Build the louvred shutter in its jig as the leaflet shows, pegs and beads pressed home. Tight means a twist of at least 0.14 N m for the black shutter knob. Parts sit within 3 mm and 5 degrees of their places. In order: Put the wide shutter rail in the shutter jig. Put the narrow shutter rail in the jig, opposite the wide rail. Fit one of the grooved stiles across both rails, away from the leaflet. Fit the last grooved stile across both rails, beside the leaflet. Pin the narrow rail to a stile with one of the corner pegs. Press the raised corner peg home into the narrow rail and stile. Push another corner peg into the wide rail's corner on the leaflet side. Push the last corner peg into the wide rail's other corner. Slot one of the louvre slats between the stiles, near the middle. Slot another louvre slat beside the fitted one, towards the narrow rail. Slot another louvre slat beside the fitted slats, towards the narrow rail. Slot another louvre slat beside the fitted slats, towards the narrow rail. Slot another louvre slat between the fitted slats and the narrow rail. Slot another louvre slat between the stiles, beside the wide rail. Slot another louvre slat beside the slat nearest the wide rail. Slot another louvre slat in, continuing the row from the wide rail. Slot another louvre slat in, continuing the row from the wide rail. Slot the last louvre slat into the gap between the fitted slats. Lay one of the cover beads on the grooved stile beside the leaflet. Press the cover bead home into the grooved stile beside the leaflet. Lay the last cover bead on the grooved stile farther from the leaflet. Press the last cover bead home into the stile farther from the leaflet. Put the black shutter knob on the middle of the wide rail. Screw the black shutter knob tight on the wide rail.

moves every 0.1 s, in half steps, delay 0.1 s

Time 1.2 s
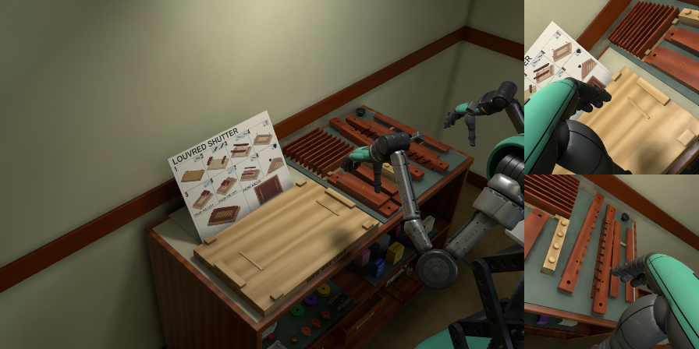C539 R664745609500600501455499589096t515488623i521606624m504606625r487607622l472604602e732758574 L578747551500600500545499411096t515512623i521394624m504394625r487393622l472396602e610748466

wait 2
Li501500500r500511501l500502501
Li502500500m501500500r500542494l502524507
Lm502500500r502564467l506554496
Li502500500r503552448l507562468
Lr502524454l504539454
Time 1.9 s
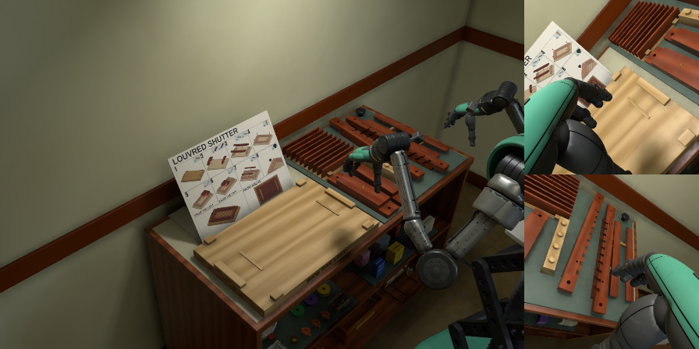C539 R664745609500600501455499589096t515488623i521606624m504606625r487607622l472604602e732758574 L578747551500600500545499411096t515512623i523394624m505394625r488449604l476436606e610748466

Lr501504475l502512462
hold
Lr500500498
Lr500500498l500500498
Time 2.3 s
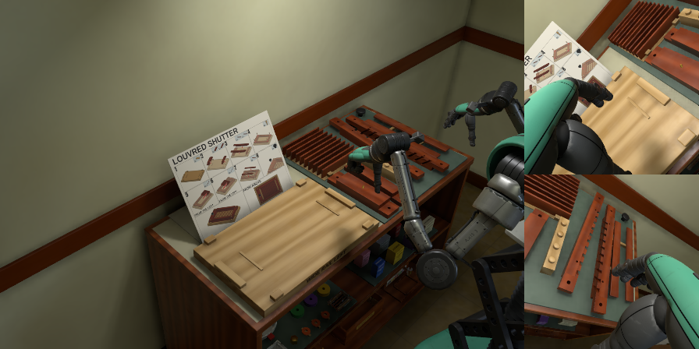C539 R664745609500600501455499589096t515488623i521606624m504606625r487607622l472604602e732758574 L578747551500600500545500411096t515512623i524395624m506394625r490460567l479461561e610748466

Ri501500500r500489501l500498501
Ri502500500m501500500r500458494l502476507
Rm502500500r502436467l506446496
Rm502500500r503448447l507438468
Ri501500500r502475456l504461454
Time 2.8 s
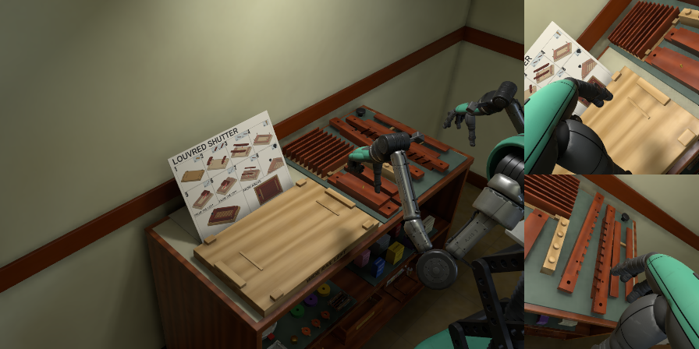C539 R664745609500600501455499589096t515488623i523605624m505606625r488551604l476564606e732758574 L578747551500600500545499411096t515512623i524395624m506394625r490460566l478461560e610748466

Rl502488462
hold
Rr500501495l501500494
R500506500l500500498 L500504500
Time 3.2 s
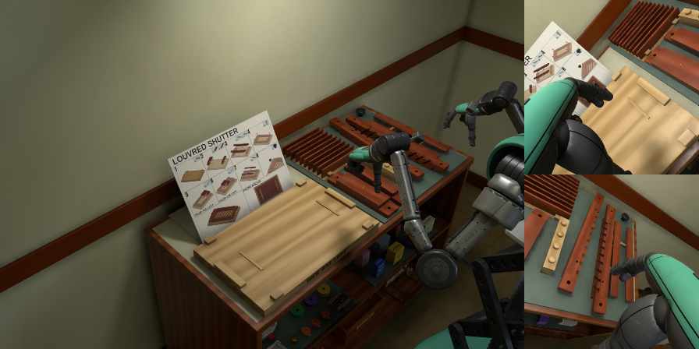C539 R664745609500600501455499589096t515488623i524605624m506606625r490539571l479539561e732758574 L578747551500600500545500411096t515512623i524395624m506394625r490460566l478461560e610748466

R500518500e492522491 L500518500e500518500
R500536500e486542488 L500536500e498536502
R500552500e488556490 L500552500e500550502
R498554502e489558482 L498556502e504552501
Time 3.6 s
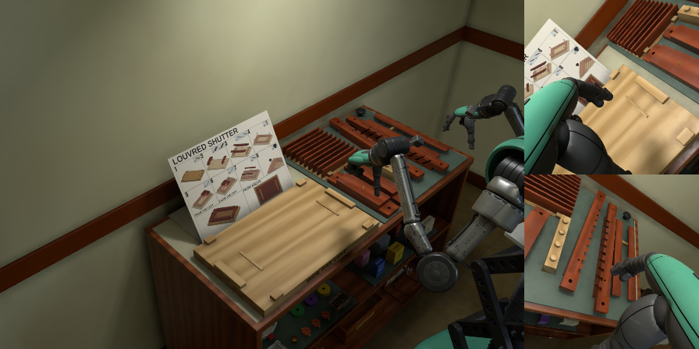C539 R664751609500600500455499589096t515488623i524605624m506606625r490540567l478539560e731766572 L578752551500600499545499411096t515512623i524395624m506394625r490460566l478461560e610755465

R500550502498500500500e481556473 L500552502e503548504
R502544500e477554472 L502542500498500500500e501546504
R502538500e475550476 L502538498e497544507
R500538500e476548478 L500538500500500500500e499546504
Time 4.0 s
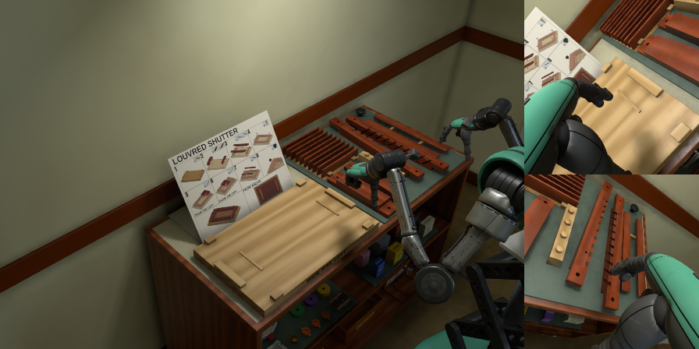C539 R664763610499600500455500589096t515488623i524605624m506606625r490540567l478539560e727778566 L578764551500600499545499411096t515512623i524395624m506394625r490460566l478461560e611765466

R500536500e476548482 L500536500e499544504
R500522500502500500500e472542493 L500524500e491542508
R502506498e479522496 L502508500502500500500
L500498500
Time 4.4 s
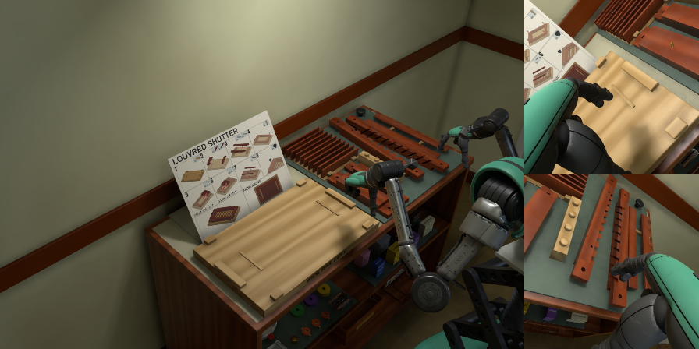C539 R664768610500600500455500589096t515488623i524605624m506606625r490540567l478539560e722786564 L578770551500600499545499411096t515512623i524395624m506394625r490460566l478461560e610773468

hold
hold
R500502500
L500502500
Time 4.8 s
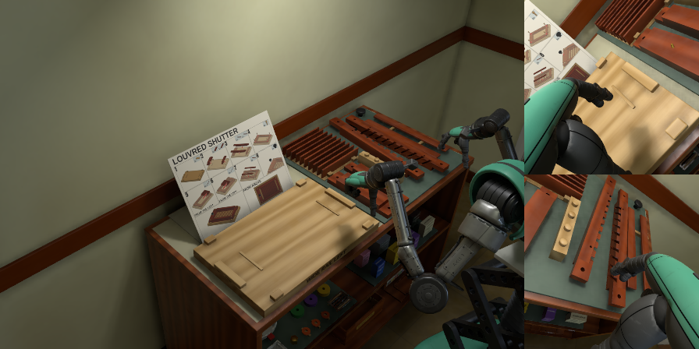C539 R664767609500600501455499589096t515488623i524605624m506606625r490540567l478539560e722786563 L578769551500600500545500411096t515512623i524395624m506394625r490460566l478461560e610773467

B503506505
B509515515
B515526526
B519536535
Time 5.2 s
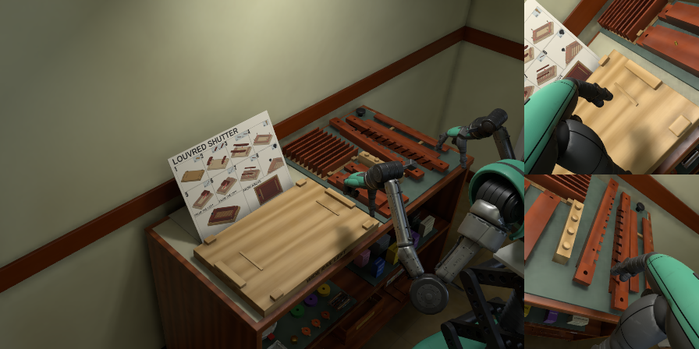C539 R658767608499600501452499588096t515488623i524605624m506606625r490540567l478539560e713786564 L574768547500600500548500412096t515512623i524395624m506394625r490460566l478461560e605773464

B523545543
B527551549
B529556554
B529558556
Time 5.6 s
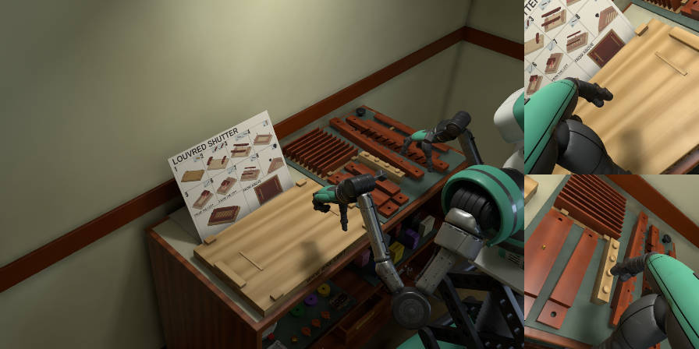C539 R622768601500600500441499581096t515488623i524605624m506606625r490540567l478539560e681786564 L546769529500600500559500419096t515512623i524395624m506394625r490460566l478461560e589773449

B529558555
B528555553
B526550548
B523542541
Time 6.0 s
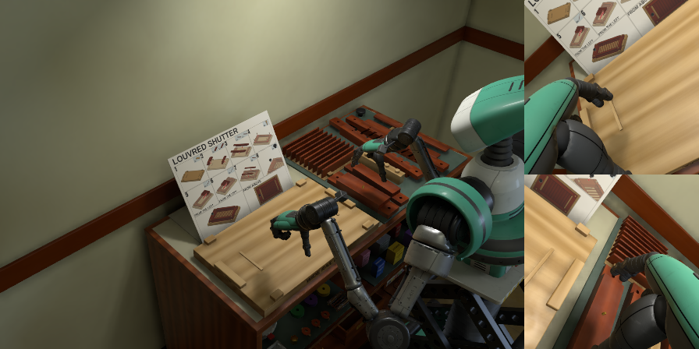C539 R581768584500600500429500570096t515488623i524605624m506606625r490540567l478539560e647786559 L518770502501600500571499430096t515512623i524395624m506394625r490460566l478461560e574773431

B518534533
B513524523
B507512512
hold
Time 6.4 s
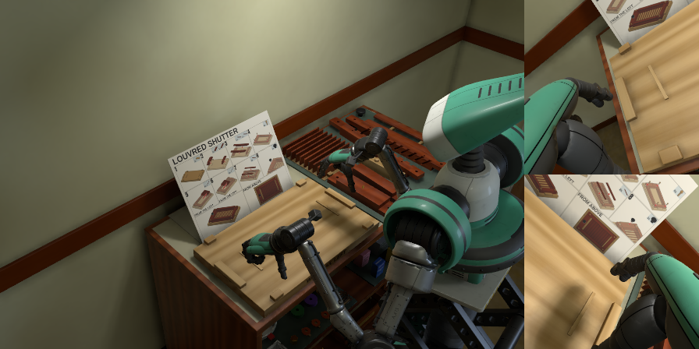C539 R559768573500600501423500564096t515488623i524605624m506606625r490540567l478539560e631786554 L504770485501600500577499436096t515512623i524395624m506394625r490460566l478461560e567773422

hold
hold
hold
hold
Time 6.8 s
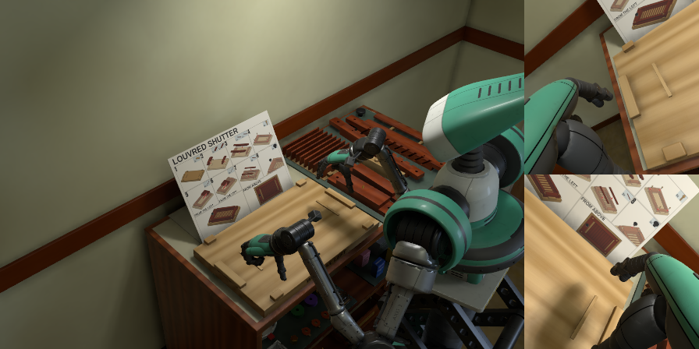C539 R560768574499600500423499564096t515488623i524605624m506606625r490540567l478539560e631786554 L505769486500600500577500436096t515512623i524395624m506394625r490460566l478461560e568773422

hold
hold
hold
hold
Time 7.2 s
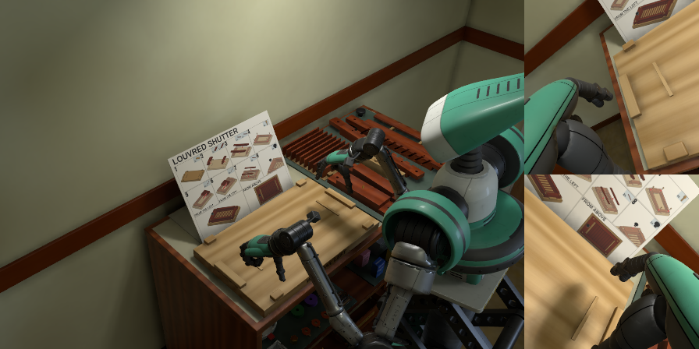C539 R560768573500600500423499564096t515488623i524605624m506606625r490540567l478539560e631786554 L505769486500600500577500436096t515512623i524395624m506394625r490460566l478461560e568773422

hold
hold
R498498498504494499500
R493496497508488499500e499498518
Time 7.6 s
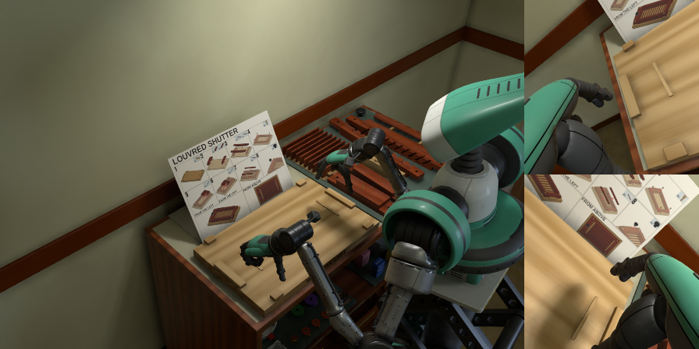C539 R560768573500600501422499562096t515488623i524605624m506606625r490540567l478539560e631786555 L505769485501600500577500436096t515512623i524395624m506394625r490460566l478461560e568773422

R487494496514480498500e500496533
R483494495520472497500e500494545
R483494493523464494500e500490557
R483498493527458491500e502486567
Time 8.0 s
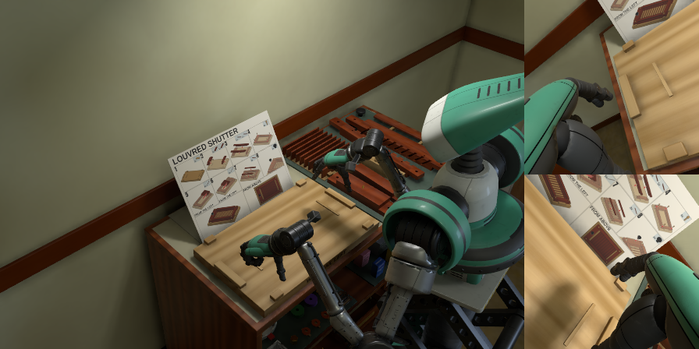C539 R557767573501599513413495549096t515488623i524605624m506606625r490540567l478539560e631784564 L505769485501600500577500436096t515512623i524395624m506394625r490460566l478461560e568773422

R483502497532452486500e503480577
R486510502535448482500e507472586
R492518512537446477500e510462594
R498526525538446471500e515452599
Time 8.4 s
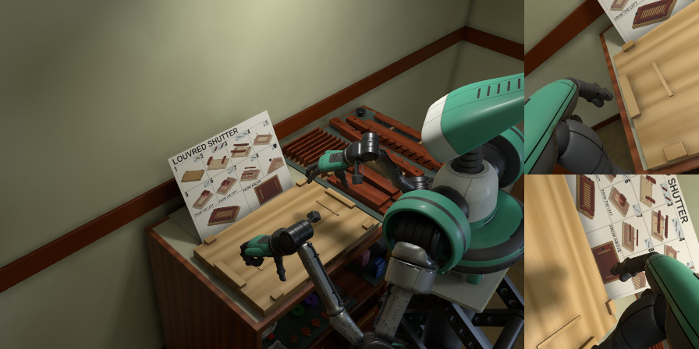C539 R554767573504593538401498514096t515488623i524605624m506606625r490540567l478539560e632778582 L505769485501600500577500436096t515512623i524395624m506394625r490460566l478461560e568773422

R507532541536446463500e520440602
R518538558535450457500e528428603
R532540578530454452500e540418601
R548538597526462449500e549410595
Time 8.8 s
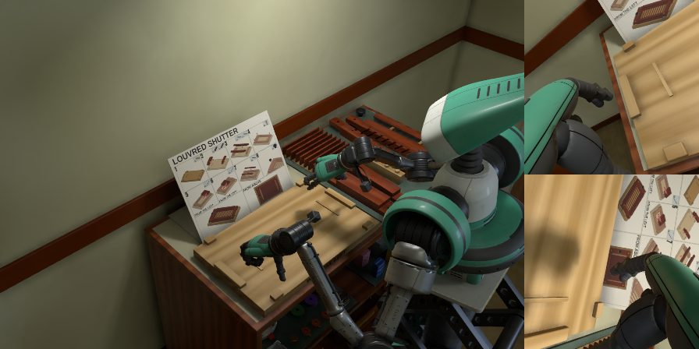C539 R558775587510574566408533477096t515488623i524605624m506606625r490540567l478539560e638763603 L505769485501600500577500436096t515512623i524395624m506394625r490460566l478461560e568773422

R563532615517470446500e560404585
R579522626509478446500e572400573
R594510630499486449500e584400560
R606502628490494455500e591404545
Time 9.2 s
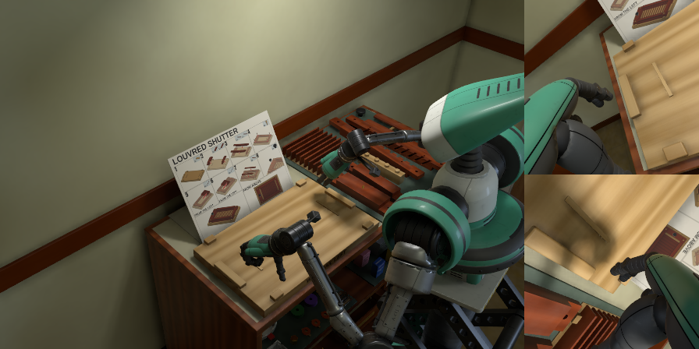C539 R575779613524562575433566467096t515488623i524605624m506606625r490540567l478539560e652742619 L505769486501600500577500436096t515512623i524395624m506394625r490460566l478461560e568773422

R616494618481500463500e599410529
R622484604473506472500e602420515
R623480588466512482500e606432502
R620478568462516492500e601446488
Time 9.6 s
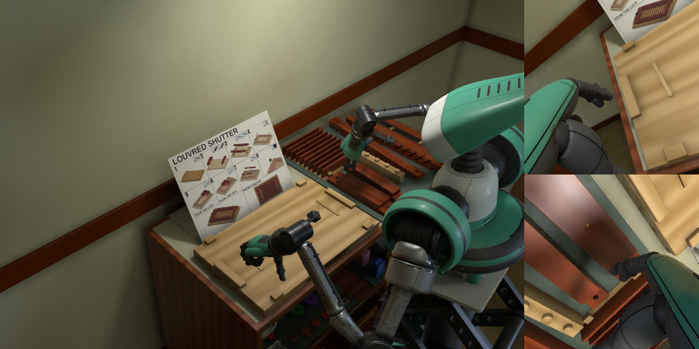C539 R597778633538566565446572457096t515488623i524605624m506606625r490540567l478539560e675725623 L505769485501600500577500436096t515512623i524395624m506394625r490460566l478461560e568773422

R611478552460518503500e602460478
R600478535459518511500e598474470
R585482522461518519500e590488468
R569482512464516527500e581500461
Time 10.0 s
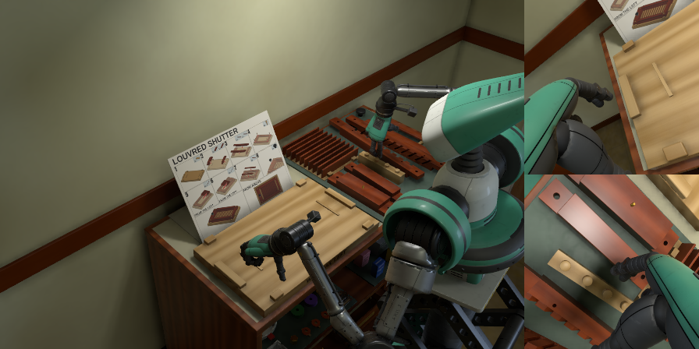C539 R620774642540583538437555445096t515488623i524605624m506606625r490540567l478539560e696719617 L505769485501600500577500436096t515512623i524395624m506394625r490460566l478461560e568773422

R556484504467516530500
R545486500471514532500
R534488498475512533500e552514462
R526488497479512530500e541522468 Le498504500
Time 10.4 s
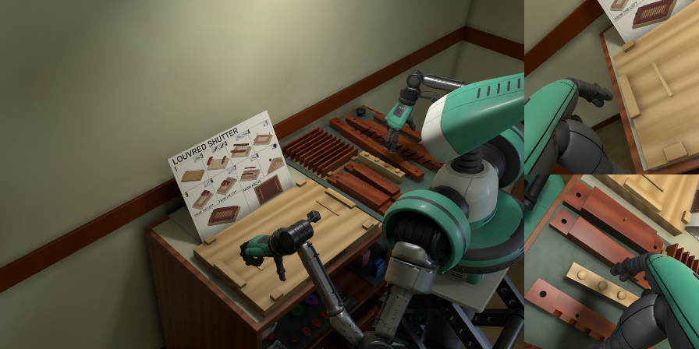C539 R631771642521597515422525443096t515488623i524605624m506606625r490540567l478539560e710721609 L505769485501600500577500436096t515512623i524395624m506394625r490460566l478461560e567773422

R518490499482510527500e529524470
R510490498486508523500e522518478
R510496496491506516500
R506496499494504509500
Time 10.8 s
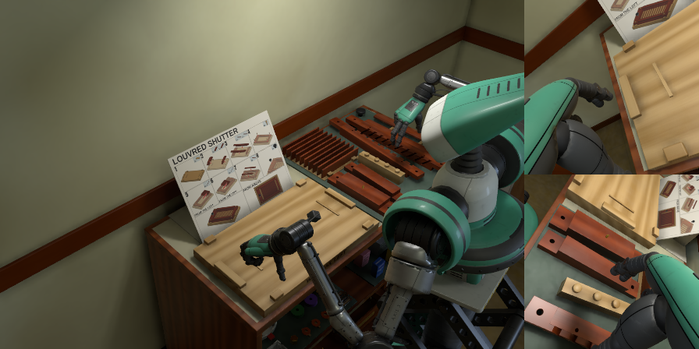C539 R633769641502600502415503447096t515488623i524605624m506606625r490540567l478539560e715725604 L505769486500600500577500436096t515512623i524395624m506394625r490460566l478461560e568773422

R502498500497502505500
hold
hold
hold
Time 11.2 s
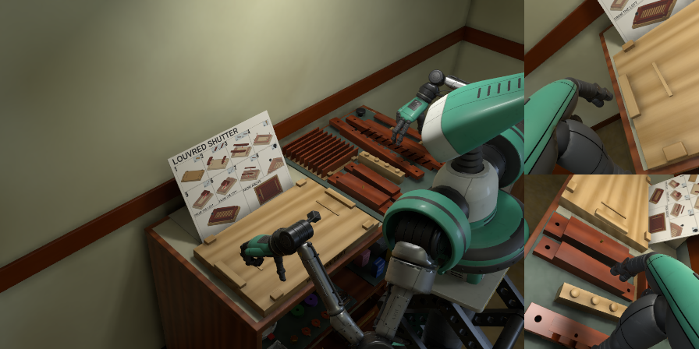C539 R634769641499600500414499448096t515488623i524605624m506606625r490540567l478539560e716726603 L505769485501600500577500436096t515512623i524395624m506394625r490460566l478461560e568773422

hold
L501498504
L500496514502504502500
L503492528504508501500
L505486540506510501500
L507482552509512503500e473502519
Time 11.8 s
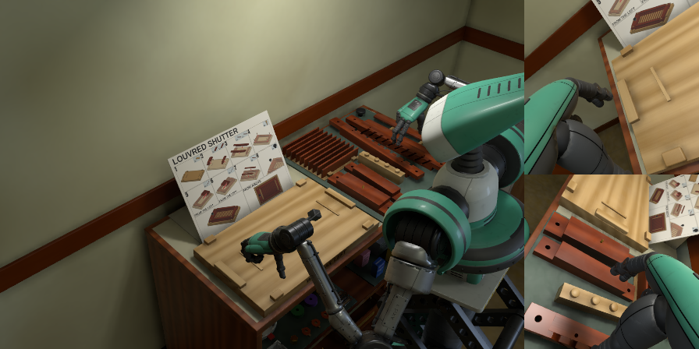C539 R634769641499600500414499448096t515488623i524605624m506606625r490540567l478539560e716726603 L505768490500600502574501433096t515512623i524395624m506394625r490460566l478461560e565772423

L509478561511516504500e470504526
L515474573511518504500e466498526
L520470580511520504500e460492527
L527466585513524506500
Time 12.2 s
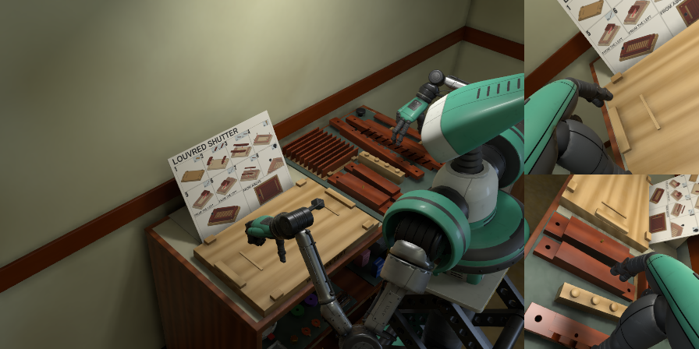C539 R634769641499600500414499448096t515488623i524605624m506606625r490540567l478539560e716726603 L508763504498600509566508425096t515512623i524395624m506394625r490460566l478461560e557771428

R500500500 L534462587513526506500
L540460590511526506500
L546460589511528506500e449474535
L552460588509530506500e449468533
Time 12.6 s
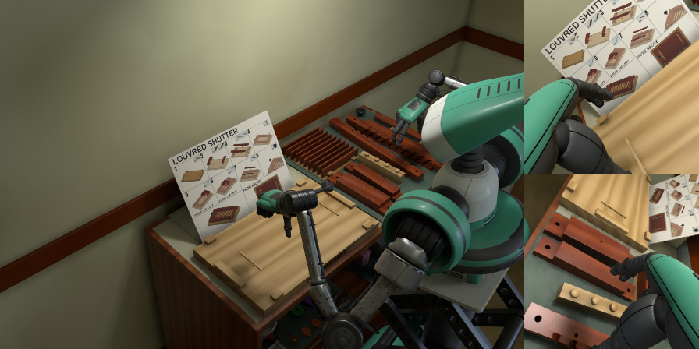C539 R634769641499600500414499448096t515488623i524605624m506606625r490540567l478539560e716726603 L516754526496598518548518414096t515512623i524395624m506394625r490460566l478461560e546767436

L559464581507528507500e451462533
L562468574505528507500e453458531
L564474566503528506500e454452526
L563480558501526506500e457446524
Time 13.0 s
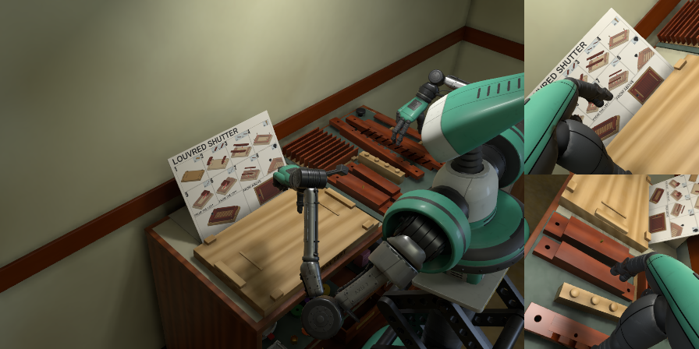C539 R634769641499600500414499448096t515488623i524605624m506606625r490540567l478539560e716726603 L527748541494598521530522407096t515512623i524395624m506394625r490460566l478461560e535758443

L561488548499522504500e463442519
L556496539497520505500e468438514
L548502530494518503500e471436509
L540508519492512503500e477434506
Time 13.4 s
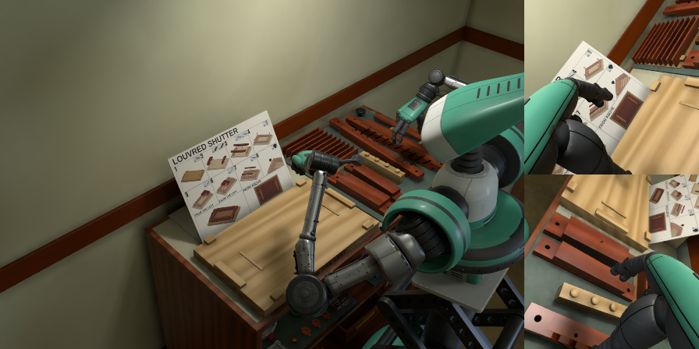C539 R634769641499600500414499448096t515488623i524605624m506606625r490540567l478539560e716726603 L539746551493598519514520403096t515512623i524395624m506394625r490460566l478461560e528745447

L531512513490508502500e480434501
L521516506490506502500e485434497
L512518500490502500500e490438492
L505518493490500500500e496442487
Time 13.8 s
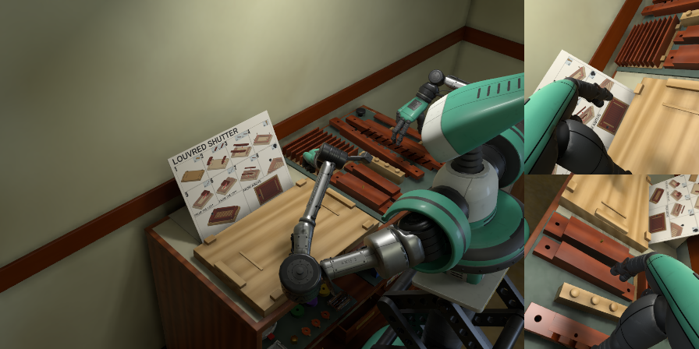C539 R634769641499600500414499448096t515488623i524605624m506606625r490540567l478539560e716726603 L545749553492599512508513401096t515512623i524395624m506394625r490460566l478461560e524731447

L496518490492496499500e499444484
L492518487491494497500e501450482
L487516486493492495500e505454481
L485514484493490495500e506458479
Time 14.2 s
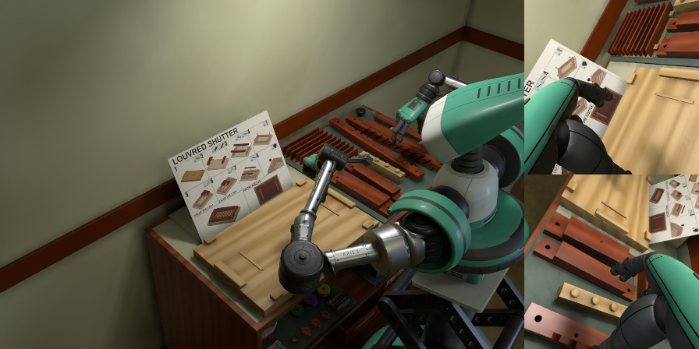C539 R634769641499600500414499448096t515488623i524605624m506606625r490540567l478539560e716726603 L544753550493600505512506401096t515512623i524395624m506394625r490460566l478461560e525720443

L483512483495490497500e509464480
L483510483497490496500e511468480
L483508485497490494500e509474480
L485506486497490494500e507478484
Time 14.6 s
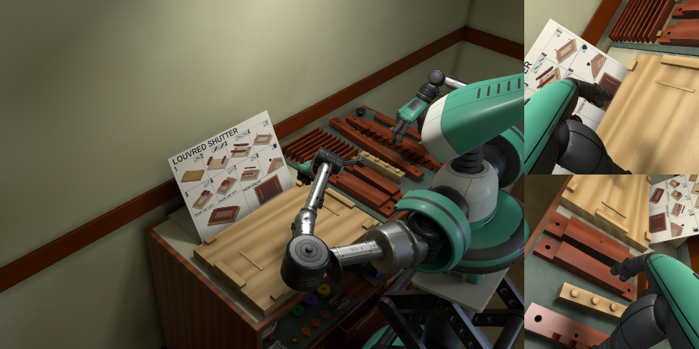C539 R634768641499600500414499448096t515488623i524605624m506606625r490540567l478539560e716725603 L541755547496600502519502402096t515512623i524395624m506394625r490460566l478461560e527713439

L487508486497490496500e506486487
L488500490500492498500e506486487
L490502492499494496500e504492489
L493500493499494496500e503492491
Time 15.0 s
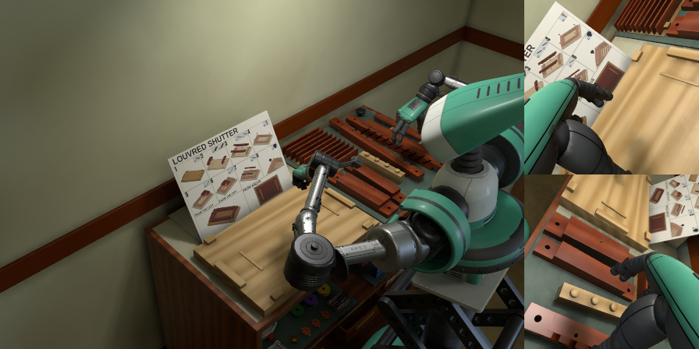C539 R634769641499600500414499448096t515488623i524605624m506606625r490540567l478539560e716726603 L538757544499600500526501403096t515512623i524395624m506394625r490460566l478461560e528710436

Re500494502 L495502495e503492493
L497502496
hold
hold
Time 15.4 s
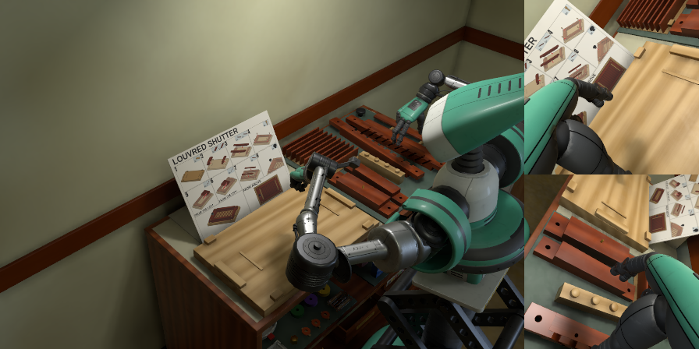C539 R634769641499600500414499448096t515488623i524605624m506606625r490540567l478539560e716725603 L537757543500600500528500404096t515512623i524395624m506394625r490460566l478461560e529709435

L500498500
hold
hold
R500500500500498500500t500501500i500497501m500499500 L513506514500506500500t500499500i500503501m500501500
Rt500506501i500490501m500493500 L526514530500514500500t500494501i500508501m500507500
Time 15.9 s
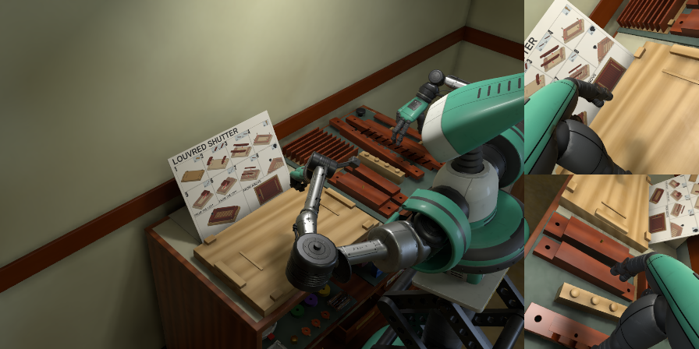C539 R634769641499600500414499448096t515488623i524605624m506606625r490540567l478539560e716725603 L537757543500600500528500404096t515512623i524395624m506394625r490460566l478461560e528709437

Rt500512501i500485501m500488500 L542524552500524500500t500489501m500512500
Rt500514501i500488500m500488500 L557532567500532500500t500492501i500505500m500512500
Rt500512500i500490500m500488500 L569538579502538500500t500494500i500504500m500505500e479492597
Rt500511500i500496500m500488500 L572540585502540500500t500499500i500501500e484494606
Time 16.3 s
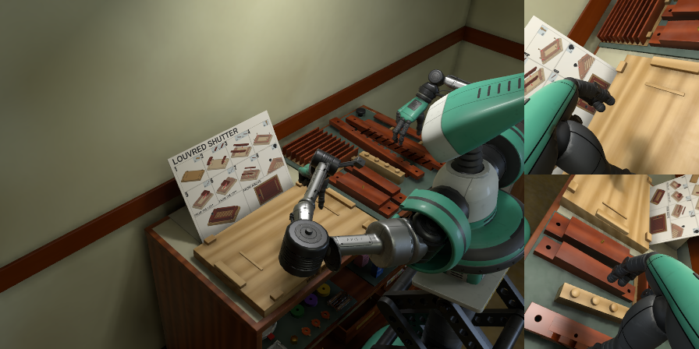C539 R634769641499600500415499448076t515501624i524590625m506594625r490540567l478539560e716725603 L547763555500600499508499400083t515502624i524403625m506406625r490460566l478461560e523708453

Rt500506500i500496500m500495500 L574542588502542500500t500486501i500507501m500506500r500499499l501500499e489508612
Rt500504500i500497500m500495500 L576542588502542500500t500498500i500502500m500502500r500499500l501500500e498516614
Rt500512500i500494500m500496500r500500498l501500499 L576542588502542500500t500490501i500504501m500504500l500500499e508522616
Rt500501500i500499500m500498500r500500499l501500500 L574540588502544500500t500505499i500499499m500498500r500500501l500501500e518526615
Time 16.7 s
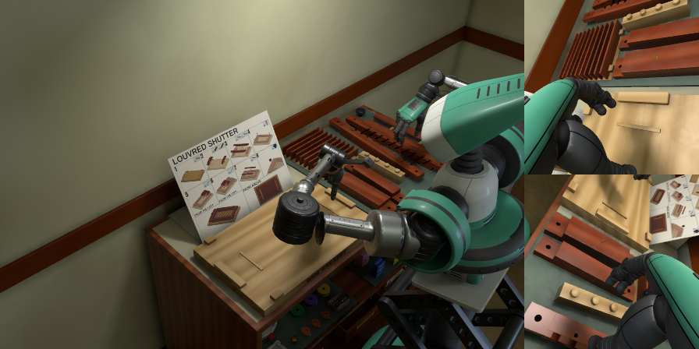C539 R634769641499600500415499448061t515509624i524585626m506585625r490540567l478539560e716725603 L563772574500600499477499403071t515495625i524408626m506409625r490460566l479461560e523710478

Rt500510499i500495499m500495499r500500499l500500499 L574542588502544500500l500501500e528536615
Rt500495500i500501500m500501500r500500501l500500501 L574544588502542500500i500499499l501500500e538546611
L575540590502542500500t500502500e550552609
L572540589502542498500l500499500e558556599
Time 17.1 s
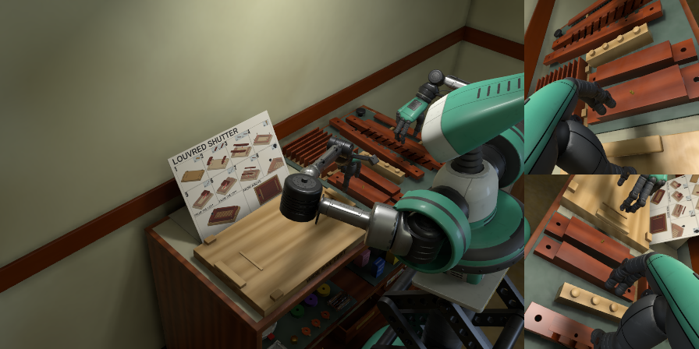C539 R634769641499600500415499448053t515514624i524582625m506582625r490540566l479539559e716725603 L579781593499600499448499415076t515499624i524407625m506408625r490460566l479461559e531719502

L564548576504536497500
L551552560504528499500
L528548534502516500500
L508540513
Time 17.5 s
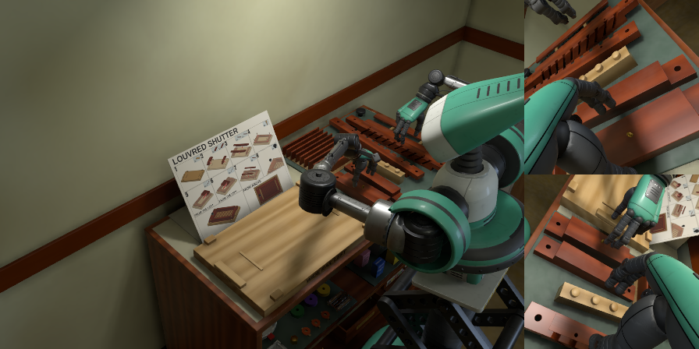C539 R634769641499600500415499448059t515510624i524583626m506584625r490540567l479539560e716725603 L592792608500600499429500430076t515499624i524407625m506408625r490460566l479461560e543730516

L498524500
hold
hold
L500500500
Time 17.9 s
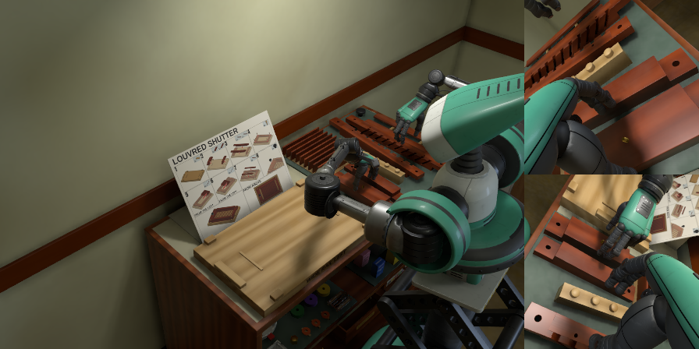C539 R634769641499600500415499448059t515510624i524583626m506584625r490540567l479539560e716725603 L592796608501600500428500430076t515499624i524407625m506408625r490460566l479461560e543732517

L500502500
L499516494502502502500
L498530490503502504500
L499536492
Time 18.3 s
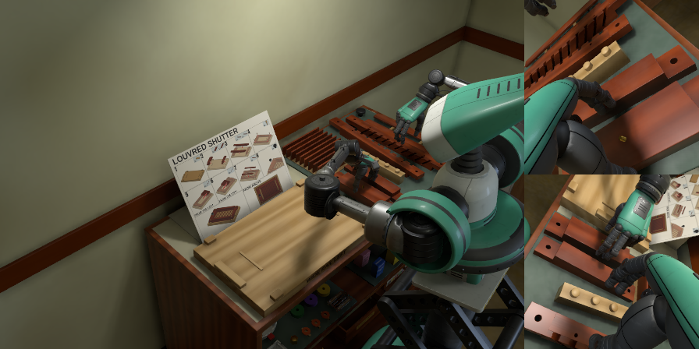C539 R634769641499600500415499448059t515510624i524583626m506584625r490540567l479539560e716725603 L592799608499600501428500431076t515499624i524407625m506408625r490460566l479461560e543734516

L500532498e504510501
L500520500
hold
Lm500499500
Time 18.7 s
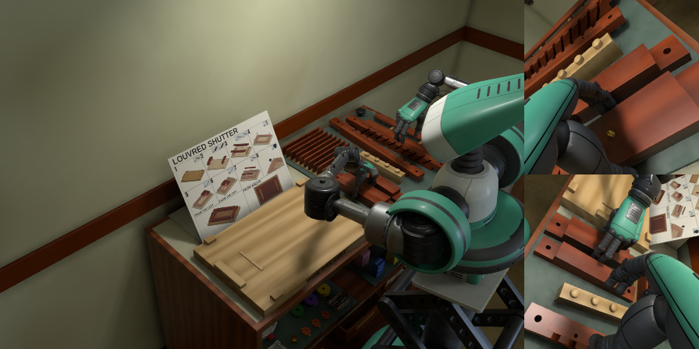C539 R634769641499600500415499448059t515510624i524583626m506584625r490540567l479539560e716725603 L592803607499600502428501431076t515499624i524407625m506408625r490460566l479461560e543735516

L500506500498502502500
hold
hold
Lt500498500i500504500m500503501
Lt500496500i500506500m500505500
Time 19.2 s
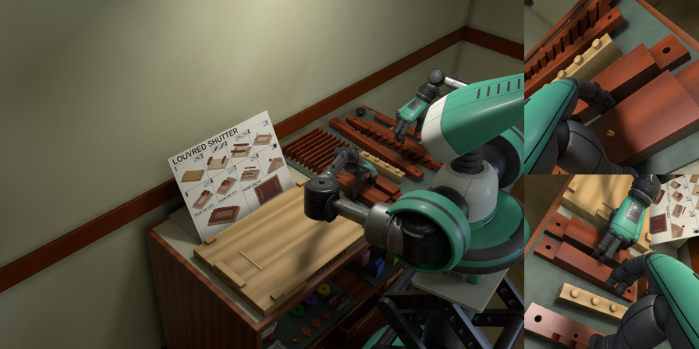C539 R634769641499600500415499448059t515510624i524583626m506584625r490540567l479539560e716725603 L592803607499600503427501431075t515499624i524408625m506408625r490460566l479461560e543735516

Lt500496500i500506500
Lt500496500i500506500m500505500
Lt500496500i500506500m500505500
Lt500496500i500506500m500505500
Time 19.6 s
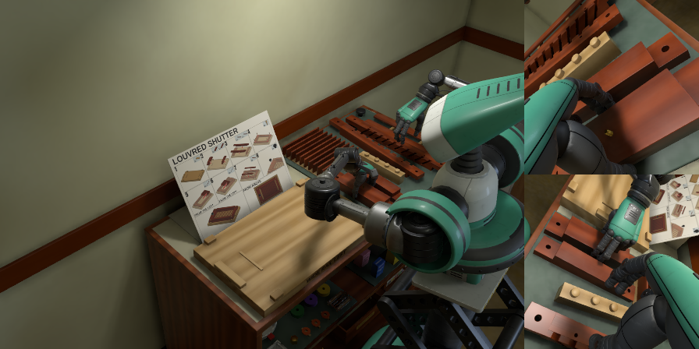C539 R634769641499600500415499448059t515510624i524583626m506584625r490540567l479539560e716725603 L592804607499600501427500432063t515493624i524415625m506415625r490460566l479461560e544736516

Lt500496500i500500501m500499500
Lt500496500i500502500m500502500
Lt500486499i499507500m500507499r500500497l500500498
Lt501477498i499514499m500513498
Lt501474497i499515499m500514498r500500497l501500497
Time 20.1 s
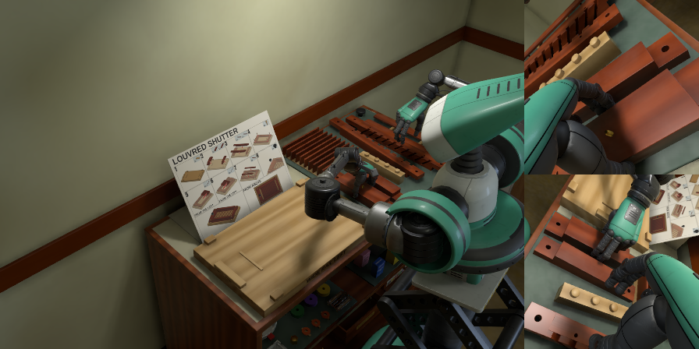C539 R634769641499600500415499448059t515510624i524583626m506584625r490540567l479539560e716725603 L592804607498600501427500432060t515491624i524416626m506416625r490460564l478461558e544735516

L500498500t502473496i499516498m500515497r500500497
L498492500r500500497l501499498
L498484500r500500497l501499498
L500474500r500500497l500500498
L500468500m499513497l500500498
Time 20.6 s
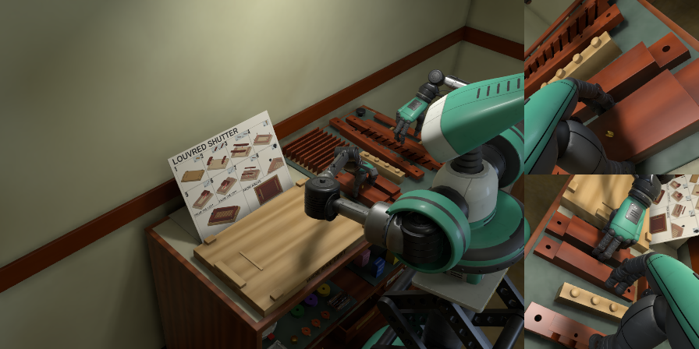C539 R634769641499600500415499448059t515510624i524583626m506584625r490540567l479539560e716725603 L592802607498600501427500432059t515491625i524417625m507417625r490460561l479460555e543734516

L500466500r500499497l500500498
L500470500
L500480500r500499498l500499498
hold
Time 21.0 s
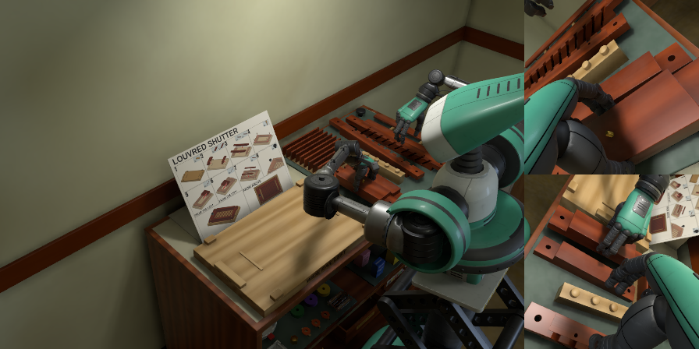C539 R634769641499600500415499448059t515510624i524583626m506584625r490540567l479539560e716725603 L591796608498600501427500432059t515491625i524417625m506417625r490459558l479460553e542732516

Lr499499499
hold
R500500498 L502494498
R493504493 L500478498r500499499l500499499
R486508488500498500500 L495462495
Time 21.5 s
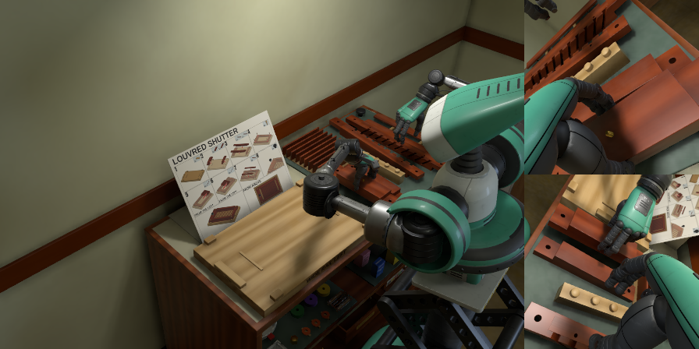C539 R633769641499600500415499448059t515510624i524583626m506584625r490540567l479539560e716725604 L591794607499600501427500432059t515491625i524417625m506417625r490458557l478459551e542731516

R483512487 L473458474e473474474
R481512487500496500500 L449466452e455476451
R479512485 L428480438e447486432
R477514484502496500500 L420492429e447496420
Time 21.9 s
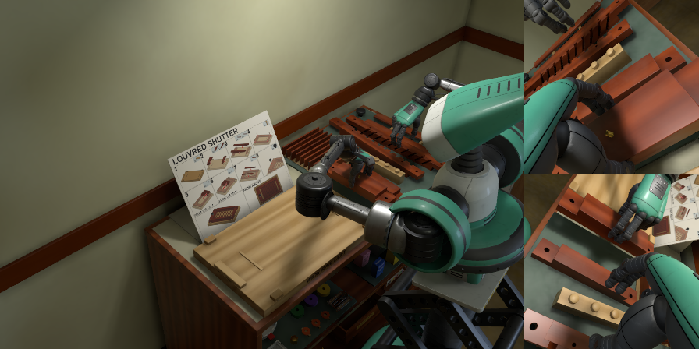C539 R629772638499600500416499446059t515510624i524583626m506584625r490540567l479539560e714725605 L582788599498600502427500431059t515491625i524417625m506417625r490457556l478458551e534727506

R472518479502496500500 L418496427498500498500e455500417
R467524473500496500500 L420498427e461502417
R461528472500494500500 L420498429e467500416
R458530471500494502500 L420500427e473502417
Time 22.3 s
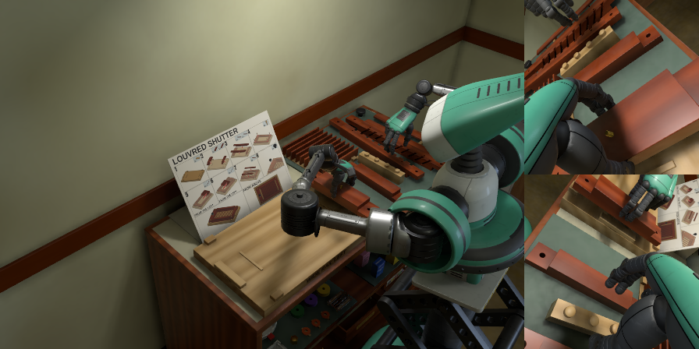C539 R622777633500600501418500443059t515510624i524583626m506584625r490540567l479539560e711723608 L565788584499600501427500431059t515491625i524417625m506417625r490457556l478458551e525727488

R456530469500494502500 L420498427e479500416
R458530469500494500500 L420498427e486500419
R458530469500492500500 L420498427e490500422
R458530471500492502500 L418496429e495500426
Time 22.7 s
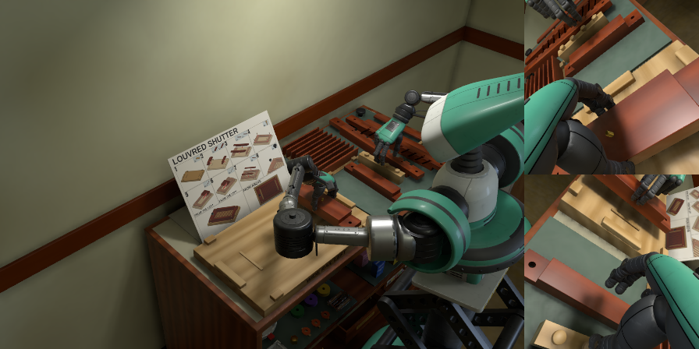C539 R612784627500600501421500439059t515510624i524583626m506584625r490540567l479539560e704721612 L548788568499600501427500431059t515491625i524417625m506417625r490457556l478458551e522727471

R465538476 L420498429e498500429
R475542482500498502500 L420498429e502498433
R488542490 L420498429e505498438
R497536496500498502500 L421496431e507496446
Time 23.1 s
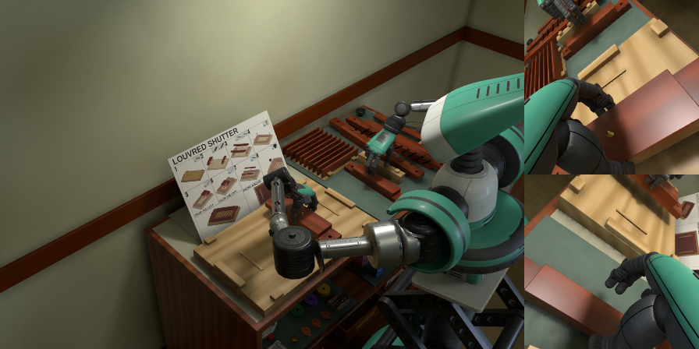C539 R606792623499600501423500437059t515510624i524583626m506584625r490540567l479539560e699721616 L530788553499600501427500431059t515491625i524417625m506417625r490457556l478458551e522727456

R502524498 L422498428t500472496e507498450
R502506500500500500500 L420498429e508498456
R500498500 L418496429e511496457
L421496431500500500500e509496468
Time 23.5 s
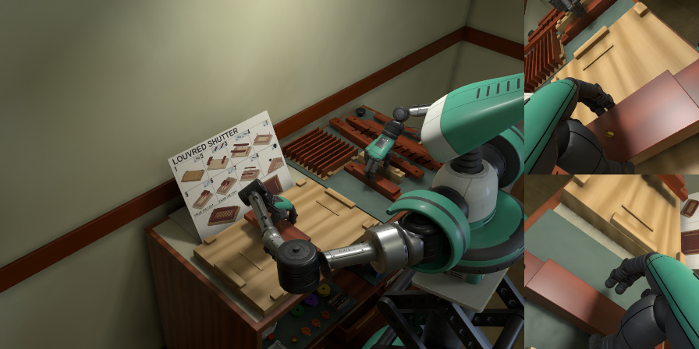C539 R606795623499600501423500436059t515510624i524583626m506584625r490540567l479539560e698721616 L513788538499600501427500431059t514491624i524417625m506417625r490457556l478458551e524727446

L423498430e508498474
R502500500 L421498431e507498481
L423496432e504498487
L430498439t503472496e503498493
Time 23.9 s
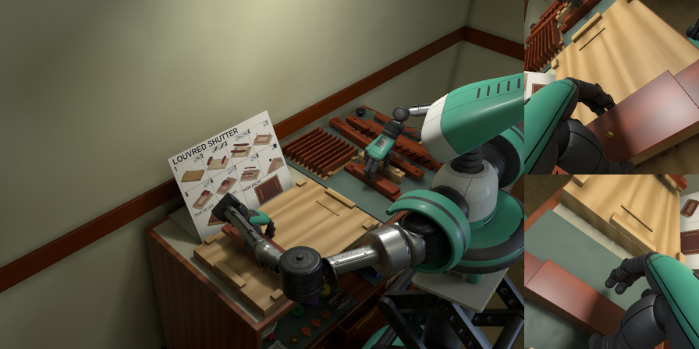C539 R606795623499600501423500436059t515510624i524583626m506584625r490540567l479539560e698721616 L497788523499600501427500431059t514491624i524417625m506417625r490457556l478458551e525727442

L452506456
L473512476
L490512492
L498502498
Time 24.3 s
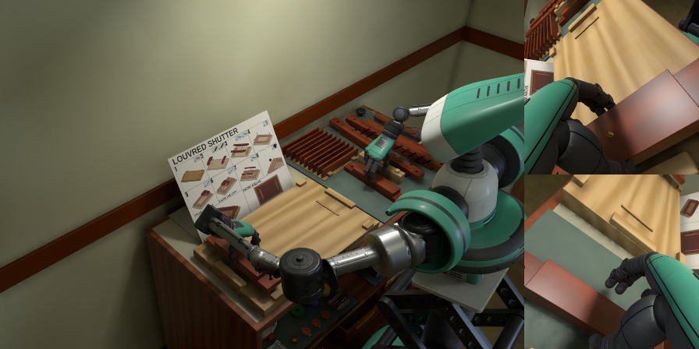C539 R606795623499600501423500436059t515510624i524583626m506584625r490540567l479539560e698721616 L489790516500600501427500431059t515491625i524417625m506417625r490457556l478458551e525728442

hold
hold
hold
R498512498500504502500 L500510500
R495526497501506504500 L498522500
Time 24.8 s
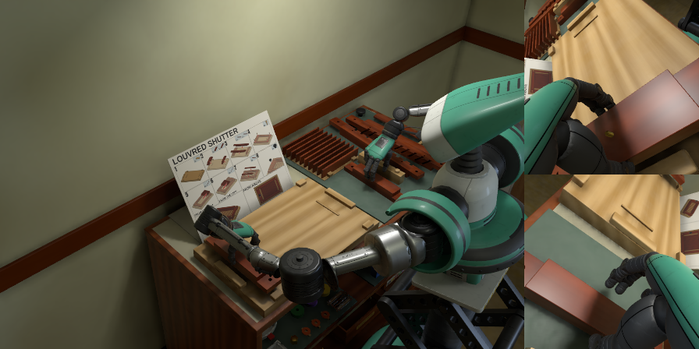C539 R606796623499600501422500437059t515510624i524583626m506584625r490540567l479539560e698721616 L489791516499600501427500431059t515491625i524417625m506417625r490457556l478458551e525728443

R497532496498504502500 L494522499502500502500
R500528500 L491516495
R502518500 L495512495
L502510498
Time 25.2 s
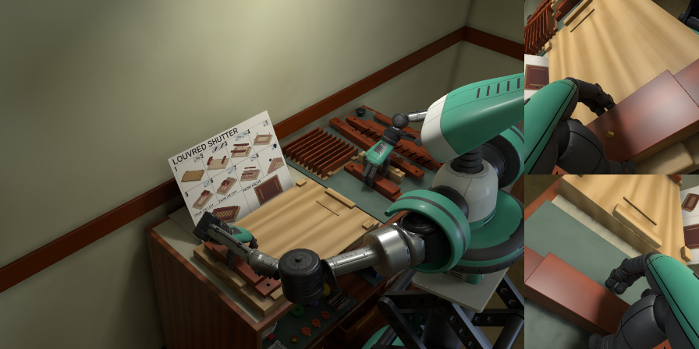C539 R606802623498600500421498439059t515510624i524583626m506584625r490540567l479539560e696722617 L488796516499600502427500431059t515491625i524417625m506417625r490457556l478458551e525730443

L502506498
hold
hold
Rt500505500i500495500m500495500 L500502500t501486499i499507499m500507499
Lt501500500i500501500m500501500
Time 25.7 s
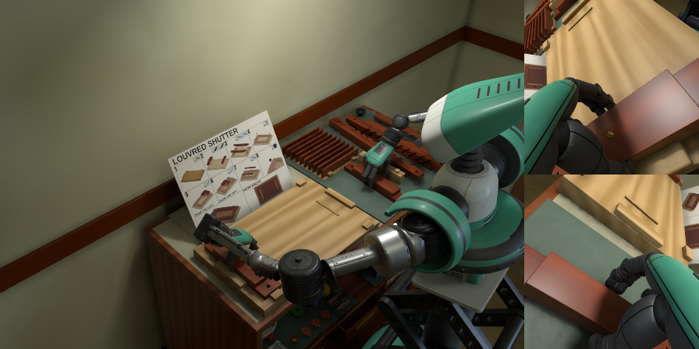C539 R606802623498600500421498439059t515510624i524583626m506584625r490540567l479539560e696722617 L488797516499600502427500431059t515491625i524417625m506417625r490457556l478458551e525730444

Rt500505500m500495500 Lt500501500i500499500m500499500
Rt500504500i500495500m500495500 Lt500502500i500499500m500499500
Rt500504500i500495500m500495500 L500500498t500502500i500498500m500498500
Rt500504500i500494500m500495500 Lt500502500i500497500m500497500
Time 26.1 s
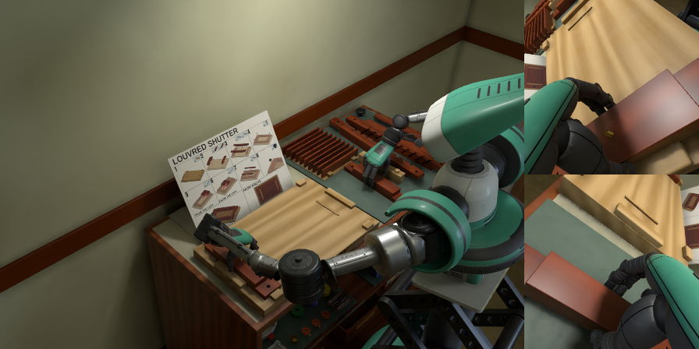C539 R606802623498600500421498439046t515516625i524577626m506577625r490540567l479539560e696722617 L488797516498600502427500431064t515494624i524415625m506415625r490457556l478458551e525730444

Rt500499500i500494500m500495500 Lt500507500i500491500m500491500r500500503l500502503
Ri500499500m500495500 Lr500501504l500501503
Rt500506499i500497499m500498499r500500499l500500499 Lr500502507l501502506
Rt501518497i499493498m500495498r500500497l500500497 Lt500501500l501501503
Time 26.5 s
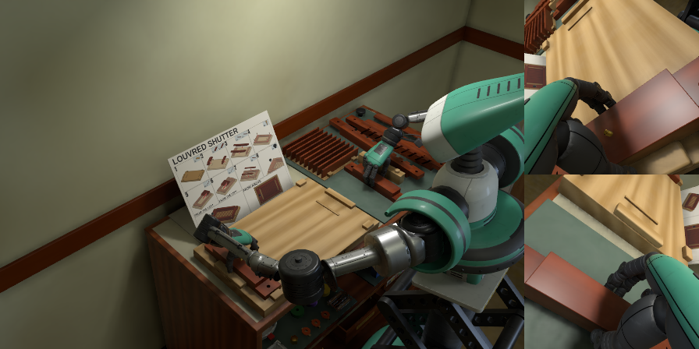C539 R606802622498600500421498439043t515515625i524573626m506573626r490540566l479539560e696722617 L488797515499600502427500431079t515500625i524406625m506406625r490459560l478459554e525730443

Rt502527494i499488497m500491496l501500497 Lr500500504
R500496500t502527493i499488497m500489496r500500497 L500496500r500500502l500500502
R500486500t502527493i499486497m500488496r500500497l501501497 L500486500r500500502
R500474500502500500500m500487496 L500472500r500500502
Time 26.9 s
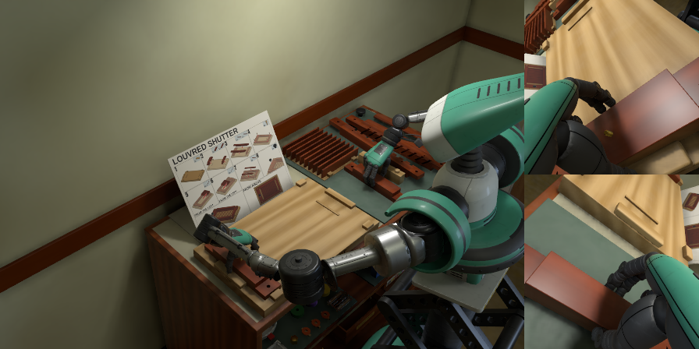C539 R606802623498600500421498439039t515518624i524573625m506573625r490540563l479539557e697722617 L488797516499600502427500431079t515500625i524406625m506406625r490459564l478460557e525730443

R502464500t502526494r500500497 L502458498r500500502l500500502
R500462500r500500497l500500498 L502450498
R500472500 L500454500
Rr500501497l500500498 L500466500l501501501
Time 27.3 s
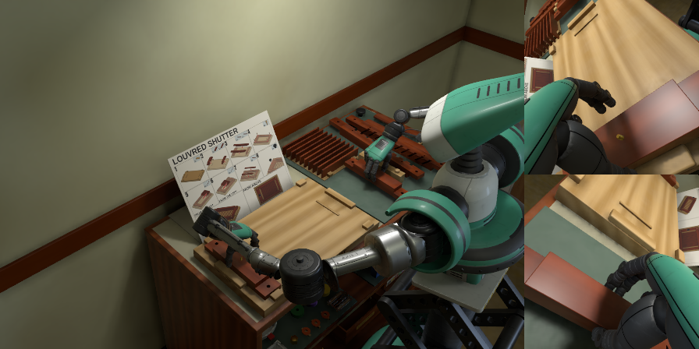C539 R606795623498600501421499439039t515518624i524572625m507573625r490540560l479540554e699721616 L488788515498600502427500431079t515500625i524406625m506406625r490459566l478460559e525727442

L500482500
Rr500501498l500501498
hold
hold
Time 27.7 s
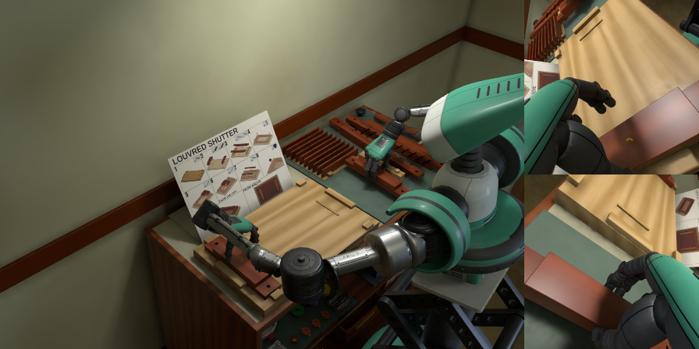C539 R606795623498600501421499439039t515518624i524572625m507573625r490541557l478541552e699721616 L488784515499600502427500431079t515500625i524406625m506406625r490459566l479461560e525727441

R500478498t503527493r500501499l500501499 L499498494500492500500e504492489
R495462495 L498498488500484498500e507490481
R472458477500498500500 L494498479500474498500
R448470456500496498500r499501499 L493498473500468500500
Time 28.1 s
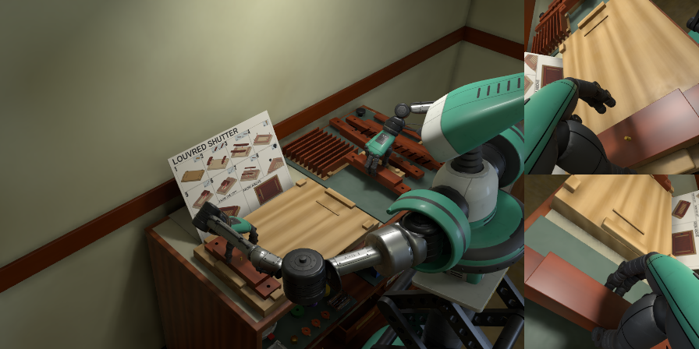C539 R604789621498600501421499438039t515518624i524572625m507573625r490542556l478542551e698721616 L488784513499600501435500424079t515500625i524406625m506406625r490459566l479461560e527725438

R431482441500494498500 L491496469500464500500
R423494434500494500500 L492498467500462500500
R421500431500494500500e425482525 L492498467500462500500
R421500433e416480521 L492496469502462500500
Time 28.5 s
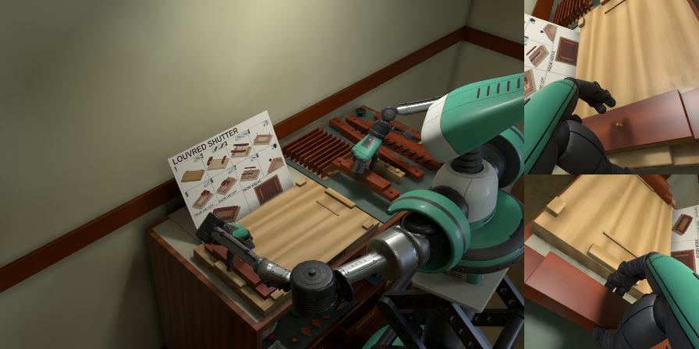C539 R588787607499600500424499435039t515518624i524572625m507573625r490543556l478542551e684718621 L486784506499600501459500409079t515500625i524406625m506406625r490459566l479461560e532725428

R421500433502496502500e415484515 L492496469502462500500
R421498433500494502500e410484510 L492494469500462500500
R425502434500494500500 L492498467500462500500
R431502441500496500500 L491496469500462500500
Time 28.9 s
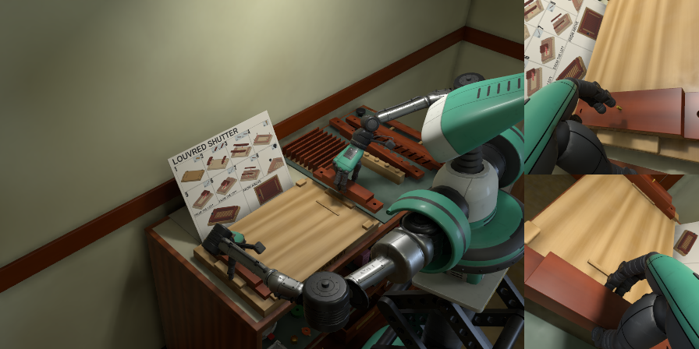C539 R569788591500600500427500432039t515518624i524572625m507573625r490543556l478542551e665714624 L483783499498600501490501401079t515500625i524406625m506406625r490459566l479461560e538723419

R450508458500498502500 L491496469500460500500
R472516479 L492498469500460500500
R490512492 L494496468500462500500
L494496468500462500500
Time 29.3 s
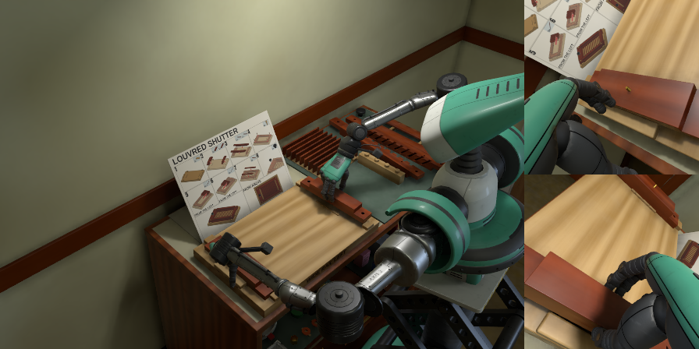C539 R563791587500600500428500431039t515518624i524572625m507573625r490543556l478542551e656715623 L482783493499600501515501401079t515500625i524406625m506406625r490459566l479461560e544721412

L492496469500462500500
L491496469500462500500
L491496469500464500500
L493496471500466500500
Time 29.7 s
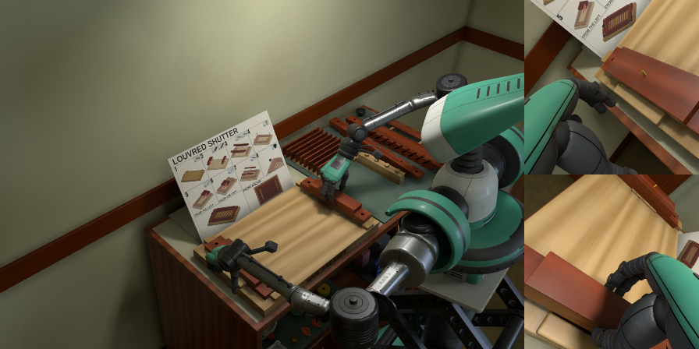C539 R563791587499600500427500431039t515518624i524572625m507573625r490543556l478542551e656715623 L480782486499600500542501409079t515500625i524406625m506406625r490459566l479461560e550720407

L494498479500472500500
L497498484500482500500
L499498492500492500500
hold
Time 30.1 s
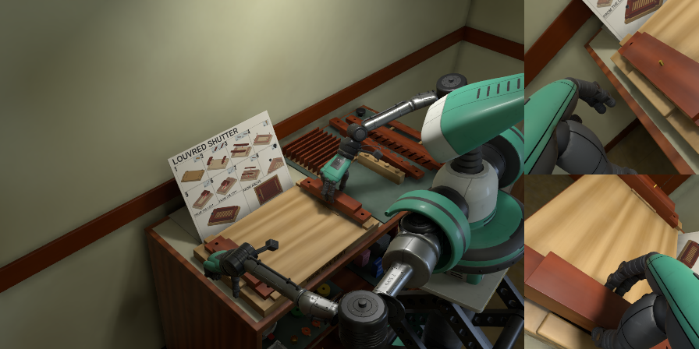C539 R563791587499600500427500431039t515518624i524572625m507573625r490543556l478542551e656715623 L479782483499600500555501416079t515500625i524406625m506406625r490459566l479461560e552719405

L500500500
L500500500500500500500
R500500500
R494508501498498502500t504527493r500501500
R490518504494498503500
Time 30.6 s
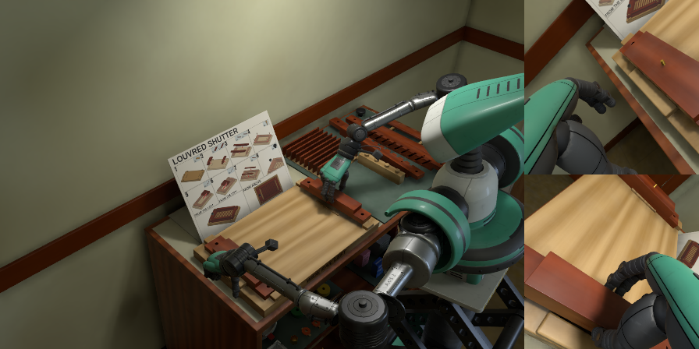C539 R563791587498600500428499431039t516518624i524572625m507573625r490543556l478542551e655716623 L479782483499600501555501417079t515500625i524406625m506406625r490459566l479461560e552719405

R495518507
R501512508
R505512503
R504514501
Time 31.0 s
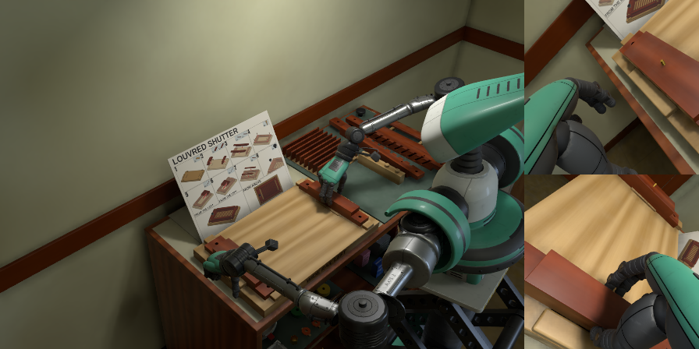C539 R562794588497600498428497431039t517518624i524572625m507572625r490543556l478542551e655719623 L479782483499600501555501417079t515500625i524406625m506406625r490459566l479461560e552719405

R502514500500500500500t501527493m499489497
hold
hold
R502508500 L500500500
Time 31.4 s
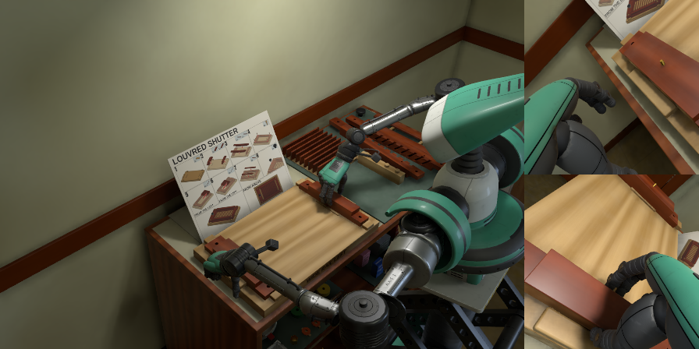C539 R562795588496600498428496431039t517517624i524572625m506572624r490543556l478542551e656720623 L479782483499600501555501417079t515500625i524406625m506406625r490459566l479461560e552719405

hold
R502508500502500498500
R500506500503502495500e489488498
R500506500505502495500
hold
R500506500504500497500
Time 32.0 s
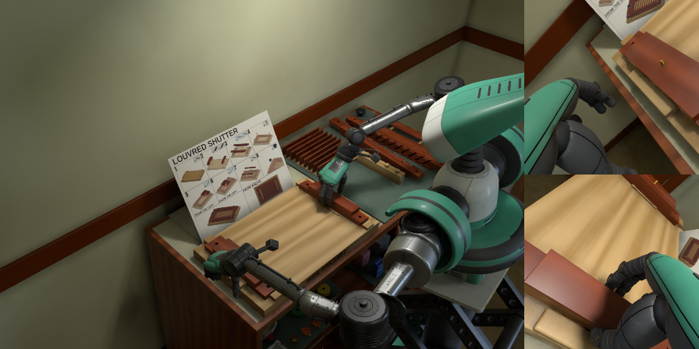C539 R562795588498600500427498431039t517518624i524572625m506572624r490543556l478542551e655718623 L479782483499600501555501417079t515500625i524406625m506406625r490459566l479461560e552719405

R500504500505500495500
hold
R500504500504502497500
R502504502504502497500
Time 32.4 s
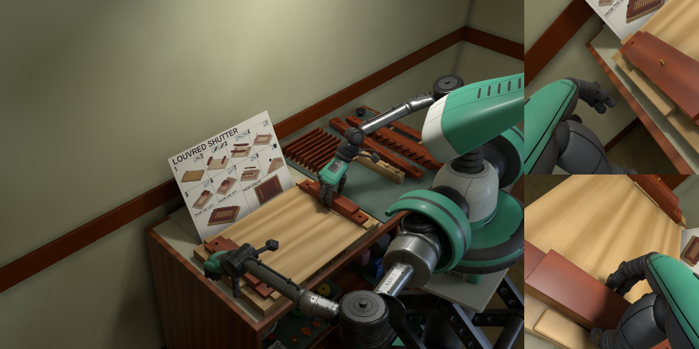C539 R562795588500600502427501432039t517518624i524572625m506572624r490543556l478542551e653716623 L479782483499600501555501417079t515500625i524406625m506406625r490459566l479461560e552719405

hold
hold
R505506503502502500500
R507508505504502499500
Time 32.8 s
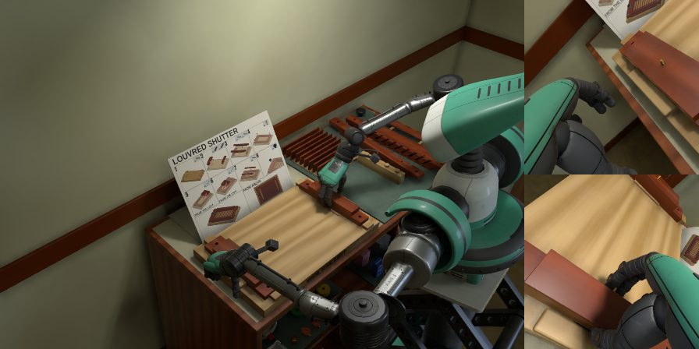C539 R562795588499600503426501432039t516518624i524572625m506572625r490543556l478542551e654716623 L479782483499600501555501417079t515500625i524406625m506406625r490459566l479461560e552719405

R507512503
R504518501t501527493
hold
hold
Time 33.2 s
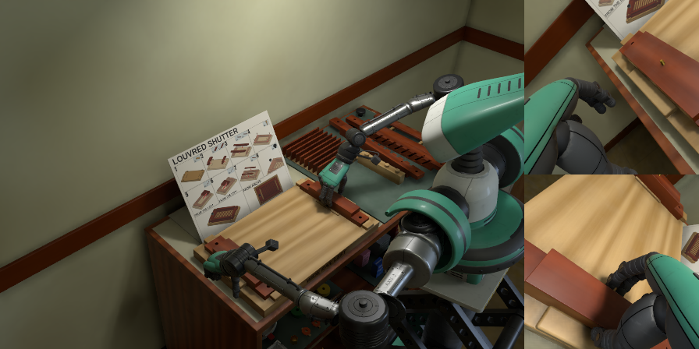C539 R563796588500600504426502433039t516518624i524572625m506572625r490543556l478542551e653716623 L479781483499600501555501417079t515500625i524406625m506406625r490459566l479461560e552719405

R502510502
R502510502500500500500
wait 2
R502512502t500520496i499490498m499492498 Lt500498500i500503500m500503500
Rt500507499i500497499m500497499 Lt500492500i500509500m500508500
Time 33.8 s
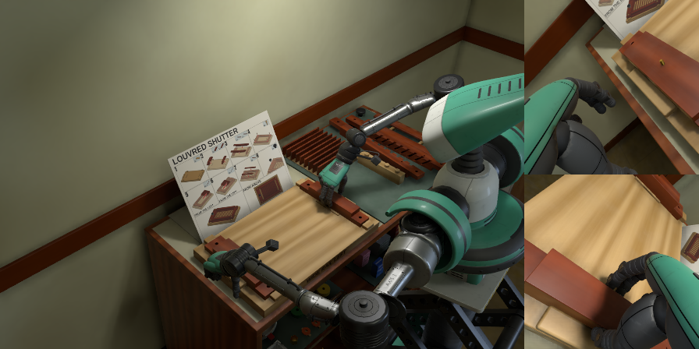C539 R563796588499600504426502433039t516518624i524572625m506572625r490543556l478542551e654716623 L479782483499600501555501417079t515500625i524406625m506406625r490459566l479461560e552719405

Rt500499500i500501500m500501500 Lt500489500i500513500m500512500
Rt500499500i500501500m500501500 Lt500489500i500512500m500512500
Rt500498500i500502500m500502500 Lt500490500i500512500m500512500
R502506502t500497500i500502500m500502500 Lt500490500i500505500m500505500
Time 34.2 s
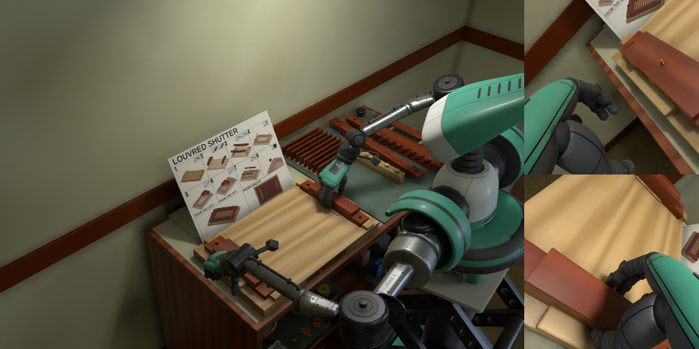C539 R563796588500600504426503433043t516517624i524574625m506574625r490543556l478542551e653716623 L479782483499600501555501417052t515488625i524421625m506420625r490459566l479461560e552719405

R502490502t500494500i500506500m500506500r500499501l500499501 Lt500497500i500505500m500505500
R502468502t499493500i500506500m500506500r500500503 Lt500498500i500502500
R503444506500506500500t499496500i499505500r500499505l501498505e514472500 Lt500499500
R506434511500514500500t499500500r500497505l501499504e526462499 Lt500490498i499505499m500505498r500500498l500499498
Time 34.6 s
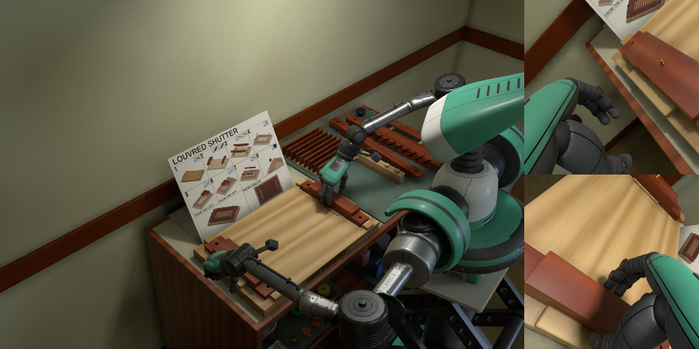C539 R563790589500600504425503434055t515511624i524581625m506581625r490543559l478541552e656713623 L479782483499600500555501417043t515483625i524426625m506425625r490459566l479461560e552719405

R518452531500534502500r500498506l501499506e547468500 Lt500498500i500501500m500501500r500501500l500500499
R529474550500554502500r500500503 Li500499500
R537488559498564502500r500501503l501499504e573496499 Lm500498501r500500501l500500501
R535488561498566502500r500500502l500500502e571514498
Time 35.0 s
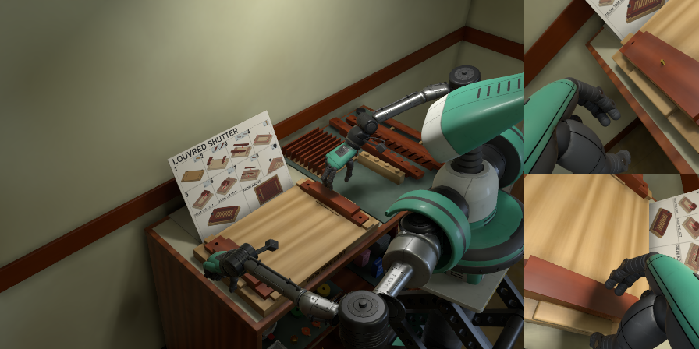C539 R568783598500600503407501463054t515512624i523581625m506581625r490541564l479539558e668708623 L479782483499600501555501417039t515480625i524426625m506426625r490460566l479461559e552719405

R535490563500568502500l500500501e570520496
R533488563500570502500
R535490563500570502500
R535490563500570502500
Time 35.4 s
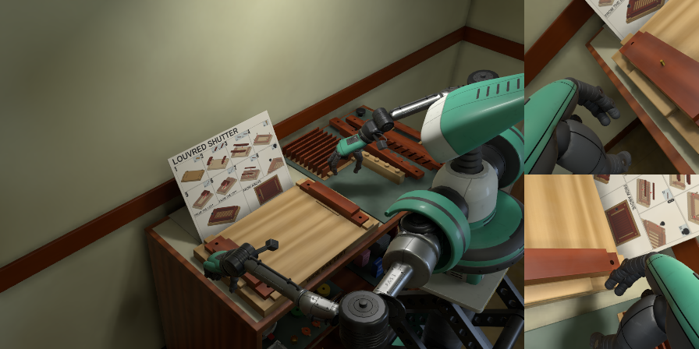C539 R577780613499600502402499519054t515512624i523581625m506581625r490541565l478539559e682712622 L479782483499600501555501417040t515481625i524426625m506426625r490460566l479461560e552719405

R535490563500570502500
R535492563500568502500
R536494565500568502500
R537498562500570500500e508498499
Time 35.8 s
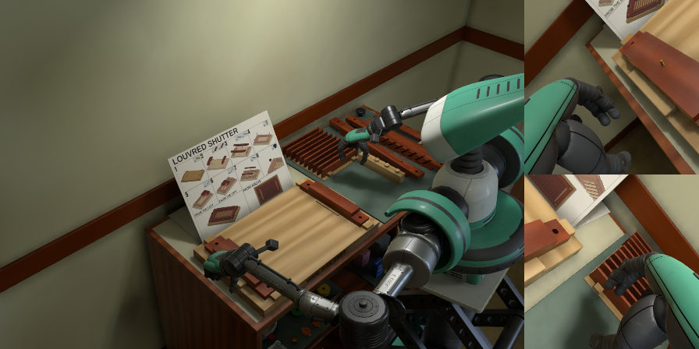C539 R584779625498600501419498559054t515512624i523581625m506581625r490541565l478539559e688715620 L479782483499600501555501417040t515481625i524426625m506426625r490460566l479461560e552719405

R537502562500570500500e498494500
R535506563500568500500e486494502
R535510563500568498500
R537512562502568498500
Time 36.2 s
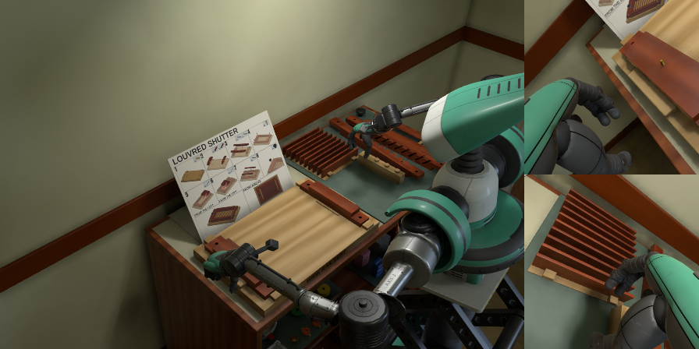C539 R593780640498600500464499593054t515512624i523581625m506581625r490541565l478539559e687714620 L479782483499600501555501417040t515481625i524426625m506426625r490460566l479461560e552719405

R537514562502570498500
R535512563500570498500
R535512563500568498500e463492509
R535512563500568500500
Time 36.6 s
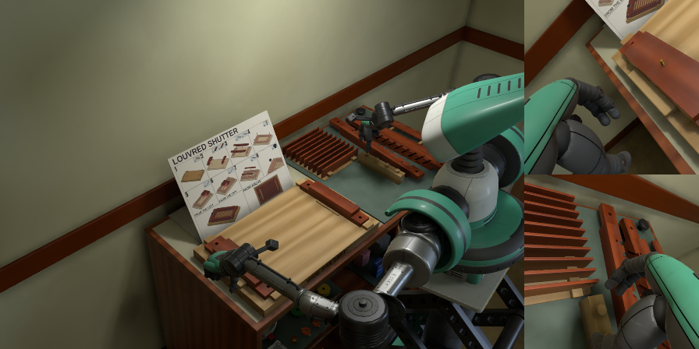C539 R600783651498600500508500600054t515512624i523581625m506581625r490541565l478539559e682714622 L479782483499600500555501417040t515481625i524426625m506426625r490460566l479461560e552719405

R537510562502568500500
R537512562500568498500
R535512563500568498500
R535512561500566500500e454502506
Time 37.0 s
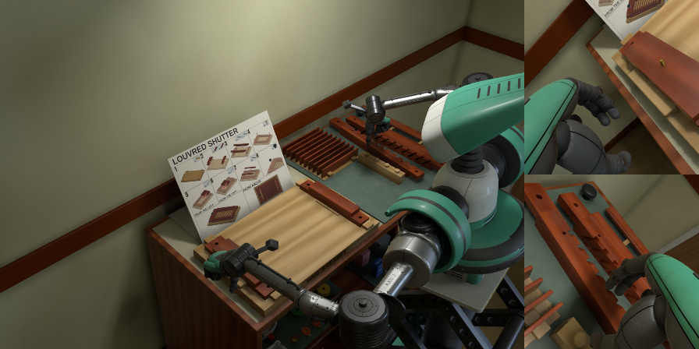C539 R608786665498600500556501583054t515512624i523581625m506581625r490541565l478539559e674715623 L479782483499600500555501417040t515481625i524426625m506426625r490460566l479461560e552719405

R532520553502560500500
R526530544502550500500
R515538526500528500500
R506538509500510500500
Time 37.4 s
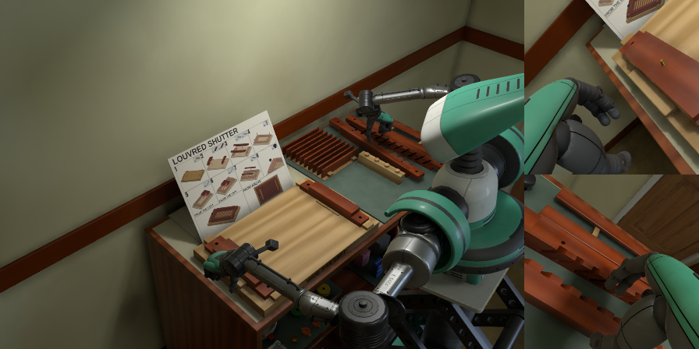C539 R613793675498600500581501558054t515512624i523581625m506581625r490541565l478539559e666717624 L479782483499600500555501417040t515481625i524426625m506426625r490460566l479461560e552719405

R502524500
hold
hold
hold
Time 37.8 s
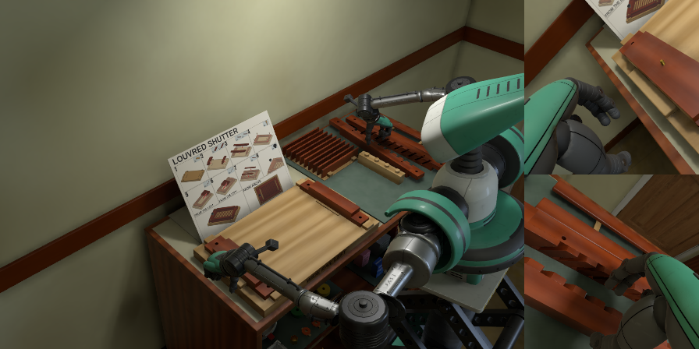C539 R613795674498600501582501558054t515512624i523581625m506581625r490541565l478539559e665718624 L479782483499600500555501417040t515481625i524426625m506426625r490460566l479461560e552719405

R503516495498498500500
R505532491498496500500
R503538493
R502534498
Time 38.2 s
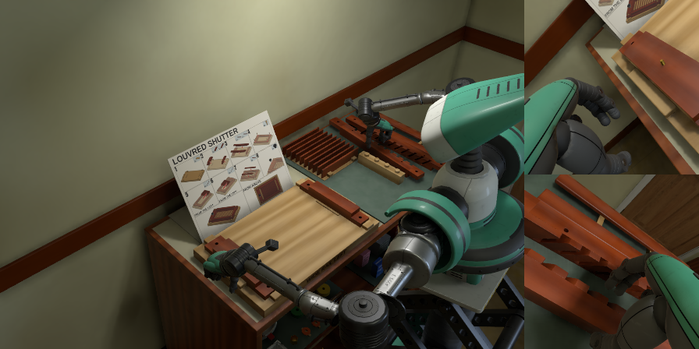C539 R614800673498600500581501559054t515512624i523581625m506581625r490541565l478539559e665720624 L479782483499600500555501417040t515481625i524426625m506426625r490460566l479461560e552719405

R500520500
hold
R502500500500500502500
hold
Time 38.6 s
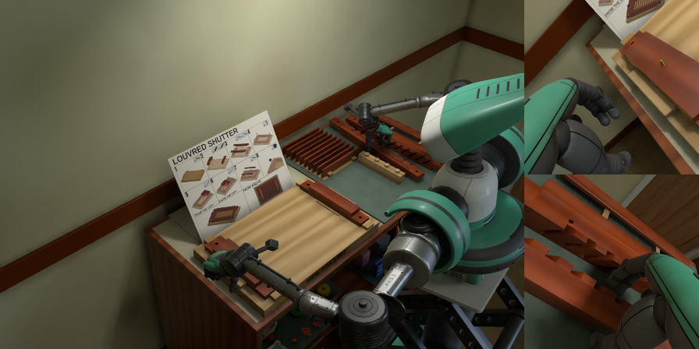C539 R614803673498600500581502559054t515512624i523581625m506581625r490541565l478539559e665721624 L479782483499600500555501417040t515481625i524426625m506426625r490460566l479461560e552719405

hold
Rt500503500i500497500m500498500
Rt500506500i500495500m500495500
hold
Rt500504500i500495500m500495500
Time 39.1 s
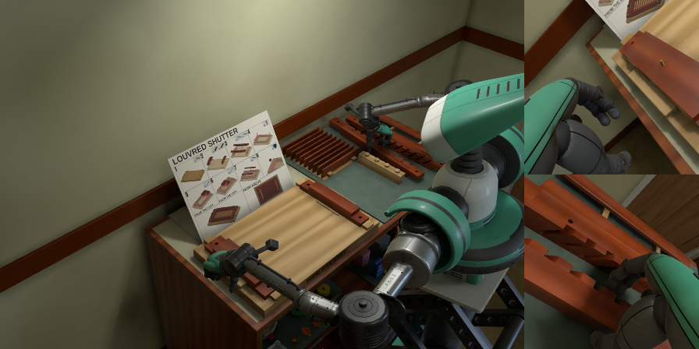C539 R614803673498600500581502559048t515515624i523578625m506578625r490541565l478539559e665721624 L479782483499600500555501417040t515481625i524426625m506426625r490460566l479461560e552719405

Rt500504500i500495500m500496500
Ri500495500m500496500
Rt500503500i500495500m500496500
Rt500499500i500495500m500496500
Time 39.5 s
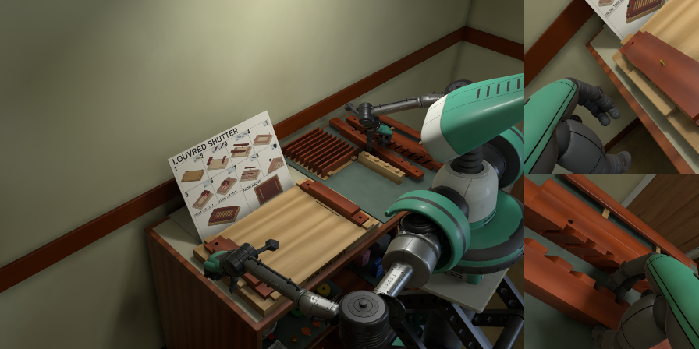C539 R614803673498600500581502559039t515519624i523572625m506573625r490541565l478539559e665721624 L479782483499600500555501417040t515481625i524426625m506426625r490460566l479461560e552719405

Ri500501500m500496500
Rt501508499i500496499m500497499
Rt501519497i499492498m500493498r500500497l501500497
R498498500t502527494i499487497m499489496
R498486500t502525494r500500497
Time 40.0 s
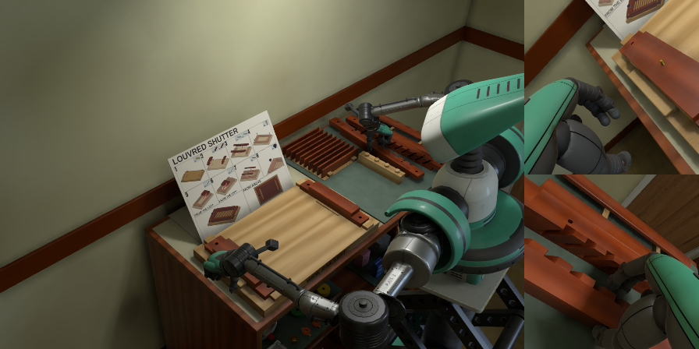C539 R614803673498600500581502559035t515521624i523571625m506571625r490541563l479539557e665721624 L479782483499600500555501417040t515481625i524426625m506426625r490460566l479461560e552719405

R498474502t502525493i499486496m499486495r500500497l501500498e500484500
R500464502l501500498
R500460500i498486497r500500497l500500498
R502472500m500487496r500501497l500500498
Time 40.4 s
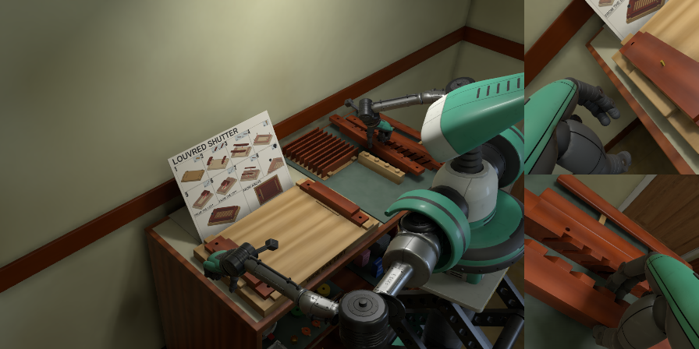C539 R614797674498600500580502559034t515521624i524570625m506570625r490540560l479539555e666718624 L479782483499600500555501417040t515481625i524426625m506426625r490460566l479461560e552719405

R500486500
Rt502526493r500501497l500501498
hold
R500494498
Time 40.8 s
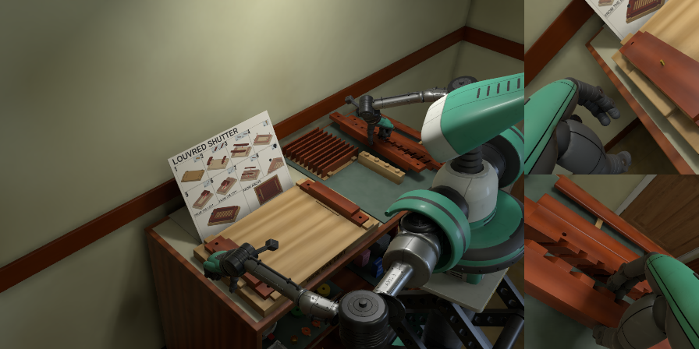C539 R614796674498600500580502559034t515521624i523570626m506570625r490541557l479540552e666718624 L479782483499600500555501417040t515481625i524426625m506426625r490460566l479461560e552719405

R496480489500498500500r500501499l500501499
R490462479500494500500
R484442464502488500500
R477432447502482500500
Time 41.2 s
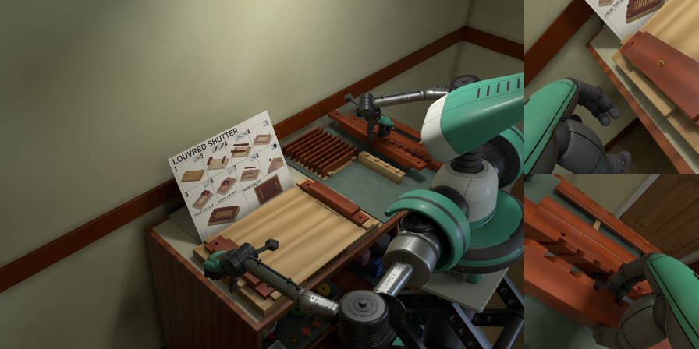C539 R612789669498600500578502563034t515521624i523570626m506570625r490542556l478541551e669716624 L479782483499600500555501417040t515481625i524426625m506426625r490460566l479461560e552719405

R471440428500474500500
R467456414500468498500e516482497
R462472399500462498500e502482498
R458480390500458500500e498486498
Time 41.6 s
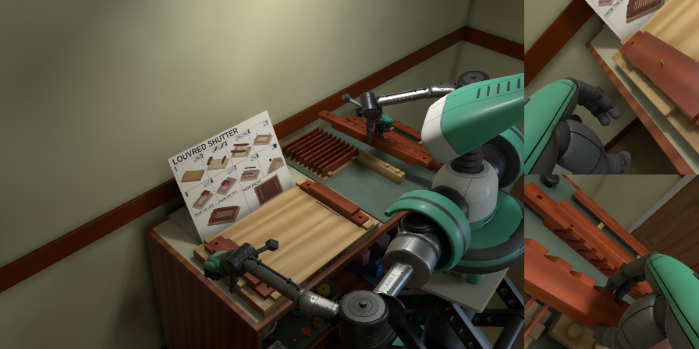C539 R605780652498600501561500579034t515521624i523570626m506570625r490542556l478541551e672712623 L479782483499600500555501417040t515481625i524426625m506426625r490460566l479461560e552719405

R458484386498456500500e486488498
R458488386498456498500e478486500
R457488392500458500500 Le498506500
R460490397500462500500
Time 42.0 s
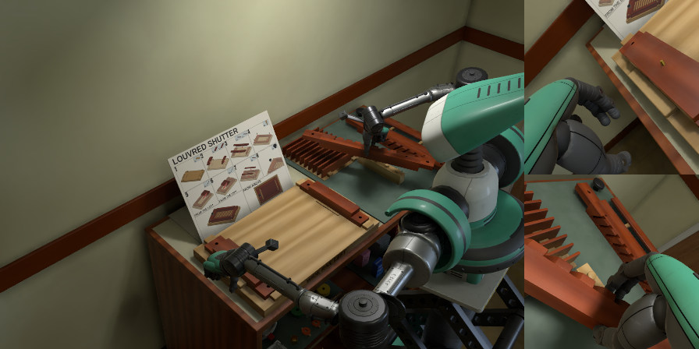C539 R595777625498600501530499595034t515521624i523570626m506570625r490542556l478541551e668709623 L479782483499600500555501417040t515481625i524426625m506426625r490460566l479461560e552719405

R460492399498464498500
R458492402498464498500e449486497
R459494404498464500500e439482490
R457496406498466500500
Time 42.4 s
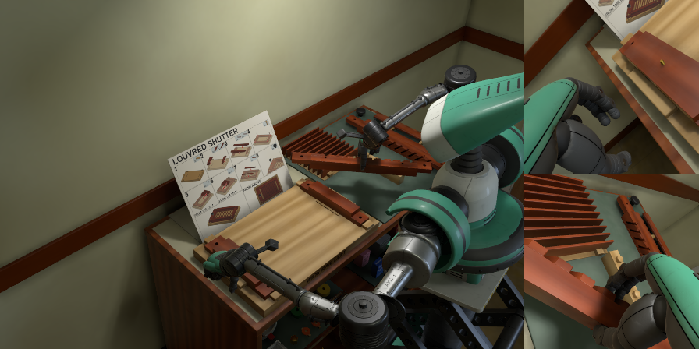C539 R587776607499600501507499600034t515521624i523570626m506570625r490542556l478541551e656707622 L479782483499600500555501417040t515481625i524426625m506426625r490460566l479461560e552719405

R457498406500468500500
R455498408500470500500
R456500410498470500500e426492474
R456502410498472500500e426494470
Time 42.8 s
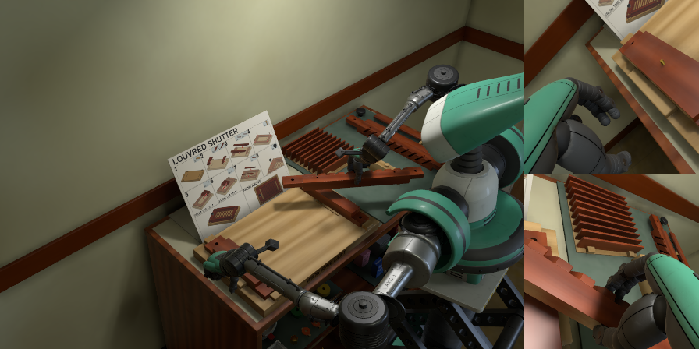C539 R576776585499600501482499598034t515521624i523570626m506570625r490542556l478541551e640706618 L479782483499600500555501417040t515481625i524426625m506426625r490460566l479461560e552719405

R456502412500472500500e427500468
R456504412500472500500e429504464
R454502413498474502500e432500457
R454504413498474500500e435504457
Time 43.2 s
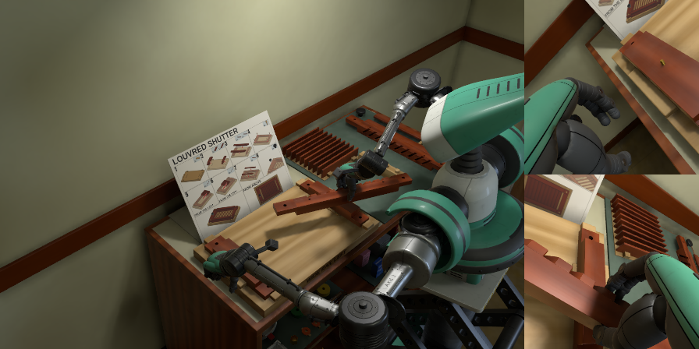C539 R568778568499600501465499594034t515521624i523570626m506570625r490542556l478541551e624706610 L479782483499600500555501417040t515481625i524426625m506426625r490460566l479461560e552720405

R455502415498474500500e439504452
R455504415500474500500e443504451
R455504415500472502500e446506447
R454504413500472502500e450506444
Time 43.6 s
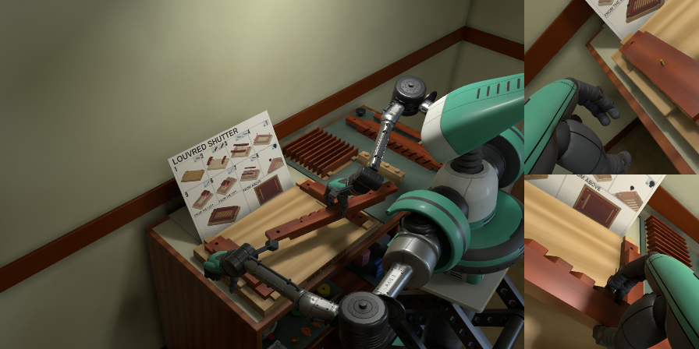C539 R557779550499600501447499585034t515521624i523570626m506570625r490542556l478541551e611707598 L479782483499600500555501417040t515481625i524426625m506426625r490460566l479461560e552719405

R456504412498474500500e453508443
R457508418498476500500e458526446
R469524440498482500500e472556470
R482538465498488502500e483572483
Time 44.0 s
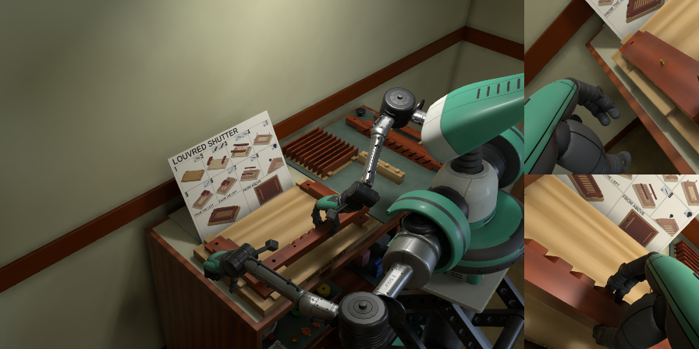C539 R549782533500600501433500574034t515521624i523570625m506570625r490542556l478541551e602713588 L479782483499600501555501417040t515481625i524426625m506426625r490460566l479461560e552719405

R493544485e496570499
R499538496e500558502
R502520502e502534502
R502506502
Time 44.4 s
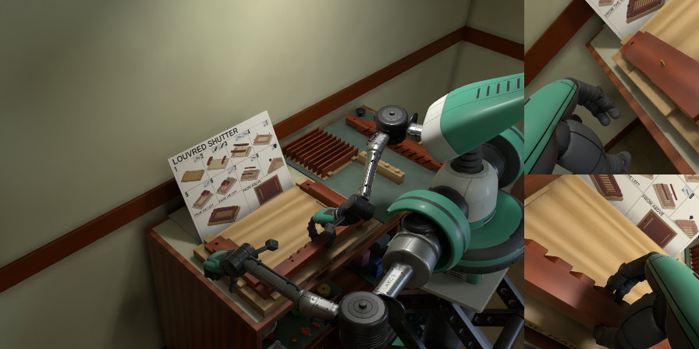C539 R548790531499600500432499573034t515521624i523570625m506570625r490542556l478541551e602725587 L479782483499600500555501417040t515481625i524426625m506426625r490460566l479461560e552720405

Rt501526493i500487497r499501499l500501499
hold
Rt501530491i499485496m499486495
R500500500501500496500t502533489i498484495m499484494
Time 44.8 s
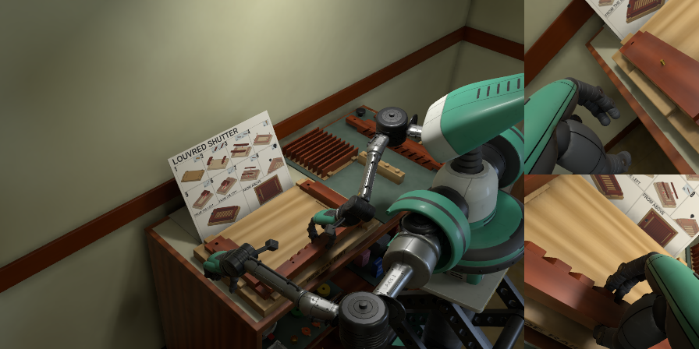C539 R548790531499600500432499573034t514521624i524570626m506570625r489543556l478542551e602725587 L479782483499600500555501417040t515481625i524426625m506426625r490460566l479461560e552720405

R498502498503502493500t503534489i498483495e496516490
R495508497
R495514497502500498500t504534488e499528492
R495510495e501528492
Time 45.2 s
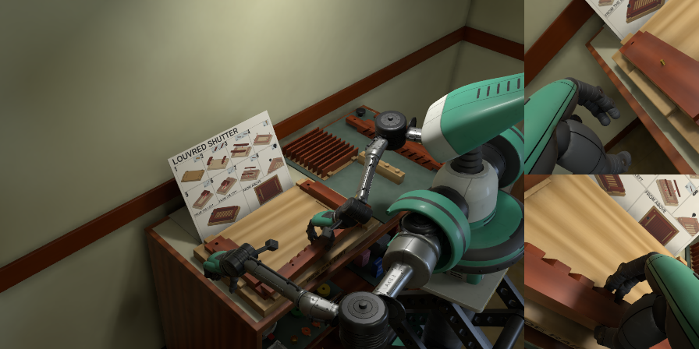C539 R547793531503600502432500573034t514521624i524569625m506570625r489543556l478542551e601729586 L479782483499600500555501417040t515481625i524426625m506426625r490460566l479461560e552720405

R493504493e501524492
R497504494498500502500e504520497
R502512500497500505500e507524507
R503514504495500505500e510526510
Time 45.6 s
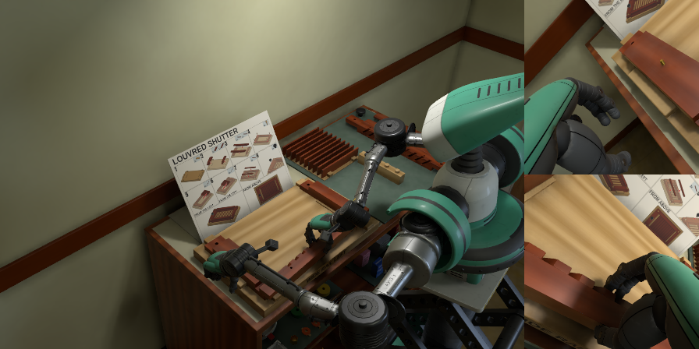C539 R546794530501600501432500573034t513521624i524569625m506570625r489543556l478542551e602734585 L479782483499600500555501417040t515481625i524426625m506426625r490460566l479461560e552719405

R501518506e512528510
R497516509498500500500e512524508
R494516511t505535488i497486496e509520506
R494514511
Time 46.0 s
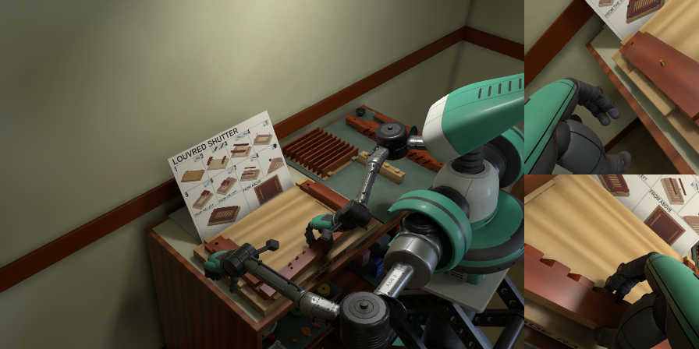C539 R546795531499600500432500573033t513519624i524566625m506569624r489543556l478542551e604738587 L479781482499600501555501417040t515481625i524426625m506426625r490460566l479461560e552719405

R496514511
hold
hold
R499502506e505512503
R501492504e505510503
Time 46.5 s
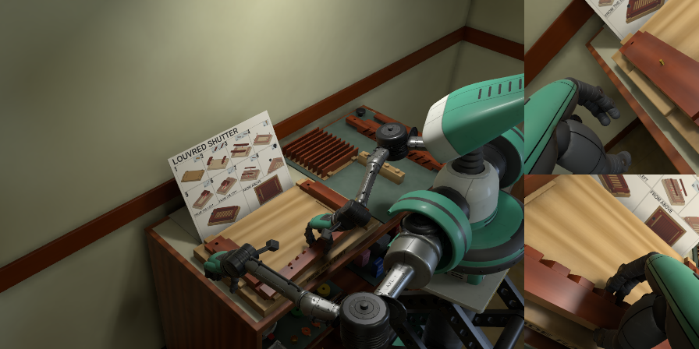C539 R545795531499600500431500573033t513518624i523566624m506568624r489543556l478542551e604740587 L479781482499600501555501417040t515481625i524426625m506426625r490460566l479461560e552720405

R503484504496502499500
R504478501494502499500t504535489i499485495m500485494
R506482499493504497500
R506488499493504495500
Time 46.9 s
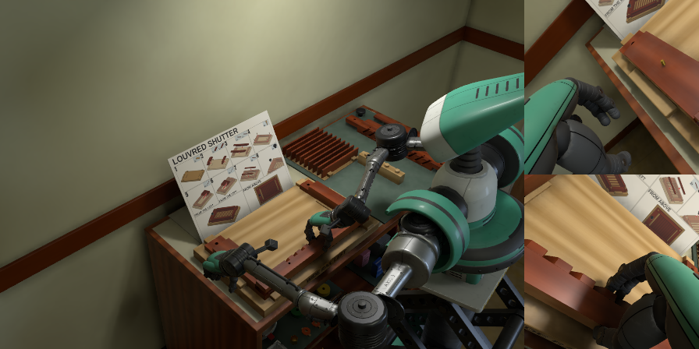C539 R546792532500600497433503574033t515520624i524568625m506569625r489543556l478542551e605740588 L479782483499600500555501417040t515481625i524426625m506426625r490460566l479461560e552720405

R503492504491504495500
R503492504491504497500
R502494502
R502496500498502498500
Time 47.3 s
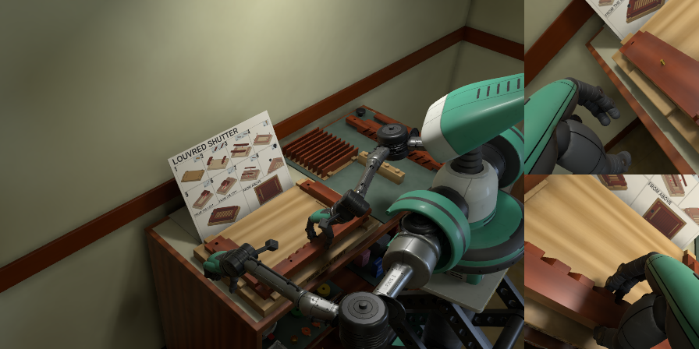C539 R547791532503600491435509575033t514520624i524567625m507570625r489543556l478542551e606741590 L479782483499600500555501417040t515481625i524426625m506426625r490460566l479461560e552720405

hold
hold
R500496498506498499500
R502498498510498496500
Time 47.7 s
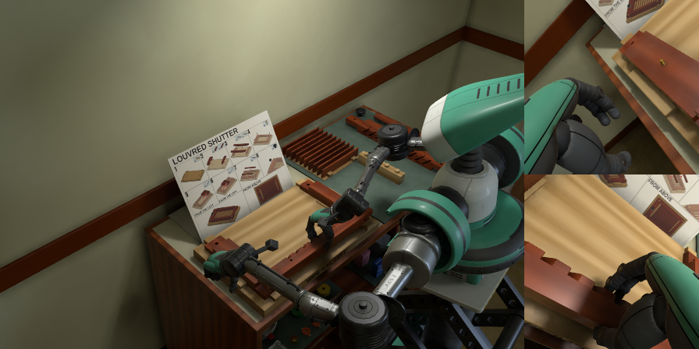C539 R547791532504600491435509576033t514520624i524567625m507570625r489543556l478542551e606741589 L479782483499600500555501417040t515481625i524426625m506426625r490460566l479461560e552720405

R502504498508500497500
R500510498506500497500
R495510495
R492506491
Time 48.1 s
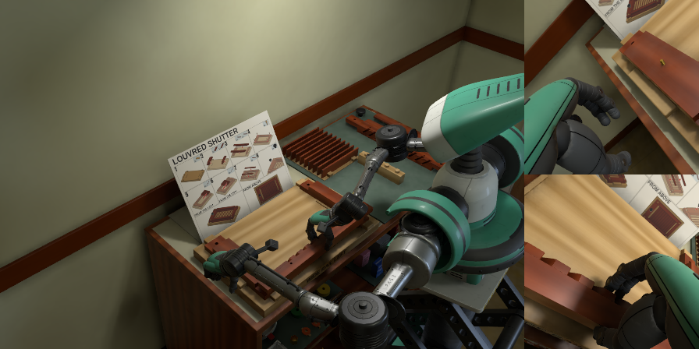C539 R547792531506600496435507576033t514520624i524567625m507570625r489543556l478542551e604741586 L479782483499600500555501417040t515481625i524426625m506426625r490460566l479461560e552720405

R495508493
R499510496498500502500
R500512500495500505500
R499512504495500505500
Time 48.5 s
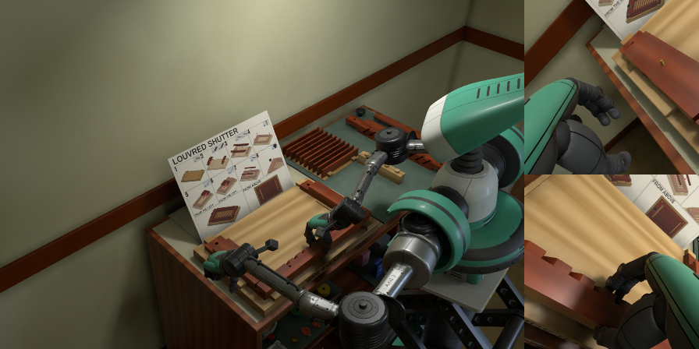C539 R546795531505600496435507576033t514520624i524567625m507570625r489543556l478542551e605742586 L479782483499600500555501417040t515481625i524426625m506426625r490460566l479461560e552720405

R495508507
R492502510
R494498509
R497498505
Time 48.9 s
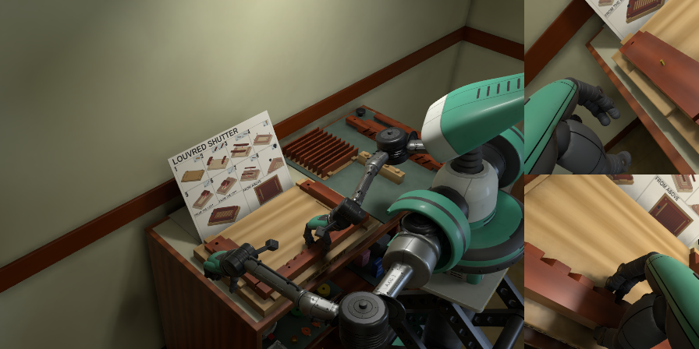C539 R545797532504600494435507576033t514520624i524567625m507570625r489543556l478542551e605743587 L479782483499600500555501417040t515481625i524426625m506426625r490460566l479461560e553720405

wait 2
R500500502t501518496i499492498m499491497
Rt500501500i500500501m500499500
Rt500499500i500501500m500501500
Rt500499500i500502500m500502500
Rt500499500i500502500m500502500
R500498500t500499500i500503500m500503500
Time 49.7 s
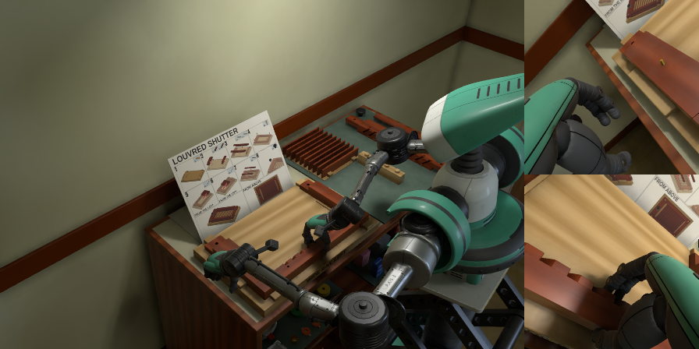C539 R545797532504600494435507576039t514516624i524570626m506572625r489543556l478542551e606743587 L479782483499600500555501417040t515481625i524426625m506426625r490460566l479461560e552720405

R500480500t501494500i500509500m500508500r500498504l501498503e496486503
R500460500t501493500i500511500m500509500r500499504l500499503e495476505
R506442509500502500500t501496500r500498507l501497504
R516438524502508500500l501499505e504460522
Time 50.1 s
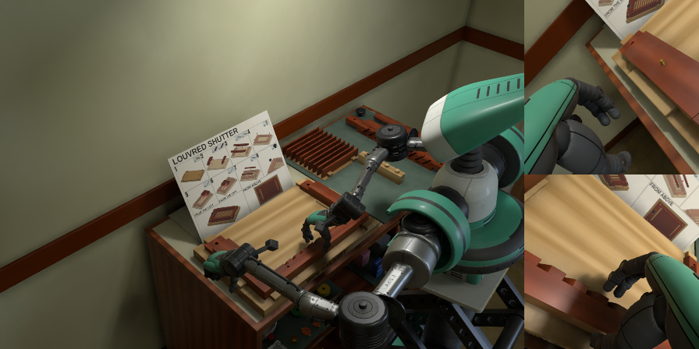C539 R545788534503600494436507577055t515511624i524580626m507581625r490541561l478540554e605739589 L479782483499600501555501417040t515481625i524426625m506426625r490460566l479461560e552720405

R534454557502516502500t500501500r500500504l500500503e516434546
R552476588502526502500t500501500r500500502l500500503e536426567
R563488605502532500500t500501500i499500500r500500502e554440574
R566490610504532499500l501499502e560436567
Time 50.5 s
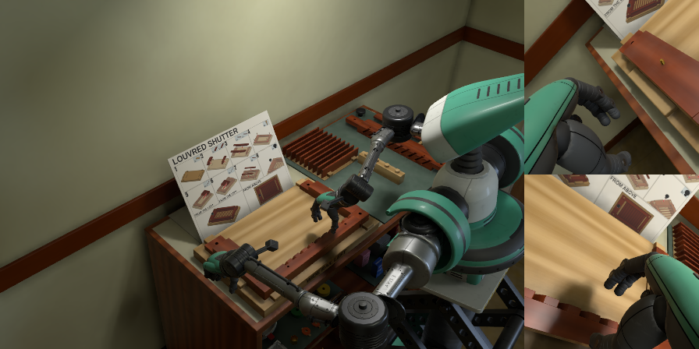C539 R555782549501600495449505586054t515512624i524581626m507581625r490541564l478539558e612726601 L479782483499600501555501417040t515481625i524426625m506426625r490460566l479461560e552719405

R566490612504532499500r500500502e568430561
R566488610504534499500l501500501e577448559
R566490610504534499500e582476553
R566490610504534499500e593490553
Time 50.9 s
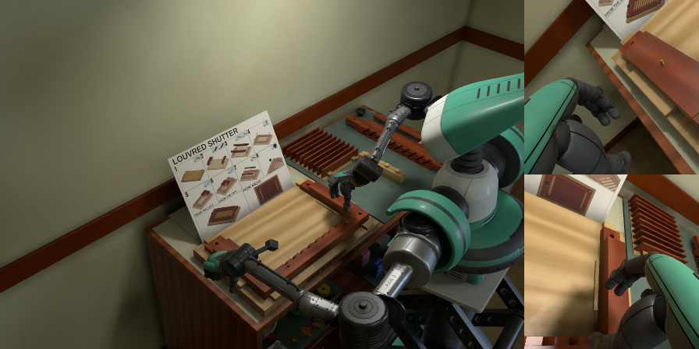C539 R568780572499600497471502596054t515512624i523581626m507581625r490541566l479539559e628715614 L479782483499600501555501417040t515481625i524426625m506426625r490460566l479461560e552719405

R566492610504534499500r500499500e595494544
R566492610504532499500e600496537
R566494610504532499500e603498529
R568500608502534500500e601502521
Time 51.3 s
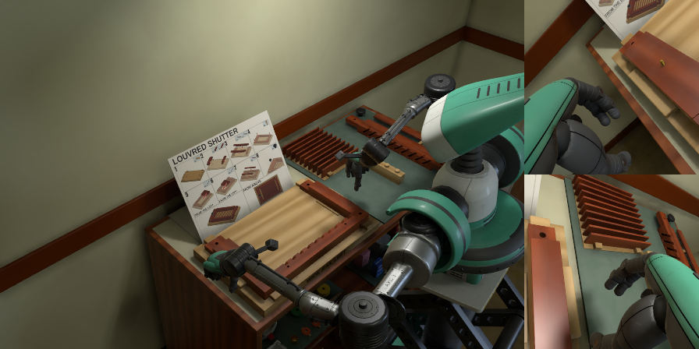C539 R583779596498600499494501600054t515512624i523581626m507581625r490540566l479539559e650715622 L479782483499600500555501417040t515481625i524426625m506426625r490460566l479461560e552719405

R568502608502534500500e600504513
R566506608502532500500e599510507
R566506608500532500500e591508498
R566510608500532500500e584508493
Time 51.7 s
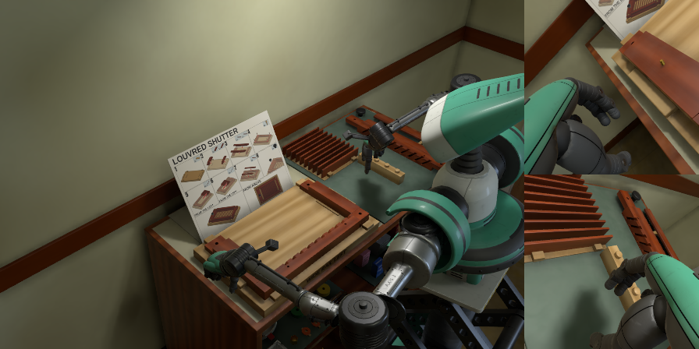C539 R597780619497600500519501598054t515512624i523581626m507581625r490540566l479539559e671716623 L479782483499600501555501417040t515481625i524426625m506426625r490460566l479461560e552720405

R566510608502532500500
R565510606502534500500
R565512606500534500500
R565510606500532500500
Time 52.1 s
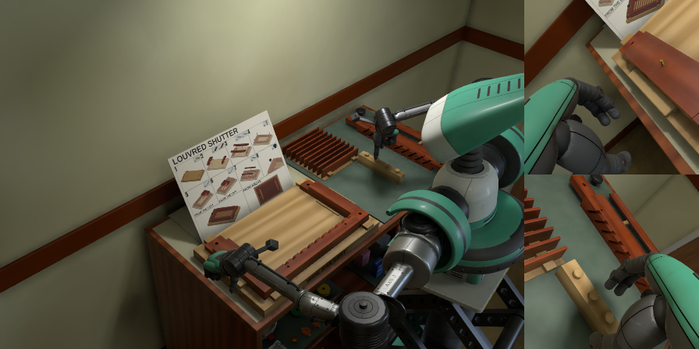C539 R613782645497600500545502589054t515512624i523581626m507581625r490540566l479539559e685719621 L479782483499600501555501417040t515481625i524426625m506426625r490460566l479461560e552719405

R565510606500532498500
R565510606500532498500
R566510608500532500500
R563512607502532500500
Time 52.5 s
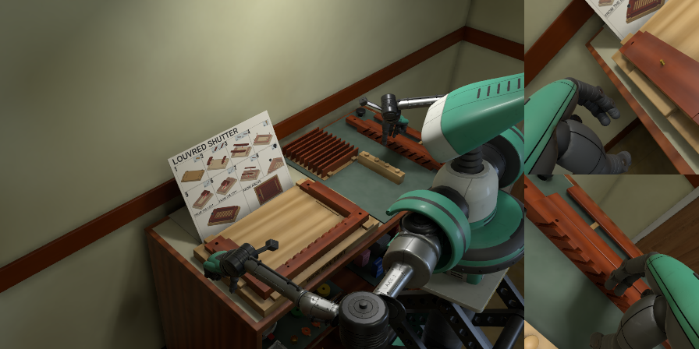C539 R625784665497600499562502578054t515512624i523581626m507581625r490540566l479539559e690720619 L479782483499600501555501417040t515481625i524426625m506426625r490460566l479461560e552719405

R557520594502528500500
R546528577502522500500e487500504
R526536544502514500500e485500505
R507536515
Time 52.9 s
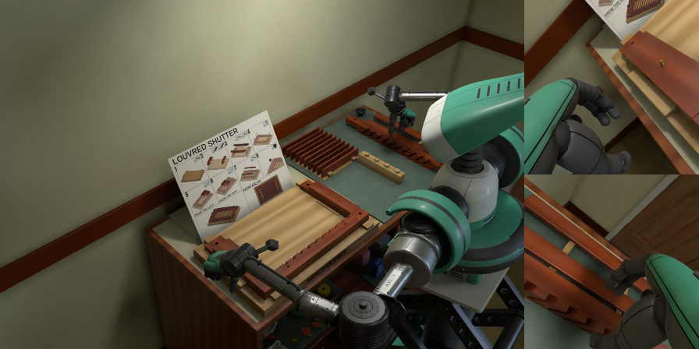C539 R636790681497600499574502567054t515512624i523581626m507581625r490540566l479539559e688721620 L479782483499600500555501417040t515481625i524426625m506426625r490460566l479461560e552720405

R498524500
hold
hold
hold
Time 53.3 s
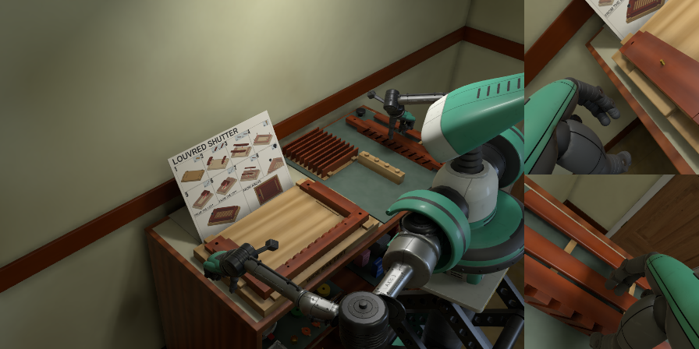C539 R635793682498600500575502567054t515512624i523581626m507581625r490540566l479539559e687722621 L479782483499600500555501417040t515481625i524426625m506426625r490460566l479461560e552719405

R502518498
R504536497498498502500
R504540499
R502534500500500500500
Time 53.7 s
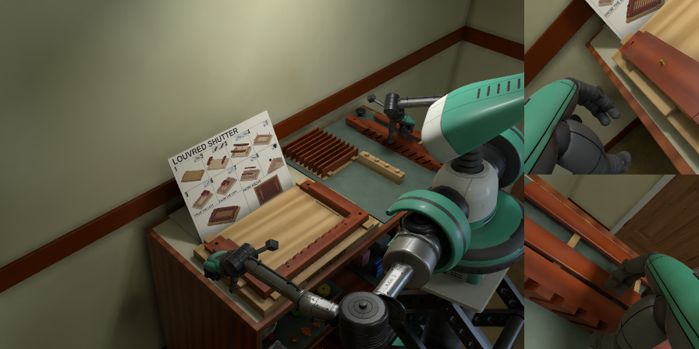C539 R636799681497600499574503567054t515512624i523581626m507581625r490540566l479539559e686723621 L479782483499600500555501417040t515481625i524426625m506426625r490460566l479461560e552719405

R500520500
hold
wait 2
Rt500503500i501498500m500497500
Rt500505500i501495500m500495500
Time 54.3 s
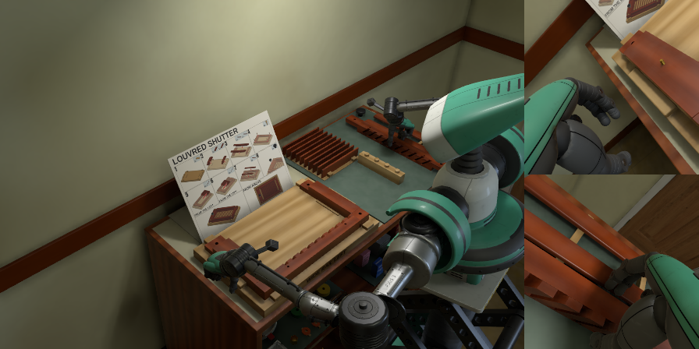C539 R636801682497600500574502567054t515512624i523581625m507581625r490540566l479539559e686724621 L479782483499600501555501417040t515481625i524426625m506426625r490460566l479461560e552719405

Rt500505500
Rt500505500i500495500m500495500
R498504498t500504500i500495500m500495500
Rt500504500i500495500m500495500
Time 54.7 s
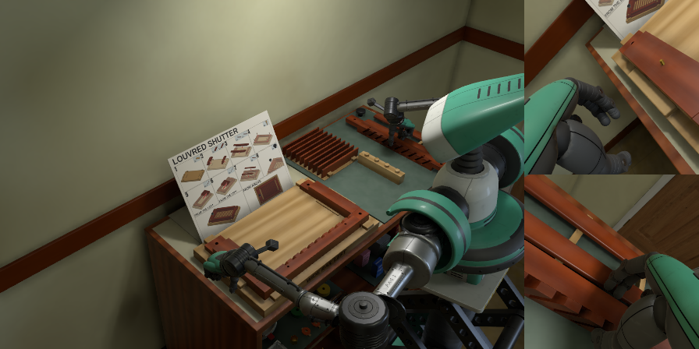C539 R636801682497600500575502567045t515517624i524579625m506575625r490540566l479539559e686724621 L479782483499600501555501417040t515481625i524426625m506426625r490460566l479461560e552719405

Rt500499500i500495500m500495500
Ri500494500m500495500
Ri500494500m499500500
Ri500495500m500501500
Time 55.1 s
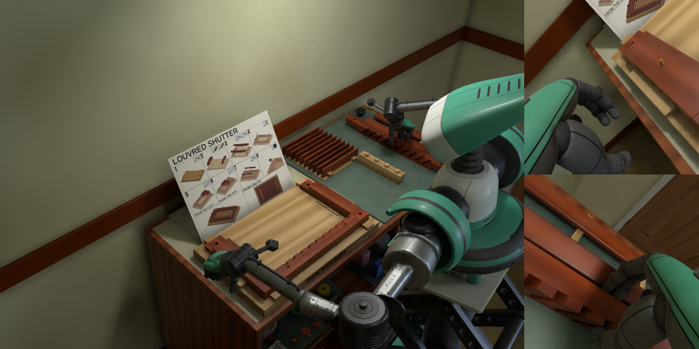C539 R636801682497600500574502567040t515517624i524574626m507571626r490540566l479539559e686724621 L479782483499600500555501417040t515481625i524426625m506426625r490460566l479461560e552719405

Ri500494500
Rt500505499i500497499m500497499
R498492500t501515498i499493499m500492498r500501498l500500498
R498484500t502524495i498489497m499488496r500500497l500500497
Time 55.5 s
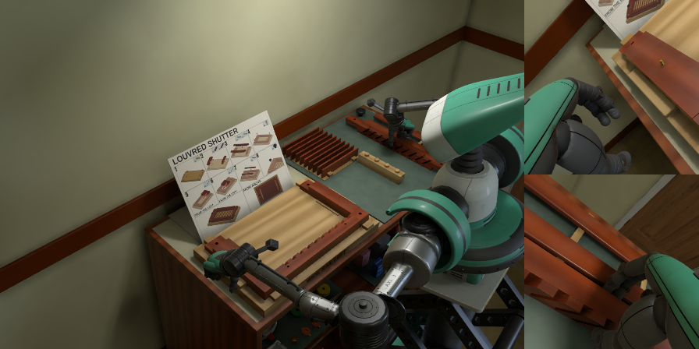C539 R636801681497600500574502567036t515519624i524571625m506571625r490540566l479539559e686724621 L479782483499600500555501417040t515481625i524426625m506426625r490460566l479461560e552719405

R498474500t502525494i498487497m500488496l501500497
R500468500t502526493i498485496m499486495r500500497l501501497
R500464500r500500497
R500468500l500500498
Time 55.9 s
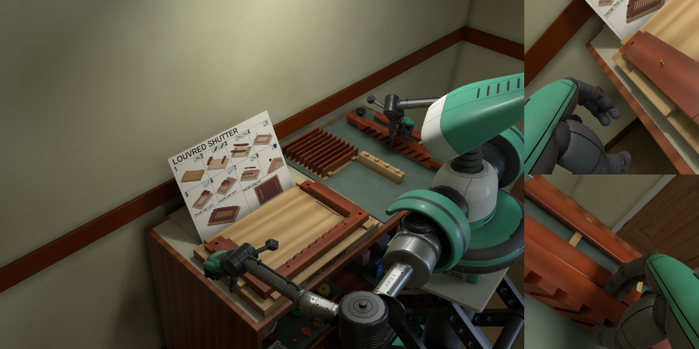C539 R636796682497600500574502567034t515521624i523570625m506569625r490540562l479540555e687723621 L479782483499600500555501417040t515481625i524426625m506426625r490460566l479461560e552719405

R500480500m500487496r500500497l500500498
hold
Rr500501497l500501498
hold
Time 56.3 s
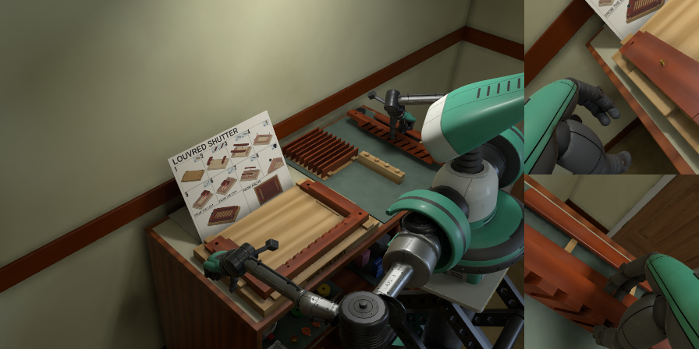C539 R636794682497600500574502567034t515521624i523570625m506569625r490540559l479540553e687722620 L479782483499600500555501417040t515481625i524426625m506426625r490460566l479461560e552719405

R500494498t502530491i499484496m500485495r500501498l500501498
R492480491500498500500t503533489i498482495m499484494r500501498
R481462483500494500500l500501499
R467442471502488500500m499483493r500501499
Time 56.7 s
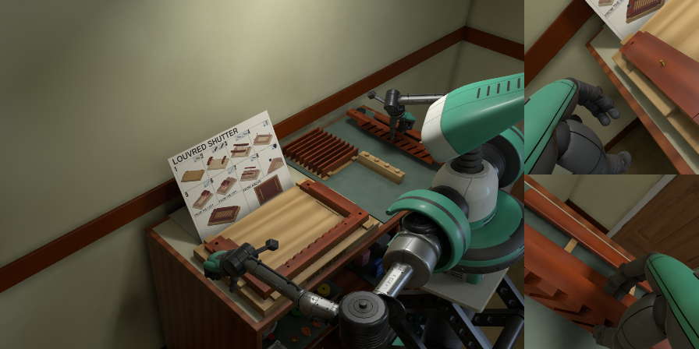C539 R635792681497600500573502568033t515521624i524569626m506569626r490541557l478541551e688722620 L479782483499600500555501417040t515481625i524426625m506426625r490460566l479461560e552719405

R458434459502484500500t503533489r500502499 L500500498
R449442442500480500500e502482500
R442458427500476500500e496484501
R436472412500472500500e489490504
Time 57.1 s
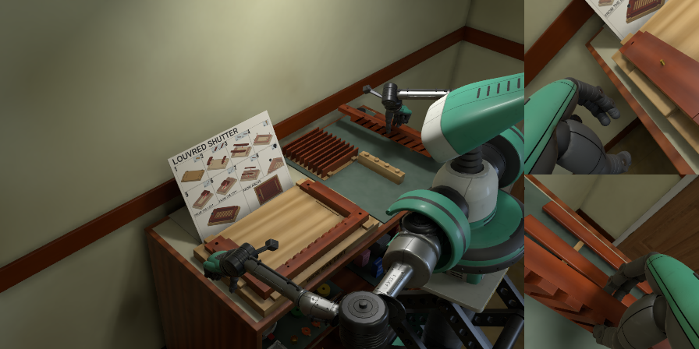C539 R625780670497600500564502577033t515521624i523570626m506569625r490543556l478542551e688719620 L479782483499600500555501417040t515481625i524426625m506426625r490460566l479461560e552720405

R432484402500470500500
R429490397500468500500
R427488397500466500500
R429492395498466500500
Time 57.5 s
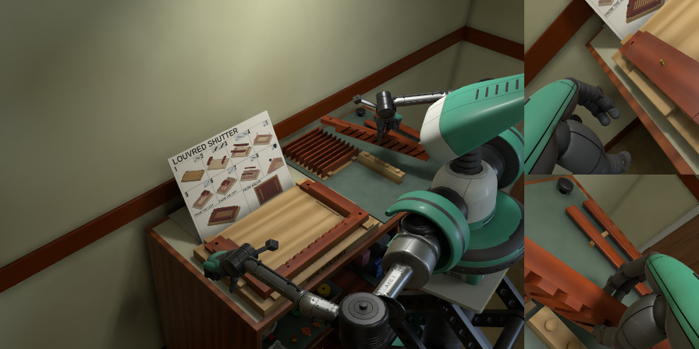C539 R610777650497600501545500589033t515521624i523570626m506569625r490543556l478542551e683718622 L479782483499600500555501417040t515481625i524426625m506426625r490460566l479461560e553720405

R427492397498468500500e443488510
R430492405500470500500e439486509
R431490411500470500500e434488506
R432494416500472500500e427492503
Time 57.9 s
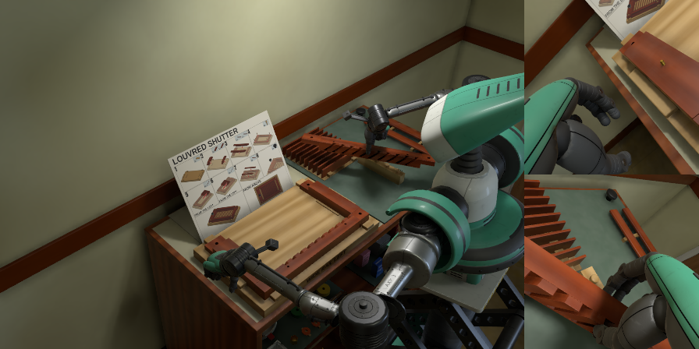C539 R593775626498600501520500598033t515521624i523570626m506569625r490543556l478542551e670716623 L479782483499600500555501417040t515481625i524426625m506426625r490460566l479461560e552719405

R430492423500472500500e425492499
R426496428500472500500e420494494
R421494431498472500500e423494491
R420496435498472500500e425496487
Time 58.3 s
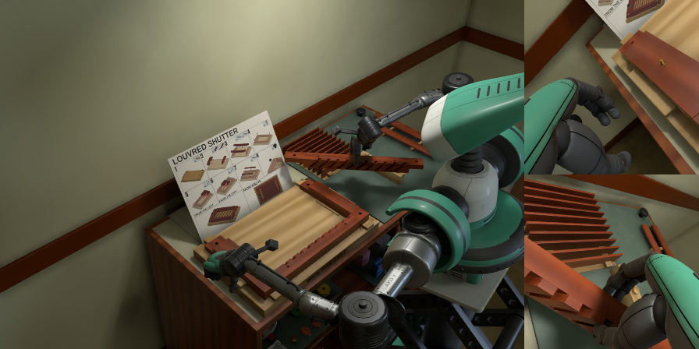C539 R577775611498600500500500600033t515521624i523570626m506569625r490543556l478542551e653714622 L479782483499600500555501417040t515481625i524426625m506426625r490460566l479461560e552719405

R419498441500472500500e426496483
R415500446500472502500e425496477
R412500450500472502500e428500474
R411498455500472502500e432502469
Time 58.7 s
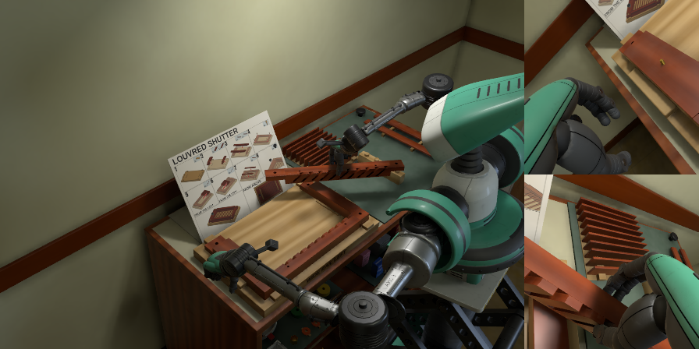C539 R559775599498600500479499598033t515521624i523570626m506569625r490543556l478542551e636714618 L479782483499600500555501417040t515481625i524426625m506426625r490460566l479461560e552720405

R412500459500474500500e435502467
R412500461500474502500t501533488e439500464
R412502461500474502500e440506462
R410500461500474502500e442508459
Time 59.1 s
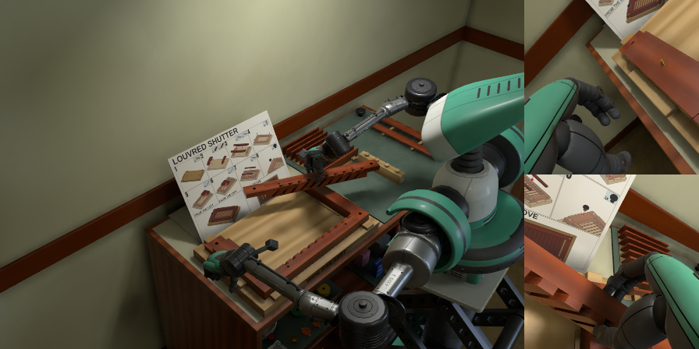C539 R542776591499600500463499593033t514522624i523570626m506569625r490543556l478542551e622714610 L479782483499600500555501417040t515481625i524426625m506426625r490460566l479461560e552719405

R410500461500474502500e443508455
R410500461500474502500e445510451
R410498461500474502500e448508446
R410500461500474502500e449512442
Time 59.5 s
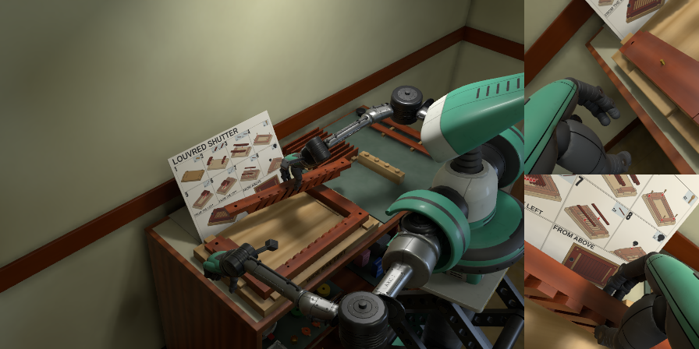C539 R520777581499600500444499583033t513522624i523569626m506569626r490543556l478542551e610717599 L479782483499600500555501417040t515481625i524426625m506426625r490460566l479461560e552719405

R415504464500474502500t504533489e453514441
R436520473500480502500e465528453
R461536485500488502500e481544471
R483542495e496550487
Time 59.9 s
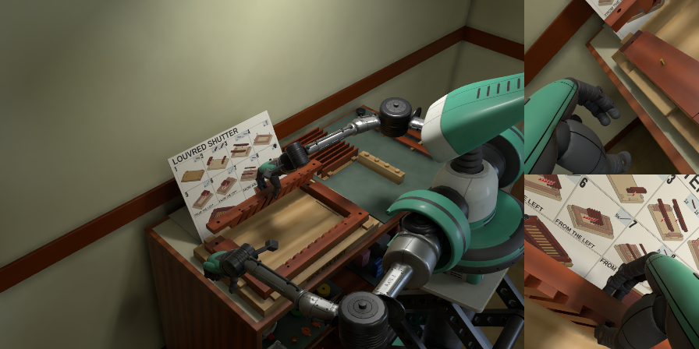C539 R506780575499600500433499574033t514522624i523569626m506569625r490543556l478542551e602723588 L479782483499600500555501417040t515481625i524426625m506426625r490460566l479461560e552720405

R496538503e501544496
R501520504
R502506502
hold
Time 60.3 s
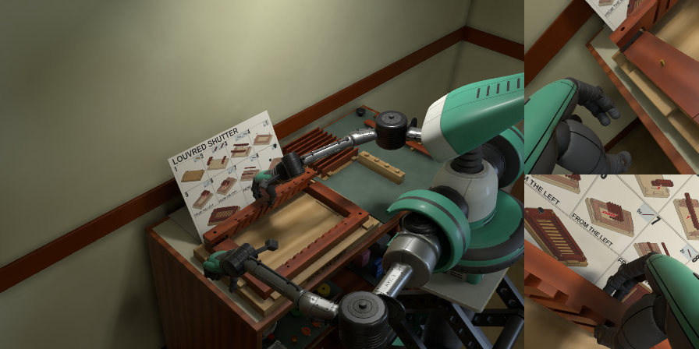C539 R505787575499600500432499573033t514521624i523569626m506569625r490543556l478542551e602729587 L479782483499600500555501417040t515481625i524426625m506426625r490460566l479461560e552720405

hold
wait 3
R502494500
hold
hold
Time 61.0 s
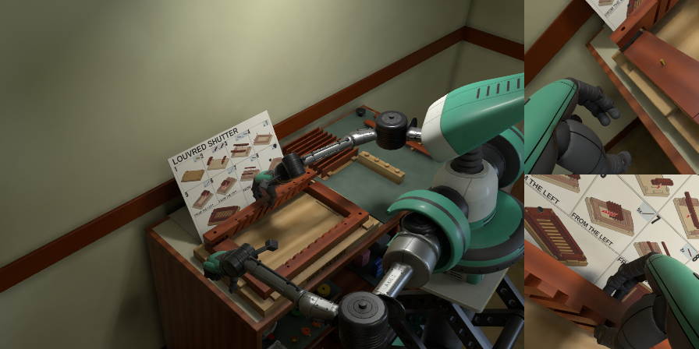C539 R505787575499600500432499573033t514521624i523569626m506569625r490543556l478542551e602728588 L479782483499600500555501417040t515481625i524426625m506426625r490460566l479461560e552720405

hold
R500502502504500501500
R501506504509500503500e502514500
R502512502507500503500
R502516500504500501500
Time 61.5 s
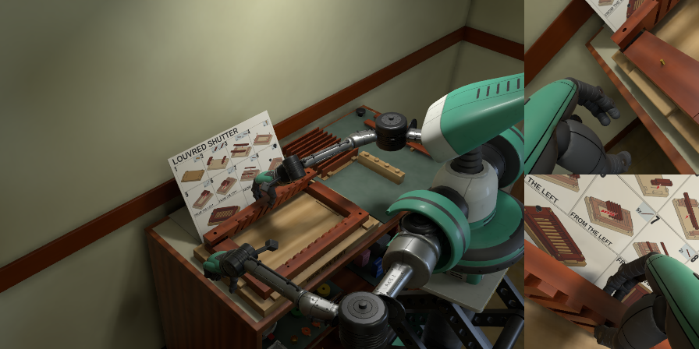C539 R505789576497600504432495573033t514521624i523569626m506569625r490543556l478542551e602731587 L479782483499600500555501417040t515481625i524426625m506426625r490460566l479461560e552720405

R495512495
R492506491
R495506493498500502500e498518490
R500510498497500505500e506524501
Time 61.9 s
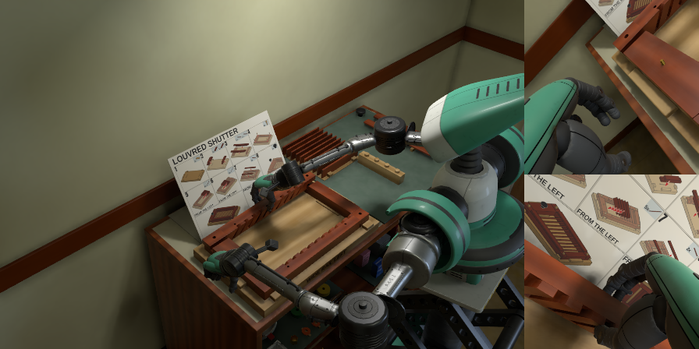C539 R504791575497600505432494573033t513522624i523569626m506569625r490543556l478542551e602733585 L479782483499600500555501417040t515481625i524426625m506426625r490460566l479461560e552720405

R504512499497500505500t505533489i499483495e509522506
R508512497497500505500e510520510
R509506492
R510500490
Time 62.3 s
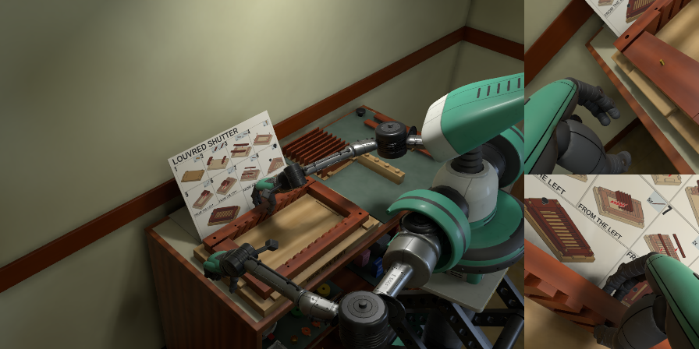C539 R505794575494600503432494573033t514521624i524569626m506569625r490543556l478542551e604737587 L479782483499600500555501417040t515481625i524426625m506426625r490460566l479461560e552719405

R509500492
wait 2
R502502498t502517496i499491498m499491497
Rt500500501i500499500m500499500
Rt500499500i500501500m500501500
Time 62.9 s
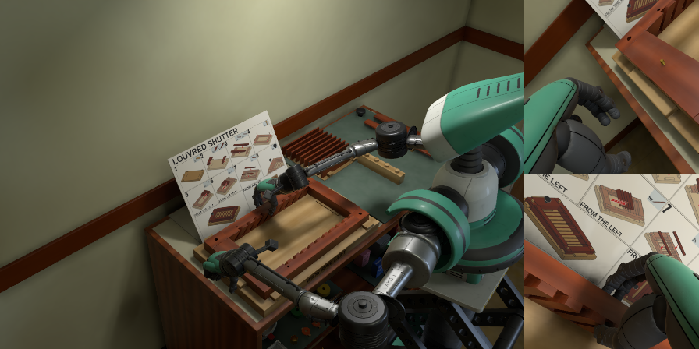C539 R506794574494600503432494573034t514521624i525570626m506570626r490543556l478542551e604737587 L479782483499600500555501417040t515481625i524426625m506426625r490460566l479461560e552719405

Rt500498500i500501500m500501500
Rt500498499i500502499m500501499
R502498500t500498500i500502500m500502500 L500500502
R502480500t501494500i499508500m500507500r500498504l500499503 L502504514500496500500
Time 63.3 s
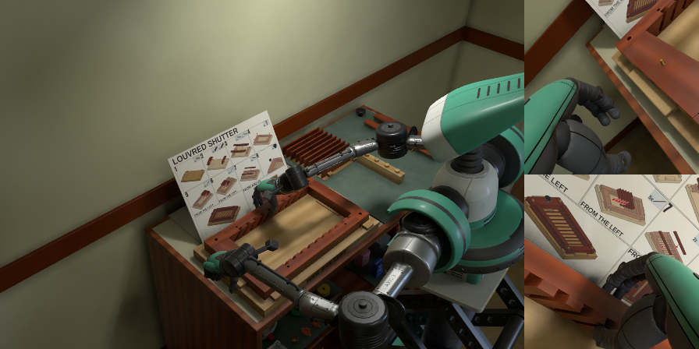C539 R506794574494600503432494573039t514519624i525573626m506573626r490543556l478542551e604737587 L479782483499600500555501417040t515481625i524426625m506426625r490460566l479461560e552719405

R502458502t501496500m500507499r500499504 L505512528500492500500
R511442506i499504499m500505499r500498507l501498506 L507516539500488500500
R528440511m500501499l500499503 L508518545500488500500
R564460519t500501500m500499500r500500504l500500503e541482562 L508518545500488500500
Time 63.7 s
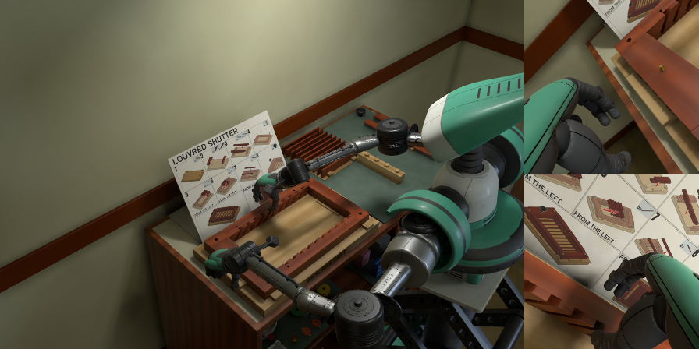C539 R508785574494600503432494573050t515515624i524579625m506580625r490541561l478540555e606733592 L480785489499600500560501420040t515481625i524426625m506426625r490460566l479461560e549720408

R598486527498500498500i500499500r500500502l500500502e567492582 L508518545500486500500
R620500534r500500502e584502585 L509518541500488502500
R626502535497502496500e593504577 L509522537500490502500
R626502533r500499502l501500501e597502568 L506528523500494500500
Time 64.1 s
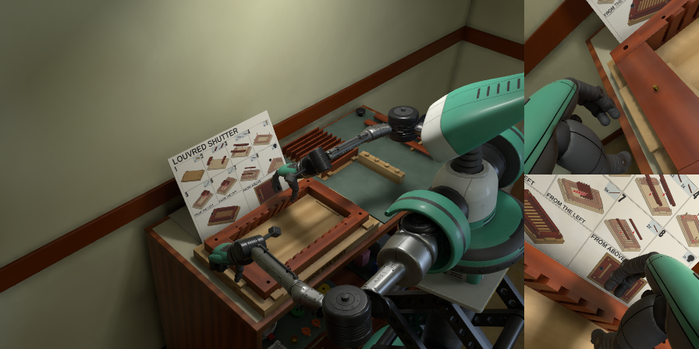C539 R528782580494600503432494573048t515515624i524578625m506579625r490541565l478540558e623733609 L481789498499600500567501426040t515481625i524426625m506426625r490460566l479461560e544722412

R625504531497500494500e602498559 L504532511
R625504531497500494500e606498550 L503530504500498500500
R621506531l500499501e609496542 L503526504
R611514529497500496500e605498530 L502516502
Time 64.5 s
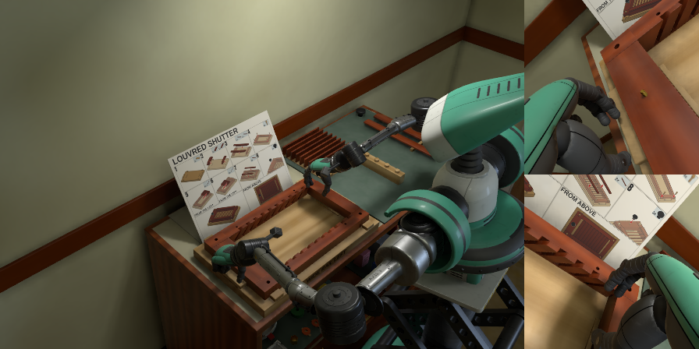C539 R555782586495600501433496574048t515515624i524578625m506579625r490540566l479540559e645732620 L482795501499600500569501428040t515481625i524426625m506426625r490460566l479461560e542723414

R596524526497500494500e597500520
R576536519
R555546515 L500500498
R530548507498500498500
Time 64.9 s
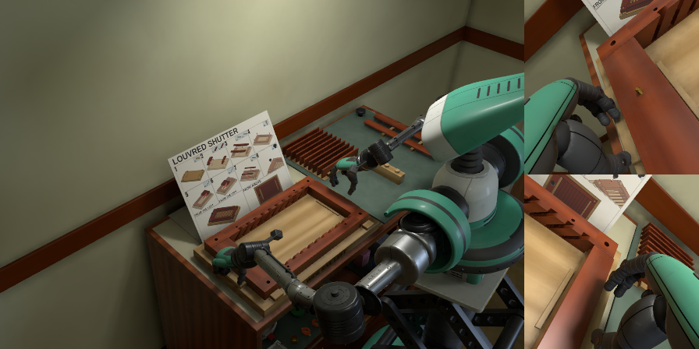C539 R574788591497600500432498574048t515515624i524578625m506579625r490540566l479539560e662734623 L482797501499600500569501428040t515481625i524426625m506426625r490460566l479461560e542723414

R509542503
R500526500
hold
hold
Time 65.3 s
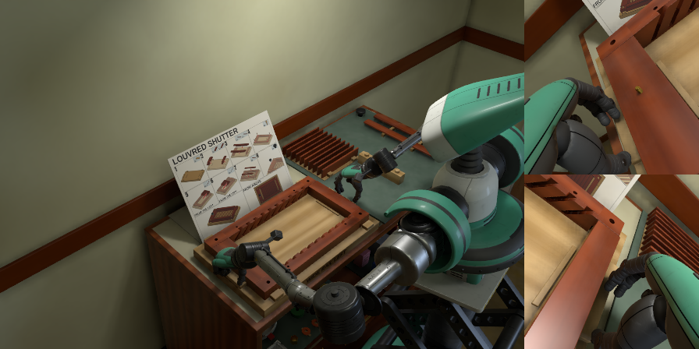C539 R576796592498600499432499574048t515515624i524578625m506579625r490540566l479539560e664736622 L482797501499600500569501428040t515481625i524426625m506426625r490460566l479461560e542723414

hold
R499498496 L505500503
R499498492 L509500506
R498498490500500498500 L510498508
R500498490 L509498506
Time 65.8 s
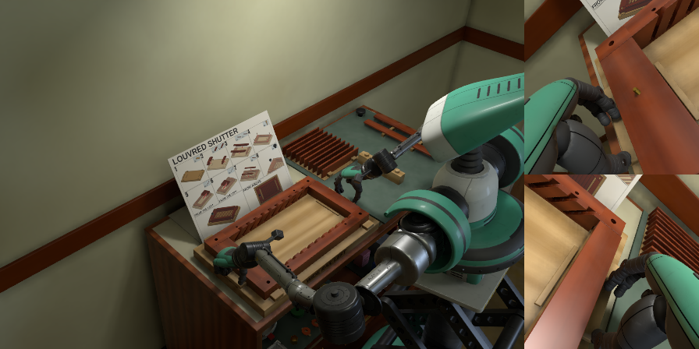C539 R576796590498600499432499574048t515515624i524578625m506579625r490540566l479539560e662736622 L484797502499600500569501428040t515481625i524426625m506426625r490460566l479461560e542723414

R500498490 L507498505500502500500
R498500490500500498500
R499500494
hold
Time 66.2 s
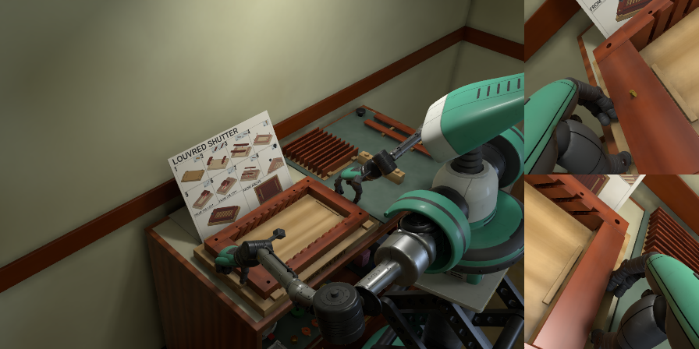C539 R575795589499600499433500574048t515515624i523578625m506579625r490540566l479539560e661737622 L484797502499600500569501427040t515481625i523425625m506426625r490460566l479461560e542723414

hold
R506494509 L493488495i501500501
R510486521 L486474488i502500501
R514468522e525476506 L488446488
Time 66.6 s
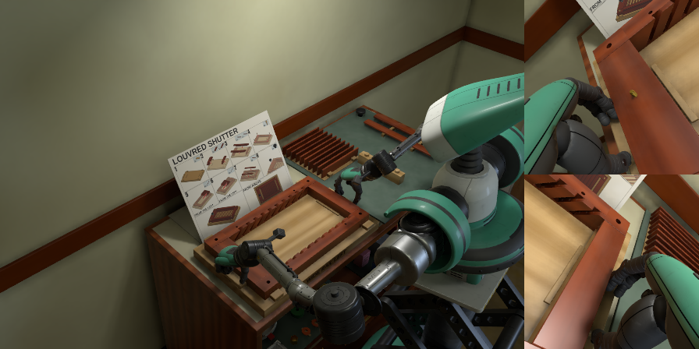C539 R576794591499600499433500574048t515515624i524578625m506579625r490540566l479539560e663736622 L482794501499600500569501427040t515481625i524425626m506426625r490460566l479461560e543723414

R515452518e525470506 L497426494i500500499
R515440516e525470504 L500428500
R513438514e523472502 L500446500
R510452510 L500472500
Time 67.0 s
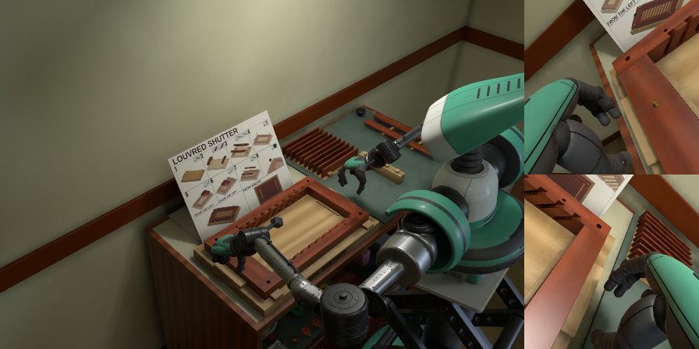C539 R579784594499600499433500574048t515515624i524578625m506579625r490540566l479539560e668730623 L482781501499600500568501427040t515481625i524426625m506426625r490460566l479461560e545721412

R507466507
R505482505
hold
R500500500
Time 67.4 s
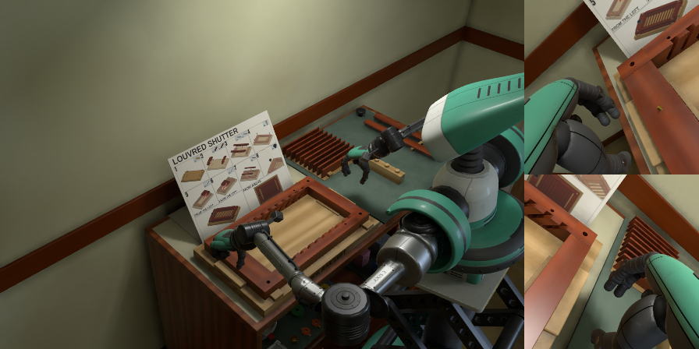C539 R581778595499600499432500574048t515515624i524578625m506579625r490540566l479539560e670728623 L482779501499600500568501427040t515481625i524425625m506426625r490460566l479461560e545721412

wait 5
R500500498
hold
R500500500
hold
Li500499501
R500500500 Lt500507501i498491502m499508497
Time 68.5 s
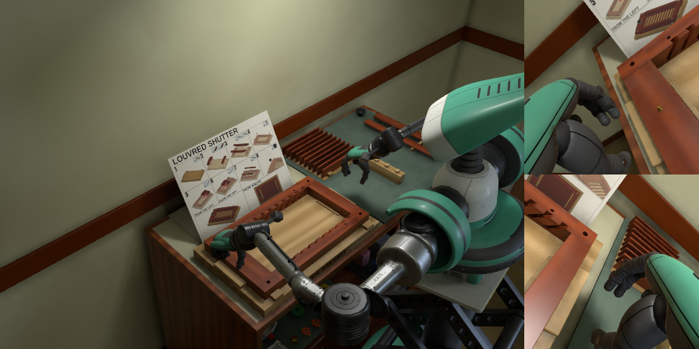C539 R581778595499600499432500574048t515515624i524578625m506579625r490540566l479539560e670728623 L482779501499600500568501427041t515481625i524424626m506426625r490460566l479461560e545721412

Lt500518501i496482502m499522480
Lt500525500i495474499m500529460
Lt501521498i495482498m501521455
Lt500515497i495487496m501508471
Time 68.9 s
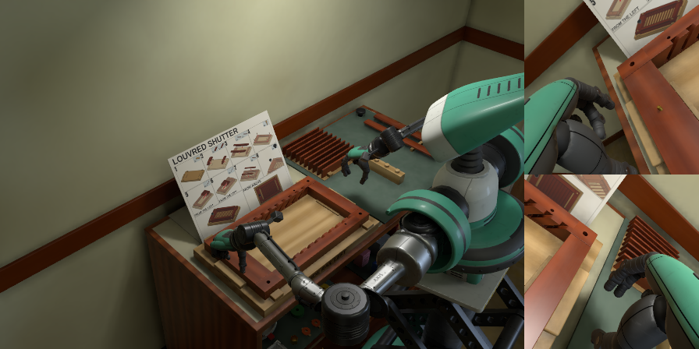C539 R580778595499600499433500574048t515515624i524578625m506579625r490540566l479539560e670728623 L482779501499600500568501427062t515505625i519400626m505455588r490460566l479461560e545721412

hold
Lm500500496
Li499499500
B500498499
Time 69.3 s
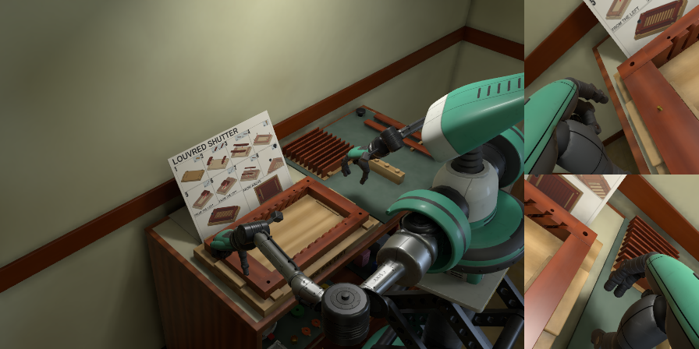C539 R580778595499600499433500574048t515515624i524578625m506579625r490540566l479539560e670728623 L482779501499600500568501427072t515512623i515394623m506456574r490460566l479461560e545721412

B499491495
B498480490
B497469484
B496459479
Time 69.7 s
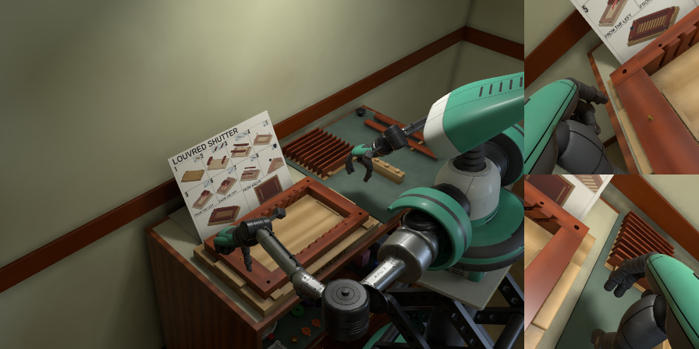C539 R588778601499600499435500576048t515515624i524578625m506579625r490540566l479539560e679728628 L487780510499600501566501425071t515512623i515395624m506456574r490460566l479461560e548721420

B495451475
B494446473
B494445472
B494446472
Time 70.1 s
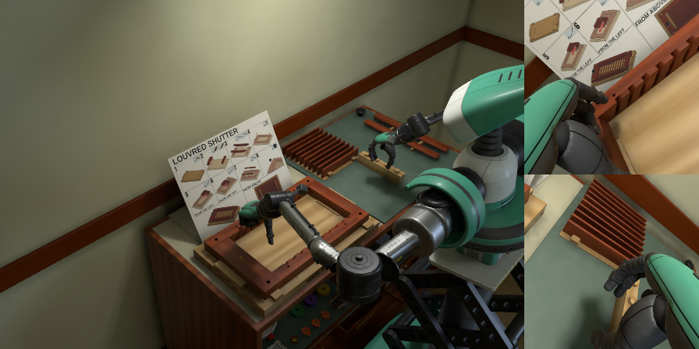C539 R616778624499600499442500581048t515515624i524578625m506579625r490540566l479539560e705728640 L508779541499600500559501420071t515512623i515395624m506456574r490460566l479461560e558721443

B495449474
B495455477
B496465482
B498476487
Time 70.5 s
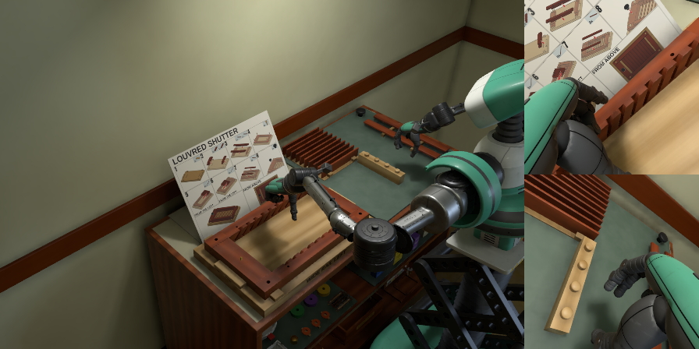C539 R636778636498600499446500584048t515515624i524578625m506579625r490540566l479539560e728728648 L523779561499600500555501416071t515512623i515395624m506456574r490460566l479461560e568721461

B499488493
hold
hold
hold
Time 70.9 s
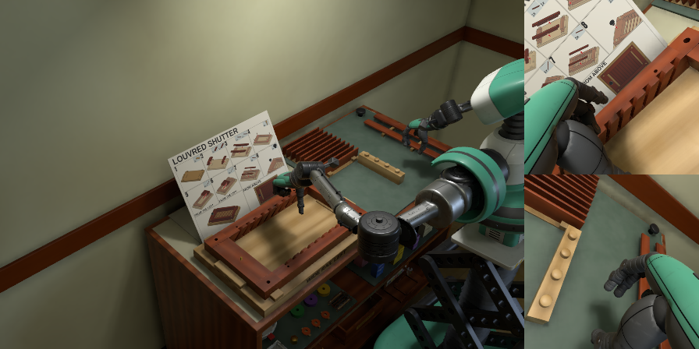C539 R639778638499600499447500585048t515515624i524578625m506579625r490540566l479539560e732728649 L525779563499600500554501416071t515512623i515395624m506456574r490460566l479461560e570721465

hold
R513498516500496500500 L519498513t500496501i500501500
R521496529500492500500 L534500522500502500500t500489501i500506501
R530494543500488500500 L557500535500504500500t500484501i500511501
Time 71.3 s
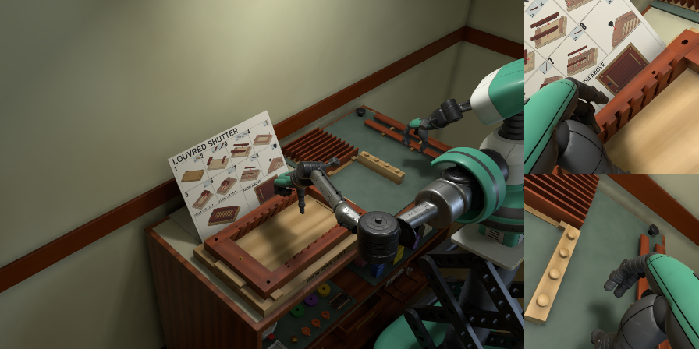C539 R642778642499600499444500583048t515515624i524578625m506579625r490540566l479539560e737727648 L529779567499600500553501415062t515505624i515399625m506456574r490460566l479461560e569721465

R538492554500486500500 L573500544500506500500t500487500i500515501
R544492563500484500500 L589500555500506500500t500488500i500514500
R546492567498482500500 L601502564500506500500t500487500i500513500
R546492567498482500500 L605502567500508500500t500485500i500513500
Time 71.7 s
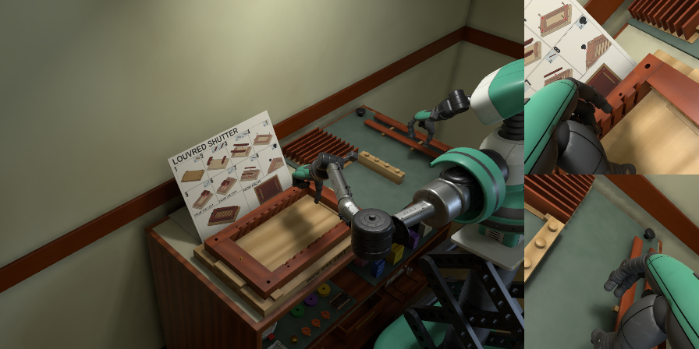C539 R650776654499600499435500576048t515515624i524578625m506579625r490540566l479539560e752724641 L546780577499600501550501413040t515491624i515415625m506456574r490460566l479461560e566722471

R546492567500484502500 L605502567500508500500t500487500i500513500
R546492565500484502500 L605502567500508500500t500499500i500505500e468512575
R544492565500482500500 L605500567500508500500t500496499i500506499m500500499r500500499l500500499
R542492564500482500500 L605500567500508500500t500502500i500501500m500501500l501500500
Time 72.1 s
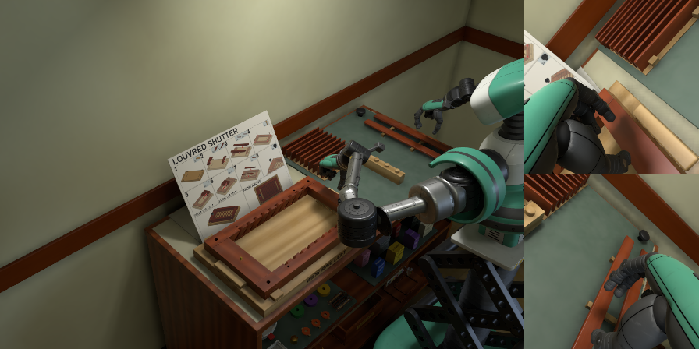C539 R660774668498600499426500567048t515515624i524578625m506579625r490540566l479539560e761722634 L569780592499600501544501410026t515482624i515425625m506456574r490460566l479461559e559725486

R541494558500484500500 L605504567500508500500t500497500i500504500m500500501
R530494545500488500500 L606502569500508500500t500497501m500500501l500500501e488520616
R522496531500492500500 L606500569500506500500t500494499i500505499m500499500l500500499e495514619
R511498516 L603500567500506500500t501484497i501515497m500500497r500500498l500500498e507512623
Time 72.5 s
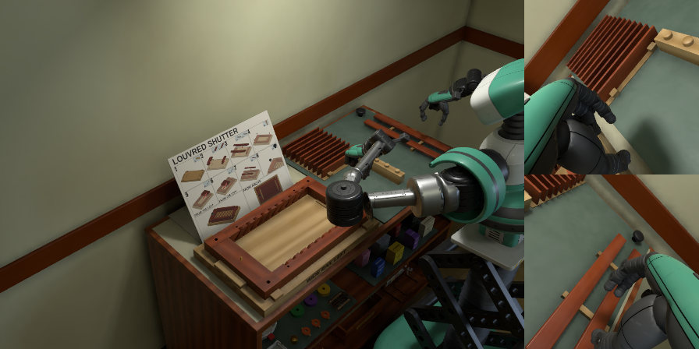C539 R666773678499600499420499560048t515515624i524578625m506579625r490540566l479539560e764721632 L591781607499600500540501408020t515478624i515429625m506456574r490460566l479461560e556730511

L603500565500508500500t500497499i500501500m500500499r500500501l501500500e519514620
L603500565500508500500t501491498i501507499m500500499r500500499l500500499e531514618
R500498498 L598502562500508500500t499508502i499493502m500500502r500500501l500500501e537512609
L587502556i499495501r500500501e541508592
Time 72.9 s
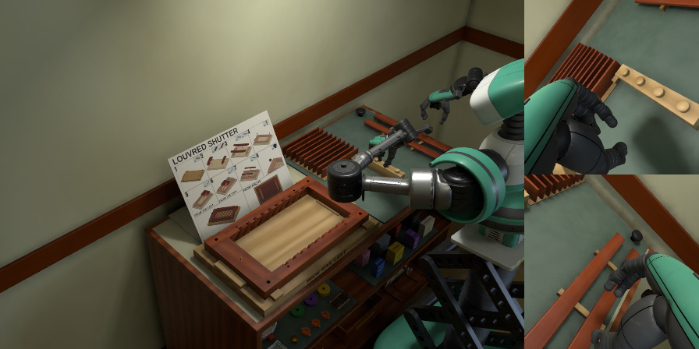C539 R667773679498600499420499560048t515515624i524578625m506579625r490540566l479539560e765721632 L616781622499600499534500406011t515471623i516434625m506457573r490460565l479461559e562732536

L573502546502504500500e539506574
L555498533502504500500
L536500522
L518498511
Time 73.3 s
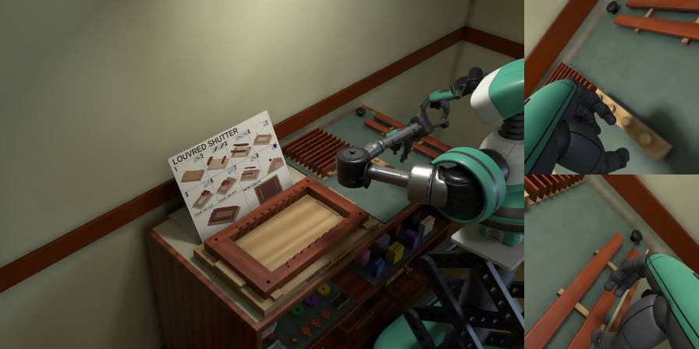C539 R667773678498600499420499560048t515515624i524578625m506579625r490540566l479539560e765721632 L626781629499600500532500405019t514477625i515430625m506456574r490460566l479461559e569733548

hold
L500500500500502500500
hold
hold
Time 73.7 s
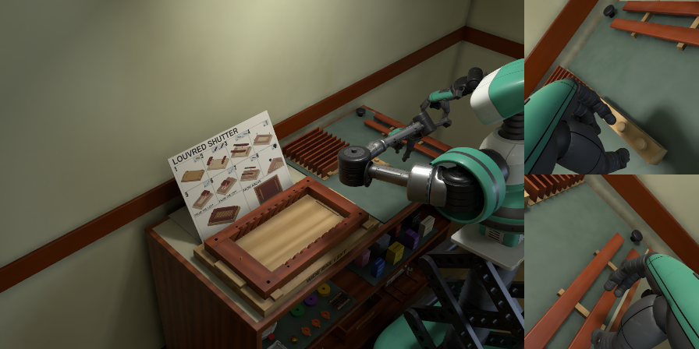C539 R667773678498600499420499560048t515515624i524578625m506579625r490540566l479539560e765721632 L626781629499600500531500405019t514477625i515430625m506456574r490460566l479461559e570733549

L500518500
L500540500
L498560500500500498500
L498568498
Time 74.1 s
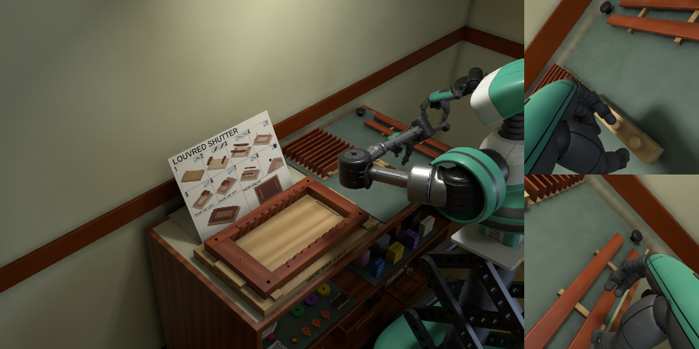C539 R667773678498600499420499560048t515515624i524578625m506579625r490540566l479539560e765721632 L626789629499600500531500405019t514477625i515430625m506456574r490460566l479461559e570737548

L500558498e503522495
L500542500
L500520500
hold
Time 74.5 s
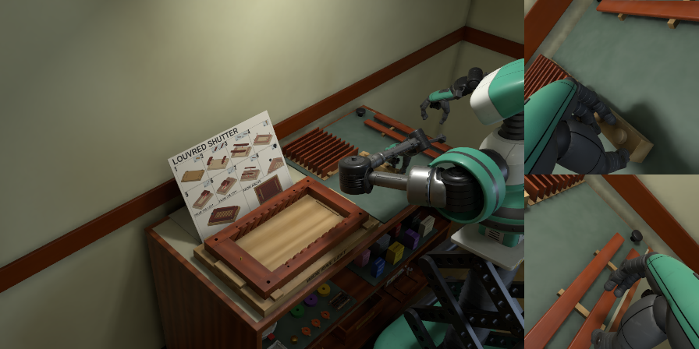C539 R667773678498600499420499560048t515515624i524578625m506579625r490540566l479539560e765721632 L626798629499600500531500405019t514477625i515430625m506456574r490460566l479461559e571741548

Lt501500500
L500504500t501500500
Lt501496500i500502500
Lt501494500i500504500
hold
Lt501493500i500505500
Lt501493499i500504500
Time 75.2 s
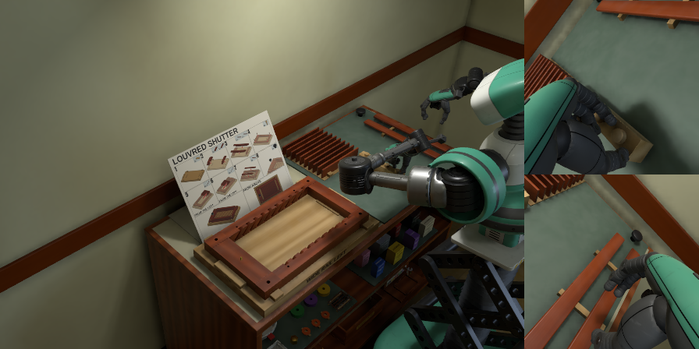C539 R667773678498600499420499560048t515515624i524578625m506579625r490540566l479539560e765721632 L626798629499600500531500405015t514475625i515433625m506457574r490460566l479461559e571741548

Lt501493499i500504500
Lt501492499i500505500
hold
Lt500496500i500505500
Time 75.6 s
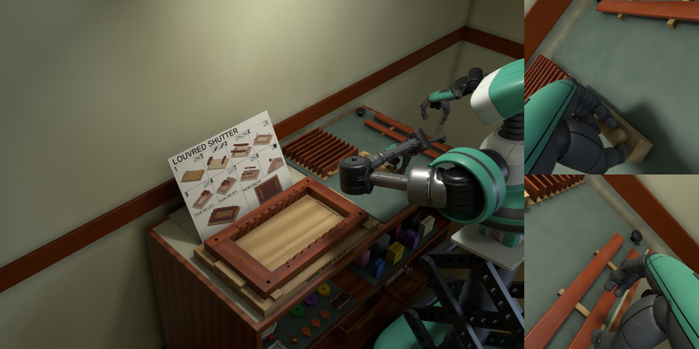C539 R667773678498600499420499560048t515515624i524578625m506579625r490540566l479539560e765721632 L626798629499600500531500405007t515469624i515437625m506457574r490460566l479461559e571741548

Lt500501500i501505500
Li501506500
Lt501497499i501504499
Lt501491498i501508497m500500498r500500498l500500499
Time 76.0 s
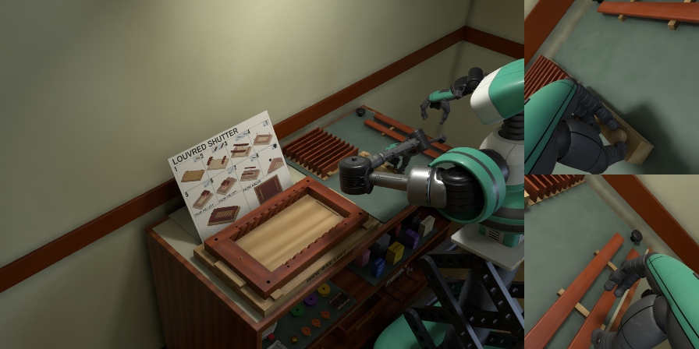C539 R667773678498600499420499560048t515515624i524578625m506579625r490540566l479539560e765721632 L626798630499600501531501405007t515470624i516439626m506457574r490460566l479461559e571741548

L501496496t501487496i502511495m500500497r500500497l500500497
L501484496i502512496l501500497
L500470498t501488497m500500497r500500497
L500462500m500500497r500500497l501499498
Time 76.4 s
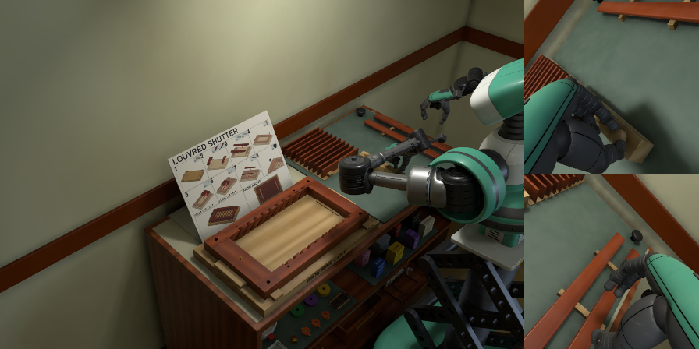C539 R667773678498600499420499560048t515515624i524578625m506579625r490540566l479539560e765721632 L626796629499600500531500405004t515467624i516440625m506456572r490460563l479461557e570740548

L500458500m500500497l500500498
L502460500m500500497r500500497l500500498
L500474498m500500497r500500497l500500498
hold
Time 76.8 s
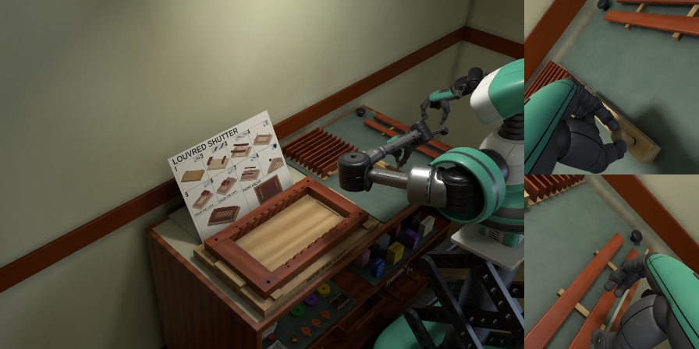C539 R667773678498600499420499560048t515515624i524578625m506579625r490540566l479539560e765721632 L626788629499600500531500405004t515467624i516440626m506456568r490460560l479460554e570737548

Lm500500497r500499497l500499498
hold
L500498500
L500480500m500499498r499499499l500499499e498486502
L494460499500502500500e491476497
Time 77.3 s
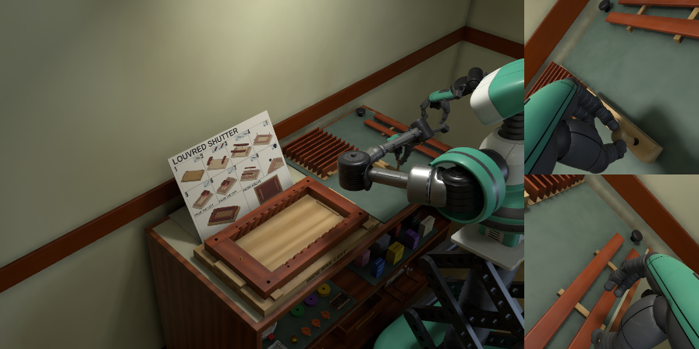C539 R667773678498600499420499560048t515515624i524578625m506579625r490540566l479539560e765721632 L626787629499600500531500405004t515467624i516440626m507456565r491459557l479459552e570736548

L466450490500512500500e474470468
L431452480500522500500m500500499r500498499e456472433
L402462473500532500500e448474403
L387480469500538498500e452482387
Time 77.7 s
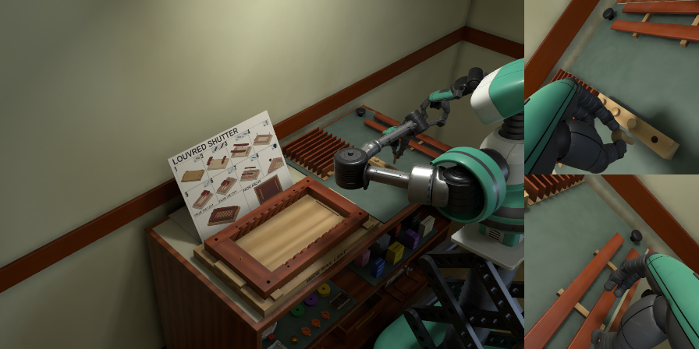C539 R667773679498600499420499560048t515515624i524578625m506579625r490540566l479539560e765721632 L616777626499600500521500402004t515467624i516440626m507455563r490458556l478459551e562730536

L381490468500540498500
L379498469500540500500
L379500469500540500500
L379500469500540500500
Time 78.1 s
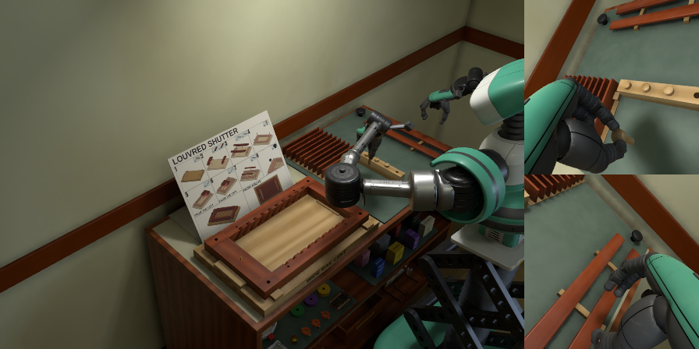C539 R667773678498600499420499560048t515515624i524578625m506579625r490540566l479539560e765721632 L591775620500600500491500400004t515467624i516440626m507455563r490457556l478459551e556728515

L379500469500542500500
L378502467500542500500
L380500466500542500500
L383502470500540500500
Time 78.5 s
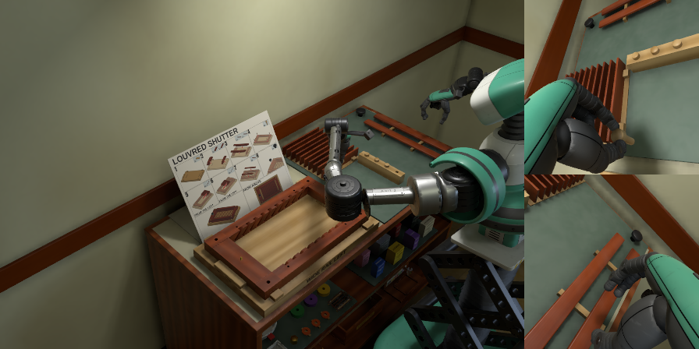C539 R667773678498600499420499560048t515515624i524578625m506579625r490540566l479539560e765721632 L565775612500600500463500407004t515467624i516440626m507455563r490457556l478459551e556729507

L398508473500536500500e501502518
L419516478500530500500
L451524488500518502500
L483534497
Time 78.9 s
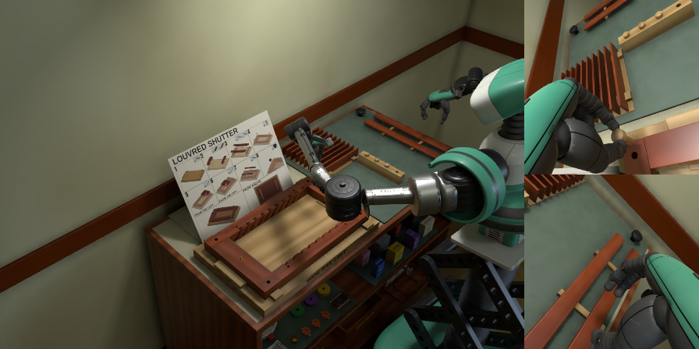C539 R667773678498600499420499560048t515515624i524578625m506579625r490540566l479539560e765721632 L545778607501600501442501419004t515467624i516440626m507455563r490457556l478459551e556731511

L498524500
L502508500
hold
hold
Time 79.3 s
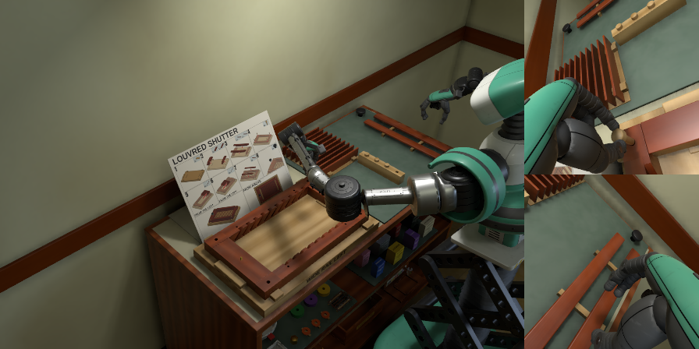C539 R667773678498600499420499560048t515515624i524578625m506579625r490540566l479539560e765721632 L544782607500600500441500419004t515467624i516440626m507455563r490457556l478459551e557732511

L499504504t502489496
L497512507
L499516506
L498516502
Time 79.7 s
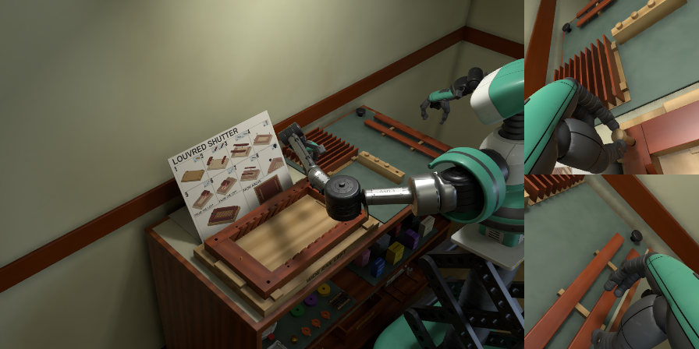C539 R667773678498600499420499560048t515515624i524578625m506579625r490540566l479539560e765721632 L544783608500600500441500419004t516467624i516440626m507455563r490457556l478459551e557733513

L498516500
L500518500
L500516500
Lt500495499
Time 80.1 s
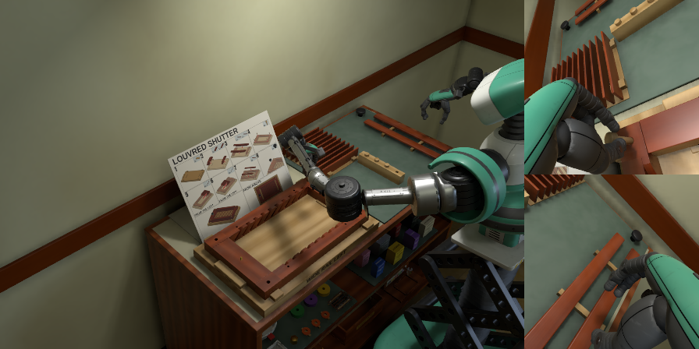C539 R667773678498600499420499560048t515515624i524578625m506579625r490540566l479539560e765721632 L543787608500600500441500419000t517460622i517448623m507455563r490457556l478459551e557734513

hold
Lt498504503i499498503m500501512r500503510l501502508
Lt498502502i499498502
Lt499501502i500501501
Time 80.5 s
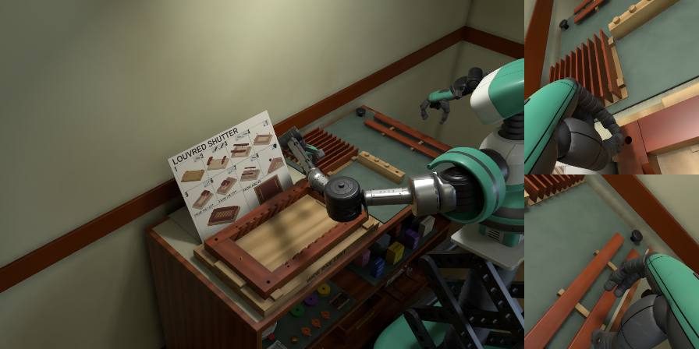C539 R667773678498600499420499560048t515515624i524578625m506579625r490540566l479539560e765721632 L543787608500600500441500419000t516461623i517446625m507457568r490459561l479460555e557734513

Lt500506501i499493500r500500502
Lt500512500i499487500r500500501
Li499487500
hold
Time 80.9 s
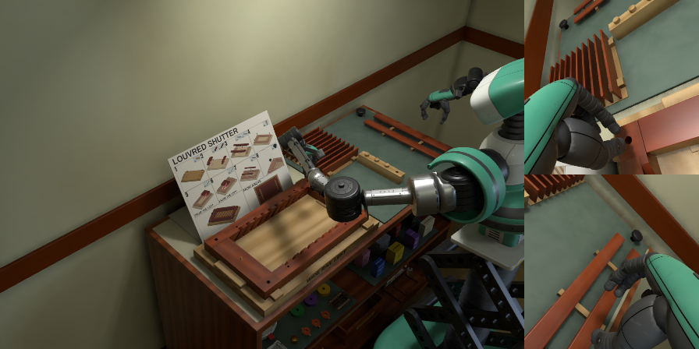C539 R667773678498600499420499560048t515515624i524578625m506579625r490540566l479539560e765721632 L543787608500600500441500419006t515469625i516438625m507456575r490460566l479461559e557734513

L502492500
L502478502
L506474509
L516488522
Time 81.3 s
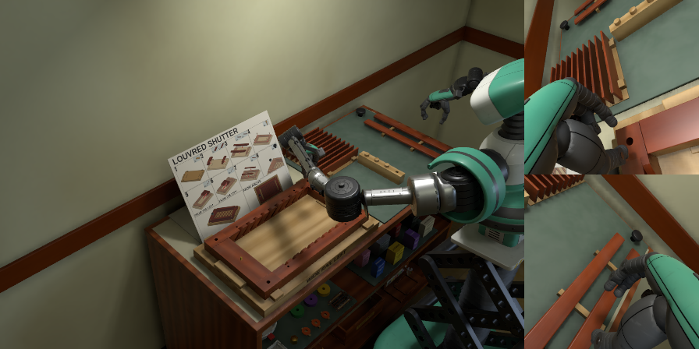C539 R667773678498600499420499560048t515515624i524578625m506579625r490540566l479539560e765721632 L544784609500600500441500419014t515474624i516433625m507456575r490460566l479461559e557733514

L519504527
L511516518
L503522506
L500526500e500502500
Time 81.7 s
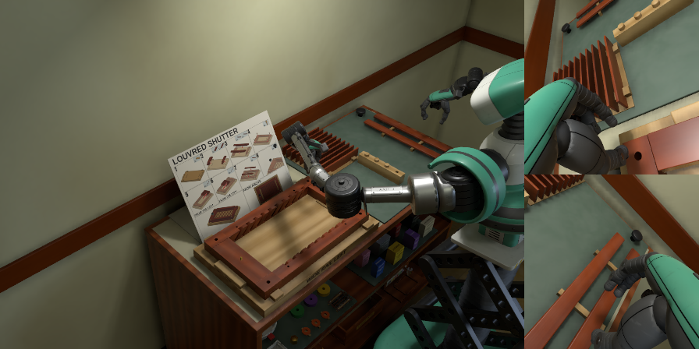C539 R667773679498600499420499560048t515515624i524578625m506579625r490540566l479539560e765721632 L546786613500600500441500419014t515474624i516433625m507456575r490460566l479461559e557734517

L500524498
L500522500
L500518500
hold
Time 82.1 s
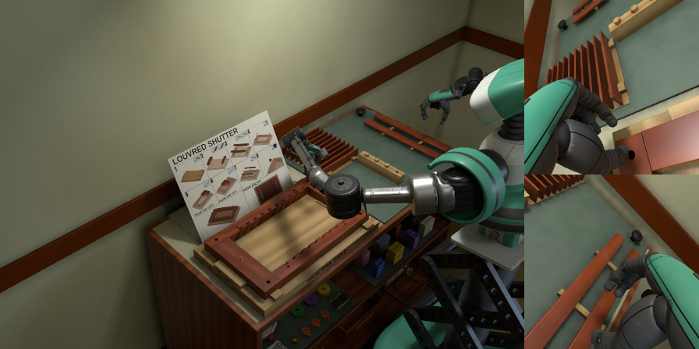C539 R667773678498600499420499560048t515515624i524578625m506579625r490540566l479539560e765721632 L546791613500600500441500419014t515474624i516433625m507456575r490460566l479461559e557735517

hold
L502500500
hold
L500494498t500503500i499496500
L500476498
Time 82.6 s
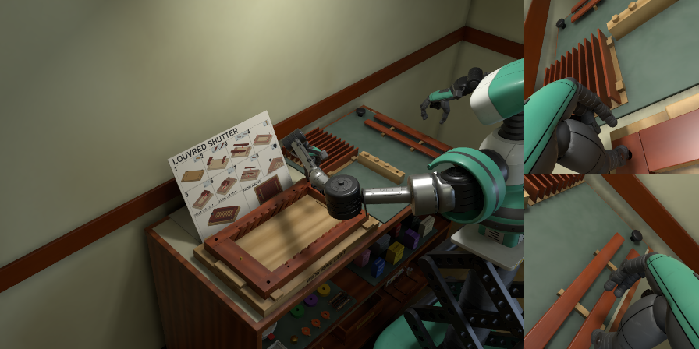C539 R667773678498600499420499560048t515515624i524578625m506579625r490540566l479539560e765721632 L547792613500600500441500419014t515474624i515433625m507456575r490460566l479461559e557735517

L507460503500498500500
L524450508500490500500i500499500
L549454516500482500500
L580474527500470500500
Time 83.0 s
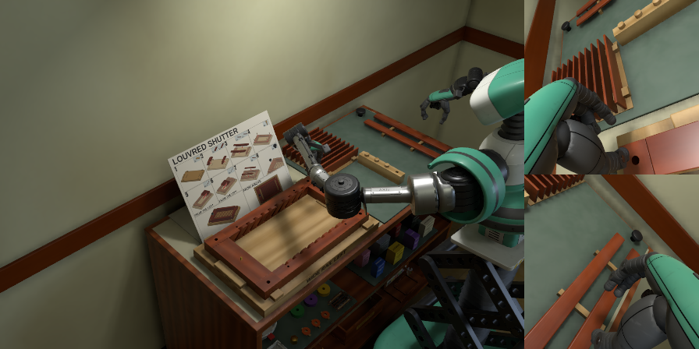C539 R667773678498600499420499560048t515515624i524578625m506579625r490540566l479539560e765721632 L552782615499600500447500415019t515477624i515430625m507456575r490460566l479461559e557732515

L601492533498462500500e497484494
L612498537500458500500e499484506
L614498537500456500500e502488522
L614498537500456498500e505492540
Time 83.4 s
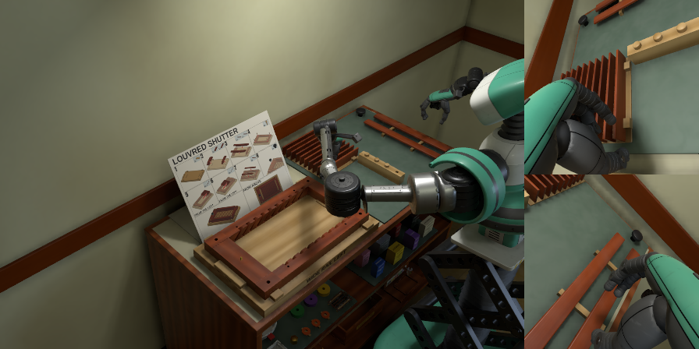C539 R667773679498600499420499560048t515515624i524578625m506579625r490540566l479539560e765721632 L574781622499600499474499404019t515477624i515430625m507456575r490460566l479461559e557729516

L612498537500456498500e508496555
L612500537500456500500e514500571
L610500537500458500500e522504581
L604500539502458500500e532508588
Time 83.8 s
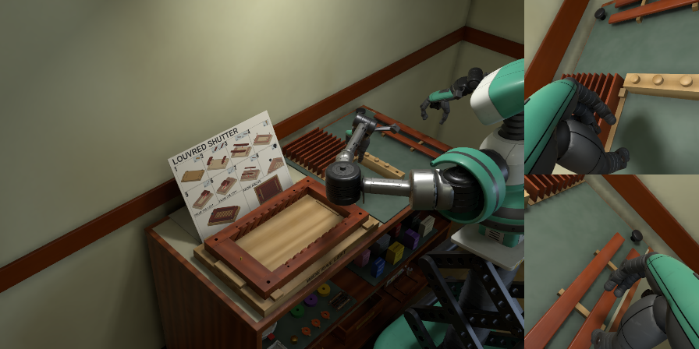C539 R667773678499600499420499560048t515515624i524578625m506579625r490540566l479539560e765721632 L595781629499600499501499400019t515477624i515430625m507456575r490460566l479461559e560729530

L595512532500462500500e538514587
L578534527500470500500e539522574
L558552520500476500500
L541558513500484502500
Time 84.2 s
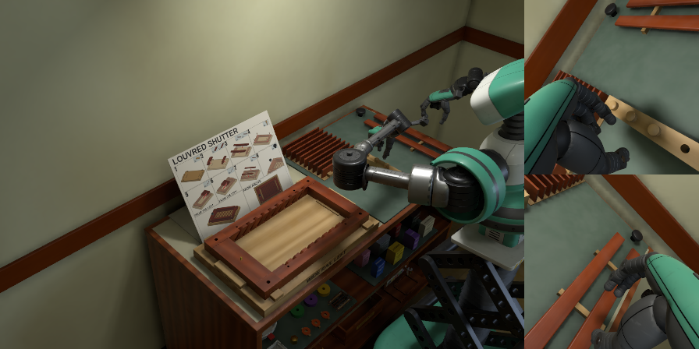C539 R667773678498600499420499560048t515515624i524578625m506579625r490540566l479539560e765721632 L614786636500600499526499403019t515477624i515430625m507456575r490460566l479461559e568733546

L526556508500490500500
L511546502
L502532500
hold
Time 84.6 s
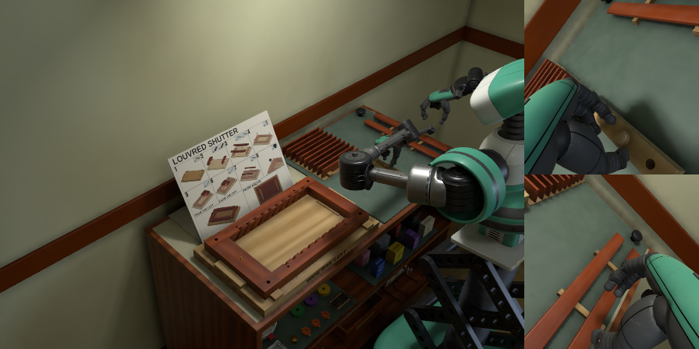C539 R667773678498600499420499560048t515515624i524578625m506579625r490540566l479539560e765721632 L619797637500600498532499405019t515477624i515430625m507456575r490460566l479461559e571739549

hold
hold
L500502500t500496500i500505500
hold
Lt500496500i500505500
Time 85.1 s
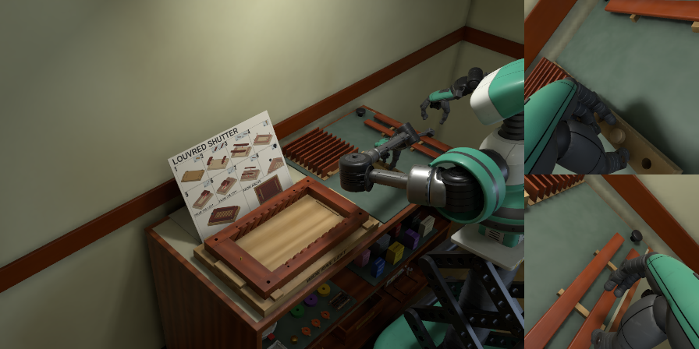C539 R667773678498600499420499560048t515515624i524578625m506579625r490540566l479539560e765721632 L619798638500600499532499405016t515475624i515431626m507456575r490460566l479461559e571739549

L500502498500500500500t500496500i500506500
Li500506500
Lt500497500i501507499
Lt500497500i501508499
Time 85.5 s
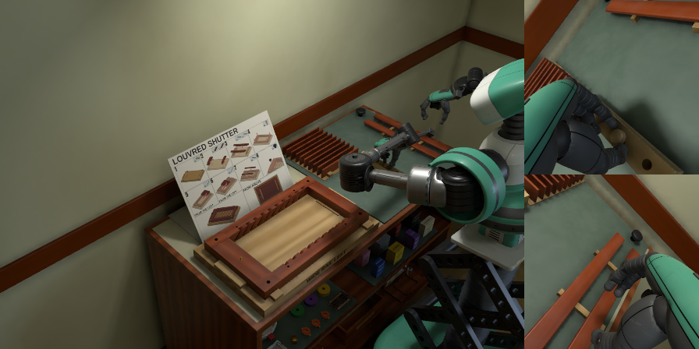C539 R667773678498600499420499560048t515515624i524578625m506579625r490540566l479539560e765721632 L619798638500600499532500405009t515471624i515436626m507456574r490460566l479461559e571739549

Lt500497500
Lt500496500i499500500
Lt500498499i500503499m500500499
Lt500494498i501508497m500500497r500500498l500500499
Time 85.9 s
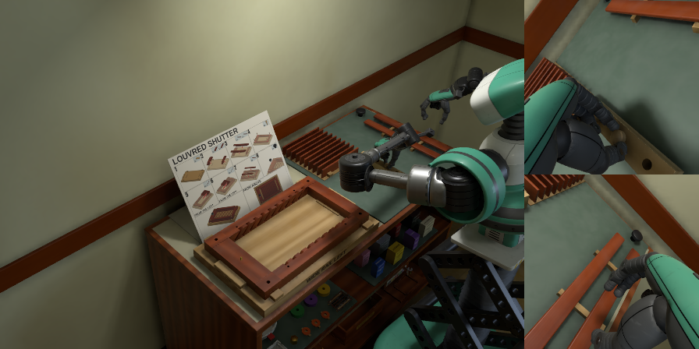C539 R667773678498600499420499560048t515515624i524578625m506579625r490540566l479539560e765721632 L619798638500600499532499405006t515469624i515439626m507456575r490460566l479461559e571739549

L500500500t501490497i502513496r500500497l500500497
L500492500i502512496m500500497
L502480500m500500497r500500497
L502468498m500500497r500500497l501499498e496480503
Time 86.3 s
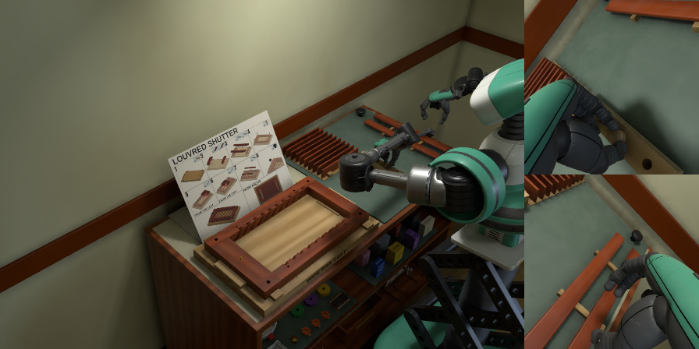C539 R667773679498600499420499560048t515515624i524578625m506579625r490540566l479539560e765721632 L619797638500600499532499405004t515468624i516441625m507456571r490460563l479460557e571739549

L502460498m500500497l501499498
L500458500t501490497m500500497r500500497l501499498
L500462500m500500497l500500498
L500478500m500500497r500499497l500500498
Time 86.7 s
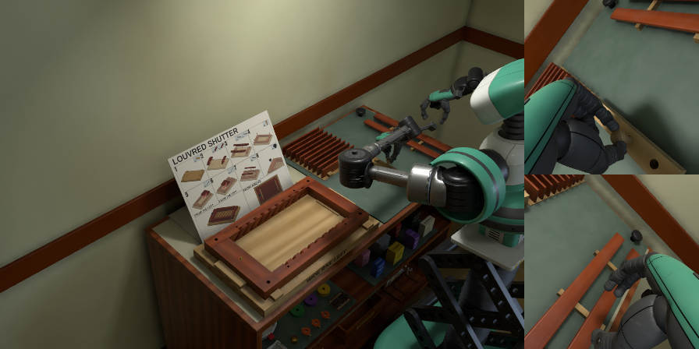C539 R667773678498600499420499560048t515515624i524578625m506579625r490540566l479539560e765721632 L619789637500600499532499405005t515468624i516441625m507456568r490460560l479459554e570735549

L500492500
Lm500500497r500499498l500499498
hold
L500496500
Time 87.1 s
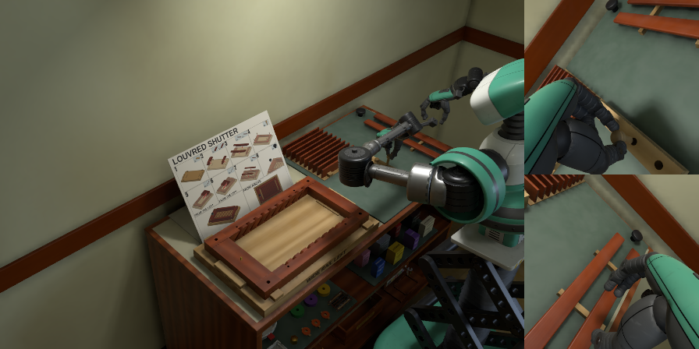C539 R667773678498600499420499560048t515515624i524578625m506579625r490540566l479539560e765721632 L619787637500600499532499405005t515468624i516441625m507456564r490459557l479459552e570734549

L500480500m500499499r499499499l500499499
L497464494500504500500
L485452470498516500500
L472450444498532500500r500498499e456470433
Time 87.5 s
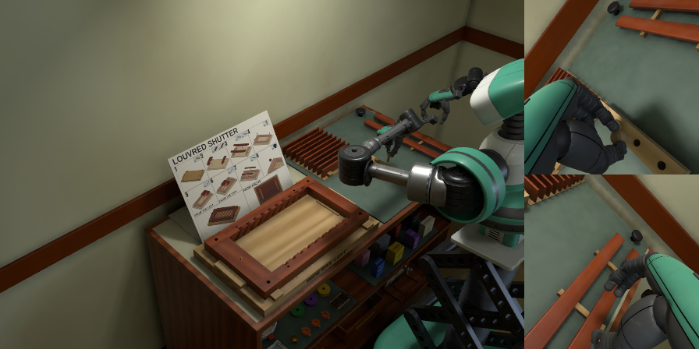C539 R667773679498600499420499560048t515515624i524578625m506579625r490540566l479539560e765721632 L618782636500600499529499404005t515468624i516441625m507455563r490458556l478458551e567731547

L459462418500548498500e445474396
L452476399500560498500e446482367
L448490391500564498500e459490357
L448496391500566498500
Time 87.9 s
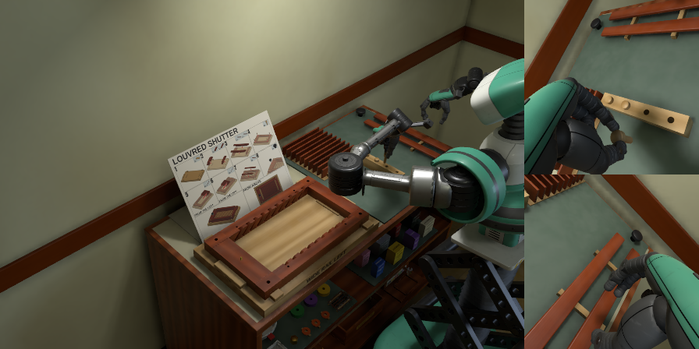C539 R667773678498600499420499560048t515515624i524578625m506579625r490540566l479539560e765721632 L609775618499600499493499400005t515468624i516441625m507455563r490457556l478458551e557727521

L446500392498566498500
L447500394498566498500
L447502394497566496500
L446502392498566498500
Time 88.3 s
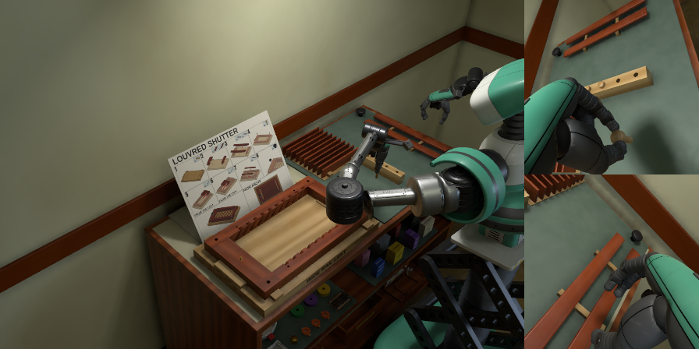C539 R667773678498600499420499560048t515515624i524578625m506579625r490540566l479539560e765721632 L598775596499600499448498414005t515468624i516441625m507455563r490457556l478458551e557726494

L446502392498564498500
L447502396497564496500
L454508411497556496500
L465518429498544498500
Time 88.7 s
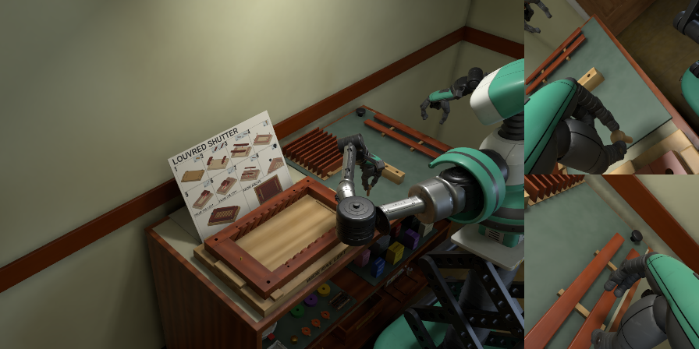C539 R667773678498600499420499560048t515515624i524578625m506579625r490540566l479539560e765721632 L587775573499600499416499446005t515468624i516441625m507455563r490457556l478458551e561724479

L481528459498526498500
L491532485
L498522498
hold
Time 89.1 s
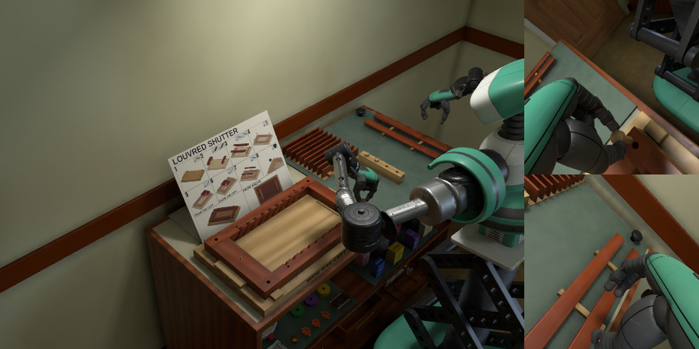C539 R667773678498600499420499560048t515515624i524578625m506579625r490540566l479539560e765721632 L583781566500600499408499460005t515468624i516441625m507455563r490457556l478458551e562725478

hold
hold
L502500500499500504500
L504500501497500507500
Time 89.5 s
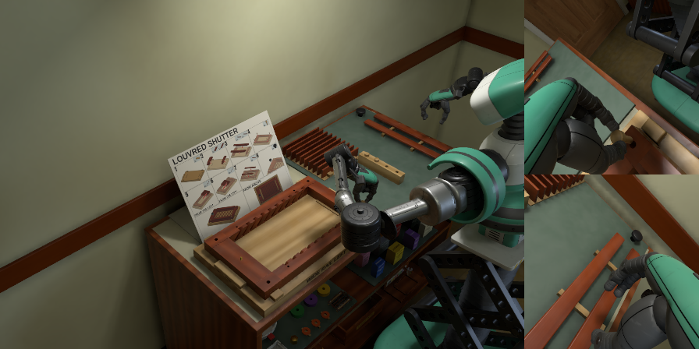C539 R667773678498600499420499560048t515515624i524578625m506579625r490540566l479539560e765721632 L583781566498600498408497460005t515468624i516441625m507455563r490457556l478458551e562725478

L505500503497500509500
L505500503497500509500
L504500501497500507500
L504500501497500507500t502489497i501510497
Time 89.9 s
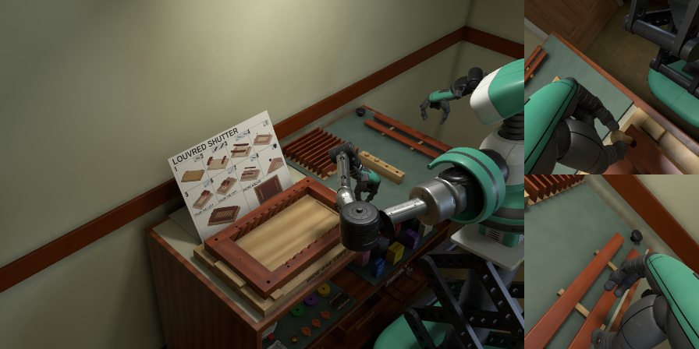C539 R667773678498600499420499560048t515515624i524578625m506579625r490540566l479539560e765721632 L584781566493600496409492460005t515468624i516441625m507455563r490457556l478458551e562725479

hold
hold
hold
L496504499
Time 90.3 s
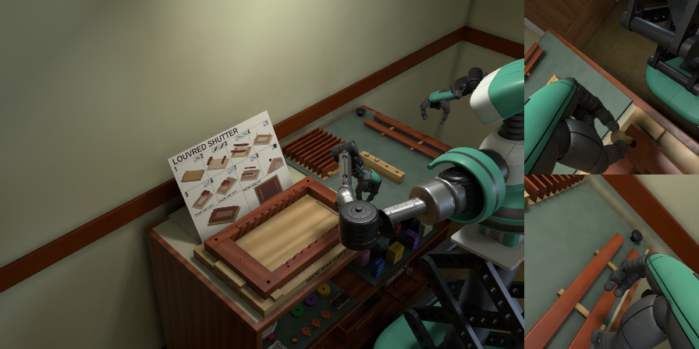C539 R667773678498600499420499560048t515515624i524578625m506579625r490540566l479539560e765721632 L584781567491600495409490460005t515468624i516441625m507455563r490457556l478458551e561725480

L492510499
L494516499
L498516500
L500516500
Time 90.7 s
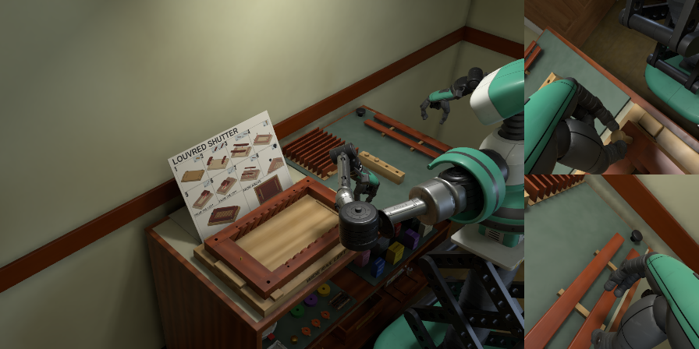C539 R667773678498600499420499560048t515515624i524578625m506579625r490540566l479539560e765721632 L583784566491600495409490461005t515468624i516441625m507455563r490457556l478458551e561726480

L500514500
L500508500
hold
hold
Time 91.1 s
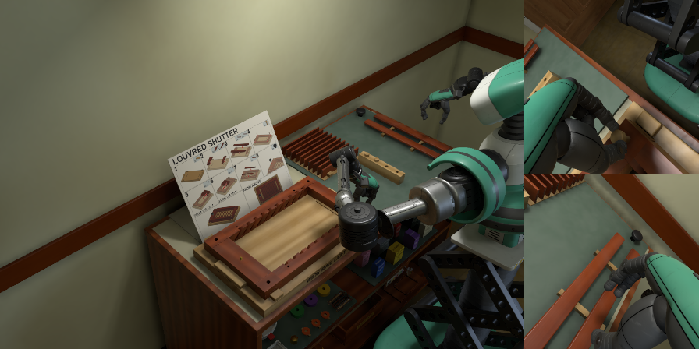C539 R667773678498600499420499560048t515515624i524578625m506579625r490540566l479539560e765721632 L583786567491600495409490460005t515468624i516441625m507455563r490457556l478458551e561727480

Lt501492498i501508498
Lt500497499i500503499
Lt500501500i500499500
L500498500t500501500i500499500
L502484502t500502500i500498500
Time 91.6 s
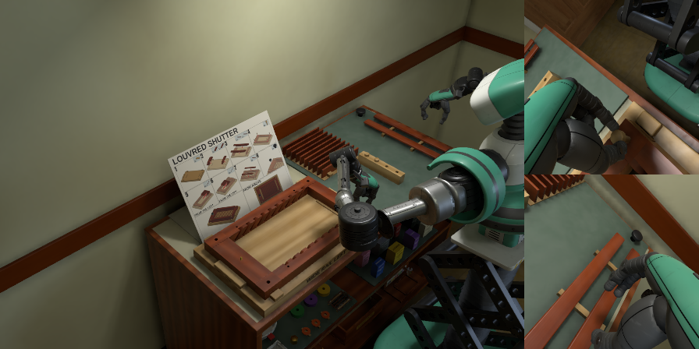C539 R667773678498600499420499560048t515515624i524578625m506579625r490540566l479539560e765721632 L583786567491600495409490460007t515469624i515439626m507455563r490457556l478458551e561726480

L509474503t500502500i500498500e498488502
L520486511t500505500i499494500m500500502r500501501l500501501
L529504515t500503500m500499504r500501502
L522518510m499501505r500502506l501502505
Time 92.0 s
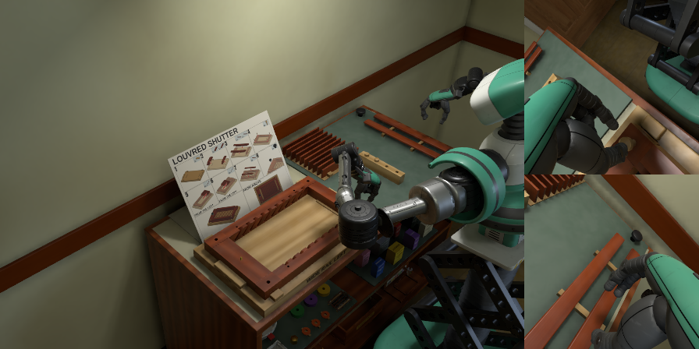C539 R667773678498600499420499560048t515515624i524578625m506579625r490540566l479539560e765721632 L587784568491600495409490461013t515473624i515434626m507455565r490458557l478459551e560726482

L509524505m499502507r500501504l500501503
L502526500r500502507l501502506
L500530498m500499504r500501505
L498532498t499501501m500500502l501501504
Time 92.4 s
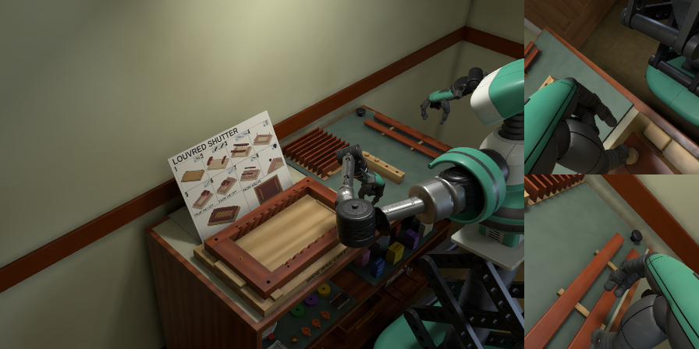C539 R667773678498600499420499560048t515515624i524578625m506579625r490540566l479539560e765721632 L588788569491599495409490460012t515472624i515432626m506457571r490460564l479461557e560727483

L498534498500500498500t499502501m500500502r500500502
L498524498t499503501m500500502
Lt499503501m500500502
Lt499503501
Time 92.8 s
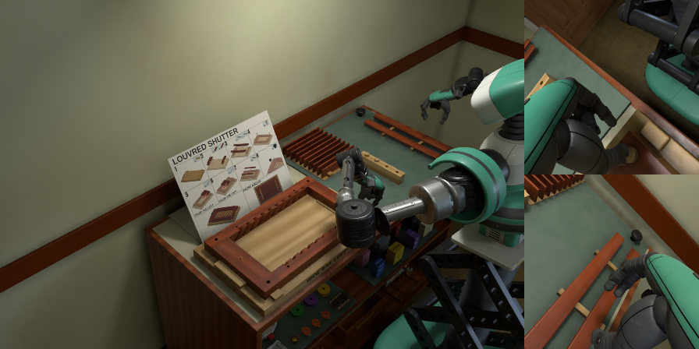C539 R667773678498600499420499560048t515515624i524578625m506579625r490540566l479539560e765721632 L589790569490599495409489460013t516472624i515432626m506457574r490460566l479461559e560728484

hold
L495514497t498507502i500498500
L495496497t498513501i500492499
L492476499t498515501i500493500
L476456514503494495500t500511500
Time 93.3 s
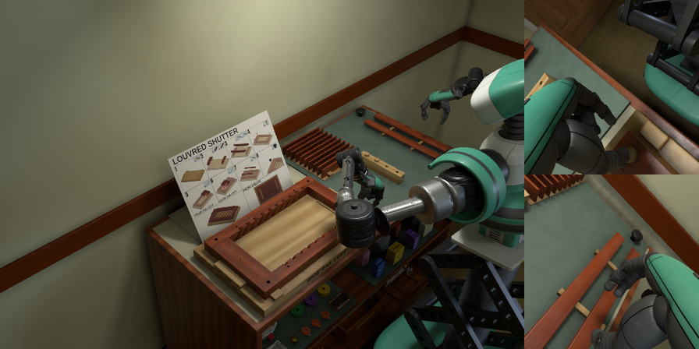C539 R667773678498600499420499560048t515515624i524578625m506579625r490540566l479539560e765721632 L588788569491599495409490460026t514482625i515427625m506456574r490460566l479461559e560727483

L457450532505488493500t501501499i500498500
L437464548505482491500t501497500
L425484558506480491500t501496500
L434494550507484493500
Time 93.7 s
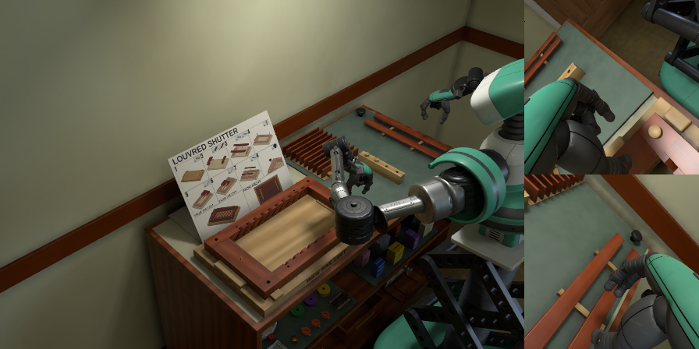C539 R667773678498600499420499560048t515515624i524578625m506579625r490540566l479539560e765721632 L574780580498600498414498448027t515483625i515425625m506456574r490460566l479461559e559727487

L453496535505488495500e494498521
L476498516
hold
hold
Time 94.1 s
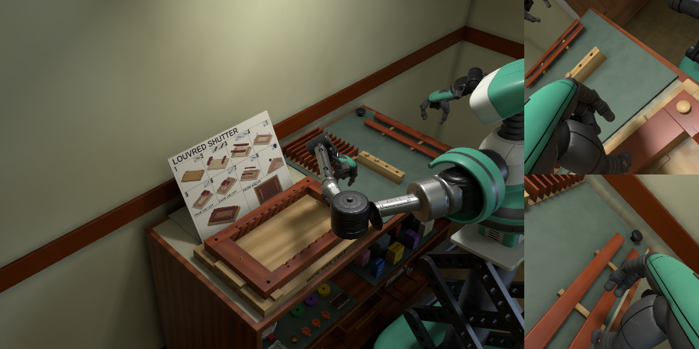C539 R667773678498600499420499560048t515515624i524578625m506579625r490540566l479539560e765721632 L569780583500600500416500445026t515482625i515425625m506456574r490460566l479461559e558727491

hold
L500498500
R500498500
Re500508500 Le498508500
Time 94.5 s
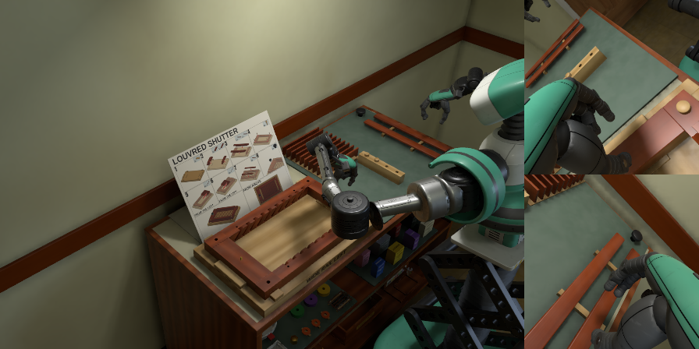C539 R667773678498600499420499560048t515515624i524578625m506579625r490540566l479539560e765721632 L569780583500600500416500445026t515482625i515425625m506456574r490460566l479461559e558727490

Re502516500 Le498516498
Re502524500 L500498500e496522499
R500496500e500530500 Le496524499
R500496500e500536502 Le494530499
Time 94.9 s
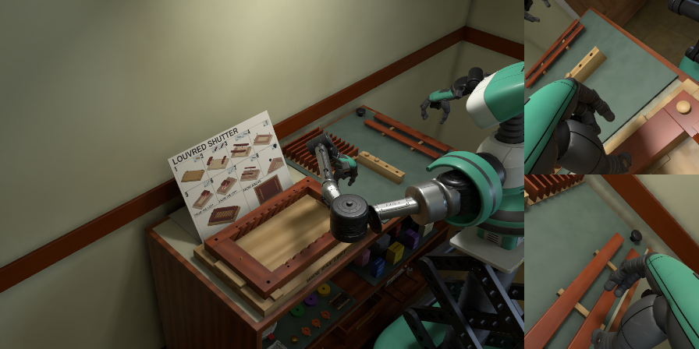C539 R667773678498600499420499560048t515515624i524578625m506579625r490540566l479539560e765726632 L569780583500600500416500445026t515482625i515425625m506456574r490460566l479461559e557731490

Re498538502 Le494534499
Re499540504 L500498498e494536499
Re497542505 Le492538501
Re495544507 Le492540503
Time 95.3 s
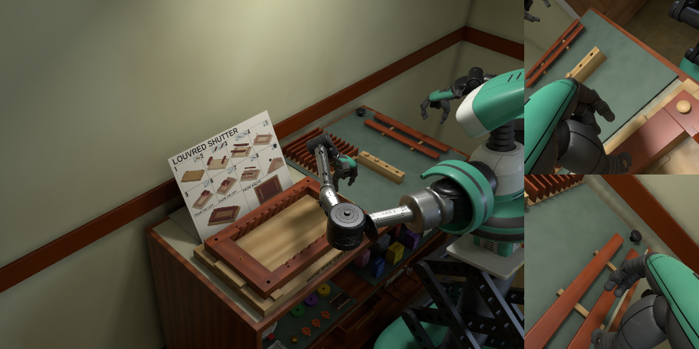C539 R667773678498600499420499560048t515515624i524578625m506579625r490540566l479539560e765734632 L569780583500600500416500445026t515482625i515425625m506456574r490460566l479461559e556739490

R500498502e495544507 Le491538506
R500500502e493540507 Le491536506
Re493536507 L500500500e493532505
Re493530507 L502502500e493528505
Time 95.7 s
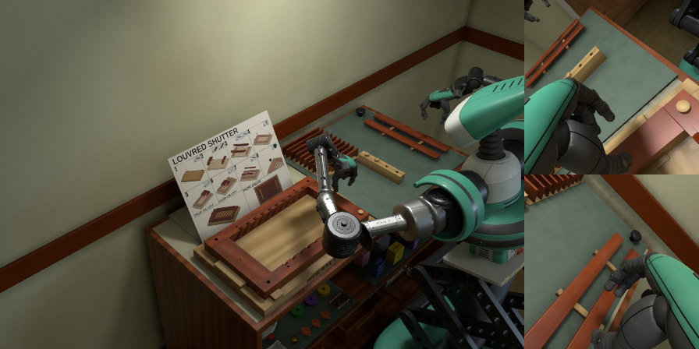C539 R667773678498600499420499560048t515515624i524578625m506579625r490540566l479539560e764743634 L569780583500600500416500445026t515482625i515425625m506456574r490460566l479461559e554746491

R500500500e495524507 Le495522505
R500504500e495516505
Re496508503 L498500500
R500500500
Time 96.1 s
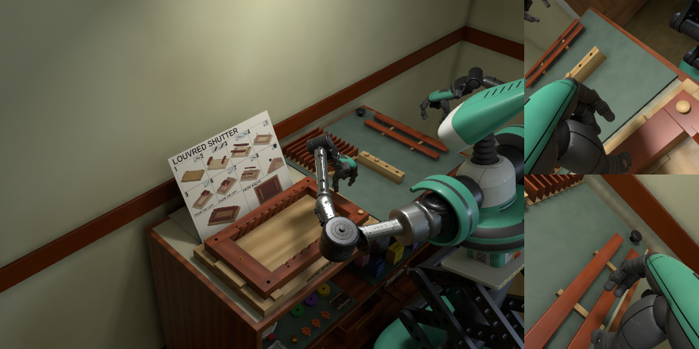C539 R667773679498600499420499560048t515515624i524578625m506579625r490540566l479539560e763747634 L569780583500600500416500445026t515482625i515425625m506456574r490460566l479461559e553750492

hold
hold
hold
L487504517498498500500
L471506533496494501500
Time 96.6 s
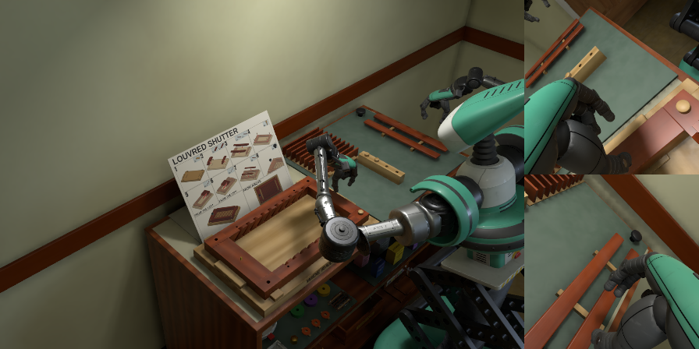C539 R667773678498600499420499560048t515515624i524578625m506579625r490540566l479539560e763747635 L568780584500600500417500445026t515482625i515425625m506456574r490460566l479461559e553750493

L454510553494492503500
L443512567494490503500
L436514576494490503500
L435514579494490503500e493498585
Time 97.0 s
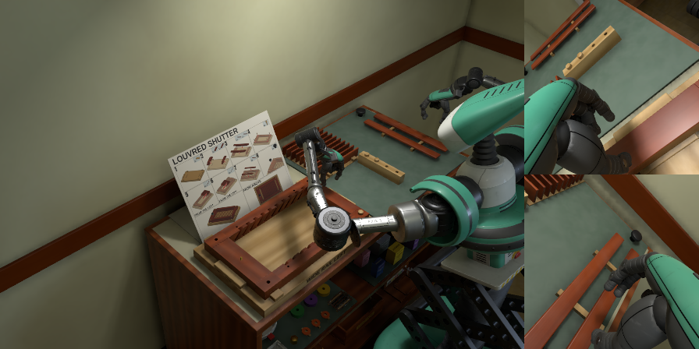C539 R667773678498600499420499560048t515515624i524578625m506579625r490540566l479539560e763747635 L557783597499600495421496439026t515482625i515425625m506456574r490460566l479461559e549752508

L435512579496490503500e497492586
L434512577497490505500
L436516574495490505500
L439522570495490505500
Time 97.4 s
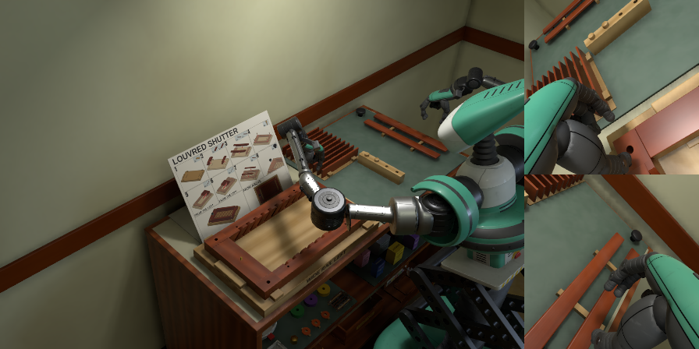C539 R667773678498600499420499560048t515515624i524578625m506579625r490540566l479539560e763747635 L543786613498600490425492434026t515482625i515425625m506456574r490460566l479461559e550751527

L458536550
L476548527500496502500
L488550510
L495542505
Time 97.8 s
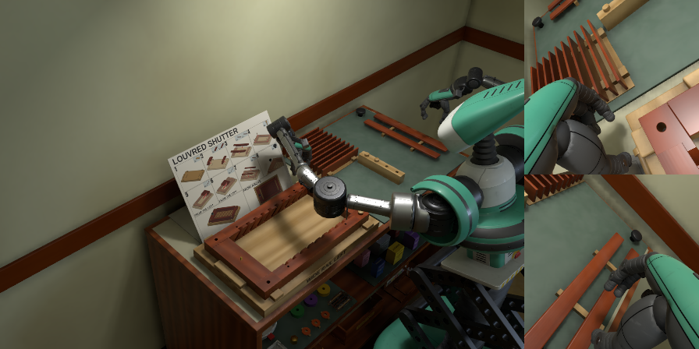C539 R667773679498600499420499560048t515515624i524578625m506579625r490540566l479539560e763747635 L537795620498599489428491431026t515482625i515425625m506456574r490460566l479461559e552753537

L498524502
hold
hold
hold
hold
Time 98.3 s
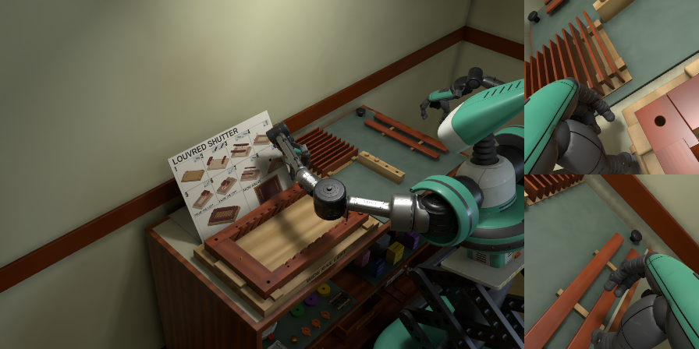C539 R667773678498600499420499560048t515515624i524578625m506579625r490540566l479539560e763747635 L536798621497599489428491431026t515482625i515425625m506456574r490460566l479461559e552755537

L500514498e499498496
L500528498502502502500
L500534498
L502532498
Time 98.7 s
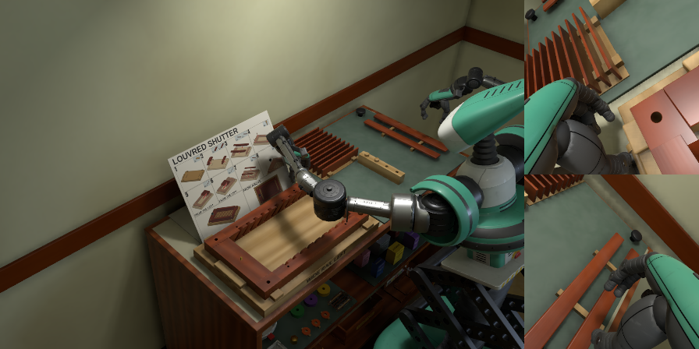C539 R667773678498600499420499560048t515515624i524578625m506579625r490540566l479539560e763747635 L536803621496599490427491432026t515482625i515425625m506456574r490460566l479461559e552756536

L502528498
L502520500
L503514504
L507510507
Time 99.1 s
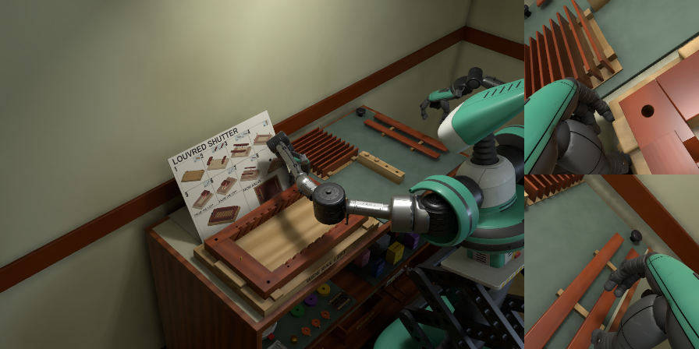C539 R667773678498600499420499560048t515515624i524578625m506579625r490540566l479539560e763747635 L537807621496599490427491432026t515482625i515425625m506456574r490460566l479461559e552758536

L510506508
L512504510
L514502512t500496499
L515502514502500500500
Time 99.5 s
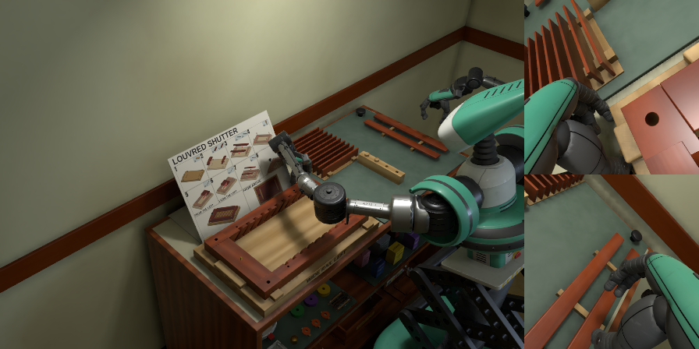C539 R667773678498600499420499560048t515515624i524578625m506579625r490540566l479539560e763747635 L539808623496599490427490432030t515486625i515425625m506456574r490460566l479461559e553758537

L515502514t500494499
L514502512t500495499
hold
Lt500495500
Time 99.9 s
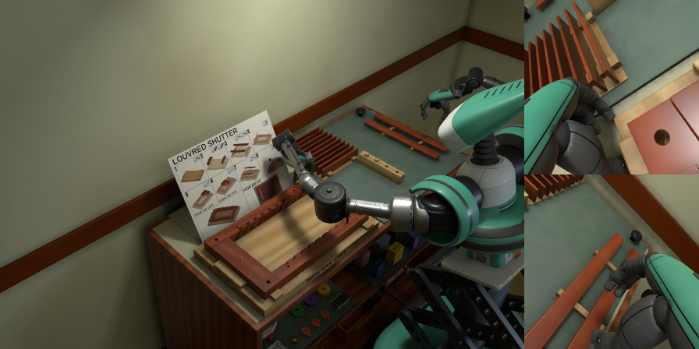C539 R667773678498600499420499560048t515515624i524578625m506579625r490540566l479539560e763747635 L541808625496599491427491432027t515483624i515425625m506456574r490460566l479461559e553758538

Lt501495500
hold
L500502502t501498500i500502500
Lt501500500i500505500
L502502502
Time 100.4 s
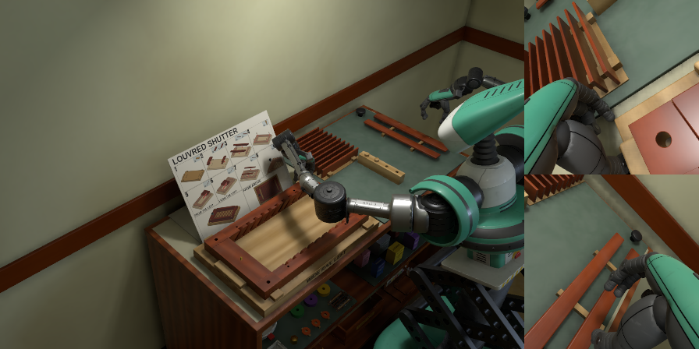C539 R667773678498600499420499560048t515515624i524578625m506579625r490540566l479539560e763747635 L541808625496599491427491432026t515483624i515426625m506456574r490460566l479461559e553758539

Li500504500
Lt500499500i500505500
Lt500499500
Li500505500
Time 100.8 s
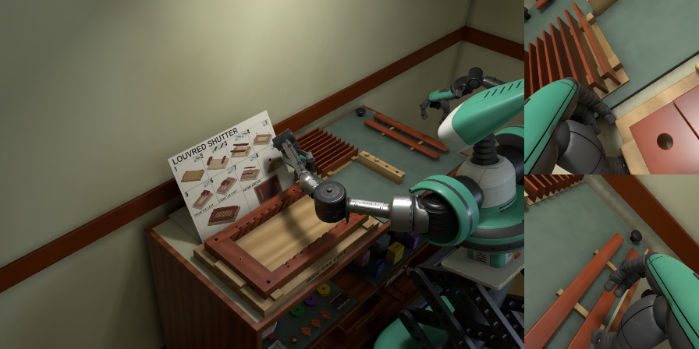C539 R667773678498600499420499560048t515515624i524578625m506579625r490540566l479539560e763747635 L541808625496599491427491432025t515484624i515432625m506457574r490460566l479461559e553759539

Li500505500
Li500505500
Li500505500
Li500505500
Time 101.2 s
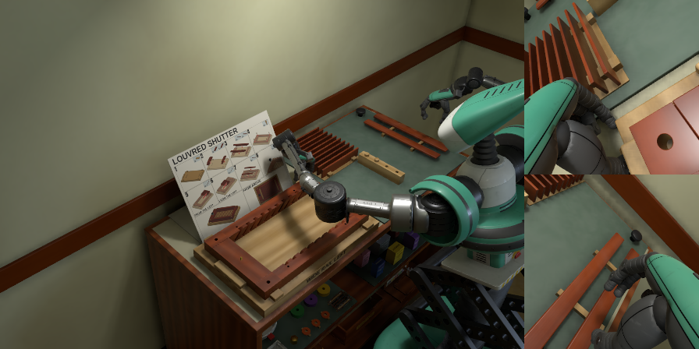C539 R667773678498600499420499560048t515515624i524578625m506579625r490540566l479539560e763747635 L541808625496599491427491432022t515484624i515438625m506457574r490460566l479461559e553759539

Li501505500
Li501505500
Li501505500
Li500505500
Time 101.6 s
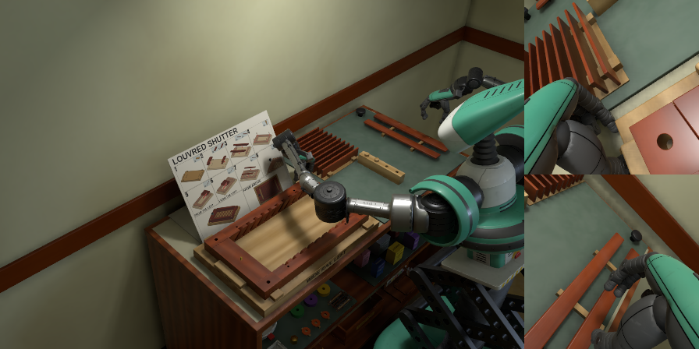C539 R667773678498600499420499560048t515515624i524578625m506579625r490540566l479539560e763747635 L541808625496599491427491432019t515484624i516443626m506457574r490460566l479461559e553759539

Li500505500
Lt500497500
Lt500492500i501505498m500500499r500500499l500500499
Lt501488499i502508496m500500497r500500497l500500498
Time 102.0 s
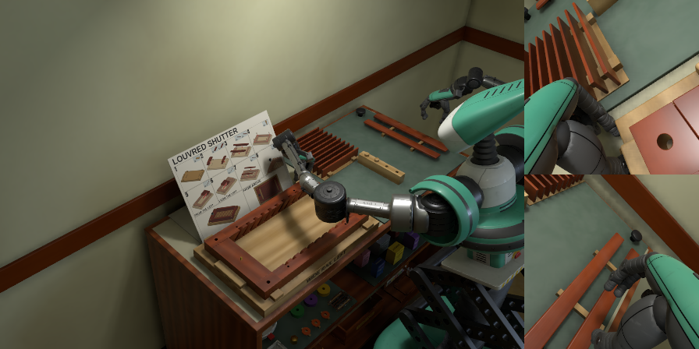C539 R667773678498600499420499560048t515515624i524578625m506579625r490540566l479539560e763747635 L541808625496599491427491432016t515483624i517449625m506456574r490460566l479461559e553759539

Lt501486498i502508496l501500497
Lt501485498i501506498m500500497r500500497
Lt501488498i500504499m500500497r500500497l501499497
Lt500495500i499500501m500500497
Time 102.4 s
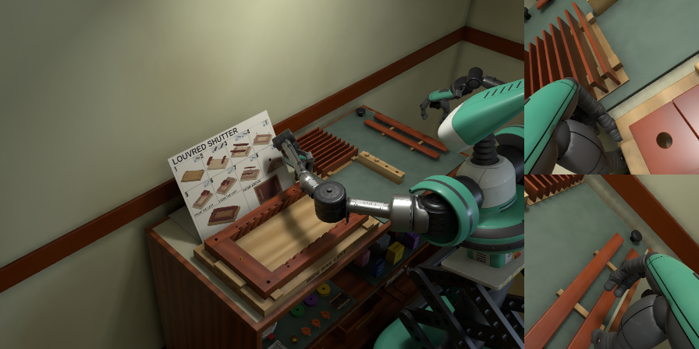C539 R667773678498600499420499560048t515515624i524578625m506579625r490540566l479539560e763747635 L541808625496599491427491432004t515475624i518456622m506456570r490460562l479461556e553758538

Lt500495499i500501500m500500497r500500497
Lt500494499i500502500m500500497r500499498l500499499
L500504502i501503499
Lm500500499
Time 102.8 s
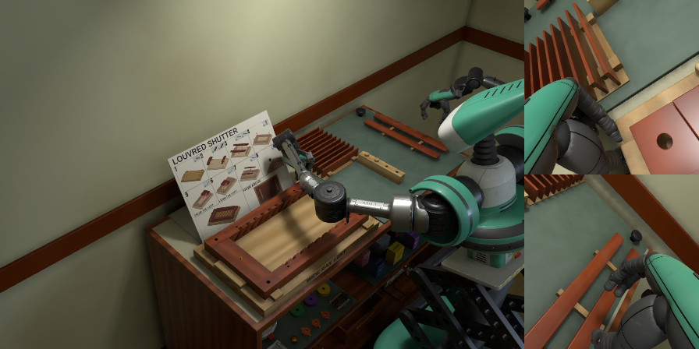C539 R667773678498600499420499560048t515515624i524578625m506579625r490540566l479539560e763747635 L541807625496599491427491432004t515475624i518456623m506456567r490459559l479459554e553758539

L503504504t501490499i501505498
L503502504m500500501
L503502504
L503504504t500489498i500502499
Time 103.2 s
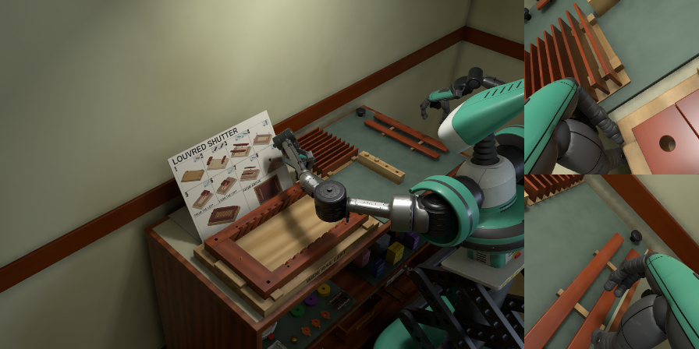C539 R667773678498600499420499560048t515515624i524578625m506579625r490540566l479539560e763747635 L542807626496599491427491432000t516472624i519460622m506456567r490459559l479459554e553758539

L503504504
L503504504
hold
L503504504i500501500
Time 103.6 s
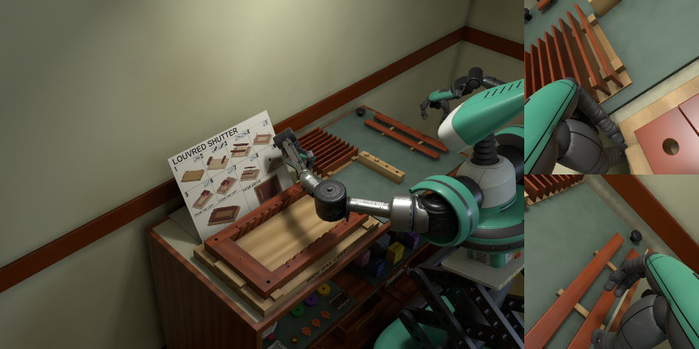C539 R667773678498600499420499560048t515515624i524578625m506579625r490540566l479539560e763747635 L542807626496599491427491432000t515471624i518459622m506456567r490459559l479459554e554758540

hold
hold
hold
hold
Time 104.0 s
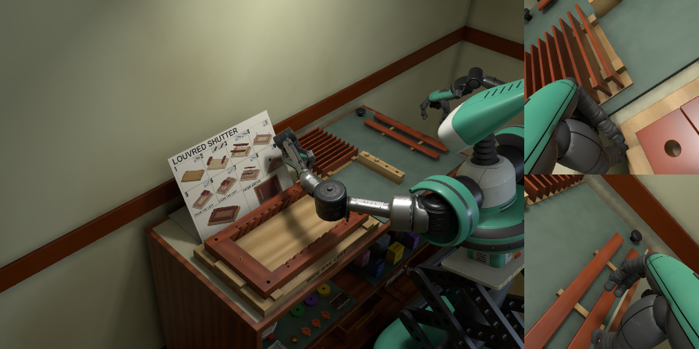C539 R667773678498600499420499560048t515515624i524578625m506579625r490540566l479539560e763747635 L542807627496599491427491432000t515471624i518460622m506456567r490459559l479459554e554758540

hold
L505504505
L510504510
L515504514
L514502512
L509494506t501492498i499497501
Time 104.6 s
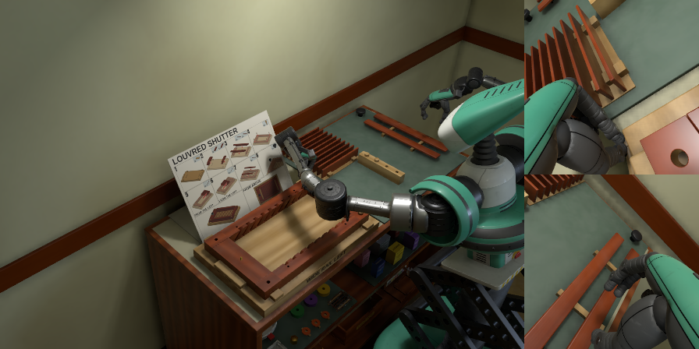C539 R667773678498600499420499560048t515515624i524578625m506579625r490540566l479539560e763747635 L544807629496599491427491432000t514471624i519460622m506456567r490459559l479459554e554758541

L505488503t502491498i500498501m500500499r499499500
L502490500t502491498i500499500m500499498r499499499l500500499
Lt502491498i501502499r500499498
Lt502491498i501504498m500499498r500499498l500499498
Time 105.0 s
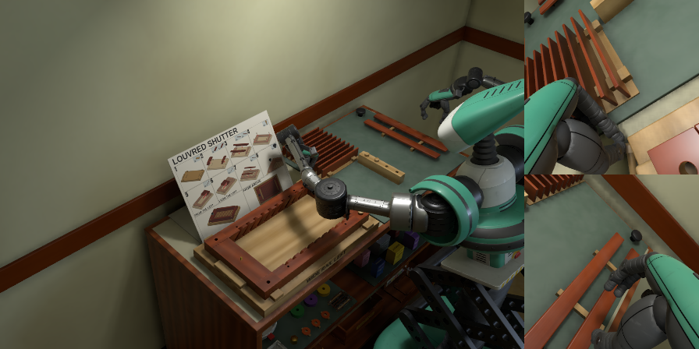C539 R667773679498600499420499560048t515515624i524578625m506579625r490540566l479539560e763747635 L545805629496599491427491432000t515467623i518456623m506456566r490458559l479459553e554758541

Lm500500498r500499498
Lt501496499i499501500m500500498
L498496498t501502500i498493502m500501501r500501501l501501501
L495492495500500498500t500512501i497477504m500500506r500501502l501502504
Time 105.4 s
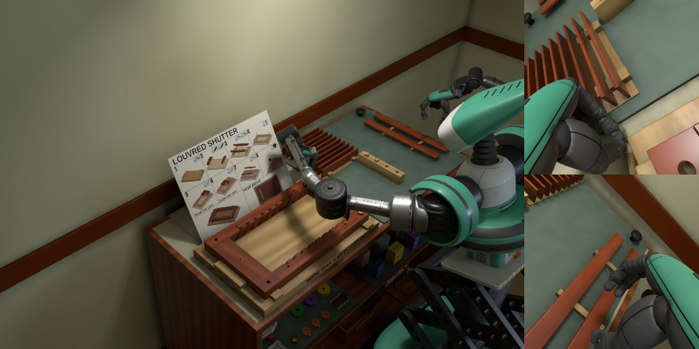C539 R667773679498600499420499560048t515515624i524578625m506579625r490540566l479539560e763747635 L545805629496599491427491432000t515467624i518454624m506456564r490458557l479459552e554758541

L493492493502500498500t500518501i497467502m500499508r500501505l501502506
L493494493502500498500t500517500i498472500m500500506r500501504l500501505
L495494493501500496500t500510500m500500502l500501504
L495492495m500500502r500500502
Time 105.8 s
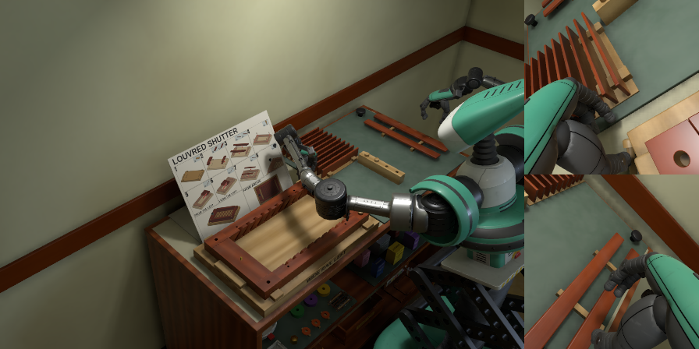C539 R667773678498600499420499560048t515515624i524578625m506579625r490540566l479539560e763747635 L543804628499600492427493432030t515484624i515422625m506456571r490459562l479461558e554758540

L495492495502500498500m500501503r500500502l500500502
L495492495502500498500r500500502
L495492493501500496500r500500502e497492496
L495492493r500500502
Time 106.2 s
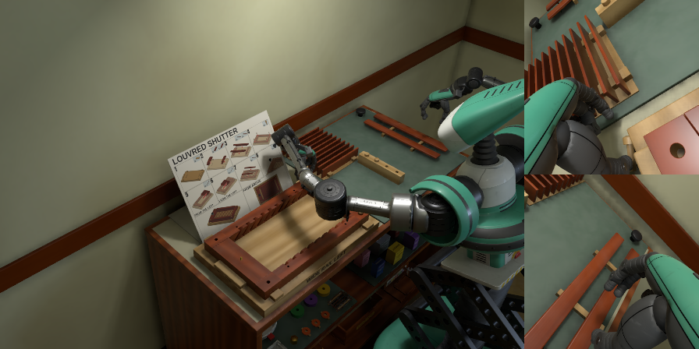C539 R667773678498600499420499560048t515515624i524578625m506579625r490540566l479539560e763747635 L542802627501600493427496432032t515486624i515421625m506457574r490459564l479461560e553757540

L493492493502500498500
L493492493502500498500
L493492493499500496500
L495492493499500496500
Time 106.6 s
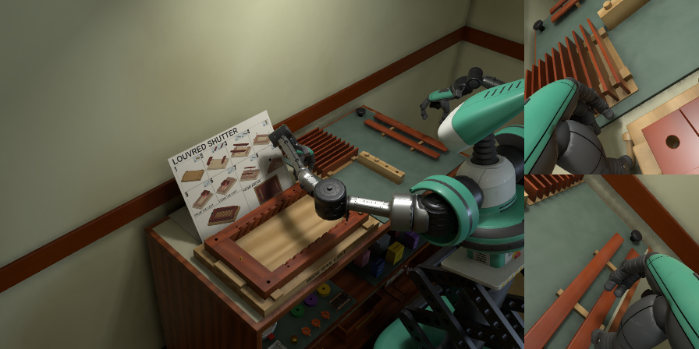C539 R667773678498600499420499560048t515515624i524578625m506579625r490540566l479539560e763747635 L541801625503600493427497432032t515486624i515421625m506457574r490459566l479461560e553756539

L495492495502500498500
L495494495502500498500
L497496496
hold
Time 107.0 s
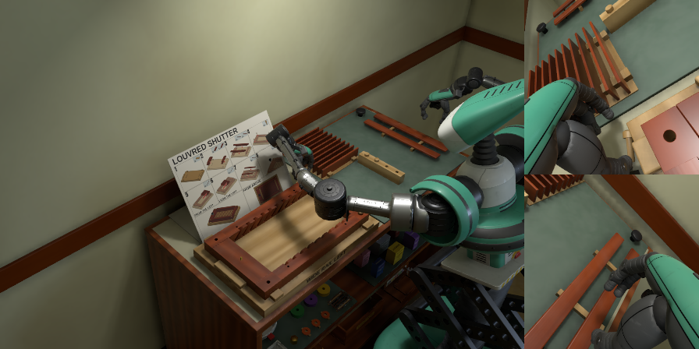C539 R667773678498600499420499560048t515515624i524578625m506579625r490540566l479539560e763747635 L540799624505600494427499432032t515486624i515421625m506457574r490459566l479461560e553756539

hold
L497498496497500507500
L493496493496502511500
L491496494494502513500
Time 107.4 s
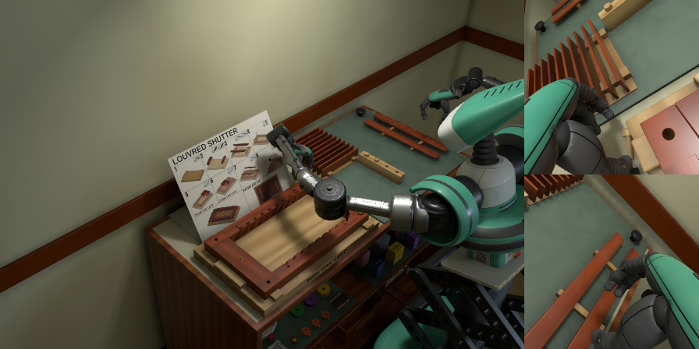C539 R667773678498600499420499560048t515515624i524578625m506579625r490540566l479539560e763747635 L539799623500600492427494432032t515486624i515421625m506457574r490459566l479461560e553755538

L493496493493502516500
L492496491491502518500
L490496492491502518500
L490498492491504518500
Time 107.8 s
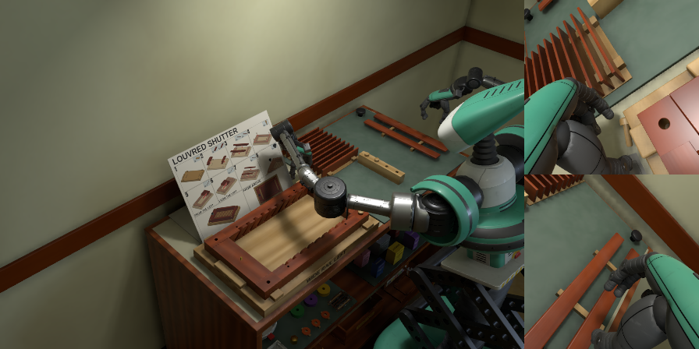C539 R667773679498600499420499560048t515515624i524578625m506579625r490540566l479539560e763747635 L536798622489598486427482434032t515486624i515421625m506457574r490459566l479461560e553753538

L490498492493504516500
L493504493492502514500
L493512493494502513500
L495522495495502509500
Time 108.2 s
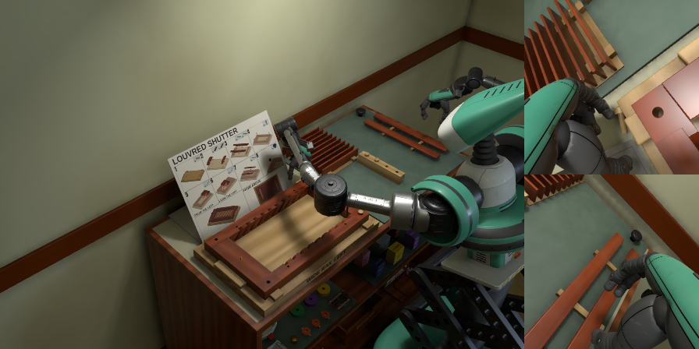C539 R667773679498600499420499560048t515515624i524578625m506579625r490540566l479539560e763747635 L534799620478596481428471437032t515486624i515421625m506457574r490459566l479461560e553752538

L497526496
L500526498
L502518500
L507510505
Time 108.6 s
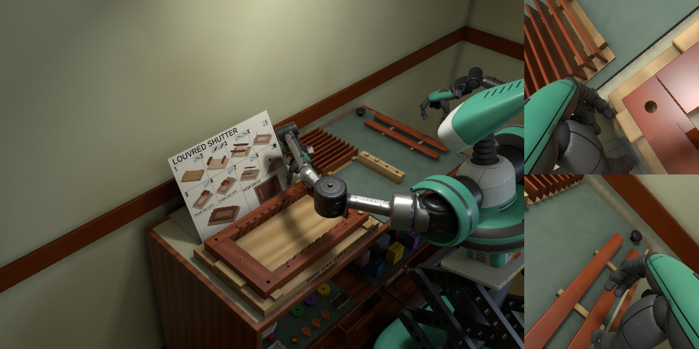C539 R667773679498600499420499560048t515515624i524578625m506579625r490540566l479539560e763747635 L534804620476595480428469437032t515486624i515421625m506457574r490459566l479461560e553754538

L510502510
L512502512e504494510
L512500512i500497501
L509488506i500496501
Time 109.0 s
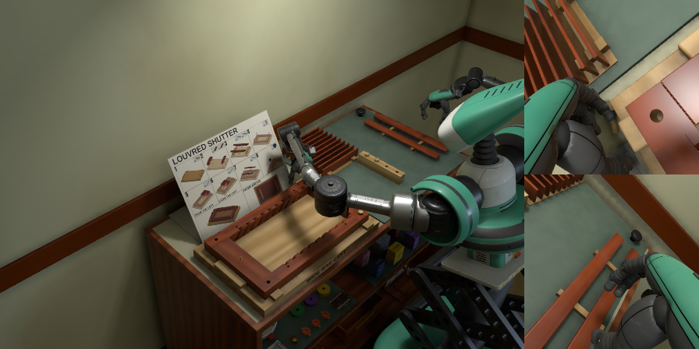C539 R667773679498600499420499560048t515515624i524578625m506579625r490540566l479539560e763746634 L536805622476595481428469437031t515486624i515423625m506457574r490459566l479461560e553753540

L505478503
L505474503502504498500i500499500
L507482505505508491500
L507490507506510489500i500501500
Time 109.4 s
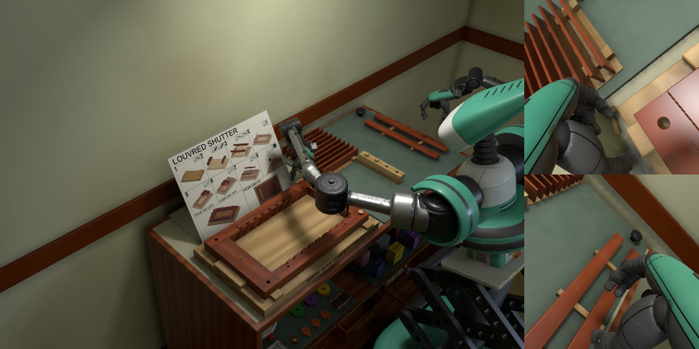C539 R667773678498600499420499560048t515515624i524578625m506579625r490540566l479539560e763747634 L538800623479596483425474439032t515486624i515420626m506457574r490459566l479461560e554752541

L507498507506512487500
L508498509506512487500
L507498507508512486500
L509498506508512486500
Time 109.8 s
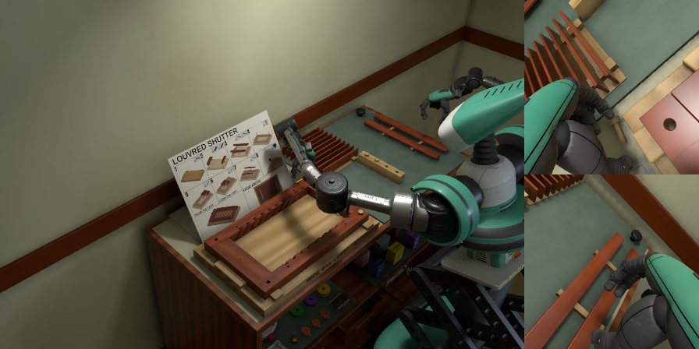C539 R667773679498600499420499560048t515515624i524578625m506579625r490540566l479539560e763747634 L540800625488599490418484445032t515486624i515421626m506457574r490459566l479461560e555754543

L509500506506512489500
L507500507504510489500
L505500505505508491500
L503500504503506495500
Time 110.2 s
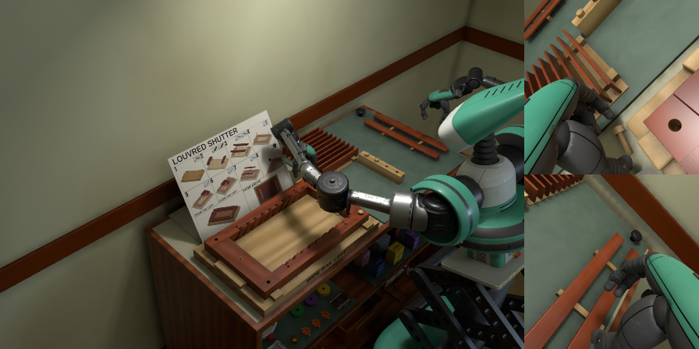C539 R667773679498600499420499560048t515515624i524578625m506579625r490540566l479539560e763747634 L541800627494600494414492450032t515486624i515421626m506457574r490459566l479461560e556755546

L500498500502502498500
hold
hold
L502498500501488504500t500497500i500503500
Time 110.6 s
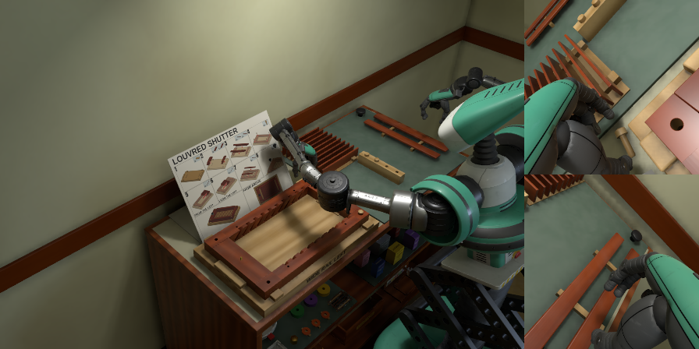C539 R667773679498600499420499560048t515515624i524578625m506579625r490540566l479539560e763747634 L541800627495600495413493451032t515486624i515421626m506457574r490459566l479461560e556755546

L504494501501476506500t500492500i500509500
L504488501504460510500t500498500i500502500e478492447
L505482503506446513500t501493499i501507499m500500499r500500499l500500499
L505480505509436515500t500498500i500505499m499500500r500501500l501500500
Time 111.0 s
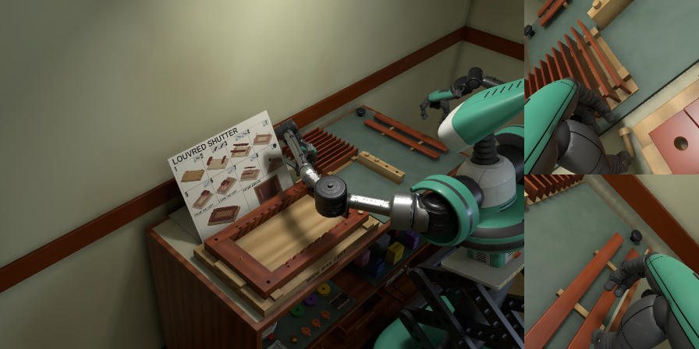C539 R667773679498600499420499560048t515515624i524578625m506579625r490540566l479539560e763747635 L542798627489599494430488429024t515481624i515426626m506457574r490459566l479461560e552754536

L507480505509434517500t500496500i500506500m499500500
L507482505509434515500t500497500m500500501r500500501
L507486507509436515500t500496500
L505496505506442513500i500504499m501500500e497480482
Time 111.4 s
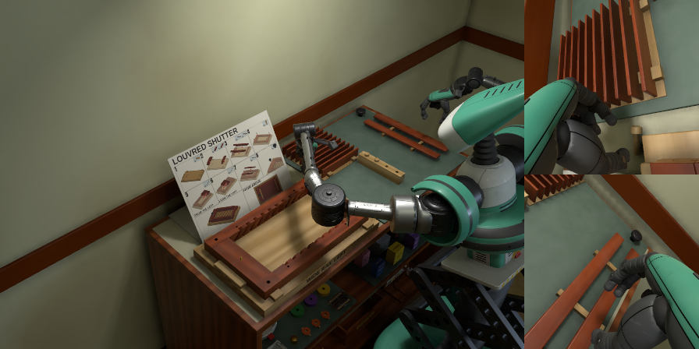C539 R667773678498600499420499560048t515515624i524578625m506579625r490540566l479539560e763747634 L543794629481598493473488404017t515476624i515431626m506457574r490460566l479461560e550751526

L505504505506448513500t500493499i500508498m500500498r500500498l500500498
L503510506506450513500t500501500i500501500m500499500r499500500l499500500
L505512505506450511500t500501500i500497500
L505514505506450511500t500502501m500500501r500500501l500500501
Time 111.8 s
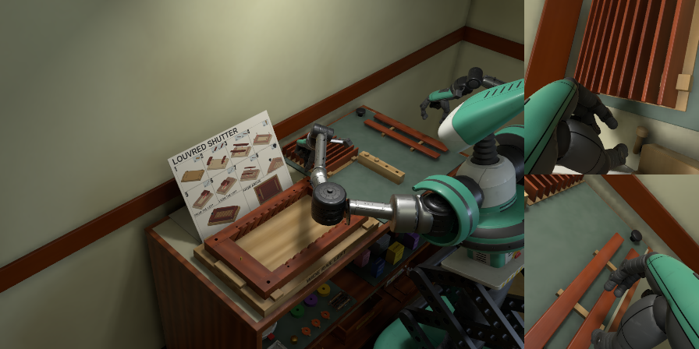C539 R667773678498600499420499560048t515515624i524578625m506579625r490540566l479539560e763747634 L543796630475596489511491401013t515474624i516434625m506456574r490460566l478461559e550749526

L505512505506450511500
L505514505504450511500
L503512506504452511500e509498539
L503510504504462510500e508496535
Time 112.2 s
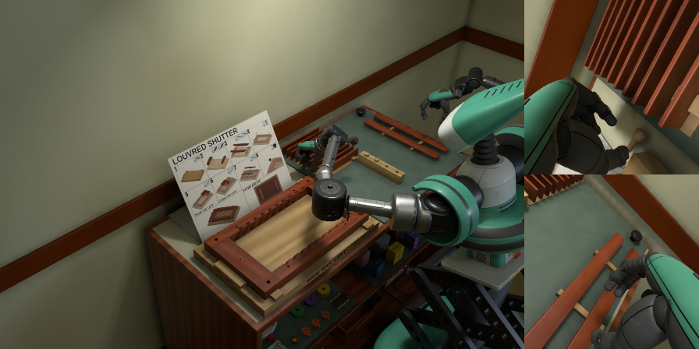C539 R667773679498600499420499560048t515515624i524578625m506579625r490540566l479539560e763747634 L544799630472595483546498411015t515474625i516432625m506457574r490460566l479461560e551749533

L503506504503472508500
L500504502501484504500
L500500500
hold
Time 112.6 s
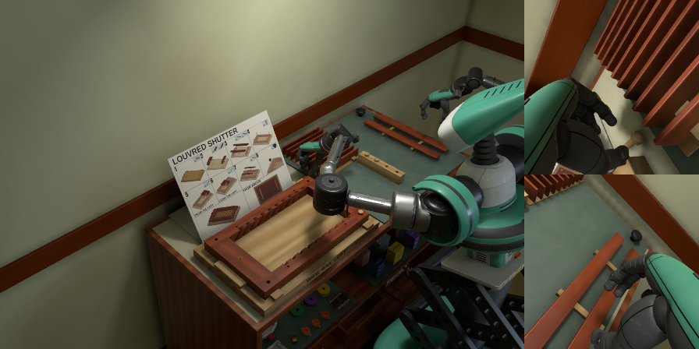C539 R667773679498600499420499560048t515515624i524578625m506579625r490540566l479539560e763747635 L544800631471594480558501418015t515474625i516432625m506457574r490460566l479461560e552749536

hold
L500516498
L498530498
L497536496
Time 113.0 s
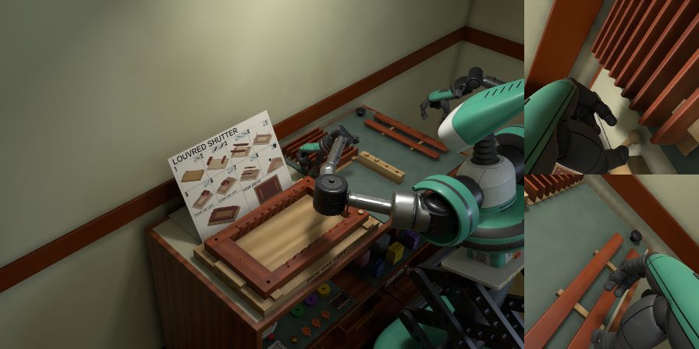C539 R667773679498600499420499560048t515515624i524578625m506579625r490540566l479539560e763747634 L544803631471594480558500418015t515474625i516432625m506457574r490460566l479461560e552751536

L498534498
L500530498
L500522498
L500510500
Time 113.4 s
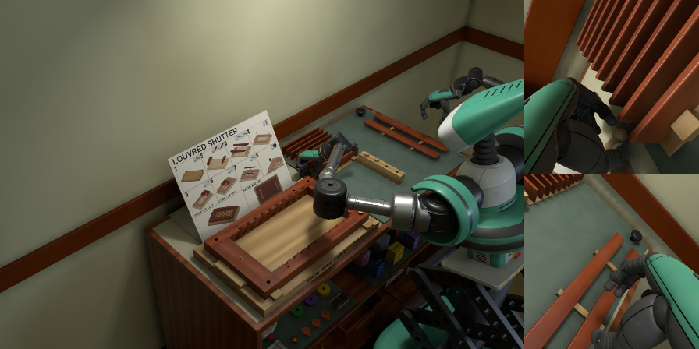C539 R667773679498600499420499560048t515515624i524578625m506579625r490540566l479539560e763747634 L544809630471594480557500418014t516474625i516432625m506457574r490460566l479461560e552754536

hold
hold
Lt499494500i499503501
hold
Lt500493499i500504500
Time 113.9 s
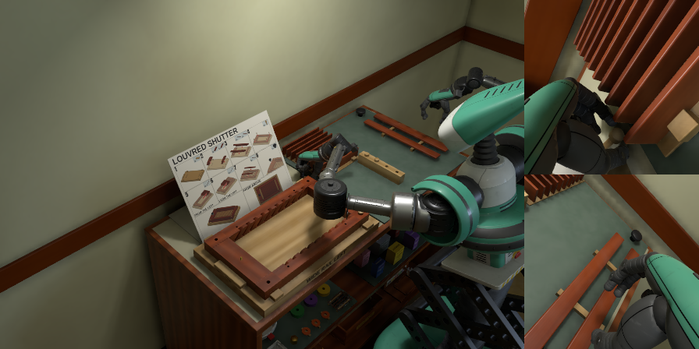C539 R667773678498600499420499560048t515515624i524578625m506579625r490540566l479539560e763747635 L544809630472594480557500418013t515473625i515433626m506457574r490460566l479461560e552754536

Lt500492499i501507500
Lt500493499
Lt500496500i500505500
Lt500498499i500504498
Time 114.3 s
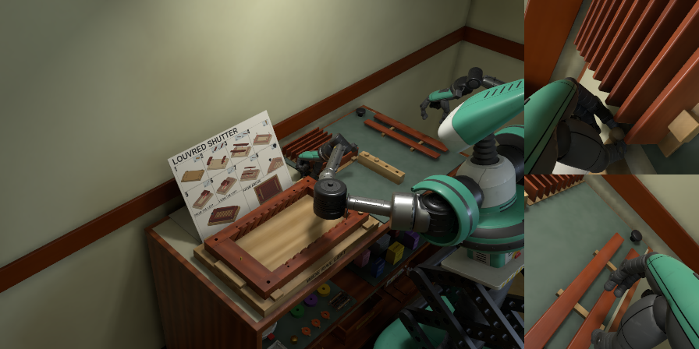C539 R667773679498600499420499560048t515515624i524578625m506579625r490540566l479539560e763747635 L544809631471594481557501418005t515467625i515438626m506457574r490460566l479461560e552754536

Lt501494498i501508497m500500498r500500498l500500498
L500502498t501489496i502511496m500500497r500500497
Ll501500497
Li502511497m500500497r500500497
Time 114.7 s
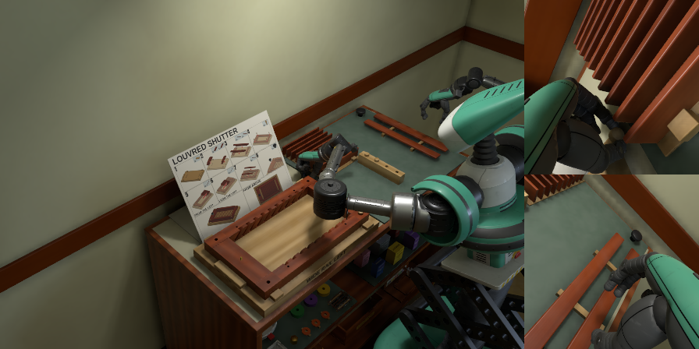C539 R667773678498600499420499560048t515515624i524578625m506579625r490540566l479539560e763747635 L544810630471594480557500418004t515466624i516439625m507457572r490460564l479461558e552754536

L500500500m500500497r500500497l501499497
L500492500m500500497
L500480500m500500497r500500497l500500498
L500468500t501493498i501507498m500500497l500500498
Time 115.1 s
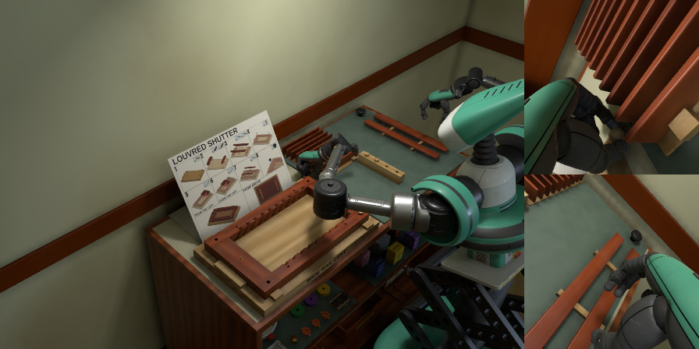C539 R667773679498600499420499560048t515515624i524578625m506579625r490540566l479539560e763747635 L544808630471594480558500418004t515466624i516439625m507456568r490460560l479460555e552753536

L502462500t500496499i500504499m500500497r500499498l500500498e500480498
L502458500m500499498l500499499e500478500
L500462500r499498500e500482500
L500478500m500500501
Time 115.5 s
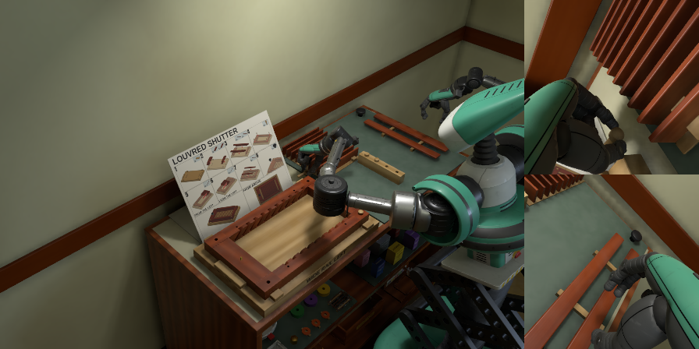C539 R667773678498600499420499560048t515515624i524578625m506579625r490540566l479539560e763747634 L544800630471594480557501418005t515467624i515438626m507456565r490459559l479459553e552749536

L500492500
hold
hold
R488498488500494502500 L500480498
R469498473501488504500 L499460496503502495500
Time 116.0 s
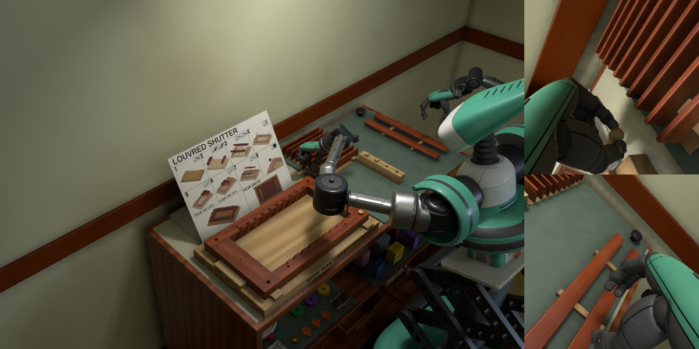C539 R667773678498600499420499560048t515515624i524578625m506579625r490540566l479539560e763747635 L544799630472594480558500418005t515467624i515438626m507456567r490458559l478459553e552749536

R447496454503480506500 L498438490508502488500
R431496441504474510500 L495430485511500480500
R419494431504470511500 L494444477517502469500
R412496426504466511500 L493466471523502459500
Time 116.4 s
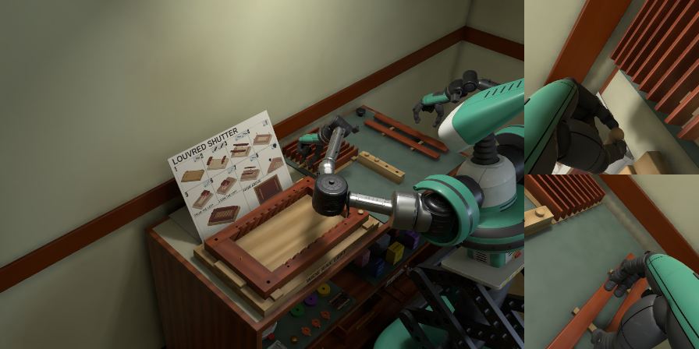C539 R654772668493600501411494546048t515515624i524578625m506579625r490540566l479539560e757747640 L544786628482597487557499418005t515467624i515438626m507456567r490458559l478459553e550746528

R409496423504466511500 L492480465525502455500t501495499i501505499l500500501e490510422
R407496423502466514500e443504543 L492484465525504455500t501493498i501507498e495510424
R406494427502466514500 L492484467527504455500t501492498i501508498m500499499r500500499l500500499
R405494431502466514500 L492486467527502455500t500491497i501509497m500499498r500499498
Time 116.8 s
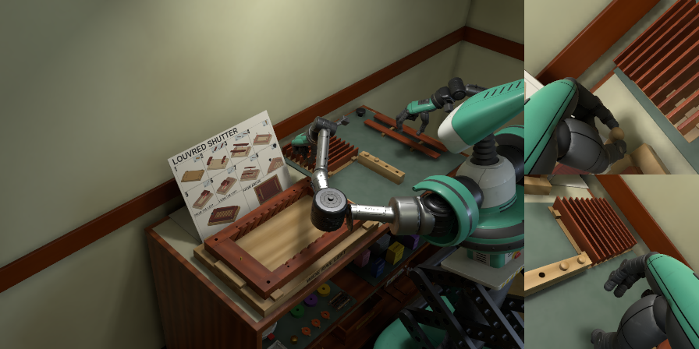C539 R634771652485599501404485522048t515515624i524578625m506579625r490540566l479539560e745748650 L543782622513599505554497416004t515467624i516439626m507456566r490458559l478459554e549749512

R401500436503470516500 L492490467525502455500t501490497i502510497m500500497l500499498
R397502443503472516500 L492492469525502455500t501489497i502511496m500500498r500499498l500499498
R392504452501474516500e408512530 L492496469525502455500m500500498
R389506461499476516500e400512522 L491502469525504457500
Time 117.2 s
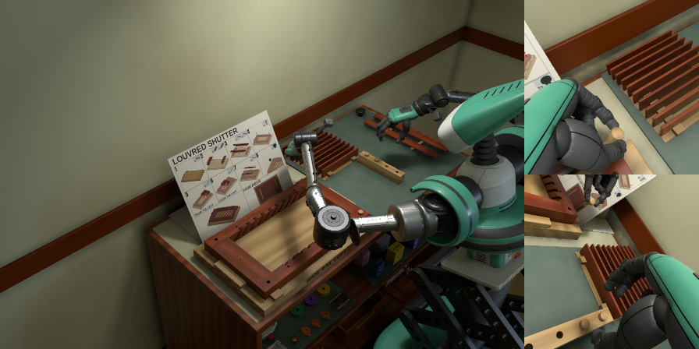C539 R612771639475597498403475500048t515515624i524578625m506579625r490540566l479539560e725750658 L543779616544587522552496414004t515467624i516439625m507456564r490457557l478458552e551753500

R388508465499478516500e401516515 L493506471525504459500i501510497
R387510467497480517500e400520507 L493506471523502459500
R387510469497480517500 L495506472523502457500
R387508471499480516500 L495506474522502462500
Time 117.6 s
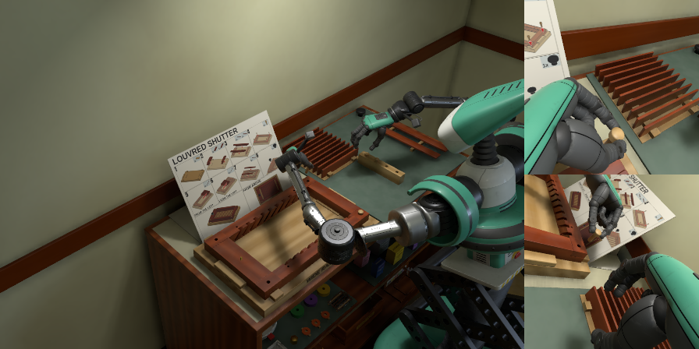C539 R587773631466594492408465485048t515515624i524578625m506579625r490540566l479539560e703754659 L542779610568565535549496413004t515467624i515439625m507455563r490457556l478458551e553756493

R396508474499482516500 L497516482516502473500
R409506477498484514500 L498522490509500484500t501491497i502509497r500500499
R430506484500488512500 L499516496t501495499i501506499
R454504490499492508500 Lt500496499i500504499m500500502r500500501l501501501
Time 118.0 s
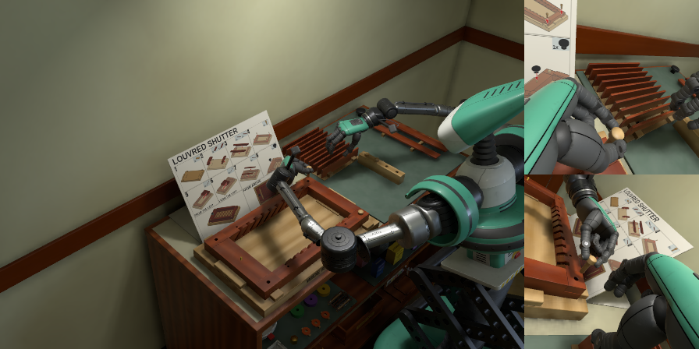C539 R566774625458590485414456473048t515515624i524578625m506579625r490540566l479539560e685759656 L542782607578548540548497412004t515467624i516439625m507455563r490457556l478458551e554758491

R477502498 Lm500500503r500501502l501501502
Lr500501503
hold
hold
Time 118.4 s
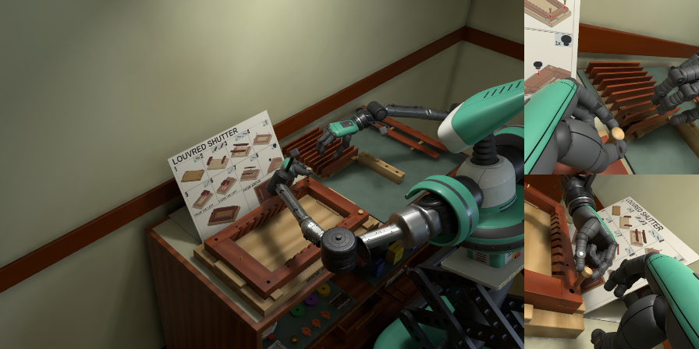C539 R561775624456589484416454471048t515515624i524578625m506579625r490540566l479539560e683760654 L542783607578548540548497412005t515467624i515438626m507455565r490458558l478459553e554758491

hold
L502504500502502498500
L502508500501502496500m500501501l501500501
L500508500501500496500
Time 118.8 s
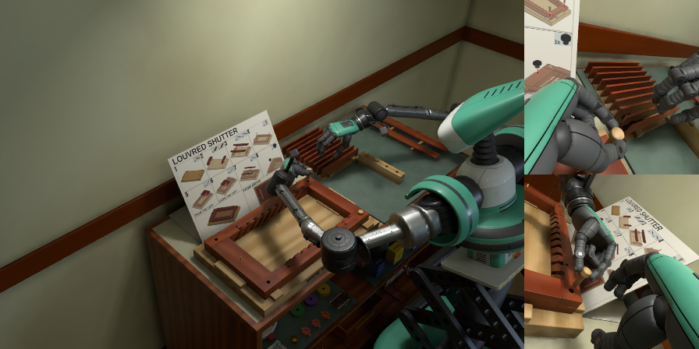C539 R561775624456589484416454471048t515515624i524578625m506579625r490540566l479539560e683760655 L542784607579547540547496412005t515467624i515438626m507456566r490458559l479459553e554759491

L500508502501500496500
L500508502501500496500
L500508500501500496500
L500504500
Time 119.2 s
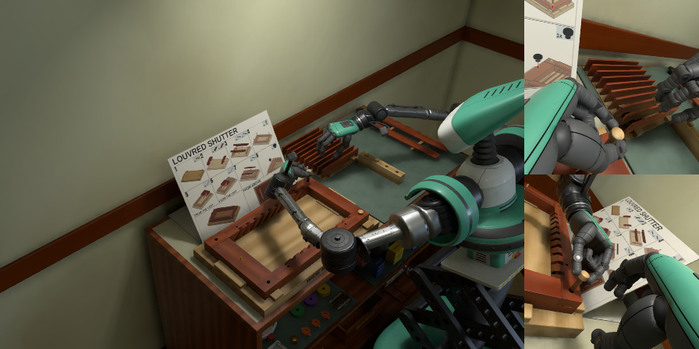C539 R561775624456589484416454471048t515515624i524578625m506579625r490540566l479539560e683760654 L542785607580544541547496412005t515467624i515438626m507456566r490458559l479459554e554760491

hold
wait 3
L500502498
L498506498
L498508498
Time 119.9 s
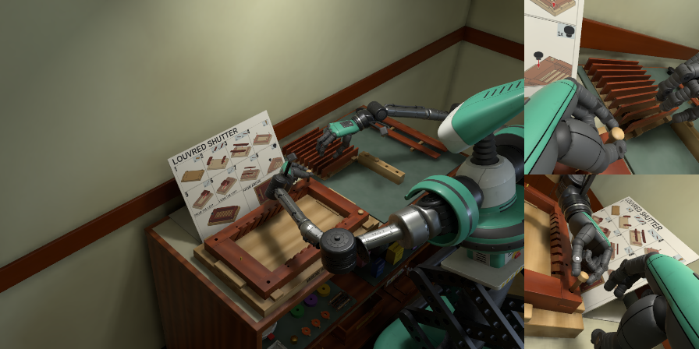C539 R561775624456589484416454471048t515515624i524578625m506579625r490540566l479539560e683760655 L542786607580544541547496412005t515467624i515438626m507456566r490458559l479459554e554760492

L500510500
L502510500
L502508500
L500504500
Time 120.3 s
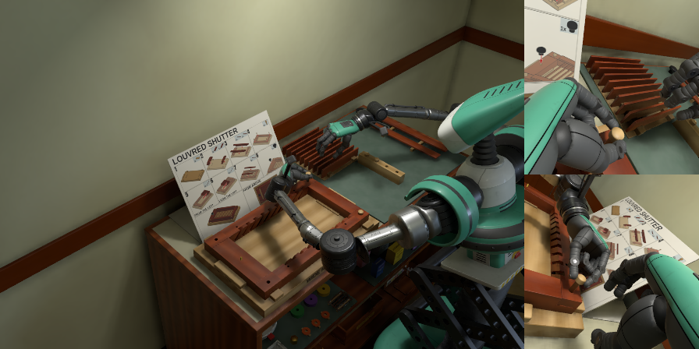C539 R561775624456589484416454471048t515515624i524578625m506579625r490540566l479539560e683760654 L542788607580544541547496412005t515467624i515438626m507456566r490458559l479459554e554761492

hold
hold
hold
hold
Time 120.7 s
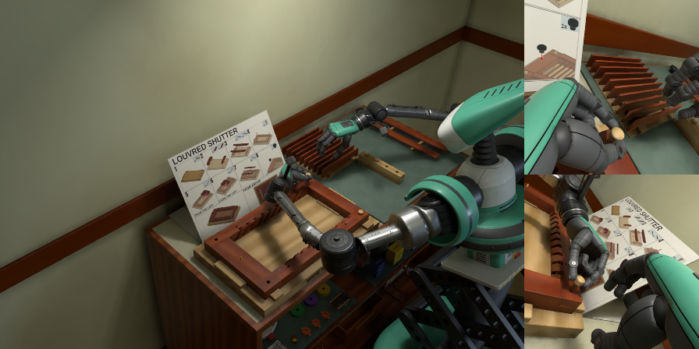C539 R561775624456589484416454471048t515515624i524578625m506579625r490540566l479539560e683760654 L542789607580544541547496412005t515467624i515438626m507456566r490458559l479459554e554761492

hold
L502498500
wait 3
Lt500498499i500503499
Lt499500500i500501500
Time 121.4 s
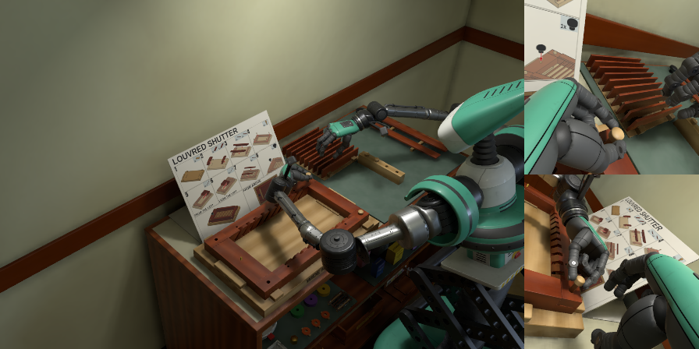C539 R561775624456589484416454471048t515515624i524578625m506579625r490540566l479539560e683760654 L542788607580544541547496412005t515467624i515438626m507456566r490458559l479459554e554761492

Lt500501500i500499500
R504498499 L500496500t500501500i500498500
R517496503500504498500e517488507 L500480500t501502500i500497500
R536494510501508496500e535482514 L502464500499500504500t501503500i500497500
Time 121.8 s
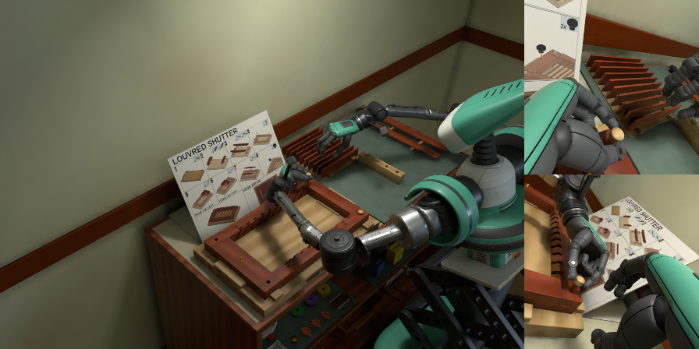C539 R562775624456589484416454471048t515515624i524578625m506579625r490540566l479539560e684759655 L542788607580544541547496412007t515469624i515437626m507456566r490458559l479459554e554761492

R564492519503510493500e562480519 L505466503492504522500t500505500i499496500m500500502r500500502l500500502
R587492523502514489500 L506476509483508542500m499499504r500500503l500501504
R603488529502518487500 L505482515479510554500i500499500r500499503
R611488531502520486500 L505488515476510561500t500501500m499499504r500500502l500502503
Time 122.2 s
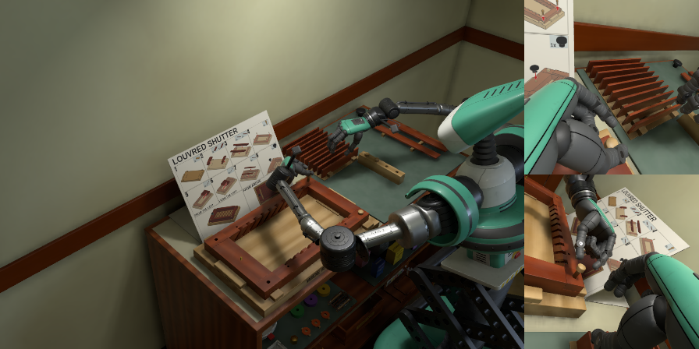C539 R577773628460591490411459479048t515515624i524578625m506579625r490540566l479539560e700755659 L542782608571562534544498410014t515473624i515432626m506456569r490458562l479460556e553757494

R613488533501520484500 L505490515478510559500m500500502r500500502l500501502e490474526
R612488535501520484500 L504494513479508554500m500500502
R611492541501522484500 L504498513481508552500m500500502r500500502
R610496548499526484500 L506502513482508550500r500501501
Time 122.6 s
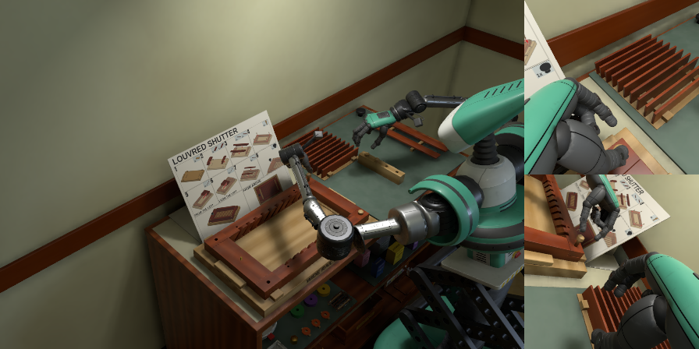C539 R601771636468595496406468492048t515515624i524578625m506579625r490540566l479539560e722751658 L542782611540590517538500408014t515474624i515433626m506456572r490458564l478461559e551752499

R605496555497528484500e597482473 L504500513482508548500m500500502r500501501l501500501
R602498559497530484500e594484467 L504502511483506544500r500501501
R599500566497532484500e585488463 L506502509486506537500
R597504568495532485500e576494460 L503502506490504526500
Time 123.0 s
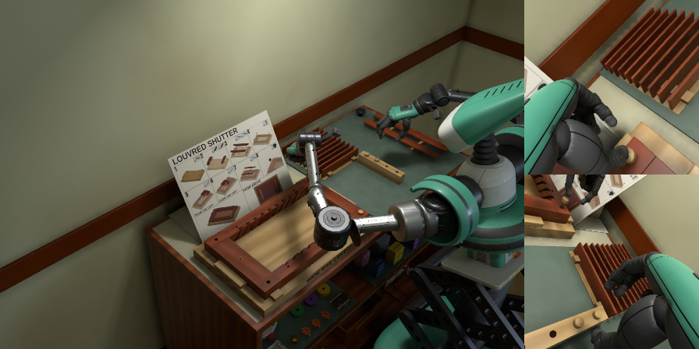C539 R624771648478597500403478513048t515515624i524578625m506579625r490540566l479539560e742749651 L541783613509600504533500406014t515474624i515433626m506456574r490459565l479461560e550751505

R598502570495532485500e570492457 L503500504495502515500e498492513
R598504570495534485500
R596502570495534485500
R596504570495534485500
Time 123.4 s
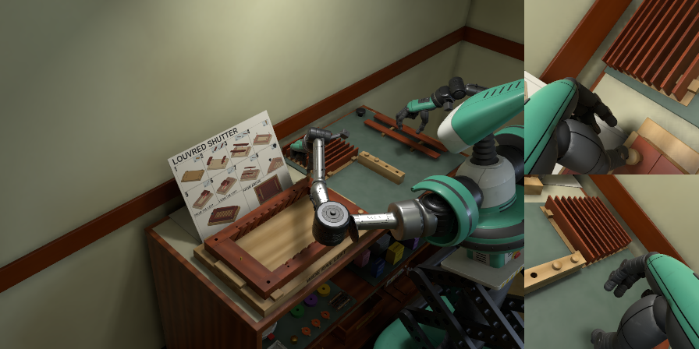C539 R647772664489599500409490540048t515515624i524578625m506579625r490540566l479539560e756747642 L541783614499600500532500405014t515474624i515433626m506456574r490459566l479461560e550750507

R589502566498532486500
R577504557498528488500
R558502543498520490500
R540500530499514494500
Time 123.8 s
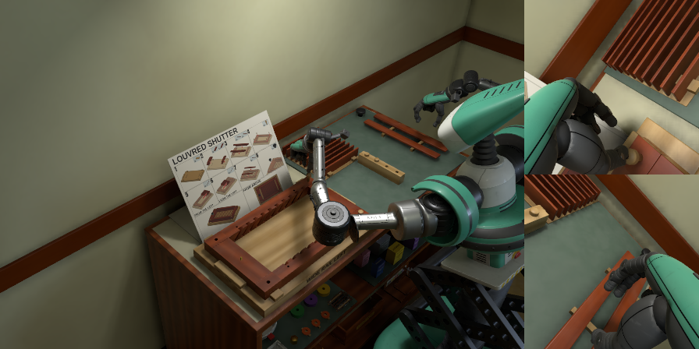C539 R663773675496600500418497557048t515515624i524578625m506579625r490540566l479539560e762747635 L541783614499600500532500405014t515474624i515433626m506456574r490459566l479461560e550750507

R521500515
R507500505500502498500
hold
hold
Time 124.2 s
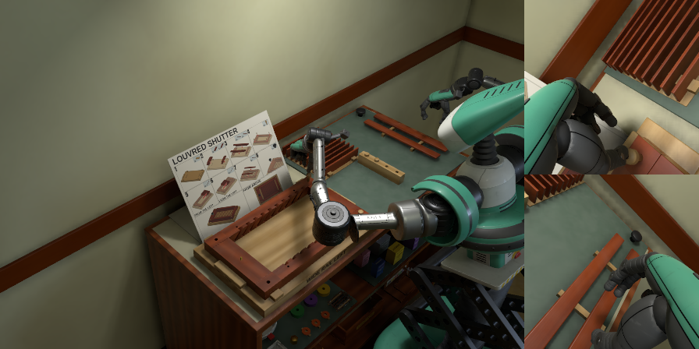C539 R667773678498600499420499560048t515515624i524578625m506579625r490540566l479539560e763747634 L541783614499600500532500405014t515474624i515433626m506456574r490459566l479461560e550750507

L500508500
L500516500
L500520498
L500526498
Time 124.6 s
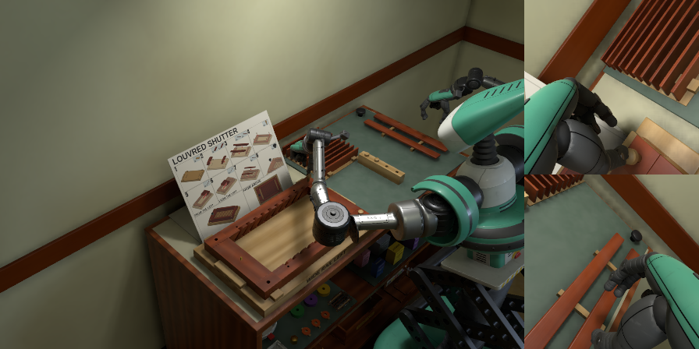C539 R667773678498600499420499560048t515515624i524578625m506579625r490540566l479539560e763747634 L541784614499600500532500405014t515473624i515433626m506456574r490459566l479461560e550750506

L498530500
L498530500498500500500
L500534500
L498534500
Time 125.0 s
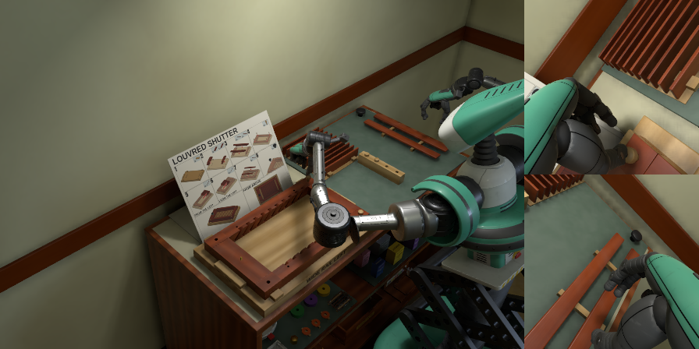C539 R667773678498600499420499560048t515515624i524578625m506579625r490540566l479539560e763747634 L541788614499600500532500405012t515472624i515433626m506456574r490459566l479461560e550751506

L498526498t501503502
hold
L500520498
Lt501504501
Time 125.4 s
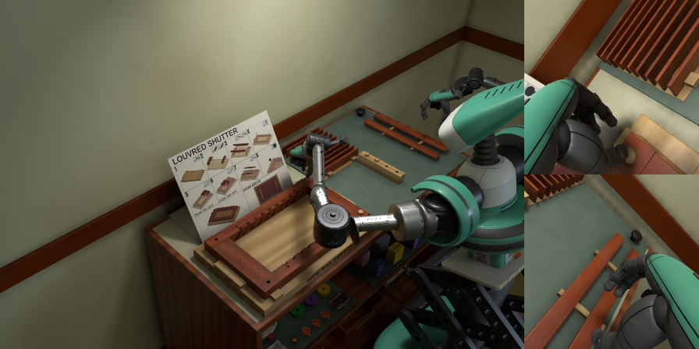C539 R667773678498600499420499560048t515515624i524578625m506579625r490540566l479539560e763747634 L541789614499600500532500405012t515472625i515433626m506456574r490459566l479461560e550752506

L500518498t501506501i500499500
L500504498t501508501i500497500
L502484500t501509501
L516462507t501509501
L537448516t500501499
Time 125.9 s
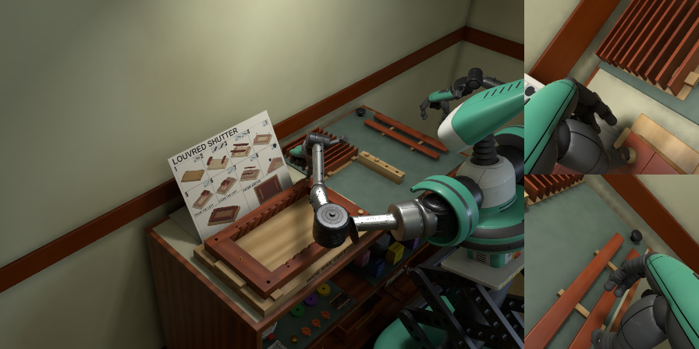C539 R666773678498600499420499560048t515515624i524578625m506579625r490540566l479539560e763747634 L542787614500600499532499405021t516479625i515430626m506456574r490459566l479461560e549751507

L568464529t500497499
L592488541e499488551
L604498549t499498500e499490563
L606500550e503490573
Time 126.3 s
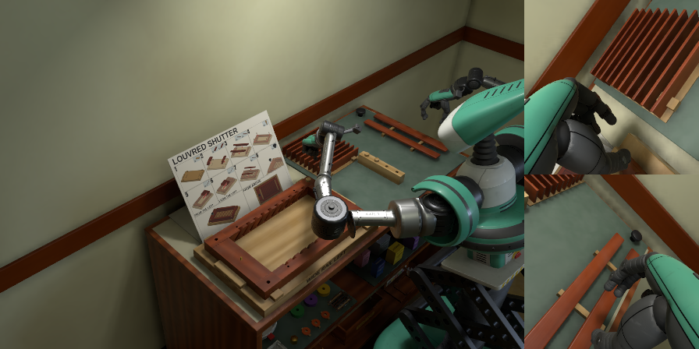C539 R667773678498600499420499560048t515515624i524578625m506579625r490540566l479539560e763747634 L557781621499600499532500405020t516478625i515430626m506456574r490459566l479461560e549748517

L608502548
L608496548
L608498548
L606500548e528488592
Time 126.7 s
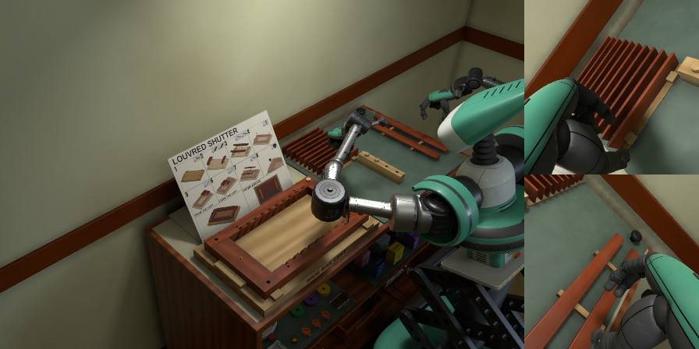C539 R667773678498600499420499560048t515515624i524578625m506579625r490540566l479539560e763747634 L580781632499600499532500405019t515477625i515430626m506456574r490459566l479461560e552747535

L604502547500498500500e534486589
L597508544e537492583
L582528536e534506567
L562548530
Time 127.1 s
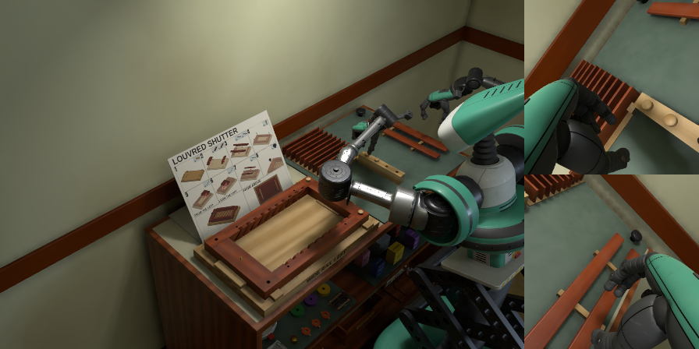C539 R667773678498600499420499560048t515515624i524578625m506579625r490540566l479539560e763747634 L602782642499600499533499405019t515477625i515430626m506456574r490459566l479461560e559746552

L542558521
L528560511
L513550506
L504536501
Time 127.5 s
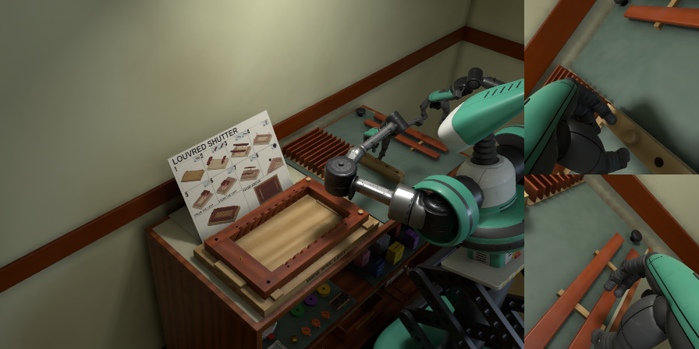C539 R667773678498600499420499560048t515515624i524578625m506579625r490540566l479539560e763747634 L610794646499600499533499405019t515477625i515430626m506456574r490459566l479461560e562752558

L500518500
L500506498
hold
hold
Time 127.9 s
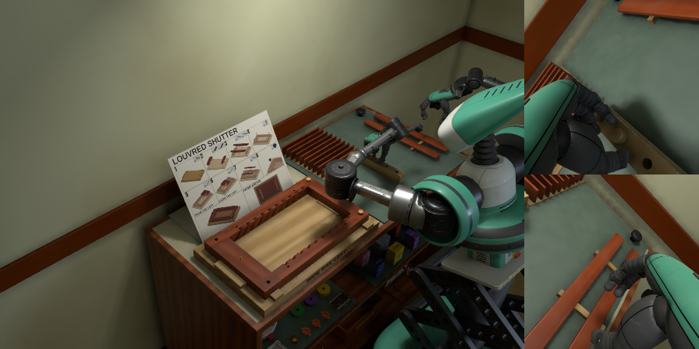C539 R667773678498600499420499560048t515515624i524578625m506579625r490540566l479539560e763747634 L611798646499600500533500405019t515477625i515430626m506456574r490459566l479461560e562753557

Lt500496500i499503500
Lt500494500i499506500
Li500506500
Lt500494500i501507500
Lt500495500i501508500
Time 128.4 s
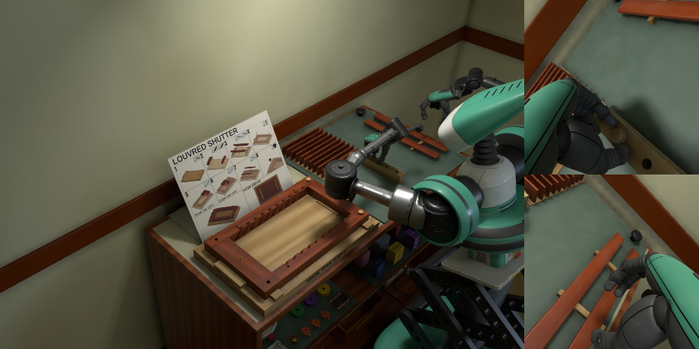C539 R667773678498600499420499560048t515515624i524578625m506579625r490540566l479539560e763747634 L611798646499600500532500405012t515472625i515432626m506456574r490459566l479461560e562753557

Lt500495499i501509499
Lt500495500i501509499
Lt500495500i501509499
Lt500497499i501507498l500500499
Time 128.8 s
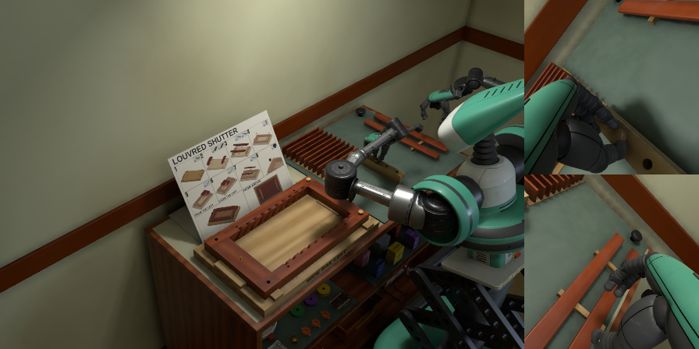C539 R667773678498600499420499560048t515515624i524578625m506579625r490540566l479539560e763747634 L611797646499600500533500405005t515467625i515438626m506456574r490459566l479461560e562753557

Lt501492497i502511496m500501498r500500498l500500498
Lt501489496i502514495m500500497r500500497l500500497
L500502498t501488496l501500497
L502494498t501488496m500500497r500500497
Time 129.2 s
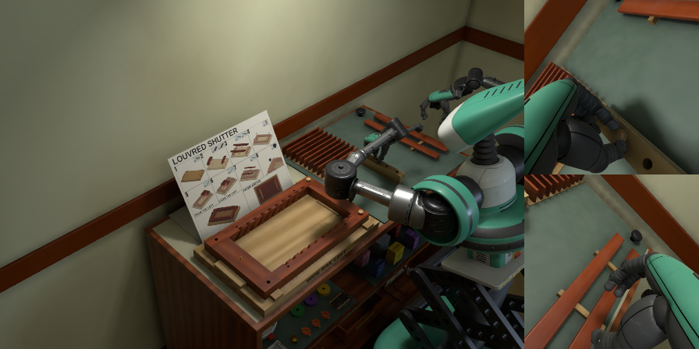C539 R667773678498600499420499560048t515515624i524578625m506579625r490540566l479539560e763747634 L611798646499600500533500405004t515467624i515440626m506456572r490459563l479461558e562753557

L502482498m500500497r500500497l501499497
L500470500m500500497e500480502
L500462500m500500497r500500497l500500498
L502458500m500500497l500500498
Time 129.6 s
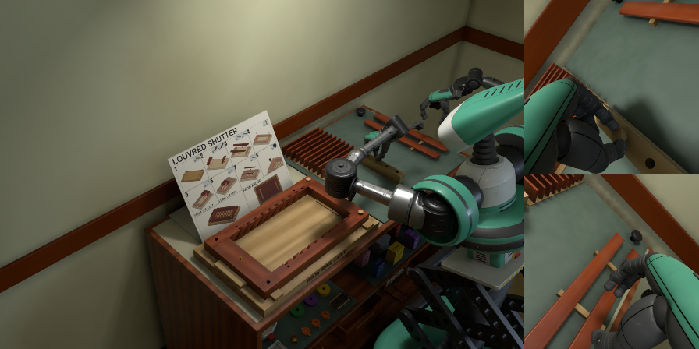C539 R667773678498600499420499560048t515515624i524578625m506579625r490540566l479539560e763747634 L611792646499600499533500405004t515467624i515440626m506456568r490460560l479460554e562750558

L500460500m500500497r500499497l500500498
L500476498
Lm500500497l500499499
hold
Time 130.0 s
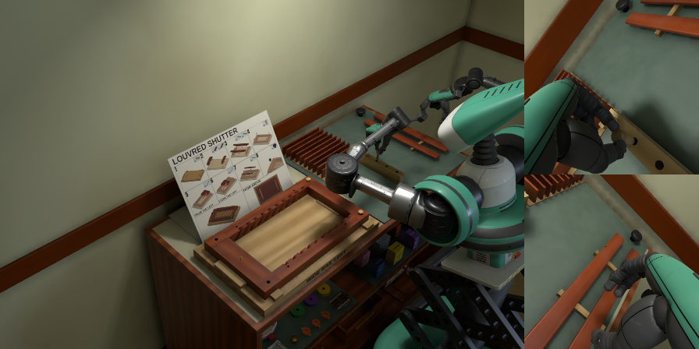C539 R667773678498600499420499560048t515515624i524578625m506579625r490540566l479539560e763747634 L611787646499600499533500405004t515467624i515440626m506456566r490459557l479460552e562748558

Lm500499497r499499499l500499499
L500496500
L500480500
L495462495
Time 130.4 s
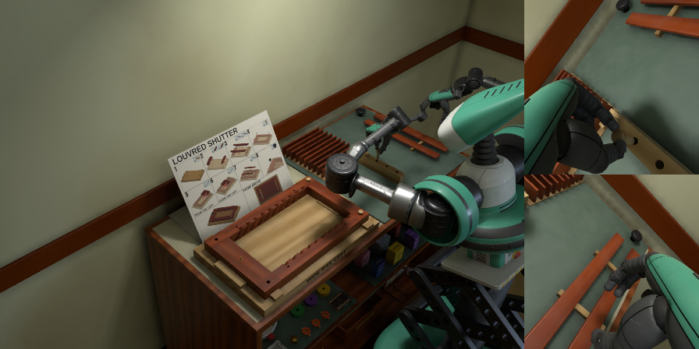C539 R667773678498600499420499560048t515515624i524578625m506579625r490540566l479539560e763747634 L611786646499600499533499405004t515467624i515440626m506455562r490458556l478459551e563747558

L469456475
L439460454500498500500e465484441
L418468437500496500500e455488415
L406476427500494500500e456496402
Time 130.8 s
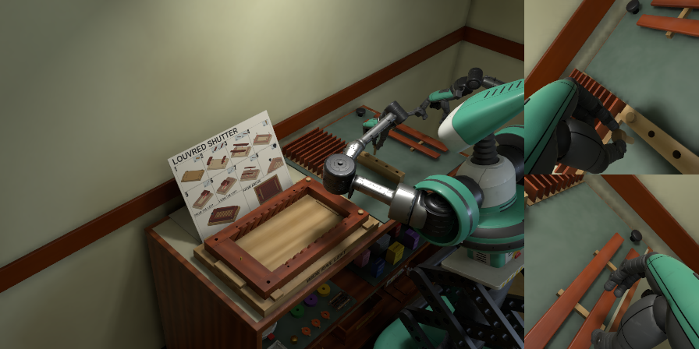C539 R667773678498600499420499560048t515515624i524578625m506579625r490540566l479539560e763747634 L602778639499600500534500406004t515467624i515440626m506455562r490458556l478459551e556744547

L403486424500494500500e461506395
L403490424500494500500e471508391
L401496424498496500500e481508392
L401498424498496500500e488508388
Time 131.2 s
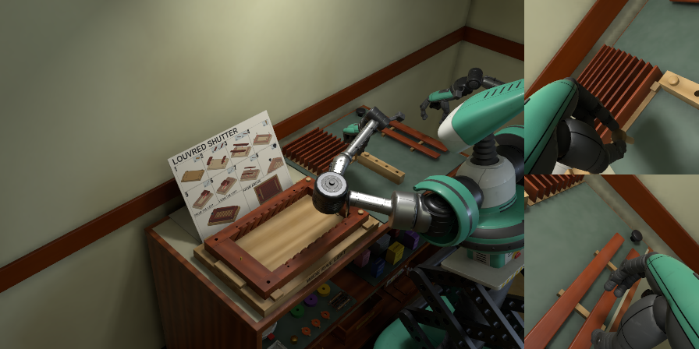C539 R667773678498600499420499560048t515515624i524578625m506579625r490540566l479539560e763747634 L581775623499600500538501407004t515467624i515440626m506455562r490458556l478459551e550745523

L401502422498494500500e497510391
L401500424e506510397
L402498426500496500500e515504400
L403500424500494500500
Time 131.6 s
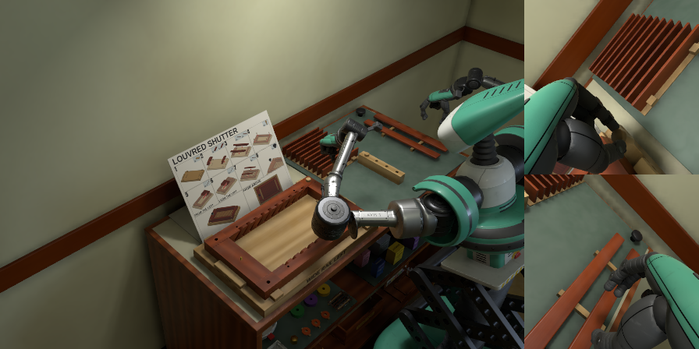C539 R667773678498600499420499560048t515515624i524578625m506579625r490540566l479539560e763747634 L560775607499600500540500408004t515467624i515440626m506455562r490458556l478459551e551747501

L401500424500494500500
L401500424498494500500
L401500424498494500500
L401500424500494500500
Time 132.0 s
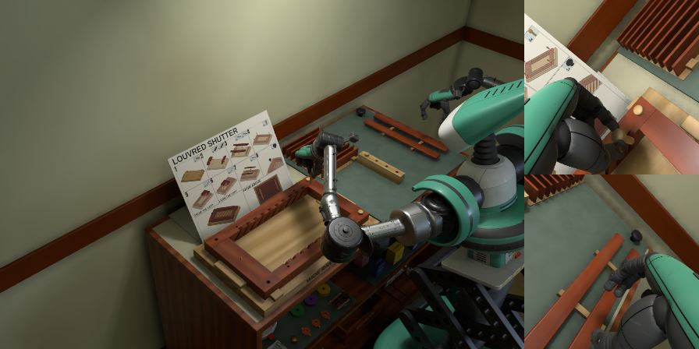C539 R667773678498600499420499560048t515515624i524578625m506579625r490540566l479539560e763746634 L539775590499600500544500410004t515467624i515440626m506455562r490458556l478459551e556748484

L401500424
L401498424500496500500
L402498426500494500500
L402500426500494500500
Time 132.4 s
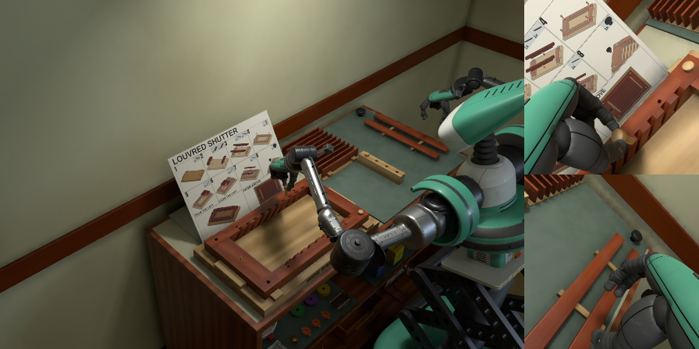C539 R667773678498600499420499560048t515515624i524578625m506579625r490540566l479539560e763746634 L517775574499600500547500412004t515467624i515440626m506455562r490458556l478459551e561747476

L401500424500494502500
L401500422500494502500
L401500424500494500500
L402498426500494500500
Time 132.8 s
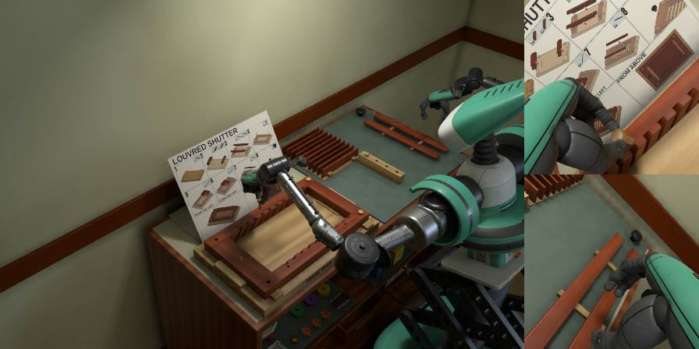C539 R667773678498600499420499560048t515515624i524578625m506579625r490540566l479539560e763746634 L494775555499600500552501414004t515467624i515440626m506455562r490458556l478459551e561747475

L402500426
L404500426500496502500
L415508434500494502500
L430514447e480496534
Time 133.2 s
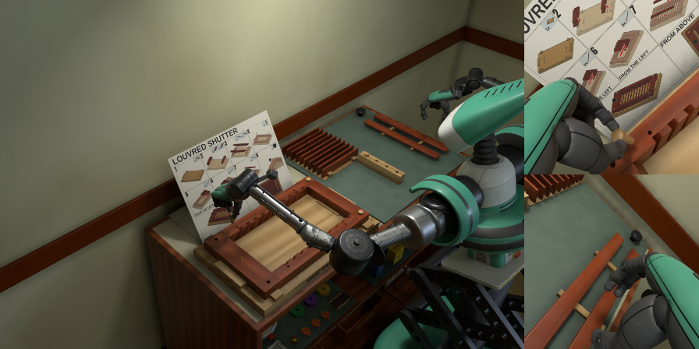C539 R667773678498600499420499560048t515515624i524578625m506579625r490540566l479539560e763746634 L476775541500600501554501416004t515467624i515440626m506455562r490458556l478459551e558748481

L460526470
L486528492498498502500t502488497r500499499l500499499
L500524500
hold
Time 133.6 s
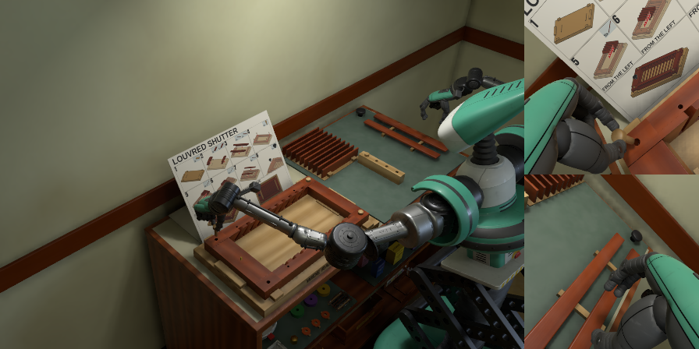C539 R667773678498600499420499560048t515515624i524578625m506579625r490540566l479539560e763747634 L468781536499600500555501417004t515467624i515440626m506455562r490457556l478458551e556748484

hold
hold
L498506500
L498512500
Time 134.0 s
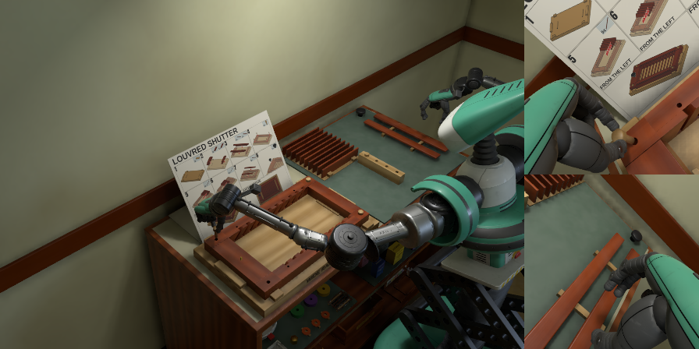C539 R667773678498600499420499560048t515515624i524578625m506579625r490540566l479539560e763747634 L468782536499600500556501417004t516467624i515440626m506455562r490457556l478458550e557748483

L500516502
L500516502
L500516500
L500514498
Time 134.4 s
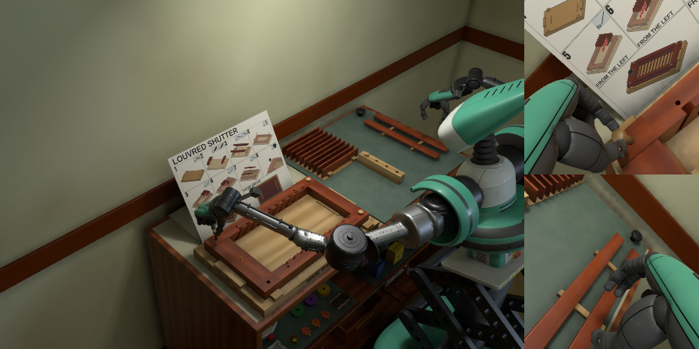C539 R667773678498600499420499560048t515515624i524578625m506579625r490540566l479539560e763747634 L468786536499600500555501417004t516467624i515440626m506455562r490457556l478458550e557749483

hold
L500502500
hold
hold
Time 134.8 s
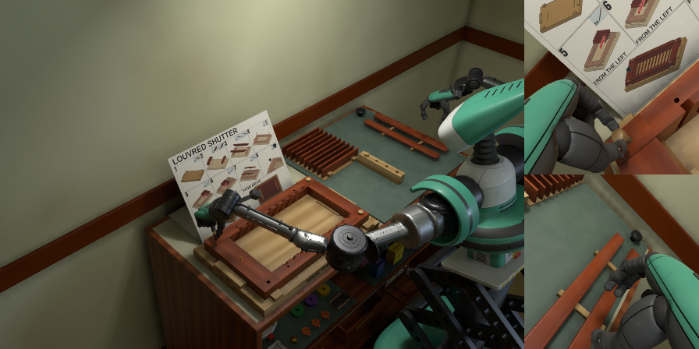C539 R667773678498600499420499560048t515515624i524578625m506579625r490540566l479539560e763747634 L468786536499600500556501417004t516467624i515440626m506455562r490457556l478458550e557749483

hold
hold
L500502500
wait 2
Lt501491497i502509497
Lt500497499i500503499
Lt500501500i500499500
L500498500t500501500
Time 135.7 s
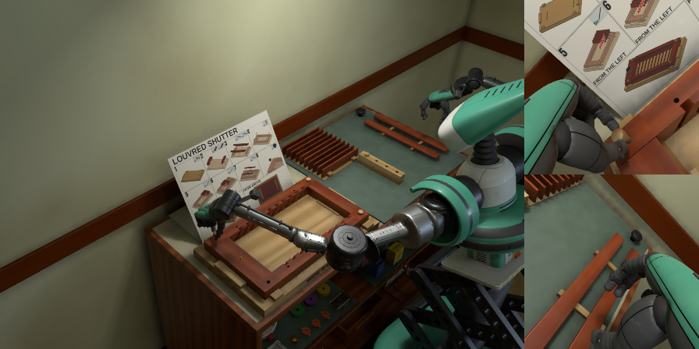C539 R667773678498600499420499560048t515515624i524578625m506579625r490540566l479539560e763747634 L468787536499600500556501417006t515468624i515439626m506455562r490457556l478458550e557749483

L498486502t500502500i500498500
L495474507t500502500i499498500
L487480521t500505500i499494500m500500502r500501501l500501501
L481498530m500503504r500501502l501503503
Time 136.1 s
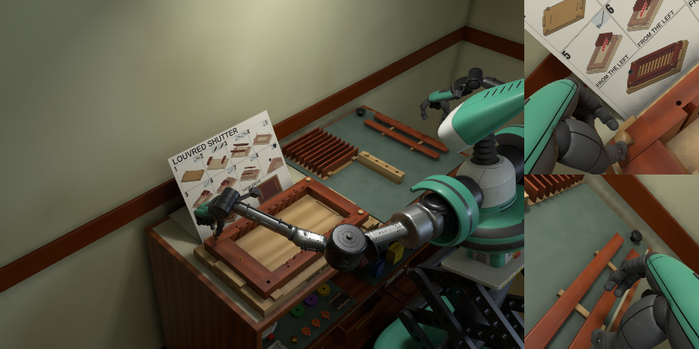C539 R667773678498600499420499560048t515515624i524578625m506579625r490540566l479539560e763747634 L467783538499600500556501417010t515470625i515436626m506455563r490457556l478458551e555749486

L484514523m500501505r500502506l500501504
L494522509m500501508r500501505l501502504
L500528498500500500500l501501505
L499534496m500500505r500502503l501501504
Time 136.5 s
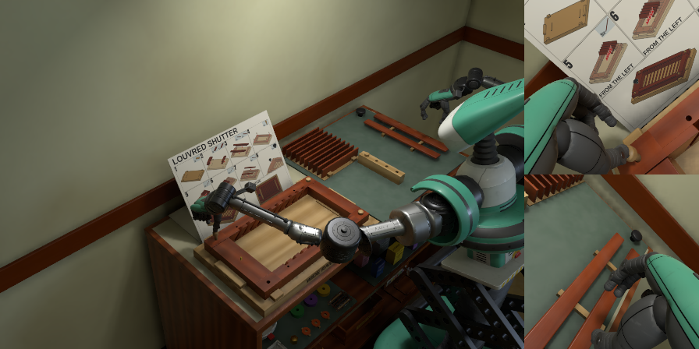C539 R667773678498600499420499560048t515515624i524578625m506579625r490540566l479539560e763747634 L465786541499600500556501417014t516473624i515432626m507457569r490459561l478461555e554749490

L498536498t499501500r500501503l500500503
L496540499m500500502r500501503l500500502
hold
L498520498r500500502
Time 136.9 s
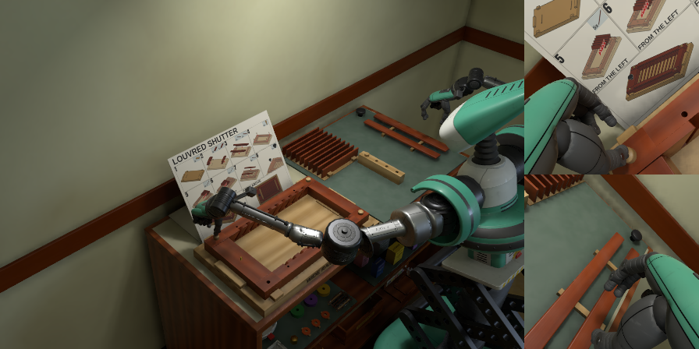C539 R667773678498600499420499560048t515515624i524578625m506579625r490540566l479539560e763747634 L465789541499600500556501417015t515474624i515432626m507457573r490461564l478461559e554750490

Lt499500501r500499501
Lr500499501
L495516497t500503501i501498499
L495500497t500504501
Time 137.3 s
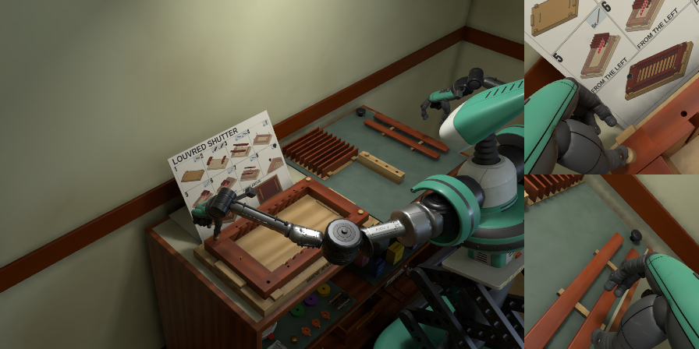C539 R667773678498600499420499560048t515515624i524578625m506579625r490540566l479539560e763747634 L465789541499600500556501417014t515474624i515432626m507457574r490460566l478461559e554750490

L500480500t500505501
L517460515502502502500
L542450531t500501499
L570466553500504500500t500499499
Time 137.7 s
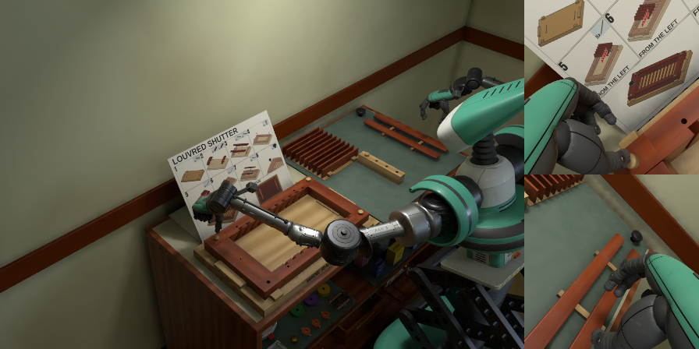C539 R666773678498600499420499560048t515515624i524578625m506579625r490540566l479539560e763747634 L469783544499600501555501416020t515478625i516430625m507457574r490460566l478461559e555749487

L587486570500504500500
L597500578500506500500
L599502580500506498500
L599500578500506498500
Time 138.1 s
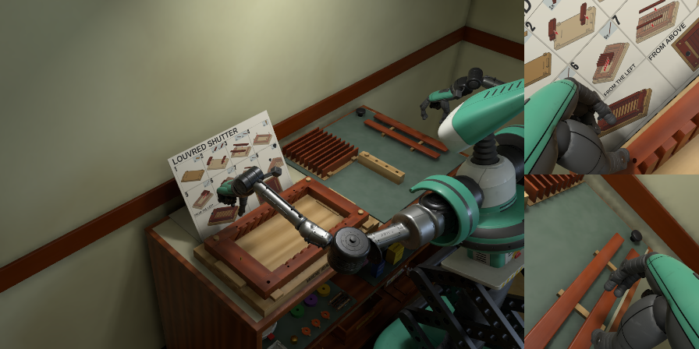C539 R667773678498600499420499560048t515515624i524578625m506579625r490540566l479539560e763747634 L491781562499600500551501414019t515477624i516430625m507457574r490460566l478461559e558749480

L599500578500506498500
L599500578
L597500580500504498500
L597498580500506500500e486496523
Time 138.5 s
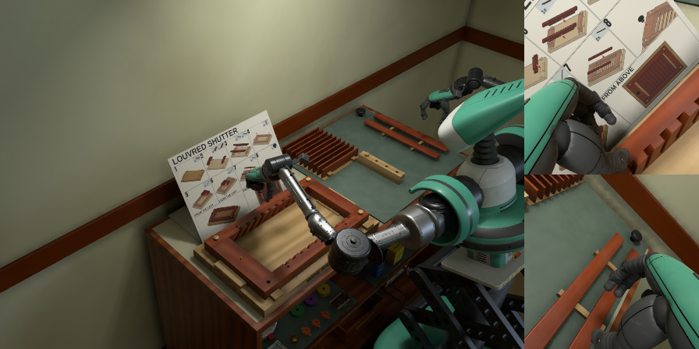C539 R667773678498600499420499560048t515515624i524578625m506579625r490540566l479539560e763747634 L510781577499600500549500413019t515477624i516430625m507457574r490460566l478461559e558749481

L597498578500506500500
L597498578500506500500
L599502578500506498500
L597500578500506498500
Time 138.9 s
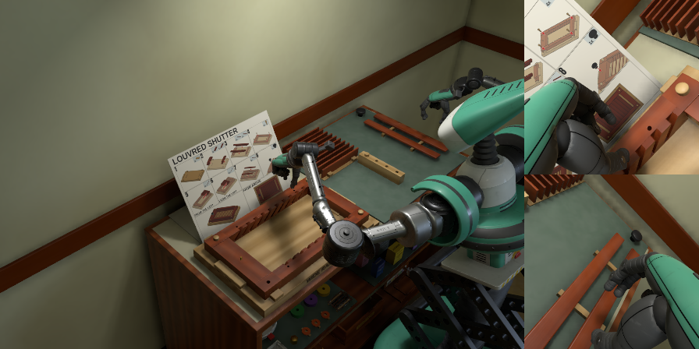C539 R667773678498600499420499560048t515515624i524578625m506579625r490540566l479539560e763747634 L530781594499600500545500411019t515477624i516430625m507457574r490460566l478461559e554749490

L597498578500506500500e480498569
L597498580500506500500i499500500e481494576
L599498578500506500500
L597500578
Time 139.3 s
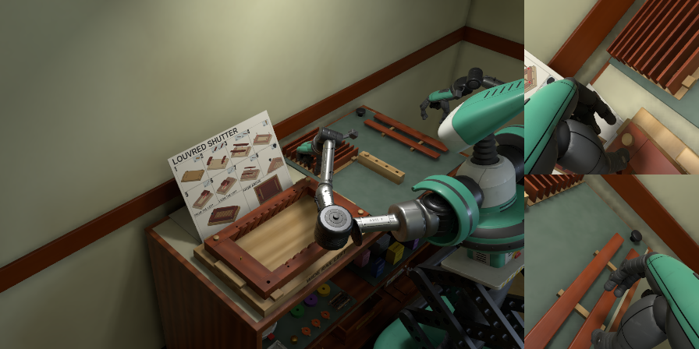C539 R667773678498600499420499560048t515515624i524578625m506579625r490540566l479539560e763747634 L551781611499600499541500409019t515477624i515430625m507457574r490460566l478461559e550749506

L597498580500504500500
L597498578500506500500e504492601
L597498578500506500500e512490603
L595498577502506500500e517492598
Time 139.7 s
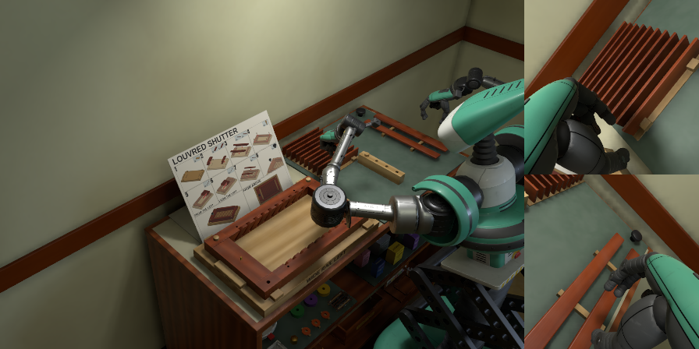C539 R667773678498600499420499560048t515515624i524578625m506579625r490540566l479539560e763747634 L572780629499600499538499407019t515477624i515430625m507457574r490460566l478461559e550747528

L592502575500506500500e525494597
L585510568500504500500e530498590
L578520561500504500500e532502578
L569534555
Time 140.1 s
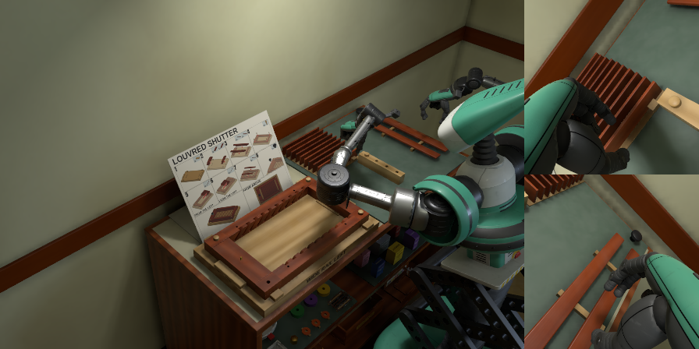C539 R667773678498600499420499560048t515515624i524578625m506579625r490540566l479539560e763747634 L591783644499600498534499406019t515477624i515430625m507457574r490460566l478461559e556747548

L562540550502504500500
L552546542
L540548532
L524544518
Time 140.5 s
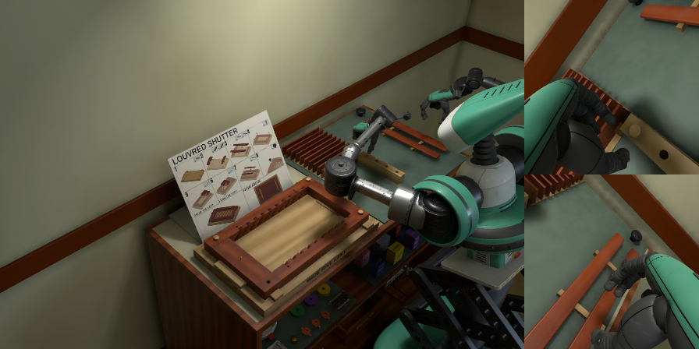C539 R667773678498600499420499560048t515515624i524578625m506579625r490540566l479539560e763747634 L602792653499600498533499406019t515477624i515430625m507457574r490460566l478461559e563751559

L509536506
L500522500
hold
L500500498
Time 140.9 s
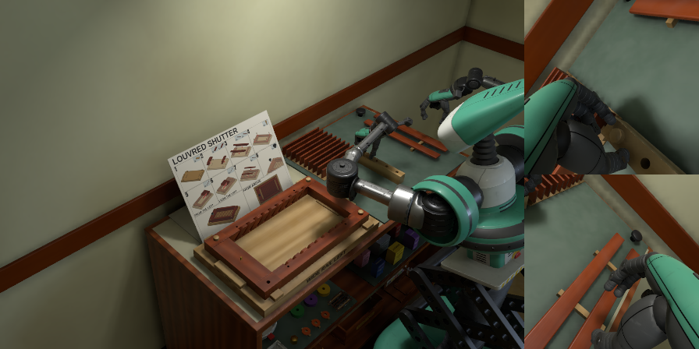C539 R667773678498600499420499560048t515515624i524578625m506579625r490540566l479539560e763747634 L603797654499600499533499406019t515477624i515430625m507457574r490460566l478461559e564753560

hold
Lt500498500i500502500
Lt500495500i500504500
L500498500500502500500
Lt500496500i500504500
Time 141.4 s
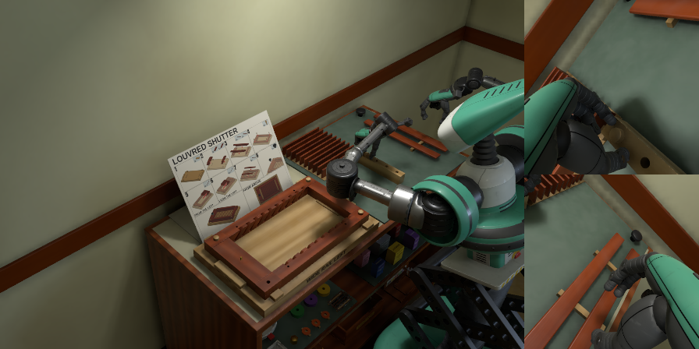C539 R667773678498600499420499560048t515515624i524578625m506579625r490540566l479539560e763747634 L603798654499600499533499405015t515474624i515432625m507457574r490460566l478461559e564754559

Lt500496500i500504500
Lt500496500i500504500
Lt500496500i500504500
Lt500496500i501504500
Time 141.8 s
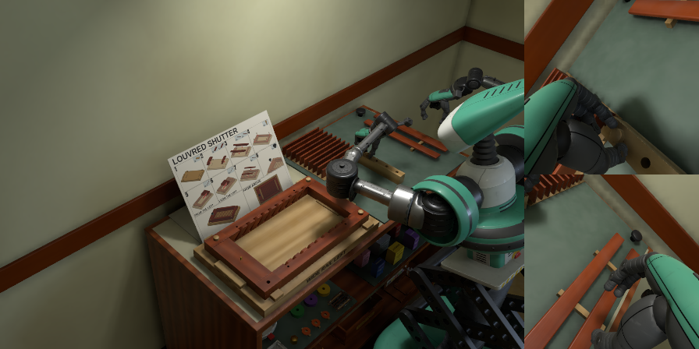C539 R667773678498600499420499560048t515515624i524578625m506579625r490540566l479539560e763747634 L603797654499600499532499405008t515469624i515436625m507457574r490460566l478461559e564754559

Lt500496500i501505500
Lt500496500i500499500
Lt500499499i500502499
Lt501496498i501507498m500500499r500500499
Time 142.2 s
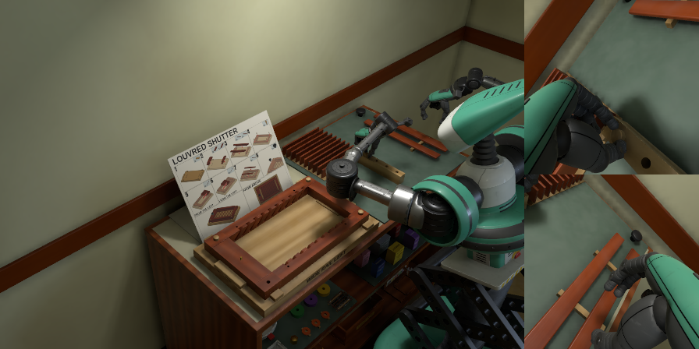C539 R667773678498600499420499560048t515515624i524578625m506579625r490540566l479539560e763747634 L603797654499600499532499405004t515466625i516437626m507457574r490460566l478461559e564754559

L500498498t501492497i502512496m500500497r500500497l501499498
L500490498t501490497i502512496e500488500
L502480498m500500497r500500497l501499497
L502470498500498500500t500495499i501508498m500500497r500500497
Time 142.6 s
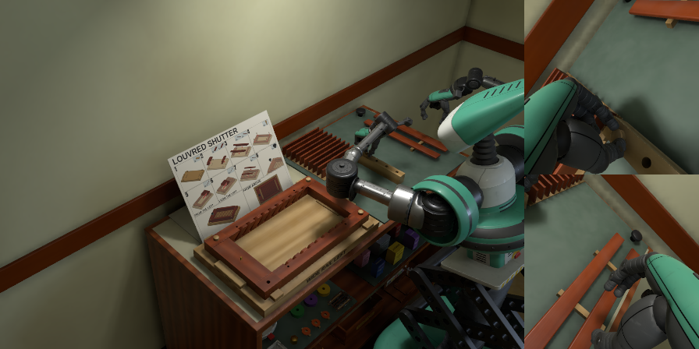C539 R667773678498600499420499560048t515515624i524578625m506579625r490540566l479539560e763747634 L603796654499600499532499405000t516460622i517444624m507456571r490460563l479461557e563752559

L502464500i500501500m500500497r500500497l500500498
L500460500t499506503i498493503m499500505r500500504l500501503
L500462500t499502502i499497502l500501504
L500474500t499500502
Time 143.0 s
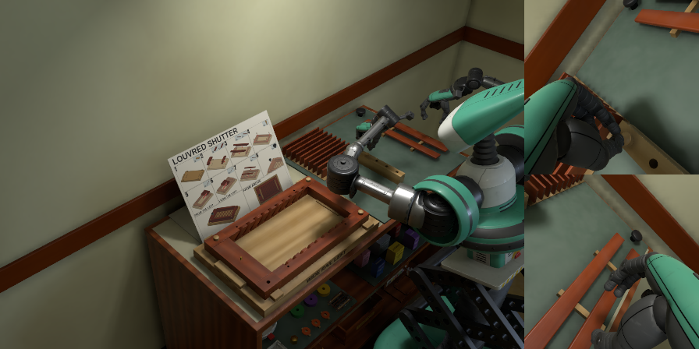C539 R667773678498600499420499560048t515515624i524578625m506579625r490540566l479539560e763747634 L603788654499600499533499406000t515463624i516442625m506457573r490460565l479461558e564749560

Lt500496500i500503500
Lt500495500i500504500
Lt500496500
Lt500499500
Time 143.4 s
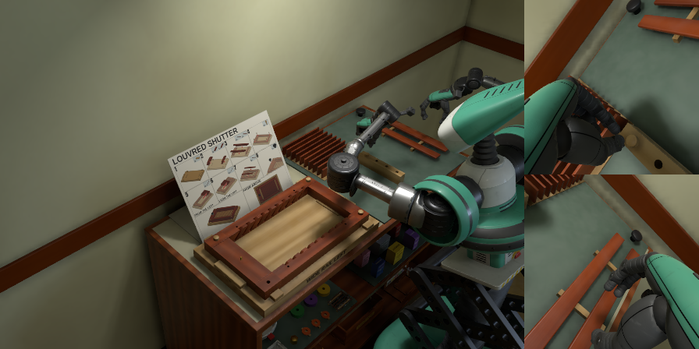C539 R667773678498600499420499560048t515515624i524578625m506579625r490540566l479539560e763747634 L603786654499600499533499406000t515459624i516445625m506456575r490460566l479461560e564748560

Lt500509500i499494500
Lt500514500i499488500
Lt500517500i499485500
hold
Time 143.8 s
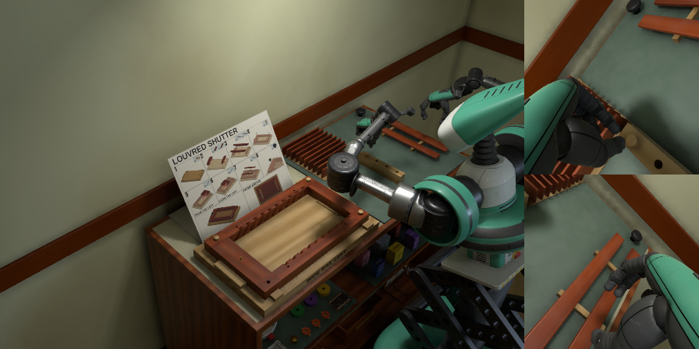C539 R667773678498600499420499560048t515515624i524578625m506579625r490540566l479539560e763747634 L603786654499600499533499406009t515470625i516436625m506456575r490460566l479461560e564748560

hold
hold
L500506500
L498518500
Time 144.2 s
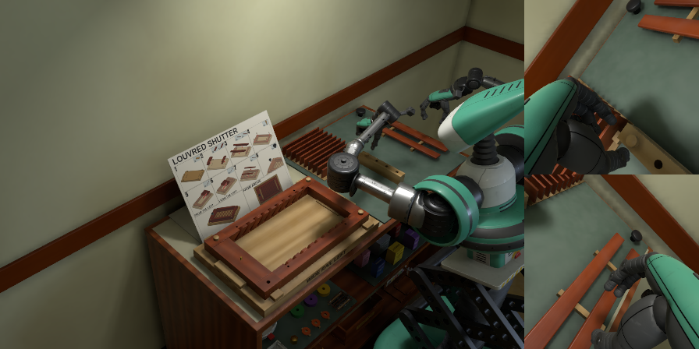C539 R667773678498600499420499560048t515515624i524578625m506579625r490540566l479539560e763747634 L603787654499600499533499406018t515477625i515430625m506456575r490460566l479461560e564748560

L496526501500502500500
L496526503
L498516502
L500506500
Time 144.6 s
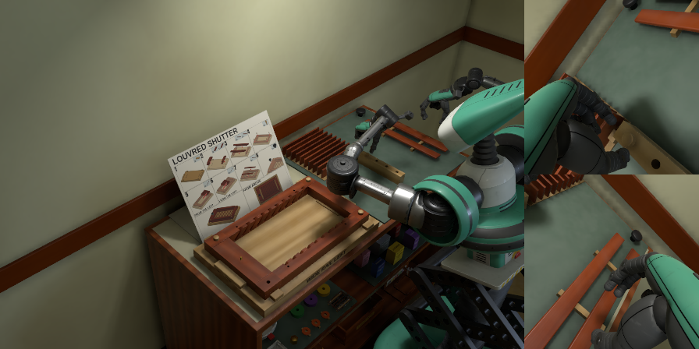C539 R667773678498600499420499560048t515515624i524578625m506579625r490540566l479539560e763747634 L603792654499600499532499405018t515477625i515430625m506456575r490460566l479461560e564751560

hold
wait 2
L500502500
L500512500
L500522500502502498500
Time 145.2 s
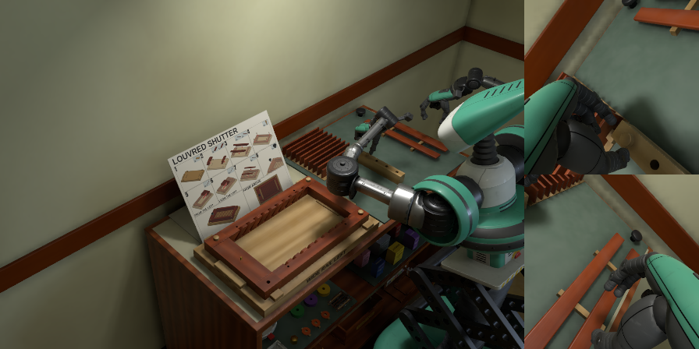C539 R667773678498600499420499560048t515515624i524578625m506579625r490540566l479539560e763747634 L603793654499600499532499405018t515477625i515430625m506456575r490460566l479461560e564752560

L500526500
L500524500
L502516498
hold
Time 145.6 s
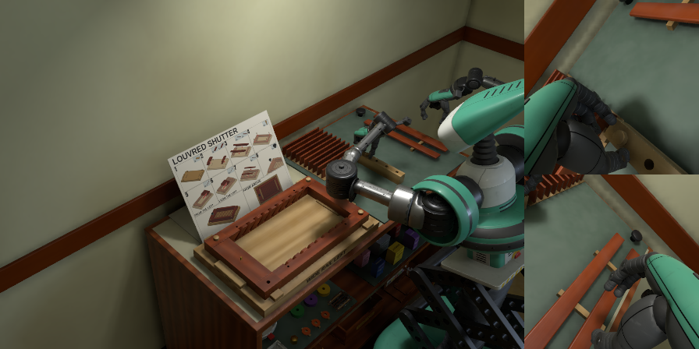C539 R667773678498600499420499560048t515515624i524578625m506579625r490540566l479539560e763747634 L603798654500600500531500405018t515477625i515430625m506456575r490460566l479461560e563754559

hold
hold
Lt500494500i500505500
hold
Lt500494500
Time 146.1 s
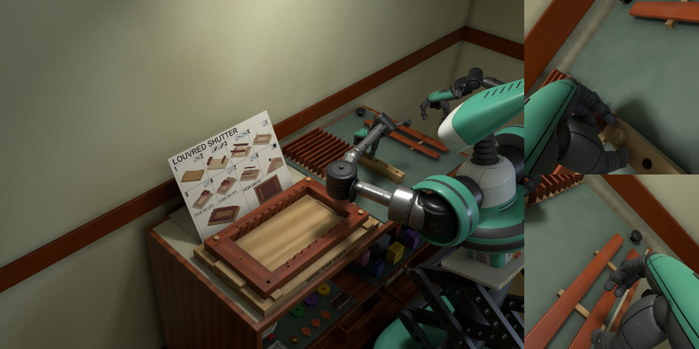C539 R667773678498600499420499560048t515515624i524578625m506579625r490540566l479539560e763747634 L603798654500600500531500405014t515473625i515431626m506456575r490460566l479461560e563754559

L500504500t500495500i500506500
Lt500495500i500506500
Lt500495500i500507500
Lt500495499i501509499
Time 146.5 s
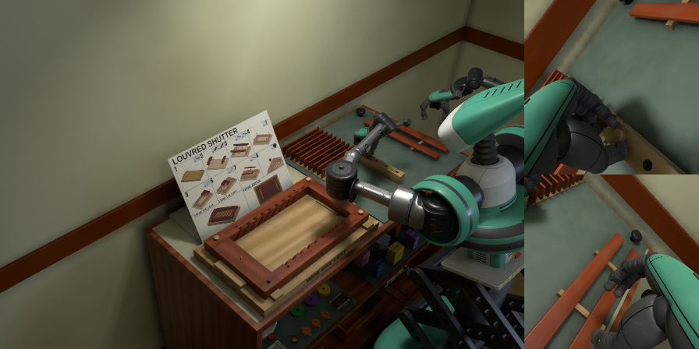C539 R667773678498600499420499560048t515515624i524578625m506579625r490540566l479539560e763747634 L603797655500600500531500405007t515468625i515435626m506456575r490460566l479461560e563754559

Lt500500499i501509499
Li501509499
Lt500496499i501506498m500500499
Lt501489498i501509497m500500497r500500498l500499498
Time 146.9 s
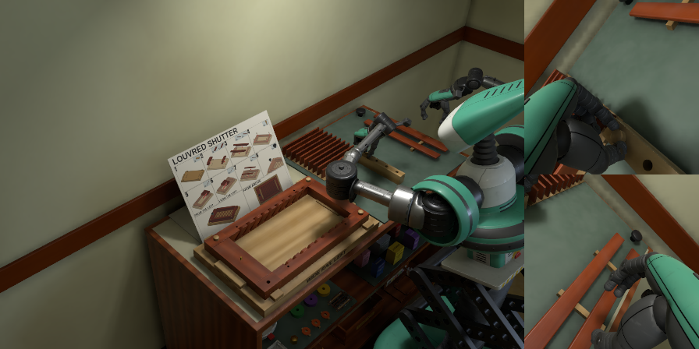C539 R667773678498600499420499560048t515515624i524578625m506579625r490540566l479539560e763747634 L603798655500600500531500405006t515469624i515440626m506456575r490460566l479461560e563754559

L500502498t502484496i502511496r500500497l501500497
L500494498m500500497
L500484498t501487496i502512496m500500497r500500497l501500497
L500470498t501490497i502511497m500500497r500500497
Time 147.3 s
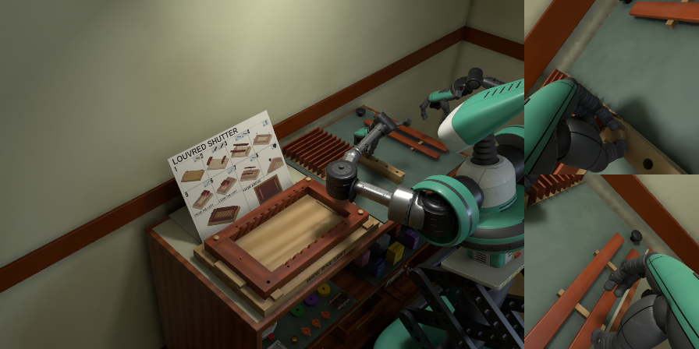C539 R667773678498600499420499560048t515515624i524578625m506579625r490540566l479539560e763747634 L603796654500600500531500405003t515466624i516439626m506456571r490460563l479461557e563754559

L502462498t501493498i501507498m500500497l500500498e500478502
L502460500t501494498i501506498m500500497r500500497l500499498e500476500
L500462500m500500497r500499498
L500476500
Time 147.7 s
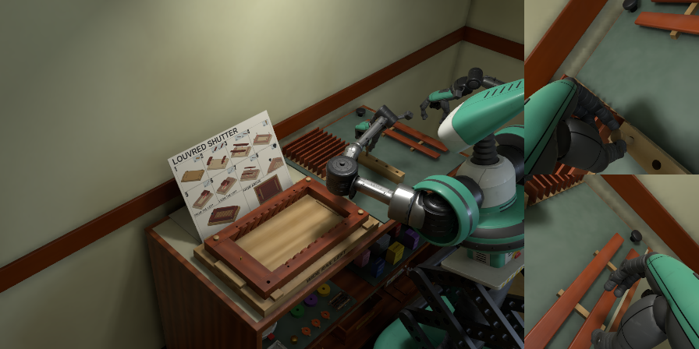C539 R667773678498600499420499560048t515515624i524578625m506579625r490540566l479539560e763747634 L603788654500600500531500405004t515467624i516439626m506456567r490460560l479460554e563750559

Lr499498499
L500498500
hold
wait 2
L500480498
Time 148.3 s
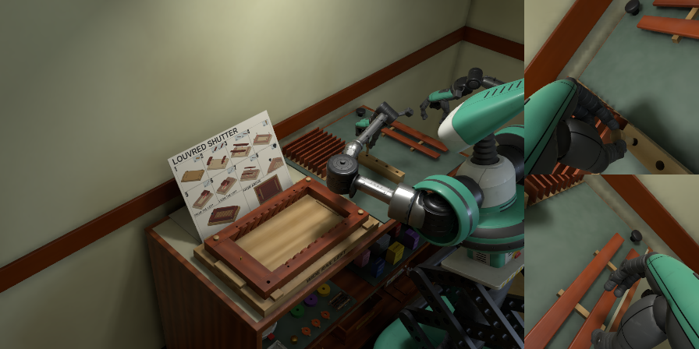C539 R667773678498600499420499560048t515515624i524578625m506579625r490540566l479539560e763747634 L603787654500600500531500405004t515467624i516439626m506456566r490458559l479460554e563749559

L497460492
L479454463
L459460430500502500500
L443468405r500500501e449490407
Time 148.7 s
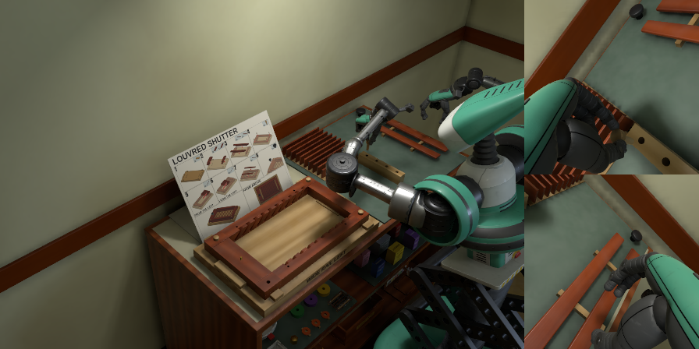C539 R667773678498600499420499560048t515515624i524578625m506579625r490540566l479539560e763747634 L600780649500600500531500405004t515467624i516439626m506456566r490458559l479460554e559747553

L435478394500502500500t501492498i500508498r501500500e450494389
L434486390t502490498i501509498m500500499r500500499l500499499e456502376
L434492388t502489497i501510497m500499498r500499498
L434498388498502498500t502489497i502512496m500499498l500499498
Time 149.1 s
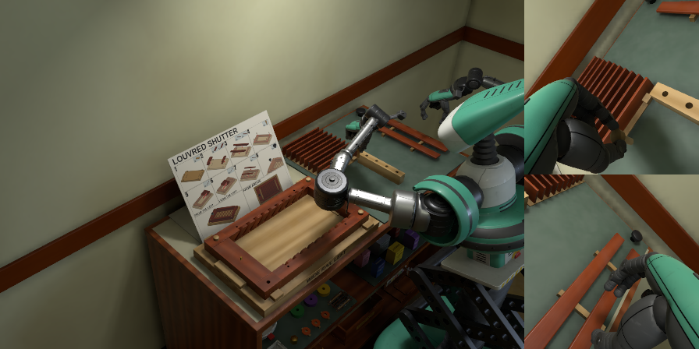C539 R667773678498600499420499560048t515515624i524578625m506579625r490540566l479539560e763747634 L586775627500600501530501405004t516466624i515439626m506456566r490458559l479459553e550747527

L434500388t501488496i502513495m500499498r500499498
L436502387498502500500i502512496
L436502387498502500500
L434502388m500500499
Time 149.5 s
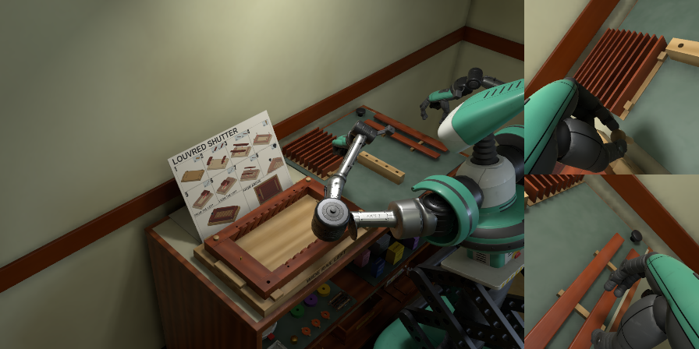C539 R667773678498600499420499560048t515515624i524578625m506579625r490540566l479539560e763747634 L572775603500600501529501404004t516466624i516440626m506455564r490457557l478459551e551749497

L434500388498502498500
L434500388
L434500390498502500500
L434500390498502500500e578496403
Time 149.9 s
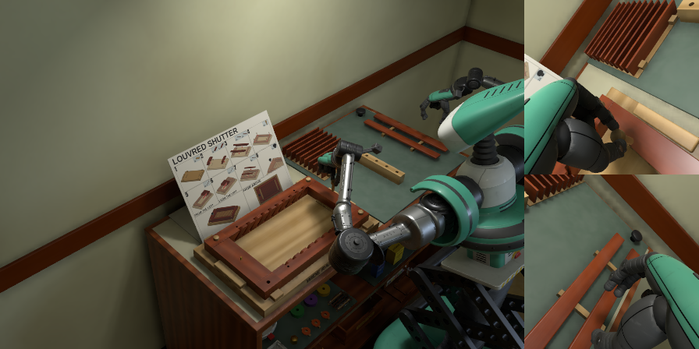C539 R667773678498600499420499560048t515515624i524578625m506579625r490540566l479539560e763747634 L558775579500600501528501404004t516466624i516440626m506455563r490457556l478459551e565746470

L434500390t501490497i502510497
L434500392500502498500t501491497i501509497
L434502390t501489497i501511497
L434500390498502500500t501488496i501512496
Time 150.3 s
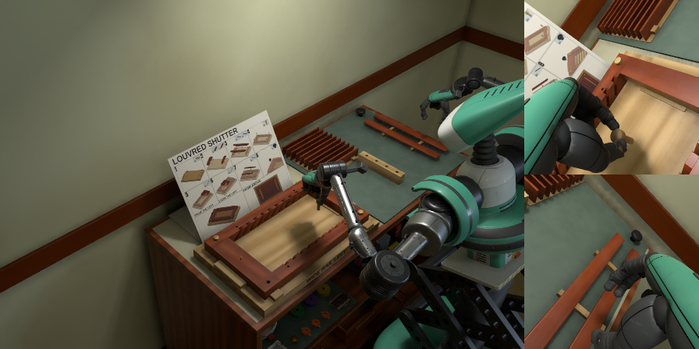C539 R667773678498600499420499560048t515515624i524578625m506579625r490540566l479539560e763747634 L544776556501600501526501404004t516466624i516439626m506455563r490457556l478459551e582746455

L434500390498502500500t500491498i501508498e548510471
L434500392500502500500t500493498i501507498m500501501
L434500392500504500500t501492498i501508498
L434500390t501493498i501508498
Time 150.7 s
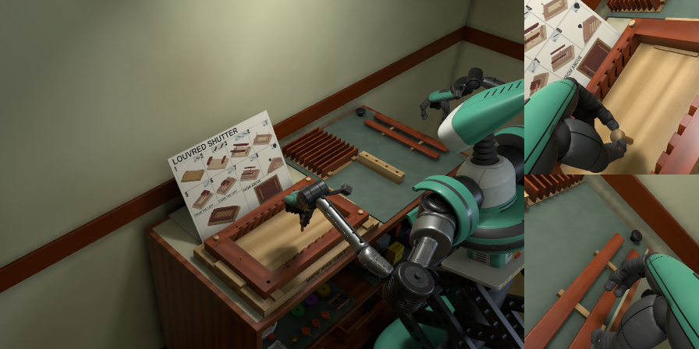C539 R667773678498600499420499560048t515515624i524578625m506579625r490540566l479539560e763747634 L530776532500600501525501403004t515466624i515439626m506455563r490457556l478459551e591748449

L434500390t501491498r500500501l500500501
L434500390498502500500t501490497i501510497e492506503
L434502392t501489497i502511496r499500500l500499500e485506507
L441506405t501488497i502513496m500499499l500500499e479502510
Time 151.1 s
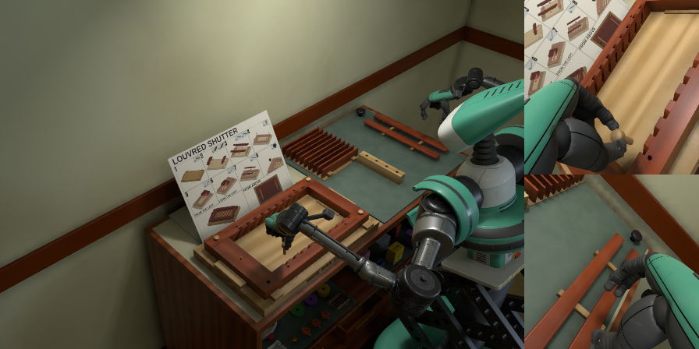C539 R667773678498600499420499560048t515515624i524578625m506579625r490540566l479539560e763747634 L516776508501600501523501403004t515466624i515439626m506456564r490457557l478459552e591749450

L452514423t501488496r500500499
L474526456
L491532485
L498522498t501490497i502511497r500499499
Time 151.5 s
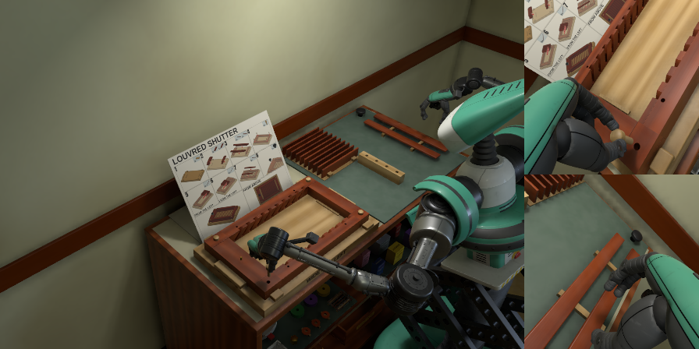C539 R667773678498600499420499560048t515515624i524578625m506579625r490540566l479539560e763747634 L508780494501600501523501403004t515466624i515439626m506455563r490457556l478458551e589749450

L500508502t501493498i501507498
Lt501495499i501506498m500501502r500500501l501500501
Lm500501503r500501502l501501502
L500500500r500501503
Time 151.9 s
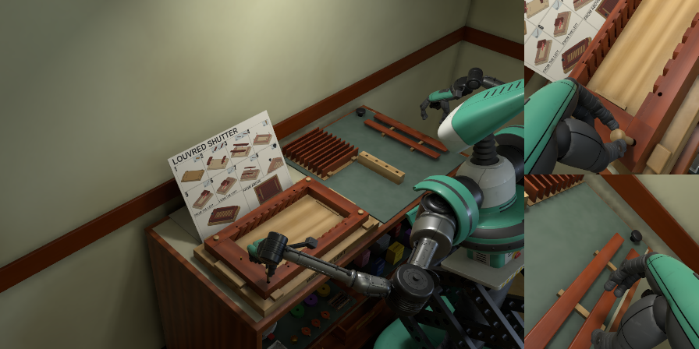C539 R667773678498600499420499560048t515515624i524578625m506579625r490540566l479539560e763747634 L508782494500600500523500403004t515467625i516439626m506455564r490457557l478459551e589749450

L500506500t501493498m500500502r500501502
L500510500
L500512500
L500514500
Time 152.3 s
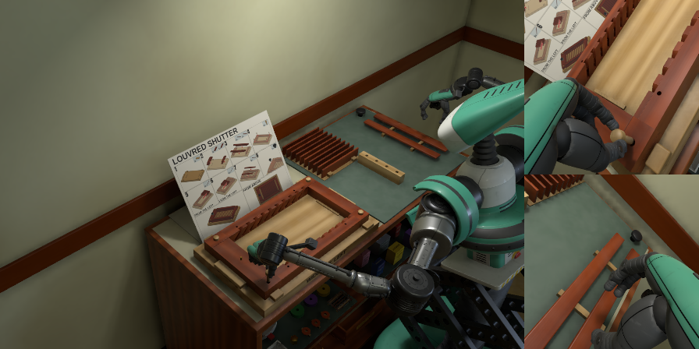C539 R667773678498600499420499560048t515515624i524578625m506579625r490540566l479539560e763747634 L508784494500600500523500403004t516466624i516439626m506456566r490458559l479460553e589750450

L500514500
L500512500
hold
hold
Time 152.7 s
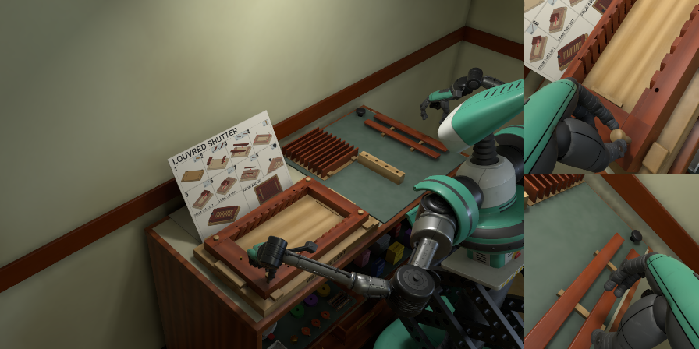C539 R667773678498600499420499560048t515515624i524578625m506579625r490540566l479539560e763747634 L508786494500600500523500403004t516466624i516439626m506456566r490458559l479460553e590750450

hold
Lt500497499i500503499
L500500498500502500500t499500500i500501500
Lt500501500i500499500
L500498500t500502500i500498500
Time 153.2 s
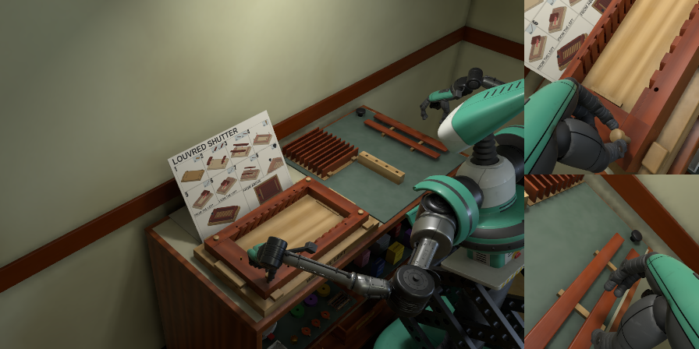C539 R667773678498600499420499560048t515515624i524578625m506579625r490540566l479539560e763747634 L508786494500600500523500403005t515467624i515438626m506456566r490458559l479460553e590750450

L499486504t501502500i500498500
L497474509t500503500i499497500
L494484521t500505500i500495500m500500502r500500502l500500502
L489502532i500496500m500499503r500502503l500501504
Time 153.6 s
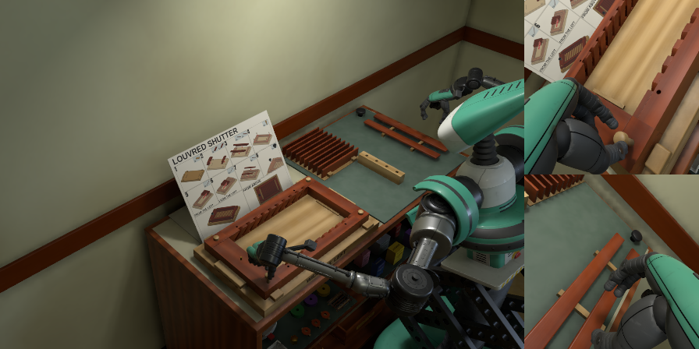C539 R667773678498600499420499560048t515515624i524578625m506579625r490540566l479539560e763747634 L507783496500600500522500403009t516470625i515435626m506456566r490458559l478460553e588749451

L492516526i500498500m500499504r500502504
L498522511m500500502r500502503l500500503
L500530502t499499500m500500502r500500502l500500502
L500532498m500500502r500500502
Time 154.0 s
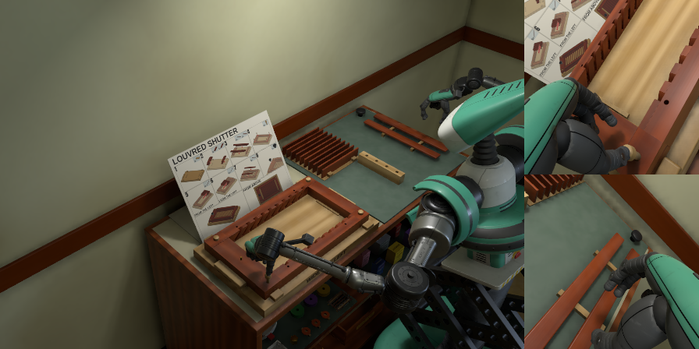C539 R667773678498600499420499560048t515515624i524578625m506579625r490540566l479539560e763747634 L506786500500600500522500403017t516476625i515432626m506455570r490460563l478460557e587749452

L498534500r500500502
L496536501502500500500t500495499m500500502r500500502l501500501
L498526500
Lt500493499
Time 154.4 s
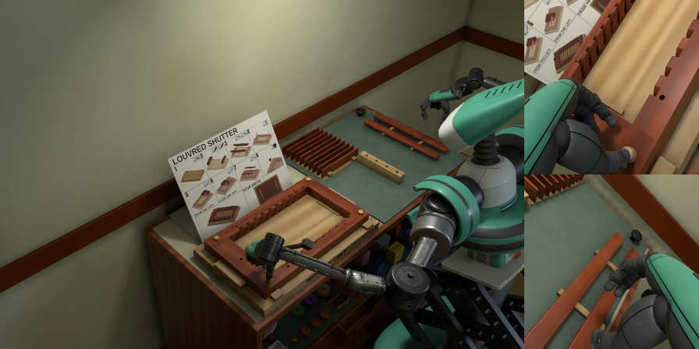C539 R667773678498600499420499560048t515515624i524578625m506579625r490540566l479539560e763747634 L506789500500600500523500403019t515478625i515432626m506455572r490460566l479460559e587749451

Lt501492499m500501501
Lt501492499
L496516501t501491499m500501501
L496506501t501490499m500500501
L498494500t501490499
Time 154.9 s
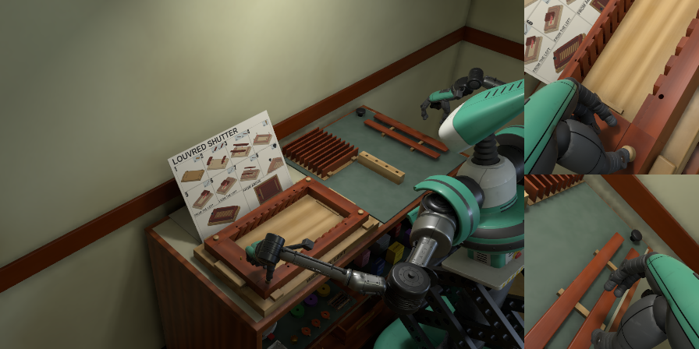C539 R667773678498600499420499560048t515515624i524578625m506579625r490540566l479539560e763747634 L506789499500600499523499403017t515477625i515432626m507456574r490460566l479460559e587749451

L498474502t501490498
L500458502
L500458500t500503500
L502468498t499506501
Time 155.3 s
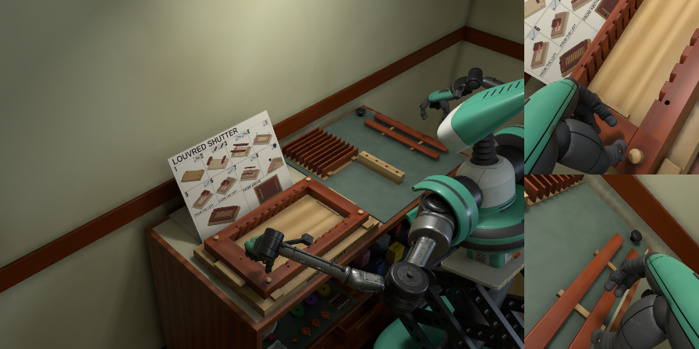C539 R667773678498600499420499560048t515515624i524578625m506579625r490540566l479539560e763747634 L506782500500600500523500403010t516469623i515432626m507456574r490460566l479460559e586749452

L500484498
hold
hold
hold
Lt500502501i500498500m500500501
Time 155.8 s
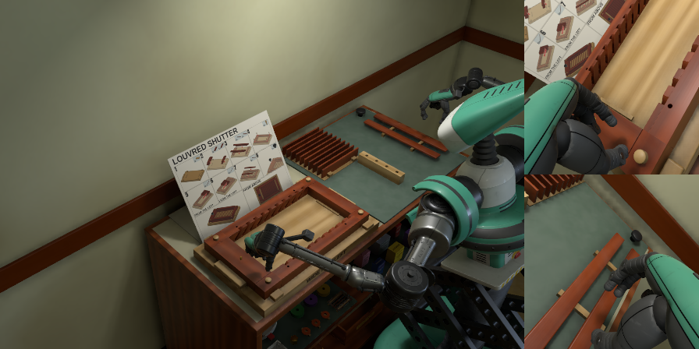C539 R667773678498600499420499560048t515515624i524578625m506579625r490540566l479539560e763747634 L506781500500600501523501403014t515473624i515432626m507456574r490460566l479460559e586748452

Lt500510502i501489502m499499512
Lt500523502i501476501m498489532
Lt500532499i504471499m497458547
Lt500530497i507476497m498443538
Li507484497m502455520
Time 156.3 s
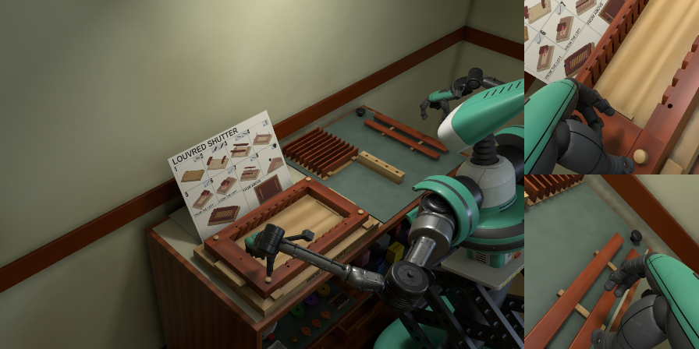C539 R667773678498600499420499560048t515515624i524578625m506579625r490540566l479539560e763747634 L506781500500600501523501403064t515499626i518406627m504434617r490460566l479460559e586748452

Lm503473502
Lm502489499
hold
L506498509500498500500t500495501i500508501m500507500
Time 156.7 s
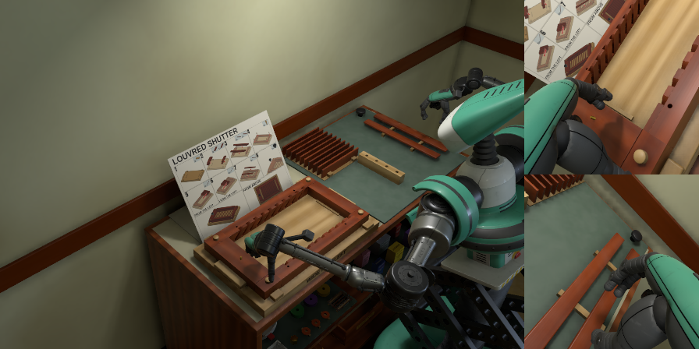C539 R667773678498600499420499560048t515515624i524578625m506579625r490540566l479539560e763747634 L506781500500600501523501403096t515512623i523394624m506395625r490460566l479460559e586748452

L515498528t500489501i500511501m500513500
L529498550502496502500t500487501i500513500m500513500e515506491
L541496574505492503500t500487500i500511500m500512500e517508491
L551496593504490501500t500488500i500512500m500512500e519504491
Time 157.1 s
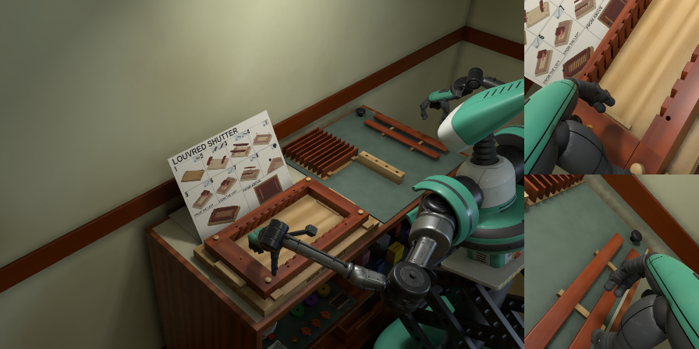C539 R667773678498600499420499560048t515515624i524578625m506579625r490540566l479539560e763747634 L510780507499600502525502403078t515501624i523407625m506408625r490460566l479460559e589749450

L557496604504490501500t500487500i500513500m500512500
L562494609507490503500t500487500i500512500m500512500
L562496609507490503500t500488500i500512500m500512500
L562496609507490503500t500490500i500512500m500512500
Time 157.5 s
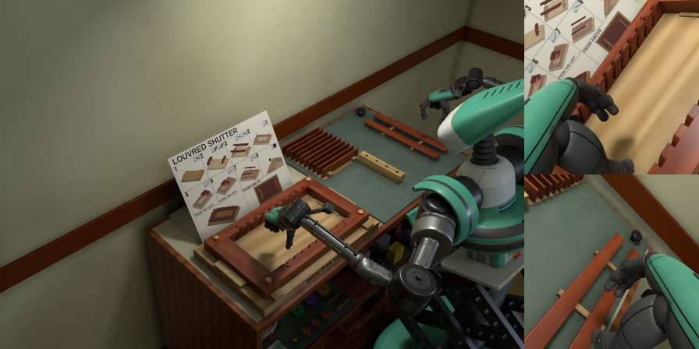C539 R667773678498600499420499560048t515515624i524578625m506579625r490540566l479539560e763747634 L522779530497600505532505405048t515485624i523422625m506422625r490460566l479460559e590748450

L562496611507490503500t500491500i500512500m500512500e474496513
L560496611507490503500t500491500i500511500m500511500e461500521
L558496610507490503500t500490500i500505500m500505500
L558498610507490503500t500499500i500501500m500501500
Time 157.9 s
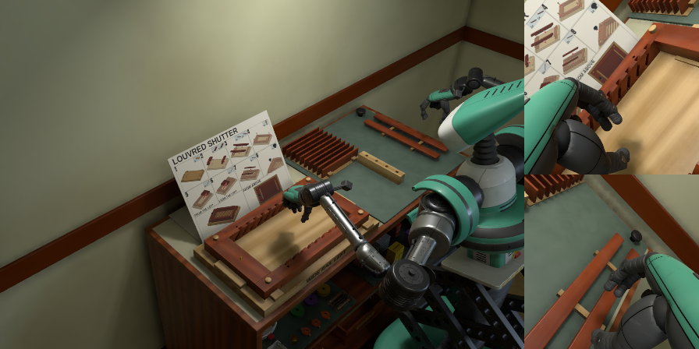C539 R667773678498600499420499560048t515515624i524578625m506579625r490540566l479539560e763747634 L536779557494599509540510409020t515473624i523437626m506438625r490460566l479460559e582746454

L558498610507490503500t501490497i499506498m500506498r500499499
L558500610507488503500t500499500i500502500m500502500r500499500
L558502610507488503500t500495499i500502499m500502499
L556504612507488503500t502483495i499508498m500507497r500500498l500500499
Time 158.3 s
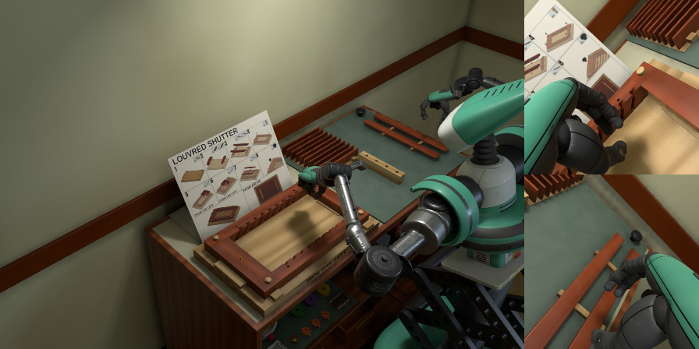C539 R667773678498600499420499560048t515515624i524578625m506579625r490540566l479539560e763747634 L549779581491599512546514413013t515468624i523440625m506440625r490459566l479460559e566747469

L554504612507488505500t500499501i501499501m500499501r500500501l500501501
L554506612507488505500t501491498i500504499m500505499r500500499l500500499e434518633
L554506612507488505500t499509503i501495501m500495502r500500501l500500501e448514641
L552506613507486505500e463514647
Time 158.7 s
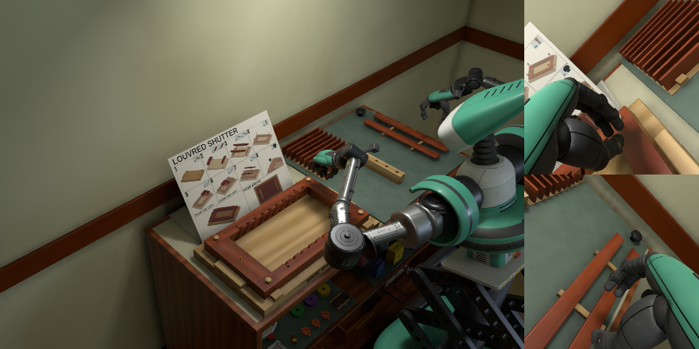C539 R667773678498600499420499560048t515515624i524578625m506579625r490540566l479539560e763747634 L559780602488598515552519417002t516460622i523443624m506443624r490460565l479461559e551750497

L552508613507486503500e482514649
L552508613507488503500e500512648
L554508612507488505500e513510644
L552508609507488505500e526508634
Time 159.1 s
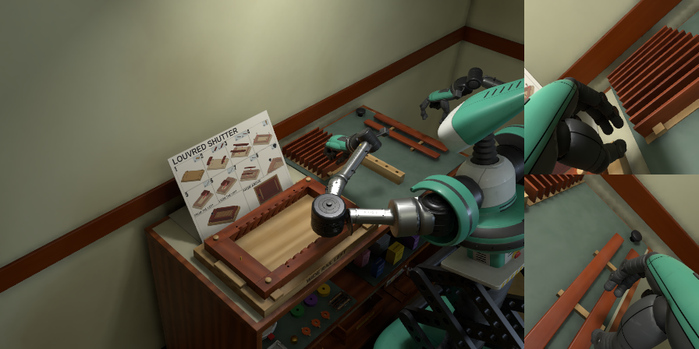C539 R667773678498600499420499560048t515515624i524578625m506579625r490540566l479539560e763747634 L570781627484597518560524423012t515467624i524440625m506439625r490460566l479461560e550753529

L546508602507488503500e535504618
L539506583507492503500e536502591
L527504558505494503500e530502564
L514502534502496502500
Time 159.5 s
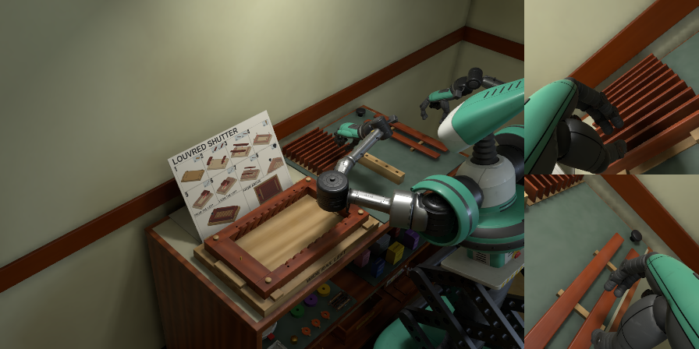C539 R667773678498600499420499560048t515515624i524578625m506579625r490540566l479539560e763747634 L580783647480596521564528429013t515467624i524440625m506439625r490460566l479461560e557754549

L504502513
hold
hold
hold
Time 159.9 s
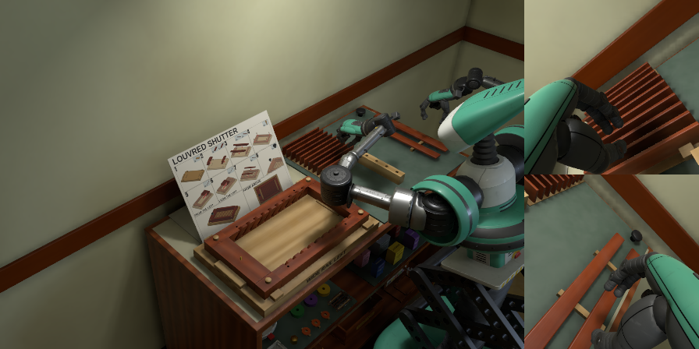C539 R667773678498600499420499560048t515515624i524578625m506579625r490540566l479539560e763747634 L581783650480596521565529430013t515467624i524440625m506439625r490460566l479461560e558754551

hold
L498514500
L498530500
L498546498
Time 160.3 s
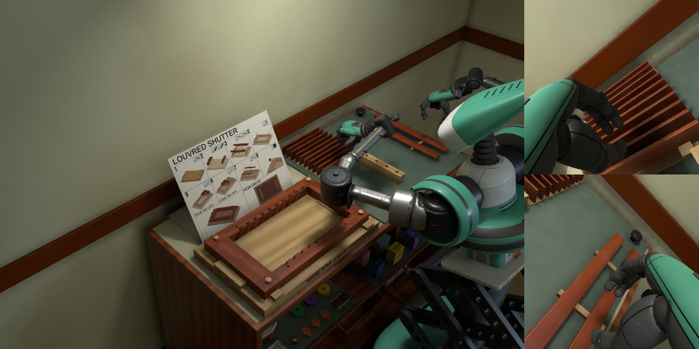C539 R667773678498600499420499560048t515515624i524578625m506579625r490540566l479539560e763747634 L581786650480596521565529430013t515467624i524440625m506439625r490460566l479461560e558755551

L498554498
L498554500e502520498
L498548500500498500500e502514498
L500536500
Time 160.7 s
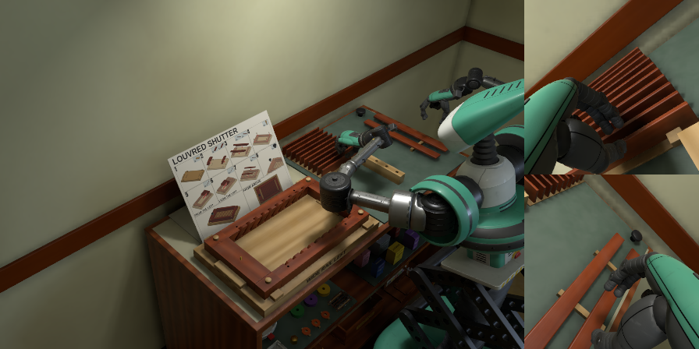C539 R667773678498600499420499560048t515515624i524578625m506579625r490540566l479539560e763747634 L580797650479596521565529430013t515467624i524440625m506439625r490460566l479461560e559760550

L502526500
hold
L500504498
hold
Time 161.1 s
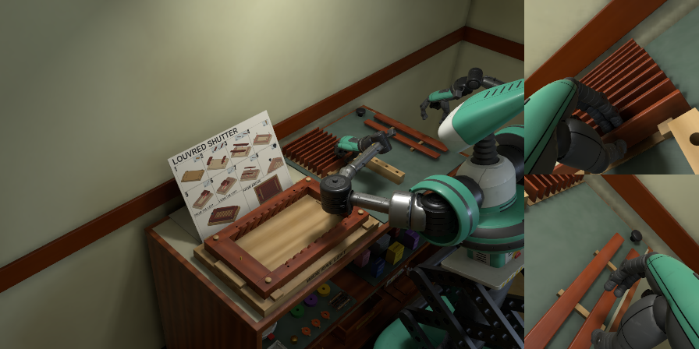C539 R667773678498600499420499560048t515515624i524578625m506579625r490540566l479539560e763747634 L580801650479596521566529430012t515467624i524440625m506439625r490460566l479461560e559761550

L500500500
Lt500497500i500501500m500502500
Lt500495500i500503500m500504500
Lm500504500
Lt500496500i500503500m500504500
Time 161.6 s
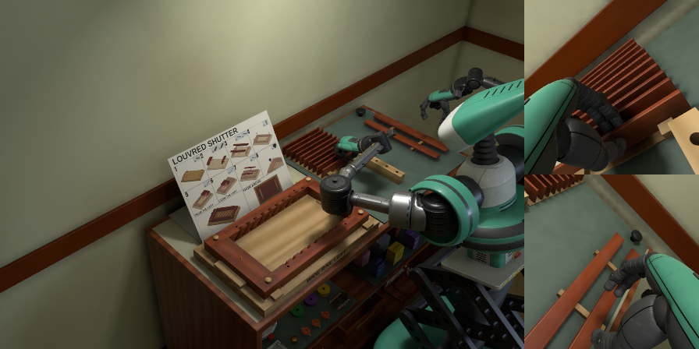C539 R667773678498600499420499560048t515515624i524578625m506579625r490540566l479539560e763747634 L580801650479596521566529430006t515463624i524442625m506442625r490460566l479461560e559761550

Lt500496500i500504500m500505500
Lt500501500m500499500
Li500504501m500499500
Lt500492497i499502499m500504498l500500499
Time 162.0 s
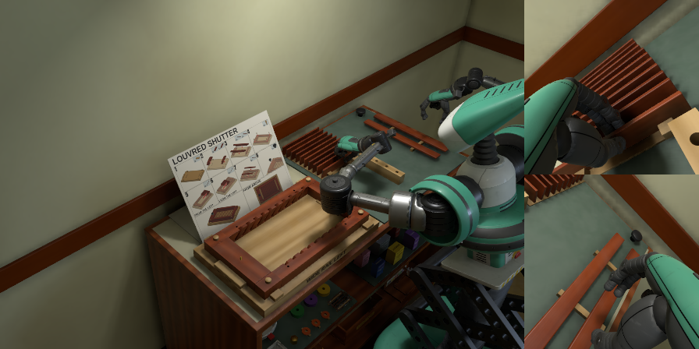C539 R667773678498600499420499560048t515515624i524578625m506579625r490540566l479539560e763747634 L580801650479596521566529430005t515464625i524444626m506443625r490460566l479461560e559761550

Lt501483495i498505498m500508497r500500497l500500497
L498498500t502478492i498508495m499511495
L496494501t502481493l501499497
L496488501t502481493i498510496m499511495r500500497l501499498
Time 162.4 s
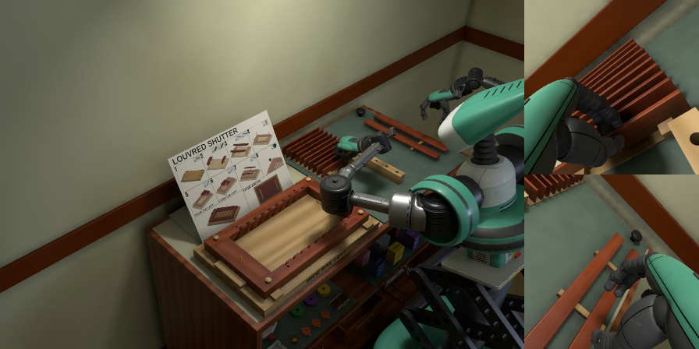C539 R667773678498600499420499560048t515515624i524578625m506579625r490540566l479539560e763747634 L580800650479596520566529430001t515460624i524444625m506444625r490460563l479460556e559761550

L498480500l501499498
L500470500i498509497r500500497l500500498
L500462500
L500462500t502481492r499500497l500500498
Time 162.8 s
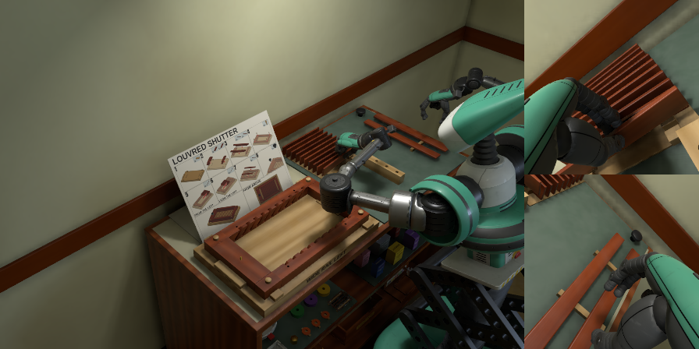C539 R667773678498600499420499560048t515515624i524578625m506579625r490540566l479539560e763747634 L580795650479596521566529430001t516460624i523444625m507445625r491460560l479460554e559759550

L500466498
L502478500
Lt501481492r500499498l500499498
L500500500
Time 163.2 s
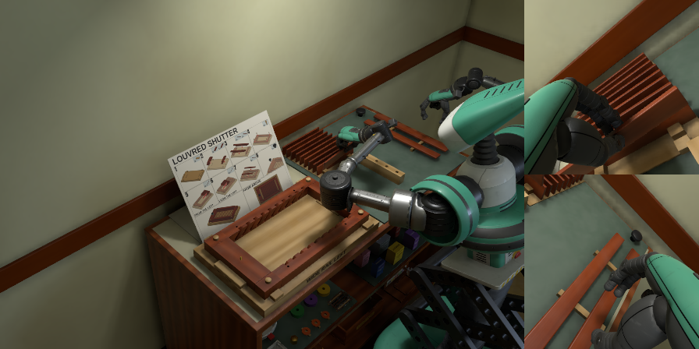C539 R667773678498600499420499560048t515515624i524578625m506579625r490540566l479539560e763747634 L580790650479596521566529430001t516460624i523444625m507445625r490459557l478459552e559758551

hold
hold
Lr500498499
hold
L500498498
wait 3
L508484490496506501500e495484497
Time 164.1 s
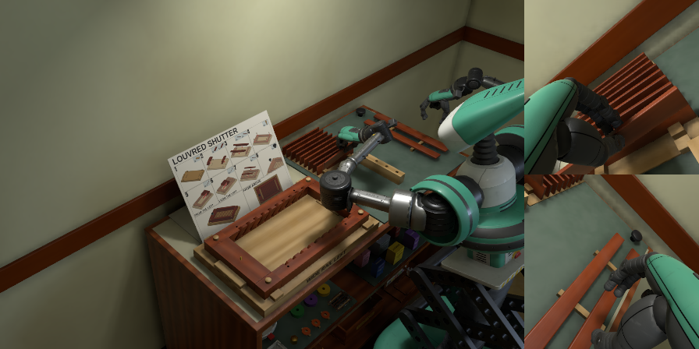C539 R667773678498600499420499560048t515515624i524578625m506579625r490540566l479539560e763747634 L580790650479596521566529430001t516460624i523444625m507445625r490457556l478458551e558758550

L517468481490514502500
L517454460482526501500
L510448441474538503500
L490458421468546504500
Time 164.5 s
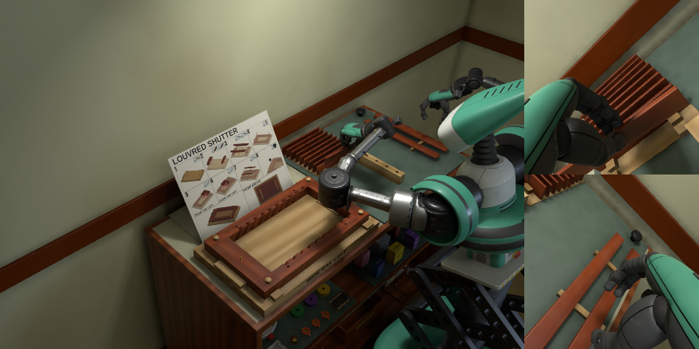C539 R667773678498600499420499560048t515515624i524578625m506579625r490540566l479539560e763747634 L583782642481597512551521417001t516460624i523444625m507445625r490457556l478458551e555752545

L473472405464552502500i499508497m499511494
L462482397462554501500e472480399
L457486394462554503500e481482402
L453488395462554503500e488490409
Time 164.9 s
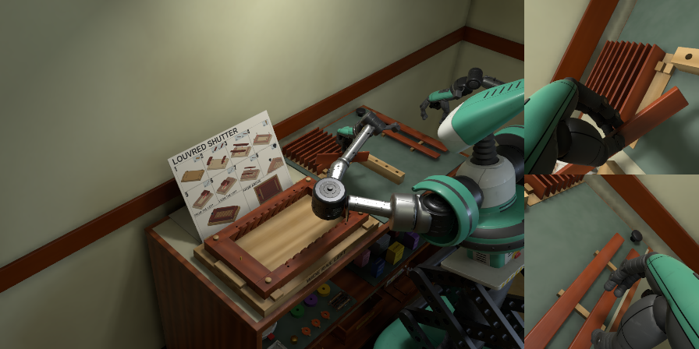C539 R667773678498600499420499560048t515515624i524578625m506579625r490540566l479539560e763747634 L575778620480598494516497401001t516460624i524444625m508445625r490457556l478458551e550748525

L451492395462552503500e496492418
L445498398464550502500
L444500398466548502500
L440506399465546500500
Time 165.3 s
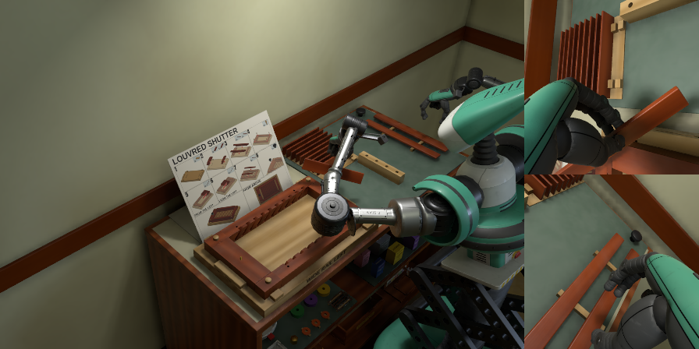C539 R667773678498600499420499560048t515515624i524578625m506579625r490540566l479539560e763747634 L563777595471593477476469408001t516460624i524444625m508445625r490457556l478458551e549747508

L436510402466546502500
L436512402468544502500
L436512404468542502500
L442514411470540501500
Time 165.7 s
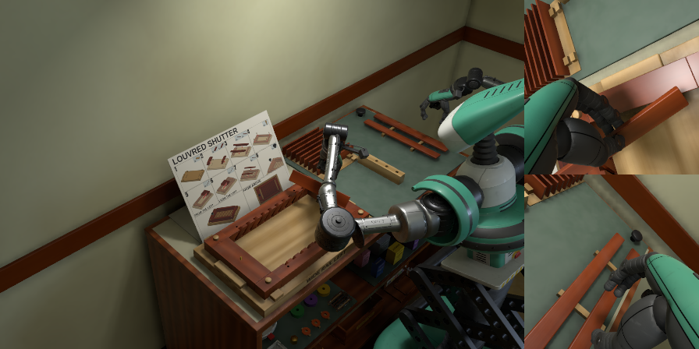C539 R667773678498600499420499560048t515515624i524578625m506579625r490540566l479539560e763747634 L551779576462587468452452426001t516460624i524444625m508445625r490457556l478458551e552748496

L450520424474534503500
L466526447482524501500
L482528469488514500500t500481492i499507497
L495518485
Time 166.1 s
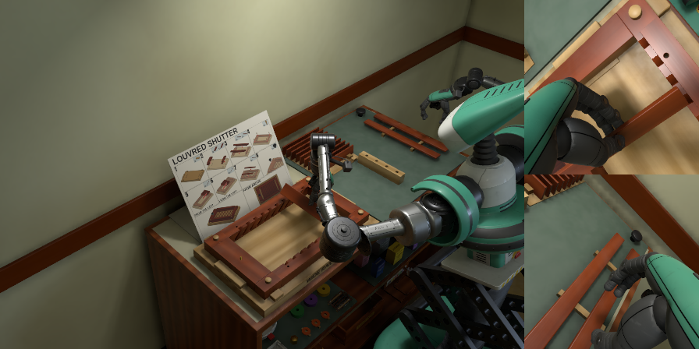C539 R667773678498600499420499560048t515515624i524578625m506579625r490540566l479539560e763747634 L543784564455582465440443444001t516460624i524444625m508445625r490457556l478458551e554749490

hold
L500500500
hold
Li498506498m498512494
hold
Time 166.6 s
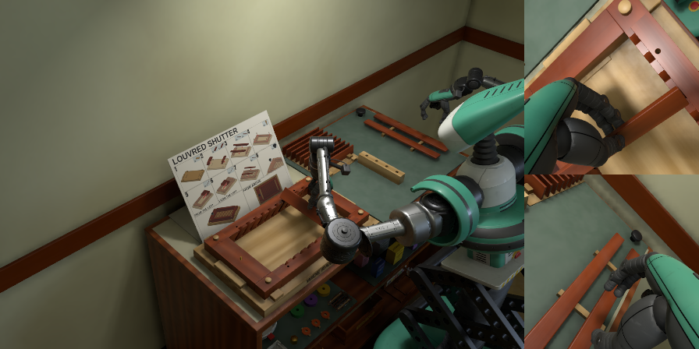C539 R667773678498600499420499560048t515515624i524578625m506579625r490540566l479539560e763747634 L543785564455582464440442445001t516460624i524444625m508445625r490457556l478458551e554749490

L500500500498502502500
L500500500497506505500
L500500502493508505500
L502498502493508505500
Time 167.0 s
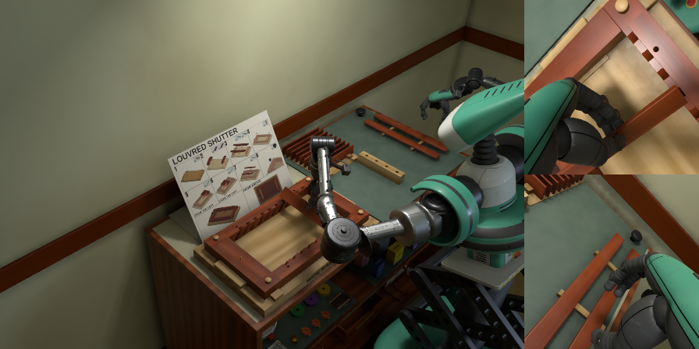C539 R667773678498600499420499560048t515515624i524578625m506579625r490540566l479539560e763747634 L542785564451579464440439448001t516460624i524444625m508445625r490457556l478458551e553749491

L500502498494506503500
L493510493
L490516488
L489516486
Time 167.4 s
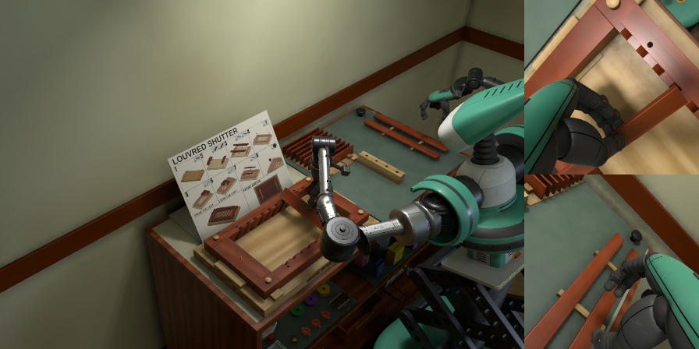C539 R667773678498600499420499560048t515515624i524578625m506579625r490540566l479539560e763747634 L541787563449578463439437451001t516460624i524444625m508445625r490457556l478458551e554749490

L493514485
L495512485
L496510489
L493508493498496498500
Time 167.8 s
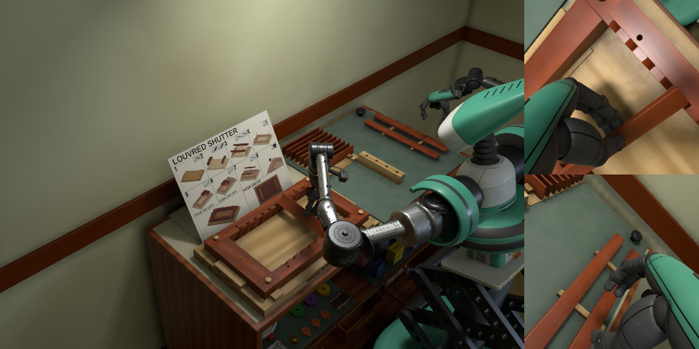C539 R667773678498600499420499560048t515515624i524578625m506579625r490540566l479539560e763747634 L540790560449578463439437451001t515460624i524444625m508445625r490457556l478458551e555750487

L490512492
L486516490498496498500
L482518489498498498500t501480492i499505498m497513493
L483520487498498498500
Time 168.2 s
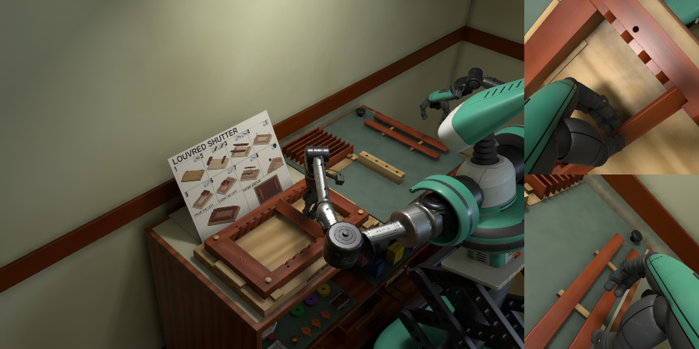C539 R667773678498600499420499560048t515515624i524578625m506579625r490540566l479539560e763747634 L536793558452578460439437451001t515460624i524444625m506445625r490457556l478458551e555750487

L485518486
L488514490i499506498m500511494
L493510493
L495504497
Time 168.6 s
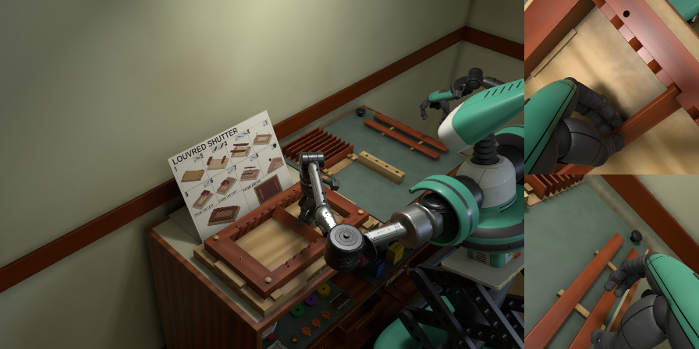C539 R667773678498600499420499560048t515515624i524578625m506579625r490540566l479539560e763747634 L534796555452578459440437451001t515460624i524444625m506445625r490457556l478458551e556751485

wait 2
Lt501481492m499512493
hold
Lt501486494i499504498m499509495
Lt500495499i500502500m500503499
L500500500500500498500t500501500i500499500m500499500
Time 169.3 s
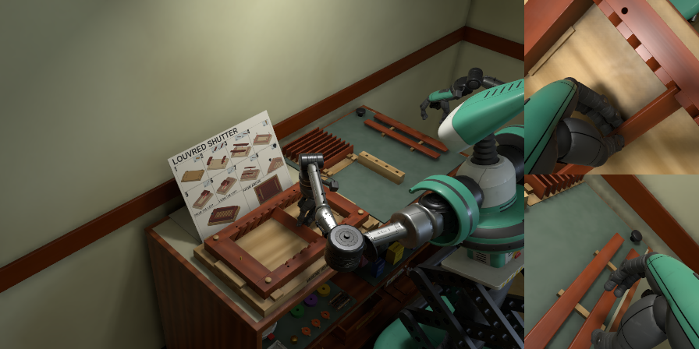C539 R667773678498600499420499560048t515515624i524578625m506579625r490540566l479539560e763747634 L534796555452578459440437451001t515460624i524443625m506445625r490457556l478458551e556751485

Lt500501500i500499500
L502496502500500500500t500501500i500498500m500498500
L505478505500500502500t500502500i500497500m500498500
L510458510t500504500i500496500m500496500
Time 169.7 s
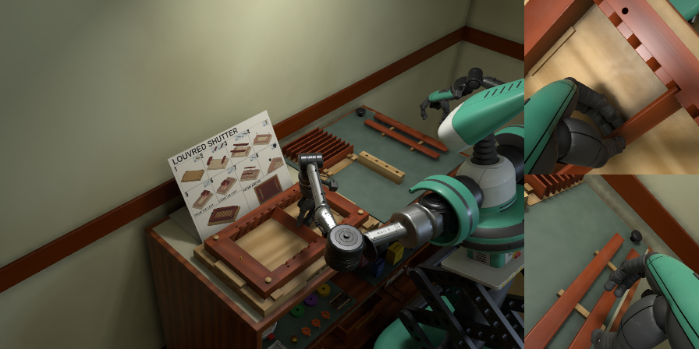C539 R667773678498600499420499560048t515515624i524578625m506579625r490540566l479539560e763747634 L534796556452578459439437451005t515463624i524441625m506443625r490457556l478458551e556750486

L518438521504494501500t500503500e492484514
L524432532510488500500t500503500i500499500r500501502l500501501
L534450553516480499500i500501500r500503503l501503503
L544476567520472499500r500502506l500502505
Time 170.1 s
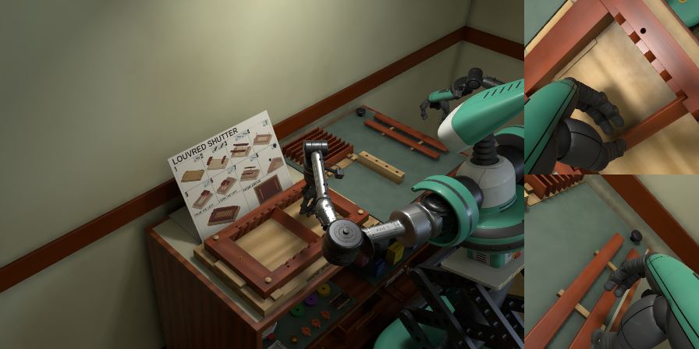C539 R667773678498600499420499560048t515515624i524578625m506579625r490540566l479539560e763747634 L539783562454580461443440444012t515466625i524438625m506439625r490458557l478459551e554748490

L550488575522468498500r500501504
L550490576522468498500r500500503l500500502
L550490576524468500500r500500502l501500502
L550492575524468500500r500500502
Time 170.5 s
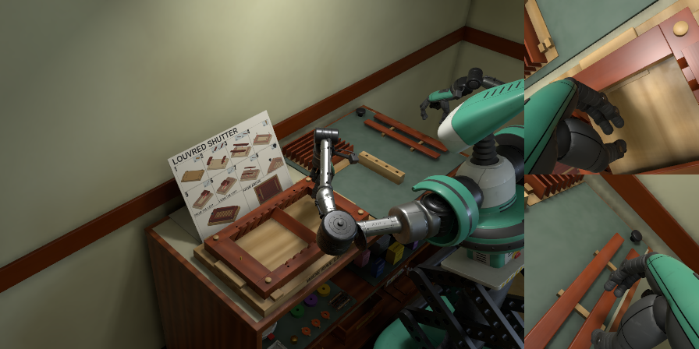C539 R667773678498600499420499560048t515515624i524578625m506579625r490540566l479539560e763747634 L549780578464586464458451424012t515467624i524439625m506439625r490460562l478461556e551748499

L547494573524468498500r500500502
L545494573524468498500r500500502l500500502
L543494574526470499500r500500502e495498541
L541496574526470499500r500500502l500500502e497494541
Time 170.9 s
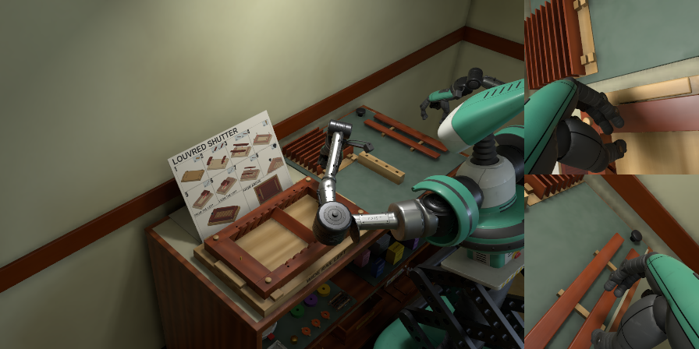C539 R667773678498600499420499560048t515515624i524578625m506579625r490540566l479539560e763747634 L560779594472592472478465409012t515467624i524439625m506439625r490460564l479461558e549748508

L537498573524468500500
L533500569524468498500
L531504570524468498500
L527504570524468500500
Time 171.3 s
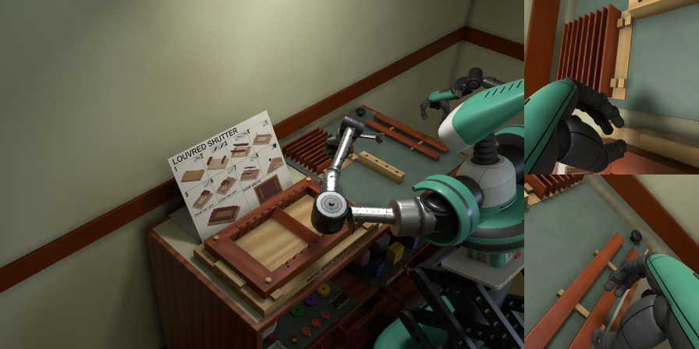C539 R667773678498600499420499560048t515515624i524578625m506579625r490540566l479539560e763747634 L569779612479596484503484401012t515467624i524439625m506439625r490460566l479461559e549748519

L524506569524468500500
L522508567524470500500
L522508567524470500500
L520508568524468500500e512506555
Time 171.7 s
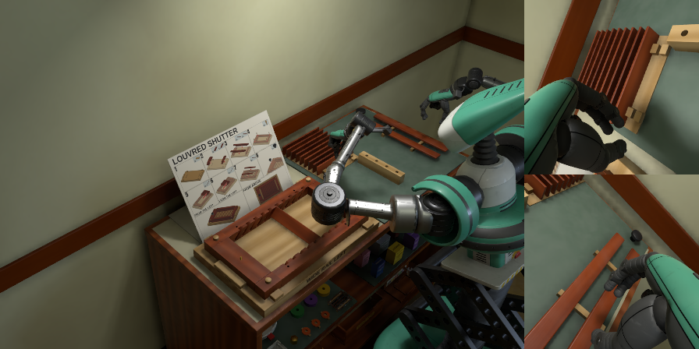C539 R667773678498600499420499560048t515515624i524578625m506579625r490540566l479539560e763747634 L573781626482598495523499403012t515467624i524439625m506439625r490460566l479461560e551750530

L520510568524468500500e514504558
L518510568524468500500
L516514566524468500500
L513520561524468500500
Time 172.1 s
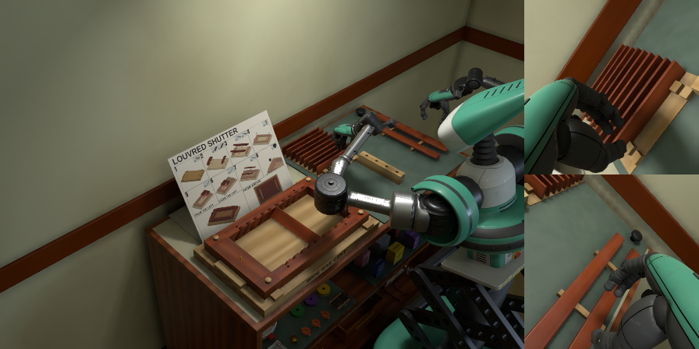C539 R667773678498600499420499560048t515515624i524578625m506579625r490540566l479539560e763747634 L577783641482598508545515412012t515467624i524439625m506439625r490460566l479461560e554752543

L503536552522470500500
L493550542520474500500
L489558530516480499500
L491560518510486500500e510526510
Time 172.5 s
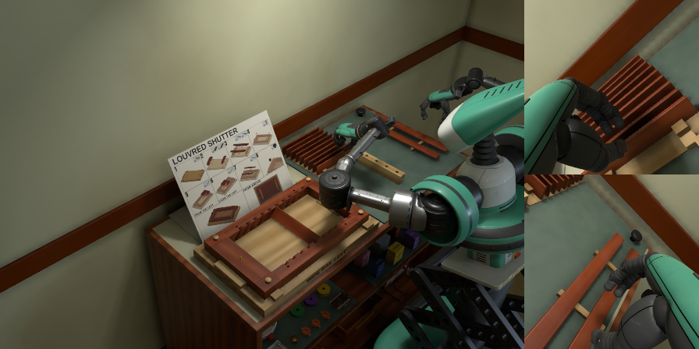C539 R667773678498600499420499560048t515515624i524578625m506579625r490540566l479539560e763747634 L577793653480596519563528427012t515467624i524439625m506439625r490460566l479461560e559759551

L495550507
L500536502502498502500
L500520500
L500506498
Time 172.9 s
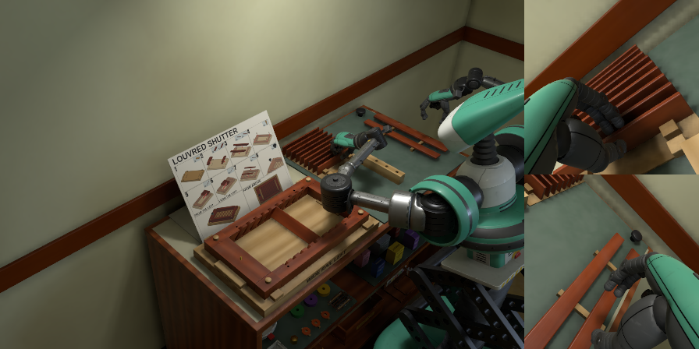C539 R667773678498600499420499560048t515515624i524578625m506579625r490540566l479539560e763747634 L577801654479595521565530430012t515467624i524439625m506439625r490460566l479461560e560762552

L500500498
hold
Lt500497500i499503500m500503500
Lt500495500i499505500m500505500
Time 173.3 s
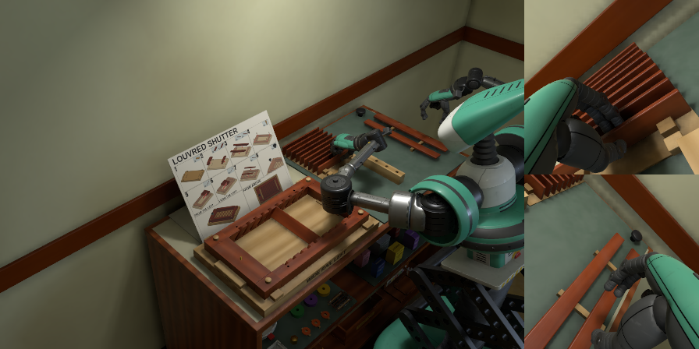C539 R667773678498600499420499560048t515515624i524578625m506579625r490540566l479539560e763747634 L577801654479595521565530430012t515466624i524440625m506440625r490460566l479461560e560762551

Lt500495500i500505500m500505500
Lt500495500i500506500m500505500
Lt500495500i500500499m500500499
Lt500496499i499503499m500503499
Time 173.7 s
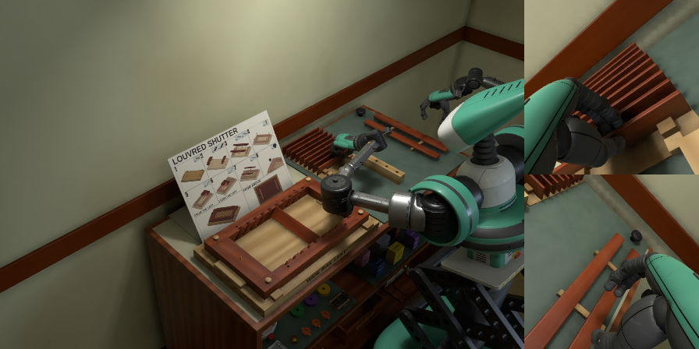C539 R667773678498600499420499560048t515515624i524578625m506579625r490540566l479539560e763747634 L577801654479595521565530430003t515462625i524444626m506443626r490460566l479461560e560762551

Lt501489495i498506497m500506496r500500498l500500498
Lt502483492i498511496m500510495r500500497l501500497
Lt502481492i498511496m499511495
L500498500t502482493m499510496r500500497l501499497
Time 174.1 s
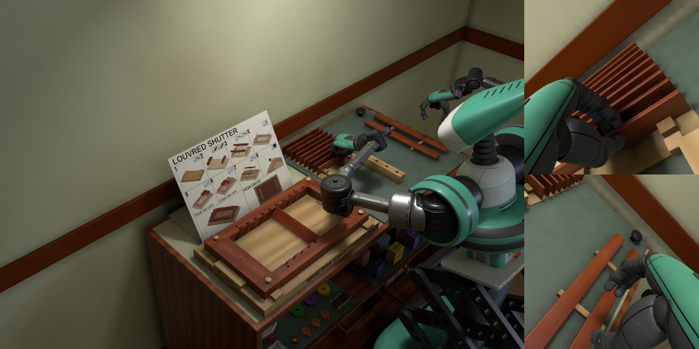C539 R667773678498600499420499560048t515515624i524578625m506579625r490540566l479539560e763747634 L577801654479595521565530430001t515460624i524444625m507444625r490460563l479461557e560762551

L500496502r500500497
L500490502l500500498
L500480502r500500497l500500498
L500470500
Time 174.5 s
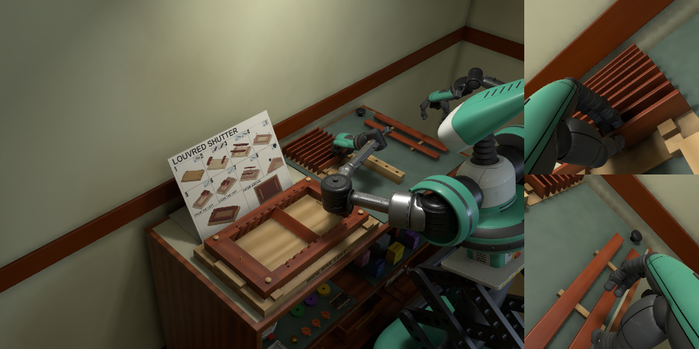C539 R667773678498600499420499560048t515515624i524578625m506579625r490540566l479539560e763747634 L577799654479595521565530430001t515461624i524445625m506445625r491460560l479460554e560761552

L500462500r500499497l500499498
L500460500
L502464500
L502478498r499499499l500499499
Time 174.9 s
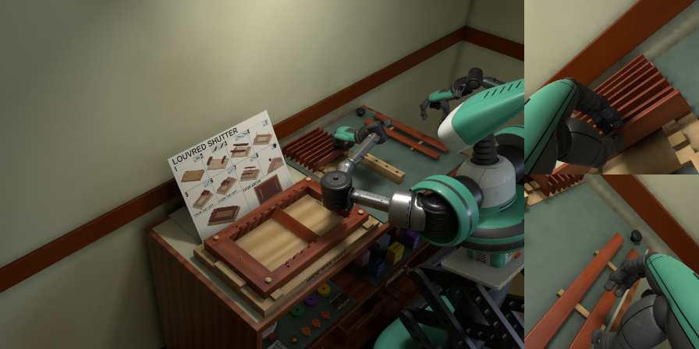C539 R667773678498600499420499560048t515515624i524578625m506579625r490540566l479539560e763747634 L577792654479595521565530430001t515461624i524445625m506445625r491459557l479459552e559759552

hold
hold
Lr500499499l500499499
L500496500500502500500
L508482490496508501500e495482495
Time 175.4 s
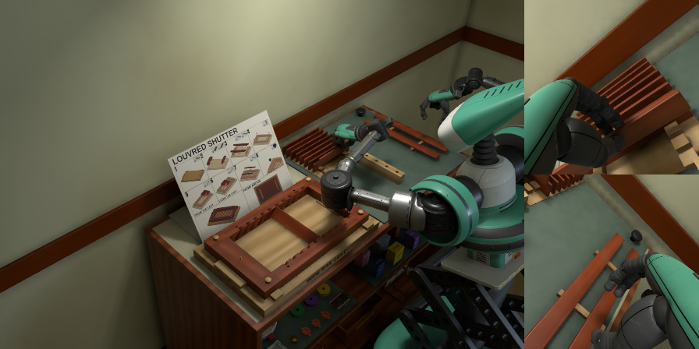C539 R667773678498600499420499560048t515515624i524578625m506579625r490540566l479539560e763747634 L577790654479596521564530429001t515461624i524445625m506445625r490458556l478458551e559758552

L517466479488516502500
L518452454478530504500
L514448430470542503500
L498458407464552502500
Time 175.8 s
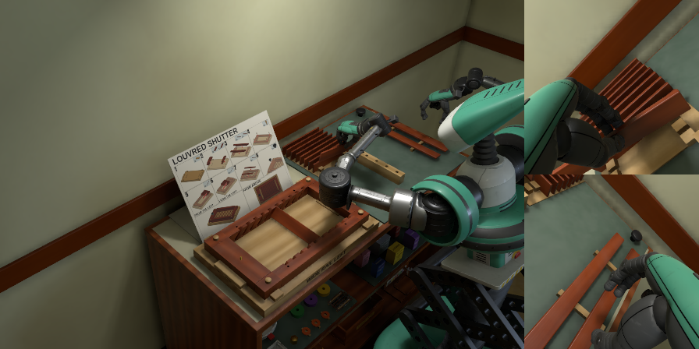C539 R667773678498600499420499560048t515515624i524578625m506579625r490540566l479539560e763747634 L580782645480597511548520415001t515461624i524445625m506445625r490458556l478458551e556752546

L485474393460556501500
L474482387458558501500
L470486386458560503500e482478412
L463490383458558503500
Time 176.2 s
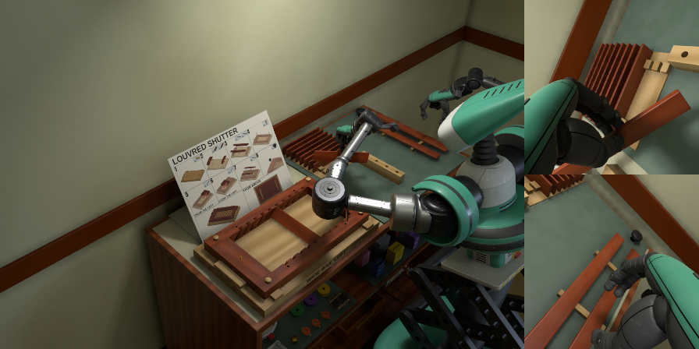C539 R667773678498600499420499560048t515515624i524578625m506579625r490540566l479539560e763747634 L575777621478597491508493401001t515461624i524445625m506445625r490458556l478458551e550748527

L457494382458556501500
L447502385460556501500
L440506389462554503500
L436510391462552503500
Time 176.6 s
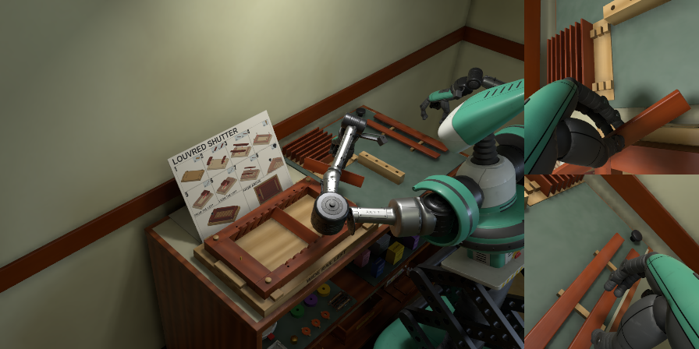C539 R667773678498600499420499560048t515515624i524578625m506579625r490540566l479539560e763747634 L565777596469592475470466411001t515461624i524445625m506445625r490458556l478458551e549747509

L435514394462550503500
L438516399464546502500
L446518410468540502500
L462524436478528500500
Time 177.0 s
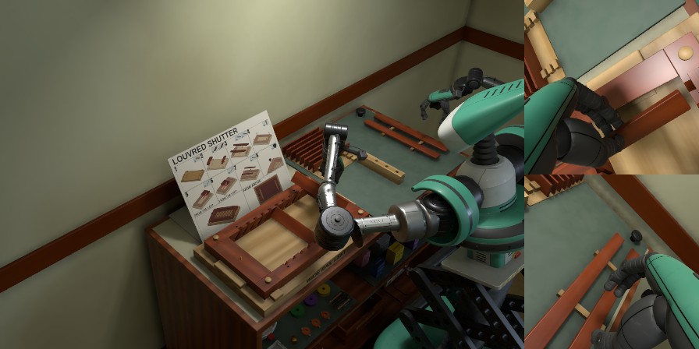C539 R667773678498600499420499560048t515515624i524578625m506579625r490540566l479539560e763747634 L550781573456583466443445439001t515461624i524445625m506445625r490458556l478458551e551748498

L481530463486516500500
L493522483492508501500
hold
hold
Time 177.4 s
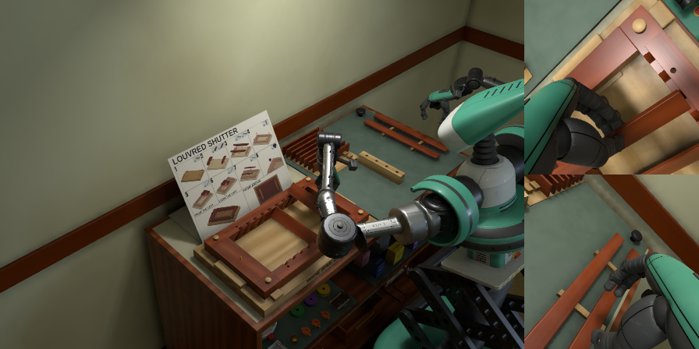C539 R667773678498600499420499560048t515515624i524578625m506579625r490540566l479539560e763747634 L549784569454582465440442445001t515461624i524445625m506445625r490458556l478458551e552749495

hold
L497506494500502500500
L492514489
L489518486
L491516485
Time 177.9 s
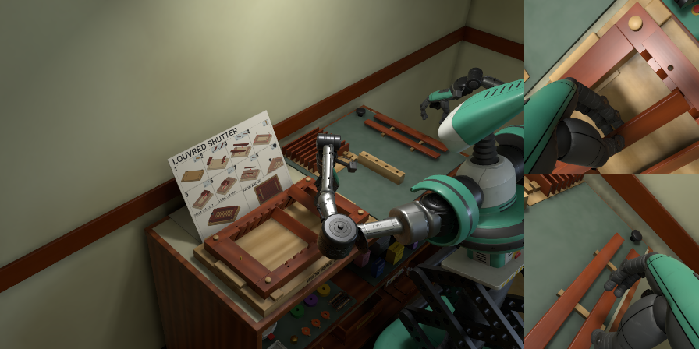C539 R667773678498600499420499560048t515515624i524578625m506579625r490540566l479539560e763747634 L548786568454581465439442446001t515461624i524445625m506445625r490458556l478458551e553750493

L496512487
L496510487
L494508489498498498500
L492510491495496497500
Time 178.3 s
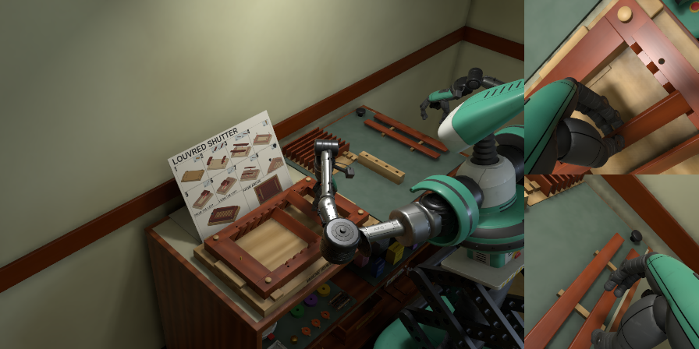C539 R667773678498600499420499560048t515515624i524578625m506579625r490540566l479539560e763747634 L546789565454581465439442445001t515461624i524445625m506445625r490458556l478458551e554750490

L488514492
L486518488498498498500
L483520487
L483520487500498498500
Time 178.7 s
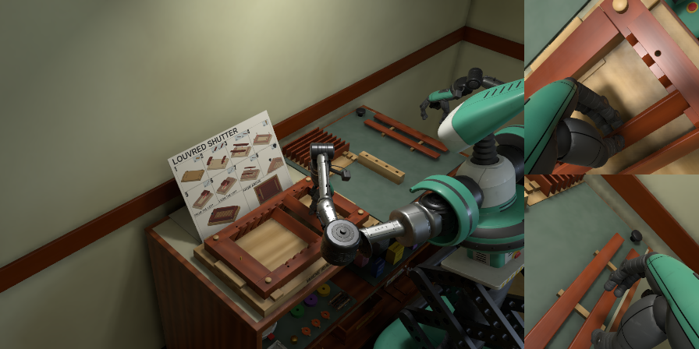C539 R667773678498600499420499560048t515515624i524578625m506579625r490540566l479539560e763747634 L543792563456581462440442446001t515461624i524445625m506445625r490458556l478458551e554751489

L486518488
L490514490
L495506495498500500500
hold
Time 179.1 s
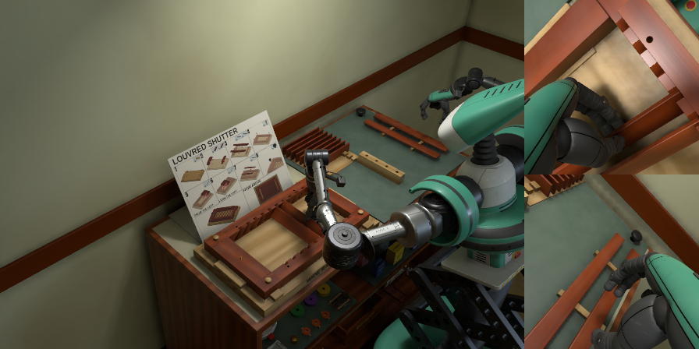C539 R667773678498600499420499560048t515515624i524578625m506579625r490540566l479539560e763747634 L541796561457582462439442445001t515461624i524445625m506445625r490458556l478458551e555751487

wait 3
L500500500t502486495i499507498m499506497
Lt501495498i500502499m500502499
Lt500501500i500499500m500499500
L502496500t500501500m500499500
L507480503t500501500i499498500m500498500
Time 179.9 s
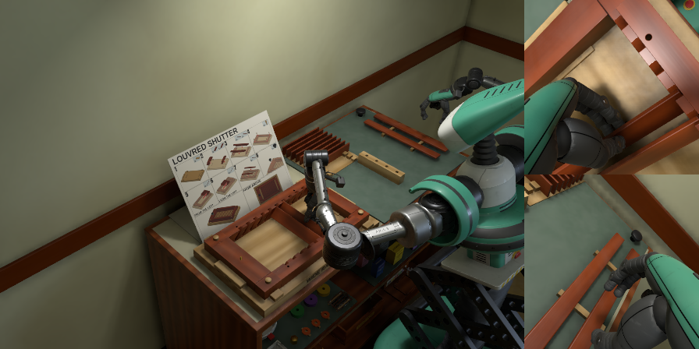C539 R667773678498600499420499560048t515515624i524578625m506579625r490540566l479539560e763747634 L541796561457581461439442446004t515463624i524444625m506444626r490458556l478458551e555751487

L512460510500498500500t500502500i500498500m500498500e494488513
L516438520504494499500t500504500i500496500m500496500
L520428531508488499500r500500501l500500501
L529448550514480500500i500498500r500500503l501502503
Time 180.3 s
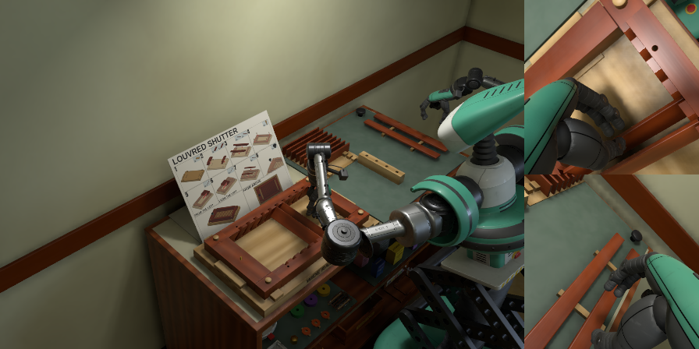C539 R667773678498600499420499560048t515515624i524578625m506579625r490540566l479539560e763747634 L543786564458582462441443443010t515465624i524440626m506440626r490458556l478458551e553748491

L538476566518472501500r500501503l501503504
L543490574520468499500r500502507l500501503
L546492575522468498500l500501502
L545490573522470500500r500500504l500500502
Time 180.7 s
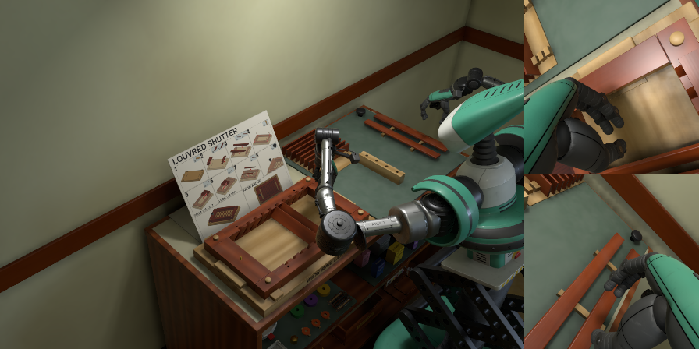C539 R667773678498600499420499560048t515515624i524578625m506579625r490540566l479539560e763747634 L552781578466587465454452425012t515467624i524439626m506439626r490459562l478460555e551748500

L543490574522470500500r500500502e492494538
L541492574522468500500r500500502l500500502e494490538
L539494572524468500500e495498541
L537496571524468498500l500500502e497500541
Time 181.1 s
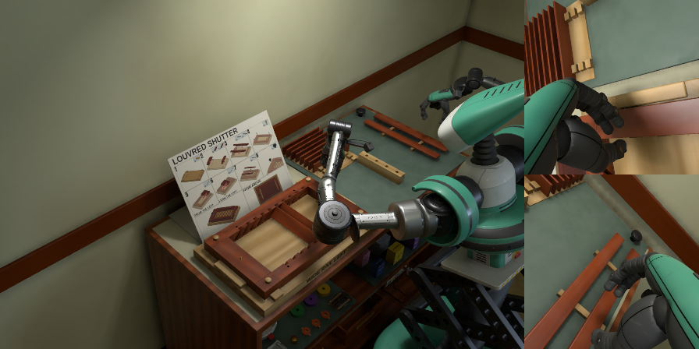C539 R667773678498600499420499560048t515515624i524578625m506579625r490540566l479539560e763747634 L562779597474593474477468408013t515467624i524439626m506439626r490460565l478460557e549747509

L531500572522470498500
L527496572522470500500
L527502570522468500500l501500501
L523502571524468500500
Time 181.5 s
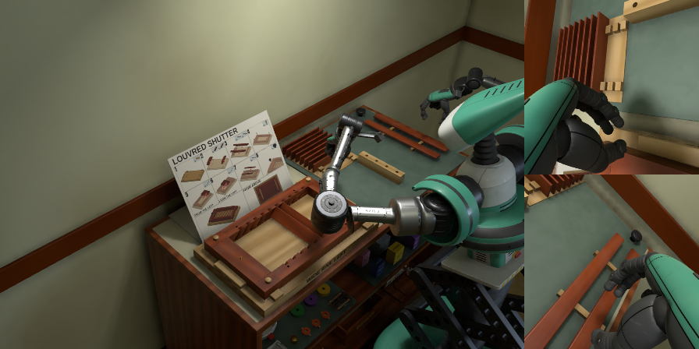C539 R667773678498600499420499560048t515515624i524578625m506579625r490540566l479539560e763746634 L568779610480596482496481402013t515467624i524439626m506439626r490460566l478460559e549748519

L516504570524468500500
L512506569522468500500l500501501
L510508569522468500500
L510510569522470500500
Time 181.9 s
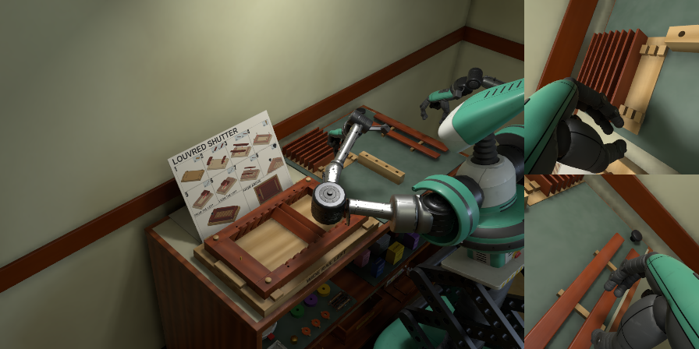C539 R667773678498600499420499560048t515515624i524578625m506579625r490540566l479539560e763746634 L572780626483598494519497402013t515467624i524439626m506439626r490460566l479461560e551749530

L508510570522470500500e511504551
L508510570522468500500
L506510568523468502500
L506514566523468502500
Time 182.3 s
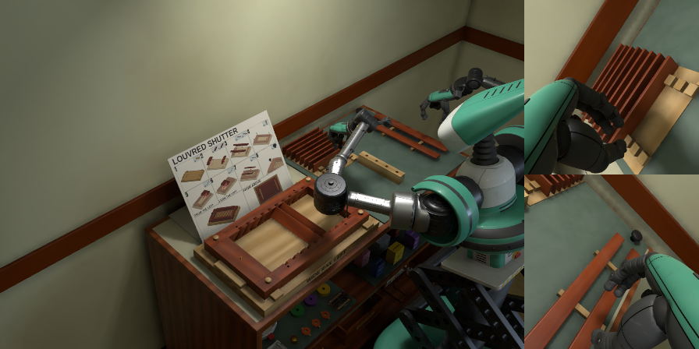C539 R667773678498600499420499560048t515515624i524578625m506579625r490540566l479539560e763747634 L574782642484599505541512410013t515467624i524439626m506439626r490460566l479461560e554751542

L503522560522468500500
L495538552522470500500
L489552543518474501500
L489560528514480502500
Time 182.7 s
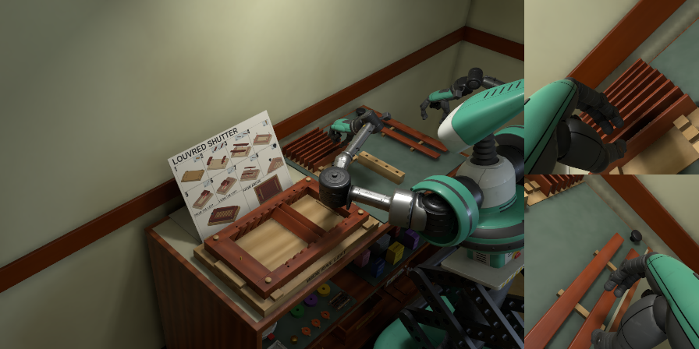C539 R667773678498600499420499560048t515515624i524578625m506579625r490540566l479539560e763747634 L574788654481597517560525424013t515467624i524439626m506439626r490460566l479461560e559756552

L493560517510488500500e510526510
L495552507504494501500
L498536500
L500520498500500500500
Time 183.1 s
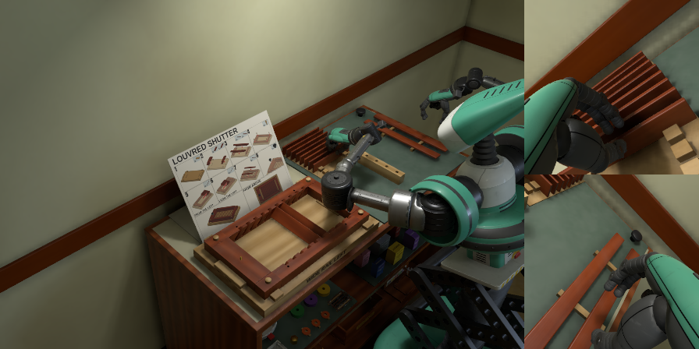C539 R667773678498600499420499560048t515515624i524578625m506579625r490540566l479539560e763747634 L573800658479596521566529430013t515467624i524439626m506439626r490460566l479461560e560761553

hold
hold
Lt500496500i500506500m500505500
hold
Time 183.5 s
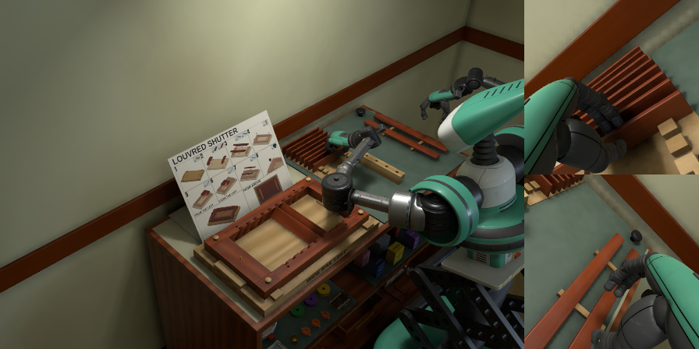C539 R667773678498600499420499560048t515515624i524578625m506579625r490540566l479539560e763747634 L573801658479596521565529430011t515466624i524440626m506440625r490460566l479461560e560762553

Lt500496500i500506500m500505500
Lt500496500i500507500m500506500
Lt500501500i500502500m500503500
Lt500493498i498505498m500503498l500500499
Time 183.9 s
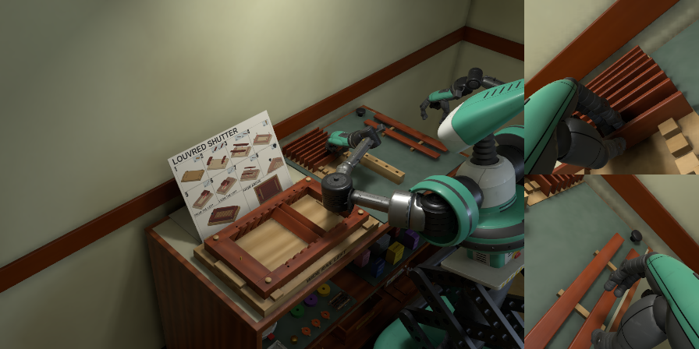C539 R667773678498600499420499560048t515515624i524578625m506579625r490540566l479539560e763747634 L572801658479596521566529430004t515464625i525446627m506445626r490460566l479461560e560762553

Lt501485494i497508496m500506496r500500497l501500497
Lt502478491i497509495m499508495
L502496500r500500497
L500492500t502480492r500500497l501499497
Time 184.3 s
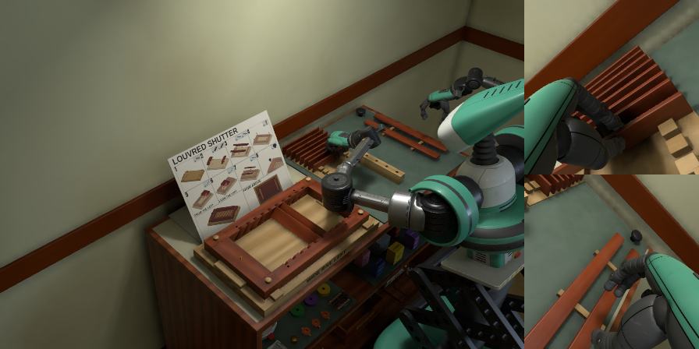C539 R667773678498600499420499560048t515515624i524578625m506579625r490540566l479539560e763747634 L573801658479596521566529430001t515462624i523446626m506446625r490460563l479461557e560762553

L498486500t503482493
L498480500r500500497
L500470500r500500497l500500498
L500462500
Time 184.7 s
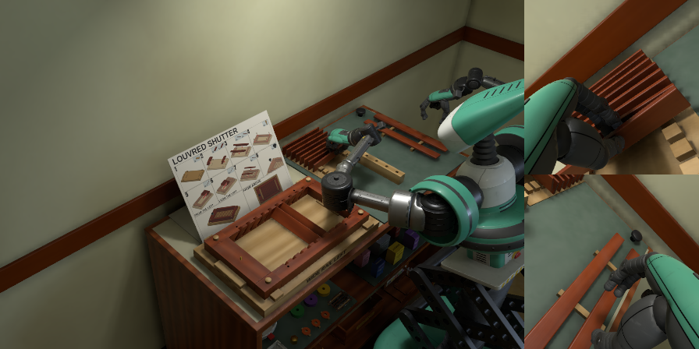C539 R667773678498600499420499560048t515515624i524578625m506579625r490540566l479539560e763747634 L572797658479596521566529430001t515462624i523446626m506446625r490460560l479460554e560760553

L500462500t502482493r500499497l500500498
L500466500
L502480500
Lr499499499l500499499
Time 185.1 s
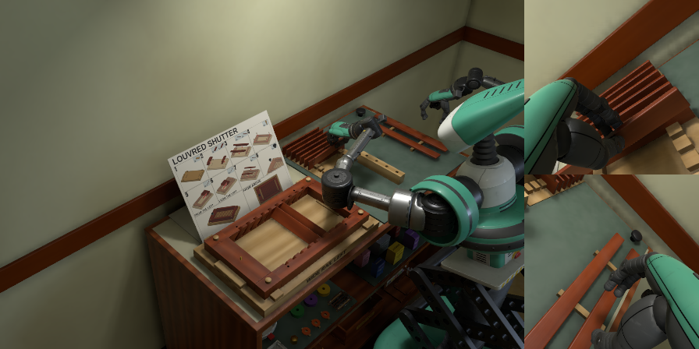C539 R667773678498600499420499560048t515515624i524578625m506579625r490540566l479539560e763747634 L572790658479596521566529430001t515462624i523446626m505446625r491459557l479460552e560758554

hold
hold
L508484490494506501500r500499499l500499499e497484496
L517466479488516502500e492472489
L523450455480530501500e481466471
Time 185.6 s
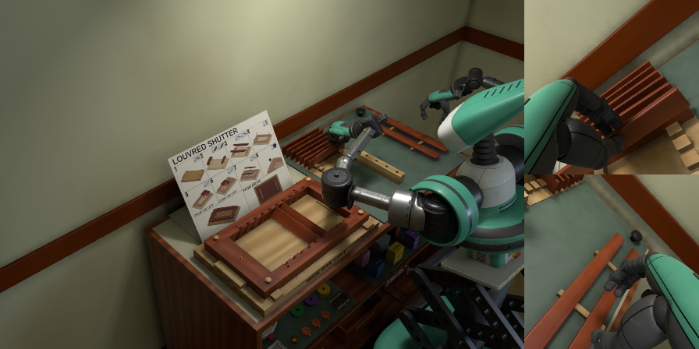C539 R667773678498600499420499560048t515515624i524578625m506579625r490540566l479539560e763747634 L574788657480596519563527427001t515462624i523446626m506446625r490458556l478459551e559755553

L523448433472540501500e474466456
L513458412466550502500e469468436
L504472398462556503500
L499482389460558503500
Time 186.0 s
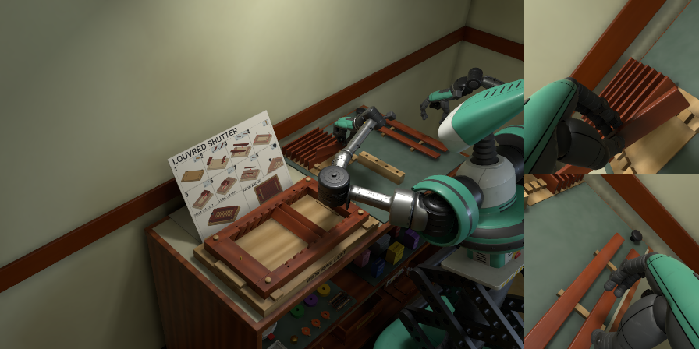C539 R667773678498600499420499560048t515515624i524578625m506579625r490540566l479539560e763747634 L577779638481598502532508405001t515462624i523446626m505446625r490458556l478458551e553749540

L492484388458558503500
L484490387458558501500
L474496387458558501500
L461502385460556503500t501483493r500499500
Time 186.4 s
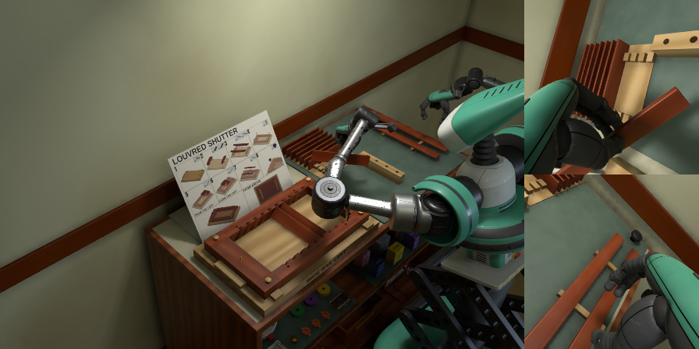C539 R667773678498600499420499560048t515515624i524578625m506579625r490540566l479539560e763747634 L575777617477596484495483402001t515462624i523446626m505446625r490458556l478458551e549747524

L452506387460556503500e496498430
L444510390460554501500e501496435
L441512395462552501500
L444516400464548502500
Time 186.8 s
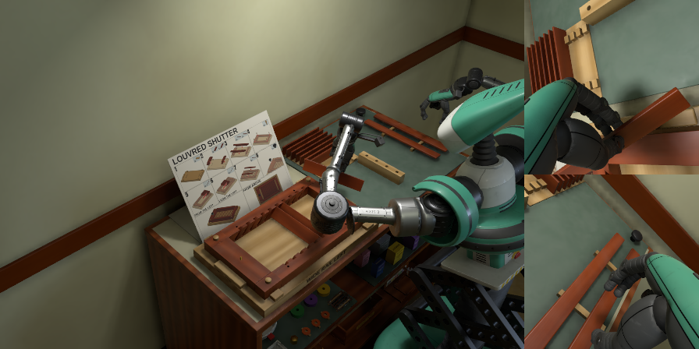C539 R667773678498600499420499560048t515515624i524578625m506579625r490540566l479539560e763746634 L562778590464588469455455423001t515462624i523446626m505446625r490457556l478458551e549747509

L450520411468542502500
L467526437476530502500
L484530464486518500500
L495522485492508501500
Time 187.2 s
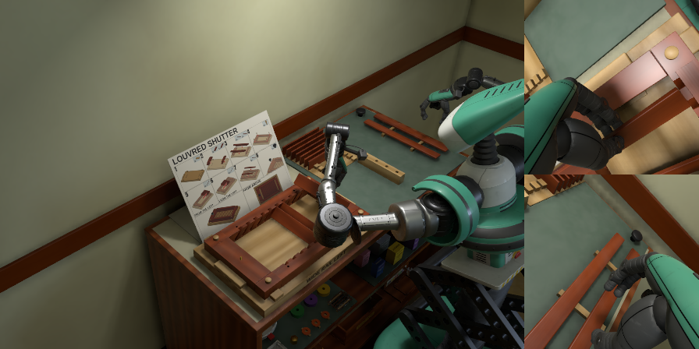C539 R667773678498600499420499560048t515515624i524578625m506579625r490540566l479539560e763747634 L555782576455582465441443443001t515462624i523446626m505446625r490457556l478458551e550748501

hold
hold
hold
L499508492500506502500
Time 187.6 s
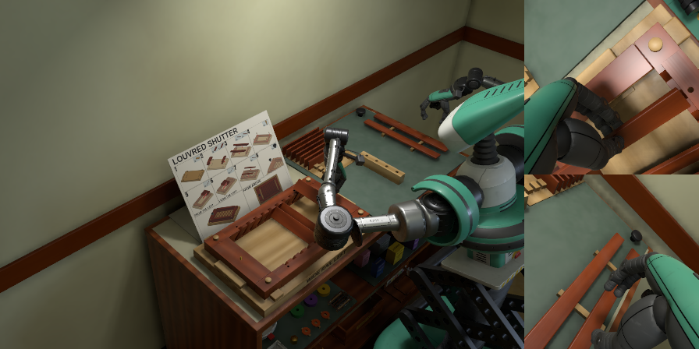C539 R667773678498600499420499560048t515515624i524578625m506579625r490540566l479539560e763747634 L555784575454581464440442445001t515462624i523446626m505446625r490457556l478458551e550749501

L495516485501510506500
L493520483
L493516483502502502500
L493514485
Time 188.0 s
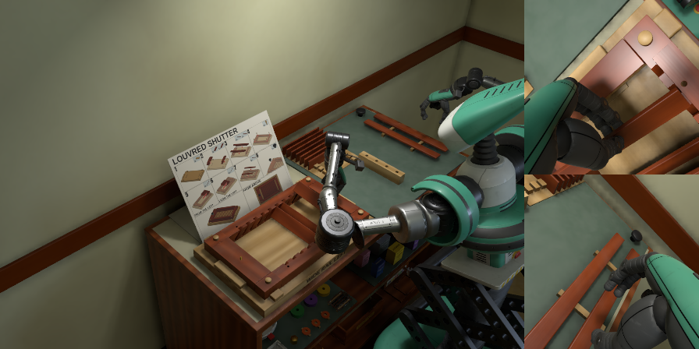C539 R667773678498600499420499560048t515515624i524578625m506579625r490540566l479539560e763747634 L553788573450580467439440448001t515462624i523446626m505446625r490457556l478458551e552750497

L496510487500500500500
L494510491498498498500
L492510491495496497500
L488514490497496496500
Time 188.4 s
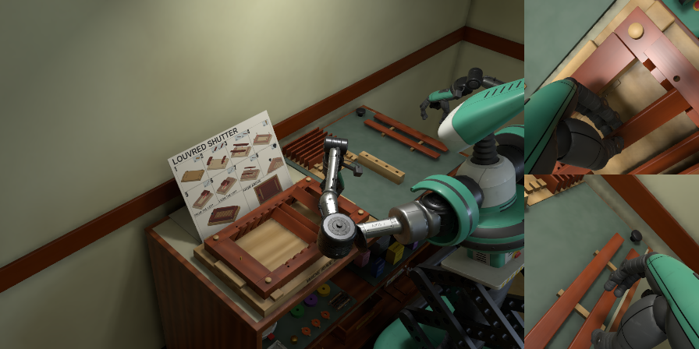C539 R667773678498600499420499560048t515515624i524578625m506579625r490540566l479539560e763747634 L552790571451580466439441447001t514462623i523446625m505446625r490457556l478458551e552750495

L486518488497498496500
L485520486498498498500
L485522486
L488518488500498498500
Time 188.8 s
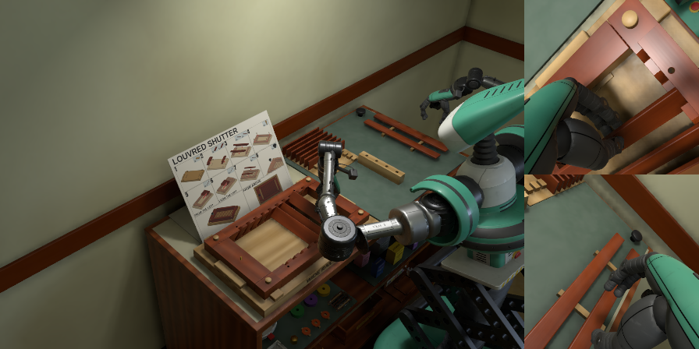C539 R667773678498600499420499560048t515515624i524578625m506579625r490540566l479539560e763747634 L549794568453580464440441447001t514462624i523446625m505446625r490457556l478458551e553751492

L490514490
L493508495
hold
hold
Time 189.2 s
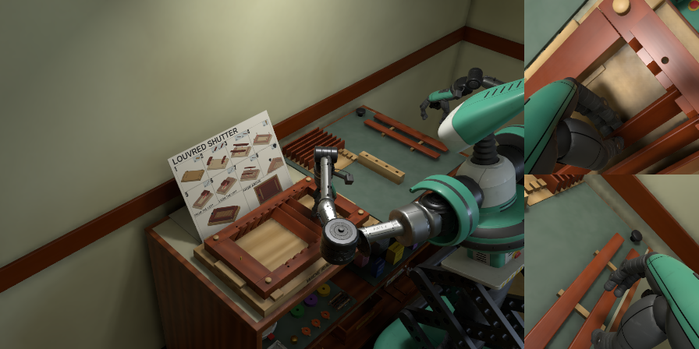C539 R667773678498600499420499560048t515515624i524578625m506579625r490540566l479539560e763747634 L547796566454581463439441447001t514462624i523446625m505446625r490457556l478458551e553751491

L502500500
Lt501487495i499507497m500505497
Lt500495499i500502499m500502499
Lt500501500i500499500m500499500
Lt500501500i500499500m500499500
L500496500t500501500i500498500m500498500
L505480503t500502500i500497500m500497500
L508460511500498500500t500503500i499497500m500497500
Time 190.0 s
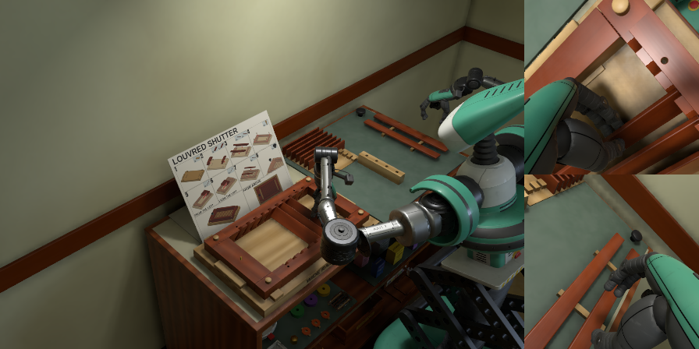C539 R667773678498600499420499560048t515515624i524578625m506579625r490540566l479539560e763747634 L547796566454581463439441447005t514465624i523444625m506444625r490457556l478458551e553751491

L514438520504494499500t500502500
L518428531508488499500t501500500i500497500m500498500r500501502l500501501e491480528
L527446548514480500500t501500500m500498500r500500504l501503503
L535474563518472499500i501498500r500501504l501502505
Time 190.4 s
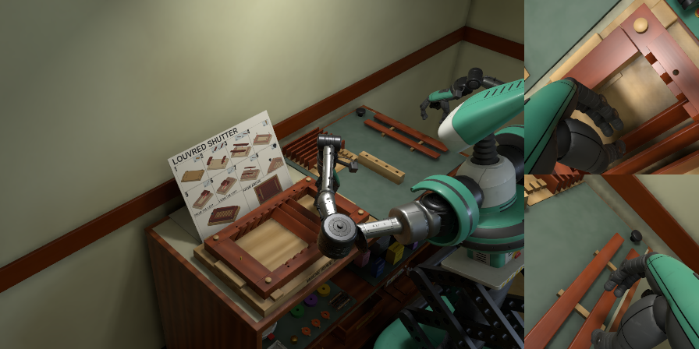C539 R667773678498600499420499560048t515515624i524578625m506579625r490540566l479539560e763747634 L550783572456583464443444440010t514466624i522441625m506441625r490457557l478459551e551748497

L539488570522468498500m501498500r500503504
L539490572524468498500r500503504
L541490572524468498500r500501504l500499503
L541492570522468498500r500499504l500500504
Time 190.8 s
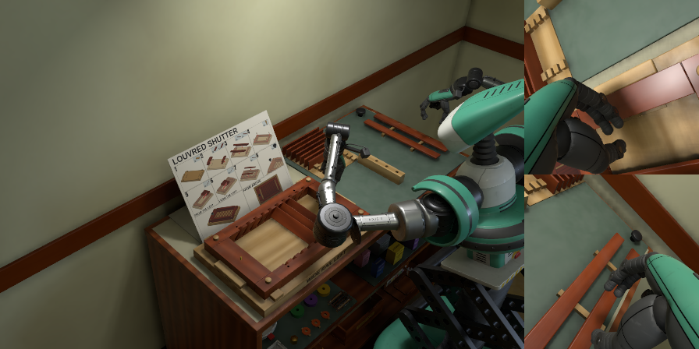C539 R667773678498600499420499560048t515515624i524578625m506579625r490540566l479539560e763747634 L559780587466588469458456421012t515466624i523439625m506439625r490460562l479461556e550748506

L537492571522470498500r500500502l500500502
L533492571524470498500r500500502l500500501e499492541
L529494570524468500500l500500501
L524496569522468500500
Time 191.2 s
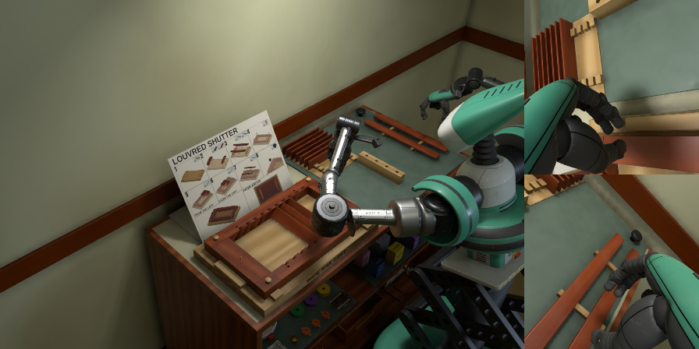C539 R667773678498600499420499560048t515515624i524578625m506579625r490540566l479539560e763746634 L567779603473593476478470407012t515467624i523439625m507439625r490460566l479461559e549747516

L520500570522468498500
L516502570524470498500
L512504569524470498500
L508504570524468498500
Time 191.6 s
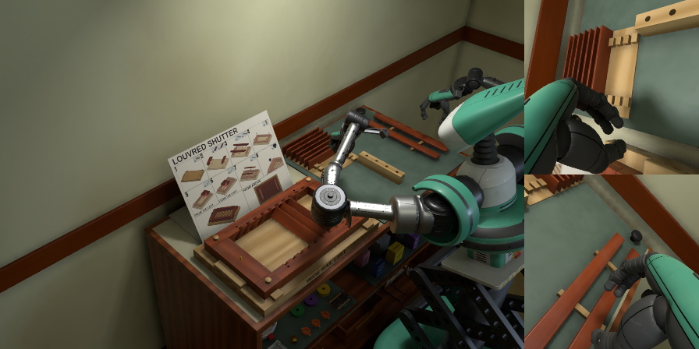C539 R667773678498600499420499560048t515515624i524578625m506579625r490540566l479539560e763746634 L572779618479597486500486401012t515467624i523439625m507439625r490460566l478461560e550748526

L504504568522468500500
L500506569522468500500
L498510569522468500500
L496510568522468500500e512506547
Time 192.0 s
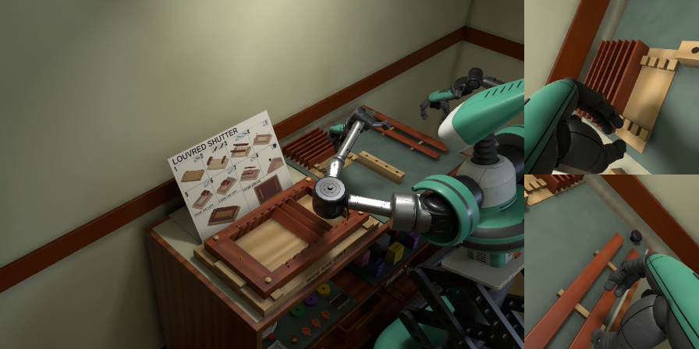C539 R667773678498600499420499560048t515515624i524578625m506579625r490540566l479539560e763746634 L572780634482598497524502403012t515467624i523439625m507439625r490460566l478461560e552750536

L496510568522468500500e514504546
L496510568524468500500
L495514566524468498500
L493522562522470498500
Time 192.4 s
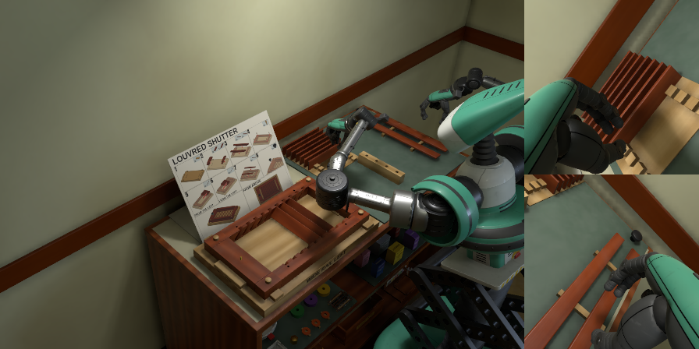C539 R667773678498600499420499560048t515515624i524578625m506579625r490540566l479539560e763747634 L572782649483598509546516413012t515467624i523439625m507439625r490460566l478461560e556752547

L489536553520472500500
L487552541518472501500
L487560529514478502500
L491560518508486501500e512526512
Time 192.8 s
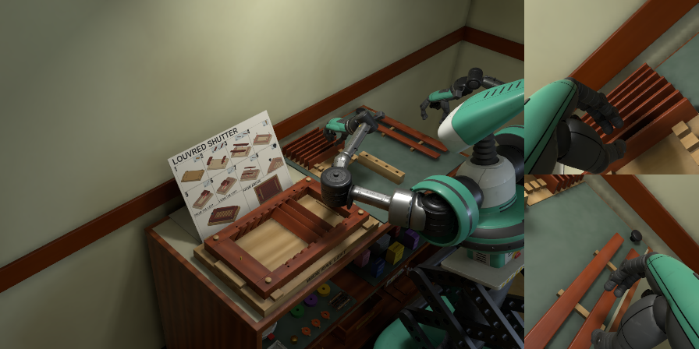C539 R667773678498600499420499560048t515515624i524578625m506579625r490540566l479539560e763747634 L569793661480596520564528428012t515467624i523439625m507439625r490460566l478461560e560759554

L495550507504494501500e507518503
L500536500e502514500
L500520498
hold
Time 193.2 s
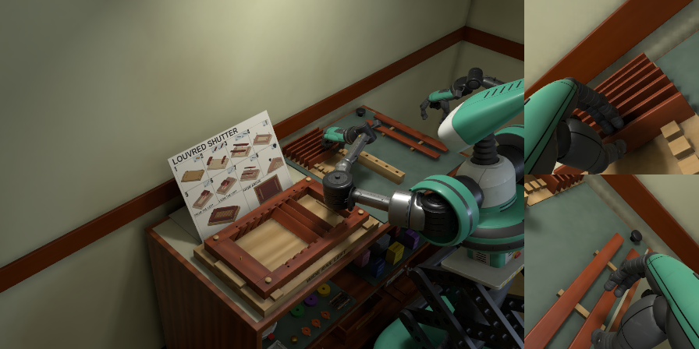C539 R667773678498600499420499560048t515515624i524578625m506579625r490540566l479539560e763747634 L569801662479596521565529430012t515467624i523439625m507439625r490460566l478461560e561762555

L500498500
hold
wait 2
Lt500496500i500505500m500504500
hold
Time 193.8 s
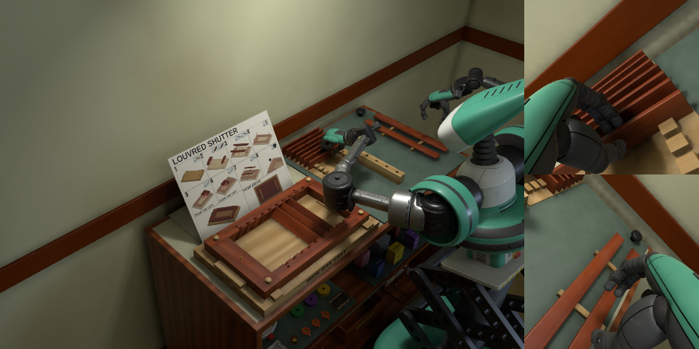C539 R667773678498600499420499560048t515515624i524578625m506579625r490540566l479539560e763747634 L569801662479596521565530430012t515467624i523439625m507439625r490460566l478461560e561762555

Li500505500m500504500
Lt500496501i500506500m500504501
Lt500496500i500503500m500504500
Lt500501500i500500499m500505500
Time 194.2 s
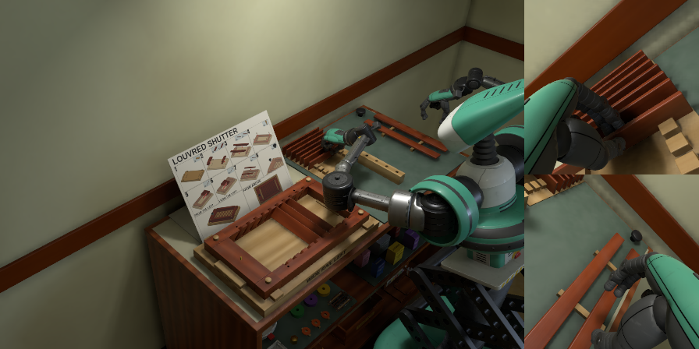C539 R667773678498600499420499560048t515515624i524578625m506579625r490540566l479539560e763747634 L569801662479596521565530430004t515463625i524445626m507444626r490460566l478461560e561762555

Lt501495498i499505498m499502498
Lt501487495i498508497m499505497r500500497l501500498
L500498500t502479492i498512496m499508495
L498494500t502479492m499509496l501500497
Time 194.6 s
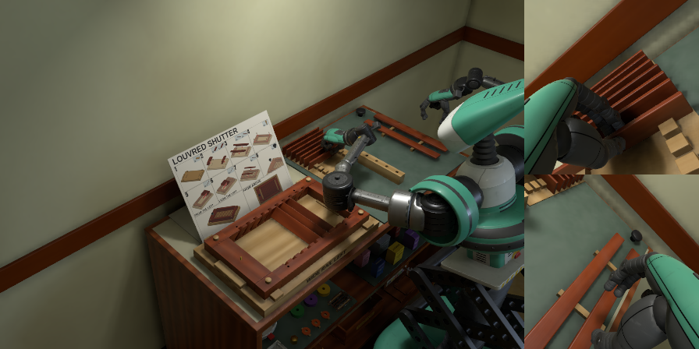C539 R667773678498600499420499560048t515515624i524578625m506579625r490540566l479539560e763747634 L569801662479596521565530430002t515462624i524445626m506445625r490460565l479461559e561762555

L498486500r500500497l501500497
L498478500
L498468500r500500497l500500498
L500462500r500500497l500500498
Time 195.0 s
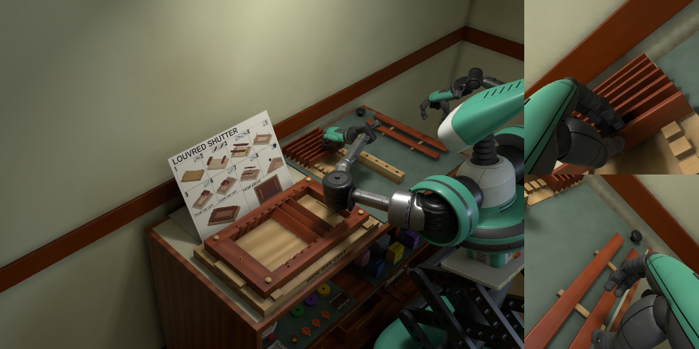C539 R667773678498600499420499560048t515515624i524578625m506579625r490540566l479539560e763747634 L568796662479596521565530430001t515462624i524446626m505445625r491460561l479461555e561760555

L502462498
L502468500r500500497l500499498
L500480500
hold
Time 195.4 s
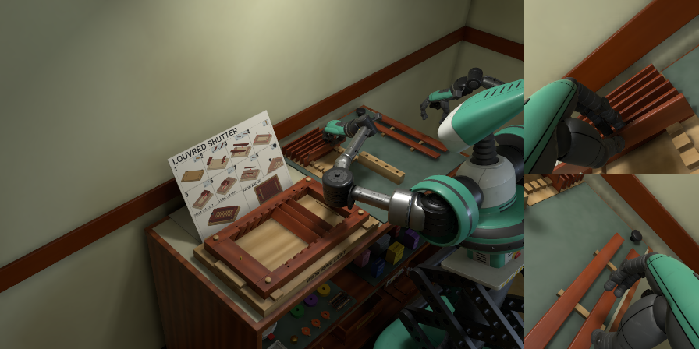C539 R667773678498600499420499560048t515515624i524578625m506579625r490540566l479539560e763747634 L569790662479596521565530430001t515462624i525446626m505445625r491460558l479460553e561758555

Lm500509495r499499499l500499498
hold
L502496498
L508484490496506501500r500499499l500499499
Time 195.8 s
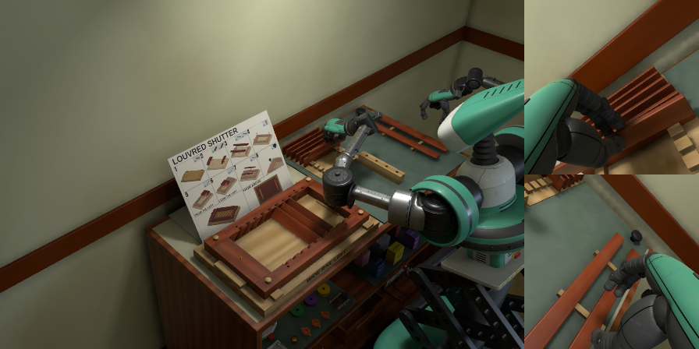C539 R667773678498600499420499560048t515515624i524578625m506579625r490540566l479539560e763747634 L569790662479596521565529430001t515462624i524447626m506446625r490459557l478459551e561758555

L517468481490516500500e490474488
L525454459480528501500
L529448436472540503500i497511496m500508496r500498499
L527458414466548502500
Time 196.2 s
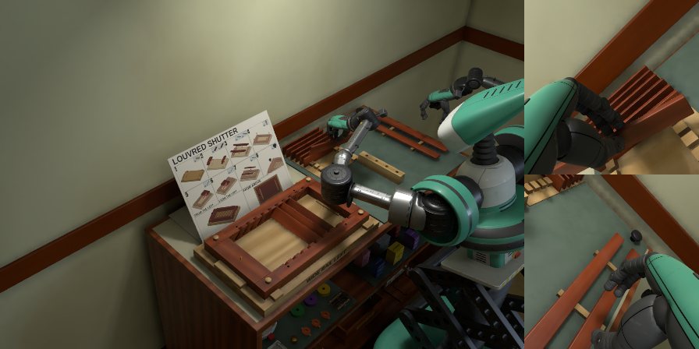C539 R667773678498600499420499560048t515515624i524578625m506579625r490540566l479539560e763747634 L574782653481597512550520416001t515462624i524447626m506446625r490458556l478458551e557752550

L523472399462554503500
L517482391460556503500e474478432
L515486390460558503500e478478435
L505488389460556501500
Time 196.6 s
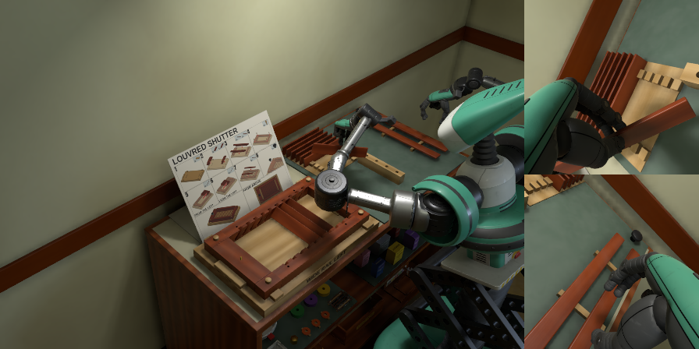C539 R667773678498600499420499560048t515515624i524578625m506579625r490540566l479539560e763747634 L578777631479598493512496401001t515462624i525447626m507445625r490457556l478458551e552747536

L493496390458556501500
L477500390458556503500
L464508389458556503500
L452512391458556503500
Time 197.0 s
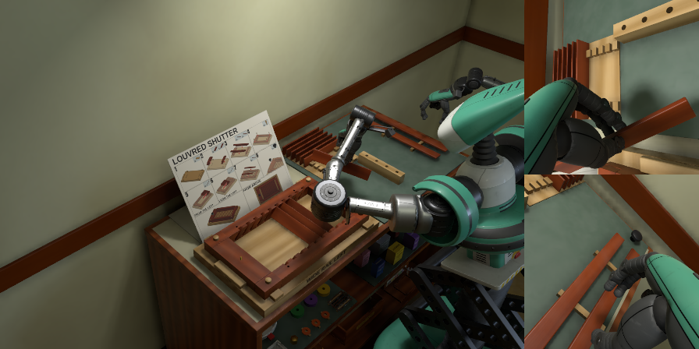C539 R667773678498600499420499560048t515515624i524578625m506579625r490540566l479539560e763747634 L573777607470592475473467410001t515462624i525447626m507445625r490457556l478458551e549747522

L447516394460554503500e497500440
L448518402462550503500e500498445
L456520412466544502500
L473526438476530502500
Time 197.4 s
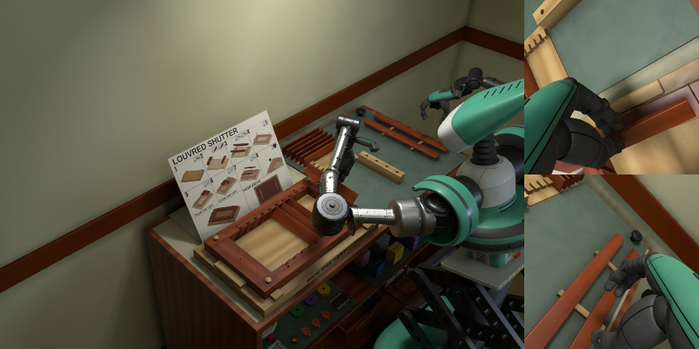C539 R667773678498600499420499560048t515515624i524578625m506579625r490540566l479539560e763747634 L562780585457583466445446437001t515462624i525447626m507445625r490457556l478458551e549747510

L488530466486518500500
L495520485492508501500
hold
L500500500
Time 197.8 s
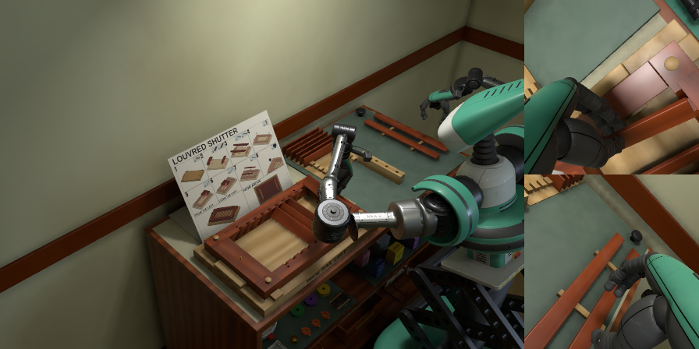C539 R667773678498600499420499560048t515515624i524578625m506579625r490540566l479539560e763747634 L560784581453581464441441445001t515462624i525447626m507445625r490457556l478458551e549748508

hold
hold
L500500500500494500500t504479492
L502500502500488500500
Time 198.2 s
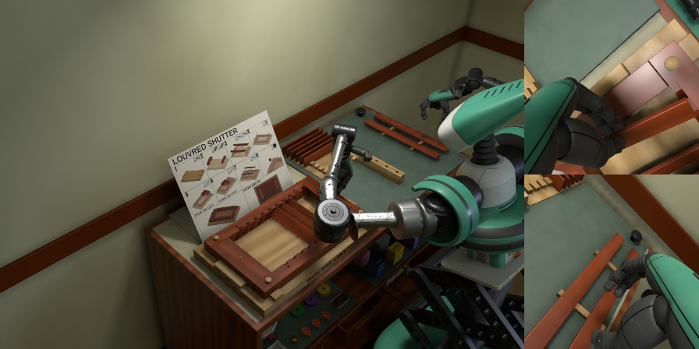C539 R667773678498600499420499560048t515515624i524578625m506579625r490540566l479539560e763747634 L561785581453581464442441444001t515462624i525447626m507445625r490457556l478458551e549748508

L503500504498486500500
L502500502498488500500
L497506496
L492512489
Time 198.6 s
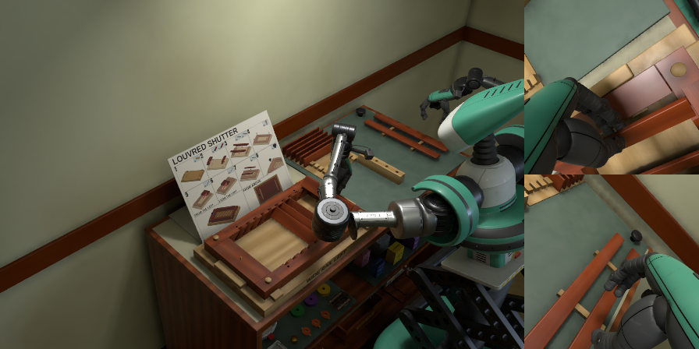C539 R667773678498600499420499560048t515515624i524578625m506579625r490540566l479539560e763747634 L561785581457580459446440440001t515462624i525447626m507445625r490457556l478458551e549749509

L489516486
L491516483
L493514485
L496510487
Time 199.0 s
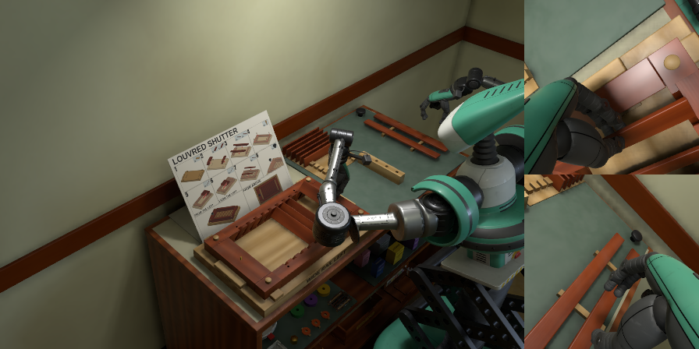C539 R667773678498600499420499560048t515515624i524578625m506579625r490540566l479539560e763747634 L559789577456580459446440440001t515462624i525447626m507445625r490457556l478458551e550750504

L496510490498498498500
L493510493497494496500
L486514492503496491500
L482516489510498486500
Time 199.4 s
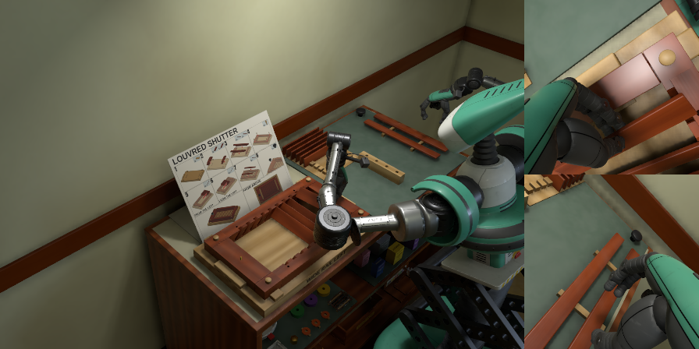C539 R667773678498600499420499560048t515515624i524578625m506579625r490540566l479539560e763747634 L557791576460581458446442439001t515462624i525447626m507445625r490457556l478458551e550750502

L479518485513498483500
L479522483515498481500
L483520485513500483500
L485518484510500488500t503480492i496512494m499510494
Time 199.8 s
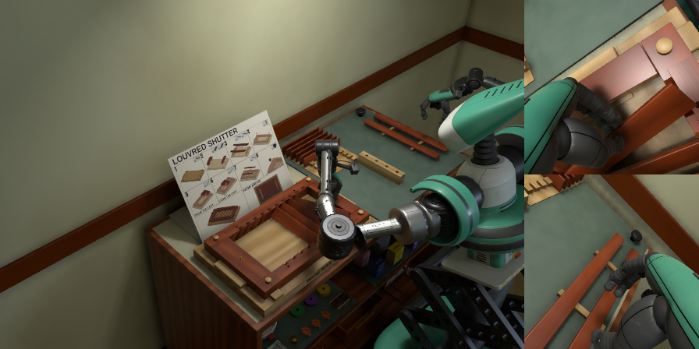C539 R667773678498600499420499560048t515515624i524578625m506579625r490540566l479539560e763747634 L554793574470589466441455433001t515461624i525446626m507444626r490457556l478458551e552751494

L488518488t502481492i496511495
hold
hold
hold
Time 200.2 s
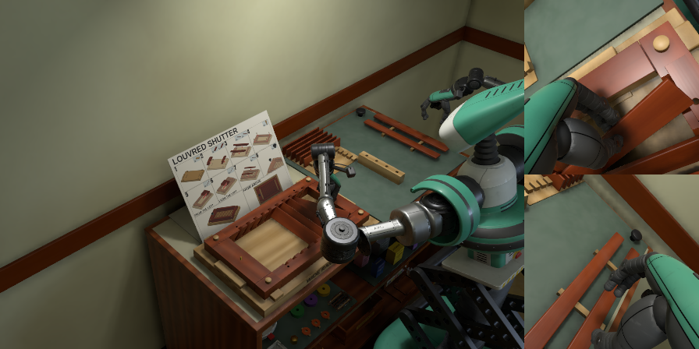C539 R667773678498600499420499560048t515515624i524578625m506579625r490540566l479539560e763747634 L554794573472591468440458432001t514460623i523444626m507443626r490457556l478458551e553751492

L495514497496500501500
L498510500494500503500
L500508502493500505500
L503504504491500508500
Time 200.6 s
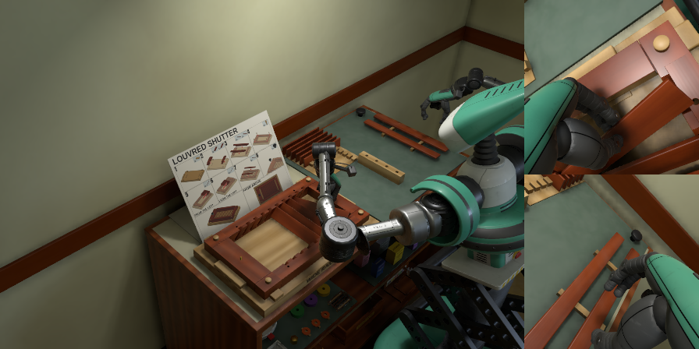C539 R667773678498600499420499560048t515515624i524578625m506579625r490540566l479539560e763747634 L554794573470589465441454434001t514460623i523444626m507443626r490457556l478458551e552751494

L503502508491500508500
L506498509493500507500
L508494509494500509500
L508492511492500510500
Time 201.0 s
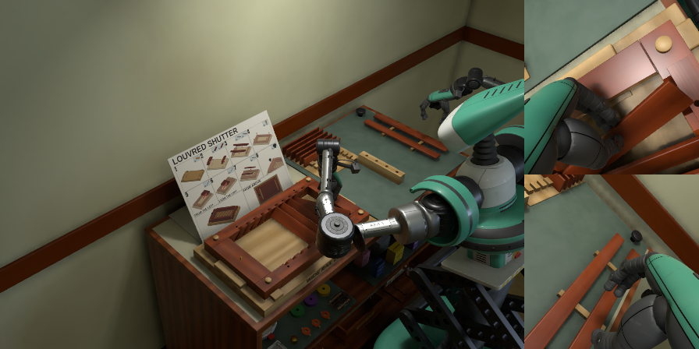C539 R666773678498600499420499560048t515515624i524578625m506579625r490540566l479539560e763747634 L555793574464584460444446437001t514460623i523445626m507444625r490457556l478458551e551751499

L510492510492500510500i498511496m499509496
L512488512493500507500
L515480516
L520472519498500502500t503480492e495488529
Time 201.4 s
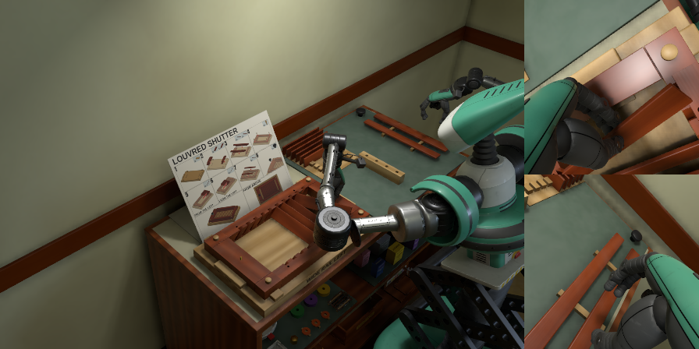C539 R667773678498600499420499560048t515515624i524578625m506579625r490540566l479539560e763747634 L557790577461580456447441439001t515461624i523446626m507445625r490457556l478458551e550751505

L522470519e497484527
L522470519
L520472519
L517478515
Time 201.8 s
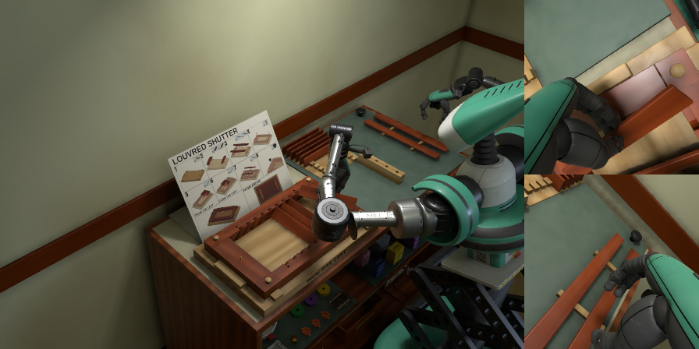C539 R667773678498600499420499560048t515515624i524578625m506579625r490540566l479539560e763747634 L562784581460580455447440440001t515461624i523446626m507444625r490457556l478458551e549748511

L510486510
hold
hold
hold
L499502496502504502500
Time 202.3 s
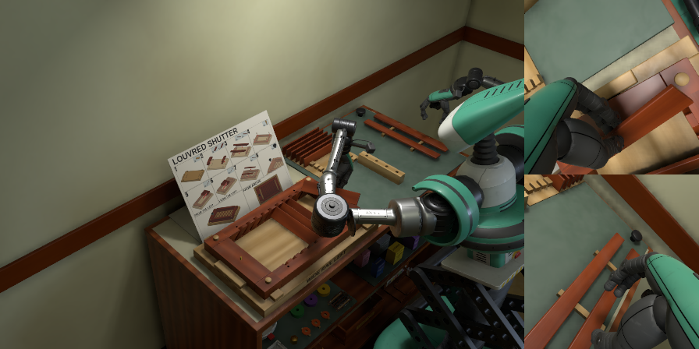C539 R667773678498600499420499560048t515515624i524578625m506579625r490540566l479539560e763747634 L563782582460580455447440440001t515461624i523446626m507444625r490457556l478458551e549748512

L497502496505508503500
L497502496507508505500
L499504496509510506500
L499504494509510506500
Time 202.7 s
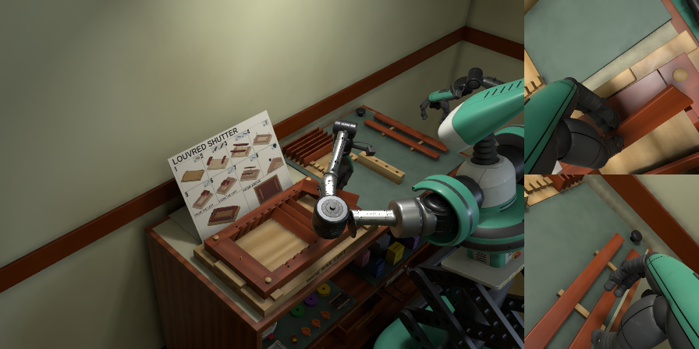C539 R667773678498600499420499560048t515515624i524578625m506579625r490540566l479539560e763747634 L562783582456581461446441440001t515461624i523446626m507444625r490457556l478458551e549748509

L499504494509510505500
L499504494507510505500
L497504494507510505500
L499504494509510505500
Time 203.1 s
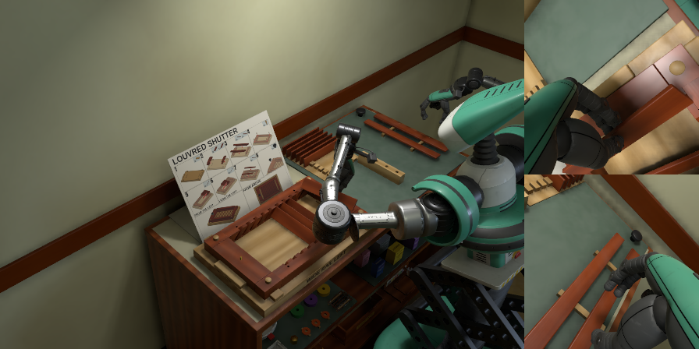C539 R667773678498600499420499560048t515515624i524578625m506579625r490540566l479539560e763747634 L561784581449581470444442441001t515461624i523446626m507444625r490457556l478458551e550748505

L499504494509510506500t502479491i498510496m499508496
L499502496507510507500
L497502496507510505500
L497504496507510505500
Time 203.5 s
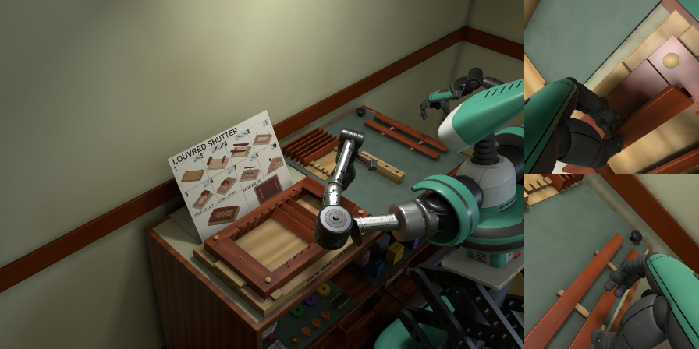C539 R667773678498600499420499560048t515515624i524578625m506579625r490540566l479539560e763747634 L561785580444580478442443442001t514461623i524446626m507444625r490457556l478458551e551749501

L497506494507508505500
L494510491
L490514488
L490516488
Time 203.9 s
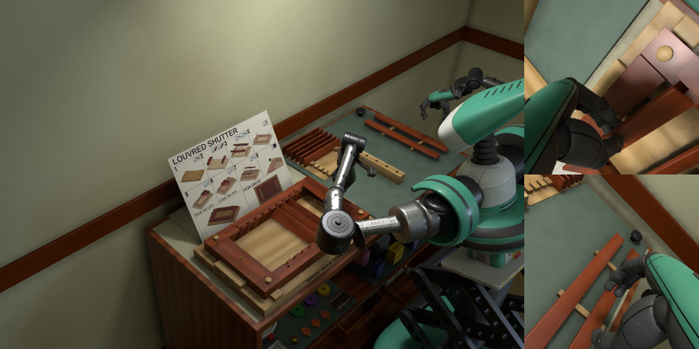C539 R667773678498600499420499560048t515515624i524578625m506579625r490540566l479539560e763747634 L560786579441579484441444442001t514461623i524446626m507444625r490457556l478458551e552749496

L489514486
L493512485
L496512487
L496510490500498498500
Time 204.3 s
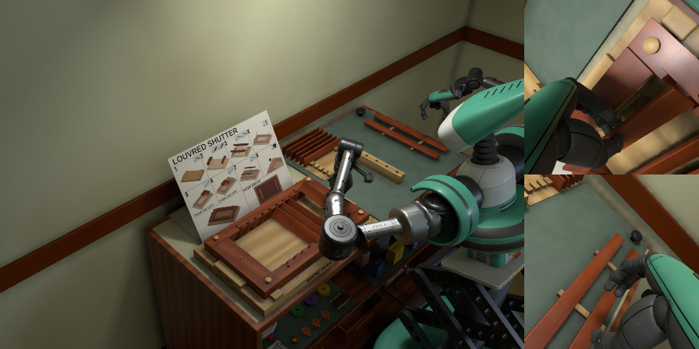C539 R667773678498600499420499560048t515515624i524578625m506579625r490540566l479539560e763747634 L558790576441579484441444442001t514461623i524446626m507444625r490457556l478458551e553750492

L493508493497496496500
L486512492503496491500
L483516487510498486500
L483518483513498483500
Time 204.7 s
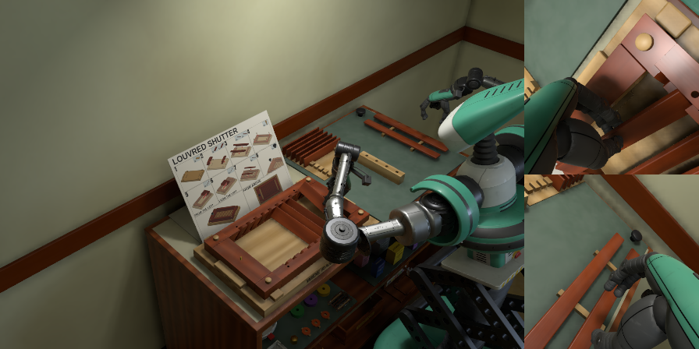C539 R667773678498600499420499560048t515515624i524578625m506579625r490540566l479539560e763747634 L555792574446583484439449439000t513460623i524446626m507444625r490457556l478458551e555750488

L483520483513498481500
L483518487511500484500t505480492
L486518488508500486500
L488518490
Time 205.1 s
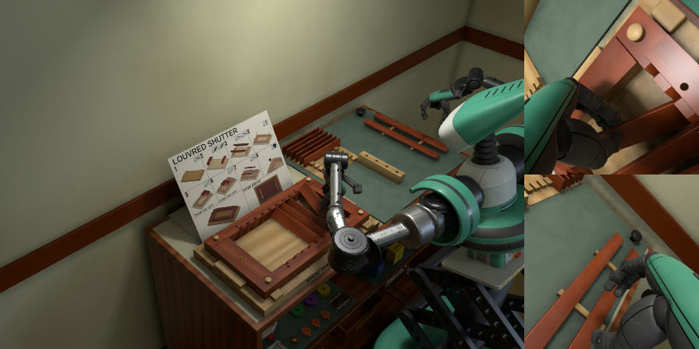C539 R667773678498600499420499560048t515515624i524578625m506579625r490540566l479539560e763746634 L553795572455589491435460435000t512458622i524445626m508442626r490457556l478458551e558749480

hold
hold
Lt508482493i497512495m498511495
L493512497
L496510499496500501500
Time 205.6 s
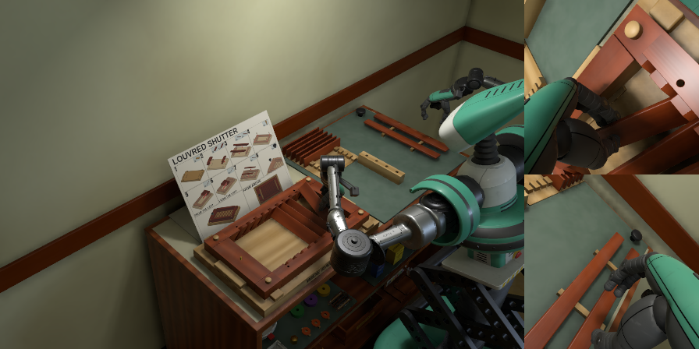C539 R667773678498600499420499560048t515515624i524578625m506579625r490540566l479539560e763747634 L553795572456590492434462435000t511458622i524445626m507442626r490457556l478458551e559749479

L498506502493500505500
L501504504491500508500t509482493
L503500506491500508500
L505498507491500508500
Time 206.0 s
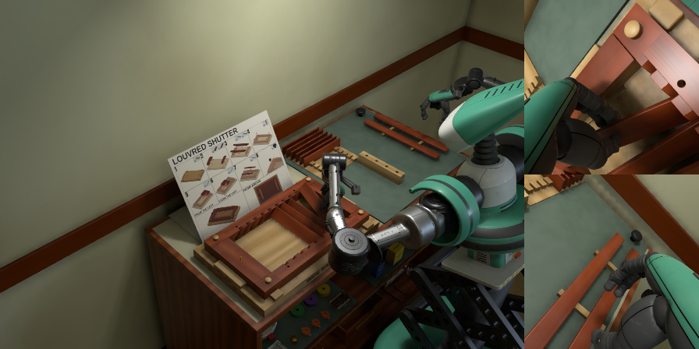C539 R667773678498600499420499560048t515515624i524578625m506579625r490540566l479539560e763747634 L553795572453587488436457437000t512459622i524445626m507442626r490457556l478458551e557750483

L508494509492500510500
L508492509492500510500
L508490511494500509500
L510490510494500509500t509480492
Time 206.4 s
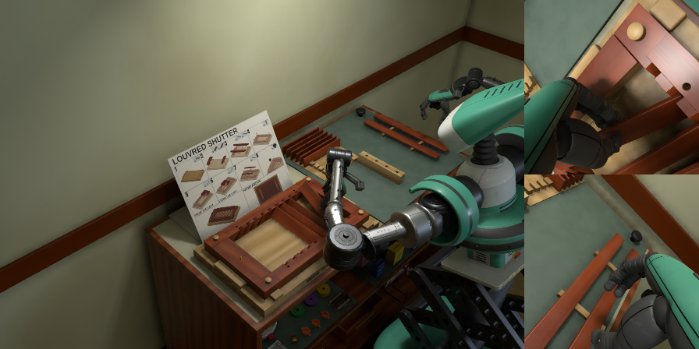C539 R667773678498600499420499560048t515515624i524578625m506579625r490540566l479539560e763747634 L554793574447583483439448440000t513459623i524445626m506443626r490457556l478458551e554750488

L512488510493500507500
L515480514495500505500
L520474519
L522470521
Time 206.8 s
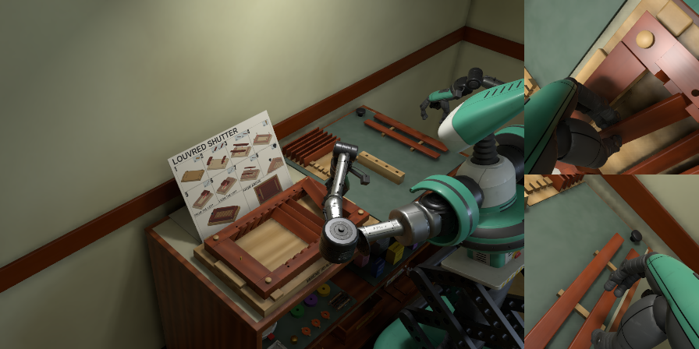C539 R667773678498600499420499560048t515515624i524578625m506579625r490540566l479539560e763747634 L558789577444580480441444442000t513459623i524445626m506443626r490457556l478458551e552750495

L520470519e492490534
L519472517e493486530
L517476515
L510486510
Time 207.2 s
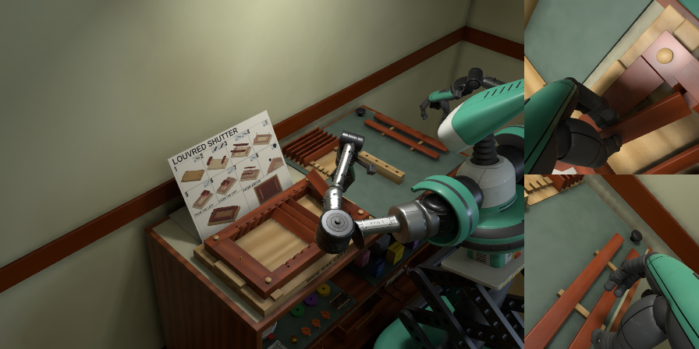C539 R667773678498600499420499560048t515515624i524578625m506579625r490540566l479539560e763747634 L561784580444580480441444442000t513459623i524445626m506443626r490457556l478458551e551748501

hold
hold
hold
L498502498496494499500t510480492i497513495
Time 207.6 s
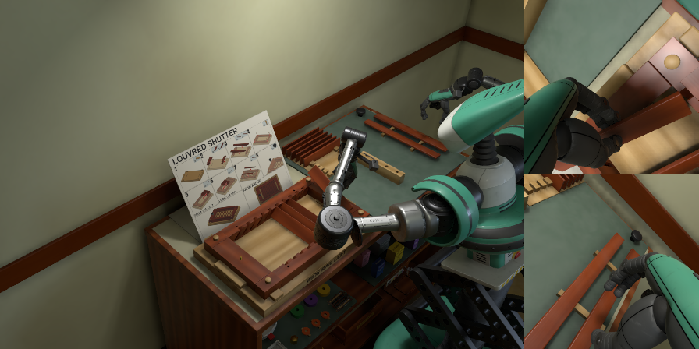C539 R667773678498600499420499560048t515515624i524578625m506579625r490540566l479539560e763747634 L562783581444580480441444441000t513459623i524445626m506443626r490457556l478458551e550748501

L496504499492490499500
L496506499492488499500
L496506499489488498500
L493508497489488498500t504480492
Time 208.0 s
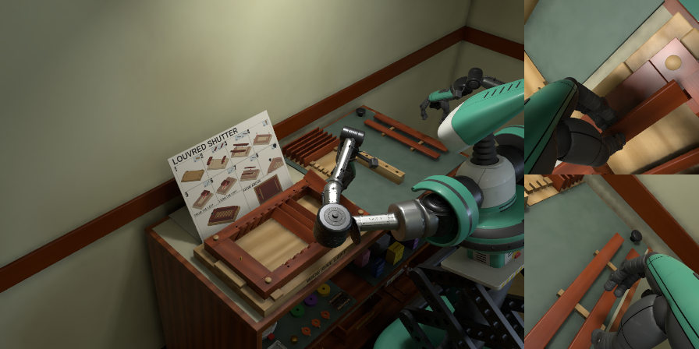C539 R667773678498600499420499560048t515515624i524578625m506579625r490540566l479539560e763747634 L561784580447579470445441440000t519459624i523443626m506445625r490457556l478458551e550749504

L493508497489488498500t502480491m499507496
L495506497492488499500
L495506497492490499500
L493510493
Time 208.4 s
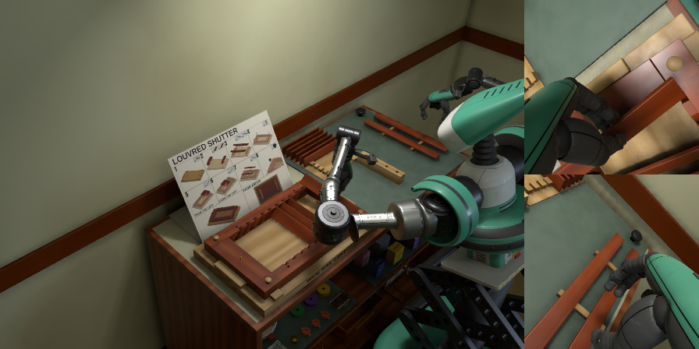C539 R667773678498600499420499560048t515515624i524578625m506579625r490540566l479539560e763747634 L560786579451577460450437440000t518459624i523443627m506445625r490457556l478458551e549749507

L490514490t501481491m500507497
L489516486
L491516485
L495514483
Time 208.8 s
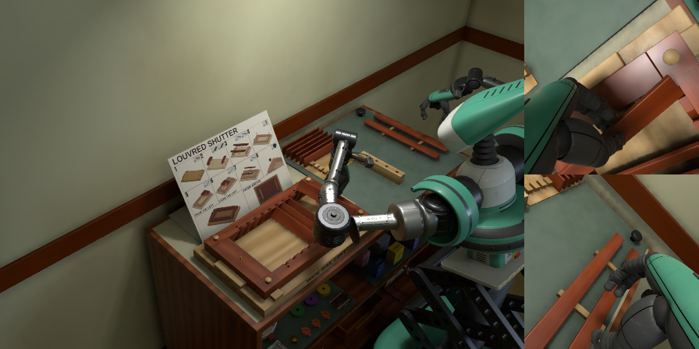C539 R667773678498600499420499560048t515515624i524578625m506579625r490540566l479539560e763747634 L557790577451577460450437440000t517459623i523443626m506444625r490457556l478458551e550750504

L497512484t501481492
L498510486498498498500
L496510489497496494500
L490512488502496489500
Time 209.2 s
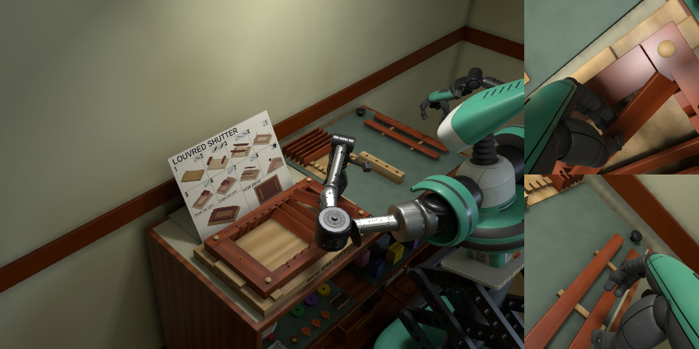C539 R667773678498600499420499560048t515515624i524578625m506579625r490540566l479539560e763747634 L557791575453578458450438440000t516459623i523443626m506444625r490457556l478458551e550751502

L483518483508498486500
L478524478511498484500t501481492
L476526478513500481500
L478526479511500484500
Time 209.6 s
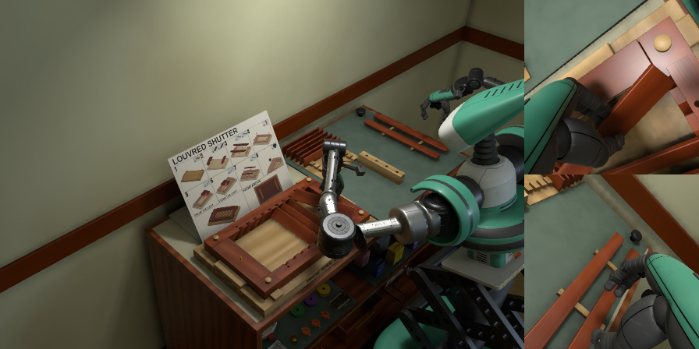C539 R667773678498600499420499560048t515515624i524578625m506579625r490540566l479539560e763747634 L554795572464587466444450434000t516459623i523443627m506445625r490457556l478458551e552751494

L481522483508498488500
L488516488503498493500t501483493m500509495
hold
L488514490
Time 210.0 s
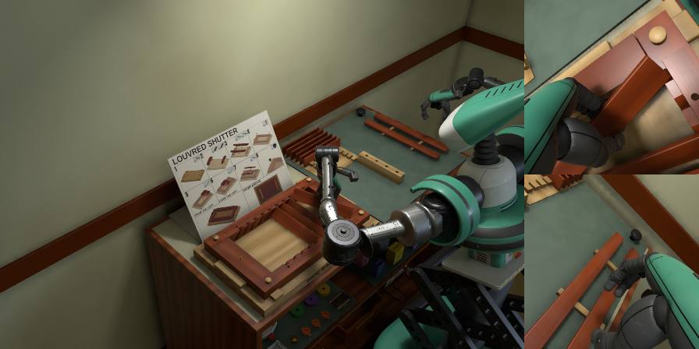C539 R667773678498600499420499560048t515515624i524578625m506579625r490540566l479539560e763747634 L553795572466589469442455432000t517459623i523445626m507446624r490456555l478458550e554751490

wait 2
L490512492498498498500
L495508493
L497504496498498498500
L500502498500498498500
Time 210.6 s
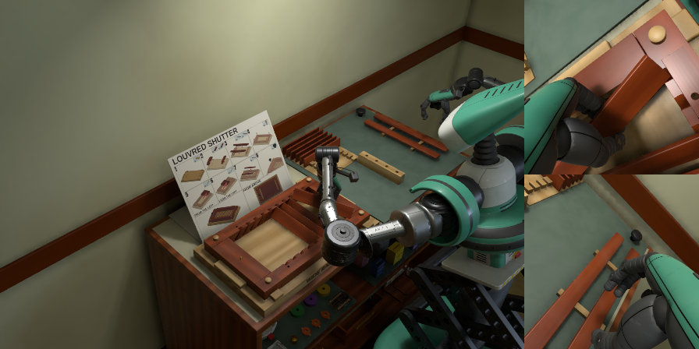C539 R667773678498600499420499560048t515515624i524578625m506579625r490540566l479539560e763747634 L553795572466589469442454433000t517459623i523445626m507446624r490456555l478458550e554751490

L500500498
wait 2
Lt500487495i499509497m499506497
Lt500495498i500503499m500502499
L500498498498498500500t500501500i500499500m500499500
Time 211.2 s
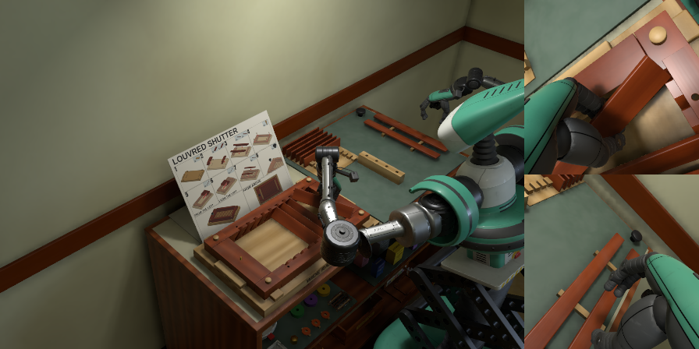C539 R667773678498600499420499560048t515515624i524578625m506579625r490540566l479539560e763747634 L553795572466589470442455432000t517460624i523445626m506446625r490456555l478458550e554751490

L502496500496496501500t500501500i499499500m500499500
L502494502496494501500t500502500i499498500m500498500
L503494504498494500500t500502500i499498500m500498500
L503494504498494500500t500503500i500496500m500496500
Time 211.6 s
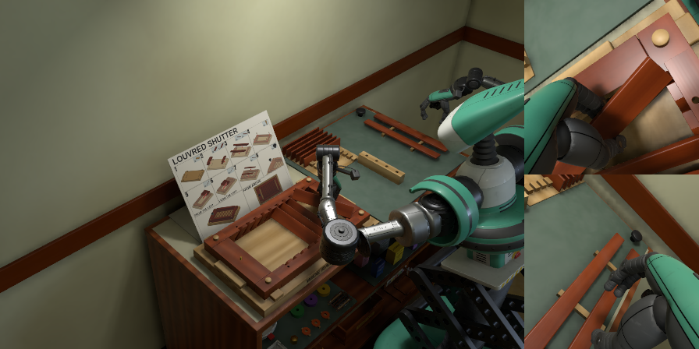C539 R667773678498600499420499560048t515515624i524578625m506579625r490540566l479539560e763747634 L554795572467588467445453431004t517463624i522443626m507444625r490457555l478458550e553751491

L503494504498494500500
L503494506498492500500i500498500
L503494506496492501500t500499500
L503494506496494501500t500499500
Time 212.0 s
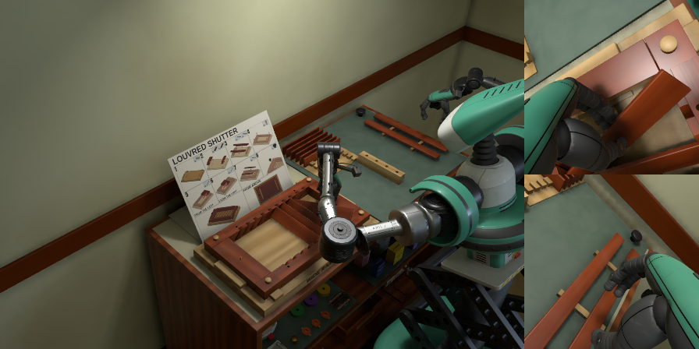C539 R667773678498600499420499560048t515515624i524578625m506579625r490540566l479539560e763747634 L554793573468587463449451429009t517465624i522440626m507441625r490457555l478458550e552751494

L503494506496494503500
L503494506496492503500
L505494505496492501500
L505494505498492500500
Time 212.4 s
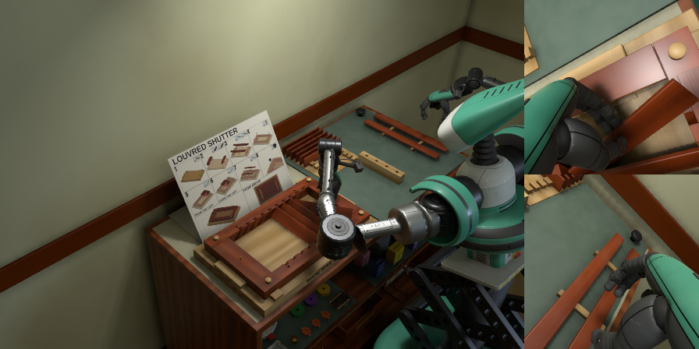C539 R667773678498600499420499560048t515515624i524578625m506579625r490540566l479539560e763747634 L555792574470586458453449428009t517464624i522440626m507440625r490457555l478458550e552751496

L503494506498494500500
L503494506496494503500
L505494505496492503500
L505494505496492501500
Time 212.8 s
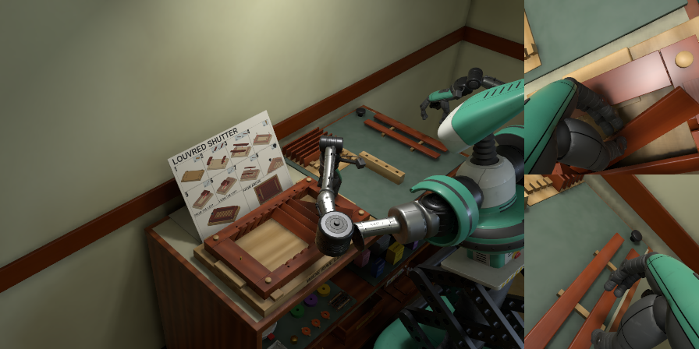C539 R667773678498600499420499560048t515515624i524578625m506579625r490540566l479539560e763747634 L556791575471585455457447427009t517464624i522440626m507440625r490457555l478458550e551751499

L503494506498494500500i500499500r500500501l500500501
L503496506498494500500t499502500i501499499r500501502l500502504
L503496504498494500500t498502500m500499500r500502506l501502506
L502496502498496500500t498503500r500504505l500501503e499492506
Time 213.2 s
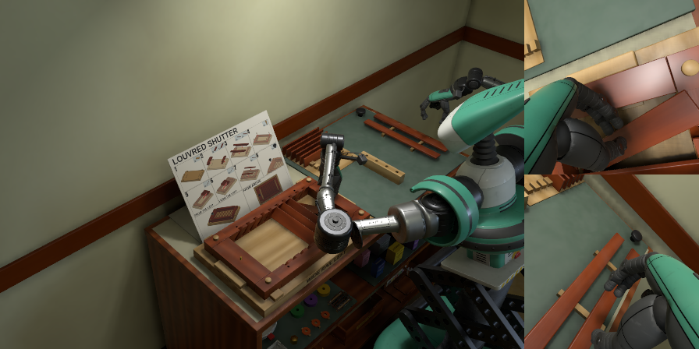C539 R667773678498600499420499560048t515515624i524578625m506579625r490540566l479539560e763747634 L557790576473584453461445426010t516465624i523439625m507440625r490458558l478460554e550751501

Li501500500r500502506l501502503
Lr500500504l501501503
Lr500499504
Lt500504500i500497500m500496500r500500502
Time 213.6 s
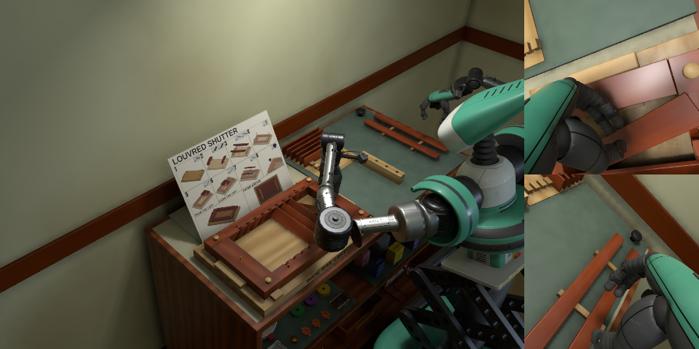C539 R667773678498600499420499560048t515515624i524578625m506579625r490540566l479539560e763747634 L557790577473583452462445426012t515467624i524439625m507440625r490459564l479461558e550750501

L499494496505500495500t500509500i500491500m500491500r500500502l500500502
L499486492512498488500t500514500i500486500m500486500
L498482488517498481500t500513500i500487500m500487500l500500501
L496484487521498478500
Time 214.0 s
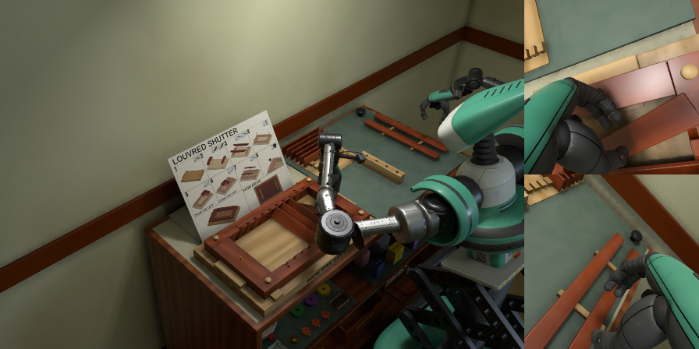C539 R667773678498600499420499560048t515515624i524578625m506579625r490540566l479539560e763747634 L557788575480589458458454422038t515479624i524426625m507427625r490459566l479461560e552750496

L496490487520498476500
L496498487520498476500
L496502487520496476500
L495504485520496476500
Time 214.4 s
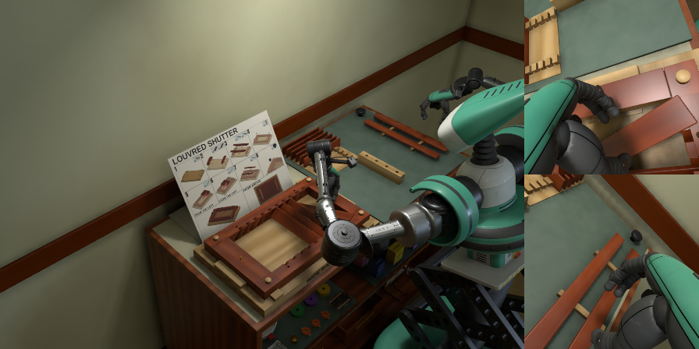C539 R667773678498600499420499560048t515515624i524578625m506579625r490540566l479539560e763747634 L557787573497596472453474415045t515483624i524423625m507423625r490459566l479461560e555750486

L495504485520498476500
L498504486520498476500
L498504488517498481500
L496504490514498485500
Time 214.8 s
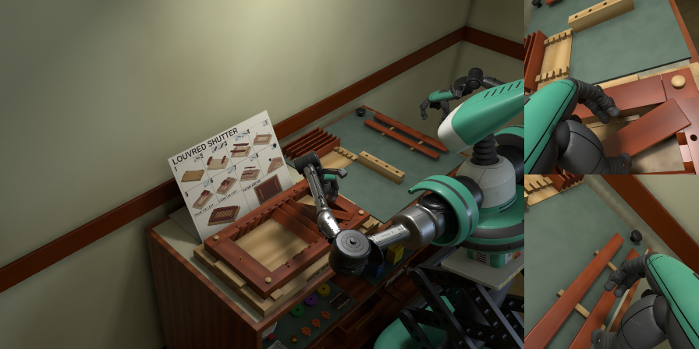C539 R667773678498600499420499560048t515515624i524578625m506579625r490540566l479539560e763747634 L556788571513598486452494412045t515483624i524423625m507423625r490459566l479461560e559749478

L497502496508498490500
hold
hold
hold
L504512497500502502500
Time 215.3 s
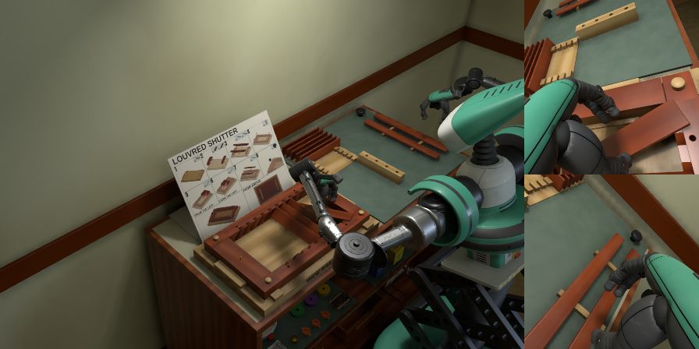C539 R667773678498600499420499560048t515515624i524578625m506579625r490540566l479539560e763747634 L556788570517598490453499412045t515483624i524423625m507423625r490459566l479461560e560749477

L506526497
L506530497498502502500
L504528497
L502522498500500502500
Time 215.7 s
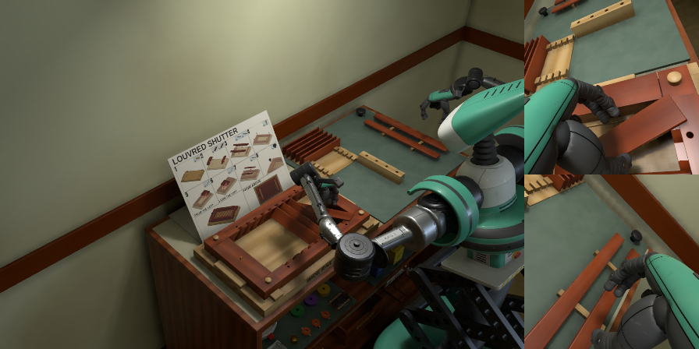C539 R667773678498600499420499560048t515515624i524578625m506579625r490540566l479539560e763747634 L557793570516598489452498413045t515483624i524423625m507423625r490459566l479461560e561750476

L502516498
L504514497m499499501
Lm499497501
Lm500495501
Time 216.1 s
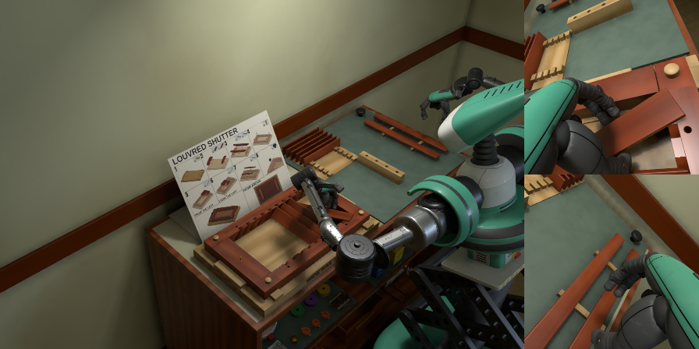C539 R666773678498600499420499560048t515515624i524578625m506579625r490540566l479539560e763747634 L557796569515598490452499412043t515483624i524423625m506426625r490459566l479461560e561749475

Lm500495501
Lt500497500i500503500m500500501
Lt500495501i500505500m500503501
Li500505500m500504500
Lt500499500i500505500m500505500
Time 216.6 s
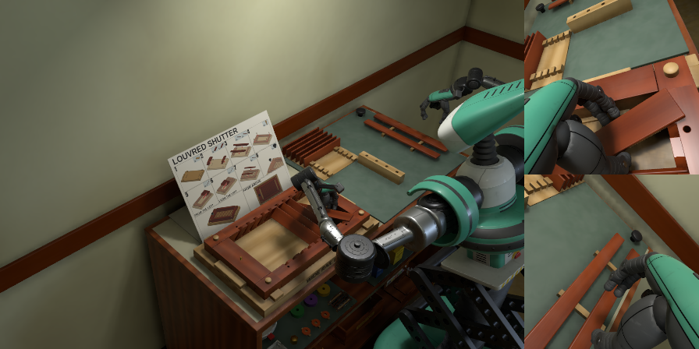C539 R667773678498600499420499560048t515515624i524578625m506579625r490540566l479539560e763747634 L557796570515598490452499412039t515481624i524426625m506428625r490459566l479461560e561749475

Lt500501500i500505500m501500500
Li500505500
Lt500495499i500501500m500502499
Lt501488498i499502499m500504499r500500498l500500498
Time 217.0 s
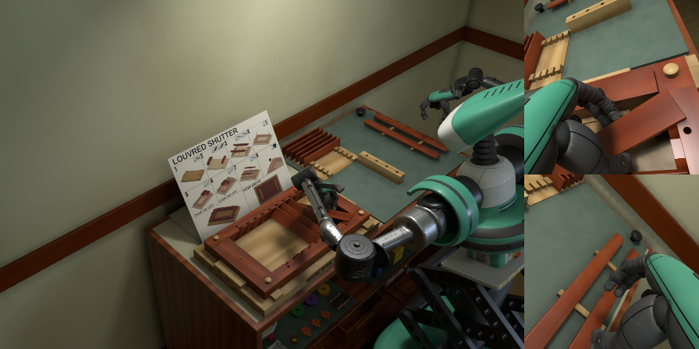C539 R667773678498600499420499560048t515515624i524578625m506579625r490540566l479539560e763747634 L557796570515598490452498412038t515483625i524431626m506429625r490459566l479461560e561750475

Lt501483497i499504499m500507498r500500497l501500497
Lt501483497i499506498
Li499507498m500508497r500500497l501499497
Lt501485497r500500497
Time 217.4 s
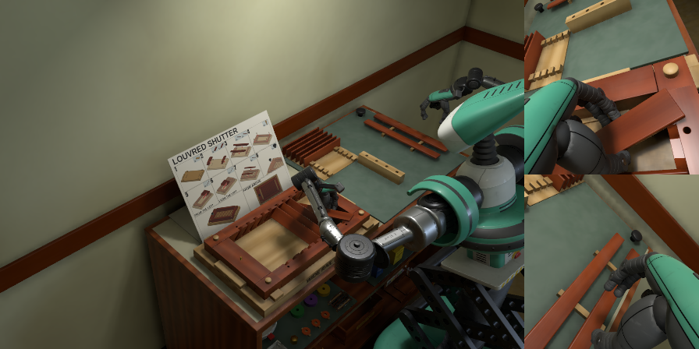C539 R667773678498600499420499560048t515515624i524578625m506579625r490540566l479539560e763747634 L557797570515598490452498412035t515480624i524429625m507429625r490460564l479461557e561750475

Ll500500498
Lm499508498r500500497l500500498
hold
Lr500500497l500499498
hold
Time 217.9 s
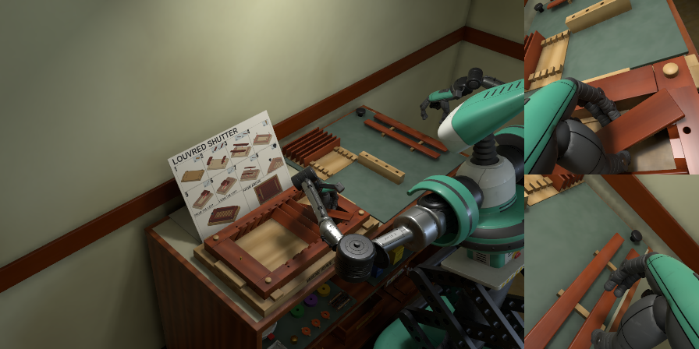C539 R667773678498600499420499560048t515515624i524578625m506579625r490540566l479539560e763747634 L557797570515598490452498412035t515480624i523430625m506430625r491460558l479460553e561750475

hold
L500498500500504500500r499499498l500499498
L502496500500506500500
L502496500500508500500
L502496500500508500500
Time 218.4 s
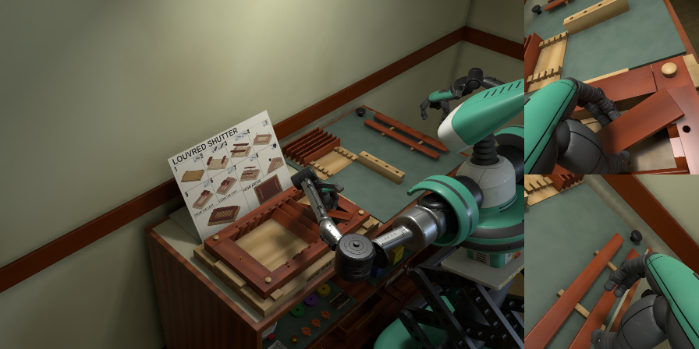C539 R667773678498600499420499560048t515515624i524578625m506579625r490540566l479539560e763747634 L558796570515598489449498414035t515480624i523430625m506430625r490459557l478459551e561750476

L504496499500508500500i500507499r500498499
L504496499500508500500
L502496500500508500500t500494499i500504500m500503500
L502496500500508500500i499505500m500503500
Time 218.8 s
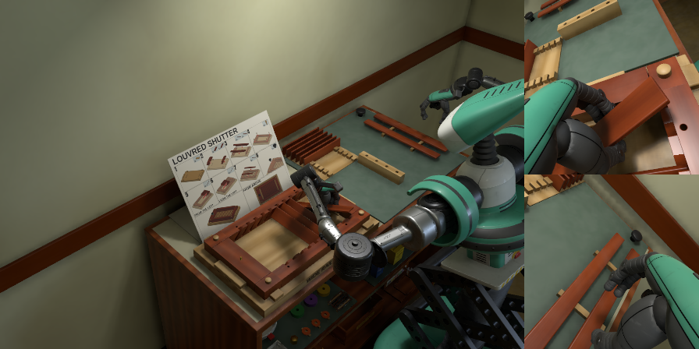C539 R667773678498600499420499560048t515515624i524578625m506579625r490540566l479539560e763747634 L558796569514598489444498417015t516467622i523435624m506437623r490457556l478459551e560750477

L502496498500508500500t500495499i499506499
L502492498500508500500t500495499i500505499m500504499
L502482498502508502500t500496499i500504499
L499472496505510505500t500496500m500503500
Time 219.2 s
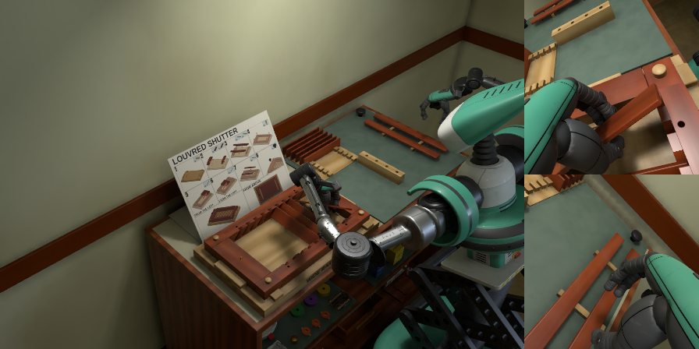C539 R667773678498600499420499560048t515515624i524578625m506579625r490540566l479539560e763747634 L558794569513598488439498421005t516461621i523441624m506441623r490457556l478459551e559750478

L495466493508512509500i500502500m500503500
L488464488508514509500t500497500i500502500
L467468475510516510500t500497499i500503500m500503499
L444476459512516512500m500503500
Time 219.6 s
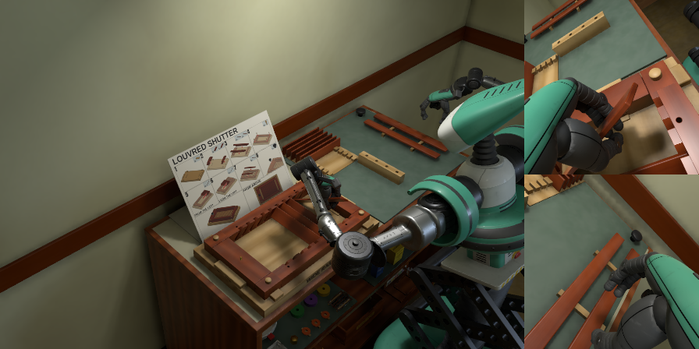C539 R667773678498600499420499560048t515515624i524578625m506579625r490540566l479539560e763747634 L556787567506600493432499427000t516458621i523444623m506444623r490457556l478459551e560749477

L432484447510512510500t500502501i500501501m500501501
L428492439505506505500t500505502i500498501m501499501
L426498438501502504500t500504502i500499501m500504499r500500501l500500501
L424500438t501499500m499509496
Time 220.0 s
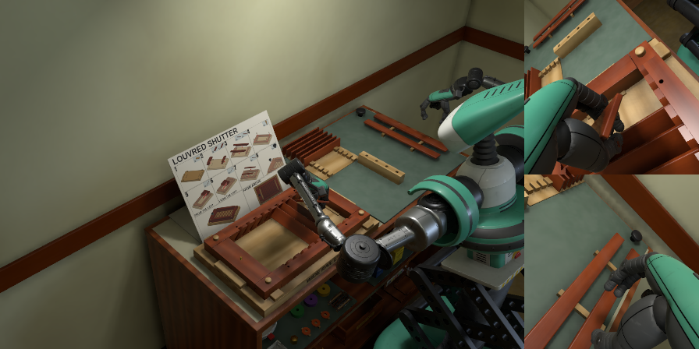C539 R667773678498600499420499560048t515515624i524578625m506579625r490540566l479539560e763747634 L542784556500600499426499432006t515461622i523444624m507438626r490457556l478459551e563747472

L422502437t502495499i500502499m498510496
L426502436t501494499i500504499m500504499r500500499
L428500436t500494499l500500499
L430502437t500495498i499503499m500502500
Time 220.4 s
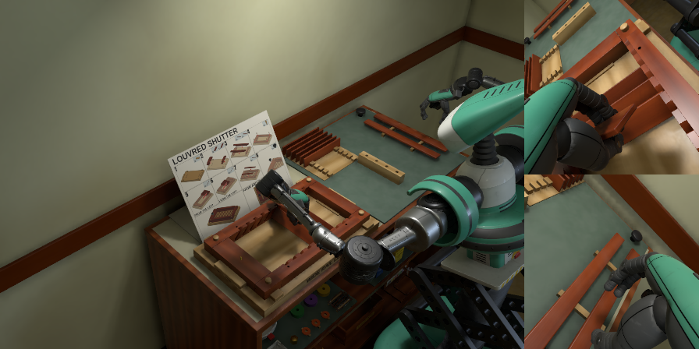C539 R667773678498600499420499560048t515515624i524578625m506579625r490540566l479539560e763747634 L526785542499600499427499432000t516458622i523446624m506447623r490457556l478459552e564747472

L433506443t500495498i499503499m500503499
L440512450t500495498i499504499
L460520467498500502500m500503499
L478526481
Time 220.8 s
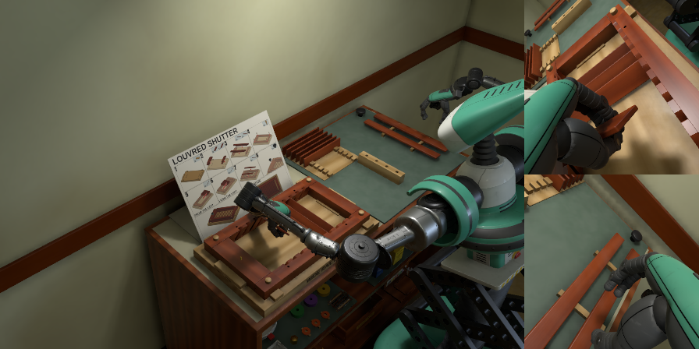C539 R667773678498600499420499560048t515515624i524578625m506579625r490540566l479539560e763747634 L512786530499600499427499432000t516457621i523447624m506448623r490457556l478459551e562748475

L493518493t501494498i500504499
hold
L500502500
Lm500503499
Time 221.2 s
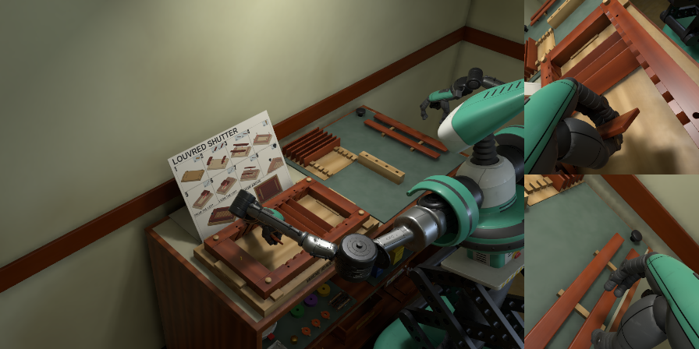C539 R667773678498600499420499560048t515515624i524578625m506579625r490540566l479539560e763747634 L511790529499600498427498432000t516457622i523447624m506449623r490457555l478459551e562749475

hold
L502508500
L504516499t500493498m499503499
L506520499i499504498
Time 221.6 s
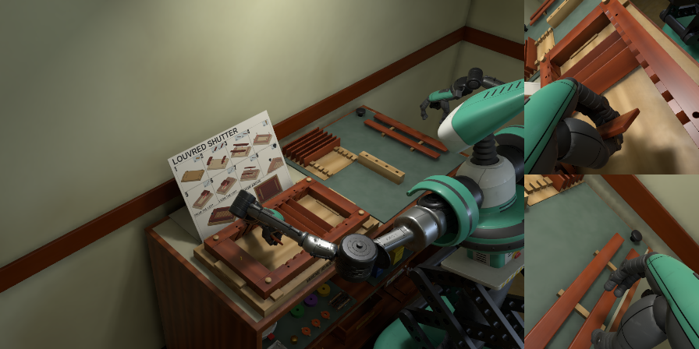C539 R667773678498600499420499560048t515515624i524578625m506579625r490540566l479539560e763747634 L511791529498600498427498432000t516457622i523447624m507449623r490457555l478459551e562749474

L506520499
L510518498i499505498
L514514498
L516508497
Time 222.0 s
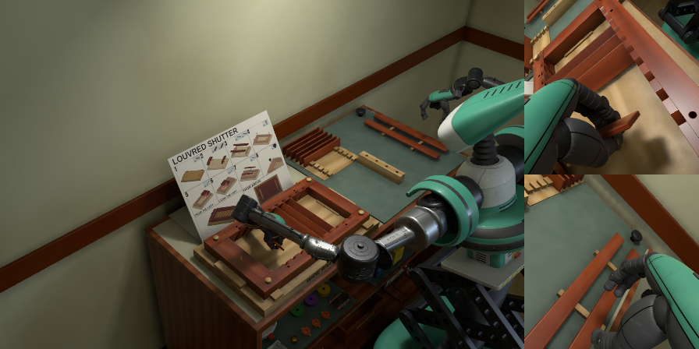C539 R667773678498600499420499560048t515515624i524578625m506579625r490540566l479539560e763747634 L513795529498600498427498432000t516457622i524447624m506449624r490457555l478459551e563748472

L518504497t501492497
L518502497500498498500
L518502497
L518500497
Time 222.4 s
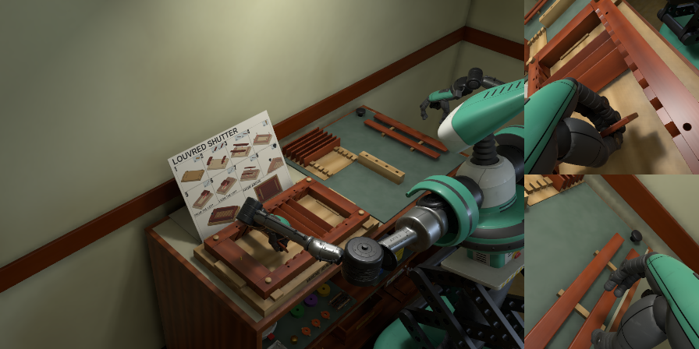C539 R667773678498600499420499560048t515515624i524578625m506579625r490540566l479539560e763747634 L516796528499600498427498431000t516456622i524447624m506449623r490457555l478459551e566747469

L516500497
L510500498
hold
hold
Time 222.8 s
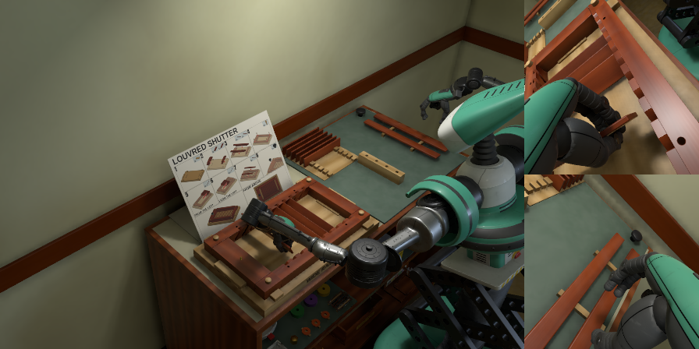C539 R667773678498600499420499560048t515515624i524578625m506579625r490540566l479539560e763747634 L519796528499600498427498431000t516456622i524447624m506449623r490457555l478459551e567746468

hold
L506500497
L511498494
L513498494
L511500494
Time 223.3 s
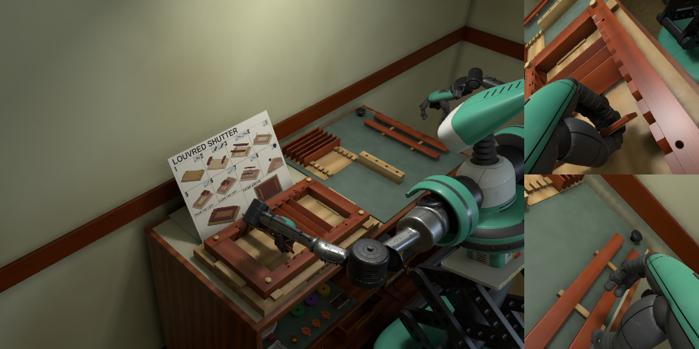C539 R667773678498600499420499560048t515515624i524578625m506579625r490540566l479539560e763747634 L521796527499600498427498431000t516456622i524447624m506449623r490457555l478459551e568745466

L511502494
L509502494
L506506497
L502508500
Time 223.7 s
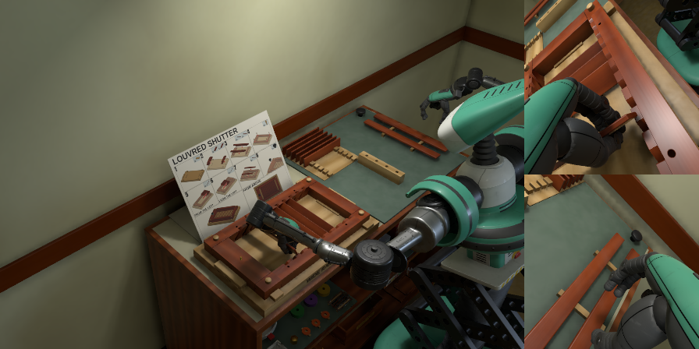C539 R667773678498600499420499560048t515515624i524578625m506579625r490540566l479539560e763747634 L522796526499600498427498431000t516456622i524447624m506449623r490457555l478459551e570744465

L500506500
hold
hold
hold
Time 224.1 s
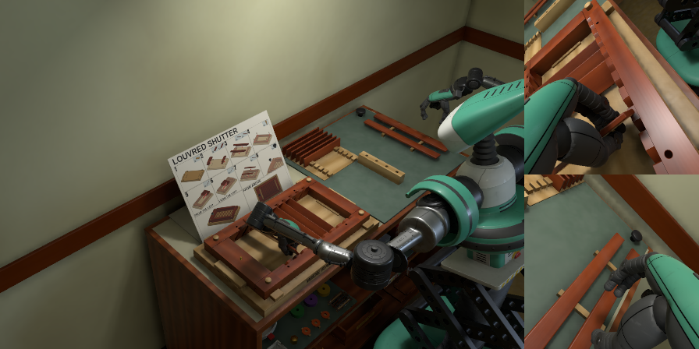C539 R667773678498600499420499560048t515515624i524578625m506579625r490540566l479539560e763747634 L522798526499600498427498431000t516456622i524448624m506449623r490457555l478459551e570744465

L503500504502500500500t500495498i499503499m500502499r500500501l500500501
L505498505502498500500t500501500i499499500m500497500r500501502l501502502
L507498507t499508502i500494501m501492502r500502506l501502505
L507498505502498500500t499510502i501492501m501491502r500502509l501502507
L505494503502496500500t499510502i501494501l501501506
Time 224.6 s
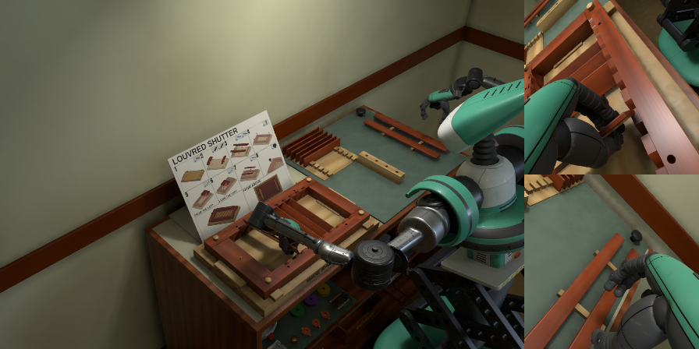C539 R667773678498600499420499560048t515515624i524578625m506579625r490540566l479539560e763747634 L523797527499600499428499431000t515460623i523444625m506445624r490459559l478461554e570744465

L500490500502496500500t500505501
L498486498502496500500r500500502l500500502
L497484496500496500500m500499500
L497482496500496500500
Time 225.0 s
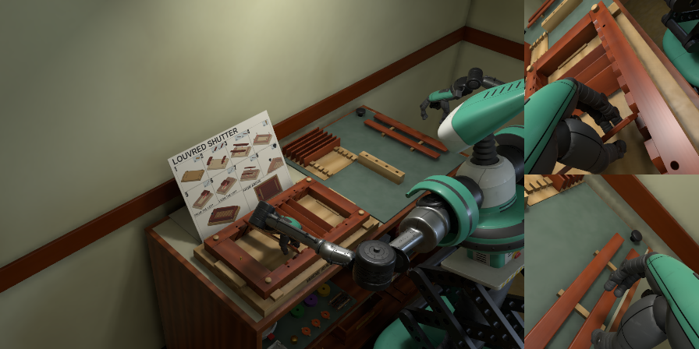C539 R667773678498600499420499560048t515515624i524578625m506579625r490540566l479539560e763747634 L523795527499600500430500429012t515467624i524440625m507440626r490459565l479461559e571743464

L497482494500496500500
L497482496500494500500
L498482498500494500500
L500482500502496500500
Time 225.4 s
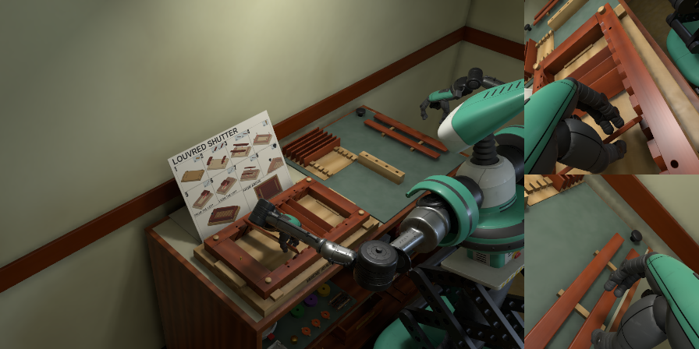C539 R667773678498600499420499560048t515515624i524578625m506579625r490540566l479539560e763747634 L523791526499600500433500426013t515467624i524440626m507439626r490459566l478461560e571743463

L500484500504498497500
L498484500504500497500
L496486503505500495500
L494490509505500495500
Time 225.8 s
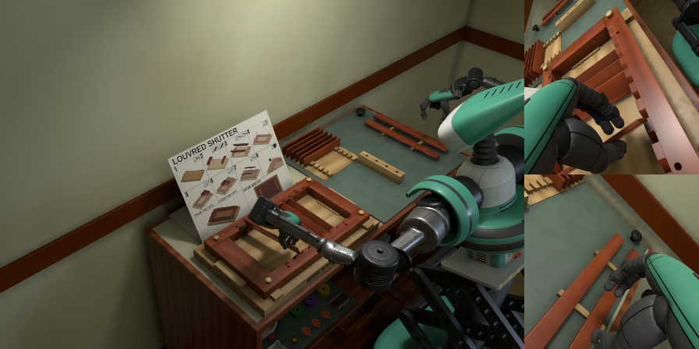C539 R667773678498600499420499560048t515515624i524578625m506579625r490540566l479539560e763747634 L523788527501600503434503425013t515467624i524440626m507439626r490459566l478461560e571743464

L486494515504500497500
L479496518504500497500
L477498518
L477500518502500498500
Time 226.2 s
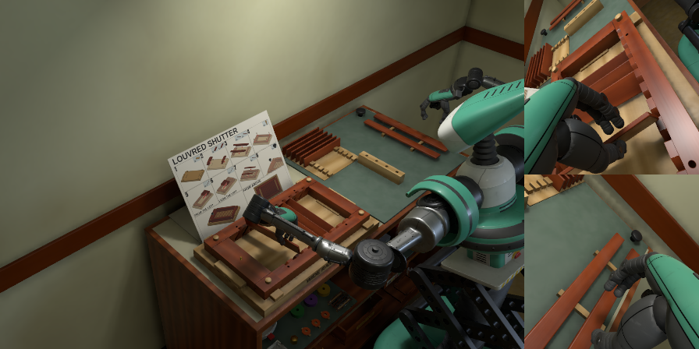C539 R667773678498600499420499560048t515515624i524578625m506579625r490540566l479539560e763747634 L519787530504600506434507425013t515467624i524440626m507439626r490459566l478461560e567745468

L477500520502500498500
L477500520504500497500
L481500518
L488500510
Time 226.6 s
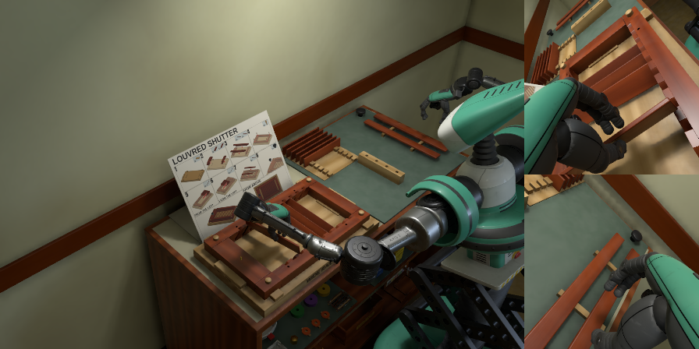C539 R667773678498600499420499560048t515515624i524578625m506579625r490540566l479539560e763747634 L515787534506600508434510426013t515467624i524440626m507439626r490459566l478461560e563748473

L496498503500500500500
hold
hold
L500498498500498500500t500497500i500503500m500503500
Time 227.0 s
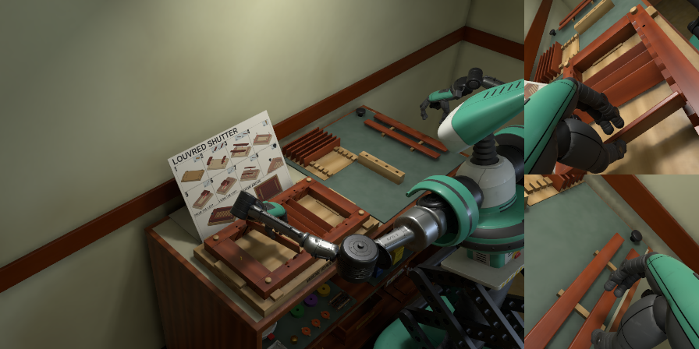C539 R667773678498600499420499560048t515515624i524578625m506579625r490540566l479539560e763747634 L514787535506599508434510426013t515467624i524440626m507439626r490459566l478461560e562748474

L498496498500496500500t500495500i500506500m500506500
L500496498500496500500t500495500
L500496500500496500500t500495500i500506500m500506500
L500498500t500499499i499502499m500501499
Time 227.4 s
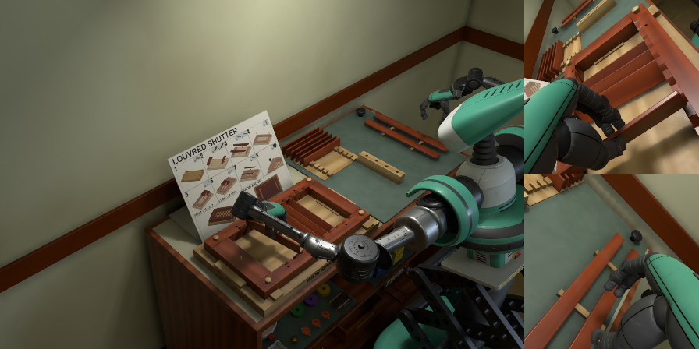C539 R667773678498600499420499560048t515515624i524578625m506579625r490540566l479539560e763747634 L513786535506599508436510424004t515464625i524445626m507445626r490459566l478461560e563748473

Lt501492497i498504498m499504498r500500499l501500499
Lt502484494i498507497m499507496r500500497l501500497
L500498500t502479492i498509496m499509495
L500492500r500500497
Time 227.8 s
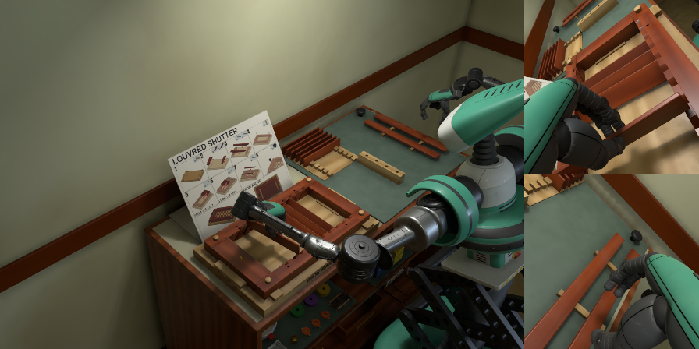C539 R667773678498600499420499560048t515515624i524578625m506579625r490540566l479539560e763747634 L513786535506599508436510424001t515462624i524446625m506445625r490459564l479461558e563748473

L500482500i498510496m499509495r500500497l501499497
L502474500
L502468500r500500497
L500468500r500500497l500500498
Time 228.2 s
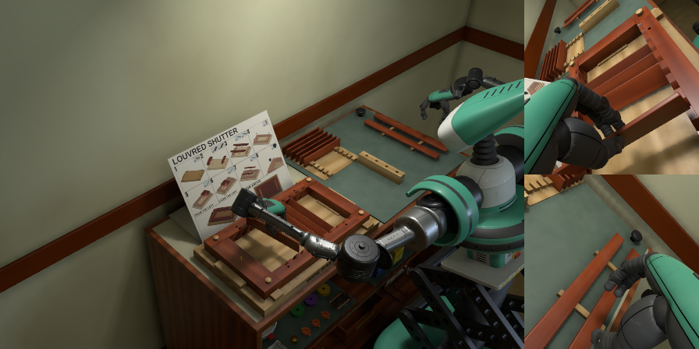C539 R667773678498600499420499560048t515515624i524578625m506579625r490540566l479539560e763747634 L513782535506599508436510424001t515462624i524446625m506446625r490459561l480460555e562748473

L500470498
Lr500499497l500500498
L500494500
hold
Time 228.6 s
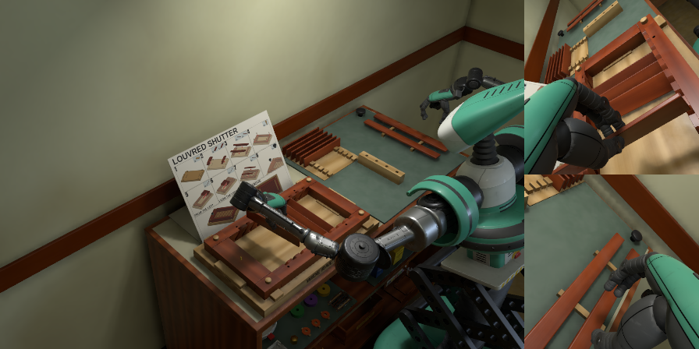C539 R667773678498600499420499560048t515515624i524578625m506579625r490540566l479539560e763747634 L513778535506599508436510424001t515462624i524446625m506446625r491459558l479460552e562748474

Lr499499499l500499499
L504498501500500502500
L517498513495502507500
L533498529490502512500
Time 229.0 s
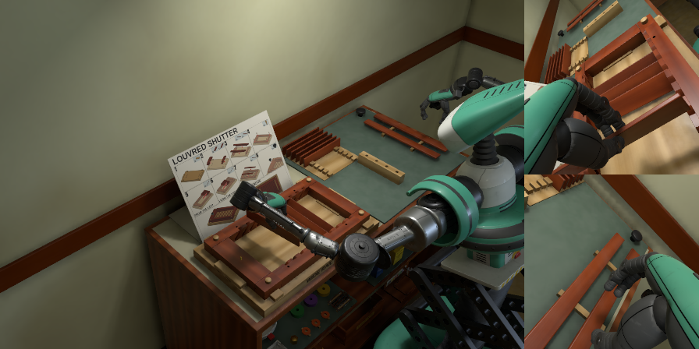C539 R667773678498600499420499560048t515515624i524578625m506579625r490540566l479539560e763747634 L515777536504600507436508424001t515462624i524446625m506446625r490458556l479459551e563747473

L553498549485502519500m500509496r500499499l500499500
L568498563480504524500
L575498568478506526500
L575496570479506528500
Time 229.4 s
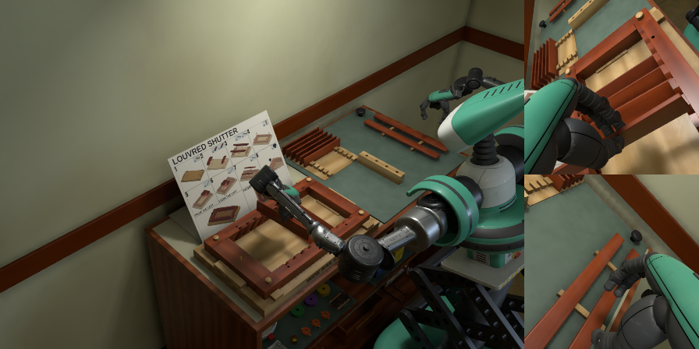C539 R667773678498600499420499560048t515515624i524578625m506579625r490540566l479539560e763747634 L525777546490599495434490426001t515462624i524446625m507445625r490457556l478458551e563746472

L575498570479506528500
L578498572478506526500
L577498570478504526500e461514568
L575502568479504528500e462512582
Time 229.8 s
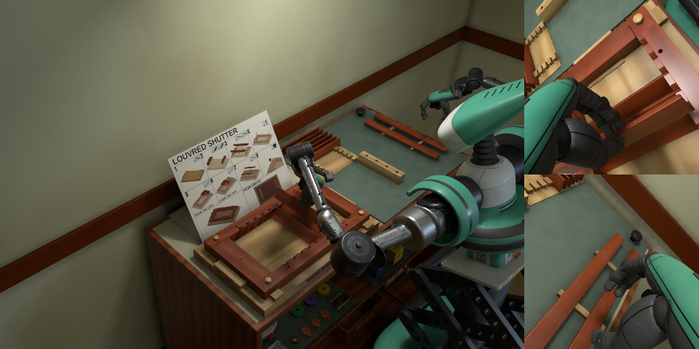C539 R667773678498600499420499560048t515515624i524578625m506579625r490540566l479539560e763747634 L541777561470593479436464432001t515462624i524447625m507445625r490457556l478458551e557749483

L568508563480506526500e465512587
L561518558483506521500e473512586
L551528548485504519500
L544534541487502517500
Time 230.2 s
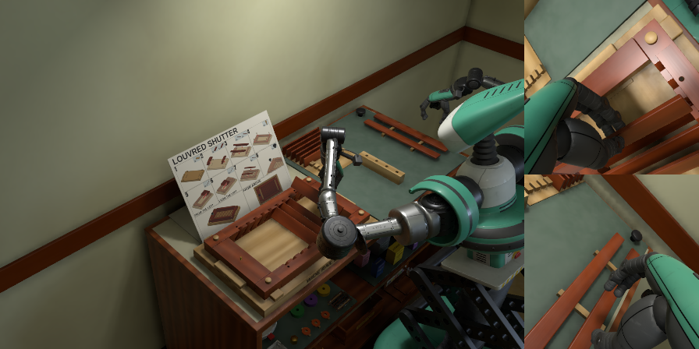C539 R667773678498600499420499560048t515515624i524578625m506579625r490540566l479539560e763747634 L554779574453582468442444441001t515462624i524447625m507445625r490457556l478458551e551752501

L536534532490502512500
L529526525492504510500
L517514513
hold
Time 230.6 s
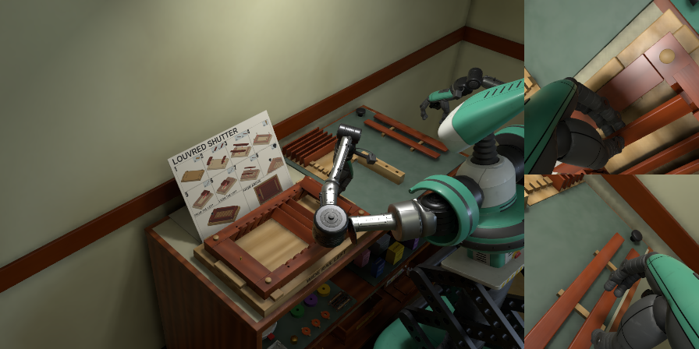C539 R667773678498600499420499560048t515515624i524578625m506579625r490540566l479539560e763747634 L561785580445575463446434447001t515462624i524447625m507445625r490457556l478458551e549755511

hold
hold
L502500500505498505500
L504500497508496509500
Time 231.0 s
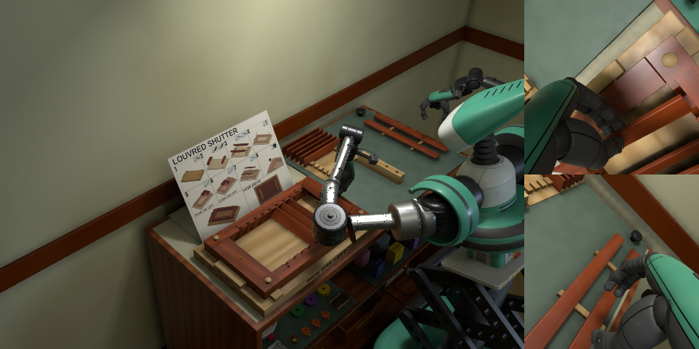C539 R667773678498600499420499560048t515515624i524578625m506579625r490540566l479539560e763747634 L561785580445575463447434447001t515462624i524447625m507445625r490457556l478458551e549755511

L499504494
L494510491
L492514487
L491514485
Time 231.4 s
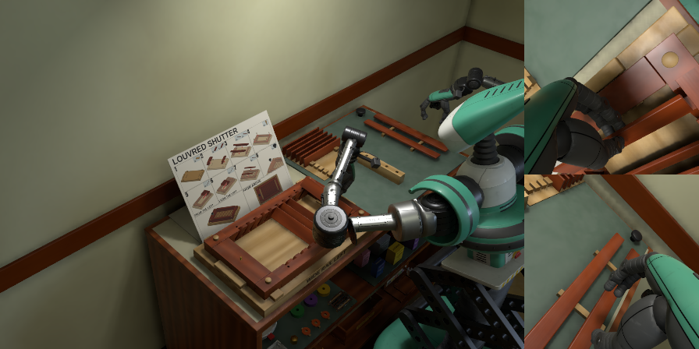C539 R667773678498600499420499560048t515515624i524578625m506579625r490540566l479539560e763747634 L560787579443574464450434444001t515462624i524447625m507445625r490457556l478458551e550755507

L493512485
L496510487t504481493i497508497m498510495
L494510491498498498500
L493510493495496497500
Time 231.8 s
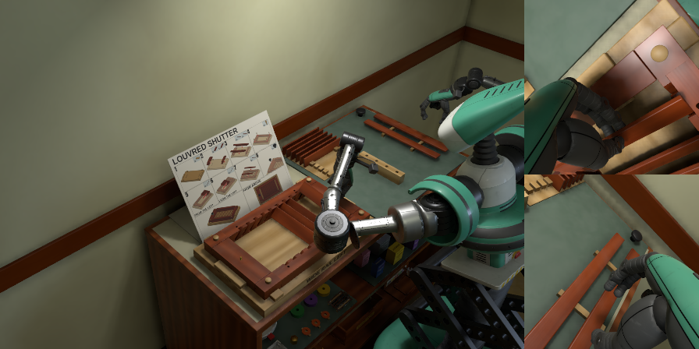C539 R667773678498600499420499560048t515515624i524578625m506579625r490540566l479539560e763747634 L559789576443574464450434444001t514462624i523447625m506445625r490457556l478458551e550755504

L493508493499496494500
L495506493503498495500
L497504494504500497500
hold
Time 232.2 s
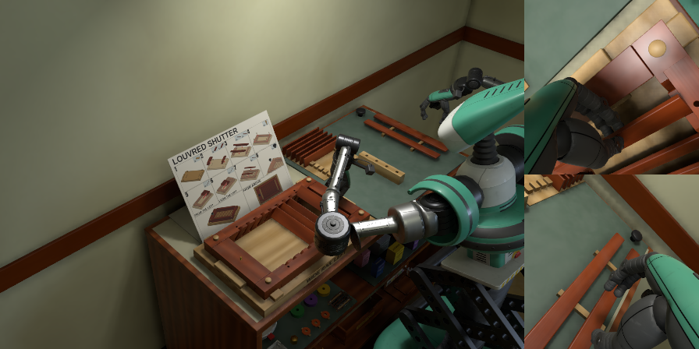C539 R667773678498600499420499560048t515515624i524578625m506579625r490540566l479539560e763747634 L557791575446575463449436443001t514461624i523446625m505445626r490457556l478458551e551755502

hold
L495504495505500493500
L490510488512500488500
L487514484518500485500
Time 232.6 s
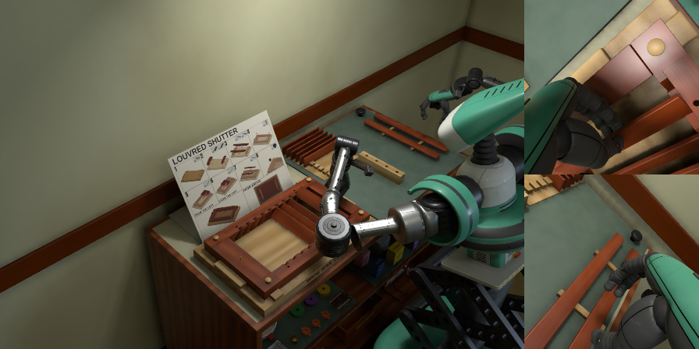C539 R667773678498600499420499560048t515515624i524578625m506579625r490540566l479539560e763747634 L557792574448578465447439441001t514462624i523446625m505445626r490457556l478458551e552755498

L487516484519500482500
L487514486517500483500
L487514486514502485500
L492510491508502490500
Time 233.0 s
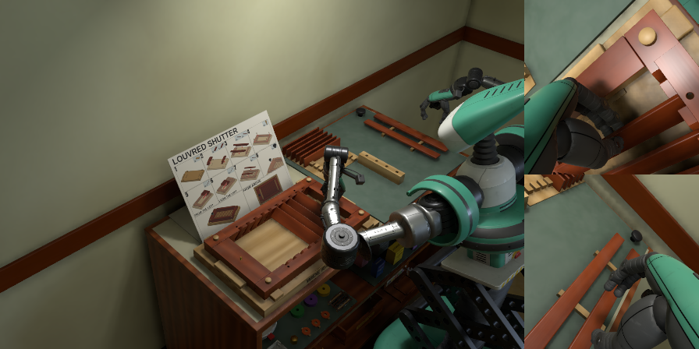C539 R667773678498600499420499560048t515515624i524578625m506579625r490540566l479539560e763747634 L554795572458587476441453435001t514461624i523446625m505445626r490457556l478458551e555753487

hold
Lm500511494
hold
Lt503486495i499507497m500509495
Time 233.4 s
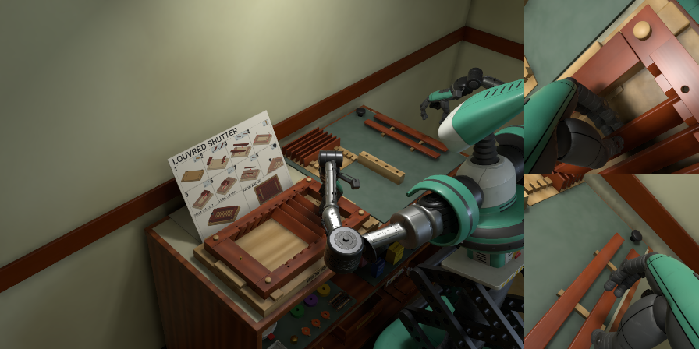C539 R667773678498600499420499560048t515515624i524578625m506579625r490540566l479539560e763747634 L553796571460589478439456434002t514462624i523446625m506444626r490457556l478458551e556753485

Lt501495498i500502499m499503498
Lt500501500i500499500m499499500
Lt500501500i500499500m499499500
L502498500t500501500i499498500m500498500
L505482503t501501500i500497500m500497500
L510460510500498500500t501503500i500496500m500495500
L514438522504494499500i500497500
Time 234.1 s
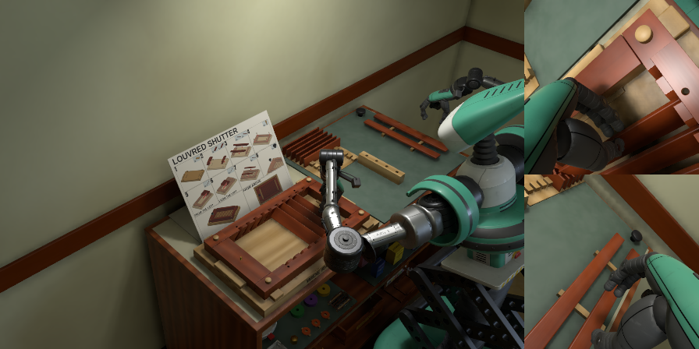C539 R667773678498600499420499560048t515515624i524578625m506579625r490540566l479539560e763747634 L554792572460589478439457434008t514465624i523443625m505441626r490457556l478458551e555753487

L518428531506488499500i500497500r500500503l501502502
L525446550512478498500t501501500i501498500r500501504l501503503
L532474567516470497500m501500499r500502507l500502505e484498547
L536490577520468497500r500501504l500501504e486500549
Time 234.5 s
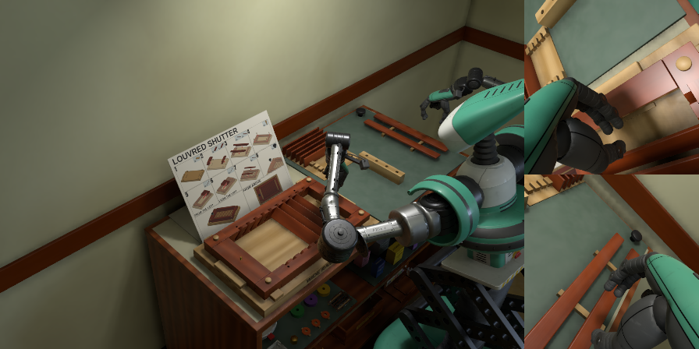C539 R667773678498600499420499560048t515515624i524578625m506579625r490540566l479539560e763747634 L560781582465592480449463422013t515467624i523440625m506439626r490459560l479461554e552753496

L538490577520466497500r500499504
L538492577520466497500r500500502l501500502
L536492577520468497500r500500502
L532492576522468496500l501500502
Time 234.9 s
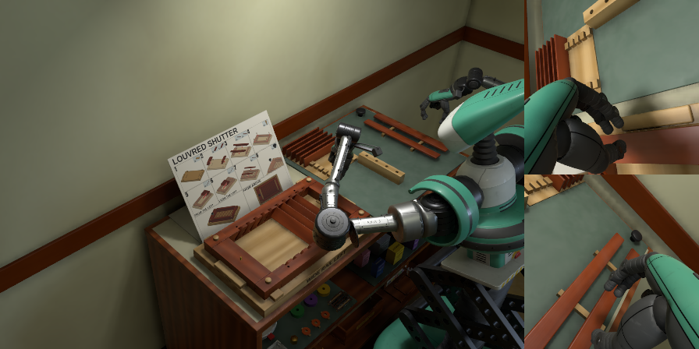C539 R667773678498600499420499560048t515515624i524578625m506579625r490540566l479539560e763747634 L568780599472595485469476408013t515467624i524439625m506439625r490459564l479461558e550754509

L528494576522466496500r500501501l500500502
L519496576520466499500r500501501
L515498576520466499500r500501501
L510502578522466496500
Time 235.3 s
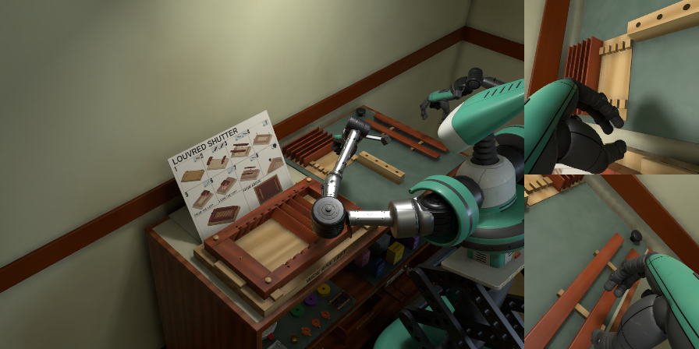C539 R667773678498600499420499560048t515515624i524578625m506579625r490540566l479539560e763747634 L573779616477597492493490401013t515467624i524439625m506439625r490460565l479461559e550756522

L503504577522468496500r500500501
L497506576520468499500e509506551
L491508577520466499500e511504553
L487510577520466499500
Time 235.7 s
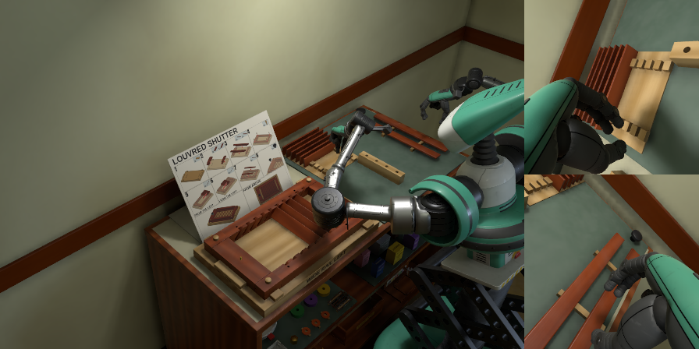C539 R667773678498600499420499560048t515515624i524578625m506579625r490540566l479539560e763747634 L573780632481598501518504402013t515467624i524439625m506439625r490460566l479461560e552757534

L485510578520466497500
L483510578522466496500
L483512576522466498500
L483516574520466499500
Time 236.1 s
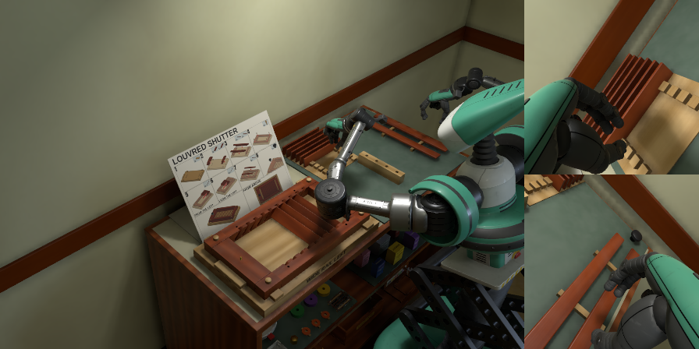C539 R667773678498600499420499560048t515515624i524578625m506579625r490540566l479539560e763747634 L570782649482598510542517411013t515467624i524439625m506439625r490460566l479461560e556760546

L482522570520468499500
L482538560518470499500e528516542
L482552548516472499500e524522532
L486560533514478500500e520528521
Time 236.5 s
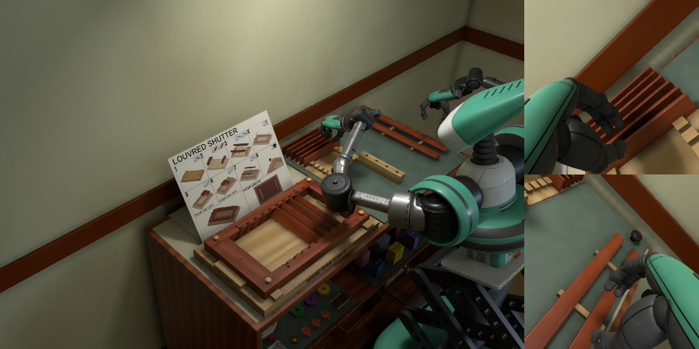C539 R667773678498600499420499560048t515515624i524578625m506579625r490540566l479539560e763747634 L566789663481596518561526425013t515467624i524439625m506439625r490460566l479461560e562763555

L491564520508486501500e516530511
L495552509504492501500e509524503
L498540500e504518497
L500520498
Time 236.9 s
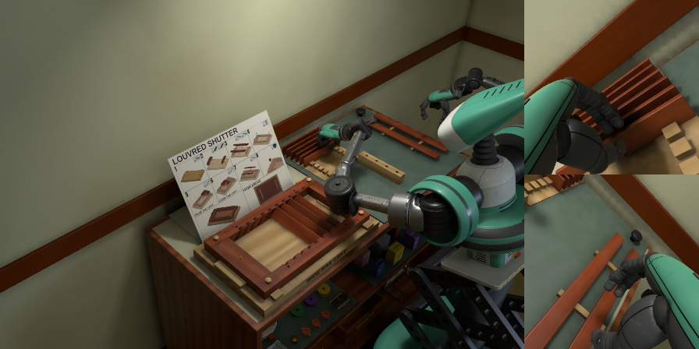C539 R667773678498600499420499560048t515515624i524578625m506579625r490540566l479539560e763747634 L565801666479596520566529431013t515467624i524439625m506439625r490460566l479461560e564769557

hold
L500500500
hold
Lt500498500i500503500m500502500
Lt500496500i500505500m500504500
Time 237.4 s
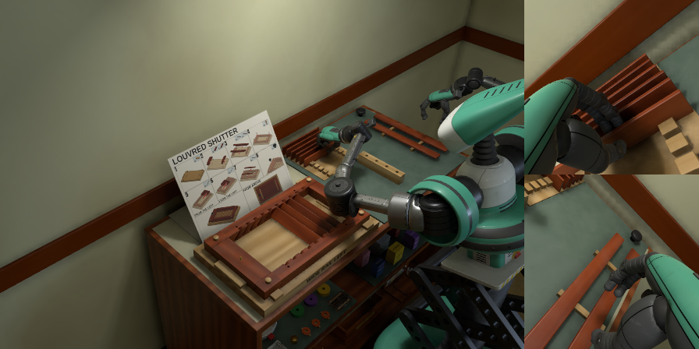C539 R667773678498600499420499560048t515515624i524578625m506579625r490540566l479539560e763747634 L565801666479596520566529431012t515467624i524440625m506439625r490460566l479461560e565769557

Li500505500m500504500
Lt500496500i500505500m500505500
Lt500496500i500506500m500504500
Lt500501500i500501500m500505500
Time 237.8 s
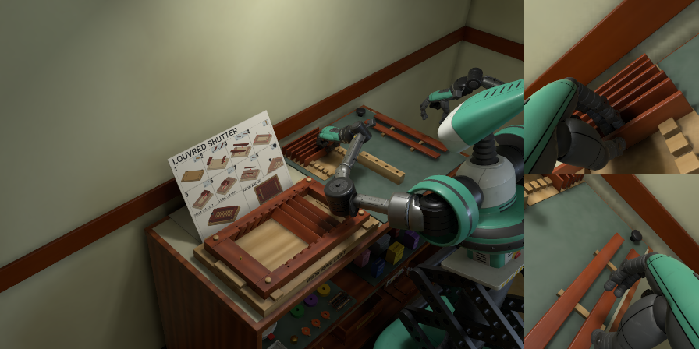C539 R667773678498600499420499560048t515515624i524578625m506579625r490540566l479539560e763747634 L565801666479596520566529431004t515463625i524445626m506444625r490460566l479461560e565769557

Lt500497499i499503499m500501499
Lt501489496i498506497m499504497r500500498l500499498
Lt502481493i498510496m499507496r500500497l501500497
L500498498t502480493i498510496m499508496l501499497
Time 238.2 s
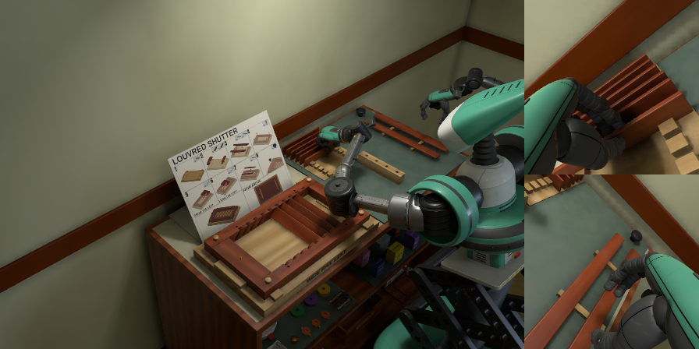C539 R667773678498600499420499560048t515515624i524578625m506579625r490540566l479539560e763747634 L565801666479596520566529431002t515462624i524446626m506445625r490460565l479461558e565769557

L498496498t502481493m500508496r500500497l501499497
L498488500i497510496r500500497
L498480500i497511496l500500498
L500470500r500500497l500500498
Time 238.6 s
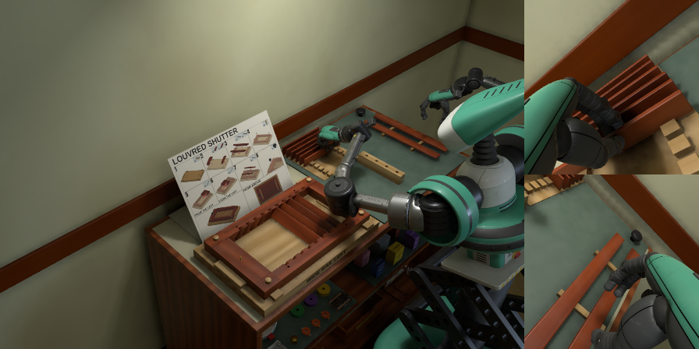C539 R667773678498600499420499560048t515515624i524578625m506579625r490540566l479539560e763747634 L565799666479596520566529431001t515461624i524446626m507445625r490460561l479460555e564768557

L500464500
L500462500r500499497l500499498
L500464500
L500478498
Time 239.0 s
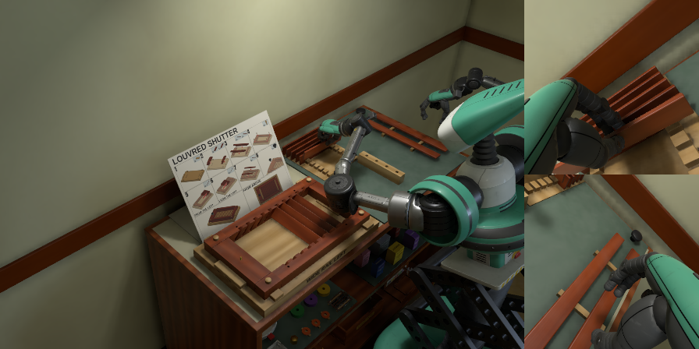C539 R667773678498600499420499560048t515515624i524578625m506579625r490540566l479539560e763747634 L565792666479596521566529431001t515461624i524446626m507445625r490459558l479459553e564765557

L500492498r500499498l500499498
hold
hold
L509484492496506501500r499499499
L519466480490514500500
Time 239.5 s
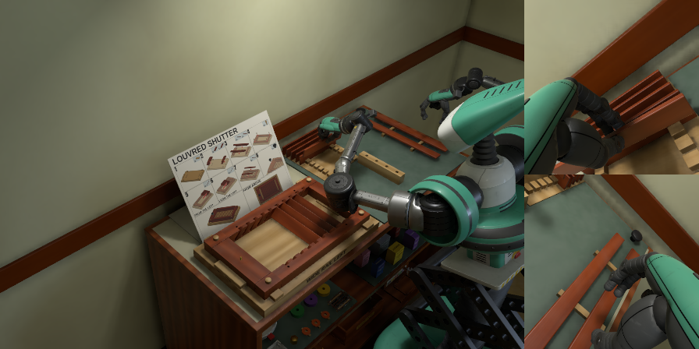C539 R667773678498600499420499560048t515515624i524578625m506579625r490540566l479539560e763747634 L565791665479596520565529430001t515461624i524446626m507445625r490458556l478458551e564765557

L529452458480528501500e480468479
L538448437472540503500e472462468
L542456415466548502500e468468455
L541472399462554503500e469478449
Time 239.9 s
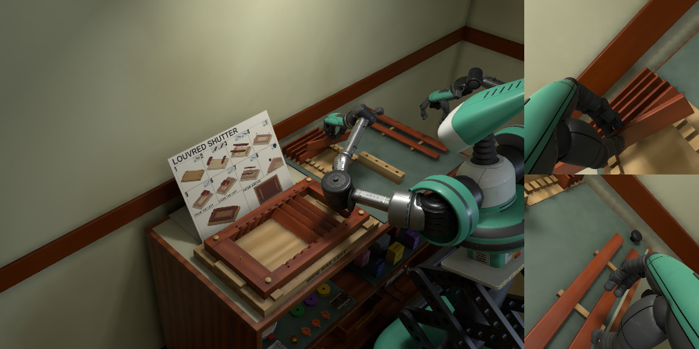C539 R667773678498600499420499560048t515515624i524578625m506579625r490540566l479539560e763747634 L572781655481598510547518414001t515461624i524446626m507445625r490458556l478458551e558758551

L538482392460556503500e472480446
L534484391460556501500
L522488393460556501500
L510494393458556501500
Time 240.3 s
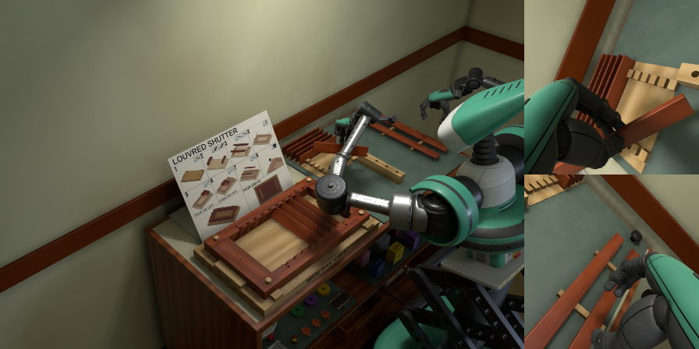C539 R667773678498600499420499560048t515515624i524578625m506579625r490540566l479539560e763747634 L579777632479597490508492401001t515461624i524446626m507445625r490458556l478458551e553755539

L491502394458556501500
L477506394460556501500
L463512393460556503500
L453516395458556503500
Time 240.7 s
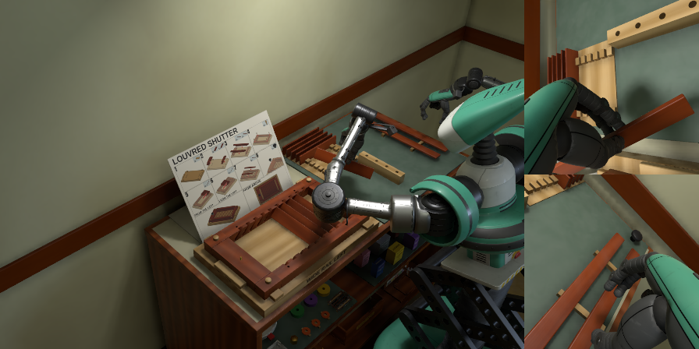C539 R667773678498600499420499560048t515515624i524578625m506579625r490540566l479539560e763747634 L576777609469591474469464412001t515461624i524446626m507445625r490458556l478458551e550754528

L454518402460552503500
L460520414466544502500e496496452
L477526439476532500500
L492530465486518500500
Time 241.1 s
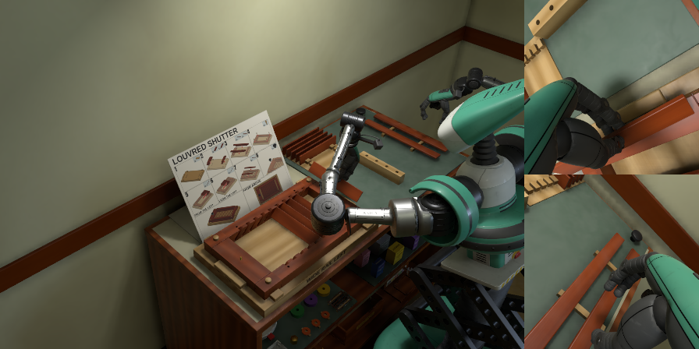C539 R667773678498600499420499560048t515515624i524578625m506579625r490540566l479539560e763747634 L567781589456583465444444439001t515461624i524446626m507445625r490458556l478458551e549754517

L497522484492508501500
hold
hold
Lt504482493i498510496m499509496r500499500
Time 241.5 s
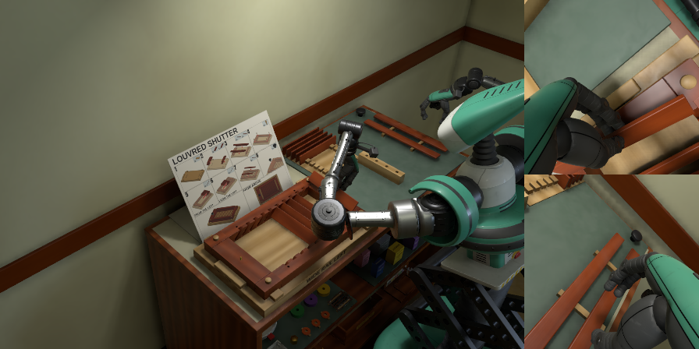C539 R667773678498600499420499560048t515515624i524578625m506579625r490540566l479539560e763747634 L566785586453581464440441445001t515461624i524446626m507445625r490458556l478458551e549755516

L502500500500498500500
L499506496502494502500
L496512490503490504500
L493514485
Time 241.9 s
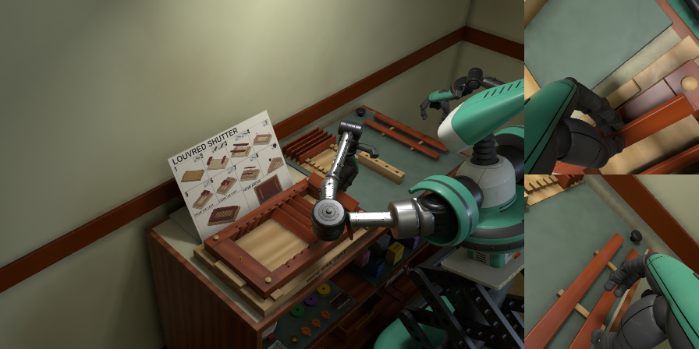C539 R667773678498600499420499560048t515515624i524578625m506579625r490540566l479539560e763747634 L566786585454580463443441442001t515462624i525447626m507445625r490457556l478458551e549755515

L493514485
L495514485
L496512487
L494508491500498498500
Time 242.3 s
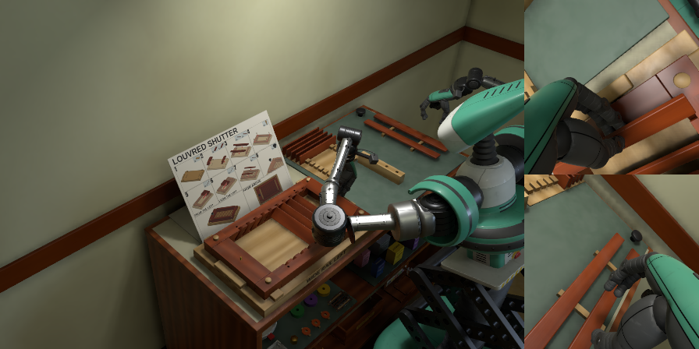C539 R667773678498600499420499560048t515515624i524578625m506579625r490540566l479539560e763747634 L565789582454580463444441442001t515462624i525447626m507445625r490457556l478458551e549756511

L493508493499496494500
L489508496506496487500
L487504496515496479500
L489502494520498474500
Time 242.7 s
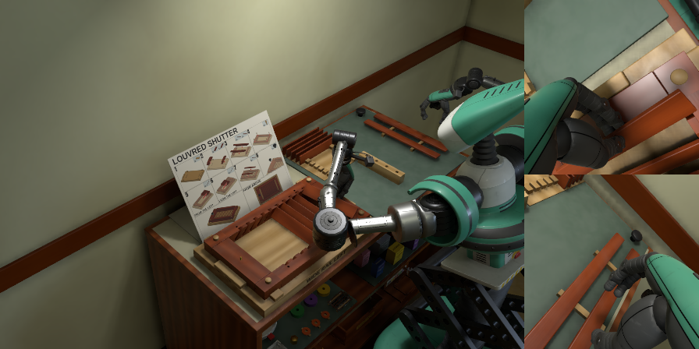C539 R667773678498600499420499560048t515515624i524578625m506579625r490540566l479539560e763747634 L563791581465587466440451437001t516462624i525447626m507445625r490457556l478458551e550757506

L491504494520498476500
L495504495514500485500
L500502498
hold
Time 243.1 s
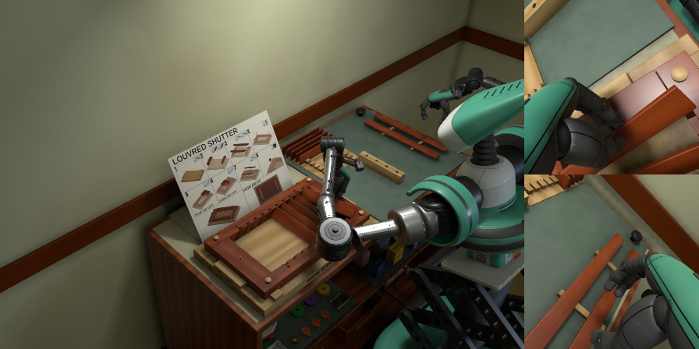C539 R667773678498600499420499560048t515515624i524578625m506579625r490540566l479539560e763747634 L562791580472592473437462433001t516462624i525446626m507445625r490457556l478458551e551756498

hold
L505500503496500503500
L507496505495500505500
L507494507493500507500
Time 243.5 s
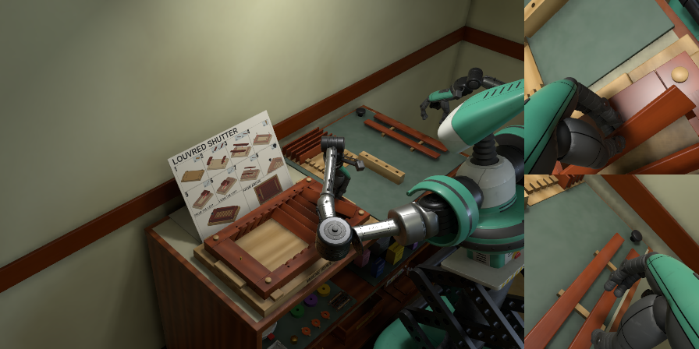C539 R667773678498600499420499560048t515515624i524578625m506579625r490540566l479539560e763747634 L562790581470591471438458434001t516462624i525446626m507445625r490457556l478458551e551757500

L508492509492500510500
L508492509492500510500
L507492507492500510500
L507494507492500510500
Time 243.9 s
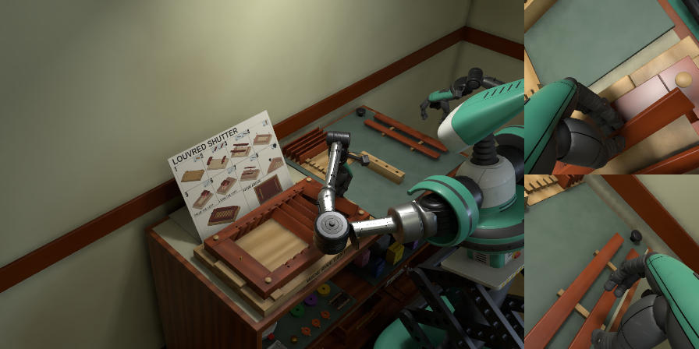C539 R667773678498600499420499560048t515515624i524578625m506579625r490540566l479539560e763747634 L564789582465587465441451436001t516462624i525446626m507446625r490457556l478458551e550757506

L507492507494502509500
L507492507494500509500
L507492507492500510500
L510486512493500507500
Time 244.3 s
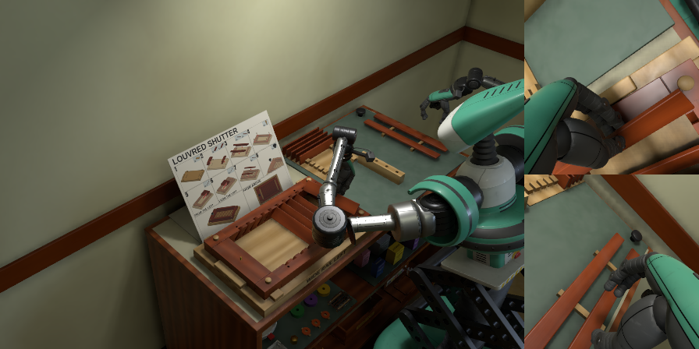C539 R667773678498600499420499560048t515515624i524578625m506579625r490540566l479539560e763747634 L565787583459582461444443440001t516462624i525446626m507446625r490457556l478458551e549756512

L515480516495500505500e498486533
L519476517e499476527
L519476515e500474520
L512484508e500482512
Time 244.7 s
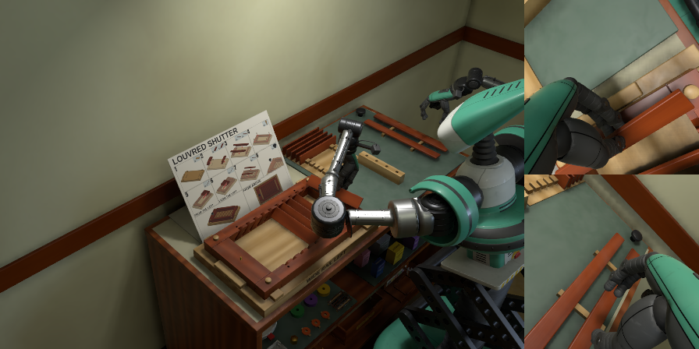C539 R667773678498600499420499560048t515515624i524578625m506579625r490540566l479539560e763747634 L568783587457580459445441441001t516462624i525446626m507446625r490457556l478458551e549752518

hold
L498498500
hold
hold
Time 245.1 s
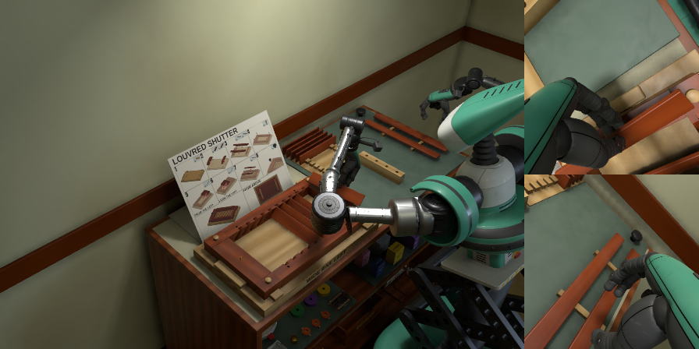C539 R667773678498600499420499560048t515515624i524578625m506579625r490540566l479539560e763747634 L569782587457581459445441441001t516462624i525446626m507446625r490457556l478458551e549752519

L500502498502504502500
L497506496507510503500
L495508495507512505500
L495508493507512505500
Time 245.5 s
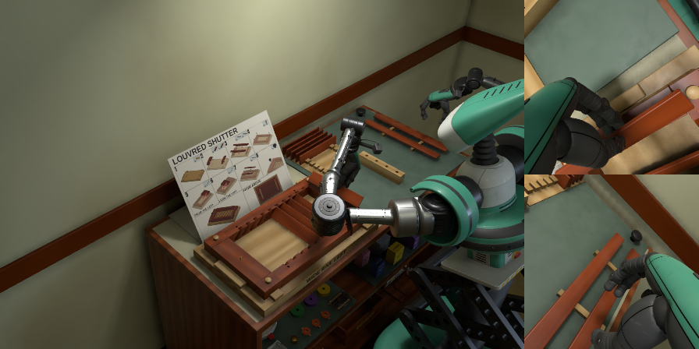C539 R667773678498600499420499560048t515515624i524578625m506579625r490540566l479539560e763747634 L568783587453581464443442442001t516462624i525446626m507446625r490457556l478458551e549752517

L497506494507512503500
L497506494507512503500
L493510493
L488516488
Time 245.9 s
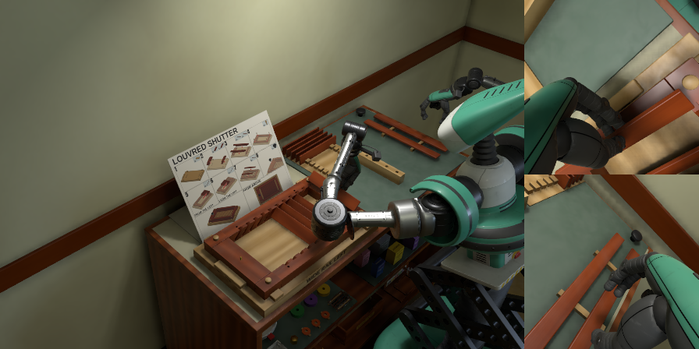C539 R667773678498600499420499560048t515515624i524578625m506579625r490540566l479539560e763747634 L567785586449581471440443444001t516462624i525446626m507446625r490457556l478458551e549753512

L487516486
L489514486
L494512487
L496512487
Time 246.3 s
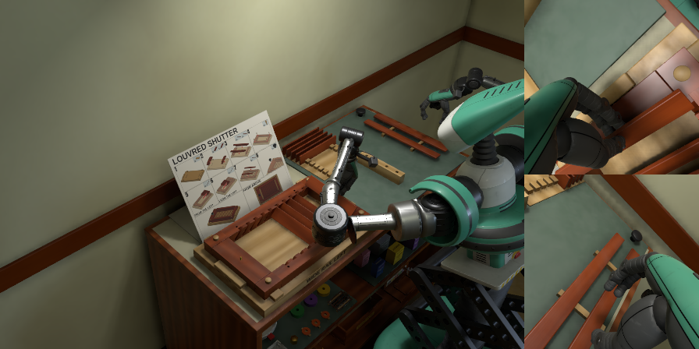C539 R667773678498600499420499560048t515515624i524578625m506579625r490540566l479539560e763747634 L564789583449581471440443444001t516462624i525446626m507446625r490457556l478458551e549754508

L496510490500498498500
L493508493499496496500
L491506495506496487500
L491504494515498479500
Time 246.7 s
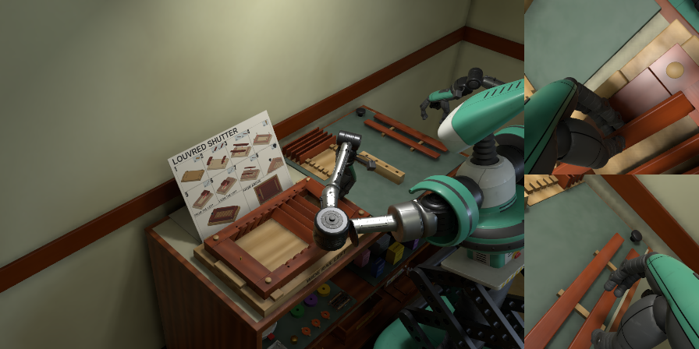C539 R667773678498600499420499560048t515515624i524578625m506579625r490540566l479539560e763747634 L563790581453584471439446442001t516462624i525446626m507446625r490457556l478458551e550754505

L490504492520498474500
L493502493520498474500
L495502497513498483500t502482493i497509496
hold
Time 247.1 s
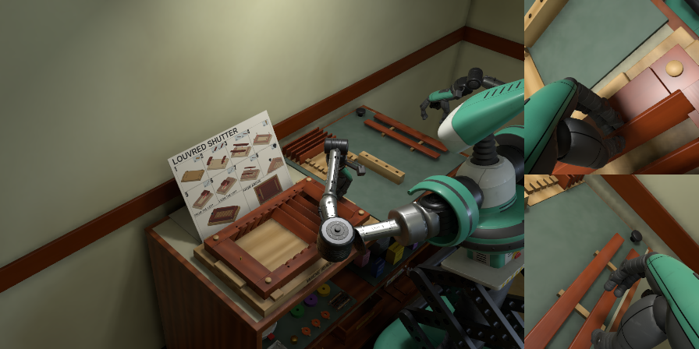C539 R667773678498600499420499560048t515515624i524578625m506579625r490540566l479539560e763747634 L562791580468593482433464435001t516462624i524446626m507445625r490457556l478458551e552754495

hold
hold
Lt501491497i499505498m499505497
Lt501500500i501500500m500501500
Lt500501500i500499500m500499500
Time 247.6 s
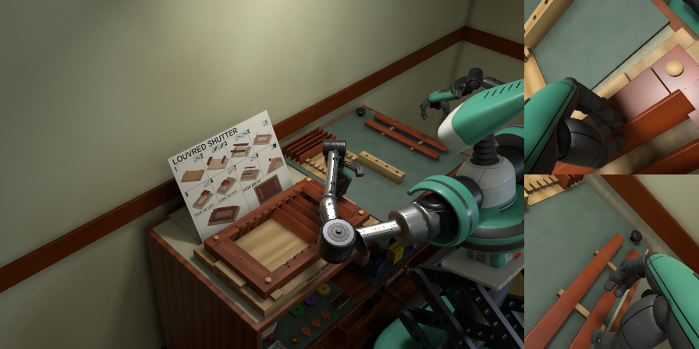C539 R667773678498600499420499560048t515515624i524578625m506579625r490540566l479539560e763747634 L562791580468593482433464435002t515462624i524446626m507445625r490457556l478458551e552754494

L502500502t500501500i500498500m500498500
L505484503t500501499i500497500m500497499
L510462508t500501499i500496500m500497500
L514438520504494499500t500503500i500495500m500496500
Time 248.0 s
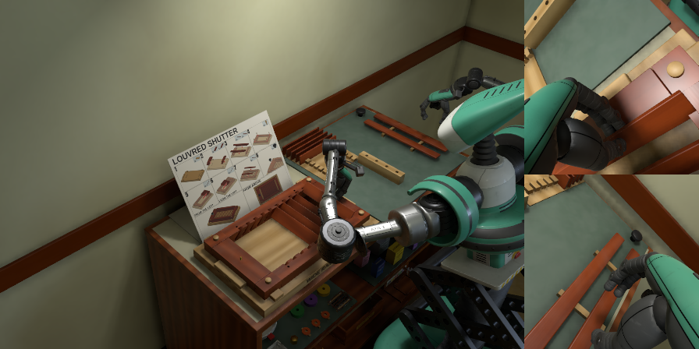C539 R667773678498600499420499560048t515515624i524578625m506579625r490540566l479539560e763747634 L562789581468593482433464435006t515465624i524444625m507443625r490457556l478458551e552754496

L515428530506486499500t500502500i500495500r500502503l500501503
L522452547510476498500r500503504e491486540
L529482562516470497500r500502507l501502506
L533498569518466497500m499500500l500501504
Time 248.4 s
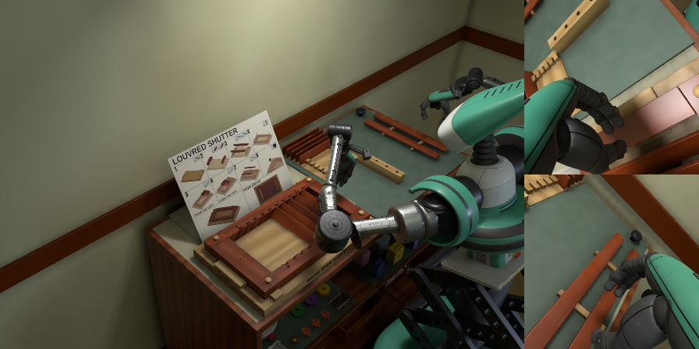C539 R667773678498600499420499560048t515515624i524578625m506579625r490540566l479539560e763747634 L567777589471594484441469425013t515467624i524439625m507439625r490459559l478459553e550751504

L533500571518466497500i499500500r500501503l500500503
L533500571518466499500r500500502l500500502
L531500570518466499500t500500501r500500502
L527502570520464497500r500500502
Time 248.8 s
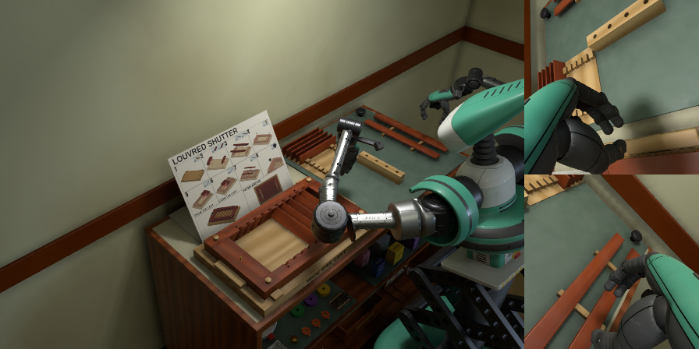C539 R667773678498600499420499560048t515515624i524578625m506579625r490540566l479539560e763747634 L574777604476597489462480410013t515467624i523439625m506439625r490460564l478460558e549753515

L519502572520464497500r500500502l501500501
L512504571518466499500
L507504572518466499500
L498506571518464497500l500501501e506502546
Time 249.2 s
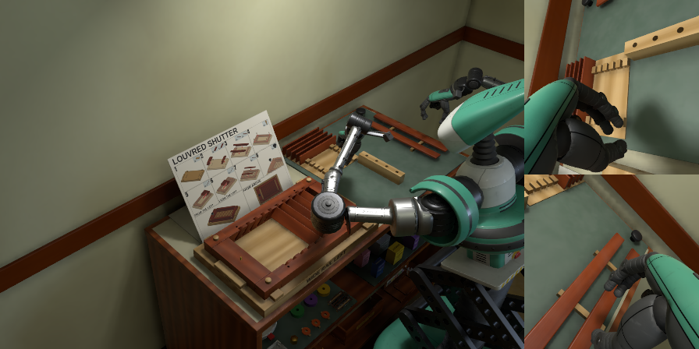C539 R667773678498600499420499560048t515515624i524578625m506579625r490540566l479539560e763747634 L577778622481598497489494401013t515467625i523439625m506439625r490460566l479460559e550754526

L492508572520464497500e508502545
L485508574520466499500
L478508573518466499500
L474510574518464499500
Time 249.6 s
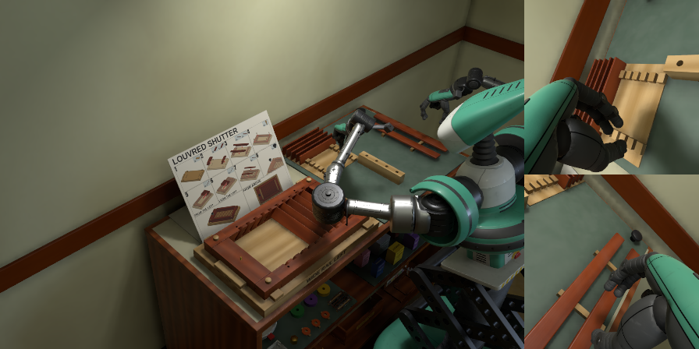C539 R667773678498600499420499560048t515515624i524578625m506579625r490540566l479539560e763747634 L575779636483598503512506401013t515467625i523439625m506439625r490460566l478461560e552755536

L470512574518464499500
L468512573518466499500
L468512573520466499500
L468514573520464499500e527506550
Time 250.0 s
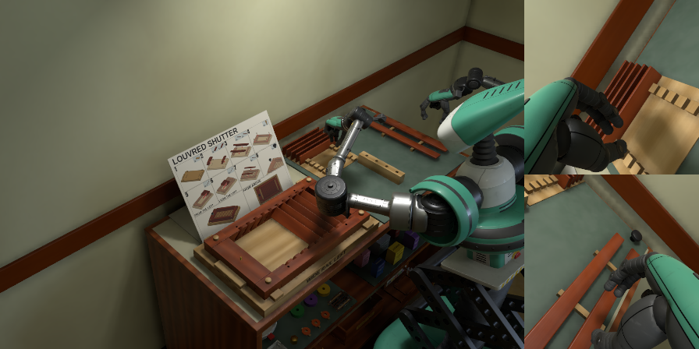C539 R667773678498600499420499560048t515515624i524578625m506579625r490540566l479539560e763747634 L569781652483598511537517409013t515467625i523439625m506439625r490460566l478461560e556758547

L469520568518464499500
L474536559516468499500
L480556548514470500500
L486564533512478500500
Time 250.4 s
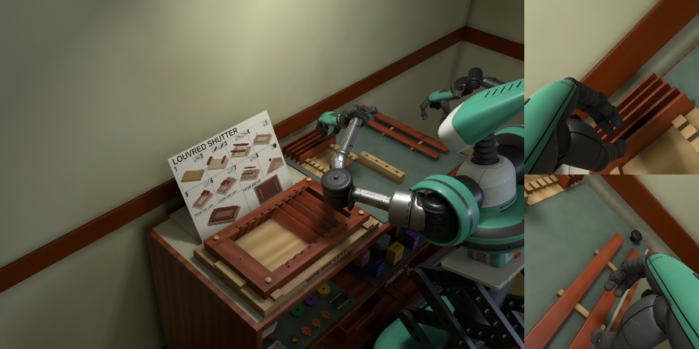C539 R667773678498600499420499560048t515515624i524578625m506579625r490540566l479539560e763747634 L563787665481597518558526423013t515467625i523439625m506439625r490460566l478461560e563761557

L491562520510486500500
L495552509
L498538502e502512502
L500520500500498500500
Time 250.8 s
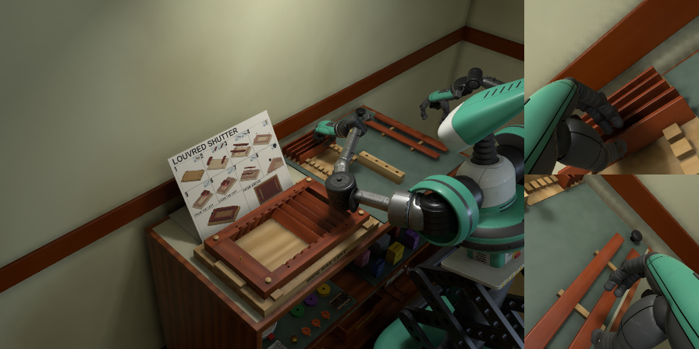C539 R667773678498600499420499560048t515515624i524578625m506579625r490540566l479539560e763747634 L562799670479595522565530430013t515467625i523439625m506439625r490460566l478461560e565766558

L500508498
hold
hold
Lt500494500i500505500m500505500
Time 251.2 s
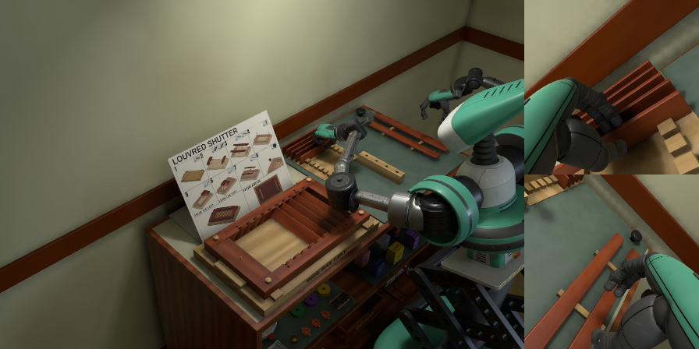C539 R667773678498600499420499560048t515515624i524578625m506579625r490540566l479539560e763747634 L562801670479595521565530430013t515467625i523439625m506439625r490460566l478461560e565766559

hold
Lt500494500i500505500m500505500
Lt500494500i500505500m500505500
Lt500497499i500502499m500502499
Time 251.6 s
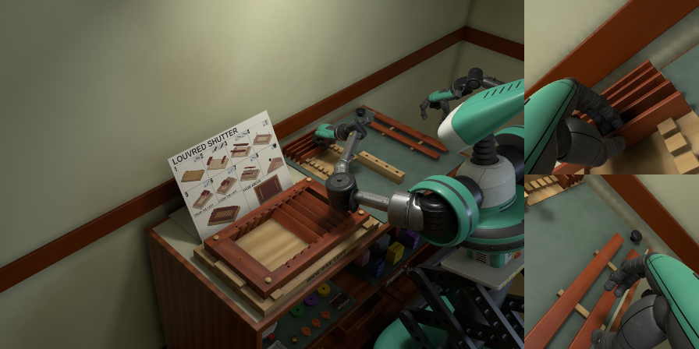C539 R667773678498600499420499560048t515515624i524578625m506579625r490540566l479539560e763747634 L562801670479596521565530430004t515462625i524443626m506443626r490460566l478461560e565766559

Lt500490496i499505498m500505497r500500499l500500499
Lt501483492i498508496m499508495r500500497l501500497
Lt502478491i498510496m499510495
L500496500r500500497l501499497
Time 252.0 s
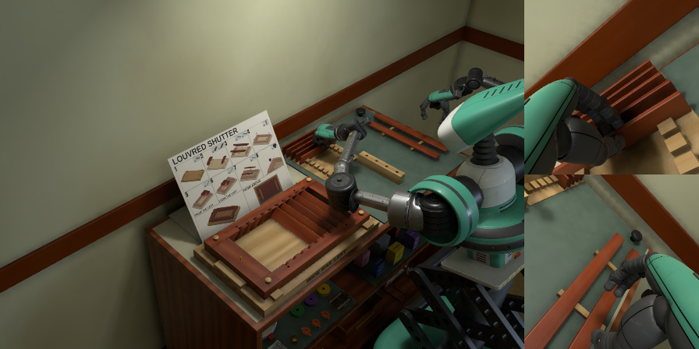C539 R667773678498600499420499560048t515515624i524578625m506579625r490540566l479539560e763747634 L562801670479596521565530430001t515460624i523444625m506444625r490460564l479461557e565766559

L498492502t502480492r500500497l501499497
L498484502
L500478502r500500497l500500498
L500470500r500500497l500500498
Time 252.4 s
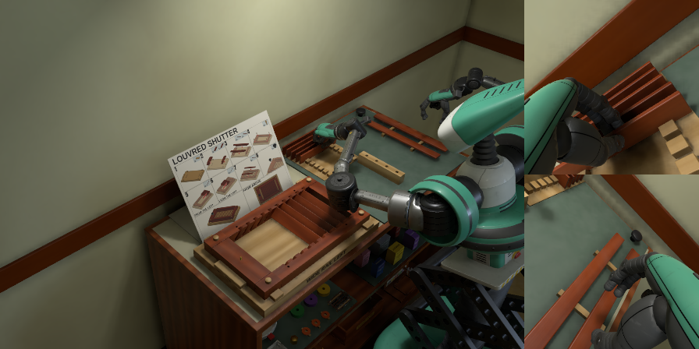C539 R667773678498600499420499560048t515515624i524578625m506579625r490540566l479539560e763747634 L561799670480596521565529430001t515460624i524444625m506444625r490460561l479460555e565765559

L500464500
L500462500r500499497l500499498
L500466500
L500478500
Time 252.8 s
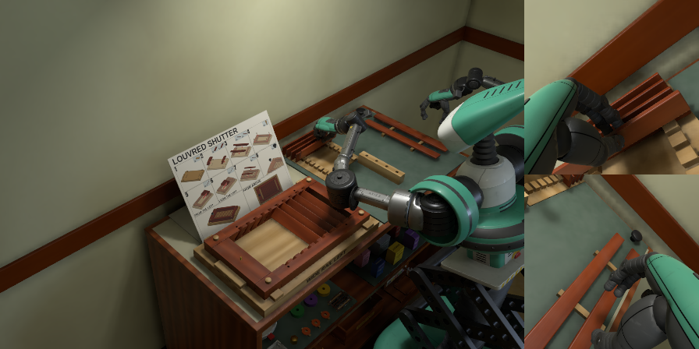C539 R667773678498600499420499560048t515515624i524578625m506579625r490540566l479539560e763747634 L561791670479596521565530430001t515460624i524444625m506444625r490459557l479459552e565762560

hold
Lr500499499l500499499
hold
L502496498500502500500
L510482490496508501500r499498499
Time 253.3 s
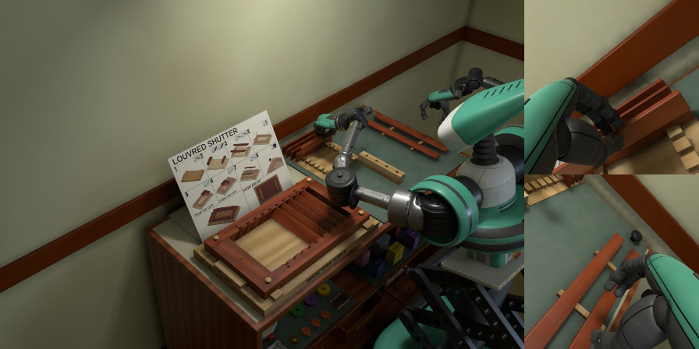C539 R667773678498600499420499560048t515515624i524578625m506579625r490540566l479539560e763747634 L561790670479596521565530430001t515460624i524444625m506444625r490458556l478458551e565762560

L516468477490514500500
L518454452482524501500e474470470
L515450426476534502500e463466450
L501462400474538503500e455476427
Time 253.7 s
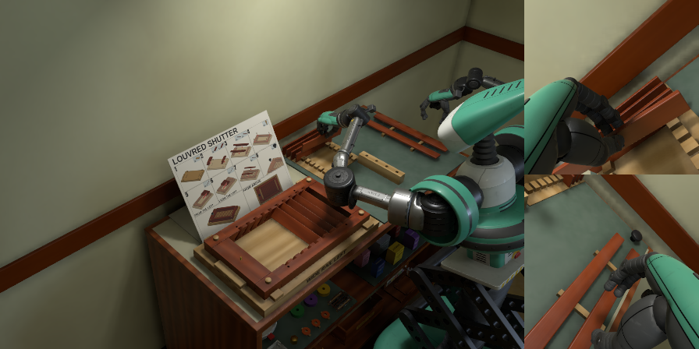C539 R667773678498600499420499560048t515515624i524578625m506579625r490540566l479539560e763747634 L565782660481597513552521417001t515460624i524444625m506444625r490457556l478458551e560757553

L486480385474536503500e453486409
L478490378474536503500e460490399
L478490376474536501500e468488398
L480488376474534501500
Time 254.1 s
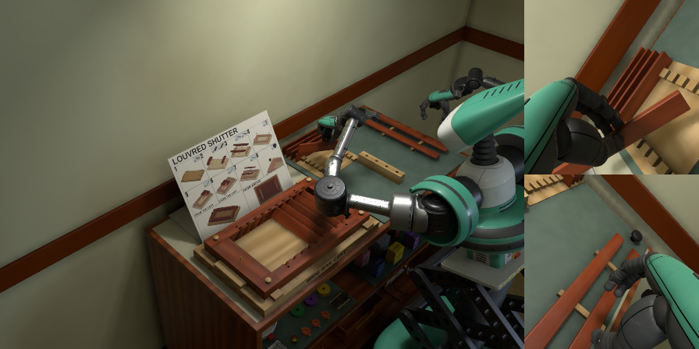C539 R666773678498600499420499560048t515515624i524578625m506579625r490540566l479539560e763747634 L562778638481598503531508405001t515460624i524444625m506444625r490457556l478458551e551754532

L480490376472534503500
L474492377472536503500
L470494377474536501500
L463496381474534501500
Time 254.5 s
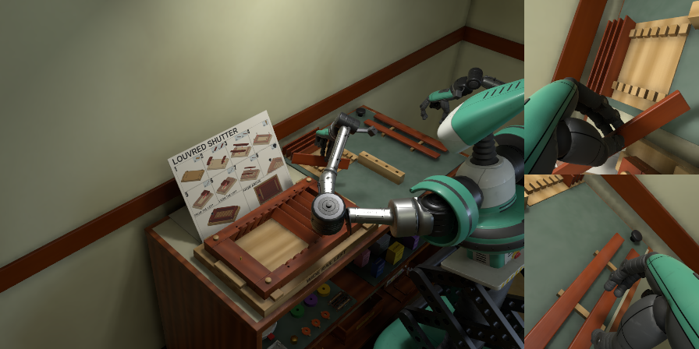C539 R667773678498600499420499560048t515515624i524578625m506579625r490540566l479539560e763747634 L557777612478597490505491401001t515460624i524444625m506444625r490457556l478458551e549752511

L457498382474534501500
L447502385474534501500
L442504388474534501500
L434506392474534501500
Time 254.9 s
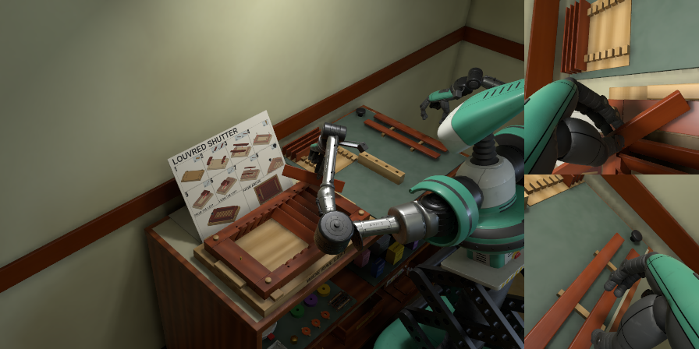C539 R667773678498600499420499560048t515515624i524578625m506579625r490540566l479539560e763747634 L546777584472593478478471407001t515460624i524444625m506444625r490457556l478458551e552751494

L431506396476532500500
L429508397476532500500
L427508397476532502500
L427508397476532502500
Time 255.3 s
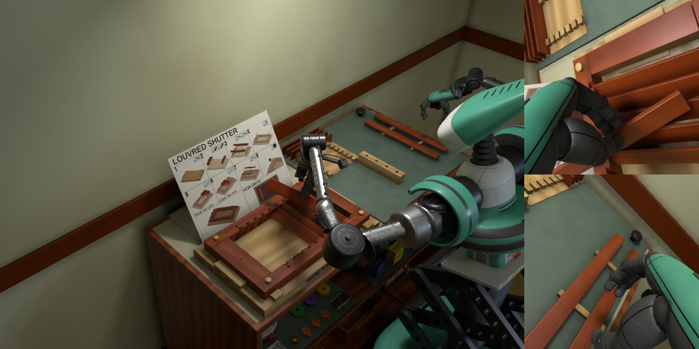C539 R667773678498600499420499560048t515515624i524578625m506579625r490540566l479539560e763747634 L530778561464589470457456421001t515460624i524444625m506444625r490457556l478458551e557749483

L429508397478532502500
L434512404478530502500
L444516414480526501500
L463524438484518501500
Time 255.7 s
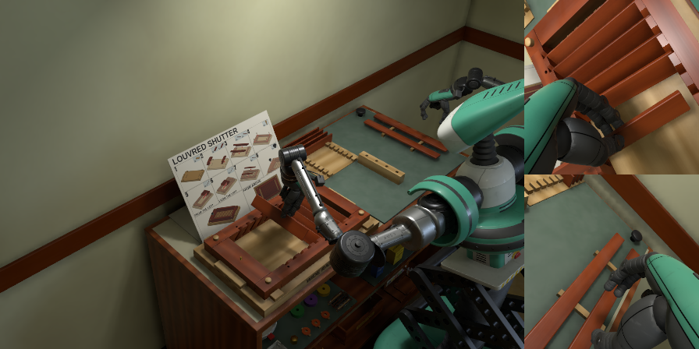C539 R667773678498600499420499560048t515515624i524578625m506579625r490540566l479539560e763747634 L518780543457584467444446437001t515460624i524444625m506444625r490457556l478458551e561748476

L481526461490512500500
L493518481
hold
hold
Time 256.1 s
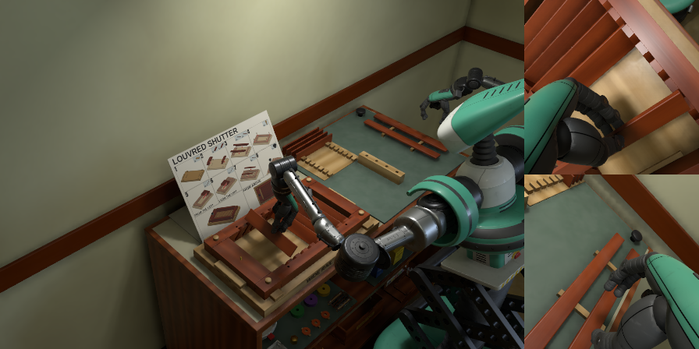C539 R667773678498600499420499560048t515515624i524578625m506579625r490540566l479539560e763747634 L514784535455582465439443445001t515460624i524444625m506444625r490457556l478458551e562748474

hold
hold
L497506496499500504500
L492512491
L492516487498502502500
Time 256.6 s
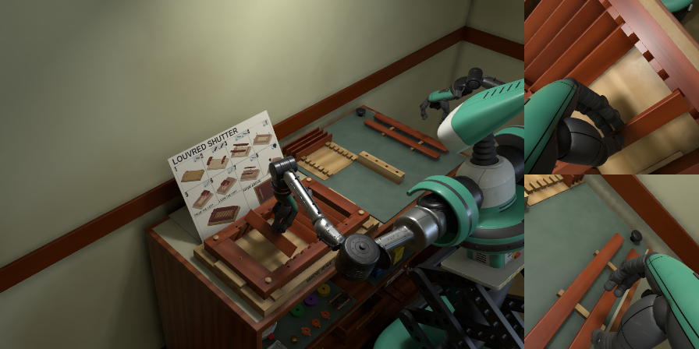C539 R667773678498600499420499560048t515515624i524578625m506579625r490540566l479539560e763747634 L513785535453581464440441445001t515460624i524444625m506444625r490457556l478458551e563748473

L491516485500502502500
L494514487
L496510489500498500500
L496508490498496498500
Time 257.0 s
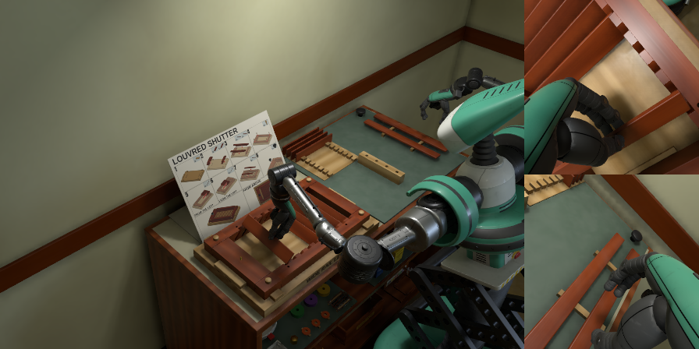C539 R667773678498600499420499560048t515515624i524578625m506579625r490540566l479539560e763747634 L511789532452580464440441446001t515460624i524444625m506444625r490457556l478458551e564747472

L492510491497496496500
L488514492497496496500t503481492i498510496
L486518488
L483520487498498498500
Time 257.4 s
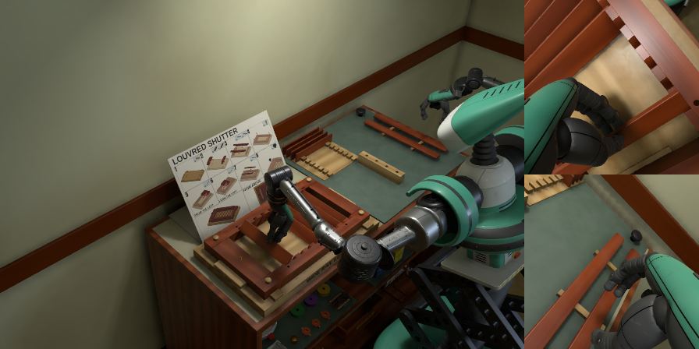C539 R667773678498600499420499560048t515515624i524578625m506579625r490540566l479539560e763747634 L509791530455581462441441445001t515460624i524444625m506444625r490457556l478458551e563748472

L483520487
L486518488
L490512492500498500500
L495506495
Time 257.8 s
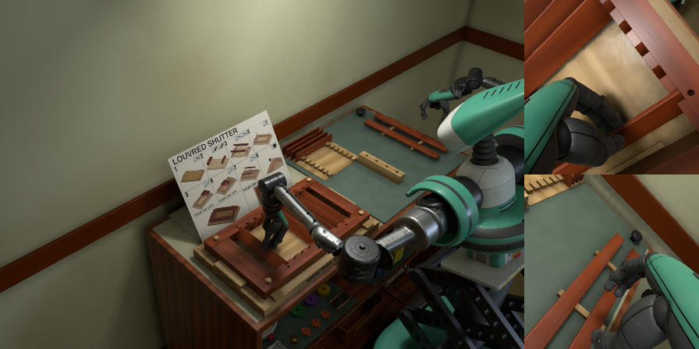C539 R667773678498600499420499560048t515515624i524578625m506579625r490540566l479539560e763747634 L506795528456581461441441445001t515460624i524444625m506444625r490457556l478458551e563748473

hold
hold
hold
hold
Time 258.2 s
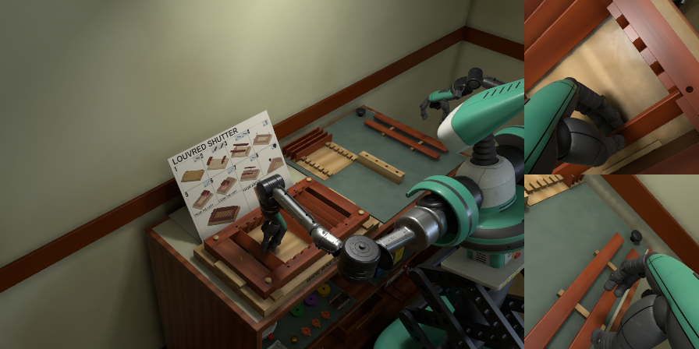C539 R667773678498600499420499560048t515515624i524578625m506579625r490540566l479539560e763747634 L506796527456581460441441445001t515460624i524444625m506444625r490457556l478458551e563748473

Lt502486495i498508497m500507496
Lt501495499i499503499m500503499
Lt500501500i500499500m500499500
L502496500t500501500i500498500
L505482505t500501499i500498500m500498500
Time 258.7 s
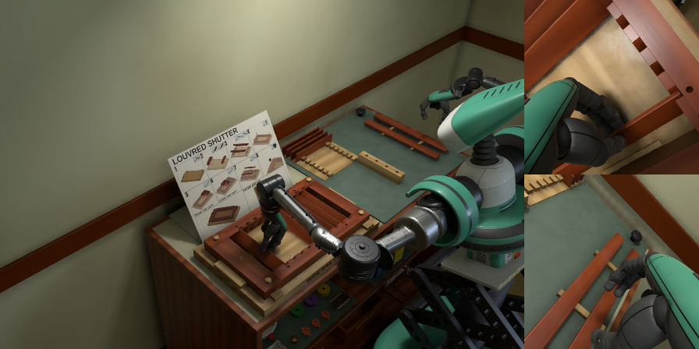C539 R667773678498600499420499560048t515515624i524578625m506579625r490540566l479539560e763747634 L506796527456581460441441445004t515462625i523443625m506443625r490457556l478458551e563748473

L510462510t500502500i500498500m500497500
L516440520502496502500t500503500i500497500m500497500
L524430532504492501500t500504500r500501502l500501501
L538448554510484500500i500499500m500499500r500502504l500502504
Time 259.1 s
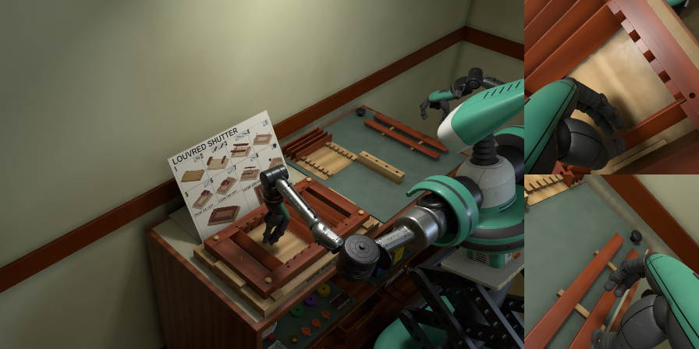C539 R667773678498600499420499560048t515515624i524578625m506579625r490540566l479539560e763747634 L509785532457581461443442442010t515465624i523440625m506440626r490457556l478458551e562748474

L550476576516478499500t500502500r501503505l501503504
L558490585518474499500r500501506l501501505
L560494587518474499500t500501500e485502521
L560494587518474499500i500499500r500500504l500500503e485498521
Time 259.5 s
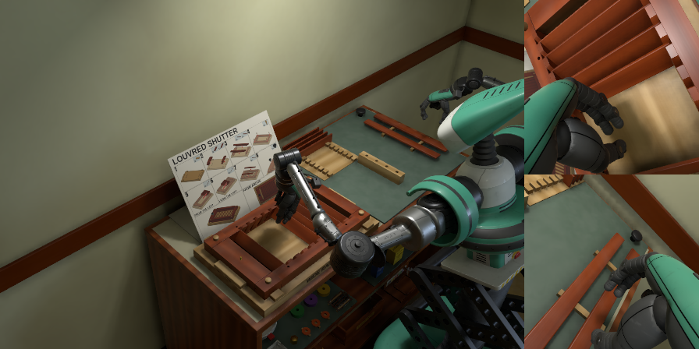C539 R667773678498600499420499560048t515515624i524578625m506579625r490540566l479539560e763747634 L523781552465586464456451425012t515467624i523440625m506439626r490459563l479460557e559749479

L560492587518474501500l501501502
L558492587518474501500r500500502l500500502
L558494587520474499500
L556494588520474499500r500500501l500500501
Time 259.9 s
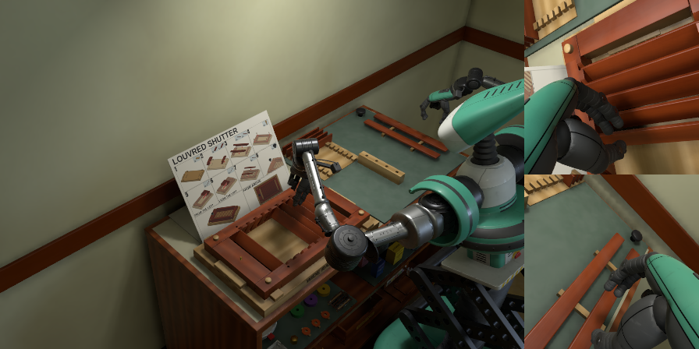C539 R667773678498600499420499560048t515515624i524578625m506579625r490540566l479539560e763747634 L534780568470590469470461413013t515467624i523439625m506439626r490459565l478461559e555750486

L554494588520474499500
L550496591520474500500
L547498593520474500500e483504554
L541498596520474500500
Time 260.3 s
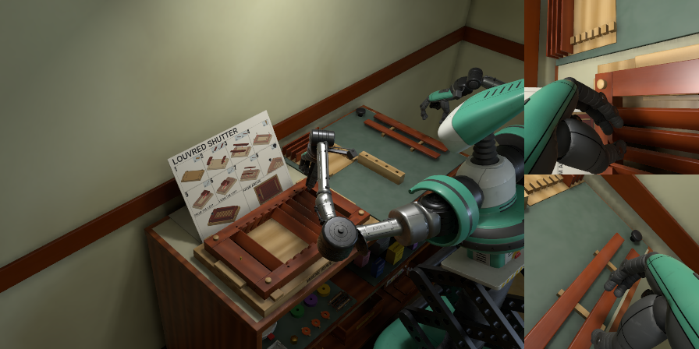C539 R667773678498600499420499560048t515515624i524578625m506579625r490540566l479539560e763747634 L545779588476594477488474404013t515467624i523439625m506439626r490460566l479461559e552751497

L537498597520474499500
L531502598520474499500
L528504601520472500500
L522506602522472500500
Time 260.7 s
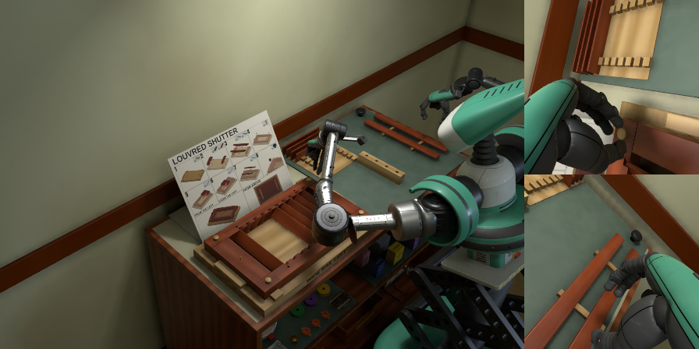C539 R667773678498600499420499560048t515515624i524578625m506579625r490540566l479539560e763747634 L552779610480597486507487401013t515467624i523439625m506439626r490460566l479461559e549753513

L518506602522474500500e503506577
L514508603520474500500e508504578
L512506603520472500500
L510508604522472500500
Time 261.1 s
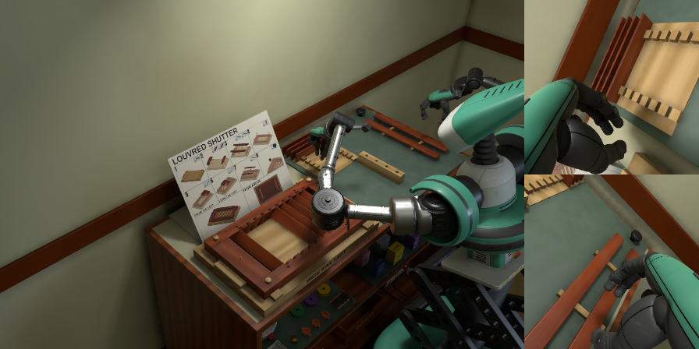C539 R667773678498600499420499560048t515515624i524578625m506579625r490540566l479539560e763747634 L556781633483598497527502404013t515467624i523439625m506439626r490460566l479461559e551755530

L510508604522474500500
L510508604520474500500
L510510602521472502500
L509516598521472502500
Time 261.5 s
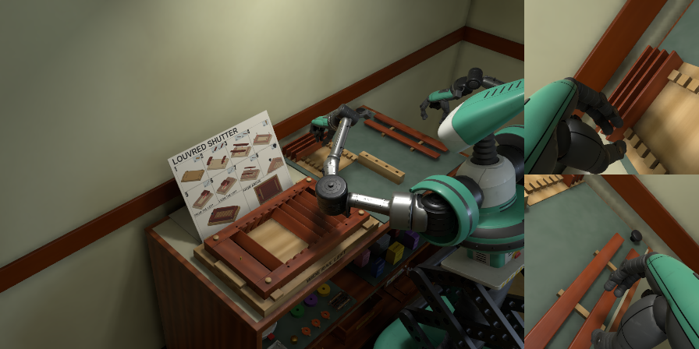C539 R667773678498600499420499560048t515515624i524578625m506579625r490540566l479539560e763747634 L559783655483598508545515412013t515467624i523439625m506439626r490460566l479461559e557757549

L506522590522472500500e540508568
L496538570520472500500
L488550549521474502500
L487558529514482502500
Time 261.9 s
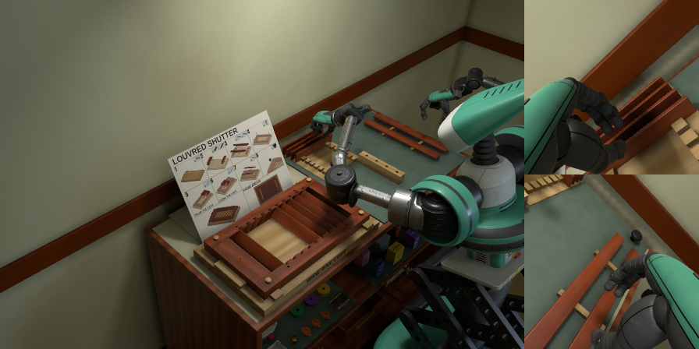C539 R667773678498600499420499560048t515515624i524578625m506579625r490540566l479539560e763747634 L559790672480596518561527426013t515467624i523439625m506439626r490460566l479461559e565761560

L488558514510488500500
L493550505
L498536500
L498518498
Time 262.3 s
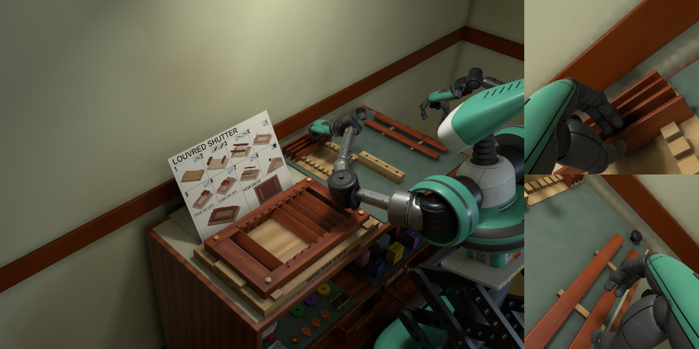C539 R667773678498600499420499560048t515515624i524578625m506579625r490540566l479539560e763747634 L558801674479595522565530430013t515467624i523439625m506439625r490460566l479461559e567766561

hold
hold
L500500500
Lt500498500i500502500m500503500
Lt500496500i500505500m500505500
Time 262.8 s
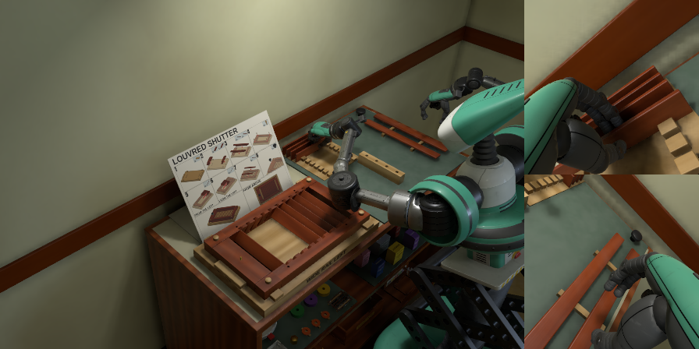C539 R667773678498600499420499560048t515515624i524578625m506579625r490540566l479539560e763747634 L558801674479595522565530430012t515467624i523439625m506440625r490460566l479461559e567766561

Lt500496500
Lt500496500i500505500m500505500
Lt500496500i500505500m500505500
Lt500501500i500505500m500500499
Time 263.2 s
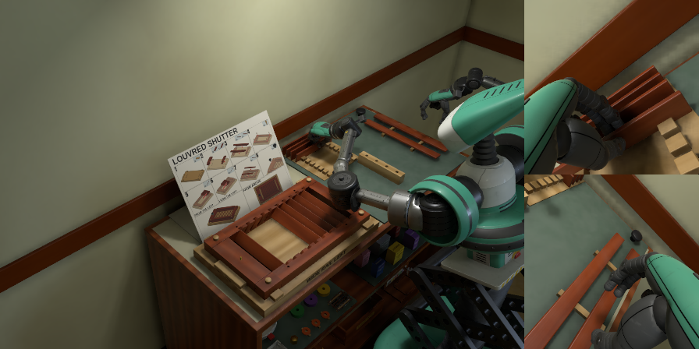C539 R667773678498600499420499560048t515515624i524578625m506579625r490540566l479539560e763747634 L558801674479595522565530430004t515464625i524444626m506445626r490460566l479461559e567766561

Lt500497499i500502499m500503498
Lt501489496i499505498m500506497r500500498l500499498
Lt502481493i498507496m500509496r500500497l501500497
L500498500t502480492i498509496m499510495l501499497
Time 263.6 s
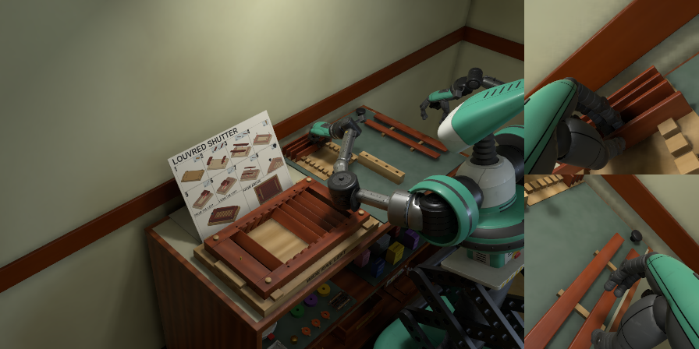C539 R667773678498600499420499560048t515515624i524578625m506579625r490540566l479539560e763747634 L557801674479595522565530430001t515462624i524446625m506446625r490460564l479461558e567766561

L498496500i498509496r500500497l501499497
L498486500m499510495r500500497
L500478500l500500498
L500470500r500500497l500500498
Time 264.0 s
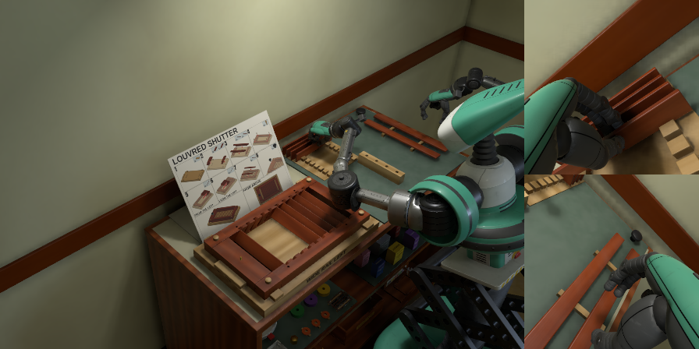C539 R667773678498600499420499560048t515515624i524578625m506579625r490540566l479539560e763747634 L557799674479595522565530430001t515462624i524446625m506446625r490460561l479460555e567766561

L500464500e496478503
L500462500r500499497l500499498
L500466500
L502480500
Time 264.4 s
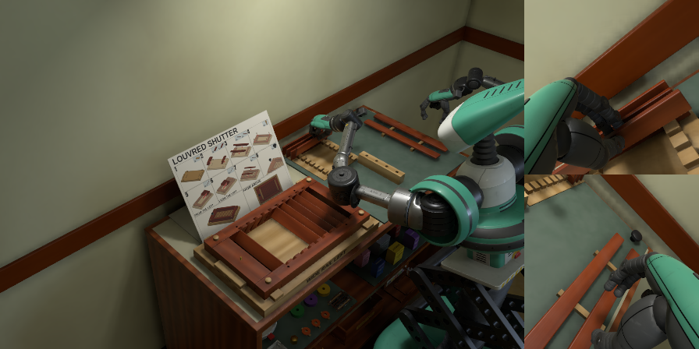C539 R667773678498600499420499560048t515515624i524578625m506579625r490540566l479539560e763747634 L557792674479595522565530430001t515462624i524446625m507446625r490459558l479459552e567762562

L502492500r499499498l500499499
hold
hold
L508484490496508501500
L517468479490516502500
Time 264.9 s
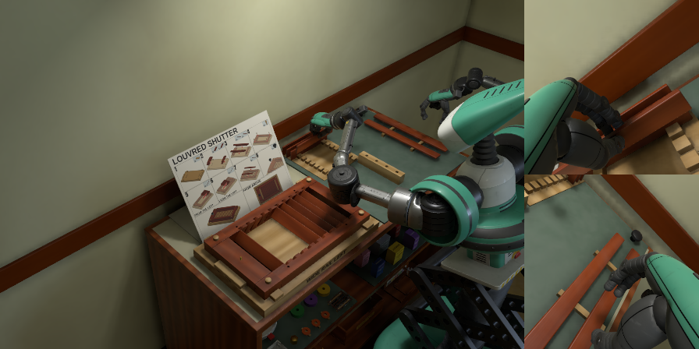C539 R667773678498600499420499560048t515515624i524578625m506579625r490540566l479539560e763747634 L558791674479595521564530430001t515462624i524446625m507446625r490458556l478458551e566761561

L521452456482524503500
L520448429476532502500
L510462405474534503500e453476431
L498478387474534503500e450482413
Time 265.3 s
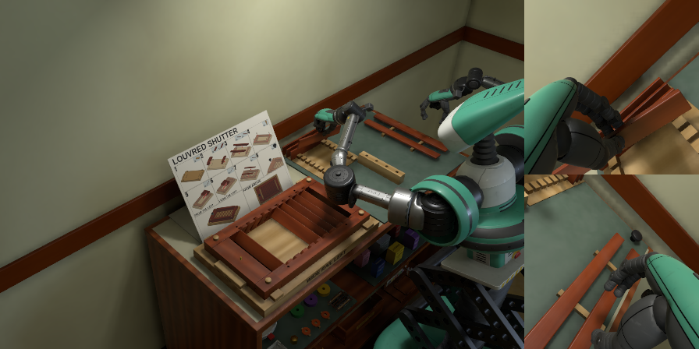C539 R667773678498600499420499560048t515515624i524578625m506579625r490540566l479539560e763747634 L562781662480597513549521415001t515462624i524446625m507446625r490458556l478458551e559756552

L493488377474534501500e455488406
L493488377474536501500e465490405
L493488377474536503500e474488407
L491490378472534503500
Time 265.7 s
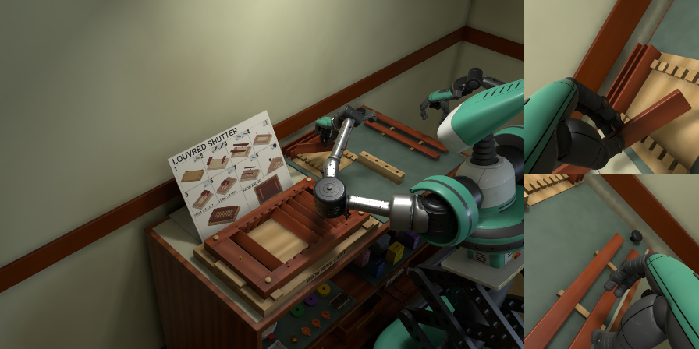C539 R667773678498600499420499560048t515515624i524578625m506579625r490540566l479539560e763747634 L561778637480598500525505403001t515462624i524446625m507446625r490458556l478458551e551754531

L487494378472534501500
L483494379472534501500
L475494379472534501500
L467496382472534501500
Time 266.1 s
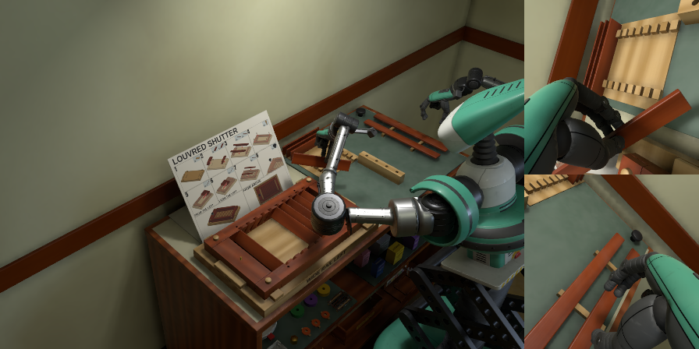C539 R667773678498600499420499560048t515515624i524578625m506579625r490540566l479539560e763747634 L557777611476596487500487401001t515462624i524446625m507446625r490458556l478458551e549752512

L458500386474534501500
L450504389474534501500
L442504392474534501500
L437506395476534500500
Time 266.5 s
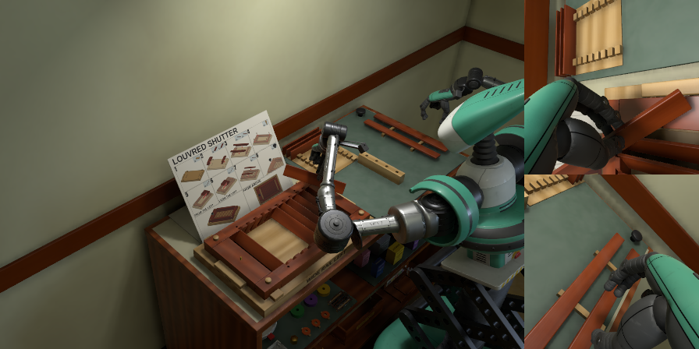C539 R667773678498600499420499560048t515515624i524578625m506579625r490540566l479539560e763747634 L548777586470593477476469408001t515462624i524446625m507446625r490458556l478458551e552751495

L431508396476532500500
L431508396476532500500
L431508398476532502500
L432508400476532502500
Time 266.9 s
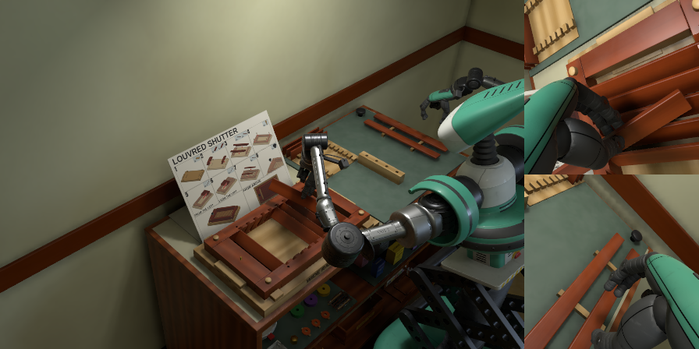C539 R667773678498600499420499560048t515515624i524578625m506579625r490540566l479539560e763747634 L532779561462587470454453425001t515462624i524446625m507446625r490458556l478458551e557749483

L439512405478530502500
L449516416480526501500t503481493r500499499
L465522439484518501500
L483526462490512500500
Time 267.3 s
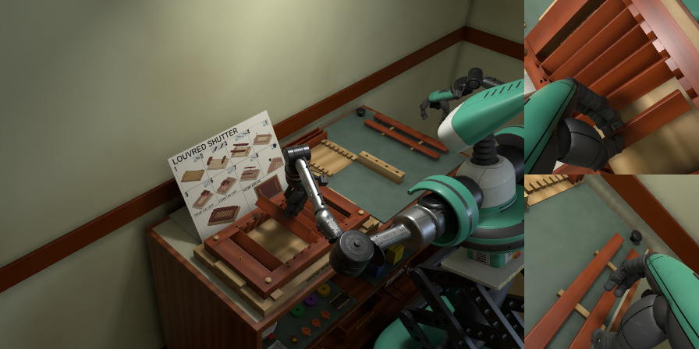C539 R667773678498600499420499560048t515515624i524578625m506579625r490540566l479539560e763747634 L521781545455583466442444441001t515462624i524446625m507446625r490458556l478458551e560748477

L495516483
L499506494
hold
hold
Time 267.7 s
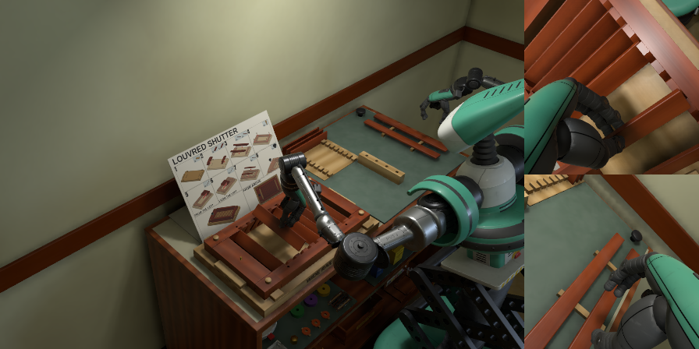C539 R667773678498600499420499560048t515515624i524578625m506579625r490540566l479539560e763747634 L520784541454582465440443445001t516462624i524446625m507446625r490457556l478458551e561748475

L495508495496502503500
L490516490495506505500
L489518486
L491514485
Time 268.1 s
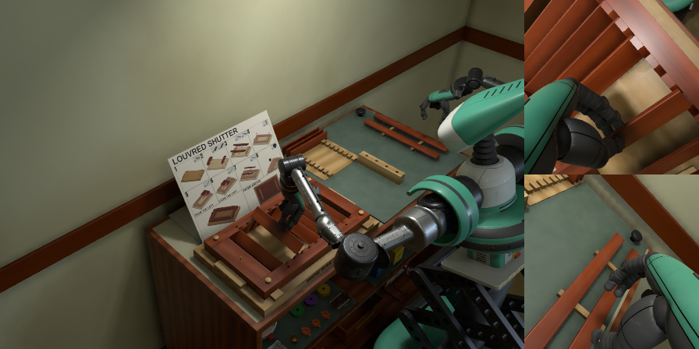C539 R667773678498600499420499560048t515515624i524578625m506579625r490540566l479539560e763747634 L518787540451580465440440448001t516462624i524446625m507446625r490457556l478458551e562748474

L494512487
L496510489
L494510491498498498500
L493510493495496497500
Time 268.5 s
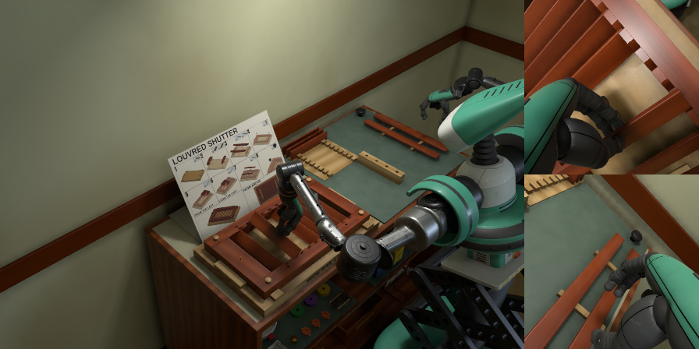C539 R667773678498600499420499560048t515515624i524578625m506579625r490540566l479539560e763747634 L517790537452580464440440447001t515462624i524446625m507446625r490457556l478458551e563747473

L488514492497496496500
L486518488498496498500
L483520487
L483520487500498498500
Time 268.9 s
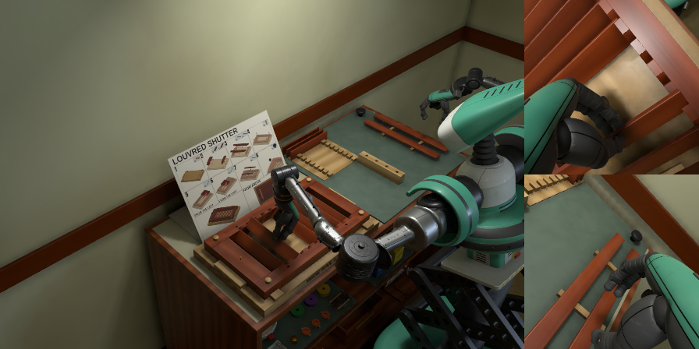C539 R667773678498600499420499560048t515515624i524578625m506579625r490540566l479539560e763747634 L514793535454580461440440447001t516462624i524446625m507446625r490457556l478458551e562748474

L486516488
L490512492
L495506495
hold
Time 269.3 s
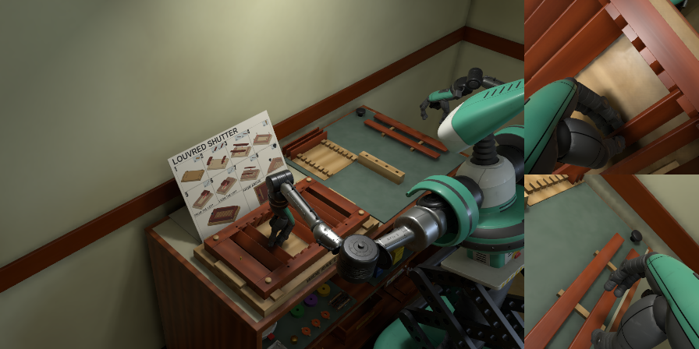C539 R667773678498600499420499560048t515515624i524578625m506579625r490540566l479539560e763747634 L511796533455580461440440447001t516462624i524446625m507446625r490457556l478458551e562748473

hold
L502500500498500500500t502486495i498507497m499507497
Lt501495498i499502499m500502499
Lt500501500i500499500m500499500
L500496500t500501500i500499500m500499500
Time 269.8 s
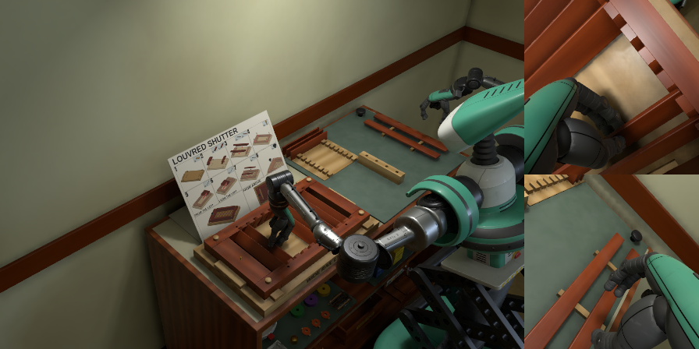C539 R667773678498600499420499560048t515515624i524578625m506579625r490540566l479539560e763747634 L512796533455580460440440447002t515463624i524445625m506446625r490457556l478458551e562748474

L505478505t500502500i500498500m500498500
L510458512502500502500t500502500i500498500m500498500
L516438524504496501500t500503500i500497500m500497499
L527430536506490501500i500497500m500496499r500501502l500501501
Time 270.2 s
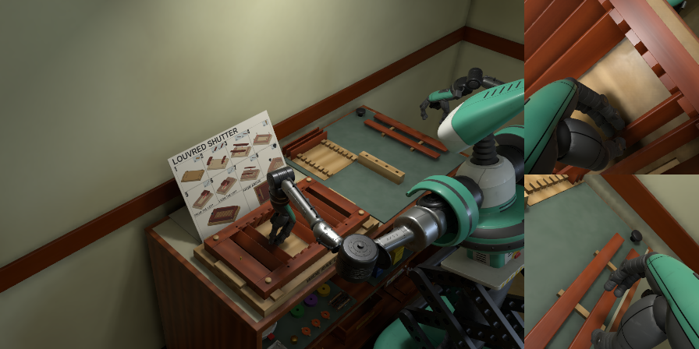C539 R667773678498600499420499560048t515515624i524578625m506579625r490540566l479539560e763747634 L513790535454580461440440446007t515465624i524443625m507443626r490457556l478458551e562748475

L541450560512482500500r500501504l501502503
L553476580518474499500t500501500m500498500r500502507l501503504
L559490591520472499500l501501505e481502528
L559492593520472499500r500500503l500501504
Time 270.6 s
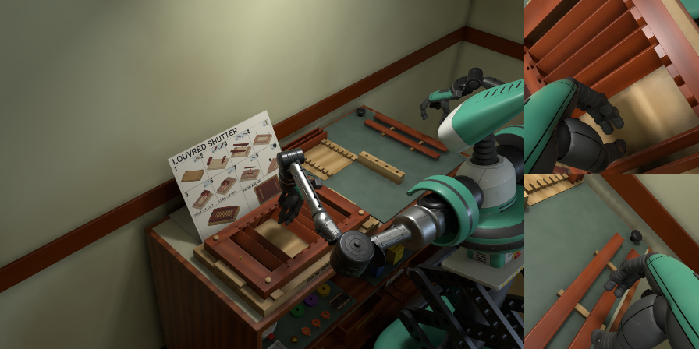C539 R667773678498600499420499560048t515515624i524578625m506579625r490540566l479539560e763747634 L523782549461584463449447432012t515467624i524440625m507439625r490459561l479461555e558749480

L559492593520472500500r500500502l500500503
L561494591520472500500r500500502
L559492591520472499500r500500502l501500502
L557494592520472499500r500500502
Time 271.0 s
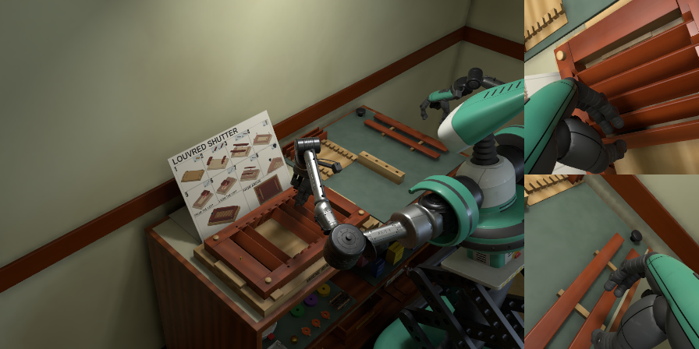C539 R667773678498600499420499560048t515515624i524578625m506579625r490540566l479539560e763747634 L536780569468589468465457417012t515467624i524440625m507439625r490459564l478461558e554750489

L553494594522472500500e483504552
L550494597522472500500e483502556
L544496598522472500500e485504564
L538500601522470498500e488508569
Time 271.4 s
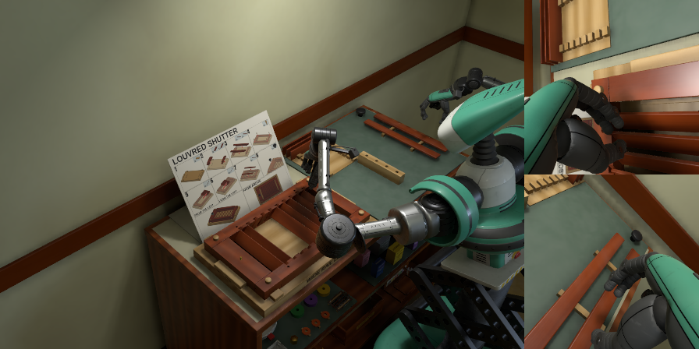C539 R667773678498600499420499560048t515515624i524578625m506579625r490540566l479539560e763747634 L547779590474593475484471406012t515467624i524440625m507439625r490459566l479461560e550751502

L533500604524470498500e491508575
L527502605522472500500
L519504606522472500500
L511504610524470500500
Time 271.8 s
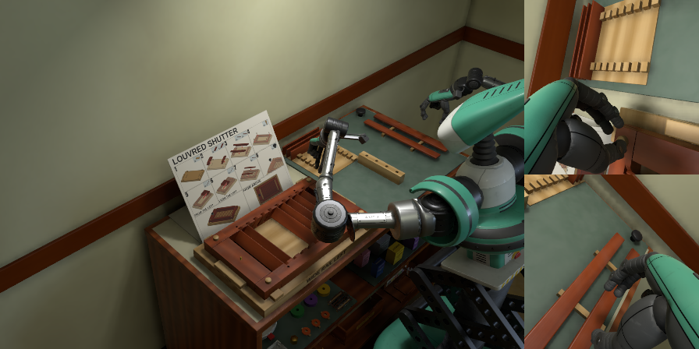C539 R667773678498600499420499560048t515515624i524578625m506579625r490540566l479539560e763747635 L554780613479597485504486401012t515467624i524440625m507439625r490459566l479461560e549753519

L507508608522470500500
L503508607522472500500
L501508608522472500500
L501510609522470500500e526504581
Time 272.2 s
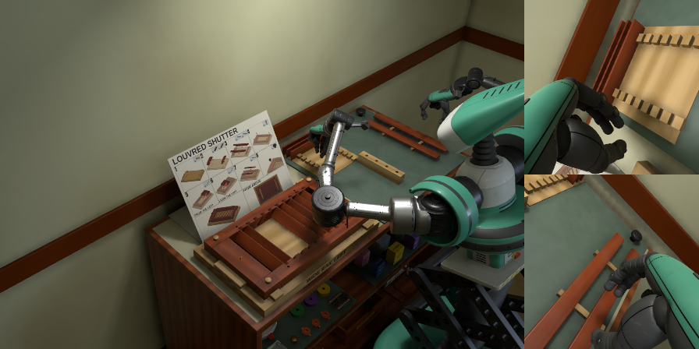C539 R667773678498600499420499560048t515515624i524578625m506579625r490540566l479539560e763747635 L556781637482598497525501403012t515467624i524440625m507439625r490459566l479461560e552756536

L501510609523470502500
L501508608523472502500
L500514604523472502500
L497520598525470502500
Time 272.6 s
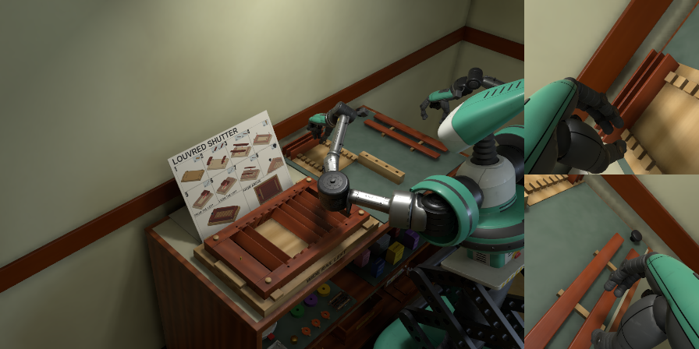C539 R667773678498600499420499560048t515515624i524578625m506579625r490540566l479539560e763747634 L556783660482598508545515412012t515467624i524440625m507439625r490459566l479461560e560757554

L491536577522470500500
L487552553520474500500
L485560531516480501500e522526519
L487560519513486502500e514524510
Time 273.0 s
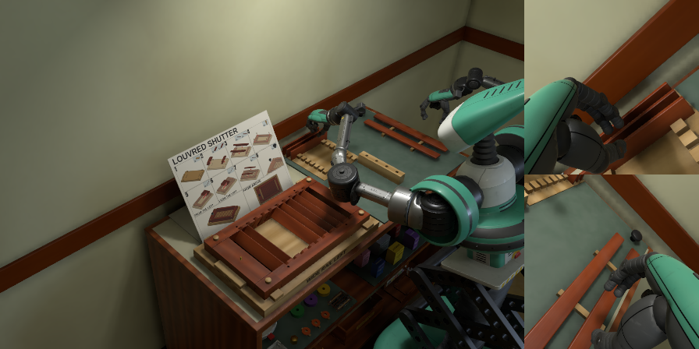C539 R667773678498600499420499560048t515515624i524578625m506579625r490540566l479539560e763747634 L555792676480596519561527426012t515467624i524440625m507439625r490459566l479461560e568762564

L491552508506492501500
L496540501
L500520498
hold
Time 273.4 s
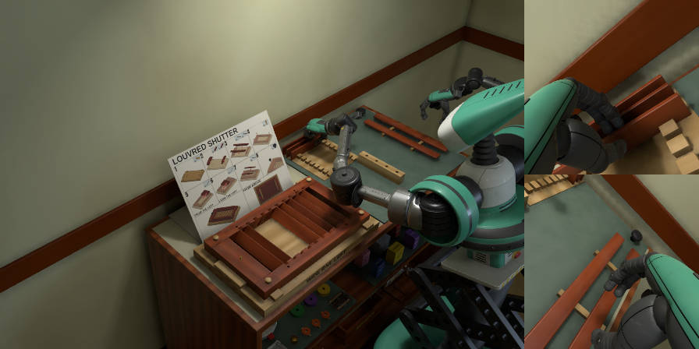C539 R667773678498600499420499560048t515515624i524578625m506579625r490540566l479539560e763747634 L554801678479595521565530430012t515467624i524440625m507439625r490459566l479461560e569765564

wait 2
Lm500499501
Lt500498500i500503500m500502501
Lt500496500i500505500m500504500
L498500500i500505500m500505500
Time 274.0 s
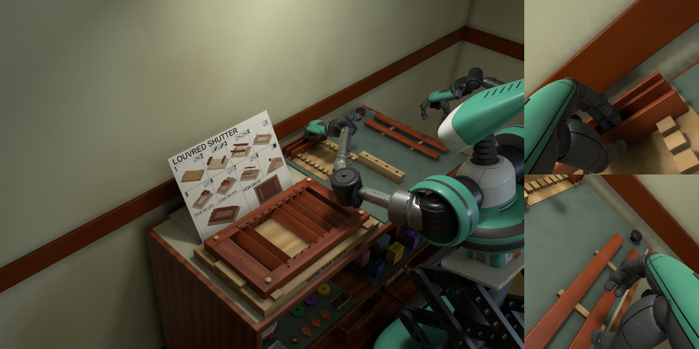C539 R667773678498600499420499560048t515515624i524578625m506579625r490540566l479539560e763747634 L554801677479595521565530430009t515465624i524442626m507441626r490459566l479461560e569765564

Lt500496500i500506500m500506500
Lt500496500i500501500m500505500
Lt500498500i500500499m500500499
Lt500494498i499505498m499504498l500500499
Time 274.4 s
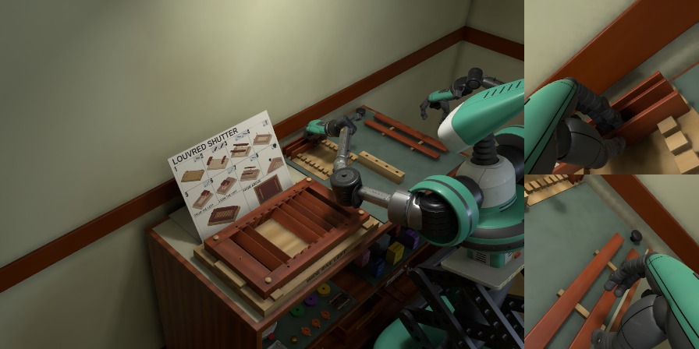C539 R667773678498600499420499560048t515515624i524578625m506579625r490540566l479539560e763747634 L554802677479595521565530430004t515463625i524444626m507444626r490459566l479461560e569765564

Lt501487495i498509497m499507496r500500497l500500498
Lt502482492i497512496m499511495l501500497
L500500500r500500497
L500500502t502482493r500500497l501499497
L502494502
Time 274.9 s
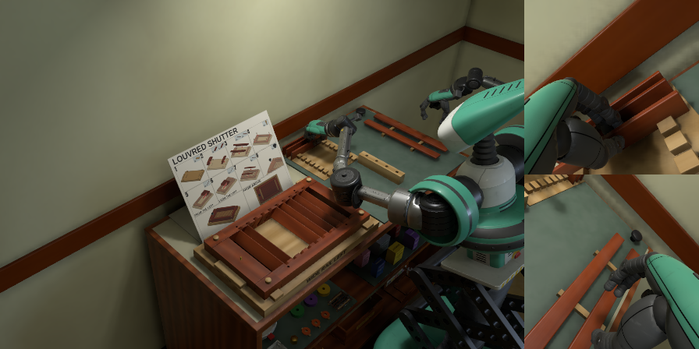C539 R667773678498600499420499560048t515515624i524578625m506579625r490540566l479539560e763747634 L554802678479595521565530430001t515461624i523446625m506445625r490460563l479461557e570765564

L502484502r500500497l500500498
L502470502r500500497l500500498
L500460500500500502500
L500460498r500499497l500499498
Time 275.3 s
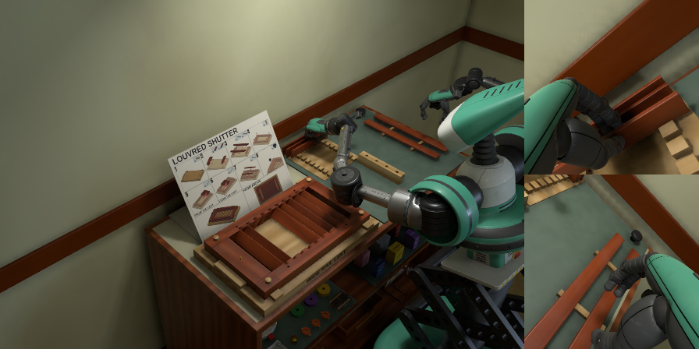C539 R667773678498600499420499560048t515515624i524578625m506579625r490540566l479539560e763747634 L554796678478595522565531430001t515462624i523446625m506446625r490460559l479460554e570763565

L500464498
L500476500
Lr500499499l500499499
hold
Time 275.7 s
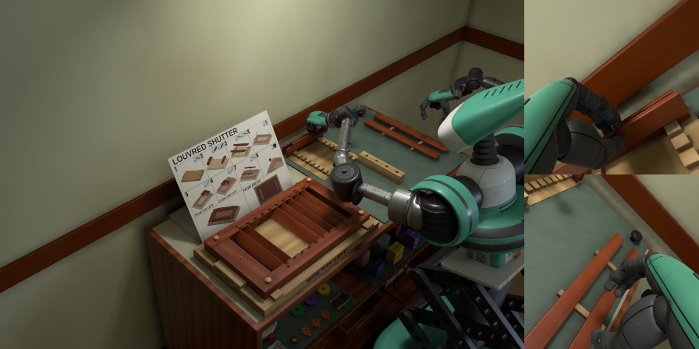C539 R667773678498600499420499560048t515515624i524578625m506579625r490540566l479539560e763747634 L554792678478595521565531430001t515462624i523446625m506446625r490458557l478459552e569761565

hold
L508484490494508501500r499499499l500499499
L517468479490514502500
L523454457484524501500e470472471
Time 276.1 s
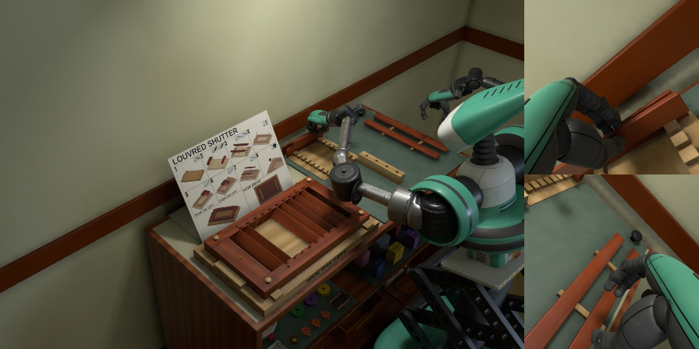C539 R667773678498600499420499560048t515515624i524578625m506579625r490540566l479539560e763747634 L556789676478596519561528426001t515462624i523446625m506446625r490458556l478458551e568760564

L525450435478532502500e460468456
L518460407474534503500
L511478388474534501500
L505486379474534501500
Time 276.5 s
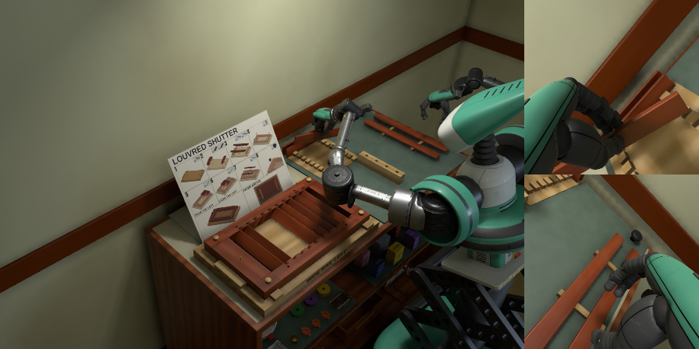C539 R667773678498600499420499560048t515515624i524578625m506579625r490540566l479539560e763747634 L560781658480598508541516410001t515462624i523446625m506446625r490457556l478458551e558756550

L503488378474534501500
L503488380474534501500e468486412
L503488380472534501500e475484415
L501490380472534501500e481486416
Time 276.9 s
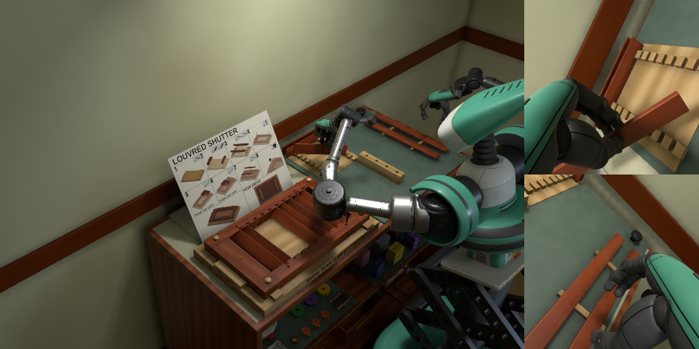C539 R667773678498600499420499560048t515515624i524578625m506579625r490540566l479539560e763747634 L560778628478597494514497401001t515462624i523446625m506446625r490457556l478458551e551754531

L495494379472534501500e487490415
L485492381474534501500e493490414
L477496382474534501500e499490415
L467500384472534501500
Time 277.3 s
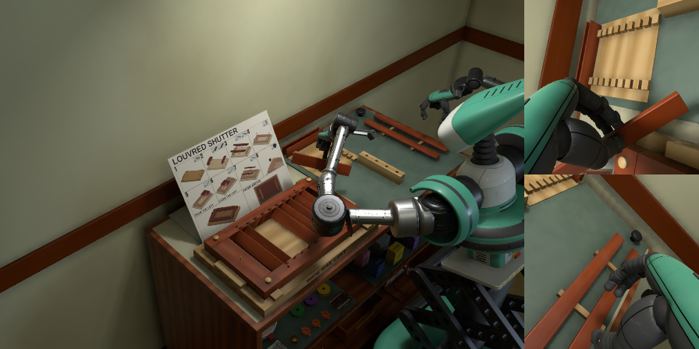C539 R667773678498600499420499560048t515515624i524578625m506579625r490540566l479539560e763747634 L558777606474595484492481402001t515462624i523446625m506446625r490457556l478458551e549752513

L460502387472534501500
L450504391474534501500
L441506395476534500500
L437508397476534500500
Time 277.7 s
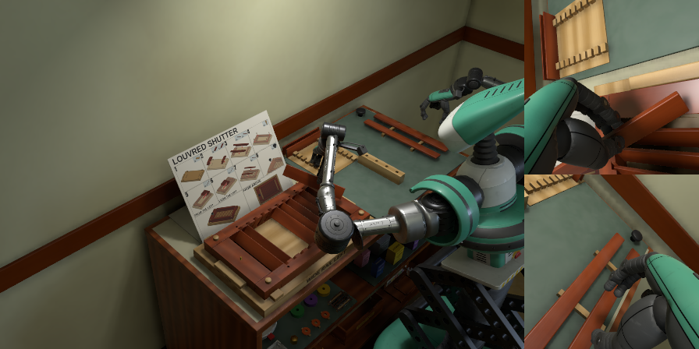C539 R667773678498600499420499560048t515515624i524578625m506579625r490540566l479539560e763747634 L547778583468591474469464412001t515462624i523446625m506446625r490457556l478458551e552751496

L435508398474534501500
L435506398474532501500
L436508400476532500500
L443512406478530502500
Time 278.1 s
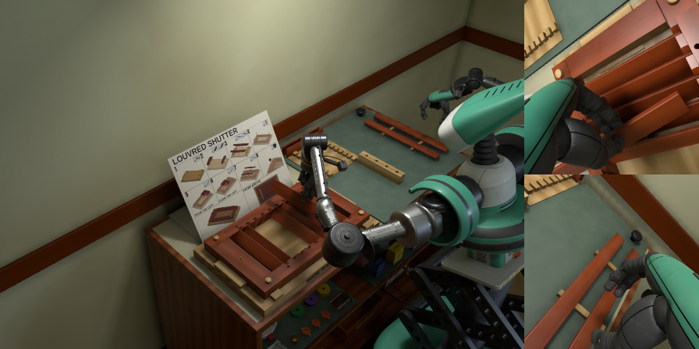C539 R667773678498600499420499560048t515515624i524578625m506579625r490540566l479539560e763747634 L534779561460586468449450430001t515462624i523446625m506446625r490457556l478458551e556749484

L453518417480526501500
L469522438486518500500
L485524462490512502500
L497516482
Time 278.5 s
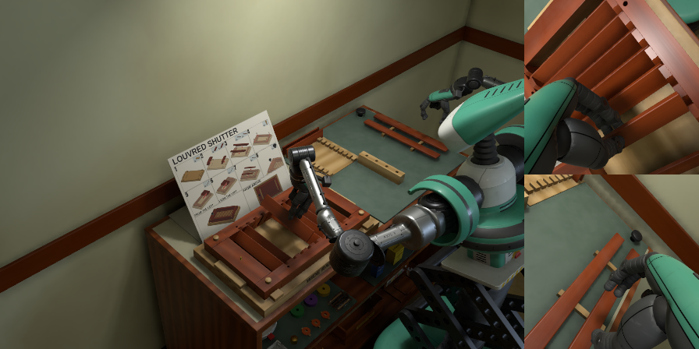C539 R667773678498600499420499560048t515515624i524578625m506579625r490540566l479539560e763746634 L526784547454582465440443444001t515462624i523446625m506446625r490457556l478458551e560748477

L499506494498502500500
hold
hold
L493506495498498500500
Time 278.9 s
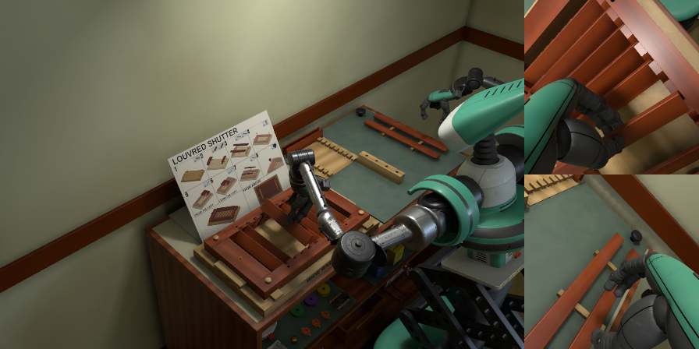C539 R667773678498600499420499560048t515515624i524578625m506579625r490540566l479539560e763746634 L526785546453581465440442445001t515462624i523446625m506446625r490457556l478458551e560748477

L488514490496498499500
L487518486
L491518485
L494514487
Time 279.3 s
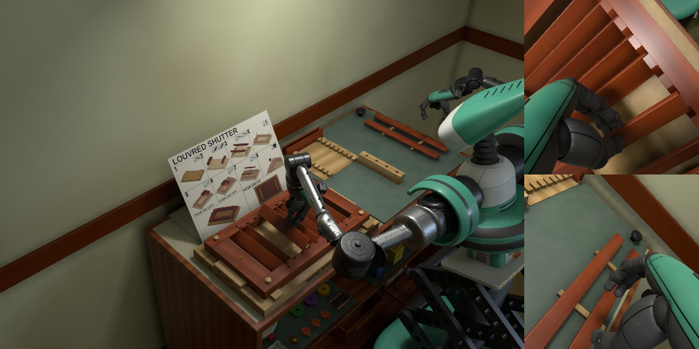C539 R667773678498600499420499560048t515515624i524578625m506579625r490540566l479539560e763747634 L524788544454581463440441446001t515462624i523446625m506446625r490457556l478458551e561748476

L498510488
L496508490498496498500
L493510493497494496500
L488514492497496496500i499509497
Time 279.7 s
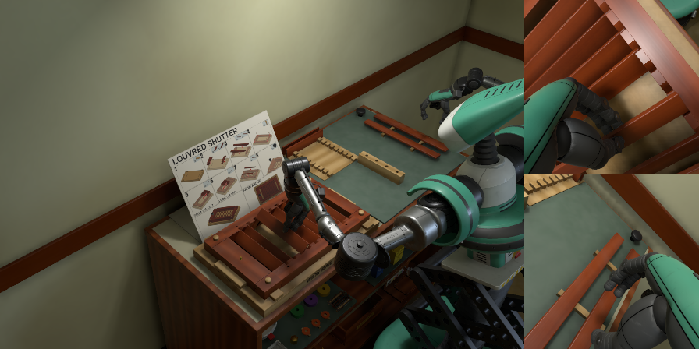C539 R667773678498600499420499560048t515515624i524578625m506579625r490540566l479539560e763746634 L523790542456581461441441445001t515462624i523446625m506446625r490457556l478458551e561748475

L484518489498498498500
L483520487
L483520487500498500500
L488516488
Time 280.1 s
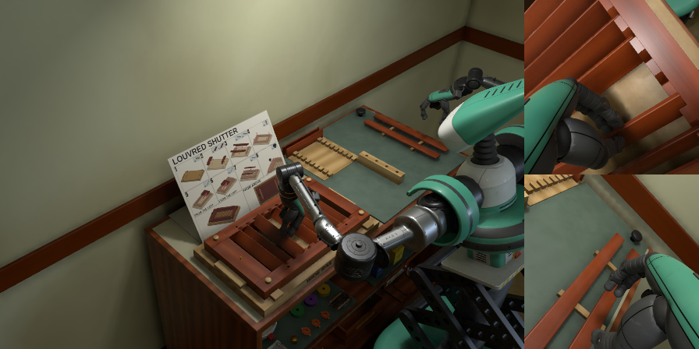C539 R667773678498600499420499560048t515515624i524578625m506579625r490540566l479539560e763746634 L519795539458581460441441444001t515462624i525446626m507446625r490457556l478458551e561748475

L490514490
L495508495498500500500
hold
L500498500
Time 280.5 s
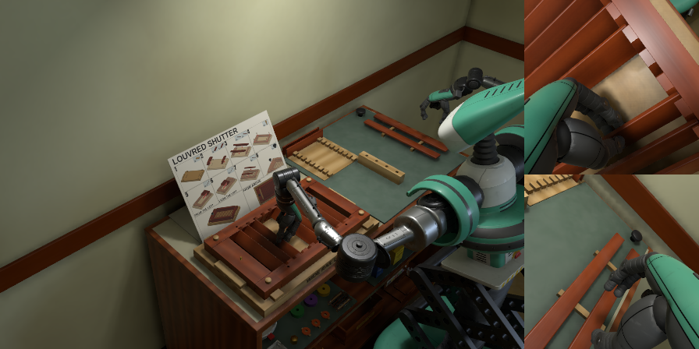C539 R667773678498600499420499560048t515515624i524578625m506579625r490540566l479539560e763746634 L518797538458581459441441445001t515462624i525446626m507446625r490457556l478458551e562748475

hold
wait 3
L502498502
hold
hold
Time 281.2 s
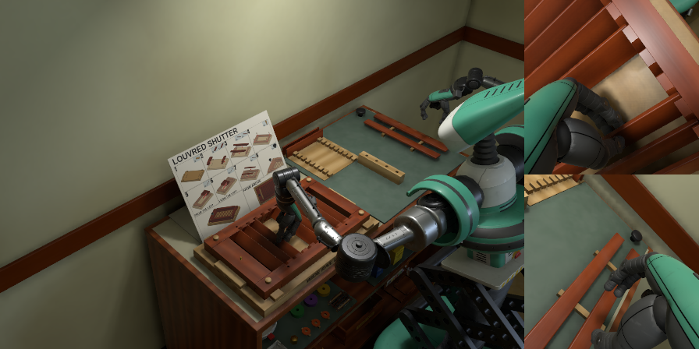C539 R667773678498600499420499560048t515515624i524578625m506579625r490540566l479539560e763746634 L518796538458581459441441445001t515462624i525446626m507446625r490457556l478458551e561748475

hold
Lt501490497i499505498m499505498
Lt500501500i500501500m500501500
Li500499500m500499500
L500496500t500501500i500498500m500498500
L505480505t500501500i500497500m500497500
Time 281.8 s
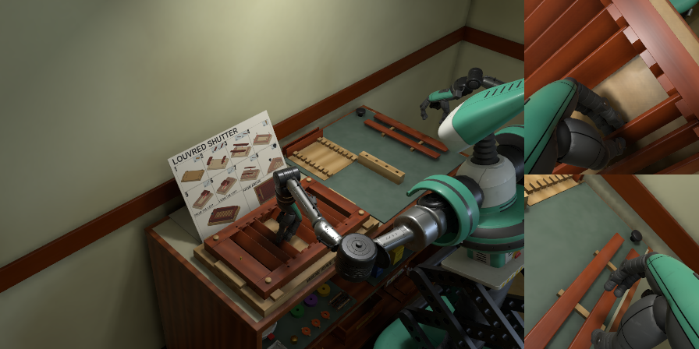C539 R667773678498600499420499560048t515515624i524578625m506579625r490540566l479539560e763747634 L518796538458581459441441445004t515464624i525445626m506445626r490457556l478458551e561748475

L512462512500498500500t500502500i500497500m500497500
L518440521502494500500i499496499m500496499
L522428535506490501500i499496499r500501502l500501501
L535448559512482500500t500501500r500501504l500502504
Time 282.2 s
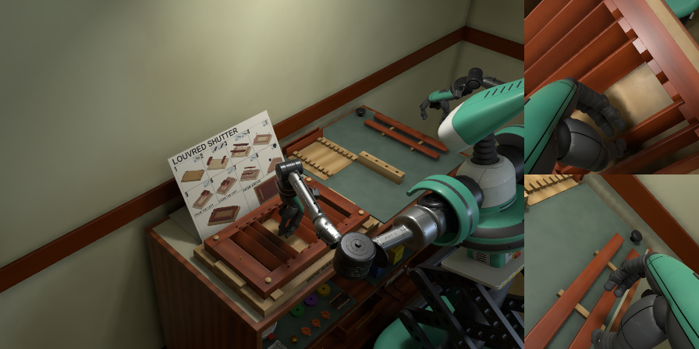C539 R667773678498600499420499560048t515515624i524578625m506579625r490540566l479539560e763746634 L521785543459582459443442441011t515466624i524440625m506440625r490458556l478458551e560749478

L549476581516476499500t500501500i500499500l501502506
L555490592518472501500r500501506l501501503e480504536
L555490592520472500500l501500502e482500536
L554490590522472500500r500501505l500500502
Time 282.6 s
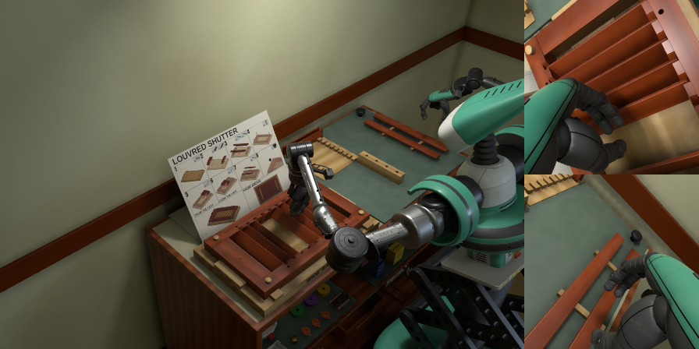C539 R667773678498600499420499560048t515515624i524578625m506579625r490540566l479539560e763747634 L531781559465586462455449427012t515467624i524439625m506439625r490459562l478460556e555749486

L557492592522472498500
L555492592520472500500
L553492592520472500500r500500501l500500502
L547494595522472500500
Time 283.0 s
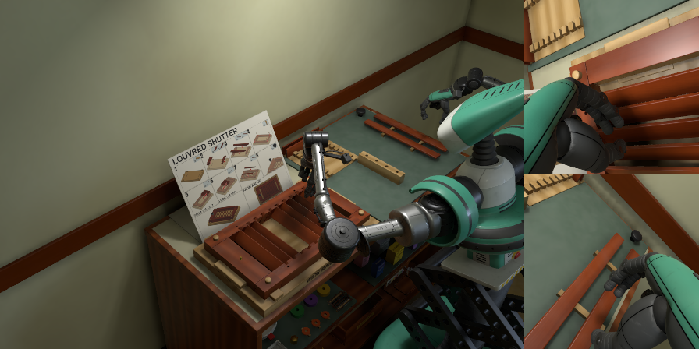C539 R667773678498600499420499560048t515515624i524578625m506579625r490540566l479539560e763747634 L543780579472591469472461412013t515467624i524439625m506439625r490460565l478460558e552751496

L542494598522470500500l501500501
L536496601522470500500l501501501
L530498602522470500500
L522502604522472500500e496504572
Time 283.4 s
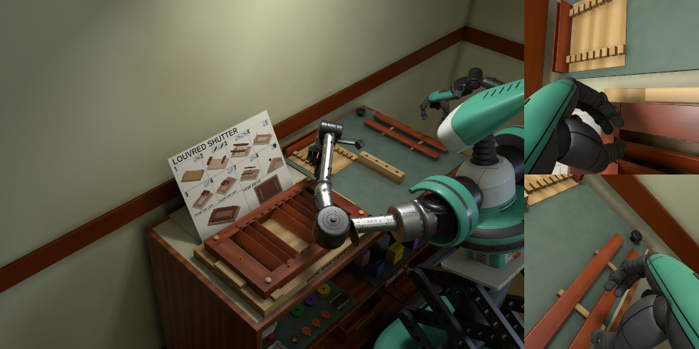C539 R667773678498600499420499560048t515515624i524578625m506579625r490540566l479539560e763747635 L552779601479595478492476403013t515467624i524439625m506439625r490460566l479461559e549753511

L516502605522472500500e501502573
L509502606522472500500e505504574
L503506607522472500500
L497508608523472502500
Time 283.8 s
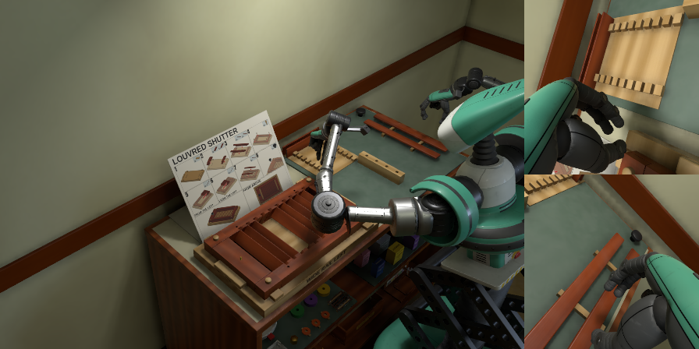C539 R667773678498600499420499560048t515515624i524578625m506579625r490540566l479539560e763747634 L555779624483598489512491401013t515467624i524439625m506439625r490460566l479461560e550754528

L492510607523472502500
L490510607520472500500
L488510606520472500500
L490508607523472502500e536502577
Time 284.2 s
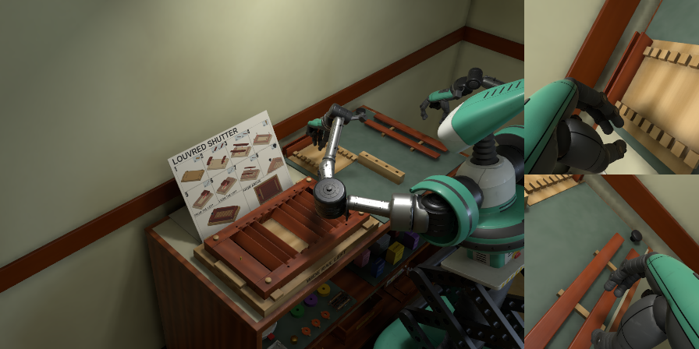C539 R667773678498600499420499560048t515515624i524578625m506579625r490540566l479539560e763747634 L554781648484599500533505406013t515467624i524439625m506439625r490460566l479461560e555756545

L490510605523470502500e542500578
L490514603523470502500e548502577
L488522595523472502500
L485536576521472502500
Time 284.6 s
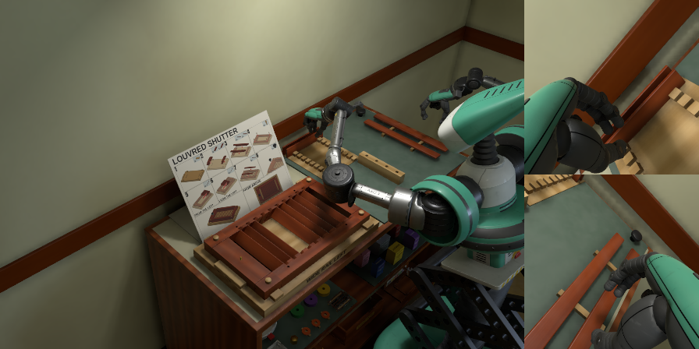C539 R667773678498600499420499560048t515515624i524578625m506579625r490540566l479539560e763747634 L553784670483598512552519416013t515467624i524439625m506439625r490460566l479461560e566756562

L483550552519474503500
L485560531516480501500
L489562518511486502500
L493552507
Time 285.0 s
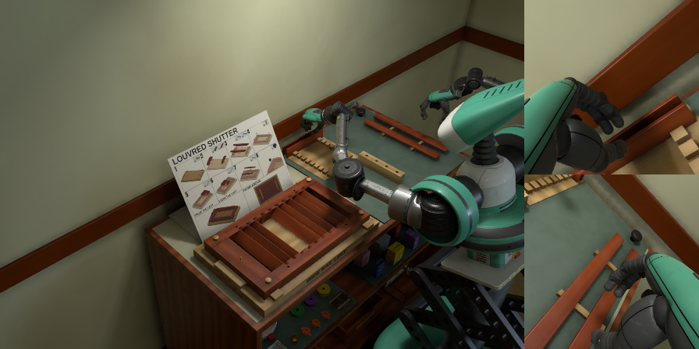C539 R667773678498600499420499560048t515515624i524578625m506579625r490540566l479539560e763747634 L550794681480596520564528429013t515467624i524439625m506439625r490460566l479461560e572761568

L496538501502498502500
L500520498
hold
L500502498m500499501
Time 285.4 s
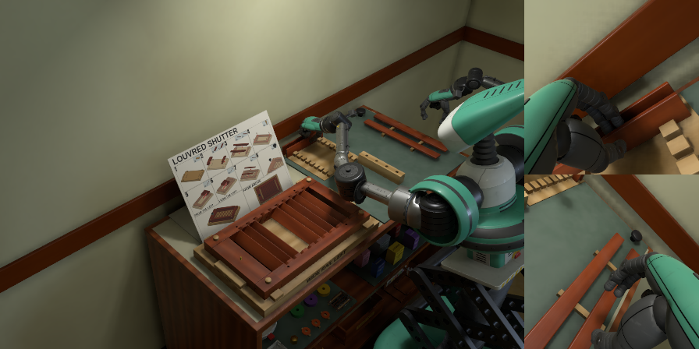C539 R667773678498600499420499560048t515515624i524578625m506579625r490540566l479539560e763747634 L550801682479595521565530431012t515467624i524439625m506439625r490460566l479461560e573764568

Lm500500501
hold
hold
L498502498m500499500
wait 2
Lm500498501
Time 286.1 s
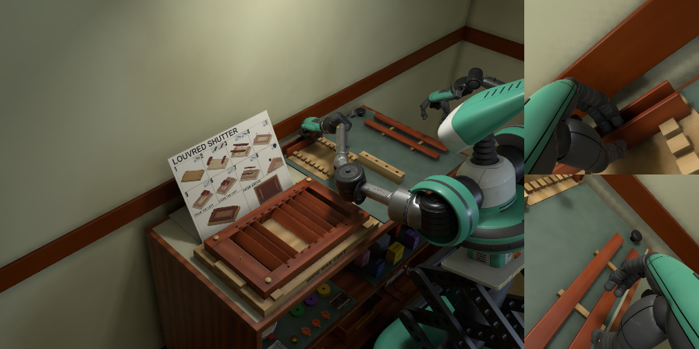C539 R667773678498600499420499560048t515515624i524578625m506579625r490540566l479539560e763747634 L550801681479595521565530430012t515467624i524439625m506440625r490460566l479461560e573764568

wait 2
Lt500495500i500504500m500504500
hold
Lt500495500i499504500m500505500
L500500500t500495500i499505500m500505500
Lt500501500m500499500
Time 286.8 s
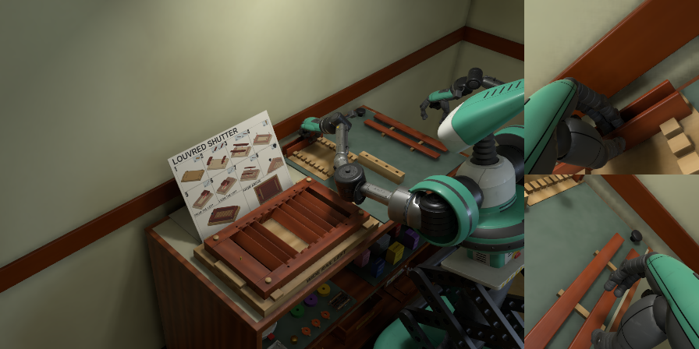C539 R667773678498600499420499560048t515515624i524578625m506579625r490540566l479539560e763747634 L549801681479595521565530431004t515463625i524443625m506444626r490460566l479461560e573764568

Lt500498499i500502500m500501499
Lt501491497i499503499m500504498r500500499l500500499
Lt502482494i499506497m499508497r500500497l501500497
L498498500t502478492i498509496m499510496
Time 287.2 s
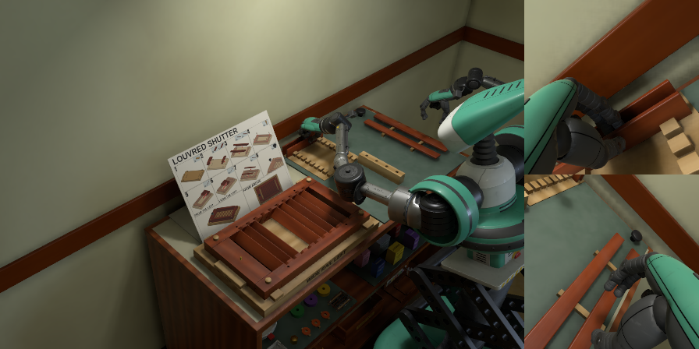C539 R667773678498600499420499560048t515515624i524578625m506579625r490540566l479539560e763747634 L549801681479595521565530430002t515462624i523445626m507445625r490460565l479461559e573764568

L496494501m499510495r500500497
L496486501r500500497l501500497
L498478500
L500468500r500500497
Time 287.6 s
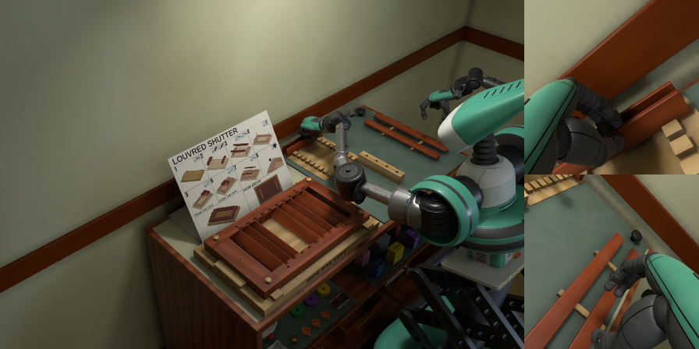C539 R667773678498600499420499560048t515515624i524578625m506579625r490540566l479539560e763747634 L549799681479596521565530430001t515461624i523445625m506445625r490460561l479461555e573763568

L500462500r500499497l500500498e496476503
L500460500
L500466500
L500480500i498509496r500499498l500499498
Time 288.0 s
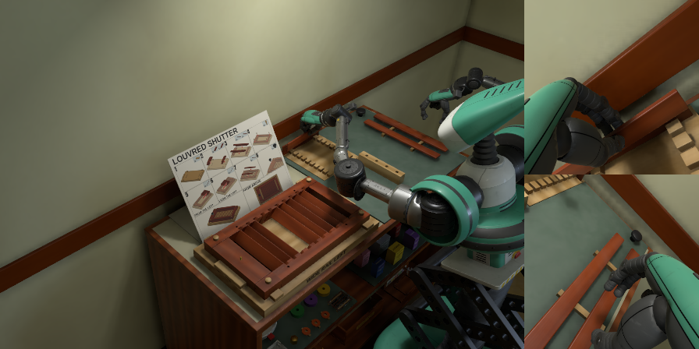C539 R667773678498600499420499560048t515515624i524578625m506579625r490540566l479539560e763747634 L549792682479595521565530431001t515461624i523445625m506445625r490459559l479461553e572759568

hold
hold
Lr500499499l500499499
hold
L502498500
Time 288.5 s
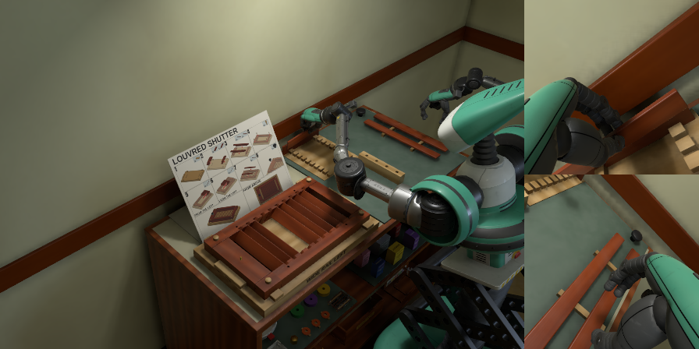C539 R667773678498600499420499560048t515515624i524578625m506579625r490540566l479539560e763747634 L549791682479595521565530431001t515461624i523445625m506445625r490458556l478459551e572759568

L502496500r499499499l500499500
hold
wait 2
L508482490494506501500
L518464476488516502500
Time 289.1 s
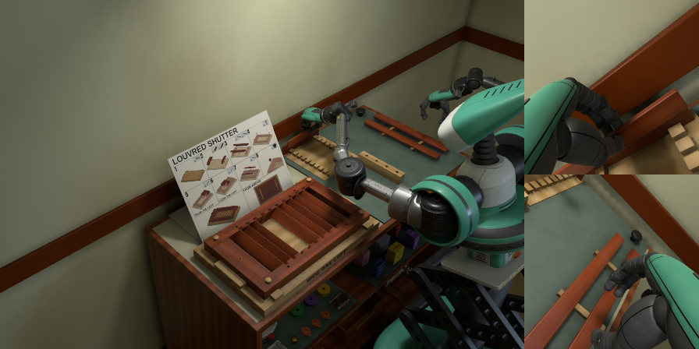C539 R667773678498600499420499560048t515515624i524578625m506579625r490540566l479539560e763747634 L549790681479596521565529430001t515461624i523445625m506445625r490457556l478458551e572758568

L528450450482526501500
L531450423476534502500
L527464398474536503500e440484425
L522480380474536501500
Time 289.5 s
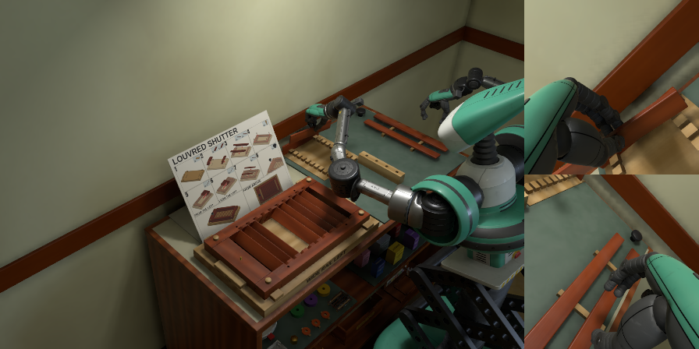C539 R667773678498600499420499560048t515515624i524578625m506579625r490540566l479539560e763747634 L555781669480597512549520415001t515461624i523445625m506445625r490457556l478458551e562755557

L518488373472536501500
L518488373472538501500
L518490373472538501500
L516490371472536501500e475488413
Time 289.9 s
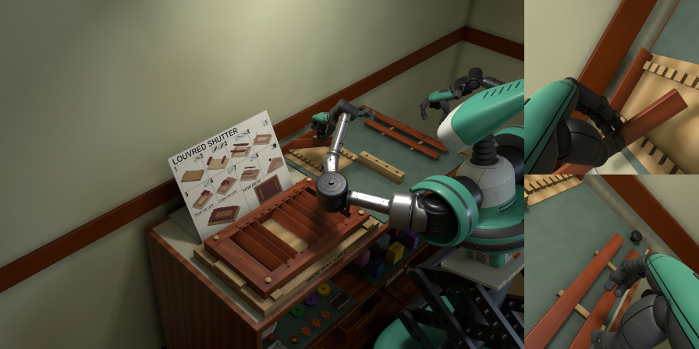C539 R667773678498600499420499560048t515515624i524578625m506579625r490540566l479539560e763747634 L559778642480598499524504403001t515461624i523445625m506445625r490457556l478458551e552754537

L510492370472536501500e480484412
L502492372469538499500
L490498372469538499500
L478500374470540501500
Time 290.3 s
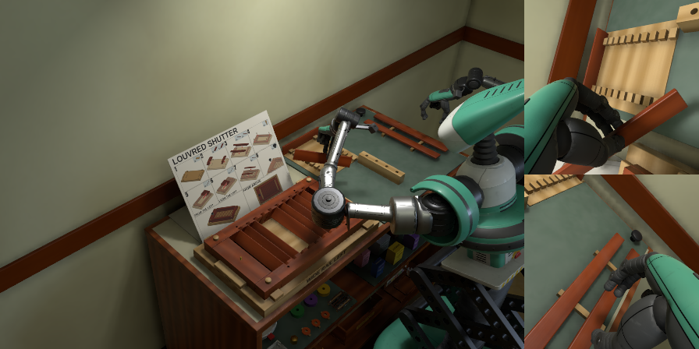C539 R667773678498600499420499560048t515515624i524578625m506579625r490540566l479539560e763747634 L560776615476596485498484401001t515461624i523445625m506445625r490457556l478458551e549752518

L464502378470540501500
L453504382470538501500
L443508384469538499500t501481492
L437510387471538499500
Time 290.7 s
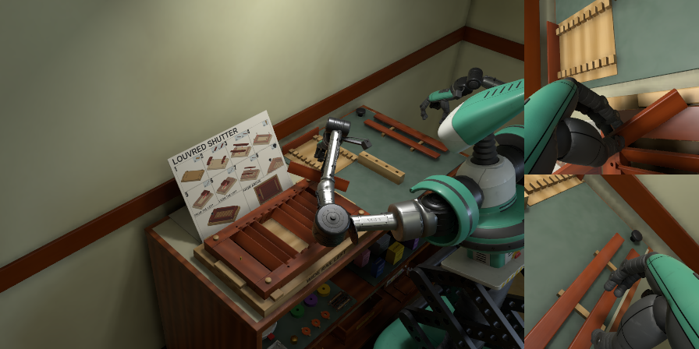C539 R667773678498600499420499560048t515515624i524578625m506579625r490540566l479539560e763747634 L550777586468591473468463413001t515461624i523445625m506445625r490457556l478458551e551751500

L434510390472538501500
L434510392472536501500
L441512397474534501500
L449518407476532502500
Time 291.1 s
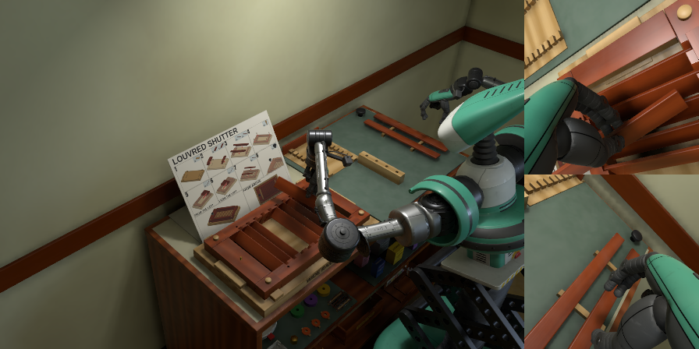C539 R667773678498600499420499560048t515515624i524578625m506579625r490540566l479539560e763747634 L537779563459585466447448433001t515461624i523445625m506445625r490457556l478458551e555750487

L467524431482524501500
L486528456488514500500
L497518480
L499506494
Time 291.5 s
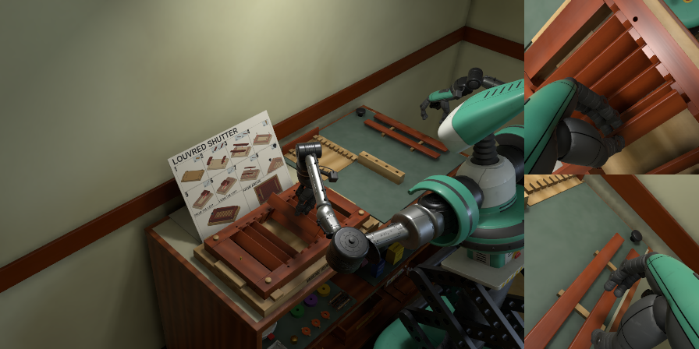C539 R667773678498600499420499560048t515515624i524578625m506579625r490540566l479539560e763747634 L532784552454581464440442445001t515461624i523445625m506445625r490457556l478458551e558749481

hold
hold
L500500500498502500500
L500500500496504503500
L500500500494504503500
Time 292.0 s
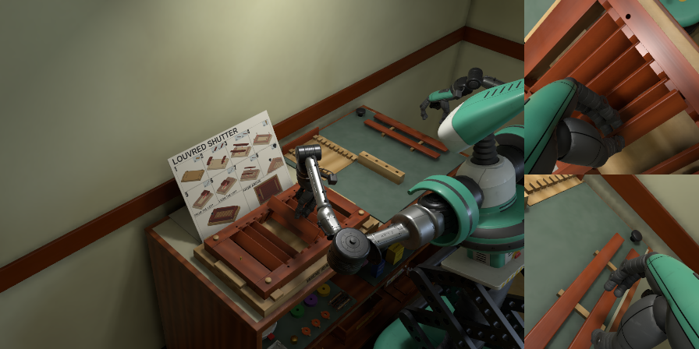C539 R667773678498600499420499560048t515515624i524578625m506579625r490540566l479539560e763747634 L532784552454581464440441446001t515461624i523445625m506445625r490457556l478458551e558750481

L500500500494504503500
L495506495498504502500
L490512488
L489516484
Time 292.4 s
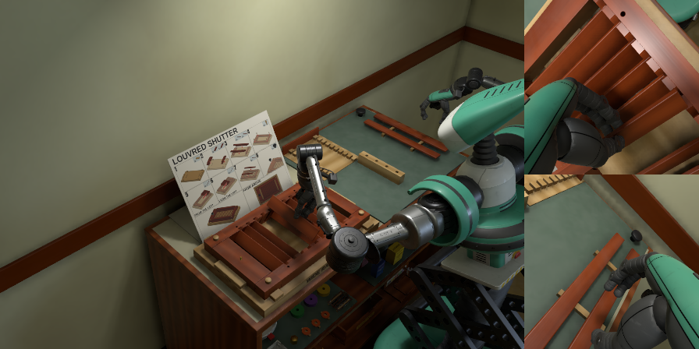C539 R667773678498600499420499560048t515515624i524578625m506579625r490540566l479539560e763747634 L531786551451579463439439449001t515461624i523445625m506445625r490457556l478458551e558750481

L491514483
L496512487t500481492i499508497
L496510489
L494510491498498498500
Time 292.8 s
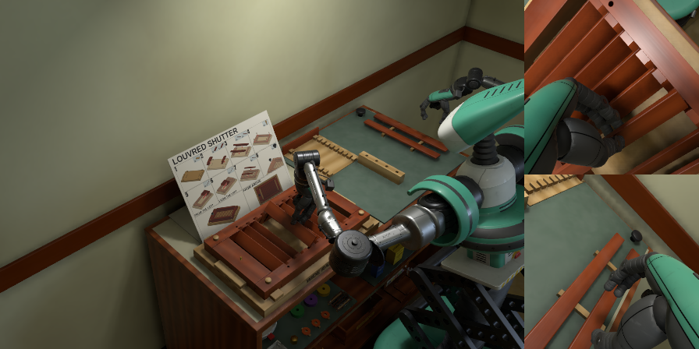C539 R667773678498600499420499560048t515515624i524578625m506579625r490540566l479539560e763747634 L529788548451579463439439449001t515461624i523445625m506445625r490457556l478458551e559749478

L493510493495496497500
L488514492495496497500
L484518489498496498500
L483522487
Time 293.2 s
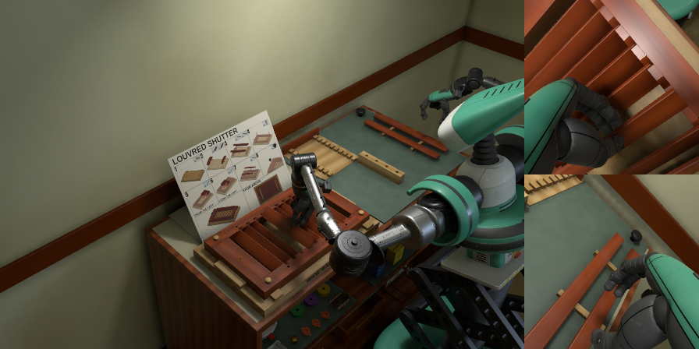C539 R667773678498600499420499560048t515515624i524578625m506579625r490540566l479539560e763747634 L527792547453579460440439449001t514461624i524445625m506445625r490457556l478458551e559750479

L485522484500498498500
L487520486
L490516488t503481493m499510495
L495508493
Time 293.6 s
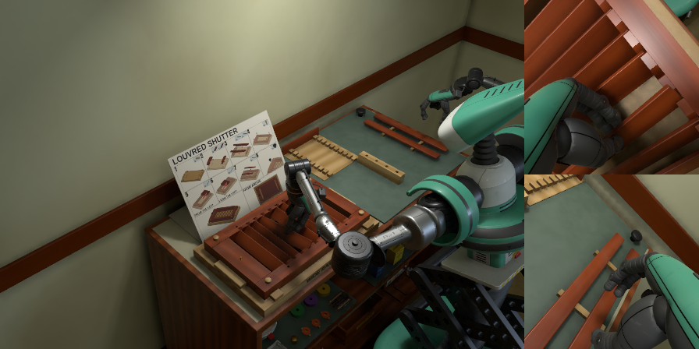C539 R667773678498600499420499560048t515515624i524578625m506579625r490540566l479539560e763747634 L524795544454579459440439449001t513461624i524445625m506445625r490457556l478458551e560750477

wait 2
Lt502486495i498507498m500507497
Lt501495498i499502499m500503499
Lt500501500i500499500m500499500
L500496500t500501500
L505480503t500501500i500498500m500498500
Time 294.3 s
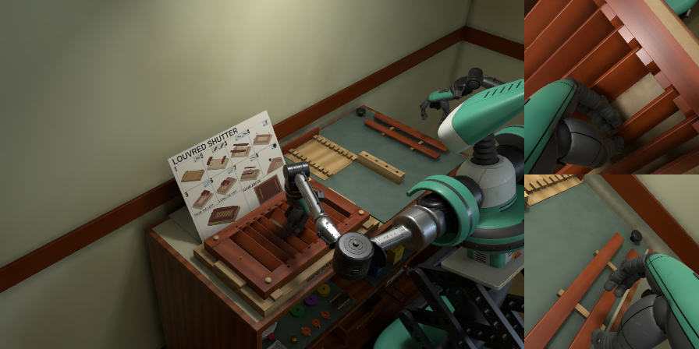C539 R667773678498600499420499560048t515515624i524578625m506579625r490540566l479539560e763747634 L524796544454579459440439449004t514462624i524443625m506444625r490457556l478458551e560750477

L512462510t500502500i500498500m500498500
L516440522504496499500t500504500i500497499m500497499
L522428535508490501500r500500501
L535448559512482500500t501503500i500499500r500502503l500500503
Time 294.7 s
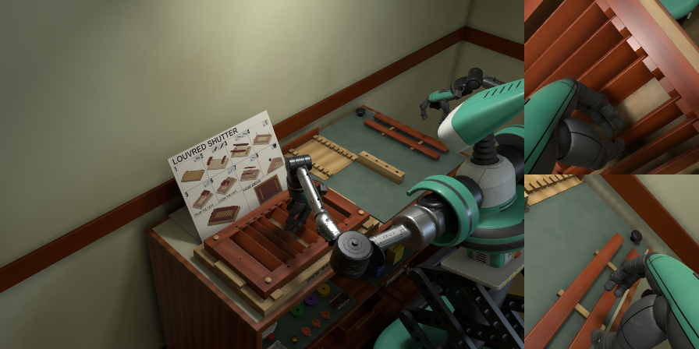C539 R667773678498600499420499560048t515515624i524578625m506579625r490540566l479539560e763747634 L527784548456580461441441445011t514466624i524440625m506440625r490457556l478458551e558749480

L547476581516474499500r500502506l500501504e479500540
L553490592520470499500r500501504l501502506
L553490592522470500500r500500502l501501503
L553492592522470500500r500500502
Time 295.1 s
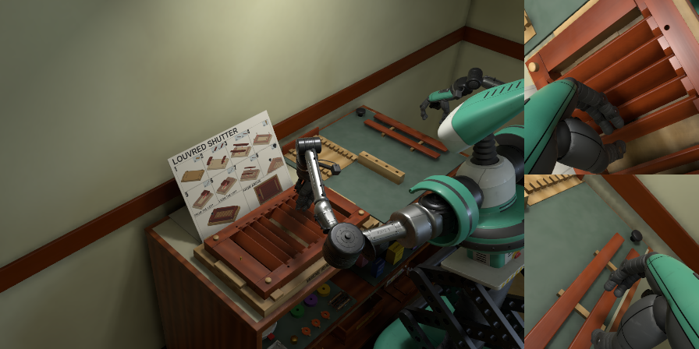C539 R667773678498600499420499560048t515515624i524578625m506579625r490540566l479539560e763747634 L536781564463585463452448429012t514467624i524440625m506439625r490459561l478460556e554750490

L553494592522470500500l500500502
L551494593522470500500r500500502
L549492595522470500500r500500502
L544494598524470498500r500500502e488502561
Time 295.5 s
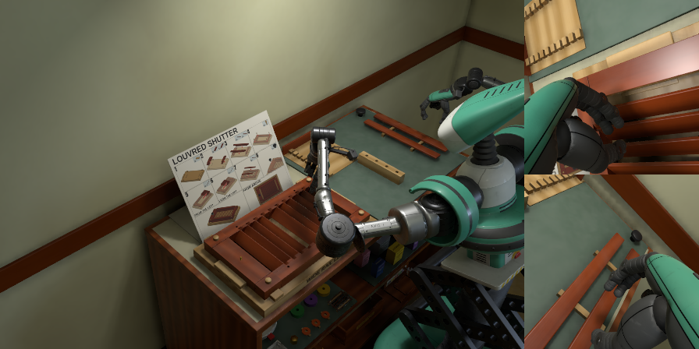C539 R667773678498600499420499560048t515515624i524578625m506579625r490540566l479539560e763747634 L549779587471591470473462412012t514467624i524440625m506439625r490459563l478460558e550752502

L538496599524470498500r500500502l501500501
L528498601524470500500
L522498604524470500500r500500501l501501501
L514500605522470500500
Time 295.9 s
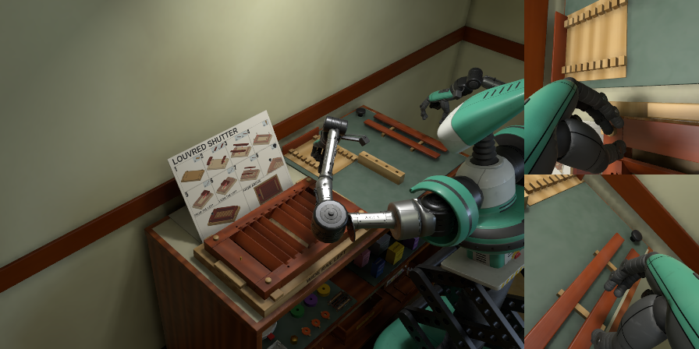C539 R667773678498600499420499560048t515515624i524578625m506579625r490540566l479539560e763747634 L555779606477595479491476403012t514467624i524440625m506439625r490459565l479460559e549753517

L506504605522470500500
L496506606522472500500
L490506605522472500500e514504569
L486508606523472502500e518502568
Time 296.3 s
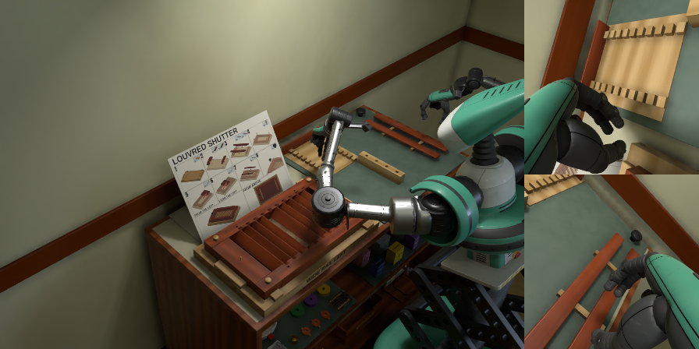C539 R667773678498600499420499560048t515515624i524578625m506579625r490540566l479539560e763747634 L557780630482598489512491401012t514467624i524440625m506439625r490459566l479461560e551754533

L482506605523472502500e522504569
L482508605522472500500e527506572
L480508605522472500500e533506573
L480510605523472502500e541504574
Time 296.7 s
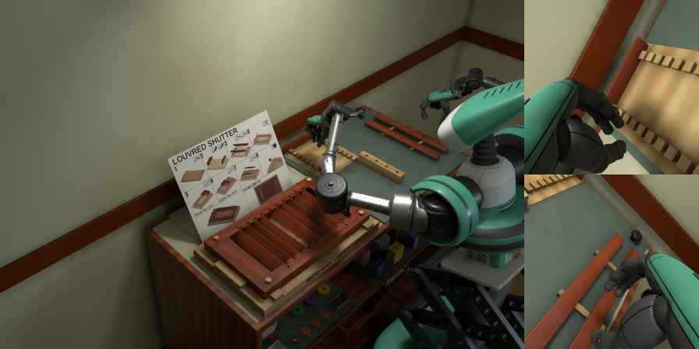C539 R667773678498600499420499560048t515515624i524578625m506579625r490540566l479539560e763747634 L553781653483599500532505406012t514467624i524440625m506439625r490459566l479461560e557755549

L482510605523472502500e548502575
L483514598523472502500
L481524591523470502500
L480536573523472502500
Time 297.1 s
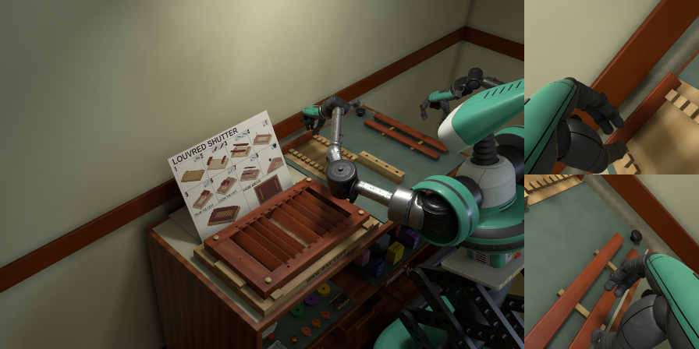C539 R667773678498600499420499560048t515515624i524578625m506579625r490540566l479539560e763747634 L550784675482598511551519416012t514467624i524440625m506439625r490459566l479461560e569755566

L482550550520474500500
L485558529514480502500
L489560516511486502500
L493552507
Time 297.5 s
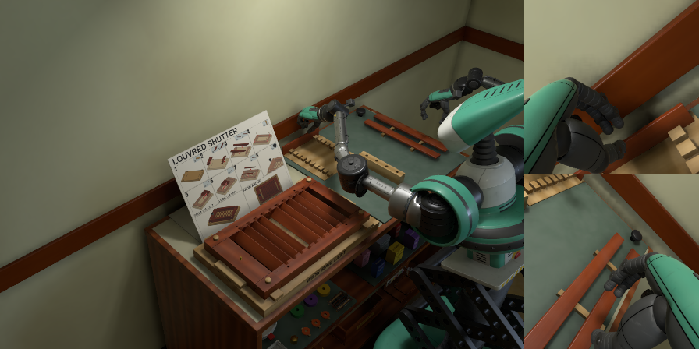C539 R667773678498600499420499560048t515515624i524578625m506579625r490540566l479539560e763747634 L547796685479596521565529430012t514467624i524440625m506439625r490459566l479461560e576760572

L498538500
L498518498
hold
L500500498
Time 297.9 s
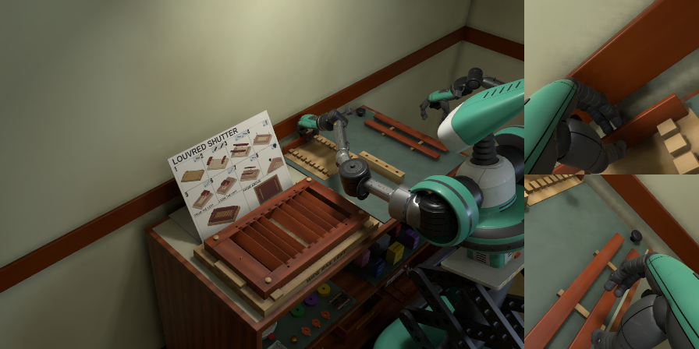C539 R667773678498600499420499560048t515515624i524578625m506579625r490540566l479539560e763747634 L547801685479595521565530430012t514467624i524440625m506439625r490459566l479461560e577763572

hold
hold
Lt501497500i500502500m500502500
Lt501495500i500505500m500504500
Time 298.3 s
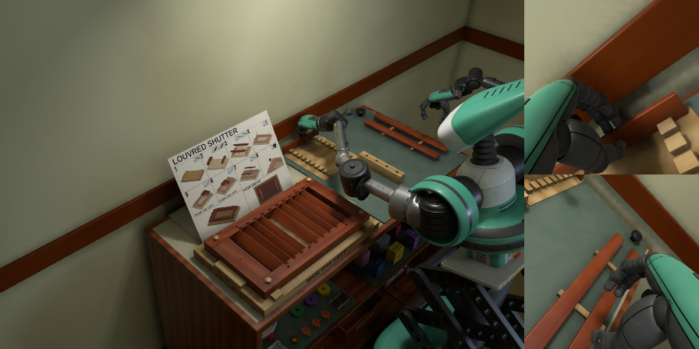C539 R667773678498600499420499560048t515515624i524578625m506579625r490540566l479539560e763747634 L547801685479595521565530430012t515467624i524440625m506440625r490459566l479461560e577763572

hold
Lt500496500i500505500m500504500
Lt500496500i499500500m500504500
Lt500500499i499502500m499500500
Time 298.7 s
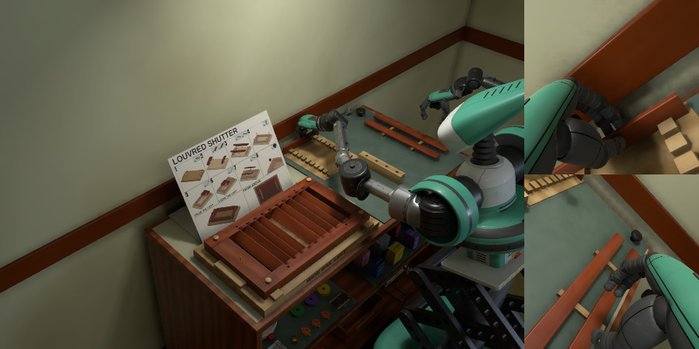C539 R667773678498600499420499560048t515515624i524578625m506579625r490540566l479539560e763747634 L546801685479595521565530430004t515462625i524443626m506443626r490459566l479461560e577763572

L500500500t501493497i499505498m500503498r500500499l500500499
Lt501486494i499509496m499506496r500500497l500500497
L500496502t502481493i498511496m500509496l501500497
L500492502r500500497
L500484502r500500497l501499497
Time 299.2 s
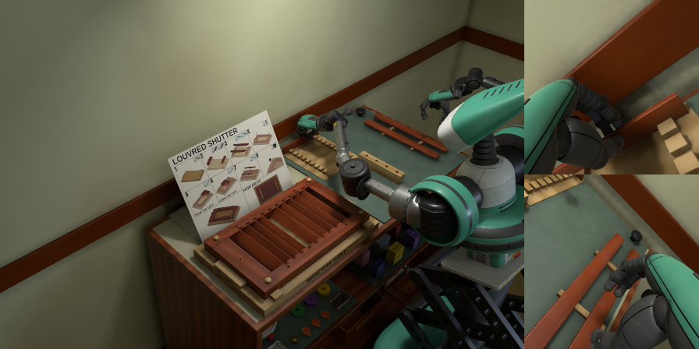C539 R667773678498600499420499560048t515515624i524578625m506579625r490540566l479539560e763747634 L547800686479595521565530430001t515461624i524445626m507444625r490460563l479461557e577762572

L498480500
L500470500r500500497
L500464498r500499497l500500498e494478499
L500462498
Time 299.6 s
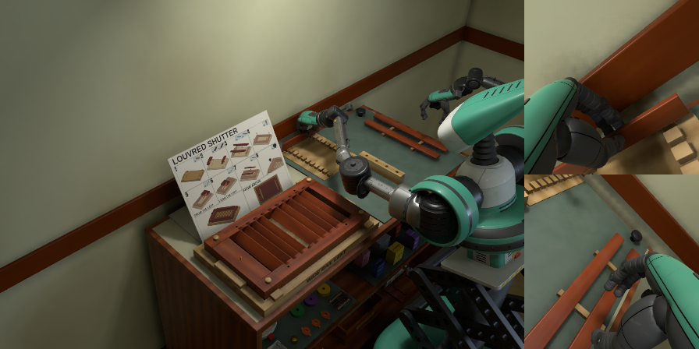C539 R667773678498600499420499560048t515515624i524578625m506579625r490540566l479539560e763747634 L546794686479595521565530430001t515461624i524445626m507444625r490459559l479460554e577759572

L500466498r500499497l500500498
L500480500
L500492500
Lr500499499l500499499
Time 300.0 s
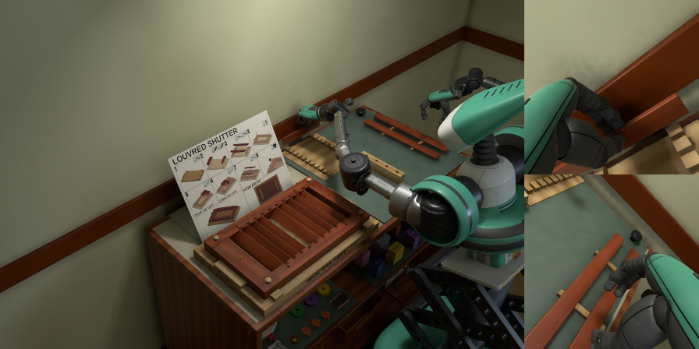C539 R667773678498600499420499560048t515515624i524578625m506579625r490540566l479539560e763747634 L546790686479595521565530430001t515461624i524445626m507444625r490459557l479460552e576757572

hold
L502496498
L508482490496508501500
L519466478490516502500
L528454452482526501500
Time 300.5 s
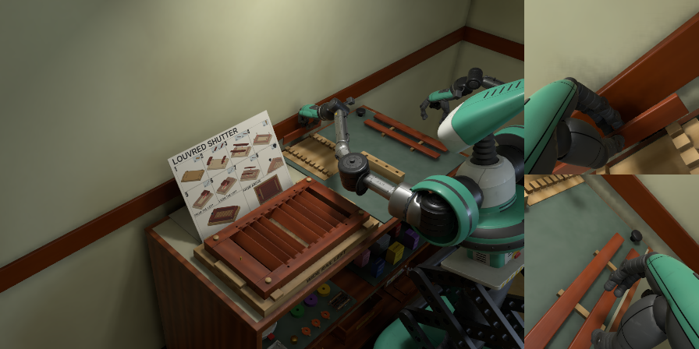C539 R667773678498600499420499560048t515515624i524578625m506579625r490540566l479539560e763747634 L548787684479596519561528426001t515461624i524445626m507444625r490458556l478459551e574756570

L536450427476532502500
L533462401474536503500e437488428
L532480383474536501500e436492416
L529490375472536501500e444496410
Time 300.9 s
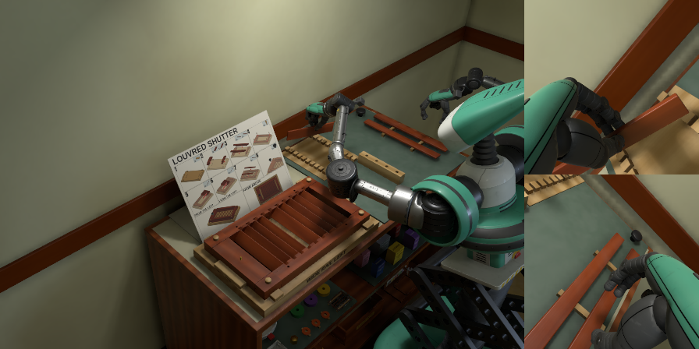C539 R667773678498600499420499560048t515515624i524578625m506579625r490540566l479539560e763747634 L555779664481598508540515410001t515461624i524445626m507444625r490458556l478459551e561754555

L529490375472536501500e455496415
L529490375472536501500e463496417
L529490375472536501500e470494420
L524492374472536501500e476492421
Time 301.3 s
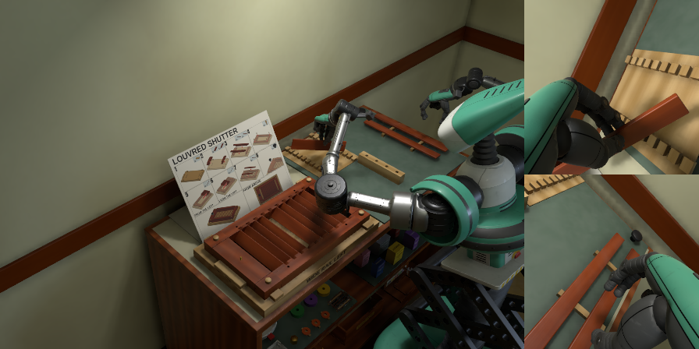C539 R667773678498600499420499560048t515515624i524578625m506579625r490540566l479539560e763747634 L561777637479598495515498401001t515461624i524445626m507444625r490458556l478459551e552753537

L514494374472536501500e480492418
L502496374470538501500e485492417
L488500374469538499500e491494416
L474500377469540499500e497492415
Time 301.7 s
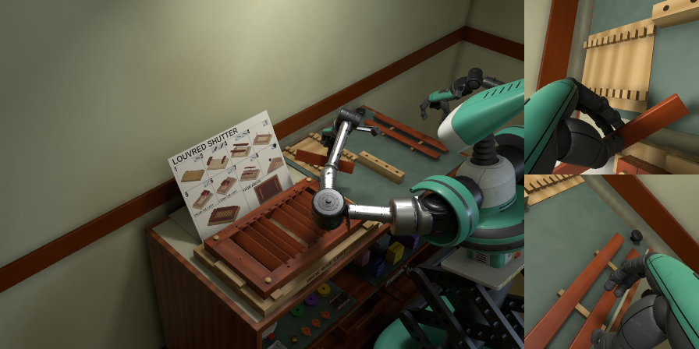C539 R667773678498600499420499560048t515515624i524578625m506579625r490540566l479539560e763747634 L562776610474595482488478403001t515461624i524445626m507444625r490458556l478459551e549752519

L462504379470540501500
L449508383470540501500
L441510386470538501500
L438510389472538501500
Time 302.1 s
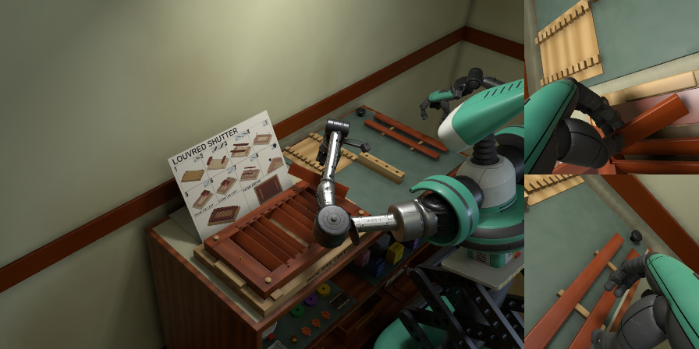C539 R667773678498600499420499560048t515515624i524578625m506579625r490540566l479539560e763747634 L552778585466590472462459417001t515461624i524445626m507444625r490458556l478459551e551751501

L438510391472538501500t501484494m499508496r499499499l500499500
L443514396472536501500
L453516407476532500500
L472524432482522501500
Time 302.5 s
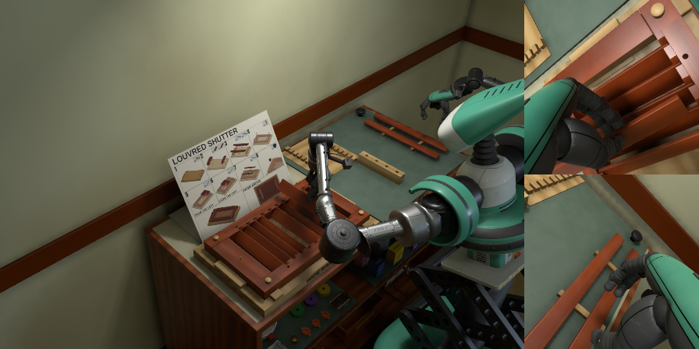C539 R667773678498600499420499560048t515515624i524578625m506579625r490540566l479539560e763747634 L540780563457584466443446438001t515461624i524445626m507444625r489457556l478458551e554750488

L488528457488514500500
L497518480
L499506494498502500500
hold
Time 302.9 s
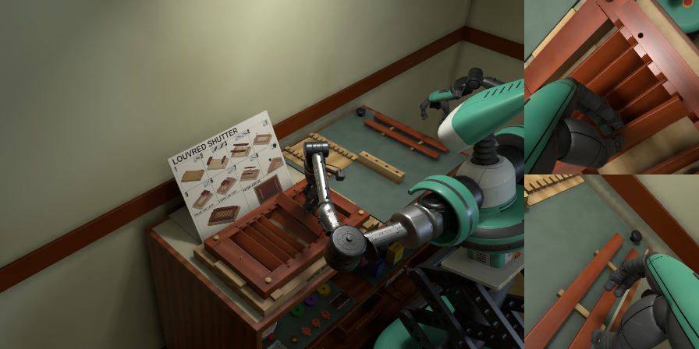C539 R667773678498600499420499560048t515515624i524578625m506579625r490540566l479539560e763747634 L538784557454582465440442445001t515461624i524446626m507444625r489457556l478458551e556750484

hold
L500498500500498502500
L500498500500496502500
L500498502503494504500
L500500500
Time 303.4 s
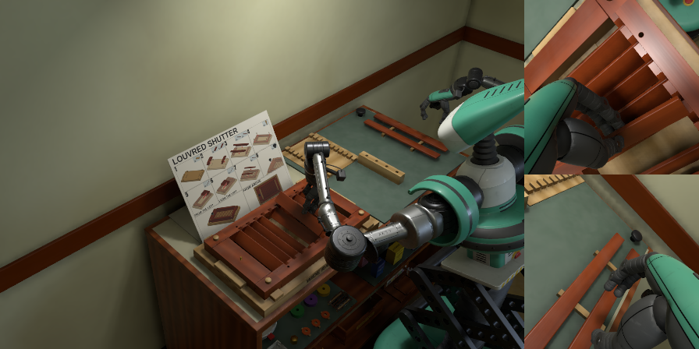C539 R667773678498600499420499560048t515515624i524578625m506579625r490540566l479539560e763747634 L538784557454581464442442443001t515461624i524446626m507444625r489457556l478458551e556750484

L497506494500498502500
L492512487
L489514484
L489516484502500500500
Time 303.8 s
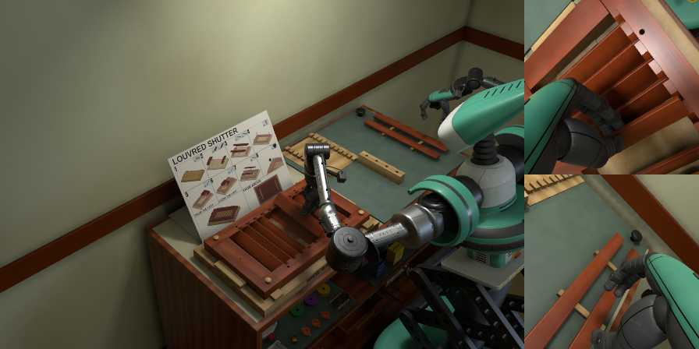C539 R667773678498600499420499560048t515515624i524578625m506579625r490540566l479539560e763747634 L537786555453581464443441443001t515461624i524446626m507444625r489457556l478458551e557750482

L494514487
L498510488500500500500
L497508492498498498500
L493508493497496496500
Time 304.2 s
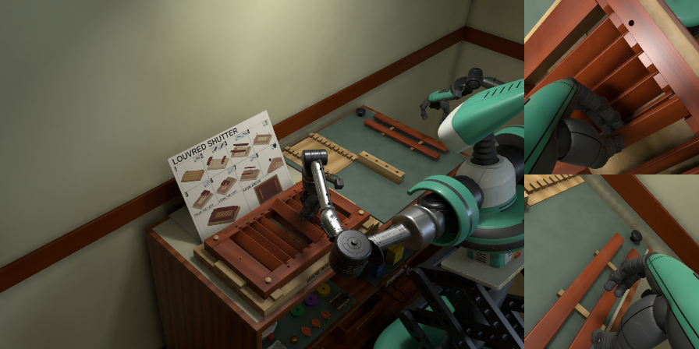C539 R667773678498600499420499560048t515515624i524578625m506579625r490540566l479539560e763747634 L535789553454581464443442442001t514461624i524446625m506444625r489457556l478458551e559749479

L488508492504496489500
L486506492515498481500t503483493i498508496m499508495
L488506492519498478500
L488506492519498478500
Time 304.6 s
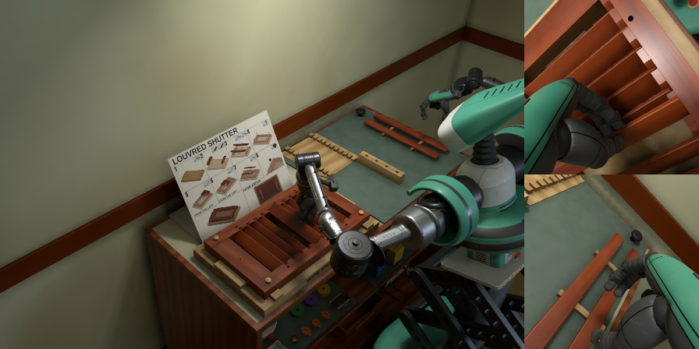C539 R667773678498600499420499560048t515515624i524578625m506579625r490540566l479539560e763747634 L533791552463587468439451438001t515461624i523445625m506444624r489457556l478458551e560749476

L490508492520500476500
L490508490520500476500
L490508490521500478500
L490510492519500478500t503485494i498510496m499510495
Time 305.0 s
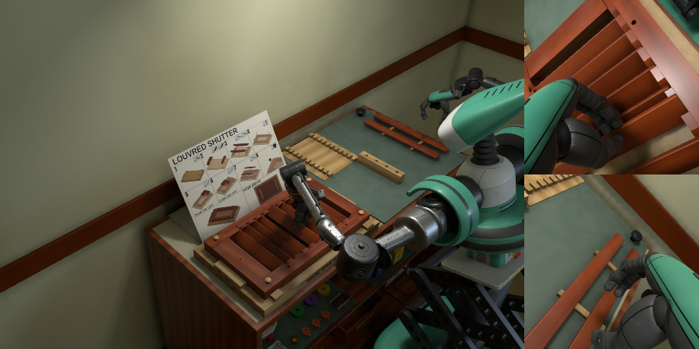C539 R667773678498600499420499560048t515515624i524578625m506579625r490540566l479539560e763747634 L532792550478596481433471432001t515460623i523444625m506443625r489457556l478458551e563747472

L495508495512500486500
L498504498
hold
hold
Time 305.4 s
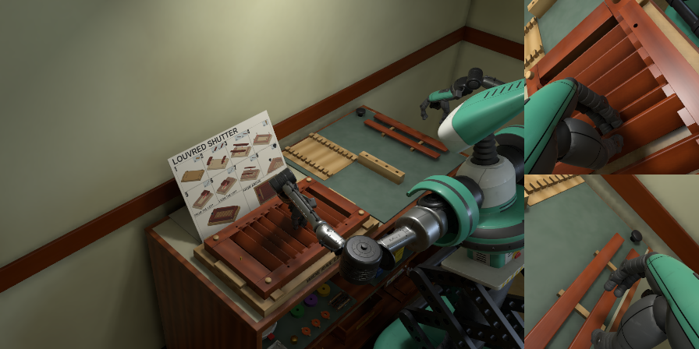C539 R667773678498600499420499560048t515515624i524578625m506579625r490540566l479539560e763747634 L531793549485598488431481430001t515460623i523444625m505443625r489457556l478458551e564747472

Lt501493498i499505498m500505498
L500502502500500498500t500499500i500501500m500501500
Lt500501500i500499500m500499500
L502500502t500502500i500499500m500498500
L507486503i500498499m500498499
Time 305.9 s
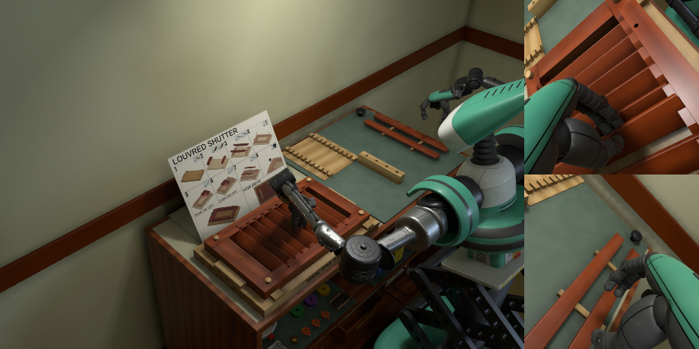C539 R667773678498600499420499560048t515515624i524578625m506579625r490540566l479539560e763747634 L531793550486598487431481430005t514462623i524442626m505441626r489457556l478458551e563747472

L509466505500500502500t500501499
L507444505t500501500i500497500r500501501l500501501
L503434504t501503500r500501502l500500503
L500442502t501503501r500502506l500501504
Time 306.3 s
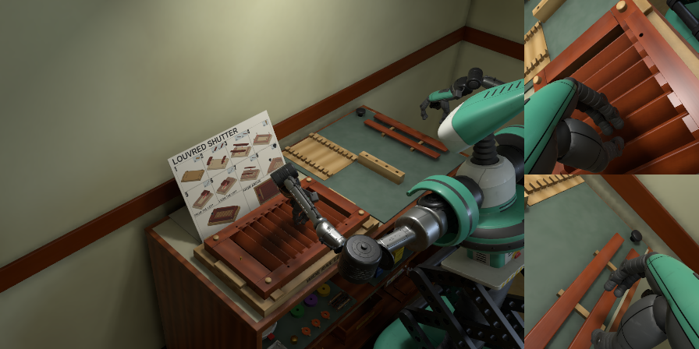C539 R667773678498600499420499560048t515515624i524578625m506579625r490540566l479539560e763747634 L532785550485598488431481430008t514463623i524440625m506440625r490458556l478458552e563747473

L500458502t501503501m501500500r500501504l501502506
L500476500t500502501r501503504
Lr501502503l501500502
Lr500501503l501500502
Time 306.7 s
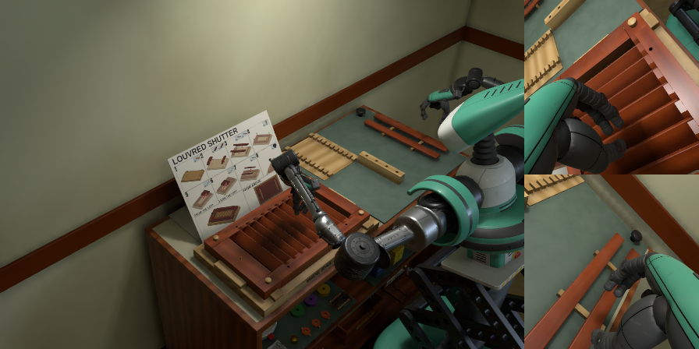C539 R667773678498600499420499560048t515515624i524578625m506579625r490540566l479539560e763747634 L532777551485598488431481430012t515467624i523439625m506440625r490460562l478461558e562747474

Lr500500502
hold
Lr500499501l500501501
Lr500499501 B500503501
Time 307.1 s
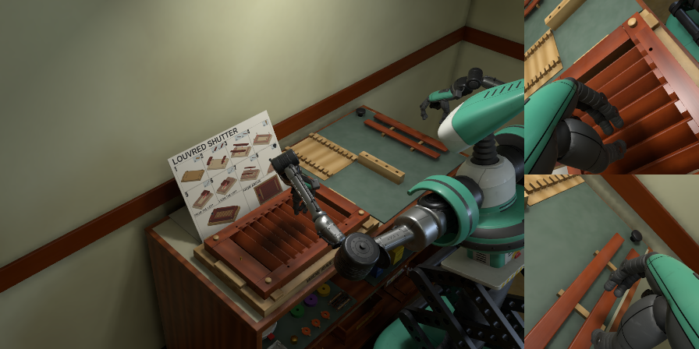C539 R667773678498600499420499560048t515515624i524578625m506579625r490540566l479539560e763747634 L532777551485598488431481430013t515467624i523439625m506440625r490461564l479461559e562747474

Lr500499501 B500512505
Lr500500501 B499524510
Lr500500501 B498536515
B498546520
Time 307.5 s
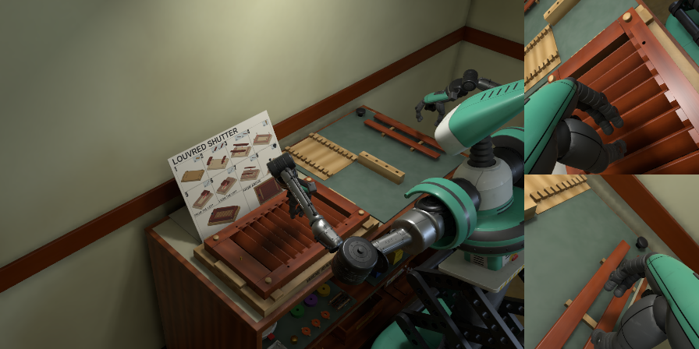C539 R656773672498600499419499558048t515515624i524578625m506579625r490540566l479539560e753747630 L525777541485598487433480428012t515467624i523439625m506440625r490460566l479461560e556747465

B498553523
B498555524
B498555523
B498552522
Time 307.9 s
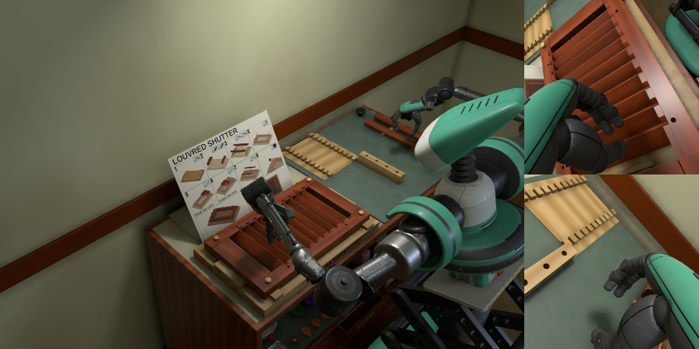C539 R629773654498600499415499552048t515515624i524578625m506579625r490540566l479539560e729747620 L508777514487598486438481424012t515467624i523439625m506440625r490460566l479461560e545747441

B498546520
B498537516
B499526511
B500512505
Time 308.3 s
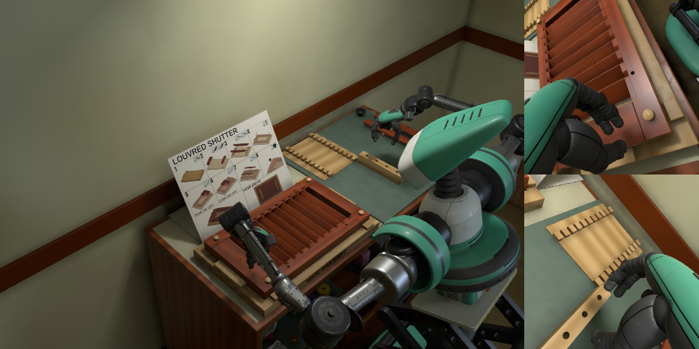C539 R611773640499600499412499548048t515515624i524578625m506579625r490540566l479539560e713747611 L496778494488598486442481421012t515467624i523439625m506440625r490460566l479461560e537747424

hold
hold
hold
hold
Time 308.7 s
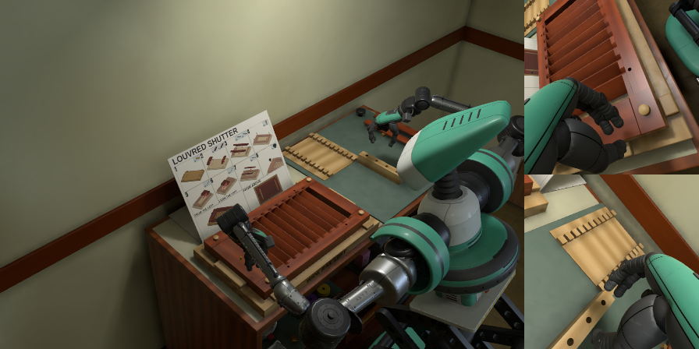C539 R611773640498600499412499548048t515515624i524578625m506579625r490540566l479539560e713747611 L497777495487598485442481421012t515467624i523439625m506440625r490460566l479461560e537747423

hold
hold
hold
R508502511500510500500 L490500514502490500500
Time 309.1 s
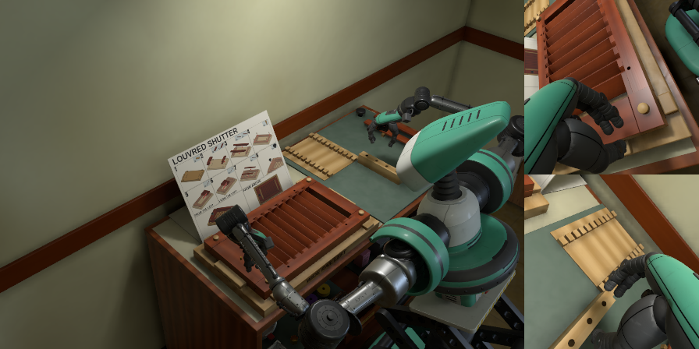C539 R611773640498600499412499548048t515515624i524578625m506579625r490540566l479539560e713747611 L497777494487598486442481421012t515467624i523439625m506440625r490460566l479461560e537747423

R514504520500522500500 L479502528506480499500
R520510535500536500500 L467502544510472498500
R529514548500548500500 L459502556512464498500
R534516557500558500500 L454502563514458498500
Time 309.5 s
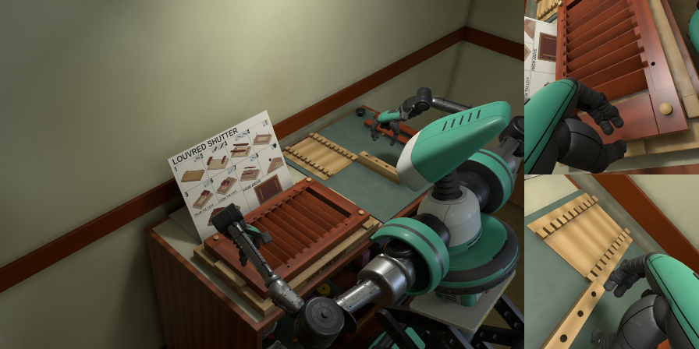C539 R615775647498600499427499568048t515515624i524578625m506579625r490540566l479539560e714747609 L490778503492599489459487410012t515467624i523439625m506440625r490460566l479461560e533749427

R537516560502564498500 L453502565514456500500
R537516562502566498500 L451502566514456500500
R537516562502566500500 L451502566514456500500
R537518562500566498500 L451504566514454500500
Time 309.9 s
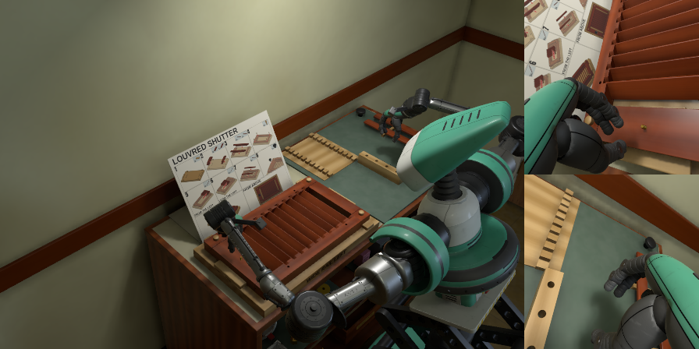C539 R623779660498600499466500594048t515515624i524578625m506579625r490540566l479539560e712747611 L480779517496600497490496401012t515467624i523439625m506440625r490460566l479461560e529752434

R539518562500564498500 L453504565516454499500
R537518562502564498500 L454504563514458498500
R537518562502566498500 L459502558512462500500e485504529
R537518562502566498500 L467502544510468500500e490502522
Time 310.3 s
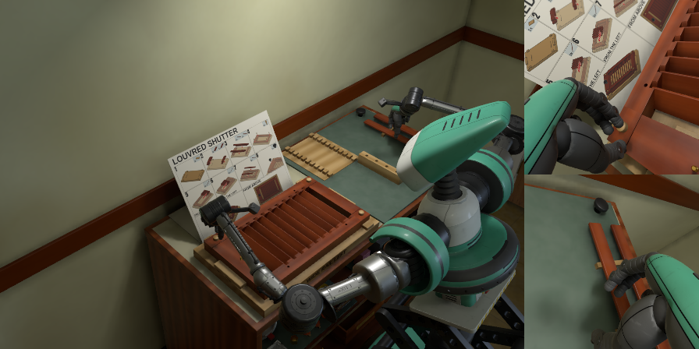C539 R632783674498600499514501599048t515515624i524578625m506579625r490540566l479539560e707748615 L470780531498600505521505402012t515467624i523439625m506440625r490460566l479461560e525754441

R539518562502566498500 L477500530508478501500e494500513
R539516562502566498500 L489500516504488501500
R537520560500564498500
R532526553500556498500
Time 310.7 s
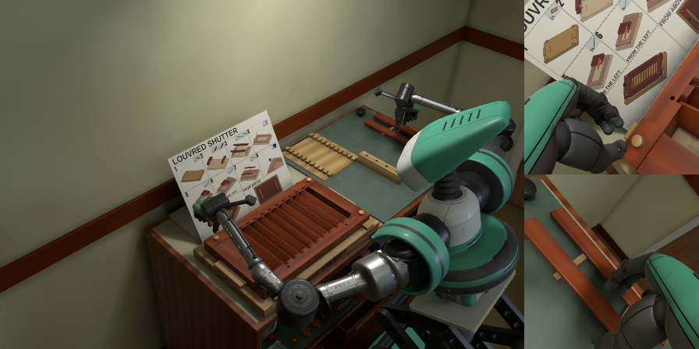C539 R640787687498600499558502581048t515515624i524578625m506579625r490540566l479539560e697751621 L467780535497600508531509405012t515467624i523439625m506440625r490460566l479461560e524754443

R526536542500544498500e462506517
R514540524502524498500
R503536508502508500500
R500524498
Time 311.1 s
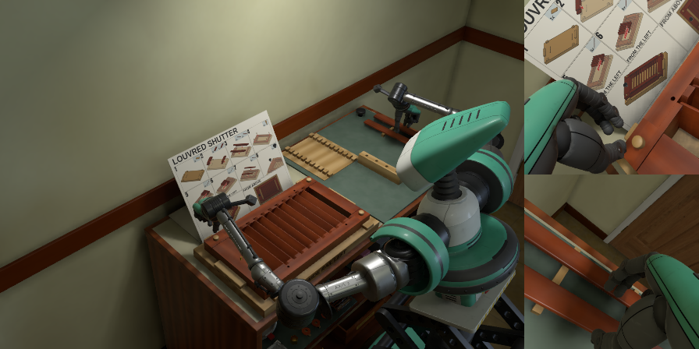C539 R644795693498600499574502567048t515515624i524578625m506579625r490540566l479539560e692752623 L467780535496600508531509405012t515467624i523439625m506440625r490460566l479461560e524754443

hold
hold
R500498500
hold
hold
R500498500
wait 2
R501510496
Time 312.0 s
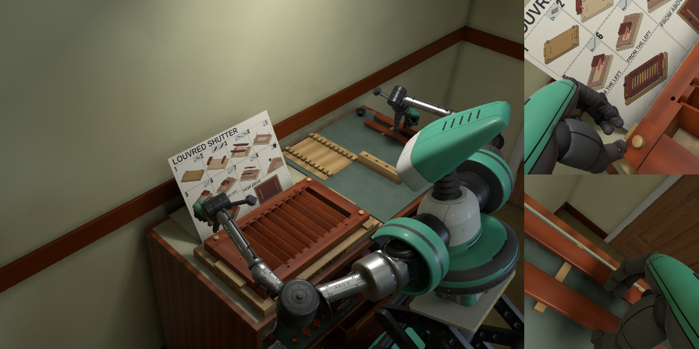C539 R644796693498600499574502567048t515515624i524578625m506579625r490540566l479539560e692753623 L467780535496600508531509405012t515467624i523439625m506440625r490460566l479461560e524754443

R503520493502498500500
R503526493
R501528496
R502526498
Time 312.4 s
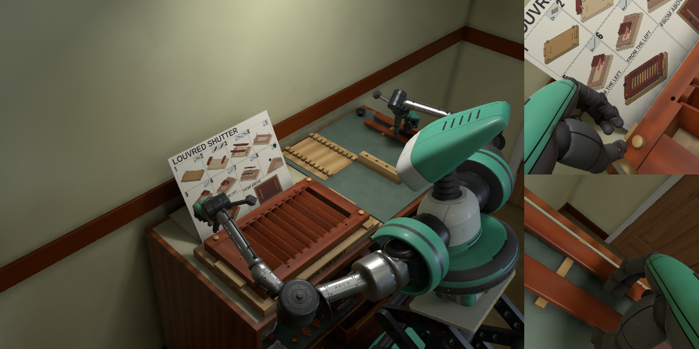C539 R644800692499600500573501568048t515515624i524578625m506579625r490540566l479539560e694754622 L467780535496600508531509405012t515467624i523439625m506440625r490460566l479461560e524754443

R502522500
R502512500
R500504500
hold
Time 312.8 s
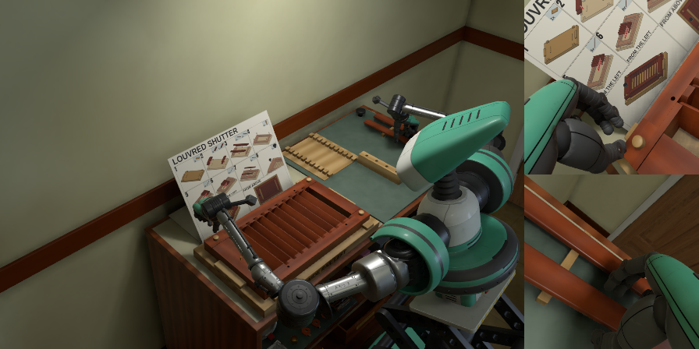C539 R644804692499600500573501568048t515515624i524578625m506579625r490540566l479539560e694754622 L467780535496600508531509405012t515467624i523439625m506440625r490460566l479461560e524754443

hold
Rt500503500i500497500m500498500
Rt500505500i500495500m500496500
Rm500496500
Rt500504500i500495500m500496500
Rt500503500i500496500m500496500
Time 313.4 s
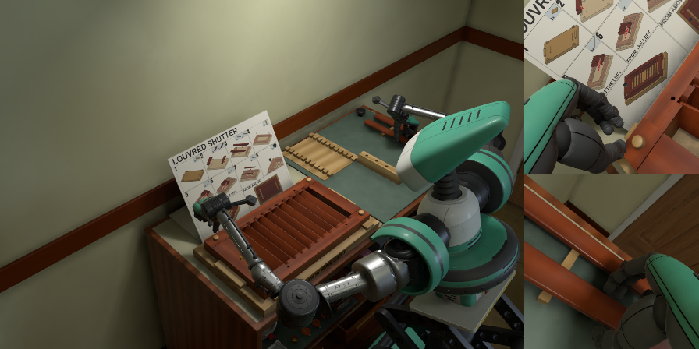C539 R644804692499600500573501568039t515520624i524573625m506574625r490540566l479539560e694754622 L467780535496600508531509405012t515467624i523439625m506440625r490460566l479461560e524754443

Rt500503500i500496500m500496500
Rt500503500i500496500m500496500
Rt500503500i500496500m500496500
Rt500499500i500501500m500496500
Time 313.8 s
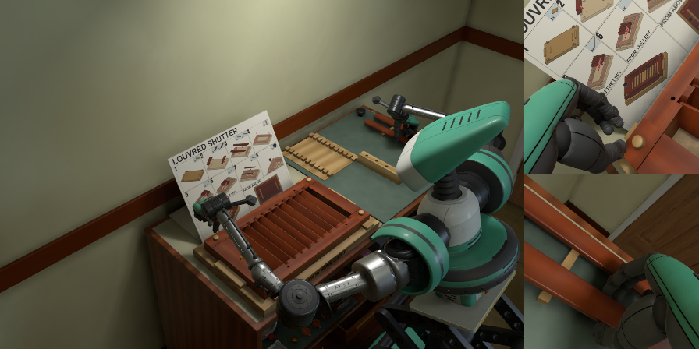C539 R644804692499600500573501568033t515522624i524569625m506569625r490540566l479539560e694754622 L467780535496600508531509405012t515467624i523439625m506440625r490460566l479461560e524754443

Ri500501500m500499500
Rt500507499i500496499m500498499r500500499l500500499
R500498500t501515497i499492498m500495498r500500497l501500498
R502488500t502521495i499489498m500491497l501500497
R502474502r500500497
R502464502m499490497r500500497l501500497
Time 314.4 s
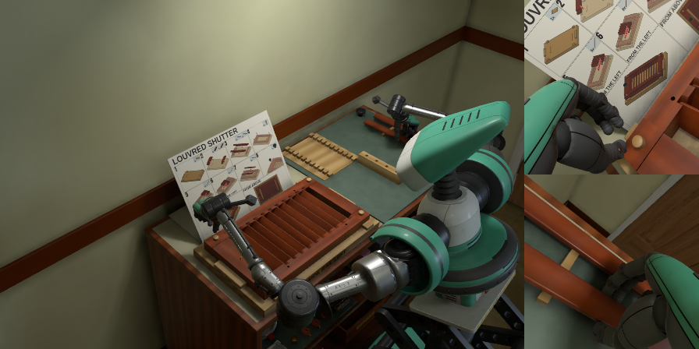C539 R644803692499600500573501568029t515524624i524568625m507568625r490540564l479539557e694754622 L467780535496600508531509405012t515467624i523439625m506440625r490460566l479461560e524754443

R500464500i499490497r500500497
R500476500m499491497r500500497l500500498
R500490500r500500497l500500498
hold
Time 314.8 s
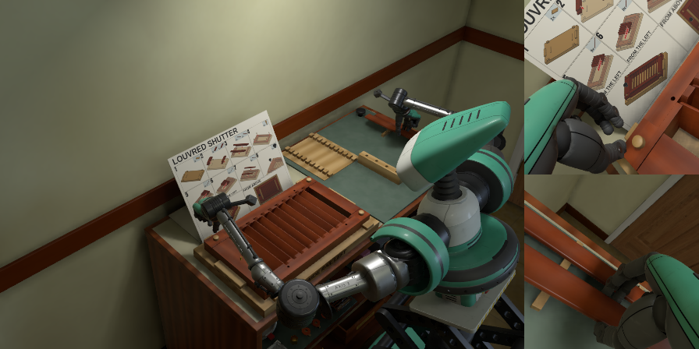C539 R644797692498600500573501568029t515524624i524567625m506568625r491540560l479539555e694753622 L467780535496600508531509405012t515467624i523439625m506440625r490460566l479461560e524754443

Rt502520495r500501497l500501498
R500496498
R490482492500498500500
R478466479500492500500r499501499l500501499
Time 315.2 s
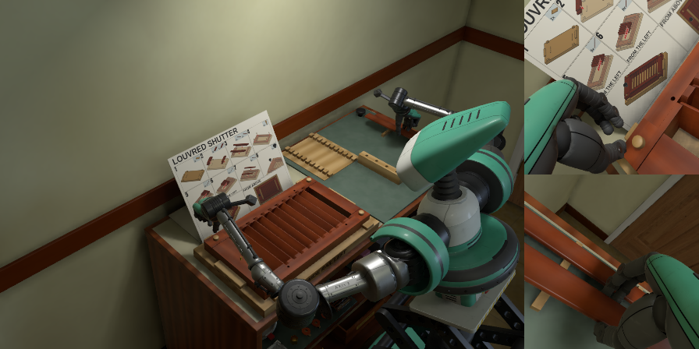C539 R644796692499600500573501568029t515524624i524567625m506568625r491540557l479540552e694753622 L467780535496600508531509405012t515467624i523439625m506440625r490460566l479461560e524754443

R459448463500486500500
R446440445500480500500
R432450425500474500500r500502499l500501499
R425466410500472500500e490490504
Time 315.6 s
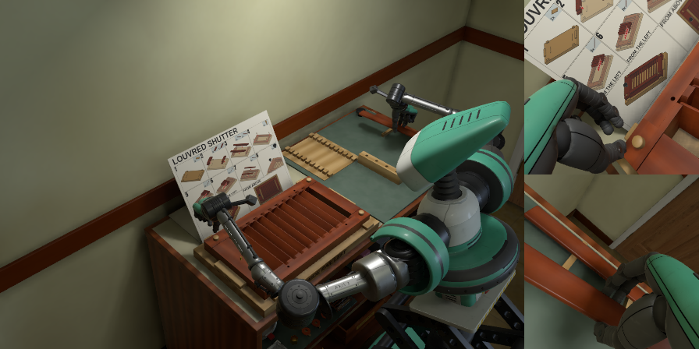C539 R635786683498600501564501576029t515524624i524567625m506568625r490541557l478541552e693751623 L467780535496600508531509405012t515467624i523439625m506440625r490460566l479461560e524754443

R420478402500470500500
R420484400498468500500
R421490400498466500500
R420488400498466500500
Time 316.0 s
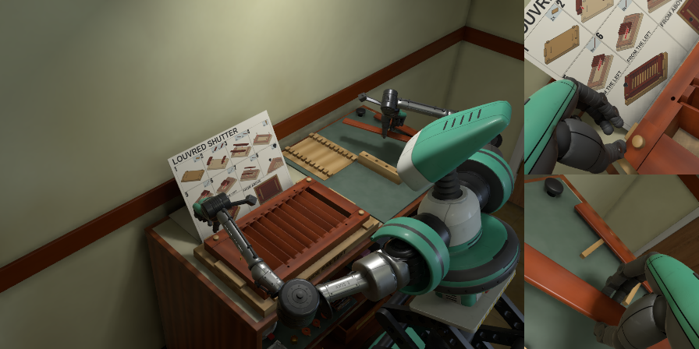C539 R618781662499600501546500589029t515524624i524567625m506568625r490543556l478541551e688751625 L467780535496600508531509405012t515467624i523439625m506440625r490460566l479461560e524753443

R420488400498468500500 L500498500
R419488398500468500500
R418488401500468500500
R414488403498468500500e429470511
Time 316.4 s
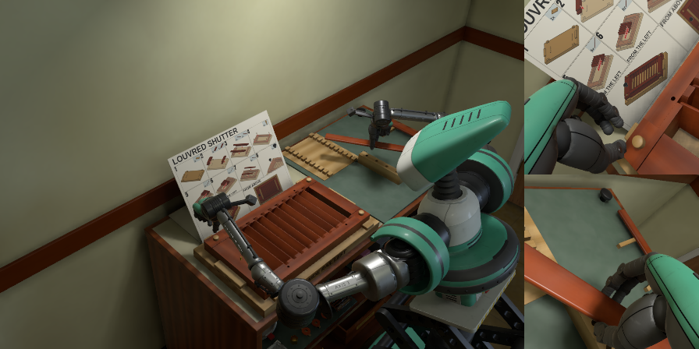C539 R598779638499600501520499598029t515524624i524567625m506568625r490543556l478541551e675748628 L467780535496600508531509405012t515467624i523439625m506440625r490460566l479461560e524753443

R411490408498468500500e419456504
R407492411500466500500e418438496
R404492415500466500500e416428486
R403494420498468500500e415428476
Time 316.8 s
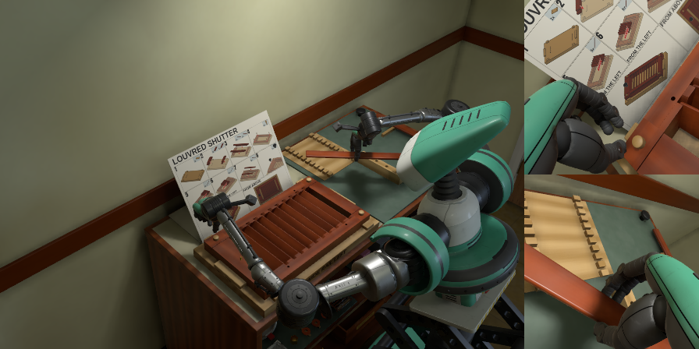C539 R581777621499600501499499600029t515524624i524567625m506568625r490543556l478541551e657736627 L467780535496600508531509405012t515467624i523439625m506440625r490460566l479461560e524754443

R399496424498470502500e412446471
R396498427498468502500
R390500430498468502500
R389498432500468502500
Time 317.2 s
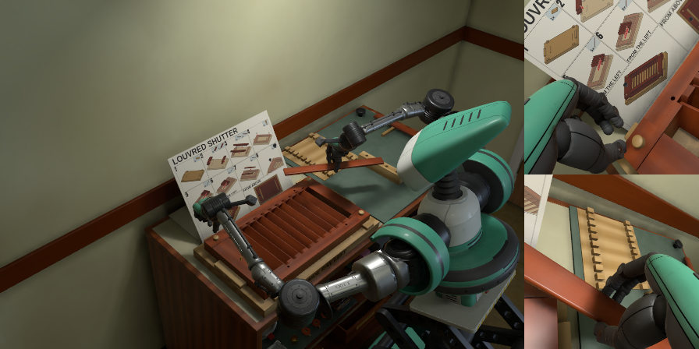C539 R559777605499600500476500597029t515524624i524567625m506568625r490543556l478541551e638729620 L467780535496600508531509405012t515467624i523439625m506440625r490460566l479461560e524754443

R389500432500468502500e413500454
R391500432500468502500e420498449
R389498432498470502500e421510445
R389498432498470502500
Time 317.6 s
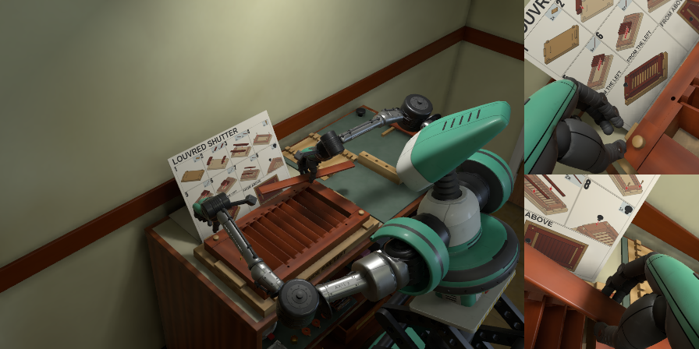C539 R535777591500600500454499589029t515524624i524567625m506568625r490543556l478541551e619730609 L467780535496600508531509405012t515467624i523439625m506440625r490460566l479461560e524753443

R391502434500468502500
R396502437500470502500
R418516449498476502500
R443532465499484504500
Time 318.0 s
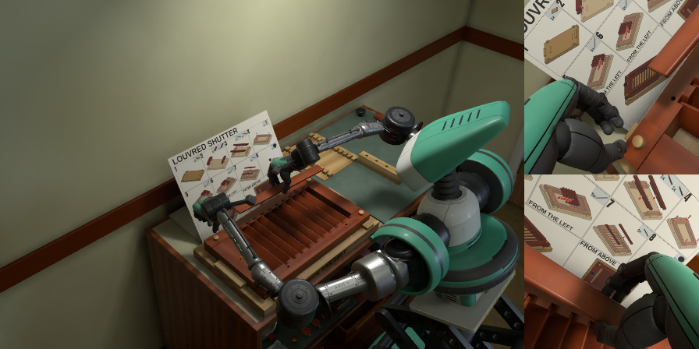C539 R513777577500600500436500577029t515524624i524567625m506568625r490543556l478541551e605734594 L467780535496600508531509405012t515467624i523439625m506440625r490460566l479461560e524754443

R471538485501492504500
R491538495
R498524502
R500508502498500502500
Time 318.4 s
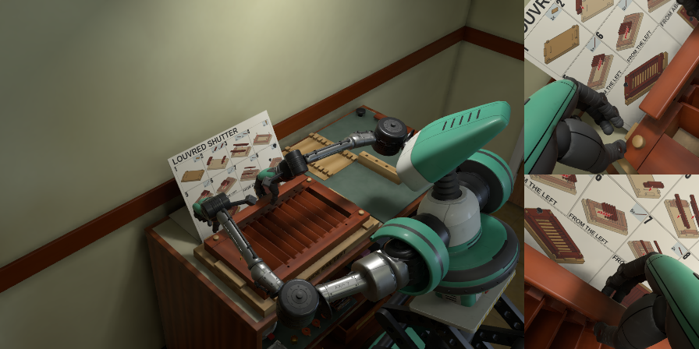C539 R508785574499600500432499574029t515524624i524567625m506568625r490543556l478541551e602738592 L467780535496600508531509405012t515467624i523439625m506440625r490460566l479461560e524754443

hold
hold
R496508501498500498500
R492518501495500497500
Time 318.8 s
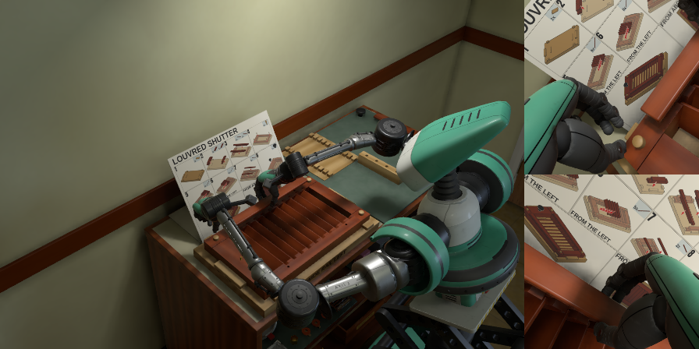C539 R507785574498600500432499573029t515524624i524567625m506568625r490543556l478541551e602739592 L467780535496600508531509405012t515467624i523439625m506440625r490460566l479461560e524754443

R494518501
R498514500500500498500
R502508500
R505504495
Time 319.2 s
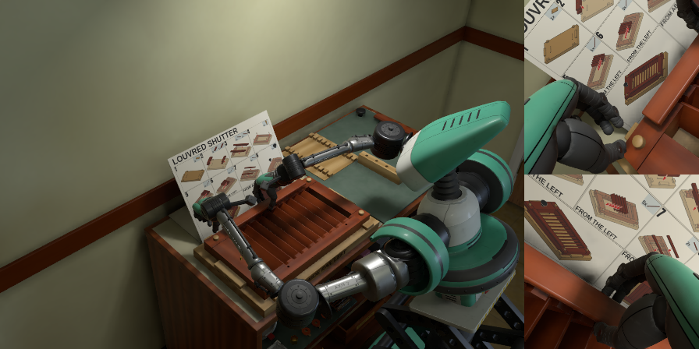C539 R506789574500600498432502573029t515524624i524567625m506568625r490543556l478541551e602741591 L467780535496600508531509405012t515467624i523439625m506440625r490460566l479461560e524754443

R507506495
R507506495
R504508497
R500508500
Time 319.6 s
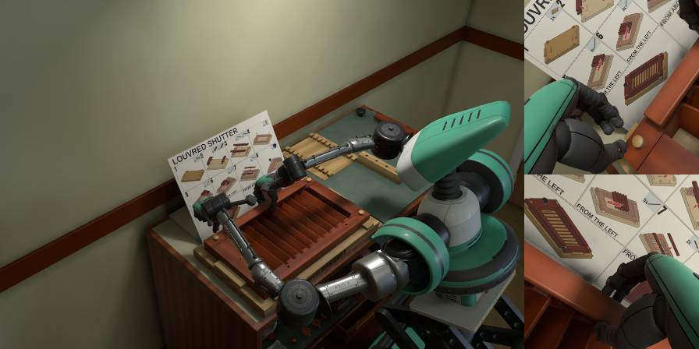C539 R507789573500600498432501574029t515525624i524568625m506568625r490543556l478541551e602741592 L467780535496600508531509405012t515467624i523439625m506440625r490460566l479461560e524754443

R498510502i498489497
R496508503
hold
hold
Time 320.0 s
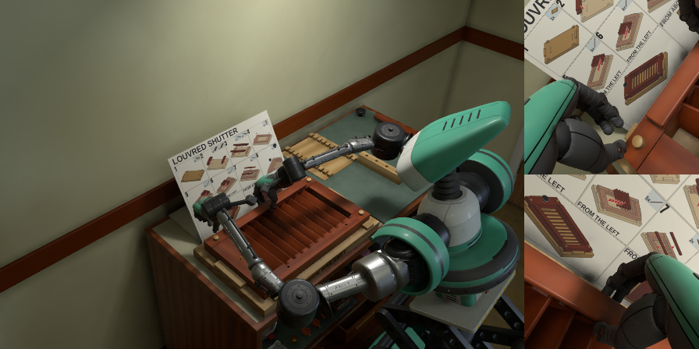C539 R507790574500600498432502573029t515524624i523567625m506568625r490543556l478541551e602741591 L467780535496600508531509405012t515467624i523439625m506440625r490460566l479461560e524754443

hold
R498504502t501510498i499495499m500496499
Rt500501500i500500501m500499500
Rt500499500i500501500m500501500
R498500500t500499500i500503500m500502500 L500500502
R500484500t500499500i500503500m500503500 L508504513502500500500
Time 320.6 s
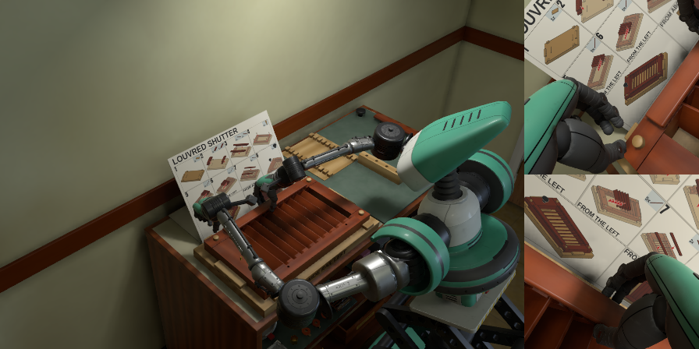C539 R506791574500600498432502573032t514521625i523568625m506568624r490543556l478541551e602741591 L467780535496600508531509405012t515467624i523439625m506440625r490460566l479461560e524754443

R503464506t500499500i500503500m500504501 L521506525
R524464534503500504500t500497499i500505500m500506500r500500503l500500502 L528508534502500502500
R546476563505500505500m500505500r500499504l500499503 L533510539504500501500
R559490583507500507500t501498500r500498507l501498506e563486578 L534512541
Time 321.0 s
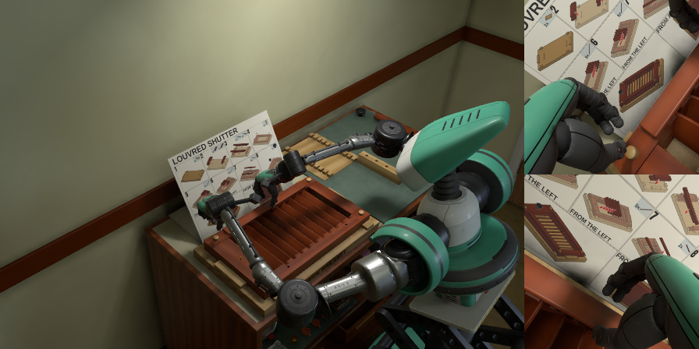C539 R510785578499600500432499573039t514519624i523573625m506573625r490543557l478541552e607739598 L471781541496599510531511405012t515467624i523439625m506440625r490460566l479461560e523755444

R564496588508500509500i500502500l500499503e570488577 L531510539504500499500
R561498583507500507500r500500504e573494568 L531510537
R554500574507500505500r500500502l500500502e564498554 L531512535504500501500
R535512547505500503500r500500502 L526516532
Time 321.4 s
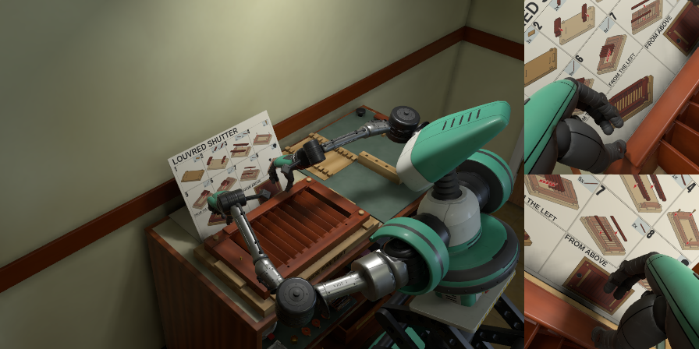C539 R522784596493600505432491573043t515518624i523575625m506575625r490541564l478540556e622737613 L478784549496599512531513406012t515467624i523439625m506440625r490460566l479461560e523756447

R518524521 L520520523
R505518505502500500500r500499501l500500502 L510522512
Rr500499501 L505522503
Rt500501500 L500512500
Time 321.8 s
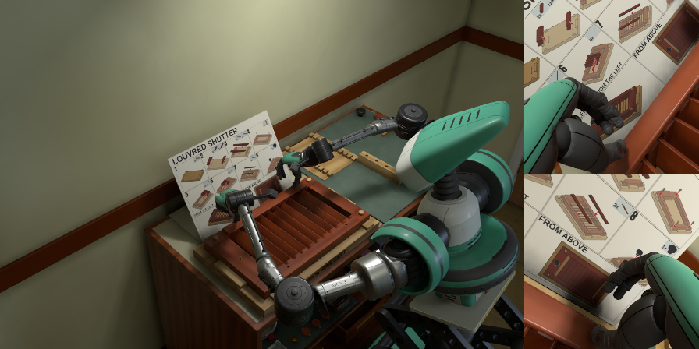C539 R526787601491599507433489573043t515518624i523575625m506575625r490540565l478540558e624739615 L482788554496599513531514406012t515467624i523439625m506440625r490460566l479461560e522758448

Rt499501500l501499501 L500504500
hold
Lt500501500
hold
R498508500 L498508500
R498514500t499500500 L498512500
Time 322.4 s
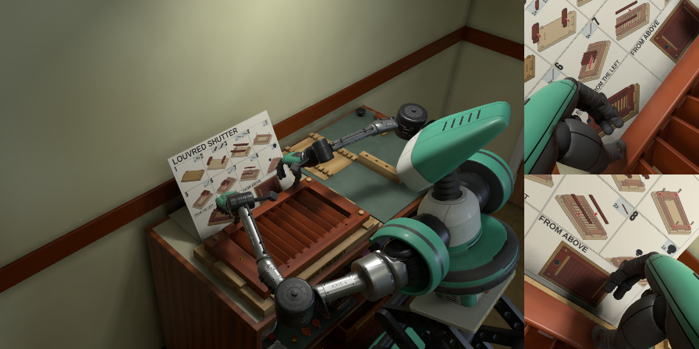C539 R526787601491599507433489573042t515518624i523575625m506575625r490540566l479539560e624739615 L482789554495599513531514406012t515467624i523439625m506440625r490460566l479461560e522758447

R500518502 L500516500t500501501
R498520502 L498520502
R498520502
Lt500503501
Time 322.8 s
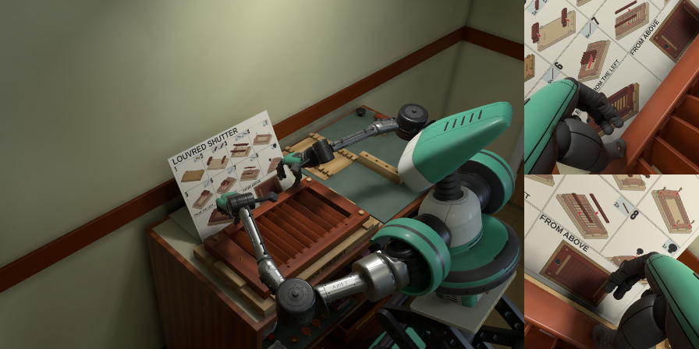C539 R526787601491599507433489573040t515520624i523575625m506575625r490540566l479539560e624739615 L482789553495599514531515406011t515466624i523439625m506440625r490460566l479461560e523758447

Rt500498500
Rt499497501
R497516505t500494501i500503501m500503501 L498516502t501504501
R497498505t499493501m500503500 L498500502
R499476506502502500500t499492501 L498480500
R510452512500506500500t499492501i500501500 L503454491t501504501
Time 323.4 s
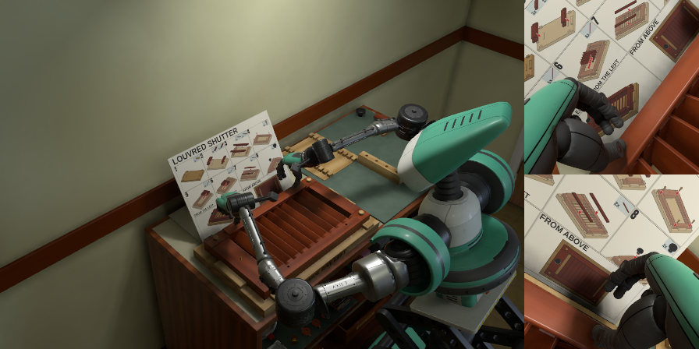C539 R526787601492599507433490573047t515516624i523578626m506578625r490540566l479539560e625739616 L482789554496599513531513406013t515467624i523439625m506440625r490460566l479461560e522758448

R530438521500510500500t500499500 L512438474t500501500
R563458544498520500500t501502499e549474522 L524456449t499498500
R587488566498530500500 L530484430t499498499
R597504578496534499500t500502500 L532500419498500498500
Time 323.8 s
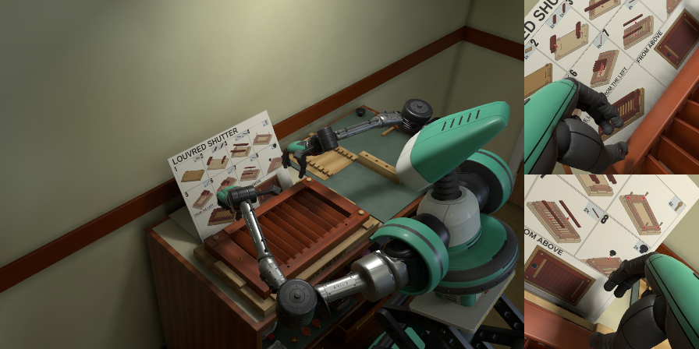C539 R535777608492599507441490580050t515514624i523578626m506578625r490540566l479539560e634734620 L485779546495599514531514406014t515469625i523439625m506440625r490460566l479461560e526754439

R599508580495534497500 L532502417
R602504582495536497500e584500526 L534500417498502498500
R604504581495536497500 L534502417496500499500
R604504581495536497500 L534502417
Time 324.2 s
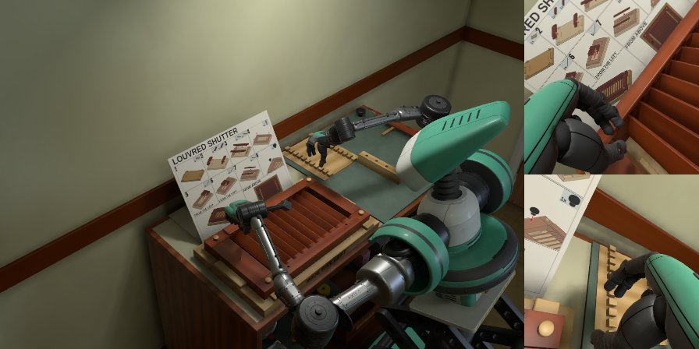C539 R559778627495600505467494594048t515515625i523578626m506578625r490540566l479539560e652736626 L493779526495599512531513406013t515467624i523439625m506440625r490460566l479461560e537748423

R602506582495536497500 L534502417497500496500
R602506582495536497500e578510505 L534502417497502496500e573474444
R602506582495536497500e577510501 L532502417
R601506580495536497500e575512497 L532500419498500498500
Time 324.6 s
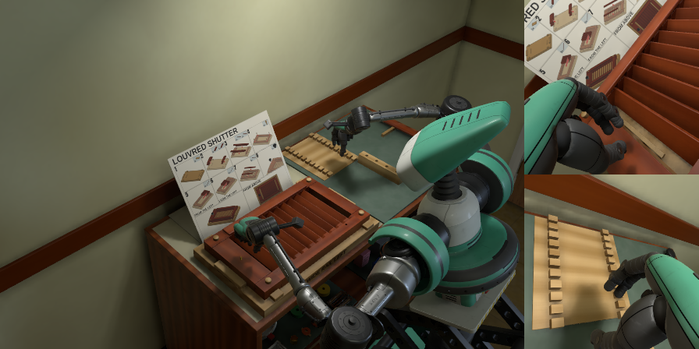C539 R581780645497600502492498600048t515515625i523578626m506578625r490540566l479539560e670738627 L500780509496599511531512405013t515468624i523439625m506440625r490460566l479461560e553741410

R601510580495536497500e570514494 L531502421
R601510580498534498500e567514490 L525502437498500498500
R601510580500534498500e561510487 L518500454
R601512580500536498500 L510500474
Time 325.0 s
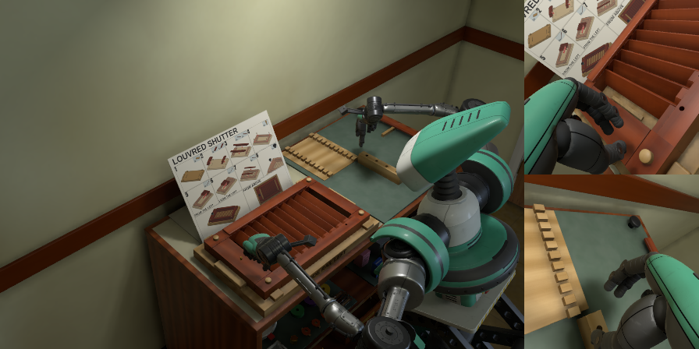C539 R603782662498600500518501598048t515515625i523578626m506578625r490540566l479539560e684741625 L505780495496599510531510405013t515468624i523439625m506440625r490460566l479461560e568739404

R599512580500536498500
R599514578500534498500
R599512580502534500500
R601512580502536500500
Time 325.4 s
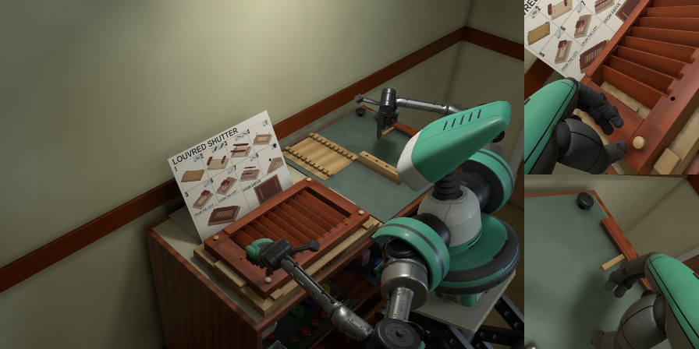C539 R622784677498600500540501592048t515515625i523578626m506578625r490540566l479539560e693744622 L506780494497599509531510405013t515468624i523439625m506440625r490460566l479461560e569739404

R601512578500536500500
R599512578500534500500
R597514578502534498500
R589520570502530498500
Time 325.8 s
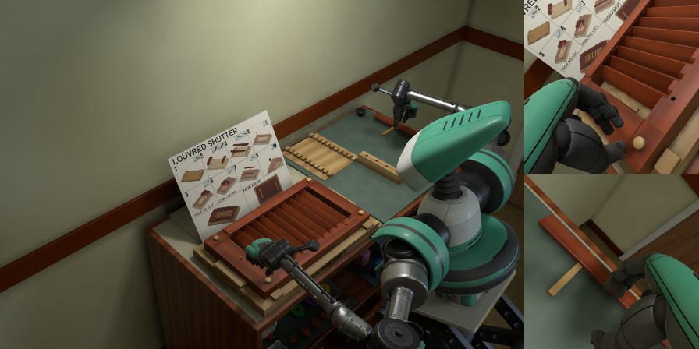C539 R647788696498600500565502576048t515515625i523578626m506578625r490540566l479539560e696746621 L506780494497600509531510405013t515468624i523439625m506440625r490460566l479461560e569739404

R573528558502526500500e493498505
R543538535502516500500
R514538512
R500526500
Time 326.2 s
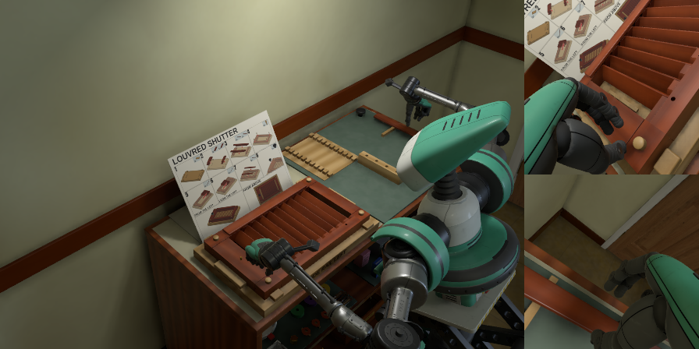C539 R657794704498600500574502568048t515515625i523578626m506578625r490540566l479539560e695747622 L506780494497600509531510405013t515468624i523439625m506440625r490460566l479461560e569739404

R498508498
hold
hold
R500500500
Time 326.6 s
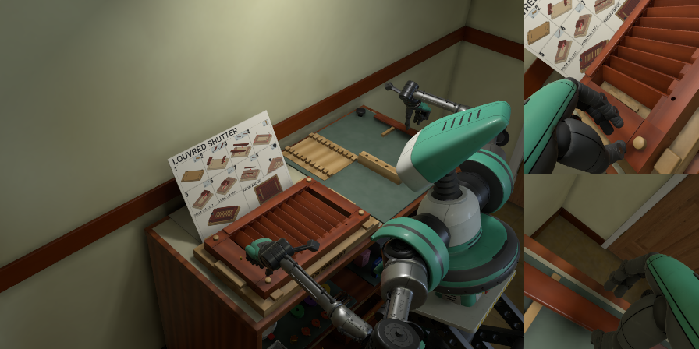C539 R657796704498600501573501568048t515515625i523578626m506578625r490540566l479539560e695747622 L506780494497600509531510405013t515468624i523439625m506440625r490460566l479461560e569739404

hold
hold
L500500498
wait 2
L500500500
hold
R500508498
R495524497
R495536497
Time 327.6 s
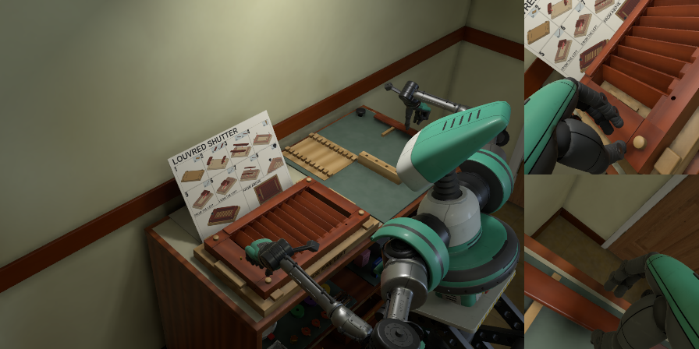C539 R657798703498600501573501568048t515515625i523578626m506578625r490540566l479539560e695747622 L506780494497600509531510405013t515468624i523439625m506440625r490460566l479461560e569739404

R498538498
R500528500
hold
R500502498
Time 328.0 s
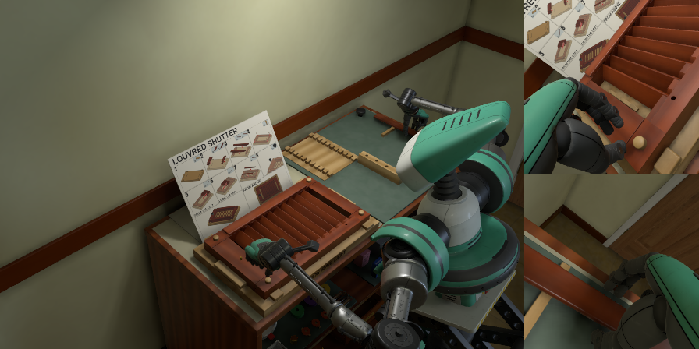C539 R656804703498600500574501568048t515515625i523578626m506578625r490540566l479539560e695749622 L506780494497600509531510405013t515468624i523439625m506440625r490460566l479461560e569739404

hold
hold
Rt500505500i500494500m500496501
hold
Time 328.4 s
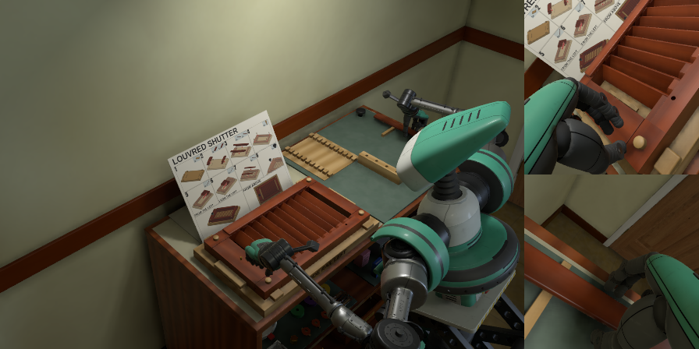C539 R656805703498600501574501568047t515516625i523577626m506578625r490540566l479539560e695749622 L506780494497600509531510405013t515468624i523439625m506440625r490460566l479461560e569739404

Rt500505500i500494500m500495500
Rt500505500i500494500m500494500
Rt500504500i500494500m500494500
Rt500505500i500494500m500495500
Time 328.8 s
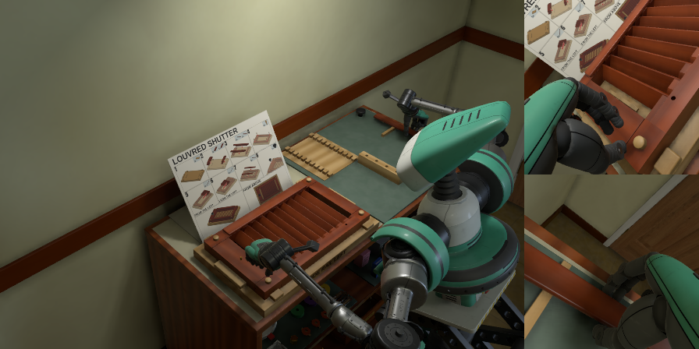C539 R656805703498600501574501568033t515522625i524570626m506570626r490540566l479539560e695749622 L506780494497600509531510405013t515468624i523439625m506440625r490460566l479461560e569739404

Rt500505500i500499500m500494500
Rt500502499i500497499m500498499
Rt501509498i499494498m500496498r500501499l500501499
Rt501517495i499490497m500493496r500500497l500500497
Rt502522494i499489497m500491496l501500497
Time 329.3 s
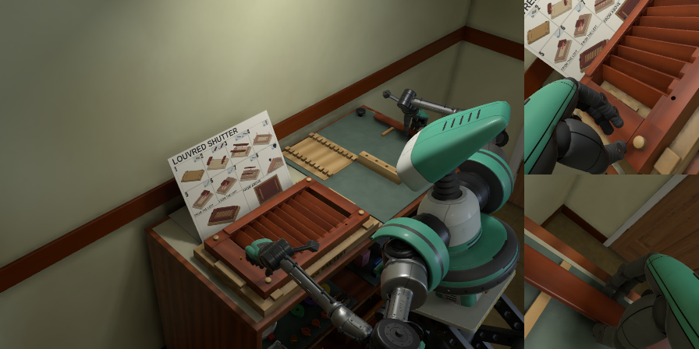C539 R656805703498600501574501568030t515522625i524567625m506568625r490540565l479539559e695749622 L506780494497600509531510405013t515468624i523439625m506440625r490460566l479461560e569739404

R500496500m500491497r500500497l501500497
R500486500r500500497l501501497
R500474500r500500497
R500464500r500500497l500500498
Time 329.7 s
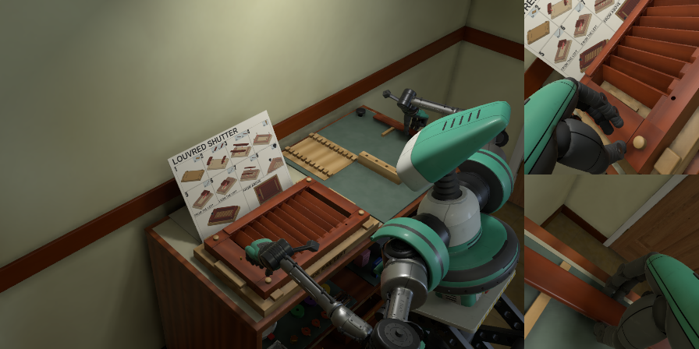C539 R656802703498600501573501568029t515524624i524567625m507568625r491540561l479540555e695748622 L506780494497600509531510405013t515468624i523439625m506440625r490460566l479461560e569739404

R502462500500500498500r500500497l500500498
R502474500
R500490500
Rr499501498l500501498
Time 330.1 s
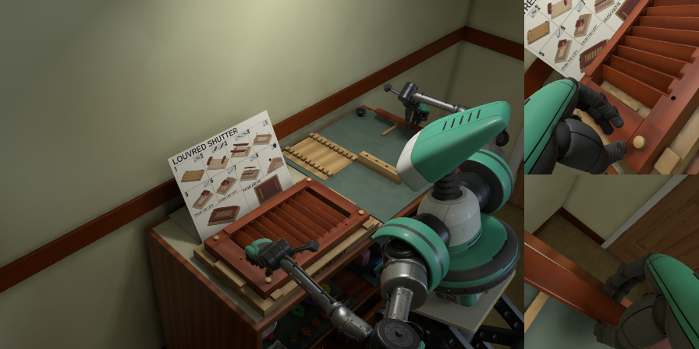C539 R656797703499600500573500568029t515524624i524567625m507568625r491540558l479540553e695747622 L506780494497600509531510405013t515468624i523439625m506440625r490460566l479461560e569739404

hold
hold
hold
R494484489500496500500r500502499l500501499
R483468475500492500500
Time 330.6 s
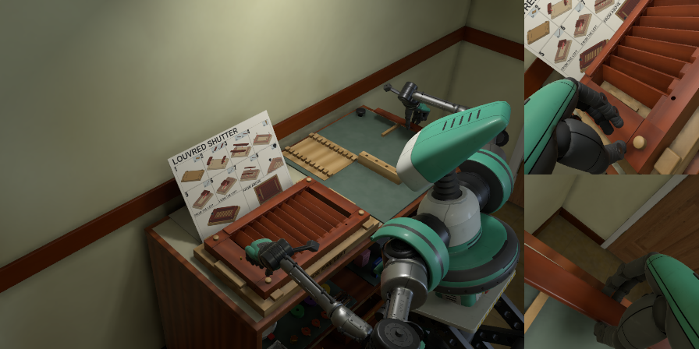C539 R656796702499600500573500569029t515524624i524567625m507568625r490541557l478541551e695747622 L506780494497600509531510405013t515468624i523439625m506440625r490460566l479461560e569739404

R472450454500488500500
R460442436500484500500
R447450418500480500500
R439464405500476500500
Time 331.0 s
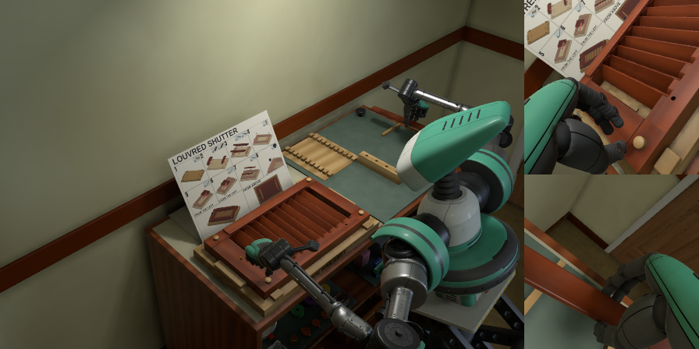C539 R649786692499600501566500575029t515524624i524567625m507568625r490542556l478542550e700747619 L506780494497600509531510405013t515468624i523439625m506440625r490460566l479461560e569739404

R435478398498474500500
R433486396498474500500
R431490396498474500500e497492505
R431490394498474500500e489488508
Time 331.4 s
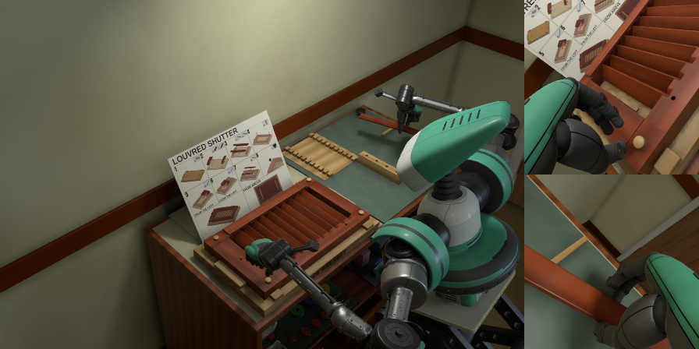C539 R635782671499600502551499586029t515524624i524567625m507568625r490542556l478542550e701746619 L506780494497600509531510405013t515468624i523439625m506440625r490460566l479461560e569739404

R431488394498474500500e480484512
R433490394496474501500
R431490396496474501500
R431490396498474500500
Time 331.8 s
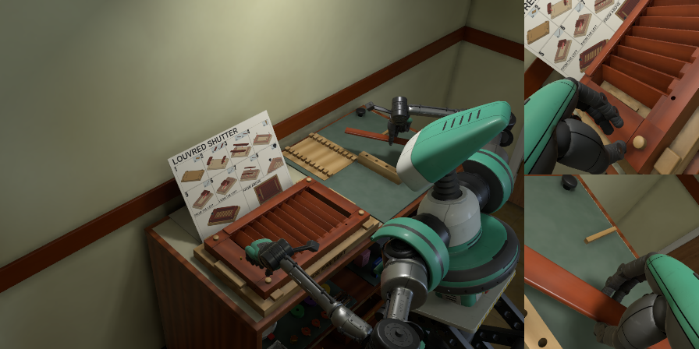C539 R618780646499600501531500595029t515524624i524567625m507568625r490542556l478542550e695743621 L506780494497600509531510405013t515468624i523439625m506440625r490460566l479461560e569739404

R431490394498474500500t503521494i498489497r500501500
R431490394498474500500
R431492394498472500500e422470518
R431492394498472500500e417450511
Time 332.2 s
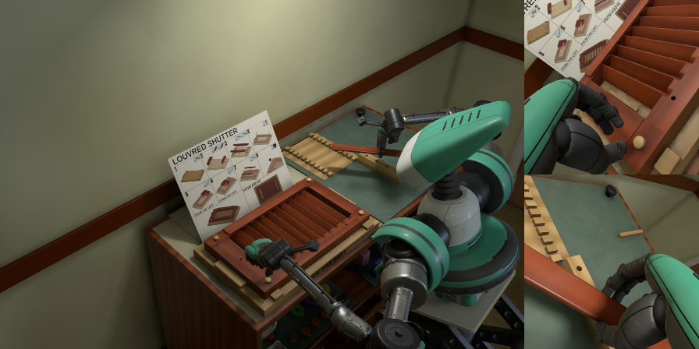C539 R606778626499600501515499599029t515524624i524567625m507568625r490543556l478542550e681738626 L506780494497600509531510405013t515468624i523439625m506440625r490460566l479461560e569739404

R433494394498472500500e416428496
R433494394498472500500e414410483
R435496394500472500500e408416474
R433496396498472500500e406426462
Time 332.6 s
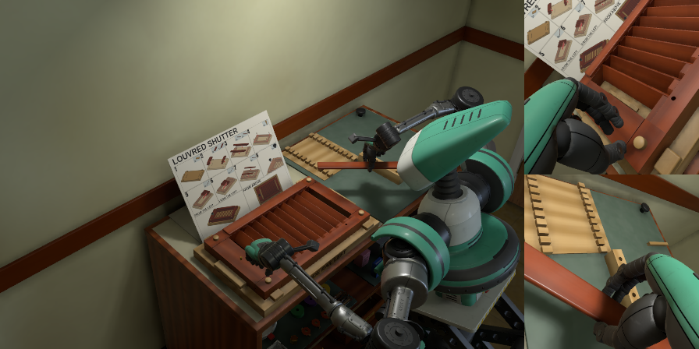C539 R591777604498600501494499600029t516524624i523567625m507568625r490543556l478542550e662722623 L506780494497600509531510405013t515468624i523439625m506440625r490460566l479461560e569739404

R433496396498470500500e405440458
R435500394498470500500e403462458
R434498392498470500500e403476454
R432500392498470500500e404486450
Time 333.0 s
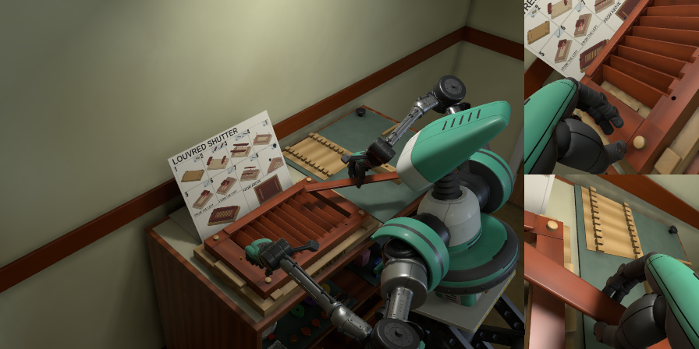C539 R577776581499600501473499596029t516524624i523567625m507568625r490543556l478542550e641712614 L506780494497600509531510405013t515468624i523439625m506440625r490460566l479461560e569739404

R432500392498470500500e409490445
R432500392498470502500e414494438
R434500390498470502500e420500437
R434500390498470502500e425504432
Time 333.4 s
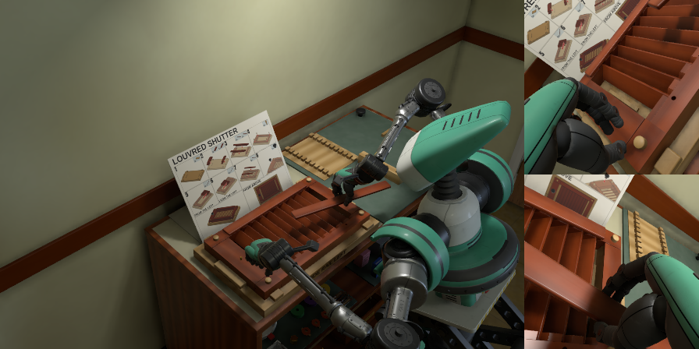C539 R563776559499600500453499588029t516524624i523567625m507568625r490543556l478542550e623711601 L506780494497600509531510405013t515468624i523439625m506440625r490460566l479461560e569739404

R435500394498470500500e433506431
R438504399498472500500e436520434
R452518421498478502500e445536455
R468532447498484502500e455552477
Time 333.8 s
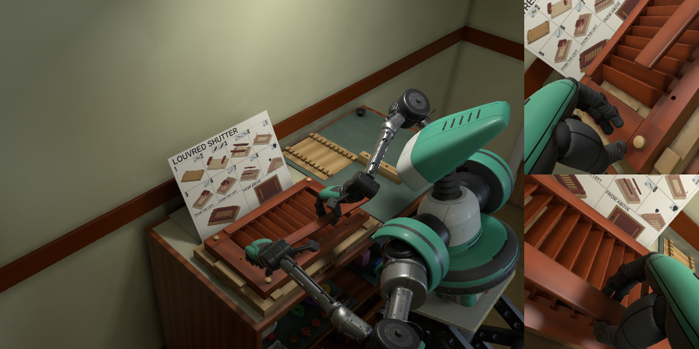C539 R550777537499600500436499577029t516524624i523567625m507568625r490543556l478542550e609715588 L505780494497600509531510405013t515468624i523439625m506440625r490460566l479461560e569739404

R483540473e471548495
R494538491e482536499
R500522498e493522507
Re499508504
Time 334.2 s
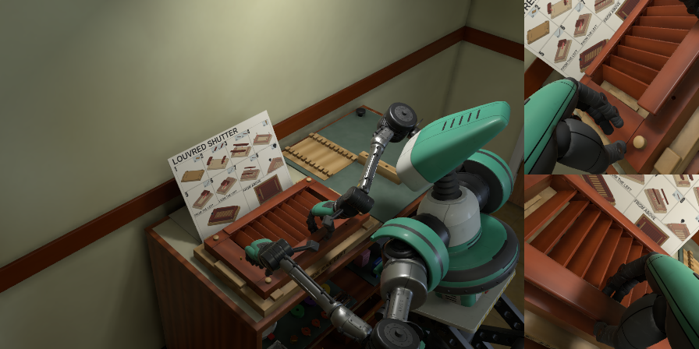C539 R547785533499600500433499574029t516524624i523567625m507568625r490543556l478542550e604723587 L505780494497600509531510405013t515468624i523439625m506440625r490460566l479461560e569739404

hold
hold
R496508501501498504500t501520494i499489497m499491497e494510501
R494518499503498506500e492522501
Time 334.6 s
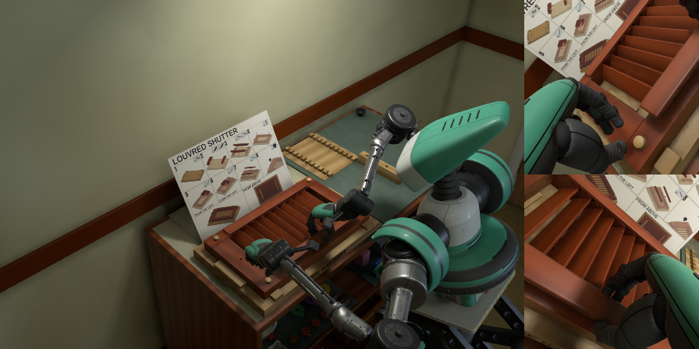C539 R546785532498600500432499574029t516524624i523567625m507568625r490543556l478542550e604724588 L505780494497600509531510405013t515468624i523439625m506440625r490460566l479461560e569739404

R493520497e489524498
R496518499502500502500e491520497
R500512498e494518501
R504508497e498506500
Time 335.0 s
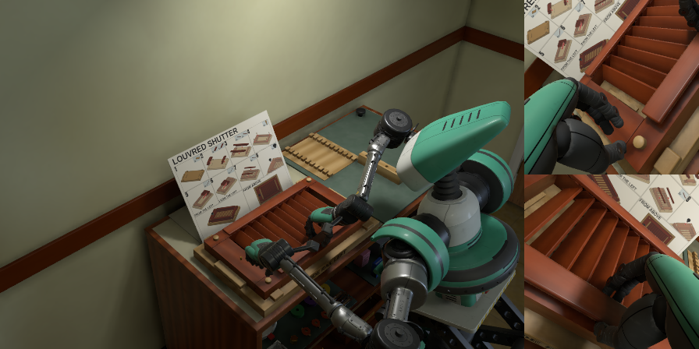C539 R545790532496600502432496573029t515524624i524567625m506568625r490543556l478542550e602728587 L505780494497600509531510405013t515468624i523439625m506440625r490460566l479461560e569739404

R506508497e498504498
R505508495
R507510493
R505508493
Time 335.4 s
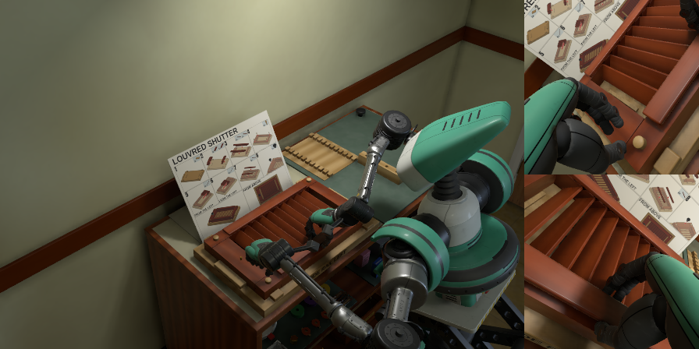C539 R546791532496600502432496573029t515524624i524568625m506568625r490543556l478542550e602729587 L506780494497600509531510405013t515468624i523439625m506440625r490460566l479461560e569739404

R502504498
R500504500e497518505
R496506503e497524509
R495506505e497524507
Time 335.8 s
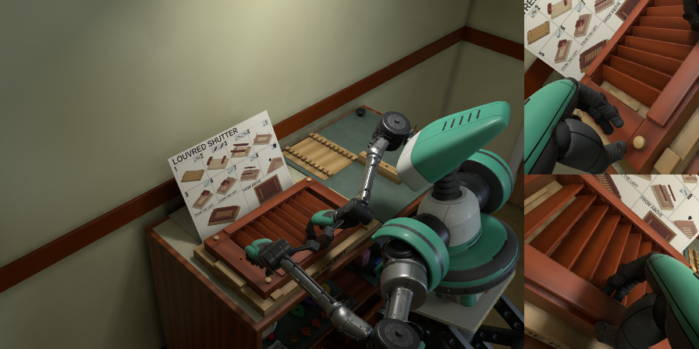C539 R546791531496600502432496573029t515525624i524568625m506568625r490543556l478542550e602731588 L506780494497600509531510405013t515468624i523439625m506440625r490460566l479461560e569739404

hold
hold
hold
Rt502515497i499491498m500493498
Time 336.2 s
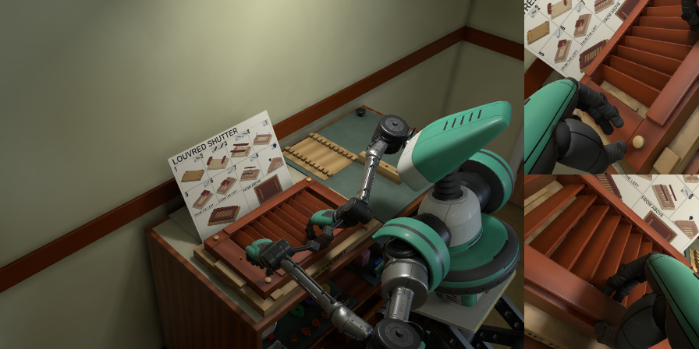C539 R546791532496600501432496573029t515524624i524567625m506568625r490543556l478542550e602733588 L506780494497600509531510405013t515468624i523439625m506440625r490460566l479461560e569739404

Rt501505499i500497499m500498499
Rt500499500i500501500m500501500
R498504502t500499500i500502500m500502500 L500500502
R498486502t500498500i500502500m500502500 L510504512
R503470508t500498500i500503500m500503500 L521506527
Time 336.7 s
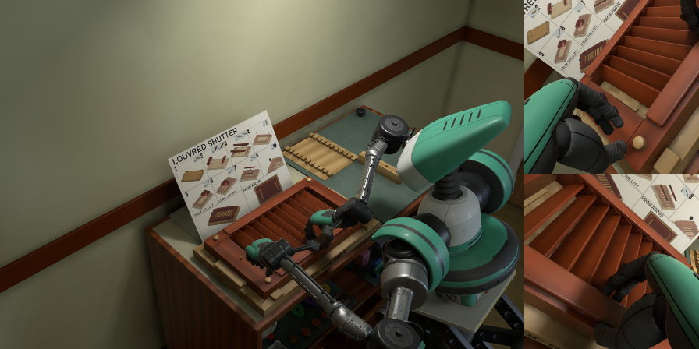C539 R545790532496600502432496573033t515521624i524569625m506570625r490543556l478542550e602733588 L506780495497600509531510405013t515468624i523439625m506440625r490460566l479461560e569739404

R522468533503500504500t500496500i500506500m500505500r500499501l500499501 L527508536502500502500
R543478561m500505500r500500503l501497503 L531508539
R557488581505500503500t500498501r500499504l500499504e558484575 L534508541502500502500
R562494589505500503500r500498507l500499503e568486575 L534510541502500502500
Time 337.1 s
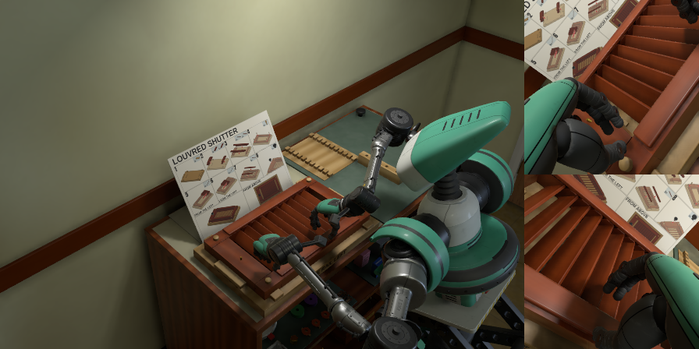C539 R553785543494600504432493573042t515518624i524575625m506575625r490542559l479540553e610730599 L512782503496599511531511406013t515468624i523439625m506440625r490460566l479461560e567738404

R560496585505500503500r500499504l500500506e571492569 L533510539502500502500
R552500574505502503500r499501503e567494557 L531510537502500502500
R535512547r500500502e543502537 L526514532502500502500
R516522522502500500500r500499503 L521518525
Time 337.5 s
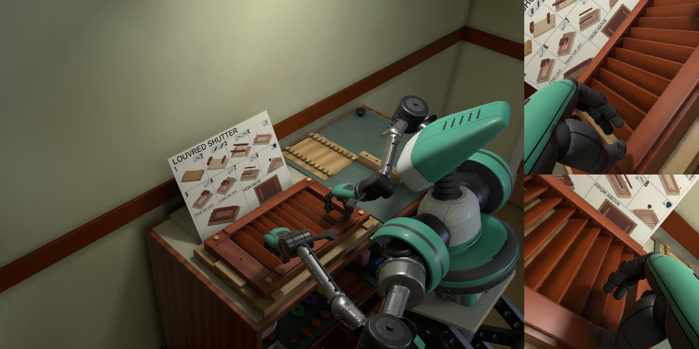C539 R564787559491599506433489573042t515518625i524575625m506575625r490541564l478540559e623729612 L519785511494599512531513406013t515468624i523439625m506440625r490460566l479461560e564737406

R505518505 L510524512502500500500
R500506502 L503522504
Rt500501500 L500514500
hold
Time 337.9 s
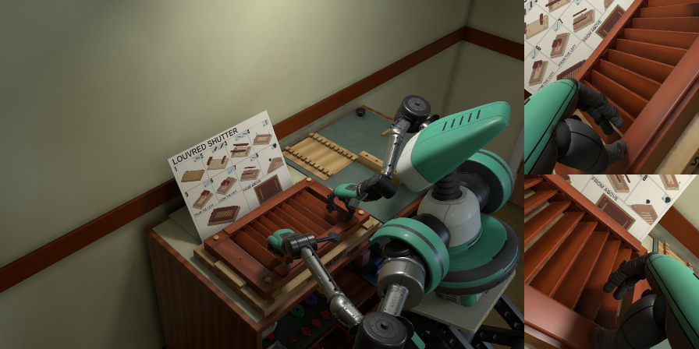C539 R564787559491599506433489573042t515518624i524575625m506575625r490540566l478540559e624729612 L520788512494599513531514406013t514467624i523439625m506440625r490460566l479461560e563737406

hold
Lt501500501
R498508500
R500512500 L500508500
R500516500 L498514500
R498520500 L498518502t502501500
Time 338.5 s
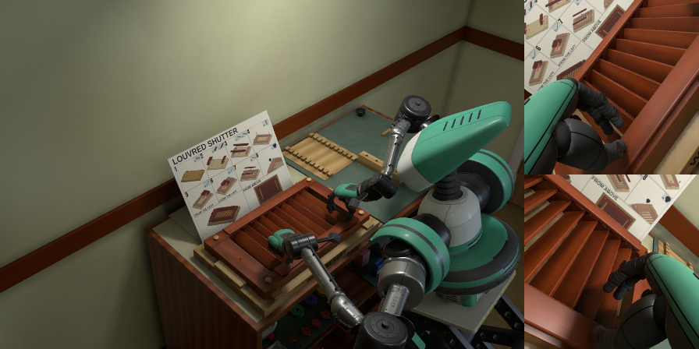C539 R565788559491599506433489573041t516519624i524575625m506575625r490540566l478540559e624730612 L520789512494599513531514406012t514466624i523439625m506440625r490460566l479461560e563737406

R498522502t499500500 L498520502
L498520502t502502501
Lt503503501
Rt499498501
Rt499497501 Lt503504502
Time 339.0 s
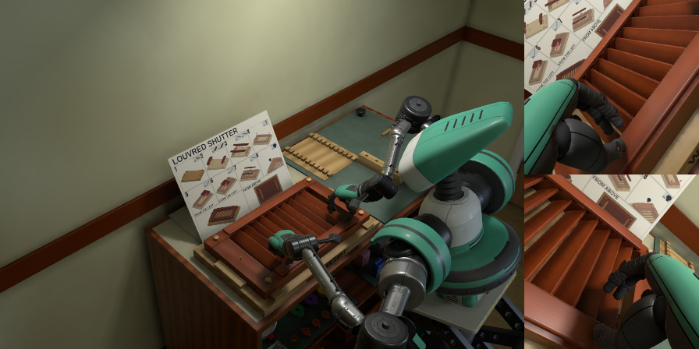C539 R565788559491599505433490573040t515520624i524575625m506575625r490540566l478540559e624730613 L521789512494599513531514406011t514465623i523439625m506440625r490460566l479461560e562737406

R496518503
R496502503 L499506504t504505502
R496484503t499496502 L498492502
R498458502 L498470502
R502438500t499500500e513454492 L502450500
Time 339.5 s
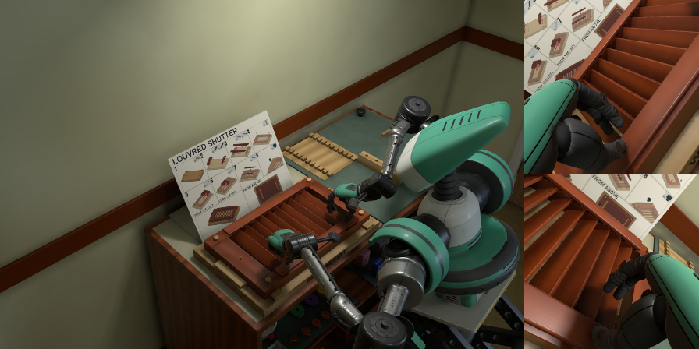C539 R564786559492599506433490573043t515517625i524575625m506575625r490540566l478540559e624729613 L520788513495599512531513406014t517469625i523439625m506440625r490460566l479461560e563737406

R504442497t500502499e520442488 L504442497t498499499
R502456498e514458489 L502444498t498498499
R498476500 L498456500t498498499
L498468502
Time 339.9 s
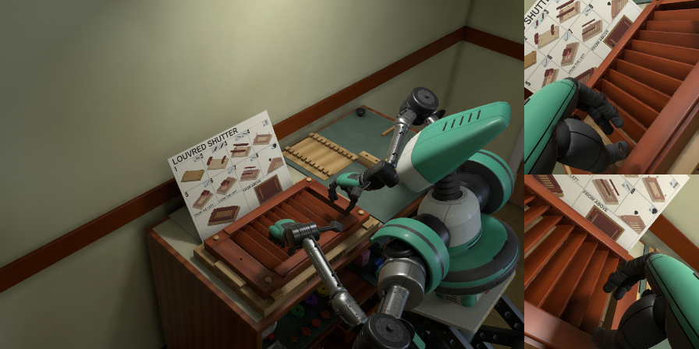C539 R565775559491599507433489573042t515518624i524575625m506575625r490540566l478540559e627720611 L521776512494599513531514406014t516468625i523439625m506440625r490460566l479461560e563738406

R500502502 L500484502t499499500
hold
hold
hold
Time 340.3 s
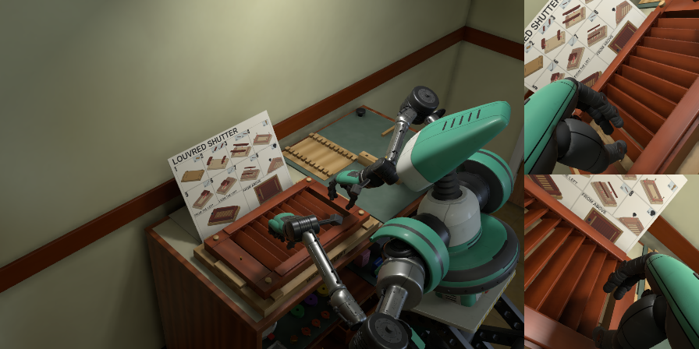C539 R565774559491599507433489573042t515518624i524575625m506575625r490540566l478540559e627720611 L521773513495599513531514406013t515467624i523439625m506440625r490460566l479461560e562738406

hold
hold
hold
R500502500
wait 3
B500498501
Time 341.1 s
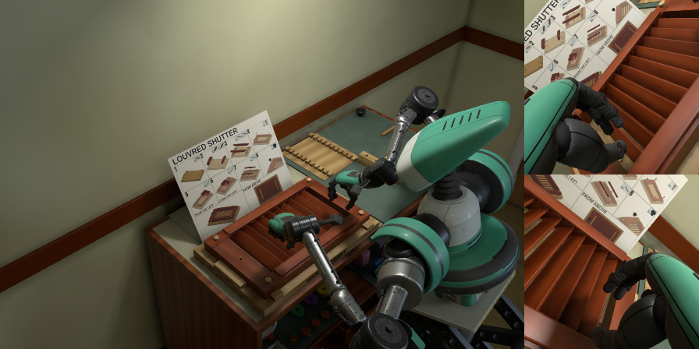C539 R565775559491599507433489573042t515518624i524575625m506575625r490540566l478540559e627721611 L521773513495599513531514406013t515467624i523439625m506440625r490460566l479461560e562738406

B498491503
B496481505
R507498503 B494471507
B493462510
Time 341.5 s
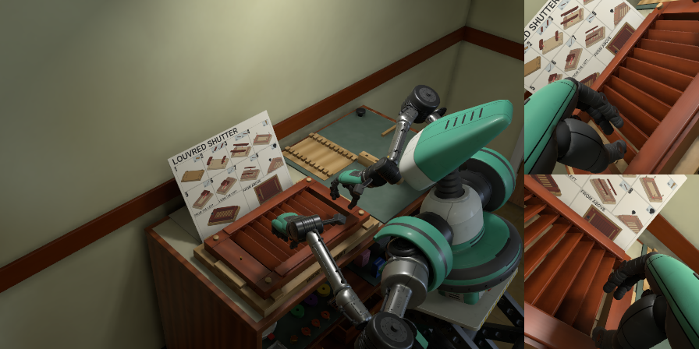C539 R569775562491599507432489572042t515518624i524575625m506575625r490540566l478540559e632721615 L526773515495599513532514406013t515467624i523439625m506440625r490460566l479461560e570738410

B492454512
B490448513
B489444514
B489441516
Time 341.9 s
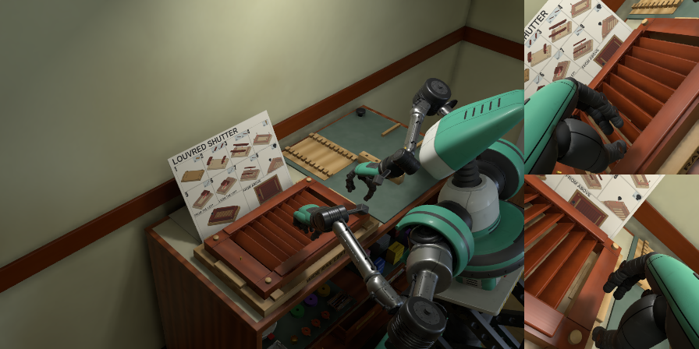C539 R585775573491599506429489569042t515518624i524575625m506575625r490540566l478540559e645721628 L543773524494599513536514408013t515467624i523439625m506440625r490460566l479461560e590738420

B489440516
B489440515
B490443515
B491448514
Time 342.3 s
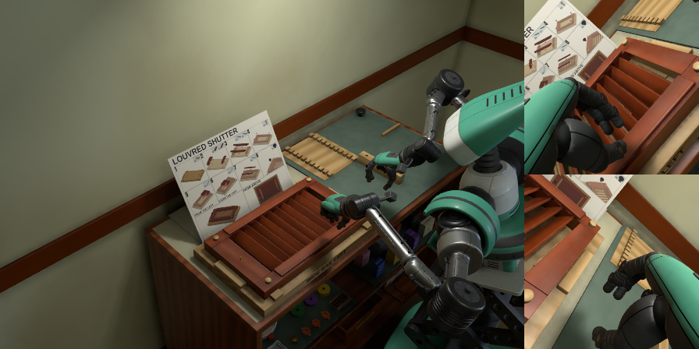C539 R602775586490599506426489566042t515518624i524575625m506575625r490540566l478540559e659721644 L562773535493599512540514409013t515467624i523439625m506440625r490460566l479461560e614738434

B491454512
B492462510
B494471508
B497481505
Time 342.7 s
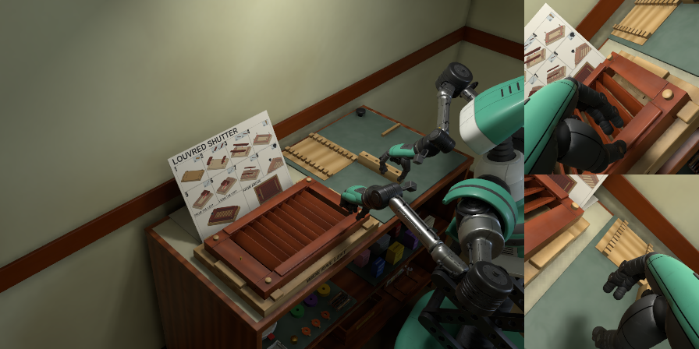C539 R613775595490599505424489564042t515518624i524575625m506575625r490540566l478540559e668721655 L575772543493599512543514411013t515467624i523439625m506440625r490460566l479461560e630738443

B499490502
hold
hold
hold
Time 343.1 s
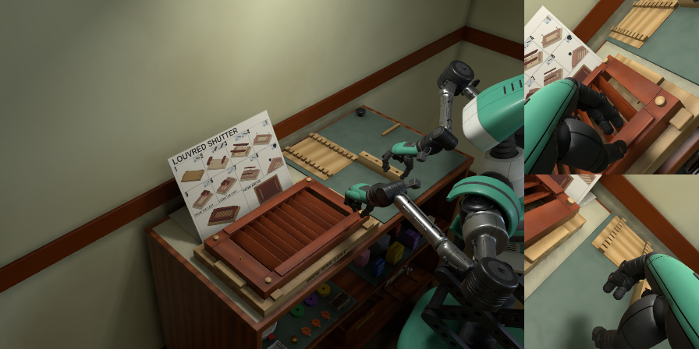C539 R614775596490599505423489563042t515518624i524575625m506575625r490540566l478540559e669721656 L576773544493599512543514411013t515467624i523439625m506440625r490460566l479461560e632738445

hold
hold
hold
hold
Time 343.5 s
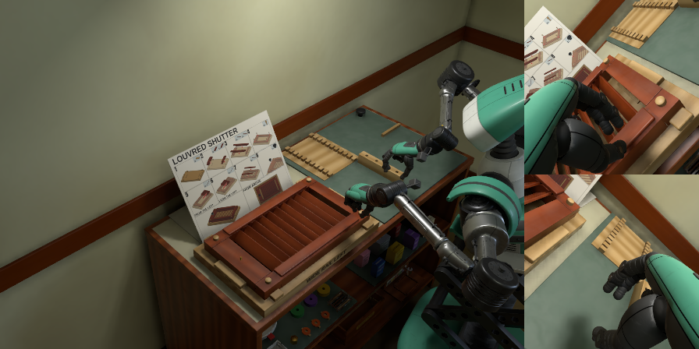C539 R614775596490599505423489563042t515518624i524575625m506575625r490540566l478540559e669721656 L576773545493599512543514411013t515467624i523439625m506440625r490460566l479461560e632738445

R500500520500502500500t500498500i500502500m500502500
R500502545500504500500t500493500i500507500m500507500
R499506573498506498500
R497508596498508498500
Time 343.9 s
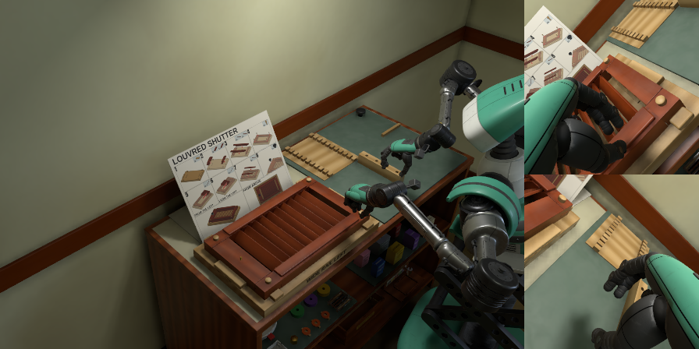C539 R613775605491599505425490565052t515513624i524581626m506581625r490540566l478540559e675723662 L576773544493599512543514411013t515467624i523439625m506440625r490460566l479461560e632738445

R498508614498508498500e583526556
R497508622500508498500e590522551
R498508626500510498500
R496508627500510498500
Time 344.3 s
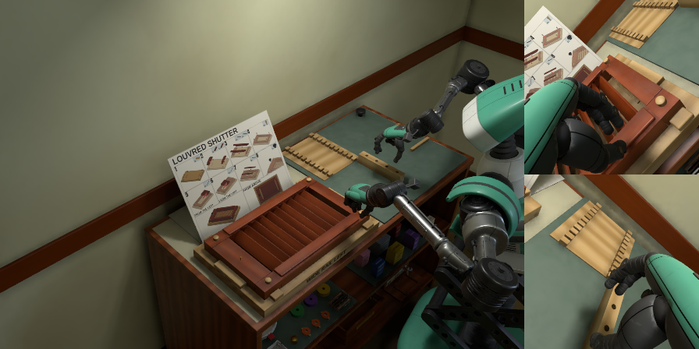C539 R613777631492600504429492570055t514512624i524582625m506582625r490540566l478540559e693728673 L576773544493599512543514411013t515467624i523439625m506440625r490460566l479461560e632738445

R496510625498510498500
R496510625498510498500e564524517
R496510625500510498500e553520511
R498508624500510498500e542518507
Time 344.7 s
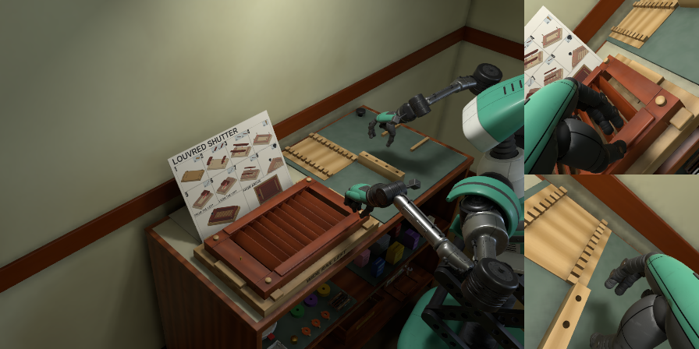C539 R612779658494600503434494575056t514512624i524582625m506582625r490540566l478540559e707734677 L576773544493599512543514411013t515467624i523439625m506440625r490460566l479461560e632738445

R498510624500512498500e536516506
R496510625498510498500e525514504
R496510625498510498500e517514503
R496508625500510500500e504508501
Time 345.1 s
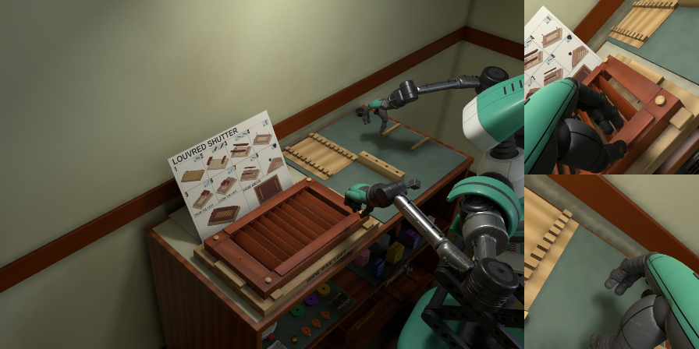C539 R611781685496600501440497580056t514512624i524582625m506582625r490540566l478540559e712737678 L576773544493599512543514411013t515467624i523439625m506440625r490460566l479461560e632738445

R496508625500510500500
R494508625500510498500
R493510623500510498500
R493508623500510500500
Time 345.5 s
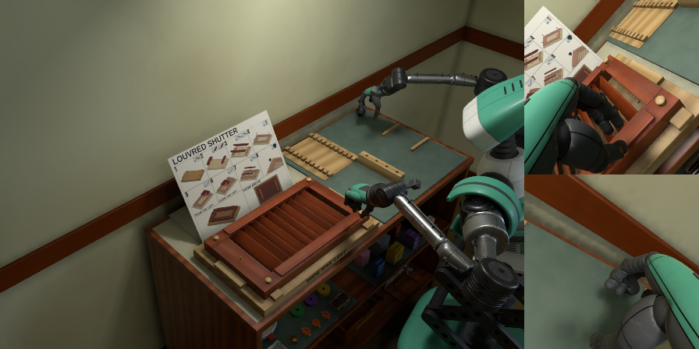C539 R611784715498600501447498585056t514512624i524582625m506582625r490540566l478540559e709739678 L576773544493599512543514411013t515467624i523439625m506440625r490460566l479461560e632738445

R493508623500510500500e455502496
R495512619500510500500
R493522597500508500500
R494540568500506500500
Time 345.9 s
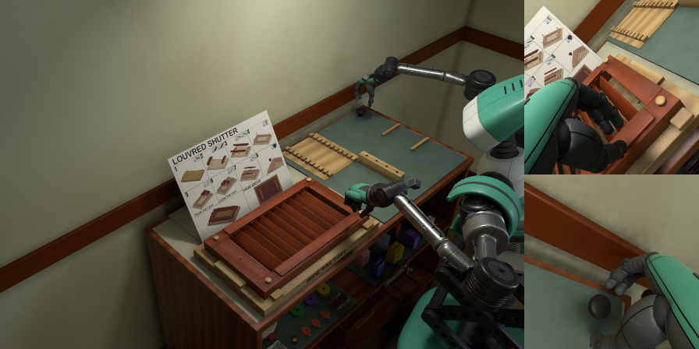C539 R610787737499600499452500588056t514512624i524582625m506582625r490540566l478540559e698741677 L576773544493599512543514411013t515467624i523439625m506440625r490460566l479461560e632737445

R494546536
R496542511
R494528501m501505500
Rm501505500
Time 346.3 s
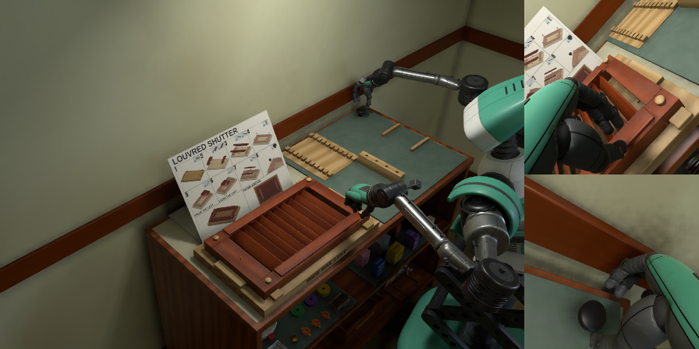C539 R611795742498600501453499588054t514512624i524582625m506579625r490540566l478540559e696745676 L577773544493599512543514411013t515467624i523439625m506440625r490460566l479461560e632737444

Rm501506500
Rm501507500
R494506499
R492520499495498497500m501508500
R492536499
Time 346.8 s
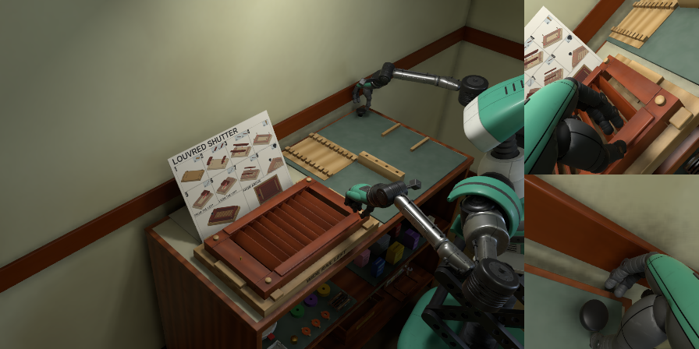C539 R611796742498600501454498589055t514511624i524582625m506580626r490540566l478540559e696745677 L577773544493599512543514411013t515467624i523439625m506440625r490460566l479461560e632737445

R490544500493498497500m502508499
R492542499m502508499
R492528499
Rm502509499
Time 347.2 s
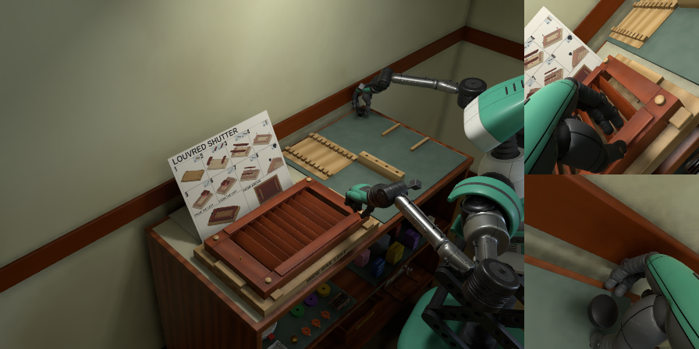C539 R611802742498600501454499589055t515511624i524582625m506581625r490540566l478540559e695748677 L577773544493599512543514411013t515467624i523439625m506440625r490460566l479461560e632738445

hold
hold
Rt500505500i500495500m500497500
Rm500496500
Rt500505500i500495500m500496500
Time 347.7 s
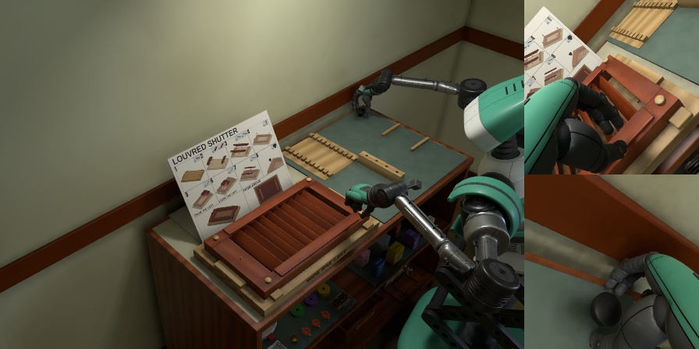C539 R611803742498600501454498589051t515513624i524580626m506579625r490540566l478540559e695748677 L577773544493599512543514411013t515467624i523439625m506440625r490460566l479461560e632738445

Rt500504500i500495500m500496500
Rt500504500i500495500m500496501
Rt500504500i500495500m500496501
R493500495t500504500i500495500m500496500
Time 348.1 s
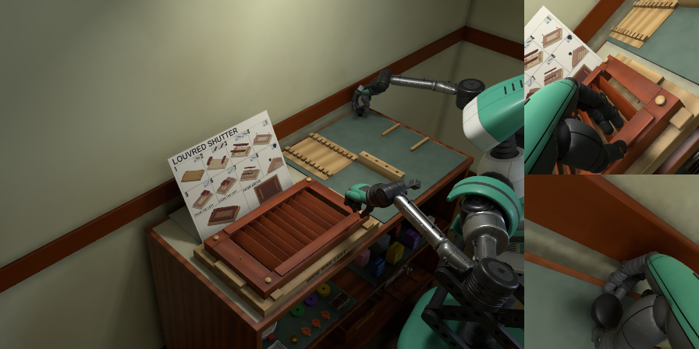C539 R610803742499600499453500588040t515518624i524574626m506572625r490540566l478540559e694748676 L576773544493599512543514411013t515467624i523439625m506440625r490460566l479461560e632738445

Rt500499500i500495500m500500499
Ri500494500
Rt500501500i500499500m501500500
Rt501510499i500499500m500496500
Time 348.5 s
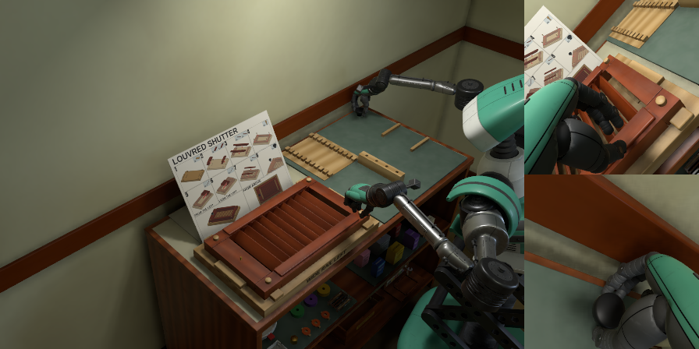C539 R610803742499600498453501588037t514517624i524568626m506571625r490540566l478540559e693748676 L576773544493599512543514411013t515467624i523439625m506440625r490460566l479461560e632738445

Rt502517497i499497499m500493499r500500497l501500498
Rt502519496i499492498m500491497
R500498500t501513497r500500497l501500497
R504490499502500500500t500513497i499490498m500491497r500500497
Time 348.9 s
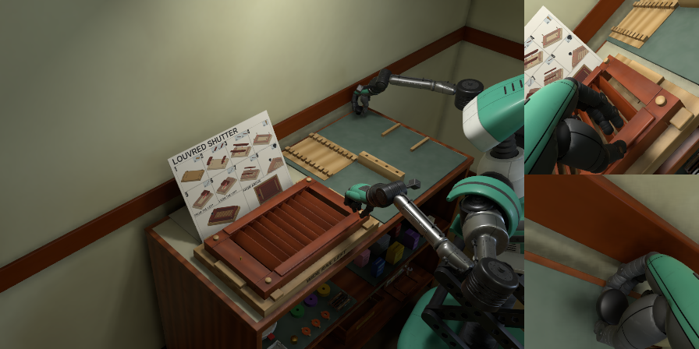C539 R609803742500600498453501588027t516526623i524567625m506567625r490540563l479540557e693748676 L576773544493599512543514411013t515467624i523439625m506440625r490460566l479461560e632738445

R506482499l500500498
R506476501502502502500t500514497r500500497l500500498e511482502
R504472501i499493498r500500497l500501498
R502468500
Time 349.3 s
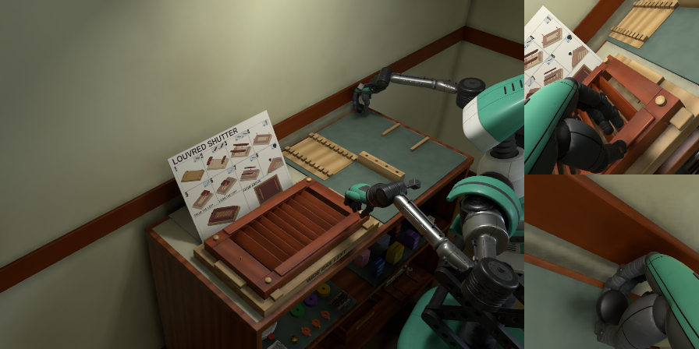C539 R610800742499600500454500589026t515525624i524565625m506566625r490540560l479540555e695745677 L576773544493599512543514411013t515467624i523439625m506440625r490460566l479461560e632738445

R502470500t501515496r500501497l500501498
R500480500
hold
Rt502515496r499501499l500501498
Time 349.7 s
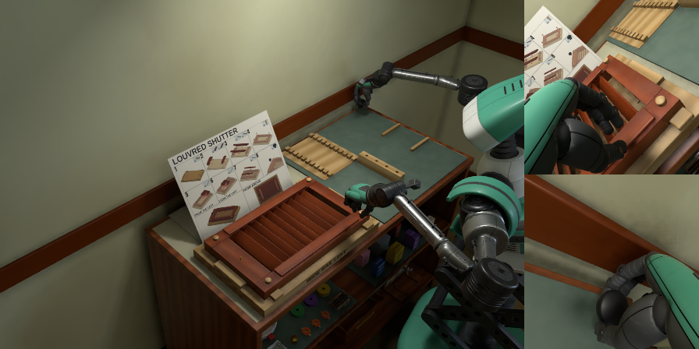C539 R611795742499600500454500589026t515525624i524565625m506566625r490541557l478541552e696744677 L576773544493599512543514411013t515467624i523439625m506440625r490460566l479461560e632738445

hold
hold
Rr500502499
R502500500
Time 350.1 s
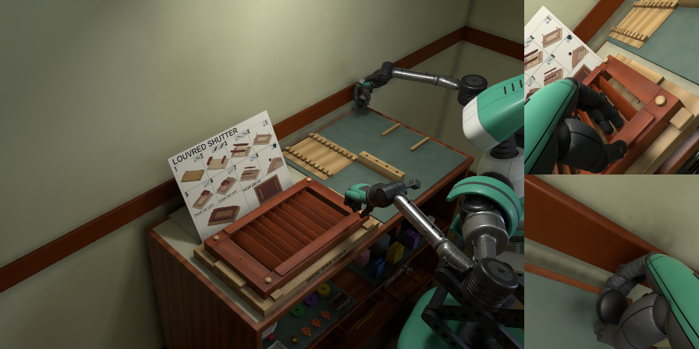C539 R611795742499600500454500589026t515525624i524566625m506566625r490543556l478542551e696744677 L576773544493599512543514411013t515467624i523439625m506440625r490460566l479461560e632738445

R502498500
hold
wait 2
R501504482495500497500
R499508462490500492500
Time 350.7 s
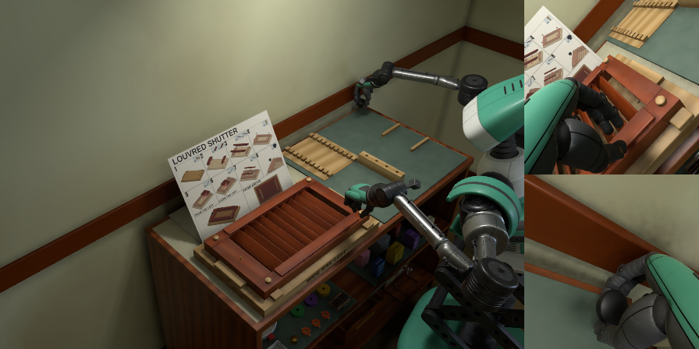C539 R611795740500600498454501589026t515525624i524566625m506566625r490543556l478542551e696744677 L576773544493599512543514411013t515467624i523439625m506440625r490460566l479461560e632738445

R497510446488500488500
R497512436487500486500
R496514432485500486500
R497516436485500486500
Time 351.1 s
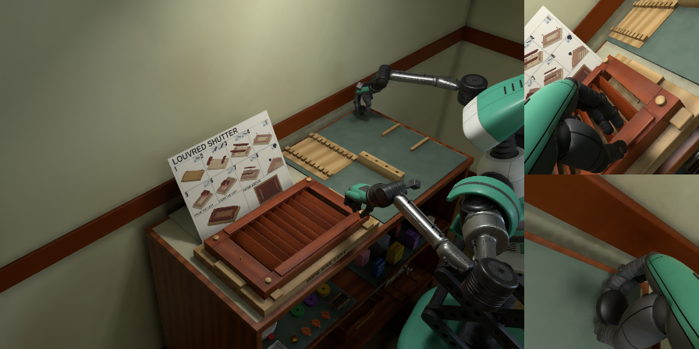C539 R610798727509599489454514588026t515525624i524566625m506566625r490543556l478542551e695744676 L576773544493599512543514411013t515467624i523439625m506440625r490460566l479461560e632738445

R500520451488500490500
R500524467491500494500
R502524486
R499520496e496500499
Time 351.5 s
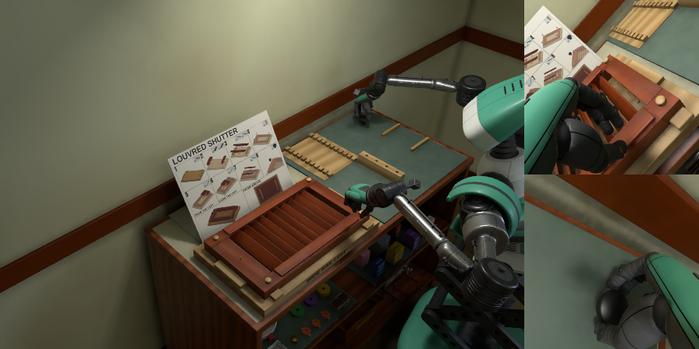C539 R610803719514597483455522587026t515525624i524566625m506566625r490543556l478542551e694745676 L576773544493599512543514411013t515467624i523439625m506440625r490460566l479461560e632738445

R500510500
hold
hold
R500500500
Rt500511498i499495499m500493498
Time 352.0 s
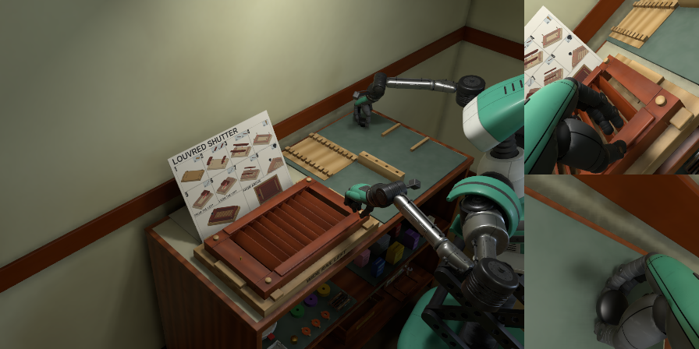C539 R610804719514597483455522587026t515525624i524566625m506566625r490543556l478542551e694745676 L576773544493599512543514411013t515467624i523439625m506440625r490460566l479461560e632737445

Rt500504499i500498499m500498499
Rt500499500i500501500m500501500
Rt500499500i500501500m500502500
Rt500498500i500502500m500502500
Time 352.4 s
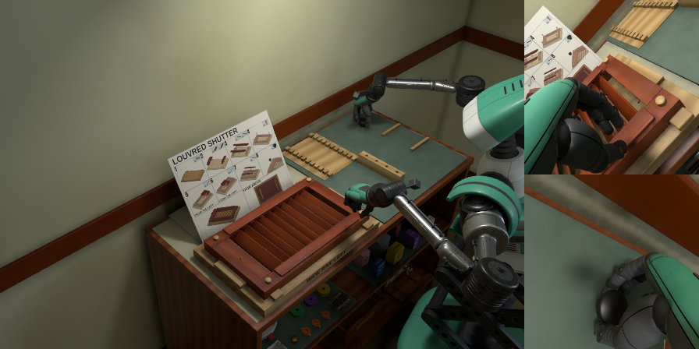C539 R610804719514597483455522587029t515523624i524567625m506568625r490543556l478542551e694745676 L576773544493599512543514411013t515467624i523439625m506440625r490460566l479461560e632738445

Rt500498500i500502500m500503500
Rt500495500i500508500m500506500r500499501l500499501
Rt500489500i500513500m500512500r500499502
Ri499512500m500511500r500498506l500499504
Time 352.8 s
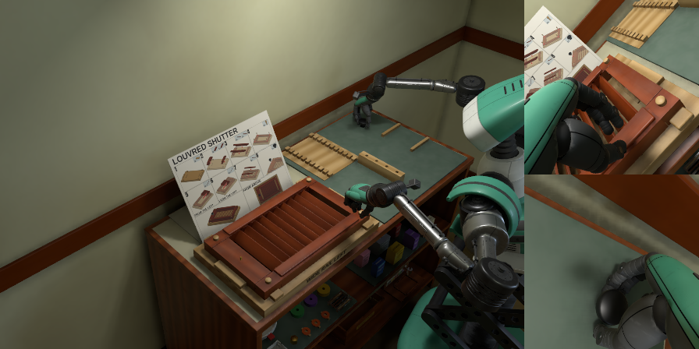C539 R610804719514597483455522587041t515518624i524574625m507574625r490542557l478541551e694745676 L576773544493599512543514411013t515467624i523439625m506440625r490460566l479461560e632738445

R500496500502500502500m500508500r500499504l501497505
R500496500505500503500i500506500r500498507l501498506
R502496502507500505500i500503500r500499505l500500503
R502496502507500505500i500501500r500499504l500501503
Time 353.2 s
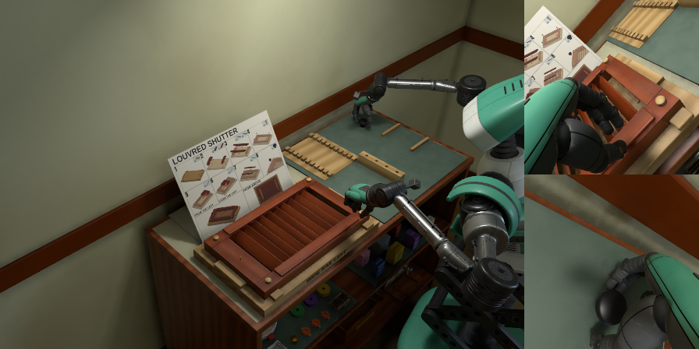C539 R610804720512598486455518587056t515511624i524583625m507582625r490540564l478539557e696744677 L576773544493599512543514411013t515467624i523439625m506440625r490460566l479461560e632738445

R500494500505500505500r500500502l501500502
R500494500505500505500i500499500l501500502
R500494500505500505500
R500494500505500505500
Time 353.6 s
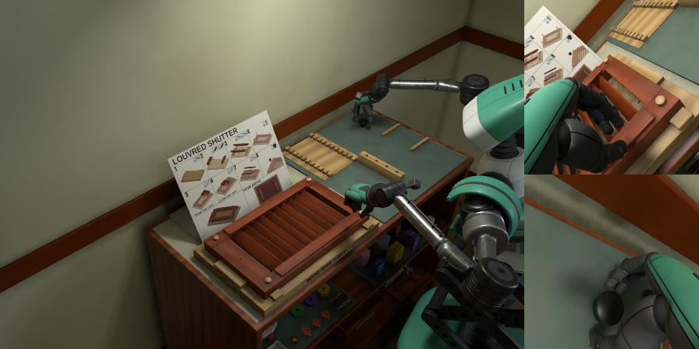C539 R610803720508599490454513588056t515511624i524582625m507582625r490540566l479539559e698744677 L576773544493599512543514411013t515467624i523439625m506440625r490460566l479461560e632738445

R500494502505500507500
R502494502507500507500
R502494500507500505500
R500494500505500505500
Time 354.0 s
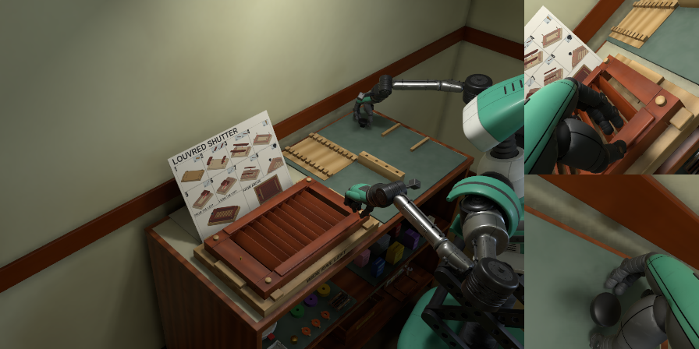C539 R610802720504600494454507588056t515511624i524582625m507582625r490540566l479539560e701744678 L576773544493599512543514411013t515467624i523439625m506440625r490460566l479461560e632738445

R500496502505500505500
R500494502505500505500
R500494500505500505500
R500494500505500505500
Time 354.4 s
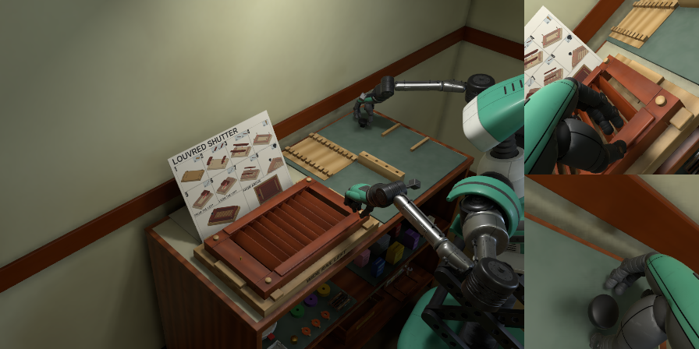C539 R610801721500600498454502589056t515511624i524582625m507582625r490540566l479539560e703744678 L576773544493599512543514411013t515467624i523439625m506440625r490460566l479461560e632738445

hold
hold
hold
R500508498502500500500
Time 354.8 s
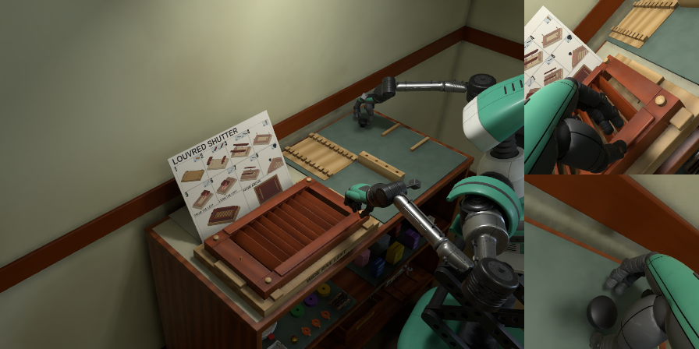C539 R610800721499600499454500589056t515511624i524582625m507582625r490540566l479539560e704744678 L576773544493599512543514411013t515467624i523439625m506440625r490460566l479461560e632738445

R500514498
R500512498
hold
hold
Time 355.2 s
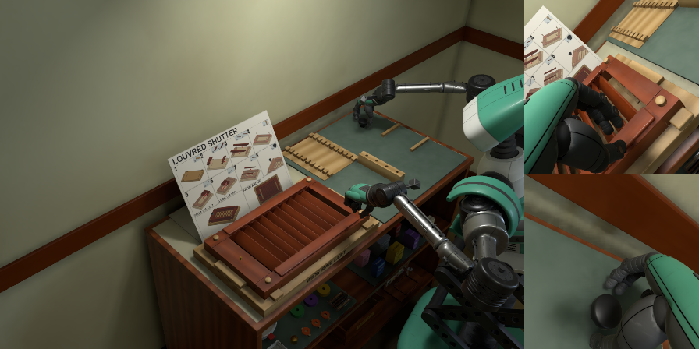C539 R610802720499600500454500589056t515511624i524582625m507582625r490540566l479539560e704745678 L576773544493599512543514411013t515467624i523439625m506440625r490460566l479461560e632738445

hold
Rt500505500i500495500m500495500
hold
Rt500505500i500495500
Rt500504500i500495500m500495500
Rt500504500i500495500
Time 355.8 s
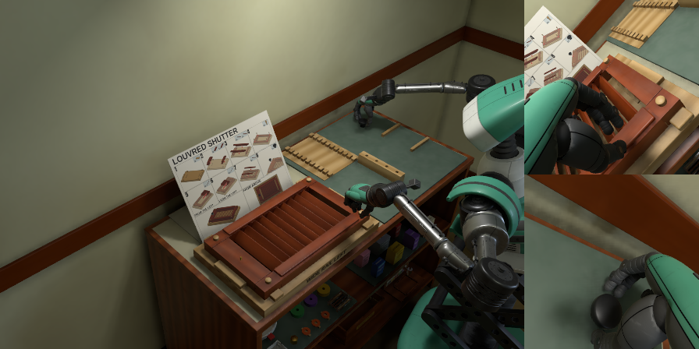C539 R610802720499600500454500589046t515516624i524577625m507577625r490540566l479539560e704745678 L576773544493599512543514411013t515467624i523439625m506440625r490460566l479461560e632738445

Rt500504500i500495500m500496500
Rt500503500i500496500m500496500
Rt500504500i500496500m500496500
Rt500499500i500495500m500496500
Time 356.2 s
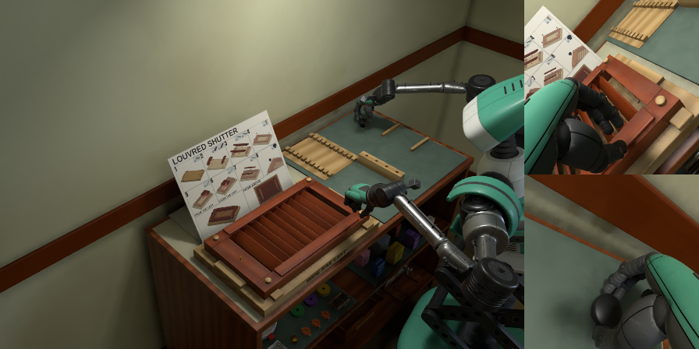C539 R610802720499600500454500589037t515519624i524571625m507572625r490540566l479539560e704745678 L576773544493599512543514411013t515467624i523439625m506440625r490460566l479461560e632737445

Rt500503500i500499500m500499500
Rt501510498i499497499m500497499r500500498l500500498
R502498500t502518497i499495499m500495498r500500497
R500492500t501518496i499493498m499493497l501500497
R500484500i499491498m499491497r500500497
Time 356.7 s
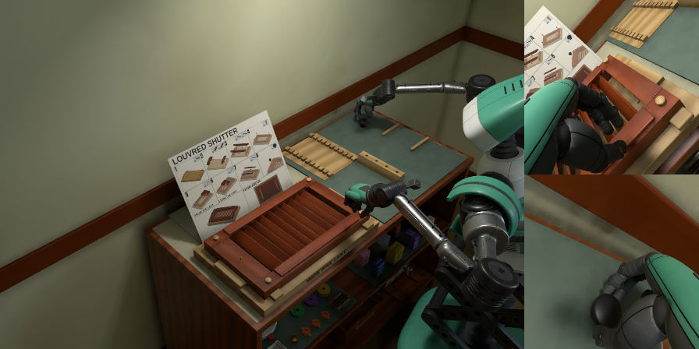C539 R610802720499600500454500589035t515522624i524571625m507571625r490540564l479539558e704745678 L576773544493599512543514411013t515467624i523439625m506440625r490460566l479461560e632738445

R500474500t501516497i499490498r500500497l501501498
R500470500l500500498
R500468500r500500497l500500498
R500474500
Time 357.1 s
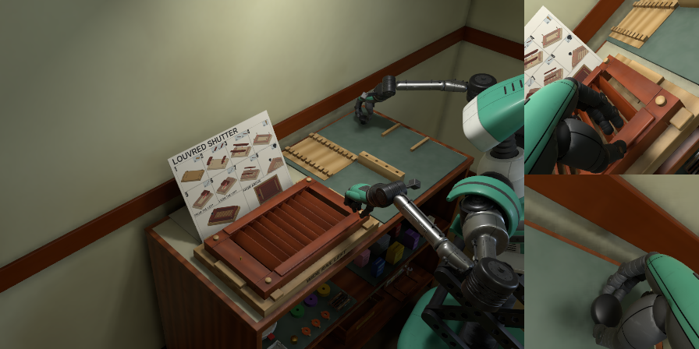C539 R610797721499600500454499589034t515521624i523570625m506570625r490540561l479540555e704743678 L576773544493599512543514411013t515467624i523439625m506440625r490460566l479461560e632738445

R500484500t501518496m500492498r500501497l500501498
hold
hold
Rr500501498l500501498
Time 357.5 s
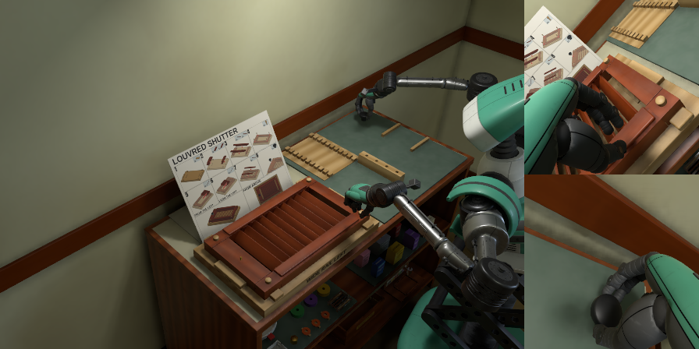C539 R610794721499600500454500589034t515521624i524570625m506571625r490541558l479541553e704743678 L576773544493599512543514411013t515467624i523439625m506440625r490460566l479461560e632738445

R502498498500498500500 L500500500500502500500
R500494488500488500500 L503500504500508500500
R497488474500476500500r499501499e518490501 L507502507502516500500
R496480456500460500500 L512502508502520500500
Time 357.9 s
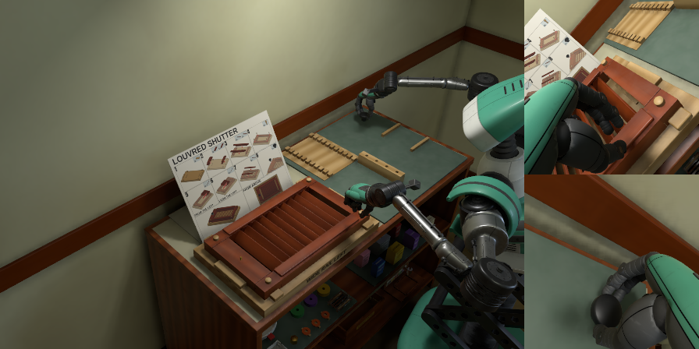C539 R609793718499600500446499584034t515521624i524570625m506571625r490542556l478542551e706742678 L577773545494599513537514408013t515467624i523439625m506440625r490460566l479461560e631738445

R496474442498448500500 L514502508502522502500
R494470432498438500500 L514502510502522502500
R493468428498432500500 L514504510502524500500
R495468426498430498500 L512504510502524500500
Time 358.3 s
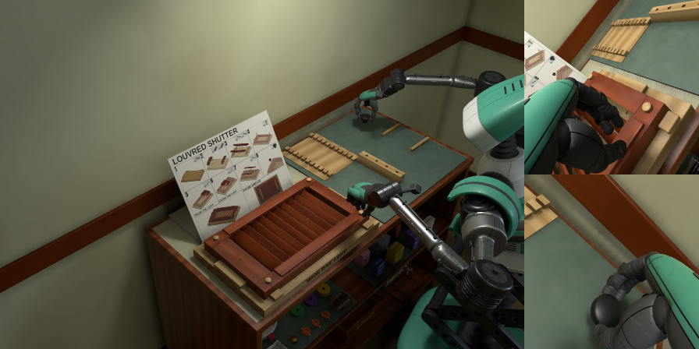C539 R608787704499600500416499554034t515521624i524570625m506571625r490542556l478542551e713742679 L580774547496599515522516404013t515467624i523439625m506440625r490460566l479461560e628740445

R495468424498428498500 L512504508502522500500
R493472424498428500500e502496500 L512504508502522500500
R493474424498430500500e492494499 L512504510502524500500
R493478426498430500500 L512504510502524500500
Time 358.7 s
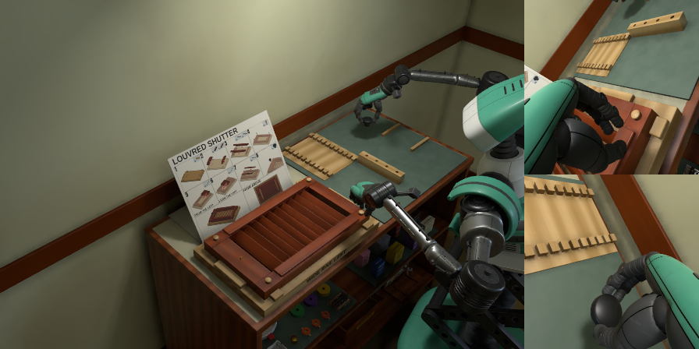C539 R606780686499600501400499499034t515521624i524570625m506571625r490542556l478542551e714741679 L583775550499598517502517402013t515467624i523439625m506440625r490460566l479461560e625741446

R493484426498428498500 L512502510502522500500
R493488426498428498500 L512502510502522500500
R493490424498428498500 L512504508502524500500
R495490424496430499500e453498496 L512504508504524499500
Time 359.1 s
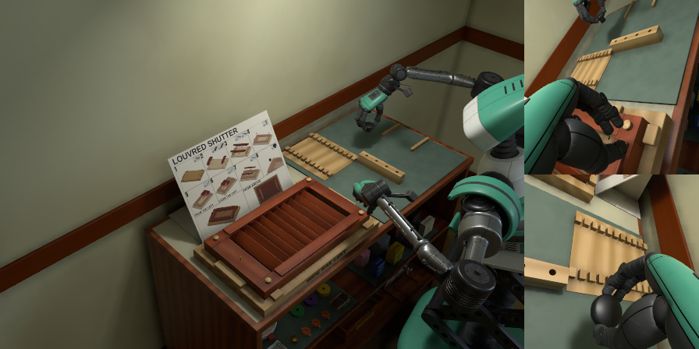C539 R605778673499600501411500454034t515521624i524570625m506571625r490542556l478542551e707742678 L585776552501598518488519402013t515467624i523439625m506440625r490460566l479461560e620743448

R495490424498430498500 L512504510502522500500
R493490426498430500500t500517496r500501500 L510502510502520502500
R493492426498430500500 L509500506502518502500
R493492426498430498500
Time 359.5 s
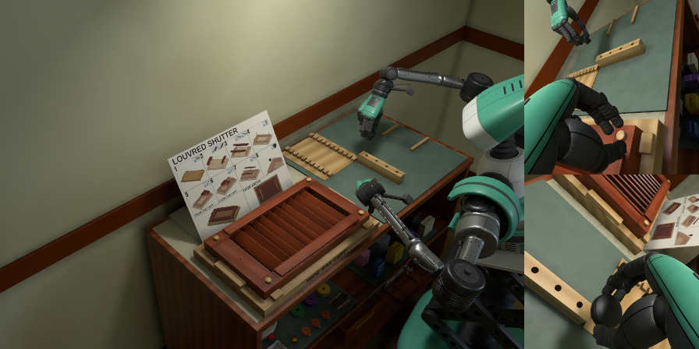C539 R604776657498600500445500416034t514521624i524570625m506571625r490543556l478542551e696743677 L587776554504598520473520406013t515467624i523439625m506440625r490460566l479461560e616744450

R493494426500430498500e427496476 L502500502
R493496426500430498500e428494472 L500500500
R495496426500432498500e429496468
R495498426500432498500e428500462
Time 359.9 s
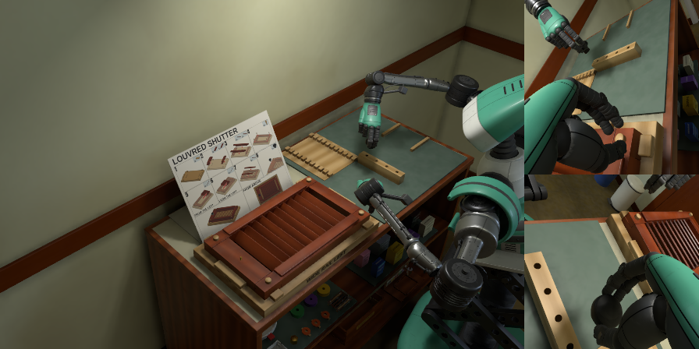C539 R602776641499600500494500400034t514521624i524570625m506571625r490543556l478542551e681742671 L587777554504598520472520406013t515467624i523439625m506440625r490460566l479461560e616745450

R493496426500430500500e427498456
R493500426500430500500e426498450
R493500426500432498500e431496445
R492498432500436498500e437494442
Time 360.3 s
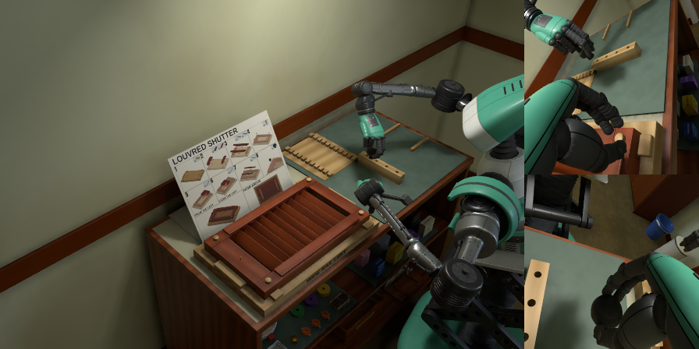C539 R600776625499600500544501410034t514521624i524570625m506571625r490543556l478542551e665742660 L587777554504598520472520406013t515467624i523439625m506440625r490460566l479461560e616744450

R495500438500444500500e446494447
R496498454500456500500e462488456
R499498470500470500500e474480468
R500500486500486500500e491486485
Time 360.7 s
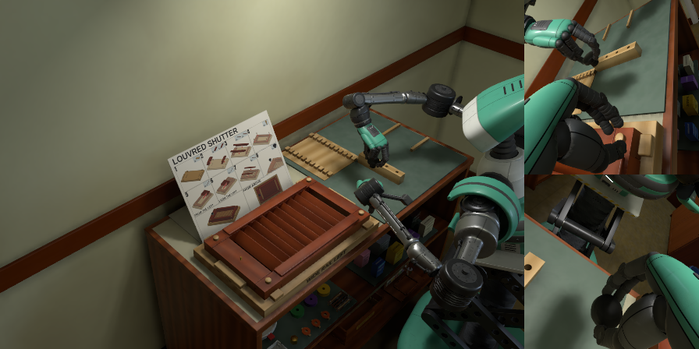C539 R599776614499600500572501430034t514521624i524570625m506571625r490543556l478542551e657739651 L587776554504598520472520406013t515467624i523439625m506440625r490460566l479461560e616744450

hold
R500498500
hold
hold
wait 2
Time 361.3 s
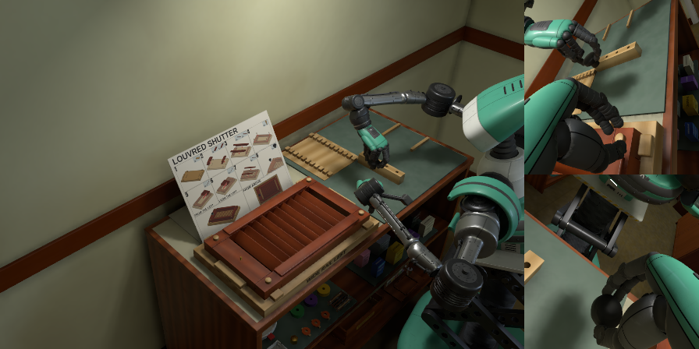C539 R599776614499600500573501431034t514521624i524570625m506571625r490543556l478542551e657738650 L587777554504598520472520406013t515467624i523439625m506440625r490460566l479461560e616744450

L502498502
hold
Rt502517496
hold
hold
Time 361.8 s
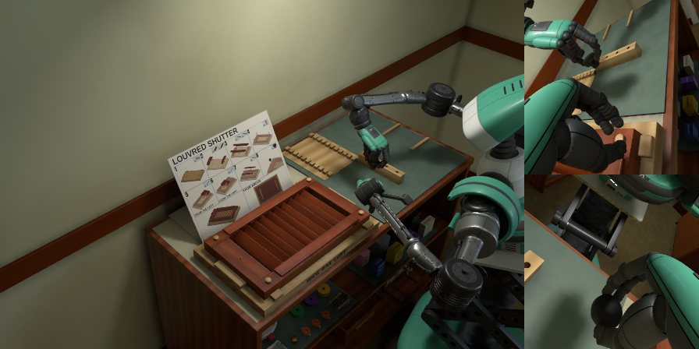C539 R599776614499600500573501431034t514521624i524570625m506571625r490543556l478542551e657738650 L588776554504598520472520406013t515467624i523439625m506440625r490460566l479461560e616744450

B500501500
B501505499
L500500500 B501511498
B502518497
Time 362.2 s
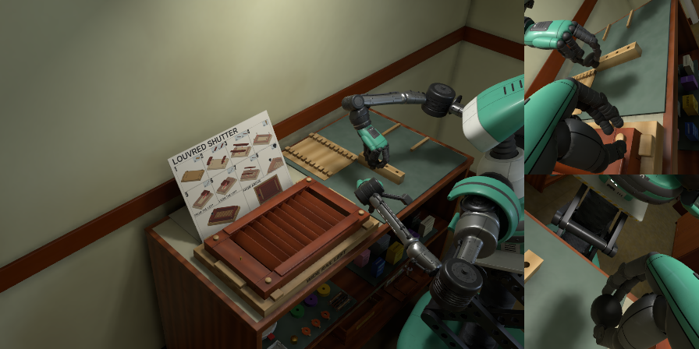C539 R598776613499600500572501431034t514521624i524570625m506571625r490543556l478542551e655738649 L587776553504598520472520406013t515467624i523439625m506440625r490460566l479461560e614744449

B503524496
B504530495
B504535494
R500500498 L500500498 B504540493
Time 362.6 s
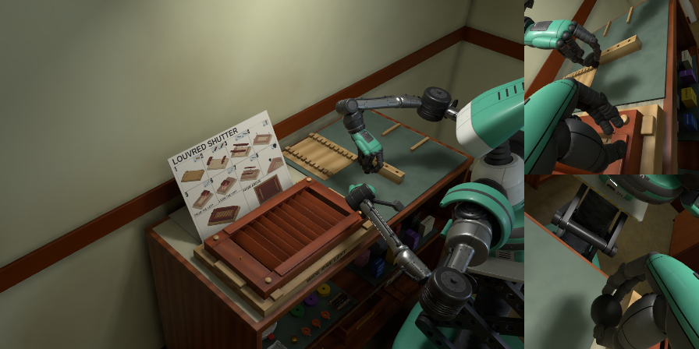C539 R591776605499600500571501430034t514521624i524570625m506571625r490543556l478542551e649738640 L578776546504598520470520407013t515467624i523439625m506440625r490460566l479461560e604744441

B505545492
B506550492
B507555491
B507558490
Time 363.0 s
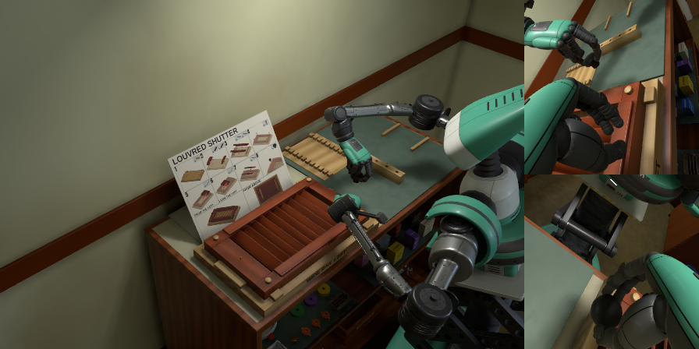C539 R579776591499600500570501428034t514521624i524570625m506571625r490543556l478542551e637739626 L564776533505598520468520407013t515467624i523439625m506440625r490460566l479461560e588744427

B508561490
B508564490
B508567489
B508569488
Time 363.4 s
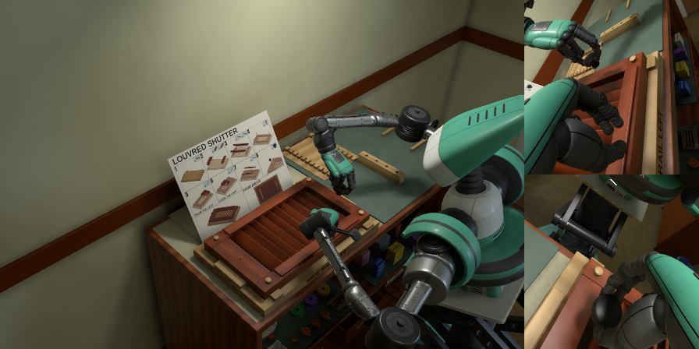C539 R562776575499600500567501426034t514521624i524570625m506571625r490543556l478542551e621739607 L546776516505598519465520408013t515467624i523439625m506440625r490460566l479461560e566744410

B509570488
B509571488
B509571488
B509570488
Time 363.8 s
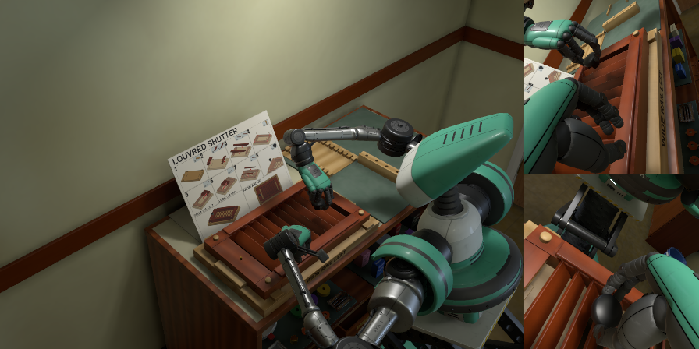C539 R542776557499600500565501424034t514521624i524570625m506571625r490543556l478542551e603739587 L524777499506598519462520410013t515467624i523439625m506440625r490460566l479461560e541744393

B509569488
B508568489
B508566489
B508564489
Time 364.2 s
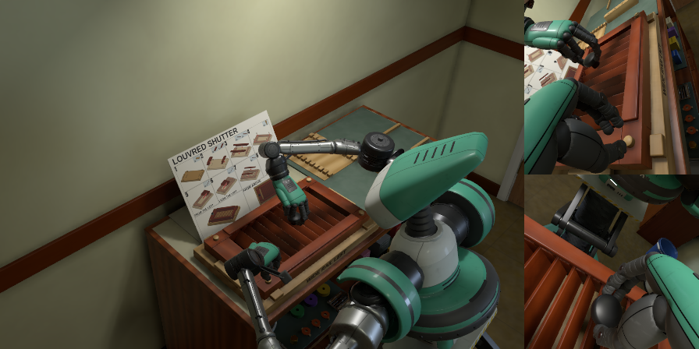C539 R523776540499600500562501422034t514521624i524570625m506571625r490543556l478542551e585739569 L503777483507598519459520411013t515467624i523439625m506440625r490460566l479461560e516744376

B507561490
B507557491
B506553491
B506549492
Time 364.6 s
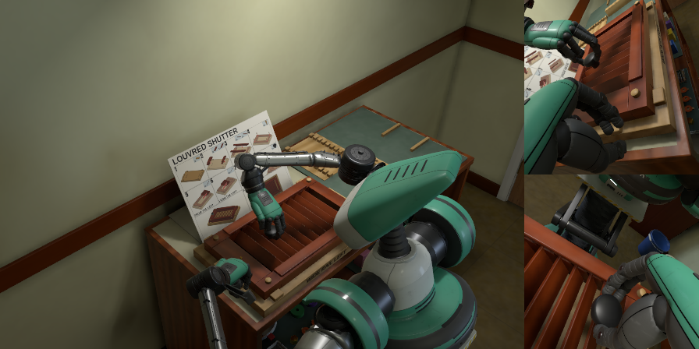C539 R506776527499600500560501420034t514521624i524570625m506571625r490543556l478542551e569738553 L485777470507598519456520412013t515467624i523439625m506440625r490460566l479461560e495744363

B505544493
B505539493
B504533494
B503527495
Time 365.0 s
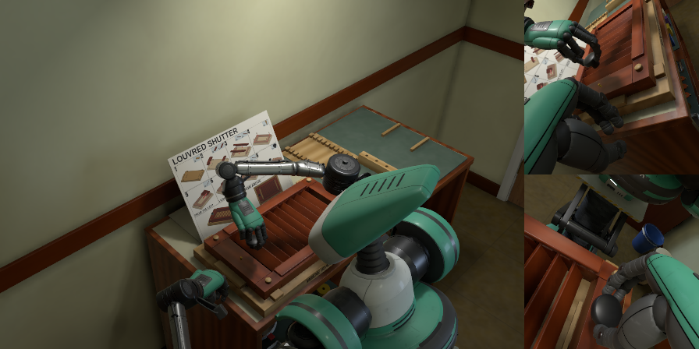C539 R494776518499600500558501419034t514521624i524570625m506571625r490543556l478542551e558738543 L472777462508598519455520413013t515467624i523439625m506440625r490460566l479461560e480744355

B502522497
B502516498
B501510498
hold
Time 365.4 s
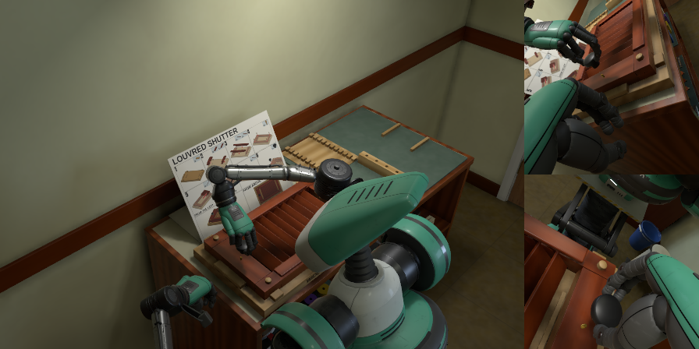C539 R489776514499600500558501418034t514521624i524570625m506571625r490543556l478542551e553738539 L466777458508598519454520414013t515467624i523439625m506440625r490460566l479461560e473744351

hold
R502500502
R490512504
R479524506
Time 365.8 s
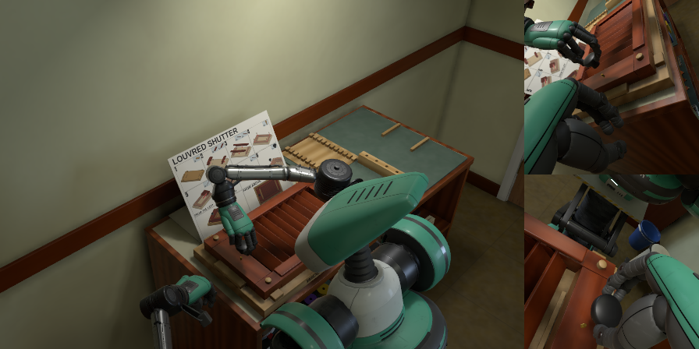C539 R488778515499600500557501418034t514521624i524570625m506571625r490543556l478542551e552739538 L466776458508598519454520414013t515467624i523439625m506440625r490460566l479461560e473744351

R477528506
R481526507
R489516504
hold
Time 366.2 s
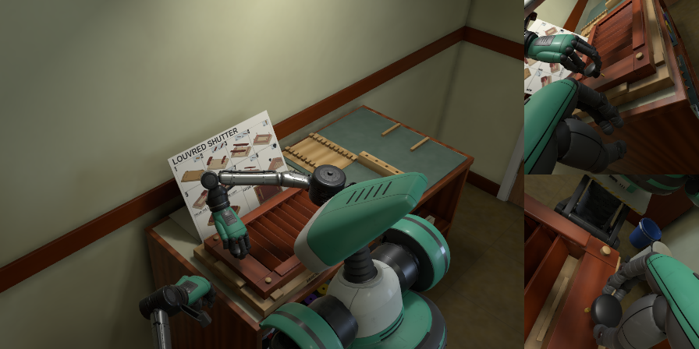C539 R485782516499600500557501418034t514521624i524570625m506571625r490543556l478542551e549742535 L466777458508598519454520414013t515467624i523439625m506440625r490460566l479461560e473744351

R500498500
hold
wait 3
R498498498
hold
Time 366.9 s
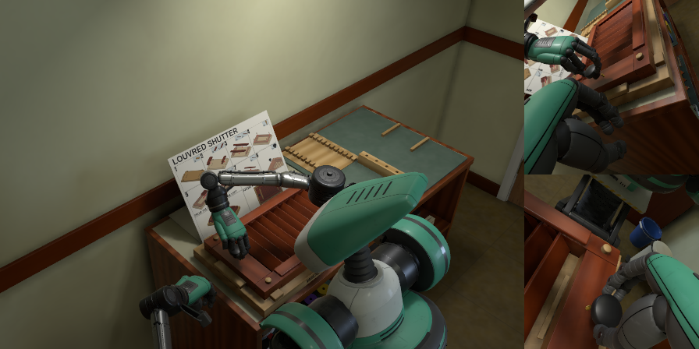C539 R485782516499600500557501418034t514521624i524570625m506571625r490543556l478542551e549742535 L466776458508598519454520414013t515467624i523439625m506440625r490460566l479461560e473744351

hold
hold
R510502500498502500500
R520506500
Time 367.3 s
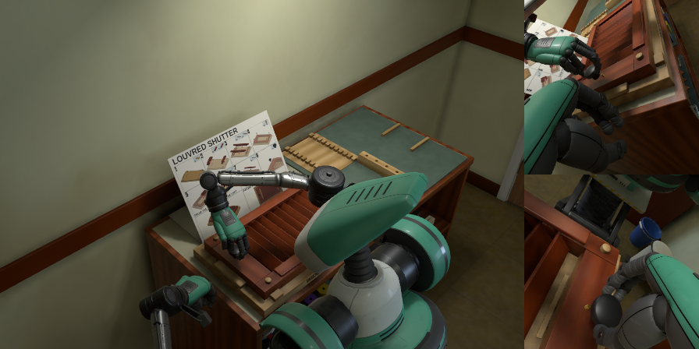C539 R485782516499600500557501418034t514521624i524570625m506571625r490543556l478542551e549742536 L466777458508598519454520414013t515467624i523439625m506440625r490460566l479461560e473744351

R523508502498502498500
R516508501
R508508501
R502506502
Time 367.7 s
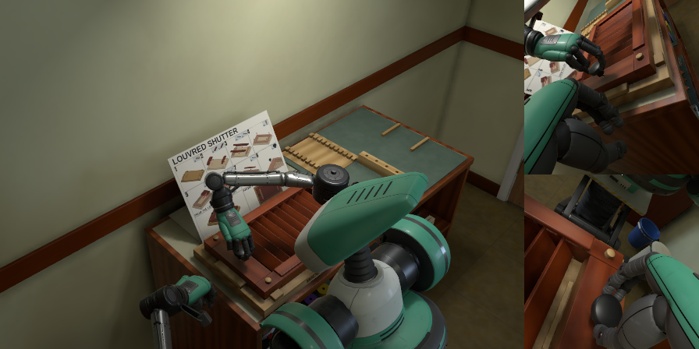C539 R488784516499600499556500417034t514521624i524570625m506571625r490543556l478542551e553743539 L466776458508598519454520414013t515467624i523439625m506440625r490460566l479461560e473744351

R498504502
R496504503
R496506503
hold
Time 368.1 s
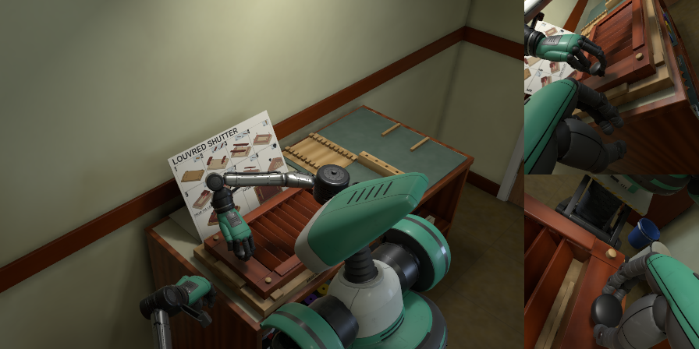C539 R488784516499600499556499417034t514521624i524570625m506571625r490543556l478542551e552744539 L466776458508598519454520414013t515467624i523439625m506440625r490460566l479461560e473744351

R500502500
R502502498
hold
R502500500
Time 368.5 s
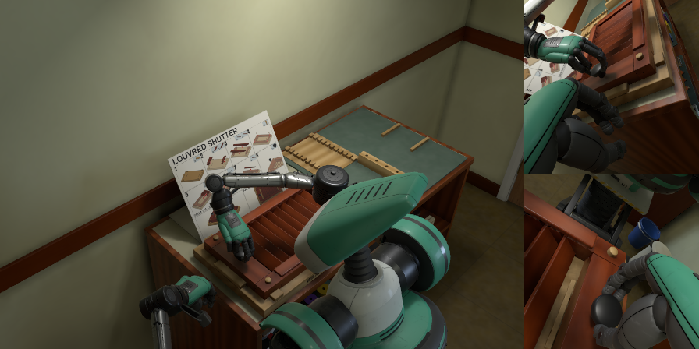C539 R488786516499600499556499417034t514521624i524570625m506571625r490543556l478542551e552744539 L466776458508598519454520414013t515467624i523439625m506440625r490460566l479461560e473744351

hold
hold
R502500500500508500500
R502502500500518500500t502515497i499492498m501493498e516496511
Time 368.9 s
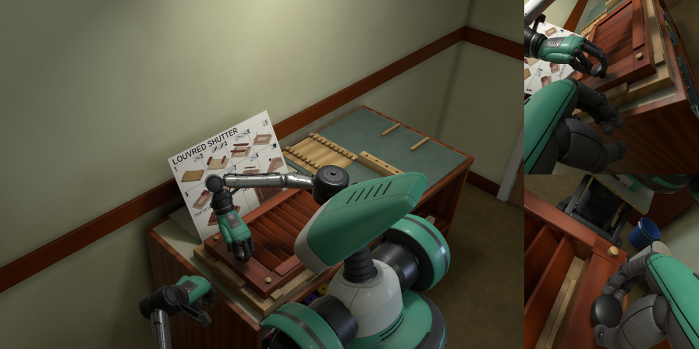C539 R488786516499600499556499417034t514521624i524570625m506571625r490543556l478542551e553744539 L466777458508598519454520414013t515467624i523439625m506440625r490460566l479461560e473744351

R502502500500538500500t502514497i499493498
R502504498500558500500m501494498
R500504498500584500500t502513498i499494499e569502547
R500504500500606500500m500495499
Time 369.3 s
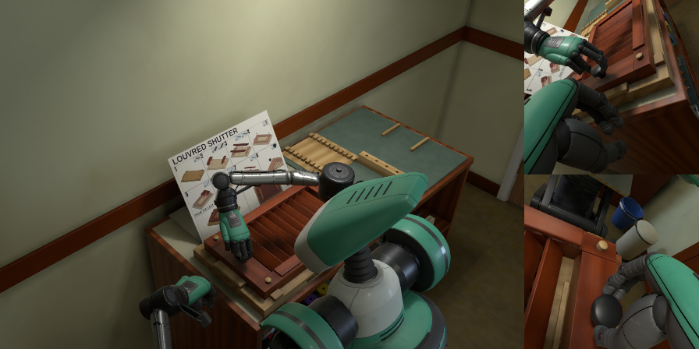C539 R488786516499600499525500403034t514520624i524569625m507570625r490543556l478542551e562744546 L466777458508598519454520414013t515467624i523439625m506440625r490460566l479461560e473744351

R500504500500616500500e604488549
R500506500500616500500t502513498
R500506500500612500500e585468524
R500506500500608500500
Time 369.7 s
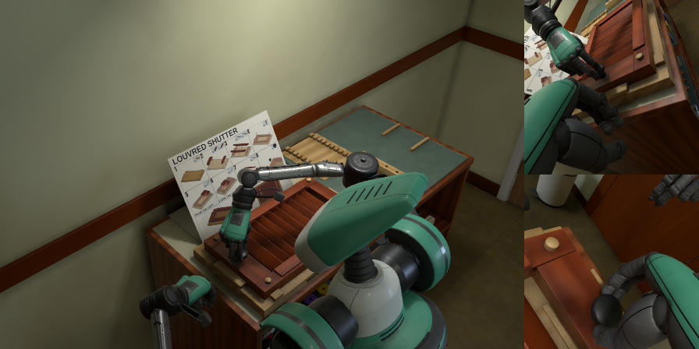C539 R488785516500600499446499416034t514521624i524570625m507571625r490543556l478542551e581739554 L467776458508598519454520414013t515467624i523439625m506440625r490460566l479461560e473744351

R500506500500600500500e553436499
R500506502500590502500
R500506502502586500500e515428481
R501506504502584500500
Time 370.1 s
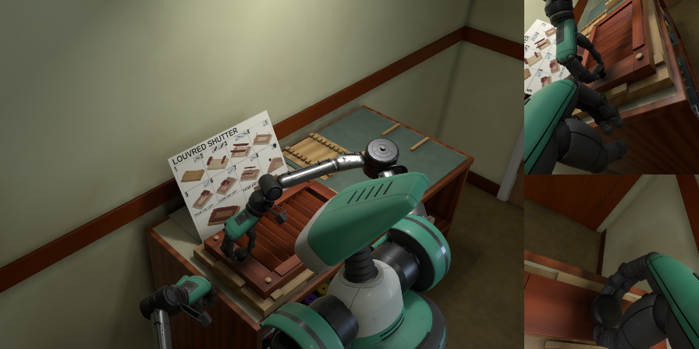C539 R487785516499600499404499471034t514521624i524570625m507571625r490543556l478542551e589725552 L467776458508598519454520414013t515467624i523439625m506440625r490460566l479461560e473744351

R501506504502584500500
R501504504502588500500e469480485
R501504504502600500500
R499504504502612500500
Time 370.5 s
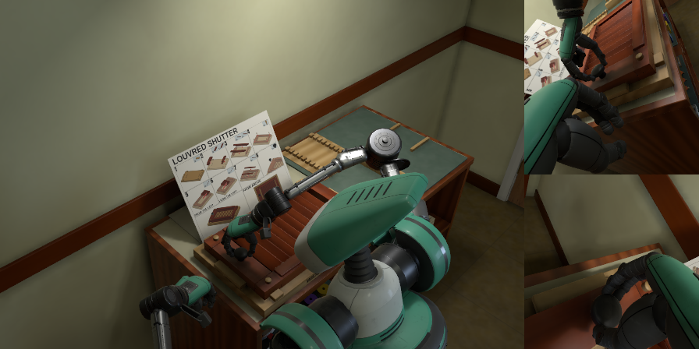C539 R488785516499600498406500533034t515521624i524570625m507571625r490543556l478542551e583718548 L466776458508598519454520414013t515467624i523439625m506440625r490460566l479461560e473745351

R499502504504616499500e410466449
R499502504504616499500
R501502506504616499500e406490439
R501500506504618497500
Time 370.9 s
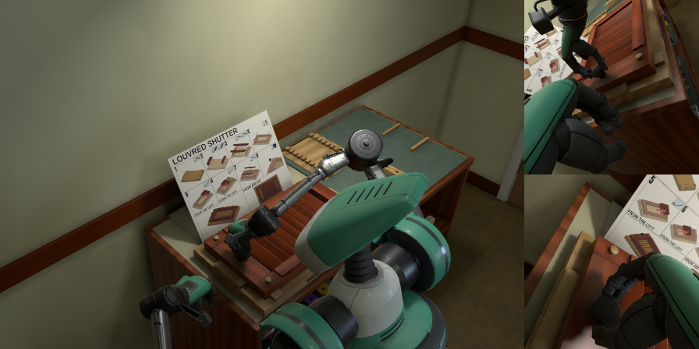C539 R487786516499600498461501592035t515520625i524569625m507570625r490543556l478542551e565714537 L466776458508598519454520414013t515467624i523439625m506440625r490460566l479461560e473744351

R501500506504618497500e420504437
R501500504502616498500
R502500502502616500500t502514497i499497499m499497499
R502500502502608500500e450552480
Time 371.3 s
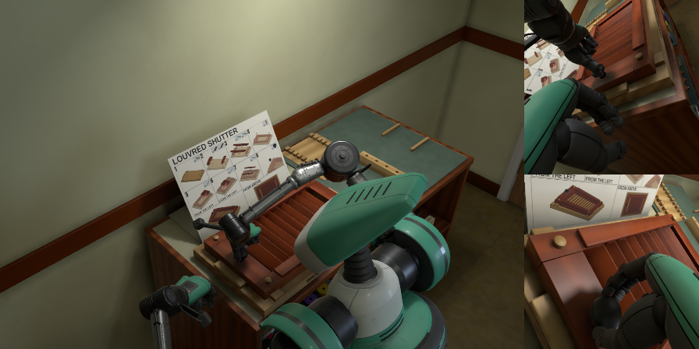C539 R488786516499600498554502584035t514519625i523568625m507570625r490543556l478542551e550718527 L466776458508598519454520414013t515467624i523439625m506440625r490460566l479461560e473745351

R502500502502582498500e465560496
R502498502502554498500
R502500502502526500500
hold
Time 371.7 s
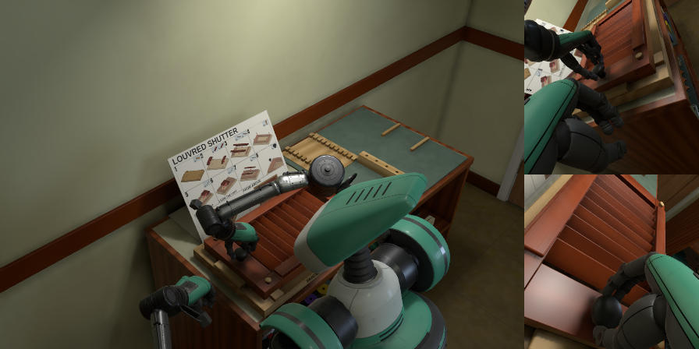C539 R488786517499600499584501555035t514520624i523569625m506570625r490543556l478542551e545726526 L466777458508598519454520414013t515467624i523439625m506440625r490460566l479461560e473745351

R502498502500502500500
hold
hold
R500498502500498500500t502509499i500497499m500497499
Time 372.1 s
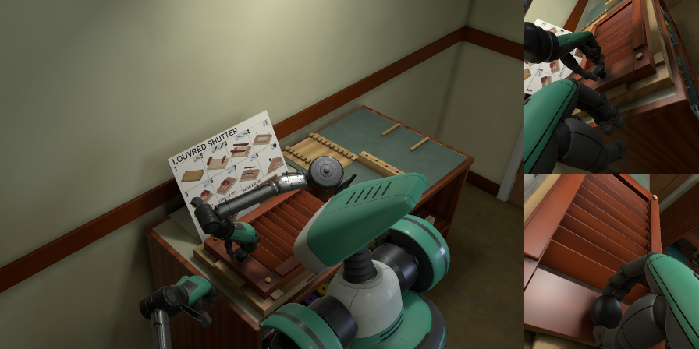C539 R488786517499600499585502553035t514520624i523569625m506570625r490543556l478542551e545726526 L466776458508598519454520414013t515467624i523439625m506440625r490460566l479461560e473745351

R502498502500492500500t501502500i500499500m500499500
R502498502500474500500t500499500i500501500m500501500e509486503
R500498502500452500500t500499500i500502500m500502500e516464497
R500498502500422500500t499499500i500503500m500503500e529434491
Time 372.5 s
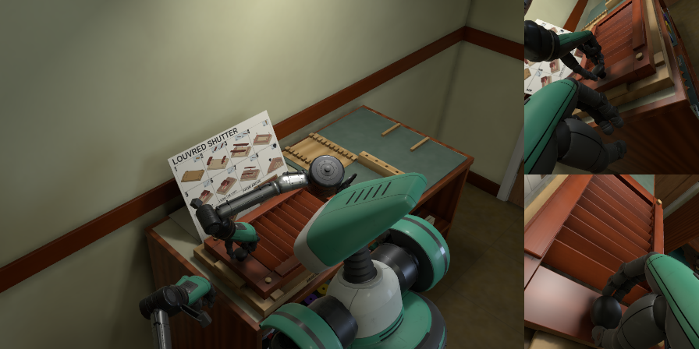C539 R488786517499600499577502564037t515518624i523570625m506571625r490543556l478542551e547722526 L466776458508598519454520414013t515467624i523439625m506440625r490460566l479461560e473745351

R500500502500396498500t499498500i500503500m500503500e545434504
R500498502500384498500t499494500i500508500m500508500r500499502l500499501
R500500500498382500500t499493499i500508500m500508500r500498504l500499504
R500500500498382500500r500499503l500499503
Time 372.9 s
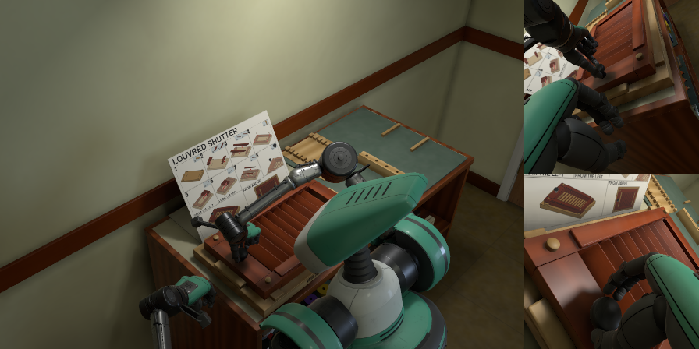C539 R488786517500600499511501599048t515514625i523576625m506577625r490542557l478541552e558712531 L466777458508598519454520414013t515467624i523439625m506440625r490460566l479461560e473745351

R500500498498382500500t500499500r500499506l501499505
R499500496498382502500t501502500l500500503e592514563
R499500496498384502500r500499505l500500503
R502500498498388500500r500500502l500500502e586534552
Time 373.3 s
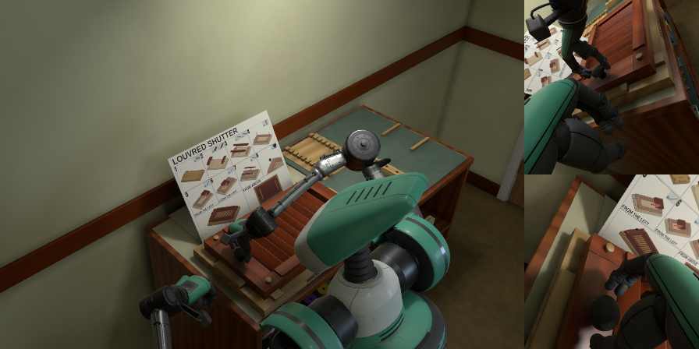C539 R487786517500600499431501573054t515512624i523580625m506581625r490541563l478540557e577715544 L466776458508598519454520414013t515467624i523439625m506440625r490460566l479461560e473744351

R502502498496390501500r500500502
R500500498496400501500i501501500
R500500500496410501500
R500498500496414501500l501499501e518546521
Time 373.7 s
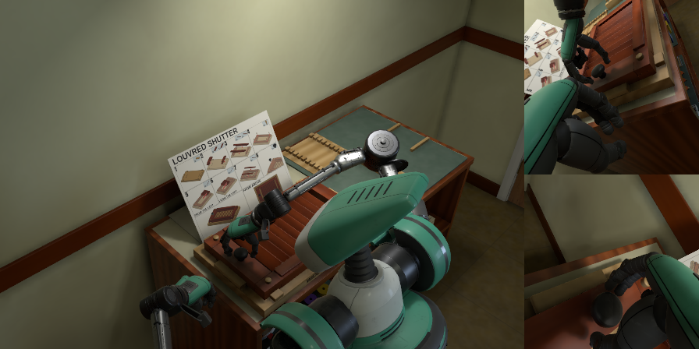C539 R488786516501600500400501497053t515512624i524581625m506581625r490540566l478540558e588724551 L466777458508598519454520414013t515467624i523439625m506440625r490460566l479461560e473744351

R500500500496416503500e502542514
R500498498496418503500
R500498498496416501500
R500500500498404498500
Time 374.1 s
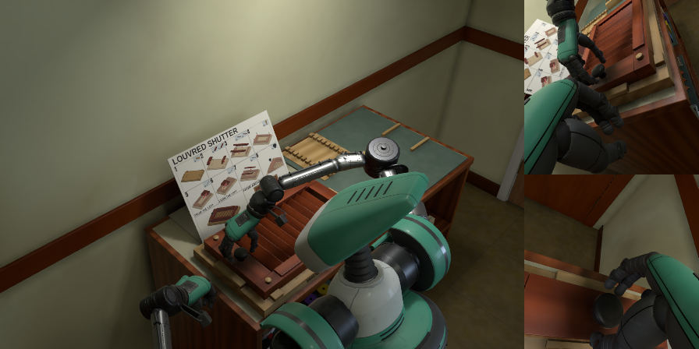C539 R488786516499600500420499440054t515512624i524581625m506581625r490540566l479539559e586734554 L466776458508598519454520414013t515467624i523439625m506440625r490460566l479461560e473744351

R500500500498392500500e431548490
R500498500496386501500
R500496500498384498500e400522463
R500498500498382498500
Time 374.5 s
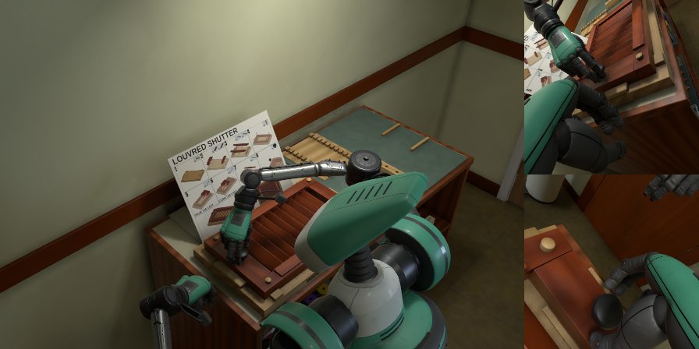C539 R488786516499600499478499402054t515512624i524581625m506581625r490540566l479539559e569743550 L466776458508598519454520414013t515467624i523439625m506440625r490460566l479461560e473744351

R500498500500386498500e400502440
R502498500500410498500
R502496500500440498500
R502500500502470498500
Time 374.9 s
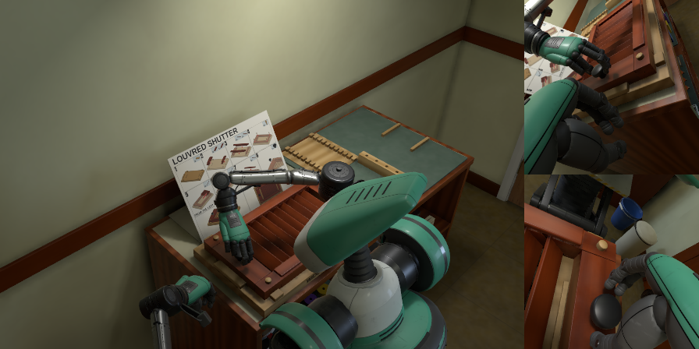C539 R488786516499600498549499413054t515512624i524581625m506581625r490540566l479539559e553743540 L466776458508598519454520414013t515467624i523439625m506440625r490460566l479461560e473744351

R500500500502490500500
hold
hold
Rt500503500i500497500m500497500
R500498500500502500500t500506500i500495500m500495500
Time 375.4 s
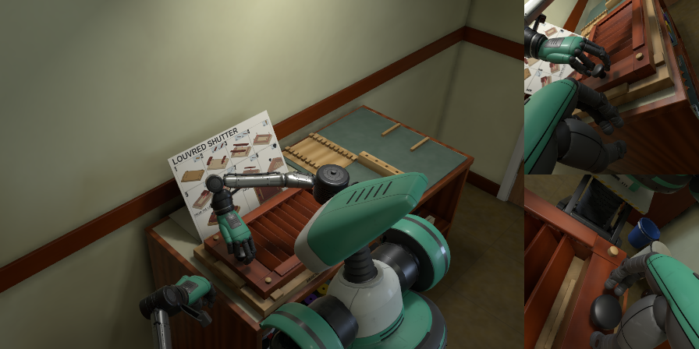C539 R488786516499600499556499417053t515513624i524581625m506581625r490540566l479539559e552743539 L466776458508598519454520414013t515467624i523439625m506440625r490460566l479461560e473744351

R500500500500504500500m500495500
R500500500500510500500t500504500i500495500m500495500
R502500500500532500500t500503500i500495500m500495500e522496519
R502500500502556500500t500503500i500495500m500495500
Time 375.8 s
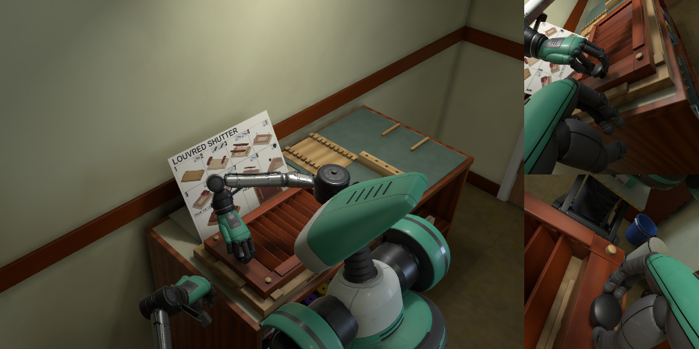C539 R488786516499600499547499411041t515518624i524574625m506574625r490540566l479539559e555743541 L466777458508598519454520414013t515467624i523439625m506440625r490460566l479461560e473744351

R502500500502584500500t500499500i500495500m500495500
R500502500500606500500i500495500m500495500e591496553
R500500500500616500500i500495500m500499500
R500500500500618502500t500504500i499499500m500498499e600476539
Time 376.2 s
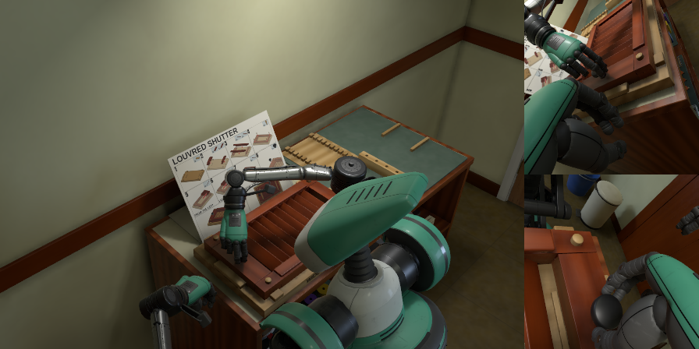C539 R488786516500600500477500403038t515517624i524569625m506571626r490540566l479539559e571742550 L466776458508598519454520414013t515467624i523439625m506440625r490460566l479461560e473744351

R500500502500614502500t501508499i499498499m500496498r500500498l500500498
R501500504500610502500t501513499i499496499m500494498r500500497e575454513
R498500502500600502500t501510499l501500497e555434499
R498500502500590502500i499494499m500493498r500500497l501501497
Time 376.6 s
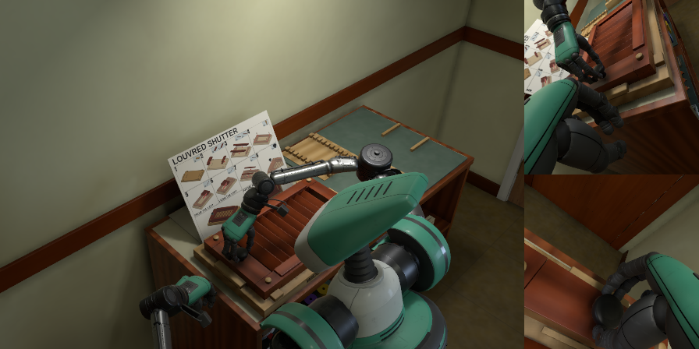C539 R488786516500600499415500448035t515520624i524570625m506571625r490540563l479539557e587732553 L466776458508598519454520414013t515467624i523439625m506440625r490460566l479461560e473744351

R501500504502586502500r500500497e516420477
R501502506502584502500t500509498l500500498
R501500506502584500500r500500497l500500498e487446474
R501500506502588500500e473478484
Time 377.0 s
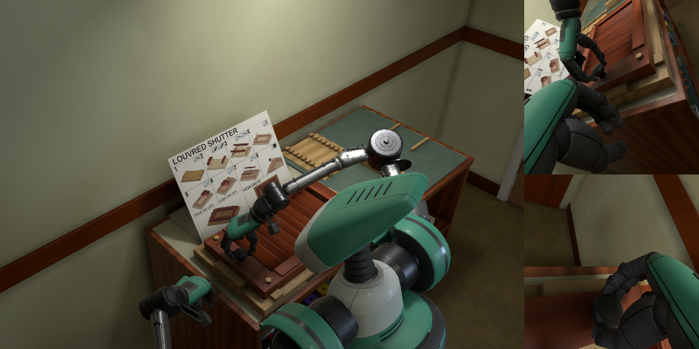C539 R487786516500600499400500506035t516520624i524570625m507571625r490540560l479540554e587718548 L466777458508598519454520414013t515467624i523439625m506440625r490460566l479461560e473744351

R501500506502598500500t498509499r500501497l500501498
R501498506502608502500
R501498506502614500500e416464448
R501498506502618500500t497510498r500501498l500501499
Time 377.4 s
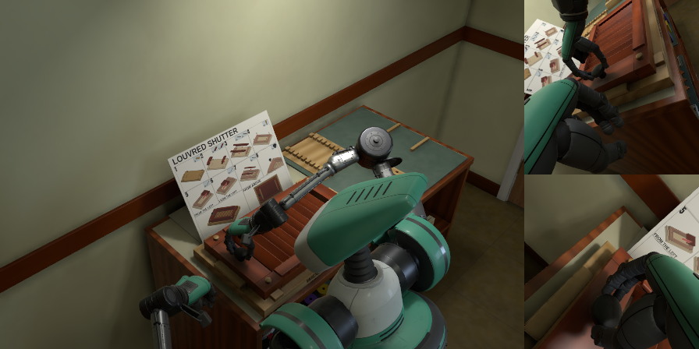C539 R487786516499600498432501573035t516519625i524569625m507570625r490541558l478541552e575713542 L466776458508598519454520414013t515467624i523439625m506440625r490460566l479461560e473744351

R503498504504618499500e408486437
R502498502504616499500t500512498i499497499m500498500l500501499
R502498502502616498500m500499500r499501499e421510443
R502498502500616498500t502513498
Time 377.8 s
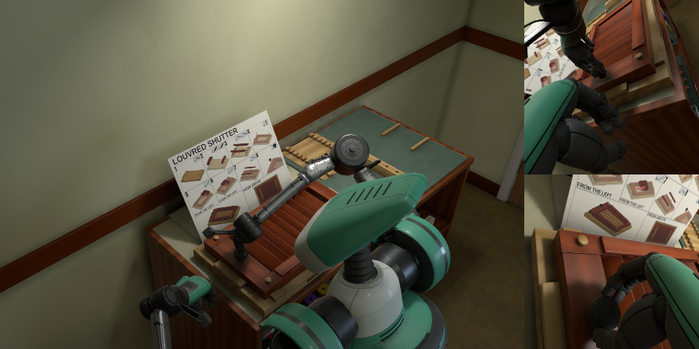C539 R488786517499600499512501599035t513518624i523568625m507568625r490542556l478542551e557712530 L466776458508598519454520414013t515467624i523439625m506440625r490460566l479461560e473745351

R502498500500616500500
R500500498500610500500t504513498e447568489
R500500500500586498500r500501500e465572506
R500500502500556498500t504513498i500494499m499494499
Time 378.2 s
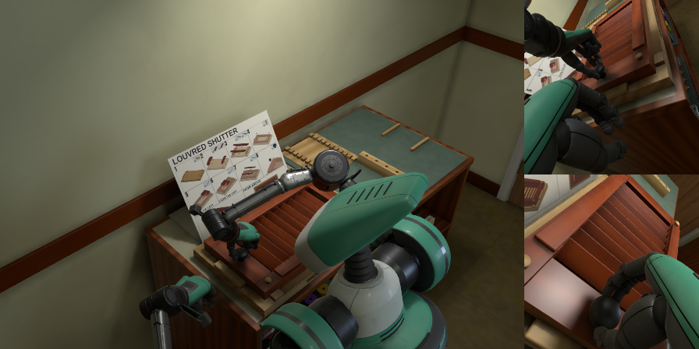C539 R488786516499600499577501564034t513520624i523568625m507569625r490543556l478542551e546723526 L466777458508598519454520414013t515467624i523439625m506440625r490460566l479461560e473745351

R500500502500528500500
hold
hold
hold
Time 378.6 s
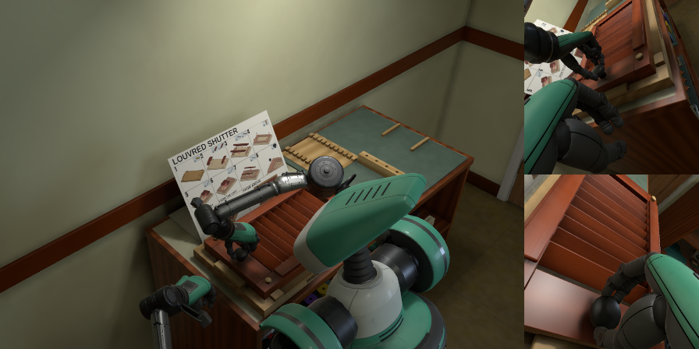C539 R488786517499600500584500553034t513519624i524567625m506568626r490543556l478542551e545725526 L466776458508598519454520414013t515467624i523439625m506440625r490460566l479461560e473745351

R500500502498498500500t503510499i499497500m500497499
R500500502498492500500t501503500i500499500m500499500
R498500502498474500500t500499500i500501500m500501500
R498502502496450501500t500499500i500502500m500502500e516468501
R498502502496420501500t500499500i500502500m500502500e532434494
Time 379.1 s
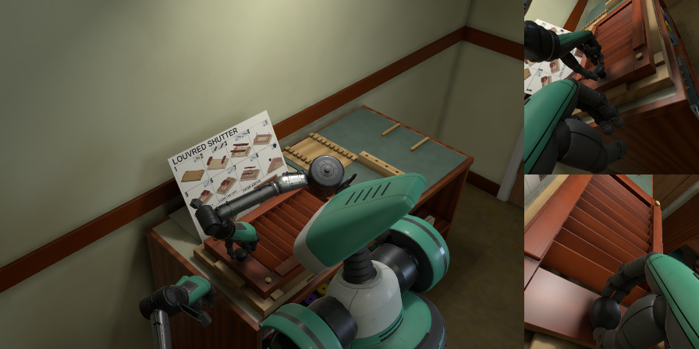C539 R488786517499600500577501564036t513518625i524568625m506569626r490543556l478542551e547722526 L466777458508598519454520414013t515467624i523439625m506440625r490460566l479461560e473745351

R500500500498396500500t499498500i500503500m500503500e546434506
R502502500498386498500t500495500i500508500m500508500r500499502l500499501
R500502500498382498500t501493499i500510500m500510499r500498503l501498503
R498500500498382500500t501495499r500497505l501497504
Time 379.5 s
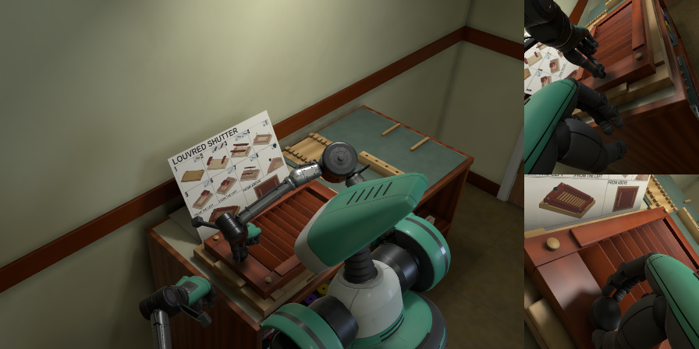C539 R488786517500600499512501599046t513514625i524574625m506575626r490543557l478541552e558713531 L466777458508598519454520414013t515467624i523439625m506440625r490460566l479461560e473745351

R499500496498382502500t501499500i500505500r500499506l501499505
R501500496498382502500t501502500m501501500r500500504e592512561
R501500496498382500500r500501503l500500502
R501500496496386501500r500500502l500500502e588534551
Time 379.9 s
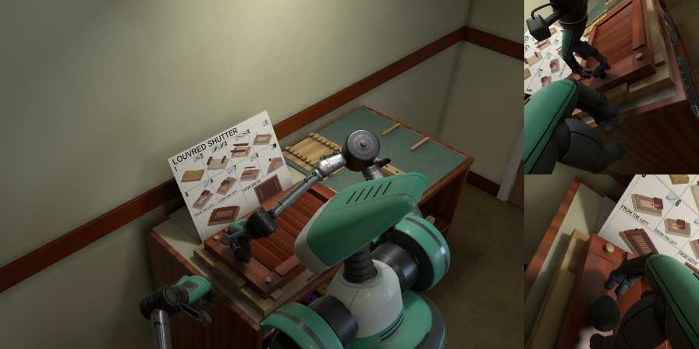C539 R488786517500600500431500573054t515511624i524581625m506581625r490541563l479539557e577715544 L466776458508598519454520414013t515467624i523439625m506440625r490460566l479461560e473744351

R502502498496390501500t500501500r500500502
R500502498496400501500l500500502
R500500498496410501500r500499501
R500498498496414501500r500499501e518544521
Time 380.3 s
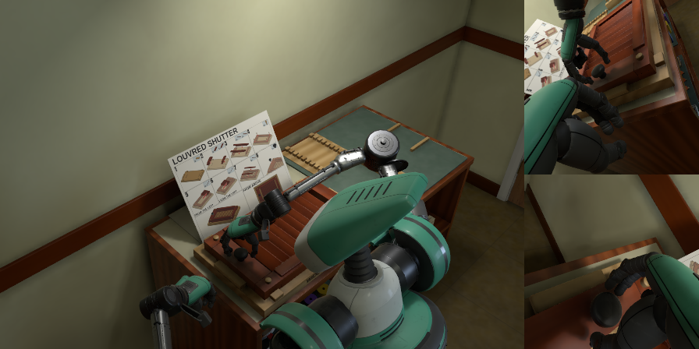C539 R488786516500600500400500504053t515512624i524581625m507581625r490541565l478539559e588724551 L466776458508598519454520414013t515467624i523439625m506440625r490460566l479461560e473745351

R500500498496416501500l501500500e502540514
R500500498496418501500
R500500498496416501500
R500498500496404501500
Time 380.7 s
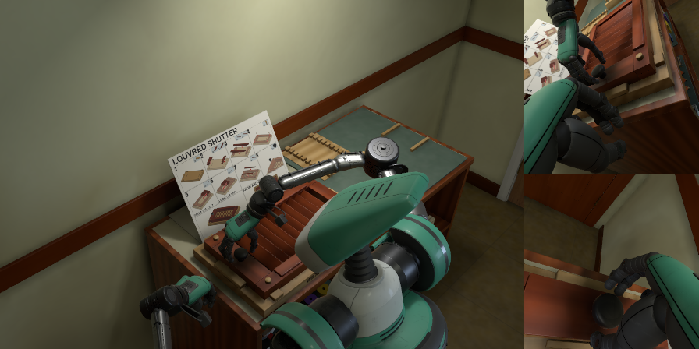C539 R488786516500600500416500446053t515513624i524581625m507581625r490540566l479539559e586734554 L466777458508598519454520414013t515467624i523439625m506440625r490460566l479461560e473744351

R500498500498392500500e431548490
R500498500498386500500
R500498498498384498500e402524462
R502498498498382498500
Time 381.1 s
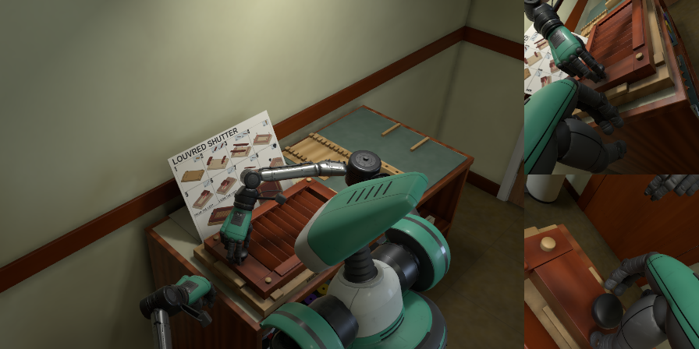C539 R488786516499600500489499401053t515513624i524581625m507581625r490540566l479539559e569743550 L466776458508598519454520414013t515467624i523439625m506440625r490460566l479461560e473744351

R502498500498386498500e402500442
R500498500500410498500
R500496500502440498500
R500498500502470498500
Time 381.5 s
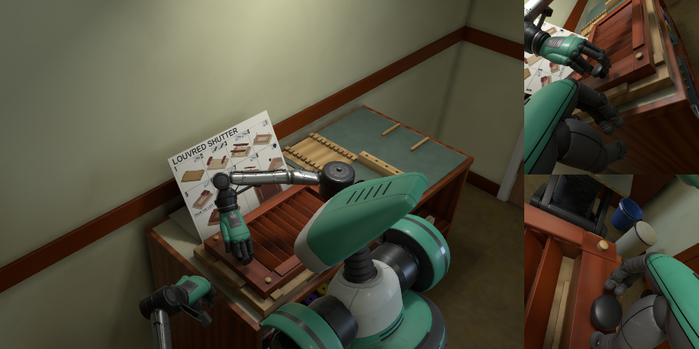C539 R488786516499600498553499415053t515513624i524581625m507581625r490540566l479539559e553743540 L466777458508598519454520414013t515467624i523439625m506440625r490460566l479461560e473745351

R500500500
hold
hold
Rt500503500i500497500m500497500
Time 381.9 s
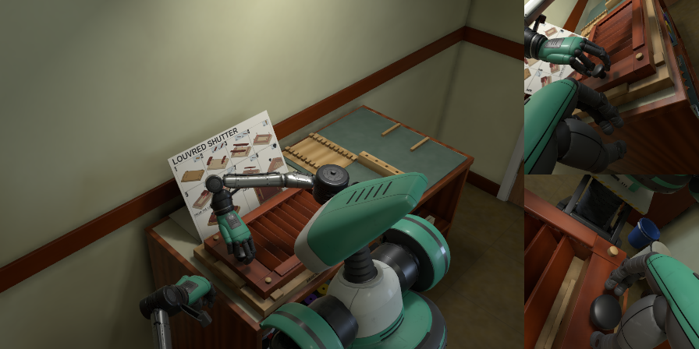C539 R488786516500600499556499417053t515513624i524581625m507581625r490540566l479539559e552743539 L466776458508598519454520414013t515467624i523439625m506440625r490460566l479461560e473745351

R502500500500502500500t500505500i500495500m500495500
R502500500500504500500t500505500i500495500
R500500500500510500500t500504500i500495500m500495500
R500500500500532500500t500504500i500495500m500495500
R500500500500556500500i500495500e544498533
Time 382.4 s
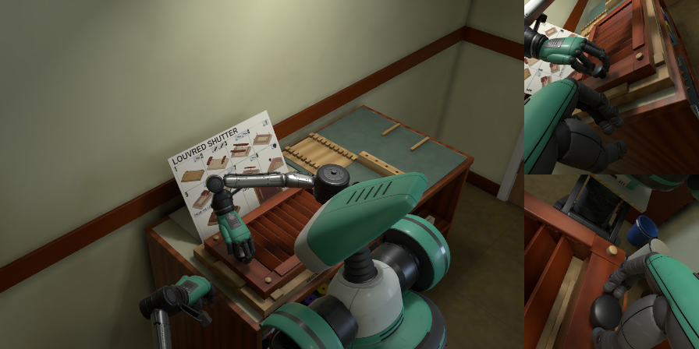C539 R488786516500600499551499414042t515518624i524575625m507575625r490540566l479539559e554744541 L466776458508598519454520414013t515467624i523439625m506440625r490460566l479461560e473745351

R500500500502584502500t500499500i500495500m500495500
R502500500502606502500i500495500m500495500e589490553
R502500500500616500500t500501500i500499500m499500500
R500500500500616500500t501507499i499498499m500499499r500500499e602480539
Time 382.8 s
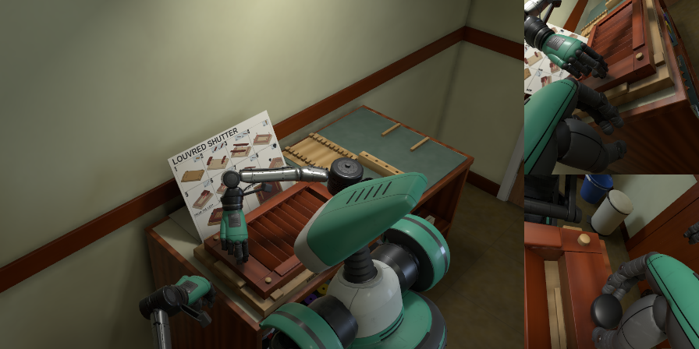C539 R488786516500600500488500401038t515517624i524570626m507571626r490540566l479539559e571742551 L466776458508598519454520414013t515467624i523439625m506440625r490460566l479461560e473744351

R498500502500614502500t501511499i499497499m500496499r500500497l500500497
R498500502500610502500t501512498i499495499m500494498e577450513
R500498502500600502500i499494499r500500497l501500497
R500498502500590502500i499493498m499493498r500500497l501501498e534422486 Le500500500
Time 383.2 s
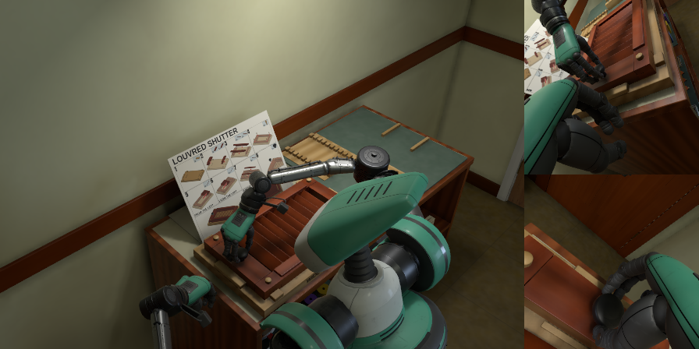C539 R488786516500600499415500448036t515521624i524571625m507572625r490540563l479539557e587732554 L466776458508598519454520414013t515467624i523439625m506440625r490460566l479461560e473744351

R498500502502586502500l501501498
R501498504502584502500i499493499r500500497l500500498
R501498504502584502500l500500498e487446474
R501498506502588500500r500501497l500500498e473478484
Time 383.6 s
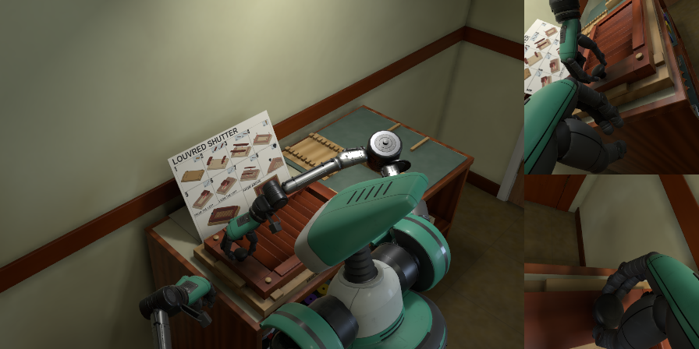C539 R488786516500600499400500499035t516521624i524571625m506571625r490540560l479540554e587718548 L466777458508598519454520414013t515467624i523439625m506440625r490460566l479461560e473744351

R501498506502598500500
R499496506502608502500t499510498m500494498r500501498l500501498
R501496504502614502500e418464447
R501496504502616500500
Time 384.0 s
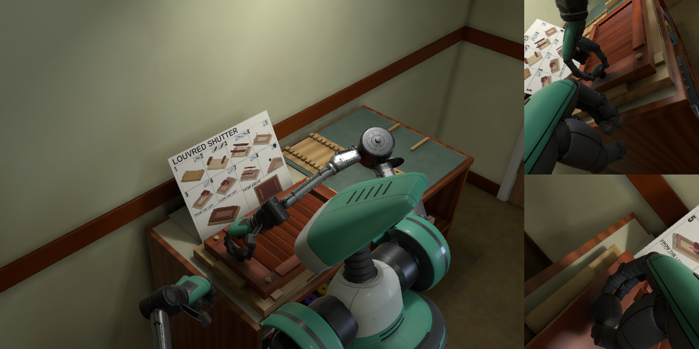C539 R488786516499600498425501566035t517520624i524570626m506570625r490541558l479541552e574713542 L466776458508598519454520414013t515467624i523439625m506440625r490460566l479461560e473745351

R501496504502618500500t497512498m500496499r500501499l500501499e410484437
R503496504502618500500
R502496502502616500500i500496499m500498500e419512443
R502496502502616498500t501514498i500497499m500499500r499501499
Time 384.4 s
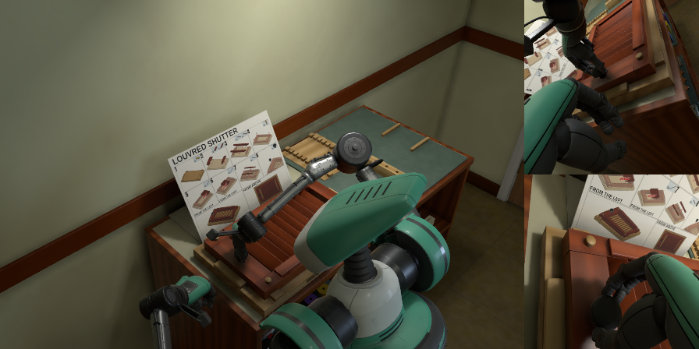C539 R488786517498600499501501600035t513518624i524568625m506568625r490542556l478542551e557712530 L466776458508598519454520414013t515467624i523439625m506440625r490460566l479461560e473745351

R502496500500616498500t502515498
R502500498500610500500m500498499r499501499e447568489
R502500500500586500500t504514498r500501500e467570506 Le500506498
R502500502498556498500t504512498i499496499m500496499
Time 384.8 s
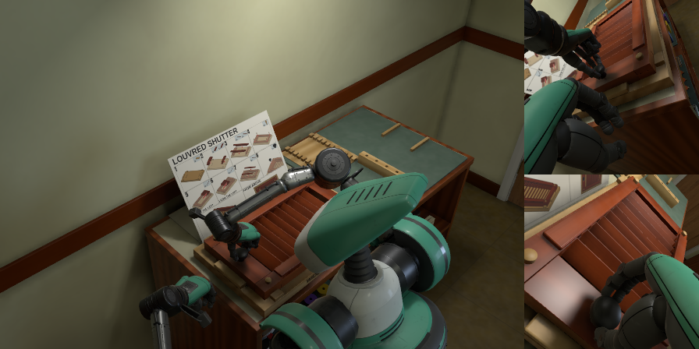C539 R488786516499600500573501568034t512520624i524568625m506570625r490542556l478542551e546724526 L466777458508598519454520414013t515467624i523439625m506440625r490460566l479461560e473745351

R502500502498528500500
hold
hold
Rt503512498m500497499
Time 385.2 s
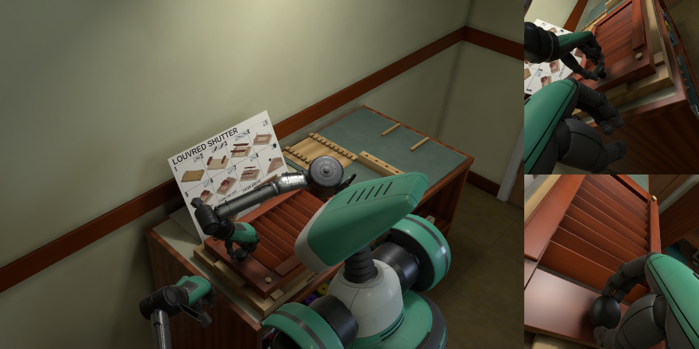C539 R488786517499600500585501553034t513520624i524568625m506569625r490543556l478542551e545725526 L466777458508598519454520414013t515467624i523439625m506440625r490460566l479461560e473745351

R500502502498498500500t501506499i500498499m500499499
R500502502498492500500t500499500i500501500m500501500
R500502502498474500500
R500502502496450501500t500499500i500502500m500502500e517470503
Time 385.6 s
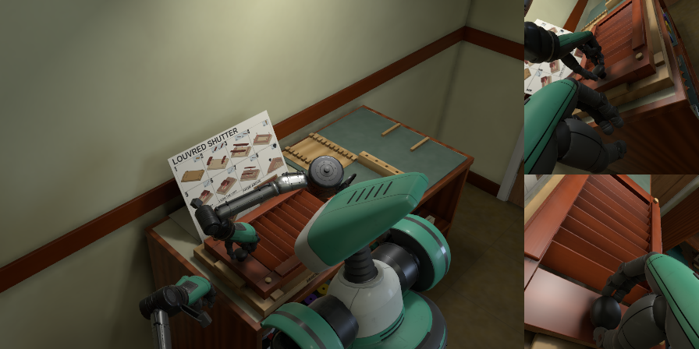C539 R488786517499600500577501564037t513517624i524569625m506570625r490543556l478542551e546725526 L466777458508598519454520414013t515467624i523439625m506440625r490460566l479461560e473745351

R500502500496420499500t500499500i500503500m500503500e531434492 Le500496500
R500500500498398498500t500497500i500504500m500504500e545432504
R502498500500386500500t500493499i500510500m500509500r500500503l500499501
R500500500498382500500t501493499r500499504l501498505
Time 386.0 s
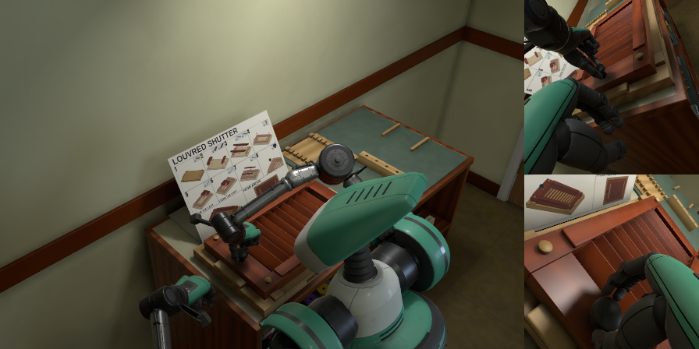C539 R488786517500600499522501597045t513514624i524574625m506575625r490543556l478542551e554713528 L466776458508598519454520414013t515467624i523439625m506440625r490460566l479461560e473745351

R498500500498382500500t501497500m500506500r500496505l500498504
R498500498498382500500t501501500r500498505l501498504
R499500496496382501500r500500504l500499505e592514563
R501500496496384501500t501502500r500501503l501500504
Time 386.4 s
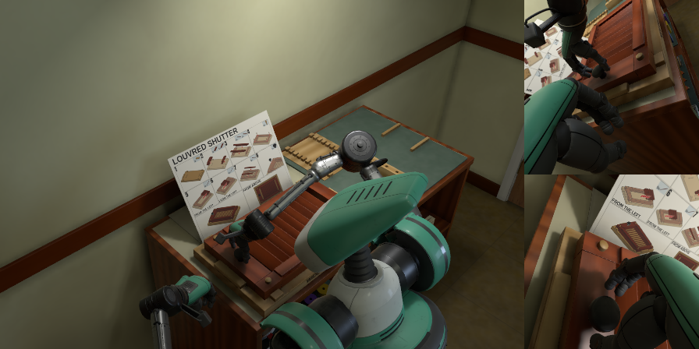C539 R487786517500600499440501580054t514511624i524580625m506581625r490540563l478539557e572713541 L466776458508598519454520414013t515467624i523439625m506440625r490460566l479461560e473745351

R501500496498386500500r500500502e586536552
R501502496496390501500r500500502
R500502498496400501500e555544533
R500500500496410503500r500500501
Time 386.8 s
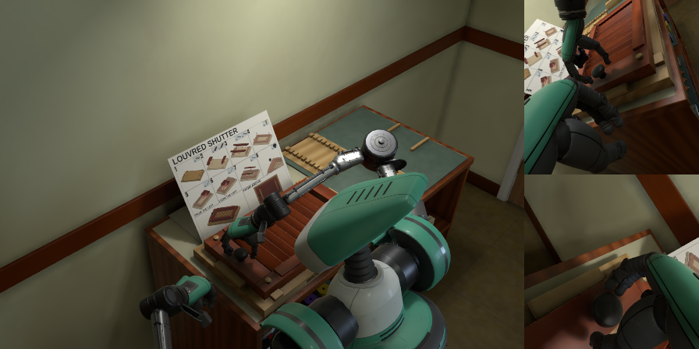C539 R488787516501600500401501512053t515512624i524580625m506581625r490541565l479539559e587721550 L466776458508598519454520414013t515467624i523439625m506440625r490460566l479461560e473745351

R500498498496414503500
R500500498496416501500e505548517
R498500500496418501500
R498498500496416501500
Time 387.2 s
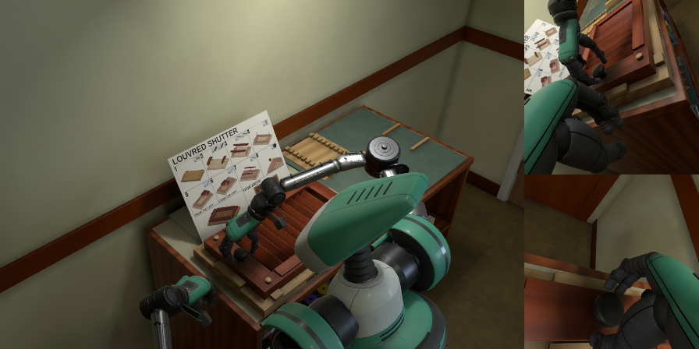C539 R488786516499600500412500453053t515512624i524580625m506581625r490541566l479539559e588731554 L466777458508598519454520414013t515467624i523439625m506440625r490460566l479461560e473745351

R500498498496406499500e451556500
R502498498496394499500
R500498500496386501500e415536476
R500500500498382500500
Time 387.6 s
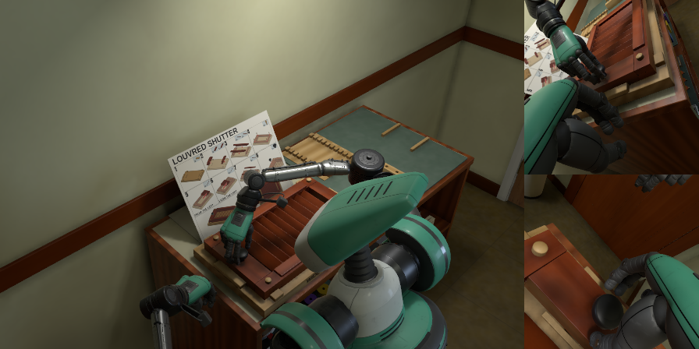C539 R488786516499600499468499405053t515512624i524580625m506581625r490541566l479539559e574742552 L466776458508598519454520414013t515467624i523439625m506440625r490460566l479461560e473745351

R500498500498380498500e393510448
R500498500500386498500
R500498500500412498500
R502498500500440498500
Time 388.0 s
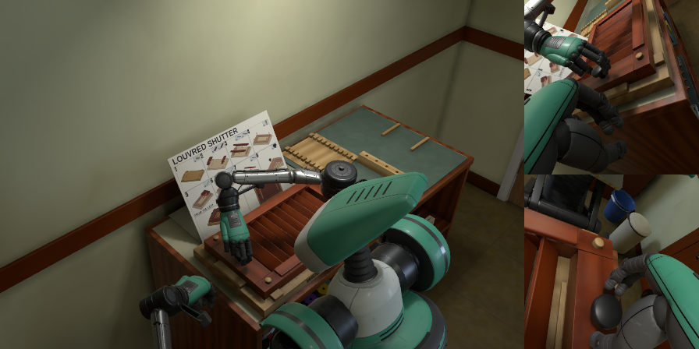C539 R488786516499600498549499413053t515512624i524580625m506581625r490541566l479539559e555744541 L466777458508598519454520414013t515467624i523439625m506440625r490460566l479461560e473745351

R502498500502470498500
R500500500502490500500
R500500500
hold
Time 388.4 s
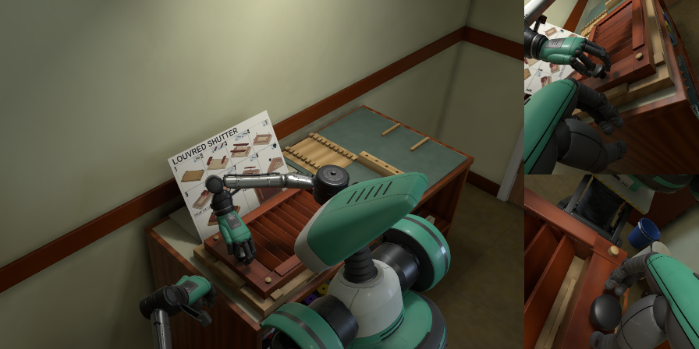C539 R488786516499600499556499417053t515513624i524580625m506581625r490541566l479539559e552744539 L466776458508598519454520414013t515467624i523439625m506440625r490460566l479461560e473745351

Rt500503500i500497500m500498500
Rt500505500i500495500m500495500
R500498500500502500500t500505500
R500498500500504500500t500504500i500496500m500495500
R502500500500510500500t500504500i500496500m500496500e507494507
R502500500500532500500i500496500m500496500e526494520
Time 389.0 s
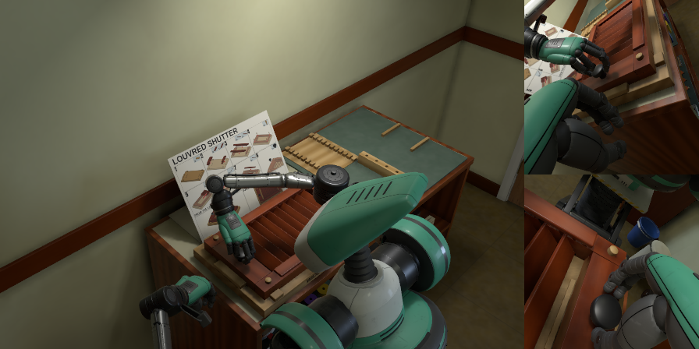C539 R488786516499600499555499416042t515518624i524575625m506575625r490541566l479539559e553743539 L466777458508598519454520414013t515467624i523439625m506440625r490460566l479461560e473745351

R500500500502558500500t500499500i500496500m500496500
R500502500502584500500i500497500m500496500
R502502500500606500500i500497500m500496500e591496553
R502502500500616500500t500501500i500501500m501500500
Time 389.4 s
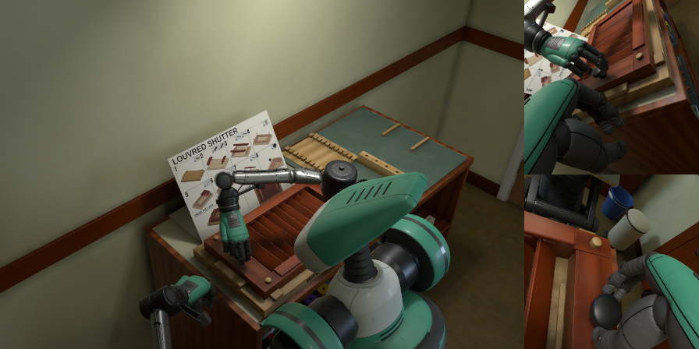C539 R488786516500600500509500400039t515517624i524571625m506571625r490541566l479539559e566743548 L466777458508598519454520414013t515467624i523439625m506440625r490460566l479461560e473745351

R500500500500616502500t500506499i499499500m500498499r500500499e600476539
R498502502500614502500t501511499i499497500m500496499r500500497l500500497
R498500502500610502500t501512498i499496499m499494498e575454513
R500498502500600502500t501510499i500495499r500500497l501500497e557438500
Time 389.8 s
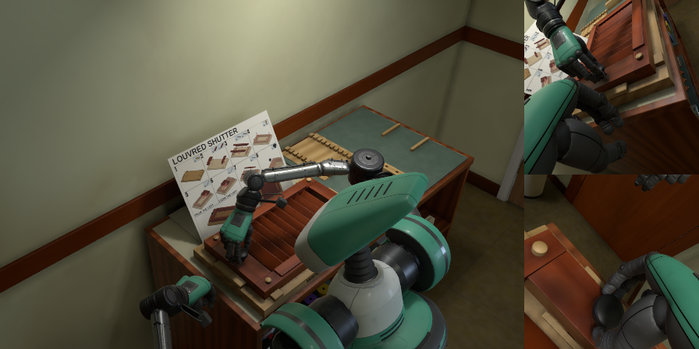C539 R488787516500600499432500427036t515520624i524571625m506572625r490541564l479539558e584736554 L466777458508598519454520414013t515467624i523439625m506440625r490460566l479461560e473745351

R500500502500590502500t500510499i499494499m500492498r500500497l501501498e534422486 Le500500500
R500500502500586502500l501501498
R501498504502584502500i499494499r500500497l500500498
R501500504502582500500l500500498
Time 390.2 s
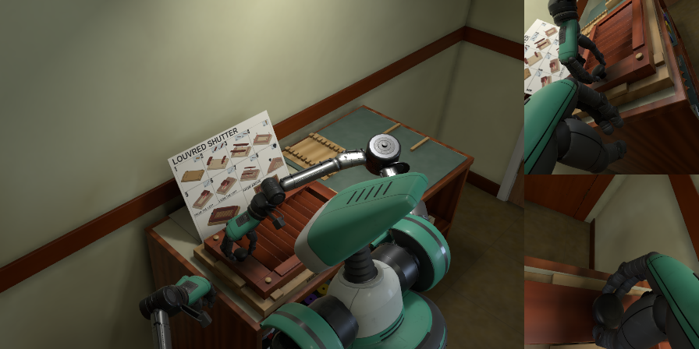C539 R487786516499600499401499484036t515520624i524571625m507572625r490541561l479540555e588720550 L466776458508598519454520414013t515467624i523439625m506440625r490460566l479461560e473745351

R501500504502584500500r500501497l500500498e473478484
R501498506502594500500
R501498506502606502500r500501498l500501498
R501496504502614502500e418464449
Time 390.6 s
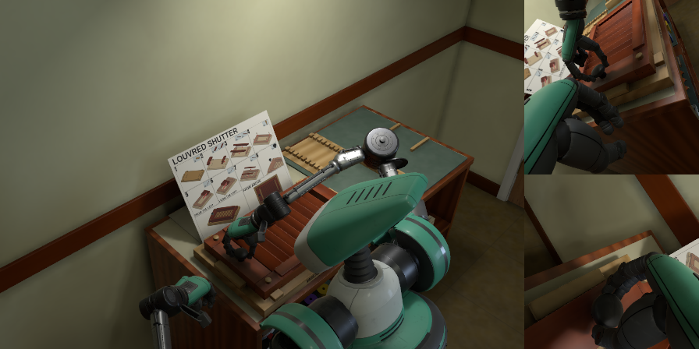C539 R488787516500600498412501547036t517520624i524571625m507571625r490541558l479540553e579715545 L466777458508598519454520414013t515467624i523439625m506440625r490460566l479461560e473745351

R501496504502618500500t497511498m499493498r499501498
R501496506504618499500e408484437
R503498504504616499500m500497499l500501499
R502498502502616500500e421510443
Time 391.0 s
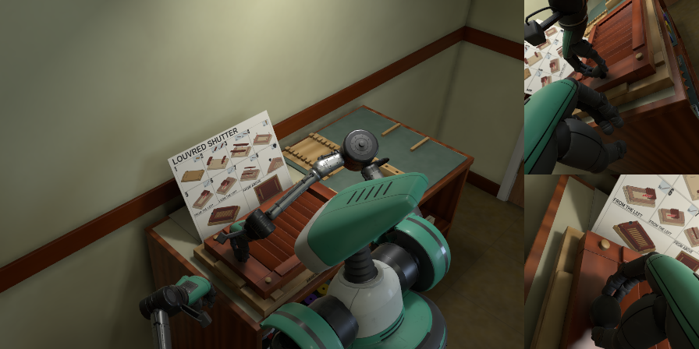C539 R488787517499600499488501599035t514518625i523568625m506568625r490542556l478541551e561711533 L466777458508598519454520414013t515467624i523439625m506440625r490460566l479461560e473745351

R502498500500616500500
R500498500500616500500t503514498i500498500r500501500
R500498500500612498500e447566487
R500498500500588498500e464572504 Le500500500
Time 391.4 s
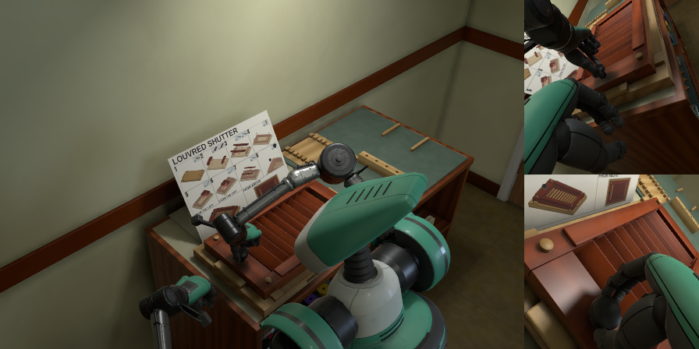C539 R488786517499600500559501581035t512519624i524568625m507569625r490543556l478542551e548720525 L466776458508598519454520414013t515467624i523439625m506440625r490460566l479461560e473745351

R500500500498560500500
R500500502498530500500t505512498i499496499m499496499
R500500502498510500500
hold
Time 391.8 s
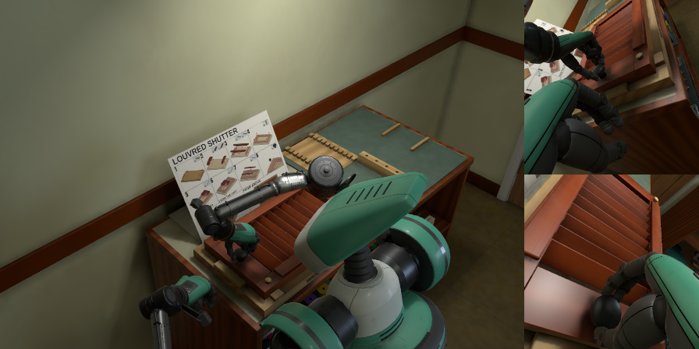C539 R488786516500600499584501554034t513520625i523569625m506569625r490543556l478542551e545726526 L466776458508598519454520414013t515467624i523439625m506440625r490460566l479461560e473745351

hold
R500500502498498500500t503509498i500497499m500497499
R500500502498492500500t501503500i500499500m500499500
R500500502498474500500t500499500i500501500m500501500e509484503
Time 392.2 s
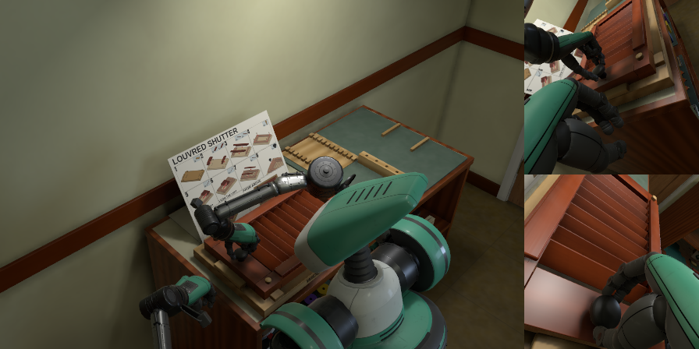C539 R488786516500600499584500554035t514519624i523569625m506569625r490543556l478542551e545726526 L466776458508598519454520414013t515467624i523439625m506440625r490460566l479461560e473745351

R498500502498452500500t500499500m500502500e517458495
R500502502498420500500t499499500i500502500m500503500e532434494
R500502502498396500500t499498500i500503500m500503500
R502500500498384500500t499496500i500507500m500506500r500499501l500499501
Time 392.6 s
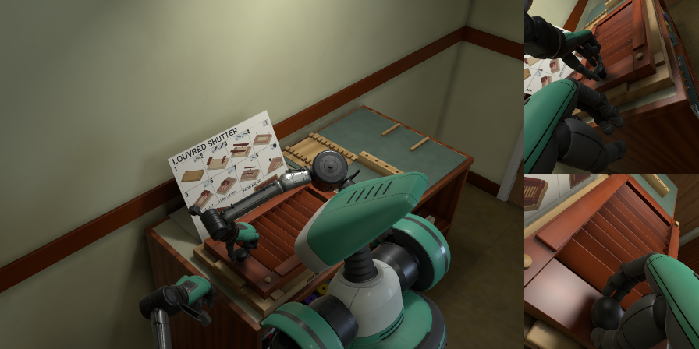C539 R488787517500600499552501585040t514516625i523571625m506572625r490543556l478542551e551715526 L466776458508598519454520414013t515467624i523439625m506440625r490460566l479461560e473744351

R500500500498382500500t500494499i500510500m500509500r500499502l501497503
R498500498498382500500t501494499i500508500r500498506l500499504
R497500496498382500500t501499500r500499504l501498504e586500560
R499500496496382501500r500499507l501499505
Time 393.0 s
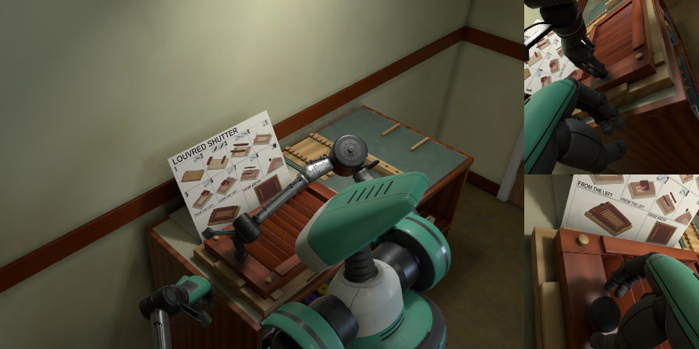C539 R487787517500600499459501591056t515510624i523580625m506581625r490541561l478540554e567713538 L466777458508598519454520414013t515467624i523439625m506440625r490460566l479461560e473744351

R501500496496382501500l501499504e596524558
R502500498498386500500t500502500l500500503
R502502498498390500500m501500500r500500502
R499500496496400501500l500500501e557544535
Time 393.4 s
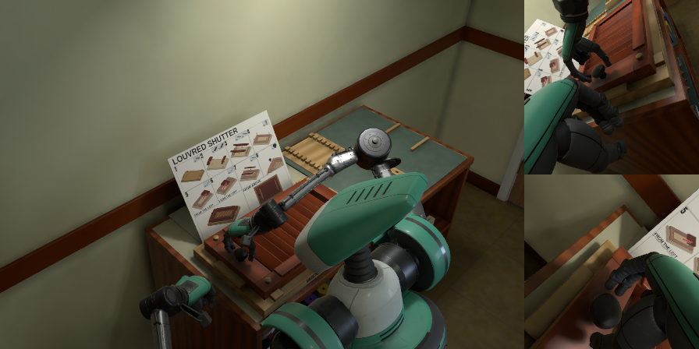C539 R488787516501600500408501539054t515512624i523581625m506581625r490541565l478539558e584720549 L466776458508598519454520414013t515467624i523439625m506440625r490460566l479461560e473745351

R500500498496408501500
R500498498496414503500e519544517
R500500498494416501500
R500498498494418501500e486554513
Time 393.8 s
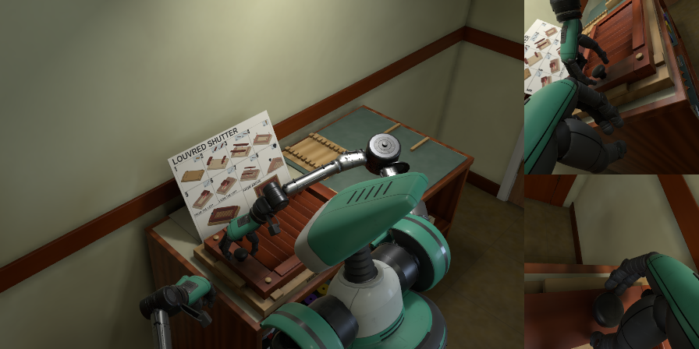C539 R488786516500600500404500474053t515513624i523581625m507581625r490540566l478539559e588729553 L466776458508598519454520414013t515467624i523439625m506440625r490460566l479461560e473744351

R500500500496416501500
R500498500496404501500
R500498498496392501500e431548490
R500498498496386501500
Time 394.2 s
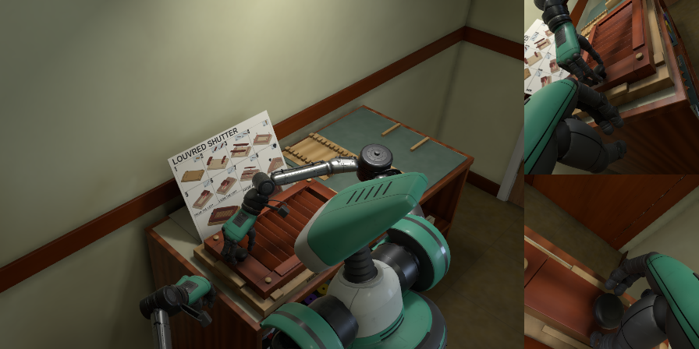C539 R488787516499600500449499414053t515513624i523581625m507581625r490540566l478539559e579740553 L466776458508598519454520414013t515467624i523439625m506440625r490460566l479461560e473745351

R500498500498384500500e400522463
R500498500498382498500
R500496500500386498500e400504440
R502498500500410498500
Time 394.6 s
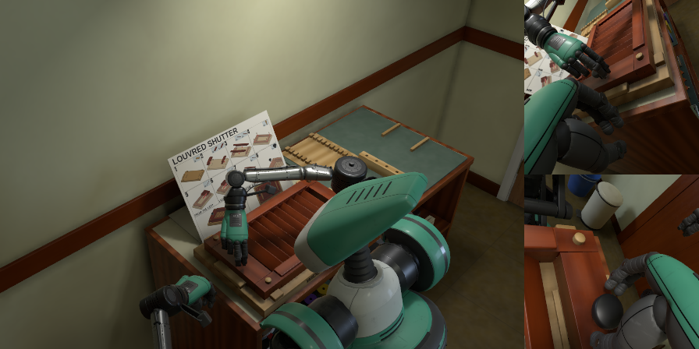C539 R488786516499600499522499402053t515513624i523581625m507581625r490540566l478539559e558744544 L466776458508598519454520414013t515467624i523439625m506440625r490460566l479461560e473745351

R502498500500440498500
R502500500500470498500
hold
R500500502502500500500
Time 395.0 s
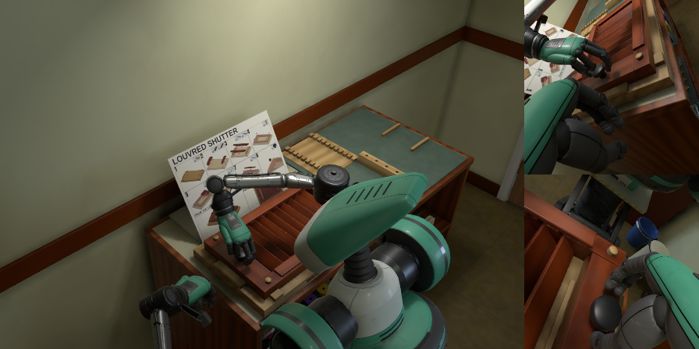C539 R488787516499600498556499417053t515513624i523581625m507581625r490540566l478539559e552744539 L466776458508598519454520414013t515467624i523439625m506440625r490460566l479461560e473745351

hold
R500498500t500503500i500497500m500497500
Rt500505500i500495500m500495500
R500498500500502500500m500495500
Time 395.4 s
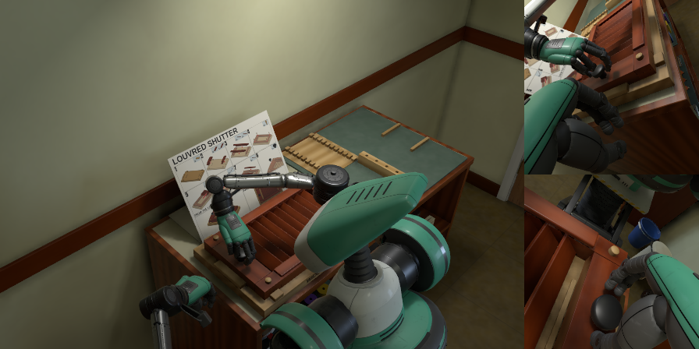C539 R488786516499600499556499417049t515515624i523578625m507579625r490540566l478539559e552744539 L466776458508598519454520414013t515467624i523439625m506440625r490460566l479461560e473745351

R500500500500504500500t500504500i500495500m500495500
R500500500500510500500t500504500i500495500m500495500
R500500498500532500500t500504500i500495500m500495500e524494518
R502500498502556500500t500499500i500495500m500495500
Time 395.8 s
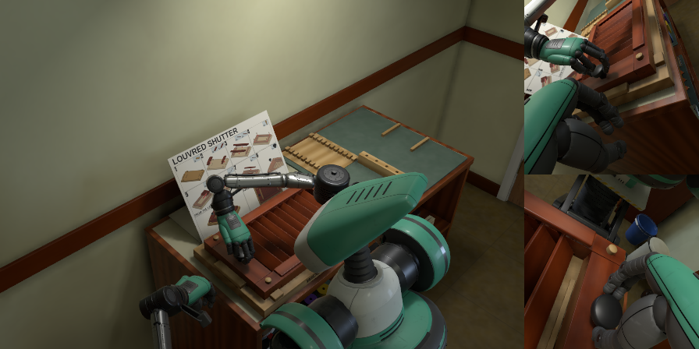C539 R488787516500600499546499411039t515518625i523572625m507572625r490540566l478539559e554743541 L466777458508598519454520414013t515467624i523439625m506440625r490460566l479461560e473745351

R502500500502584500500i500495500m500495500
R502502500500606502500t501502500i501500500m500499500e593496555
R500502500500616502500t501507499i500499499m499498499r500500499
R500502502500618500500t501512498i499497499m499496498r500500497l501501498e600478539
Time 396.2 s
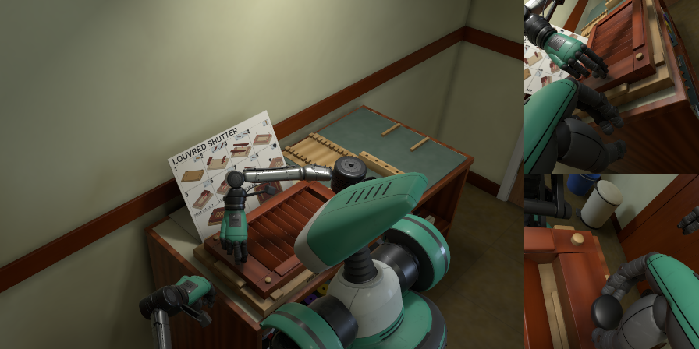C539 R488787516500600500478500403038t514518625i524570625m507571626r490540566l478539559e571742551 L466776458508598519454520414013t515467624i523439625m506440625r490460566l479461560e473745351

R500502500500614500500t501513498i499495499m499494498
R500500500500610502500t501511498m500493498r500500497l501501497e577450513
R500500502500600502500i499494499r500500497
R500500502500590502500l500500498e534424486 Le500498500
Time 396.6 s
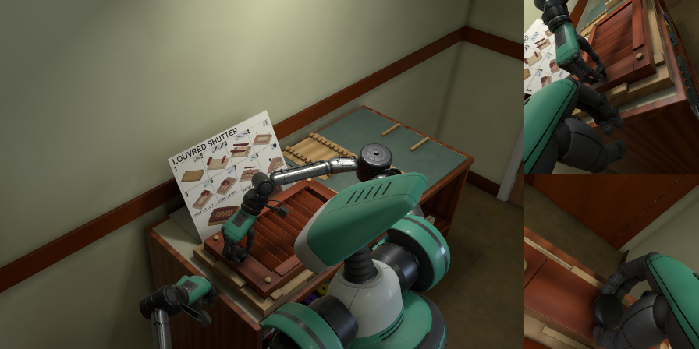C539 R488787516500600499415500447036t514520624i524570625m506571625r490541562l479540556e587733554 L466776458508598519454520414013t515467624i523439625m506440625r490460566l479461560e473745351

R501500504502586502500r500500497l500500498
R501500504502584502500
R501500504502582502500r500501497l500501498
R501500506502584500500e475476484
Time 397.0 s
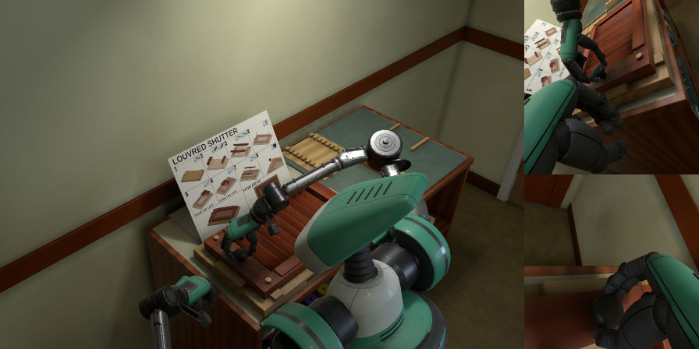C539 R487787516500600498400500505036t515520624i524570625m506571625r490541559l479540554e587718548 L466777458508598519454520414013t515467624i523439625m506440625r490460566l479461560e473745351

R501498506502596500500r500501497l500501498
R501498506502608502500
R501498504504612501500e418464449
R501496504504616499500t497511498r500501499l500501499
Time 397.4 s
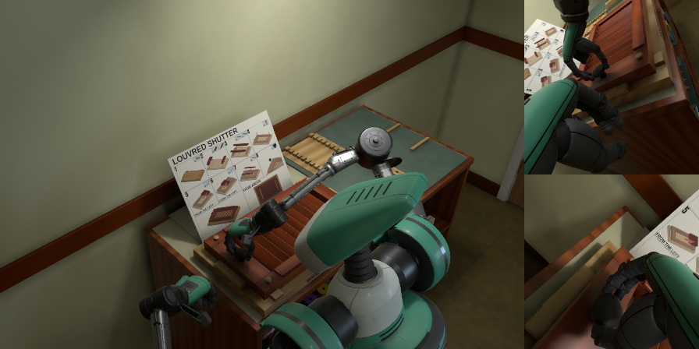C539 R487787516499600498431501572036t517519624i524570625m506570625r490542557l478541552e575713542 L466776458508598519454520414013t515467624i523439625m506440625r490460566l479461560e473745351

R503496504502618500500e410484439
R503498504502616500500
R503498504502616500500e421512445
R502498502502616498500t500513498i500497499m500497499r500501499
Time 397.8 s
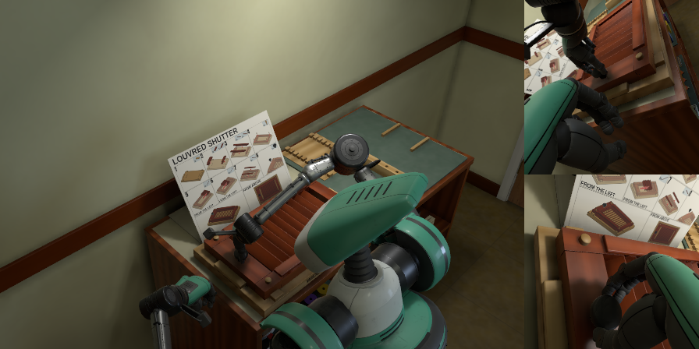C539 R488787517499600498510502599035t513518624i523568625m506569625r490542556l478542551e557712530 L466777458508598519454520414013t515467624i523439625m506440625r490460566l479461560e473745351

R502496500502616498500
R502496500500610500500e449564489
R502498500500586500500t503513498e467570506 Le500500500
R502500502500560500500t503513498i499495499m500494498
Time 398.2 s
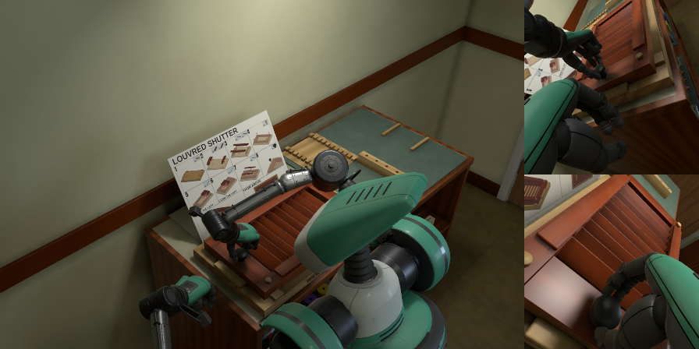C539 R488787516499600499576501565035t512520624i524569625m506570625r490543556l478542551e546724526 L466777458508598519454520414013t515467624i523439625m506440625r490460566l479461560e473745351

R502500500500530500500
R500500500500510500500
R500500502
hold
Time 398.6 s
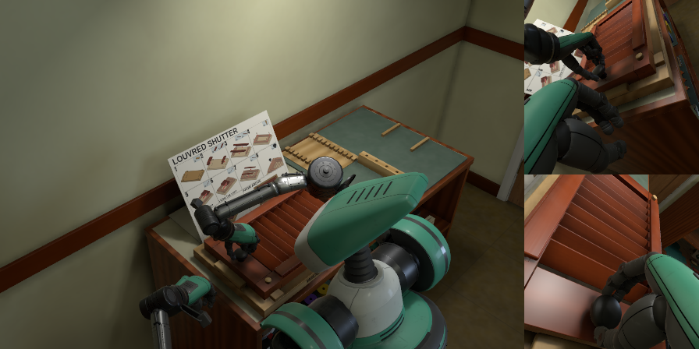C539 R488787516500600499585501553034t513520624i524569625m507569625r490543556l478542551e545726526 L466776458508598519454520414013t515467624i523439625m506440625r490460566l479461560e473745351

Rt504513498
hold
Rt502506499i500497499m500497499
R500500502500498500500t499500500i500499500m500499500
R500500502500484500500t500499500i500501500m500501500
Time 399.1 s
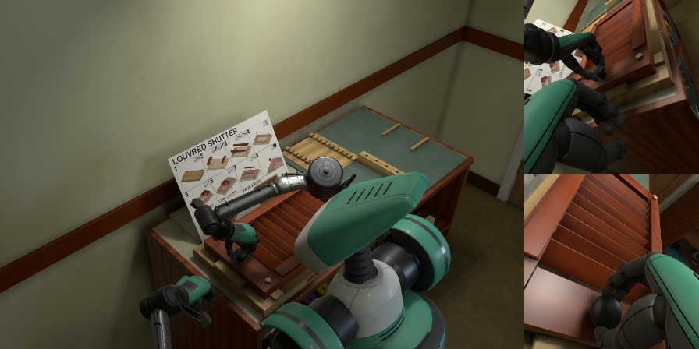C539 R488787517500600499584501555036t513518624i524569625m506569625r490543556l478542551e545726526 L466777458508598519454520414013t515467624i523439625m506440625r490460566l479461560e473745351

R500500502498462500500t500499500i500502500m500502500e512472498 Le500500500
R500500500498436500500t500499500i500503500m500503500e523440490
R500500500500408500500t499498500i500503500m500503500e536436500
R500500502500390500500t500493500i500509500m500509500r500498504l501498502
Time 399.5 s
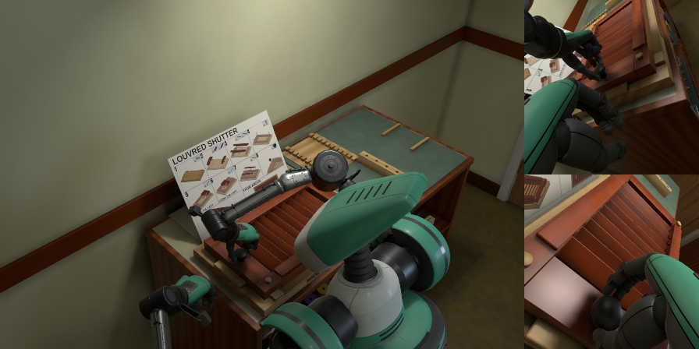C539 R488787517499600499552501585041t513516624i524572625m507572625r490543556l478542551e550717526 L466777458508598519454520414013t515467624i523439625m506440625r490460566l479461560e473745351

R500500500498384500500t501493499i500509500l500499503
R500500500498382500500t502496500r500498507l501498505
R500498498498382500500t502501500l500499503
R500498498498384500500m500501500e588506560
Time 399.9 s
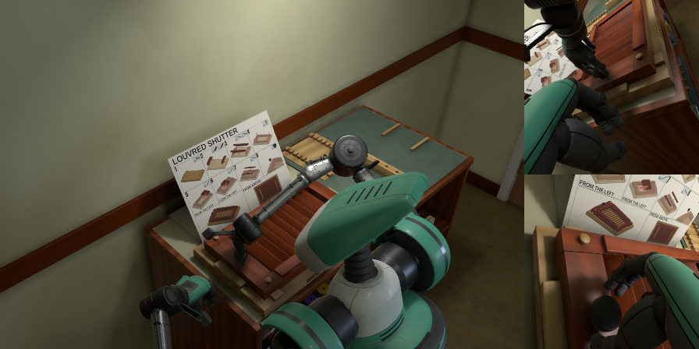C539 R488787517500600499458501591054t515511624i524580625m507580625r490541563l478540556e565713537 L466777458508598519454520414013t515467624i523439625m506440625r490460566l479461560e473745351

R500500498498384500500r500500502l500500502
R500502498498386500500r500500502e589528553
R502502498496390501500
R500500498496396501500r500500502l500500502e568542539
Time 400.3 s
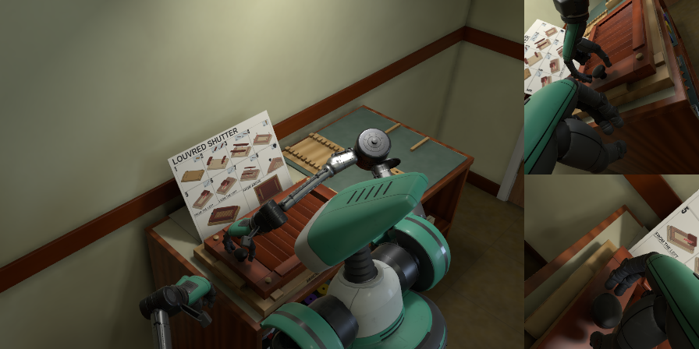C539 R488787516501600499408501539053t515513624i524580625m507581625r490541565l478540558e582718548 L466776458508598519454520414013t515467624i523439625m506440625r490460566l479461560e473745351

R500500498496404503500
R500500500496412503500
R500500500496416501500l501499501e509542517
R500500500496418499500
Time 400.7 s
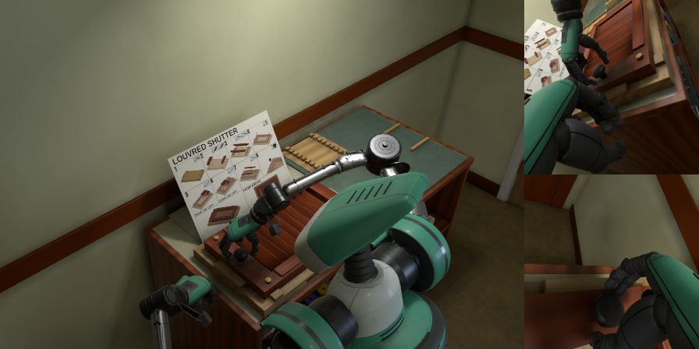C539 R488787516500600500404500473053t515513624i524580625m507581625r490541566l478540559e589728553 L466776458508598519454520414013t515467624i523439625m506440625r490460566l479461560e473745351

R498498498496418501500
R500500500496412501500e462556505
R502500500498400500500
R502498498498388500500
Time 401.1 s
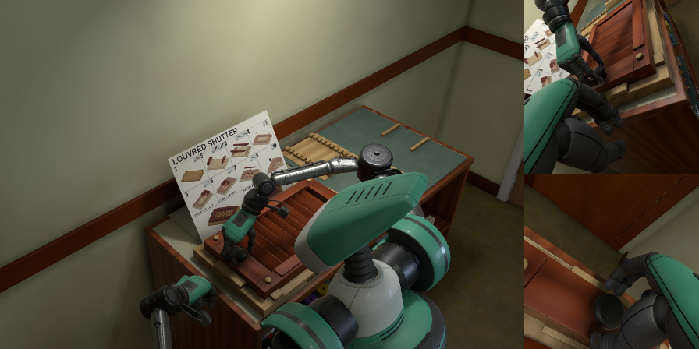C539 R488787516499600500449499414053t515513624i524580625m507581625r490540566l479539560e581739554 L466776458508598519454520414013t515467624i523439625m506440625r490460566l479461560e473745351

R500498500498382498500e403532468
R500498500498382498500
R500498500498382498500e397504443
R502500500500398498500
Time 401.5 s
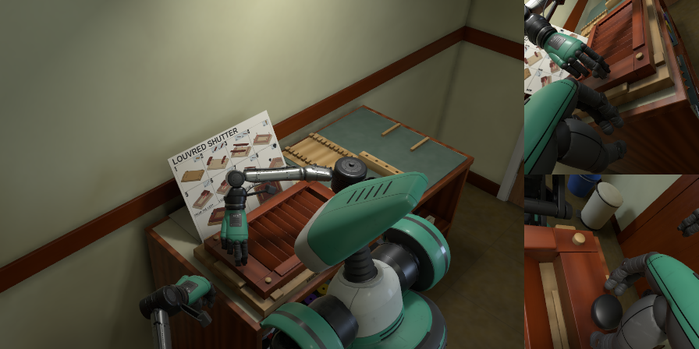C539 R488787516499600498522499402053t515513624i524580625m507581625r490540566l479539560e561744545 L466777458508598519454520414013t515467624i523439625m506440625r490460566l479461560e473745351

R500496500502426498500
R500498500502456498500
R500498500502480500500
R502500502
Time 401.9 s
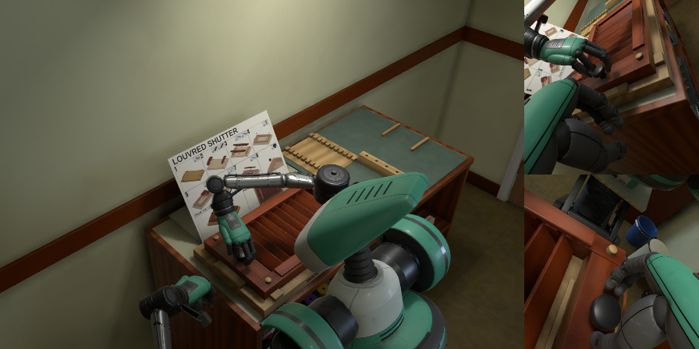C539 R488787516499600498556499417053t515513624i524580625m507581625r490540566l479539560e552744539 L466777458508598519454520414013t515467624i523439625m506440625r490460566l479461560e473745351

hold
hold
Rt500505500i500495500m500495500
R500500500500502500500
R500500500500506500500t500505500m500495500
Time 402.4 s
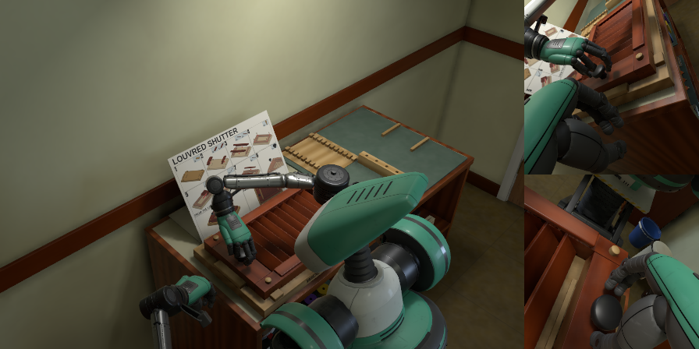C539 R488787516499600499556500417049t515515624i524578625m507578625r490540566l479539560e553744539 L466777458508598519454520414013t515467624i523439625m506440625r490460566l479461560e473745351

R500498500500510500500t500504500i500496500m500495500
R500498500500530500500t500504500i500496500m500495500e521496517
R500500500500556500500t500504500m500495500
R502502500500580500500t500499500i500496500m500495500e565498545
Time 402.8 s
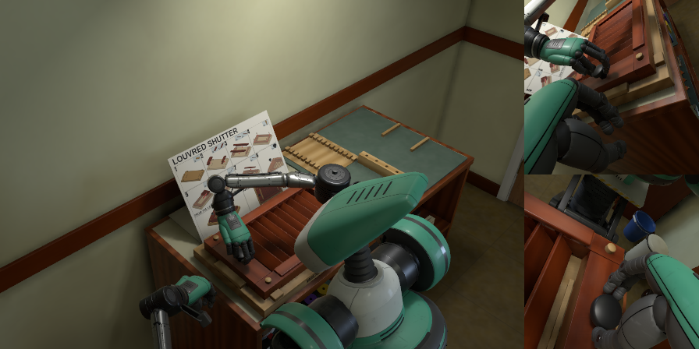C539 R488787516499600499542500409039t515518624i524573625m507572625r490540566l479539560e557743543 L466777458508598519454520414013t515467624i523439625m506440625r490460566l479461560e473745351

R502502498500598500500m499500500
R502500498500606500500i500497501m500501500e592492547
R500500500500606500500t501502500i500501501m500499500
R500500500500606500500t501507499i500499500m500496499r500500499l500500499e588470527
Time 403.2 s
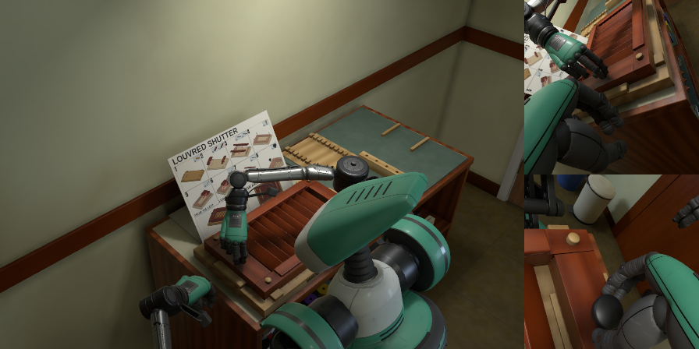C539 R488787516500600500473500404039t514517624i524570626m506572625r490540566l479539560e575742552 L466776458508598519454520414013t515467624i523439625m506440625r490460566l479461560e473745351

R500500500500606502500t501511499i499497499m500494499r500500497l500500498
R500498502500600502500t501513498i499496499m500493498l501500497e562444505
R500498502500594502500t501511498i499496499r500500497e543424492
R498498502502588502500t501512498i499494499m500491498r500500497l501500497
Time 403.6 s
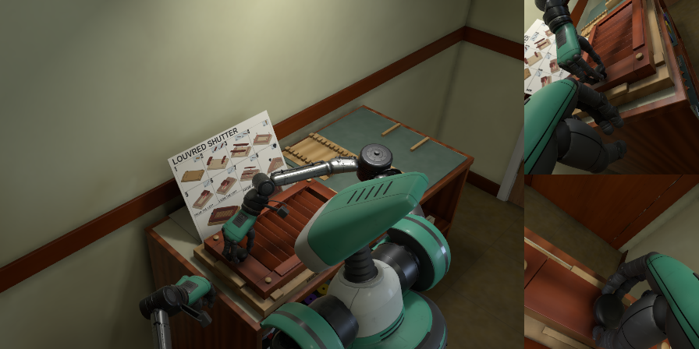C539 R488787516500600499415500448035t515521624i524570625m507571626r491540563l479539557e587730553 L466777458508598519454520414013t515467624i523439625m506440625r490460566l479461560e473745351

R498496502502584502500t501510498
R501498504502584502500r499500497l500500498
R501496504502586502500t500511498m499492497r499500497l500500498e480466481
R499496504502590502500
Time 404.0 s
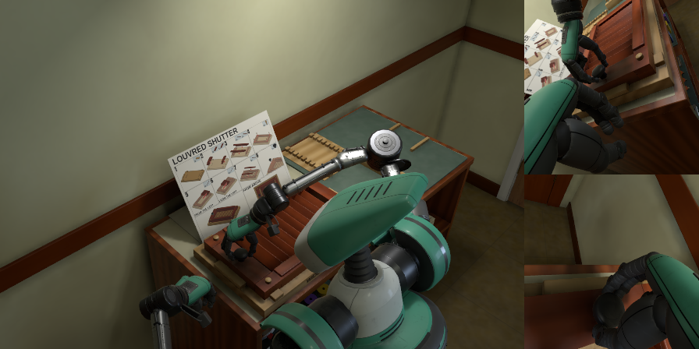C539 R488787516500600499400500507034t516521624i524570626m507570626r490540560l479539555e586718548 L466776458508598519454520414013t515467624i523439625m506440625r490460566l479461560e473745351

R499494504500598502500t499510498r500501497l500501498
R499494504502602502500
R499494504502588502500
R501492504502566502500t497511498r500501499l500501499e451480466
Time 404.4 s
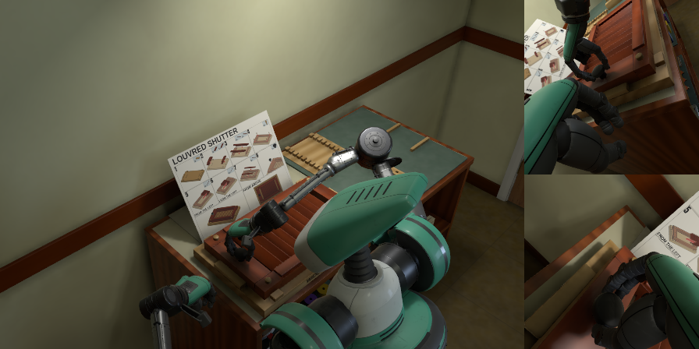C539 R487788516500600498433501574034t516520624i524569626m506569626r490541557l479540552e574713542 L466777458508598519454520414013t515467624i523439625m506440625r490460566l479461560e473745351

R503494504502538500500
R502494502502516500500
R502494502i500496499r500501499l500501499
hold
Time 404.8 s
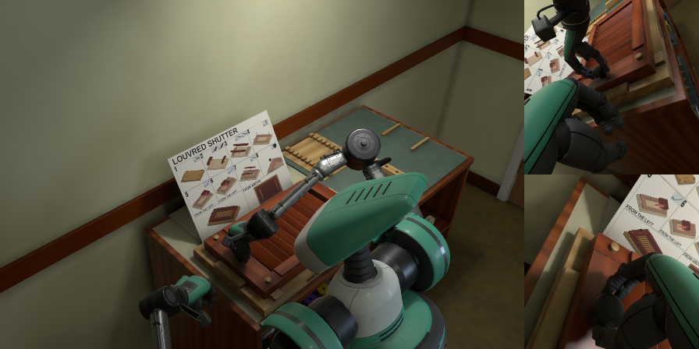C539 R487788516499600499447501585035t515520624i524569626m506569626r490542557l478541552e569712539 L466777458508598519454520414013t515467624i523439625m506440625r490460566l479461560e473745351

Rt499513498i500495499r499501499
Rt500522495i499491497m500489495r499501500l500500501
R502494502500502500500t501529492i498487496m500485494
R502494502500514500500t501529492
R502492502500528500500t501530491i498487496m499484493l501500500
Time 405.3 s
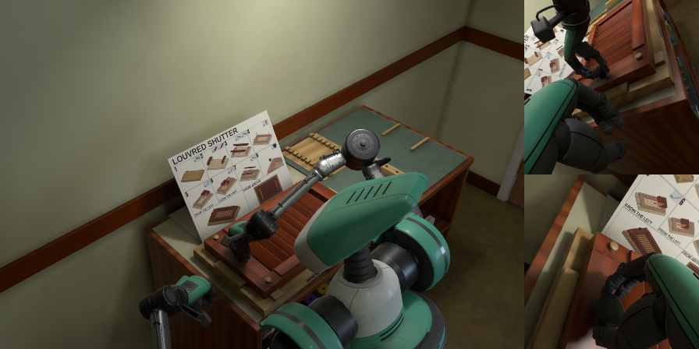C539 R487788516500600499451501587033t515520624i525568625m507569626r489543556l478542552e568712538 L466777458508598519454520414013t515467624i523439625m506440625r490460566l479461560e473745351

R502492502502538500500m499484494
R503492504502546502500e469494475
R503492504500550502500e469494473
R503492504500548500500
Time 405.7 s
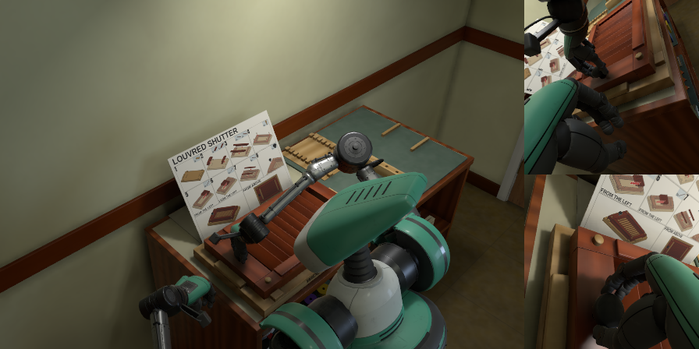C539 R487788516499600499481501598033t515520624i525568625m506568626r489543556l478542551e562711533 L466777458508598519454520414013t515467624i523439625m506440625r490460566l479461560e473745351

R502492502502534500500
hold
R502492502500504500500
hold
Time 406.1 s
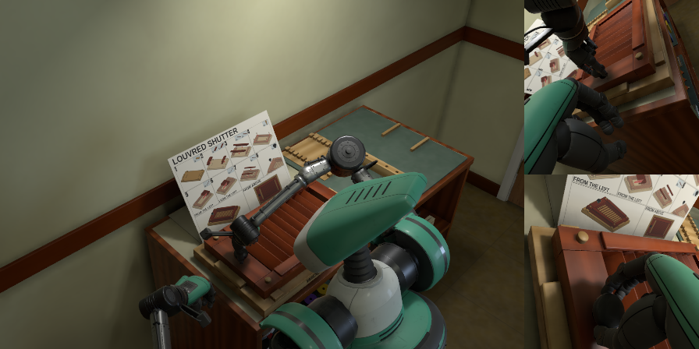C539 R487788516499600499496501600033t514521624i525568625m506569626r489543556l478542551e559712531 L466777458508598519454520414013t515467624i523439625m506440625r490460566l479461560e473745351

hold
hold
R504492501500502500500
R504492501500514500500
R502492502502528500500
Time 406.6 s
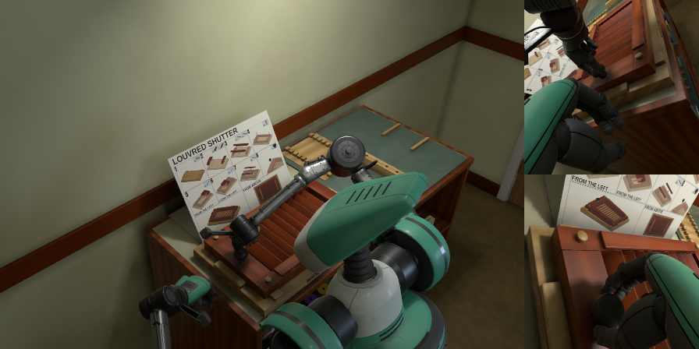C539 R488788516499600498501502600033t514521624i525568625m506569626r489543556l478542551e558712531 L466777458508598519454520414013t515467624i523439625m506440625r490460566l479461560e473745351

R502492502502540500500
R504492501500546500500
R504492501500550500500e476506480
R502492502500548500500t503530491i497487497m499484493l500500499
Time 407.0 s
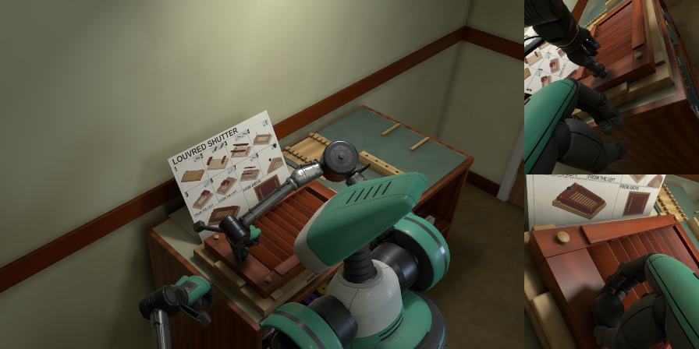C539 R488788517499600499533502595033t514521624i525568625m506569626r489543556l478542551e553715527 L466777458508598519454520414013t515467624i523439625m506440625r490460566l479461560e473745351

R502492500502534500500
hold
hold
R504492499500502500500
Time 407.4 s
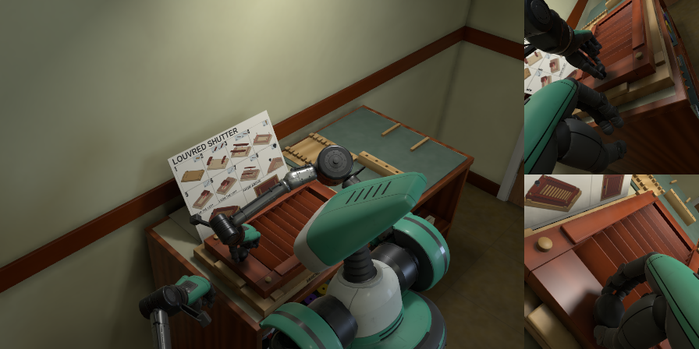C539 R488788517499600499546501589033t514521624i524568626m505569626r489543556l478542551e550716526 L466777458508598519454520414013t515467624i523439625m506440625r490460566l479461560e473745351

R504492499500506500500
R502492500500518498500
R502492500500532498500
R502492500500542500500e482528499
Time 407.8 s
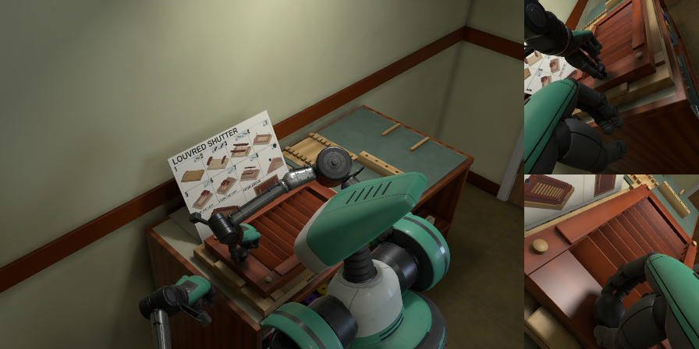C539 R488788517499600499558502582033t514521624i524568626m505569626r489543556l478542551e549717525 L466777458508598519454520414013t515467624i523439625m506440625r490460566l479461560e473745351

R502492498502548500500e481544507
R502492498502550500500e483550509
R502492498500544500500e488530502
R502494498500526500500t504529492i498486496
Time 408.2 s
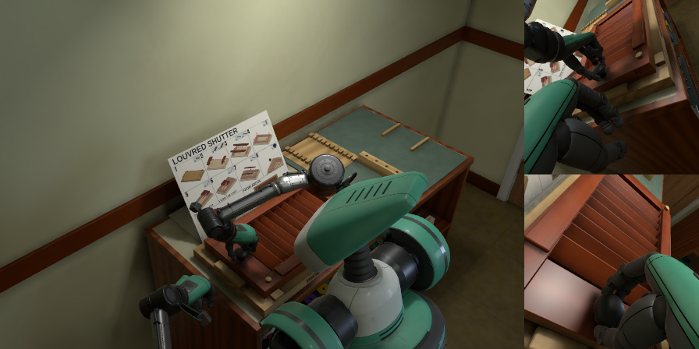C539 R488788517499600498582502557033t514521624i524569626m505569626r489543556l478542551e545726526 L466777459508598519454520414013t515467624i523439625m506440625r490460566l479461560e473745351

R502492498
hold
hold
Rt503522494i498489497m500487494
R502492498500494498500t501508498i499496499m500495498
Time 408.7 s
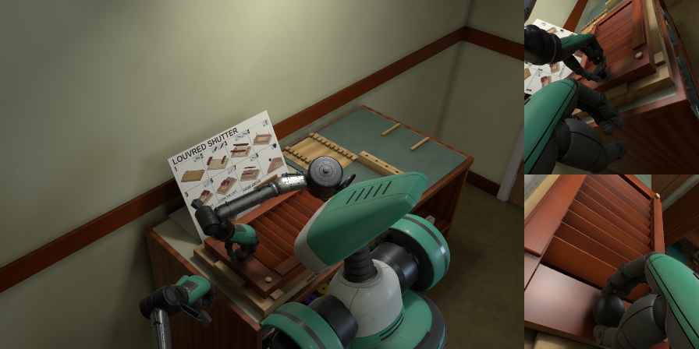C539 R488788517499600499584502554033t514521624i524569626m505569626r489543556l478542551e545726526 L466777459508598519454520414013t515467624i523439625m506440625r490460566l479461560e473745351

R502492500500474498500t500499500i500501500m500501500
R500492500502450500500t499499500i500501500m500501500e516466497
R500492500500422500500t499499500i500501500m500501500e527432489
R500498500500400500500t499499500i500502500m500501500e543432503
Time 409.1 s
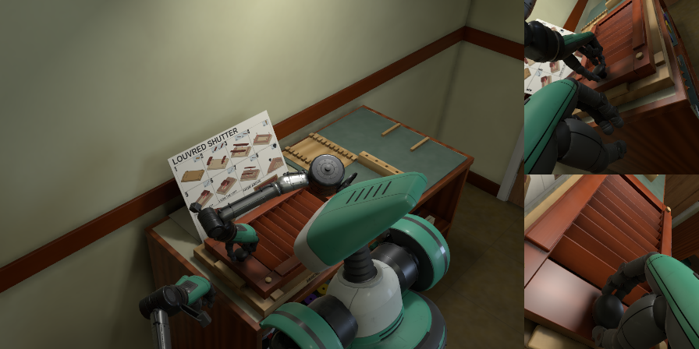C539 R488787517499600499560502580038t514518624i524571626m505572627r489543556l478542551e548719526 L466777458508598519454520414013t515467624i523439625m506440625r490460566l479461560e473745351

R500500502500388500500t500495500i500506500m500506500r500499501l500499501
R502502500498386498500t500491500i500510500m501511499r500500503
R500500500498386498500t501493500m501509499r500498506l500499504
R500500498498386500500t501498500m501504499r500499504l501498505
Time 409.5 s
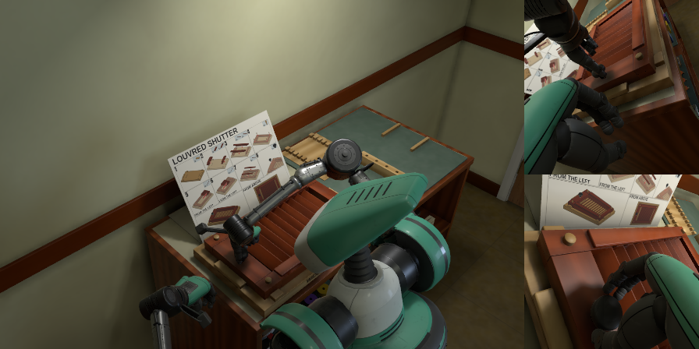C539 R488787517500600499492501600051t514512624i524578626m506579626r489542558l478541552e562713534 L466777458508598519454520414013t515467624i523439625m506440625r490460566l479461560e473745351

R499500496498386500500r501497504l501499506e588510560
R501502496498392500500t500502500r501498503
R502502498498414502500r500499503l501500503
R500502500498442502500r500500502e548520528
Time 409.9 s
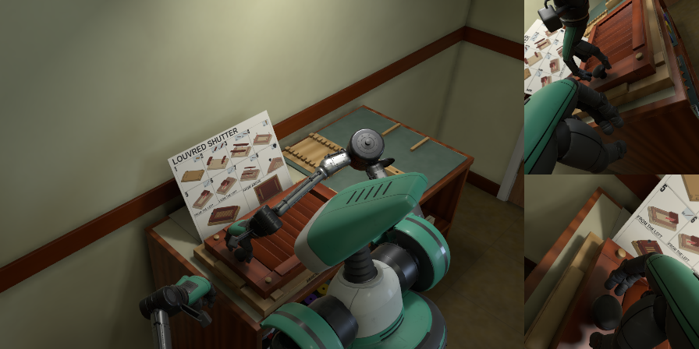C539 R488787516500600500422500563054t515512624i524581626m506581625r490539564l478539558e578717545 L466776458508598519454520414013t515467624i523439625m506440625r490460566l479461560e473745351

R500500502498470500500
Rr500501501l500500501
Rr500501501
hold
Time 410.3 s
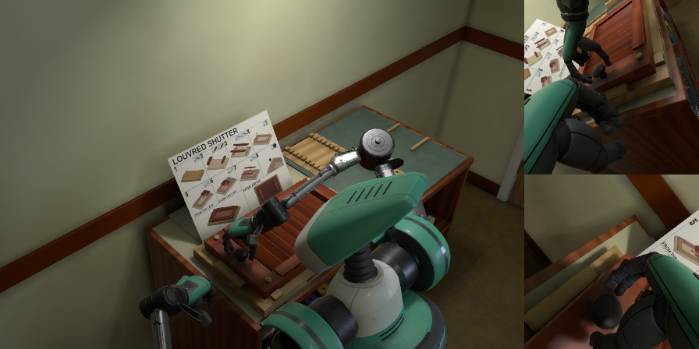C539 R488787516500600499411500546054t515513624i524581626m506581625r490540565l479539560e581718547 L466777458508598519454520414013t515467624i523439625m506440625r490460566l479461560e473745351

Rt500503500i500497500m500497500
Rt500505500i500495500m500495500
Rm500495500
R500500498500502500500t500504500i500494500m500495500
Rt500504500i500494500m500495500
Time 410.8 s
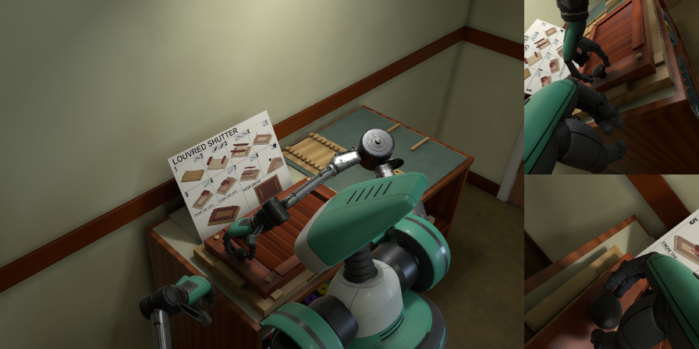C539 R488787516499600499412500547045t515517624i524577626m506576625r490540566l479539560e581718547 L466777458508598519454520414013t515467624i523439625m506440625r490460566l479461560e473745351

R500498500500502500500t500504500i500493500m500495500
R500498502500504500500t500499500i500493500m500495500
R500498500500510500500i500496500m500495500
R500498500500518500500t500502499i500497499m500499499
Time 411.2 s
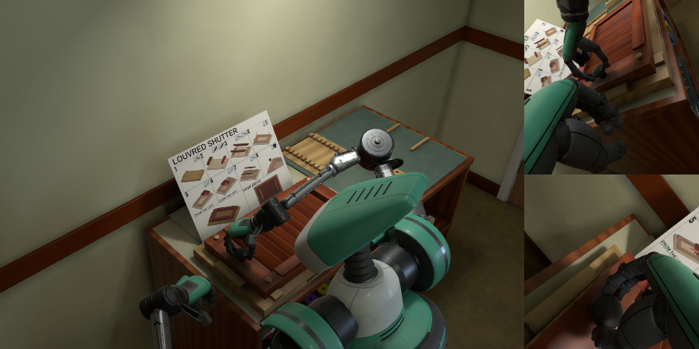C539 R487787516500600499413500549038t515517625i524570626m506571626r490540566l479539560e580717547 L466777458508598519454520414013t515467624i523439625m506440625r490460566l479461560e473745351

R502498500500538500500t501514498i499493498m500495498r500500499l500500499
R502498500500558500500t502524495i498488496m500490496r500500497l501500497e457480473
R502498500502560500500t503530492i498484495m500487495
R500498500502550500500t502520496i498487497m500490497r500500497
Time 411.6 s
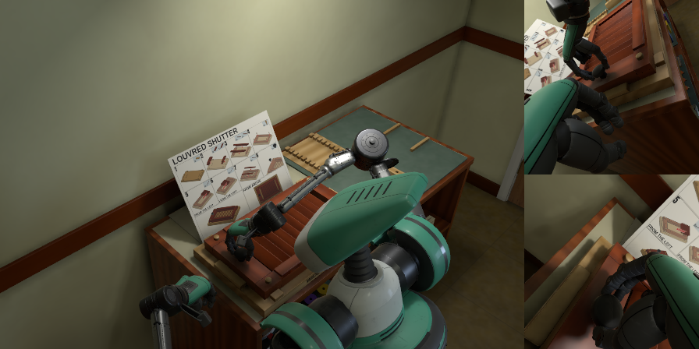C539 R488787516499600498433501574035t514520624i524569626m506570625r490540564l479539558e573714542 L466776458508598519454520414013t515467624i523439625m506440625r490460566l479461560e473745351

R500498500502528500500i498488497m499491497r500500497l501500497
Rt503519496
Rr500500497
Rt504520496r500500497l500500498
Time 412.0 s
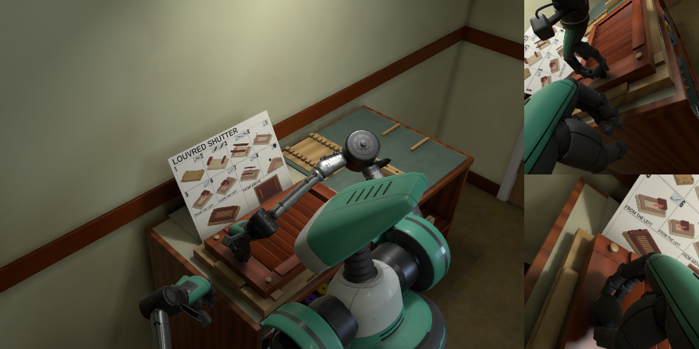C539 R488787516500600499447501584034t514520624i524569626m506569625r490540561l479539555e570714540 L466777458508598519454520414013t515467624i523439625m506440625r490460566l479461560e473745351

Rl500500498
R502498500500502502500r500501498l500500498
R502498500500506502500
R502498500500518500500
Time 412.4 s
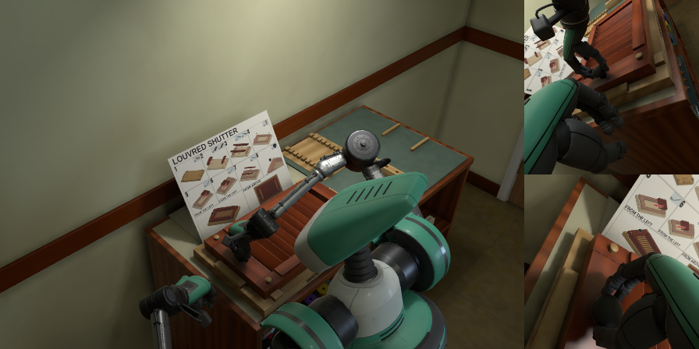C539 R488787516499600499447501585034t515520624i524569626m506569625r491540558l479539553e570714540 L466777458508598519454520414013t515467624i523439625m506440625r490460566l479461560e473745351

R500498500500532500500r499501499l500501499e474492480
R500498500500544500500
R502498500502548500500
R502498500502550500500t503523494i498487496m500491497r500501499l500501499
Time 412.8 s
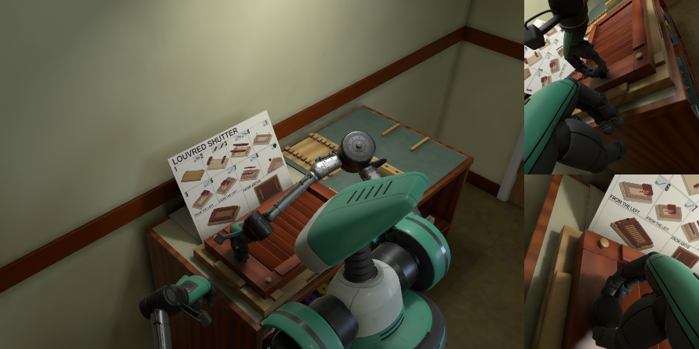C539 R488787517499600498471501596034t515520624i524569626m506569625r490541557l479540552e563713536 L466776458508598519454520414013t515467624i523439625m506440625r490460566l479461560e473745351

R500496500502544500500t502520496i498488497m500492498
R500496500500528500500r500501499
Rr500501499l500501500e494494491
Rm500492497
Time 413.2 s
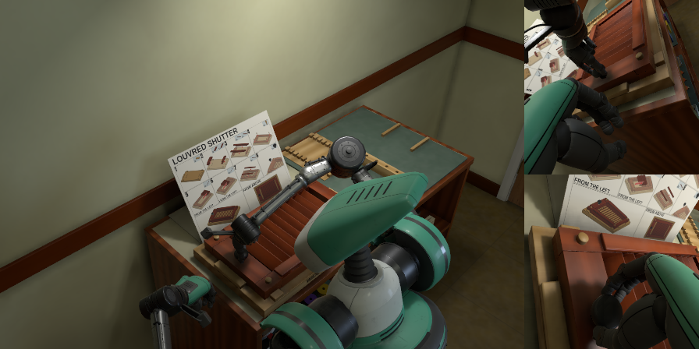C539 R488787517499600498496502600034t514520624i524569626m506569625r490542556l478541551e559714533 L466777458508598519454520414013t515467624i523439625m506440625r490460566l479461560e473745351

Rt504523494i498487496m500491496
Rt504527492i498485495m500489495
R502498500502502500500t504528492i498484495m500488495
R502498500502506500500m500488496
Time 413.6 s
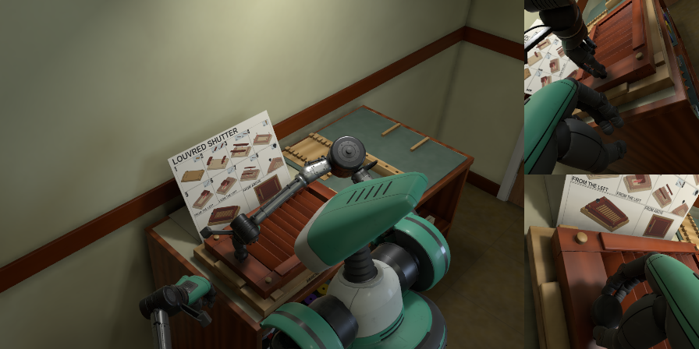C539 R488787517499600499497501600034t514520624i524569626m506569625r490543556l478542551e559714532 L466776458508598519454520414013t515467624i523439625m506440625r490460566l479461560e473745351

R500496500500518500500
R500496500500532500500t503520495i498488497m500492497
R502498500500542500500t503521495
R502498500502548500500t504524493i498486496m500490496
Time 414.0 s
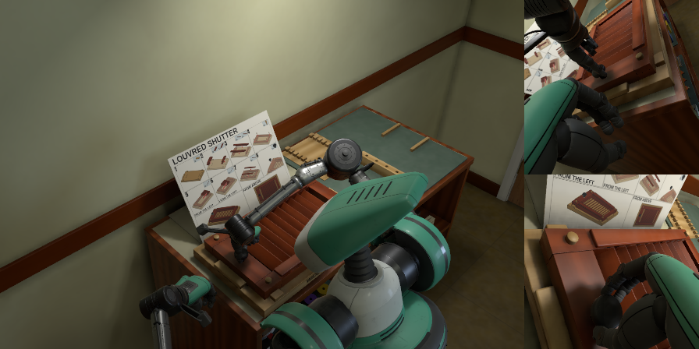C539 R488787517499600498522502598034t514520624i524569626m506569625r490543556l478542551e555715530 L466776458508598519454520414013t515467624i523439625m506440625r490460566l479461560e473745351

R502496500502550500500t503522495i498487497m500491497
R500496500502544500500t503520496i498488497m500492498
R500496500500526500500t503521495m500492497e487500486
R502496500500510500500t504524494i497486496m500490496
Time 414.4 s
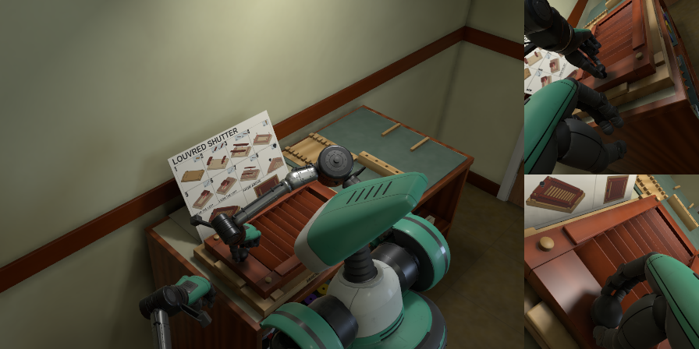C539 R488787517500600499546501589034t514520624i524569626m506570625r490543556l478542551e550717527 L466777458508598519454520414013t515467624i523439625m506440625r490460566l479461560e473745351

Rt505527492i497485495m500488495
Rt505528492i497484495
hold
R500496500500502500500
R500496500500506500500
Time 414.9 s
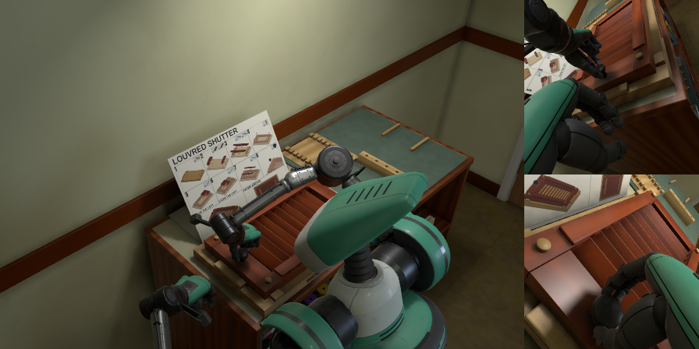C539 R488787517500600499547501588034t514520624i524568626m506569625r490543556l478542551e550717527 L466777458508598519454520414013t515467624i523439625m506440625r490460566l479461560e473745351

R502496500500518500500
R502496500502532500500
R502496498502544500500
R502496498500548500500t507528492m499488496e480536501
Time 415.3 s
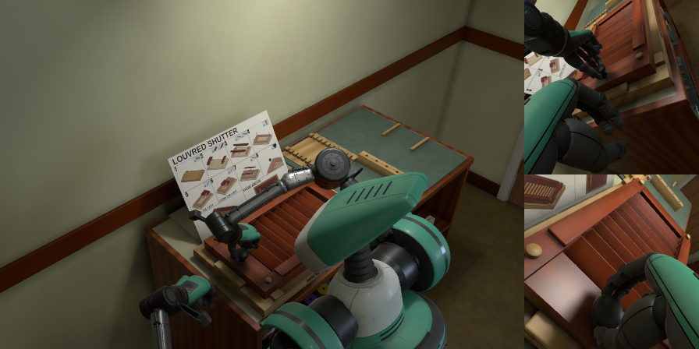C539 R488787517500600499564501577034t512520624i524568626m507569625r490543556l478542551e548719525 L466777458508598519454520414013t515467624i523439625m506440625r490460566l479461560e473745351

R502496498500550500500e485546509
R502496498500546500500
R502496498500528500500
hold
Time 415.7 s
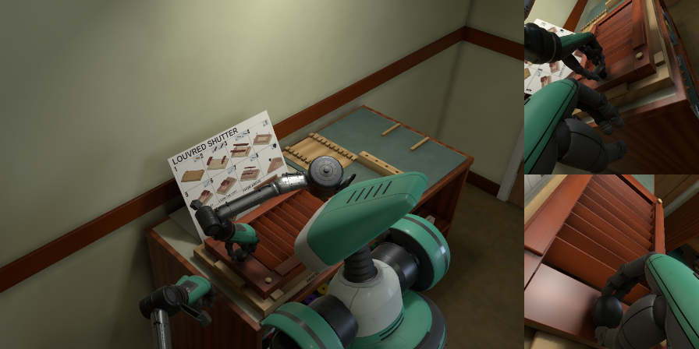C539 R488787517500600499584501554033t511521624i524568626m506570625r490543556l478542551e545726526 L466777459508598519454520414013t515467624i523439625m506440625r490460566l479461560e473745351

Rt510528492
hold
Rt508521495i498488497m500490497
R502496498500500500500t503507499i499496499m500497499
R502496498500494500500t500499500i500501500m500501500
R500498498500476500500t500499500i500501500
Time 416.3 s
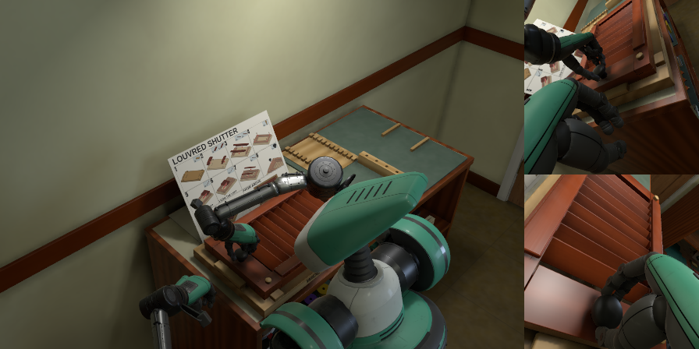C539 R488787517500600499583501556036t512519624i524569626m506571626r490543556l478542551e545726526 L466777458508598519454520414013t515467624i523439625m506440625r490460566l479461560e473745351

R500498500500452502500t499498500i500502500m500502500e516466499
R500498502500422502500t499498500i500502500m500502500e531430492
R500498502498400500500t500495500i500507500m500506500r500499501l500499501e545430504
R500502502498390498500t502493500i500510500m500509500r500499502l500500503e555466533
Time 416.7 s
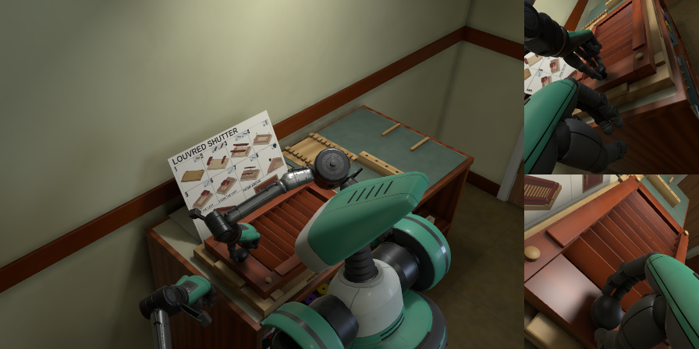C539 R488787516499600499543502590042t511517624i524573626m506574626r490543556l478542551e551715526 L466777458508598519454520414013t515467624i523439625m506440625r490460566l479461560e473745351

R498498500498386500500t503495500m500507500r500498506l500499504
R500500500500386500500t503498500r500499504l501497504
R500498498500386500500l501498505e581496557
R501500496498386500500r500498503l500500503
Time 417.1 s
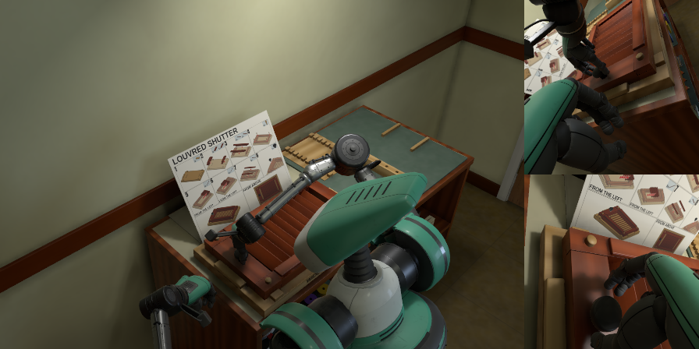C539 R487787516500600499451501587054t514512624i524581626m506581626r490541561l479539557e566713537 L466776458508598519454520414013t515467624i523439625m506440625r490460566l479461560e473745351

R502500498498392500500r500498503l500501503e589518555
R502502500498414502500r500499503l500500502
R500502500498442502500r500500502
R498500500498470500500
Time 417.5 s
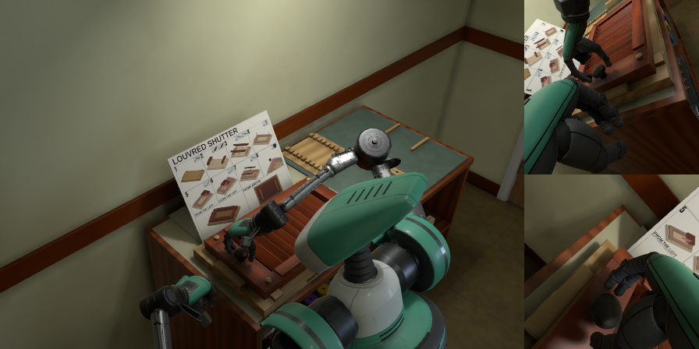C539 R488787516499600500412500548054t515512624i524581626m506581626r490539564l478539559e580717546 L466776458508598519454520414013t515467624i523439625m506440625r490460566l479461560e473745351

Rr500501501
Rr500501501l501500500
Rr500501501
hold
hold
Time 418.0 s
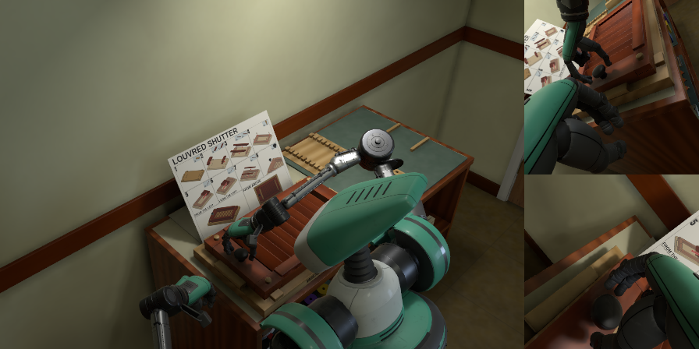C539 R487787516499600499411500546054t515512624i524581626m506581626r490540566l479539559e581718547 L466777458508598519454520414013t515467624i523439625m506440625r490460566l479461560e473745351

Rt500505500i499495499m500494499
R502500500500502500500
Rt500505500i500495500m500495500
Rt500504500i500496500m500496500
R500498500500502500500t500504500i500496500m500496500
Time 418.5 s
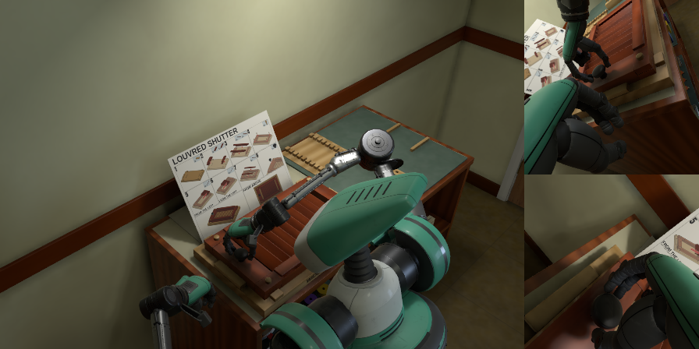C539 R488787516499600499412500547042t515518624i524575625m506575625r490540566l479539559e581718547 L466776458508598519454520414013t515467624i523439625m506440625r490460566l479461560e473745351

R500498500500504500500t500504500i500495500m500495500
R500498500500510500500t500499500i500496500m500495500
R498498500500518500500i500496500m500498500
R500498500500540500500t501505499i500498499m500498499e470482481
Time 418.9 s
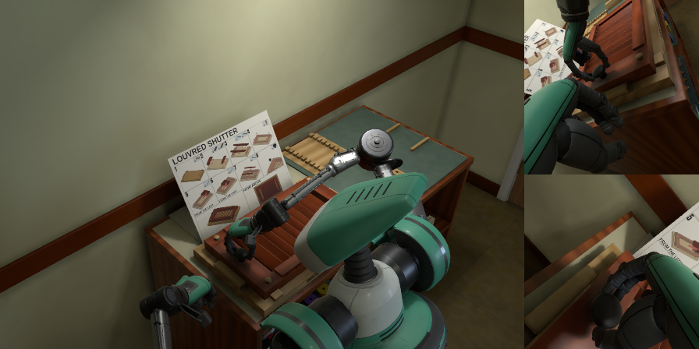C539 R487787516500600499418500557038t514517624i524570625m506570625r490540566l479539559e580718546 L466777458508598519454520414013t515467624i523439625m506440625r490460566l479461560e473745351

R502498500500558500500t502518497i499495499m500494498r500500498l500500498
R502498500502558500500t503528493i499490498m500489496r500500497
R500500500502548500500t504530492i498488497m499488496l500500497e457490473
R498500500502530500500i498486496m499486495r500500497
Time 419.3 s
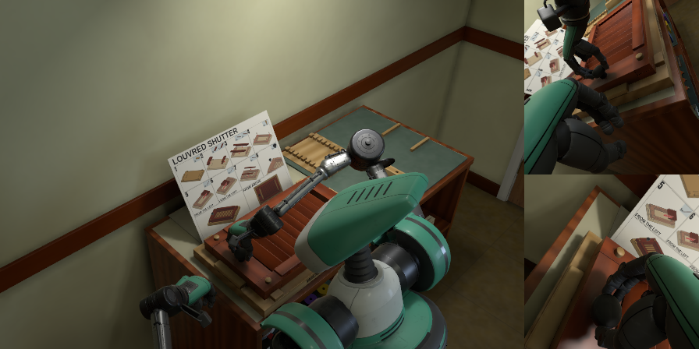C539 R488787516499600499445501583033t509521624i524569625m506570625r490540563l479540557e571714541 L466777458508598519454520414013t515467624i523439625m506440625r490460566l479461560e473745351

R500500502t509529492m499485495r500500497l501501498
Rt512529492l501501498
Ri498488497r500500497l500501498
hold
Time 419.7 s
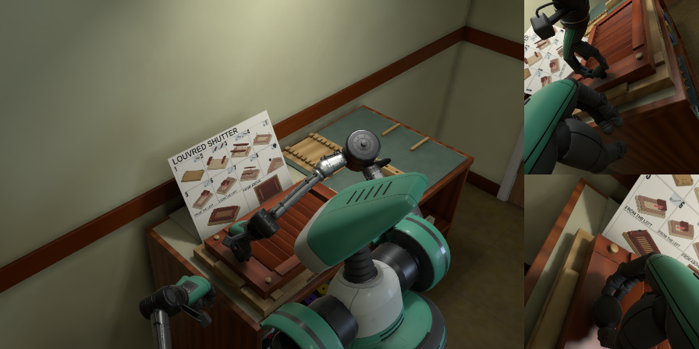C539 R488787516499600499446500584033t509521624i524568625m507570625r491540560l479540555e570714540 L466776458508598519454520414013t515467624i523439625m506440625r490460566l479461560e473745351

R500500502500504500500t513530491r499501497l500500498
R500500502500508500500
R500500502500516500500t514530491l500501498
R500500502500524500500
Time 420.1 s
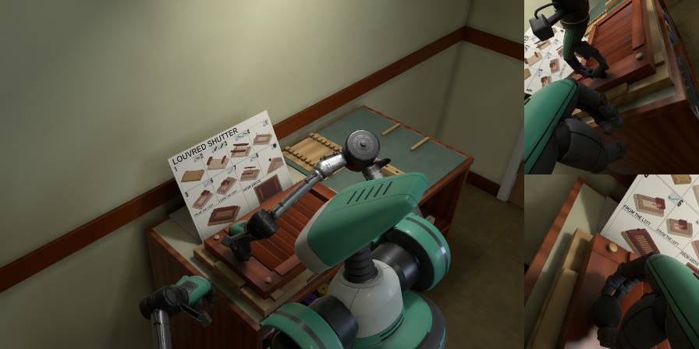C539 R488787516499600499452501588032t509521624i525568625m506569625r490541557l478541552e569714540 L467776458508598519454520414013t515467624i523439625m506440625r490460566l479461560e473745351

R500500500500530500500t515530491i497487497r500501499l500501498
R500500500500536500500e472494479
R498500498500542500500
R495500497500542500500t517531490m499490496r500501499
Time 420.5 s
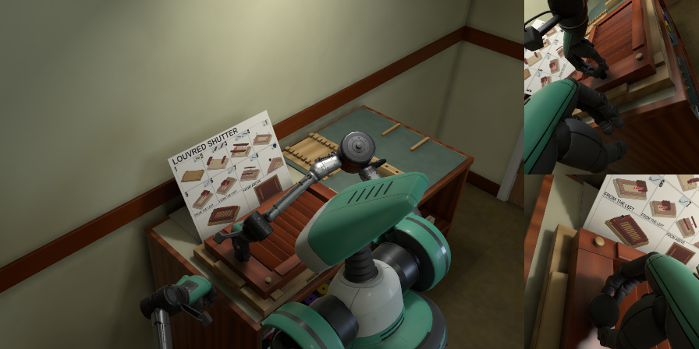C539 R489787517500600499473501596030t509522624i524568625m506566624r490542557l478542551e564713536 L467776458508598519454520414013t515467624i523439625m506440625r490460566l479461560e473745351

R493500497500528500500
Rt519530490i497485495m500492497r500501499
hold
hold
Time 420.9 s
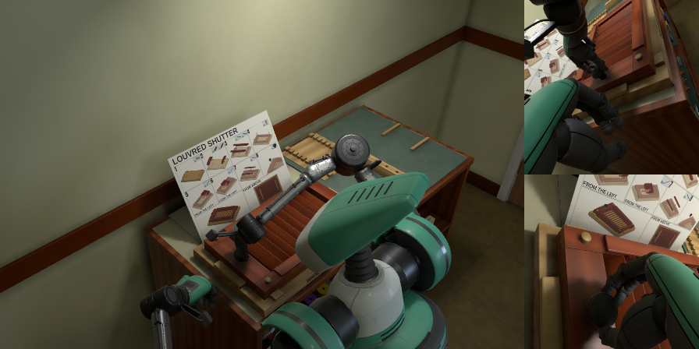C539 R489787517500600500484500599029t508523623i524569625m506565623r490543556l478542551e561713534 L467776458508598519454520414013t515467624i523439625m506440625r490460566l479461560e473745351

Rt511515497i498492498m500496499
R491500497t499500500i500500501m499500500
R491500497498504502500t500499500i500501500m499501500
Rt501499500i500502500m500502500
Rt502499500i500502500m500502500
R497498496t503498500i500503500m500502500
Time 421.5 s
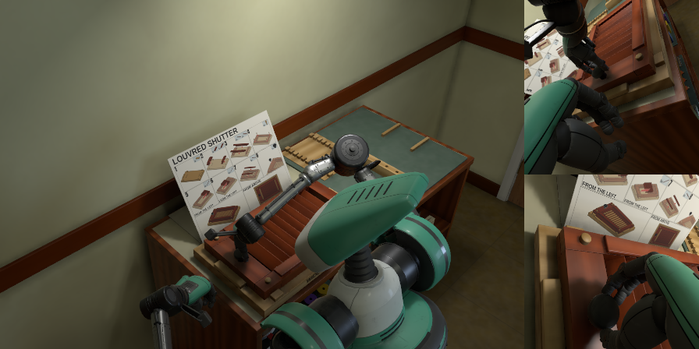C539 R488787517499600499486501599034t506520623i524571625m505568624r490543556l478542551e561714534 L466776458508598519454520414013t515467624i523439625m506440625r490460566l479461560e473745351

R498484498t506493500i500508500m501509500r500499504l500499503
R498470498t508489501i500510500m501516501
R504456499500502500500t506492501m501514501r500498507l501498506
R513448502500506500500t503496501m501507501r500499504l500499504e519474495
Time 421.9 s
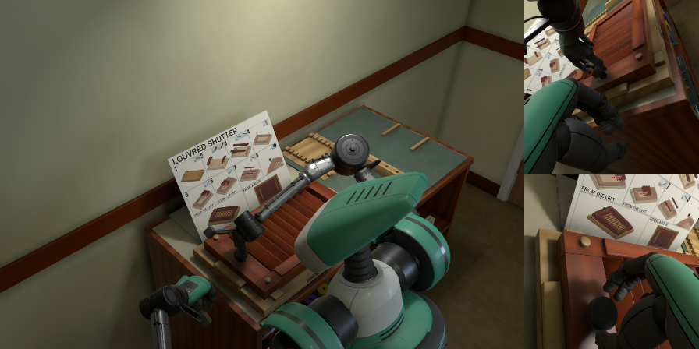C539 R488783516499600499486501599052t513512624i524580625m506579625r490542559l478541553e562712534 L466777458508598519454520414013t515467624i523439625m506440625r490460566l479461560e473745351

R536444508500520500500t501500500l500500503
R561446512500534498500m500499500r500500502l500500502
R570452514500538498500r500500502
R563458513500536500500r500500502
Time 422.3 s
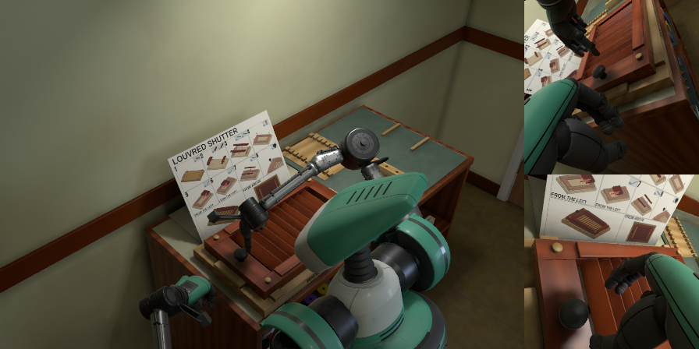C539 R497771518499600499503501600057t514511624i524582625m506583625r490541563l478540557e570706535 L466776458508598519454520414013t515467624i523439625m506440625r490460566l479461560e473745351

R548468510502528500500r500500502l500500501
R534480506502520498500
R517490503
Rl501499501
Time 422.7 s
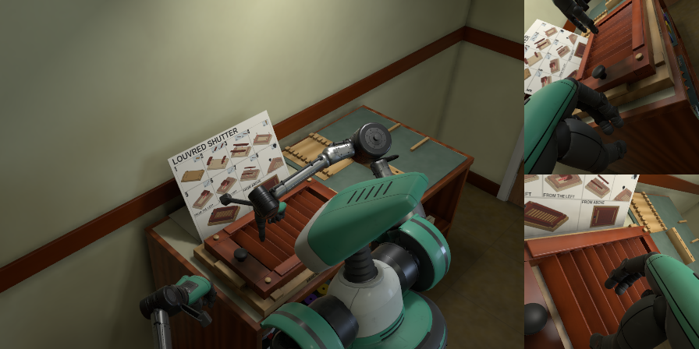C539 R506765520499600499522501598056t515511624i524582625m506583625r490541566l478540559e574704535 L466776458508598519454520414013t515467624i523439625m506440625r490460566l479461560e473745351

R502500500
hold
hold
hold
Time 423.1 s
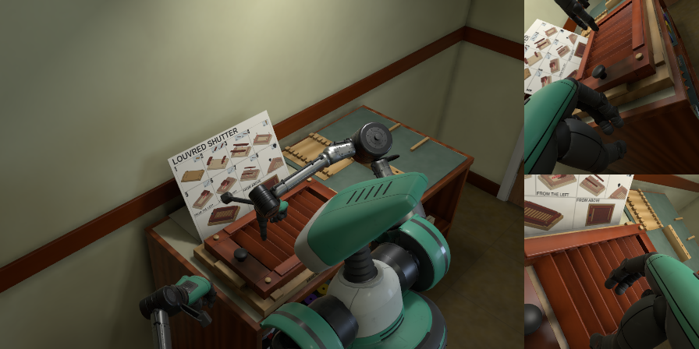C539 R506765520499600499522501598056t515511624i524582625m506583625r490541566l479539560e574704535 L466776458508598519454520414013t515467624i523439625m506440625r490460566l479461560e473745351

hold
hold
hold
hold
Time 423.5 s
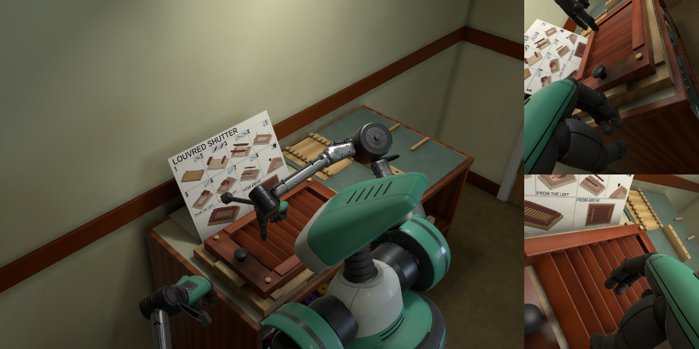C539 R506765520499600499522501598056t515511624i524582625m506583625r490541566l479539560e574704535 L466776458508598519454520414013t515467624i523439625m506440625r490460566l479461560e473745351

done
